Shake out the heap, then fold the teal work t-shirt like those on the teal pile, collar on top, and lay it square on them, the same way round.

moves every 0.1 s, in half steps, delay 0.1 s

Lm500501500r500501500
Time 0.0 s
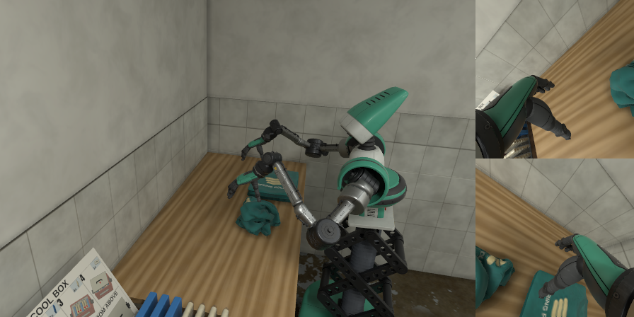C523 R529681670500600499406500533096t515488623i521606624m504606625r487607622l472604602e616673703 L515675562500600500594500466096t515512623i521394624m504394625r488393622l472396602e583676501

R502502497t500504501i500498501m500499500r500499500l500499500 L508504506t500497501i500502501r500502500l500501501
R503506492t500508502i500496501m500498500r500497500l500498501 L519512517t500492502i500504501m500502500r500505500l500504502
R507514485t500501500i500499500m500499500l500498501 L532522530t500496501i500504501m500505500l500503502
R507522480t500501500i500498500r500499500l500501500 L544530541t500494501i500505501m500504500r500506500l500504502
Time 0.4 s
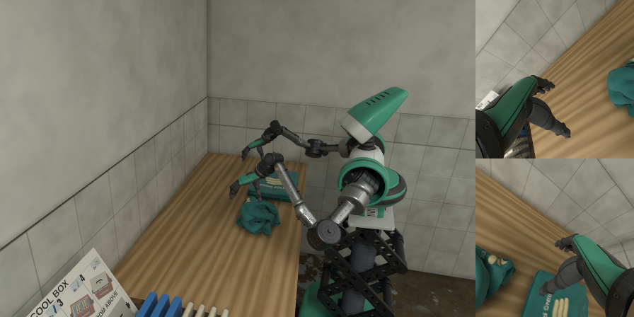C523 R530682668500600499406500533095t515493624i521602625m504605625r488604622l472603603e616674703 L519677565500600500594500466094t515506625i521398625m504396625r488398622l472399604e584678501

R510528477t500501500i500497500m500495500r500496500l500498501 L549540548t500486503i500509502m500506501r500505500l500504502
R510534477t500506501i500496501m500498500r500494500l500495503 L552546550t500496500i500505500m500504500r500505500l500501500
R510542477t500504500i500496500m500498500r500498500l500499500 L552550550m500505500r500505500l500503502
R509546479t500503500i500497500m500495500r500496500l500499500 L549554548i500500499m500504500r500505500l500504502
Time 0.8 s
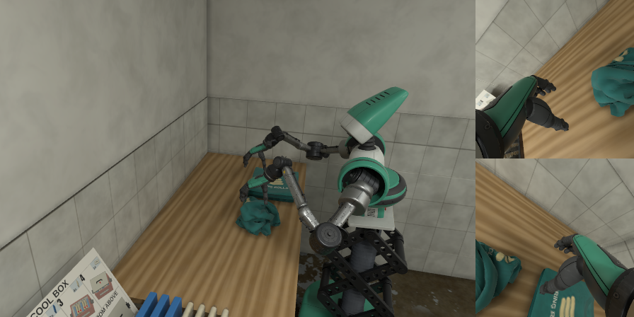C523 R532688664500600500406500533091t515495625i521600625m504602625r488600622l472600605e617677702 L528686574500600500594500466080t515498626i521405626m504402626r488403622l472402605e585681501

R509548479t500503500i500495500m500495500r500495500l501496502 L544556544t500497499i500502500m500505500r500505500l501508504
R509552479t500503500m500495500r500495500l500496502 L540558543t500497500i500504500m500505500r500506500
R509554482t500505500i500495500m500495500r500495500l500496502 L538560542t500492500i500510500m500509500r500505500l500508502
R508556483t500504500i500496500m500495500r500496500 L536562538t500498500i500501500m500501500r500503500l500501500
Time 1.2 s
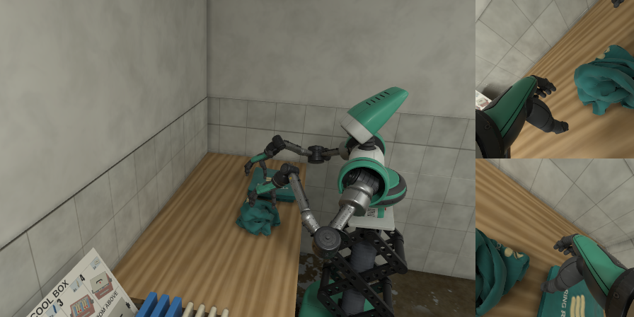C523 R534699660500600499406500533082t515499625i521594625m504597625r488595622l472596607e619683701 L537698584500600500594500466076t516498625i521408626m504407625r488410622l473410609e587687503

R508560483t500504500i500495500m500495500r500495500l500496502 L532564534t500488500i500504500m500503500r500502500l500499500
R507562485502500501500t500504500i500496500m500495500r500496500e514520498 L528568532t500499500m500503500r500505500l499500499
R505566486t500504500i500496500m500495500r500496500l500496501 L525568529501500498500t500494500i500509500m500510500r500510500l499506499
R506568489t500504500i500497500m500495500r500496500l500497501 L522568524i500510500m500512500r500505500l500508500
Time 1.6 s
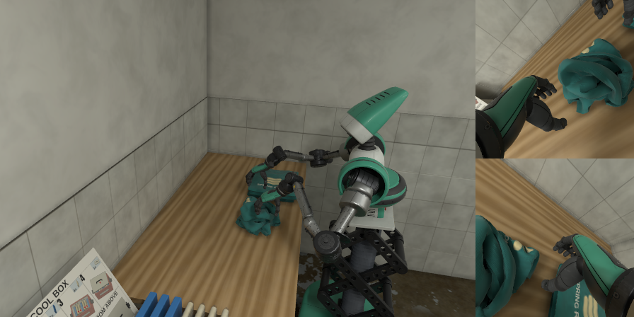C523 R535714656500600500406500533070t515505624i521588625m504590625r488589622l472591609e623689700 L544714592500600500594500466062t515491625i521414626m504414626r488416622l473415610e591694506

R504562491m500499500 L515560519t500491500i500510500m500505500r500505500l500503500
R503550492t500511500i500494500m500497500l500499500 L510546513t499498500i500504500m500505500r500504500l500503500
R501530496t500501500i500499500 L507528508t499498500i500503500
R501512498t500506500i500496500m500497500 Lt500501499m500501499
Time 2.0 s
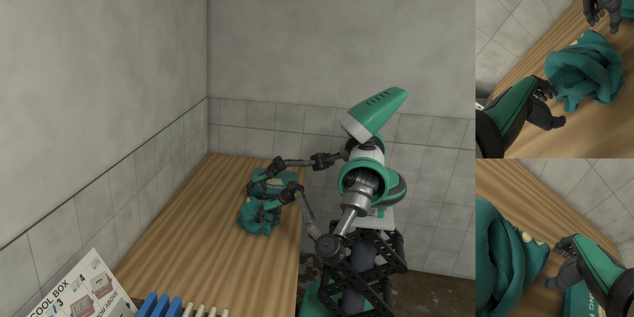C523 R536725654500600500406500534060t515511625i521584625m504587625r488586622l472588609e625693699 L547724595500600500594500466049t515486625i521423626m504421626r488421622l473420609e594698507

Rt500496500i500502500m500499500 Lt500493499i500505499m500501499
Lt500498500i500500499m500501500
Rt500497500i500501500m500499500r500499500l500499500 Lt500496499i500502499
R500504500m500499500 L500504500t500500501i500498500
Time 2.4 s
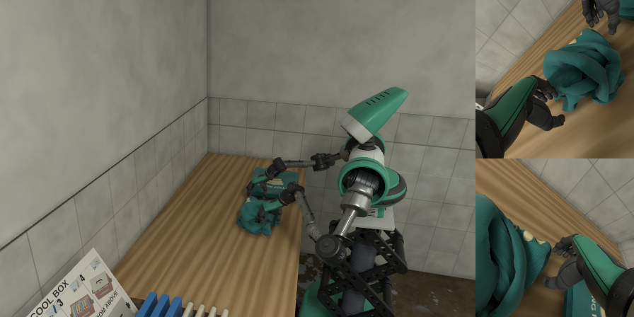C523 R536725654500600500406500534061t515509625i521585625m504585625r488586622l472588609e626693699 L547725595500600500594500466043t515483624i521425625m504423625r488423622l473422609e594698507

R501512498l500499500 L500512500t500499500
R504522498t500503500i500498500r500499500 L500522500t500501500
R504528498t500500499i500499500l500499500 L500530500
R504534498t500502500i500499500m500499500r500495500l500496500 L500534500
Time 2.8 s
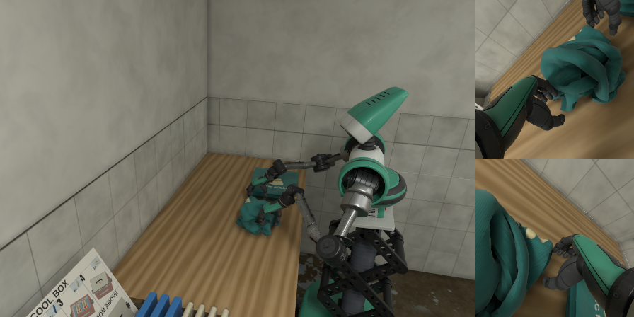C523 R536729654500600500406500534060t515510625i521584625m504585625r488585622l472587609e627694698 L547729595500600500594500466043t515482624i521424625m504424625r488423622l473422609e595698507

R504536498t499500500r500499500l500499500 L500536500
R504532498501500498500t500501500i500499500r500499500 L500532500
R504522498m500499500 L500524500
R502514497e500498503 L500514500
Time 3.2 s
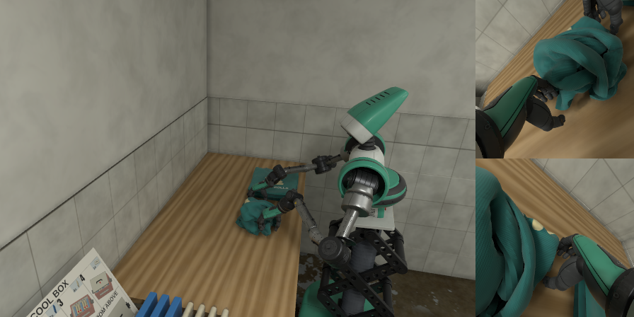C523 R537736654500600500406500534058t515511624i521583625m504584625r488583622l472586609e628697697 L547736596500600500594500466044t515483624i521424625m504424625r488423622l473422609e598700506

hold
L500500500
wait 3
R500502500 L500500500
R500506500 L500504500
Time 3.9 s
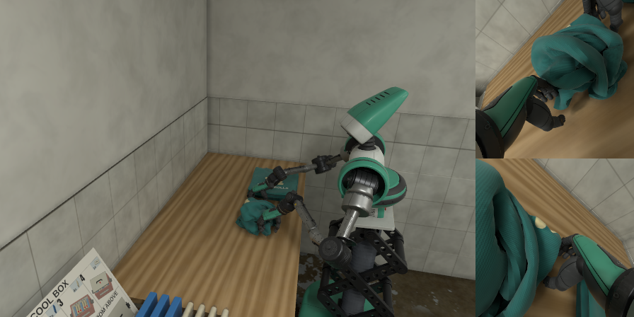C523 R537737654500600501406500534057t515511624i521583625m504583625r488583622l472586609e628697698 L547737595500600500594500466044t515483624i521424625m504424625r488423622l473422609e598700506

R500508500 L500508500
R500508500 L500508500502500501500
R500508500 L500508500
R501510498 L500508500
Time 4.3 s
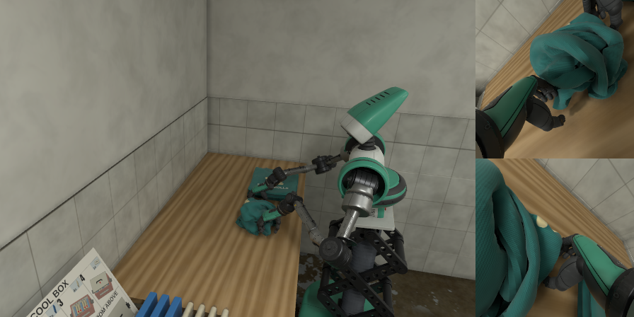C523 R537739654500600501406500534057t515511624i521583625m504583625r488583622l472586609e628697698 L547739596500600500594500466044t515483624i521424625m504424625r488423622l473422609e599700506

R501510498 L500510500
R500510500 L500510500
R502510501498500499500 L500508500
R500500500500500500500 L500500500
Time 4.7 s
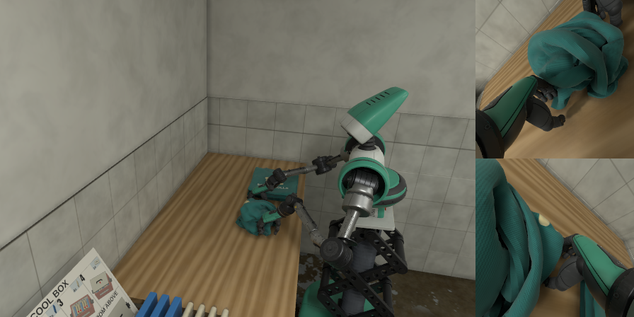C523 R537740653500600500406500534057t515511624i521582625m504583625r488583622l472586609e629698697 L547741595499600500594501466044t515483624i521424625m504424625r488423622l473422609e599701506

Ri501501500
hold
hold
hold
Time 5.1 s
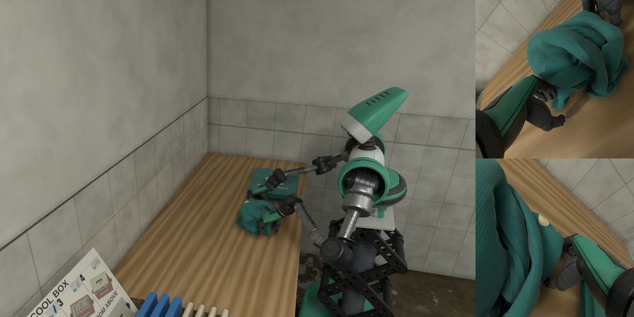C523 R537740653499600501406499534057t515511624i521583625m504583625r488583622l472586609e629698697 L547741595500600500594501466044t515483624i521424625m504424625r488423622l473422609e599701506

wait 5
R502502501498500499500
Ri500500501 L500502500
L500504500
R500504500 L502506501
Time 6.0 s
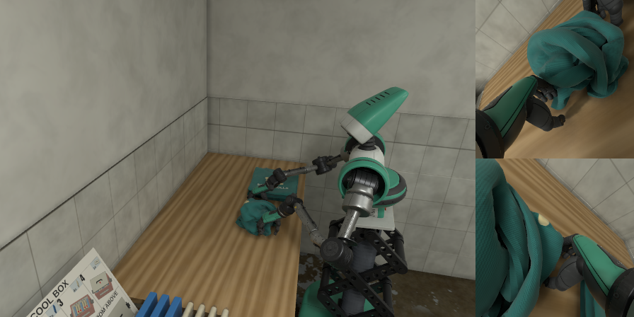C523 R537740653500600500406500534057t515511624i521583626m504583625r488583622l472586609e629698697 L547741595499600500594501466044t515483624i521424625m504424625r488423622l473422609e599701506

L502506501
R500506500 L500506500
L500506500
Ri500501500 L500506500
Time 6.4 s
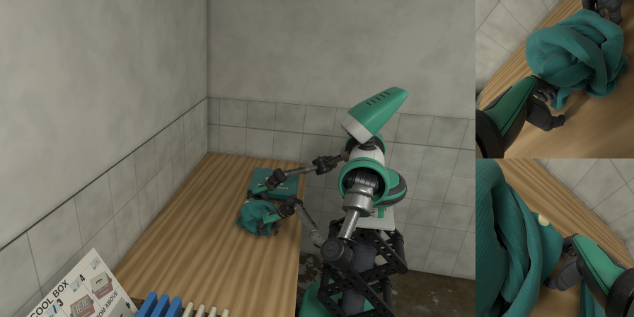C523 R537740653499600500406499534057t515511624i521582626m504583625r488583622l472586609e629698697 L547742596499600500594501466044t515483624i521424625m504424625r488423622l473422609e600701506

Rt500503500i500498500m500497500r500497500l500497500 Lt500497500i500502500m500502500r500503500l500502500
Rt500506500m500498500r500495500l500494500 Lt500495500m500501500r500507500l500506500
Rt501516498i500493499m500496499r500495500 Lt500498500m500502500r500502500l500501500
R502506501t501524496i500487498m500494499r500496500l500496500 L500506500t500495499i500503500r500505500l500504500
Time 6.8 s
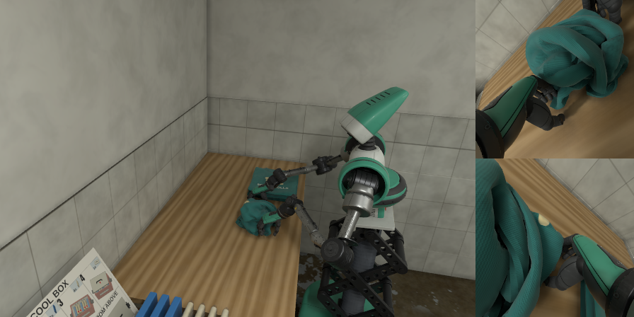C523 R537740653499600500406499534052t515515624i521582626m504581625r488580622l472581609e629698697 L547742596499600501594501466040t515480624i521425625m504425625r488427622l472425609e600701506

Rt502525495i500485498m500492499r500496500l500496500 Lt501488498i500507499m500504499l500503500
Ri500486498m500491499r500494500l500494500 Lt500498500i500503500m500503500r500501500l500501500
Rt500505499i500492499r500492500l500493500 Lt500494499i500504500r500502500l500502500
R500504500t499497502i500496500m500495500r500492500l500492500 Lt499505501i500499501r500498500l500498500
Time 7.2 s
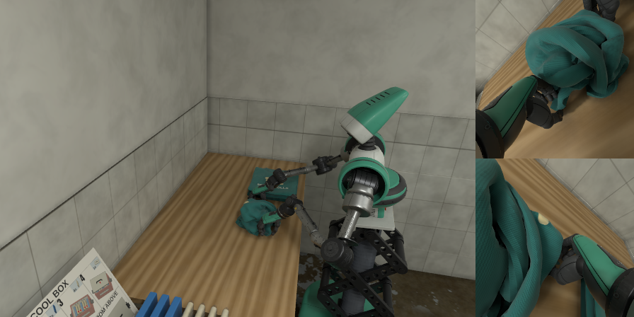C523 R537740654499600500406499534016t517539620i521568624m504572624r488574622l472576609e629698697 L546742596499600501594501466030t516473623i521429625m504428625r488429622l472427609e600701506

R500506500t499493503i500499501r500493500l500493500 Lt500500501r500503500l500503500
Rt499493503i500500501 Lt500496500i500502500m500501500
Rt500495502r500497500 Lt501490498i500505499m500503499l500504500
Rt500494501i500502501m500501501r500501500l500501500 Lt501483495i500509498m500505499r500503500
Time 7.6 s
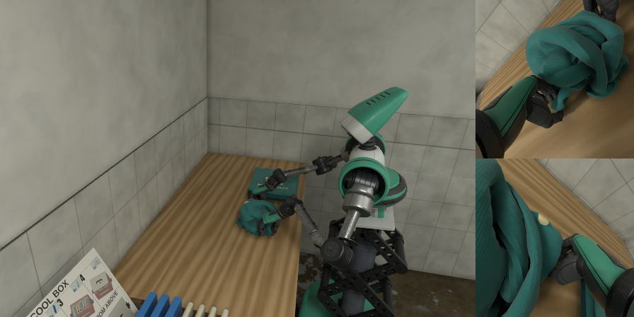C523 R537740654499600500406499534020t515533623i521567624m504569624r488566622l472568609e629698697 L547742596499600501594501466029t515472624i521429625m504429625r488432622l472430609e600701506

Rt500492501i500504501m500503501r500505500l500505500 L501504498t500503500i500499500m500499500r499500500l500499500
Rt499490501i500506501m500504501r500508500l500508500 Lt500501501i500500501m500500501r500502500l500501500
Rt500492501i500507501m500504500 L500504500t500499500i500502500m500501500l500502500
Ri500507501 Lt500496499i500502500m500502500
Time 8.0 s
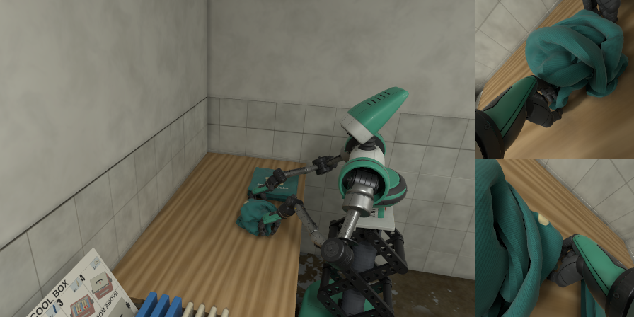C523 R537740653499600500406499534033t515523624i521569625m504572625r488573622l472575609e629698697 L547742596499600501594501466020t516467623i521433625m504431625r488434622l472431609e600701506

Rt500498500i500507501 L500506500t500498500i500501500r500502500l500502500
Ri501507501 L500506500t500503501i500499500
Rt500503500i501502501m500498500r500497500l500497500 Lt500502501
Rt500505499i500500501m500499500r500494500l500494500 Lt500496499i500502500m500501500l500501500
Rt501513498i500495500m500498500
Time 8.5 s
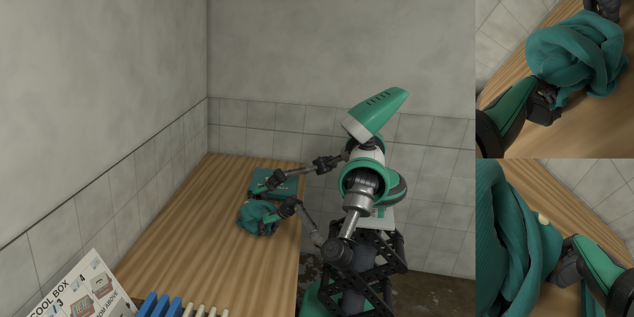C523 R537740653499600500406499534036t515521624i521571625m504573625r488573622l472575609e629698697 L547742596499600501594501466018t516466623i521433624m504432624r488436622l472433609e600701506

R500506500t501519495i500491498m500496499 Lt500495499i500503500
Rt502521494i500489497m500494498r500498500l501498500 Lt500495499i500504500m500502500r500501500l500501500
Rt502522492i500486496m500492498r500497500l501497500 Lt501488496i500508498m500504499
Rt502518493i499488497m500493499r500497500 Lt502485494i500510498m500506499r500502500l500502500
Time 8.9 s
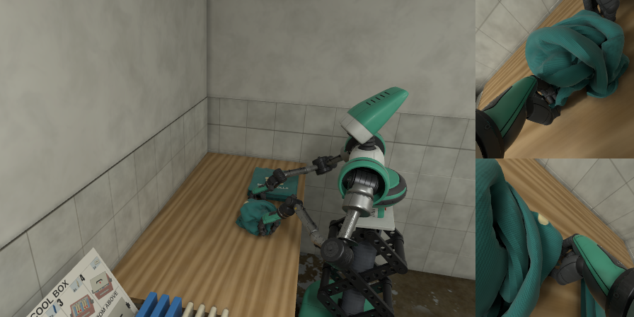C523 R537740654499600500406499534014t516538621i521565624m504569624r488568622l472570609e629698697 L546742596499600501594501466011t516461622i521435624m504434624r488436622l472434609e600701506

Rt502515493i499488497m500494499r500497500l500497500 Lt503481491i500512496m500507498r500502500
Rt502513494m500495499r500496500l500496500 Lt502486494r500502500l500502500
R500506500t501510496i500489497m500497500r500496500l500496500 Lt502488495i499510497r500502500l500502500
Rt502511496i500488497m500497500r500496500l500496500 Lt502486493i499512497m500505499r500502500l500502500
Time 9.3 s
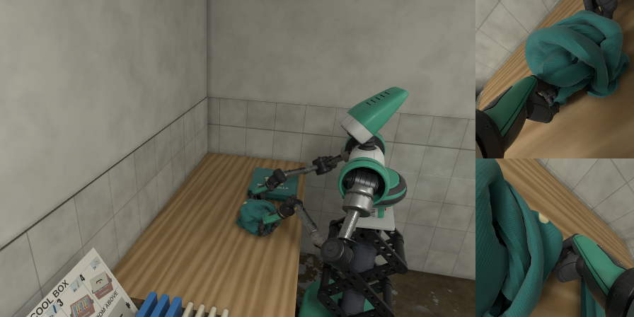C523 R537740653499600500406500534000t516546619i520562624m504561623r488564622l473566609e629698697 L546742596499600501594501467000t516453619i521439624m504439623r488438622l472436609e600701506

Rt502512495i500487496r500497500l500497500 Lt502485492i499513496r500502500l501502500
Rt502515493i500485495m500496499r500497500l500497500 Lt502483491i499514495m500506498r500502500l501502500
Rt502518491i499483495m500496499 Lt503481490i499516495m500506498r500502500l500502500
Rm500496499l500498500 Lt503480490
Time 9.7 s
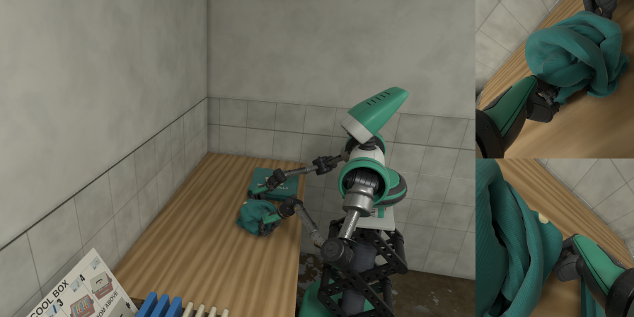C523 R537740653499600500406499534000t517546620i521561624m504558623r488559622l473561609e629698697 L547742596499600501594501466000t516453620i521439624m504440624r488441622l473439609e600701506

Rt502519490i499482494m500496499r500498500 Lm500507498l500501500
Rt503520490i500481493m500496499r500498500l500498500 Lt503479489i500517494r500502500l500502500
Rt503521489m500495499r500498500l500498500 Lm501508497
Rr500498500l500498500 Lt503478488i500518493r500502500l500502500
Rt502521489i499480493l500498500 L500506500
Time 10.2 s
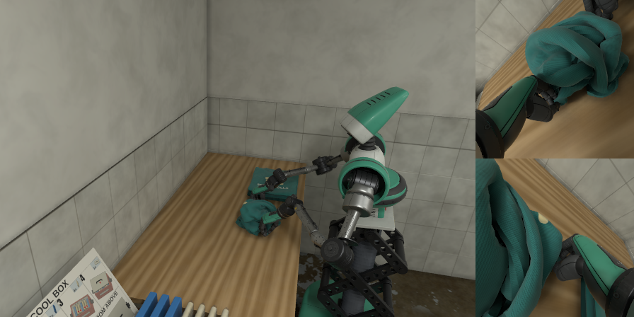C523 R537740653499600500406499534000t517547620i521561625m504556623r488556622l472558609e629698697 L547742596499600501594501466000t516453620i521439625m504441624r488443622l472441609e600701506

R500506500m501496498r500498500
Rt502522488
Ri498479492m500496498r500498500l500499500
Rl500499500
Rt503523488
Rl500499500
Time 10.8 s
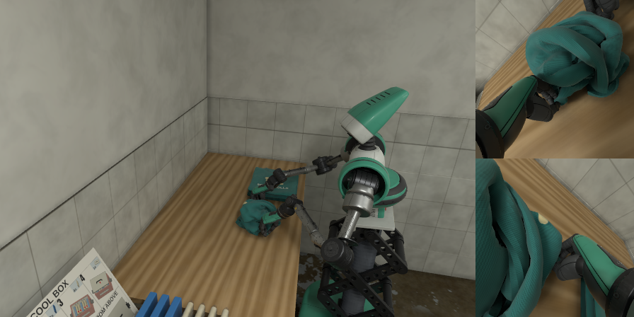C523 R537740653499600500406499534000t516547620i519561626m504554623r488554622l472556609e629698697 L546742595499600501594501467000t517453620i522439625m505441625r488444622l472442609e600701506

Rt504523488
Ri501478491m501495498
hold
Rt504523487r500499500l500499500
R502504501 L502502501
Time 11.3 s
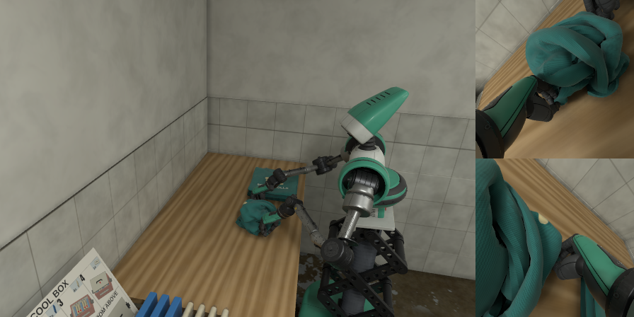C523 R537740653499600500406499534000t516547621i521561626m504554623r488553622l472555609e629698697 L547742595499600501594501467000t517453620i522439625m505441625r488444622l472442609e600701506

R500490500 L500488500
R500474500 L498470499
R500454500 L495450496498502499500m500508497r500501500
R500438500i498477491 L495436494
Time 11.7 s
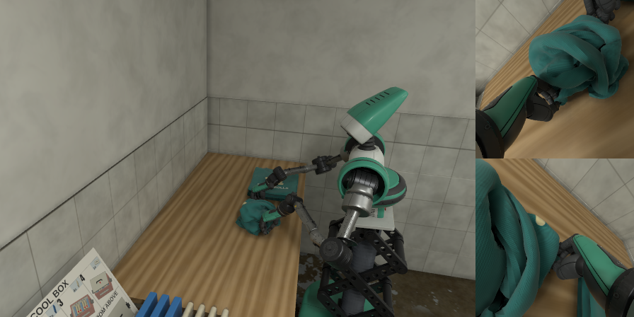C523 R537736653500600500406500534000t516548621i521561626m504552622r488552622l472554609e629697698 L546738595500600500594500466000t517452620i523439625m505441624r488444622l472442609e599700506

R500428500501500498500 L495428494l500501500
R500426497 L493426492i497518493
R500428497500500503500t505522488e482476507 L490426490500500503500
R501430498502500507500e486476509 L487428487501500506500
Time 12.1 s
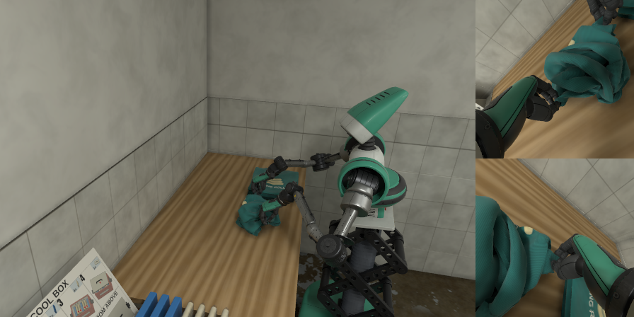C523 R537721653500600500406500534000t514549620i516562626m504551622r488552622l472554609e625693698 L545722594500600500594500466000t516452620i521439625m504442625r488445622l472443609e595697506

R503428500504500508500e487478507 L484428485502500507500t504478488i500519493
R502428497503500510500i503476491r500499500e488480503 L481428483504500508500i500519493
R502432497501500508500l500499500e486480502 L479430481503500510500
R502432497502500507500t505522487m500498499e484478501 L476432479503500510500m500508496r500501500
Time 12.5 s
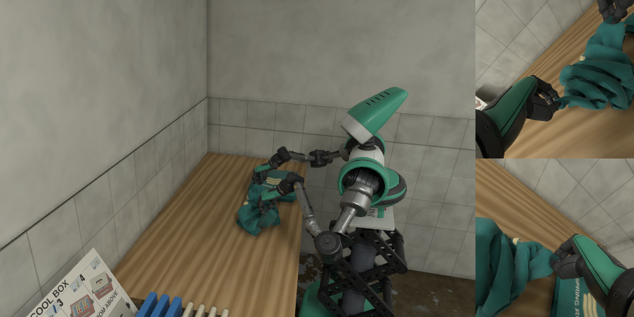C523 R537706653494600503406493534000t514549620i516562626m504551622r488552622l472554609e623689700 L541707590494600502594506466000t516451620i522439625m504442625r488445622l472443609e591693505

R504432495504500508500e483478499 L474432478504500508500l500501500
R502430494503500510500i504475490e483476499 L473430477504500508500
R502432497503502510500 L470432477501500508500
R502432497504500508500 L470432477501500508500
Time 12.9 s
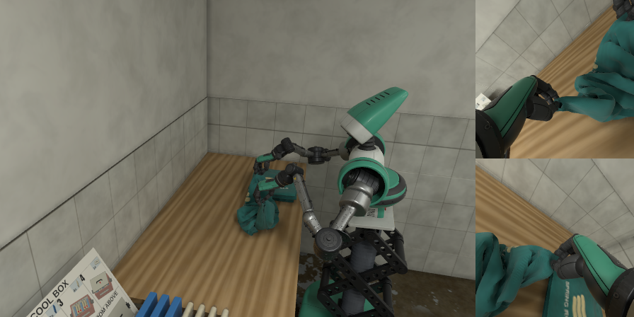C523 R538692652487599505407487533000t515549620i518562627m504551622r488551622l472553609e619684700 L535692586488599505593513466000t515451620i521439625m504442624r488446622l472444609e588688503

R501432496504500508500 L471430478503500510500
R502430494504500508500 L473430479503500510500
R504430495504500508500 L475430481504500508500
R502430497503500510500 L476430482504500508500
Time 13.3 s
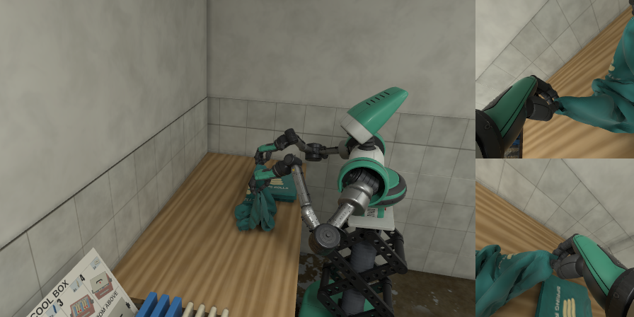C523 R538677651481598508408480533000t516550620i520562627m504551622r488551622l472553609e615678699 L529677581481598507592520466000t515451620i521439625m504442624r488446622l472444609e585683503

R501428496503500510500e484464498 L478430483504500511500
R500428497504500511500 L479430484503500512500
R502428497505500514500 L483428487505500514500
R502428497505500514500 L484428488505498514500i499520492
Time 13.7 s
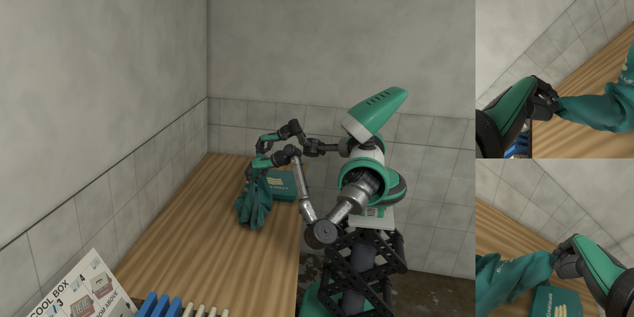C523 R538662651474596510410472533000t516550620i520562627m504551622r488551622l472553609e611671698 L524661577474596509590528467000t515451620i521439625m504442624r488446622l472444609e581678504

R502426497505500514500 L484426488506498515500
R501426498505500514500 L483426487506500515500
R501426496505500514500 L484426488506500515500
R501426496505500516500 L484426488505500514500
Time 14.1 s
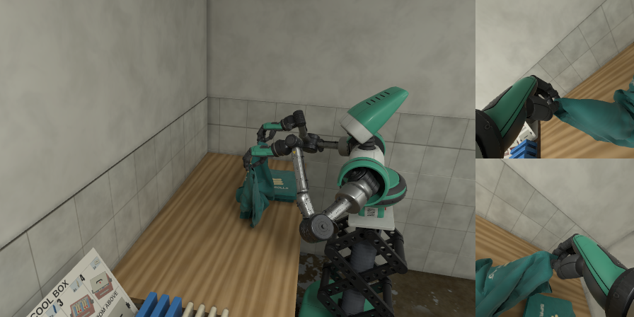C523 R538644650463592514414460531000t516550620i520562627m504551622r488551622l472553609e608662696 L520643575462592514586540469000t516451620i523439625m504442624r488446622l472444609e576673506

R502424497505500516500e491458496 L486428489503500515500
R502424497505500514500t503522488e492454497 L486426489505500516500m501508497
R502426497505500514500 L487426490506500515500
R501424496505500516500 L487424490506500515500
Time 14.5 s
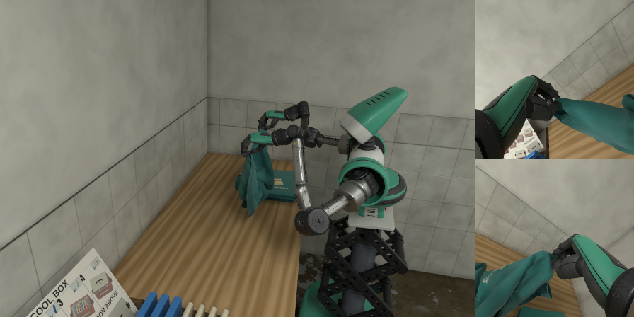C523 R538630650454587517418451530000t516550620i520562627m504551622r488551622l472553609e606655695 L516629573454587517582549470000t516451620i523439625m504442624r488446622l472444609e573669508

R501424496505500516500m501497499 L487426490505500514500
R502426497505500514500 L487426490505500514500t503478488
R502430497505500514500 L489430494505500514500
R501436498505500514500 L491438496505500514500
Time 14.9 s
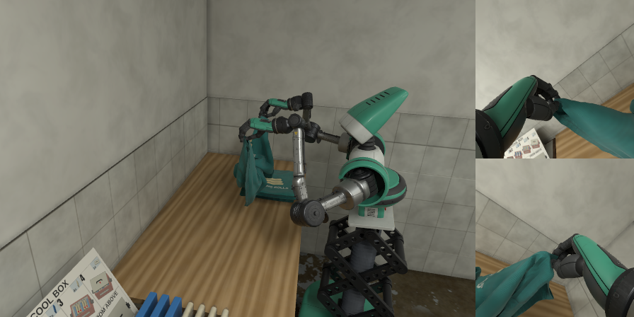C523 R537614649445581520424442528000t516550620i520562627m505551622r488551622l472553609e605647693 L513613571446582520577558472000t516450620i523439625m504442625r488446622l472444609e569662512

R501450498503500510500 L494450495504500511500r500501500
R501464498502500507500 L495466496504500508500i497520492m501509496l500501500
R501482498 L498482499
hold
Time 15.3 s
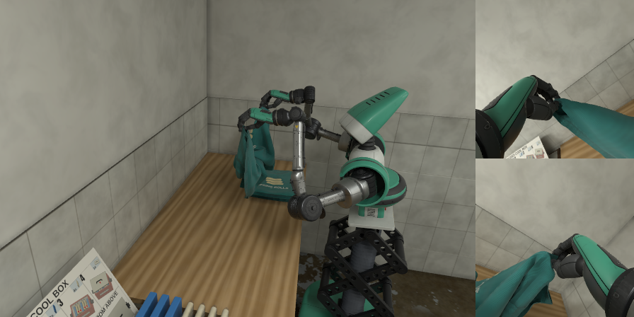C523 R537604649440577522427436526000t516550620i520562627m505550622r488551622l472553609e604641691 L512604570440577522572564473000t515450620i523439626m504442625r488447622l472444609e567658514

L500500500
hold
hold
hold
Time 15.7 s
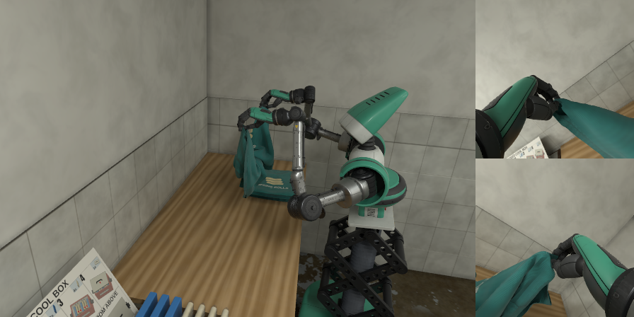C523 R537604649440577522428436526000t516550620i520562627m505550622r488551622l472553609e604641691 L512604570440577522572564473000t515450620i522439626m504443625r488447622l472445609e567657514

hold
hold
R500498500
hold
hold
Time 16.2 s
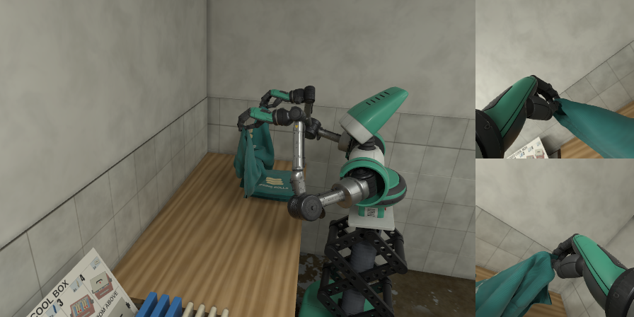C523 R537604649440577522428436526000t516550620i520562627m505550622r488551622l472553609e604641691 L512604570440577522572564473000t515450620i522439626m504443625r488447622l472445609e567657514

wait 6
B500504502
B499513506
B498525511
B497535516
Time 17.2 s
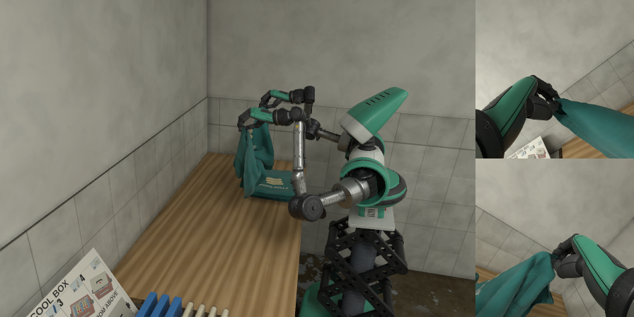C523 R535604643440577520427436526000t516550620i520562627m505550622r488551622l472553609e601641685 L511603565440577520573564474000t515450620i522439626m504443625r488447622l472445609e567657508

B497543519
B496548521
B496550522
B495549523
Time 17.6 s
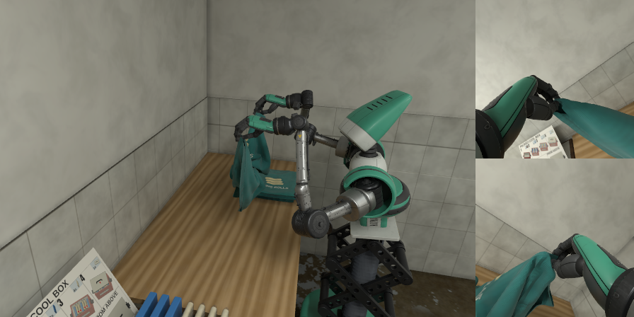C523 R528604618439577518426436521000t516550620i520562627m505550622r488551622l472553609e594641668 L508604538439577518574564479000t515450620i522439626m504443625r488447622l472445609e567657490

B496546521
B497540518
B498532515
R501500508 B498522511
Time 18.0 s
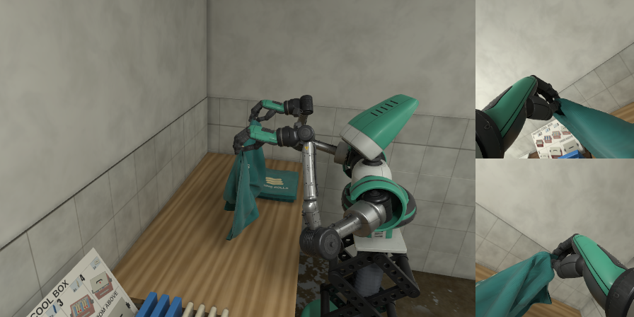C523 R523604591438577514425436517000t516550620i520562627m505550622r488551622l472553609e585641645 L508604509438577514575564483000t515450620i522439626m504443625r488447622l472445609e569657465

B499511505
hold
hold
hold
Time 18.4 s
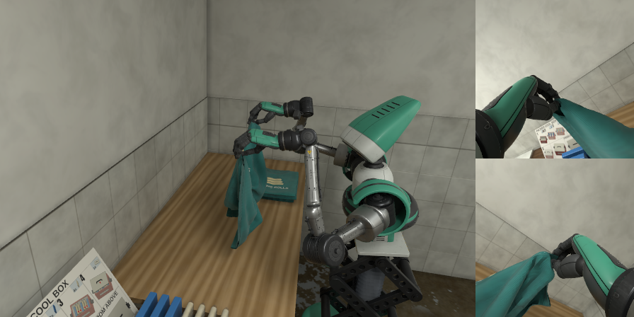C523 R522604586438577513425436516000t516550620i520562627m505550622r488551622l472553609e582641638 L508604505438577513575564484000t515450620i522439626m504443625r488447622l472445609e571658457

hold
hold
hold
hold
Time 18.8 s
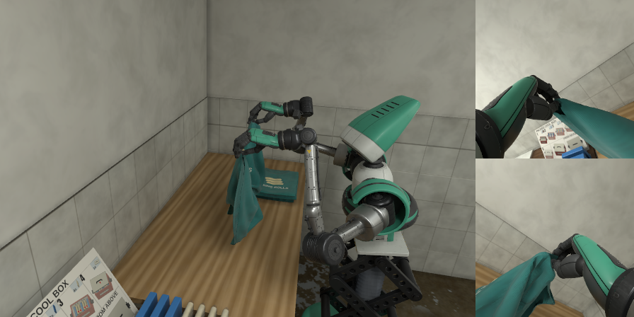C523 R522604586438577513425436516000t516550620i520562627m505550622r488551622l472553609e582641638 L508604504438577513575564484000t515450620i522439626m504443625r488447622l472445609e570658457

hold
hold
R504496511 L500496500
R506492522 L500492497
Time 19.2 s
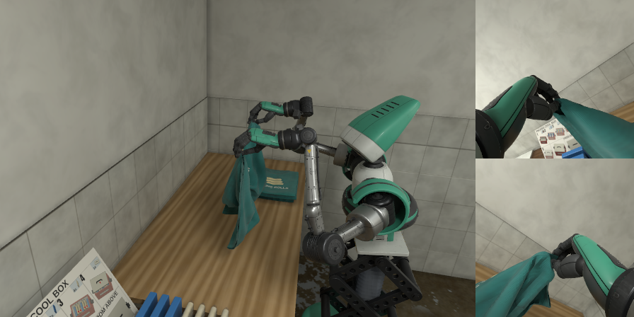C523 R522604586438577513425436516000t516550620i520562627m505550622r488551622l472553609e582641638 L508604505438577513575564484000t515450620i522439626m504443625r488447622l472445609e570658457

R509488537500500503500 L498488499500500503500
R512484550 L497484500
R512484557 L497482500500500503500
R511482561500500503500 L497480498500500503500
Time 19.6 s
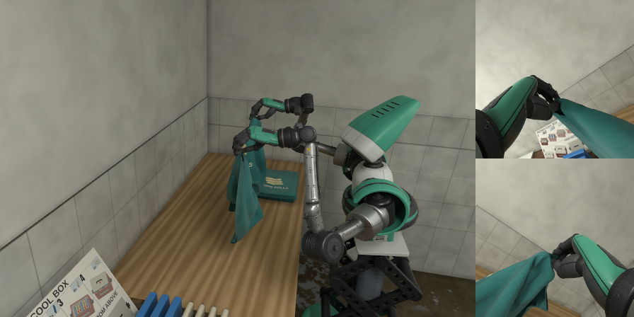C523 R524601595437576513425435516000t516550620i520562627m505550622r488551622l472553609e584642642 L507601504437576513575565484000t515450620i522439626m504443625r488447622l472445609e570656458

R514482561 L495482496500500503500
R514480561500500503500 L497482498500500503500
R514480561500502503500 L497482498502500504500
R514482561 L496480499
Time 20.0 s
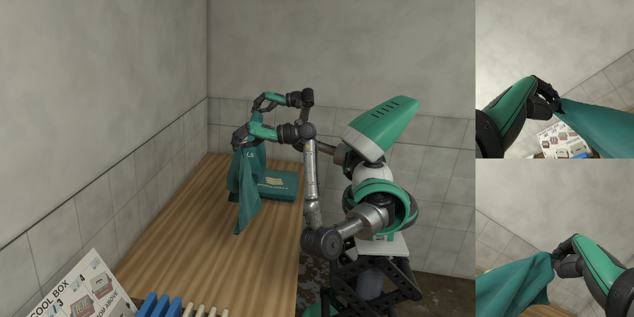C523 R527597610435575514427434516000t516550620i520562627m505550622r488551622l472553609e589644651 L506597504435575514573566484000t515450620i522439626m504443625r488447622l472445609e569654459

R514482561500500503500e524502534 L494480498500500503500
R514480561500500503500e526502535 L495482496500500503500
R514480561500500503500 L497482498500500503500
R514480561500500503500 L497482498500500503500
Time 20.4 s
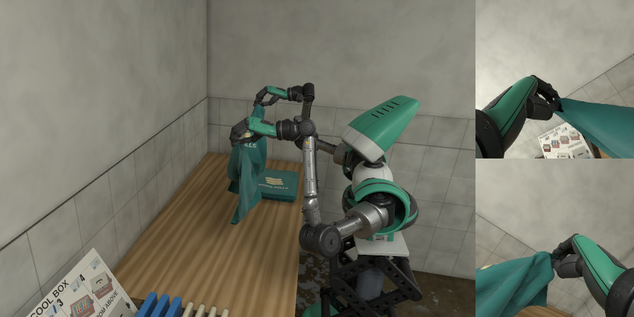C523 R529594621434574514428433516000t516550620i520562627m505550622r488551622l472553609e593644657 L505593503434574514572568484000t515450620i522439626m504443625r488447622l472445609e568652460

R514482561500502503500 L497482498500500503500
R514482561500502503500 L497482498500500503500
R514482561500500503500 L497482498500500503500
R514482561500500503500 L496482499502500504500
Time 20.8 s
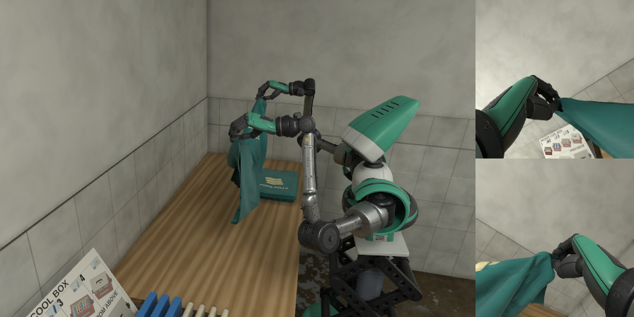C523 R532590634433572514429431516000t516550620i520562627m505550622r488551622l472553609e598645662 L504590503433573514571569485000t515450620i522439626m504443625r488447622l472445609e567650462

R512482557 L496482499
R511484551500500503500 L497484498500500503500
R510486540 L498486496
R508490529502502501500 L500490497
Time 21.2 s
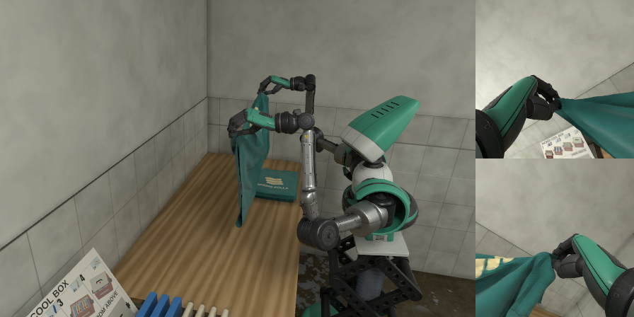C523 R534586646431571514430430515000t516550620i520562627m505550622r488551622l472553609e602646666 L503586503431571515569570485000t515450620i522439626m504443625r488447622l472445609e566648463

R505494516502502501500 L498494499
hold
hold
hold
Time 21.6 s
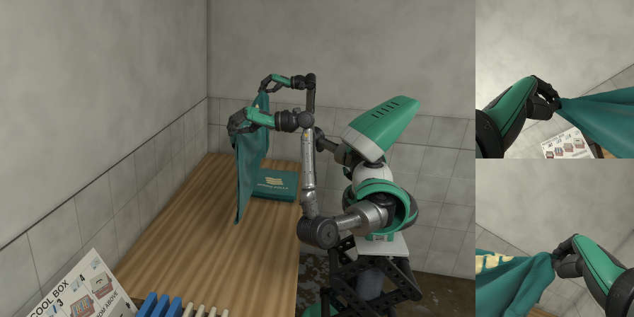C523 R535586649431571515431429515000t516550620i520562627m505550622r488551622l472553609e603646668 L503585503431571515569570485000t515450620i522439626m504443625r488447622l472445609e566647463

hold
hold
R501498498 L502498497
hold
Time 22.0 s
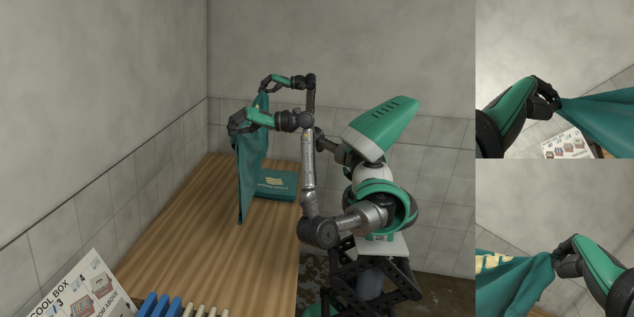C523 R534586649431571515431429515000t516550620i520562627m505550622r488551622l472553609e603646668 L503585503431571515569571485000t515450620i522439626m504443625r488447622l472445609e566647463

hold
hold
hold
hold
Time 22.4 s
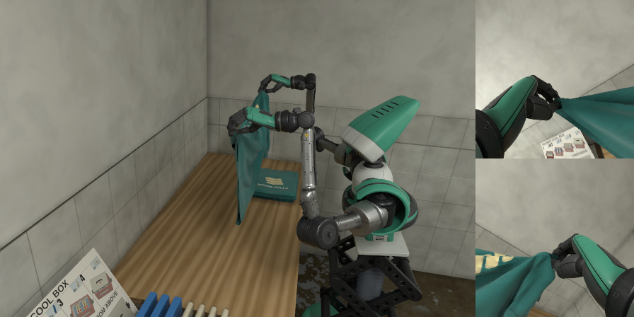C523 R534585649431571515431429515000t516550620i520562627m505550622r488551622l472553609e603646668 L503585502431571515569571485000t515450620i522439626m504443625r488447622l472445609e566647463

hold
hold
hold
hold
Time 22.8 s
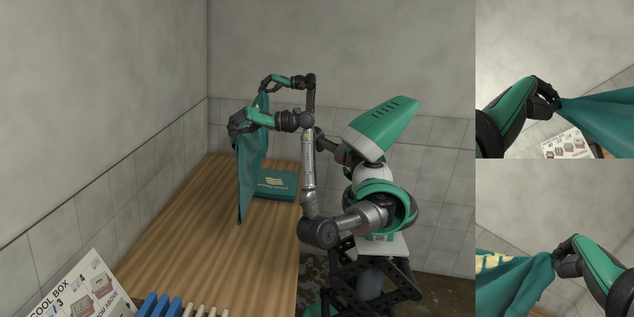C523 R534585649431571515431429515000t516550620i520562627m505550622r488551622l472553609e603646668 L503585502431571515569571485000t515450620i522439626m504443625r488447622l472445609e566647463

hold
hold
hold
hold
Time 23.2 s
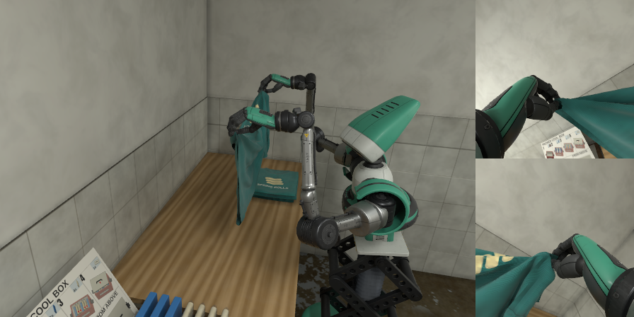C523 R534585649431571515431429515000t516550620i520562627m505550622r488551622l472553609e603646668 L503585502431571515569571485000t515450620i522439626m504443625r488447622l472445609e566647463

hold
hold
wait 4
R510508497 L510512500
R518520496500498497500 L520524500500500497500
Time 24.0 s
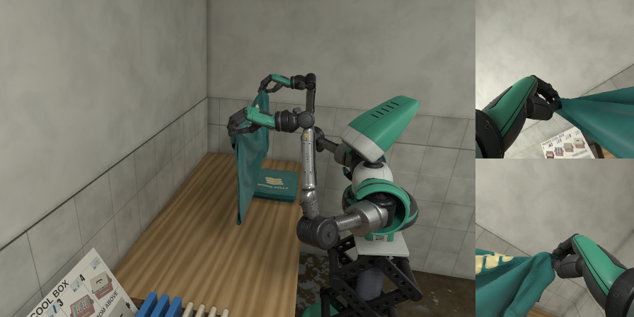C523 R535586649431571515431429515000t516550620i520562627m505550622r488551622l472553609e604646668 L503585502431571515569571485000t515450620i522439626m504443625r488447622l472445609e566648463

R528532493498498496500 L528538499499500494500
R533540493496500495500 L534548501499500494500
R537550491498500493500 L537554501499500494500
R536554492499500492500e530530520 L537556501498500493500
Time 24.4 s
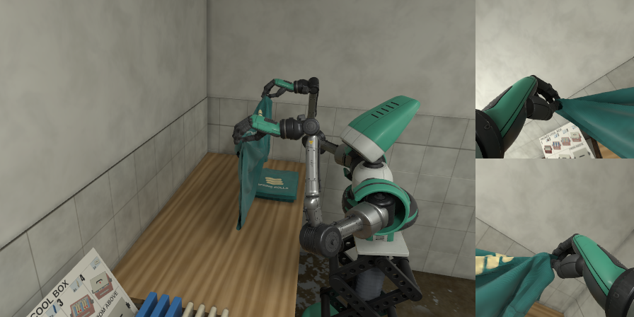C523 R540592647433572514429431515000t516550620i520562627m505550622r488551622l472553609e606650670 L508593502433573515571569485000t515450620i522439626m504443625r488447622l472445609e569653459

R532556492499500492500 L536558502498500493500
R528556493498500493500 L532558502499500492500
R524558495498500493500 L525556504499500492500
R516558495499500492500 L518554506499500492500
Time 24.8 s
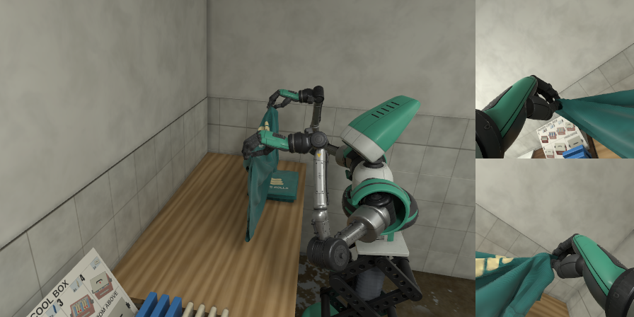C523 R547605646436576513426435516000t516550620i520562627m505550622r488551622l472553609e612658674 L516606503436576514574565484000t515450620i522439626m504443625r488447622l472445609e574661454

R510560497499500492500 L512552507499502492500
R503560500497500490500 L507550508498502493500
R500562500499500489500 L504550511498500493500
R500564500499498489500 L504550511498500493500
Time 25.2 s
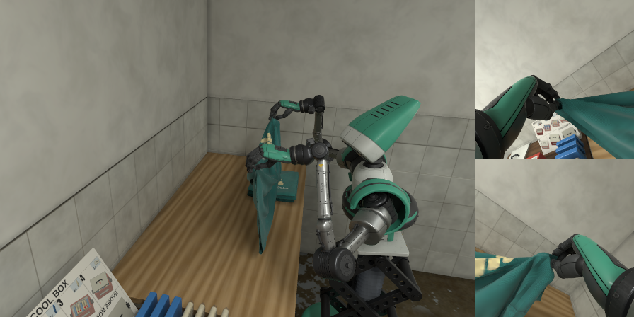C523 R549618645441580512422439517000t516550620i520562627m505550622r488551622l472553609e618666676 L518617504440579513577561483000t515450620i522439626m504443625r488447622l472445609e578667451

R499566502497498488500 L503550510499500492500
R499566502497500488500 L503546510499500492500
R498566499499500489500 L501544508498500493500
R498564499499500489500 L501542506498500493500
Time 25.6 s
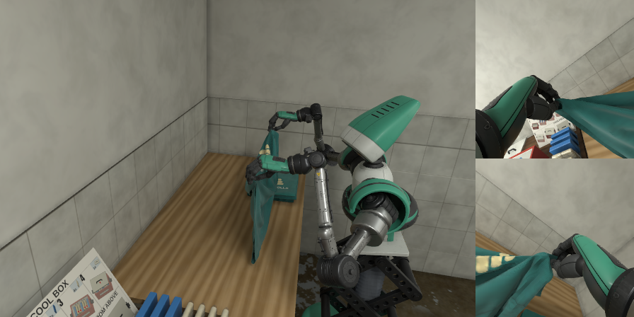C523 R549632645448585511417447518000t516550620i520562627m505549622r488551622l472553609e624673676 L519628506444582513580557482000t515450620i522439626m504443625r488447622l472445609e581673450

R500562500497500490500 L499540504499500494500
R499562502497500490500 L498536503499500494500
R492562501499500492500 L492532504
R486560502499500492500 L486530505
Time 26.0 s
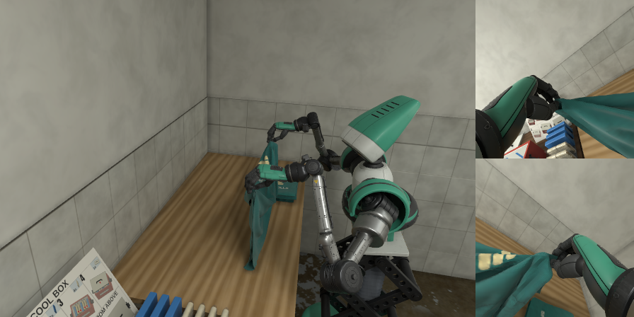C523 R549646645454588509414453518000t516550620i520562627m505549622r488551622l472553609e630681676 L519637507448585512583553482000t515450620i522439626m504443625r488447622l472445609e584677449

R479558501499500492500 L480530507
R472558504499502492500 L473526509
R466556504498500493500 L466524512
R464556505498500493500 L462526514
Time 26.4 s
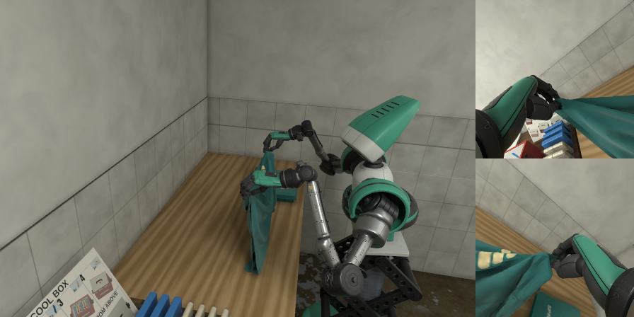C523 R545659646460591508411459519000t516550620i520562627m505549622r488551622l472553609e634686674 L514644509448585511583553482000t515450620i522439626m504443625r488447622l472445609e586681450

R460556507499500494500 L459524514
R458556506499500494500 L457524513
R456556504498500493500 L457522513
R458554503498500493500 L456522514
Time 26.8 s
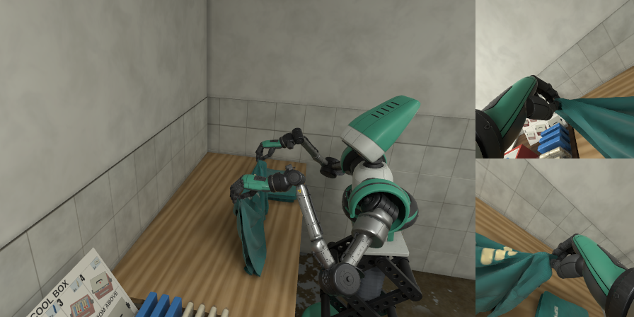C523 R536672647464593507409463520000t516550620i520562627m505549622r488551622l472553609e634689672 L506649512449585511583552482000t515450620i522439626m504443625r488447622l472445609e584683453

R459554504499500494500 L456524514
R462554504499500494500 L457526513
R463554502499500494500 L460526512500500503500
R463554502499500494500 L460526512
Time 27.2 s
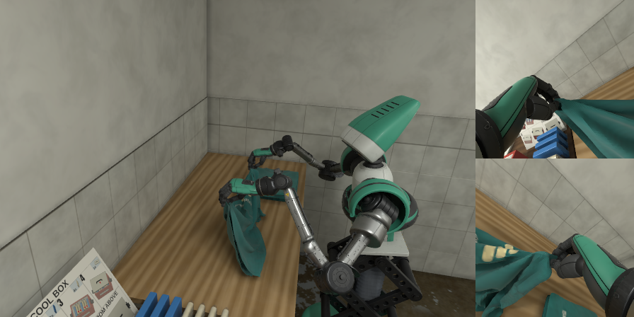C523 R527684648469595506407469520000t516550620i520562627m505549622r488551622l472553609e630692669 L496655515449585511583552482000t515450620i522439626m504443625r488447622l472445609e581685457

R464554500499500494500 L460526512500500503500
R464554500 L460526512
R464552500500500497500 L459528514503500502500
R463552502498500496500 L459526514
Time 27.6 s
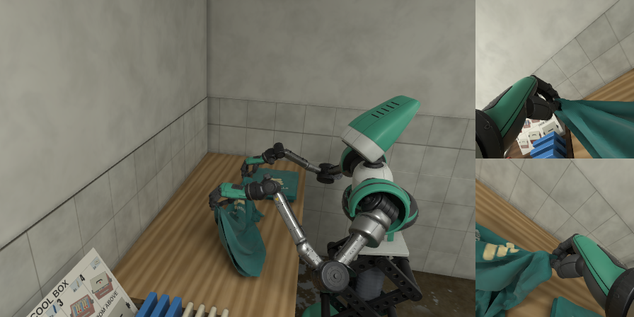C523 R519696648473596505406473520000t516550620i520562627m505549622r488551622l472553609e627695665 L487661518448584511582554481000t515450620i522439626m504443625r488447622l472445609e580687460

R461552498499500494500 L458528516500500503500
R461554498499500494500 L456526514
R461552498 L455528513500500503500
R460552500500500497500 L455526513
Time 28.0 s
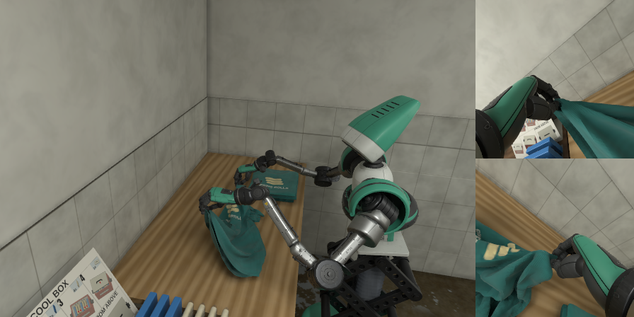C523 R511708648477597504405477520000t516550620i520562627m505549622r488551622l472553609e622698661 L478667521447584512582555482000t515450620i522439626m504443625r488447622l472445609e577689465

R461552498499500494500 L453528515500498503500
R461550498 L453526515502498504500
R461548498500502497500 L456526514
R464542498500502497500 L460524512500500503500
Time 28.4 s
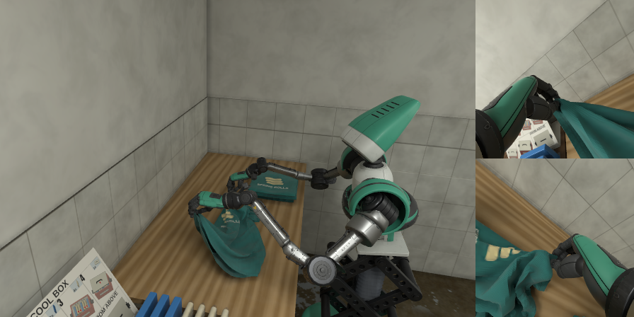C523 R502719647481598504404480520000t516550620i520562627m505549622r488551622l472553609e616699656 L467673524445583512581556483000t515450620i522439626m504443625r488447622l472445609e574690471

R472534497500500497500 L467518510
R481524498 L477512507
R490512500500500500500 L488506506
hold
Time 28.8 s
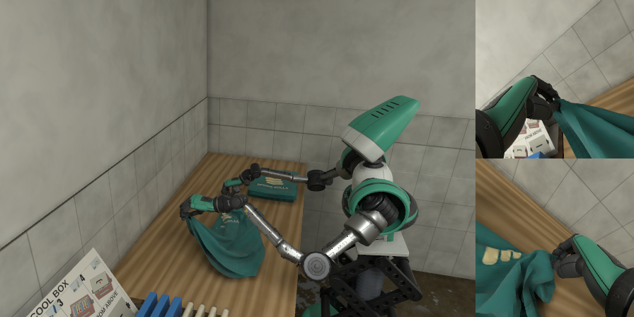C523 R495727647483598503404483521000t516550620i520562627m505549622r488551622l472553609e611699651 L460678527444582512580557483000t515450620i522439626m504443625r488447622l472445609e571690476

hold
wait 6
Rt503521488
Rt502513493i500480493m500502501r499503500l500503500
Rt500495500i501492496m499509502r499508500l500507500
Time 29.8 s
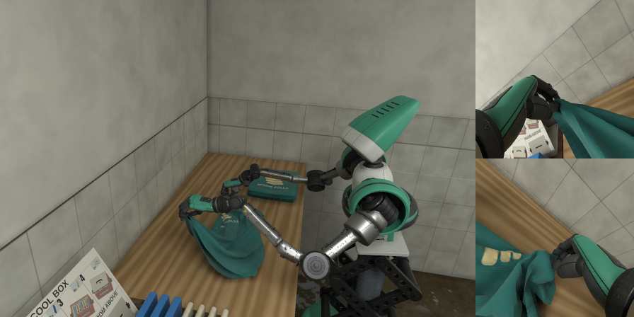C523 R495727647483598503404482521000t516550620i520562627m505549622r488551622l472553609e611699651 L459678527444582512580557483000t515450620i522439626m504443625r488447622l472445609e571690476

Rt499481503i501501498m499510502r500513500l500509500
Rt498478504i500503498m500510502l500508500
Rt499479504m500509502l500508500
Rt500491502r500503500
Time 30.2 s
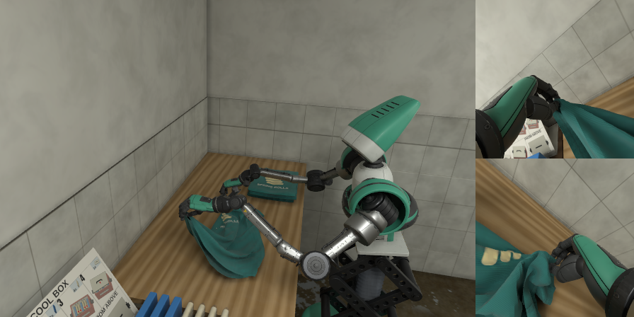C523 R495727647483598503404482521009t515536623i521562625m504559624r487563622l472562609e611699651 L459678527444582512580557483000t515450620i522439626m504443625r488447622l472445609e571690476

Rt500499500
Rt500501500i500502501m500503501r500502500l501503500
Rt500495500i500507501m500508501r500507500l501508500
Rt500491500i500510500m500510500r500510500l500510500
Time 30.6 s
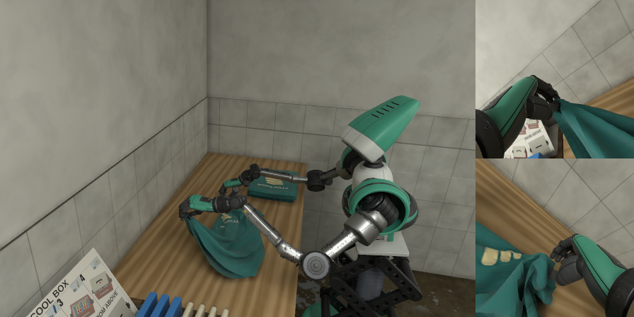C523 R495727647483598503404482521023t515528624i521565625m504565625r488566622l472567609e611699651 L459678527444582512580557483000t515450620i522439626m504443625r488447622l472445609e571690476

Ri500508500
hold
hold
hold
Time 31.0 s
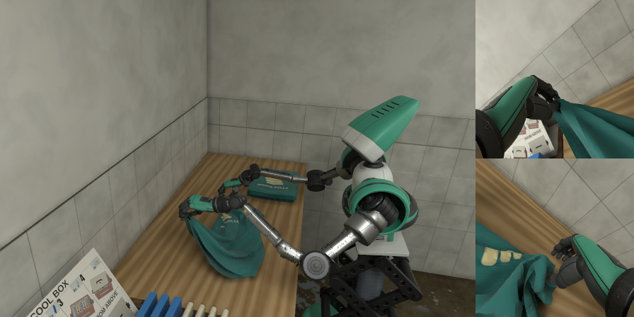C523 R495727647483598503404482521041t515519624i521575625m504575625r488575622l472577609e611699651 L459678527444582512580557483000t515450620i522439626m504443625r488447622l472445609e571690476

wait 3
R508482496500498497500t500499500i500501500m500501500r500501500l501502500 L501500498500502500500
R516462492498496496500t500498500i500502500m500502500r500502500 L501500498500504500500
R525440487499494494500t500497500i500503500m500503500r500503500l500503500 L501498498502508501500
R533428480499494492500i500502500m500502500r500502500 L501498498502510501500
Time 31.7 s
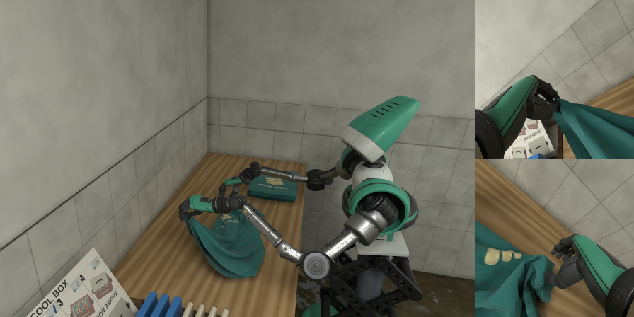C523 R497724646484599503403484519042t515518624i521576626m504576625r487576622l473578609e611698652 L459678527444582513580557481000t515450620i522439626m504443625r488447622l472445609e571690476

R537428475499492492500t500496500i500503500m500503500r500503500l500503500 L500500497500510500500
R536440470499490492500t501498500 L500500500500510500500
R537464465499492492500t501497500i500502500m500502500r500502500l500502500 L500498500500510500500
R536486460499492492500e507498508 L500498500500510500500
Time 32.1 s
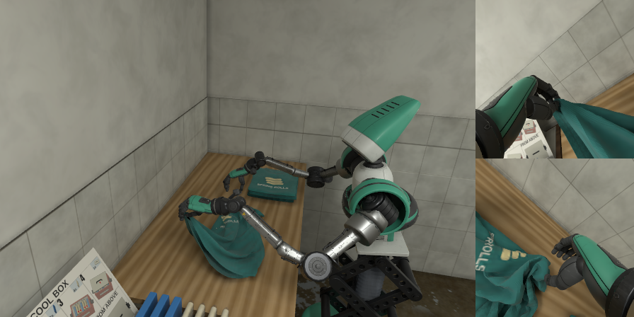C523 R505710641489599502402489514049t515515624i521579626m504579625r487579622l473581609e611695655 L459678527445582517578558476000t515450620i522439626m504443625r488447622l472445609e572689474

R533498450499492494500t500499500i500501500m500501500r500501500l500501500 L501498498500508500500
R531498440500492497500 L501500498500508500500
R530500432500492497500 L501500498500508500500
R527500422500492497500 L500498500500508500500
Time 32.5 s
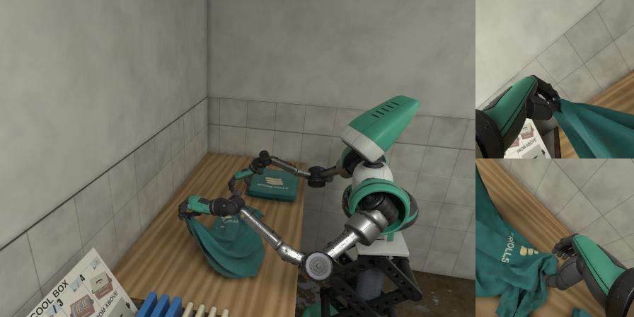C523 R512708630493600501401493508052t515513624i521580625m504580625r487581622l472583609e613696656 L459678527446582521576558471000t515450620i522439626m504443625r488447622l472445609e572688472

R524500415498494496500 L498498499500508500500
R521498410500494497500 L500500497500508500500
R520498405501492496500 L501500498500508500500
R518498401501492496500 L500498500500506500500
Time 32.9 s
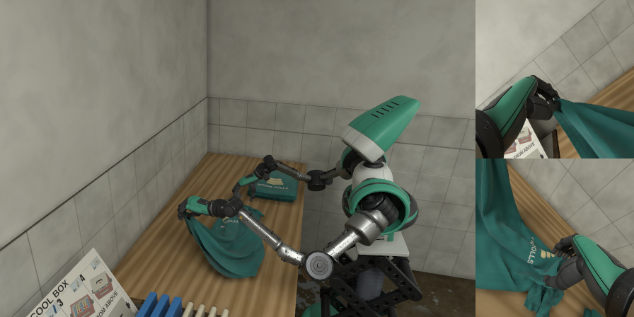C523 R518708613495600500400495503052t515513624i521580625m504580625r487581622l472583609e610699651 L459678527448582524574557466000t515450620i522439626m504443625r488447622l472445609e572687471

R515500398500492497500 L500498500502506501500
R513500397500492497500 L500498500500508500500
R512500399500494497500 L501500498500508500500
R511500400500494497500 L501498498500508500500
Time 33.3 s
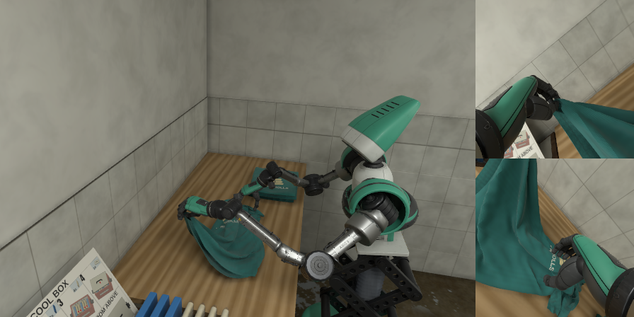C523 R521708588497600501400497497052t515513624i521580625m504580625r487581622l472583609e602701638 L459678527449582527572558462000t515450620i522439626m504443625r488447622l472445609e571685470

R510500402500492497500e465484460 L501500498501508498500
R507498405498492499500e459464478 L500498500500508500500
R505500411498494499500e460462477 L500500500500508500500
R504500415500494497500e468476460 L500498500500508500500
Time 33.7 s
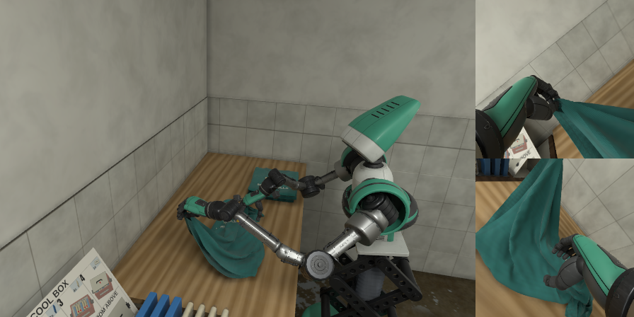C523 R523708570499600501400499492052t515513624i521580625m504580625r487581622l472583609e596697632 L459678527450582530570558458000t515450620i522439626m504443625r488447622l472445609e571685470

R505506418e479490449 L500498497500508500500
R505514418498498499500e486498446 L500498497500508500500
R502524418497498500500 L500498500500508500500
R501532420499496502500 L500500500500508500500
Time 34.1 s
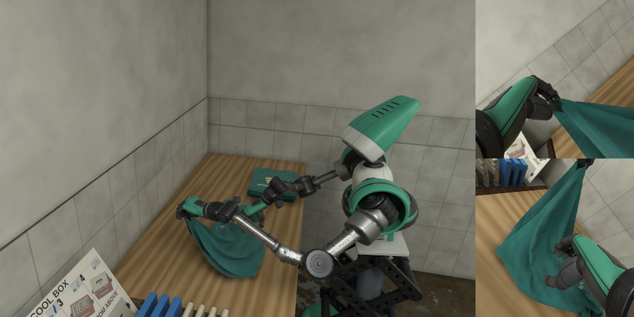C523 R524709552501600500401501489052t515513624i521580625m504580625r487581622l472583609e591694622 L459678526452582532567558454000t515450620i522439626m504443625r488447622l472445609e571684470

R500538422e484482458 L500498500500508500500
R497542422e474462468 L501500498500508500500
R495542428499498502500e476458466 L500500500500508500500
R495540434e481462463 L500498500500506500500
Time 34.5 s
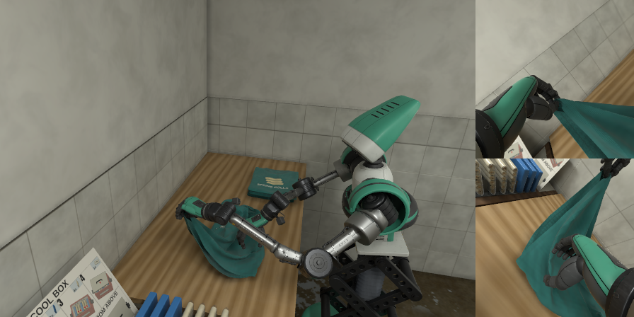C523 R524718534500600500401500488052t515513624i521580625m504580625r487581622l472583609e587690612 L459678526454582535565558450000t515450620i522439626m504442625r488447622l472445609e570683471

R497532448e486468466 L500498500500506500500
R496522462e489474474
R497510480e493486487
hold
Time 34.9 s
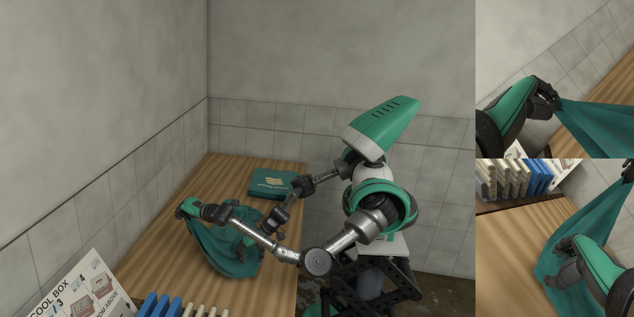C523 R523725522500600500401500487052t515513624i521580625m504580625r487581622l472583609e584683604 L459678526456582537562558447000t515450620i522439626m504442625r488447622l472445609e569682471

hold
hold
hold
hold
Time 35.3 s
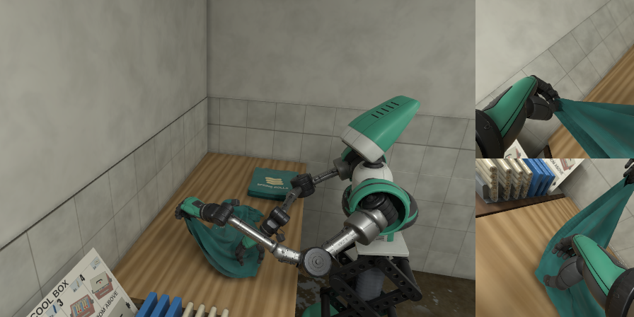C523 R523725522500600500401500487052t515513624i521580625m504580625r487581622l472583609e583682604 L459678527456582537562558447000t515450620i522439626m504442625r488447622l472445609e569683471

hold
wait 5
R502510501
R503520502500502500500e499496504
R506532505500504500500e498492506
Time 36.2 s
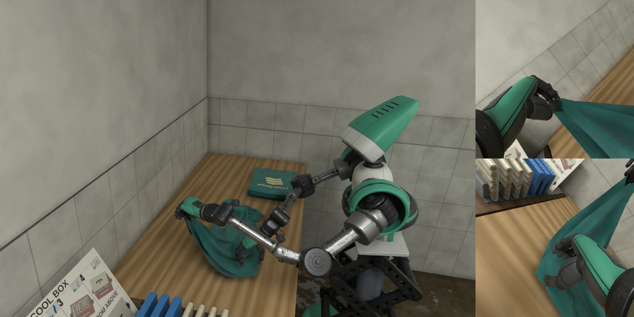C523 R523727522500600500401500487052t515513624i521580625m504580625r487581622l472583609e584683604 L459678527456582537562558447000t515450620i522439626m504442625r488447622l472445609e569683471

R508538506500506500500e497492508
R508544509500506500500e496496505
R507542508500506500500e500504503
R505534506e504508501
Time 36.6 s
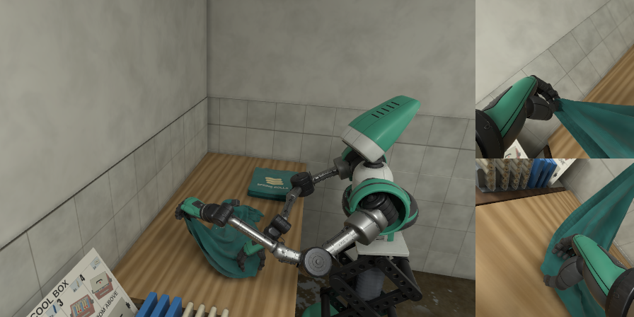C523 R525735523500600500400500491052t515513624i521580625m504580625r487581622l472583609e583681605 L459678527456582537562558447000t515450620i522439626m504442625r488447622l472445609e569683471

R508526503500502500500
R504512501500502500500
hold
hold
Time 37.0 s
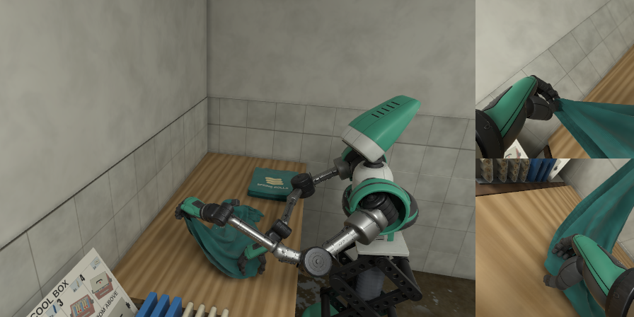C523 R526740524500600500400500493052t515513624i521580625m504580625r487581622l472583609e584683605 L459678527456582537562558447000t515450620i522439626m504442625r488447622l472445609e569682471

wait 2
R500500500
R500502500
R502506501
R502506501
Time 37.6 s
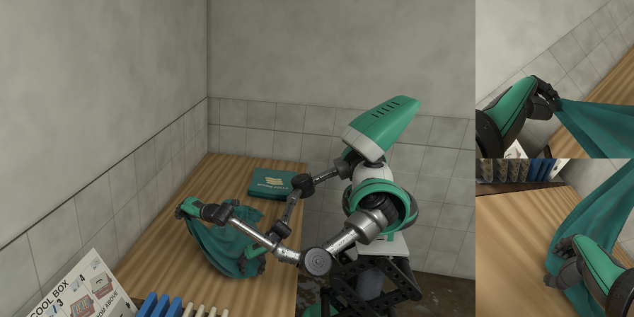C523 R525740524500600500400500493052t515513624i521580625m504580625r487581622l472583609e584683605 L459678527456582537562558447000t515450620i522439626m504442625r488447622l472445609e569682471

R500506500
R500506500
hold
hold
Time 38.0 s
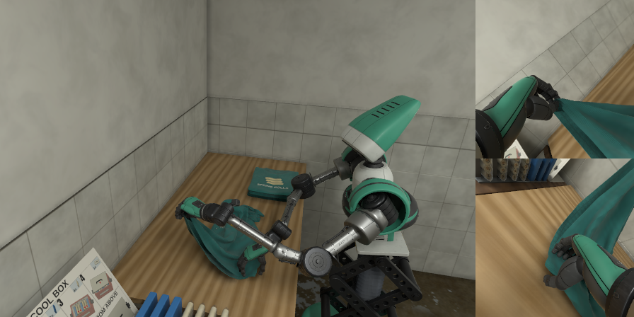C523 R525741524500600500400500493052t515513624i521580625m504580625r487581622l472583609e584683605 L459678527456582537562558447000t515450620i522439626m504442625r488447622l472445609e569682471

Rt500502500i500499500r500495500l500495500
R502506501t500508499i500496499m500498500r500494500l500494500
Rt500502500i500498500r500498500l500498500
R502506501500500497500t500506500i500497500r500497500l500497500
Rt501512498i499493499m500496500r500497500l500497500
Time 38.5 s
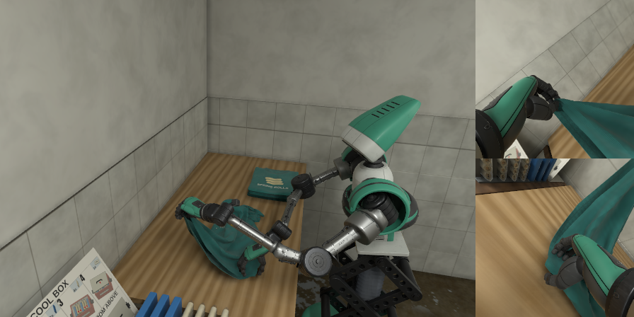C523 R525741524499600500400499493046t515518624i521578625m504579625r487576622l472578609e584684605 L459678527456582537562558447000t515450620i522439626m504442625r488447622l472445609e569682471

Rt499500500i500499500m500501501r500500499l501500500
Rt500507499i500495500m500497501r500497500l500497500
Rt501514497i500490499m500495500r500496500l500497500
Rt503528492i499484497m500491499
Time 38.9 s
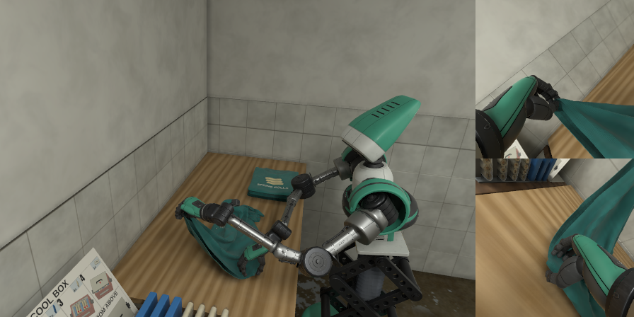C523 R525741524500600500400500493039t515523624i521575625m504578624r487575621l473577609e584684605 L459678527456582537562558447000t515450620i522439626m504442625r488447622l472445609e569682471

Rt503528490i499483496m500490498r500496500l500497500
Rt502521491i500486496m500490498r500495500l500495500
Rt500509497i500491498r500494500l500493500
Rt500502500i500494499m500496500r500495500
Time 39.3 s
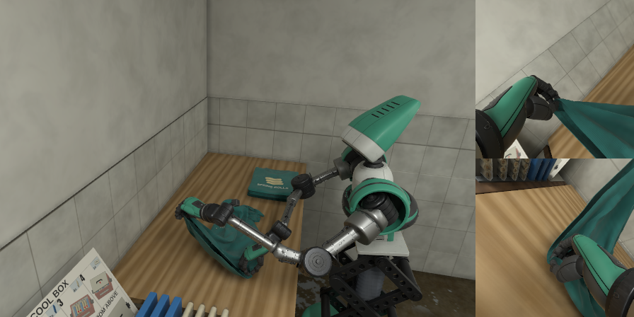C523 R525741524500600500400500493002t518548617i520561623m504567623r487569622l472572609e584684605 L459678527456582537562558447000t515450620i522439626m504442625r488447622l472445609e569682471

Rt499498502i500495499m500498501r500495500l500495500
R500506500t499494503i500497500m500500502r500496500l500496500
Rt498492504i500498501r500496500
Rt498492504i500500501l500498500
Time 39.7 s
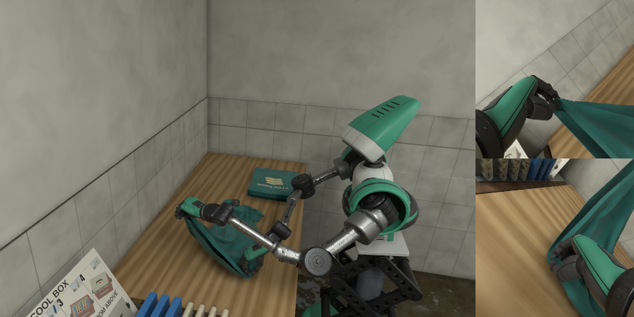C523 R525742524500600500400500493003t517544620i521560624m504563623r487563622l472564609e584684605 L459678527456582537562558447000t515450620i522439626m504442625r488447622l472445609e569682471

R503506500t499493503r500497500l500498500
R503506500i500502500r500499500l500499500
Rt500495501r500501500l500501500
Rt499496501i500501501m500498502r500501500
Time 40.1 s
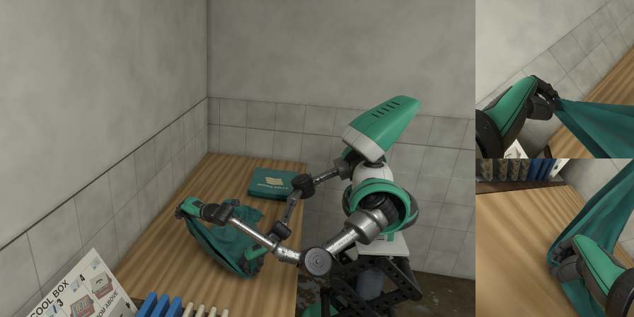C523 R525741524500600500400500493010t516537623i521560624m504563624r487561622l472562609e584684605 L459678527456582537562558447000t515450620i522439626m504442625r488447622l472445609e569682471

hold
R502504501
Rt501506499i500499500m500501500r500497500l500497500
Rt501514496i500495498m500499499
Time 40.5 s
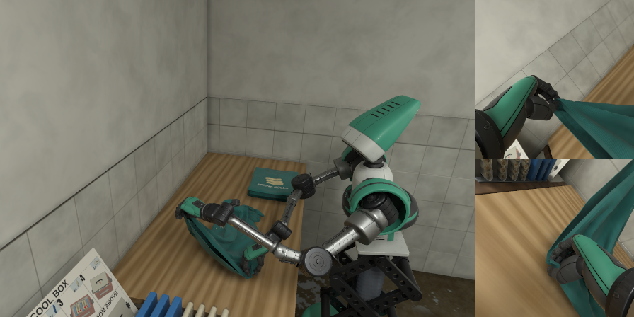C523 R525741524500600500400500493013t515533624i521560625m504562625r487561622l472564609e584684605 L459678527456582537562558447000t515450620i522439626m504442625r488447622l472445609e569682471

Rt502516495i500494498m500498499r500497500
Rt502520492i500490497m500496499l501498500
Rt503523488i500487495m501494498
R502506501t503523488i499486494m501494498r500499500
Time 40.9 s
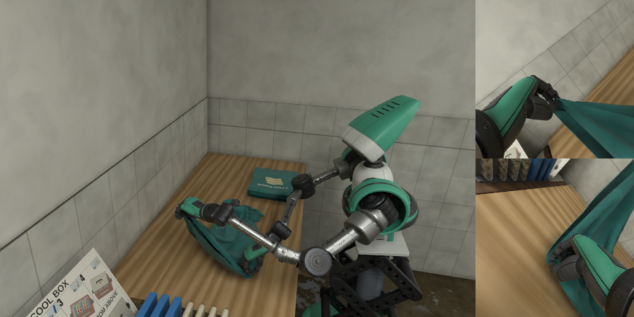C523 R525741524500600500400500493000t516545621i521558624m504560624r487558622l472560609e584684605 L459678527456582537562558447000t515450620i522439626m504442625r488447622l472445609e569682471

Ri499485494m501494498r500499500l500499500
Rm500494498r500499500
Ri499485494r500499500l500499500
Rt503518490m500493498r500498500l500499500
Rl500499500
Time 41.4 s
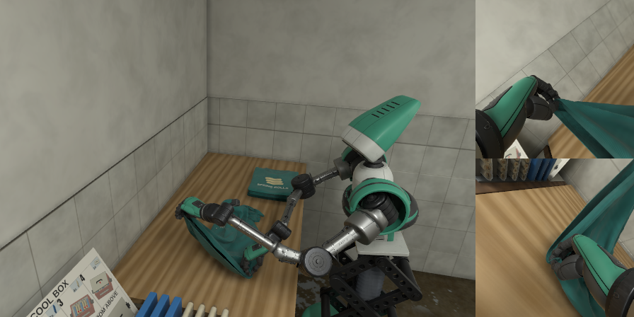C523 R525741524500600500400500493000t515549619i521558624m504559623r487557622l473559609e584684605 L459678527456582537562558447000t515450620i522439626m504442625r488447622l472445609e569682471

Rl500499500
Rt504519490i499484494
Rl500499500
Rm500493498r500499500
Rl500499500
Rt504519489i500484493
R502506501i500483493m501493497r500499500l500499500
hold
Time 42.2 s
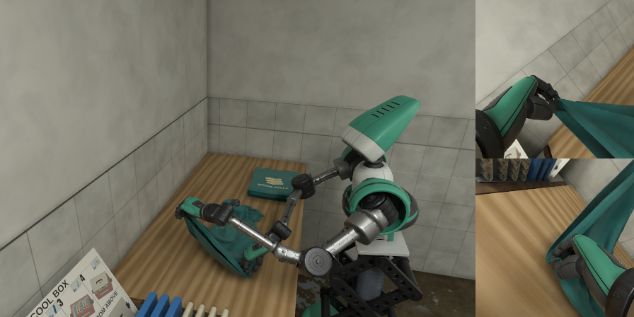C523 R525741524500600500400500493000t515550619i522557624m504558624r487555622l472557609e584684605 L459678527456582537562558447000t515450620i522439626m504442625r488447622l472445609e569682471

Rr500499500
hold
Rm500493497
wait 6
R503492500500498500500 L498494499
R503474500499498502500 L496490499
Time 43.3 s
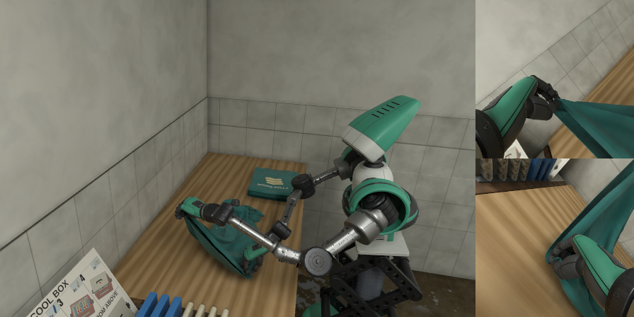C523 R525741524500600500400500493000t516551619i524555624m504558624r487555622l472556609e584684605 L459678527456582537562558447000t515450620i522439626m504442625r488447622l472445609e569682471

R502454501499498504500 L493484502502500501500
R502440501499496504500 L493480502
R503428500501494506500 L492474501502498501500
R506424499500494507500e485470516 L489472501
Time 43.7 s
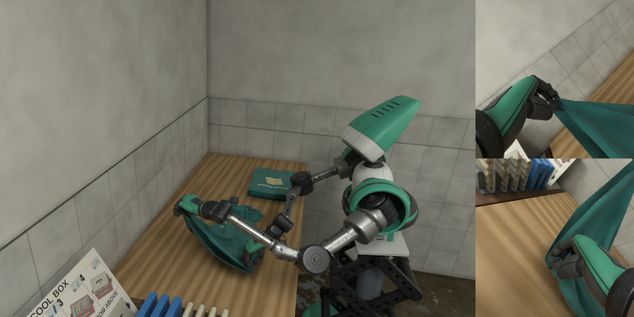C523 R526731524497600499401497490000t516551619i524555624m504558624r487554622l472556609e583681607 L458674527455581538562558448000t515450620i522439626m504442625r488447622l472445609e568681472

R508422499498492509500e485462523 L488472503502496501500
R509424502496490512500e484452528 L488472503503496502500
R512424501496490515500e487454527 L486468502504496505500
R517426501496490515500e491464526 L486468502502496504500
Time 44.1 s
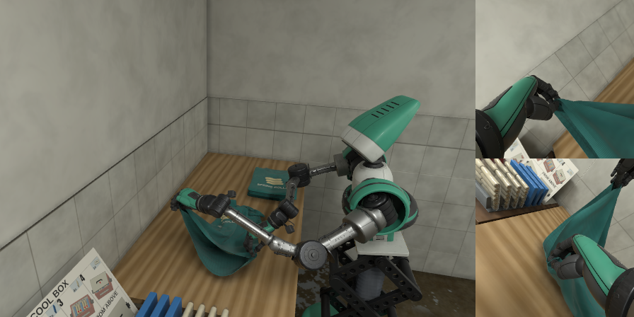C523 R527714524489599497402489484000t515551619i524555624m504558624r487554622l472556609e580673612 L455668527454580538563560450000t515450620i522439626m504442625r488447622l472445609e566678474

R520426497496490515500t504519490 L486468502502496504500
R518426499496490515500r500499500 L485468503502496504500
R521426499496490515500 L485468503502496504500
R523426500496490515500t504519489m501492497l500499500 L485466503504496505500
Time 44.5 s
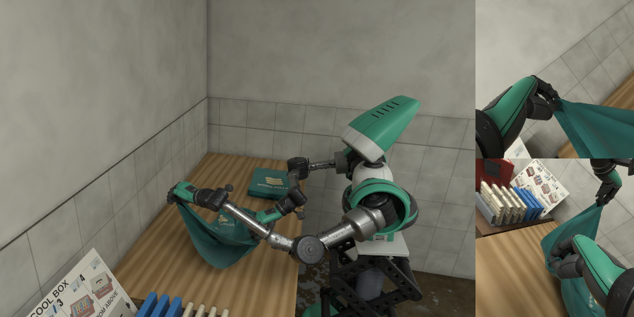C523 R531697524477597493406476476000t515551620i524555624m504558624r487554622l472556609e578666618 L451661528450578538562563453000t515450620i522439626m504442625r488447622l472445609e563674478

R522426497496488515500e497470518 L488464503504496505500
R522426497496488515500m501491497e498466516 L488464503502496504500
R521426496496490515500r500499500e497470513 L489462504503496502500
R520426497496490515500t504520489e499472512 L490460503503496502500
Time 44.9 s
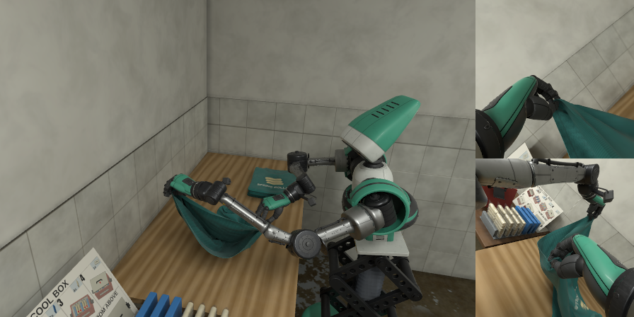C523 R535682523468594488411466470000t515551620i524555624m504558625r487554622l472555609e578661621 L448654529447576538562565456000t515450620i522439626m504442625r488447622l472445609e561671480

R517426498496490515500 L493462502502496504500
R515424497495490514500i496485494l500499500 L493456502502496507500
R515426497493492512500 L496460502504496505500
R515424497493492512500t504520488 L496456502505498506500
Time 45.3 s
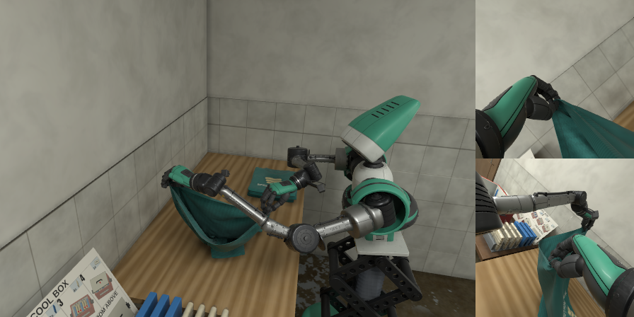C523 R538667522459590482417456465000t514551620i522555625m504558625r487553622l472555609e578655623 L446645529444573538561568459000t515450620i522439626m504442625r488447622l472445609e559667482

R514424498493492512500i498483493m501490496e501470506 L496454502504498508500
R512426497493492512500r500499500e501472508 L496452502504496508500
R512426497492494514500e502474504 L496452502504496508500
R512424497492494514500i501482492e502474504 L498450503505496506500
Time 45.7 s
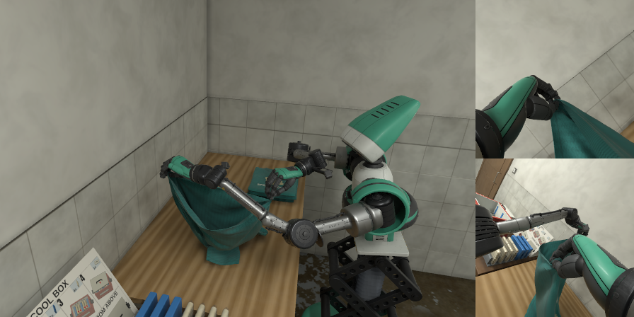C523 R541650522452584475424446464000t512552620i519556625m504560626r487553622l472554609e578650625 L445635530439569539558572463000t515450620i522439626m504442625r488447622l472445609e558664483

R514424498493492512500t507520488l500499500 L498450503504496505500
R514426498493492512500 L498450503502496507500i498520492
R512426497493492512500m500488494 L498446503504496508500
R512426497493492512500 L498446503505496506500
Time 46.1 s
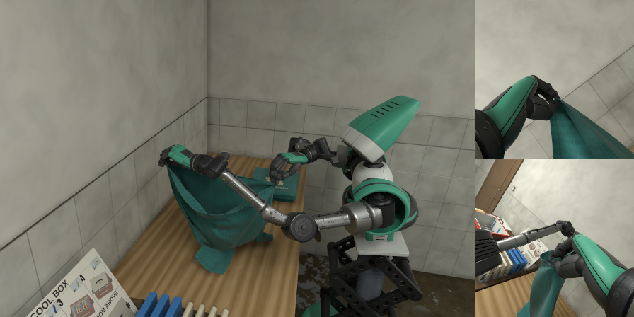C523 R543634521446578468431437463000t513552619i523554625m504560627r487552622l472553609e578644625 L445625530435565539556576466000t515450620i522440626m504442625r488447622l472445609e557659485

R512424497493492512500t506520489 L498442503505496506500
R511424496492494514500e504472498 L499442504504498508500
R510424497492494514500e506468499 L500442503504496508500
R512424497493492512500 L500440503502496507500
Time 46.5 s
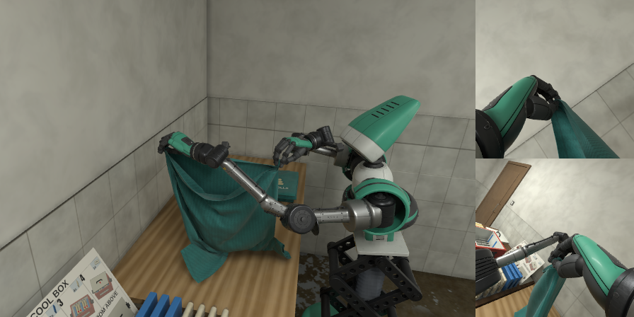C523 R545618520441571461440429463000t513553619i523554625m503560626r487552622l472553609e579639625 L444612531431560540552580470000t515450620i523440626m505442625r488447622l472445609e556652488

R511426499493492512500r500499500 L500440503502496507500
R510426497490492513500 L499438504505496506500
R510430497491494511500 L501440506505496506500
R510436497494494511500e505476496 L502444504502496507500
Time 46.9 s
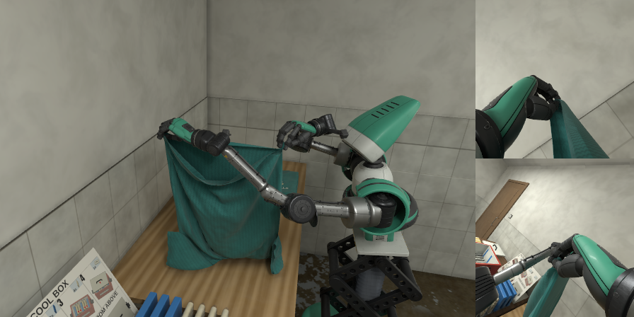C523 R547602519437563454448422464000t513553619i523553625m503560626r487551622l472553609e580634624 L444599532427556540549583474000t515450620i523440626m505442625r488447622l472445609e556645492

R508448496496494509500 L502456501502498504500
R506462499497496508500e515464514 L502466501502498504500
R503478500496498505500e512472514 L500480500
Re507486508
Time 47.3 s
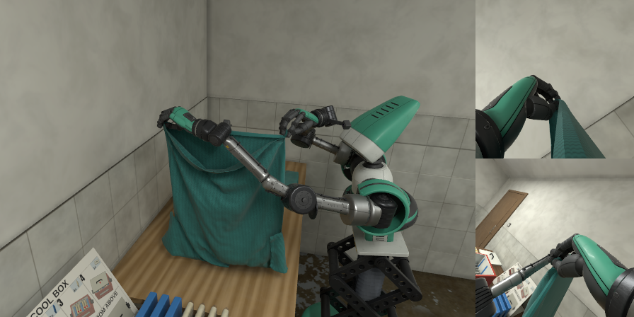C523 R548592518435558451454418464000t513553619i523553625m503560626r487551622l472553609e581628624 L444591532425553539547585475000t515450620i523440626m505443625r488447622l472445609e556638495

hold
hold
hold
R503496500 L502496501
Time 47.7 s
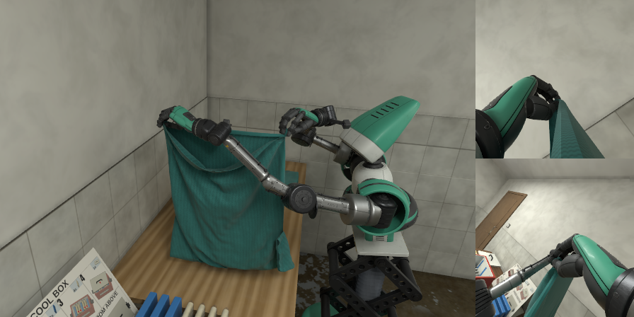C523 R548591518435558450454418465000t513553619i523553625m503560626r487551622l472553609e582627626 L444591532425553539547585475000t515450620i523440626m505443625r488447622l472445609e556637495

R506486499e502490497 L504486501e505482494
R508470499e508474499 L506468499502500501500e511460499
R508454499e513456500 L507448498e515440507
R507448500e514450501 L506444499e518426516
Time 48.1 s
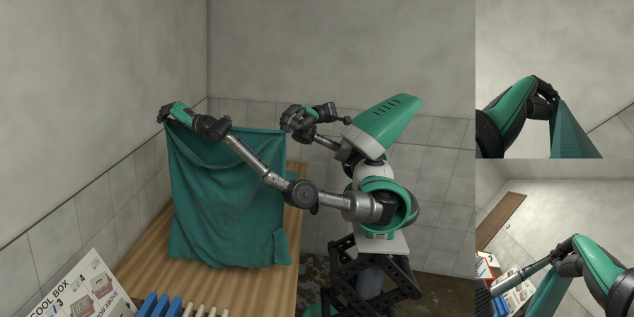C523 R549587518435557450455418465000t513553619i523553625m503560626r487551622l472553609e583624625 L444585532424552539547585476000t515450620i523440626m505443625r488447622l472445609e557633495

R503448502e513452500 L502448501e517420521
R499454502500500500500e512456501 L496456502e518426519
R497458500e512456501 L494460501e520422520
R496466502e509464502 L496468499e518428519
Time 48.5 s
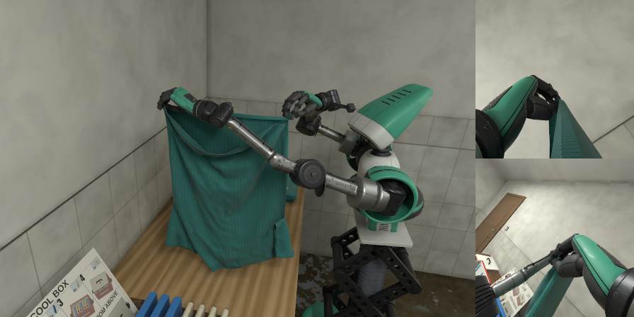C523 R549576518435557450455418465000t513553619i523553625m503560626r487551622l472553609e586613625 L445574532425552539547585476000t515450620i523440626m505443625r488447622l472445609e561617498

R497476500e505472504 L497478500e517436518
R497488500e504482505 L496490502e506470505
L497500500e496494499
Le498502499
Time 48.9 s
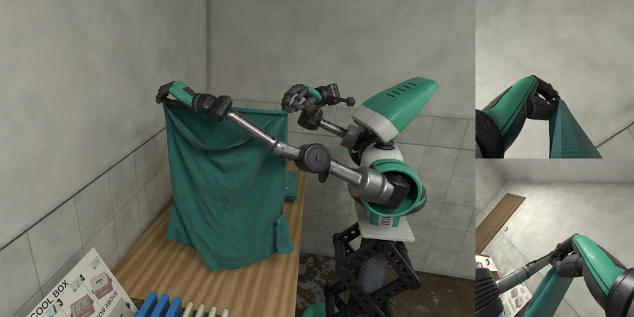C523 R548572518435557450455418465000t513553619i523553625m503560626r487551622l472553609e587607626 L444570532424552539546585476000t515450620i523440626m505443625r488447622l472445609e565605501

Re499500502 Le499502502
Re500496500 L500494500500500500500e500496500
Le500496500
L504496501
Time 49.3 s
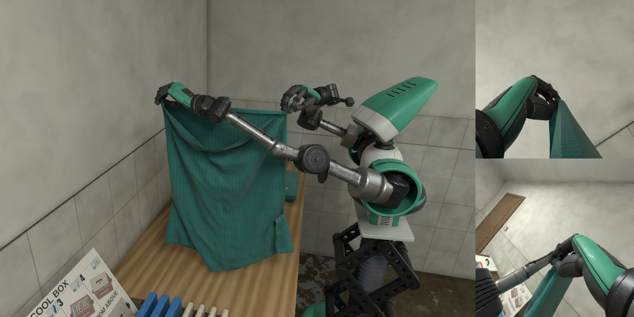C523 R548572518435557450455418465000t513553619i523553625m503560626r487551622l472553609e587607626 L443571532425553539547585476000t515450620i523440626m505443625r488447622l472445609e564605501

hold
hold
hold
R502498501
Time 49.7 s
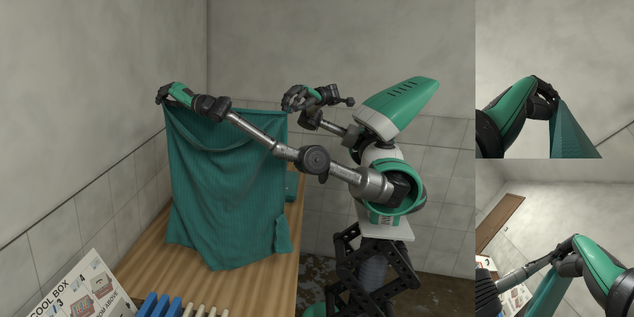C523 R548572518435557450455418465000t513553619i523553625m503560626r487551622l472553609e587607626 L444571532425553539547585476000t515450620i523440626m505443625r488447622l472445609e564606500

hold
hold
hold
hold
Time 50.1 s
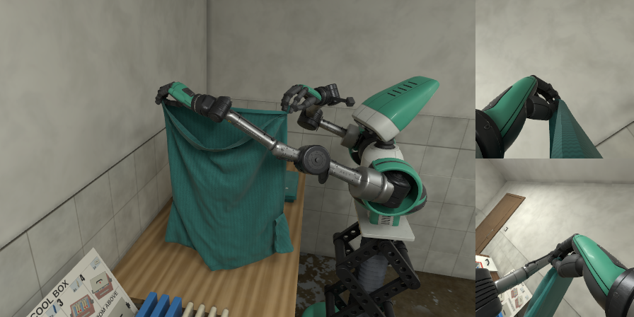C523 R548572518435557450455418465000t513553619i523553625m503560626r487551622l472553609e587607626 L444571532425553539547585476000t515450620i523440626m505443625r488447622l472445609e564606500

hold
hold
hold
hold
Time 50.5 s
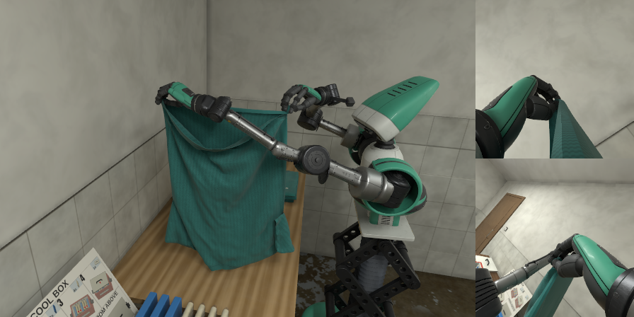C523 R548572518435557450455418465000t513553619i523553625m503560626r487551622l472553609e587607626 L444571532425553539547585476000t515450620i523440626m505443625r488447622l472445609e564606500

hold
hold
hold
hold
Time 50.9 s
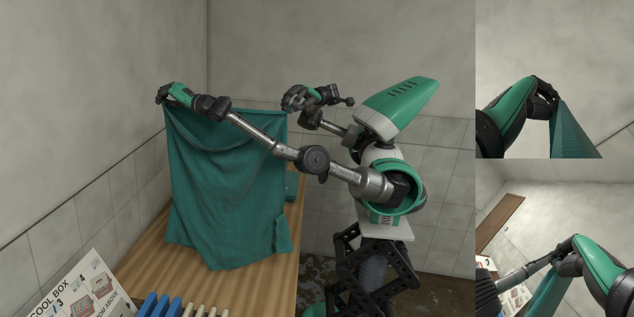C523 R548572518435557450455418465000t513553619i523553625m503560626r487551622l472553609e587607626 L444571532425553539547585476000t515450620i523440626m505443625r488447622l472445609e564606500

hold
hold
hold
hold
hold
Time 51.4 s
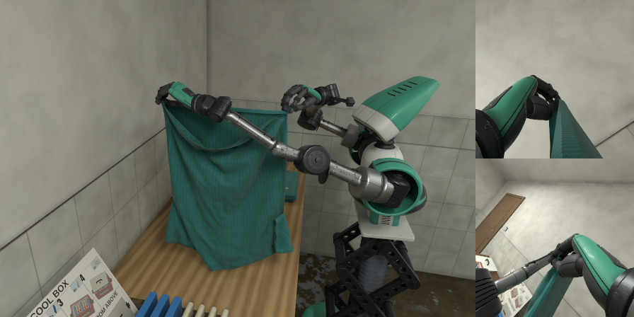C523 R548572518435557450455418465000t513553619i523553625m503560626r487551622l472553609e587607626 L444571532425553539547585476000t515450620i523440626m505443625r488447622l472445609e564606500

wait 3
R503498500 L502500497500498500500 B500501499
R504498498500498500500 L503500492 B500502496
R505500496 L501500488500498500500 B500503494
R505500496500496500500 L504498485500496500500 B499504493
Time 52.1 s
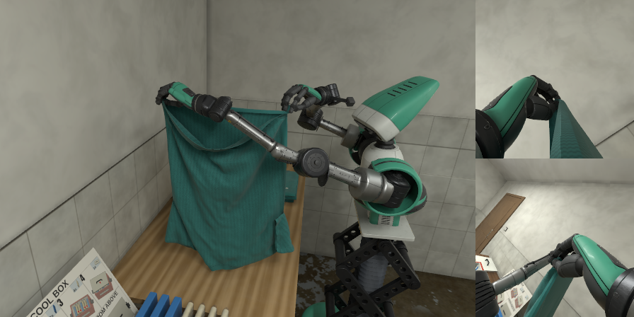C523 R548572518435557450455418465000t513553619i523553625m503560626r487551622l472553609e588607626 L444571532425553539547585476000t515450620i523440626m505443625r488447622l472445609e563608499

R507498498500496500500 L505500484 B499505491
R510498497500496500500 L507500480500496500500 B499506489
R511498496500494500500 L509498479500494500500 B500507488
R509500494500494500500 L507500475500494500500 B499508486
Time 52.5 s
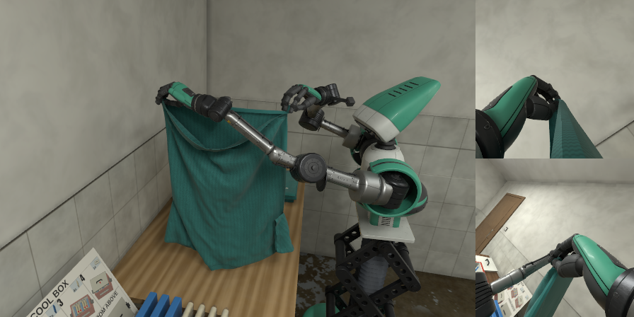C523 R548572518435557450455418465000t513553619i523553625m503560626r487551622l472553609e589608626 L444571532425553539547585476000t515450620i523440626m505443625r488447622l472445609e560612495

R509500494500494500500 L506500472500494500500 B499509484
R512500494500492500500 L509500469500494500500 B499509483
R514498495500492500500 L510498467500492500500 B499510482
R514498495500492500500 L510500467500492500500 B499511480
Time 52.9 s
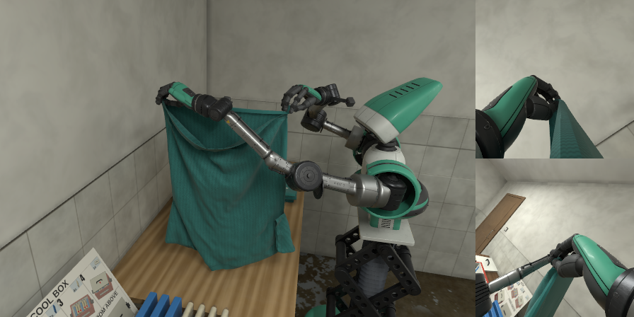C523 R548572518435557450455418465000t513553619i523553625m503560626r487551622l472553609e592609625 L444571532424553539547585476000t515450620i523440626m505443625r488447622l472445609e557617490

R515498494500492500500 L510500464500492500500 B499511479
R513498493500492500500 L510500460501492498500 B499512479
R515498494500490500500 L510500460501490498500 B499512478
R516498492500490500500 L512498459500490500500 B499513477
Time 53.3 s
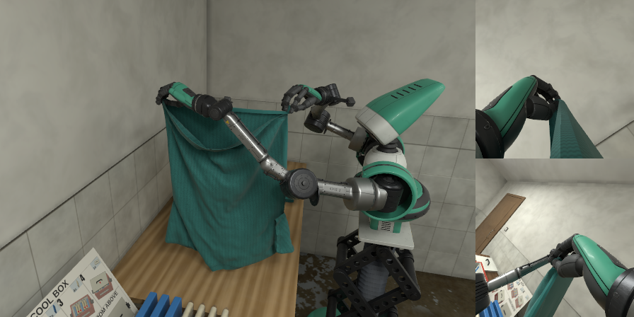C523 R548572518435557450455418465000t513553619i523553625m503560626r487551622l472553609e596609624 L444571532425553539547585476000t515450620i523440626m505443625r488447622l472445609e552621485

R516500492500490500500 L512498459500490500500 B499513476
R515500494500490500500 L512498459500490500500 B498513476
R515500494500490500500 L511500456500490500500 B498513475
R518498493500490500500 L511500456500490500500 B499514475
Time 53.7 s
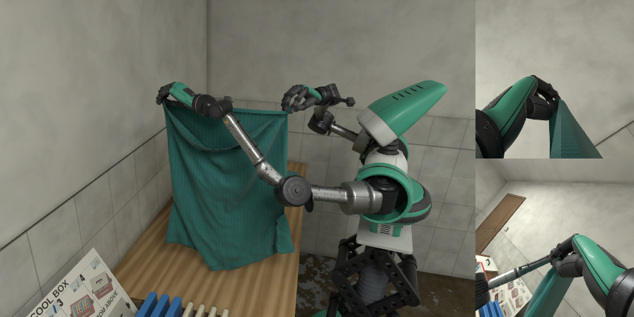C523 R548572518435557450455418464000t513553619i523553625m503560626r487551622l472553609e600611623 L444571532424553539547585476000t515450620i523440626m505443625r488447622l472445609e547624480

R518498493500490500500 L513498457500490500500 B499514476
R513498493500490500500 L510500457500490500500 B499513476
R513498493500490500500 L510500457500490500500 B499513476
R516498495500490500500 L512498459500490500500 B499513476
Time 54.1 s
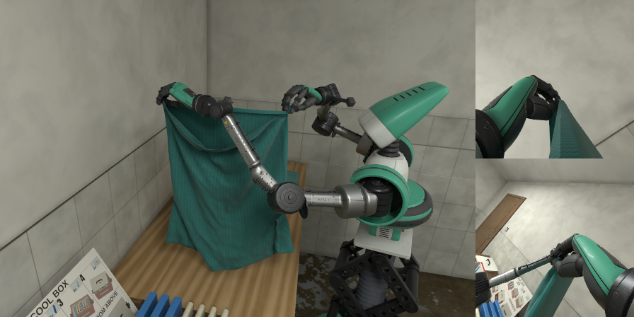C523 R548572518436558450455418464000t513553619i523553625m503560626r487551622l472553609e605612621 L444571531424552539547585476000t515450620i523440626m505443625r488447622l472445609e541628475

R515500497500490500500 L512498459500490500500 B498513477
R515500494500490500500 L510498460498490499500 B499512478
R515498494500492500500 L510498460498492499500 B499512479
R514498495498492499500 L510500464500492500500 B499511480
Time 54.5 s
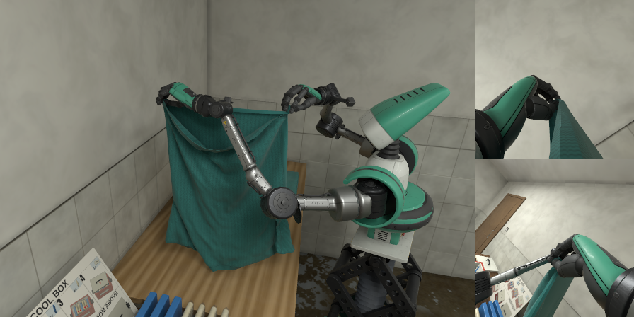C523 R548572518436558450455418464000t513553619i523553625m503560626r487551622l472553609e609613619 L444571531424553539547585476000t515450620i523440626m505443625r488447622l472445609e536630472

R512498497498492499500 L507500468500492500500 B499510481
R514498495500492500500 L509498469500492500500 B499510482
R512498497500494500500 L509498472500494500500 B499509483
R511500496500494500500 L508500473500494500500 B499508484
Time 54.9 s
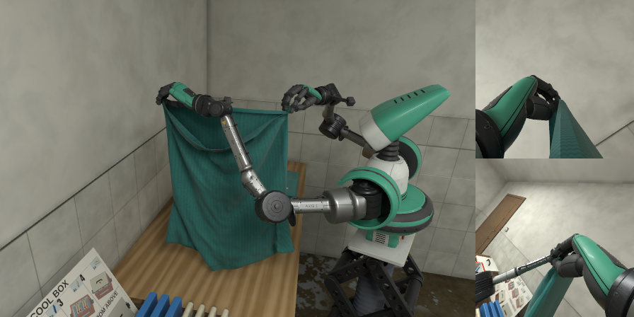C523 R548572518436558449455418464000t513553619i523553625m503560626r487551622l472553609e612614618 L444571531424553539547585476000t515450620i523440626m505443625r488447622l472445609e532631469

R509500494500494500500 L507500475500494500500 B499507486
R508498499500496500500 L505498481500494500500 B499507488
R507498498500496500500 L503498482 B499506490
R507498498500496500500 L504498485500496500500 B500505492
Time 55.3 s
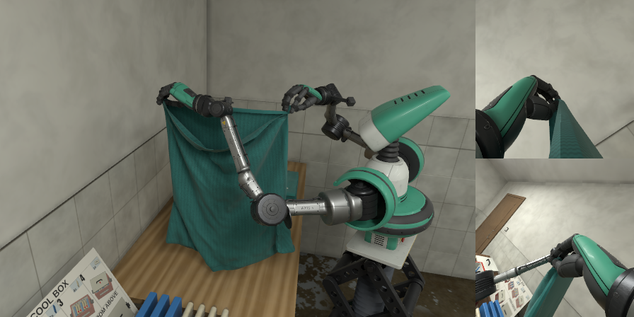C523 R549572518436558450454418465000t513553619i523553625m503560626r487551622l472553609e615614616 L444571531424552539547585476000t515450620i523440626m505443625r488447622l472445609e529633467

L504500488 B500504493
R504500501500498500500 L502500494 B500503495
R504500501 L500500497 B500501497
L501498498
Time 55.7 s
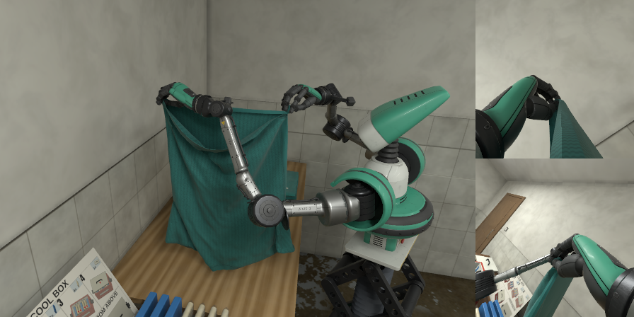C523 R548572518436558450454418464000t513553619i523553625m503560626r487551622l472553609e616615615 L444571531424552539547585476000t515450620i523440626m505443625r488447622l472445609e527633466

hold
hold
hold
hold
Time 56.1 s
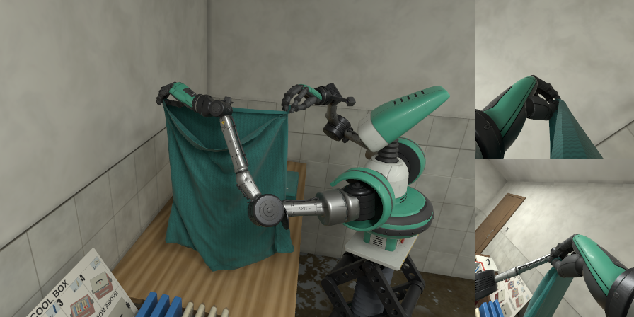C523 R549572518436558450454418465000t513553619i523553625m503560626r487551622l472553609e616615615 L444571532424552539547585476000t515450620i523440626m505443625r488447622l472445609e527633466

hold
hold
hold
hold
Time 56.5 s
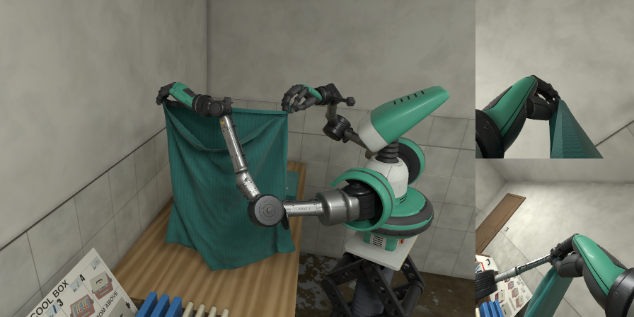C523 R548572518436558450454418465000t513553619i523553625m503560626r487551622l472553609e616615615 L444571532424553539547585476000t515450620i523440626m505443625r488447622l472445609e527633466

hold
hold
hold
hold
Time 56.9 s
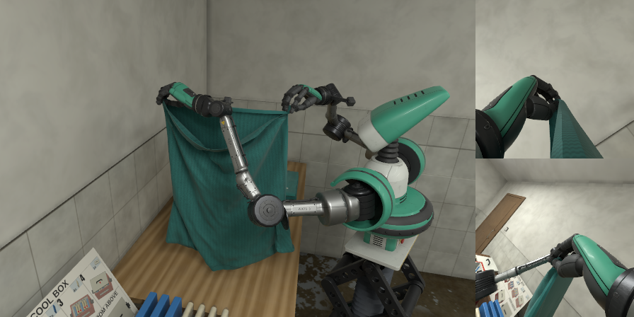C523 R548572518436558450454418464000t513553619i523553625m503560626r487551622l472553609e616615615 L444571532424553539547585476000t515450620i523440626m505443625r488447622l472445609e527633467

hold
hold
hold
hold
hold
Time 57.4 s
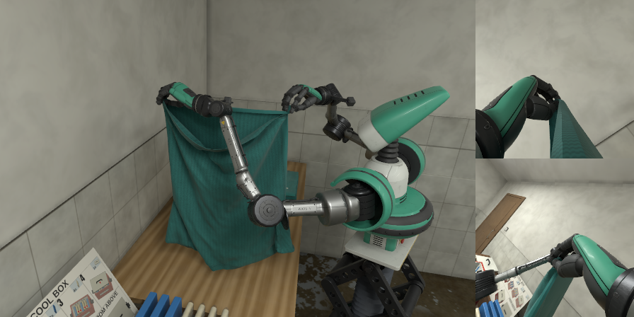C523 R548572518436558450454418464000t513553619i523553625m503560626r487551622l472553609e616615615 L444571532424553539547585476000t515450620i523440626m505443625r488447622l472445609e527633467

hold
hold
hold
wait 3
R494480501e508474499 L501480498
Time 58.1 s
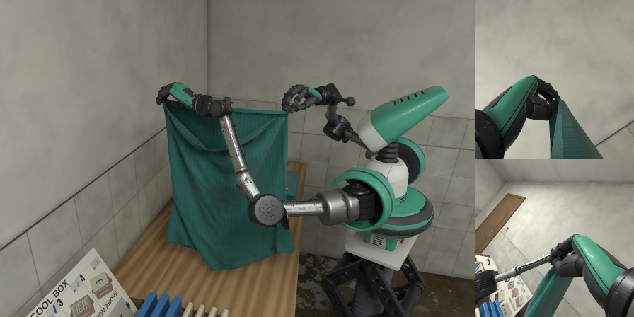C523 R548572518436558450454418464000t513553619i523553625m503560626r487551622l472553609e616615615 L444571532424553539547585476000t515450620i523440626m505443625r488447622l472445609e527633467

R490456503e512454494 L501456498
R495432504e509444484 L500432500
R500412503e502446474 L500412500
R502396501e499440462 L501396498
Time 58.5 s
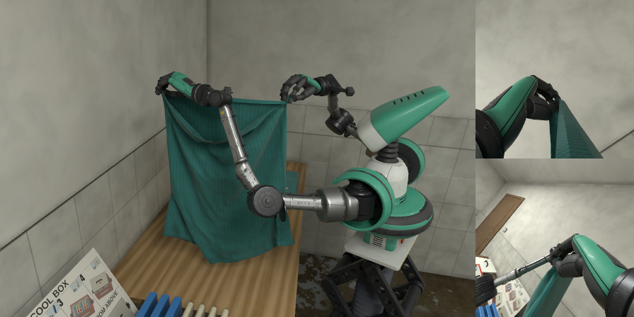C523 R547562518436558450454419464000t513553619i523553625m503560626r487551622l472553609e618607614 L444561531425553539547585476000t515450620i523440626m505443625r488447622l472445609e526627471

R501386498e499436452 L501386498
R502386491e499432442 L497386490502498501500
R501404486 L497406485
R504484501 L501486498
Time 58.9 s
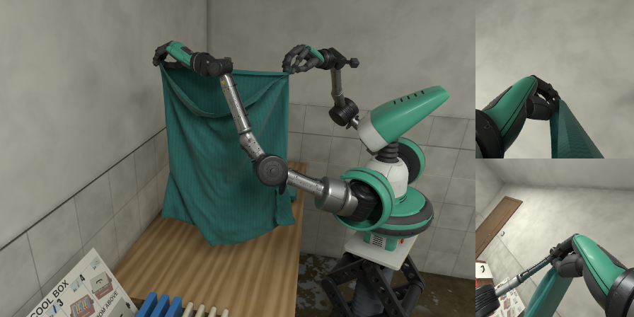C523 R546537517436558450454419464000t513553619i523553625m503560626r487551622l472553609e617590601 L444535530425553539547585476000t515450620i523440626m505443625r488447622l472445609e532602484

R506570522 L506574522
R501616538 L502622537
R501622541e517580573 L503628542e480604447
R504568521 Le491552466
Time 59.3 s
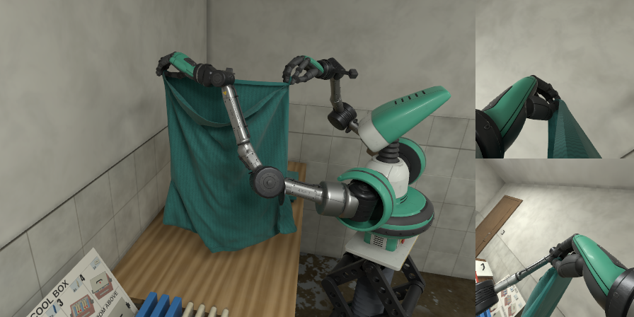C523 R547553522435557450455418465000t513553619i523553625m503560626r487551622l472553609e618600610 L445551535424552539547585477000t515450620i523440626m505443625r488447622l472445609e527616480

R504474488 L503478490e500490520
R504406462 L501406463e509432550
R500386457 L497390458
R495388461 L490392460
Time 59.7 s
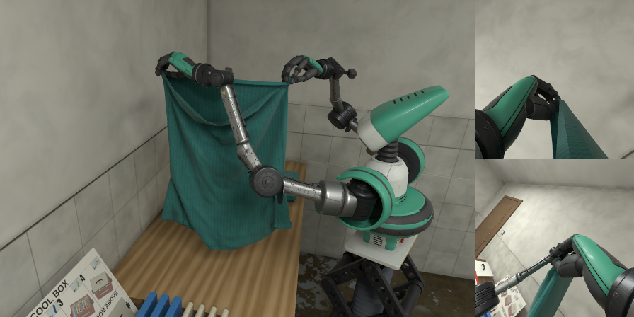C523 R547544519436558450454419464000t513553619i523553625m503560626r487551622l472553609e617595606 L444543531425553539547585476000t515450620i523440626m505443625r488447622l472445609e528610483

R496428479e514438453 L491432478
R502514507e523492523 L500520507
R506580532e518544569 L504588531
R504608541e513568578 L504614541
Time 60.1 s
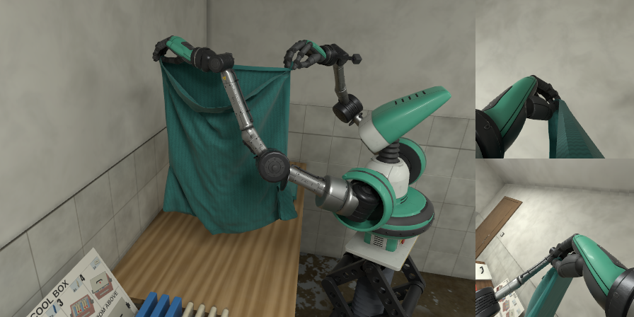C523 R547541517436558450454419464000t513553619i523553625m503560626r487551622l472553609e620589602 L445539530424552539547585476000t515450620i523440626m505443625r488447622l472445609e531604485

R505610539e518570572 L504618541
R509576522 L506580525500500500500e489572484
R506490492 L503492492e499504527
R502416468 L498414466
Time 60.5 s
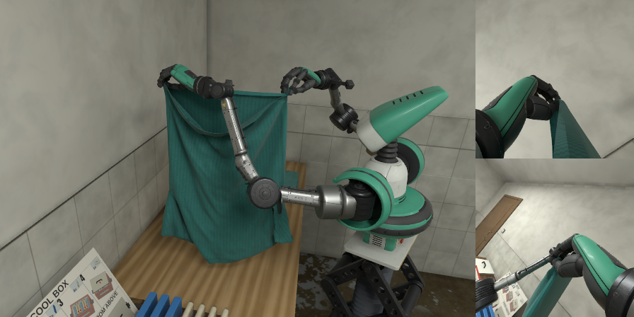C523 R547557524436557449454418465000t513553619i523553625m503560626r487551622l472553609e622601615 L444556536424552539546585476000t515450620i523440626m505443625r488447622l472445609e526623482

R499388459 L496390459e523404555
R496386459500500500500 L492392461
R495414471 L493420477
R501496498 L498498499
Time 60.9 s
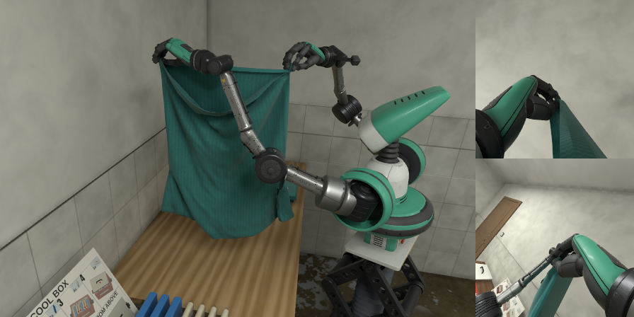C523 R546536516436558449454419464000t513553619i523553625m503560626r487551622l472553609e619588600 L444534529425553540547585475000t515450620i523440626m505443625r488447622l472445609e532601489

R506572522e509542557 L503576522
R502606537e514562577 L502614537
R504608538e518564569 L504616538e477614465
R507586518 L506592522e487582455
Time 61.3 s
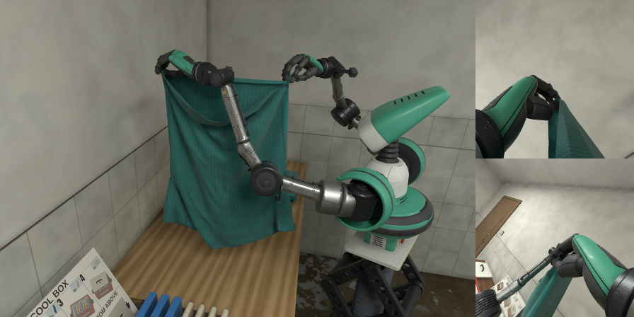C523 R547552521435557450455418465000t513553619i523553625m503560626r487551622l472553609e621596610 L444550534424552539546585476000t515450620i523440626m505443625r488447622l472445609e527617488

R505530484 L503534490e495526471
R501488463 L500490467
R501482473 L498484473
hold
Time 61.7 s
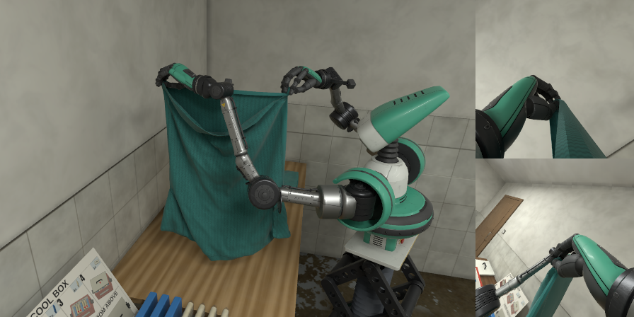C523 R547557518436558450455418465000t513553619i523553625m503560626r487551622l472553609e621600613 L444556531424552539546585476000t515450620i523440626m505443625r488447622l472445609e526625481

hold
R501498506 L500502507
hold
hold
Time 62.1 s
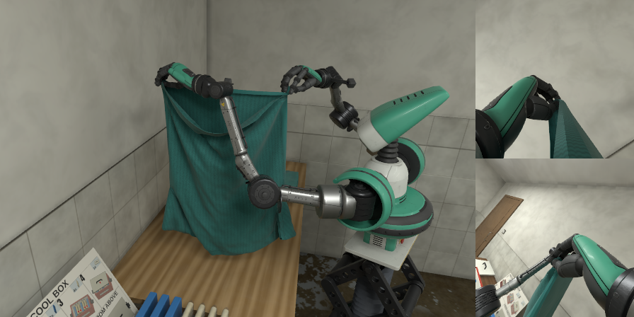C523 R547557519436558449454418465000t513553619i523553625m503560626r487551622l472553609e621599613 L444556532424552539547585476000t515450620i523440626m505443625r488447622l472445609e526625481

hold
hold
hold
hold
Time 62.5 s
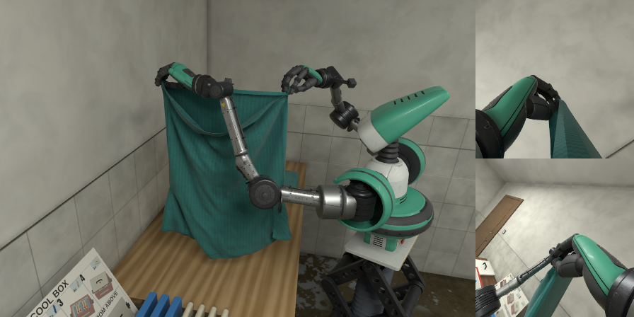C523 R547557518436558449454418465000t513553619i523553625m503560626r487551622l472553609e621599613 L444556531424552539547585476000t515450620i523440626m505443625r488447622l472445609e526625481

R502498504
R502498504
hold
hold
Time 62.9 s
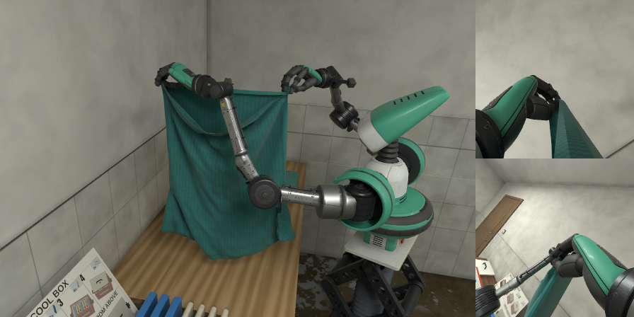C523 R547557519436558449454418465000t513553619i523553625m503560626r487551622l472553609e621600613 L444556531424552539547585476000t515450620i523440626m505443625r488447622l472445609e526625481

hold
hold
hold
hold
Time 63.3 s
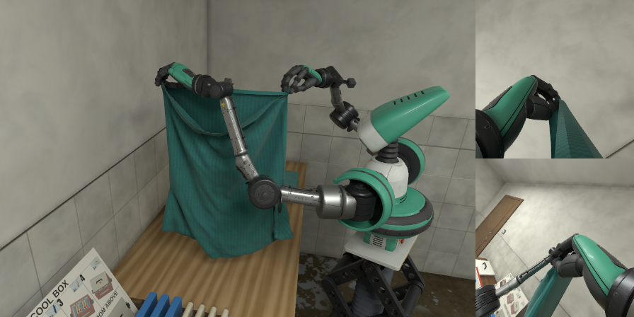C523 R547557519436558449454418465000t513553619i523553625m503560626r487551622l472553609e621600613 L444556531424552539547585476000t515450620i523440626m505443625r488447622l472445609e526625481

hold
hold
hold
hold
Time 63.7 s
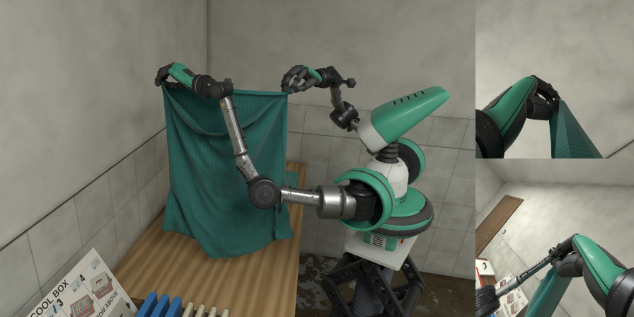C523 R547557519436558449454418465000t513553619i523553625m503560626r487551622l472553609e621600613 L444556531424552539547585476000t515450620i523440626m505443625r488447622l472445609e526625481

hold
hold
hold
hold
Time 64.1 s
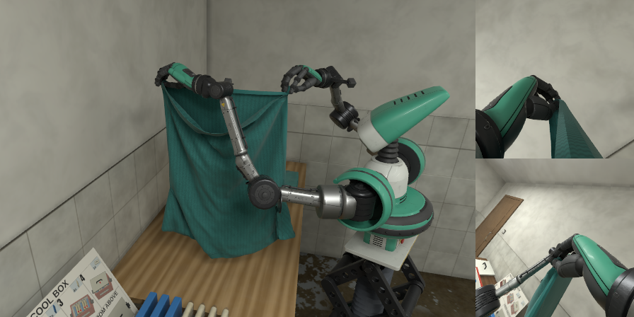C523 R547557519436558449454418465000t513553619i523553625m503560626r487551622l472553609e621600613 L444556531424552539547585476000t515450620i523440626m505443625r488447622l472445609e526625481

hold
hold
hold
hold
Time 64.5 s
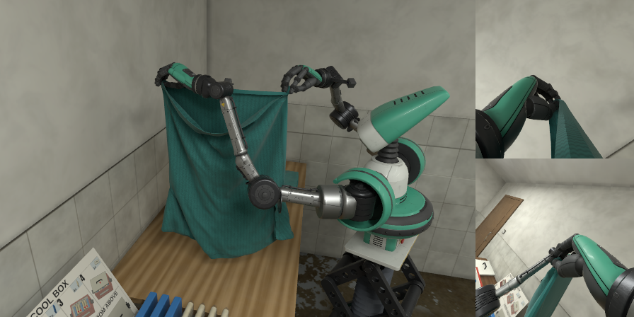C523 R547557519436558449454418465000t513553619i523553625m503560626r487551622l472553609e621600613 L444556531424552539547585476000t515450620i523440626m505443625r488447622l472445609e526625481

hold
hold
hold
hold
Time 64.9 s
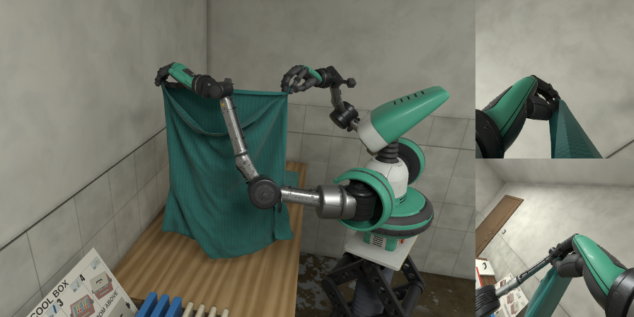C523 R547557519436558449454418465000t513553619i523553625m503560626r487551622l472553609e621600613 L444556531424552539547585476000t515450620i523440626m505443625r488447622l472445609e526625481

hold
hold
hold
hold
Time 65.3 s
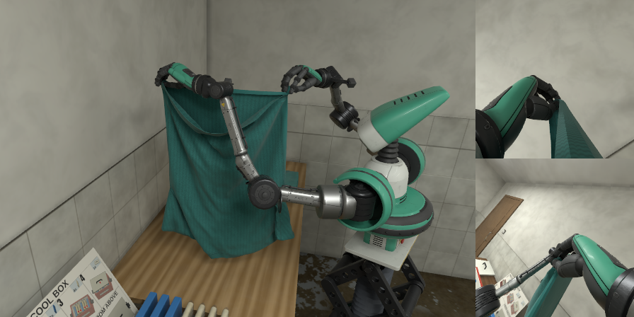C523 R547557519436558449454418465000t513553619i523553625m503560626r487551622l472553609e621600613 L444556531424552539547585476000t515450620i523440626m505443625r488447622l472445609e526625481

hold
hold
hold
hold
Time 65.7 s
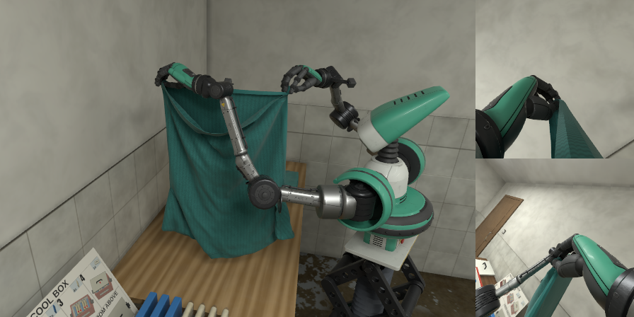C523 R547557519436558449454418465000t513553619i523553625m503560626r487551622l472553609e621600613 L444556531424552539547585476000t515450620i523440626m505443625r488447622l472445609e526625481

hold
hold
hold
hold
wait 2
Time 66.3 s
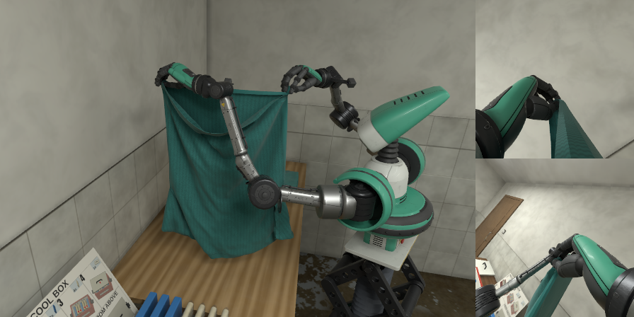C523 R547557519436558449454418465000t513553619i523553625m503560626r487551622l472553609e621600613 L444556531424552539547585476000t515450620i523440626m505443625r488447622l472445609e526625481

hold
R499500492 L498500493
R496500482499498502500 L495500486
R493500470 L493500477500498500500
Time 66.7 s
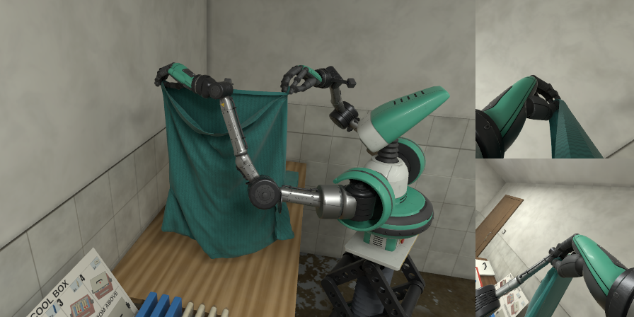C523 R546557518436558449455418465000t513553619i523553625m503560626r487551622l472553609e621599613 L444556531424552539547585476000t515450620i523440626m505443625r488447622l472445609e526625481

R489500461499496502500 L489500471
R488500456498496503500 L488500466500498500500
R487500455499496504500 L488500466500496500500
R488502453499496504500 L488502466
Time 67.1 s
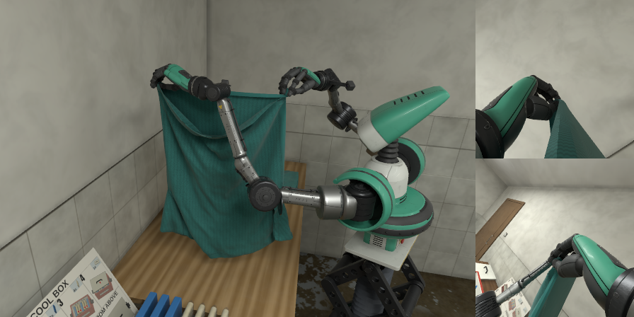C523 R544557510436556447457417465000t513553619i523553624m503560626r487551622l472553609e617599608 L441556524424552538547585477000t515450620i523440626m505443625r488447622l472445609e526625479

R488502456498496503500 L488502466500498500500
R488502456e486492472 L490502464500498500500
R488502456498496503500e495480474 L488504466
R488504456498496503500e501474476 L488506466500496500500
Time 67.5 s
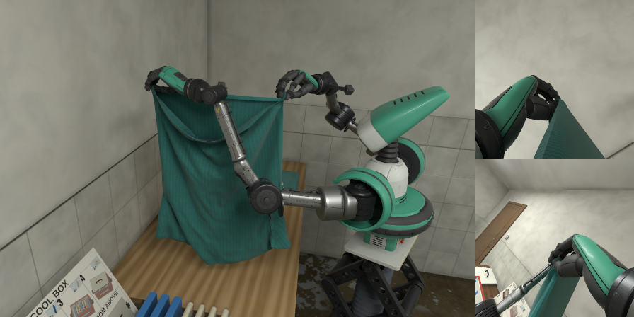C523 R541558500437554445459416464000t513553619i523553624m503560626r487551622l472553609e613598601 L439557517423552537547585477000t515450620i523440626m505443625r488447622l472445609e526625475

R490504457498496503500e502474474 L488506466
R490506457498496503500e502476474 L490506467
R489510459498496503500e502478474 L490512467498498499500
R489514459499496502500e499482474 L490514467500496500500
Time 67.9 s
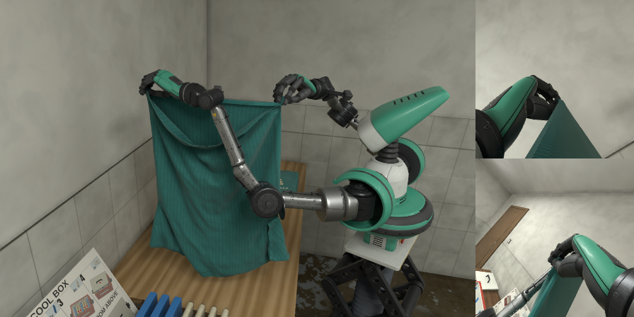C523 R538559490437552442462415464000t513553619i523553624m503560626r487551622l472553609e613592596 L436559509423553535548585478000t515450620i523440626m505443625r488447622l472445609e526626472

R492520458499496502500e497488475 L490518467500496500500
R492520461498496503500e495490476 L490518467
R491520466e494496478 L491520473500498500500
R493516472499496502500e495498481 L493516477
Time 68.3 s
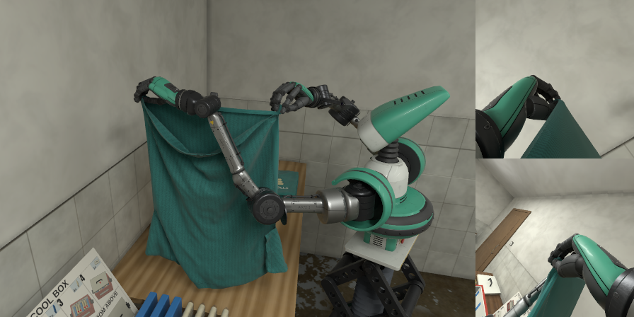C523 R535564481438550440464414464000t513553619i523553624m503560626r487551622l472553609e613589589 L434563501422553533548585479000t515450620i523440626m505443625r488447622l472445609e527630467

R497512480e496502489 L494514485
R499504492 L498504493500498500500
R501500498
L502498501
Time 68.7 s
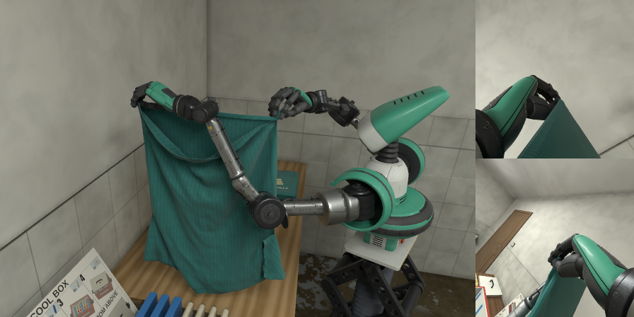C523 R534566478439550439465413464000t513553619i523553624m503560626r487551622l472553609e612589587 L433565499421553533549585480000t515450620i523440626m505443625r488447622l472445609e527631465

hold
hold
R502508507 L502508507
R505516514501500498500e509496517 L503516515500502497500
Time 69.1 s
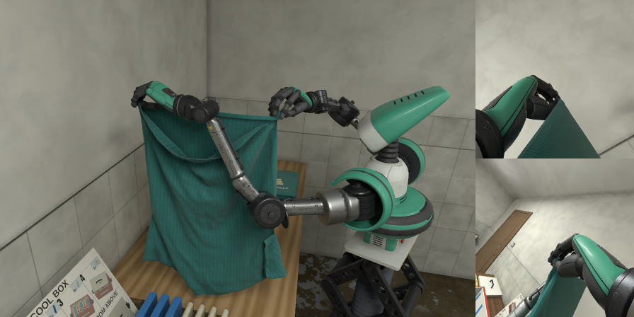C523 R535566478439550439465413464000t513553619i523553624m503560626r487551622l472553609e612589587 L433566499421553533549585480000t515450620i523440626m505443625r488447622l472445609e527631465

R507524523502502497500e516492525 L505526524
R510530530502502497500e510504530 L507530530500502497500
R509538534504502495500e505518536 L509538534498502496500
R508540536504502495500e506518538 L508540539498502496500
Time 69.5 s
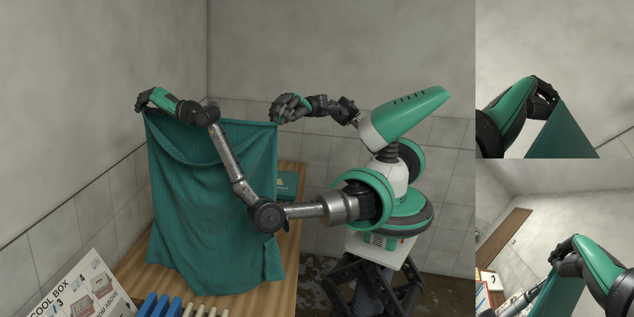C523 R536572483439552440463415463000t513553619i523553624m503560626r487551622l472553609e613590592 L434571504423554533550584479000t515450620i523440626m505443625r488447622l472445609e527635465

R510540536504502495500e509516537 L508542539498502496500
R510540536505502494500e512514537 L508540539498504496500
R510540536505502494500 L509540537498504496500
R510538536506502495500 L509538537
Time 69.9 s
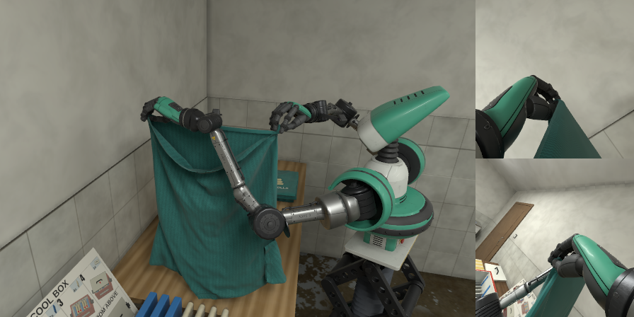C523 R538581491440556443459417462000t513553619i523553624m503560626r487551622l472553609e615594601 L436581513425557534552582476000t515450620i523440626m505443625r488447622l472445609e528641465

R509538537506502495500 L510538540500504497500
R511538539505502494500 L510538540498504496500
R511538539505502494500 L508540539498504496500
R509538537505502494500 L508540539
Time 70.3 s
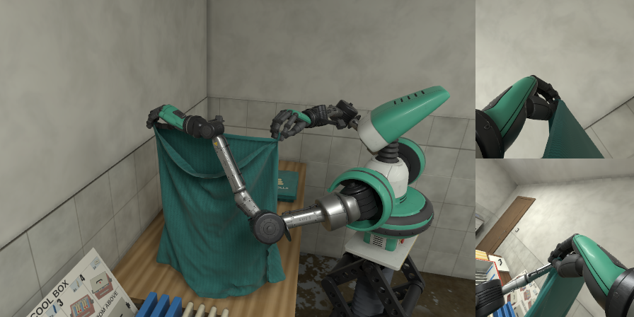C523 R540590500442560446455420459000t513553619i523553624m503560626r487551622l472553609e618597608 L438589521427559535553581474000t515450620i523440626m505443625r488447622l472445609e528646466

R509536537505502494500 L509538537498504499500
R509538537506502492500 L511538539498504499500
R511538539506500492500 L510538540500504497500
R511536539505500494500 L510538540498504496500
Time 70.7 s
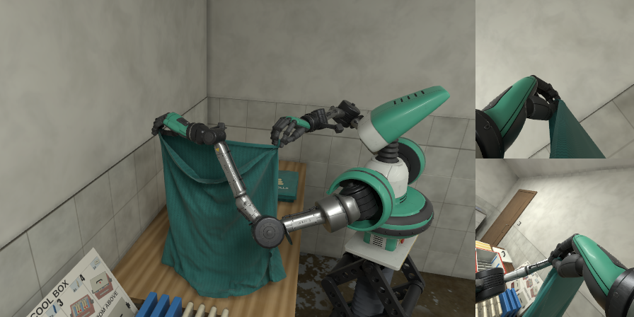C523 R541598508444565449451424457000t513553619i523553624m503560626r487551622l472553609e623598614 L440598530429560536553580472000t515450620i523440626m505443625r488447622l472445609e529651467

R511536539505502494500e531494522 L508538539
R509538537505502494500 L508538539498502499500
R509536537506502495500 L510536540498504499500
R511538539506502495500 L510538540500504497500
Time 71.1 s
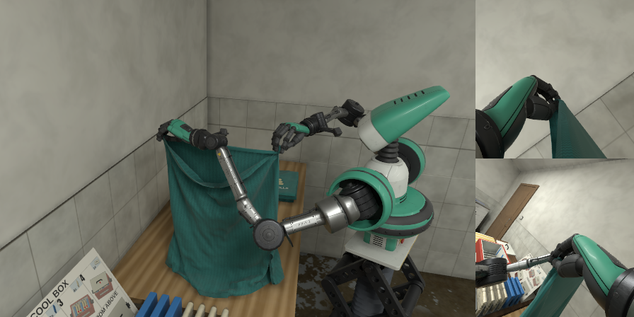C523 R543607517446569452447428455000t513553619i523553624m503560626r487551622l472553609e629598620 L442606538431562537554579470000t515450620i523440626m505443625r488447622l472445609e530655470

R511536539506502492500 L508538539500504497500
R511536539506502492500 L508538539498504496500
R509536537505502494500 L510536540
R511538539505502494500 L510538540498502499500
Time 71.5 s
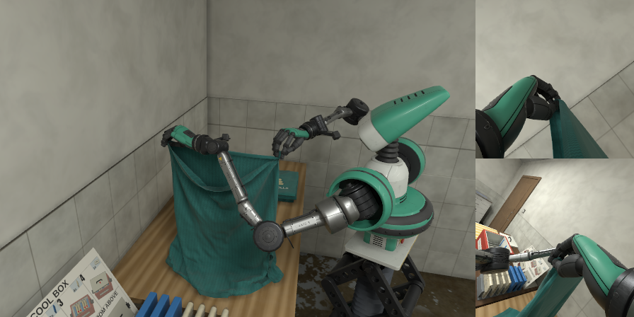C523 R545616526449574456443433453000t513553619i523553624m503560626r487551622l472553609e637598625 L444616548433564539555577468000t515450620i523440626m505443625r488447622l472445609e532660474

R510538540505502494500 L510538540498504499500
R510536540505502494500 L508536539500504497500
R508536539506502492500 L510536540500504497500
R511536539508502493500 L510536540498504499500
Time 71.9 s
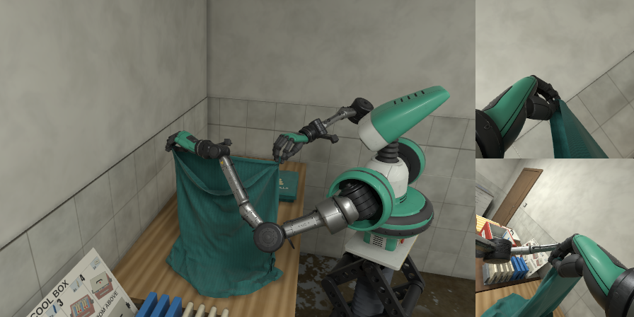C523 R547623534452577459439437452000t513553619i523553624m503560626r487551622l472553609e642598627 L446623556435565540555576466000t515450620i523440626m505442625r488447622l472445609e533663476

R511536539506502495500 L510536540498504499500
R511536539505502494500 L508536539498502496500
R510536540505502494500e530466488 L508536542498502496500
R508536539505504494500e524488498 L508536542498504499500m500509496
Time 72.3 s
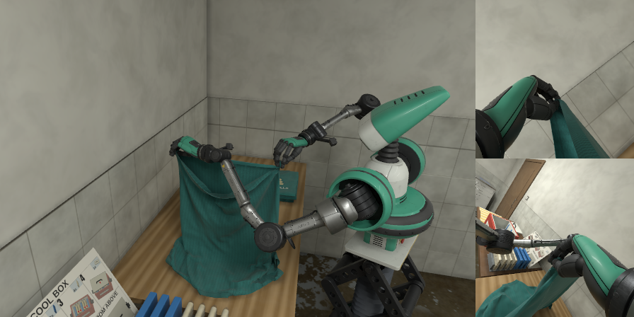C523 R549632544455581463436442450000t513553619i523553624m503560626r487551622l472553609e651592626 L448632566438567540556574463000t515450620i523440626m505442625r488447622l472445609e535667482

R508536539505504494500e514528521 L510536540498504499500
R510538540506502492500e513550533 L510536540500504497500
R511536541506502492500e514552531 L510534543500504497500i497520492
R511538541506502492500e515550527 L510538543
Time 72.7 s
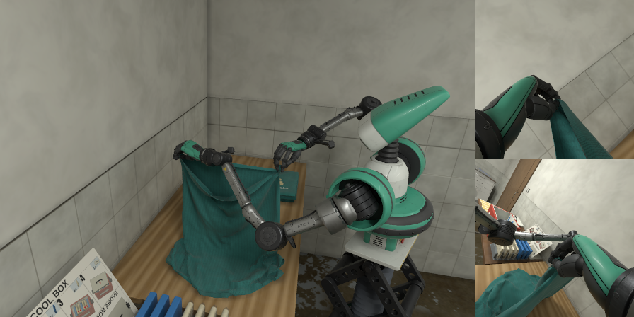C523 R551639551458584467432446450000t513553619i523553624m503560626r487551622l472553609e653597630 L450639573440568542556573461000t515450620i523440626m504443625r488447622l472445609e536668485

R511534541506502495500e517542521 L508534542498502499500
R511534541506502495500e518536516 L508536542498504499500t505478488
R510534540505502494500e519532515 L508534542500504497500
R508534542505502494500e519528512 L508534542500504497500
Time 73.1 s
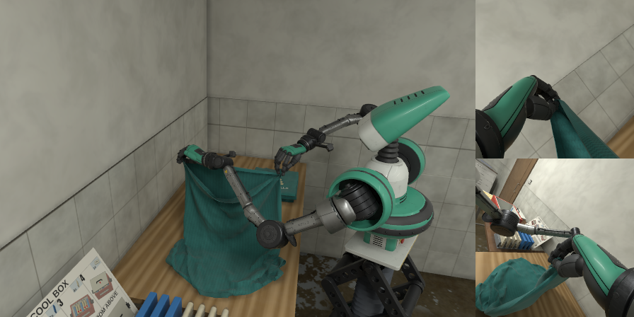C523 R553648562462588471429452448000t513553619i523553624m503560626r487551622l472553609e658608635 L452648584442570542556572459000t514450620i521440626m504443625r488447622l472445609e538671492

R510532540505502494500 L510532540
R509530537505502494500 L508528536498502499500t505478487
R508524529504502495500 L507522528
R505516519502500497500 L505514519498502499500
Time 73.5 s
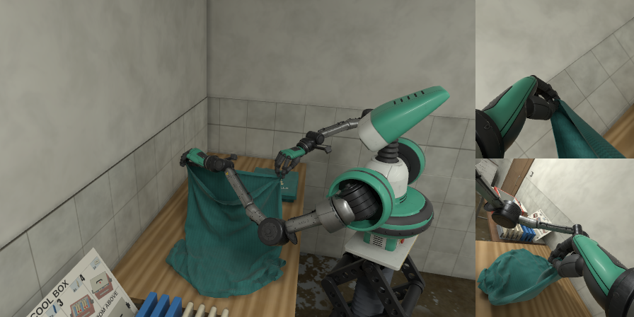C523 R555654569465590474427456448000t513553619i523553624m503560626r487551622l472553609e661612637 L453654591444571543556571457000t514450620i521440626m504443625r488447622l472445609e540672496

R503508510 L504508511
hold
hold
hold
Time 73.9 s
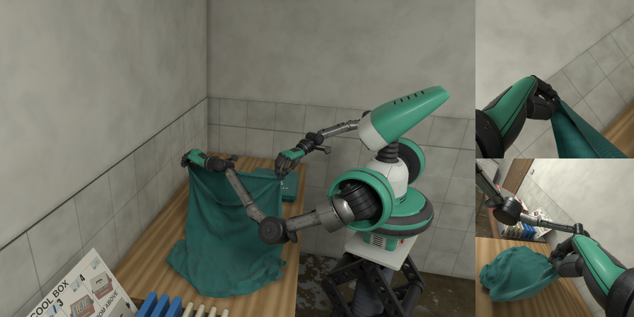C523 R555656571466590475426457448000t513553619i523553624m503560626r487551622l472553609e662615638 L454655593444571543556570456000t514450620i521440626m504443625r488447622l472445609e540672498

hold
hold
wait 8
R501500498 L498500499 B500499500
R501500496 L498500496 B501498500
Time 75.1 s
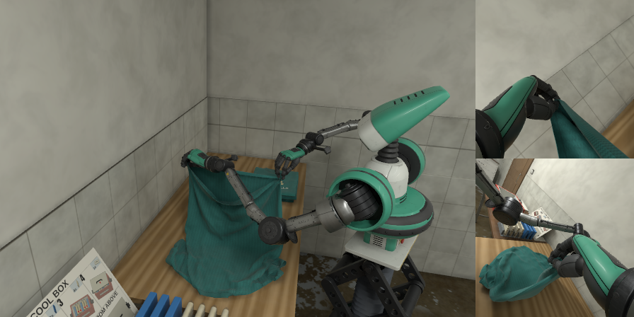C523 R555656571466590475426457448000t513553619i523553624m503560626r487551622l472553609e662615638 L454655593444571543556570456000t514450620i521440626m504443625r488447622l472445609e540672497

R499498494 L499498494 B502498500
R499498494 L499498494 B502497500
R499500492 L496500492 B502496500
R500500487 L499500489 B502495500
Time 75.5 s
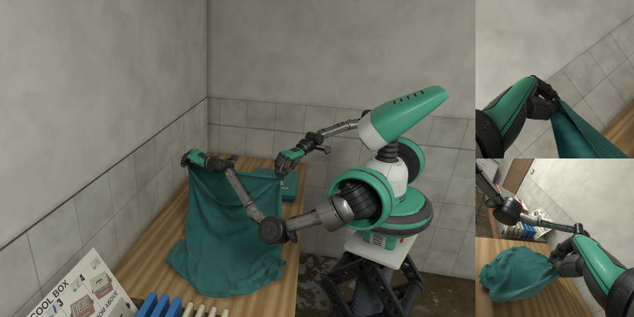C523 R555656571466590475426457447000t513553619i523553624m503560626r487551622l472553609e662614639 L454656593444571543556570456000t514450620i521440626m504443625r488447622l472445609e540672498

R500498487 L500498487 B503494500
R498498486 L498500486 B504493500
R498498483 L497500485 B504493500
R496500482 L495500484 B504492500
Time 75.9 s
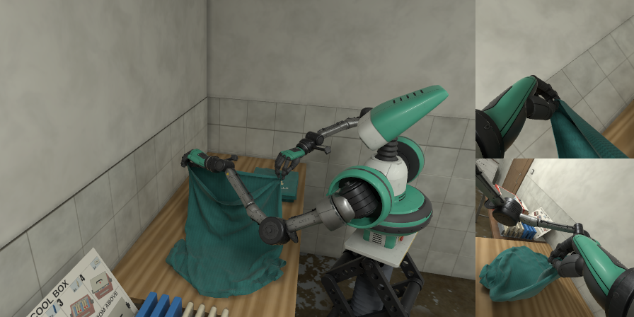C523 R555656571466590475426457448000t513553619i523553624m503560626r487551622l472553609e660611641 L454656593444571543556570456000t514450620i521440626m504443625r488447622l472445609e541673498

R496500479 L496498479 B505491500
R497498478 L497498478 B505490500
R499498479e482466484 L496500479 B505490499
R498498476e483462482 L496500479 B506489499
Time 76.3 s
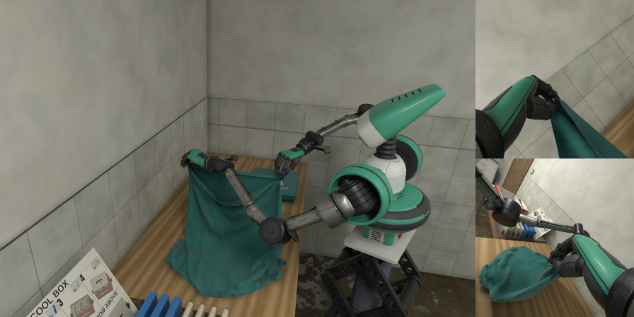C523 R555656571466590475426457448000t513553619i523553624m503560626r487551622l472553609e658608643 L454656593444571543556570456000t514450620i521440626m504443625r488447622l472445609e541673499

R497496475e482464481 L494498475 B506489500
R494500475e481470483 L493500472 B506488501
R493498472e478476483 L495498474 B507488500
R496500469 L496500472 B507487500
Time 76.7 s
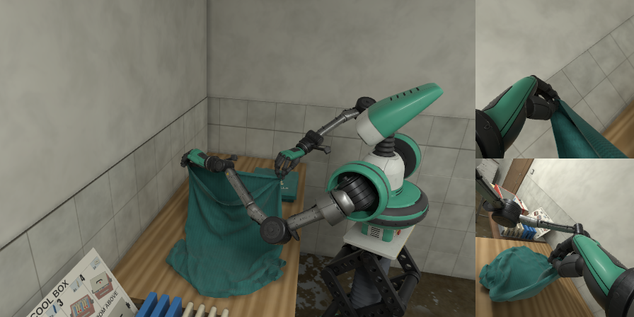C523 R555656571466590475426457448000t513553619i523553624m503560626r487551622l472553609e655601645 L454655593444571543556570456000t514450620i521440626m504443625r488447622l472445609e542673500

R496500472 L493500472 B507486500
R495498471e477508497 L493498470 B507486500
R496498469 L495498471 B508486499
R494500468 L494500468 B508486499
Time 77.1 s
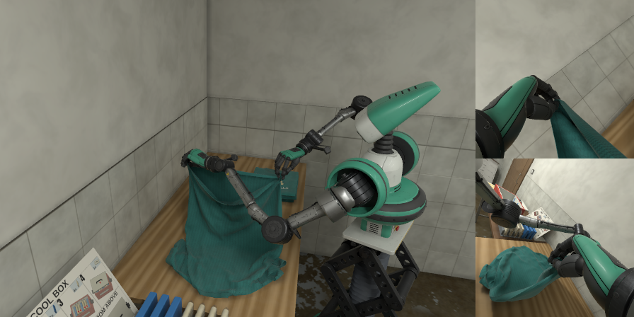C523 R555656571465590475426457448000t513553619i523553624m503560626r487551622l472553609e651600650 L454655594444571543556570456000t514450620i521440626m504443625r488447622l472445609e543673501

R493500467 L493500467 B508485500
R493498467 L492500468 B508485500
R496498466 L494500468 B508485500
R496498466 L494498468 B508485500
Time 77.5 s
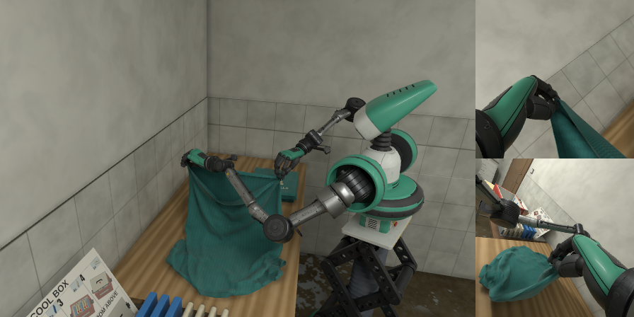C523 R555656571465590475426457448000t513553619i523553624m503560626r487551622l472553609e647604656 L454656594444571543556570456000t514450620i521440626m504443625r488447622l472445609e544673502

R494500465 L493500467 B508484500
R494500465 L493500467 B508484500
R496498466e472500484 L494500468 B508484500
R494498468e474500485 L494498468500502500500 B509485500
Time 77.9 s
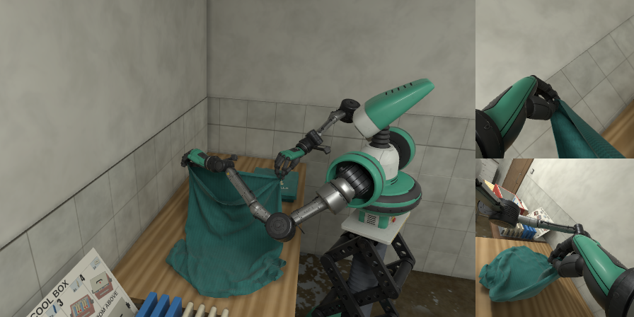C523 R555656571465590475426457448000t513553619i523553624m503560626r487551622l472553609e642607662 L454656594444571543556570456000t514450620i521440626m504443625r488447622l472445609e546672504

R494498465 L493498467 B509485500
R493500467 L491500466 B508485500
R494500468 L493502467 B507485499
R497498468 L496498469 B508485499
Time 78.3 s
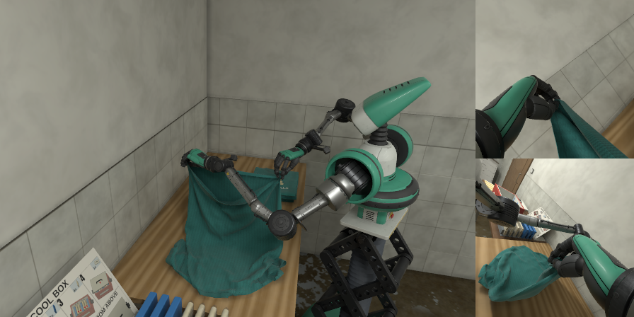C523 R555656572465591475426457448000t513553619i523553624m503560626r487551622l472553609e637608666 L454656594445571544556571456000t514450620i521440626m504443625r488447622l472445609e547671505

R497498468 L496498469 B508486500
R493500470 L495498471 B507486500
R493500470 L492500471 B507487500
R496498469 L495500471 B507487500
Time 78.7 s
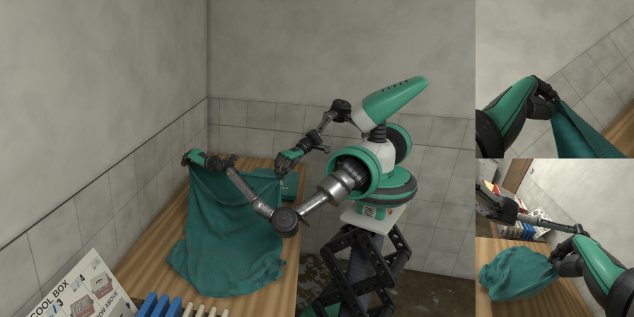C523 R555656572465590475426457448000t513553619i523553624m503560626r487551622l472553609e632610670 L454656595445571544556571456000t514450620i521440626m504443625r488447622l472445609e550668506

R496498472 L493498472 B507487500
R495500474e480494480 L495500474e501484476 B507487500
R497498475e481494478 L495498476 B506488500
R495498476e481498478 L495500476 B506489500
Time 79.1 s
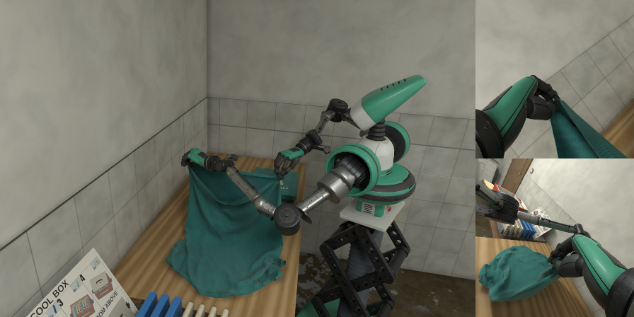C523 R555656572465590475426457448000t513553619i523553624m503560626r487551622l472553609e630610671 L454655595444571544556571456000t514450620i521440626m504443625r488447622l472445609e551666507

R495498476e483502482 L495500476 B505490500
R497498478e485502483 L496498479 B505491500
R497500480500502500500e487500485 L495500481 B505491500
R499500482e487502485 L496500482 B505492500
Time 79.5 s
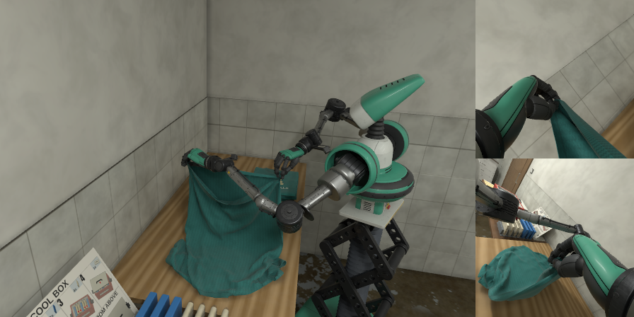C523 R555656572465590475426457448000t513553619i523553624m503560626r487551622l472553609e627610673 L454655595444571544556571456000t514450620i521440626m504443625r488447622l472445609e553663508

R497500485e488502486 L497500485 B504492500
R498500486e492502491 L498498486 B503493499
R498498486e492502491 L498498486 B503494500
R500498487e493500492 L499498489 B503495500
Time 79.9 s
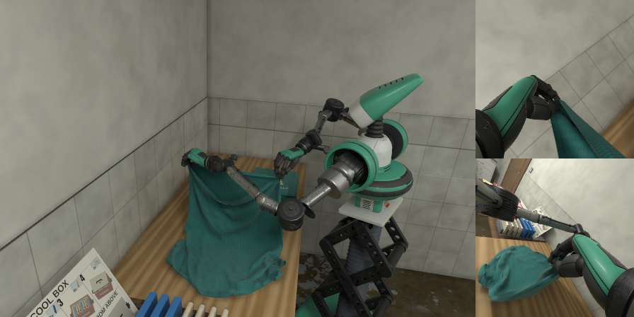C523 R555656572465590475425457449000t513553619i523553624m503560626r487551622l472553609e626610674 L454656596445571544556571456000t514450620i521440626m504443625r488447622l472445609e554662509

R499500489e493502492 L497500490 B503496500
R498500493e495502494 L498502493 B502496500
R499498494e496500495 L498498493
Re500496497 B501498500
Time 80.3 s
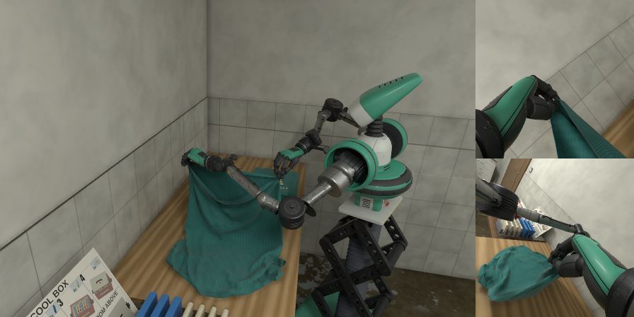C523 R555656572465590475426457449000t513553619i523553624m503560626r487551622l472553609e625610674 L454656595444571544556571456000t514450620i521440626m504443625r488447622l472445609e555661510

R504498495
hold
hold
hold
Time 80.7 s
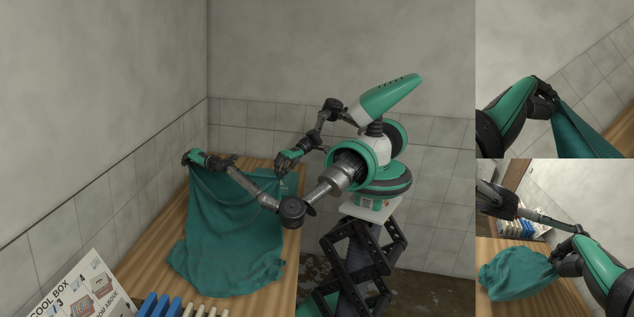C523 R555656572465590475426457449000t513553619i523553624m503560626r487551622l472553609e624610674 L454655596444571544556571456000t514450620i521440626m504443625r488447622l472445609e555661510

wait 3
L500498500
R500498500
Re500502500 Le497506500
Re500504500 Le496510499
Re502508501 L502498501e493514500
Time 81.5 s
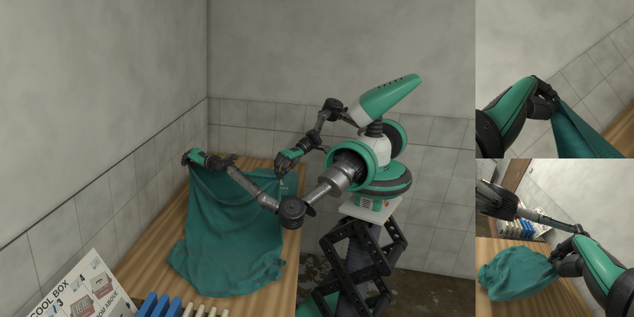C523 R555656572465590475426457449000t513553619i523553624m503560626r487551622l472553609e625610674 L454655595445571544556571456000t514450620i521440626m504443625r488447622l472445609e555661510

R500494500e502508501 Le493514500
Re502510501 L500496500e492518501
R503496500e502510501 Le490520500
Re502514501 Le490524500
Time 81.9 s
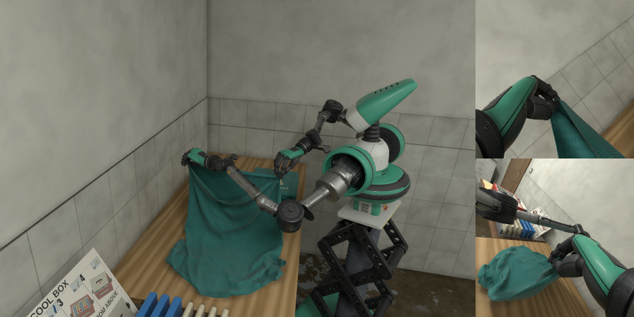C523 R555656572465590475426457449000t513553619i523553624m503560626r487551622l472553609e625612674 L454655595445571544556571456000t514450620i521440626m504443625r488447622l472445609e554664510

Re500518503 Le489526501
R500496500e500518503 Le488524503
R500496500e499518502 Le488524503
R501496498499500502500e499520502 Le488524503
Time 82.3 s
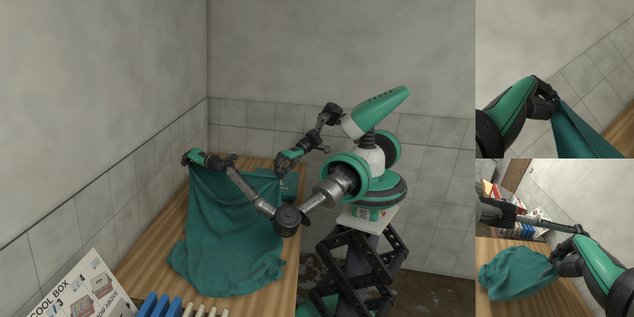C523 R555656572465590475426457449000t513553619i523553624m503560626r487551622l472553609e625616675 L454655595445571544556571456000t514450620i521440626m504443625r488447622l472445609e551670510

Re499522502 Le488524503
Re498524503 Le486524505
Re496524502 Le486524505
Re496526502 Le486526505
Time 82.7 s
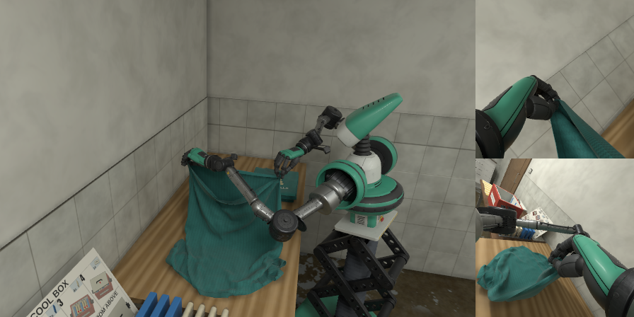C523 R555655572465590475426457449000t513553619i523553624m503560626r487551622l472553609e624620676 L454655595445571544556571456000t514450620i521440626m504443625r488447622l472445609e549675510

Re494528501 Le485528506
Re494530501 L499500502e484530508
Re492532501 Le483532509
Re492534501 Le481534511
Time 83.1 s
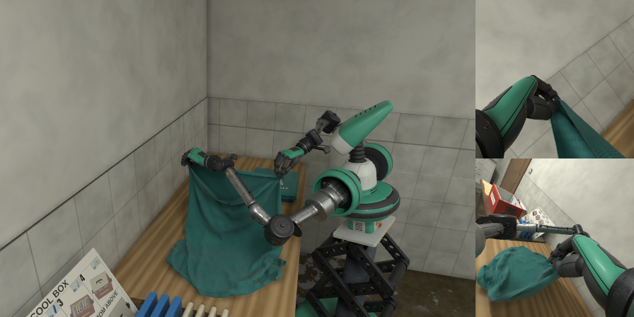C523 R555656572465590475426457449000t513553619i523553624m503560626r487551622l472553609e623626676 L454655595445571544556571456000t514450620i521440626m504443625r488447622l472445609e546681512

Re493526500 Le486528509
Re493520500 L500500500e488520509
R502498501e496514499 Le492514507
R502502501e496512499
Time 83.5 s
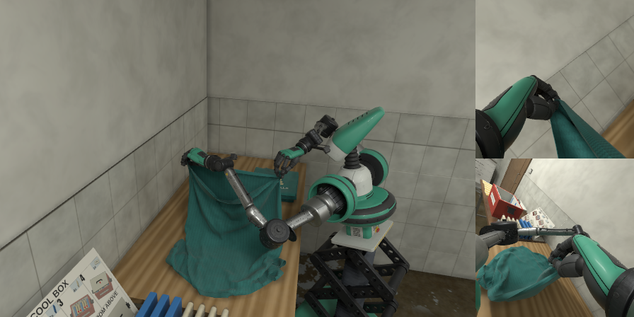C523 R555656572465590475426457449000t513553619i523553624m503560626r487551622l472553609e621633676 L454655595445571544555571456000t514450620i521440626m504443625r488447622l472445609e542687514

Re497508500 L500504500
hold
hold
hold
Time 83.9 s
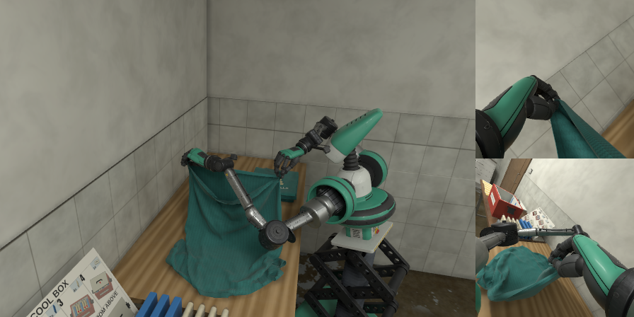C523 R555655572465590475426457449000t513553619i523553624m503560626r487551622l472553609e621634676 L454655595445571544555571456000t514450620i521440626m504443625r488447622l472445609e542688514

hold
hold
hold
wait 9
R502506507 L502506507
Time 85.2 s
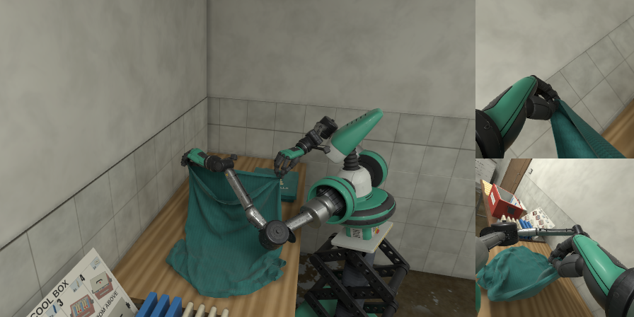C523 R555656572465590475426457449000t513553619i523553624m503560626r487551622l472553609e621634676 L454655595445571544555571456000t514450620i521440626m504443625r488447622l472445609e542688514

R503516515501502498500 L503514515498500499500
R506524525501504496500 L506524525497500498500
R508530529502504494500 L507530530497500498500
R509534534 L508536536497502498500
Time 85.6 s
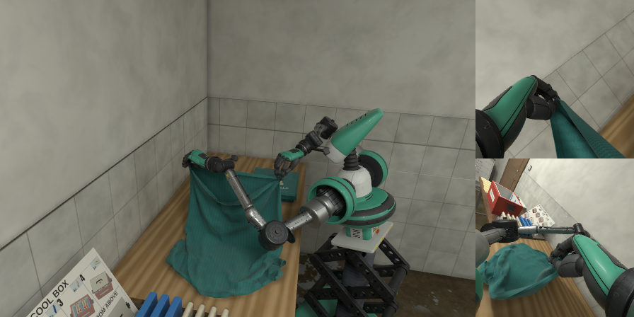C523 R556660577466591477424459450000t513553619i523553624m503560626r487551622l472553609e622636680 L455660600446572543556569455000t514450620i521440626m504443625r488447622l472445609e541690516

R510538536504502495500 L509538537497502498500
R509538537504504495500 L509538537498502496500
R509538537504504495500 L509538537498502496500
R509538537502504494500e518512526 L509538537497500498500
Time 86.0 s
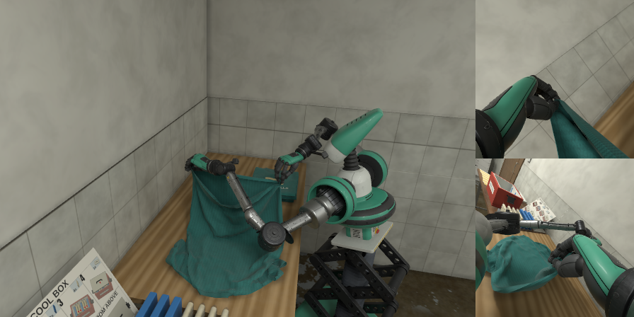C523 R558669585468593479422462451000t513553619i523553624m503560626r487551622l472553609e625640686 L457668608448574543557567453000t514450620i521440626m504443625r488447622l472445609e540694519

R509538537502504494500e519510525 L508538539497500498500
R511538539504504495500 L508538539498502496500
R511538539504504495500 L509536537498502496500
R509538537504504495500 L509538537495502496500
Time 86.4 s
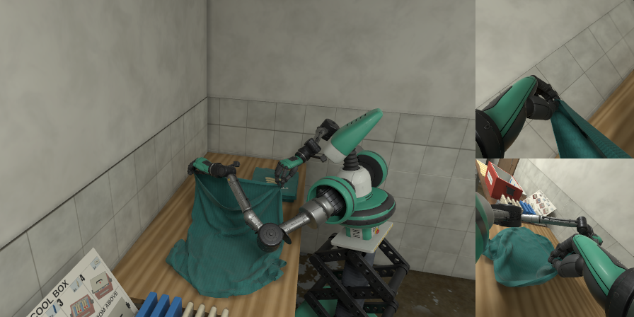C523 R560676592471594481419465452000t513553619i523553625m503560626r487551622l472553609e628642691 L458676615450576542558565451000t514450620i521440626m504443625r488447622l472445609e539697523

R509538537504504495500 L509538537
R509538537504504495500 L509538537497500498500
R509538537502504494500 L509538537498502496500
R509536537502504494500e521514521 L508536539498502496500
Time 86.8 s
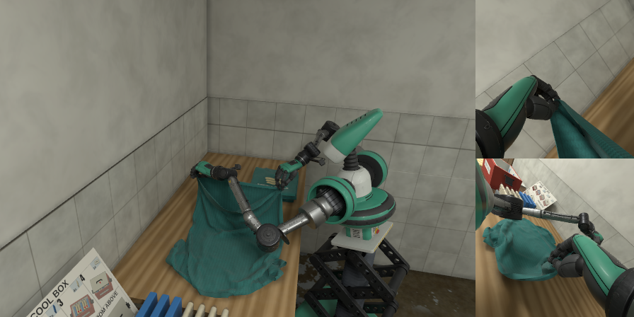C523 R561685600474595484417469454000t513553619i523553625m503560626r487551622l472553609e632646696 L460684624452578540559562449000t514450620i521440626m504443625r488447622l472445609e538701528

R511538539504504495500e524512521 L508536539498500496500
R509538537504504495500e521514519 L511536539497500498500
R509538537502504494500e519518517 L509538537497502498500
R509536537504504495500e523516520 L506538538497502498500
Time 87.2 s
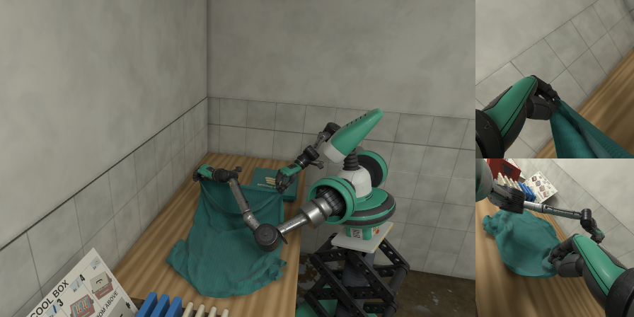C523 R564694610477596487414474456000t513554619i523553625m503560626r487551622l472553609e638650702 L463693633455580539560559447000t514450620i521440626m504443625r488447622l472445609e538706535

R511538539504504495500e524520518 L508540539496502495500
R509538537504504495500e524518518 L510536540r500501500
R509538537502504494500e525514517 L509534537497500498500
R509536537e526516515 L509536537497500498500
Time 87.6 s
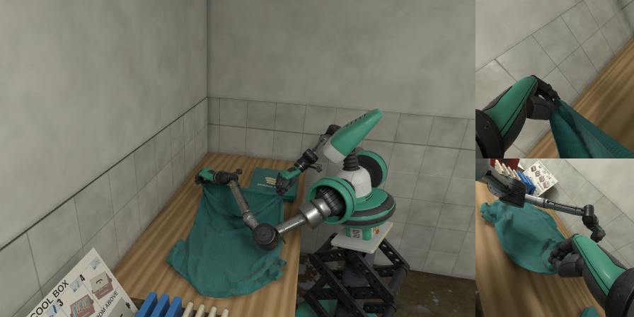C523 R565701617480597489412477458000t513554619i523553625m503560626r487551622l472553609e642654705 L464701641457582537561557445000t514450620i521440626m504443625r488447622l472445609e538709540

R511536539504504495500e525516514 L509536537498502496500
R511540539504504495500 L508540539498502496500
R508536539504504495500 L508534539497502498500
R509538537502504494500 L511538539495502496500
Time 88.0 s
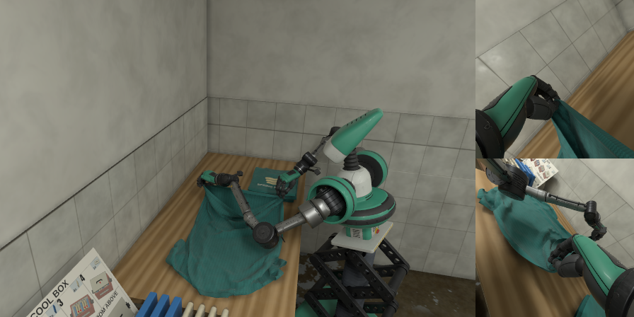C523 R567709625483598491411481460000t513554619i523553625m503560626r487551622l472553609e647657708 L466709649460584536562554443000t514450620i521440626m504443625r488448622l472445609e538712546

R511536539504504495500 L508536539
R511538539504504495500 L508536539497500498500
R510538540504504495500 L508536539498500496500
R508536539502506494500 L508536539498500496500
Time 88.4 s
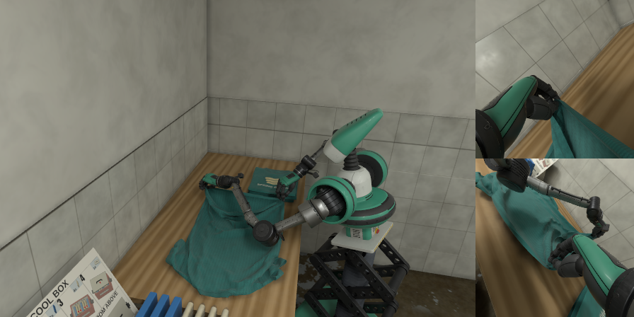C523 R569717634486599494409485462000t513554619i523554625m503560626r487551622l472553609e653662711 L468717657462586534563551441000t514450620i521440626m504443625r488448622l472445609e539714553

R509538537502506494500 L508538539497500498500
R509536537502506494500 L510536540495500496500
R510536540503508492500e518506503 L510536540496500495500
R510536540503510492500e518506503 L508534539498500496500
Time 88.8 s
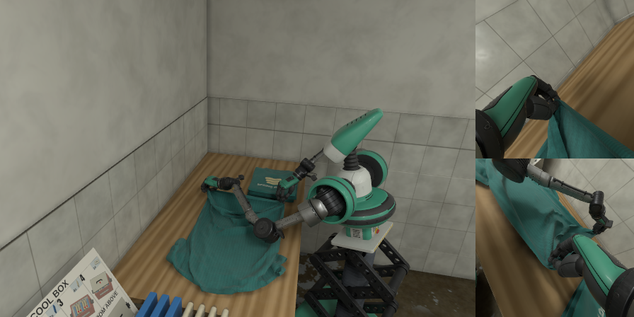C523 R571726642490599495407489466000t513554619i523553624m503560626r487551622l472553609e658666712 L470726666465588532564547440000t514450620i521440626m504443625r488448622l472445609e541716561

R509536537503508492500e515510504 L509536537497500498500
R509536537502508494500e518510503 L509532537497500498500
R507532533502506494500e515510504 L507530533495500496500
R508524526502506497500 L507520528
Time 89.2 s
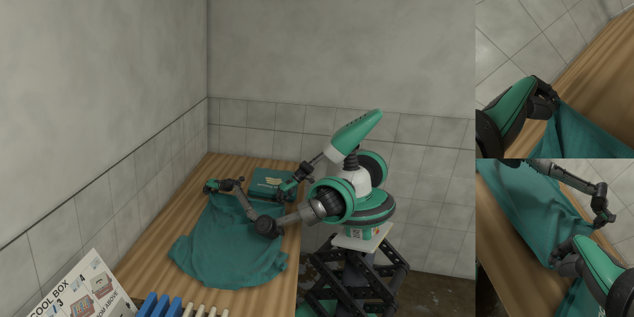C523 R573734651495600498404495472000t513554619i523553624m503560627r487551622l472553609e662668713 L472734675468590529566544438000t514450620i521440626m504443625r488448622l472445609e543716571

R505518519502504497500 L505520519498500499500
R503508510 L501508511
L500502503
hold
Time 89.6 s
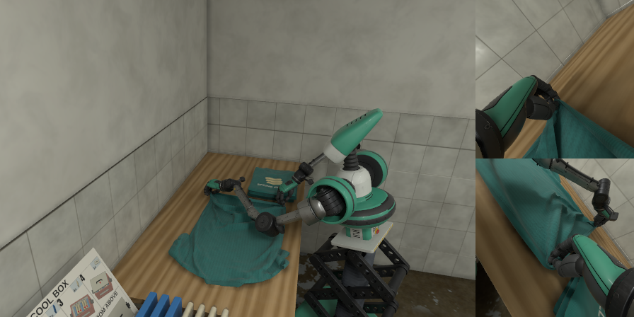C523 R574737654497600499404497474000t513554619i523553624m503560627r487551622l472553609e663669714 L473737677468590529566543438000t514450620i521440626m504443625r488448621l472445609e544717574

hold
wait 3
R500500497 L499500502
hold
hold
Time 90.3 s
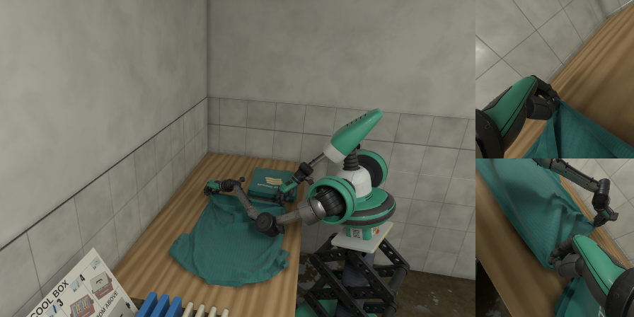C523 R574737654497600499404497474000t513554619i523553624m503560627r487551622l472553609e663669714 L473737677468590529566543438000t514450620i521440626m504443625r488448621l472445609e544717574

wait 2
R503504500500504497500t506515491i497487494r500501500l500501500 L500498500500500497500
R504508501501506496500t504503498i497494497m501492496r500503500l500503500
R510504503502508494500t502483504i498506500m501501498r500507499l500507500 L498498499500500500500
R516496502502512497500t502482506i498505501m501498499
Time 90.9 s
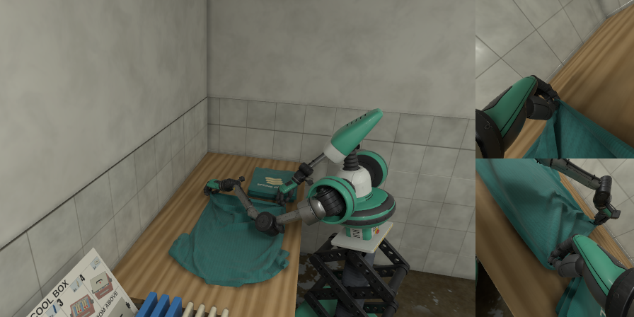C523 R574738654498600499403498476000t513554619i523553624m503561627r487552622l472554609e662669713 L473737678469591529566542438000t514450620i521440626m504443625r488448621l472445609e543716574

R516488499501512498500t503473506i499511501m501503498r500508499l501508500
R511484496500512500500t503482504i499505501m501500500r500505500l500505500
R505480496500510500500t501488500i500508500m501507499r500509501l500508500
R505478496500510500500t500499500i500501500m500502500r500504501l500504500
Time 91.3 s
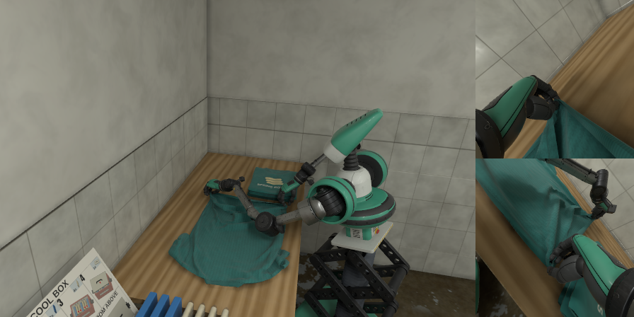C523 R577736654500600500401500485018t515530625i521563625m504562625r487561621l473563609e664669714 L472737677469591529566542438000t514450620i521440626m504443625r488448621l472445609e543716574

R505476496500510500500t499497499i500505500m500507500r500508500l500508500
R504474495500512500500t499500500i500502500m499502501r500503500l500503500
R500472493500512500500t500493500i500508500m500507500r500508500l500508500
R500472493500510500500t500498500i500502500m500501500r500502500l500502500e491478496
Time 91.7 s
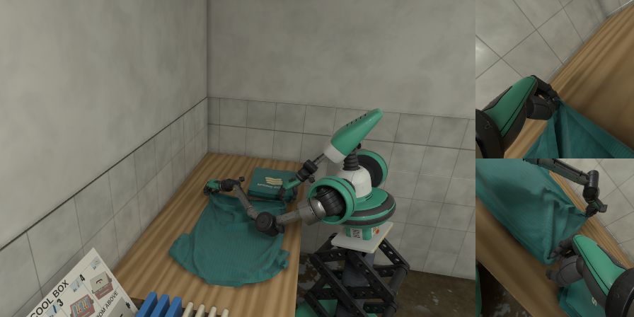C523 R578730653500600500400500494027t515526624i521568625m504568625r487568622l472570609e663667713 L472737677469591529566542438000t514450620i521440626m504443625r488448621l472445609e543716574

R499472492500508500500t500494500i500506500m500506500r500506500l500507500e491476496
R499472492500508500500t500499500i500501500m500502500r500501500l500501500e489482494
R499476492498508499500t500493500i500507500m500507500r500507500l500507500e490492497
R498482493498506499500t500489500i500510500m500511500r500511500l501509500e490492497 L502500501
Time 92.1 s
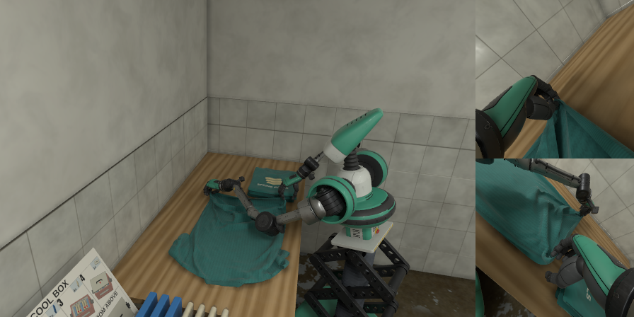C523 R578725652500600500400500499037t515521624i521573625m504573625r487573622l472576609e662663713 L472737677469591529566542438000t514450620i521440626m504443625r488448621l472445609e544716574

Rt500484500i500515500m500515500r500514500l501513500
R498494499t500482500i500517500m500517500r500516500l501513498
Rt500482500i500517500m500518500r500515500l500513496
Rt500486500i500513500m500513500r500512500l500510496
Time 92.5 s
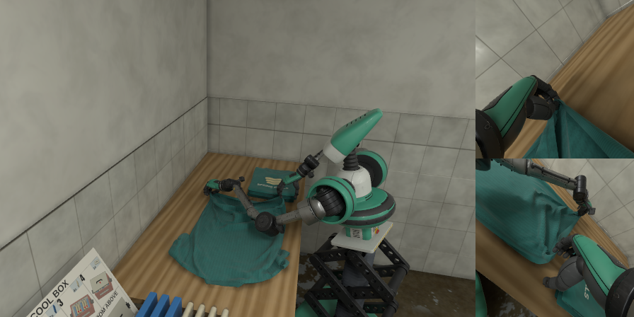C523 R577723651500600499400500502066t515506625i521588626m504588625r487587622l473590609e661662712 L472737678469591529566542438000t514450620i521440626m504443625r488448621l472445609e543716574

Rm500508500r500509500l499510496
Ri500503500
hold
hold
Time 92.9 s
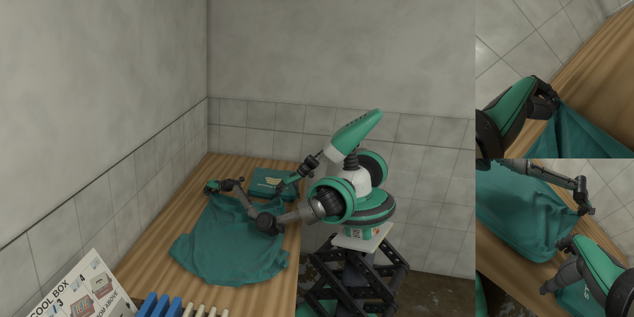C523 R577723651500600499400500502093t515493624i521601626m504601626r487601622l473599605e661662712 L472737678469591529566542438000t514450620i521440626m504443625r488448621l472445609e544716574

hold
hold
R492502501502502501500t500499500m500501500r500501500
R482504501t500498499i500502499m500502499r500503500l499503498
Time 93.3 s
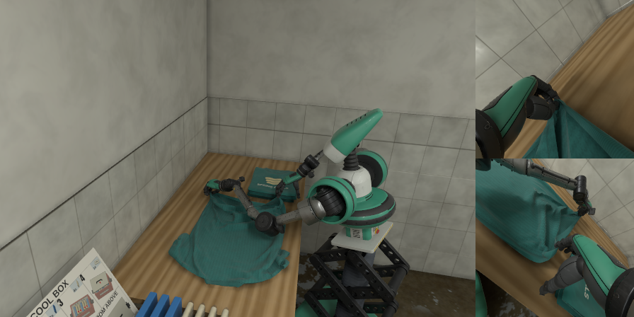C523 R577723651500600500400500502094t515492624i521601626m504601626r487601622l473600605e661662712 L473737678469591529566542438000t514450620i521440626m504443625r488448622l472445609e544716574

R471506498501504498500
R466510499501506498500t501497499i500504499m500504500r500504500l499504498
R466514499500506500500
R470518500499506502500
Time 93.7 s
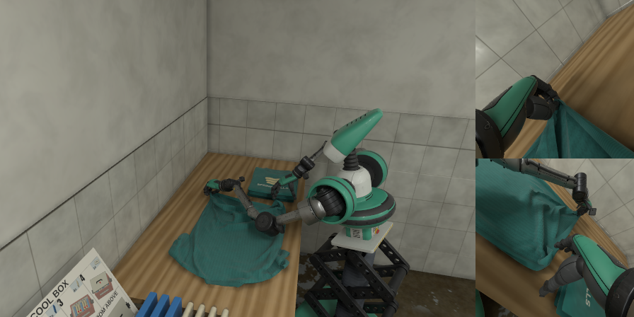C523 R570725651501600500400501506096t515489623i521602625m504605625r487606622l472602604e653663711 L472737678469591529566542438000t514450620i521440626m504443625r488448621l472445609e544716574

R480522500502506501500t500498500i500504499m500501500l500502499
R487524500502504501500
R493528500500504500500
R496534499
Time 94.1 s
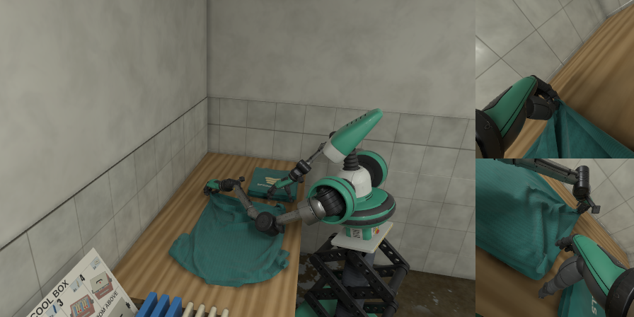C523 R567730651500600501400500509096t515487623i521606624m504606625r487606622l472604602e649665710 L473737678469591529566542438000t514450620i521440626m504443625r488448621l472445609e544716574

R497536500500502500500e488514496
R497536500502504501500e492512501
R498528499e491512498
R500524500500502500500e494514498
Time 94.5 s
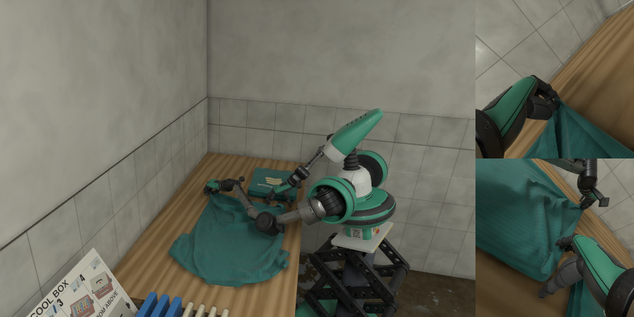C523 R566738651501600501401500512096t515487623i521606624m504606625r487606622l472604602e646669710 L473737677469591528566542438000t514450620i521440626m504443625r488448622l472445609e544716574

hold
R503504500
hold
hold
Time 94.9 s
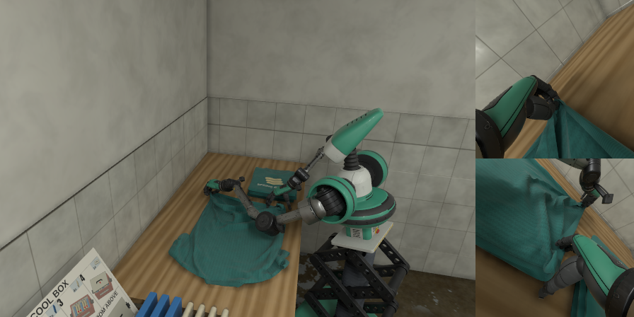C523 R566739651500600501401500512096t515487623i521606624m504606625r487606622l472604602e646670710 L472737678469591529566542438000t514450620i521440626m504443625r488448622l472445609e544716574

R500500500
hold
R500502500
hold
R500504500
R500504500
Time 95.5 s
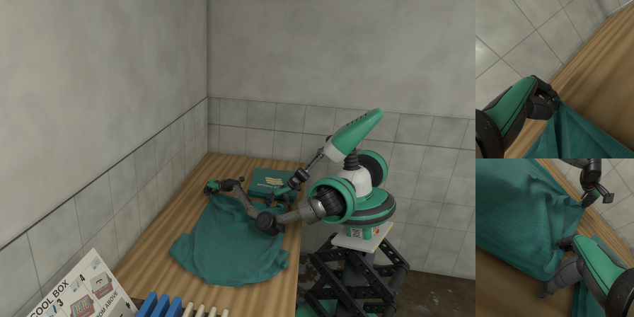C523 R566740651500600501401500512096t515487623i521606624m504606625r487606622l472604602e646670710 L473737678469591529566542438000t514450620i521440626m504443625r488448622l472445609e544716574

R501504498
R503504500t500503501i500497501m500497500r500498500l500499501
R508504499
R514504498t500504501i500495501l500498501
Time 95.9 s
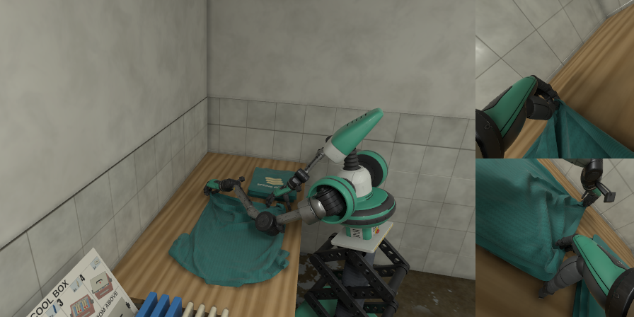C523 R566741651500600501401500512096t515488623i521606624m504606625r487606622l472604603e646671710 L473737678469591529566542438000t514450620i521440626m504443625r488448621l472445609e544716574

R518502496t500503501i500496501m500499500r500494500l500496502
R520500497t500511503i500492502m500496501r500492500l500495503
R520500497t500504500i500496500m500495500r500497500l500499500
R518500496t500503500i500496500m500495500r500496500l501500500
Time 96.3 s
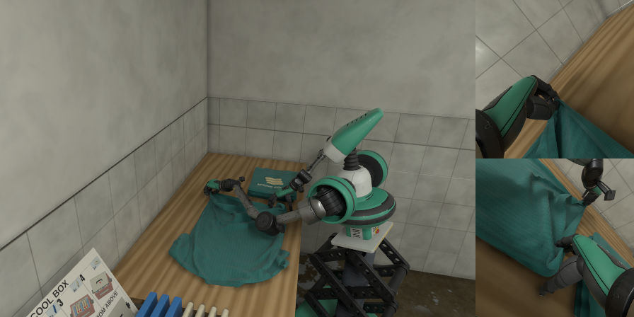C523 R569741650500600501401500512094t515493625i521600626m504604625r487600622l472600605e648671710 L473737678469591529566542438000t514450620i521440626m504443625r488448621l472445609e544716574

R518502496t500500499i500498499m500495500r500497500l500499500
R520502497t499502499i500496500m500495500l500498501
R520500497t499503500i500495500m500494500r500496500l500495502
R520500497t500504500i500494500m500492500r500496500l500493503
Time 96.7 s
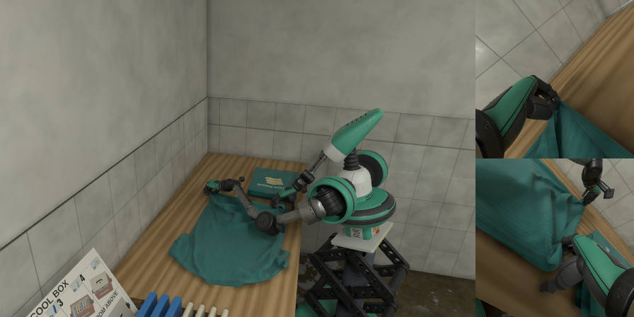C523 R573741650500600501401500512086t515498625i521596625m504600625r487596622l472598605e651672711 L473737678469591529566542438000t514450620i521440626m504443625r488448621l472445609e544716574

R520500497t500505500i500495500m500494500r500496500
R518500496t500504500i500495500m500492500r500496500l500494503
R518502496t500504499i500494500m500494500r500496500
R520502497t500504499m500493500r500496500l501495501
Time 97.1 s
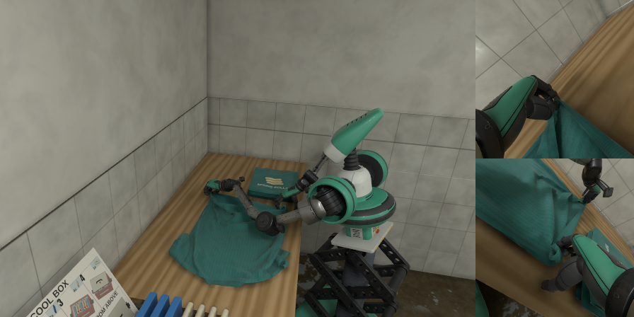C523 R577741649500600501401500512074t515503625i521591625m504594625r487591622l472591608e653672712 L473737678469591529566542438000t514450620i521440626m504443625r488448621l472445609e544716574

R518500499t500504500i500494500r500496500l501496500
R520500497t500506500i500494500m500492500r500496500l500496500
R520502497t500506500i500494500m500490500r500495500l500497500
R520502497t500505500i500494500m500493500r500495500l500495500
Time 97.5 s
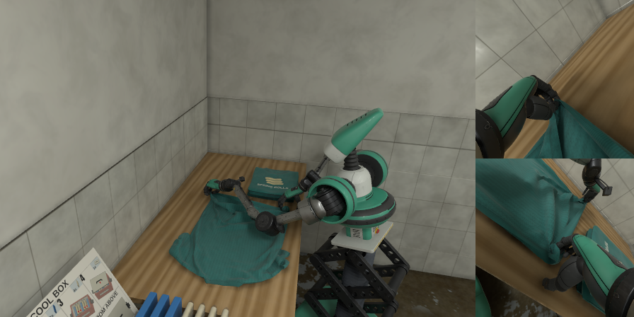C523 R581741649500600501401500512065t515508624i521585625m504590625r487587622l473585609e656672712 L473737678469591529566542438000t514450620i521440626m504443625r488448621l472445609e544716574

R518502496t500505500i500495500m500490500r500495500
R515502497t500505500i500495500m500495500r500495500l500497500
R510502497m500495500r500496500
Ri501495500m500495500
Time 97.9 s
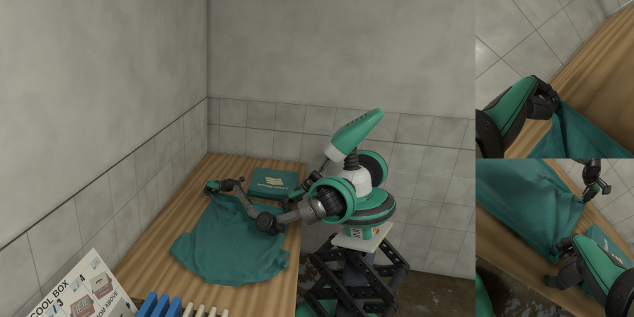C523 R584741648500600501401500512053t515514624i520583625m504582625r487581622l473580609e658673713 L473737678469591529566542438000t514450620i521440626m504443625r488448621l472445609e544716574

hold
hold
Rt500505500i500497500m500499500r500498500l500498500
Rt500500501m500497500r500499500l500499500 Lt505478488
R501498498498498499500t500503500m500498500r500498500l500498500 L500500500t504486493i499516494m501506497r500498500l500499500
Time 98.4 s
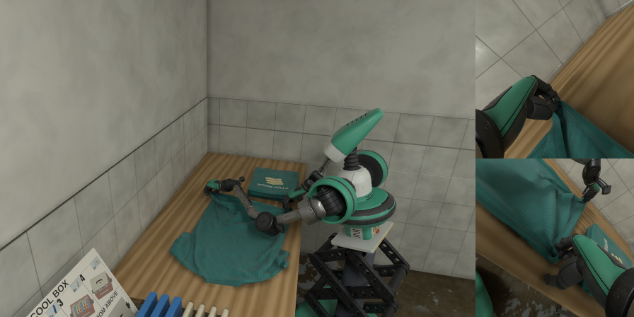C523 R585741648500600501401500512049t515517624i521582625m504581625r487578622l473580609e658673713 L473737678469591529566542438000t514450620i521440626m504443625r488448622l472445609e544716574

R500492497498496499500t501509499i500493500m500495500r500498500l500498500 L501502498t502502501i500508498m501502499r500495500l500496500
R494484495498494499500t500499500i500495500m500496500r500500499l500501500 Lt501519504i500497499m500493500r500489500l500492500
R489478494498492499500t500497500m500496500l500501500 L503498500t500516504i499502499m500499500r500495500l500495500
R488476496498492499500i500495500r500501500 L506494502500498497500t501521503i499495500m500493500r500492500l500493500
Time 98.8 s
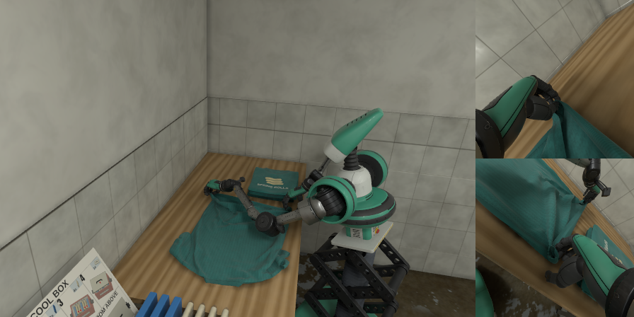C523 R584740648500600500401500510041t516523624i521580626m504578625r487576622l473578609e659672713 L473737677469591529566542438000t515455622i522441626m504442625r488443621l472441609e544716574

R486476495500492500500t500498500i500498500l500499500 L510492503498498496500t500517500i500490500m500490500r500490500l500489500
R488480493i500498500 L510486500495500496500t500516500i500485500m500486500r500487500l499486500
R489482494500496500500r500498500l500498500 L510484497495498496500t500509500r500489500l501489500
R489484494r500499500l500500499 L512480494l501493500
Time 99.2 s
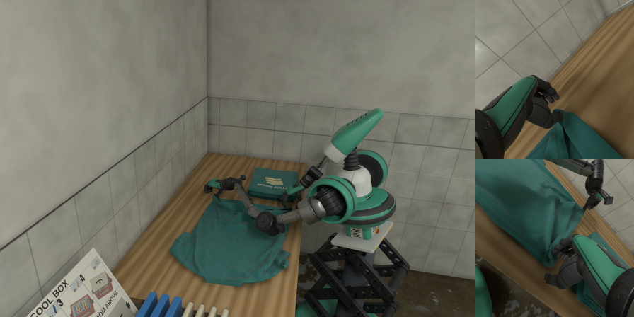C523 R582735646501600500400501505044t515518624i521577626m504576625r487577622l472578609e657669713 L475735678471592527567540438032t515478624i521431625m504431625r488431621l472429610e544716574

R490486493499498502500 L515478494498498496500m500498500r500497500
R492490491500498500500l500501500 L513478490496498495500
R493492492500498500500i500499500 L510476490495498496500
R495494494500498500500t500501500m500499500 L510478490497498498500
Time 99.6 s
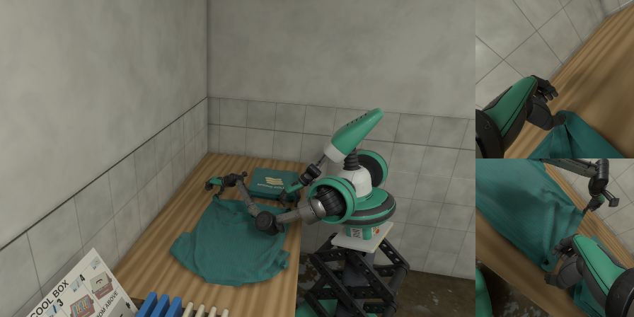C523 R580732645501600500400501503043t515518624i521576625m504576625r487576622l472578609e655668712 L477731676473593524570537438042t515482625i521425625m504425625r488425621l473423610e543715574

R498496496l500499500 L509484492497498498500
L505492496
L503496500
hold
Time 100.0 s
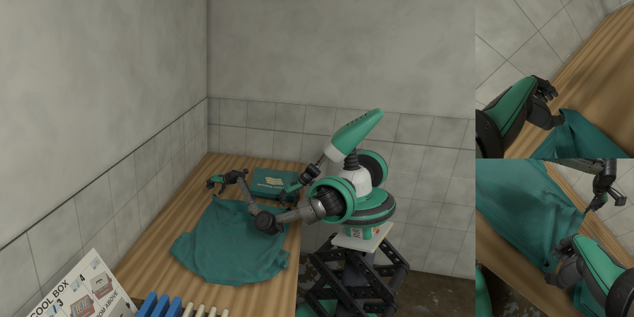C523 R579732644501600500400501502042t515518624i521575625m504575625r487576622l472578609e654668712 L479728674474594522571534438042t515482625i521425625m504425625r488425621l473422610e542714573

hold
R500498500 L500498500
R500488500e506516502 L500484500502500501500e503492502
R501470498502500501500e514530498 L500464500e514478508
R501454498e520528493 L501446498502500501500e525464514
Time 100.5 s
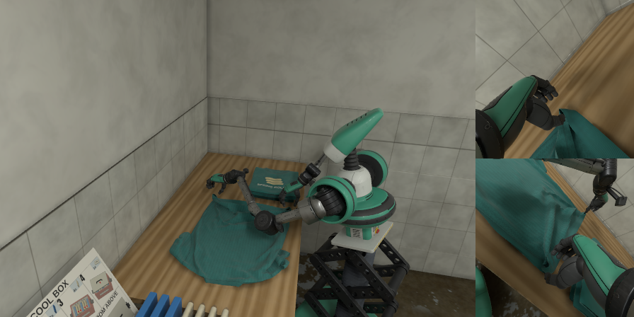C523 R579731644501600500400501502042t515518624i521575625m504575625r487576622l472577609e655669712 L479727674474594522571534438042t515482625i521425625m504425625r488425621l473422610e543714573

R503446500502500501500e523518487 L502440497e526454515
R503450500e521508486 L501448498e525452514
R500458500e518500486 L498458499e521454511
R499464502e517496485 L497466500e521456509
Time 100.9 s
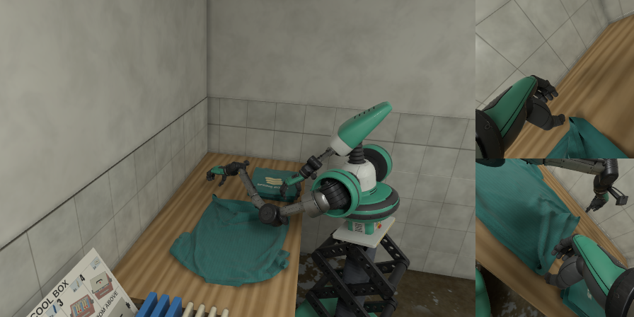C523 R579719644500600501400500502042t515518624i521575625m504575625r487576622l472577609e659673710 L479714674473594523571535438042t515482625i521425625m504425625r488425621l473422610e548705576

R500464500e515500484 L497466500e520454510
R500466500e516506479 L500468500e521456511
R500476500498500499500e517510478 L501480498e523458510
Re513522480 L500496500498500499500e518478509
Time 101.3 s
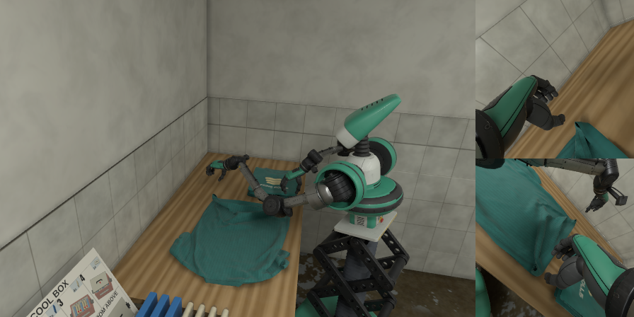C523 R579711644500600500400500502042t515518624i521575625m504575625r487576622l472577609e662673706 L479707674474594523571535438042t515482625i521425625m504425625r488425621l473422610e552695579

hold
R500504500
hold
hold
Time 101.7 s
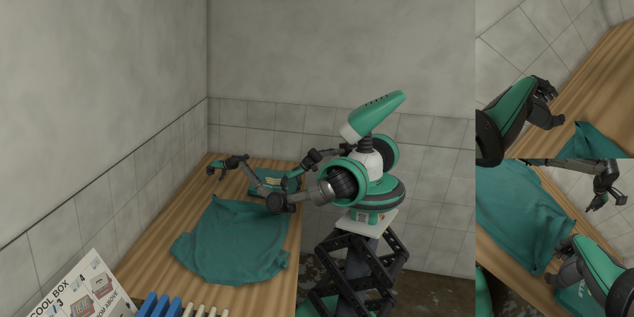C523 R579711644501600499400501502042t515518624i521575625m504575625r487576622l472577609e664676704 L479707675475594522571534438042t515482625i521425625m504425625r488425621l473422610e554692580

L511494486e496508482
L520496470498500499500e497518465
L530500455498500496500
L538498444496502495500m500499500r500499500l500499500
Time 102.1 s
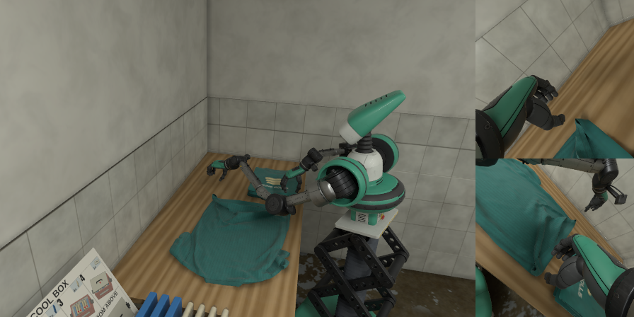C523 R579710644500600500400500502042t515518624i521575625m504575625r487576622l472577609e664676704 L481706672474594522571534438042t515482625i521425625m504425625r488425621l473422610e554694576

L544498436495502494500
L548496431495502494500t500501500i500499500
L549498427494502495500
L549498427494502495500
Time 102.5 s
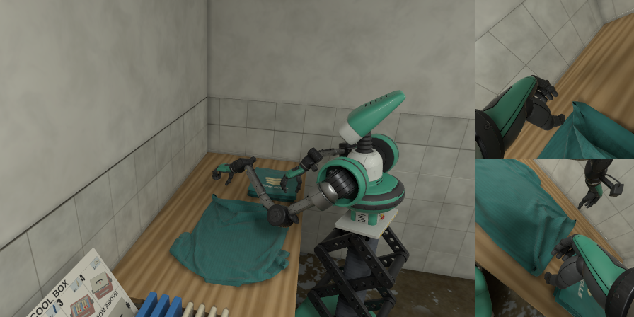C523 R579710644500600499400501502042t515518624i521575625m504575625r487576622l472577609e664676704 L490706658478596520572529437043t515482625i521425625m504424625r488424621l473422610e556701564

L548498428495502494500
L548498428493502492500r500499500
L548498428493502492500
L548498428495502494500t500501500i500499500m500499500l500499500
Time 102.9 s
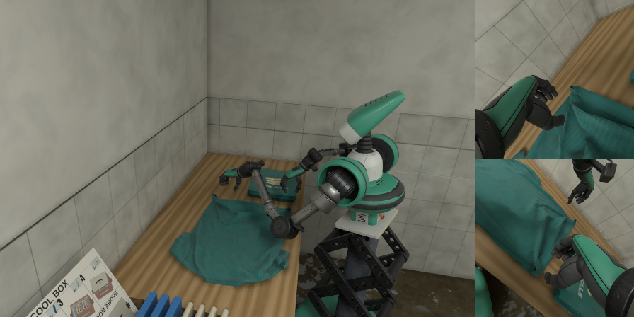C523 R579710644500600499400500502042t515518624i521575625m504575625r487576622l472577609e664676704 L500706643482597516572524435044t515483625i521424625m504424625r488424621l473422610e559706551

L548498428495502494500
L548498428493502492500
L548498428493502492500
L548498428495502494500r500499500
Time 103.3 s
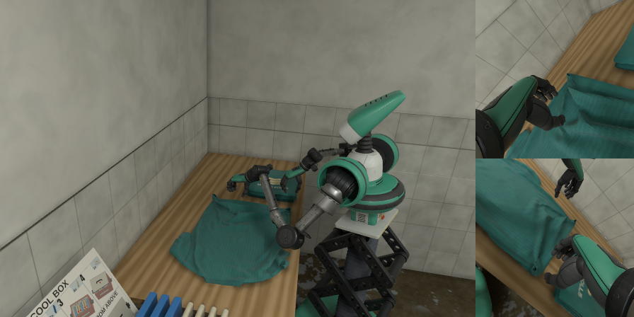C523 R579710644500600500400500502042t515518624i521575625m504575625r487576622l472577609e664676704 L511706627486598513572519433045t515483625i521423625m504423625r488423621l473421610e563708537

L548498428494504495500
L546498430494504495500t500501500m500499500l500499500
L544498433495502494500
L540498438495500494500
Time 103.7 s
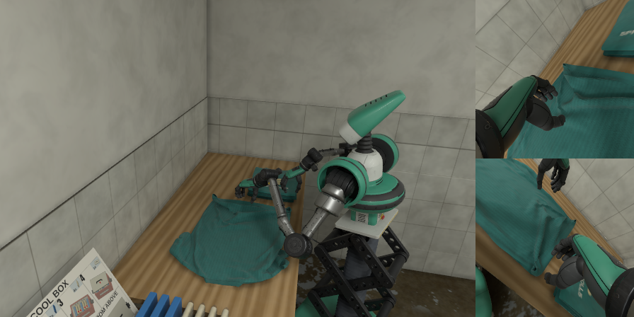C523 R579710644500600499400500502042t515518624i521575625m504575625r487576622l472577609e664676704 L521706612489599510571514431045t515483625i521423625m504423625r488422621l473421610e569708524

L532498452495500494500
L522500464
L512500481
L505500494498502499500
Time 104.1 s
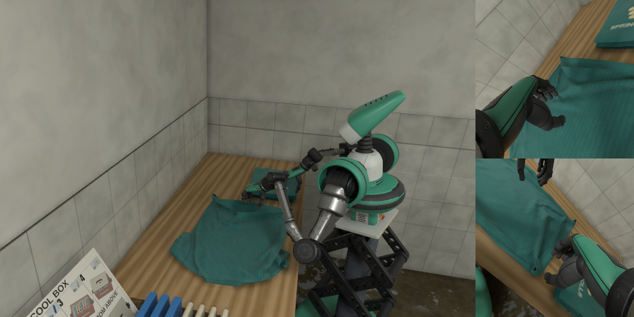C523 R579710644500600500400500502042t515518624i521575625m504575625r487576622l472577609e664676704 L528706601493599507571510430046t515484625i521423625m504422625r488422621l473420610e576708515

hold
hold
hold
R502500504 B500501502
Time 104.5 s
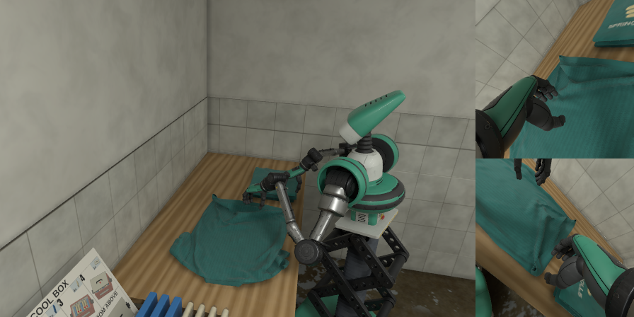C523 R579710644500600500400500502042t515518624i521575625m504575625r487576622l472577609e664676704 L529706600494600507571509430046t515484625i521423625m504422625r488422621l473420610e576708515

R506500509500502500500 B499502505
R511500516500504500500 B499503509
R515498519500506500500 B499503512
R517498523500506500500 B498504516
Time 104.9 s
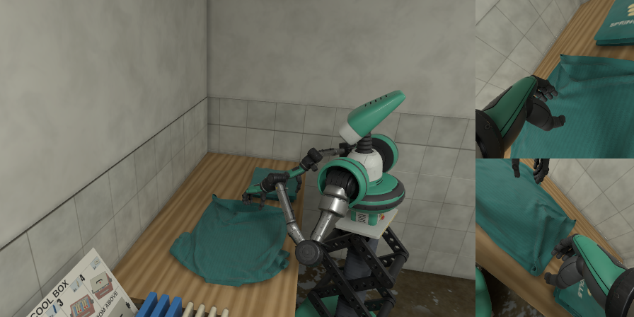C523 R579711644500600500400500502042t515518624i521575625m504575625r487576622l472577609e664675704 L528706598494600506572509431046t515484625i521423625m504422625r488422621l473420610e577708513

R518500529500506500500 B497506518
R521500531500508500500 L501498498 B497507520
R523498533500508500500 B498507521
R523498535501508498500 B498506522
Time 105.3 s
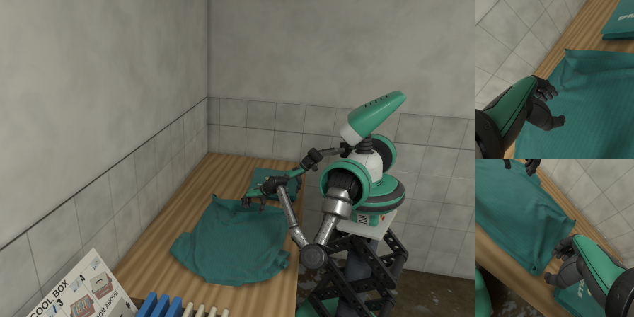C523 R579710644500600499400500502042t515518624i521575625m504575625r487576622l472577609e665674704 L527706589493600506575509435046t515484625i521423625m504422625r488422621l473420610e580708507

R523500535501508498500 B497506522
R522500534500508500500 B497506521
R521498531500508500500 B498506520
R519498527500508500500 B498506518
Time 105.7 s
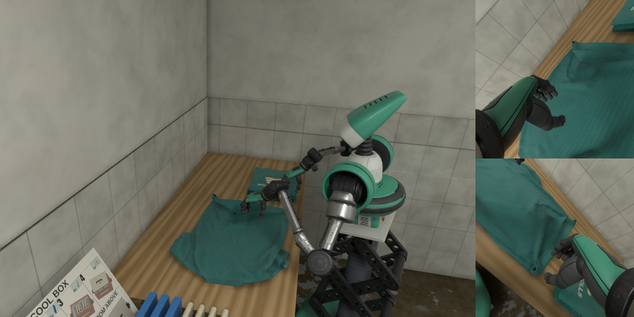C523 R579711644501600500400501501042t515518624i521575625m504575625r487576622l472577609e665671703 L526706578493600506579509440046t515484625i521423625m504422625r488422621l473420610e585708500

R515500524500506500500 B498505515
R513500520500504500500 B498504512
R509500514 B499503509
R506500509500502500500 B500502505
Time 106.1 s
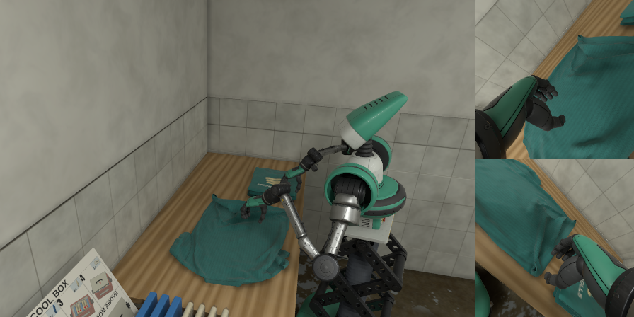C523 R579710644500600500400500501042t515518624i521575625m504575625r487576622l472577609e666669703 L526706570493600506582509443046t515484625i521423625m504422625r488422621l473420610e588708494

hold
hold
hold
hold
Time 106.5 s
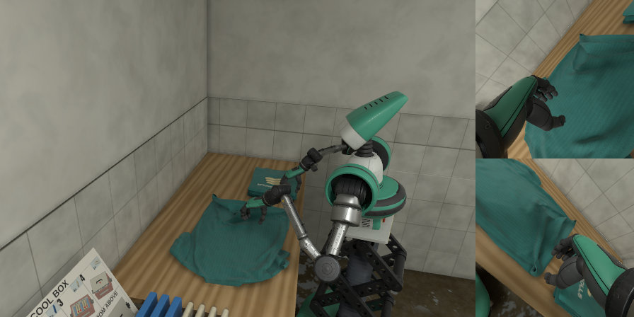C523 R578710644500600500400500501042t515518624i521575625m504575625r487576622l472577609e666668702 L526706568493600505582509444046t515484625i521423625m504422625r488422621l473420610e589708493

hold
hold
hold
B498503508
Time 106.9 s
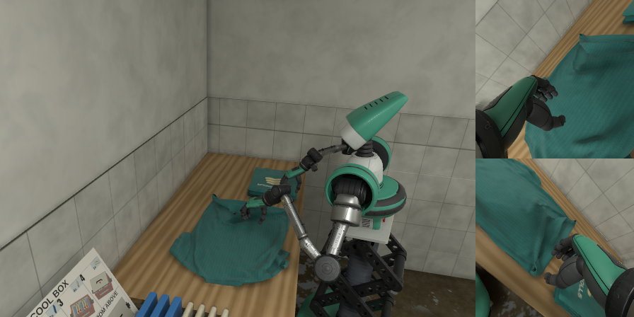C523 R578710644500600500400500501042t515518624i521575625m504575625r487576622l472577609e666668702 L526706568492600505582509444046t515484625i521423625m504422625r488422621l473420610e589708493

B494508523
B489514541
B486519554
B484521560
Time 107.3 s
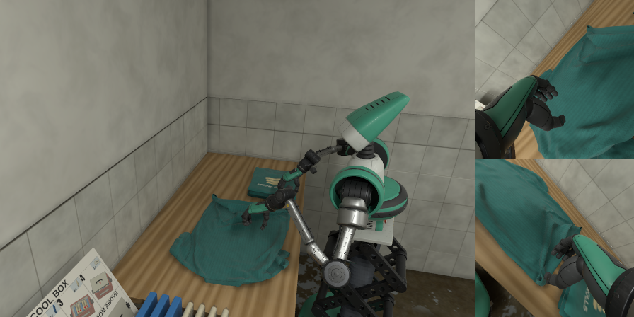C523 R574711633500600499400500493042t515518624i521575625m504575625r487576622l472577609e659668699 L528706553492600504587509451046t515484625i521423625m504422625r488422621l473420610e595708486

B484521559
B486518552
B490512538
B495506520
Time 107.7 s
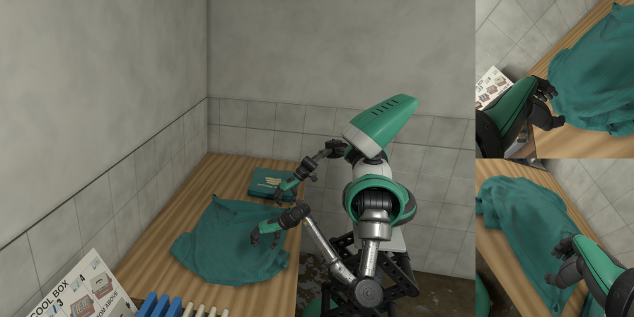C523 R568710609500600500403500476042t515518624i521575625m504575625r487576622l472577609e639668688 L536706522491600504594509466047t515484625i521423625m504422625r488422621l473420610e613708467

hold
hold
hold
hold
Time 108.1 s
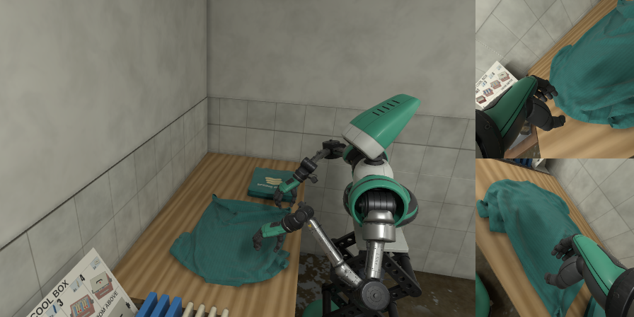C523 R567711607501600500403500474042t515518624i521575625m504575625r487576622l472577609e636668686 L537706520491600503594509468047t515484625i521423625m504422625r488422621l473420610e617708464

hold
hold
hold
R499504514500504500500r500499500 L502510504498504499500t500499500m500501500r500501500l500499500
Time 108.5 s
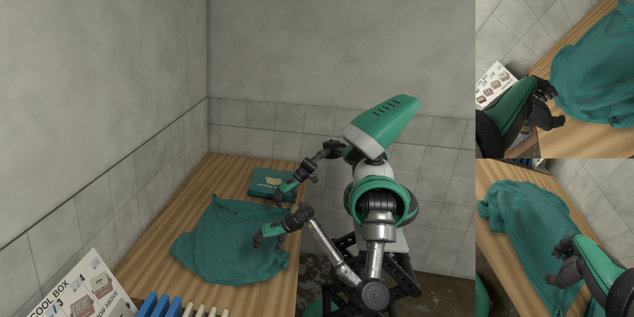C523 R567710606500600500403500474042t515518624i521575625m504575625r487576622l472577609e636668686 L537706519491600503594509468047t515484625i521423625m504422625r488422621l473420610e617708464

R501508528500510500500t500501500i500499500m500499500l500499500 L507520508500510497500t500497500i500502500m500503500r500503500l500501500
R506512542500514500500t500504500i500497500 L511530511498516496500t500494499m500502499l500503500
R508518549500518500500t500502500i500498500m500498500r500498500l500498500 L513538513496522495500t500498500m500502500l500500499
R507524556500520500500t500503500i500498500 L515544514496524495500t500498500r500503500l500504500
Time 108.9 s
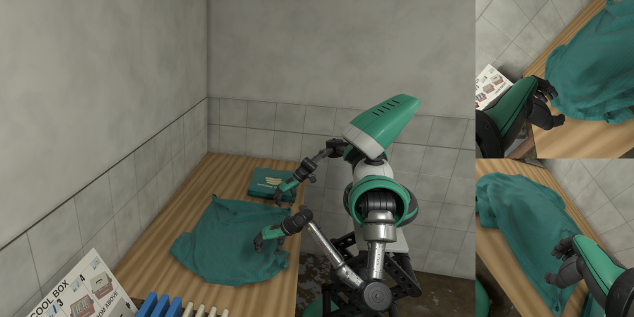C523 R568713614500600500401500484038t515521624i521573625m504574625r487575622l472576609e643666688 L539712522495600502590506458040t515480624i521425625m504424625r488425621l473422609e620707463

R509530557500522500500t500507499i500496499m500497499r500498500l500498500 L516546515498526493500t501491499i500505500m500503500r500505500l500506500
R511534554502522501500t500501500i500498500m500499500 L519546515498526493500t500499500i500502500m500502500r500502500l500502500
R515536549502520501500t500505499i500496499m500498499r500499500 L520546513498524493500t500497500i500504500m500505500r500504500l500504500
R521538549500514500500t500497500i500501500m500500501r500499500 L524544511498520496500t500499500i500501500m500501500r500502500
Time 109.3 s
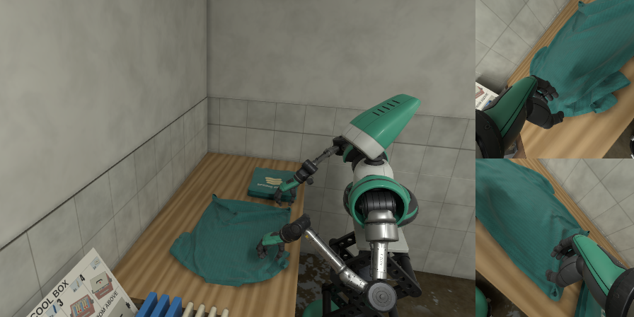C523 R570719625500600500400500498032t515524624i521570625m504572625r487573622l472575609e650663689 L542721524499600501582501443034t516476624i521428625m504427625r488428621l473425609e623707462

R528542546t500499500r500499500l500499500 L527542511498514499500t500489498i500505499m500503499r500503500l500504500
R532546540502504501500t500497501 L527538508500512500500t500498500i500503500m500503500
R530550533m500499500 L524540505502510501500t500494499i500503500m500503500l500502500
R521552519500502500500 L518542503502508501500t499504501i500499501m500501501
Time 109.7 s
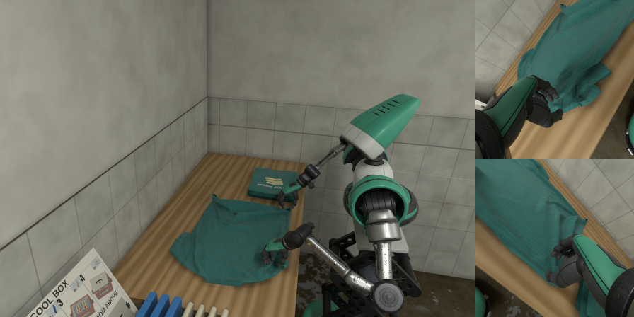C523 R575729634500600500400500504034t515523624i521571625m504572626r487572622l472574609e660658690 L548730526500600500575500434025t515471623i521432625m504430625r488431621l473429609e628706461

R511550509 L510542500t500499500i500501500
R504542501 L503538500500502500500t500504501m500501500
R502532501 L503530500i500501500
R501518498 L501514498
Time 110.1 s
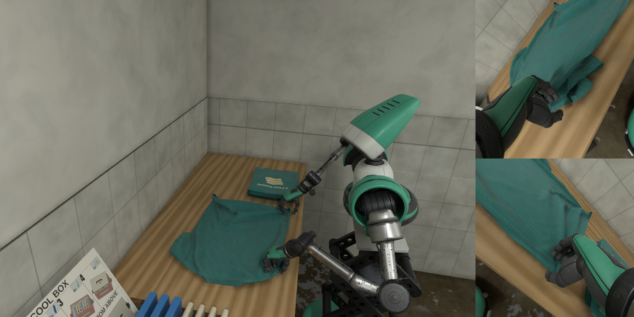C523 R577739636500600500400500504034t515522625i521571625m504571626r487572622l472574609e661659690 L550739526500600500573500432026t515473624i521432625m504431625r488431621l473430609e634706461

L500504500
L500500500
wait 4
R502502501 L500502500
R502504501 L500504500
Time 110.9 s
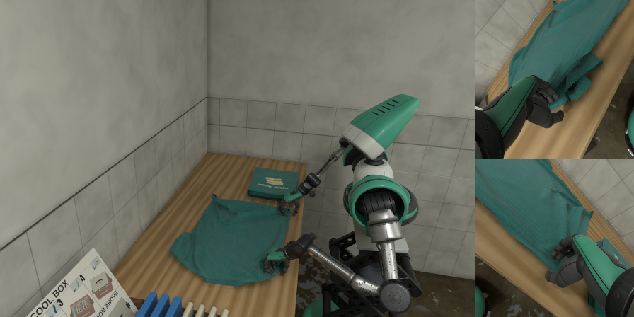C523 R578740636500600500400500504034t515522625i521571625m504571626r487572622l472574609e661660689 L550740526500600500573500432027t515474624i521432625m504432625r488431621l473430609e635706461

R500506500 L500506500
L500506500
R500504500 L500506500
R500504500 L500506500
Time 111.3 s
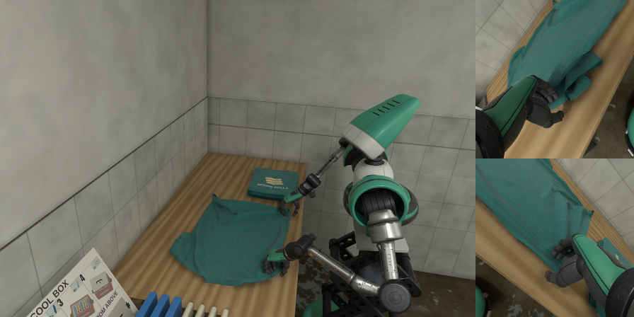C523 R578741636500600500400500505034t515522625i521571625m504571626r487572622l472574609e661660689 L550741526500600500573500432027t515474624i521432625m504432625r488431621l473430609e635706461

R500506500 L500506500
Rt500503500i500498501m500498500r500497500l500497500 L500506500r500503500l500503500
Rt500504499i500500501m500499500r500494500l500494500 L500506500t500494499i500502500m500501500r500506500l500506500
Rt501512497i500496499m500497499 Lt500498500m500502500r500502500l500502500
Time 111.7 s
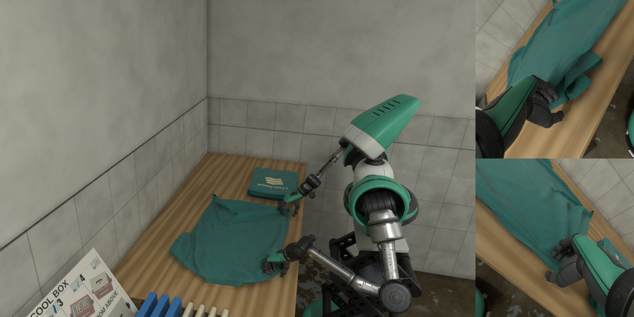C523 R578742636499600500400499504032t515523625i521570625m504570625r487570622l472572609e660661689 L550742526499600500573501432026t515474624i521433625m504433625r488433621l472431609e635706461

Rt500503500i500498500m500499500r500498500l500498500 Lt500494499i500502500m500501500r500504500l500503500
Rt500507499i500495499m500498500r500497500l500497500 Lt501489497i500506498m500503499r500503500l500502500
Rt499497502i500499501m500499501r500499500l500499500 L503506500t500501500i500501500m500500501r500502500l500501500
Rt500502500i500498500m500499500r500497500l500497500 Lt500494498i500504499m500502500r500502500l500502500
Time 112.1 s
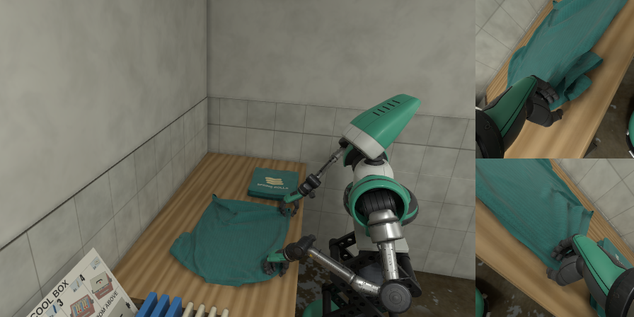C523 R577742636499600500400499504022t516531623i521567625m504568625r487566622l472568609e660661689 L550742526499600501573501432015t516465623i521436624m504435624r488437622l472435609e635707461

Rt501513496i500493498m500496499r500497500l501498500 Lt499505502i500499501m500500501r500499500l500499500
Rt500502500i500499500m500499500r500499500l501499500 L501506498t500498500i500500501r500501500l500502500
Rt500507498i500496499m500498500r500498500l500498500 Lt501490497i500505499m500502499r500501500
Rt500504499i500497500m500499500r500498500l500498500 Lt500500501i500502501m500503501r500501500l500501500
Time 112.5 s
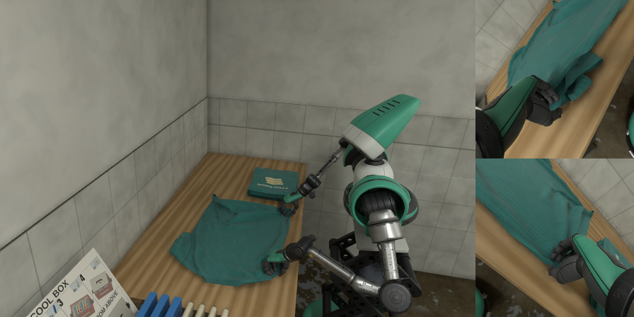C523 R577742636499600500400499504012t516538622i521563624m504565624r487564622l473566609e660661689 L550742526499600501573501432016t515467624i521437625m504436625r488437622l472435609e636706461

Rt501515495i500491498m500496499r500497500 Lt500498500i500501500m500501500r500502500l500502500
Rt502516494i500490497m500495499l500498500 Lt499507502i500499501m500500501r500499500l500499500
Rt501511496m500495499r500498500l500498500 L501506498t500499500i500501500r500503500l500503500
R501504498t501505498i500495499r500497500l500498500 Lt501491498i500505499m500502500r500504500l500503500
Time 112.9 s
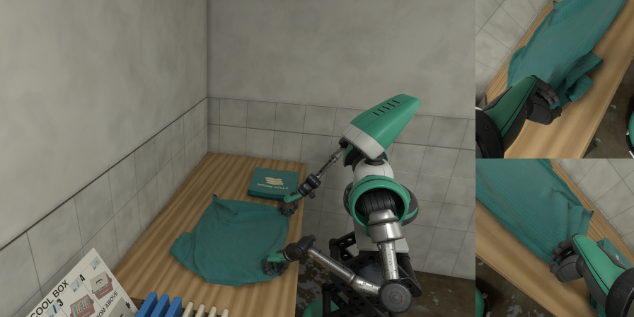C523 R577742636499600500400499504001t516545620i521559624m504563624r487562622l472563609e660661689 L550742526499600501573501432010t515464623i521439625m504438624r488439622l472437609e636706461

Rt500502499i500496499m500499500l500498500 Lt500500501i500499500m500499500r500502500l500501500
Rt500498501i500498500m500500501l500498500 Lt500496499i500503499m500501500r500503500l500502500
R503506500t500496502i500499500m500501501r500498500 L501504498t499508502i500497501m500500501r500497500l500497500
Rt500498501 Lt499503501i500499501m500501501r500499500l500499500
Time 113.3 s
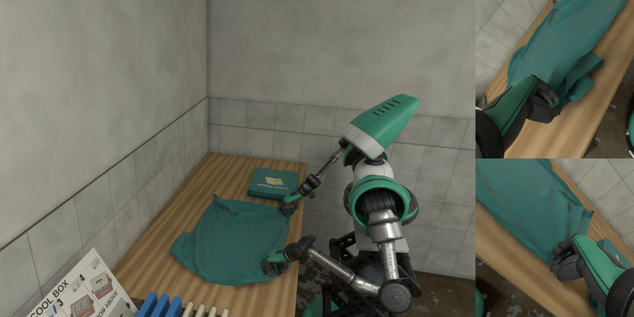C523 R577742636499600500400499504000t516544620i521559624m504561624r487560622l472561609e660661689 L550742526499600501573501432007t516462623i521441624m504439624r488442622l472439609e635706461

Rt500505499i500495499m500499500r500498500l500499500 L501506498t500499500i500498501m500499501r500501500l500501500
R501504498t500507498m500498500 Lt501489497i500503499m500501500
Lt502483494i500506498m500503499r500503500l500503500
Rt501510496i499493498m500497499r500497500l500499500 Lt500502501i500502501m500504501r500501500
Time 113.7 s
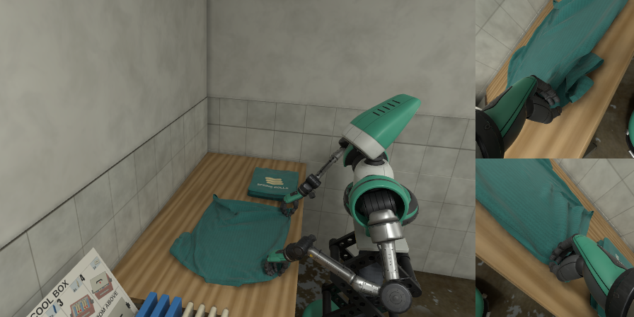C523 R577742636499600500400499504001t516543622i521558624m504560624r487559622l472560609e660661689 L550742526499600500573501432003t516459623i521442624m504440624r488442622l472440610e636706461

R503506500t502517492i499490496m500495498l500498500 L501504498t500502501i500499501m500499501r500501500
Lt500493497i500504498m500502499r500501500l500501500
R502504501t502516493 Lt502479491i499510496m500505498r500503500l500503500
Rt502520490i499487495m501495498 L500506500t502478490i499511496m500506498
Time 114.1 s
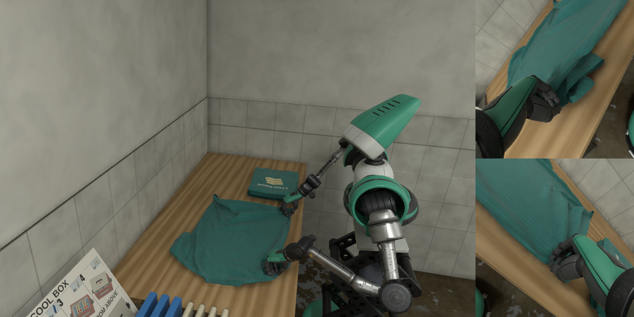C523 R577742636499600500400499504000t516544622i521558624m504558624r487557622l472558609e660661689 L550742526499600500573501432000t516457623i521444624m504442624r488443622l472441609e636706461

Rt503523488i499485494m501494498 Lt503478488i499513495m500506498
Rt503524487i499484494 Lt505478488i499514494m500505498
R500506500m500493498r500498499
Rt503525487l500499500 L500506500r500501500
Ri500483493 Lt506479488i500515494m501506498l501501500
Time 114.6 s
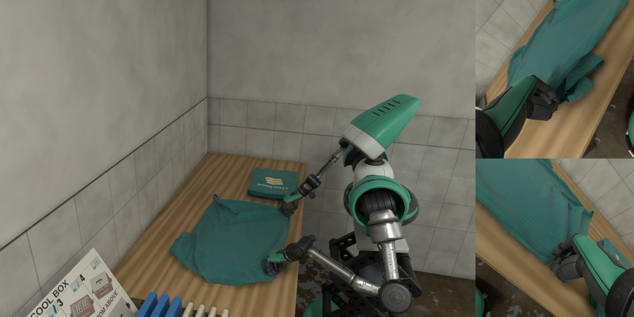C523 R577742636499600500400499504000t516544622i520558624m504557624r487556622l472557609e660661689 L550742526499600500573501432000t513450620i520445624m503445623r488446622l472444609e635706461

Rm500493497r500498500 Lt506478488
Ri500482493l500499500
Li499516493r500501500l500501500
Rt503526486
R499500502500500500500 L499500502500500500500t501507504i500502501m500502501r500506500l500505500
Ll500505500
Rr500498500l501499500 Lt502505504i501503501m500503501
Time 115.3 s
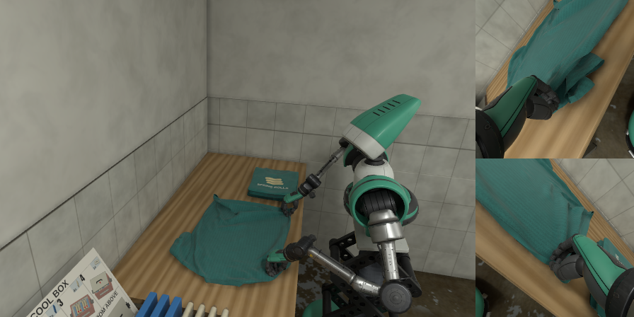C523 R577742636499600500400499504000t516545622i520559625m504555623r487555622l472556609e660661689 L550742526499600501573501432000t513452622i520445625m504446625r487449622l472448610e635706461

Ri500481493m501494498 Lt501500502i500505500m500504501
Lt501498500i500506499m500505500
Lt501497500i500507498m500506500
Rt503527486i500481492l500499500 Lt502484495i499512496m501506498
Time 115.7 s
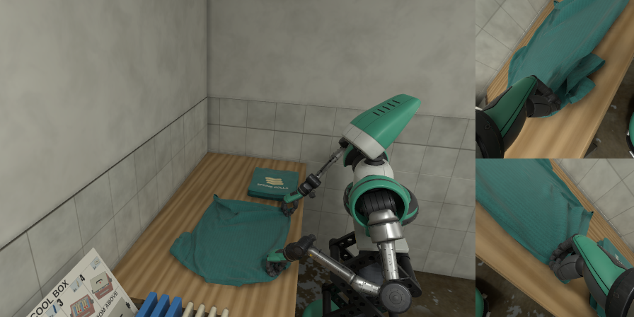C523 R577742636499600500400499504000t516544622i520558625m504555624r487553622l473555609e660661689 L550742527499600501573501432000t514456625i521447626m504449626r487453622l473451610e635706461

Rm500494497 L501504498t504471487i498518492m501509495
Ri500480492r501499500 Lt506462480i497523489m501511493
Rt503527485i499480492
hold
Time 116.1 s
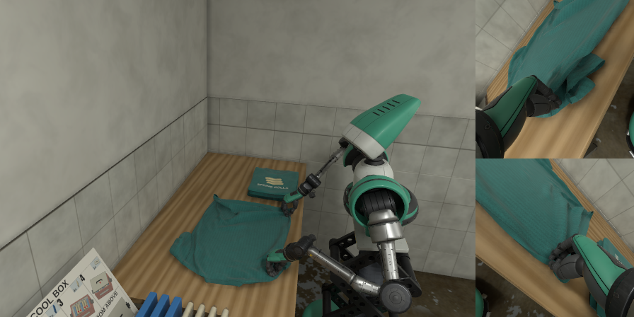C523 R577741636499600500400499504000t517546622i524558625m504553623r487553622l473554609e661661689 L550742527499600501573501432000t513451624i522448626m503451626r487453622l473451610e635706461

Rm501495498r500499500l500499500
Rt503526486
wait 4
Ri497480491
hold
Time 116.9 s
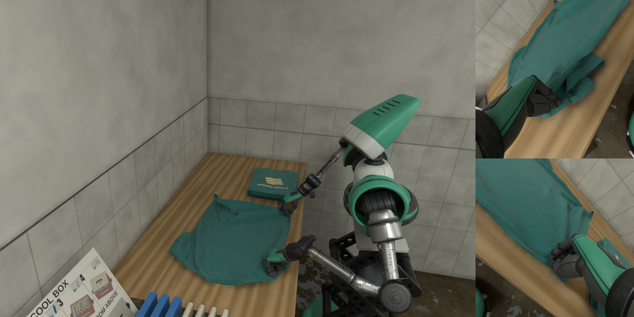C523 R577741636499600500400499504000t516547622i523558626m504553623r488552622l473553609e660661689 L550742526499600501573501432000t513450623i522449626m503451625r487453622l473451610e635706461

hold
Ri493482492m500494497r500499499
hold
hold
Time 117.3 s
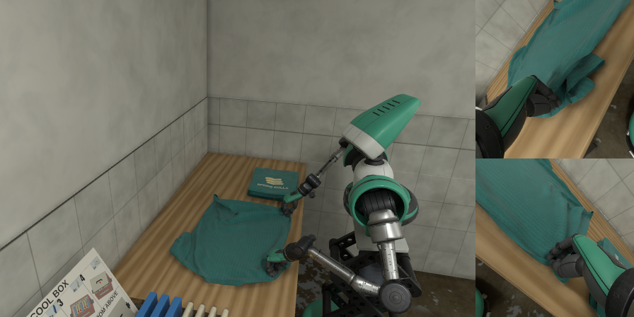C523 R577741636499600500400499504000t516549621i526556625m504554624r488551622l473553609e660661689 L550742526499600501573501432000t513450623i522449626m503451625r487453622l473451610e635706461

Ri495481492
R500502500
hold
hold
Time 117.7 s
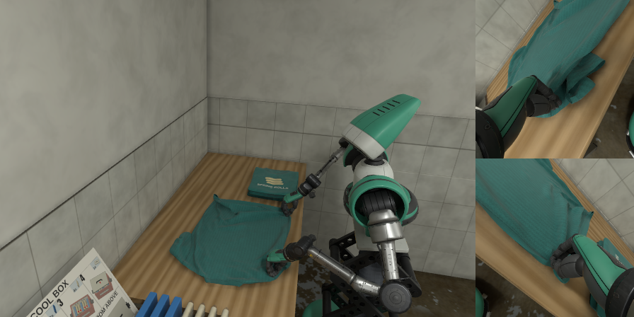C523 R577741636499600500400499504000t514549621i518558626m503554623r488551621l473553609e660661689 L550742526499600501573501432000t513450623i522449626m503451625r487453622l473451610e635706461

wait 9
L500498500498498499500t506472485i497520491m502509495
L498494499498494499500t504485493i498513495m502506497r500499500l500499500
L497488500500492500500t503505500i499499499m501497499r500493500l500494500
L497482500501490498500t502506501i499501499m501499500r500497500l500497500
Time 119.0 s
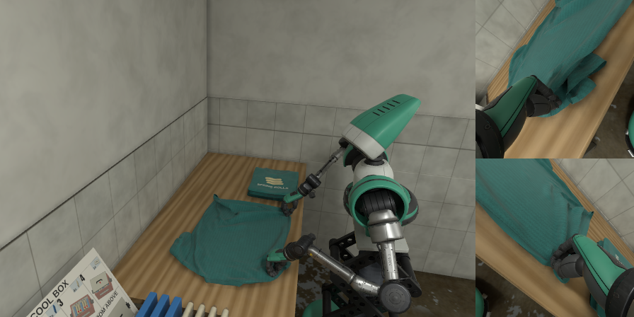C523 R577741636499600500400499504000t514549621i518558626m503554623r488551621l473553609e660661689 L549741526499600500575500434000t513451624i522449626m503451625r487452622l473450609e635707462

L497484500501486498500t502510500i500495500m500494500r500493500l500493500
L497486500500482500500t501504500i500497500m500498500r500499500l500498500
L497488500499478502500t502507500i500493500m501493500r500493500l499493500
L496490502500476503500t501501500i500494501m501499500r500499500l500499500
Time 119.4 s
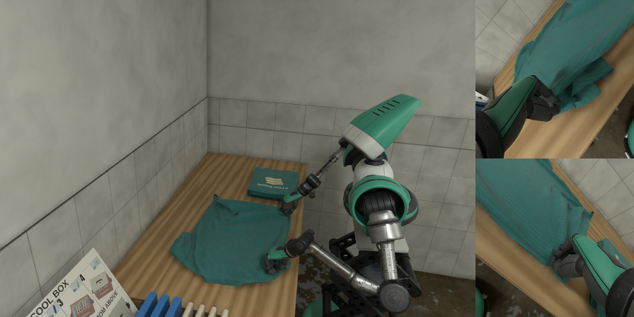C523 R577741636499600500400499504000t514549621i518558626m503554623r488551621l473553609e660661689 L549738526500600501582501443000t514460624i521449626m503447625r487446622l473444609e636708463

L496492502502476504500t501506500i500493499m501494500r500494500l500494500
L497494500502476504500t500502500i500497499m500499500r500498500l501498500
L497496500500478503500t500507500i500494499m500493500r500493500l500493500
L497496500500480503500t500502500i500498500m500498500r500498500l500498500
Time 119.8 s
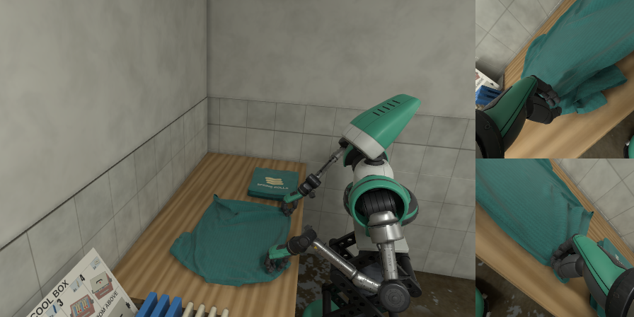C523 R577741636499600500400499504000t514549621i518558626m503554623r488551621l473553609e660661689 L548737527497600501591503459007t515464624i521442625m504442625r487441622l473439610e638711468

L497498500500484503500t500507500i500493500m500493500r500493500l500493500
L499498502502488501500t500511500i500489500m500489500r500491500l501491500
Lt500513500i500487500m500487500r500491500l500487500
L500500500500498500500r500491500
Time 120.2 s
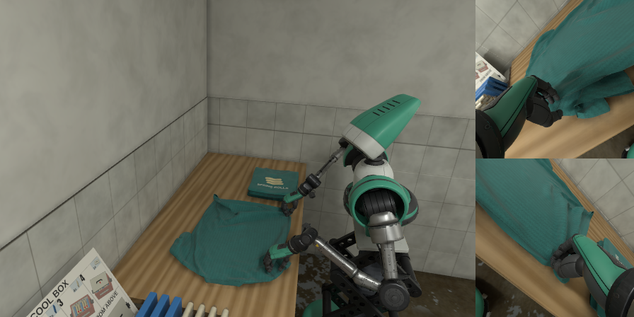C523 R577741636499600500400499504000t514549621i518558626m503554623r488551621l473553609e660661689 L548736527496600502595505469026t515473624i521433625m504433625r487433622l473431610e640713471

hold
L500500500
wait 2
L499502502
L500506503
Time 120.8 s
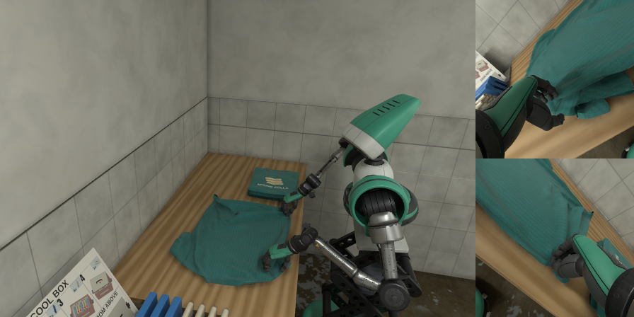C523 R577741636499600500400499504000t514549621i518558626m503554623r488551621l473553609e660661689 L548736527496600502595505469039t514480624i521426625m504426625r487426622l472423610e640713472

L500510503
L500512503
L502512504499500502500
L502512504
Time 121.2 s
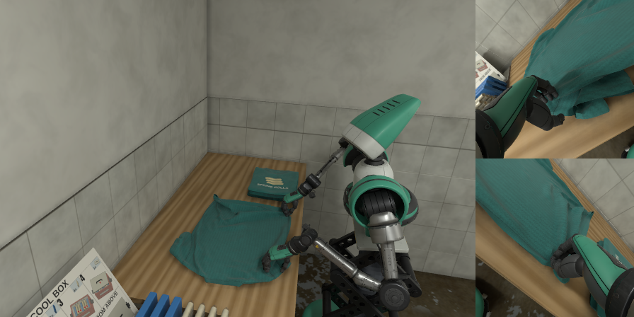C523 R577741636499600500400499504000t514549621i518558626m503554623r488551621l473553609e660661689 L548738527496600502595505469039t514480624i521426625m504426625r487426622l472423610e641713472

L500510503
L499508502
hold
hold
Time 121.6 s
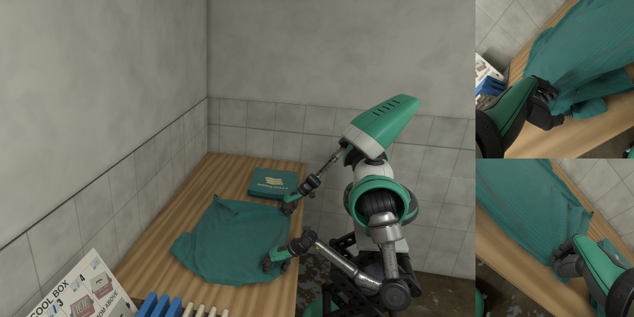C523 R577741636499600500400499504000t514549621i518558626m503554623r488551621l473553609e660661689 L548740528495600501595505469039t514480624i521426625m504426625r487426622l472423610e642714472

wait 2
L500502500
L500504500
L500506500
L499508502
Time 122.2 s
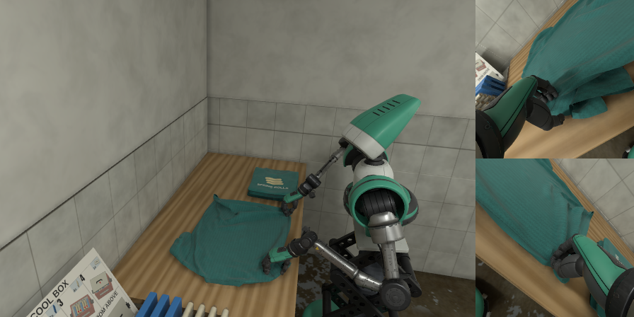C523 R577741636499600500400499504000t514549621i518558626m503554623r488551621l473553609e660661689 L548741528495600501595505469039t514480624i521426625m504426625r487426622l472423610e642713472

L499508502
L500506500
L500506500
L500508500
Lt501497500i500502500m500501500r500504500l500504500
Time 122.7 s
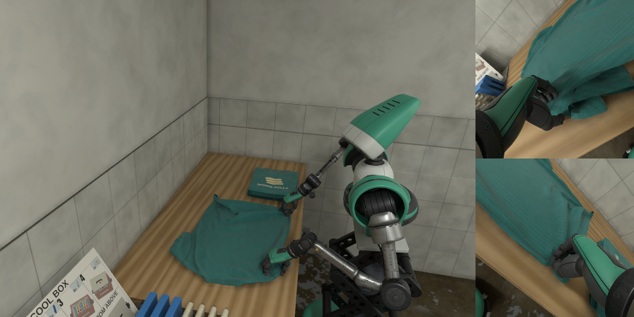C523 R577741636499600500400499504000t514549621i518558626m503554623r488551621l473553609e660661689 L548742528495600501595505469039t514480624i521426625m504426625r487426622l472423610e642714473

Lt501489498i499506499m500503499r500505500l500506500
Lt502481496i499510498m500505499
Lt502478495i499510498m500505499r500503500
Lt502477493i500513497m500507499r500503500l500503500
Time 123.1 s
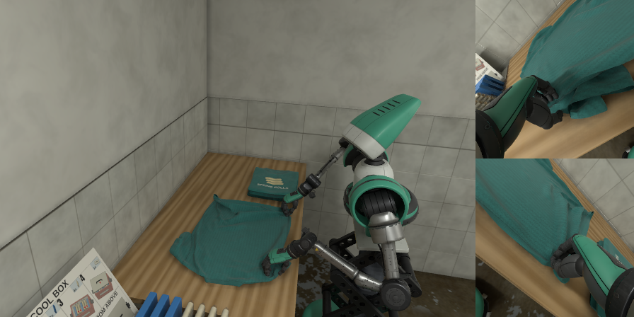C523 R577741636499600500400499504000t514549621i518558626m503554623r488551621l473553609e660661689 L548743528495600501595505469022t516468622i521432624m504429624r487430622l472429610e642714473

Lt501486496m500506499r500504500l500504500
L503506500t500496500i500506500r500505500l500505500
Lt500505503i500502501m500502501r500505500l500505500
L502506501t499507503i500501501r500505500l500505500
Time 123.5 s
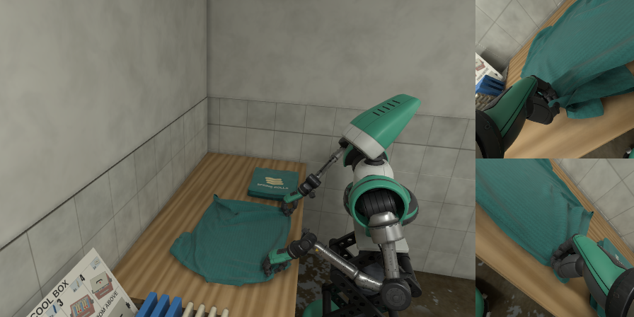C523 R577741636499600500400499504000t514549621i518558626m503554623r488551621l473553609e660661689 L548743528494600501595506469003t516455619i521439624m504436623r487435622l472433610e643714473

Lt499507503r500504500l500504500
Lt499506502i500499500r500502500l500502500
Lt500507502i500497501m500498501r500498500l500498500
Lt500509502i500494501m500497501r500494500l500494500
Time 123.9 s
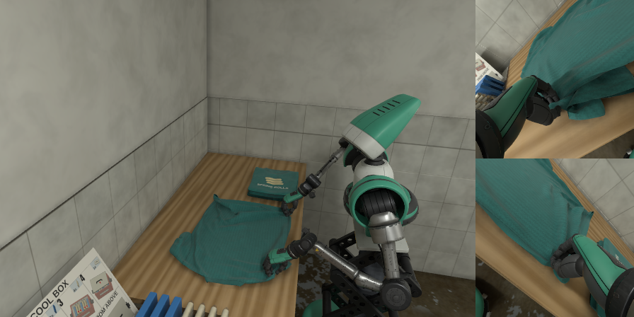C523 R577741636499600500400499504000t514549621i518558626m503554623r488551621l473553609e660661689 L547743528494600501595506469010t515463622i520440624m504437624r487439622l472438610e643714473

Lt500510502r500494500l500494500
Lt499507502i501496501m500499501r500498500l500498500
Lt500505502i501497501m500499501r500502500l500502500
L501508498t500499500i500500501r500505500l500505500
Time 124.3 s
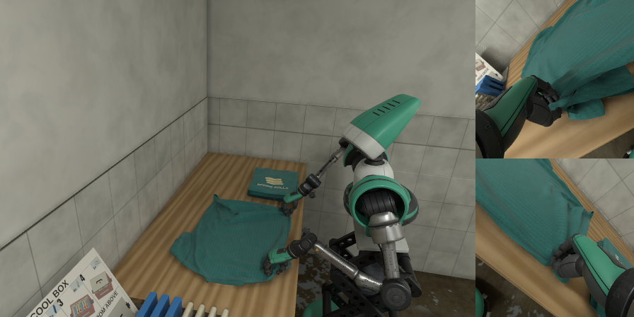C523 R577741636499600500400499504000t514549621i518558626m503554623r488551621l473553609e660661689 L548743528494600501595506469015t515466623i521436624m504436625r487434622l472432610e642714473

Lt500495499i500503500m500501500
L501508498t501487496i500507498m500503499
Lt502479492i499512496m500506498r500502500l501502500
L501506498t503476489i499514495m500508497
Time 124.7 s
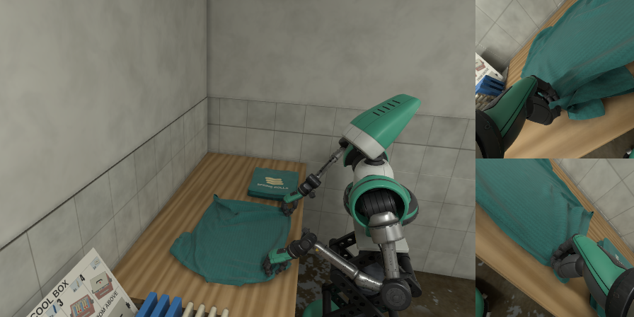C523 R577741636499600500400499504000t514549621i518558626m503554623r488551621l473553609e660661689 L548743528494600501595506469005t516459621i521439624m504437624r487439622l472437610e642714473

Lt503481491i499513496r500502500l500502500
L501506498t503481490i500514495m500506498
Lt503480490i500515495r500502500l500502500
L501508498m500506499r500502500l500502500
Lt503480489i499516494r500502500
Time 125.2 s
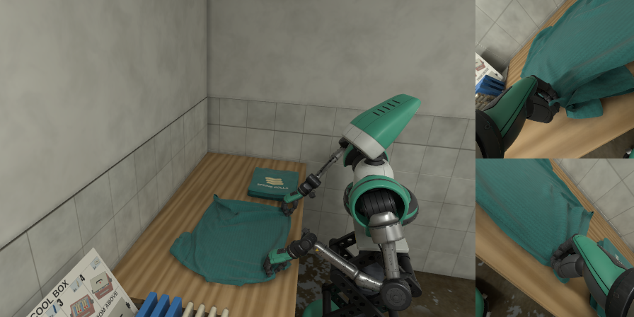C523 R577741636499600500400499504000t514549621i518558626m503554623r488551621l473553609e660661689 L548743528494600502595506469000t517454620i522440624m504442623r487442622l472440610e643713473

L502508501t503479489m500506498r500502500l500502500
Li498517494m501506498r500502500
hold
Lt503478489l500501500
L501508498t503478488i500518493m500506497r500501500l500501500
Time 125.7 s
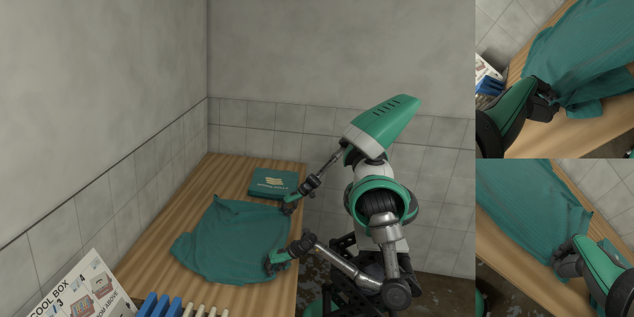C523 R577741636499600500400499504000t514549621i518558626m503554623r488551621l473553609e660661689 L548743528494600502595506469000t516454620i520440625m505443624r487444622l472442610e643714473

Lt503477488m500507497
Lr500502500l500501500
hold
Lt503477488
Ll500501500
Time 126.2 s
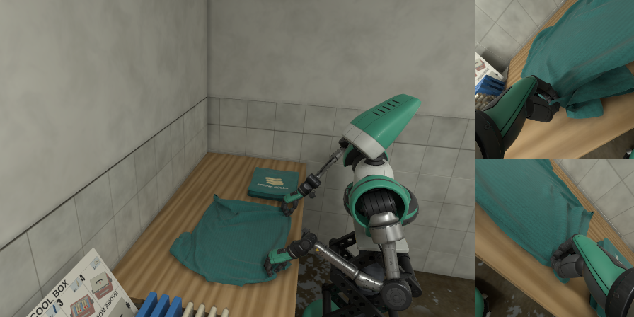C523 R577741636499600500400499504000t514549621i518558626m503554623r488551621l473553609e660661689 L548743528494600502595506469000t516454621i522440625m504443624r487446622l472443610e643713473

hold
R497496500 L499502502
R492484501 L495492504500500500500i498519493
R485470503500502503500 L489476504
R481456505501502506500 L484460505502500501500t503477487
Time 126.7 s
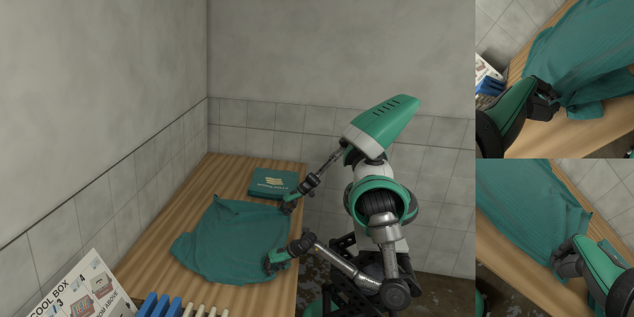C523 R576739636499600500400499504000t514549621i518558626m503554623r488551621l473553609e660660689 L547742528494600502595506469000t516454621i521440625m504443624r487446622l472444610e642714473

R475448506501502506500 L479452504502500504500i499520492m500507497r500501500l500501500
R470444507501502506500 L476448505
R467444507500502507500i502479491 L472448507502500504500
R466444509500502510500 L470448507502498507500t503476487m500507497
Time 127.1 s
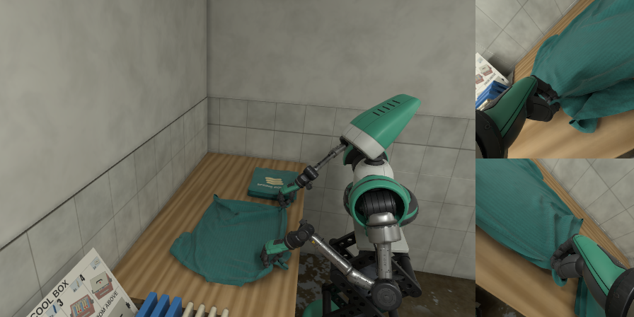C523 R570728637495600501400494506000t514549621i518558626m503554623r488551621l473553609e661658690 L542731530492600503595509469000t516454621i521440625m504444624r487447622l472445610e635715474

R464446508501502511500 L468450508503498510500
R464446508501502511500 L468452508503500510500m501507497
R461448508500502513500 L466454509503500510500
R460450510500502513500 L464454508504498511500
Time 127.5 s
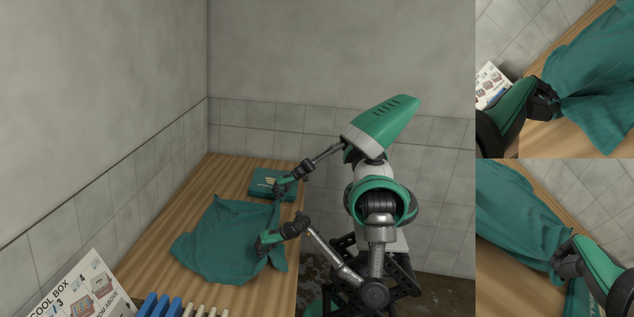C523 R562717639487599501401487507000t514549621i518558626m503554623r488551621l473553609e660657690 L535720531485599505594515470000t516454621i521440625m504444624r487447622l472445610e626716476

R456450512501502511500 L461454508504498511500
R456452512501502511500 L460454510503500512500
R457452510500502513500 L459456511501500511500
R456452512500502513500 L458456508503498510500
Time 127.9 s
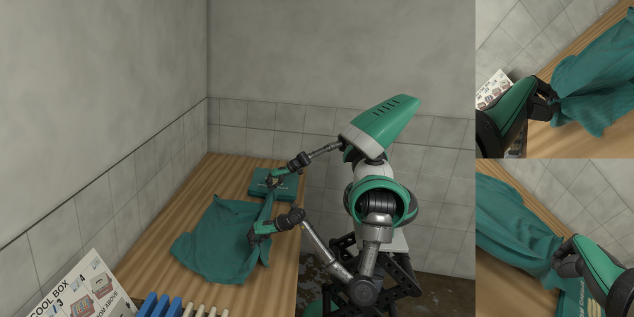C523 R553706641478598502403478509000t514549621i518558626m503554623r488551621l473553609e656658690 L526710534477597507593524471000t516454621i521440625m505444624r487447622l472445610e617717478

R454454510501502511500 L457456507504498511500
R453454512503502512500 L457458510504500511500
R451454511502502514500 L457458510504500511500
R454454510500502513500 L457456510503498512500
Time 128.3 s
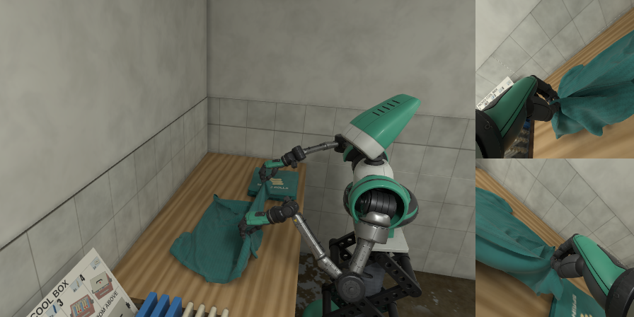C523 R543696644470595503405470510000t514549621i518558626m503554623r488551621l473553609e651660690 L517701536470595509591531473000t516454621i521440625m505444624r487447622l472445610e607715482

R454452510500504513500e470502497 L456456509501498511500
R454452510503504512500 L456456509503498510500
R454452510503502512500 L457456510504498511500
R454452510500502513500 L457454510504500511500
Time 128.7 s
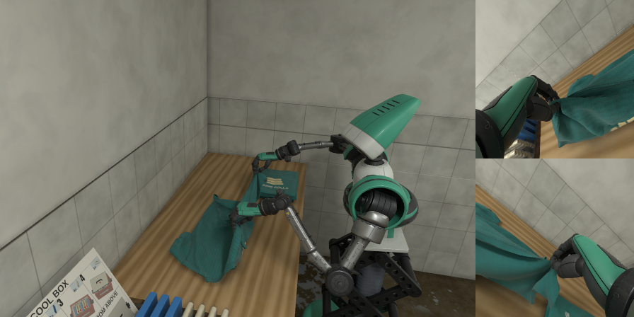C523 R532686646462592505408461511000t514549621i518558626m503554623r488551621l473553609e645661689 L507691538463592511589538475000t516454621i521440625m505444624r487447622l472445610e597713485

R456452512500502513500 L457454510504500511500
R457452510500502513500 L458452508503498512500
R458450508502502514500 L460452510503498512500
R460450510503502512500 L460452510503500512500
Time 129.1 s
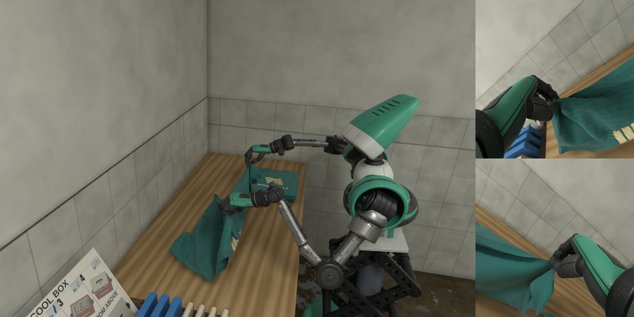C523 R522675648454589506412453512000t514549621i518558626m503554623r488551621l473553609e638662688 L497681540456589512586546476000t516454621i521440625m505444624r487447622l472445610e589709489

R460450510503502512500 L461452508503500512500
R460450510502502514500 L461452508505498514500
R460448510503502515500 L461452508503498515500
R460450510503502515500 L461450508502498514500
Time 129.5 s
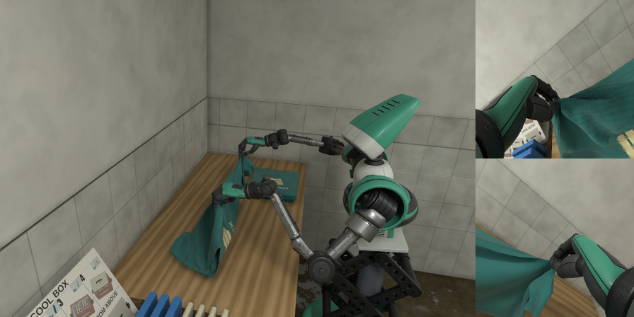C523 R513664650446584508417445513000t514549621i518558626m503554623r488551621l473553609e631663686 L488671542448584514581554478000t516454621i521440625m505444624r487447622l472445610e582705493

R460450510502502514500e470492490 L461450511503498512500
R460450510502502514500 L461450511505498514500
R460448510503502512500 L461450508505498514500
R461448508503502512500 L461450508505500514500
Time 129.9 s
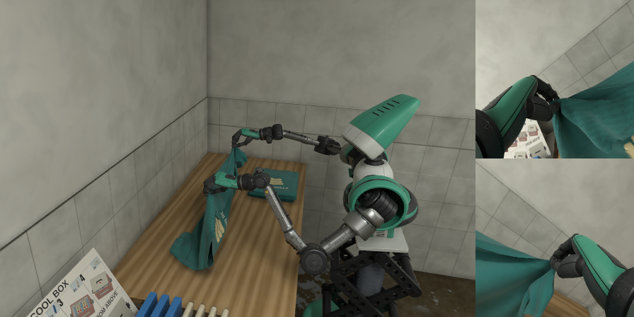C523 R504654653438578511423437513000t514549621i518558626m503554623r488551621l473553609e624661683 L479660544440578515576562480000t516454621i521440625m505444624r487447622l472445610e576700497

R461448508503502515500 L461450508503500515500
R461448508503502515500 L461450508502498514500
R463450509502502514500 L463448509503498512500
R461448511502504514500 L461448511505498514500
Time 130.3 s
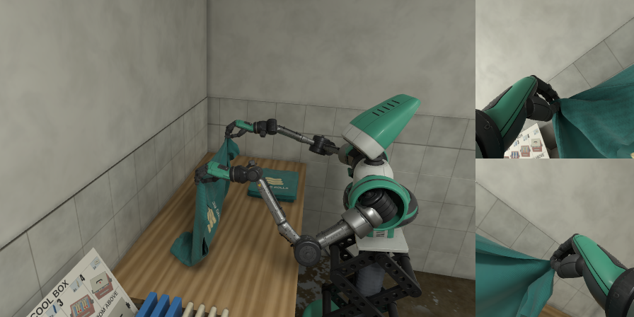C523 R495642654431571513430430512000t515549621i518558626m503554623r488551621l473553609e617660680 L470649546433572517570569482000t516453621i521440626m505444624r487447622l472445610e570694500

R460448510502502514500 L461448508505498514500
R461448508502502514500 L461448508502498514500
R463448509502502514500e470480480 L461448508502500514500
R463446509503502515500 L463448509505500514500
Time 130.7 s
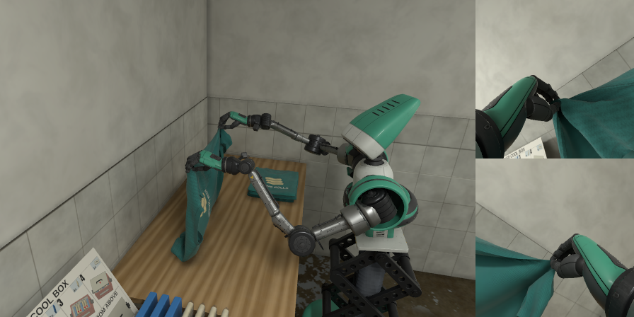C523 R486631657425565515437424513000t515549621i518558626m503554623r488551621l473553609e610658675 L461638548426565517563576484000t516453621i521440626m505444624r487447622l472445610e565686505

R463448509505502514500 L463448509505498514500m500508497
R464448508503502512500 L463448509505498514500
R464448508502502514500 L463448509503498512500
R467452507502502514500 L465452506503498512500t503476487i499521492r500501500l500501500
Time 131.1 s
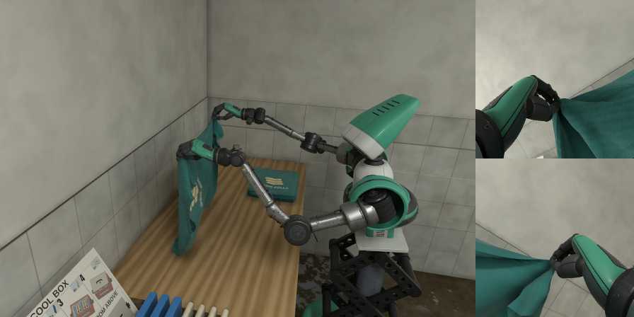C523 R476618659419556517445417512000t515549621i518558626m503553623r488551621l473553609e601652668 L452625551420557519555582487000t516453621i521440626m504444624r487447622l472445610e560675510

R472460507501502511500 L471458505503500512500
R479466504503502510500 L478468506503500510500e491466496
R488478503 L488478503t503475486e494474488
L496490499i499521491e496488492
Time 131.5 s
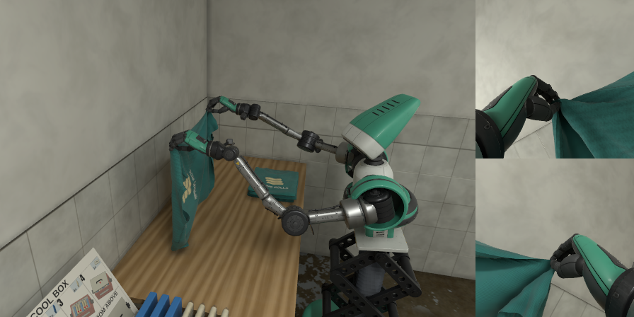C523 R471611660416551519451414511000t515549621i518558626m503553623r488551621l473553609e597649663 L446618552416551519550586489000t516454621i521440626m504445624r487448622l472446610e558668510

R500498500
Lm500508496
Lt503475486r500501500
Li495519492l500501500
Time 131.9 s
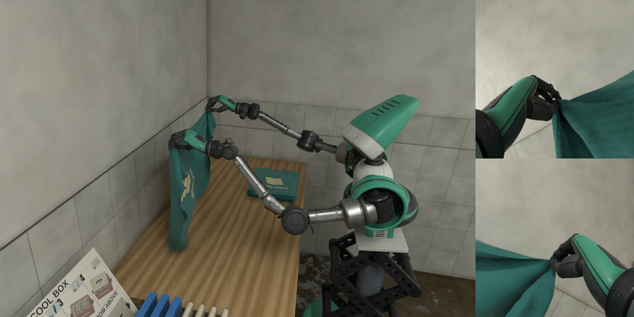C523 R470611660416550519451414511000t515549621i518558626m503553623r488551621l473553609e597649663 L446618552416551519550586489000t516453621i525442625m504444624r487448622l472446610e558668510

hold
R503498500 L504498498
R503498500
L501498498
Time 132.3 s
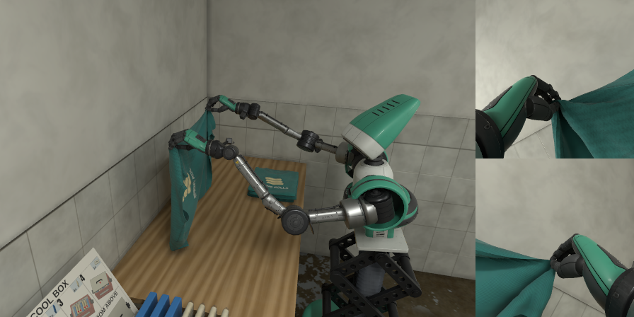C523 R471611660416550519451414511000t515549621i518558626m503553623r488551621l473553609e597649663 L446618552416551519550586489000t515453621i523442626m503445624r487449622l472447610e558668510

hold
hold
hold
hold
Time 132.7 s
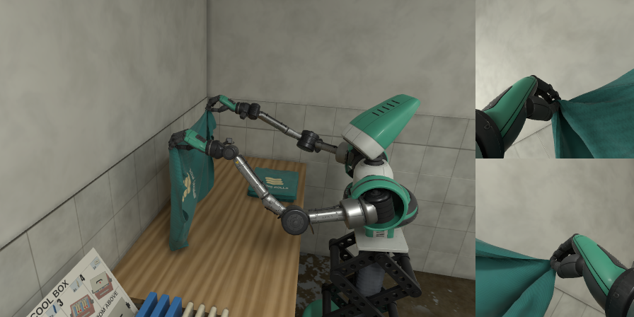C523 R471611660416550519451414511000t515549621i518558626m503553623r488551621l473553609e597649663 L446618552416551519550586489000t515453621i523442626m503445624r487449622l472447610e558668510

hold
hold
hold
hold
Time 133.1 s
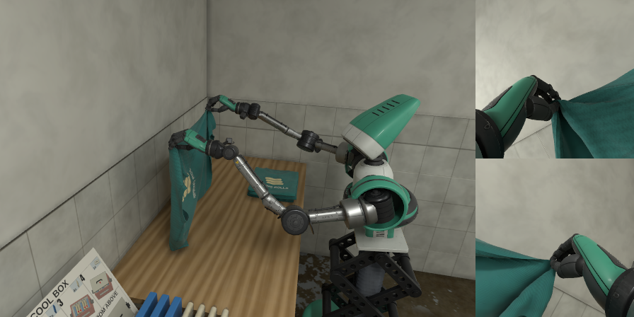C523 R471611660416550519451414511000t515549621i518558626m503553623r488551621l473553609e597649663 L446618552416551519550586489000t515453621i523442626m503445624r487449622l472447610e558668510

hold
hold
hold
hold
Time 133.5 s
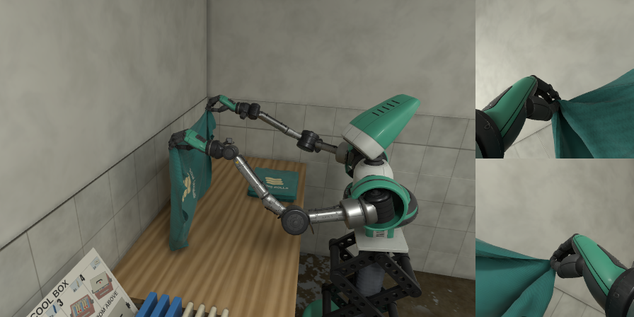C523 R471611660416550519451414511000t515549621i518558626m503553623r488551621l473553609e597649663 L446618552416551519550586489000t515453621i523442626m503445624r487449622l472447610e558668510

hold
hold
hold
hold
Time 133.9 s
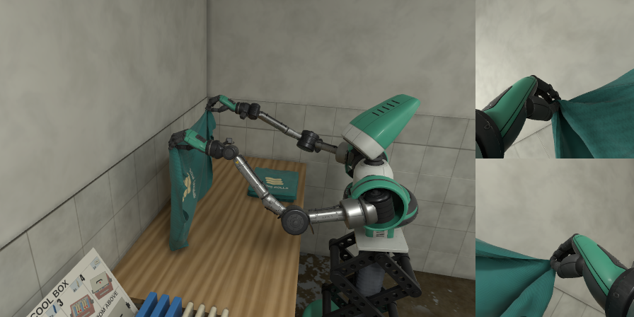C523 R471611660416550519451414511000t515549621i518558626m503553623r488551621l473553609e597649663 L446618552416551519550586489000t515453621i523442626m503445624r487449622l472447610e558668510

hold
hold
hold
R502492501 L501492498499500502500
R502486501500500503500 L500486497500500503500
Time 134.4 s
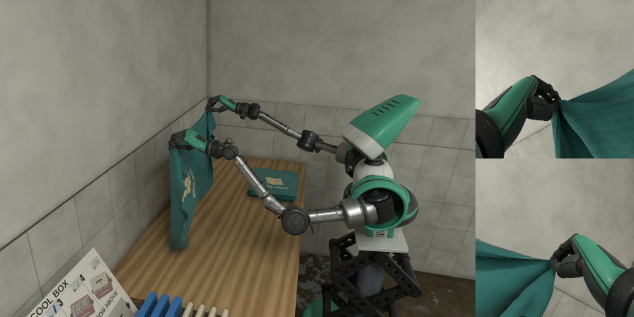C523 R471611660416550519451414511000t515549621i518558626m503553623r488551621l473553609e597649663 L446617552416551519550586489000t515453621i523442626m503445624r487449622l472447610e558668510

R499478502501500506500 L498478496502500504500
R499474502501502506500 L498474496501500506500
R500470503501502506500 L498470496501500506500
R501470506501500506500 L496470495501500506500
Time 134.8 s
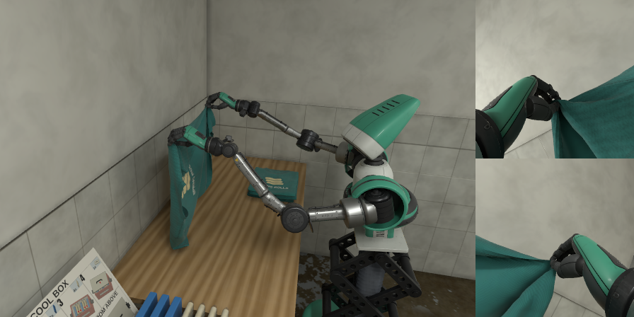C523 R470605660414547520454412511000t515549621i518558626m503553623r488551621l473553609e596647662 L445612551414548520547588489000t515453621i523442626m503445624r487449622l472447610e557665510

R499470504501500506500 L498468496501500506500
R500472503501500506500 L497474498501498506500
R500478503502500504500 L497476498501498506500
R500484503 L500484497
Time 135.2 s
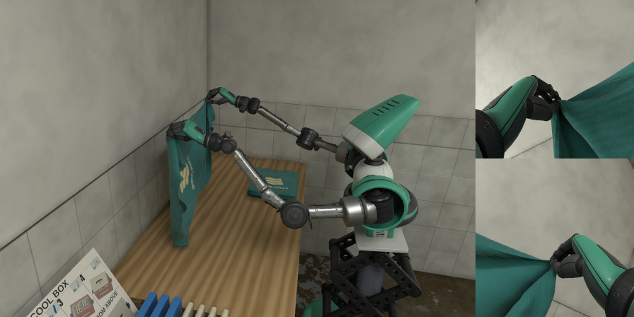C523 R470600661413544520457410510000t515549621i518558626m503553623r488551621l473553609e595645660 L445607550413545519543589490000t515453621i523442626m503445624r487449622l472447610e557662511

L501490498500500503500
R500496500500500503500
hold
R502498501
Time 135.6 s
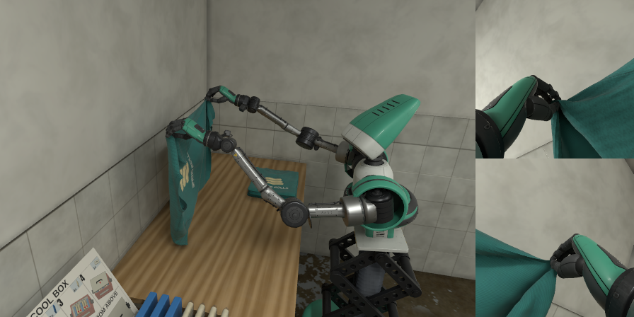C523 R470599661412543520458410510000t515549621i518558626m503553623r488551621l473553609e595644660 L444605550412543519542590490000t515453621i523442626m503445624r487449622l472447610e557661511

hold
hold
hold
hold
R502498501
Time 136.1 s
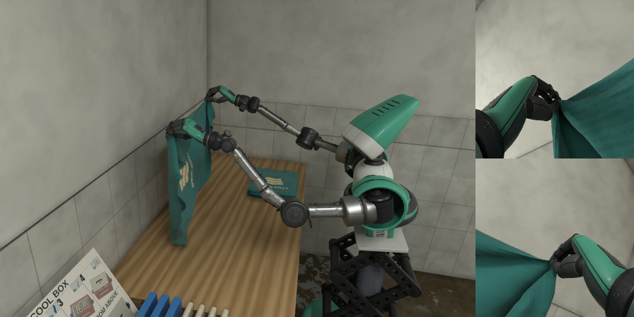C523 R470599662412543520458410510000t515549621i518558626m503553623r488551621l473553609e595644660 L444605550412543519542590490000t515453621i523442626m503445624r487449622l472447610e557661511

hold
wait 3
B502500500
B508500500
B516500500
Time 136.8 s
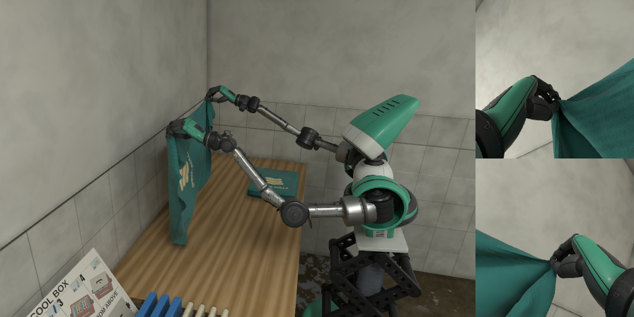C523 R470598662412543520458410510000t515549621i518558626m503553623r488551621l473553609e595644660 L444605550412543519542590490000t515453621i523442626m503445624r487449622l472447610e556661511

B523500500
B527500501
B526500501
B522500500
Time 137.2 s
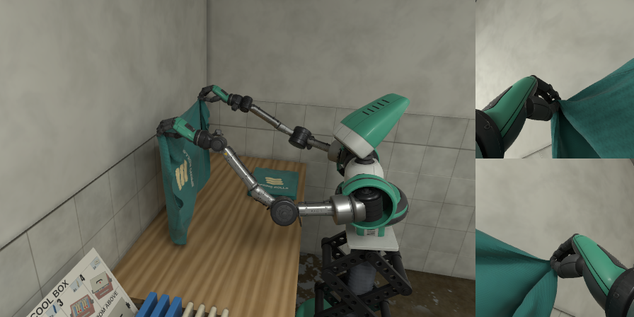C523 R457599664412544520458410510000t515549621i518558626m503553623r488551621l473553609e583644662 L432606553412544519543590490000t515453621i523442626m503445624r487449622l472447610e545661514

R510492497500500500500 B514500500
R512490497 B506500500
hold
R508494499
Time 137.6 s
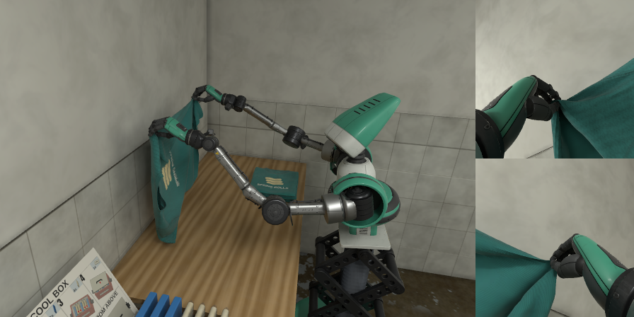C523 R454599665412544520457410510000t515549621i518558626m503553623r488551621l473553609e579644663 L428606553412543519542590490000t515453621i523442626m503445624r487449622l472447610e541661515

hold
hold
hold
hold
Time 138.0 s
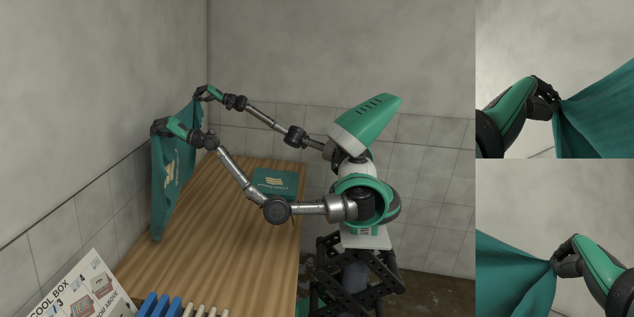C523 R454599665412544520457410510000t515549621i518558626m503553623r488551621l473553609e580644663 L429606553412543519542590490000t515453621i523442626m503445624r487449622l472447610e542661515

hold
hold
hold
R500500500 L500500500
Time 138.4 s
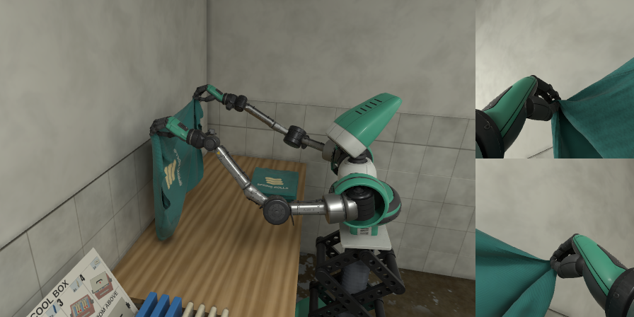C523 R455599665412544520457410510000t515549621i518558626m503553623r488551621l473553609e579644663 L429605553412543519542590490000t515453621i523442626m503445624r487449622l472447610e542661515

hold
hold
hold
hold
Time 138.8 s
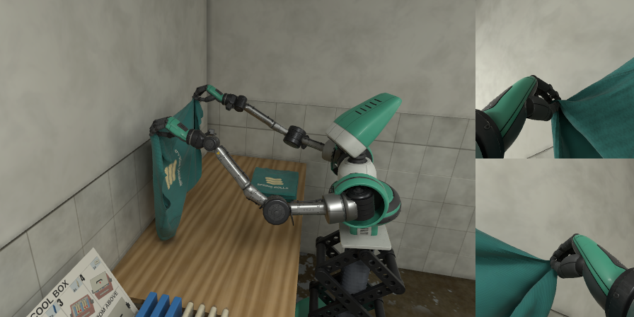C523 R454599665412544520457410510000t515549621i518558626m503553623r488551621l473553609e579644663 L429606553412543519542590490000t515453621i523442626m503445624r487449622l472447610e542661515

hold
hold
hold
hold
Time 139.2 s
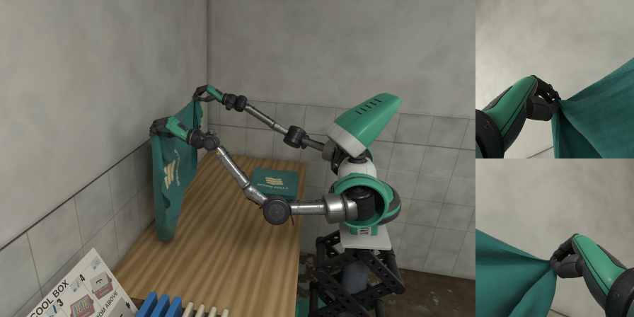C523 R454599665412544520457410510000t515549621i518558626m503553623r488551621l473553609e579644663 L429606553412543519542590490000t515453621i523442626m503445624r487449622l472447610e542661515

hold
hold
hold
hold
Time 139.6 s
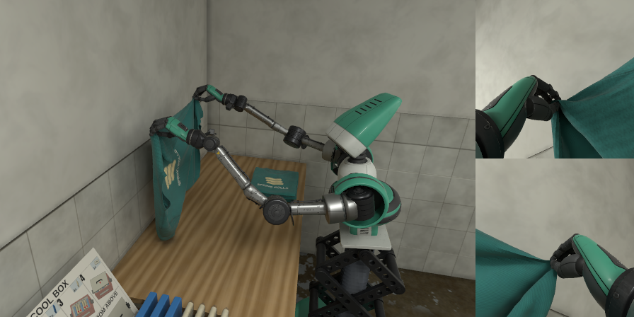C523 R454599665412544520457410510000t515549621i518558626m503553623r488551621l473553609e579644663 L429606553412543519542590490000t515453621i523442626m503445624r487449622l472447610e542661515

hold
hold
hold
hold
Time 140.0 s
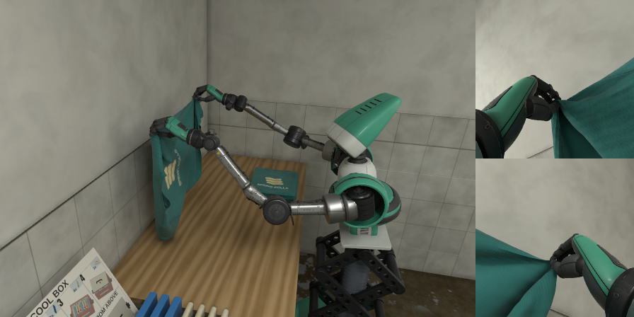C523 R454599665412544520457410510000t515549621i518558626m503553623r488551621l473553609e579644663 L429606553412543519542590490000t515453621i523442626m503445624r487449622l472447610e542661515

hold
hold
hold
hold
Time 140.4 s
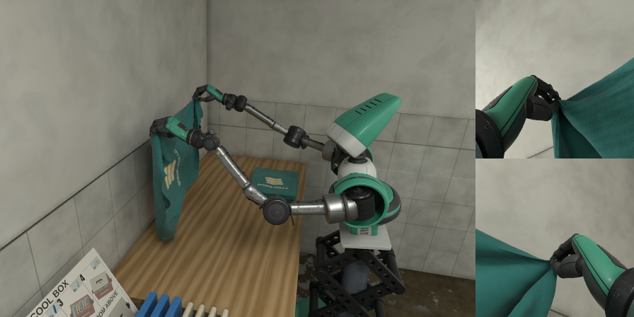C523 R454599665412544520457410510000t515549621i518558626m503553623r488551621l473553609e579644663 L429606553412543519542590490000t515453621i523442626m503445624r487449622l472447610e542661515

hold
hold
hold
hold
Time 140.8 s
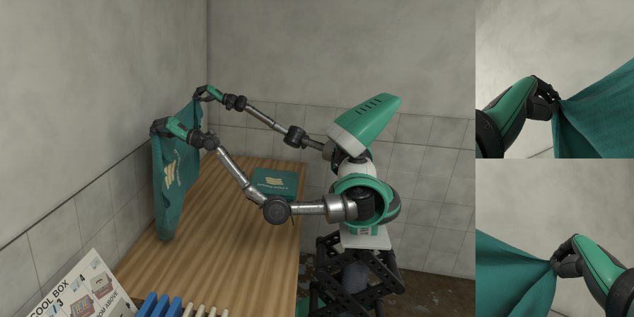C523 R454599665412544520457410510000t515549621i518558626m503553623r488551621l473553609e579644663 L429606553412543519542590490000t515453621i523442626m503445624r487449622l472447610e542661515

hold
hold
hold
hold
hold
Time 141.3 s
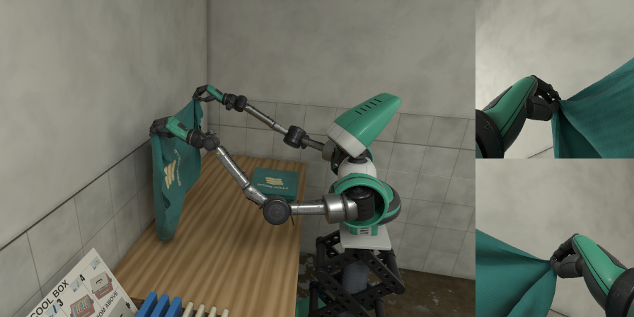C523 R454599665412544520457410510000t515549621i518558626m503553623r488551621l473553609e579644663 L429606553412543519542590490000t515453621i523442626m503445624r487449622l472447610e542661515

hold
hold
hold
hold
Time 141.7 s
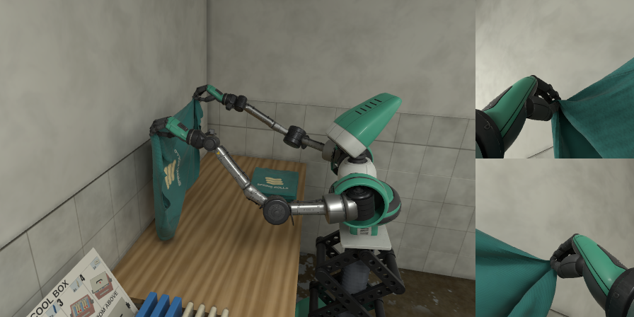C523 R454599665412544520457410510000t515549621i518558626m503553623r488551621l473553609e579644663 L429606553412543519542590490000t515453621i523442626m503445624r487449622l472447610e542661515

hold
hold
hold
hold
hold
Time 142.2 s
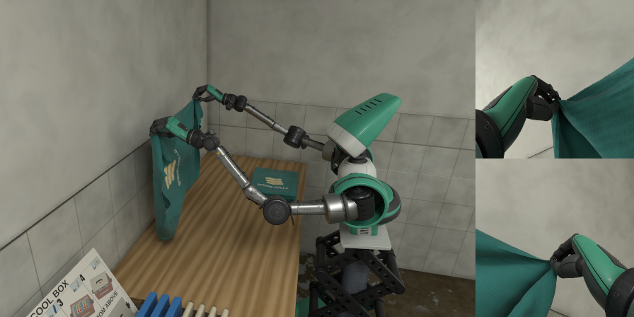C523 R454599665412544520457410510000t515549621i518558626m503553623r488551621l473553609e579644663 L429606553412543519542590490000t515453621i523442626m503445624r487449622l472447610e542661515

hold
hold
R510504497500500497500 L510504497500500497500
R518508496 L518508496
R526514495499500494500 L526514495499500494500
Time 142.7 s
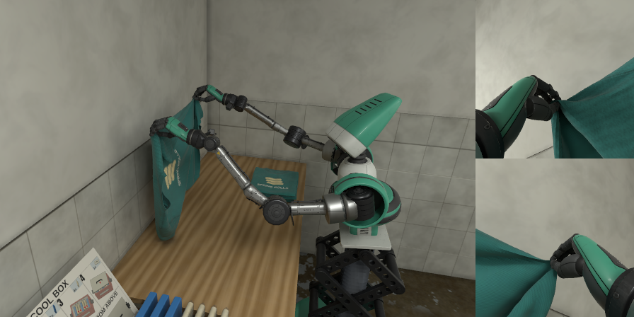C523 R455599665413544520457410510000t515549621i518558626m503553623r488551621l473553609e580644664 L430606553412544519543590490000t515453621i523442626m503445624r487449622l472447610e542662514

R533520493498500493500 L532520492499500492500
R538522494499500492500 L537524491497500490500
R539526492497500490500 L539526492497500490500
R540526490497500490500 L539526492499502489500
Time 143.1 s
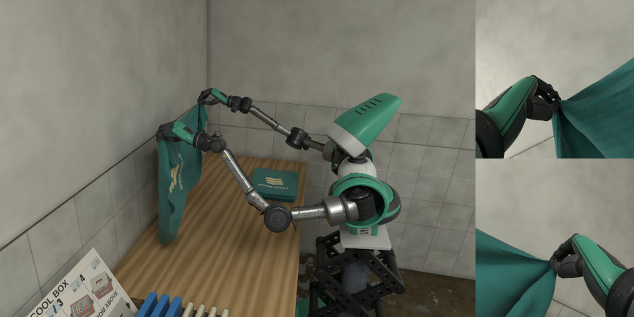C523 R461604664415549519453413511000t515549621i518558626m503553623r488551621l473553609e584648669 L436610552415549519547587489000t515453621i523442626m503445624r487449622l472447610e543668511

R537528491499500489500 L537526491497502488500
R537526491497500488500 L537526491497500488500
R537528491497500488500 L537528491497500488500
R539526492497500488500 L537528491497500488500
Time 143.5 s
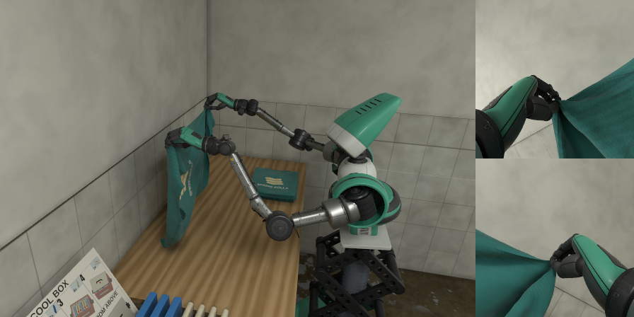C523 R470610661419556519446417513000t515549621i518558626m503554623r488551621l473553609e589651674 L444617550419556518554583488000t515452621i523442626m503445624r487449622l472447610e545674507

R537526491497500488500e529502522 L537528491497500488500
R537528491497500488500 L537526491497500488500
R536528492497500488500 L536526492497500488500
R536528492497500488500 L536528492497500488500
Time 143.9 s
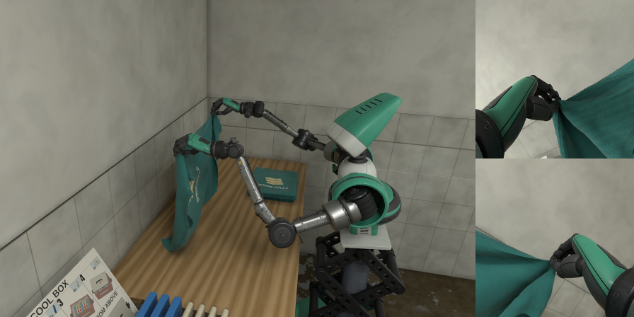C523 R478617660424563517439422514000t515549621i518558626m503554623r488551621l473553609e595652679 L452623548424563517561578486000t515452621i523442626m503445624r487449622l472447610e547678504

R536528492497500488500 L536528492497500488500
R537530491497500488500 L536528492497500488500
R537528491497500488500 L534528491497500488500
R537528491499498489500 L536528490497500488500
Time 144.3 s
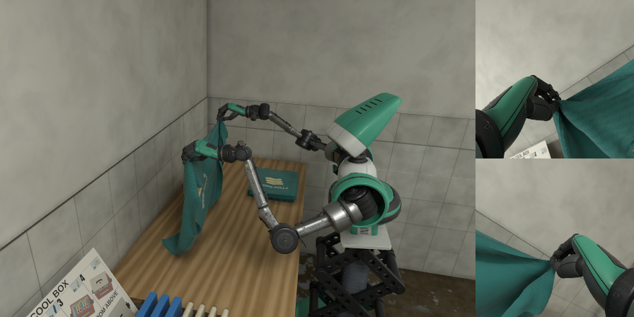C523 R486624658430570516432428516000t515549621i518558626m503554623r488551621l473553609e599654682 L460630546430570516568572484000t515452621i523442626m503445624r487449622l472447610e549682501

R536530492497498488500 L536528492497500488500
R536530492497500488500 L536528492497500488500
R536528492497500488500 L534530491497500488500
R536530492497500488500 L534530491497500488500
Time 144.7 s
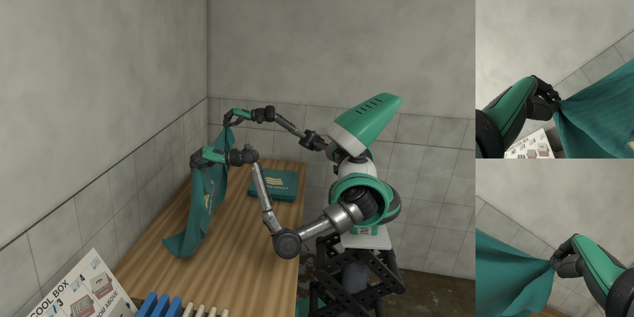C523 R494630656436575514426434517000t515549621i518558626m503554623r488551621l473553609e604655685 L468636545436576514574565483000t515452621i523442626m503445624r487449622l472447610e551686499

R534530491497500488500 L536530492497500488500
R534530491497500488500 L536528492499500489500
R536530492497500488500 L533530493497500488500
R536530492499500489500e524496511 L533530493497500488500
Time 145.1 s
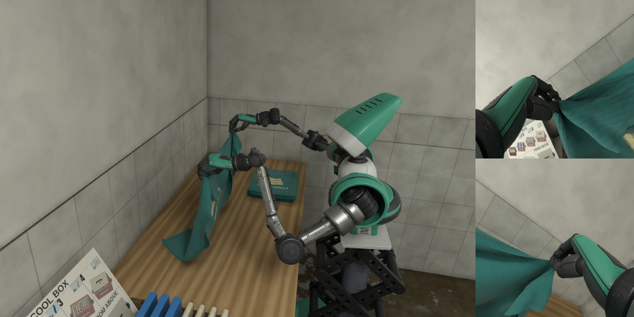C523 R503638654444582512420442518000t515549621i517559626m503554623r488551621l473553609e610656688 L477644543444582513580558482000t515452621i523442626m503445624r487449622l472447610e555690496

R534532491497500488500e523494510 L533530493497500488500
R533532493497500488500 L533530493497500488500
R533530493497500488500 L534530491497500488500
R536532492498500486500 L534530491497500488500
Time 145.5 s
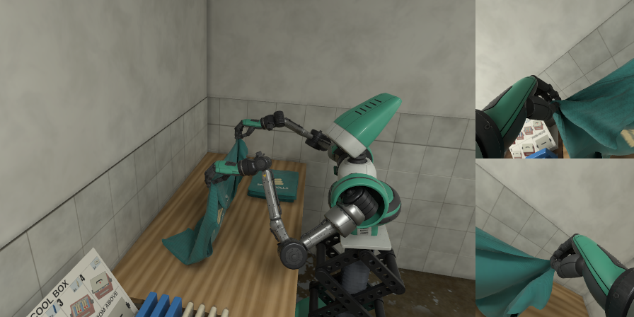C523 R509645653450586511416449519000t515549621i517559626m503554623r488551621l473553609e614656690 L483650541450586511584551481000t515452621i523442626m503444624r487449622l472447610e556693494

R534532491497500488500 L533532493497500488500
R533534493497500488500 L532532492497500488500
R532534492497500488500 L532532492497500488500
R533534493497500488500 L532532492497500488500
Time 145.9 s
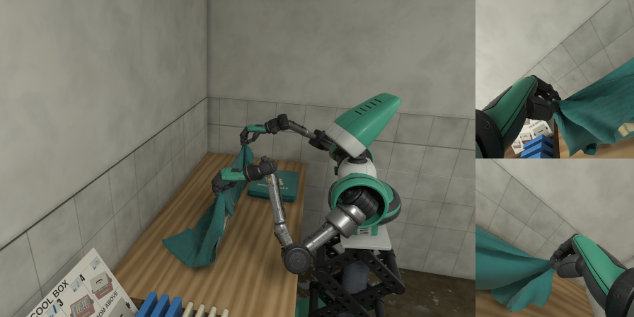C523 R518653651459591509412458520000t515550621i517559626m503554623r488551621l473553609e620656691 L492659539459591509589542480000t515452621i523442626m503444624r487449622l472447610e560697492

R533534493497500488500 L532532494497500488500
R533532493499500489500 L532532494497500488500
R532534492499500489500 L530532493497500488500
R530534493497500488500 L529530492497500490500
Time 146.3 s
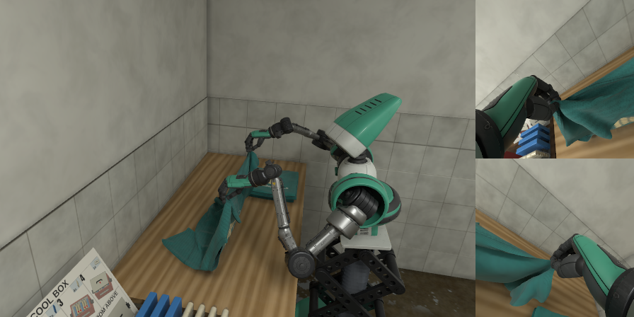C523 R524660649466594508409465521000t515550621i517559626m503554623r488551621l473553609e624656692 L498665538466594508591535479000t515452621i523442626m503444624r487449622l472447610e563699490

R528530493497500488500 L526528492497500490500
R522524494499498492500 L522522494497500490500
R515516497499500494500 L515516497498500493500
R508508499 L508508499
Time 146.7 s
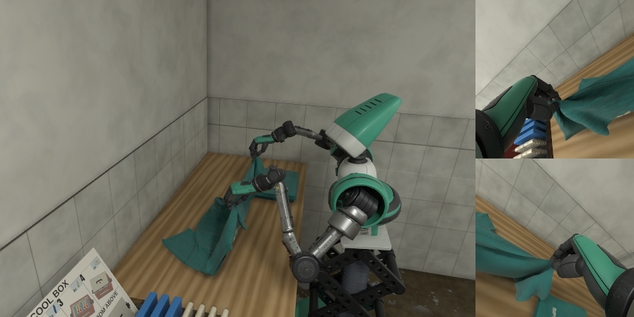C523 R530667648473596506406472521000t515550621i517559626m503554623r488551621l473553609e628656693 L504671536473596506594528479000t515452621i523442626m503444624r487449622l472447610e566702489

R503502500500500497500
L500500500
hold
hold
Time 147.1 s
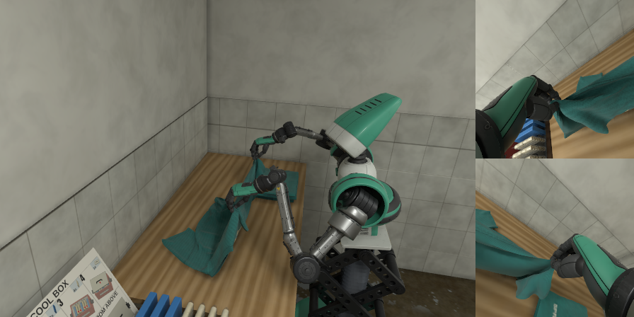C523 R532668648475597506406474522000t515550621i517559626m503554623r488551621l473553609e628656693 L505673536474597506594526478000t515452621i523442626m503444624r487449622l472447610e567702489

hold
R500500500
R498500499
L499500502
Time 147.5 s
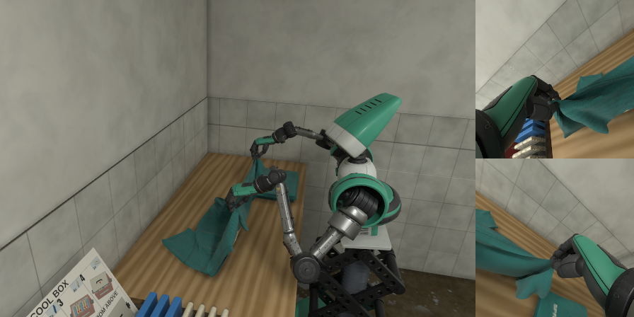C523 R531668648475597506406474522000t515550621i517559626m503554623r488551621l473553609e628656693 L505673536474597505594526478000t515452621i523442626m503444624r487449622l472447610e567702489

hold
L500498500
hold
hold
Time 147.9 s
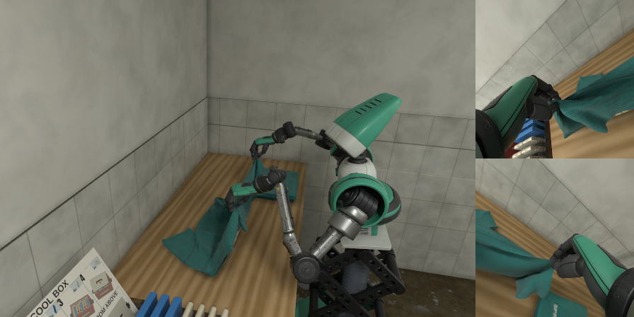C523 R531668647475597506406474522000t515550621i517559626m503554623r488551621l473553609e628656693 L504673536474597505594526478000t515452621i523442626m503444624r487449622l472447610e567702489

hold
hold
hold
hold
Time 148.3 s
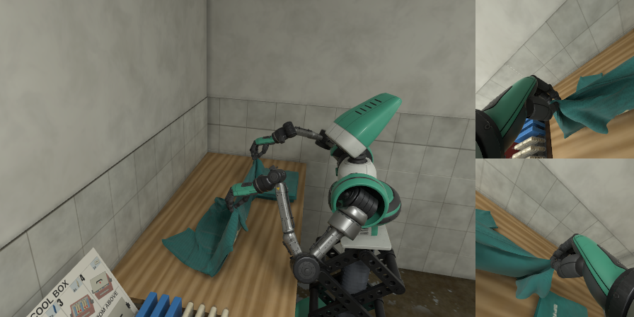C523 R531668647475597506406474522000t515550621i517559626m503554623r488551621l473553609e628656693 L504673536474597506594526478000t515452621i523442626m503444624r487449622l472447610e567702489

B497500500
B486500500
B470500500
B456500499
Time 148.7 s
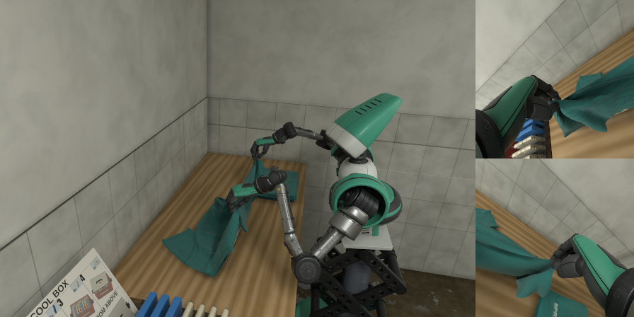C523 R533669647475597506406475522000t515550621i517559626m503554623r488551621l473553609e630656692 L506674536475597505594525478000t515452621i523442626m503444624r487449622l472447610e569702488

B448500499
B447500499
B453500499
B465500499
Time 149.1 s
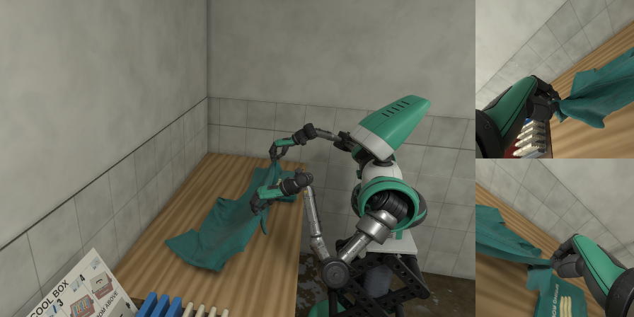C523 R558667642474596506406473522000t515550621i517559626m503554623r488551621l473553609e651656688 L531672531474596506594527478000t515452621i523442626m503444624r487449622l472447610e589702484

B481500500
hold
hold
hold
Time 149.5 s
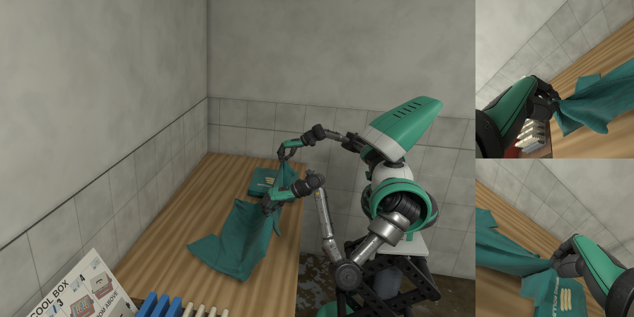C523 R564668640474596506406474522000t515550621i517559626m503554623r488551621l473553609e661656686 L537672529474596506594527478000t515452621i523442626m503444624r487449622l472447610e599702482

hold
hold
hold
hold
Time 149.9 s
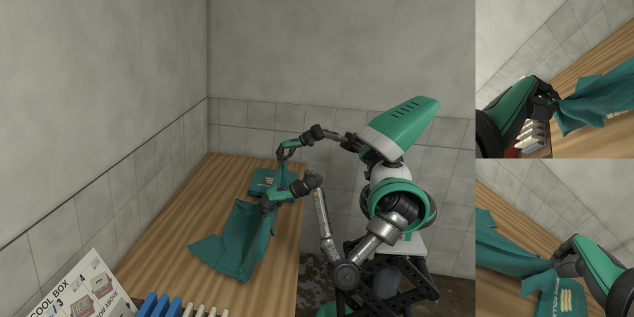C523 R564668640474596506406474522000t515550621i517559626m503554623r488551621l473553609e660656686 L537672530474596506594526478000t515452621i523442626m503444624r487449622l472447610e599702482

hold
hold
hold
hold
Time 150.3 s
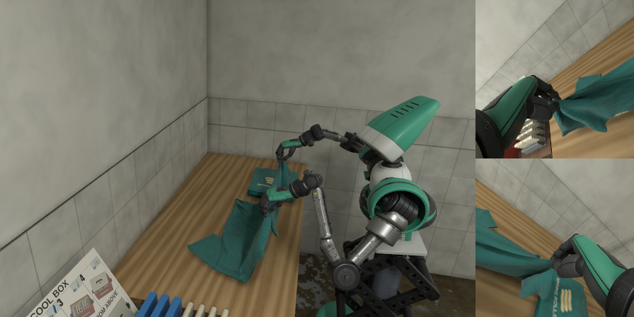C523 R563668641475597506406474522000t515550621i517559626m503554623r488551621l473553609e660656686 L536673530474597506594526478000t515452621i523442626m503444624r487449622l472447610e599702482

hold
hold
hold
hold
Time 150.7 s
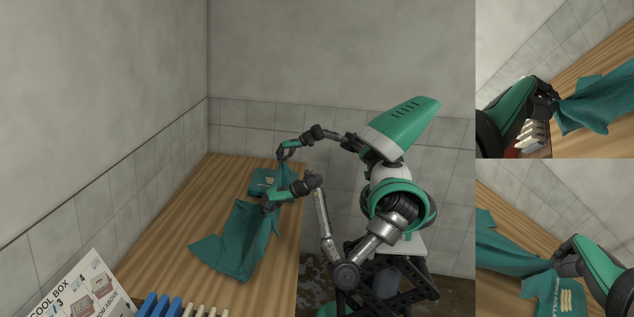C523 R563668641475597506406474522000t515550621i517559626m503554623r488551621l473553609e660656686 L536673530474597506594526478000t515452621i523442626m503444624r487449622l472447610e599702482

hold
hold
hold
hold
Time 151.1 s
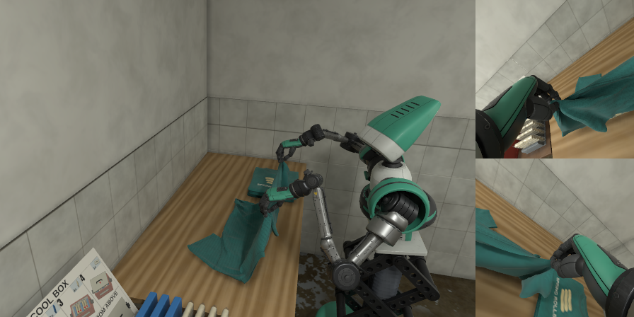C523 R563668641475597506406474522000t515550621i517559626m503554623r488551621l473553609e660656686 L536673530474597506594526478000t515452621i523442626m503444624r487449622l472447610e599702482

hold
hold
hold
hold
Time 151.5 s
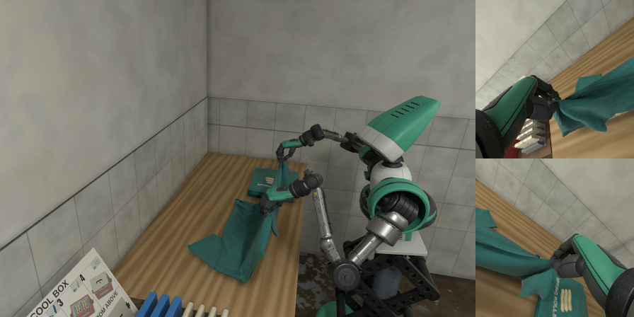C523 R563668641475597506406474522000t515550621i517559626m503554623r488551621l473553609e660656686 L536673530474597506594526478000t515452621i523442626m503444624r487449622l472447610e599702482

hold
hold
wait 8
R504506498500500497500 L504506498500500497500
R508512499499498494500 L507512498498502496500
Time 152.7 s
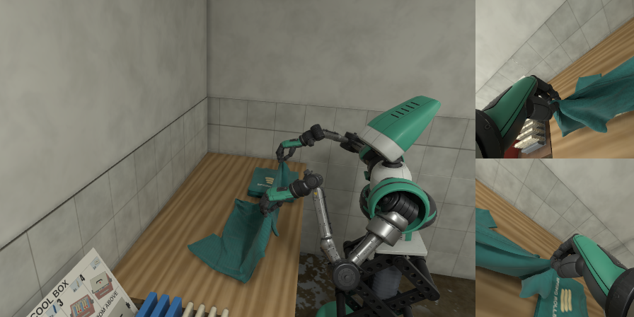C523 R563668641475597506406474522000t515550621i517559626m503554623r488551621l473553609e660656686 L536673530475597506594526478000t515452621i523442626m503444624r487449622l472447610e599702482

R512520497499496492500 L511518499498502493500
R515524497499496492500 L515522497497502490500
R518528496497496490500 L516528495499504489500
R518530496499496489500 L516530495497504488500e513502480
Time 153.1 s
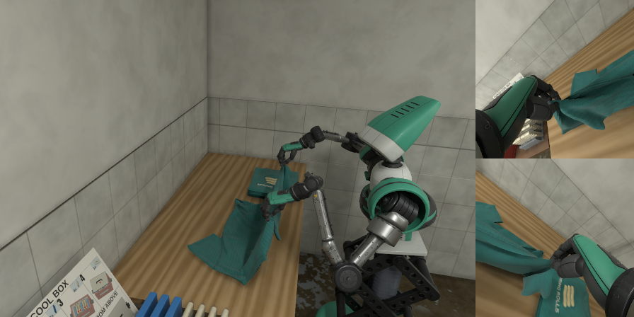C523 R567674640481598504404481520000t515550621i517559626m503554623r488551621l473553609e663656686 L539678529481598504595519476000t515452621i523442626m503444624r487449622l472447610e601704481

R519532495498496486500 L518530496496504489500e512492464
R519532495497496488500 L519530495496504489500e513488460
R521532496499496489500 L521530496497504488500e513488460
R521532496499496489500 L521530496497504488500e513484460
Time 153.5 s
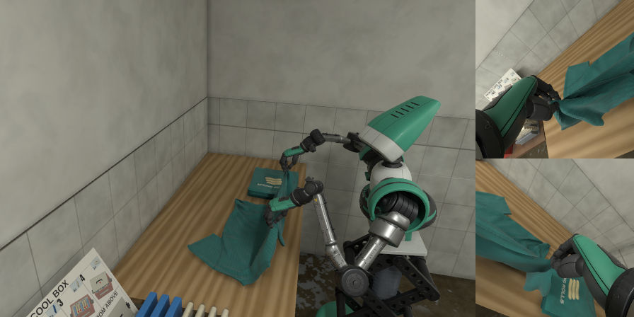C523 R571680639489599502402489517000t515550621i517559626m503554624r488551621l473553609e664657686 L543684528489599502596511473000t515452621i523442626m503444624r487449622l472447610e603703475

R521532496497496488500 L518530496497504488500e515484461
R518530496497496488500 L518530496497504488500e514482463
R518530496500496487500 L521532496497504488500e514480463
R521532496498496486500 L521530496497504488500e514480463
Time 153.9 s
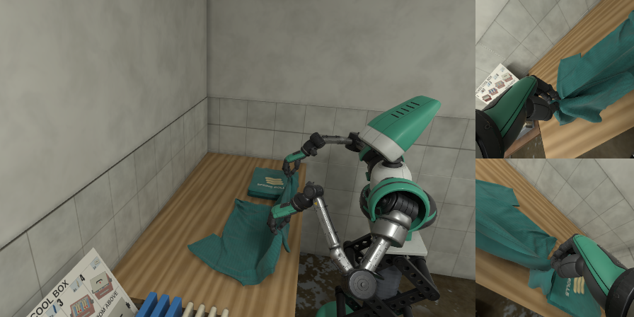C523 R575687638498600500401498514000t515550621i517559626m503554624r488551621l473553609e667656686 L548691527498600500595502470000t515452621i523442626m503444624r487449622l472447610e606699466

R521532496497496488500 L519530495497504488500e514478465
R521530496499496489500 L521530496497504488500e514488475
R522530494499496489500 L524530495496504489500
R523532493500496487500 L524530495496504489500
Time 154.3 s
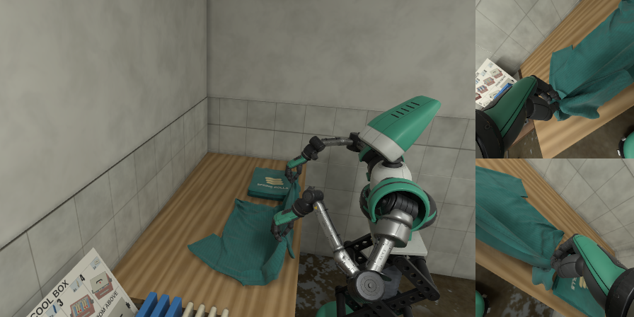C523 R580694637507600499401507511000t515550621i517559626m503554624r488551621l473553609e668657686 L552698526507600498594493467000t515452621i523442626m503444624r487449622l472447610e609696459

R525530494500496487500 L523528493496504489500
R525530494500496487500 L525530494496504489500e515490481
R524530495499496489500 L524530495496504489500e512478474
R521530496497494488500 L522530494497504488500e510484480
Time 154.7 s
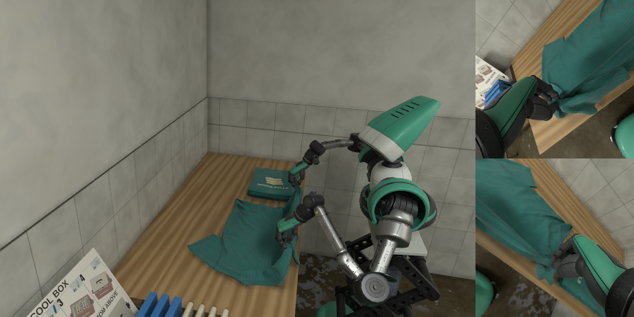C523 R586701635516599499402516508000t515550621i517559626m503554624r488551621l473553609e670657686 L558704525514599494592484465000t515452621i523442626m503444624r487449622l472447610e613695457

R516532495500494487500 L518530496497504488500
R512534497500496487500 L515532497496504489500i497520491
R510534497499498492500 L511532499496504492500
R508536499499500494500 L511534499
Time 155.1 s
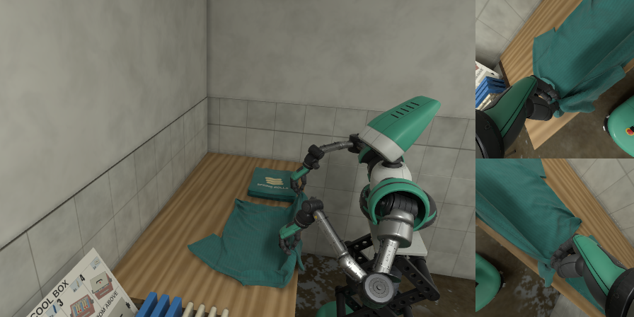C523 R589708635525597499403525505000t515550621i517559626m503554624r488551621l473553609e669658686 L562711524522597491590476463000t515452621i524442626m503444625r487449622l472447610e615694454

R508536499 L510534500500500497500
R504532498500500497500 L507530500498500496500
R503526500 L503524500
R500520500 L501518498
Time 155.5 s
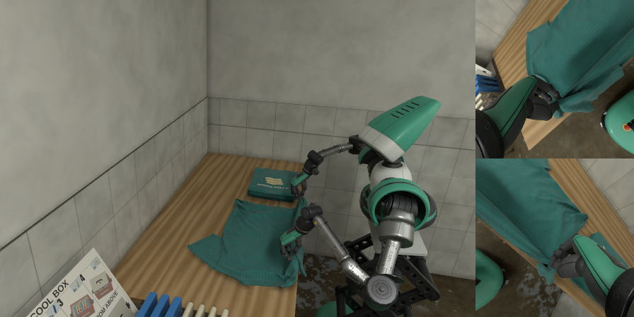C523 R591715634527596498404527505000t515550621i517559626m503554624r488551621l473553609e669660686 L564718524525596489589473462000t515451621i525442626m503444625r487449622l472447610e618695453

L501510498
R501502498
L500500500
R500500500501500498500
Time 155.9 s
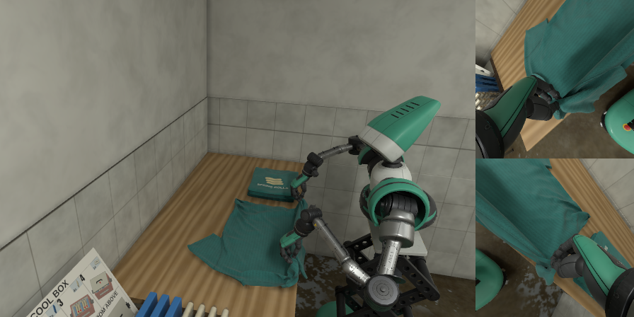C523 R591717634527596498404527505000t515550621i517559626m503554624r488551621l473553609e669661686 L564720523525596489589473462000t516451621i525442626m503444625r487449622l472447610e619695453

hold
hold
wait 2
R497504500 L500504500500498500500
R494510501500502500500 L498510499500496497500
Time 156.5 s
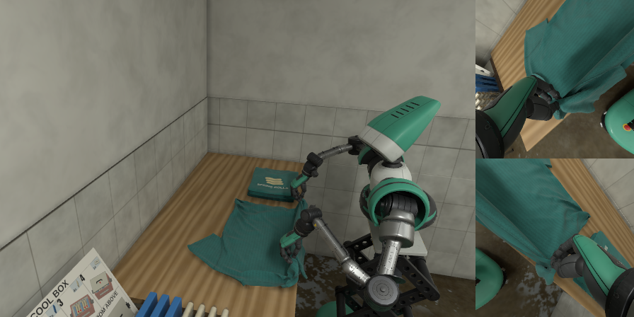C523 R591717634528596499404528505000t515550621i517559626m503554624r488551621l473553609e669661686 L564720523525596489589473462000t516451621i525442626m503444625r487449622l472447610e619695453

R492518501498504499500 L496516499500496497500
R489520501498506499500 L494520498498496499500
R487522500501506498500 L493522500500494500500
R486524499501506498500 L493522500500492500500
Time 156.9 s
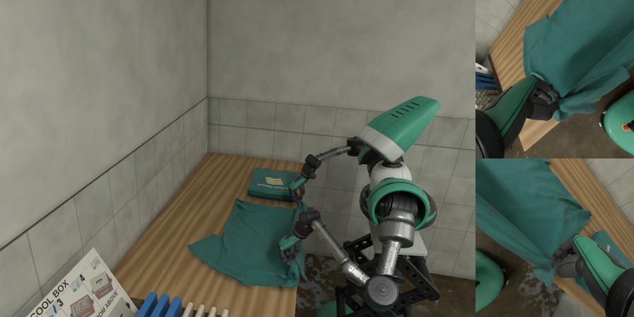C523 R589720634528596497404528508000t515550621i517559626m503554624r488551621l473553609e667663686 L563723523527596489589471465000t516451621i525442626m503444625r487449622l472447610e619696453

R484526501500506500500 L491522498498494499500
R483526502500504500500 L490522500500494497500
R483524502501504498500 L490520500
R483524502500504497500 L490520500500496500500
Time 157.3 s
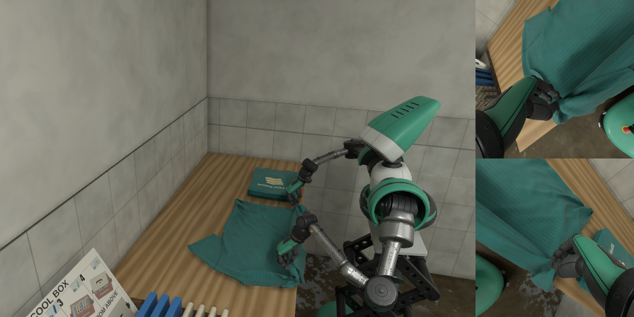C523 R585726635529596496405529511000t515550621i517559626m503554624r488551621l473553609e664667685 L561728523528595491590470470000t515451621i525442626m503444625r487449622l472447610e620697455

R482524504500504500500 L487520500500496500500
R482524504500504500500 L486518502500496500500
R482522504500504500500 L486516502500496500500
R480522503500504500500 L486516502500496500500
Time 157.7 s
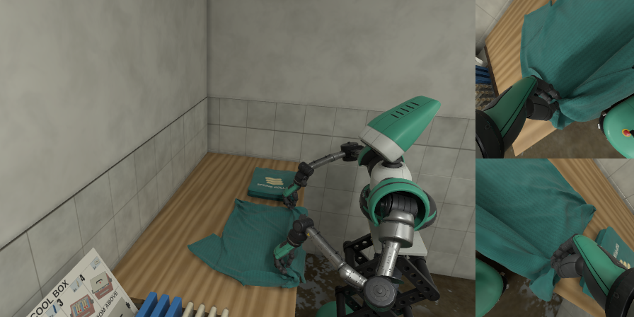C523 R581731635530595495406530514000t515550621i517559626m503554624r488551621l473553609e660670684 L558733523529595491591470472000t515451621i525442626m503444625r487449622l472447610e619699456

R480520503500504500500 L483516502498496499500
R483518502500504500500e484506495 L483514502
R488514503 L488510503500498500500
R490510503500502500500 L492506501500498500500
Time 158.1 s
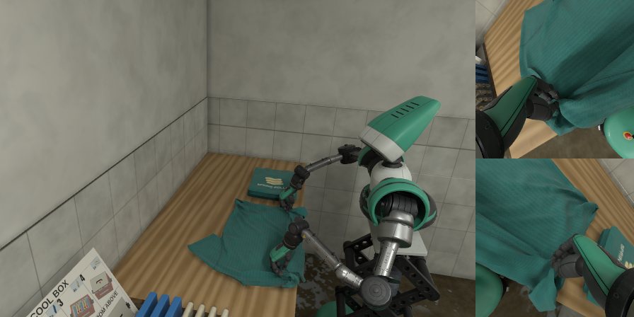C523 R577736636530595494406530517000t515550621i517559626m503554624r488551621l473553609e657673682 L555736524530595492592469475000t515451621i525442626m503444625r487449622l472447610e618700458

R494504501 L496502499
hold
R500500500
hold
hold
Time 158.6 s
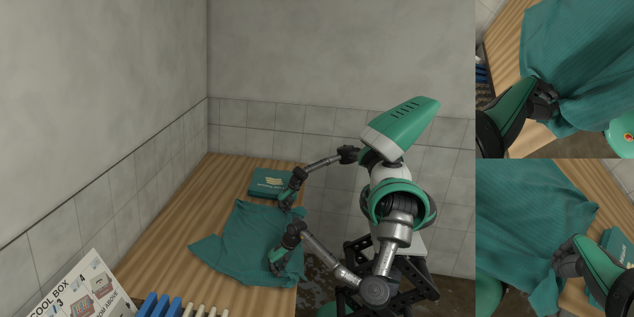C523 R576737636530595494406530518000t515550621i517559626m503554624r488551621l473553609e656673682 L554737524530595492592469475000t515451621i525442626m503444625r487449622l472447610e617701459

L500500500
hold
R497496500 L497496500
R494492501 L492492501502500504500
R490490500502500504500 L483486502502500507500
R486486502502500507500 L478482503501500508500
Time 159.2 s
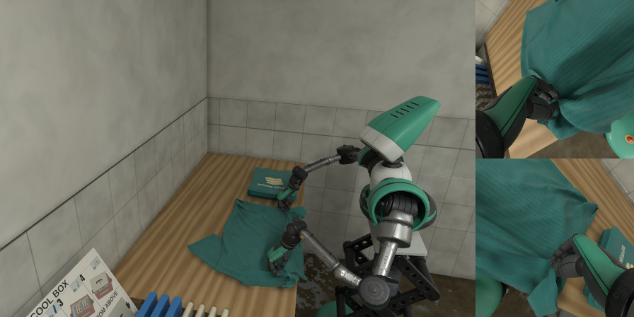C523 R575736636530595494406530518000t515550621i517559626m503554624r488551621l473553609e656673682 L553736524529596493592471475000t515451621i525442626m503444625r487449622l472447610e617701459

R483484502502500507500 L471480505503500510500
R480486503501500508500 L468482506504500511500
R480490503501500508500 L466486504503498512500
R480494503502500507500 L466492504503498512500
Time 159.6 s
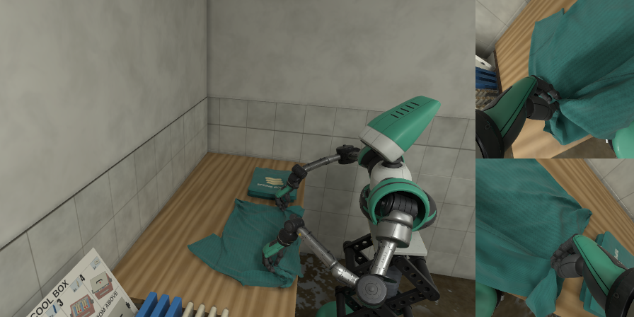C523 R571734637524597495405524518000t515550621i517559626m503554624r488551621l473553609e655673682 L546732525521598495594478475000t515451621i525442626m503444625r487449622l472447610e615701460

R479498501501500506500 L465496506503500510500
R478502503500502503500 L464500508501498506500
R478504506 L464504508500498503500
R479506504500502500500 L462506506500498503500
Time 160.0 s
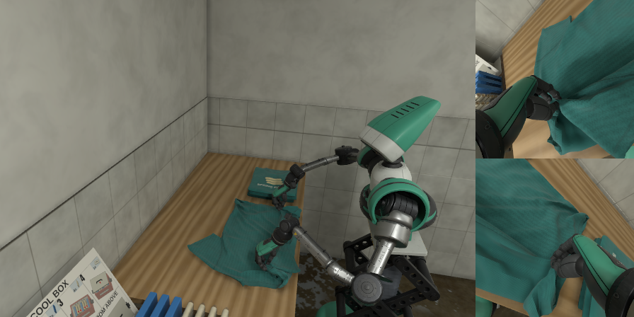C523 R566734637521598496404521519000t515550621i517559626m503554624r488551621l473553609e652675680 L537732527516599496596484476000t515451621i525442626m503444625r487449622l472447610e611702464

R479506504500504500500 L464510505500496503500
R479508504 L466512504502496504500
R483510502 L471512505
R486510502502502501500 L479512504
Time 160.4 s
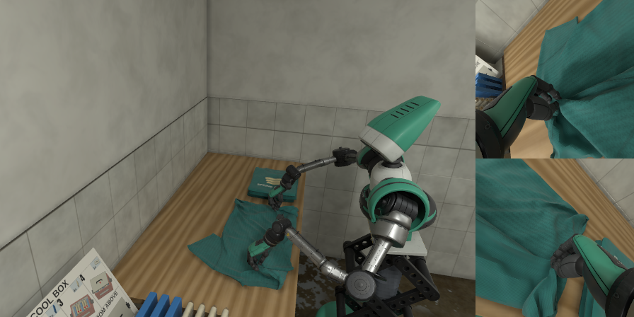C523 R562735638521598495405522521000t515550621i517559626m503554624r488551621l473553609e649676679 L530734528514599497596485478000t515451621i525442626m503444625r487449622l472447610e609702467

R492506501 L488508503
L494504501
hold
hold
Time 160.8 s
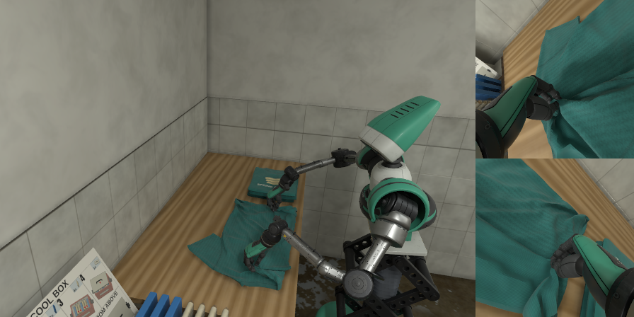C523 R560736638521598496405521522000t515550621i517559626m503554624r488551621l473553609e648677678 L528736529514599497596486477000t515451621i525442626m503444625r487449622l472447610e608703469

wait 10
R500502500t504521488i502479492 L500502500t504478488i495518492
R500504500t502510494i502485494m501497499r500502501l500502500 Lt502489495i495512495m501505498r500497500l500497500
Rt501490502i503498498m501506501r500508500l500506500 L502502501t500509502i496501499m501496500r500489500l500493500
R503500500t500477504i503507500m501513502r500513500l499514500 L503500500t500521504i497492500m501489501r500484501l501488500
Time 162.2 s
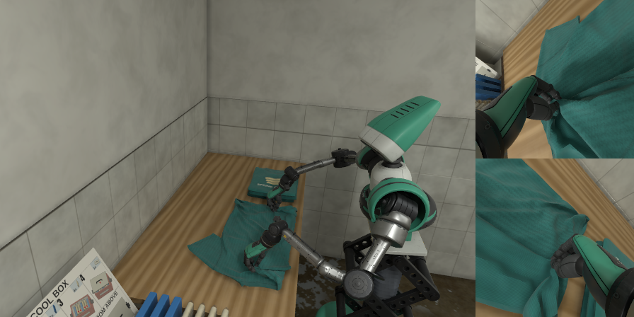C523 R560737638520598496405521522000t515549621i518559626m503554623r488552622l473554609e648677678 L528736529514599497596486478000t515452621i524442626m503444625r487447622l472446610e608703469

R503500500t499475504i503508499m501515502l500510500 Lt501524503i498491499m501488500r500488500l500490500
Rt499480502r500510500l500508500 Lt501519502i499490500m500492500r500493499l501493500
Rt500493500m500503500l500505500 Lt500507500i499496500r500498499l500494500
Rt501500500i500501500m500499500l500504500 Lt499500500m500501500
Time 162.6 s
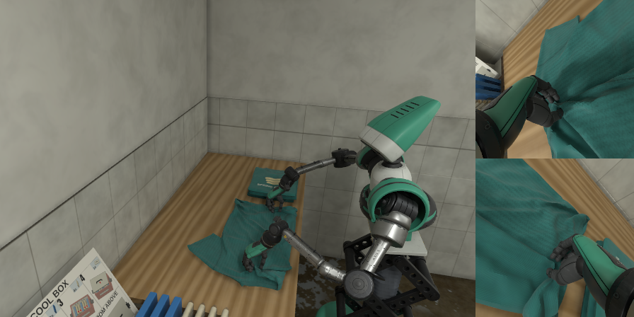C523 R561737638520598496405521522028t515525624i521567625m504568625r488566621l472566609e648677678 L528736529514599497596486478027t515475624i521433625m504432625r487433622l473434610e608703469

Rt500502500 Lt500498500
Rt500498500i500503500m500503500r500504500l500505500 Lt500502500i500497500m500497500r500496500l500495500
R500496500t500495500i500506500m500506500r500506500l500507500 L500496500t500505500i500494500m500494500r500493500l500494500
R500494500 Lr500494500
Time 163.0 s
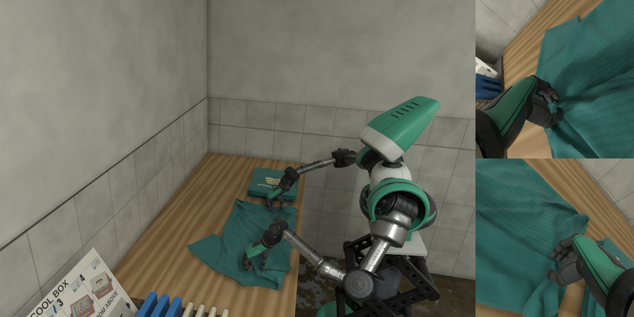C523 R560737638520598496405521522027t515526624i521568625m504568625r488568621l472570609e648677678 L528736529514599497596486478026t515474624i521432625m504433625r487432622l472430610e608703469

L502496501
hold
hold
hold
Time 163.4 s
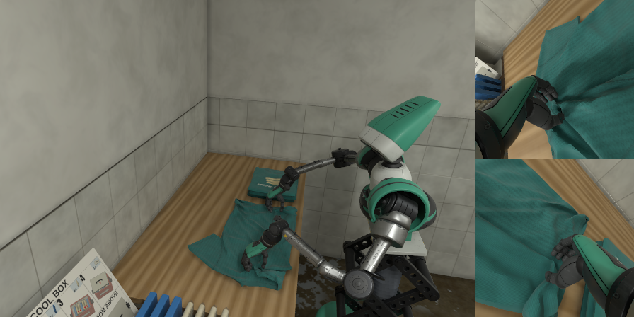C523 R560736638520598496405521522037t515521624i521573625m504573625r488573621l472576609e648677678 L528736529514599497596486478037t515479624i521427625m504427625r487426622l472425610e608703469

R503486500499498502500t500499500r500501500 L501486498500500503500t500501500m500499500l500499500
R506470499499498504500t500498500i500501500m500502500r500502500l500502500 L504472498t500502500i500499500m500498500r500498500l500498500
R508454499502498507500 L508458499500502503500
R511448499501496508500t500497500i500502500m500503500r500502500l500502500 L512452501499504504500t500503500i500497500m500497500r500497500l500497500
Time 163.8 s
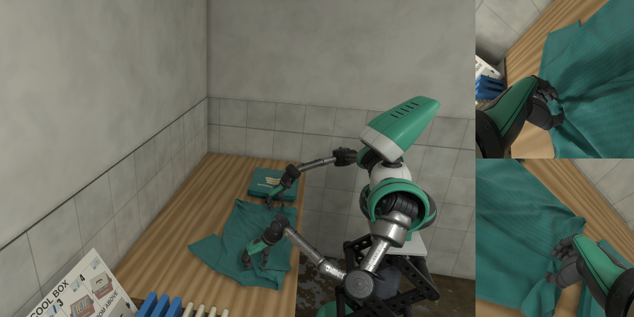C523 R561732638518598496404519521039t515520624i521574625m504574625r488575621l472577609e649676679 L529732529513599497597487477039t515480624i521426625m504426625r487425622l472424610e608702468

R514450501500494510500i500502500 L517454501501506506500m500498500
R517462501501494511500i500502500l500501500 L522462501501506506500
R522478501503494510500r500501500 L526478502502506504500
R524490501501494506500t500499500l500501500 L529490502502506504500t500501500
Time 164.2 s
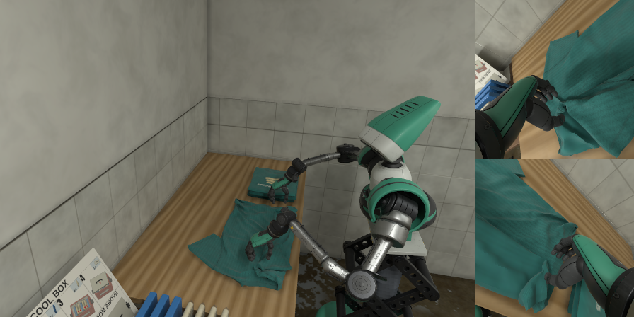C523 R565723639510599498402510517044t515518624i521576625m504576625r488576621l472578609e656671683 L533723529508600498596492473043t515482624i521424625m504424625r487423622l472421610e609700465

R529496502501494506500 L538496504502506504500
R532498502500494507500i500501500r500501500l500501500 L545498507501506506500m500499500l500499500
R539498502501494506500 L551498509502506507500
R542498504501494506500 L558498509504506505500
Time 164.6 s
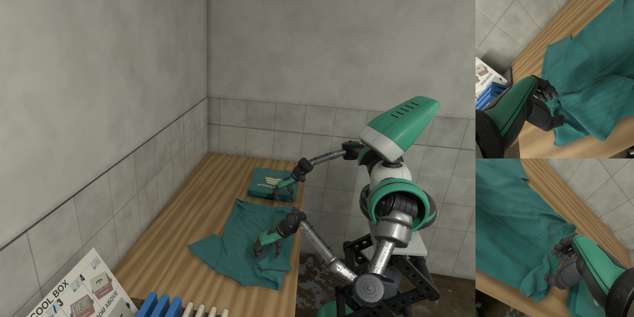C523 R570722639506600499401506513044t515517624i521577625m504576625r487577621l472579609e662668684 L541722530504600498595496469044t514483624i521424625m504423625r487423622l472421610e613700461

R542498504501496506500 L561498509502506504500
R540498503501496506500t500499500m500501500 L558498509500504503500i500499500r500499500
R534500501499496504500 L548500509500504503500
R526500502500496503500 L537500508
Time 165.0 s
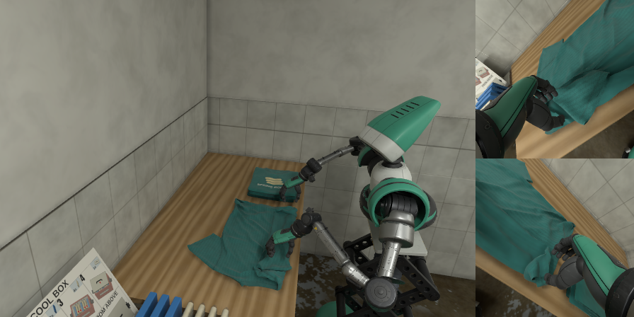C523 R579722640501600500400501510045t515517624i521577625m504577625r487577621l472579609e672662686 L553722532500600499594500466045t514483624i521423625m504423625r487423622l472421610e621700456

R514500501 L519500505
R504500501
L500500500
hold
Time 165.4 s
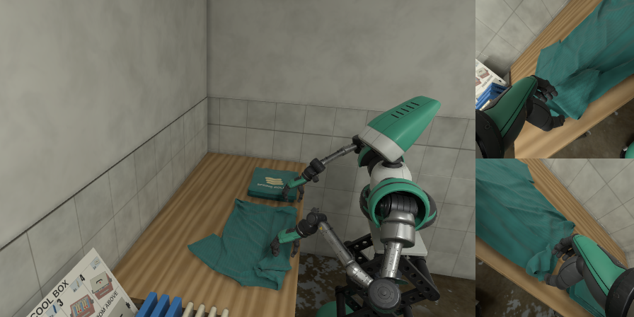C523 R581722640500600500400500508046t515516624i521577625m504577625r487577621l472579609e676658686 L557722533500600500594500465045t514483624i521423625m504423625r487422622l472421610e623700455

R500500500t500499500i500501500m500501500r500501500l500502500
R502504501 L506504499
R504510505498502499500t500497500i500503500m500503500r500503500l500503500 L510510500502498501500
R505516506500504497500m500502500 L512518501
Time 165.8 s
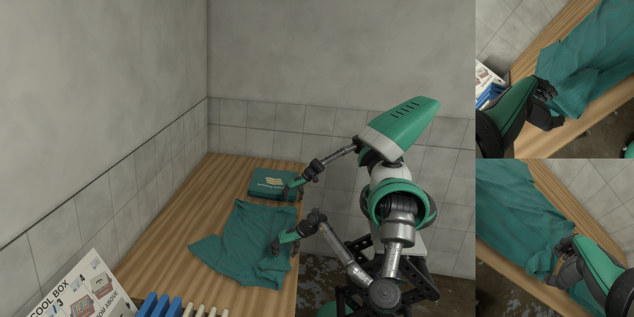C523 R582723640501600500400501508047t515516624i521578625m504578625r487578621l472581609e676658686 L557723533500600500594500465045t514483624i521423625m504423625r487422622l472421610e623699455

R508522506m500502500r500503500l501502500 L514524501501496498500
R508526506500504497500t500497500i500503500m500503500r500503500l501503500 L516528502501496498500
R505530506500504497500m500502500 L514530501500496500500
R504530505500504497500t500497500i500503500m500502500r500502500l500502500 L510532500498496499500
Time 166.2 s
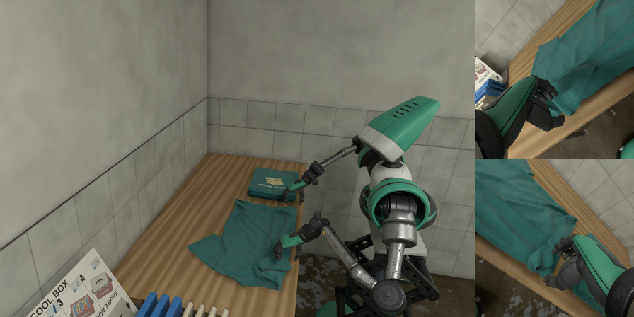C523 R583728642503600499401503511053t515513624i521581625m504581625r487582621l473584609e676659686 L560728533500600500595500468045t514483624i521423625m504423625r487422622l472421610e627700454

R503532502 L507532500500496497500
R502530501501502498500m500501500 L506532502500498497500
R502528501501502498500 L503530500500498497500
R502522501 L503524500500498497500
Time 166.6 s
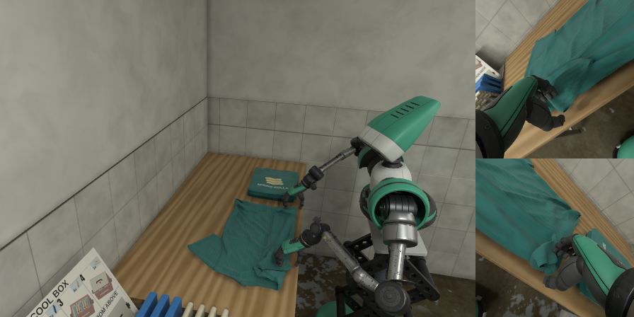C523 R583735642504600500401504513057t515511624i521583625m504582625r487583621l473585609e675661686 L562735533502600500595498470045t514483624i521423625m504423625r487422622l472421610e630702454

R501518498498502499500 L502516501
L500508500498500499500
hold
L500500500
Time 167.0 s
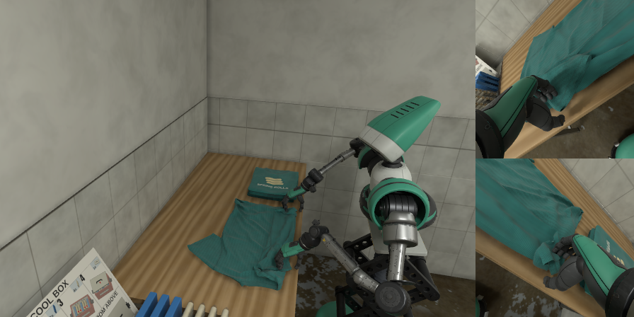C523 R584738642505600499401505514057t515511624i521583625m504583625r487583621l473585609e674663686 L562739533503600499595497470045t514483624i521423625m504423625r487422622l472421610e631703455

hold
R500500500
L500500500
R500502500 L500502500
R500504500 L500504500
R500504500 L500506500
R500504500
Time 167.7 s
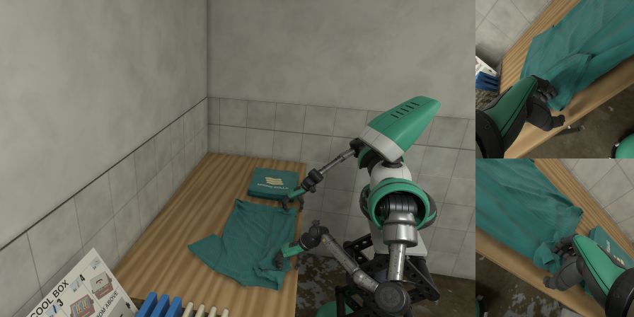C523 R584738642505600499401505514057t515511624i521583625m504583625r487583621l473585609e674663686 L562739533503600499595497470045t514483624i521423625m504423625r487422622l472421610e631703455

L501504498
R501504498 L501504498
Rt500503500i500497500m500497500r500497500l500497500 L500504500t501498500i500503500m500502500r500503500l500501499
R504502501t501505500m500499500r500494500l500494500 L503504500t501496500i500502500m500501500r500506500l500505499
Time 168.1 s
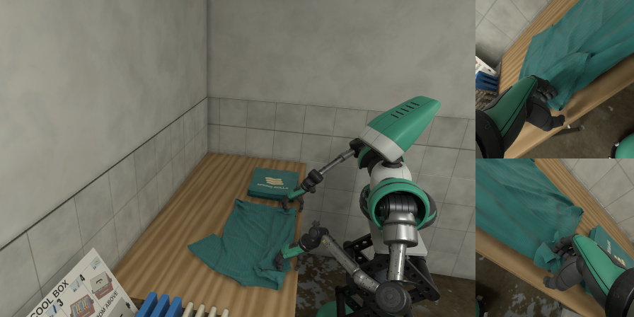C523 R584739642505600499401505514057t515511624i521583625m504583625r487583621l473585609e674664686 L562740533503600499595497470045t514483624i521423625m504423625r487422622l472421610e631703455

R507502500t501513499i500493500m500497499l500494500 L504504498t501489499i500505500m500502500l500505500
R508502499t500504500i500495500m500496500l500497500 L507502498t500496500m500504500r500503500l500503500
R510500497t500504500i500495500m500495500r500495500l500495500 L507502498t500495500i500504500m500502500r500503500l500504500
R508500499t500502500i500495500m500496500 L507502498t501486497i500509498m500506499r500504500l500504500
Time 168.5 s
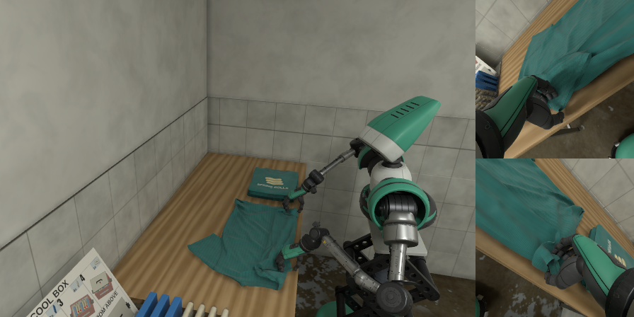C523 R585739642505600499401505514045t515519624i521578625m504579625r487577621l473579609e675663686 L563741533503600499595497470034t515476624i521427625m504426625r487428622l472426609e632702454

R508502499t500503500m500495500r500495500l500495500 L506500499t500498500i500504500m500503500r500505500l500504500
R508502499t500503500i500495500m500495500r500495500l500495500 L506500499t499499501i500504501m500504501r500504500l500504500
R510500497t500505500i500493500m500493500r500495500l500495500 L506502499t499502502i500502501m500503501r500505500l500505500
R510502497t500503500i500490500r500495500l500495500 L507502498i500505500m500504500l500505500
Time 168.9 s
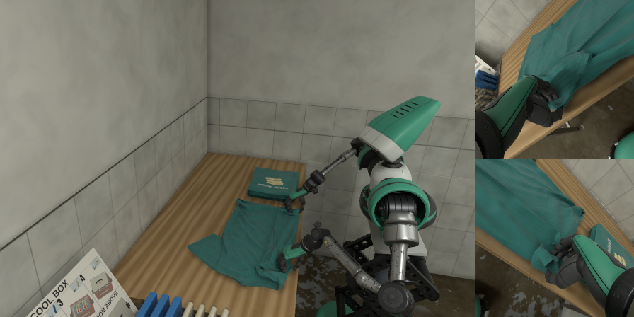C523 R586739642505600499401505514038t515521624i521575625m504574625r487572621l472574609e675662686 L564741533503600499595497470025t515471624i521432625m504429625r487433622l472430609e633702454

R508502499t500505500i500493500m500493500r500495500l500495500 L507504498t500496500i500507500m500505500r500505500l500505500
R508502499t500508500i500494500r500495500l500495500 L507504498t500496500m500505500r500504500l500504500
R508502499t500510500i500494500m500493500r500495500l500495500 L507502498t500495500i500506500m500507500r500505500l500505500
R508502499t500509500i500494500r500495500l500495500 L507504498t500496500i500505499m500505500r500504500l500504500
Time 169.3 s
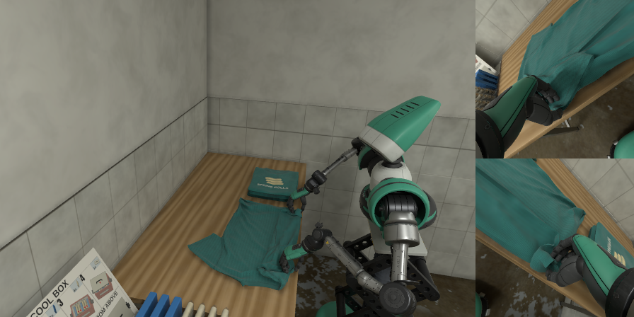C523 R588739641505600499401505514026t515526624i521568626m504566625r487566621l472567609e676661686 L565741532503600499595497470018t515468624i521438626m504434625r487438622l472436609e634702453

R508502499t500503500i500493499m500495500r500495500l500495500 L507504498t500495500i500507499m500505500r500505500l500505500
R510502497t500504500i499492499m500495500r500495500l500495500 L508502499t500495500i500506500m500505500r500505500l500505500
R508502499t500504500m500495500r500495500l500495500 L507502498t500495500m500505500r500505500l500505500
R506502499i500494500m500495500r500495500l500495500 L504504498t500495500i500506500m500505500r500505500l501505500
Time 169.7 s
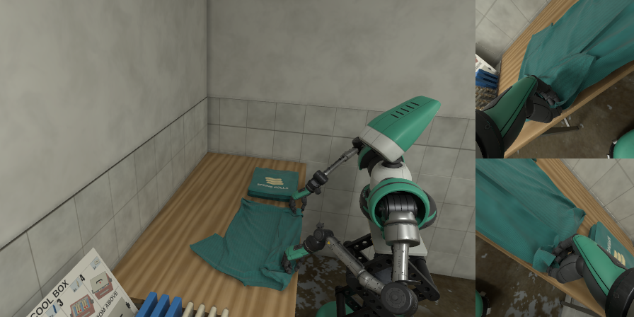C523 R590740641505600499401505514014t515533625i521562626m504560625r487560621l472561609e677660686 L567741532503600499595497470006t515463625i521444626m504440625r487444622l472442609e634701453

Rt500505500i500494500m500495500r500495500l500495500 L503504500t500495500i500507499m500505500r500505500l501505500
Rt500506500i500493500m500494500r500495500l500494500 Lt500493499i500508498m500505500r500505500l500505500
Rt500507499i500491499m500494499r500495500l500494500 Li500504499m500505500r500505500l500505500
Rt500509499i500496499m500493499r500495500l501494500 Lt500497499m500506500
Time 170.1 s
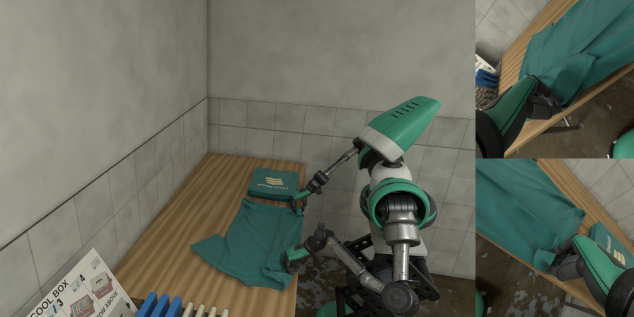C523 R591739641505600499401505514007t515535626i521558627m504555626r487553622l472554609e678660686 L567741532503600499595497470000t515461626i521447626m504446626r487450622l472449609e635701452

Rt500505499m500493499r500495500 Lm500506500
Rm500493499 Lt500493498i499506498m500503499
Rt501519493i499487496m500495496 Lt501479492i499513495m501505496
Rt503533486i498480493m501492494 Lt503466485i498519492m501508495
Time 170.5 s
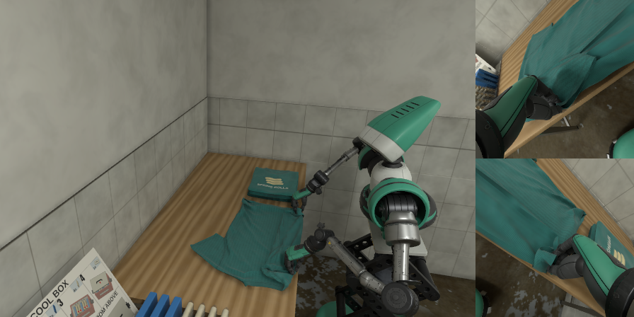C523 R591739641505600499401505514004t515535626i521557627m504552627r487548622l473549609e678660686 L567741532503600499595497470000t515462626i521448626m504449627r487453622l472451609e635701452

Rt504541479i498476490m501490493 Lt505460479i497523489m501510494
hold
Rt505539480
hold
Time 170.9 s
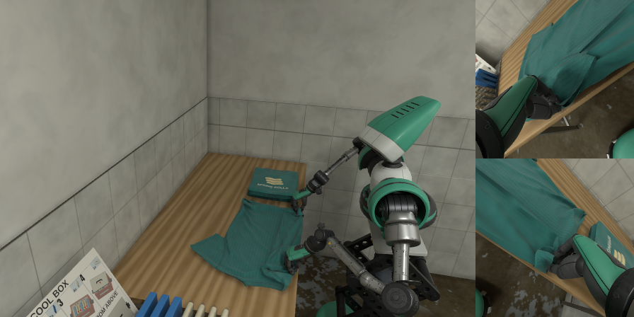C523 R591739641505600499401505514001t515538625i520554626m503552626r487547622l473549609e678660686 L567741532503600499595497470000t514459625i522448626m504449625r487453622l472451609e635701452

Ri499477489
hold
R499498502 L500498500
R498494503501500498500 L497492500
R496486502 L494484501500500497500t505464481
R492478501500498497500 L492478501
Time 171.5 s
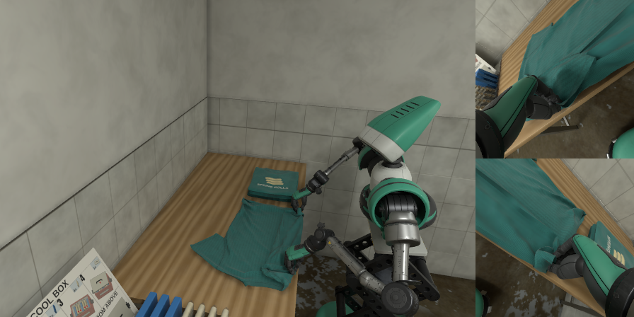C523 R591739641505600499401505514000t515538625i521554626m503552626r487547622l473549609e678660686 L567741532503600499595497470000t514458625i523448626m504449625r487453622l472451609e634701452

R490472503 L490472503500500497500
R490470503 L490468503498498496500
R492470501501500498500 L489466501
R489470501500500497500 L489468501500500497500
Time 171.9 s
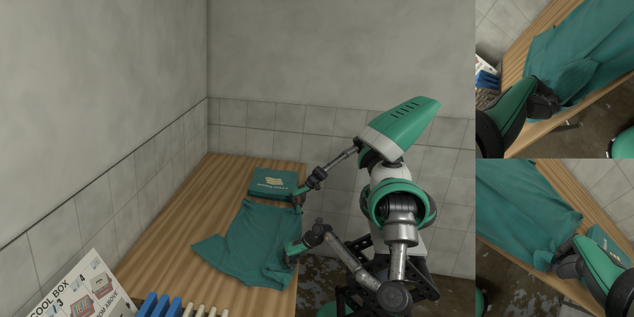C523 R589734642507600499401507514000t515538625i521554626m502552626r487547622l473549609e678658686 L565735532506600499596494471000t514458625i523448626m503449625r487453622l472451609e631702454

R489470501500500497500 L490470503500500497500
R492472501 L490470503498500496500
R494478501 L493474502
R496482502500500497500 L494482501
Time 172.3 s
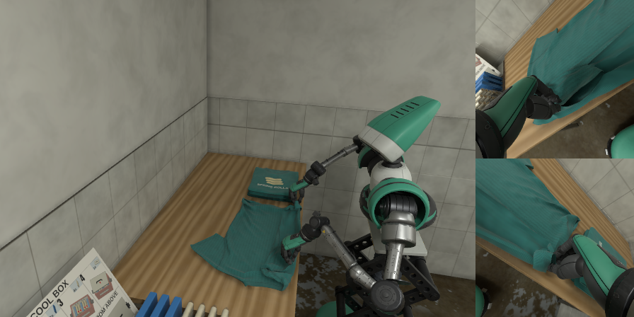C523 R587727642508600499401508513000t515538625i521554626m502552626r487547622l473549609e677658686 L563728533508600498595492471000t514458625i523448626m503449625r487453622l472451609e626702456

R496488502 L496490502
R497496500500500500500
R500500500 L500498500
hold
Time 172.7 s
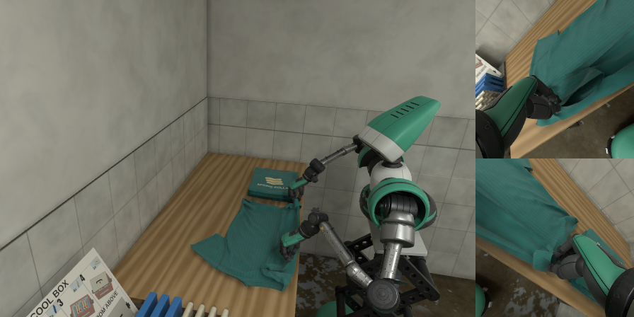C523 R586725642509600499401509513000t515538625i521554626m502552626r487547622l473549609e676658686 L562726533508600498595491471000t514458625i523448626m503449625r487453622l472451609e624702457

hold
hold
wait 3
R503506500
R503514500
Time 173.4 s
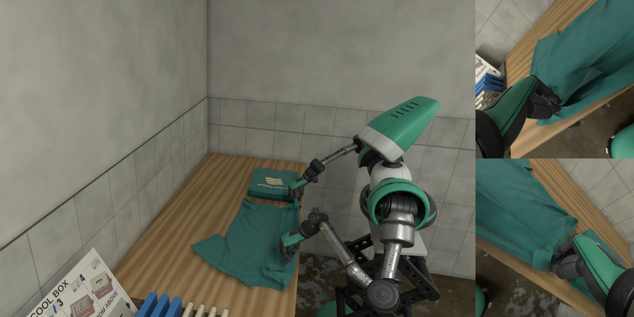C523 R586725642509600499401509513000t515538625i521554626m502552626r487547622l473549609e677658686 L562726533508600498595491471000t514458625i523448626m503449625r487453622l472451609e624702457

R503520500500500503500
R504524498
R507526498500500503500
R506528499500500503500
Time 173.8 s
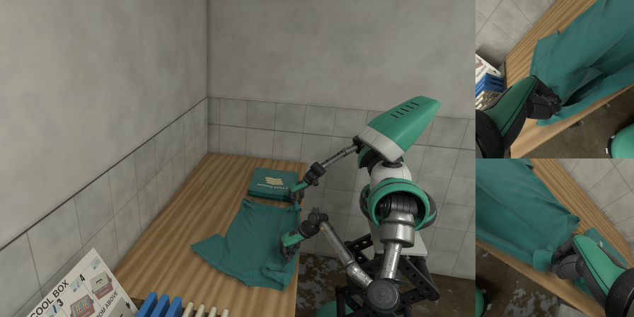C523 R587730642508600499401508513000t515538625i521554626m502552626r487547622l473549609e677659686 L562726533508600498595491471000t514458625i523448626m503449625r487453622l472451609e624702457

R506528499
R506526499500500503500
R504522498
R503516500
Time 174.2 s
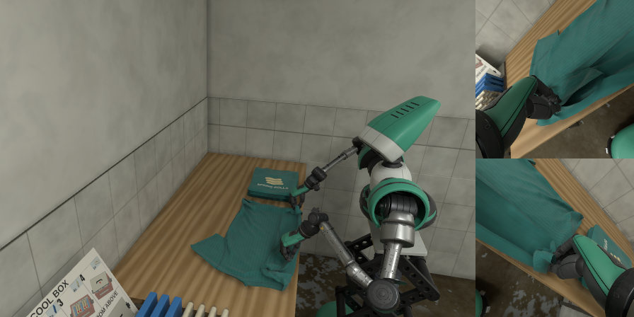C523 R588736642506600499401506513000t515538625i521554626m502552626r487547622l473549609e677660686 L562726533508600498595491471000t514458625i523448626m503449625r487453622l472451609e624702457

hold
hold
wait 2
R499494502t504534483i499481491m502491495r500502500l499502500
R499488502t502523491i499487495m502494497r500503500l499503500
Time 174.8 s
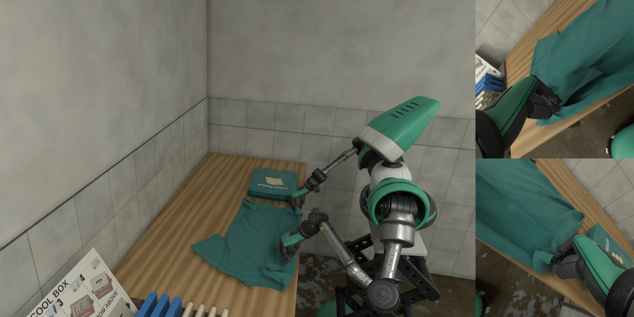C523 R588737642506600499401506514000t515538625i521554626m502552626r487547622l473549609e677660686 L562726533508600498595491471000t514458625i523448626m503449625r487453622l472451609e624702457

R498484503t501503498i500501499m501504499r501507499l500509500
R498482503t500501499i501499499m501501499r500506500l500505500
R498482503t500496499i501506499m500507499r500510500l500509500
R498482503t500489499i501511499m501512500r500511501l500509500
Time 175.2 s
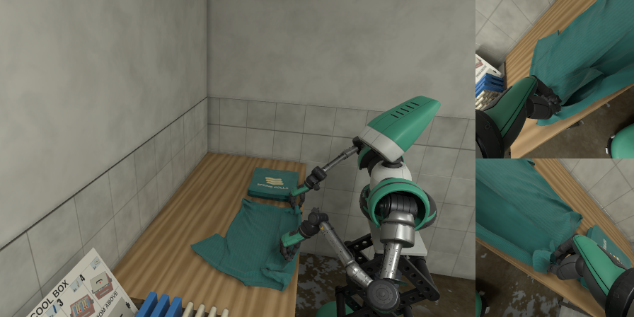C523 R588734642506600499401506514003t515537625i521556626m504555625r488553621l472556609e677659686 L562726533508600498595491471000t514458625i523448626m503449625r487453622l472451609e624702457

R496482502500500503500t500482498i500519498m501516499r500515500l499514500
R497482500t500483499i500516499m500515500l500515500
R499482502500500503500t500490500i500509500r500510500l500512500
R499484502499500504500t500497501i500502501m499504501r500507500
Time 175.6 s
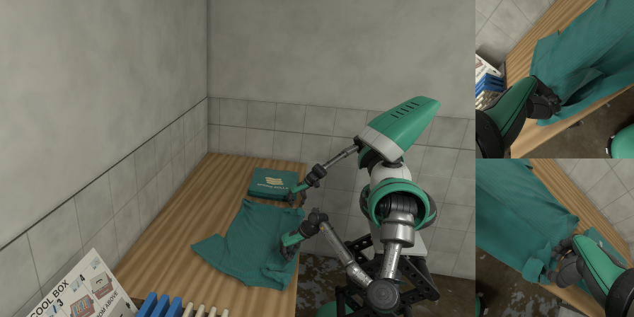C523 R587731643504600500401504514034t515522623i521572624m505570625r488568621l472569610e678658686 L562726533508600498595491471000t514458625i523448626m503449625r487453622l472451609e624702457

R497484500499500504500
R497482500500500503500
R498482499502500504500t500501500
R500484500501500506500
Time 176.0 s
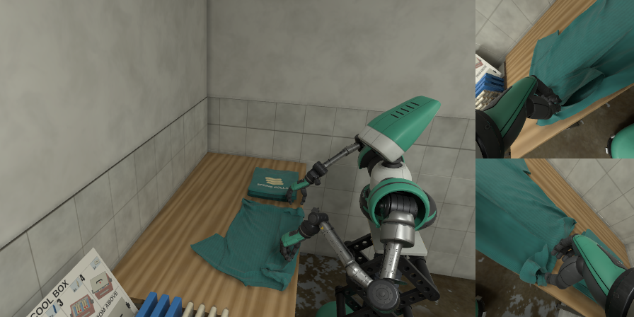C523 R587727643502600499401502514041t515519624i521574625m504574626r488575621l472576609e679656686 L562726533508600498595491471000t514458625i523448626m503449625r487453622l472451609e624702457

R500490500
hold
R500498500
hold
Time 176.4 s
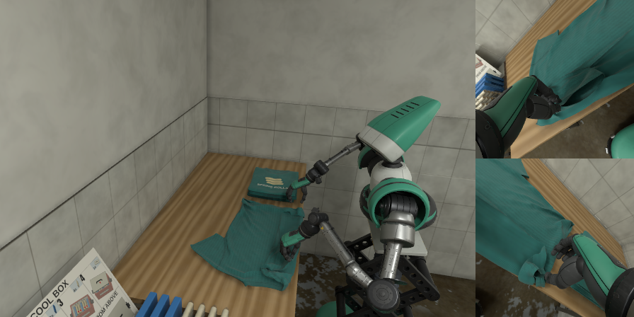C523 R587725643499600500401499514040t515519624i521574625m504574626r488575621l472576609e680654686 L562726533508600498595491471000t514458625i523448626m503449625r487453622l472451609e624702457

hold
R505500494500502497500
R508500486499502494500t500499500r500501500l501501500
R513502480499502494500
R517502478500502493500i500501500m500501500l500501500
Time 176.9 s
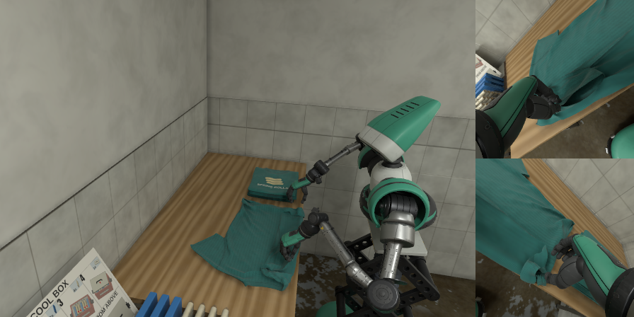C523 R587725642501600500401501514040t515519624i521574625m504574626r488575621l472576609e680655686 L562726533508600498595491471000t514458625i523448626m503449625r487453622l472451609e624702457

R515506481499502492500
R511508486499502492500
R507514490499504494500
R505522494500504497500
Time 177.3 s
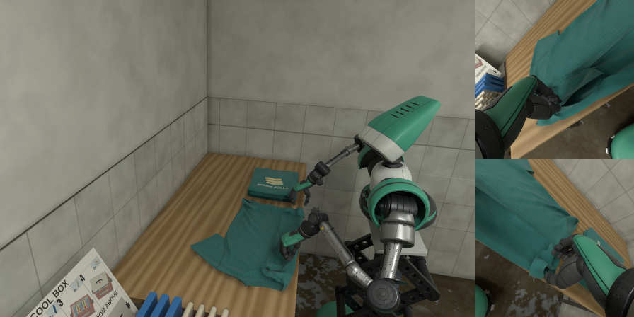C523 R591726637507600499402507516042t515519624i521575625m504575626r488576621l472577609e677658686 L562726533508600498595491471000t514458625i523448626m503449625r487453622l472451609e624702457

R504528495
R502532497500502497500
R503528500
R500522500500502500500
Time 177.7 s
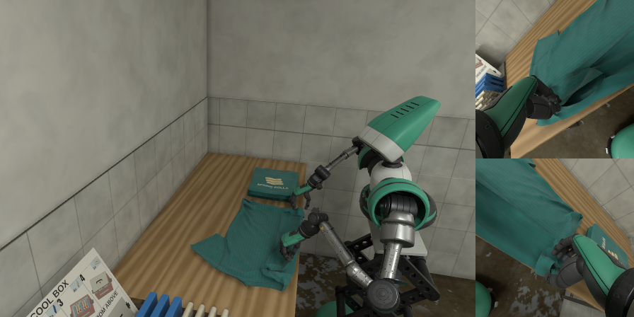C523 R591732636509600498402509518042t515519624i521575625m504575626r488576621l472577609e676660686 L562726533508600498595491471000t514458625i523448626m503449625r487453622l472451609e624702457

R500512500
hold
hold
Rt500503500i500497500m500497500r500497500l500498500
Rt500505500i500495500m500494500r500495500l500496500
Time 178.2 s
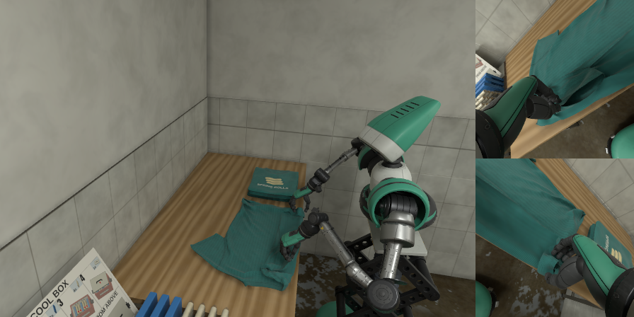C523 R592735636509600498402509519042t515519624i521575625m504575626r488576621l472577609e676662686 L562726533508600498595491471000t514458625i523448626m503449625r487453622l472451609e624702457

Ri500495500
Rt500504500i500495500m500495500r500495500l500496500
Rt500504500i500496500l500496500
Rt501506499i500496499m500498499r500494500l500493500
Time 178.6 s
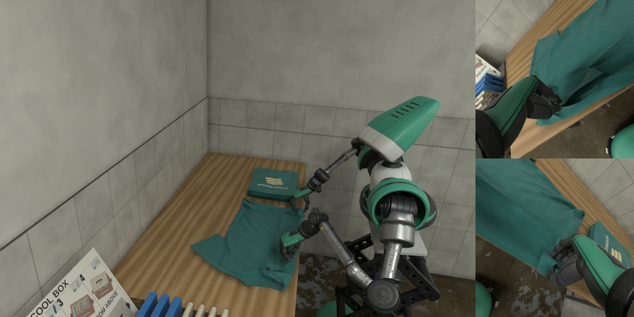C523 R591735636509600498402509519031t515523624i521570625m504569626r488570621l472573609e676662686 L562726533508600498595491471000t514458625i523448626m503449625r487453622l472451609e624702457

Rt500501500i500499500m500499500r500499500l500498500
Rt500503499i500498499m500498499r500497500l501497500
Rt500506499i500496500m500497500r500496500l501496500
Rt501508498i500495499m500497499r500495500
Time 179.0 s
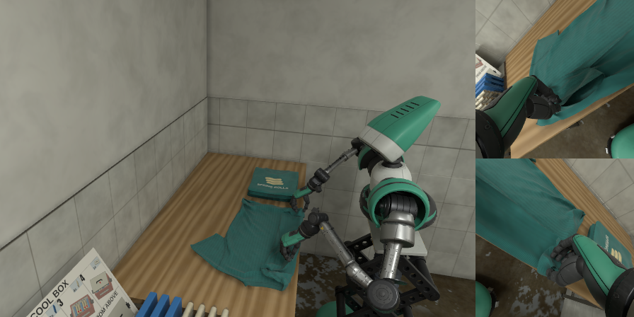C523 R591735636509600498402509519022t515529623i521566625m504566625r488565622l473567610e676662686 L562726533508600498595491471000t514458625i523448626m503449625r487453622l472451609e624702457

Rt501510498i500494499m500497499l500496500
Rt502518494i499490497m501494498r500497500l500497500
Rt503526489i499486495m501491497
Ri499487496m500492498r500497500l500497500
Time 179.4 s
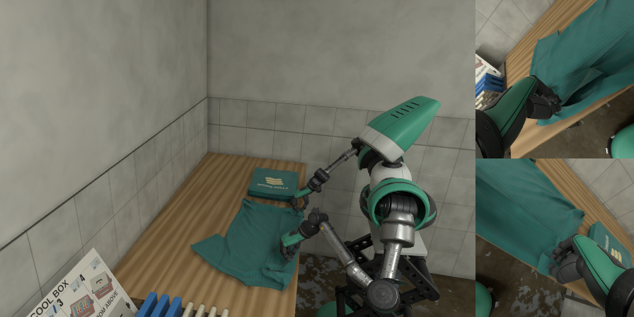C523 R591735636509600498402509519003t517542620i521558623m504562623r488561622l473563610e676662686 L562726533508600498595491471000t514458625i523448626m503449625r487453622l472451609e624702457

Rt502518491m500493498r500497500l500497500
Rt502518491i500486495m500494499r500496500l500497500
Rt502519491i500485495m500494499l500497500
Rt502520490i499484494m500494498r500497500l500497500
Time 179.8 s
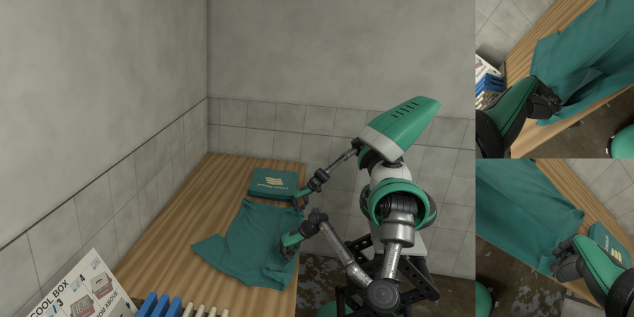C523 R591735636509600498402509519000t517544620i521558624m504557623r488557622l473560610e676662686 L562726533508600498595491471000t514458625i523448626m503449625r487453622l472451609e624702457

Ri498483494m500494498r500497500l500497500
Rt502521489i499482493m501493497r500497500l500497500
Ri500482493m501493498
Rt503522489i500482493r500498500l500498500
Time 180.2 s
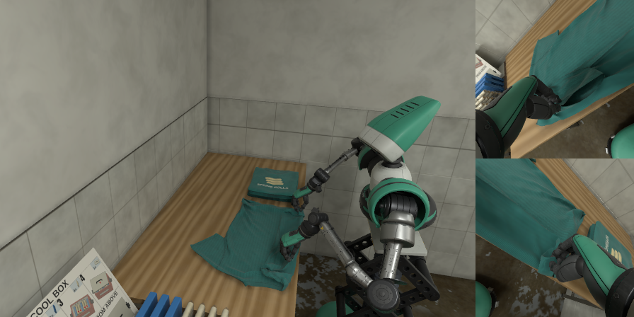C523 R591735636509600498402509519000t517544620i522558625m504555623r488554622l472556610e676662686 L562726533508600498595491471000t514458625i523448626m503449625r487453622l472451609e624702457

hold
Rt502523488i498481492m500493497r500498500l500498500
R500494503500500497500t501524488 L500494500500500497500
R502490504t501524488r500498500 L502484501
R502486507499500494500m500494498l500499500 L500476503500502497500
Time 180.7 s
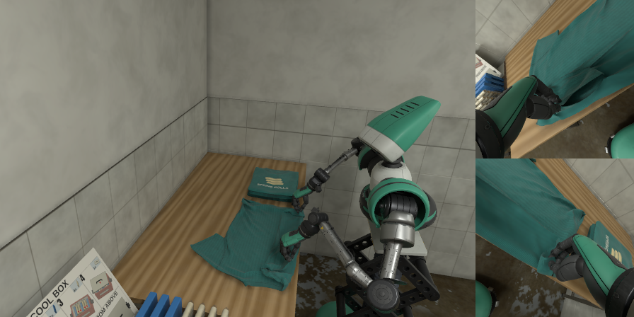C523 R592734637510600498402510519000t518546620i525558625m504552623r488552622l472553610e676661686 L562725533510600497595490471000t514458625i523448626m503449625r487453622l472451609e623702458

R503482510498498493500i495480492l500499500 L502470504498502496500
R503478512499498492500r500499500 L504464505498502496500
R503476512499498492500t502522488m501494497r500499500l500499500 L504462505498502496500
R503478512499498492500m501494497r500498500l500498500 L504462505498502496500
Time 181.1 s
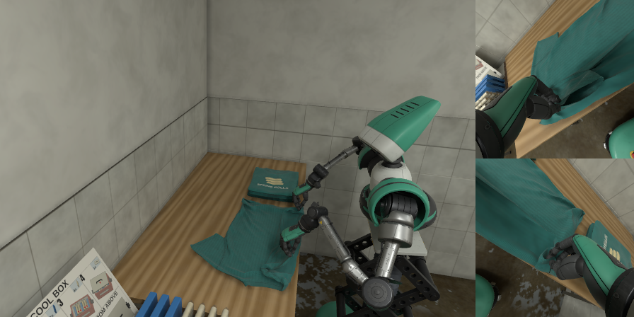C523 R592731639514599498403514518000t518548620i529555625m504551623r488550622l472552610e677659686 L563719534512599497595488470000t514458625i523448626m503449625r487453622l472451609e619702459

R506478512499498492500i490483493 L505462504499502494500
R506478512499498492500 L505462504499502494500
R506480512499498492500t502522488m500493497 L505462504498502496500e467482507
R506482512499498492500i496479491 L505462506498502496500e462468496
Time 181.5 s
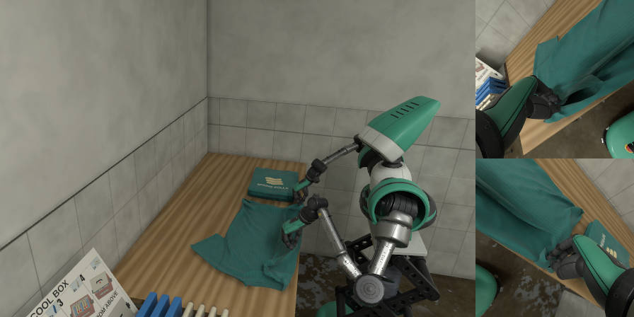C523 R594726641520598497403520516000t515549620i524556626m504551624r488549622l472551610e678657686 L564711535515599496594484469000t514458625i523448626m503449625r487453622l472451609e613702463

R506480512499498492500 L506462505498502496500e462464494
R506480512499498492500i498478490r500499500l500499500 L506462505498502496500e464464495
R509482512499498492500t506522488m502492496 L506464505498504496500e468464496
R509482512498498493500i499477490 L506462505500504497500e471464495
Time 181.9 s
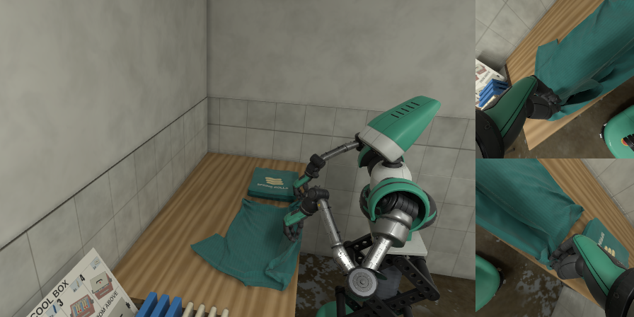C523 R595722644526596497405527514000t513549620i521557626m503552624r488548622l472550610e678655686 L565703536517598494593482468000t514458625i523448626m503449625r487453622l472451609e605695462

R511482511498498493500 L509462504500504497500e471464495
R511484511499498492500m500491495 L509464504498504496500e472464497
R511484511499498492500 L509464504498504496500e474464498
R511486511499498492500 L509464504500504497500e477464497
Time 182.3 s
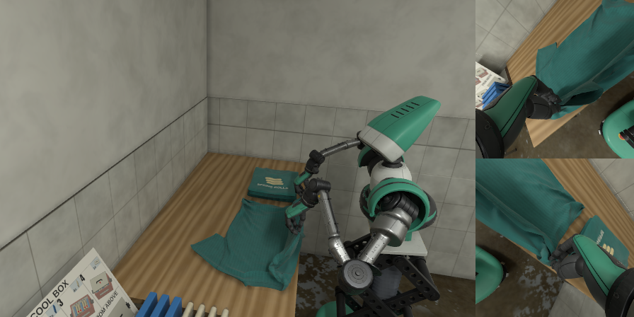C523 R598718646532595496406532513000t514549620i520557626m504553625r488548622l472550610e680653686 L567695537519598492591479465000t514458625i523448626m503449625r487453622l472451609e599687461

R511488511499500492500 L509468504500504497500e480466497
R508490509499500494500 L508474503e485470496
R506492505 L506482502500502497500e491478498
R504496501500500497500 L503490502e496490499
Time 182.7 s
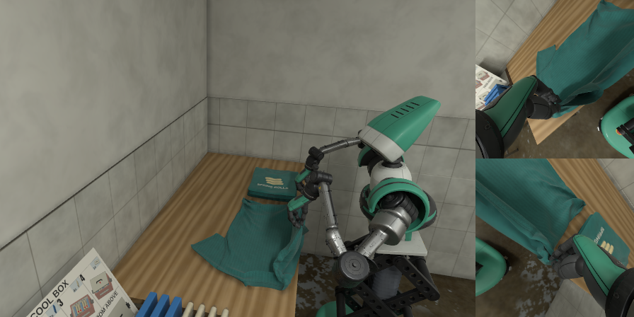C523 R600716648537593495408537512000t513549620i520558627m503553625r488548622l472550610e681651686 L569688538520597491590478463000t514458625i523448626m503449625r487453622l472451609e595679461

hold
R500500500
hold
hold
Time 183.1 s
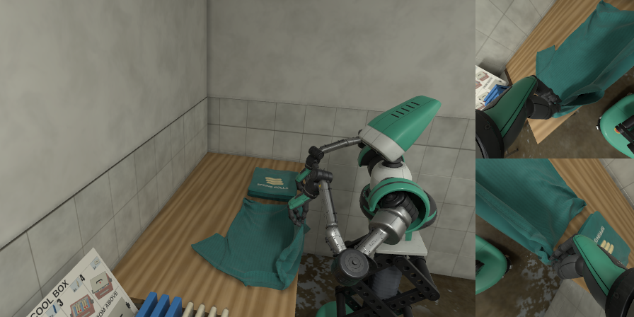C523 R600715649538592495408538512000t513549620i520558627m503553625r488548622l472550610e681651686 L570687538521597491590477462000t514458625i523448626m503449625r487453622l472451609e594678461

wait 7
R503500502500498500500 L502496501
R504500505502496501500 L502494504e495488496
R504498508502496501500 L504492508500502500500e492482497
R504498508500496500500 L504490511e490484500
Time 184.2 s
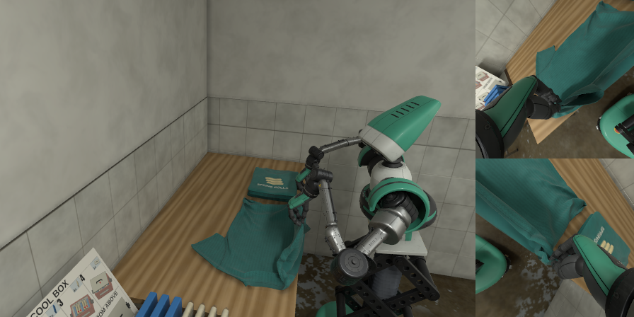C523 R601715649537593496408537510000t513549620i520558627m503553625r488548622l472550610e682650686 L570686539521597491590477462000t514458625i523448626m503449625r487453622l472451609e594677461

R506498509500494500500 L506490512500502500500e489486504
R507498510500494500500 L506490512500502500500e489486504
R507498510500494500500 L506488512502502501500e490486507
R506498512500494500500 L507488513e490486507
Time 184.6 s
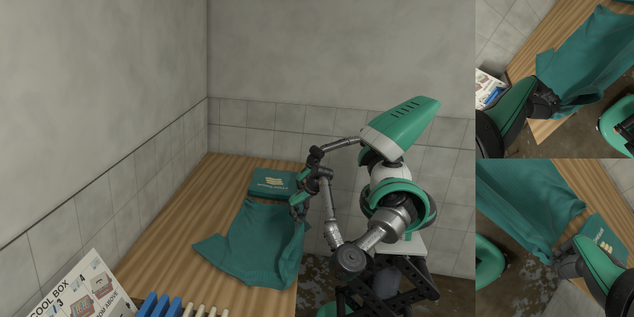C523 R602715651537593497407537507000t513549620i520558627m503553625r488548622l472550610e684649685 L571684541521597491589477461000t514458625i523448626m503449625r487453622l472451609e591673462

R504496511500494500500 L506488512500502500500e490484507
R504496508500494500500 L504490511e491484506
R505498506 L504492508500502500500e493486502
R504500505500498500500 L504494505e496488499
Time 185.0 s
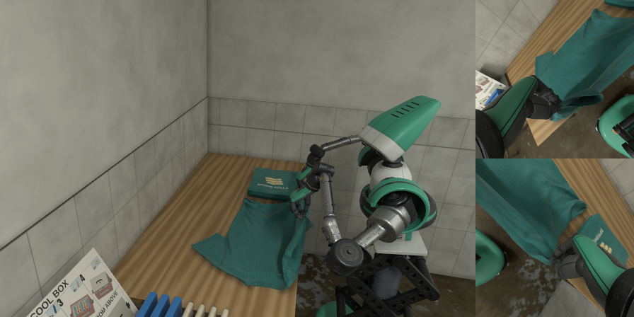C523 R603714653537593499407537503000t513549620i520557627m503553625r488548622l472550610e685647685 L572682544520597491589478460000t514458625i523448626m503449625r487453622l472451609e589670463

R502500504500498500500 L502496504e497492498
hold
R500498500
hold
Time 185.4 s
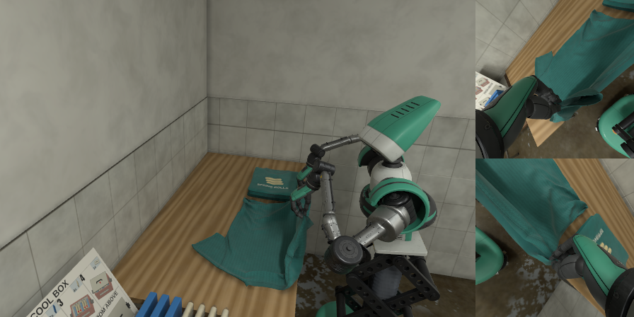C523 R603715654537593500407537501000t513549620i520557627m503553625r488548622l472550610e686646685 L572681545520598491588478459000t514458625i523448626m503449625r487453622l472451609e588668463

hold
hold
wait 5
R501506498 L502508497
R504512498500498500500 L504518495e511494486
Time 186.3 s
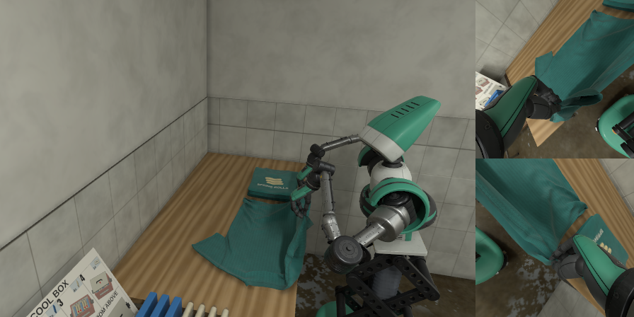C523 R603715654537593500407537501000t513549620i520557627m503553625r488548622l472550610e686646685 L573682545520597491588478459000t514458625i523448626m503449625r487453622l472451609e589668463

R504516498 L505526496500498497500e513488477
R506520499501498498500 L505532496
R504522498501496498500 L504536495
R501522498500496500500 L500538493500498500500
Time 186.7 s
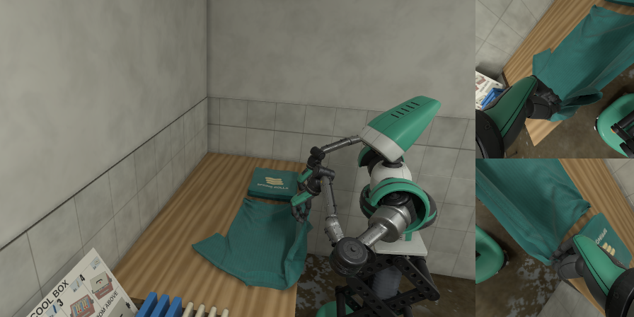C523 R604719654538593500407538500000t513549620i520557627m503553625r488548622l472550610e686646685 L573687544521597491589477460000t514458625i523448626m503449625r487453622l472451609e591667460

R501520498 L499536494498496499500
R503518500500496500500 L496532495498496499500
R500514500 L491528496500496500500
R497512500500496503500 L484526498500496500500
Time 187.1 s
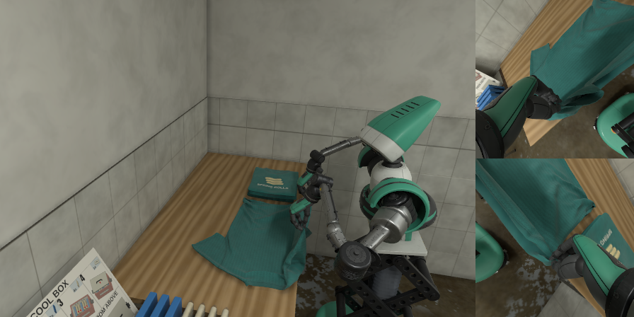C523 R604723654538593501407538497000t513549620i520557627m503553625r488548622l472550610e685647685 L573695543522597490589476462000t514458625i523448626m503449625r487453622l472451609e594670457

R497512500500496503500 L474524501500496500500
R496510499500496503500 L469524501500496500500
R493510500499496502500 L463524502500496500500
R494510501499496502500 L459522504502496501500
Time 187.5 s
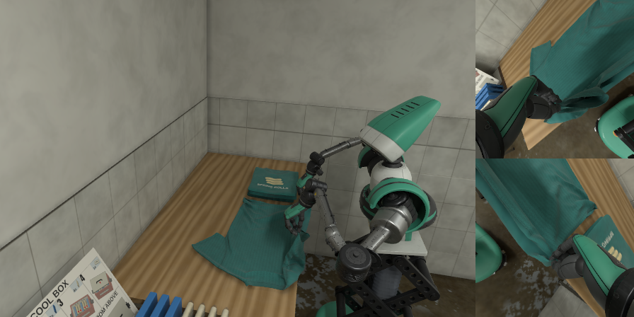C523 R603725654536593502407536495000t513549620i520557627m503553625r488548622l472550610e685648685 L567701543523597491590476465000t514458625i523448626m503449625r487453622l472451609e595671457

R494508501500496503500 L460520507502496501500
R492506501500496503500 L461520505500496500500
R492508501499496502500 L464522505500496500500
R493508500499496502500 L466524504500496500500
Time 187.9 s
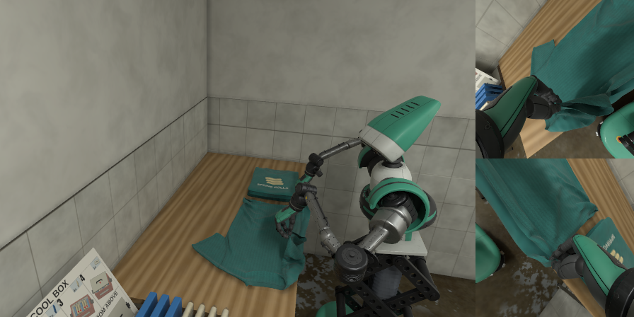C523 R601727654534594503406534492000t513549620i520557627m503553625r488548622l472550610e684650685 L558705544523597492591475468000t514458625i523448626m503449625r487453622l472451609e593674459

R493508500502496501500 L469526504
R492506501502494501500 L471526505500498500500
R489506501 L471524505500496500500
R488506503499496502500 L468524506500496500500
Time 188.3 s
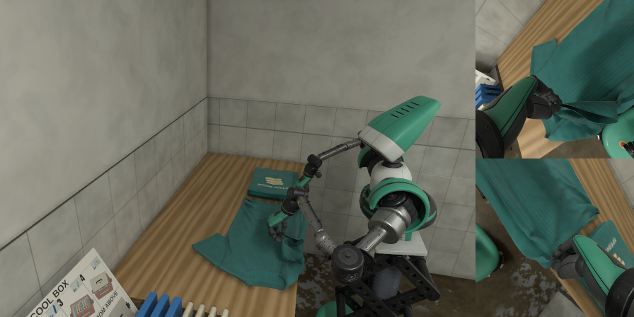C523 R600729654533594504406534489000t513549620i520557626m503553625r488548622l472550610e682651686 L551711545524597492592475470000t514458625i523448626m503449625r487453622l472451609e592676462

R488506503499494502500 L468524506500496500500
R488506503500494503500 L471526505
R487506500500496503500 L471526505498498499500
R487506500499496502500 L471526505500496497500
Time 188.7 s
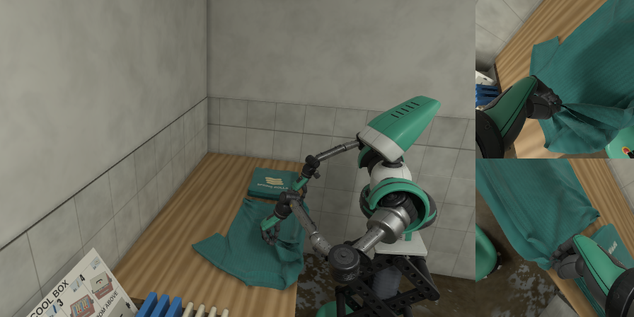C523 R597730655532595505406532486000t513549620i520557626m503553625r488548622l472550610e680654686 L545717546525597493592474472000t514458625i523448626m503449625r487453622l472451609e591678465

R486506502499496502500 L470526507
R485506503500496503500 L472526507500498500500
R486506502502494501500 L474526505498496499500
R488506503500494500500 L475528506500496497500
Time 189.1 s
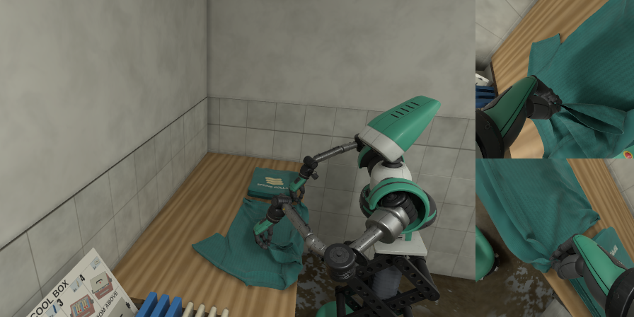C523 R593732655530595506407531483000t513549620i520557626m503553625r488548622l472550610e678656686 L538722547527596493593473474000t514458625i523448626m503448625r487453622l472451609e589680469

R488506503499496502500 L472530507499498494500
R486506502499496504500 L472530507498498493500
R486506502500494503500 L474530505499496494500
R486508502500494503500 L475530506499496494500
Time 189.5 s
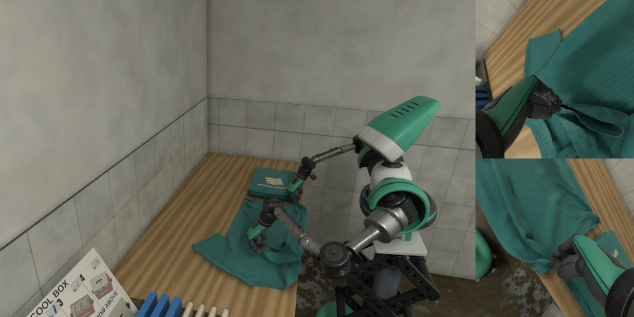C523 R590734656529596507407530479000t513549620i520557626m503553625r488548622l472550610e676659686 L532730549532595493592467477000t514458625i523448626m503448625r487453622l472451609e587683475

R486506502500496503500 L478530506499498494500
R489506501499496502500 L479526504498498496500
R492504501499496502500 L483522502498498496500
R493504502 L489516504
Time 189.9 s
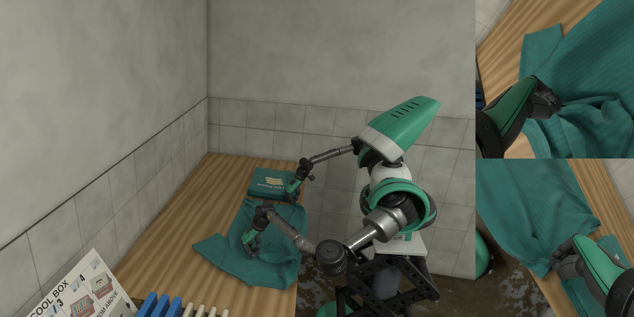C523 R587735656527596507407528475000t513549620i520557626m503553625r488548622l472550610e674661686 L528735550536593492591463479000t514458625i523448626m503448625r487453622l472451609e585684480

R496502499 L494508501498500499500
hold
L500498500
hold
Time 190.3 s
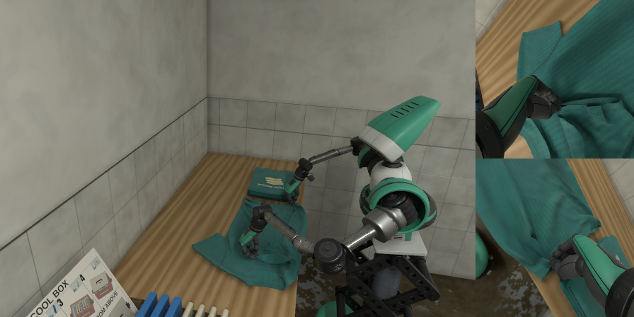C523 R587735656527596507407528475000t513549620i520557626m503553625r488548622l472550610e674661686 L527737550536593491590463479000t514458625i523448626m503448625r487453622l472451609e585684481

hold
R502498501500498500500
L500500500i496522490
R500500500 L499502502t504474487i497515493m501506496r500496500l499496500
L497504500t502488495i498507497m501502498
L496502502t501505500i499494500m501494500r500489500l499490501
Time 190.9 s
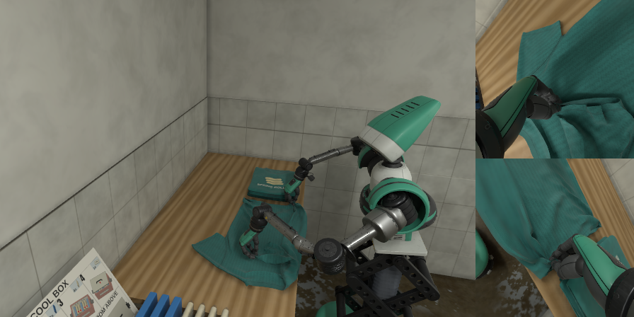C523 R587735656527596508407528475000t513549620i520557626m503553625r488548622l472550610e674661686 L527737550536593491590463479000t514458625i522448626m503448625r487453622l472451609e585684481

L496500502t501503500i498499499m500499500r500495500l500496500
L496498502t501509500i498493499m500494500r500492500l501492500
L494496501t501513500i499488499m500490500r500492500l501490499
Lt500516500i500485500m500488500r501490499l501486500
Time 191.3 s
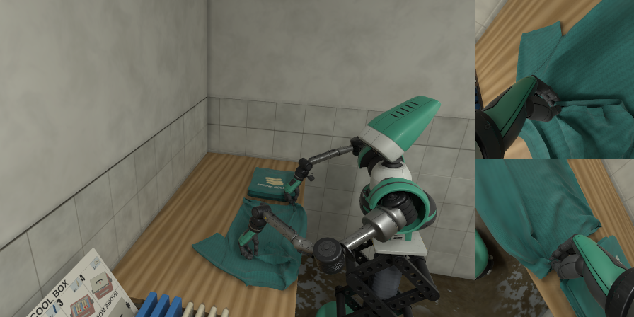C523 R587735656527596507407528475000t513549620i520557626m503553625r488548622l472550610e674661686 L526737550536593491590463479002t515461624i521445625m504445625r487444622l472443609e585684482

Lt500514500i500486500m500487500r500487500l500489500
Lm500490500r500490500l500490500
Li500496500m500494500r500492500
Lr500496500
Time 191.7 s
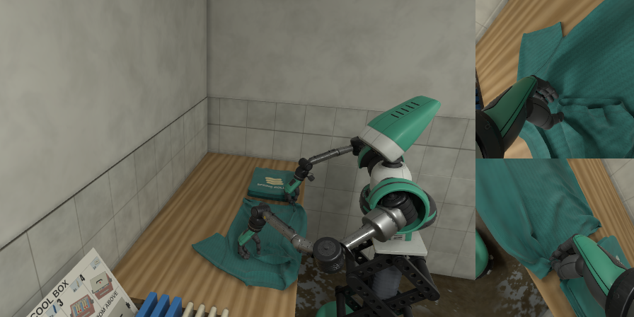C523 R587735656527596507407528475000t513549620i520557626m503553625r488548622l472550610e674661686 L525737550536593491590463479034t515478624i521428625m504429625r487430621l472429609e584684483

L501498498t500502500i500499500m500499500r500497500l500498500
L500486497502500504500m500499500
L498472496502500507500t500503500i500497500m500497500r500497500l500497500
L499456492503500512500
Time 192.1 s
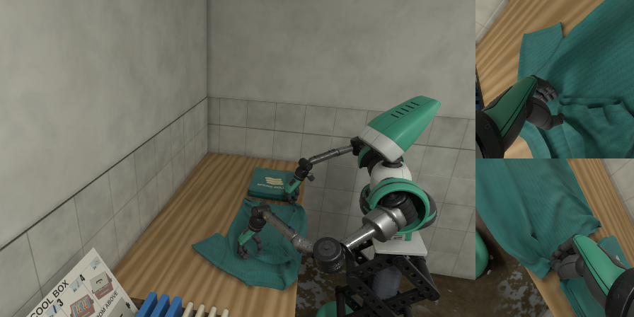C523 R587735656527596507407528475000t513549620i520557626m503553625r488548622l472550610e674661686 L525735550535593492591465479039t515480624i521427625m504426625r487426621l472424609e585684481

L497448488503498515500t500503500i500497500m500497500r500497500l500497500
L497450485505498516500t500503500i500497500m500498500l500497500
L496458482505500516500m500498500r500498500
L497472478503502515500m500498500r500498500l500498500
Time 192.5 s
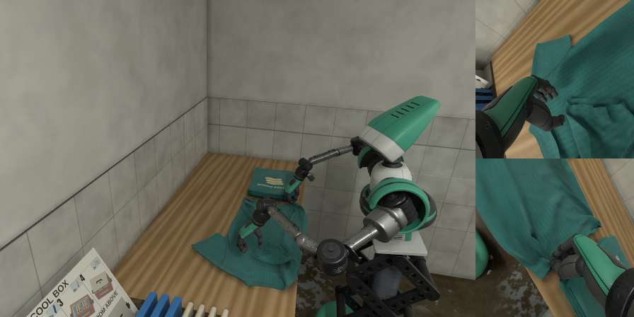C523 R587735656527596507407528475000t513549620i520557626m503553625r488548622l472550610e674661686 L524726548525597495594474479044t515483624i521423625m504423625r487423621l472421609e586682476

L499482472501504511500t500502500i500498500m500498500r500498500l500498500
L503488467502504507500
L505490464502504507500t500502500i500498500m500498500r500498500l500498500
L512492459504504508500
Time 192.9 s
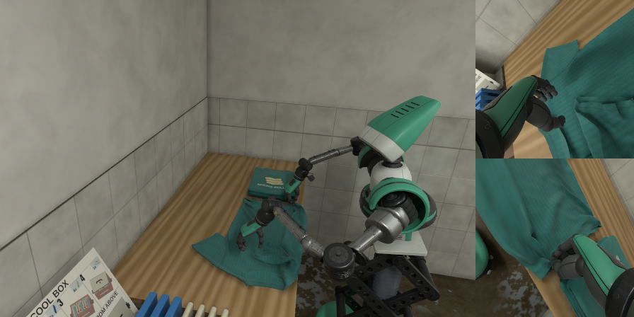C523 R587735656527596507407528475000t513549620i520557626m503553625r488548622l472550610e674661686 L524721541516599496596484476049t514485624i521421625m504421625r487421621l472418609e590680466

L517492452503504510500t501502500i500498500m500498500r500498500l500498500
L519494446501504508500e538476444
L521494443502504507500t500502500i500498500m500498500r500498500e542470442
L525496438504504508500m500499500
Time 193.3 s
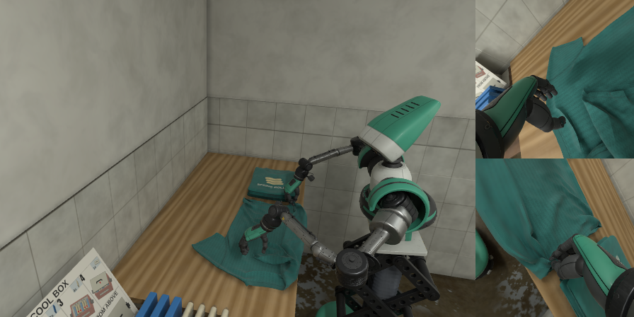C523 R587735656527596507407528475000t513549620i520557626m503553625r488548622l472550610e674661686 L527720531509600498596491473053t515487624i521419625m504419625r487419621l472416609e599675454

L529496436504504508500t500502500m500499500r500498500l500499500
L530496435502502507500i500499500m500499500
L529498436501502506500l500499500
L523500447502502504500
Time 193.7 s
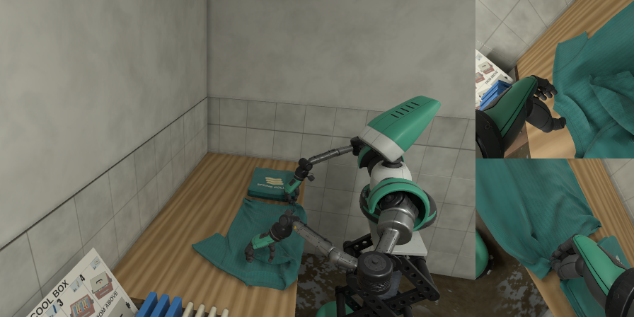C523 R587735656527596507407528475000t513549620i520557626m503553625r488548622l472550610e674661686 L532719519503600500596497471055t515489624i521418625m504418625r487417621l472415609e608669445

L518500461502502504500
L510500480
hold
L500500500
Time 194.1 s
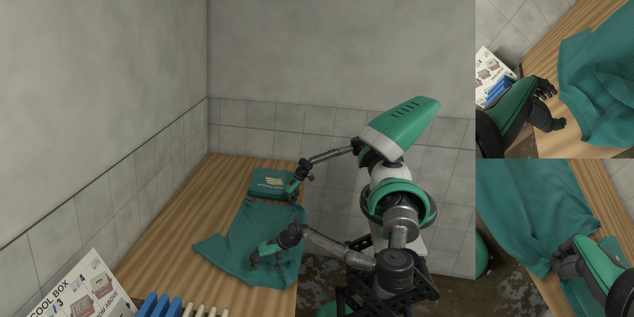C523 R587735656527596507407528475000t513549620i520557626m503553625r488548622l472550610e674661686 L536719510500600501595501469056t515489624i521418625m504417625r487417621l472415609e616661439

hold
hold
L506502505500502500500
L511506511t500499500r500502500l501502500
L519510517500504500500t500494500i500503500m500501500
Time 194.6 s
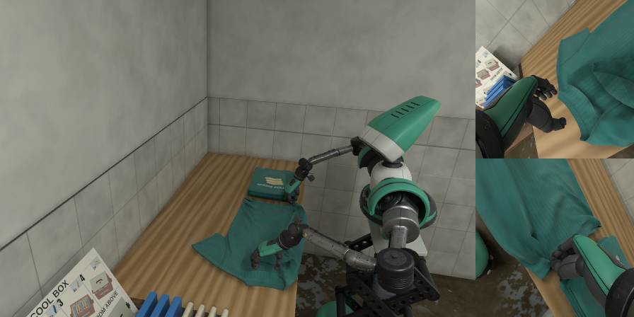C523 R587735656527596508407528475000t513549620i520557626m503553625r488548622l472550610e674661686 L536719511500600501595500469056t515489624i521418625m504417625r487417621l472415609e616661439

L527514523t500497500i500502500m500502500
L531516526498504499500t500495500i500503500r500502500l500502500
L532516530498506499500t500491499i500505500m500504500r500503500l500503500
L532514530500506500500t500499500i500501500m500501500
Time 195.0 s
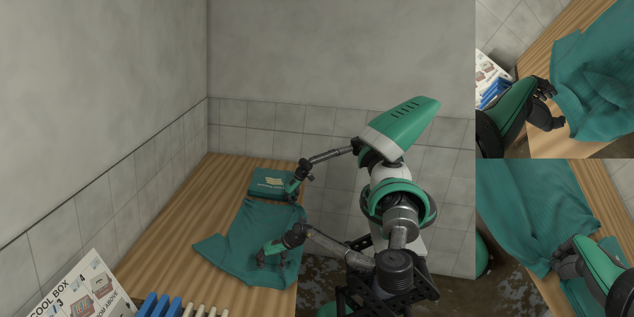C523 R587735656527596508407528475000t513549620i520557626m503553625r488548622l472550610e674661686 L542723516500600500594500466050t515484624i521420625m504419625r487419621l473418609e616662439

L531516529500504500500t500495500i500504500m500502500r500503500l500502500
L531516526500504500500t500503501i500501500m500502500
L529514525500504500500m500503500r500502500l500502500
L524510521500504500500t500502500
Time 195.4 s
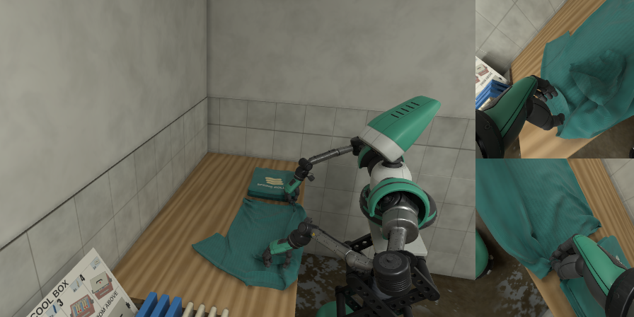C523 R587735656527596507407528475000t513549620i520557626m503553625r488548622l472550610e674661686 L549726522500600500593500463043t515481624i521424625m504422625r487422621l473420609e616664440

L516508515
L507504508500502500500
hold
L500500500
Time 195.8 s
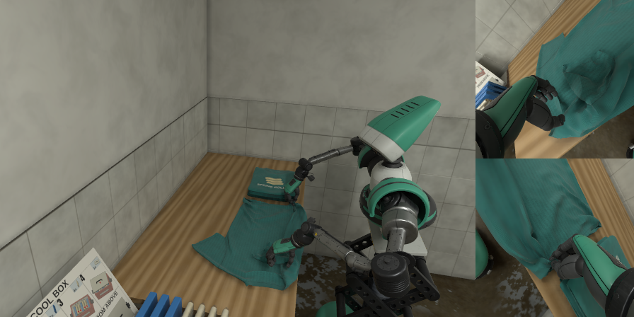C523 R587735656527596507407528475000t513549620i520557626m503553625r488548622l472550610e674661686 L551728524500600500592500461044t515482624i521424625m504424625r487423621l473421609e615666440

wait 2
L500500503499498494500
L500502507497496490500
L499504514495494486500
L501508516493494482500
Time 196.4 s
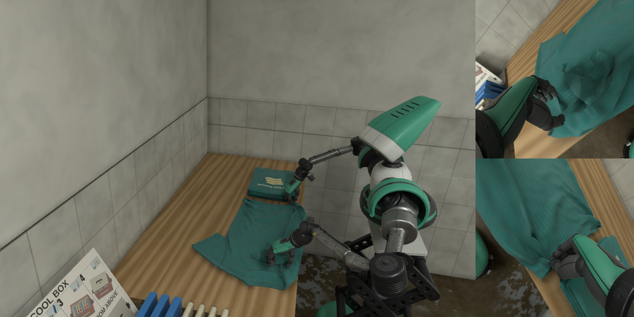C523 R587735656527596508407528475000t513549620i520557626m503553625r488548622l472550610e674661686 L552728525505600498593495463044t515482624i521424625m504424625r487423621l473421609e612669443

L501512516492492481500
L501516516492492481500
L500518513493492480500
L501520511493492480500
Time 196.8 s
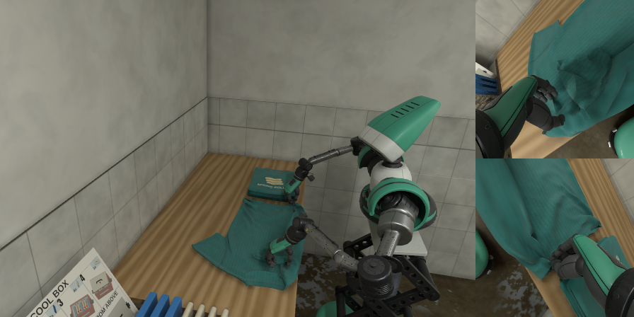C523 R587735656527596508407528475000t513549620i520557626m503553625r488548622l472550610e674661686 L552731529519598494593480469044t515482624i521424625m504424625r487423621l473421609e606676449

L502522507493492482500e477514523
L504522505496494489500
L503518502498496493500
L504516501498496493500t500498500i500502500m500503500r500503500l500502500
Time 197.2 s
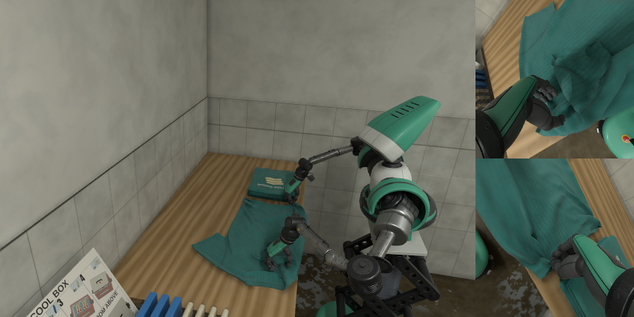C523 R587735656527596508407528475000t513549620i520557626m503553625r488548622l472550610e674661686 L553735530530595492591469474044t515482624i521424625m504424625r487423621l473421609e603678452

Lt500496500i500505500m500505500r500505500l500504500
L503502500t500493500i500507500m500507500r500507500l500507500
L504500498t500489500i500511500m500511500r500511500l500511500
L507500498t500496500i500505500m500505500r500505500l500505500
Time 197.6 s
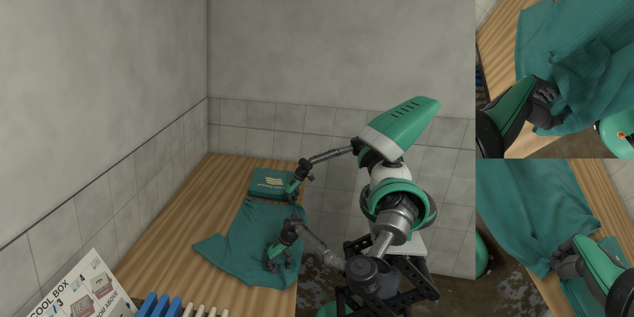C523 R587735656527596507407528475000t513549620i520557626m503553625r488548622l472550610e674661686 L554737530533594491591465476033t515478624i521429625m504429625r487429621l473427609e603679453

Lt500497500i500505500m500505500r500505500l500505500
L504498498t500497500i500505500m500505500r500505500l500505500
L503498500
Lt500496500i500505500m500505500r500505500l500505500
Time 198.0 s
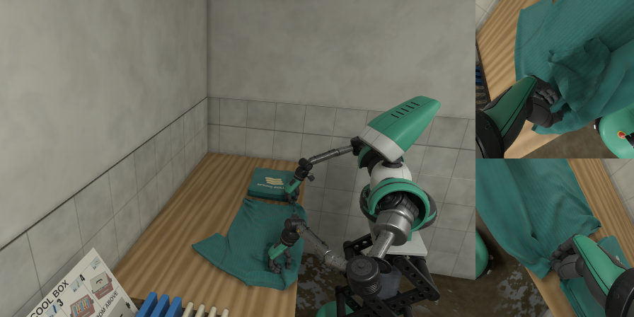C523 R587735656527596507407528475000t513549620i520557626m503553625r488548622l472550610e674661686 L555737530533594491591466476020t515472624i521437625m504437625r487437622l472435609e603679453

Lt500496500i500505500m500505500r500505500l500505500
Lt500496500i500505500m500505500r500505500l500505500
Lt500496500i500505500m500505500r500505500l500505500
Lt500495500i500505500m500506500r500505500l500506500
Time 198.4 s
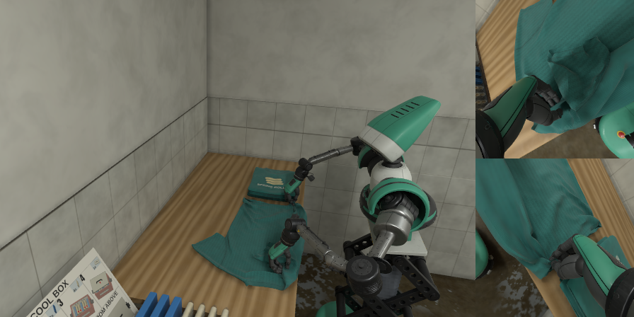C523 R587735656527596507407528475000t513549620i520557626m503553625r488548622l472550610e674661686 L555737530533594491591466476010t515468624i521443626m504443626r487443622l472441609e603679453

Lt500495500i500505500m500506500r500505500l500506500
Lt500495500i500506500m500506500r500505500l500506500
Lt500495500i500506499m500506499r500505500l500506500
Lt500495500i500506499r500505500
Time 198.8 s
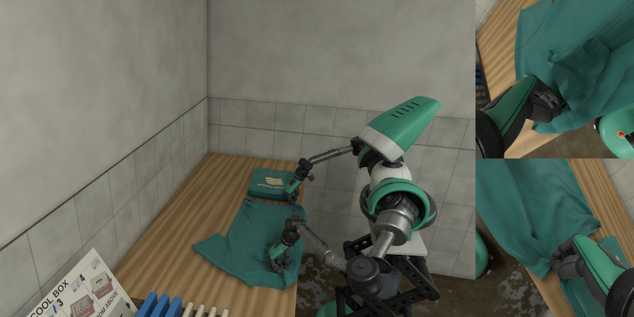C523 R587735656527596507407528475000t513549620i520557626m503553625r488548622l472550610e674661686 L555737530533594491591466476000t515463625i521447626m504450626r487449622l472448610e603679453

Lt500493499
Lt500489496i499507497m501504498
Lt502475490i498514494m501508496
Lt504463482i498521491m501512494
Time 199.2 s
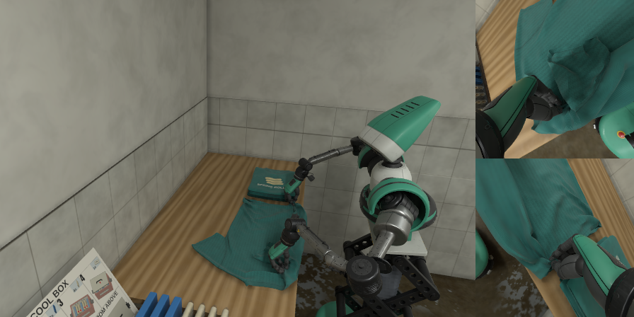C523 R587735656527596507407528475000t513549620i520557626m503553625r488548622l472550610e674661686 L555737530533594491591466476000t515464626i521449626m504451626r487453622l472451609e603679453

Lt505460480i499521490
Li500521490
hold
hold
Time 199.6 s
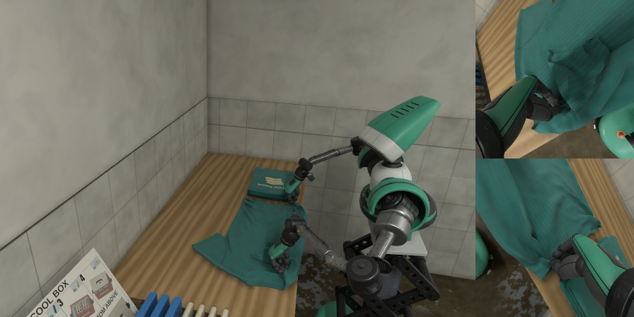C523 R587735656527596507407528475000t513549620i520557626m503553625r488548622l472550610e674661686 L555737530533594491591466476000t516463625i521449626m508452626r487453622l472451609e603679453

hold
L502494497500502500500
L505488494500504500500
L506480489500504500500
L508476486500506500500
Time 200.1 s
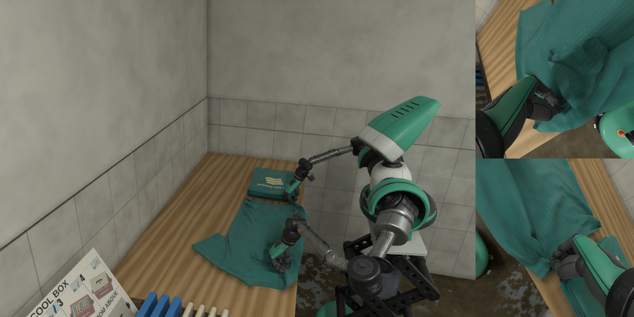C523 R587735656527596507407528475000t513549620i520557626m503553625r488548622l472550610e674661686 L556736529533594491590466474000t516463625i521449626m508452626r487453622l472451609e603678452

L511476486500506500500
L512480481500506500500
L513488480500508500500
L513496480500508500500
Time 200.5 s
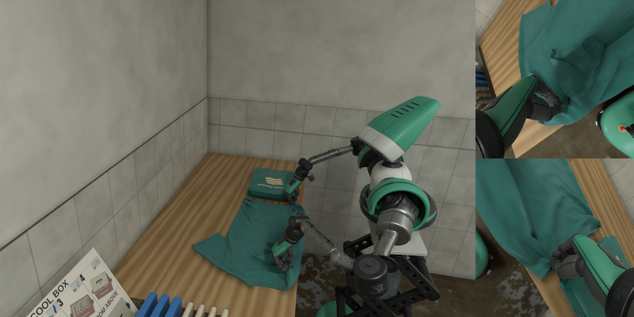C523 R587735656527596507407528475000t513549620i520557626m503553625r488548622l472550610e674661686 L558731525532594489589466470000t516463625i521449626m508452626r487453622l472451609e606674449

L516498479501506498500
L517500478501504498500
L517500478500506500500
L518500476500506500500
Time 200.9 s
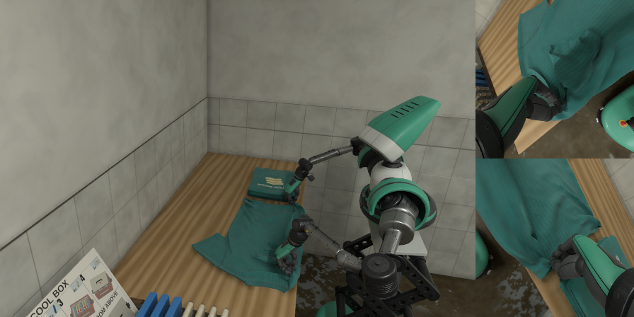C523 R587735656527596507407528475000t513549620i520557626m503553625r488548622l472550610e674661686 L561731521532594488588466466000t516463625i521449626m508452626r487453622l472451609e610670444

L519500475500506500500
L519502475498506499500
L519502475500504500500
L518502476500504500500
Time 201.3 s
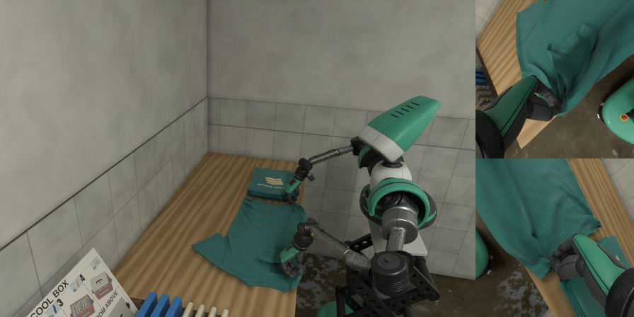C523 R587735656527596507407528475000t513549620i520557626m503553625r488548622l472550610e674661686 L565731515531594486586466462000t516463625i521449626m508452626r487453622l472451609e615665440

L516502479500504500500
L511500486
L506500492501502498500
hold
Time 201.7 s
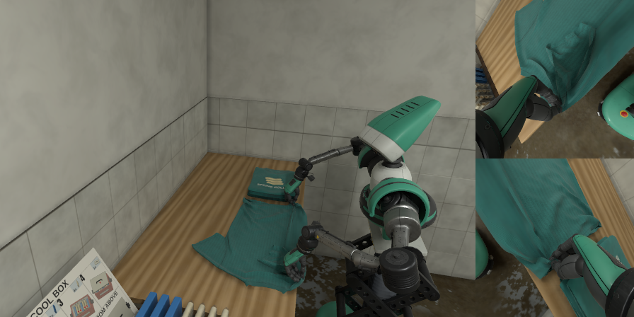C523 R587735656527596507407528475000t513549620i520557626m503553625r488548622l472550610e674661686 L568731511531594486585466461000t516463625i521449626m508452626r487453622l472451609e619660438

hold
hold
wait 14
L500500500499500502500
hold
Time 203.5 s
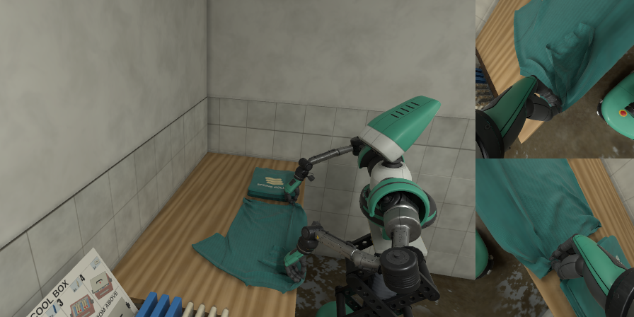C523 R587735656527596507407528475000t513549620i520557626m503553625r488548622l472550610e674661686 L568732511531594486585466460000t516463625i521449626m508452626r487453622l472451609e619659438

L504502498
L506506495498500499500
L508510493
L506512492
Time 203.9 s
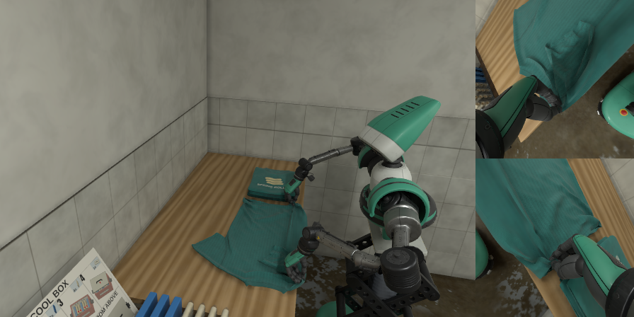C523 R587735656527596507407528475000t513549620i520557626m503553625r488548622l472550610e674661686 L569733511531594485585465461000t516463625i521449626m508452626r487453622l472451609e619659437

L505512494498500499500
L501512496
L500510497498498499500
L497510498
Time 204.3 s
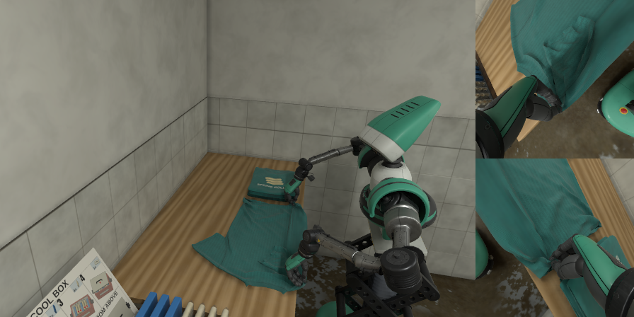C523 R587735656527596507407528475000t513549620i520557626m503553625r488548622l472550610e674661686 L570735510532593485585464461000t516463625i521449626m508452626r487453622l472451609e619660437

L490510500500498497500
L486508502500498497500
L485506503498498499500
L485504503500498500500
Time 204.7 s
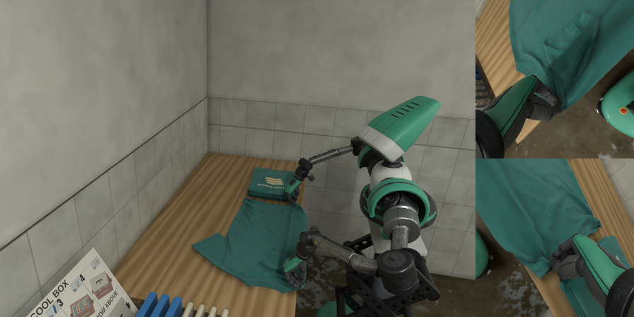C523 R587735656527596508407528475000t513549620i520557626m503553625r488548622l472550610e674661686 L568737510534593485585463463000t516463625i521449626m508452626r487453622l472451609e618662438

L486504505500498500500
L489502504500498500500
hold
hold
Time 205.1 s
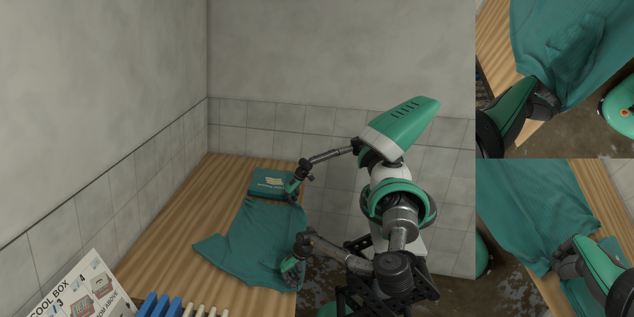C523 R587735656527596508407528475000t513549620i520557626m503553625r488548622l472550610e674661686 L565738511534593485585462464000t516463625i521449626m508452626r487453622l472451609e616665440

hold
R499500502t506521488i500478490 L497500500t504463481i498521490
R497502500t505512494i500484493m502495497r500503500l500503500 L496498499t502472488i498514494m497507495r500498500l500498500
R496504499t503493502i501498498m501505500r500506499l500509500 L494498501t500492496i500498499m497497498r500493500l500493500
R496504502t502488504i501499499m501504500r500507500l500506500 L496498499t500496499i501496501m497495500r500494500l500495500
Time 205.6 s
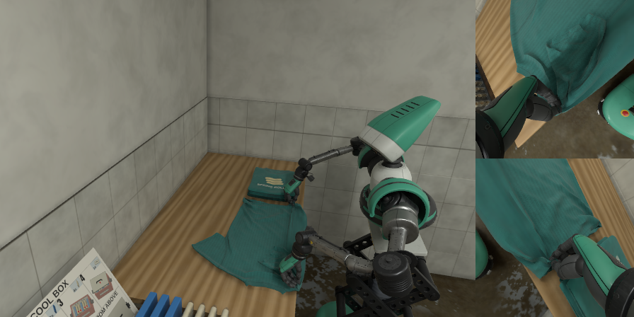C523 R586736656527596507407528475000t513549620i521558626m503554625r488550621l472552610e673662686 L564738511534593485585463464000t514462625i518447626m506450626r487451622l472449609e616665440

R498500503t502480505i500505499m501510501r500512501l500512500 L496498499t501503499i502494499m499491500r500490500l500489500
R497498500i500501499m501505500r500507501l500505500 L496498499t500502500i502497499m498494500r500496500l500496500
R497496500t501487501i500507500m500507500r500509500l499509500 L496496502t500508500i501492499m499491499r500492500l500494500
R497496500t500490500i500510500m500509500r500511500l500511500 L496496502t500511501i500489500m499489500r500491500l500493500
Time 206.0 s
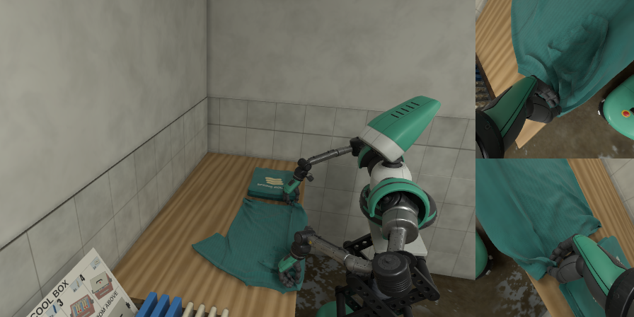C523 R586736656527596507407528474016t515530625i521561625m504562625r488560622l472562610e673662686 L563737511534593485585463464007t515464624i521442625m504442625r487442622l472441609e615665440

Rt500491499i500511500m500510500r500512500l500512500 Lt500515500i500486500m500487500r500486500l500486500
Rr500509500 Lm500490500r500488500
Rt500497500l501504499 Ll501491500
R500500500 Li500498500r500497500
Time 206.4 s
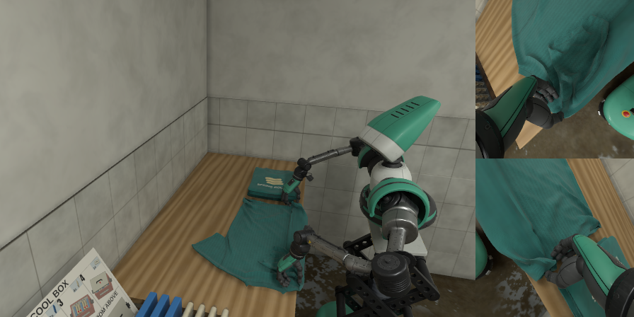C523 R585735656527596508407528475035t515522624i521571625m504571625r488572622l472574610e673662686 L563737511534593485585463464033t515477624i521429625m504429625r487429622l472428610e615665440

hold
R500498500500502500500i500501500m500501500r500501500l500501500 L500498500t500501500m500499500r500499500l500499500
R497486500500504503500 L498486499500498503500i500499500
R496470502499508504500t500498500i500502500m500502500r500502500l500502500 L497470498502498504500t500502500i500498500m500498500r500498500l500498500
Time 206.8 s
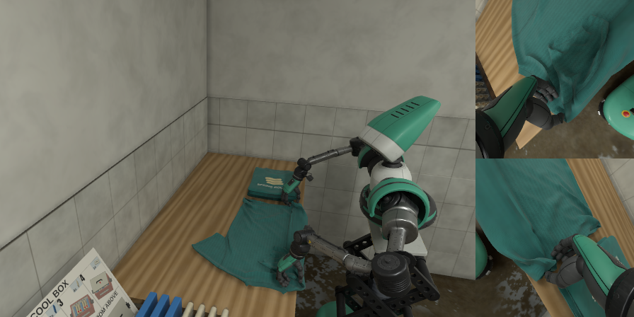C523 R585735656527596507407528475036t515521624i521572625m504572625r488573622l472575609e673662686 L563737511534593485586463464036t515479624i521428625m504428625r487427622l473425610e615665440

R494454501498512506500 L493454500504498508500
R492444501500514507500t500497500i500502500m500502500r500502500l500502500 L488444499504496511500t500503500i500498500m500497500r500498500l500497500
R486446502498516509500i500502500m500502500l500502500 L485444503504496511500
R483454502498516509500t500498500i500502500m500502500r500502500l500502500 L481452505504496511500i500498500r500498500
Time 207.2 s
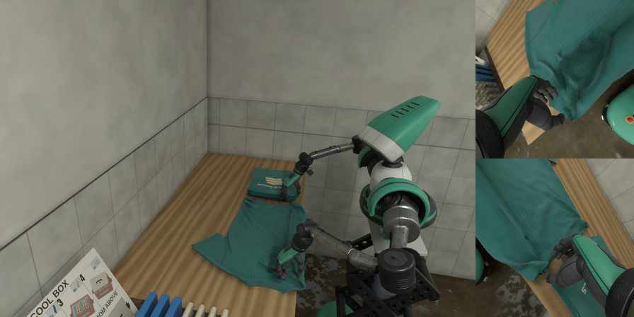C523 R583724657522598504404522485041t515519624i521574625m504575625r487575622l472577609e675658686 L560725511527596489589470465041t515481624i521426625m504425625r487425622l473423610e618660438

R482462504498512509500 L476460509504496511500
R479468504500510507500i500502500m500501500r500502500l500502500 L471466511504498508500t500502500i500498500m500499500l500499500
R476472505500510507500t500499500i500501500m500501500 L468470516504498508500r500499500
R472474507500510507500t500498500i500501500m500501500 L464472520503498510500m500498500r500499500l500498500
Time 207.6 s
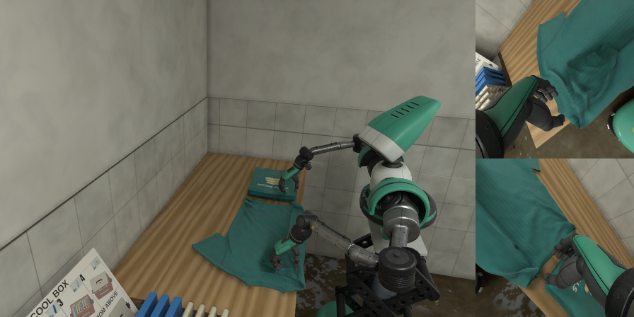C523 R579718657517599502402517493043t515518624i521576625m504576625r487577622l472579609e675657686 L555718513522597492591477466043t515482624i521424625m504424625r487423622l473422610e617660438

R470476507500508507500i500501500m500501500r500501500 L459474524503498510500
R468478508500508507500m500502500r500501500l500501500e484502501 L455476526503498510500t500501500i500499500r500498500l500498500
R466480509500510507500i500501500m500501500 L451478531503498510500
R463480509501510508500t500499500i500502500m500502500r500502500l500502500 L447480533504498511500t500502500i500498500m500499500e462526529
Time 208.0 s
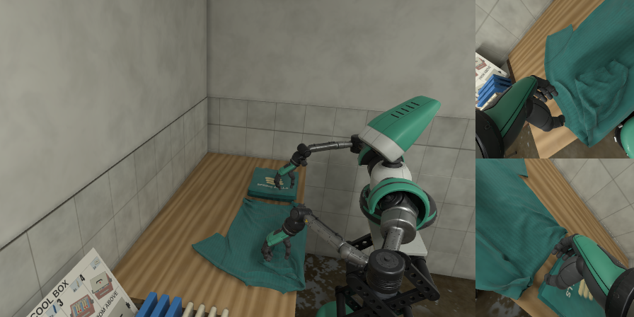C523 R572712659511599500401512499046t515516624i521577625m504578625r487578622l472580609e672659686 L546713518515599494593484468046t515484624i521423625m504422625r487422622l473420610e611665442

R463484509501510508500m500501500r500501500 L442482536504498511500e459524534
R459486511501508508500t500498500r500502500 L438484541504498511500m500498500r500499500l500499500e455524539
R456488512500508507500m500501500r500501500l500501500 L436488544503498510500
R453490515500510507500t500498500i500501500l500501500 L432490546503500510500t500501500i500499500r500498500l500498500
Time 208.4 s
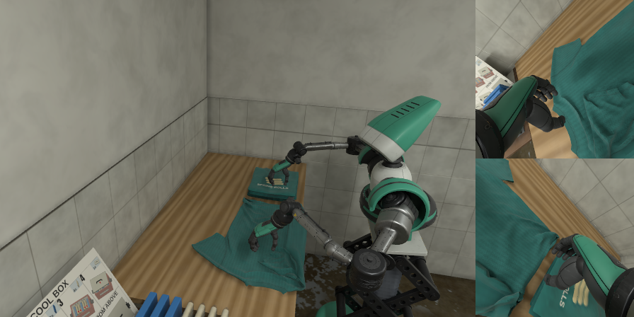C523 R563709661506600500400506506049t515515624i521579625m504579625r487579622l472581609e667661686 L533709527508600497594492468049t515485624i521421625m503421625r487421622l473419610e602670449

R453492515501510508500m500501500r500501500 L432490546503500510500
R457496513502508507500i500501500m500501500l500501500 L436494544503498510500t500502500i500498500
R466498509501506506500 L448498538504498508500
R474498505 L461498528502498507500
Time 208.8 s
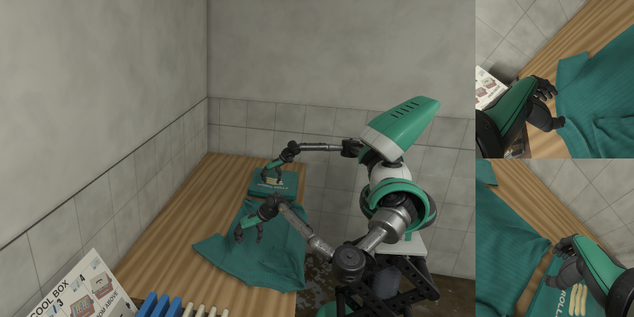C523 R553708664501600500401501513051t515514624i521580625m504580625r487580622l472582609e659666684 L517708537502600499595498469051t514487624i522420625m503420625r487419622l473417610e591676463

R485498503500502503500 L479498514
hold
L500500500502500501500
hold
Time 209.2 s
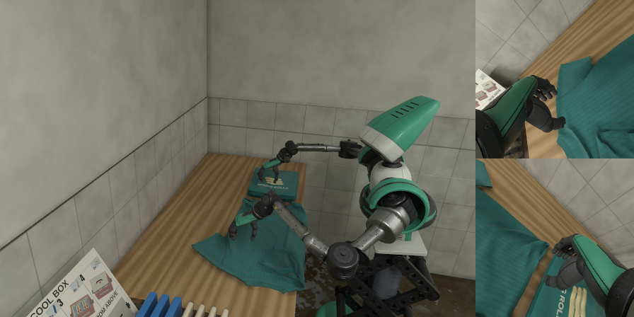C523 R551708665500600500401500514052t515514624i521580625m504580625r487581622l472583609e657666684 L515708539500600500595500469052t514487624i522420625m503420625r487419622l473417610e590677466

hold
hold
B504498500
B512495500
B520492500
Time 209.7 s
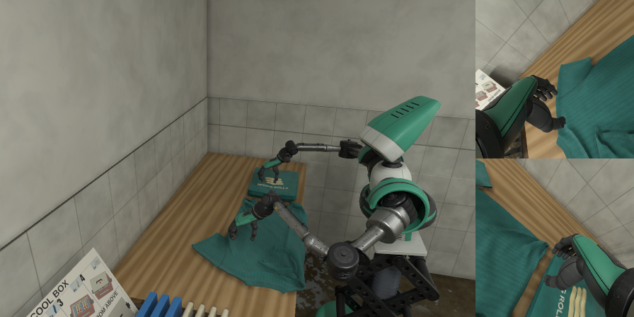C523 R550707665499600500401499514052t515514624i521580625m504580625r487581622l472583609e655666685 L514707540500600500595501469052t514487624i522420625m503420625r487419622l473417610e588677467

B527490500
B532488500
B535486500
B534486500
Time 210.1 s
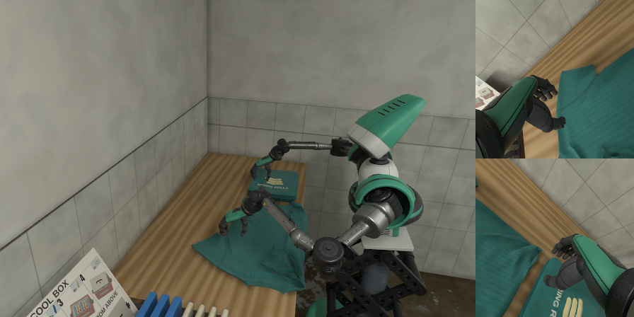C523 R539708672500600500401500514052t515514624i521580625m504580625r487581622l472583609e647666691 L503708547500600500595500469052t514487624i522420625m503420625r487419622l473417610e580677472

B531488499
B526490499
B520492500
B513495501
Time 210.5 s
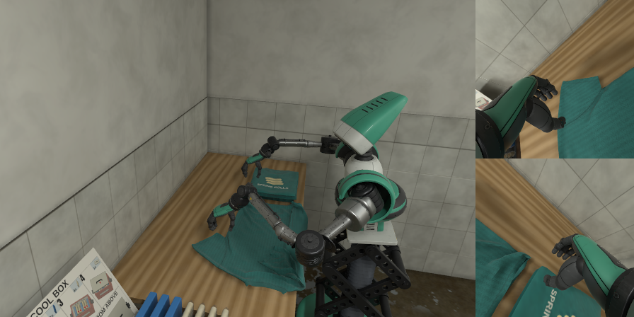C523 R527708681500600500401500514052t515514624i521580625m504580625r487581622l472583609e634666700 L490708556500600500595500469052t514487624i522419625m503420625r487419622l473417610e566677482

hold
hold
L505496496
hold
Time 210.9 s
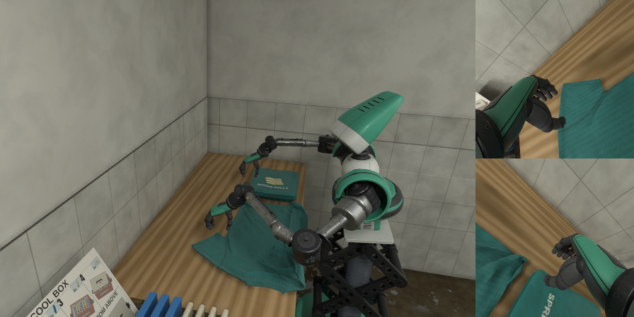C523 R526708682500600500401500514052t515514624i521580625m504580625r487581622l472583609e632666701 L490708556500600500595500469052t514487624i522419625m503420625r487419622l473417610e565677482

hold
hold
hold
hold
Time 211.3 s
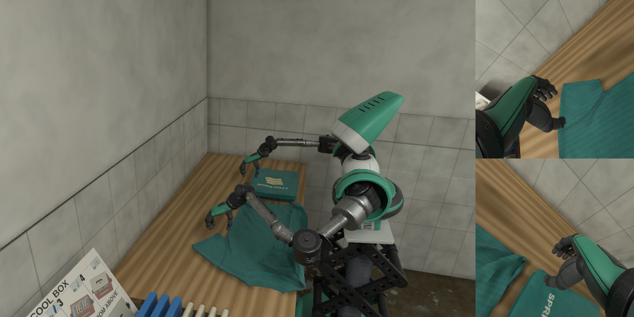C523 R526708682500600500401500514052t515514624i521580625m504580625r487581622l472583609e632666701 L490708557500600500595500469052t514487624i522419625m503420625r487419622l473417610e565677482

R500502497500496500500 L493504502500502500500
R496508495500492500500 L482512507500506500500
R493516490500488500500 L472520514500508500500
R490518487500486500500t500501500m500499500r500499500l500499500 L463524515500510500500
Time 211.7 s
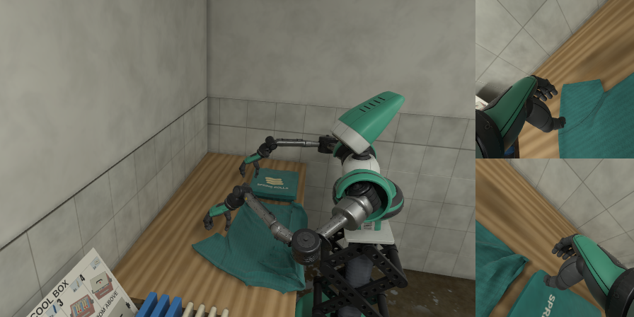C523 R525709681500600500401500510052t515514624i521580625m504580625r487581622l472583609e632667701 L487710557500600500594500467052t514487624i522419625m503420625r487419622l473417610e564677484

R491520486500484500500i500499500 L459526517500512500500
R492522484500482500500 L457528517502512501500
R491522483500480500500m500499500 L455530519500512503500
R489522484500480500500r500499500l500499500 L455532519499512502500
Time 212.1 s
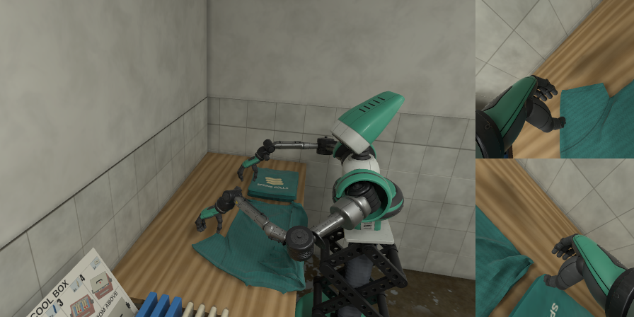C523 R523714677500600500400500497050t515514624i521579625m504579625r487580622l472582609e630669700 L478716561500600500591500459052t514487624i522419625m503420625r487419622l473417610e561679490

R489522484500480500500t500501500i500499500 L454530518500512500500
R489522484500482500500i499500500r500499500 L454528518502512501500
R491520486500482500500t501505500i500498500m500498500 L457528517500512503500
R493516487500484500500t500501500i500499500m500499500 L462526516500510503500
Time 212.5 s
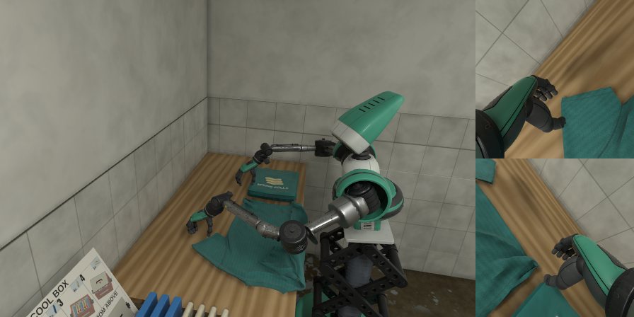C523 R521719674500600500402500481048t515516624i521579625m504578625r487579622l472581609e627672698 L467723565500600500586500449052t514487624i522419625m503420625r487419622l473417610e556680503

R493514490500488500500 L469520514502508501500
R496510492500490500500 L478514509500506500500
R498506496 L488506503
hold
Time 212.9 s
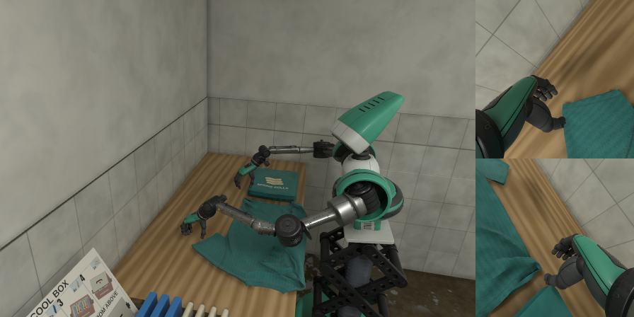C523 R520721672500600500403500474047t515516624i521578625m504578625r487579622l472581609e625673697 L462726567501600500584500445052t514487624i522419625m503420625r487419622l473417610e554679509

R501498498
R501498498
hold
hold
R501508498 L500506500
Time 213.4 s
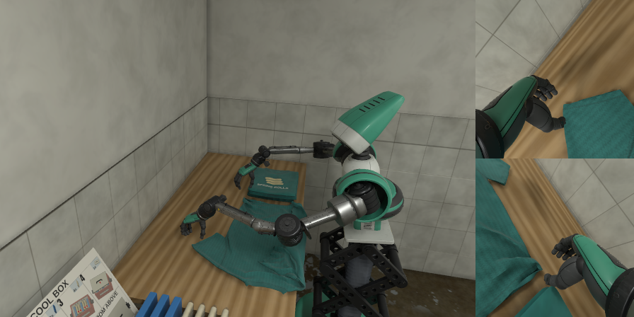C523 R520721672500600500403500474047t515516624i521578625m504578625r487579622l472581609e625673697 L462726567500600500584500446052t514487624i522419625m503420625r487419622l473417610e554679510

R501518496 L500514500
R500530493 L500522503
R502536491 L499526502
R503542490 L500532500
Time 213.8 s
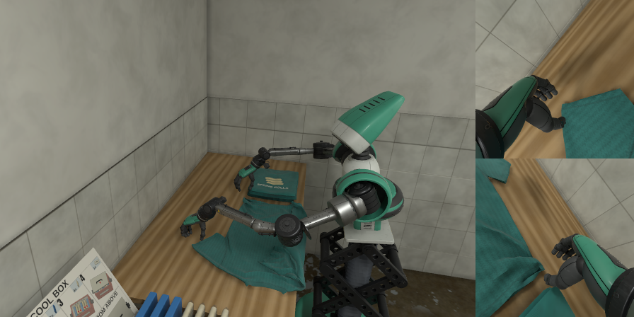C523 R520725671500600500403500474047t515516624i521578625m504578625r487579622l472581609e625675697 L462729568500600500584500446052t514487624i522419625m503420625r487419622l473417610e554680510

R501544488 L500534500
R501542488 L500534500
R500538490 L500528500
R500532493 L500522500
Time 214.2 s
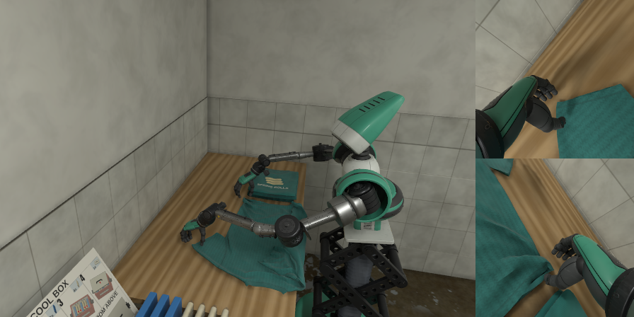C523 R520734669500600500403500474047t515516624i521578625m504578625r487579622l472581609e625678695 L462736568500600500584500446052t514487624i522419625m503420625r487419622l473417610e555682512

R501522496 L500516500
R502512497 L500510500
R501504498
hold
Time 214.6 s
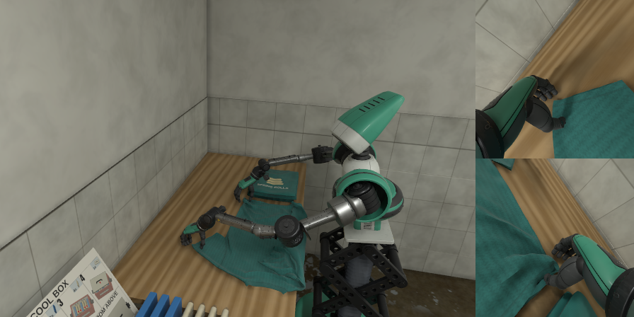C523 R520740668500600500403500474047t515516624i521578625m504578625r487579622l472581609e624680695 L462740568500600500584500446052t514487624i522419625m503420625r487419622l473417610e555683514

hold
hold
hold
R500498500
hold
R500498500
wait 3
R500500500
R500502500 L501502498
R500504500 L501506498
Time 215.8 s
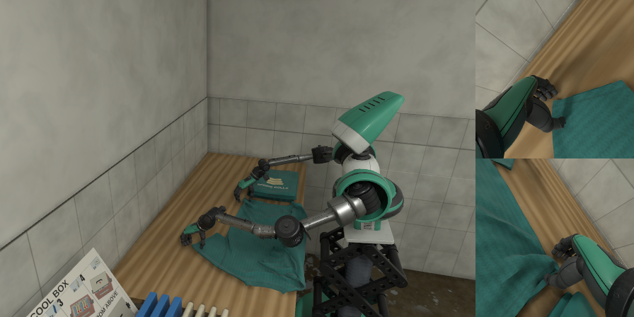C523 R520739668500600500403500474047t515516624i521578625m504578625r487579622l472581609e624680695 L462740568500600500584500446052t514487624i522419625m503420625r487419622l473417610e555683514

R500506500 L500506500
R500506500 L502506501
R500506500 L500508500
R500506500
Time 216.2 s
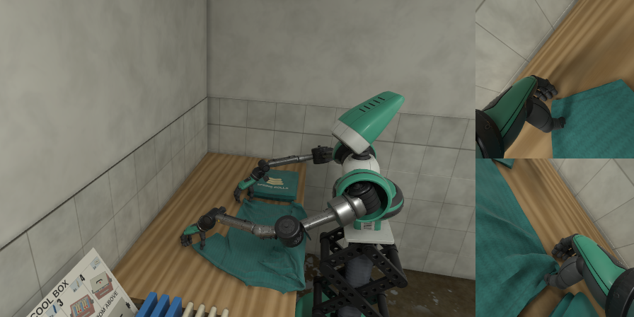C523 R520741668500600500403500474047t515516624i521578625m504578625r487579622l472581609e624680694 L462741568500600500584500446052t514487624i522419625m503420625r487419622l473417610e555684514

R500506500 Lt502499501m501499500
R500506500t500501500m500499500r500496500l500496500 Li499501500m501500500r500504500l500503500
R500506500t501506500i500497500m500498500r500493500l500493500 L501508498t502492500i499504500m500501500r500506500l500506499
R500506500t500501500i500499500r500498500l500497500 Lt502484498i499508499m500504499
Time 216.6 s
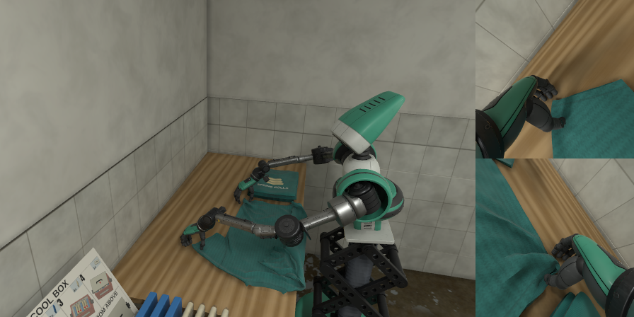C523 R520741668500600500403500474047t515516624i521578625m504577625r487577622l472579609e624681694 L462741568500600500584500446052t514487624i521420625m504420625r487421622l473419610e555683515

Rt501505500i500498500r500497500l501497500 Lt501499500i500501500m500501500r501500500l500499500
Rt501513498i500494499m500496499r500497500l501497500 Lt501496500i500502500m500502500r500501500l500501500
Rt501502500i500499500m500499500r500499500l500499500 Lt500505501i501497501m500500501r500498500l500498500
Rt501509499i500496500m500497500r500496500l500497500 Lt500502500i500499500r500502500l500502500
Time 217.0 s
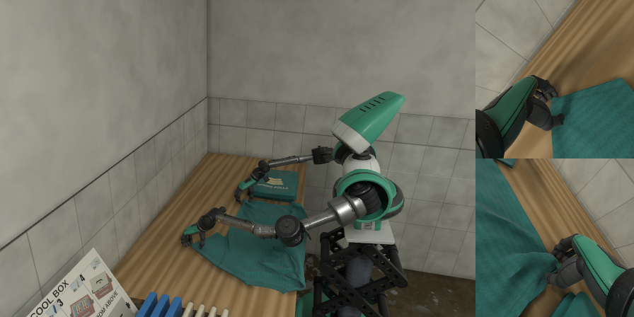C523 R520741668500600500403500474037t515522624i521573625m504574625r487572622l473574609e624681694 L462741568500600500584500446042t515481624i521424625m504422625r488424622l473422609e555684515

Rt500499500i500501500m500500501r500500499l500500501 Lt501494500i500503500m500501500r500504500l500504500
Rt500505500i500497500m500499500r500497500l500497500 Lt501486498i500508499m500503499
Rt501509498i500495499m500497499r500497500l500497500 Lt502481497i500510499m500505499
Rt501515497i500492499m500496499 Lt502478495i500511498m500507499r500503500l500502500
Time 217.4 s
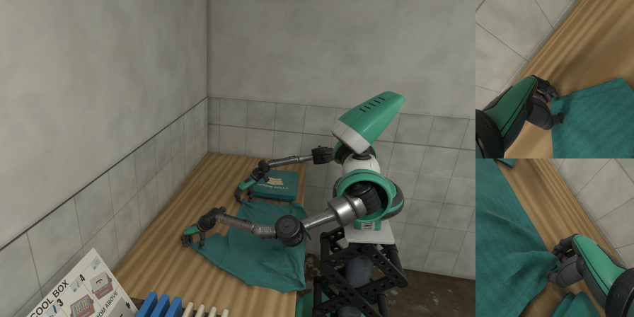C523 R520741668500600500403500474034t515523624i521572625m504573625r487570621l472572609e624681694 L462741568500600500584500446034t515475623i521428625m504424625r487428622l473426609e555684514

Rt502521494i500489498m500493498r500497500l500498500 Lt502480494i500511498m500508499r500504500l500504500
R500506500t502524492i499487497m500492498r500498500l500498500 L498508499t501485495i500511498m500508499r500505500l500505500
R500504500m500493498r500497500l500496500 Lt500494499i500506499r500505500l500506500
Rt501507499i500494499m500495500r500496500l500495500 L501506498500500500500t500503502i500501501m500503501r500505500l500505500
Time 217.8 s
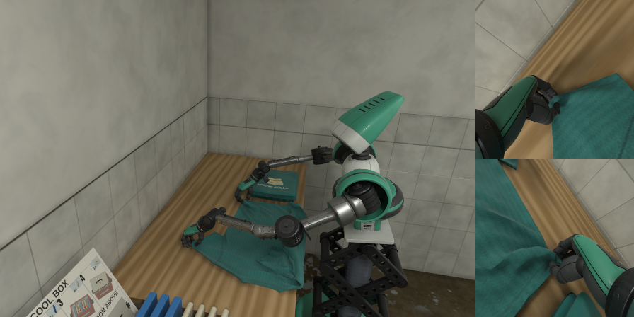C523 R520742668500600500403500474002t517546618i521560623m504565623r487567622l472569609e624681694 L462742568500600500584500446003t517455618i521439623m504433623r487432622l472430609e555684514

R500504500t500498502i500498500m500498501r500495500l500495500 Lt499506503i500500501r500505500l500505500
Rt499494503i500499501m500500501r500496500l500496500 L501508498t499508503i500499501r500504500l500504500
R500506500t499493503i500500501m500499501r500496500l500496500 Lt499507503r500504500l500503500
Rt499493503i500501501m500500501r500497500 Lt499507503i500498501m500500501l500502500
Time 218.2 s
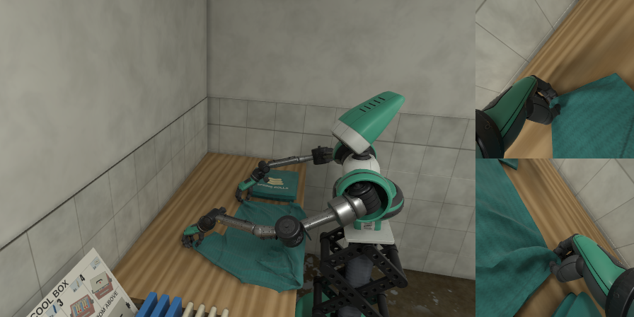C523 R520742667500600500403499474004t516542621i520559624m504563624r487561622l472563609e624681694 L462742568499600501584501446008t516460621i521440624m504435624r487438622l472436609e556684514

R500508500t499494503i500502501l500498500 Lt499507502
Rt499495502 Li500497501
Rt499493502i500504501m500501501r500502500l500502500 Lt500508502i500497501r500498500l500498500
R500508500t499490502i501505501m500502500r500505500l500505500 Lt500509502i500496501m500499501r500495500l500495500
Rt499489502r500506500l500506500 Lt500509502i500496501r500494500l500494500
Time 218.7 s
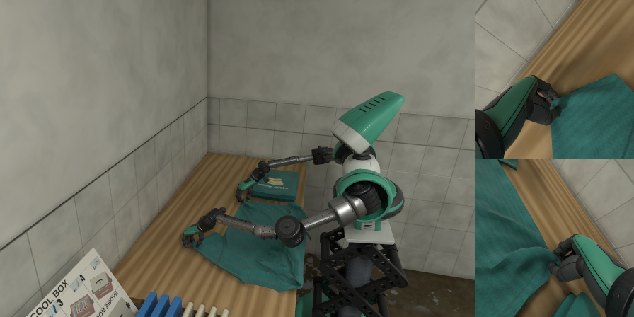C523 R520742667499600500403499474006t516540622i520560624m504562625r487559622l472561609e624681694 L462741568499600501584501446011t515463622i521439624m504435625r487440622l472437609e556684514

Rt500489502i501504501m500503500 Lt500510502i500495501l500496500
R502508501t500489502i500504501 Lt500510502
Rt500494502i500503501r500497500l500497500 Lt500504501i500499500r500504500l500504500
R502508501t501504500i499498500m500498500r500495500l500495500 L500510497t501496499i500503499m500502499r500506500l500507500
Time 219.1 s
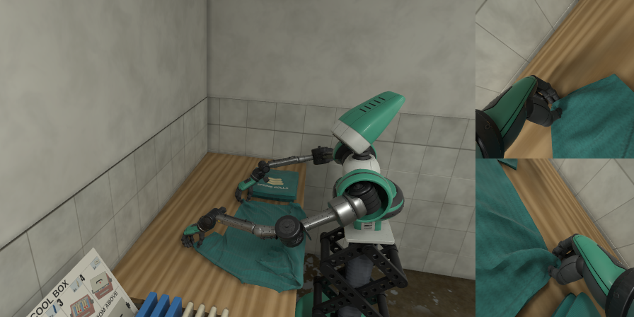C523 R520742667500600500403500474016t515534623i521563625m504565625r487565622l472567609e624681694 L462741568499600501584501446018t515468623i521435625m504435625r487434622l472432609e555684514

Rt502514496i499493498m500496499 Lt501489497i500507498m500503499r500506500
R500508500t503522492i499487496m500493498 Lt502482494i500511497m500505498
R500506500t502518493r500498500l501498500 Lt502484495m500504499
R500504500t501508497i500495498m500497499 Lt501491497i500505499
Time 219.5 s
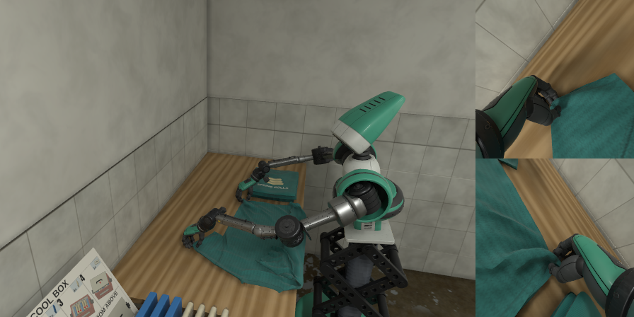C523 R520742667500600500403500474001t516544620i520558623m504561624r487560622l472562609e624681694 L462742568500600500584501446003t516458620i521442623m504438624r487440622l472439609e555684515

Rt500505499i500496499m500499500r500498500 Lt500495499i500503499r500501500
R500506500t500502500i500497500l500499500 Lt500499500i500502500l500501500
Rt500499501i500498500m500500501r500498500l500499500 L501508498t500502501i500501500r500502500l500502500
Rt500497501i500499500l500498500 Lt499504502i500500501m500500501
Rt499496502i500500501 Lt499505502i500499501m500499501
Rt499495502i500501501r500499500 L501510498t499506502i500498501r500501500
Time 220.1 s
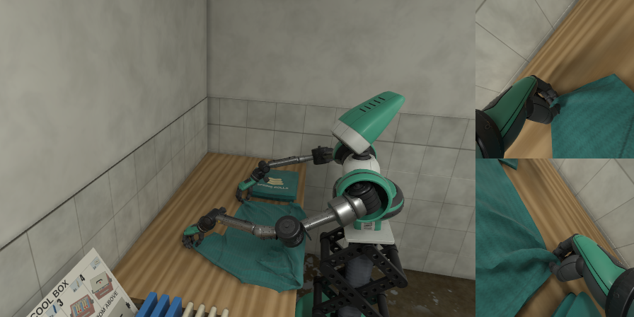C523 R520742668499600500403499474002t516542622i520558624m504560624r487557622l473559609e624681694 L462742568499600501584501446003t516459622i521442624m504439624r487442622l472440609e556684514

Rt500499501i501500500 Lt500501501i500501500m500501500r500501500l500501500
Rt500504499i500497499m500498499r500498500l500499500 Lt500498500i500502500
Rt501510496i500494498m500496499 Lt501490497i499506498m500504499r500501500
Rt502518492i499489496m500494498r500499500 Lt502480491i499511496m500507498r500501500l500501500
Rt503524488i499486494m500493497l500499500 L498510499t503475488i499515494m500508497r500502500
Rt503525487i499485494m501493497 Lt504476487m501507497l500502500
Rr500499500l500499500 L500508497i499516494m501506498
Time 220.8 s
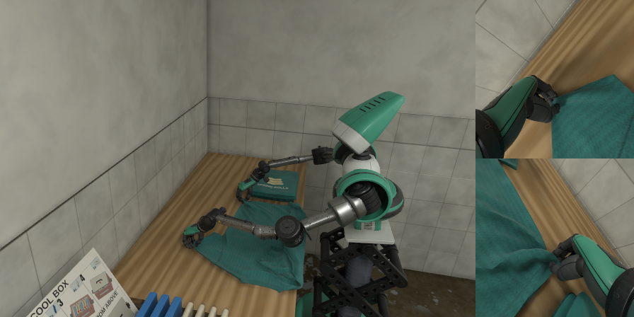C523 R520742667500600500403499474000t516543622i520558624m504558624r487555622l473558609e624681694 L462742568499600501584501446000t515456621i521443624m504443624r487444622l472442609e556684514

Rt504525487i500484494l500499500 Lt504476487m501507497r500501500
Rm500493497l500499500 Li499517493r500501500l500501500
Ri500483493m500492497r500499500l500499500 L500510497r500502500l500502500
Rt503525486 Lt504475487i500517493
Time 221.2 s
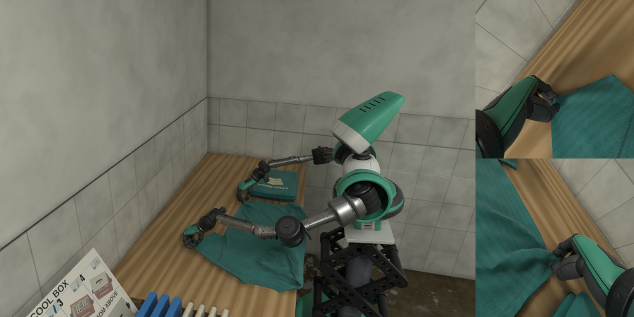C523 R520742668499600500403499474000t516544622i521558625m504558624r487554622l472557609e624681694 L462741568499600501584501445000t515455621i520443625m505443624r487446622l472444609e556684514

Rl500499500
Rt503526486r500499500
Lm500508497
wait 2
Li497518493r500501500
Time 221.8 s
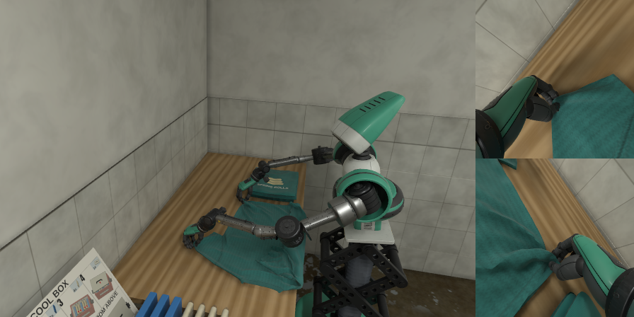C523 R520742668499600500403499474000t517544622i522558625m504557624r487553622l472555609e624681694 L462741568499600501584501446000t516454621i523443625m504444624r487447622l472445609e556684514

hold
R497504498500500500500 L497508498499498502500
R494500495500502503500m500492497 L492506494502496504500t504475487m500508497l501501500
R486496492498504506500 L487500490504492508500i498518492
R480490490498506509500i498482493 L484496488506488512500
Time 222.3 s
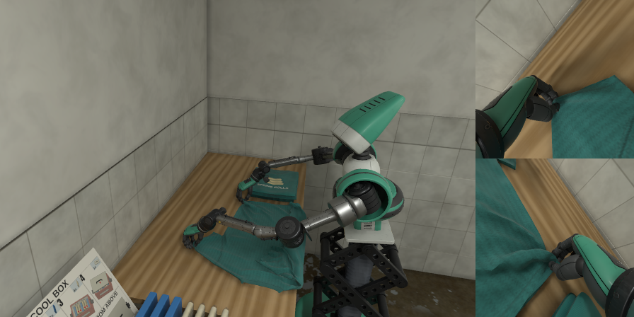C523 R519742667498600500403498475000t517544622i522558625m504556624r487553622l472555609e624681694 L461741568497600502585503447000t515454621i522443625m503444624r487448622l472446609e556684514

R478486493497508510500l500499500 L480492490509488514500t504474486i498519492m501509496r500501500l500501500
R478488493497510510500 L479490491508488516500
R476492495499510512500t502526486m501493497r500499500 L476492495508488519500
R475496496499508514500i497481492 L475496496508490519500r500501500l500501500
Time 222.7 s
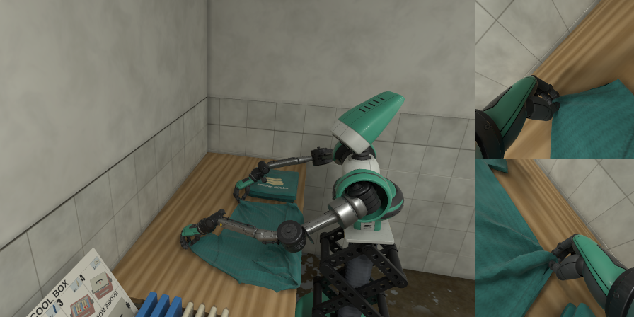C523 R514739665491600498402490482000t517545622i523558625m504555624r487553622l472555609e623682693 L456740566486599506588516456000t516453621i524444625m503444625r487449622l473447609e557686510

R474496498499508514500 L475498496508492519500
R473496499497510513500r500499500l500499500 L474496498508492519500
R473496499499510512500i498480492 L473498499508490519500
R472498501500508513500 L472498501507490518500
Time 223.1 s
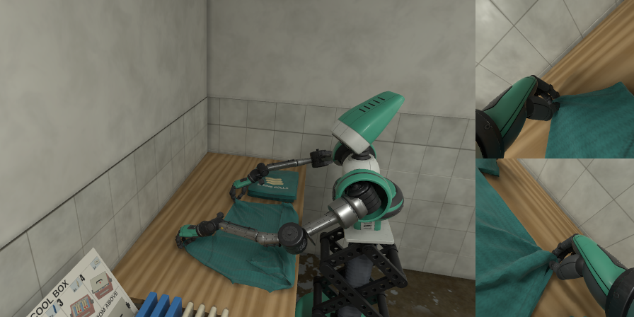C523 R508738665481598498403481489000t516546622i522558625m504555624r487552622l472554609e622685691 L450739565472595511588530463000t516453621i524444625m503444625r487450622l473448609e559688510

R472500501500508513500 L472498501507492518500
R472500504499508512500t503526486 L473498502507492518500
R478500503498506509500 L478500503506492515500
R483500502498504509500 L483502502504494511500
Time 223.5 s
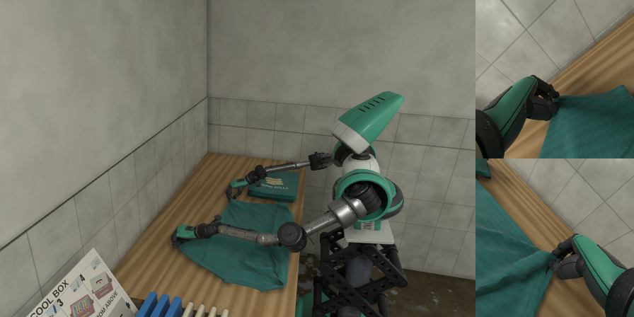C523 R501738666473596499404472494000t516546622i522558626m504555624r487552622l472554609e620688689 L444738566459590513585543470000t516453621i524444625m503444625r487450622l473448609e559690514

R490500503m500492496 L492502501
R496500502500502503500 L497500500
Rr500499500
Rt503526485l500499500
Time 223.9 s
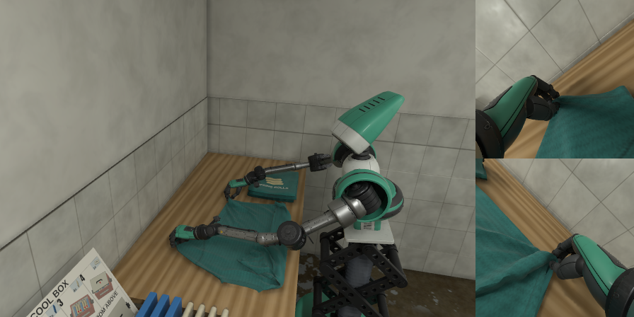C523 R499738666469595499405469496000t516546622i522558626m504555624r487552622l472554609e619689687 L442739566456589514584546472000t516453621i524444625m503444625r487450622l473448609e559691517

L500500500
hold
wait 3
R503496500 L504488498
R504492498 L508476496
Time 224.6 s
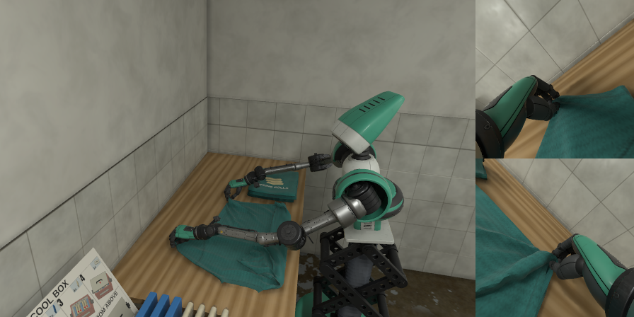C523 R499738666469595499405469496000t516546622i522558626m504555624r487551622l472553609e619689687 L442738566456589514584546472000t516453621i524444625m503444625r487450622l473448609e559691518

R504488498500502500500i498479491 L514464495500500497500
R507486498 L518454493499502494500
R510484497 L522448491
R510484497500502500500 L526448492498502496500e504490455
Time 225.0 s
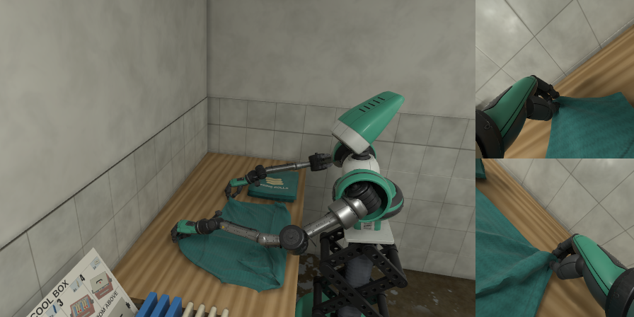C523 R500736666469595499405469497000t516546622i521558626m504555624r487551622l472553609e620689688 L445730565458590514585544472000t516453621i524444625m503444625r487450622l473448609e560691511

R511484496 L529450492499502494500
R512484497500502500500 L530452490499502494500
R515486497500502500500 L534456488499502494500
R515486497500502500500 L537456488499502494500
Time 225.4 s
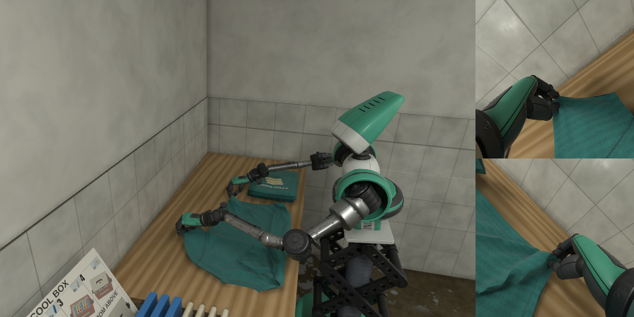C523 R503732665469595500405469499000t516546622i521558626m504555624r487551622l472553609e623688690 L452719562462591513586541470000t516453621i524444625m503444625r487450622l473448609e562689500

R516486495500502500500 L540456488498502493500
R518484493500502500500 L543458487
R519486495500502500500 L547462485498504496500
R519488495500504500500 L549466485499504494500
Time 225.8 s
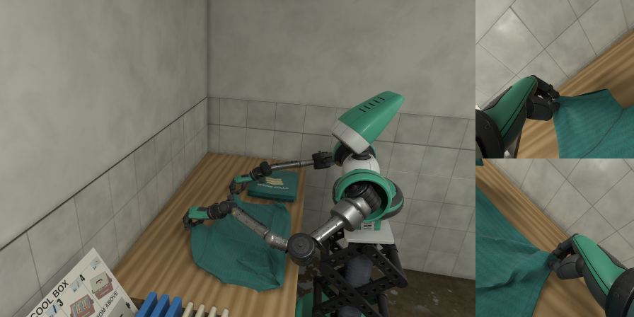C523 R507729664469595500405469500000t516546622i521558626m504555624r487551622l472553609e625687691 L460711560464593513587538469000t516453621i524444625m503444625r487450622l473448609e564688494

R519490495 L549470485499504494500
R520490493500502500500 L549476485498502496500
R522490494502502501500 L552480485500502497500
R523490493500502503500e519488512 L554482486500504497500e524484455
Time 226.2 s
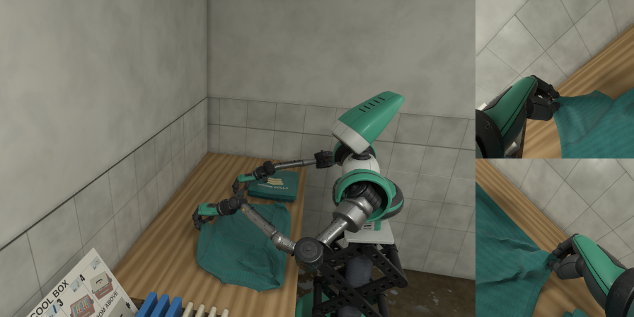C523 R511727663469595501405469502000t516546622i521558626m504555624r487551622l472553609e629686692 L471705557467594512587535467000t516453621i524444625m503444625r487450622l473448609e568686485

R526492492500502503500 L555486484
R525492494499504502500 L556486483500502500500
R523494493499504502500 L558490484500504500500
R523496493500502503500 L557494485
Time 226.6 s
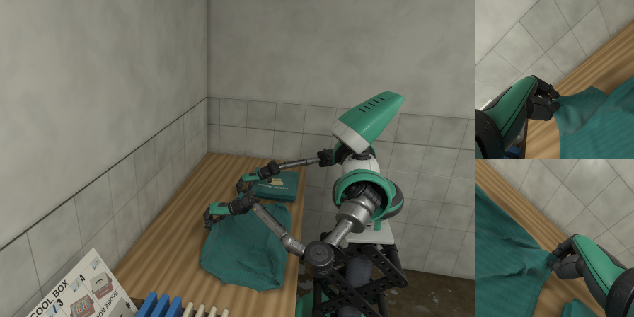C523 R516725661467594502406467504000t516546622i521558626m504555624r487551622l472553609e633685695 L483702553467594513587535465000t516453621i524444625m503444625r487450622l473448609e574683476

R522498494500502503500 L557500485502502501500
R522502494499502504500 L557504485503502502500
R522504494501502506500 L557512485503504502500
R522504494501502506500 L557518485500504503500
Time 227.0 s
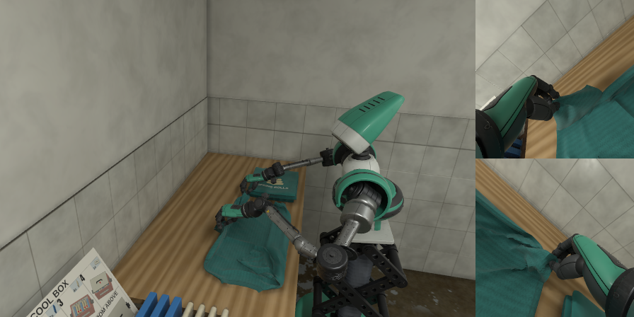C523 R521726660464593502407464506000t516546622i521558626m504555624r487551622l472553609e637684696 L495702550466593515585537464000t516453621i524444625m503444625r487450622l473448609e582679467

R521504496501502506500 L555522484502502504500
R519506495500502503500 L555524484502502504500
R519508495500502503500 L554524486502504504500
R519506495501504506500 L553524487
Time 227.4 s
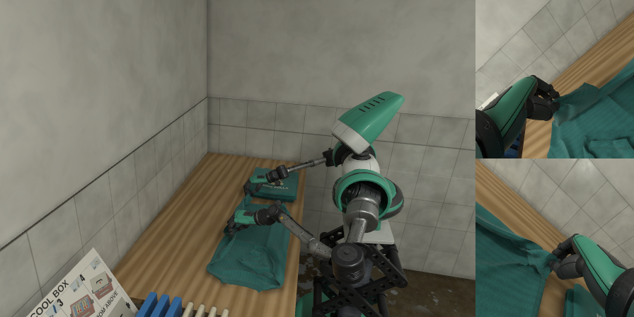C523 R525727659461592503408461507000t516546622i521558626m504555624r487551622l472553609e641684696 L507707547463592516583540462000t516452621i524444625m503444625r487450622l473448609e591672458

R519508495501504506500 L551528489502502501500
R519510495501502506500 L550530488503502502500
R519510495501502506500 L550532488503504502500
R518510493501502506500 L547536488503504502500
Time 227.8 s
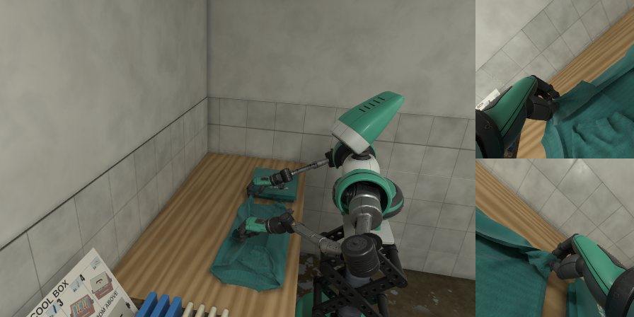C523 R529728658457590505410457509000t516546622i521558626m504555624r487551622l472553609e645684696 L518713544461590519582543461000t516452621i524444625m503444625r487450622l473448609e597661454

R516510495 L541536489
R514510495500502503500 L537534491500502503500
R512508497499502504500 L529528492
R510506497500502503500 L522520494502502501500
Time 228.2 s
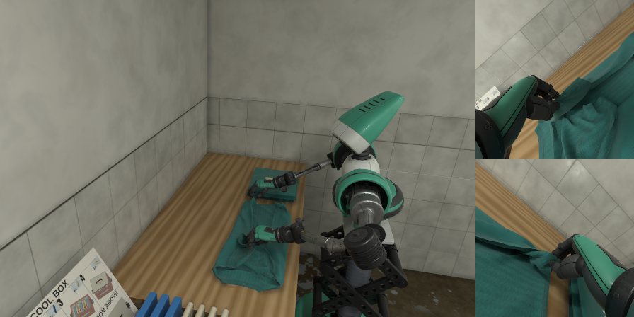C523 R532731657455589506412454510000t516546622i521558626m504555624r487551622l472553609e648685695 L526721542460589520580545460000t516452621i524444625m503444625r487450622l473448609e599653453

L512510497
R501502498
hold
hold
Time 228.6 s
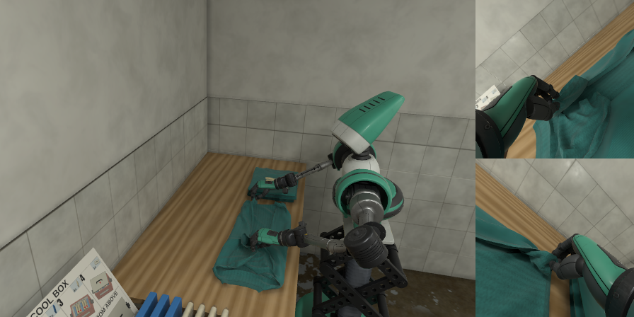C523 R533731657454588506412453511000t516546622i521558626m504555624r487551622l472553609e650686695 L528723541459589521579546460000t516452621i524444625m503444625r487450622l473448609e599652452

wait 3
R502500501500500503500 L506502499
R504502501499500504500 L512506497502502504500
R507504500501500506500 L516510495504502505500
R508506499500500507500 L518514493502502507500
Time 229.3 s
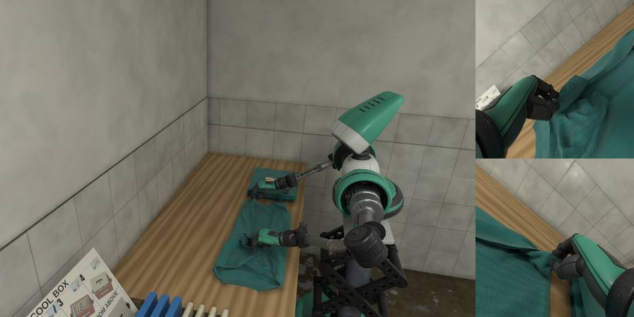C523 R533732657452588506413452511000t516546622i521558626m504555624r487551622l472553609e650686695 L529724541459588522579547459000t516452621i524444625m503444625r487450622l473448609e599651452

R508508499501498508500 L520518493502502507500
R510510500501500508500 L523520493505504506500
R510512500500500510500 L522520494505504506500
R511512499501500511500e516510492 L520520493504504508500
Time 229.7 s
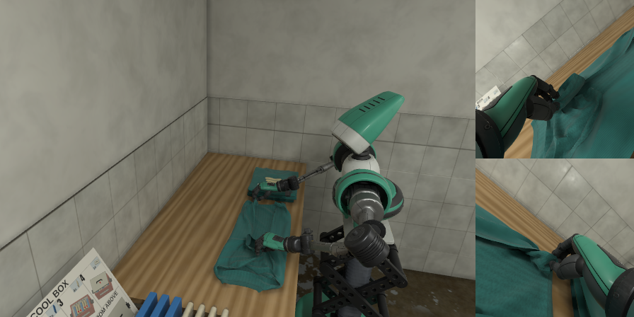C523 R535733657447585506416447510000t516546622i521558626m504555624r487551622l472553609e653687694 L534727540455586525575552459000t516452621i524444625m503444625r487450622l473448609e599651452

R511514499501502511500e514512491 L518520493504504508500
R510512500503502510500e516514489 L516520495504504505500
R508510499501502508500e514514488 L514516498504502505500
R506508499 L508512499502502504500
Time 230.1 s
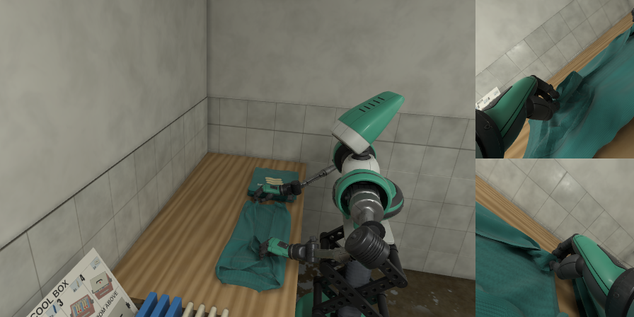C523 R537736657440580508421440510000t516546622i521558626m504555624r487551622l472553609e658690692 L538732539451582529571557458000t516452621i524444625m503444625r487450622l473448609e600653452

R503506500500500503500 L506506499
L503502500
hold
hold
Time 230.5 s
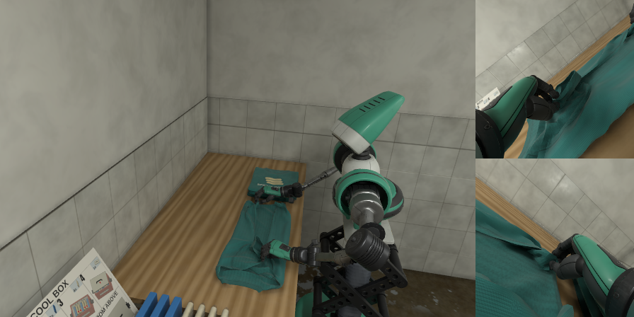C523 R538737657439579508422438511000t516546622i521558626m504555624r487551622l472553609e658691691 L539733539450581530570558458000t516452621i524444625m503444625r487450622l473448609e600654452

L500500500502500501500
hold
R503498500t502520490i499483493m501494497r500502500l500502500 Lt502482491i496515494m501507497r500499500l500499500
Rt500504498i499492497m501499499r500505500l500505500 L501498498500502500500t500497499i497507498m501502499r500495500l500495500
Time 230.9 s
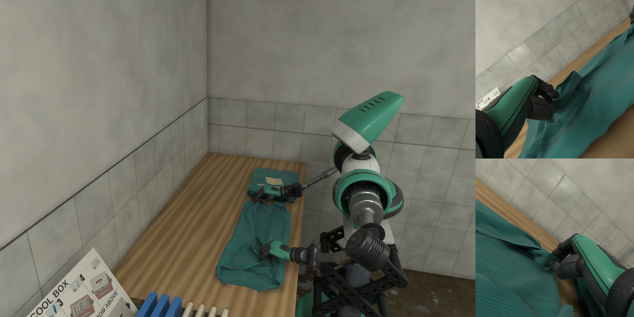C523 R538737657439579508422438511000t516546622i521558626m504555624r487551622l472553609e658691691 L539733539449581530569559459000t516452621i524444625m503444625r487450622l473448609e600654452

R501498498t499491502i500499499m500504501r500508500l501506500 L501496498t499511503i498499500m501497501r500492500
R501496498t499490503i499499500m500503501r500506500l500506500 L501496498500502500500t499512503i498499499m501498500r500494500l500494500
Rt499485503i499503500m500507501r500507500l500507500 L501498498500504500500t500517503i497495499m501494500r500493500l500493500
R502498501t500491501i500503500m500504500r500503500l500504500 L501498498t500509501i498497500m500498500r500498500l500496500
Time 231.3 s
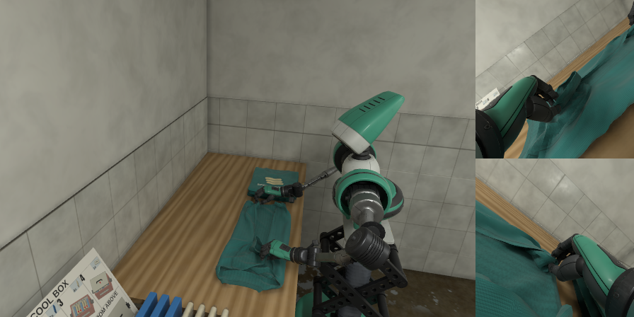C523 R538736657439579508422438511005t515538624i521558625m504558625r487558622l473559609e658691691 L539733539450581531569559457004t515462624i522443625m504442625r487443622l473442609e600653452

R502498501t500493500i500506500m500506500r500506500l500506500 L500498500500502500500t500507500i499494500m500495500r500494500l500493500
R503496500t500500499i500501500m500501500r500501500l500501500 L502496501500502500500t500501499i500498500m500498500r500497500l500497500
R508486499500496497500t500496500i500506500m500505500r500506500l500506500 L501486496498510499500t500505500i501493500m500493500r500492500l500492500
R514478498499492494500t500499500i500502500m500501500r500502500l500503500 L502474491498518496500t500501500i501497500m500498500r500497500l500497500
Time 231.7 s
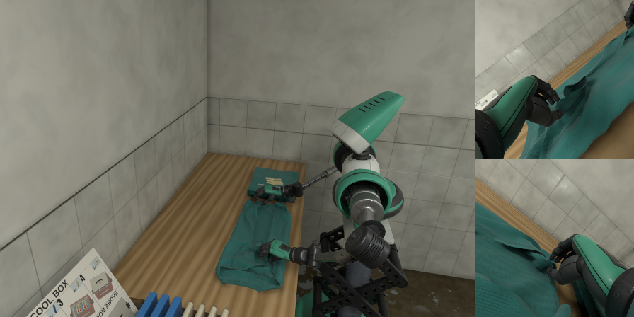C523 R539735657439579508422439510017t515531624i521562625m504563625r487563622l472565609e659688692 L539731538451581533567559454018t515470624i521437625m504436625r487436621l472435609e600650452

R518472499500488493500t500493500i500508500m500507500r500508500l500508500 L502468491496518492500t500507500i500493500m500493500r500493500l500493500
R518470499500486493500t500498500i500502500m500502500r500502500l500502500 L499466492494516491500t500502500i500498500m500498500r500498500l500498500
R518470499501484488500t500493500i500507500m500507500r500507500l500506500 L495466496492512491500t500506500i500494500m500494500r500494500l500494500
R517472501502482484500t500498500i500501500m500501500r500501500l500501500 L490468503490506490500t500502500i500498500m500498500r500498500l500498500
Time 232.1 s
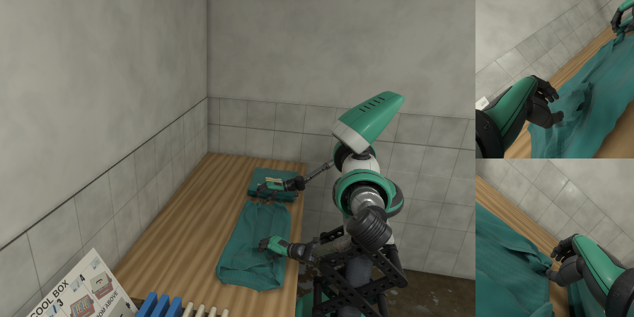C523 R542730656443582503418443503027t515526624i521568625m504568625r487569622l472570609e659679697 L539725537459585535564553445028t515475624i521432625m504432625r487431622l472429609e599638454

R516472502501482483500t500495500i500505500m500505500r500505500l500505500 L485470506489502489500t500505500i500495500m500496500r500495500l500495500
R513472503501482483500t500498500i500501500m500501500r500501500l500502500 L481470508489502489500t500502500i500498500m500498500r500498500l500498500
R513474503502482484500t500496500i500504500m500504500r500504500l500504500 L476472509490502487500t500503500i500497500m500497500r500497500l500497500
R513474503502482484500t500498500i500502500m500501500r500501500l500502500 L471474511490502487500t500502500l500498500
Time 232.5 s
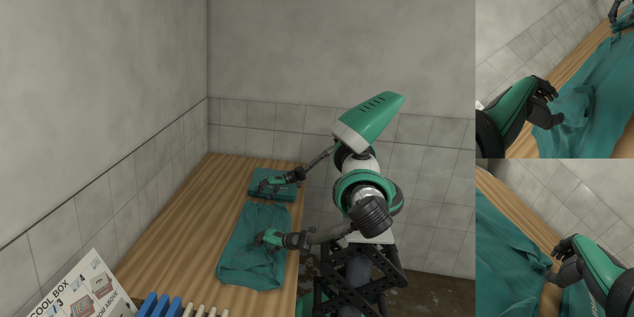C523 R547724656455589496412455489036t515522624i521572625m504572625r487573622l472575609e656658703 L535718538469591528568542439036t515479624i521427625m504427625r487427622l472425609e598627457

R512474504503482482500t500497500i500503500m500503500r500503500l500503500 L466476512489502489500t500503500i500498500m500498500r500498500l500498500
R511474506502482484500 L461476515489502489500i500498500m500498500r500498500l500498500
R511478506501484483500t500498500i500502500m500502500r500502500l500502500 L458478516490502490500t500502500m500498500r500498500l500498500
R508480506501484486500t500498500m500502500r500502500 L459482517492502491500t500502500i500498500m500498500
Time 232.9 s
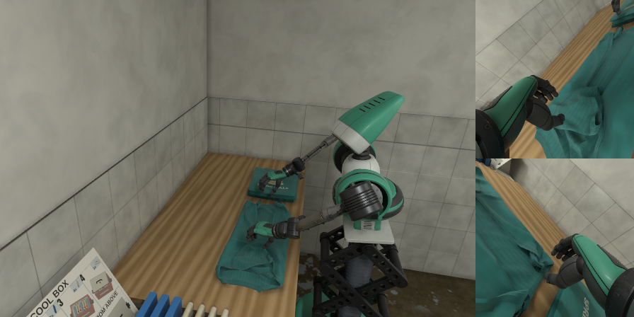C523 R550719657467594493409466476041t515519624i521575625m504575625r487575622l472578609e654644703 L528713541477595521570531435041t515481624i521425625m504425625r487424622l472422609e591618465

R506484502501486488500 L465486513493500492500
R504486501500490490500 L471490511495500494500
L484494508
hold
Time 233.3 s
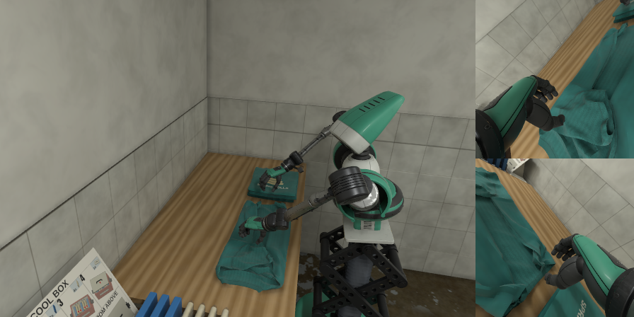C523 R551716657474596491409472469044t514518624i521576625m504576625r487577622l472578609e650633701 L522711543482597517571525434044t515483624i521424625m504424625r487424622l472422609e586613471

hold
L501498498
hold
Le502506494
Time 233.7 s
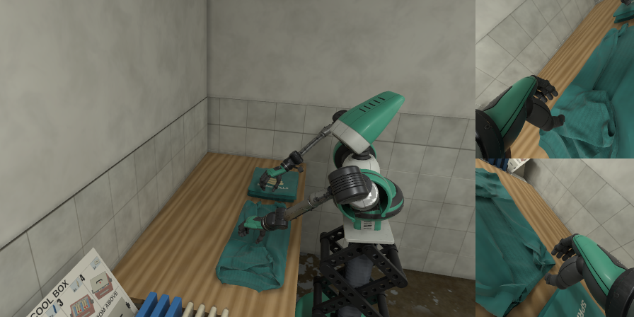C523 R551716657474596491409472469044t514518624i521576625m504576625r487577622l472578609e650632701 L522711543482597517571525434044t515483624i521424625m504424625r487424622l472422609e585613471

Le507516485
Le509522479
Le509524479
L499498502e507522480
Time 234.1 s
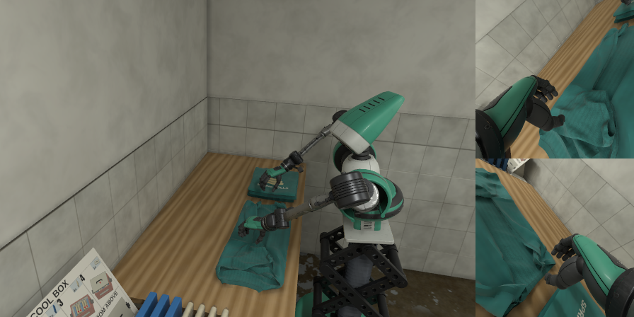C523 R551716657474596491409472469044t514518624i521576625m504576625r487577622l472578609e650632701 L522711543482597517571525434044t515483624i521424625m504424625r487424622l472422609e586615469

Le507524480
Le507526480
Le510524480
L500498500e510528480
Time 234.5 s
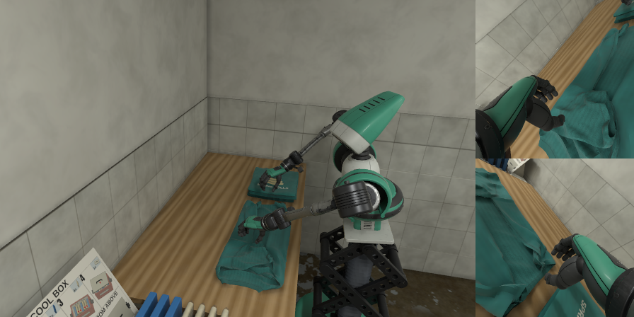C523 R551716657474596491409472469044t514518624i521576625m504576625r487577622l472578609e650632701 L522711544482597517571525434044t515483624i521424625m504424625r487424622l472422609e588621465

Le511534479
Le513540477
Le514548475
L498498499e518556473
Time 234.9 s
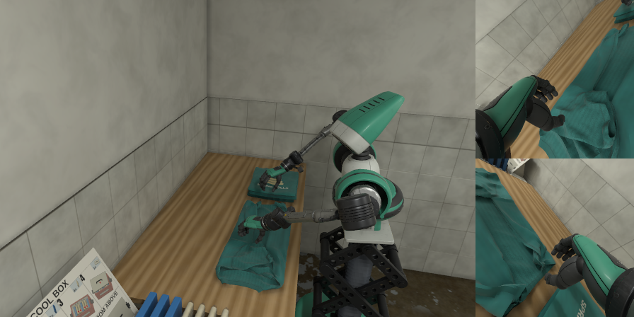C523 R551716657474596491409472469044t514518624i521576625m504576625r487577622l472578609e650632701 L522711544482597517571525434044t515483624i521424625m504424625r487424622l472422609e590628460

L498498499499500502500e522570471
Le526588472
Le528596476
Le520572487
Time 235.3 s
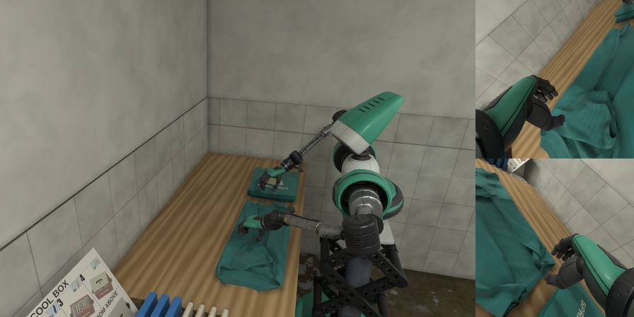C523 R551717658474596491409472469044t514518624i521576625m504576625r487577622l472578609e650632701 L522711543482597517571525434044t515483624i521424625m504424625r487424622l472422609e595643454

L500498500e508532496
Le503508500
hold
hold
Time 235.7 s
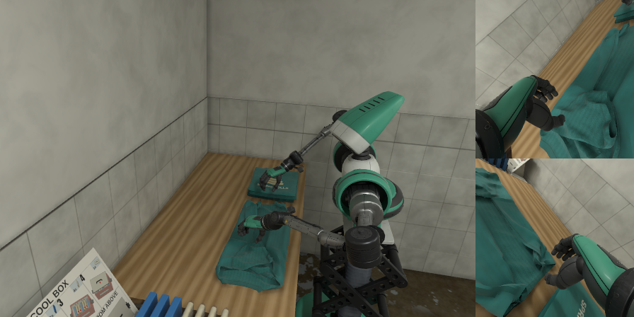C523 R551717657474596491409472469044t514518624i521576625m504576625r487577622l472578609e650632701 L522711544482597517571525434044t515483624i521424625m504424625r487424622l472422609e597652453

R503500500501496498500 L493498510e505582506
R506500499502490497500 L489498527498504499500r500499500l500499500
R508500499504486495500 L487498553497508498500
R510502500505482494500 L482500569494510495500m500499500
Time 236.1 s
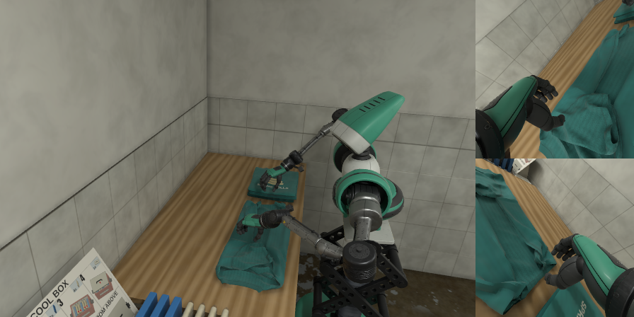C523 R552717657476597491410475463044t514518624i521576625m504576625r487577622l472578609e647628699 L520711549484597516570523432044t515483624i521424625m504424625r487423622l472421609e596674457

R514504501506478489500 L480498585494510495500
R516504499506474489500 L479498593491512496500t500501500i500499500r500499500l500499500
R516502499506474489500 L481498594491512496500
R517502498506474489500 L485498595494512495500
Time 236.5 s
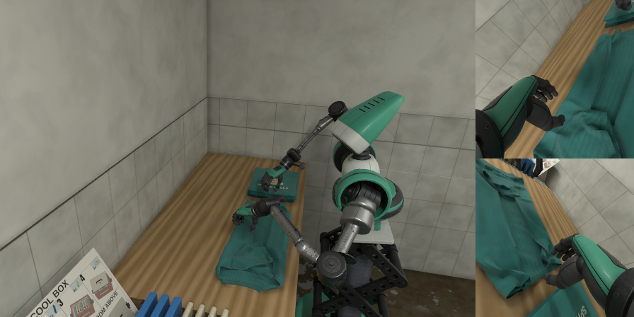C523 R555718657484598492416482449044t514518624i521576625m504576625r487577622l472578609e641619696 L517711566489599512565516426045t515483624i521423625m504423625r487423622l472420609e584689471

R514504498506474489500 L489500593494512495500
R514504498506474489500 L492500592494512495500m500499500
R514506498506476492500 L495500592494512495500
R514506498505478494500 L501502591495512496500
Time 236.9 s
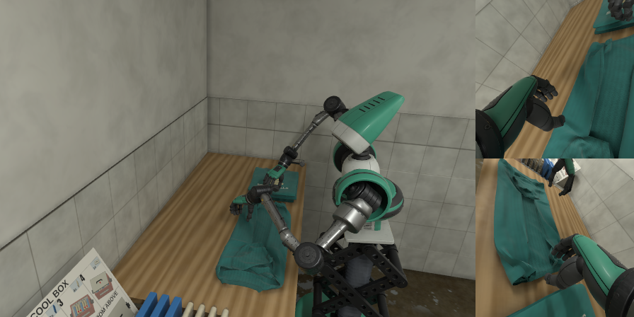C523 R559719657493600495428491432044t514518624i521576625m504576625r487577622l472578609e631609688 L515711588495600506557508418046t515484624i521423625m504422625r487422622l472420609e568695496

R516504499504482495500 L505504589497514498500
R516504499502484497500e484490488 L506506590498514499500t500501500i500499500r500499500l500499500
R514506498501484498500e488496493 L506508590500514500500
R514506498501486498500e494502498 L508510592500514500500
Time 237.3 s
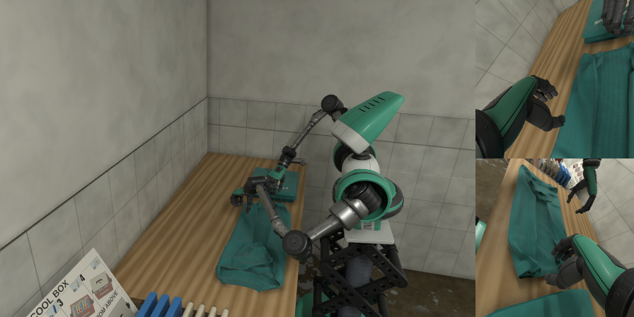C523 R562720657496600496436495423044t514518624i521576625m504576625r487577622l472578609e628608686 L516713606498600504550505413047t515484624i521422625m504422625r487422622l472420609e563695509

R514506498502486497500e496504502 L508514592500514500500
R514506498504486498500e498504503 L509516593500514500500
R512508497503486500500e498506503 L511516591497514500500
R512508497501486498500e495508504 L513520591497514500500t501501500i500499500m500499500r500499500l500499500
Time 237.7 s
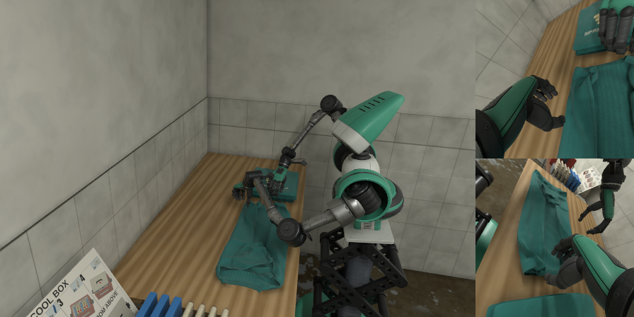C523 R565722656498600498446497416044t514518624i521576625m504576625r487577622l472578609e627608687 L518716628499600502539503408047t514484624i521422625m504422625r487421622l472419609e560692530

R511508499501484498500e495506504 L515522592500514500500
R511506499501484498500e495506504 L518522592500514500500
R511508499502486497500e498508503 L521524587498514499500e502464572
R511508499501488498500 L524522581500514500500t500501500e497452566
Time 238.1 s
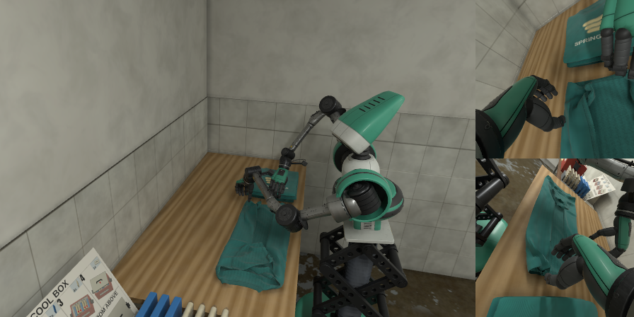C523 R567723656499600499454498411044t514518624i521576625m504576625r487577622l472578609e626609687 L521721645500600501530501404049t515485624i521421625m504421625r487421622l472418609e561688544

R508506499501490498500 L517518566500510500500e503456555
R506504499503492500500 L514512551501508498500e509464547
L508508529e507480528
R501500498500498500500
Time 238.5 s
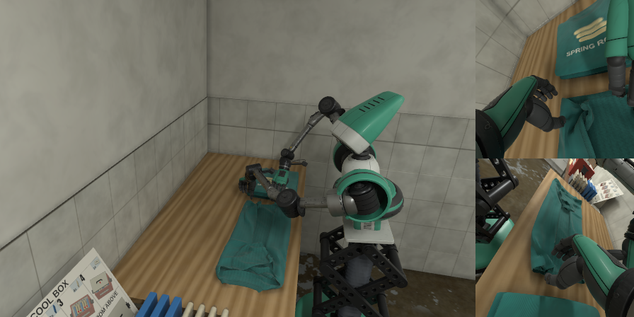C523 R569725656500600500461500408044t514518624i521576625m504576625r487577622l472578609e625610687 L525724659500600500522500402050t515486624i521421625m504421625r487420622l472418609e562679557

L500500500502500501500
hold
hold
R500498497
R495496496499506502500 L500500500
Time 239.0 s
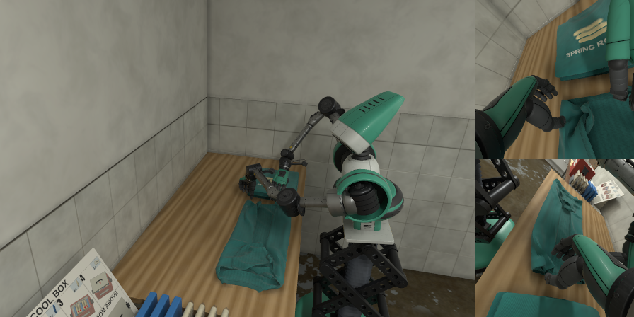C523 R569725656500600500461500408044t514518624i521576625m504576625r487577622l472578609e625610687 L525725659500600500522500402050t515486624i521421625m504421625r487420622l472418609e562678558

R489492494496514505500e509498502
R483486492494522508500e512496501
R478482493491530508500e516494502
R475482496491538508500e519496502
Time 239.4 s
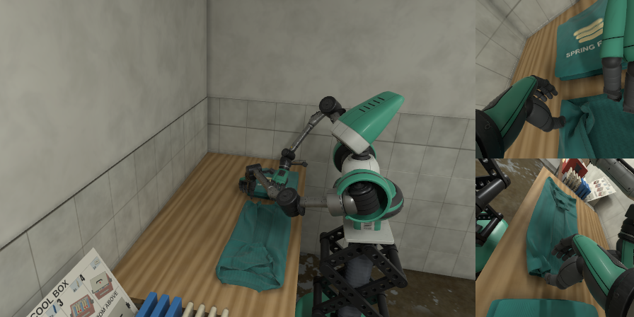C523 R567723655497600498453496412044t514518624i521576625m504576625r487577622l472578609e627610688 L525725659500600500522500402050t515486624i521421625m504421625r487420622l472418609e562678558

R477482500492544507500e522494501
R481482505493548502500e526494502
R490486510494550498500e529492502
R500492513493550492500e528496503
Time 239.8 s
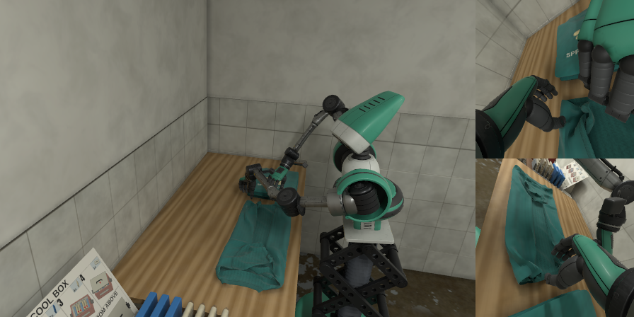C523 R561719655492599494428490432044t514518624i521576625m504576625r487577622l472578609e631608688 L525725659500600500522500402050t515486624i521421625m504421625r487420622l472418609e562678558

R510496513494550488500e530496503
R520500510495546484500e526496502
R531506506493540480500e524498501
R534506501493536480500e522498501
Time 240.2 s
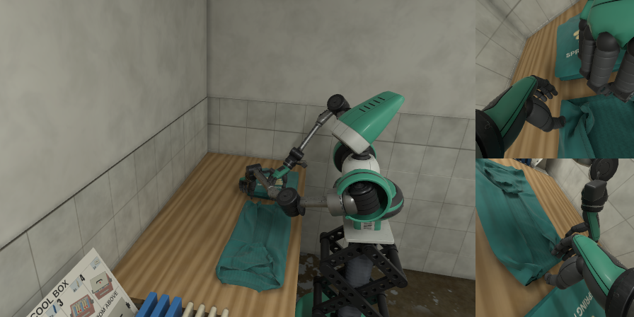C523 R564719657498600491408495462044t514518624i521576625m504576625r487577622l472578609e637608688 L525725659500600500522500402050t515486624i521421625m504421625r487420622l472418609e562678558

R535506497493530480500e518498499
R530504493493522482500e514498498
R525504494494514485500e508498499
R516502495497508490500
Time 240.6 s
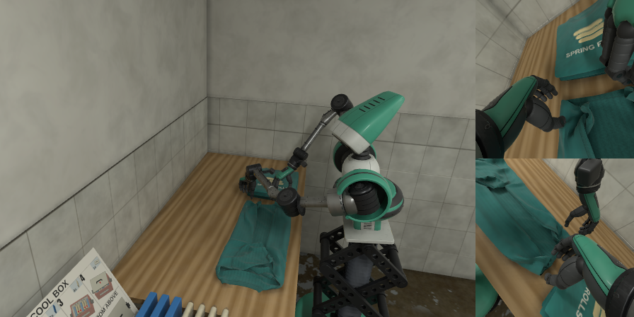C523 R571720657510598485402507483044t514518624i521576625m504576625r487577622l472578609e642607689 L525725659500600500522500402050t515486624i521421625m504421625r487420622l472418609e562678558

hold
hold
hold
hold
R498500499
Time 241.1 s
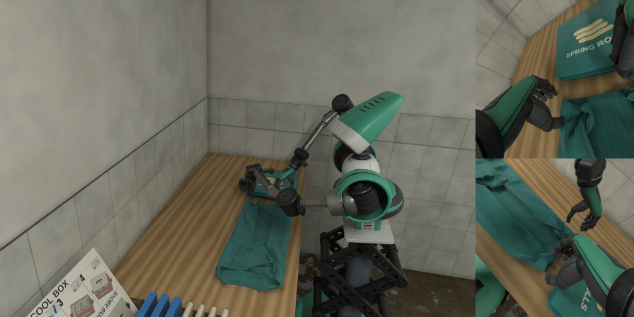C523 R574720656514598483402511487044t514518624i521576625m504576625r487577622l472578609e643608689 L525725659500600500522500402050t515486624i521421625m504421625r487420622l472418609e562678558

R497500500502496501500e504506505
R494502501504492501500e507518513
R492504501506490502500e513532523
R489504501506486502500e518544529
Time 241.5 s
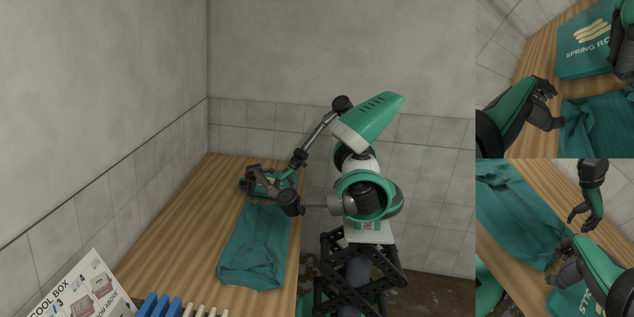C523 R573721656514598486402511483044t514518624i521576625m504576625r487577622l472578609e643609690 L525725659500600500522500402050t515486624i521421625m504421625r487420622l472418609e562678558

R488504503508482503500e520556530
R486506505510480503500e521564531
R485504503510478503500e526576532
R485504503510476503500e527586531
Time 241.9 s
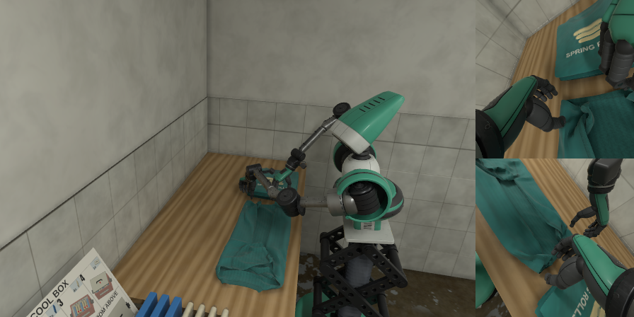C523 R570722657513599494405511471044t514518624i521576625m504576625r487577622l472578609e648621697 L525725659500600500522500402050t515486624i521421625m504421625r487420622l472418609e562678558

R485504503510474503500e525594527
R488502503508472503500e525600519
R489502501506470502500e522606514
R493502500506468502500e514610505
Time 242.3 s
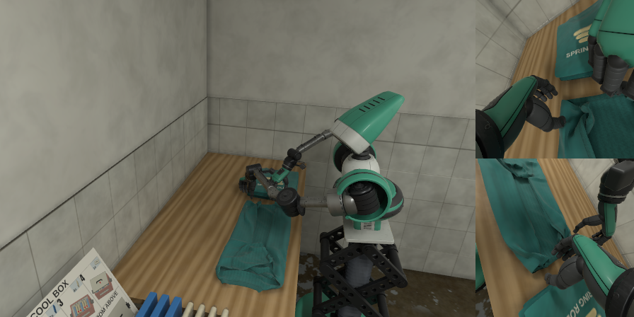C523 R566723658511599503414511450044t514518624i521576625m504576625r487577622l472578609e654646703 L525725659500600500522500402050t515486624i521421625m504421625r487420622l472418609e562678558

R494502501504466501500
R498502499503466502500e510610487
R501504496500466503500e503606480
R502504494496466502500e499598474
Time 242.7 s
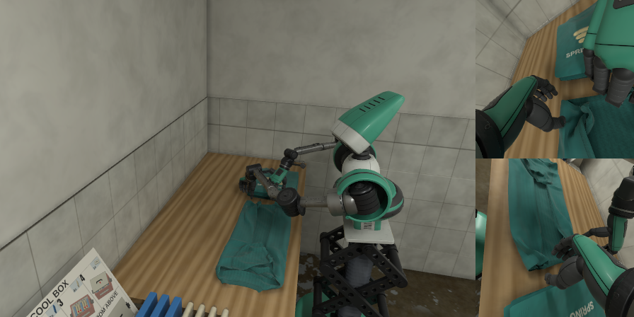C523 R566723658508599508427511433044t514518624i521576625m504576625r487577622l472578609e656664702 L525725659500600500522500402050t515486624i521421625m504421625r487420622l472418609e562678558

R503502492496466502500e496590469
R507504490495468504500e494584465
R506502489495472504500e492572464
R506504489493474502500e490560467
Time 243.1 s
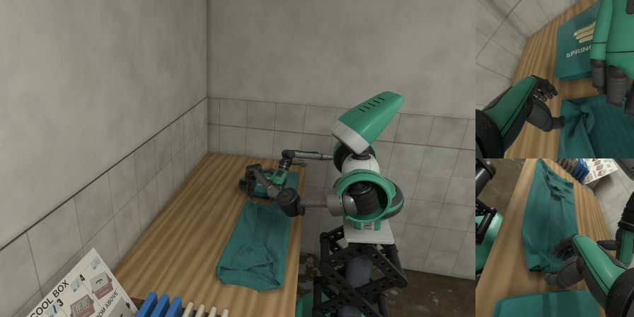C523 R567724656503600505447506415044t514518624i521576625m504576625r487577622l472578609e655688693 L525725659500600500522500402050t515486624i521421625m504421625r487420622l472418609e562678558

R506502489493478502500e490548470
R506504492493482502500e494540475
R503502492496486502500e495528481
R502500494499492502500e497516488
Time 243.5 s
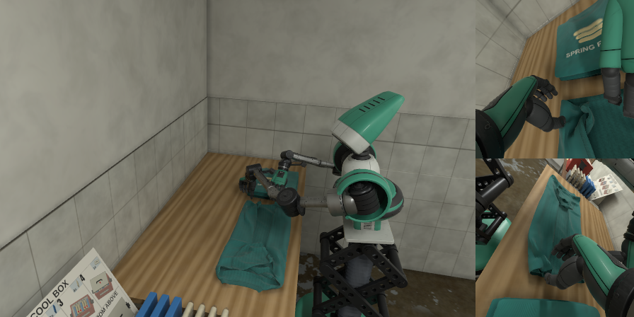C523 R567725654501600500459501409044t514518624i521576625m504576625r487577622l472578609e654695689 L525725659500600500522500402050t515486624i521421625m504421625r487420622l472418609e562678558

Re499506494
hold
hold
R500506500497500500500 L502506501
R500512500496500502500 L502516504e500498503
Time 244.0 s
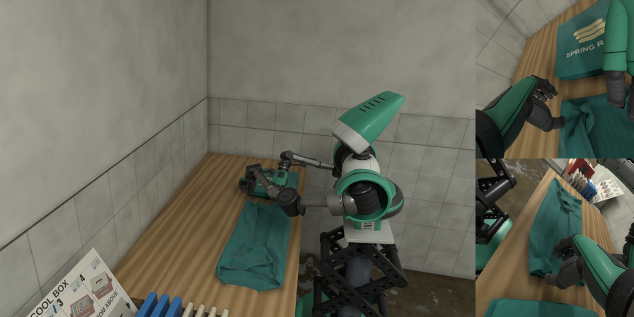C523 R567725654500600500461500408044t514518624i521576625m504576625r487577622l472578609e653697687 L525725659500600500522500402050t515486624i521421625m504421625r487420622l472418609e562678558

R498520499496500502500 L504524505e500494507
R498524499494500501500 L502530507e500492510
R498528499493500502500 L506534509e506494512
R498530499492500504500 L507538508e506500515
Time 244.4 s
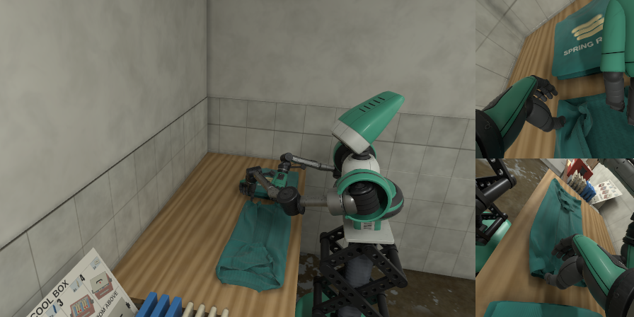C523 R567728654499600497461497408044t514518624i521576625m504576625r487577622l472578609e654699686 L525729660500600500522500402050t515486624i521421625m504421625r487420622l472418609e563677559

R498530499495500504500 L507536508498500499500e509498517
R500528497495500504500 L505534506e509496517
R498520499496500502500 L502524507e509496514
R498514499496500502500 L502518504e507498510
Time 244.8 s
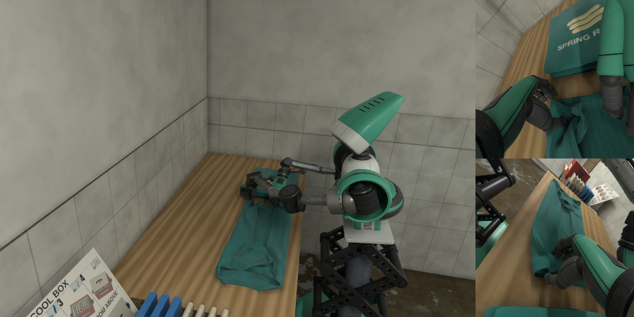C523 R567735653497600492461491408044t514518624i521576625m504576625r487577622l472578609e656702683 L527737662501600500522499402050t515486624i521421625m504421625r487420622l472418609e565676563

R498508499 L503510502
hold
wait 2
Rt501502500i500498500m500497500r500497500l500498500
Rt501505500m500499500r500494500l500494500
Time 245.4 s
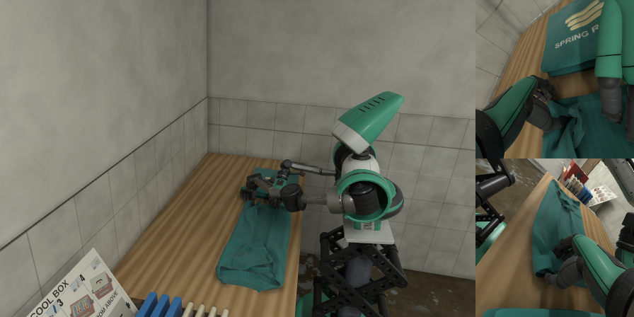C523 R566737653496599490461489409044t514518624i521576625m504576625r487577622l472578609e657702682 L527740663500600500522500402050t515486624i521421625m504421625r487420622l472418609e566676564

R502500501t500502500m500498500r500498500l500498500
Rt500505500i500497500m500499500r500495500l500495500
Rt500499500i500499500r500502500l500502500
Rt500501500i500498500m500497500r500499500l500499500
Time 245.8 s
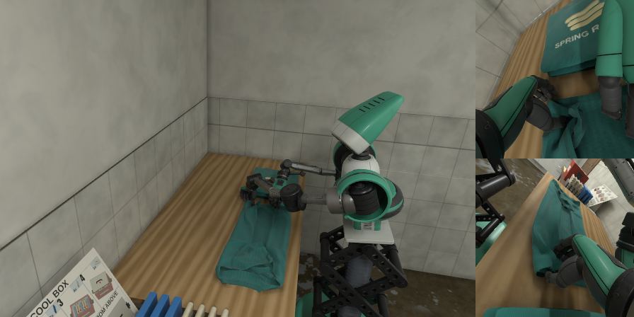C523 R566737653496599490461489409037t515521624i521572625m504574625r487572622l472574609e657702682 L527740663500600500522500402050t515486624i521421625m504421625r487420622l472418609e566676564

Rt500504500i500498500m500498500r500496500l500496500
Rt501511498i500494499m500497499
Rt501516497i500492499m500496499r500495500
Rt501514496i500492498m500495499r500497500l501497500
R501500498t501509498i500494499r500497500l501497500
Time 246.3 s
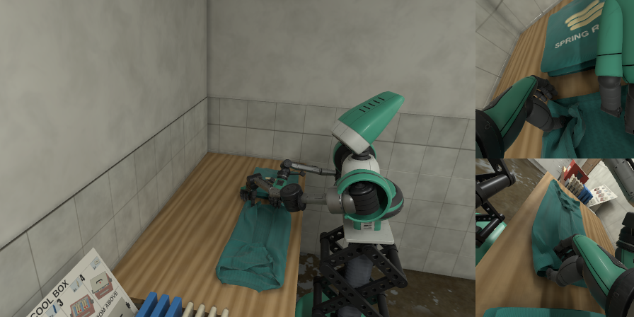C523 R566737653496599490461489409024t516530623i521567625m504571625r487568622l472570609e657702682 L527740663500600500522500402050t515486624i521421625m504421625r487420622l472418609e566676564

Rt500507498i500495499m500496499r500496500l500496500
Rt500505499i500496500m500497500
R502500501t500507498i500495499m500496499r500497500l500497500
Rt501509497i500493498m500495499r500497500l500497500
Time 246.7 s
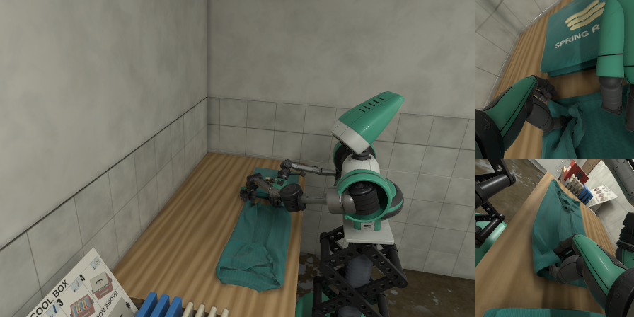C523 R566737653496599490461489409007t516541620i521560624m504565624r487564622l472566609e657702682 L527740662500600500522500402050t515486624i521421625m504421625r487420622l472418609e566676564

Rt501507498r500497500l500497500
Rt501507498m500496500r500497500l500497500
Rt501509497i499492498m500497500
Rt501513494i499490497m500496499r500498500l500498500
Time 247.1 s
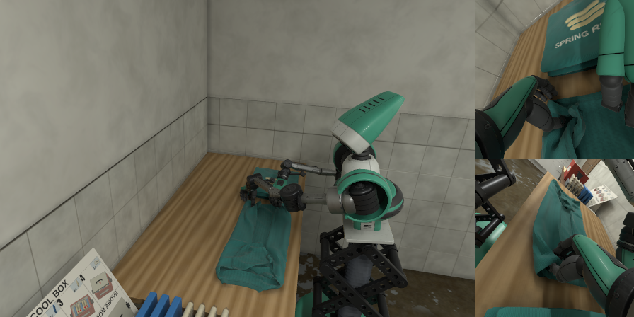C523 R567737653496599490461489409001t516544620i521559623m504561623r487560622l472562609e657702682 L527740663500600500522500402050t515486624i521421625m504421625r487420622l472418609e566676564

Rt502517492i499487496m501495499r500498500l500498500
R502500501t502519491i499485495m501495499r500497500l500498500
Rt503519490i499484494m500495499l500498500
Rt503519490i499483493r500497500l500497500
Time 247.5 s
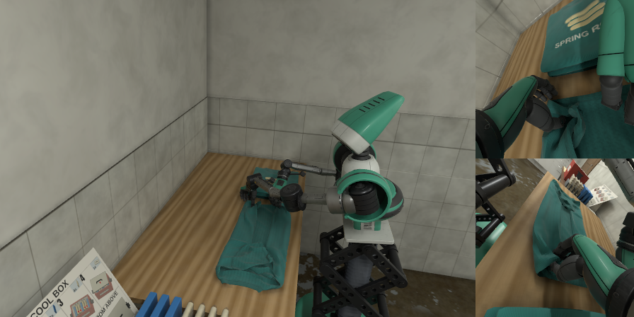C523 R567737653496599490461489409000t516546620i521560625m505557623r487558622l472560609e657702682 L527740663500600500522500402050t515486624i521421625m504421625r487420622l472418609e566676564

Rt503520490i499482493m500495498
R501500498t504520490
Rm501495498r500499500
Rt504521489i500480492r500499500l501499500
Rm500494498
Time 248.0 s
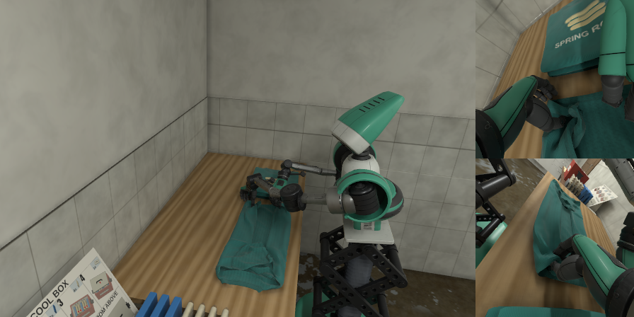C523 R567737653496599490461489409000t515547620i520560625m504556623r487554622l472556609e657702682 L527740663500600500522500402050t515486624i521421625m504421625r487420622l472418609e566676564

Rr500499500l500499500
Rr500499500l500499500
Rt504521489i499479492m501494498l500499500
Rr500499500l500499500 L500500500
Rl500499500 L500502500
Rt503522488m500494497r500499500l500499500 L500504500
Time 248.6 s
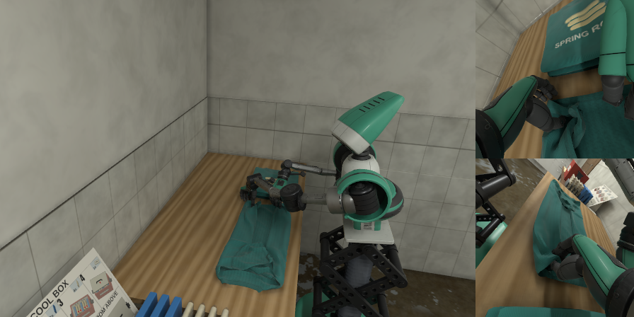C523 R567737653496599490461489409000t516548620i523559626m504555624r487553622l472555609e657702682 L527740663500600500522500402050t515486624i521421625m504421625r487420622l472418609e566676564

Ri496479492r500499500l500499500 L500506500
L500506500
Ri498478491m501494497r500499500l500499500 L500506500
Rt505522488 L500508500t500497500i500502500m500503500r500502500l500502500
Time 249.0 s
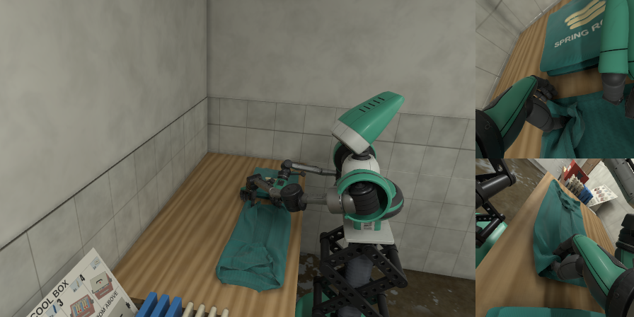C523 R567737653496599490461489409000t514548620i518560626m503554623r487552622l472554609e657702682 L527741663500600500522500403050t515486624i521421625m504421625r487420622l472418609e566676565

Lt500494500m500502500r500506500l500506500
Ri492482492m500493497r500499500l500499500 L501506498t500498500m500502500r500502500l500501500
Ri490485493 Lt501494500i500502500m500501500r500504500l500504500
Lt501488499i500506500m500503500r500504500l500504500
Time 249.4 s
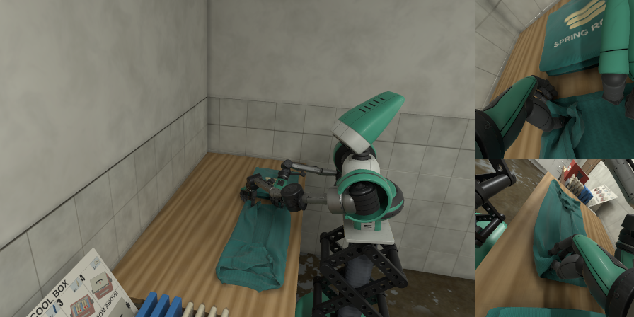C523 R567737653496599490461489409000t516550620i529554625m504555624r487551622l472553609e657702682 L527741662500600499522499403047t514485624i521423625m504423625r487424622l472422609e567676565

Rt505520489i494482492 Lt502483498i500508499m500505499
Ri497480491 Lt502480497i499509499m500506499r500503500l500503500
L499504502t502480495i499510498m500507498r500504500l500504500
Rr500499500 L499504502t501487497m500506499r500505500l500505500
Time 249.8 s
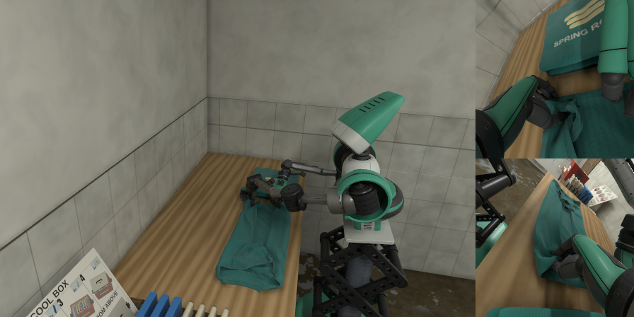C523 R567737653496599490461489408000t512551619i519559626m503555624r487551622l472553609e657702682 L527741662500600499522499403029t515473623i521430624m504427625r487428622l472426609e566677565

Lt500494499m500505500r500506500l501506500
L500502500t499502502i500501501r500505500l501505500
L500504500t499505502i501499501r500504500l500504500
Lt499506502r500504500l500504500
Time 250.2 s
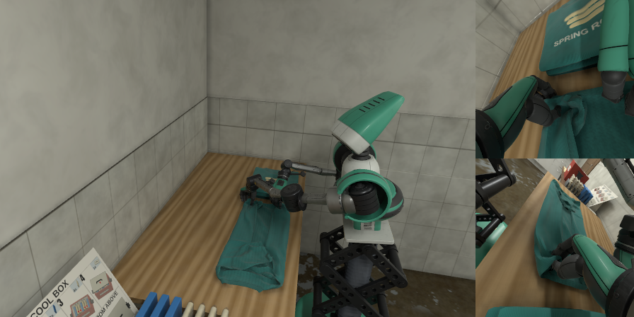C523 R567737653496599490461489408000t514550620i522559626m503555624r487550622l472553609e657702682 L527741663500600500522500402012t516462621i520437623m504434624r487434622l473432609e567677565

Lt499506502m500501500
L500506497t499507503i500499501m500501501
L500508497i500498501r500501500l500501500
Lt500507502
L500508497t500508502m500499500r500499500l500499500
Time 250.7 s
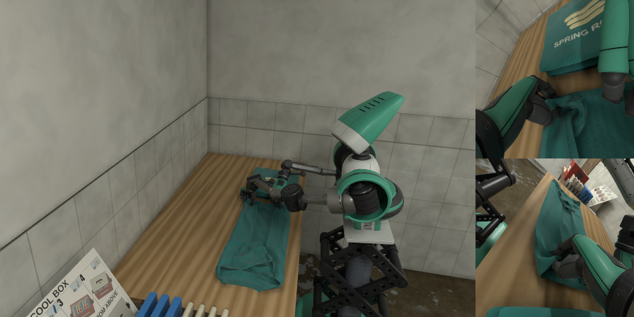C523 R567737653496599490461489408000t514550620i522559626m503555624r487550622l472553609e657702682 L527741663500600500522500402014t515464622i521436625m504434625r487438622l473437609e567677565

L498506496t500509502i500497501m500498500r500495500l500495500
Lt500510502r500493500l500493500
Li500497500m500498500
L500508497t499510502i500497500
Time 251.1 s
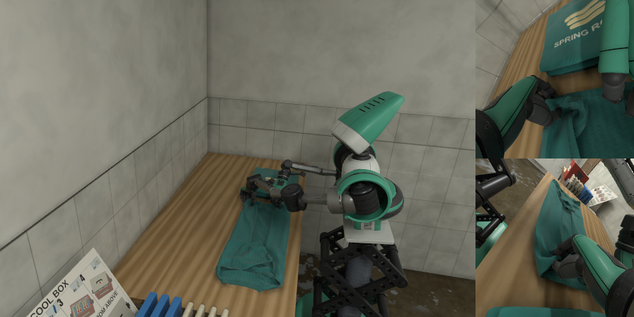C523 R567737653496599490461489409000t514550620i522559626m503555624r487550622l472553609e657702682 L527741663500600500522500402019t516468623i521434625m504432625r487433622l472431609e567677565

Lt499506502i500499500m500501500r500502500l500502500
L500506497t500500501i500503500r500507500l500507500
Lt501493499i500507499m500504499
Lt502487496i500510497m500505498
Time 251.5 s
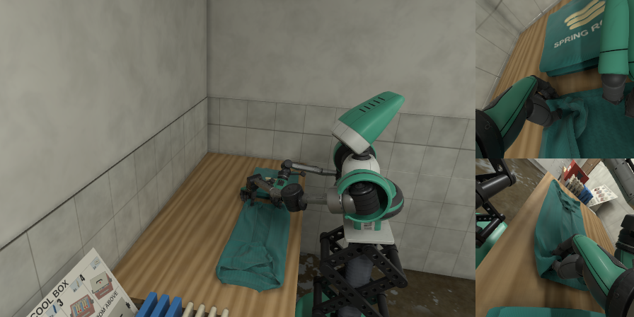C523 R567737653496599490461489408000t514550620i522559626m503555624r487550622l472553609e657702682 L527741663500600500522500402020t515468623i521434625m504433625r487436622l472434610e567677565

Lt502484495i500510497m500505498r500502500
Lt502482493i499510497m500506498l500501500
Lt502482492i499510497m500506498r500501500
L500504500t503479490i499512496m500507498r500502500l500502500
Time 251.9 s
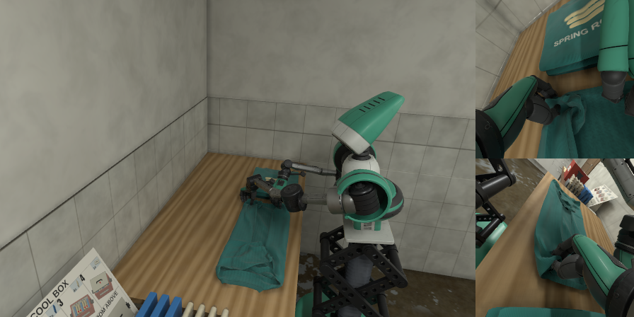C523 R567737653496599490461489408000t514550620i522559626m503555624r487550622l472553609e657702682 L527741663500600500522500402004t516458621i521441623m504437624r487439622l472437609e567677565

Lt503479490i500513495m500507498
L500506500r500502500l500502500
Lt503481491i499513496m501507498r500502500l500502500
Lt502483492i499512496r500503500l500502500
Lt502481492i499513496m501507498
Lt503477489i499515494m500508497l500501500
Ll500501500
Lt503476488i499516494m500509497r500502500l500502500
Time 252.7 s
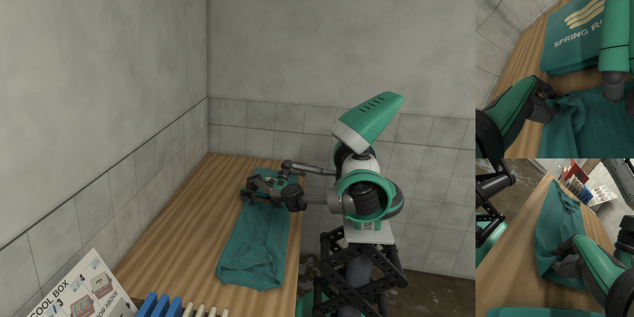C523 R567737653496599490461489408000t514550620i522559626m503555624r487550622l472553609e657702682 L527741663500600500522500402002t516458621i520441624m504439624r487443622l472441609e567677565

hold
L498506499
Lt503475487i499517493m501509496
Lr500502499l500501500
hold
L500506497
hold
Li500518493
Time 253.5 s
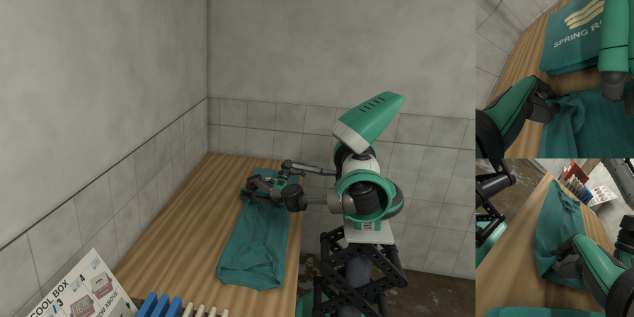C523 R567737653496599490461489408000t514550620i522559626m503555624r487550622l472553609e657702682 L527741663500600500522500402002t516457621i520441625m504440625r487445622l472444609e567677565

hold
R500498500 L498504499
R504490495501498498500 L496496495m500509496
R509482489504498498500 L496484489
R510470480507496498500 L492466484499502502500
R513460473508496496500 L491452478500504500500t503475487m501509497
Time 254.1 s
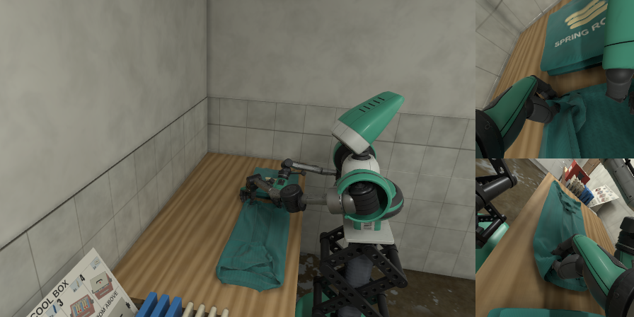C523 R568735652497600491462491408000t514550620i522559626m503555624r487550622l472553609e658702683 L526740662500600500522500402001t516457621i521441625m504441624r487445621l472444609e565677563

R514454468508496496500 L489448474500506500500e471478462
R514452465505496496500 L488446470500506500500l500501500e468468463
R511452466 L489446469500508500500t503474487i499519492r501501500e471468462
R510452464501496498500 L489446469500508500500e475474463
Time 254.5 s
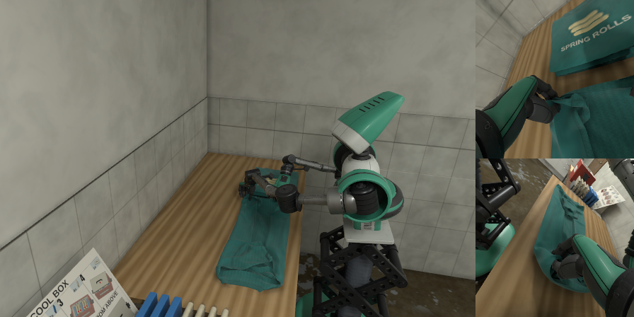C523 R571726646499600497465497407000t514550620i522559626m503555624r487550622l472553609e656699685 L524729657499600500519500402001t516457621i521441625m504441625r487445621l472444609e559672555

R509452462501496498500 L488448466500508500500
R508452460503496500500 L488448466498506499500m500509496r500501500
R505454461 L488452466498506499500t503474486i500520492l500501500
R505458464501498498500 L489456469500506500500
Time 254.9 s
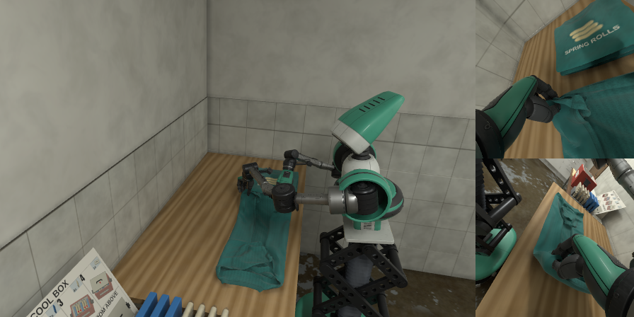C523 R573716638500600499467499406000t514550620i522559626m503555624r487550622l472553609e651698687 L521718649499600500513500401001t516457622i520441625m504441625r488446622l472445609e554667547

R502466471 L492466474500504500500m501510496r500501500
R500476477500498500500 L495474481500504500500
R500488487 L497486490t502473486r500501500
hold
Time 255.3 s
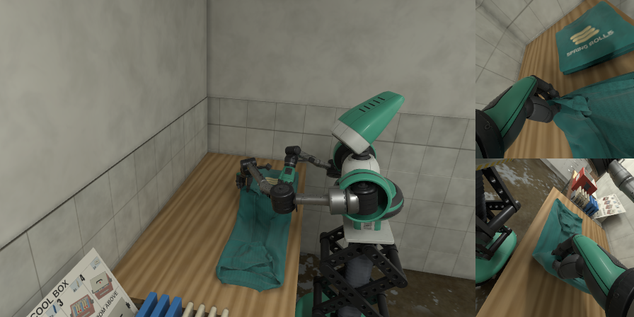C523 R573709632500600500468500405000t514551620i522559626m503555624r487550622l472553609e645697688 L520710644499600500509500400001t518457622i524441625m504441625r488447622l472445609e551665542

Lr500501500
L500500500
Li495520492
hold
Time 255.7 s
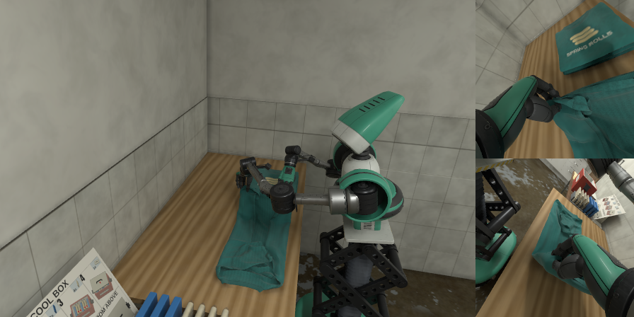C523 R573708631500600500469500405000t514551620i522559626m503555624r487550622l472553609e645697688 L520710644499600500509500400001t518457622i524441626m504441625r487447622l472446609e551665541

hold
Lm501510496r500501500l500501500
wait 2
R499488492500498500500 L497486490500502500500i502521491
R495474481 L495472481
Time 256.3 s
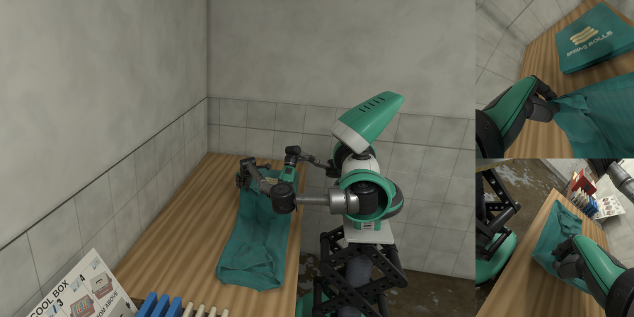C523 R573708631500600500469500405000t514551620i522559626m503555624r487550622l472553609e645697688 L520710643499600500509500400000t516457622i518441626m504443625r487448622l472446609e551665541

R490460467 L492458468500504500500t504472485
R489454459500498500500 L489452459500508497500
R486450449 L485448451500508497500e491476463
R484452445500498500500 L484450445498508499500
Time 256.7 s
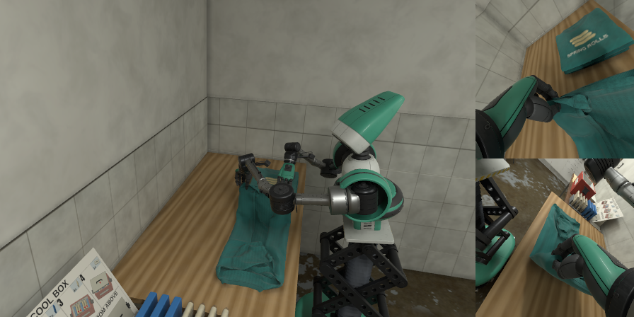C523 R572701625500600500470500405000t514551620i522559626m503555624r487550622l472553609e635697687 L518702637500600500506500400000t517457622i521441626m504442625r487448622l472446609e550662536

R483456439500498500500 L485454441500508500500
R483460437 L485458438500508500500
R483464437500498500500 L483464437498508499500
R485470441 L485468441498508499500
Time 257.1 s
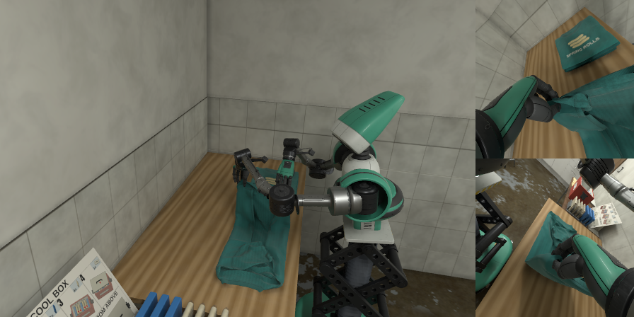C523 R568691613500600500471500404000t514551620i522559626m503555624r487550622l472553609e618696682 L515692625500600500500500400000t517457622i521441626m504442625r487448622l472446609e548658526

R488480450497498500500 L488478450500506500500
R492486464 L491484463500504500500
R497492480 L495492481
hold
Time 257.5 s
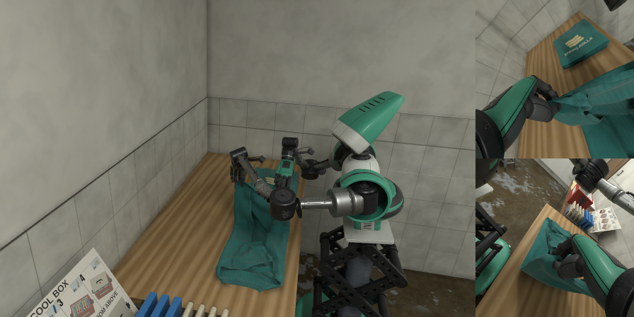C523 R565687602501600500473500404000t514551620i522559626m503555624r487550622l472553609e607694675 L512687614500600500495500400000t517457622i521441626m504442625r487448622l472446609e548658519

hold
hold
R500500500
hold
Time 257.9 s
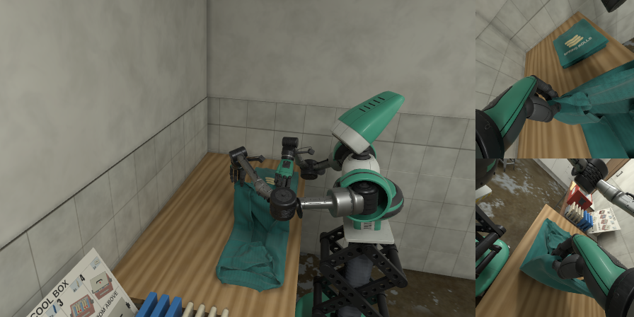C523 R565686601500600499473499404000t514551620i522559626m503555624r487550622l472553609e606694675 L512687613500600500495500400000t517457622i521441626m504442625r487448622l472446609e548658519

B500504500
B500513500
B500526500
R499498492503500500500 B500539500
B500548500
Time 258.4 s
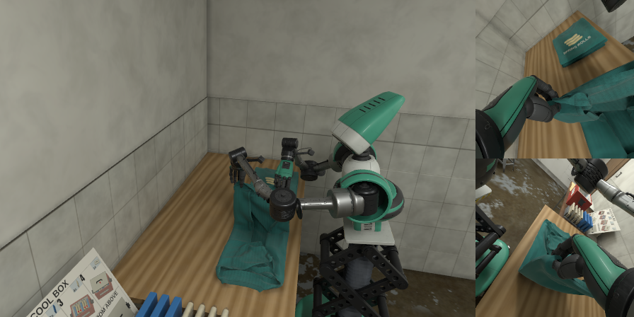C523 R564686597500600499473499404000t514551620i522559626m503555624r487550622l472553609e605694670 L511687610500600499495499400000t517457622i521441626m504442625r487448622l472446609e547658514

B500554499
R500500497 B500556499
B500554500
B500548500
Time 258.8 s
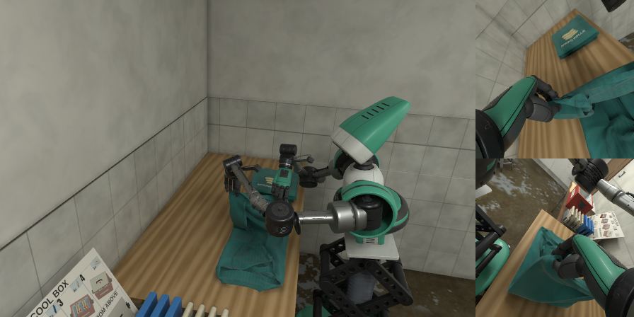C523 R559686574500600500473500404000t514551620i522559626m503555624r487550622l472553609e600694648 L505687586500600500495500400000t517457622i521441626m504442625r487448622l472446609e542658492

B500540500
L502500504 B500530500
B500517500
hold
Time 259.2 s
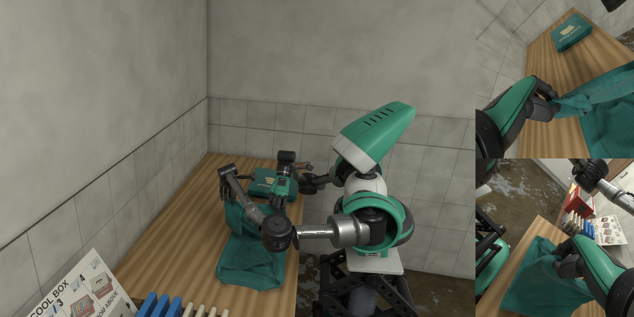C523 R555686556500600500473501404000t514551620i522559626m503555624r487550622l472553609e596694630 L501687568500600500495500400000t517457622i521441626m504442625r487448622l472446609e538658474

hold
hold
hold
hold
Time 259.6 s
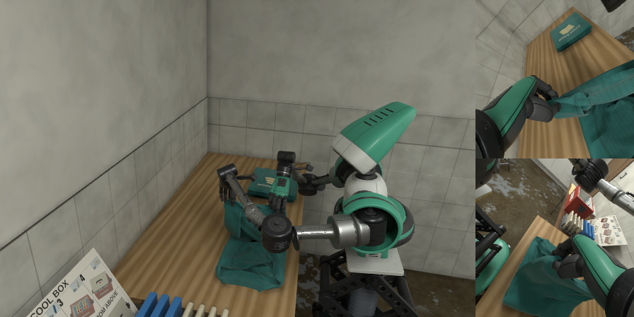C523 R555686556500600500473500404000t514551620i522559626m503555624r487550622l472553609e596694629 L501687569500600500495500400000t517457622i521441626m504442625r487448622l472446609e537658473

hold
hold
hold
hold
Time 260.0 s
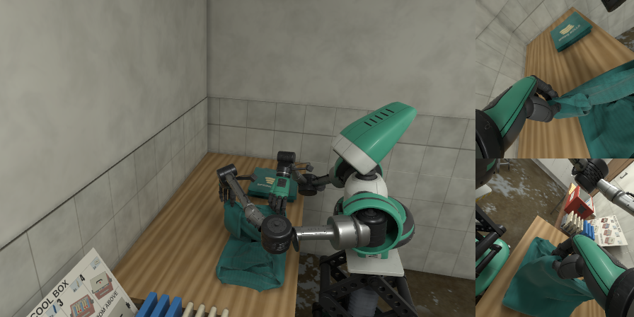C523 R555686555500600500473500404000t514551620i522559626m503555624r487550622l472553609e596694629 L501687568500600500495500400000t517457622i521441626m504442625r487448622l472446609e537658473

hold
hold
hold
hold
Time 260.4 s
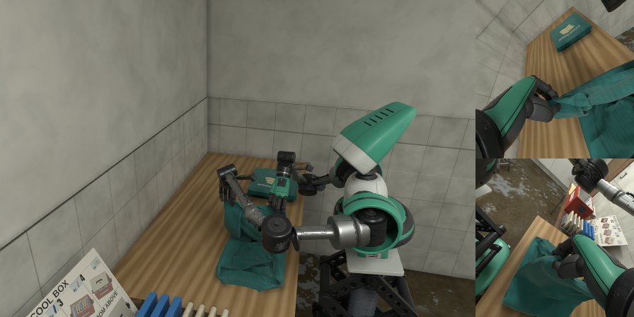C523 R555686556500600500473500404000t514551620i522559626m503555624r487550622l472553609e596694629 L501687568500600500495500400000t517457622i521441626m504442625r487448622l472446609e537658473

hold
R497506490 L497506490
R494516478503500500500 L496514479502502501500
R493524467 L493524467503504500500
R489530459503498500500 L489530459504504498500
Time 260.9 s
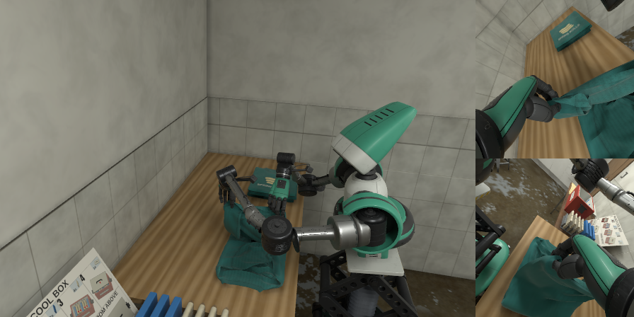C523 R554689553501600501473501404000t514551620i522559626m503555624r487550622l472553609e594695627 L501689565500600501494501400000t517457622i521441626m504442625r487448622l472446609e538660470

R487536455503498500500 L488536456504504498500
R485540453504500501500 L488538453504504501500
R488542453504500501500 L488540453504504501500
R488542453503498500500 L488542453503504500500
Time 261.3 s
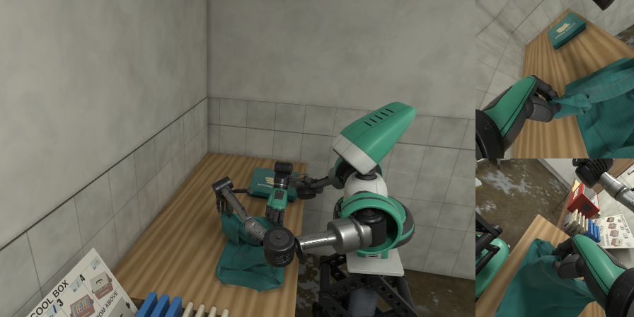C523 R551696544501600503473504404000t514551620i522559626m503555624r487550622l472553609e592696623 L498696557500600503491503400000t517457622i521441626m504442625r487448622l472446609e539664464

R488542456503498500500 L488544456506504499500
R488544456506500499500 L488544456507502498500
R488546456506500499500 L488546456507502498500e516520467
R488546456506500499500 L490546457507502500500e516518469
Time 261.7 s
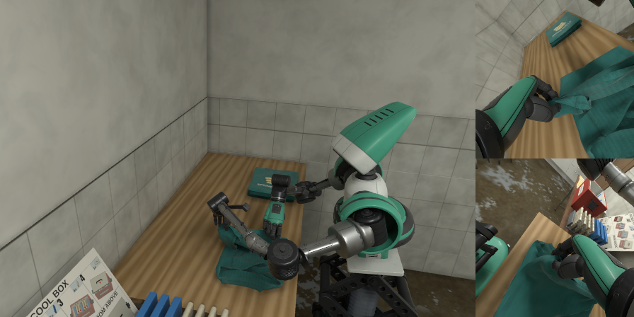C523 R549705535502600507474507404000t514551620i522559626m503555624r487550622l472553609e589699616 L496705547501600507489507401000t517457622i521441626m504442625r487448622l472446609e542670456

R489548459 L490548457507502500500e516522472
R490548460504500501500 L490546460508502499500e517522478
R492548464506500499500 L491548463507502498500
R493542467 L491542466506502499500
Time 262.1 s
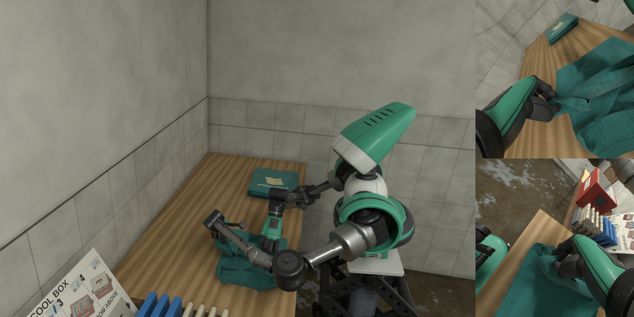C523 R546717525503599511474512404000t514551620i522559626m503555624r487550622l472553609e587701608 L493717537502599514487514402000t517457622i521441626m504442626r487448622l472446609e547675450

R494536475503500500500 L493536472504502501500
R496526482 L495526481503502500500
R497512490 L497512490
hold
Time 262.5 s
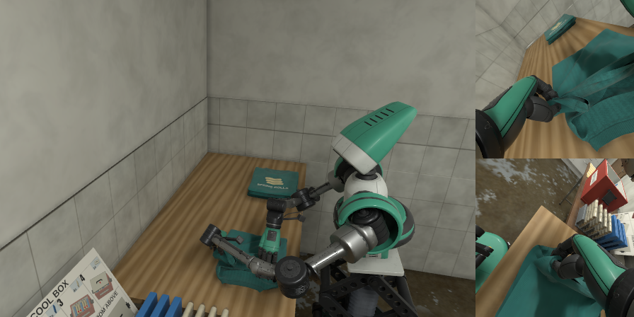C523 R545723520504599513474514404000t514551620i522559626m503555624r487550622l472553609e586702605 L492723532502599517486517402000t517457622i521441626m504442626r487448622l472446609e548678448

hold
L502500501
hold
hold
L500498500
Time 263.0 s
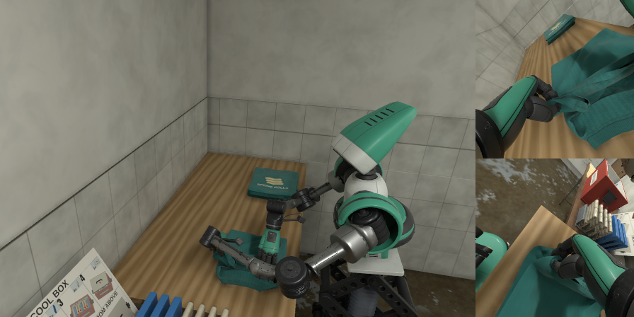C523 R544724520503599513474513404000t514551620i522559626m503555624r487550622l472553609e586702605 L492724532503599517486517402000t517457622i521441626m504442626r487448622l472446609e548678448

hold
R501502498 L500502500
R502508497 L500508497
R502516497 L500516497502500501500
R504524495 L500522497
R502528494 L500528497
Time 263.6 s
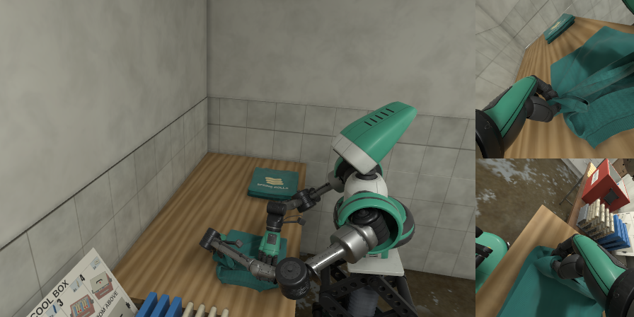C523 R545727519504599513474514404000t514551620i522559626m503555624r487550622l472553609e587703605 L491727532502598517486517403000t517457622i521441626m504442626r487448622l472446609e549679448

R502528494 L500528497
R504526495 L498526496500498500500
R504520495 L500520497
R502512497 L500514497
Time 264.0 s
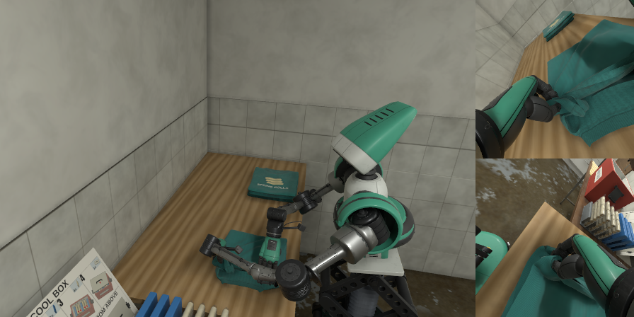C523 R545733518504599513474514404000t514551620i522559626m503555624r487550622l472553609e589705604 L491733531502598517486518403000t517457622i521441626m504442626r487448622l472446609e550682449

R501506498
hold
hold
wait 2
R501498498t505519489i498478491 Lt502474486i498521491
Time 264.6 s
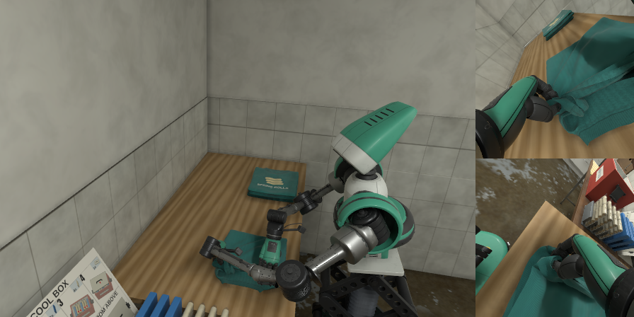C523 R545734518503599513474513404000t514551620i522559626m503555624r487550622l472553609e589705604 L491734531502598517486518403000t517457622i521441626m504442626r487448622l472446609e550682449

R500498497t504510495i498484494m501495498r500503500l500502500 L501500498t500483493i499515495m500507497r500498500l500498500
R501500496t502493502i499495498m501502500r500507500l500505500 L500500497t499500500i501505498m500501499r500494500l500494500
R501500496t502486505i499499499m501503501r500507500l500506500 Lt499509502i503501500m500498500r500492500l500493500
Rt502479505i500504499m501509501r500507499l500509500 L500498497t498513502i502496499m500494500r500490500l500491500
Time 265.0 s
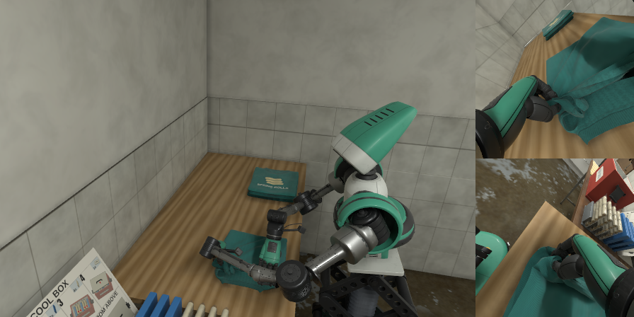C523 R545734517503599513474513404000t513548620i521559626m503556625r487554622l472555609e589705604 L491734530502598517486518402002t517458623i520441626m504442626r487445622l472443609e550682449

R500498497t502484504i500501499m501504500r500504500l500505500 Lt498509502i501498500m500498500r500497500l501496500
R501500496t501483501i500507499m500507500r500508500l500507500 Lt499511501i501493500m500494500r500494500l501493500
Rt501490501i500502500m500501500r500504500l500503500 L501500498t500503500i500498500m500499500r500498500l500497500
R501500498t501487499i500507500m500506500r500508500l500508500 L500500497t500506500i500493500m500493500r500493500l500492500
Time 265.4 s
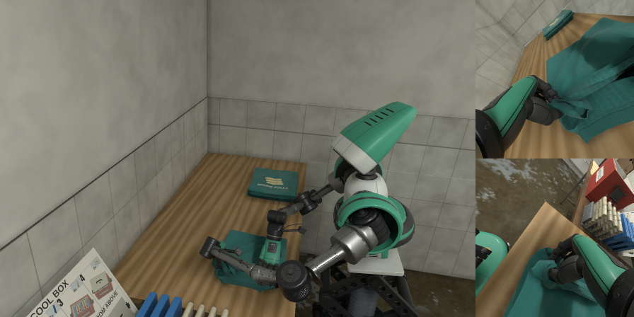C523 R545734516503599513474514404021t515527625i521562625m504563625r487562622l472563609e589705603 L491734530502598517486518402019t515471625i521437626m504437625r487437622l473435609e550682449

R500498497t501493500i500503501m500503500r500504500l500505500 L500500497t500499500i500499500m500499500r500498500l500498500
R501498496t500490499i500508500m500508500r500508500l500509500 Lt500505500i500494500m500494500r500494500l500494500
R501500496t500495499i500504500m500504500r500505500l500504500 L500500497t500501500i500499500m500499500r500499500l500499500
Rt500493499i500507500m500507500r500507500l500507500 Lt500507500i500493500m500493500r500493500l500493500
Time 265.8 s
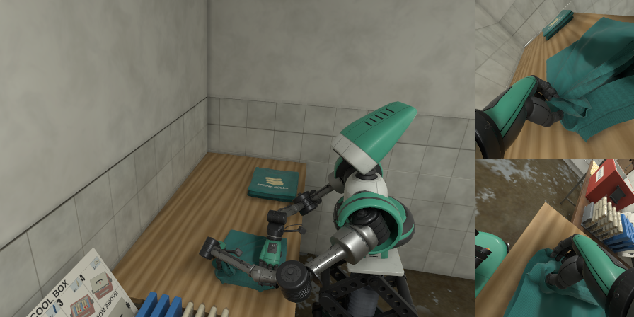C523 R546734515503599513474514404037t516517624i521569625m504569625r487569621l472572610e589705603 L491734530502598517486518403027t515474625i521432625m504432626r487432622l472430609e550682449

R501500496t500497499 L500498497t500501500i500499500m500499500r500499500l500499500
Rt500495500i500506500m500506500r500506500l500507500 L501498498t500506500i500494500m500494500r500494499l500494500
R501498496i500505500m500505500r500505500 L501498498t500501500i500499500m500499500r500499499l500499500
Rt500495500i500506500m500506500r500506500l500505500 L500500497t500506500i500494500m500494500r500494500l500494500
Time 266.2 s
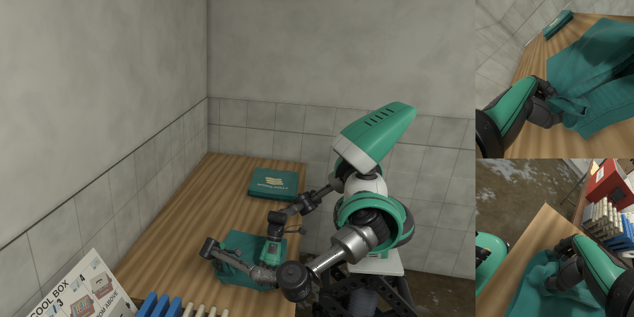C523 R546734515503599513474514404049t515512623i521575625m504575625r487576622l472578610e589705602 L491734529502598517486518402036t515478625i521428626m504428626r487427622l472425610e550682448

R501500498t500500501 L500500497t500501500i500499500m500499500r500499500l500499500
R501500498t500500501i500505500m500505500r500505500l501505500 Lt500506500i500494500m500494500r500494500l500494500
R501500496 L501498498t500508500i500492500m500492500r500492500l500494500
Rt500501500 Ll500494500
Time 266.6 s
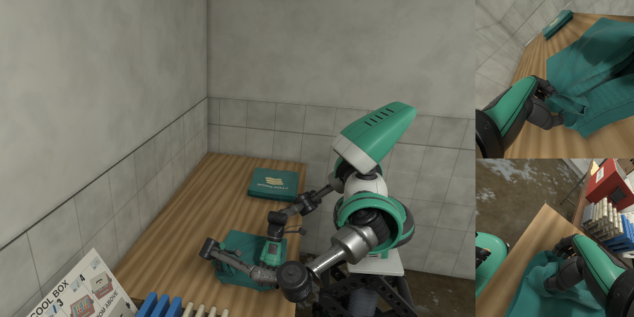C523 R546734514503599513474514404057t515510624i521582625m504582625r487582622l473585610e588705601 L491734528502598517486518402048t515484625i521422626m504421626r487421621l472419610e550682448

Ll500496500
L500500500
hold
hold
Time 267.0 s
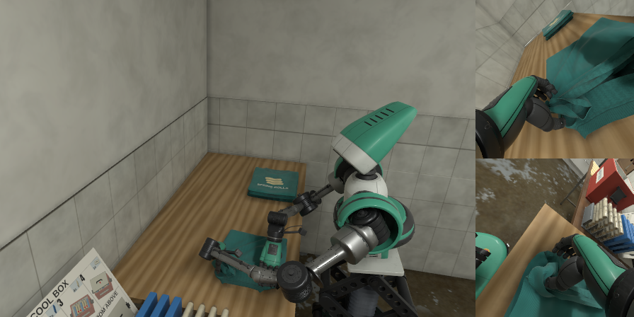C523 R546734514503599513474514404057t515511624i521582625m504583625r487583622l473585610e588705601 L491734528502598517486518402057t515489625i521417626m504417626r487417622l472415610e550682448

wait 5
R500500493 L500502493
R500504487 L498504486
R498506486 L498506486
R499508489 L499510489
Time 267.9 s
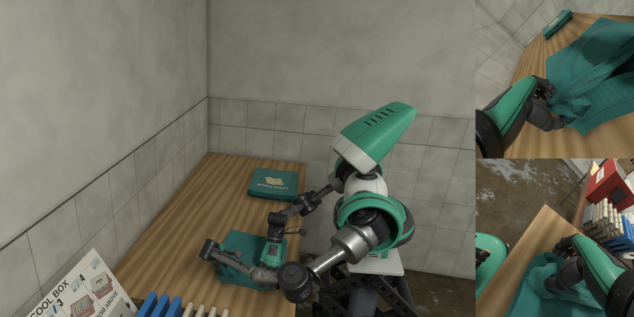C523 R546734513503599513474514404057t515511624i521583625m504583625r487583622l473585610e588705600 L491734527502598517486518403057t515489625i521417626m504417626r487417622l472415610e551682447

R499510494 L499512494
R501512498 L500512497
R501516498 L501514498
R500516500 L500516497
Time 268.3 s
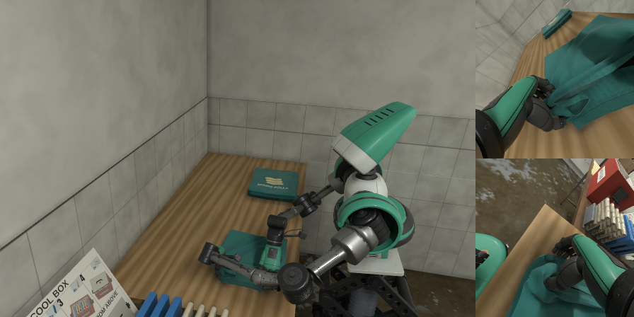C523 R545736511504599513474514404057t515511624i521583625m504583625r487583622l473585610e588705599 L490737525502598517486518403057t515489625i521417626m504417626r487417622l472415610e551683447

R500510500 Le497498500
R500504500 L500502500
hold
hold
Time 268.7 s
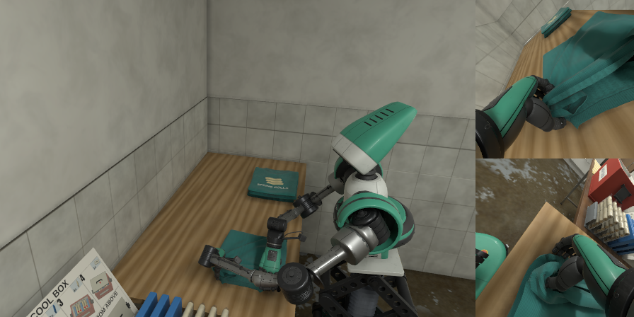C523 R545739511503599513474514404057t515511624i521583625m504583625r487583622l473585610e589706599 L490739525502598517486518402057t515489625i521417626m504417626r487417622l472415610e551683448

hold
Rt501500500
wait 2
L500502500
R502502501 L502504501
R502504501 L500504503
R500506500t500499501 L500504503
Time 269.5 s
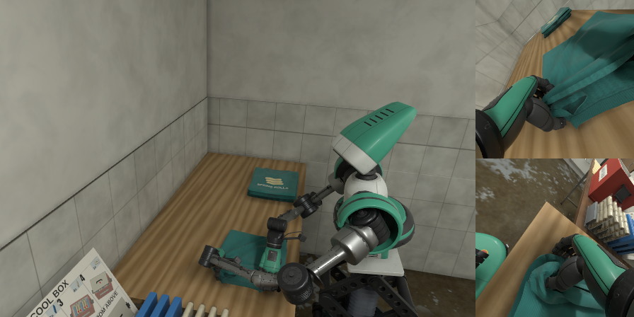C523 R545739511503599513474514404057t515511624i521583625m504583625r487583622l473585610e589706599 L490739525502598517486518402057t515489625i521417626m504417626r487417622l472415610e551683448

R500506500 L500504500
L500506500
hold
R499502502t500501500i500499500m500499500r500498500l500498500 L502506501t500498500i500501500m500502500r500501500l500499500
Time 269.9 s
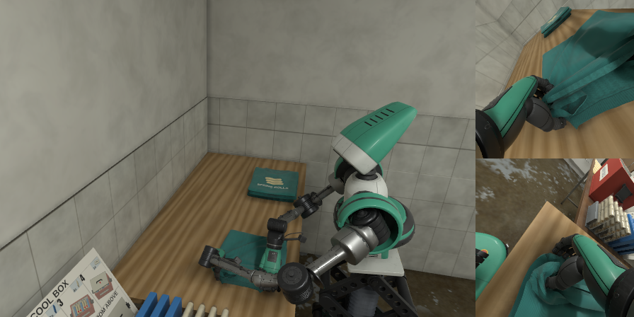C523 R545740511503599513474514404058t515510625i521583625m504583625r487583622l473585610e589706599 L490740525502598517486517402057t515489625i521417626m504417626r487417622l472415610e551683448

Rt501511499i500493500m500497500r500494500l500494500 Lt500497500m500501500r500505500l500505500
R499504502t502524496i499487499m500493499 Lt501488499i499505500m500503500r500506500
Rt503534492i499482497m500490498r500495500l500495500 Lt501480497i499509499m500505499
R500502500500500500500t502524494i500485497m500489498r500492500l500493500 L502504501t502477496i499511499m500506499l500502499
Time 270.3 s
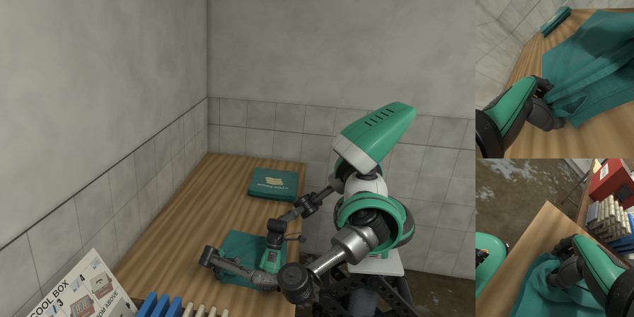C523 R545740511504599513474514404029t516530622i520570624m504576624r487577622l473579610e589707599 L490740525502599517486517402045t515480624i521421625m504419625r487422622l472420610e551683448

Rt500508498i500492499m500491499r500490500l500490500 Lt501486497i500510499m500507499r500505500l500505499
R501500498t499494503i500498501m500494501r500490500l500490500 L500502500t500497500i500506500m500506500r500506500l500507500
R500502500t499491503m500496501r500492500l500492500 Lt499503501m500505500r500507500l500507500
R500504500t499492503i500501501r500494500l500494500 L500504500t499505502i500501500r500506500l500505500
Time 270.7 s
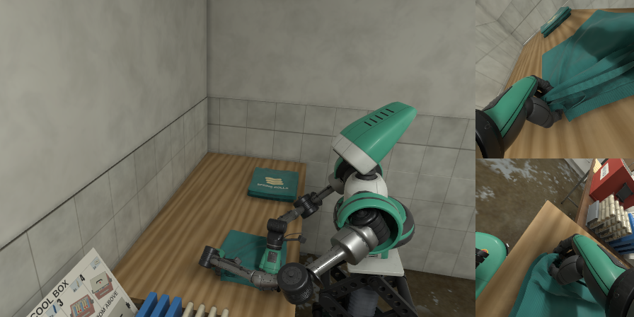C523 R545740511503599513474514404014t516537621i520563624m504568624r487567622l473569610e589707599 L490740526502598518486518403027t516469622i521428625m504425625r487427622l472425609e551684448

R500504503t499494502r500495500l500495500 Lt500504501m500503500r500505500l500504500
R502504501t499495502 Lt500503501
R500504500t500495502m500499501 L500504500
R500504500r500499500 Lt500502500l500501500
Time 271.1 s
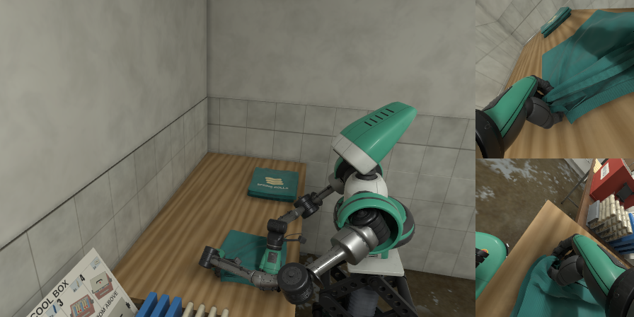C523 R546741511503599513474514404018t515532623i520564624m504566624r487562622l473563610e589707599 L490740526502598518486518403031t515474624i521428625m504427625r487433622l472430609e551684448

Rt500496501r500499500l500499500 L500506497
Ri500500501m500499500r500498500l500498500 Lt500502500m500501500
hold
Lt500502501i501500500
Rt500496501i501502500m500501500r500502500l500502500 Lt500503501i500499500m500501500r500499500l500499500
Rt500491501i501508500m500507500r500510500l500509500 Lt500506501i500497500m500498500r500494500l500494500
Rt500488501i500512500m500511500r500512500l500513500 Lt500508500i500495500m500496500r500491500l500491500
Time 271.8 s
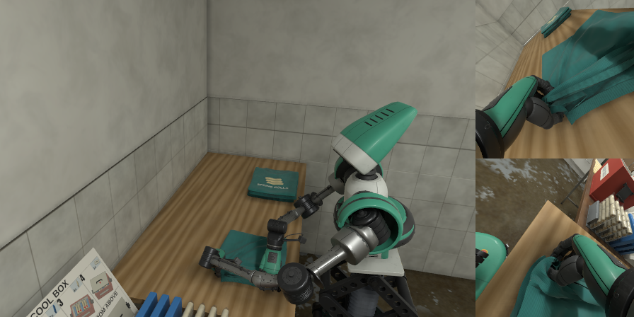C523 R545741511503599513474513404020t515530624i521564625m504565625r487561622l473562610e589707599 L490740526502598518486518403032t515475624i521428625m504427625r487432622l472430609e551684448

Rt500487501i500513501m500510500r500515500l500511500 Lt500509500m500496500r500491500l500491500
R499504502t500489501i500512501m500509501l500511499 Lt500510501i500496501
Rt500491500i500511501m500507501 L498506499t500509501i500497501m500498500
Ri500511501m500507501 Lt499510501m500498500
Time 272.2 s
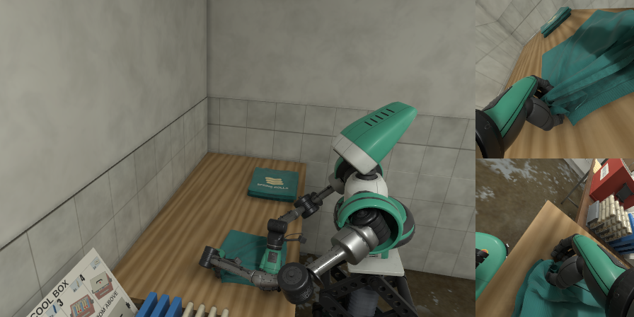C523 R546741511503599513474513404041t515517625i521572625m504575625r487576622l472577609e589707599 L490740526502598518486518403041t515479624i521423625m504423625r487423622l472421609e551684448

Rt500495500i500511501
R498504499t500497500 Lt499510501m500499501
Rt501500500i500506501m499503501r500499500l500498500 Lt499506501i501500500r500501500l500501500
Rt500504500i500501500m499500500r500495500l500495500 Lt500501500i500501499r500504500l500504500
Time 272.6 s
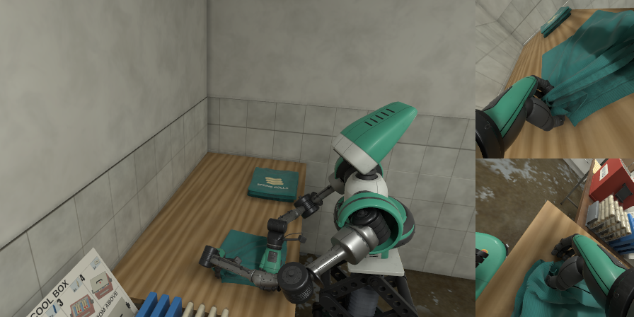C523 R546740511503599513474513404051t515513624i521577625m504580625r487577622l472580609e589707599 L490740526502598517486518403045t515482624i521422626m504422625r487423622l472421609e551684449

Rt501517498i500492499m500496499 L500508497t500490499i500506499m500502499r500505500l500505500
R498504499t502529493i500485497m500492498 L500506497t501482497i500510499m500505499
Rt503535490i500480496m501489498r500498500l500498500 Lt501477495i500513498m500506498
Rt502527491i500483496m500489498r500496500l500495500 Lt502473491i500516496m500509498r500503500l501503500
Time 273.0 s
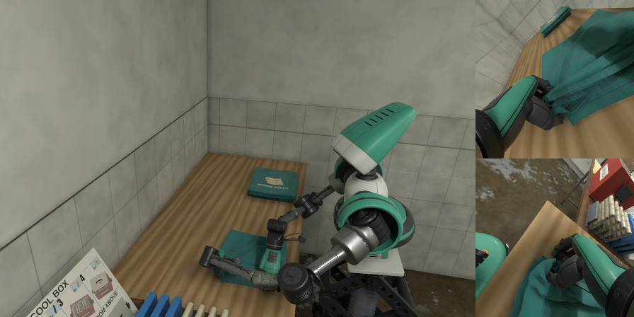C523 R545741511503599513474513404032t516527623i521571624m504576624r487573622l472575609e589707599 L490740525502598517486517402035t515475623i521426625m504423625r487427622l472425609e551684448

R502500501t501512496i500491498m500492499r500493500l500493500 Lt502482494i499514497m500509499r500505500l501505500
R500502500t500499502i500496500m500495500r500492500l500492500 L501504498t500495499i499508499m500506500r500506500l500506500
R500504500t499494503i499497500m500498501r500493500l500493500 L500506497t499505503i500504500r500505500l500505500
R500504500t499492504i500498501r500494500l500495500 Lt499507503i500503500m500502500r500505500l500505500
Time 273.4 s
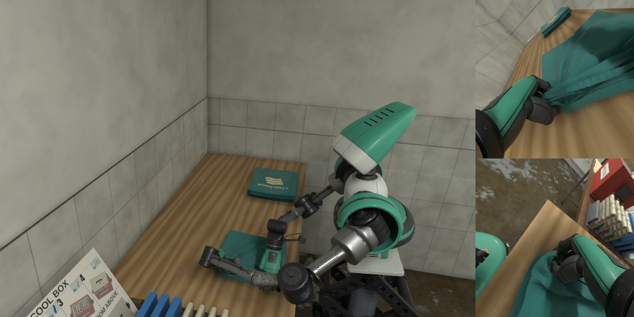C523 R545741511503599513474514404003t517545618i521561623m504565623r487567622l472568609e589707599 L491740526502598518486518403008t517456619i521435624m504431624r487432622l473430609e551684448

R500506500t499491504i500499501m500500501r500495500l500496500 Lt499507503i500502500
Rt499492503i500501501 Lt499507502i500501500r500503500l500503500
Rm500500501l500498500 Lm500501501
Rt499494502i500503501m500501501r501500500l500500501 Lt500504501i500500501r500500499l500499500
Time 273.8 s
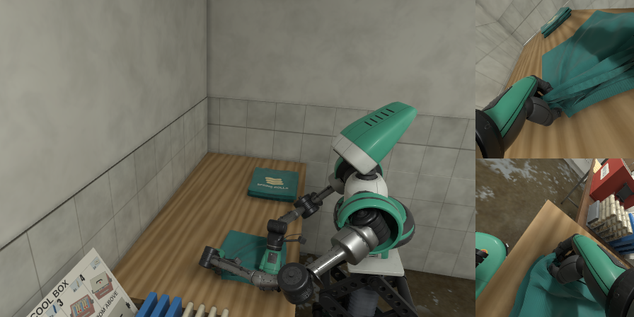C523 R545741511503599513474513404008t516538622i521559624m504564624r487560622l472563609e590707599 L490740526502598518486518403017t516465622i521435624m504432624r487436622l473435609e551684448

Rt499491502i500506501m500503501r500505500l500504501 L498508499t500505501i500498501m500500501r500497500l500497500
Rt499489502i500509501m500504501r500508500l500508500 Lt500507502i500497501r500494500l500494500
R500504503t500490502i500509501m500505501r500508500l501508500 L500506497
Rt500491501i500509501 Li500496500
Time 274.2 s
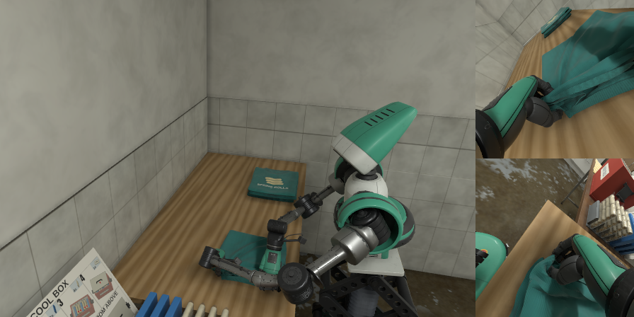C523 R546741511503599513474513404016t515532623i521561624m504565624r487564622l472566610e589707599 L490740526502598518486518403023t515471624i521434625m504432625r487434621l472432609e551684449

Rt500492501i501508501m500504501 Lt500503500
Ri501508502m500504501 Li500497500
Rt500498501m500502501r500498500l500499500 Lt499500500r500501500l500501500
Rt500502500i500504501r500495500l500495500 Lt500499500r500505500l500505500
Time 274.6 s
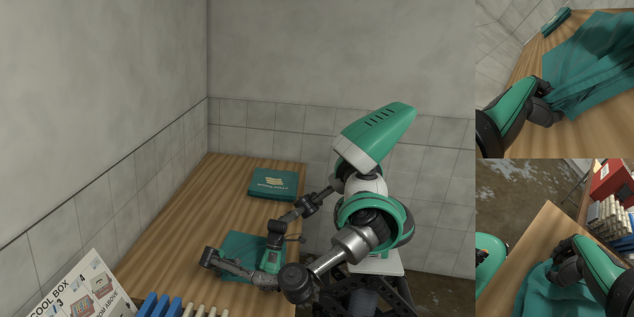C523 R546741511503599513474513404028t515524624i521566624m504567625r488569622l473571610e590707599 L490740526502598518486518403026t515473624i521432625m504431625r487431622l472429609e551684448

R500504500t501514497i500498499m500497499 Lt500490498i500503500m500502500
Rt502524493i499492498m500494498 Lt501482495i500508499m500505499
Rt503527491i499489497m500493498 L500506500t502477492i500511497m500507498
Rt503525489i499487496m500492498r500498500l500498499 Lt503473488i500516495m501510497r500501500l500501500
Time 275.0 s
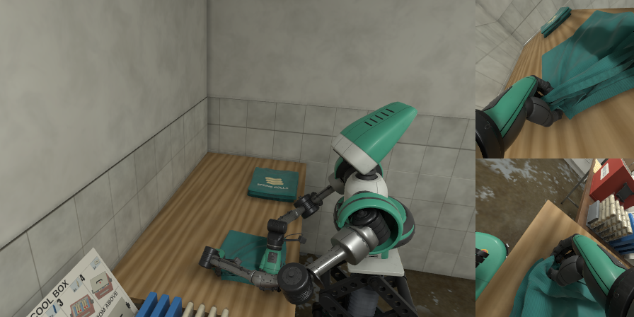C523 R546741511503599513474514404015t515535622i521564624m504566624r488564622l473566610e590707599 L490740526502598518486518403018t515466623i521433625m504432625r487436622l472434609e551684448

R498502499t502516493i500490497m500494499r500497500l500497499 Lt502480491r500502500l500502500
Rt502513494i500491497r500496500l500497500 Lt501485494i499513496
R500504500t501510496i500491498l500497500 Lt501487495i499512497r500502500l500502500
Rt501507498i500493499m500497500r500496499l500497500 Lt501489496i499511497m500506499r500502500l500502500
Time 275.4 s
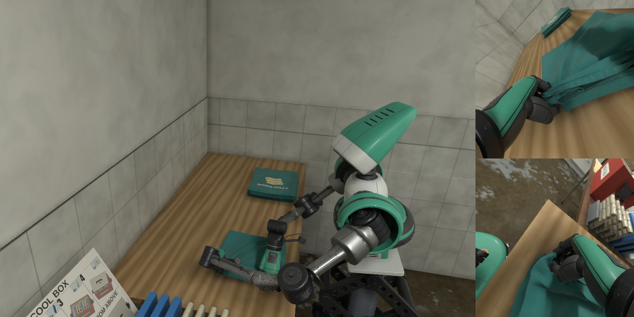C523 R545741511503599513474514404000t517545619i521560623m504560623r488562622l473564609e590707599 L490740526502598518486518403005t517456620i521436624m505435624r487438622l472436609e551684448

Rt500504499i500494499m500498500l500497500 Lt501490496m500507499r500502500l500502500
Rt501508498i500492498m500496500r500497499l500497500 Lt501485493i499514496m500508498r500502500l500502500
Rt501509497i500491498m500496499r500497500 Lt501484492i499515495m500509497r500502500
R499504502t502519491i499486495m500493497l500498500 Lt502480490i499517495m500510497l500501500
Rt502521489i499485494m501492497 Li499518494
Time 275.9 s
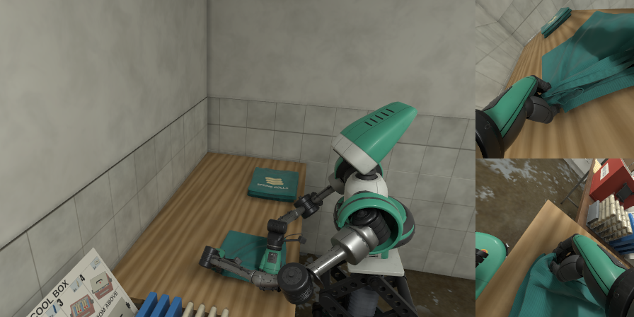C523 R545741511503599513474513404000t517544621i521559625m504559624r488558622l473559609e590707599 L491740526502598518486518403005t517456620i521436625m504436625r487440622l472438609e551684448

Rt502522489i499484494r500498500l500498500 Lt502479489r500501500l500501500
Rm501492497 L498506496m501510497r500502500
Rt503522488i500483493r500498500 Li500518493l500501500
Rt503523488i499482493m500491497r500498500l500499500 L498508496t503478489
Ri499482493l500499500 Li500519493m500510496l500501500
R500504500r500498500
Rt503524488i500481493m500491496l500498500 Lm500511496
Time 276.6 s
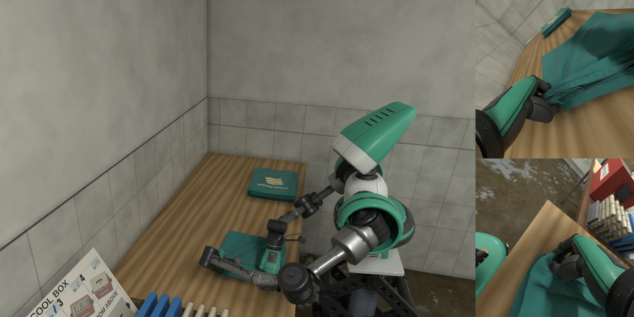C523 R545741511503599513474513404000t517545621i520560625m505557625r487554622l472556609e589707599 L491740526502598518486518403004t517455621i521436625m504437625r487442622l472440609e551684448

Rr500498500 Lr500502500l500501500
Rt503524487 Lt502478488
Rt503525487i498480492m500491496r500498500l500499500
hold
Rl500499500
Rm501491496
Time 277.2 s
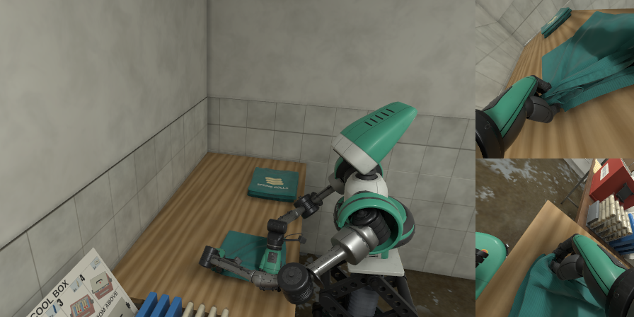C523 R546741511503599513474513404000t516546622i519559626m503556625r487552622l472554609e589707599 L491740526502598518486518403004t517455621i521436625m504437625r487442622l472441609e551684448

Rt504525486i501480492r500499499l500499500
Rm501490496
hold
Rr500499500
Rt503526486i499480491l500499500
hold
Rr500499500
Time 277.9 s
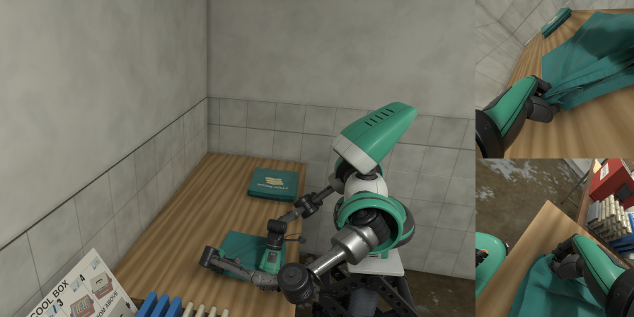C523 R545741511503599513474513404000t517547621i523558626m504554625r487551622l472553609e589707599 L490740526502598518486518403004t517455621i521436625m504437625r487442622l472441609e551684448

hold
Ri495481492
Rm501491495
hold
hold
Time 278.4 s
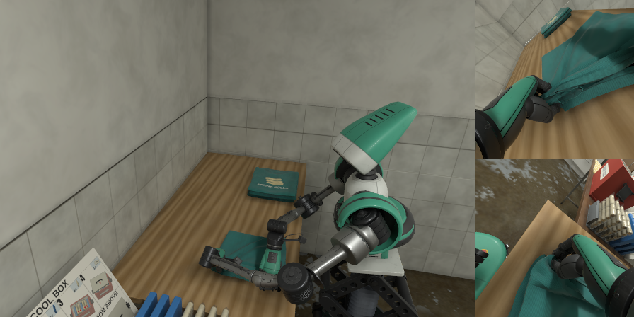C523 R546741511503599513474513404000t515549621i518558625m503554625r487551622l472552609e589707599 L491740526502598518486518403004t517455621i521436625m504437625r487442622l472441609e551684448

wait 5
R498496503 L500500497496500499500
R499486504500502500500 L500490500493500500500
R500472507494502501500 L500478503490500500500
R501462508493500502500 L501466506489500501500
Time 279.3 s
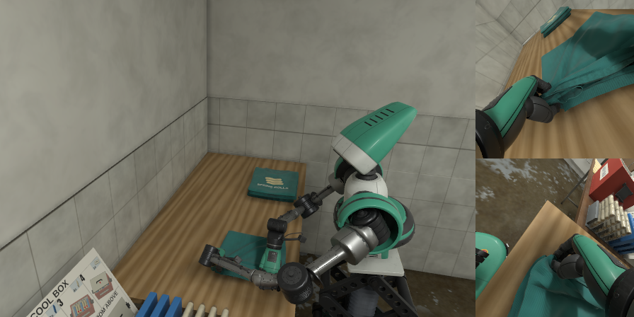C523 R545740511503599513474513404000t515549621i517559626m503554625r487551622l472552609e589707600 L491739526502599516486516402003t517455621i522436625m504437625r487443622l472441609e551683448

R503456510493500502500 L503458510489500501500
R503452512493500502500 L503456512489500501500
R505454514492500501500 L503454512489502501500
R503454515492500501500 L503454515490502500500
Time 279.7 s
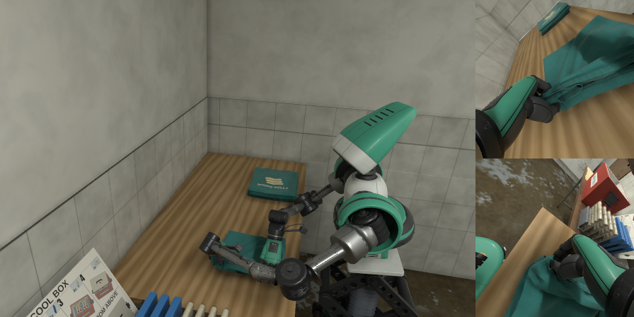C523 R546731513502600508474508404000t515549621i517558626m503554625r487550622l472552609e589706603 L491731527501600508486508401003t517455621i522437625m504438625r487443622l472441609e549679448

R504458518494500501500 L502456517492500501500
R504460518494500501500 L503460515493500502500
R505468514 L503468512494500501500
R504478511497500500500 L503476510496500499500
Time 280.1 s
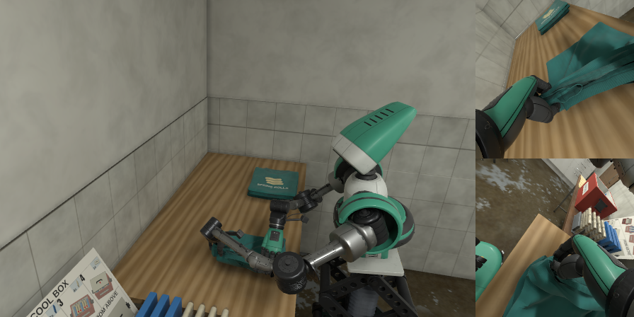C523 R547721517501600502474502404000t515549621i517559626m503554625r487550622l472552609e590705607 L491722530500600501486501401003t517455621i522437625m504438625r487443622l472441609e546675450

R501488506 L501488506497500500500
hold
R500500500
hold
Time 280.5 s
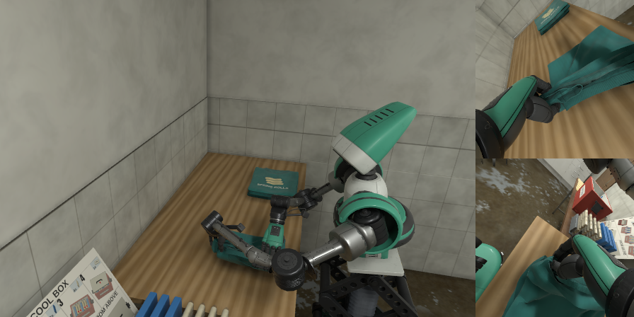C523 R547718518500600501474501404000t515549621i517559626m503554625r487550622l472552609e590704608 L492719532500600499486499401003t517455621i522437625m504438625r487443622l472441609e545673451

hold
hold
hold
R501500498
hold
hold
R500500500
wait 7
R502488504 L500486503e497488498
R504474508499500502500 L502474507
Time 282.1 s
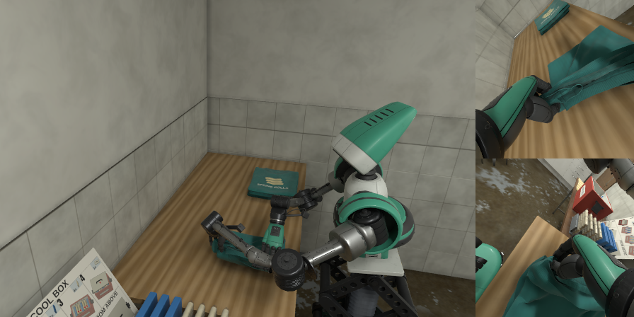C523 R547719518500600501474501404000t515549621i517559626m503554625r487550622l472552609e590704608 L492719532500600499486499401003t517455621i522437625m504438625r487443622l472441609e545673451

R505462514497500500500 L504460511
R505452516497500500500 L506452515503500500500
R505446519497500500500 L505444519
R507442520 L506442522503500500500
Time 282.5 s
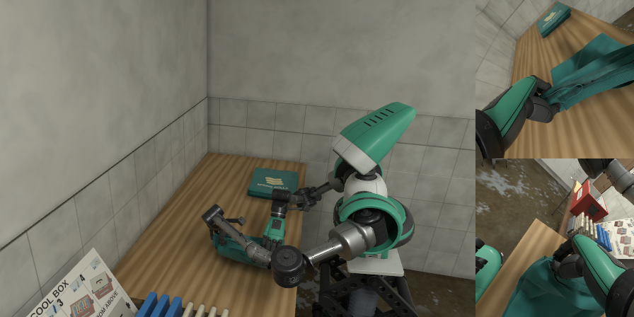C523 R548711521500600500473500404000t515549621i517559626m503554625r487550622l472552609e588702609 L493711534500600500486500401003t517455621i522437625m504438625r487443622l472441609e544670451

R506442525497500500500 L507440523
R508442526 L506442525503500500500
R509442527497500500500 L506442525
R509442527 L508442526503500500500e491474516
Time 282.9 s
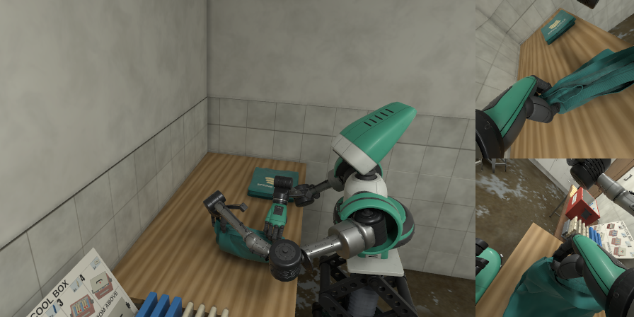C523 R549699526499600498474497404000t515549621i517559626m503554625r487550622l472552609e586699612 L494699539500600502486502401003t517455621i522437625m504438625r487443622l472441609e542666454

R509444527497500500500 L508444526503500500500e491472516
R508446529 L508446526
R508446532497500500500 L508446529503500500500
R508446532 L508444532
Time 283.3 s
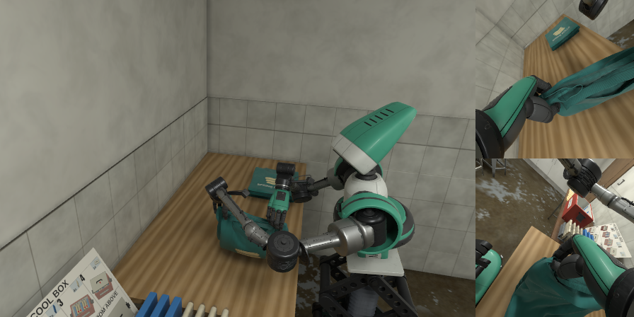C523 R551687532499600496473495404000t515549621i517559626m503554625r487550622l472552609e584695614 L496687545501600503486504401003t517455621i522437625m504438625r487443622l472441609e540661457

R510448533497500500500 L509448534504498498500
R510448533e493470522 L509448534
R510448536497498500500e496460535 L510448536503500500500
R509448537e497462533 L510448536
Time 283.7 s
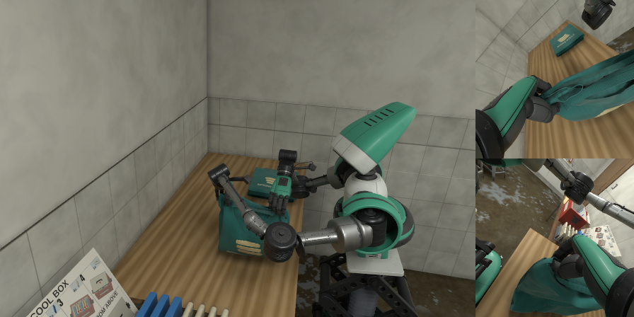C523 R553676539498600494474493404000t515549621i517559626m503554625r487550622l472552609e582690618 L497676552501600506486506401003t517455621i522437625m504438625r487443622l472441609e538657463

R510452536497500500500e500464533 L510452536503500500500
R510456533e503462535 L510456533
R509466527498500499500e504472528 L508466526503500500500
R505474519498500499500 L505476519
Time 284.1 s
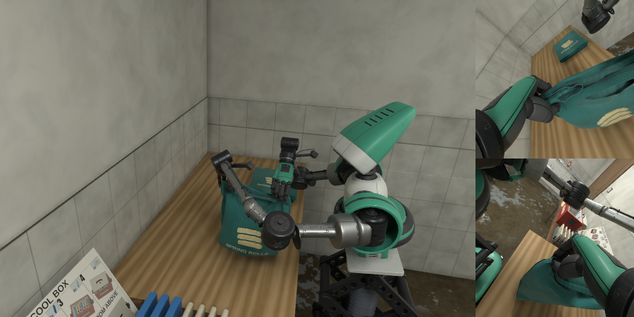C523 R555665548497600492474492404000t515549621i517559626m503554625r487550622l472552609e583680627 L500664560501600508486508401003t517455621i522437625m504438625r487443622l472441609e537650471

R501486511 L503486510
hold
hold
R501500498
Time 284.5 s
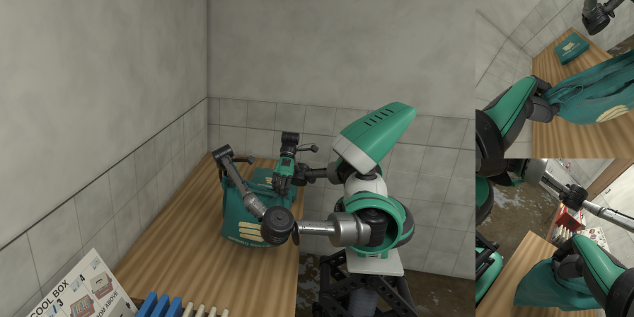C523 R556662550498600491474491404000t515549621i517559626m503554625r487550622l472552609e583680627 L500662562501600508486508401003t517455621i522437625m504438625r487443622l472441609e537650472

hold
hold
hold
hold
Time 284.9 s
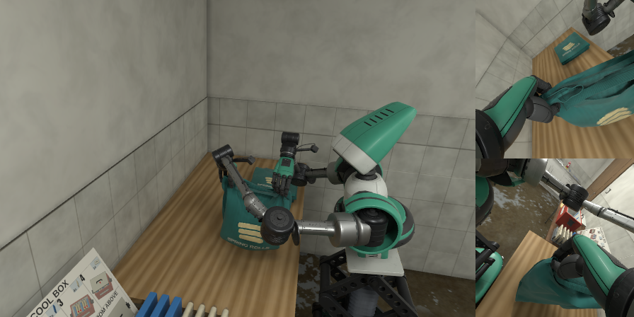C523 R556662549498600492474491404000t515549621i517559626m503554625r487550622l472552609e583680627 L500662562501600508486508401003t517455621i522437625m504438625r487443622l472441609e537650472

hold
hold
hold
hold
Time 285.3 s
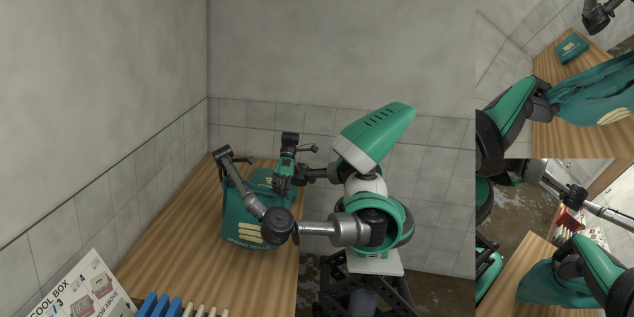C523 R556662549498600492474491404000t515549621i517559626m503554625r487550622l472552609e583680627 L500662562501600508486508401003t517455621i522437625m504438625r487443622l472441609e537650472

hold
hold
hold
hold
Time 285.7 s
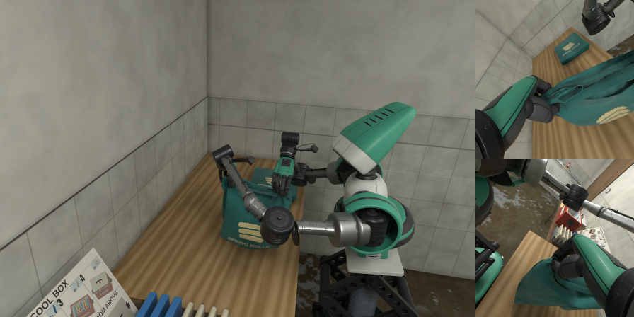C523 R556662549498600492474491404000t515549621i517559626m503554625r487550622l472552609e583680627 L500662562501600508486508401003t517455621i522437625m504438625r487443622l472441609e537650472

hold
hold
hold
hold
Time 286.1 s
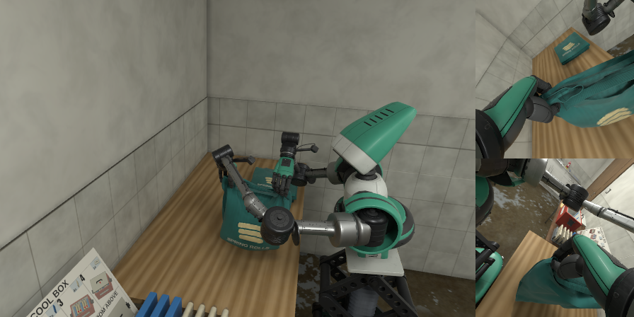C523 R556662549498600492474491404000t515549621i517559626m503554625r487550622l472552609e583680627 L500662562501600508486508401003t517455621i522437625m504438625r487443622l472441609e537650472

hold
hold
hold
hold
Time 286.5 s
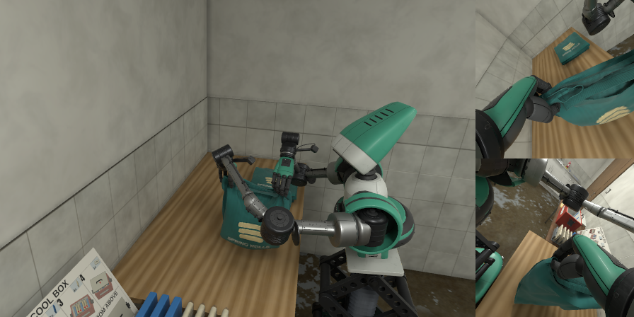C523 R556662549498600492474491404000t515549621i517559626m503554625r487550622l472552609e583680627 L500662562501600508486508401003t517455621i522437625m504438625r487443622l472441609e537650472

hold
hold
hold
R503504500 L502504501
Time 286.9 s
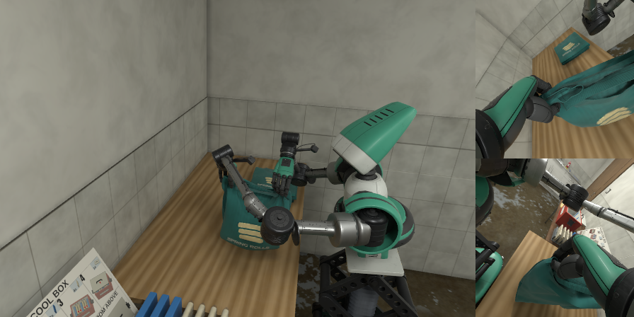C523 R556662549498600492474491404000t515549621i517559626m503554625r487550622l472552609e583680627 L500662562501600508486508401003t517455621i522437625m504438625r487443622l472441609e537650472

R503508500 L502508501
R503514500497500500500 L503514500497500500500
R504518498 L504518498
R504518498 L506520499497500500500
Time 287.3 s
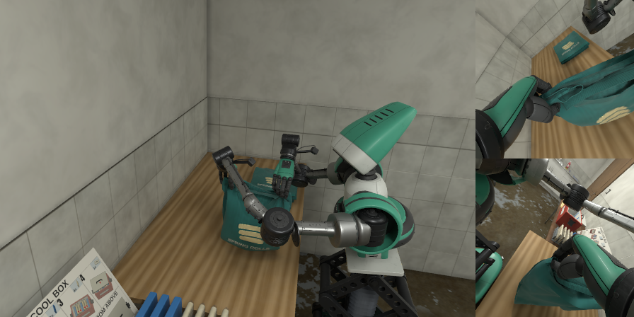C523 R556665549498600490474490404000t515549621i517559626m503554625r487550622l472552609e585682628 L501665562501600507486507401003t517455621i522437625m504438625r487443622l472441609e537651472

R506518499 L503518500
R504516498 L503516500497500500500
R503512500 L503512500
R502504501499500502500
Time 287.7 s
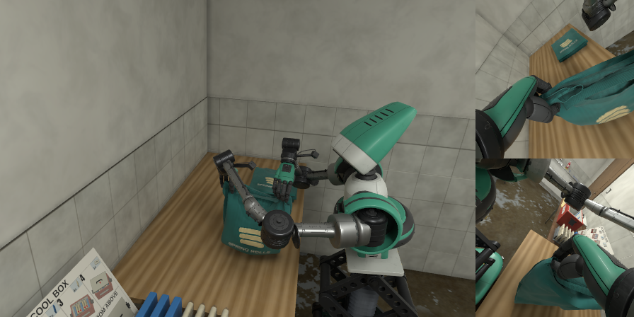C523 R557669549498600490474490404000t515549621i517559626m503554625r487550622l472552609e587684629 L501669562501600505486505401003t517455621i522437625m504438625r487443622l472441609e537652471

hold
R501498498
R501500498
hold
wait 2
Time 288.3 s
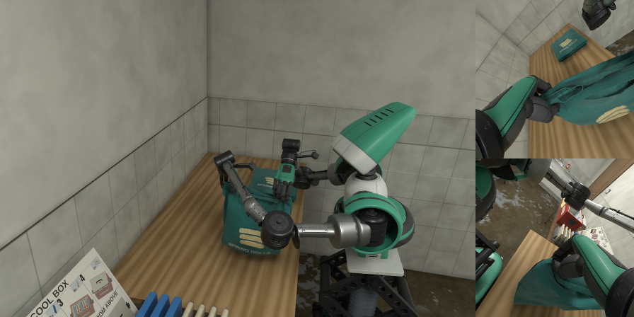C523 R557669549497599490474489404000t515549621i517559626m503554625r487550622l472552609e587685629 L501669562501600505486505401003t517455621i522437625m504438625r487443622l472441609e537653471

B500499500
B500494500
B500487500
B500480500
B499474500
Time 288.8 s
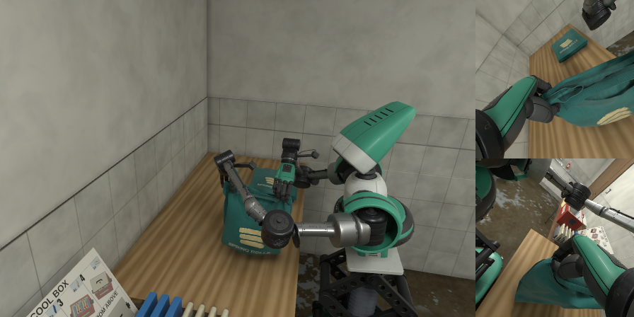C523 R558669552497599490474490404000t515549621i517559626m503554625r487550622l472552609e588685632 L502669565501600506486506401003t517455621i522437625m504438625r487443622l472441609e538653474

B499468499
B499462499
B499457500
B499452500
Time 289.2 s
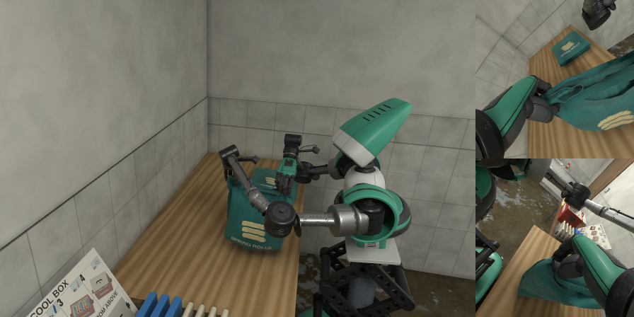C523 R562669566497599490474490404000t515549621i517559626m503554625r487550622l472552609e591685645 L506669580501600506486506401003t517455621i522437625m504438625r487443622l472441609e541653487

B499448499
B499444499
B499441499
B499438499
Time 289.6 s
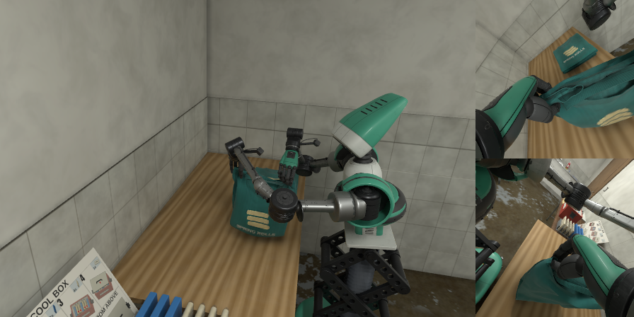C523 R567669589497599490474490404000t515549621i517559626m503554625r487550622l472552609e597685666 L511669602501600506486506401003t517455621i522437625m504438625r487443622l472441609e546653508

B499437499
B499436499
B499436499
B499437499
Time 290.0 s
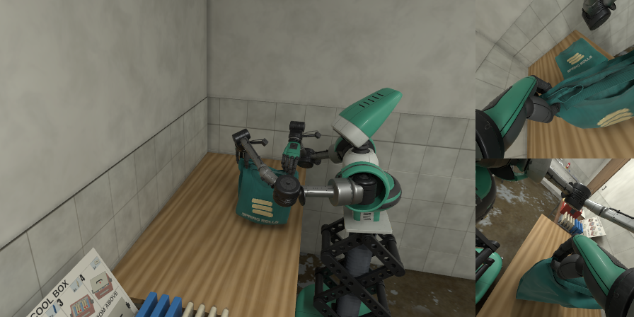C523 R574669616497599490473489404000t515549621i517559626m503554625r487550622l472552609e604685692 L518669630501600505485505401003t517455621i522437625m504438625r487443622l472441609e553653535

B499438500
B499440500
B499442499
B499446499
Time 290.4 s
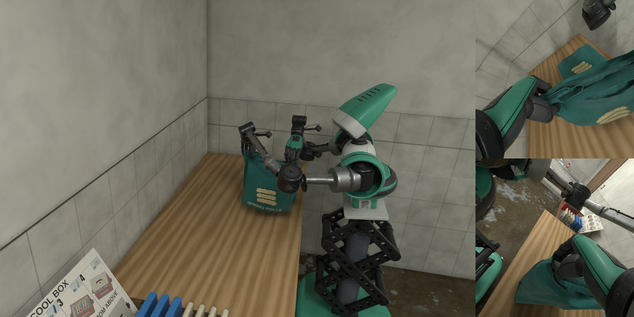C523 R581669642497599490473489404000t515549621i517559626m503554625r487550622l472552609e611685719 L525669656501600505485505401003t517455621i522437625m504438625r487443622l472441609e559653561

B499450499
B499455499
B499460499
B499466500
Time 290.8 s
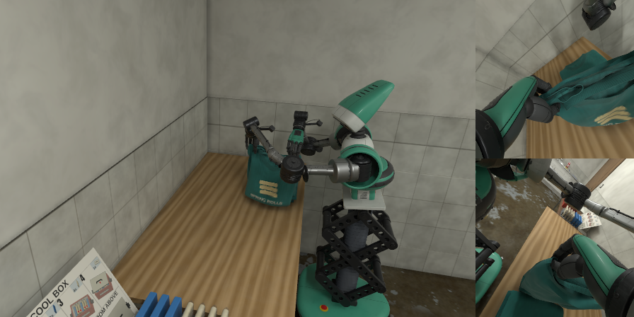C523 R586669663497599490473489404000t515549621i517559626m503554625r487550622l472552609e617685740 L531669676501600505485505401003t517455621i522437625m504438625r487443622l472441609e565653583

B500471500
B500477500
B500484500
B499491500
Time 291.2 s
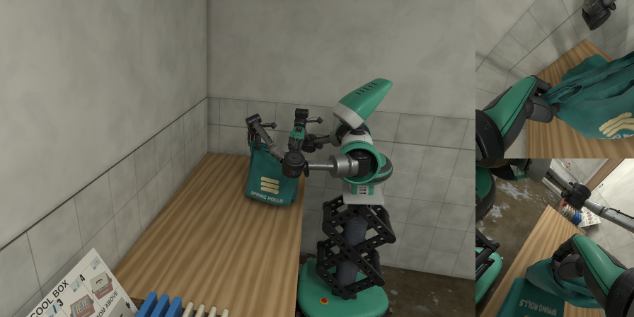C523 R589669674497599490473489404000t515549621i517559626m503554625r487550622l472552609e620685752 L533669688501600505485505401003t517455621i522437625m504438625r487443622l472441609e568653595

hold
hold
hold
hold
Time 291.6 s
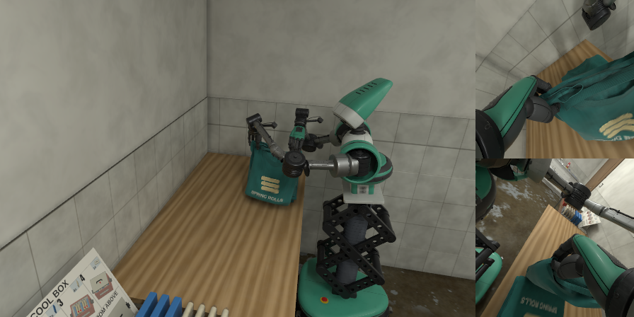C523 R590669674497599490473490404000t515549621i517559626m503554625r487550622l472552609e621685754 L534669688501600505485506401003t517455621i522437625m504438625r487443622l472441609e569653597

hold
hold
hold
hold
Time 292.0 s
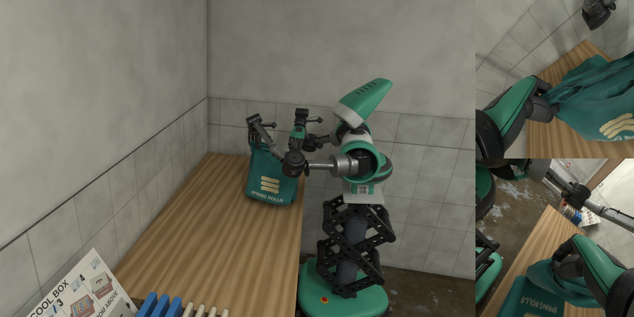C523 R589669675497599490473489404000t515549621i517559626m503554625r487550622l472552609e621685755 L534669689501600505485505401003t517455621i522437625m504438625r487443622l472441609e569653597

hold
hold
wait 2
R500500497 L500498497 B500500499
R499500494 L499498492500498500500 B500500497
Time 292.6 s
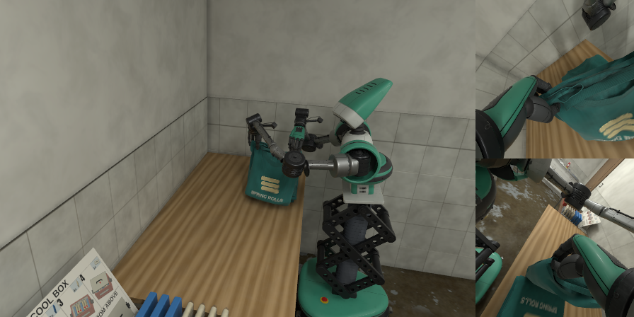C523 R589669675497599490473489404000t515549621i517559626m503554625r487550622l472552609e621685755 L534669689501600505485505401003t517455621i522437625m504438625r487443622l472441609e569653597

R499498494500498500500 L499500489 B500500495
R499498492500496500500 L498500486500498500500 B500499493
R499498489500496500500 L497498485500498500500 B500499492
R499498489500496500500 L495498481500496500500 B500499490
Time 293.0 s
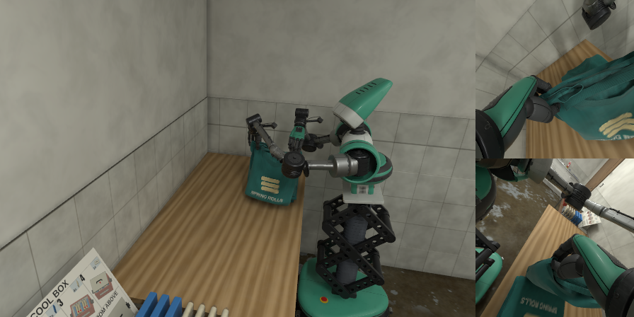C523 R589669675497599490473490404000t515549621i517559626m503554625r487550622l472552609e621684754 L534669688501600505485506401003t517455621i522437625m504438625r487443622l472441609e568653597

R498500486500496500500 L495498476500494500500 B500499488
R496500482500496500500 L496498472500494500500 B500498486
R495498481499494502500 L493498470500494500500 B500498485
R495498481499494502500 L493500467500494500500 B501499483
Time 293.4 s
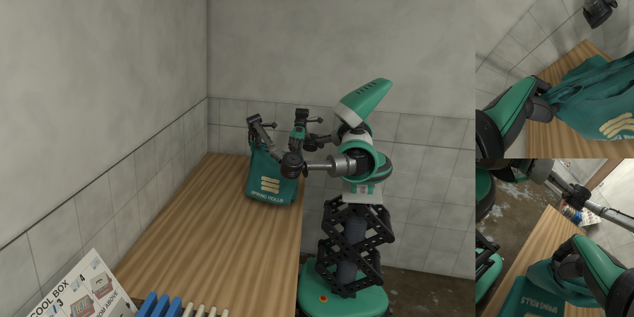C523 R590669675497599490473490404000t515549621i517559626m503554625r487550622l472552609e622684754 L534669689501600506485506401003t517455621i522437625m504438625r487443622l472441609e567654596

R496500479500494500500 L492500464498494499500 B501499482
R494500475500492500500 L490498460498492499500 B500498481
R495500474500492500500 L490498460500492500500 B500498480
R498498473500492500500 L493498460500492500500 B500498478
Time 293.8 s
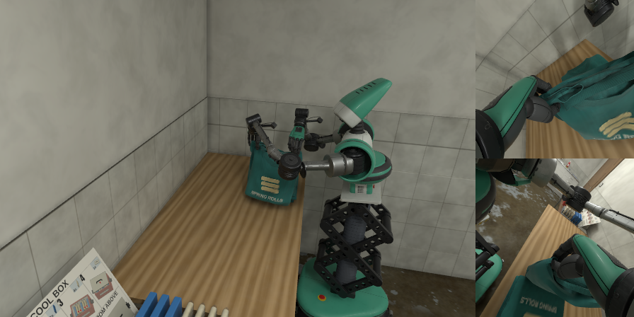C523 R589669675497599490473490404000t515549621i517559626m503554625r487550622l472552609e624683754 L534669689501600505485505401003t517455621i522437625m504438625r487443622l472441609e565655596

R495498474500492500500 L491498456500492500500e508500460 B500498477
R492500471500492500500 L490500454500492500500e508496456 B500497477
R492500471499490502500 L490498454500490500500 B500498477
R493498470499490502500 L488498453498490499500 B500498476
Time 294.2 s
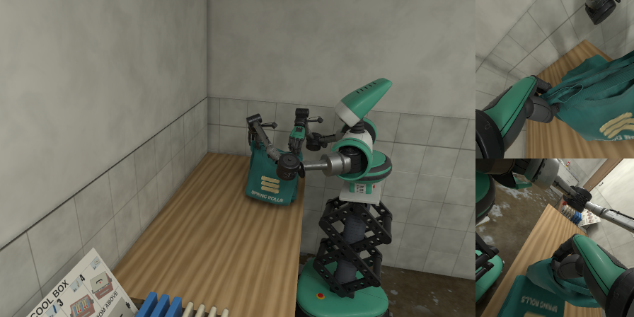C523 R590669675497599490472490404000t515549621i517559626m503554625r487550622l472552609e627682754 L534669689501600506484506401003t517455621i522437625m504438625r487443622l472441609e562655595

R493498470500492500500 L489498451498490499500 B500498476
R493498470500492500500 L489500451500492500500 B501497476
R495500471500490500500 L489498451500492500500 B501497476
R493500472499490502500 L488498453500490500500 B500498475
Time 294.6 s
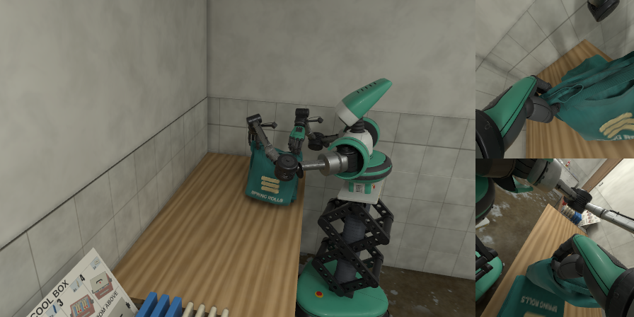C523 R590669675497599490472490404000t515549621i517559626m503554625r487550622l472552609e630681753 L534669689501600506484506401003t517455621i522437625m504438625r487443622l472441609e560656594

R493500472499492502500 L490500454500490500500 B500498476
R494498468500492500500 L491498453500492500500 B500498476
R493498470500492500500 L490496454498492499500 B500498477
R495500474500492500500 L490498457498492499500 B500498478
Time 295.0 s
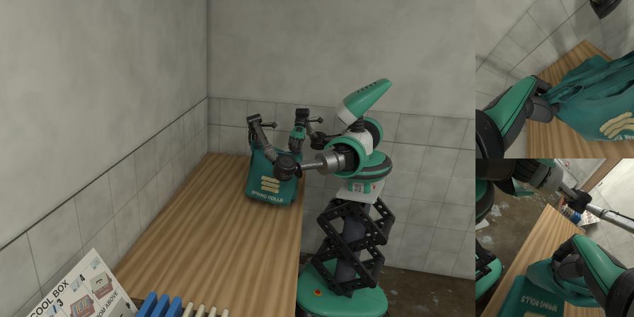C523 R590669675497599490472490405000t515549621i517559626m503554625r487550622l472552609e634680752 L534669690501600505483505402003t517455621i522437625m504438625r487443622l472441609e558656595

R494500475500492500500 L492500458500492500500 B501498479
R494498475500492500500 L490500460500492500500 B501498480
R494498478500492500500 L491498463500492500500 B500498481
R496498479499492502500 L491498466500492500500 B500498482
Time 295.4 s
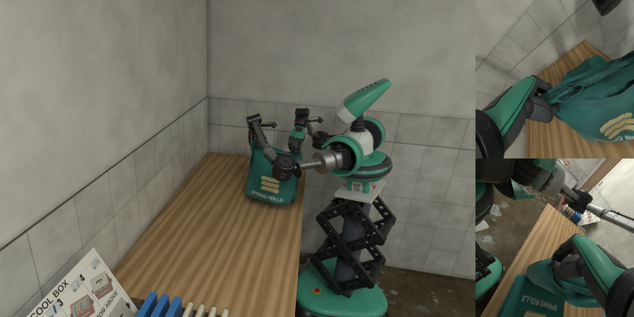C523 R589669676497599490472490405000t515549621i517559626m503554625r487550622l472552609e636679751 L534669690501600505483505402003t517455621i522437625m504438625r487443622l472441609e558656594

R496498479499494502500 L494498468500494500500 B500498483
R497500480500496500500 L495498471498496499500 B500498485
R497500485500496500500 L492498474498496499500e510492477 B500499487
R495500486500496500500 L494498478500496500500e510490477 B500499489
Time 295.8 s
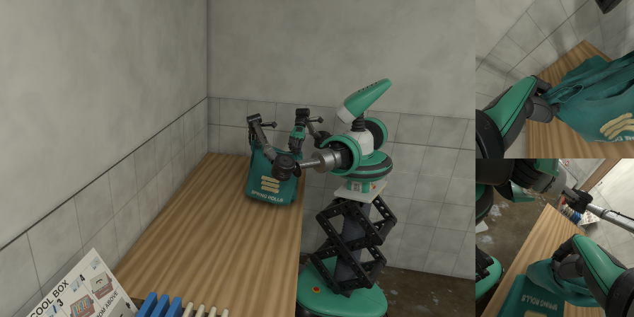C523 R590669676496599490471490405000t515549621i517559626m503554625r487550622l472552609e639678751 L534669691501600505483505402003t517455621i522437625m504438625r487443622l472441609e557655594

R497498488500496500500 L495498481500496500500 B500499490
R499498489 L498500483500496500500 B500499492
R500498493500498500500 L499498489 B500500493
R499500494 L498498493 B500500495
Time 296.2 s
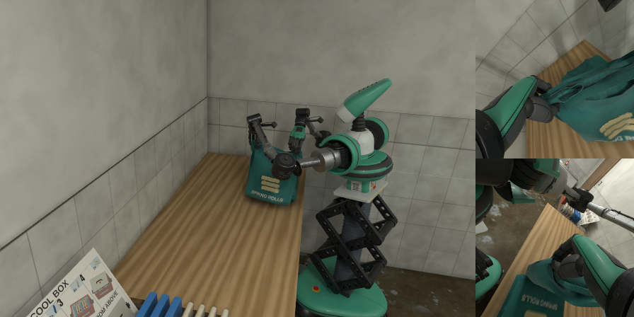C523 R590669676496599490471490405000t515549621i517559626m503554625r487550622l472552609e640677750 L535669691501600505483505402003t517455621i522437625m504438625r487443622l472441609e557654594

L498498496
L500498497
hold
hold
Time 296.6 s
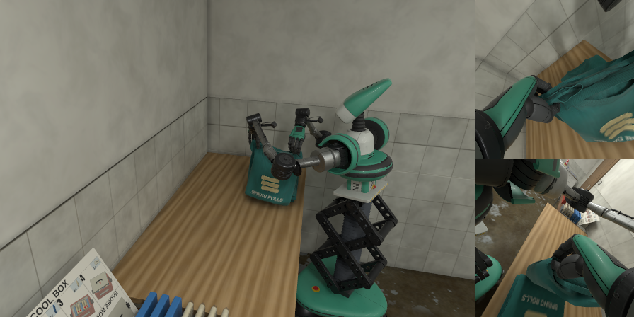C523 R590669676497599490471490405000t515549621i517559626m503554625r487550622l472552609e641677750 L534669691501600505482505402003t517455621i522437625m504438625r487443622l472441609e557654594

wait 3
R504500511 L504500508
R509502522497500500500e517498523 L508502519497500500500
R512506534494498501500e531494539 L511504531494498501500
R514508544494498501500e539496545 L514508541494498501500
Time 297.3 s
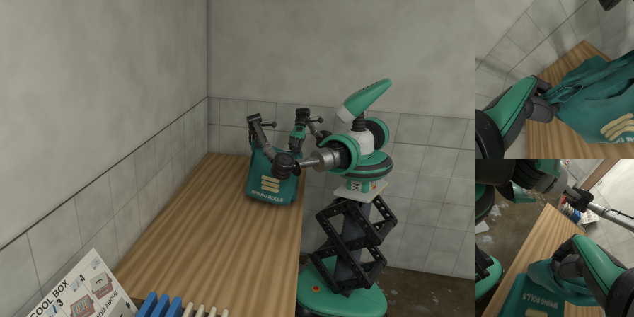C523 R590669678496599490471489405000t515549621i517559626m503554625r487550622l472552609e643677752 L535669692501600505482505402003t517455621i522437625m504438625r487443622l472441609e556655596

R518512549494498501500e542508537 L516512545493498502500
R517514551494498501500 L516514545492498501500
R515516549493498502500 L513514545492498501500
R513520548493498502500 L513518545494498501500i499519493
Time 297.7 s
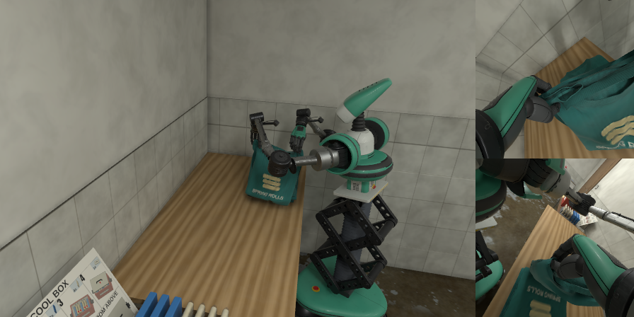C523 R594672688496599485473485405000t515549621i517559626m503554625r487550622l472552609e651679760 L538672702500600499484499401003t517455621i522437625m504438625r487443622l472441609e553655604

R515522547494498501500 L513520545494498501500
R513522545496498499500 L514522544493498502500t502477488
R512524544494500501500 L513524543493500502500i498519493m500511496
R512530544494500501500 L511528541492500501500
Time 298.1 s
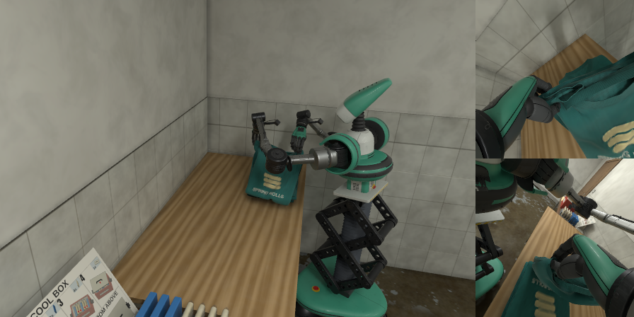C523 R597677699495598480474480406000t515549621i517559626m503554625r487550622l472552609e662685764 L541677712499600493485493401003t517456621i522437625m504438625r487443622l472441609e551656616

R511534541494500501500 L510530543492500501500l500501500
R510536540496500502500 L510534540493500502500r500501499
R508536539496500502500 L509534537493500502500i499519493
R507534533496500502500 L507534533494500501500
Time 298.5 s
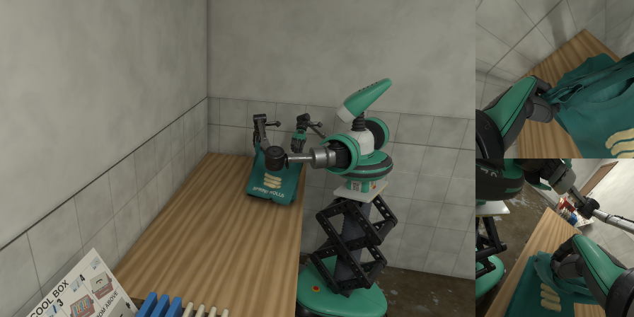C523 R598684707494597477474476407000t515549621i517559626m503554625r487550622l472552609e669689766 L543683720498599487485487402003t517456621i521437625m503438625r487443622l472442609e551658624

R506528525497500500500 L505528526494500501500
R504520518497500500500 L503522520t503475487r500501500
R503512510 L503510510
R500504503 Li498519492m501511495
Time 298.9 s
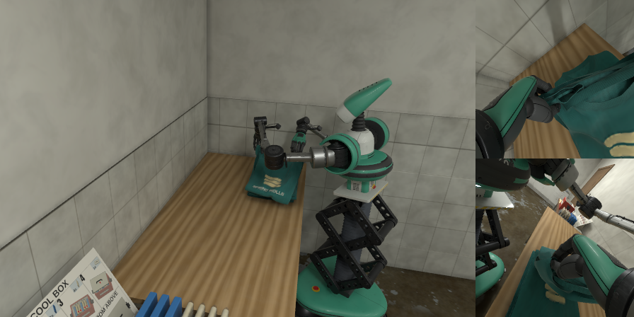C523 R599690713493596474474473407000t515549621i517559626m503554625r487550622l472552609e675692766 L544690726498598483486483403003t517456621i522438625m503439626r487444621l472442609e551659631

L500498500i498520492l501501500
hold
hold
hold
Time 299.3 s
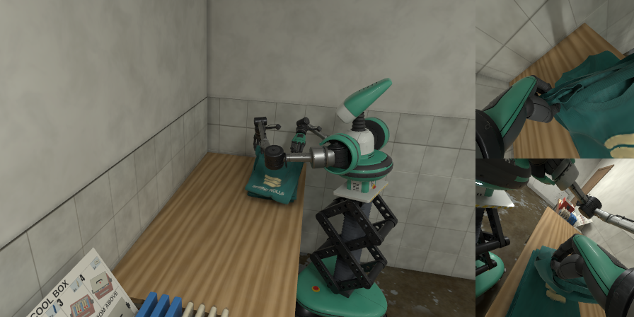C523 R599690713493596474474473407000t515549621i517559626m503554625r487550622l472552609e676692766 L544690726498599483485483403003t517456621i521438625m504439625r487445621l473443609e551659631

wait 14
R502500504 L500502503
R503502512 L502504507
R505506519497502500500 L503508510497502500500
R506508525497504500500 L503512512
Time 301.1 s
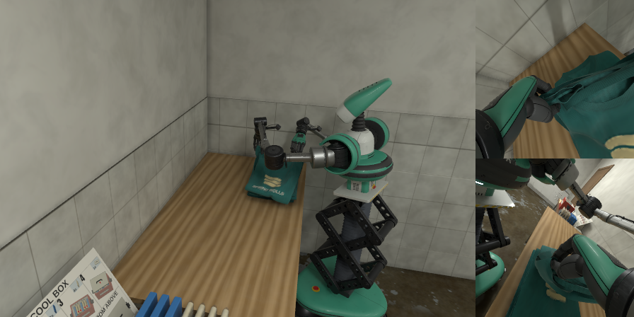C523 R600691714492596474474473407000t515549621i517559626m503554625r487550622l472552609e676692766 L544691727498599483485483403003t517456621i521438625m504439625r487445621l473443609e551660631

R508508529497504500500 L506514515497502500500e501496516
R508508529497504500500 L506514515497502500500
R507510530 L503514515497502500500
R507510530499502502500 L503514515499502502500
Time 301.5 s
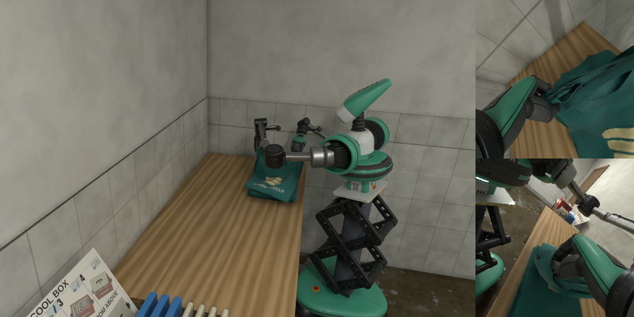C523 R601693720491595471472470409000t515549621i517559626m503554625r487550622l472552609e682693767 L545694730497598481484480403003t517456621i521438625m504439625r487445621l473443609e552660636

R507510530497504500500 L503514515499502502500
R508510529497504500500 L506514515497502500500
R508508529 L506514515497504500500
R508508526500502500500 L503512512
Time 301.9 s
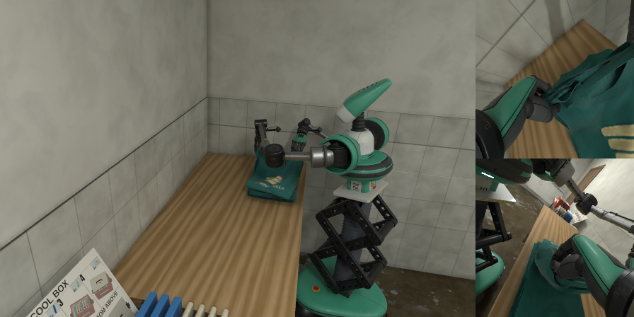C523 R602695726490595470470469410000t515549621i517559626m503554625r487550622l472552609e685694768 L545697733496598479482479404003t517456621i521438625m504439625r487445621l473443609e552660639

R505506519498504499500 L501510511
R505504514 L502508507
R501502508
R500500503
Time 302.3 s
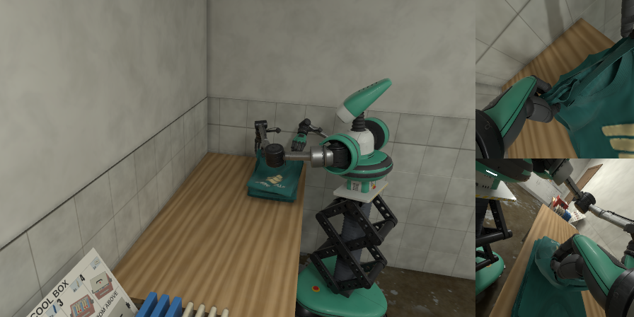C523 R603696731490595469468468411000t515549621i517559626m503554625r487550622l472552609e688694768 L546700735496598479481478404003t517456621i521437625m504439625r487445621l473443609e553661641

hold
L500498500498500499500
hold
hold
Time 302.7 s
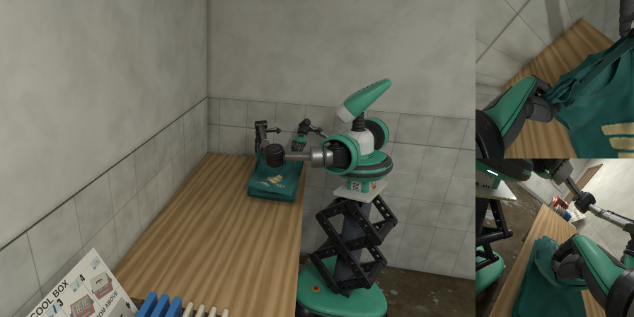C523 R603696731490595470468468411000t515549621i517559626m503554625r487550622l472552609e688694768 L546700735496597478481478404003t517456621i521437625m504439625r487445621l473443609e553661642

hold
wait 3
R502498501499500502500
hold
hold
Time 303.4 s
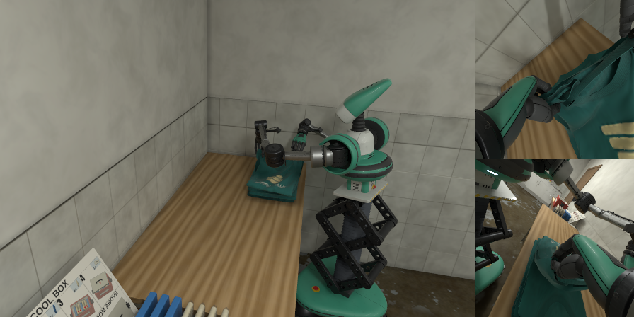C523 R603696731489594469469467411000t515549621i517559626m503554625r487550622l472552609e688694768 L546700735496597478481478404003t517456621i521438625m504439625r487445621l473443609e553661642

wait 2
R500506503 L502504504499502502500
R501512508499500502500 L503510510
R503518515496500502500 L503516515496500502500
R504524518 L501520518494500501500
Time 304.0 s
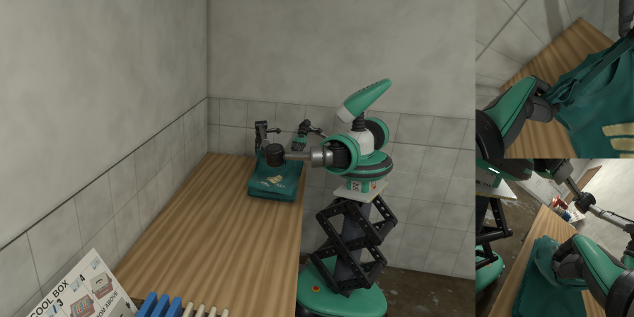C523 R603698732489594468469466411000t515549621i517559626m503554625r487550622l472552609e689694768 L546701737495597477480477405003t517456621i521438625m504439625r487445621l473443609e553661643

R504528521496500502500 L504522521494500501500
R503530522493500502500 L504526521496500502500
R503532522 L503526522496500502500
R504532521496500502500 L503526522494500501500
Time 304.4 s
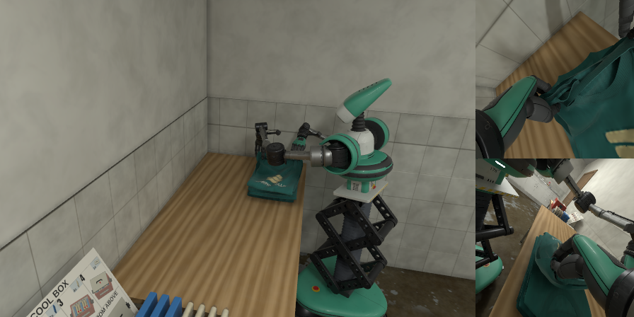C523 R604705737487593464469462413000t515549621i517559626m503554625r487550622l472552609e692697766 L547707742494596473481472406003t517456621i521438625m504439625r487445621l473443609e556663650

R504530521495500504500 L504526521493500502500
R504530521495500504500 L503528520495500504500
R503532520496500502500 L503526520493500502500
R503534520494500501500 L501526518493500502500
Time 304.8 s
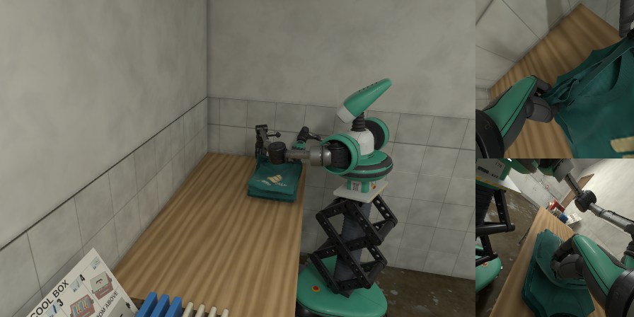C523 R605712742485591461470458414000t515549621i517559626m503554625r487550622l472552609e694698765 L547713746493594468481467408003t517456621i521438625m504439625r487445621l473443609e559664657

R503532520 L501526521493500502500
R503532520496502502500 L501528521493500502500
R501530518496502502500 L501526518494500501500
R501528516496500502500 L501524516494500501500
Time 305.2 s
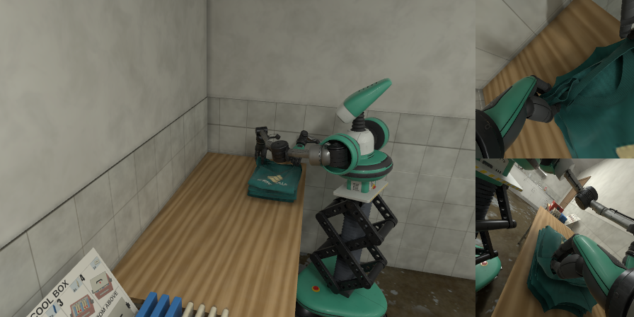C523 R605719746484589457470454416000t515549621i517559626m503554625r487550622l472552609e694700764 L547719750492592463481462409003t517456622i521438625m504439625r487445621l473443609e564665665

R500522513 L501520511496500502500
R503516510497500500500 L501514508496500502500
R502508504 L501506506
hold
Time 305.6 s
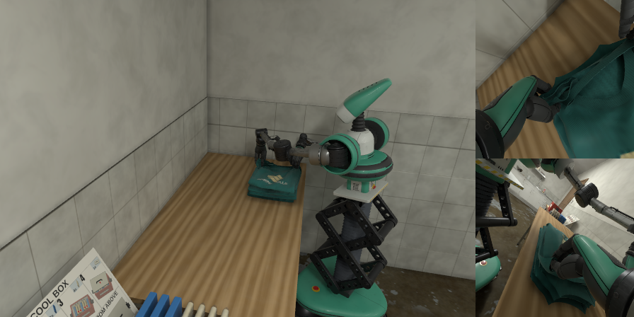C523 R605723748484588455471452417000t515549621i517559626m503554625r487550622l472552609e694701763 L547722752492591460482459411003t517456622i521438625m504439625r487445621l473443609e568665670

R500500500
hold
hold
R496500502 L496500502
R492502504501500498500 L494502505498500499500
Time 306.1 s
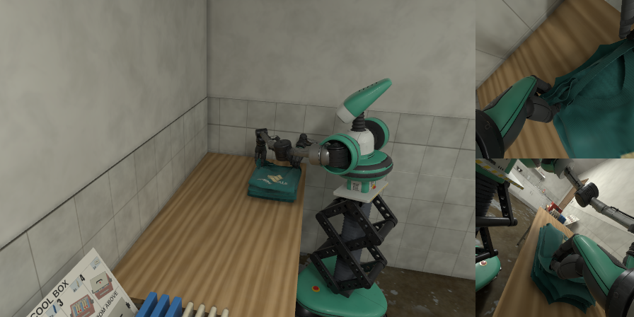C523 R605723748484588455471453417000t515549621i517559626m503554625r487550622l472552609e694701763 L547722752491591460482459411003t517456622i521438625m504439625r487445621l473443609e568665670

R490504503 L492504507
R490504503 L491504506497500500500
R493502502
hold
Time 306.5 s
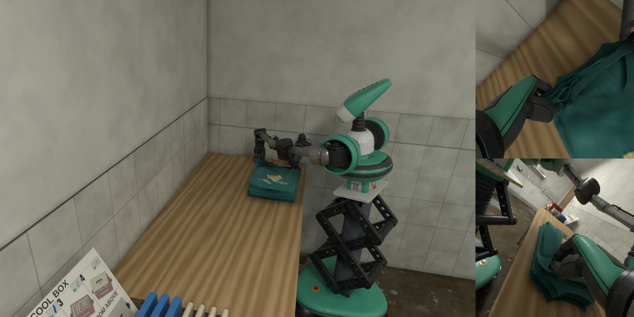C523 R603723748484588456471453417000t515549621i517559626m503554625r487550622l472552609e692701763 L546723753492591459482458411003t517456622i521438625m504439625r487445621l473443609e570664673

hold
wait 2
R502500501501500498500t504523487 L500500503
R500502503t503516492i503483494m501494497r500501500l500502500 L501500506t502477488i499519493m501510496
R500502503503500500500t501501499i503492497m501500499r500506500l500506500 L501500506t501484493i499515495m501508497r500499500l500499500
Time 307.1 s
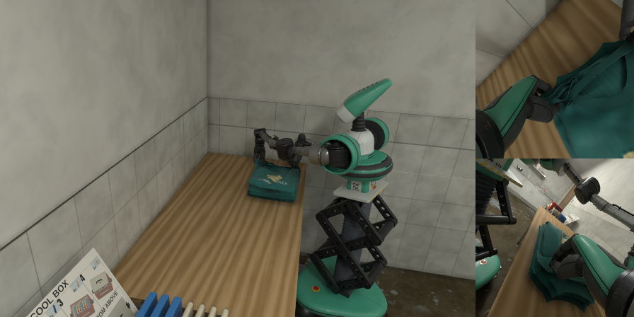C523 R603723749485589456470454416000t515549621i517559626m503554625r487550622l472552609e691700763 L546723753492591458482458411003t517456622i521438625m504439625r487445621l473443609e571664674

R502500504503500500500t500489503i502498499m501503500r500508500l501506500 L499502504t499499500i500507498m500503499r500496500l499495500
R502500504t498483503i501503499m500507500r500511500l500509500 L501502506t498510503i500502500m500500499r500494500l500493500
R499500504503500500500t498485503i500501499m500504500r500505500l500505500 Lt498512503i501501500m500499500r500494500
R499500504t499486501i501507500m500507500r500507500l500508500 L501500506t498513502i500498500m500497500r500494500l500494500
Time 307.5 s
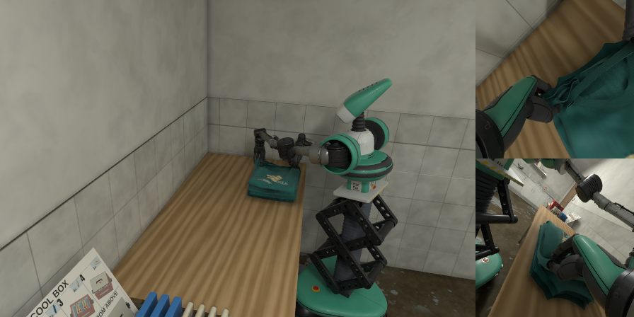C523 R603724749485589458470455416002t516540623i520558625m504557625r487558621l473559609e691700763 L546723754492591458482458411006t516460623i521438625m504439625r487441621l472439609e572664675

R500500503503500500500t500496500i500503500m500503500r500502500l500504500 Li500499499m500499500r500498500l500498500
R502500504502500497500t500496500i500506501m500506500r500506500l500506500 L502500504t499510500i500495500m500496500r500495500l500495500
Rm500503500r500503500e500490507 L502500504t500501499i500498500m500499500r500499500l500499500
R500500503503500500500t500496500i500505500m500505500r500505500l500505500 L502500504t501502499i500495500m500495500r500495500l500495500
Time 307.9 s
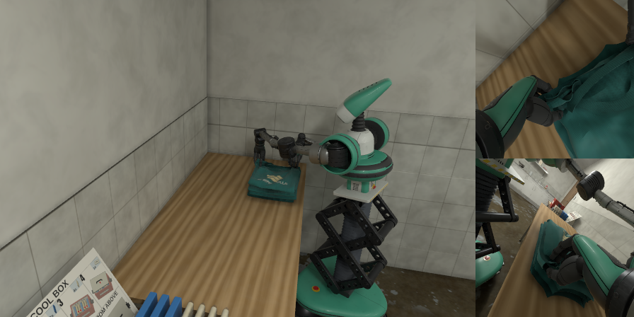C523 R603724750486590459470457415019t515529624i521563625m504563625r487564622l472566609e691700764 L546723755492591458482458411021t514473625i521437625m504437625r487436621l473434609e574664677

R500500503t500498500i500502500m500502500r500502500l500503500 L500500503t501499500i500498500m500497500r500498500l500498500
R502500501503500500500t500495500i500505500m500505500r500505500l500505500 L502502504t500504500i500494500m500494500r500494500l500494500
R502500504 L501500506t500503500i500496500
hold
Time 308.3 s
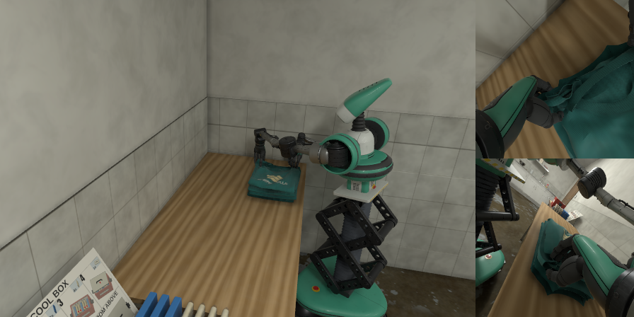C523 R603724751486591461470459414027t515526624i521568625m504568625r487568622l472571609e691698765 L546724756492591459482458411028t515475624i521432625m504432625r487432621l473430609e575663678

hold
hold
hold
R499500502503500500500 L504500501503498500500
R498500506504500498500 L508500503504496501500
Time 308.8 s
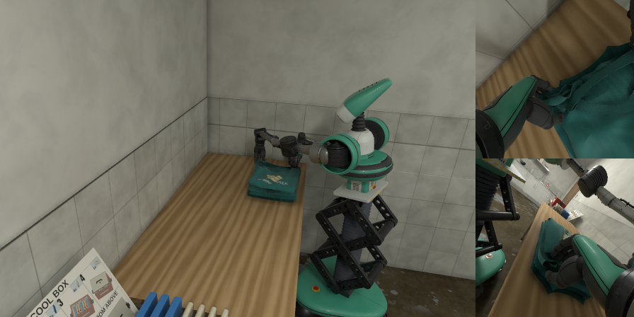C523 R603724751486591461470459414033t515523624i521571625m504571625r487571622l472573609e691698765 L546724756492591459482458411033t515477624i521429625m504429625r487428621l472427609e576663679

R496502509507500498500 L509500504506492499500
R494502511507500498500 L511498509508490499500
R496502512507498498500 L511498511511488499500
R499502514507498498500 L510498513510488497500
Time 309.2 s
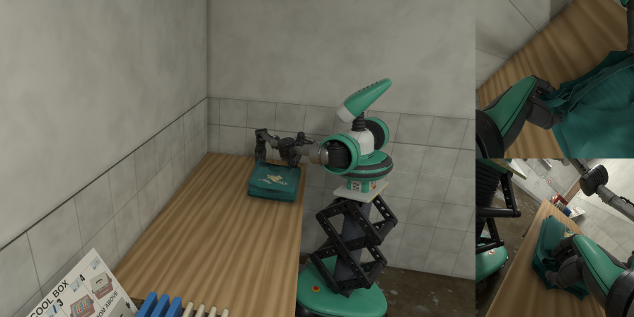C523 R603725753488593465469463412033t515523624i521571625m504571625r487571622l472573609e690697766 L548724758494592462486462409033t515477624i521429625m504429625r487428621l472427609e573665676

R499502514507500498500 L509500514508490499500
R501502516507500498500 L508500516507492500500
R502502514507500498500 L507500518507494500500
R502502514507500498500 L507500518506494499500
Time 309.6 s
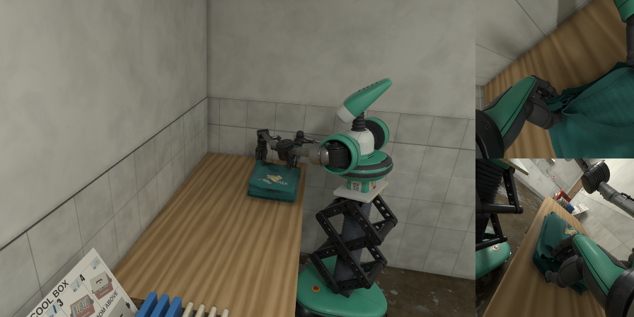C523 R602726757490595470469468410033t515523624i521571625m504571625r487571622l472573609e689696767 L550724761497595468493468406033t515477624i521429625m504429625r487428621l472427609e571666674

R502502514507500498500 L507502518506494499500
R503502515507500498500 L507502518506494499500
R505502514507500498500 L505502516507494500500
R503500512 L503500515507494500500
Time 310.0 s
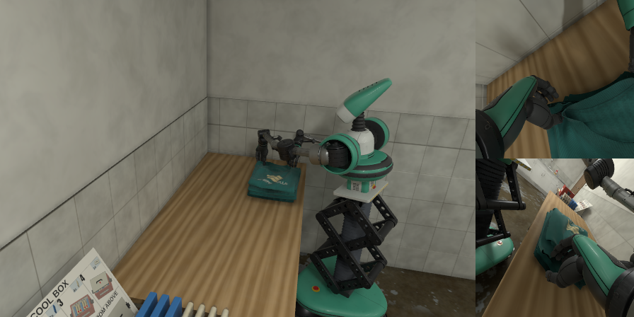C523 R603726761492596475468474409033t515523624i521571625m504571625r487571622l472573609e688694768 L552725766499596472498472404033t515477624i521429625m504429625r487428621l472427609e573667675

R503500510503500500500 L503500512
R502500507503500500500 L503500510503496500500
hold
L502500501
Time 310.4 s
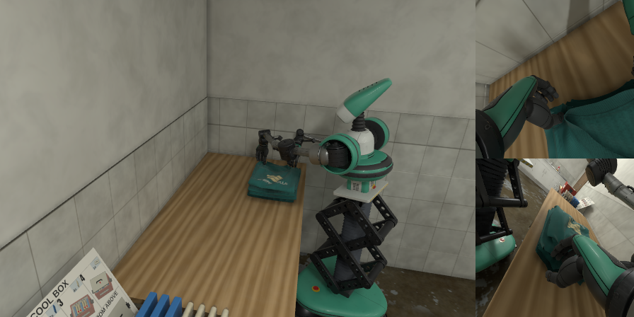C523 R603727762492597477468476408033t515523624i521571625m504571625r487571622l472573609e688694768 L552725768500597475501475403033t515477624i521429625m504429625r487428621l472427609e574667676

hold
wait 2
R502494504503502500500 L506498509506496499500e495494496
R502486507504504498500t500499500i500501500m500501500r500501500l500501500 L508494519510492500500t500501500i500499500m500499500r500499500l500499500e494496495
R502474504507506498500 L505486516512490501500
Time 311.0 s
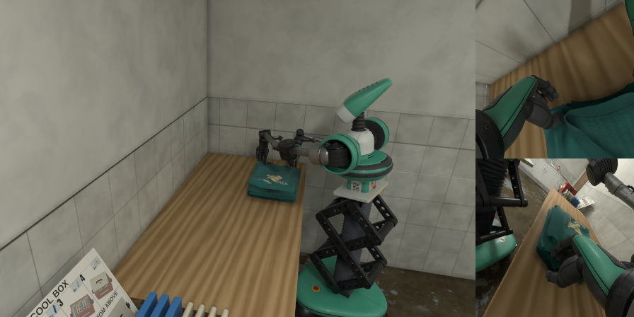C523 R604726763492597478468477408033t515523624i521571625m504571625r487571622l472573609e689694768 L553725769501597477502477403034t515478624i521429625m504429625r487428621l472427609e574666676

R503466500507508498500t500497500i500502500m500502500r500503500l500503500 L504480508514488501500t500502500i500497500m500498500r500498500l500498500
R504454495507512498500m500502500 L500462497514490501500i500498500l500498500
R507444490507516498500t500497500i500503500m500503500r500503500l500503500 L497448490512492501500t500503500i500497500m500497500r500497500l500497500
R510440487507516498500 L494438488512492501500
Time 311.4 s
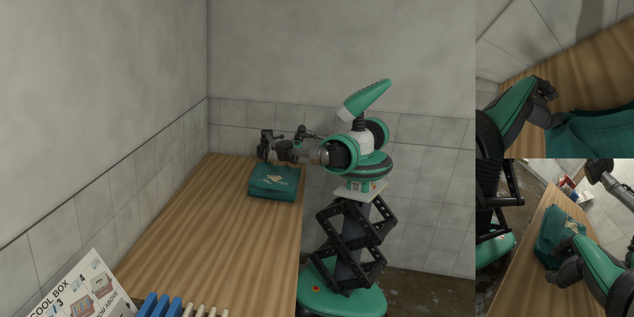C523 R604719763493598483462482409037t515521624i521573625m504573625r487574622l472576609e691692770 L554720772501599487510487401037t515479624i521427625m504427625r487427621l472425609e569666671

R511442486506514495500t500497500i500503500m500503500r500502500l500502500 L495438486510492500500t500503500i500498500m500498500r500497500l500498500
R510444487505516496500 L495440484510494500500m500498500l500498500
R510448487505518496500t501497500i500502500m500502500r500502500l500502500 L493446482507496500500t500502500i500498500m500498500r500498500l500498500e477478467
R510450487504518495500 L491450478507496500500l500498500
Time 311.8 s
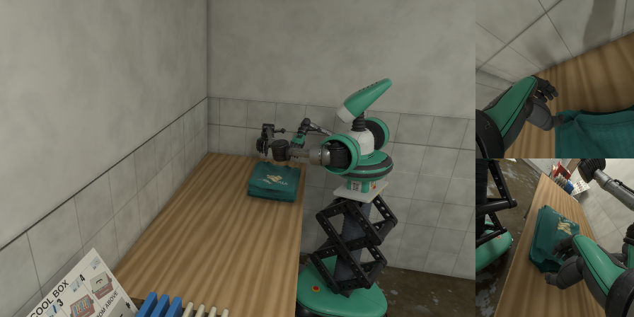C523 R607706761494599490449488415044t514518624i521576626m504576625r487576622l472578609e696688772 L552706769500600496516496401043t514482624i521425625m504424625r487423621l472422609e561662662

R510450487504516495500t500498500i500502500m500502500r500502500l500502500 L489450474507494500500t501502500i500498500m500498500r500498500l500498500
R511452486505516496500 L488454470507494500500
R512454484505518496500t500498500i500502500m500502500r501502500l500502500 L486454469506494502500t500503500i500498500m500498500r500498500l500498500
R512454484505518496500 L486454466506496502500t500502500
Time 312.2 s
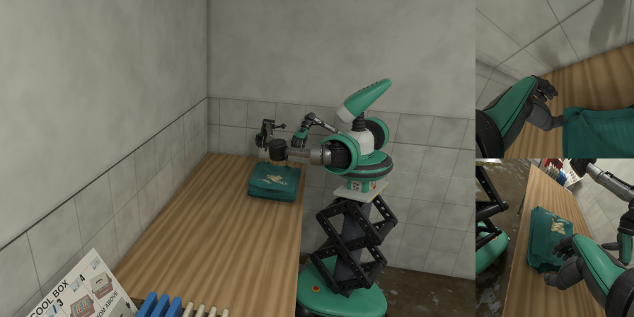C523 R609695758496600495438493422047t515516624i521578626m504578625r487578622l472580609e698684774 L550695763500600501520501402046t515484624i521423625m504422625r487422621l472420609e557659654

R512454484504516495500t500498500i500502500m500502500r500502500l501502500 L484456462507496500500t500502500i500498500m500498500r500498500l500498500
R511458483504516495500m500501500 L484460462507496500500
R509464484505514496500m500501500l500502500 L484464462506496502500t500501500i500498500
R509472489505512496500r500501500l500501500 L487472467504496501500t500501500i500499500
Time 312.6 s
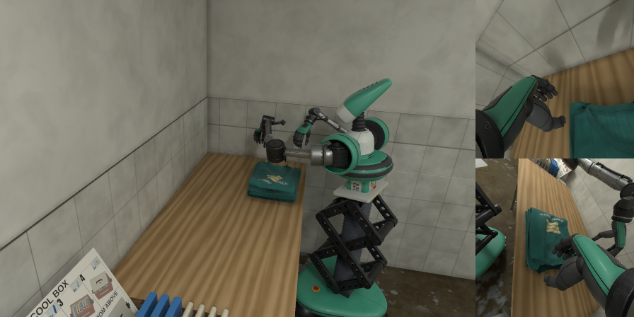C523 R612686755499600498429498430051t515514624i521580625m504580625r487580622l473582609e699680776 L546686756498600507523507403050t515486624i521421625m504420626r487420621l472418609e553657644

R509480492502508497500 L490480477504496501500
R504488495 L496490489
R501496498500502500500
hold
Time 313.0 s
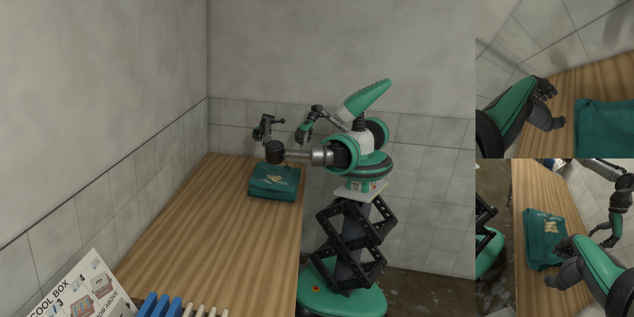C523 R613683753500600500425500433051t515514624i521580625m504580625r487581622l473583609e699679776 L545683751497600509525510404051t515486624i521420625m504420626r487420621l472418609e553657641

hold
Li500499500
L501498498t516492501i500489500m500495501r500499500
Lt541473494i502471495m500482502r500488501l499496499
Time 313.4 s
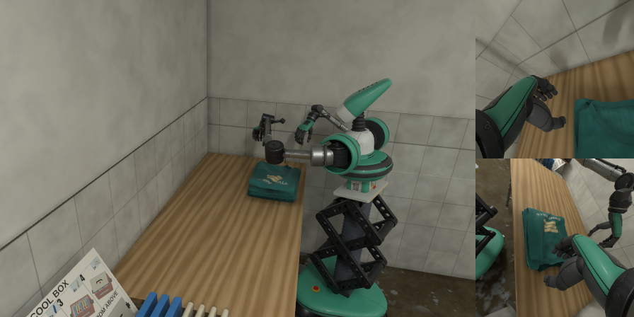C523 R613683753500600501425500434051t515514624i521580625m504580625r487581622l473583609e699679776 L545683752497600509525509404052t515486624i521419625m504420626r487420621l472418609e553657641

Lt553450478i504454485m500456497r498465496l496489497
Lt539434461i505450474m500442484r496447484l491473488
Lt502431453i504465477m501452480r496453480l489465479
Li502484486r498474484l492474482
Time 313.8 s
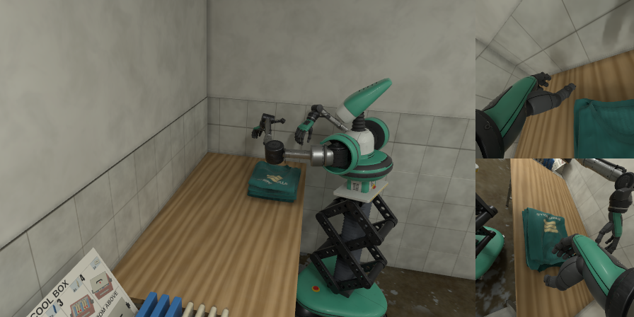C523 R613683753500600500425500434051t515514624i521580625m504580625r487581622l473583609e699679776 L545683751497600509525509404043t573420590i526363603m504361615r484369610l464392599e553657641

Lt484477484i501494493m500489491r499490491
L500500500t492494497m500492492r499493493l499496495
L500500497t497499500i500498498l499497496
L503506487502496501500t498500501e496498482
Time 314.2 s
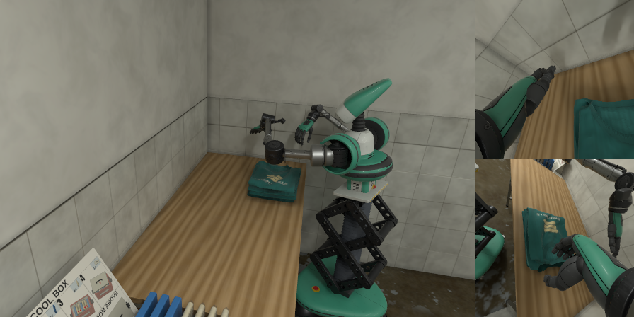C523 R613683753500600500425500434051t515514624i521580625m504580625r487581622l473583609e699679776 L545683751497600509525509404029t556396574i527357597m504348603r482356598l460379587e553657641

L508514473506492502500t499500501e492500464
Re503494502 L511520456509486504500t501500500e493510444
L514528445509482504500t500500499
L516534439511478506500
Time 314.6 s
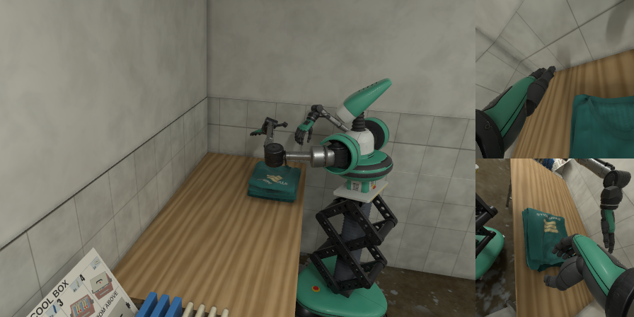C523 R613683753500600500425500434051t515514624i521580625m504580625r487581622l473583609e699679777 L546686745494599513532515406030t556396575i527357597m504347602r482355597l460377585e551658633

L519538436512476507500
L519540436514478505500
L520542437512478504500
L521544440511476506500t500499500
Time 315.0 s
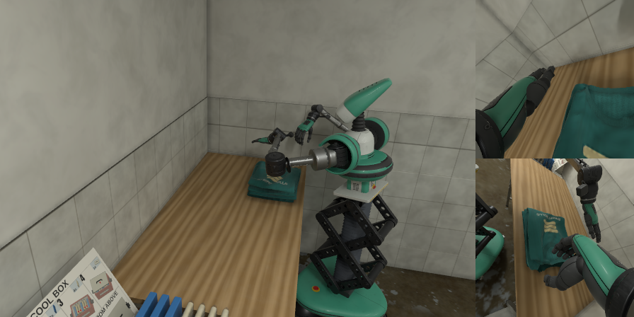C523 R613683753500600500425500434051t515514624i521580625m504580625r487581622l473583609e700678777 L549695732487597521546525415030t555396574i527357597m504347602r482355597l460377585e552662618

L522544441512476507500
L521546443512476507500
L521546446511476506500
L523546447510476507500t501501500e513520473
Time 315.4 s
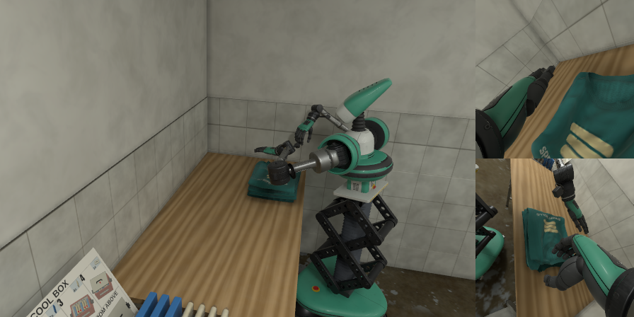C523 R613683753500600500425500434051t515514624i521580625m504580625r487581622l473583609e700678777 L554705719477593527559536428029t556396574i527357597m504347602r482355597l460377585e555668606

L523548450508474509500e512522484
L522550451506474509500t500500501
L524552453506474509500
L524556455506472509500
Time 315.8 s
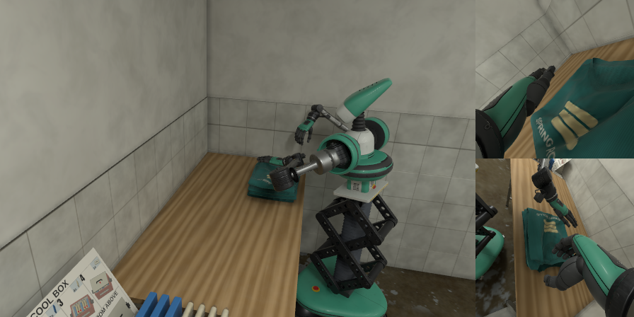C523 R613683753500600500425500434051t515514624i521580625m504580625r487581622l473583609e700678777 L558715708466590528569544443030t556396574i527357597m504347602r482355597l460377585e558673601

L524556455506472509500
L523554460506474509500
L522550464506478509500
L516540472502482507500e511532516
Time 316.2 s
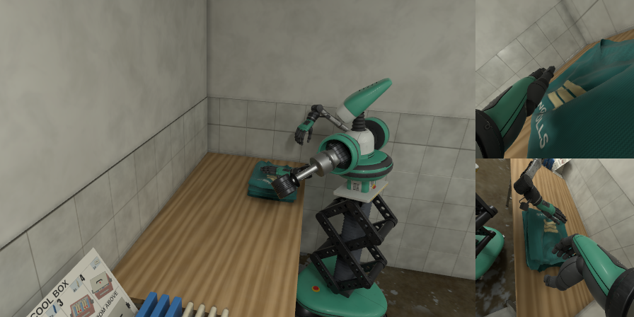C523 R613683753500600500425500434051t515514624i521580625m504580625r487581622l473583609e700678777 L563727699455586525576551459029t555396575i527357597m504347602r482355597l460377585e562683602

L513530480502486504500
L506516489500492503500
L502506497
hold
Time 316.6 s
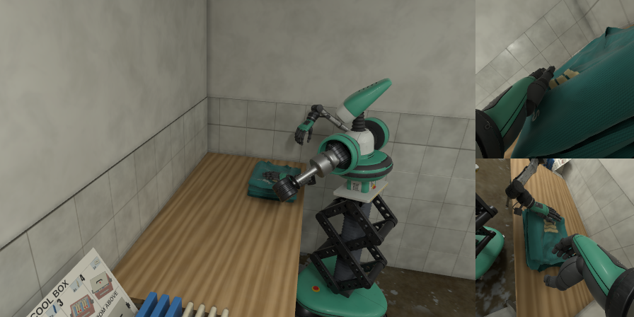C523 R613683753500600500425500434051t515514624i521580625m504580625r487581622l473583609e699679777 L565732695450584522577555467029t555396575i527357597m504347602r482355597l460377585e564688605

hold
L500500500
L500504500
L500508500
L500510500
L500510500
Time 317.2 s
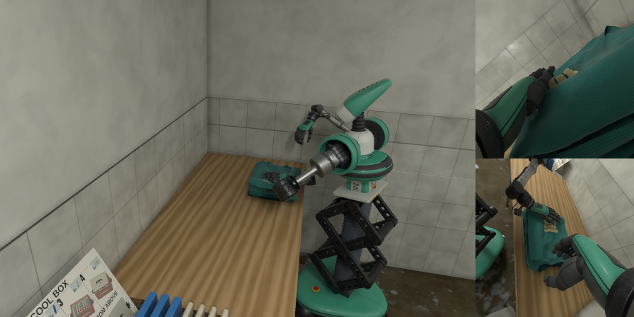C523 R613683753500600500425500434051t515514624i521580625m504580625r487581622l473583609e699679777 L565733695450584522577554467029t555396575i527357597m504347602r482355597l460377585e564689605

L500510500
L500510500
L500510500
L500510500
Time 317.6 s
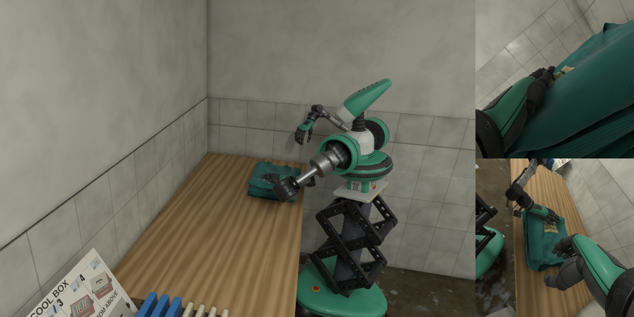C523 R613683753500600500425500434051t515514624i521580625m504580625r487581622l473583609e699679777 L565736695450584522577554466029t555396575i527357597m504347602r482355597l460377585e564690605

L500510500
L501510498
L501510498
L500510500
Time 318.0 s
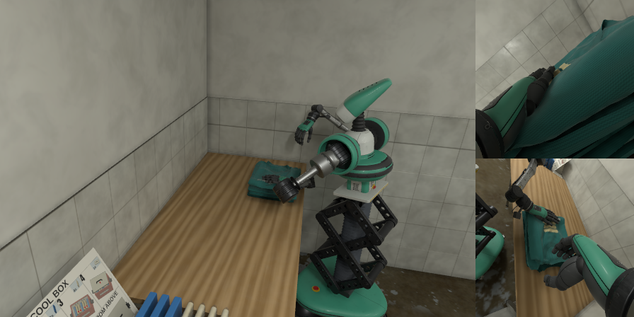C523 R613683753500600500425500434051t515514624i521580625m504580625r487581622l473583609e699679777 L565738695450584522577554466029t555396575i527357597m504347602r482355597l460377585e565690605

L502512501
L502512501
L500512500t500500499
L500510500
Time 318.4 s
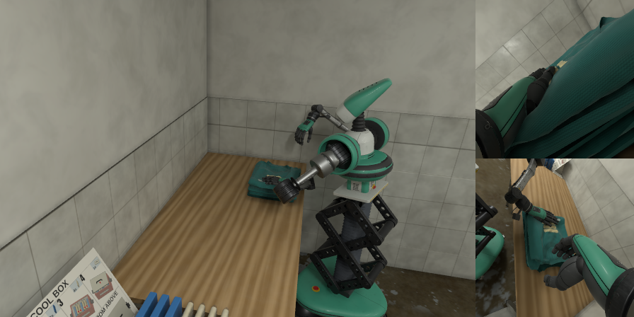C523 R613683753500600500425500434051t515514624i521580625m504580625r487581622l473583609e699679777 L565740695450584522577554466029t555396575i527357597m504347602r482355597l460377585e565691605

L500512500
L500512500t501500500
L501514498
L500498500t502500500
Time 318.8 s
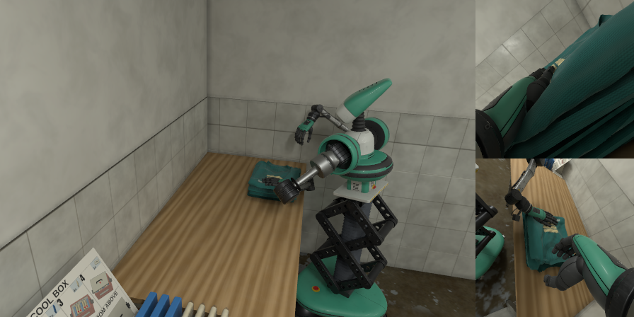C523 R613683753500600501425500434051t515514624i521580625m504580625r487581622l473583609e699678777 L565742695451584522577554467029t554396574i527357597m504347602r482355597l460377585e566692605

hold
Lt501501501
L498502499
Lt501501501
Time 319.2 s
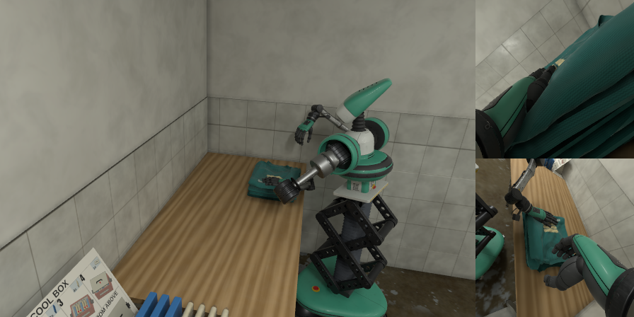C523 R613683753500600500425500434051t515514624i521580625m504580625r487581622l473583609e699679777 L565742695451584522577554466029t556396574i527357597m504347602r482355597l460377585e566692605

Lt500500501
hold
hold
Lt499499500
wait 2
Lt501500499
Lt500500499
Lt499500500
Lt499500500
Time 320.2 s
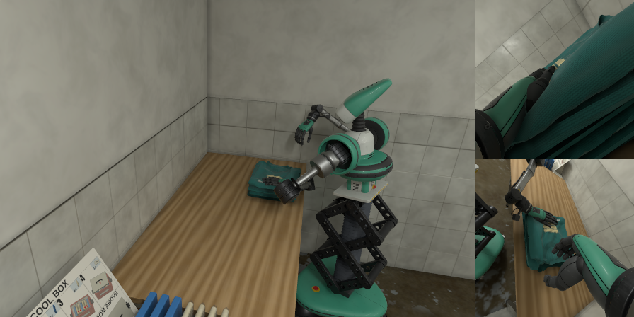C523 R613683753500600500425500434051t515514624i521580625m504580625r487581622l473583609e699679777 L565741695451584522577554466029t555396574i527357597m504347602r482355597l460377585e566692605

hold
hold
Lt501500500
hold
hold
Lt501500500
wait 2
Lt501501500
R500494500 L498498499e508504493
R501482498e498488496 L497484500t500500501e527506478
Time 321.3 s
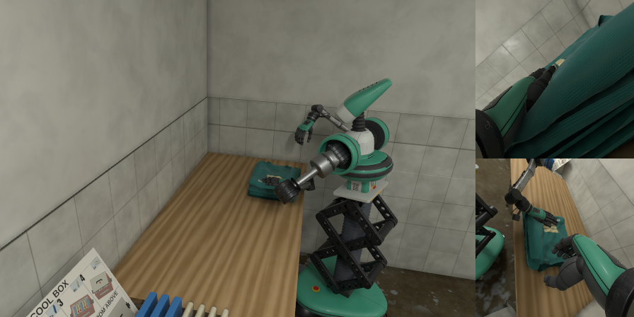C523 R613683753500600500425500434051t515514624i521580625m504580625r487581622l473583609e699679777 L565741695451584522577554466029t556396574i527357597m504347602r482355597l460377585e566692605

R501466498e499474492 L497468500500500503500e542500469
R501454498502500501500e499460492 L500454500e548490467
R501446498e496454492 L501444498e547484468
R501450498e496456492 L500446500502500501500e542480474
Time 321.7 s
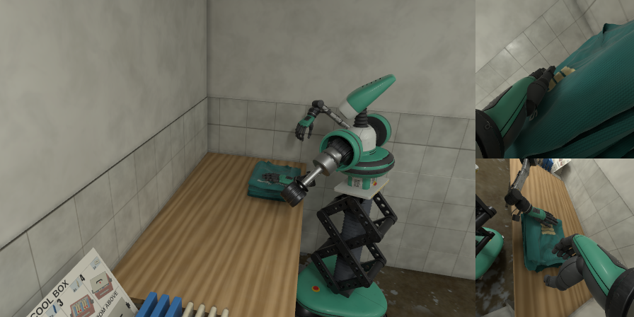C523 R613674753500600501425500434051t515514624i521580625m504580625r487581622l473583609e699673776 L565734695450584522577554466030t556397575i527357597m504347602r482355597l460377585e573692600

R500458500e500460490 L500456500e535476481
R499462502e502460491 L500460500t499500500e532474484
R499460502e500458493 L500460500e534476486
R500460500e500460493 L500460500e535478487
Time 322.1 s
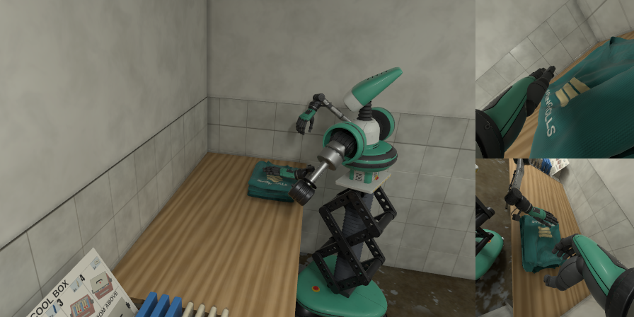C523 R613663753500600501425500434051t515514624i521580625m504580625r487581622l473583609e698662774 L565722695450584522577555466030t555396575i527357597m504347602r482355597l460377585e583685594

R500462500e500462493 L500462500e538480486
R500464500e500462493 L500464500e543482487
R500470500498500499500e502466491 L500470500e550484488
R500482500e504474491 L500482500e554492489
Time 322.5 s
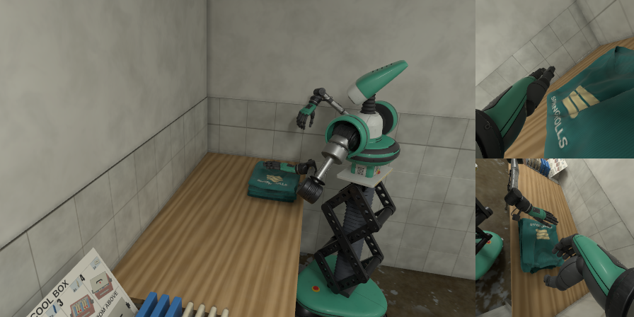C523 R613656753500600501425500434051t515514624i521580625m504580625r487581622l473583609e698655772 L565715695450584522577555466030t555396575i527357597m504347602r482355597l460377585e589682592

R499496502e504490495 Le542504492
hold
L500500500500500500500
hold
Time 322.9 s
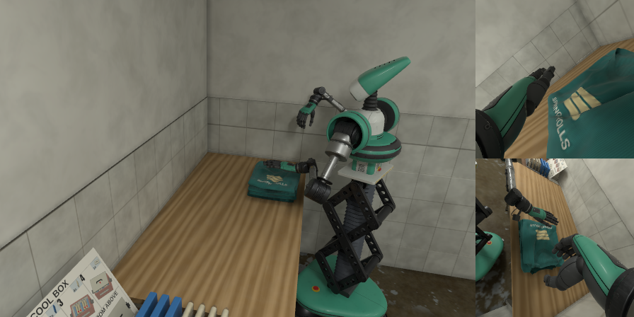C523 R613656753500600500425500434051t515514624i521580625m504580625r487581622l473583609e699652771 L565715695450584522577554466030t555396575i527357597m504347602r482355597l460377585e597682590

hold
B498500500
B490500500
B478500500
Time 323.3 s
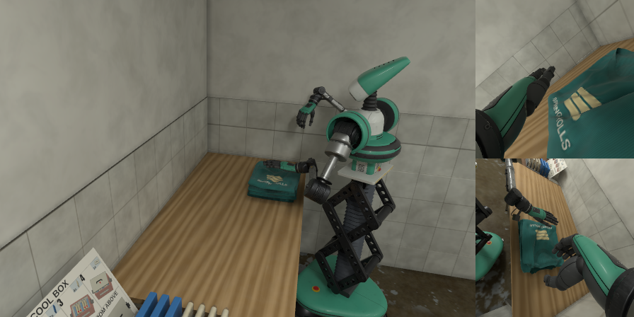C523 R613656753500600500425500434051t515514624i521580625m504580625r487581622l473583609e700652770 L565715695451584522577554466030t555396575i527357597m504347602r482355597l460377585e598682589

B466500500
B455500500
B446500500
B440500501
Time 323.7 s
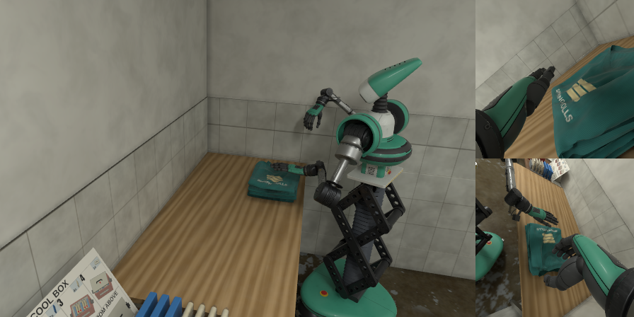C523 R628655741500600500425500434051t515514624i521580625m504580625r487581622l473583609e714652759 L580714683450584522577554466030t555396575i527357597m504347602r482355597l460377585e612682578

B437500501
B435500500
B436500500
B439500500
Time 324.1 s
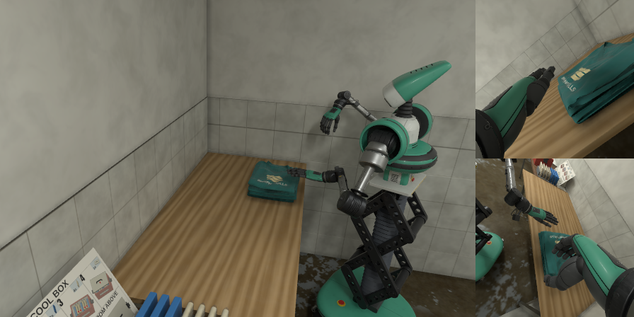C523 R649655722500600500425500434051t515514624i521580625m504580625r487581622l473583609e735652741 L601714664450584522577554466030t555396575i527357597m504347602r482355597l460377585e633682560

B445500500
B453500500
B463500500
R494502505 B474500500
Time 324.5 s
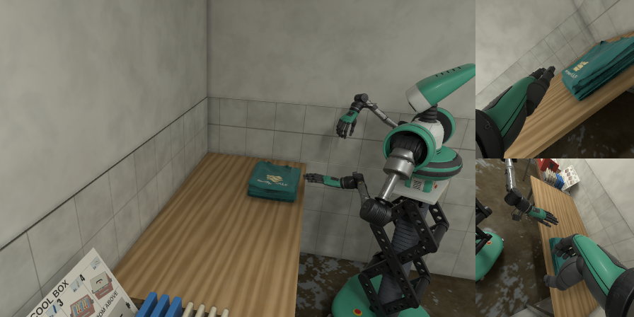C523 R664655709500600501425500434051t515514624i521580625m504580625r487581622l473583609e748652730 L616714651450584522577555467030t555396575i527357597m504347602r482355597l460377585e646682548

B486500500
hold
hold
hold
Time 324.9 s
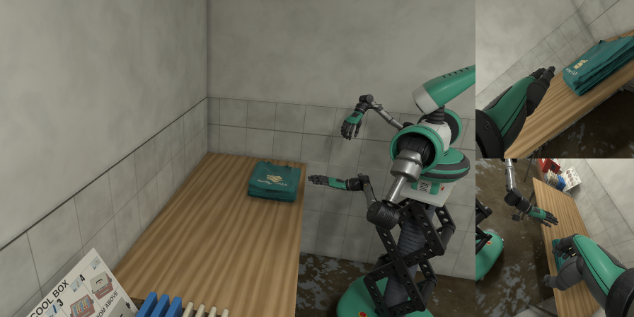C523 R668655706500600501425500434051t515514624i521580625m504580625r487581622l473583609e753652725 L620714648450584522577555467030t555396575i527357597m504347602r482355597l460377585e652682544

hold
hold
hold
hold
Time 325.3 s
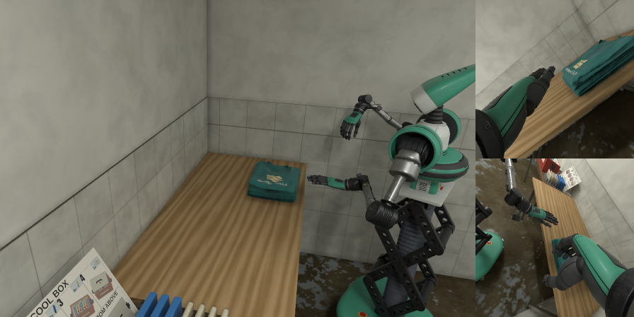C523 R668655706500600500425500434051t515514624i521580625m504580625r487581622l473583609e753652725 L619714648450584522577554466030t555396575i527357597m504347602r482355597l460377585e652682544

hold
hold
hold
hold
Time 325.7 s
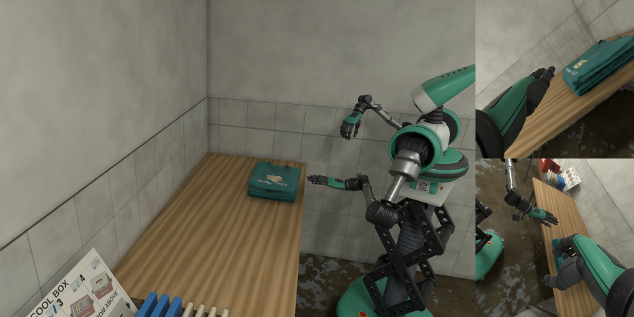C523 R667655707500600500425500434051t515514624i521580625m504580625r487581622l473583609e753652725 L619714649450584522577554466030t555396575i527357597m504347602r482355597l460377585e652682544

hold
hold
hold
hold
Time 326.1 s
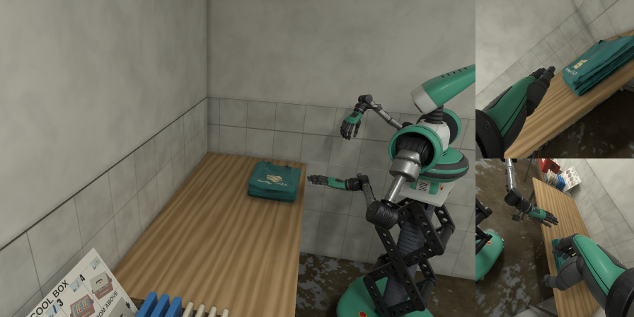C523 R667655706500600500425500434051t515514624i521580625m504580625r487581622l473583609e753652725 L619714649450584522577554466030t555396575i527357597m504347602r482355597l460377585e652682544

hold
hold
hold
hold
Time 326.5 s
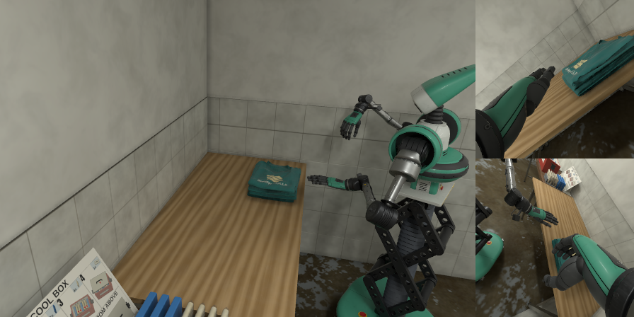C523 R667655707500600500425500434051t515514624i521580625m504580625r487581622l473583609e753652725 L619714649450584522577554466030t555396575i527357597m504347602r482355597l460377585e652682544

done
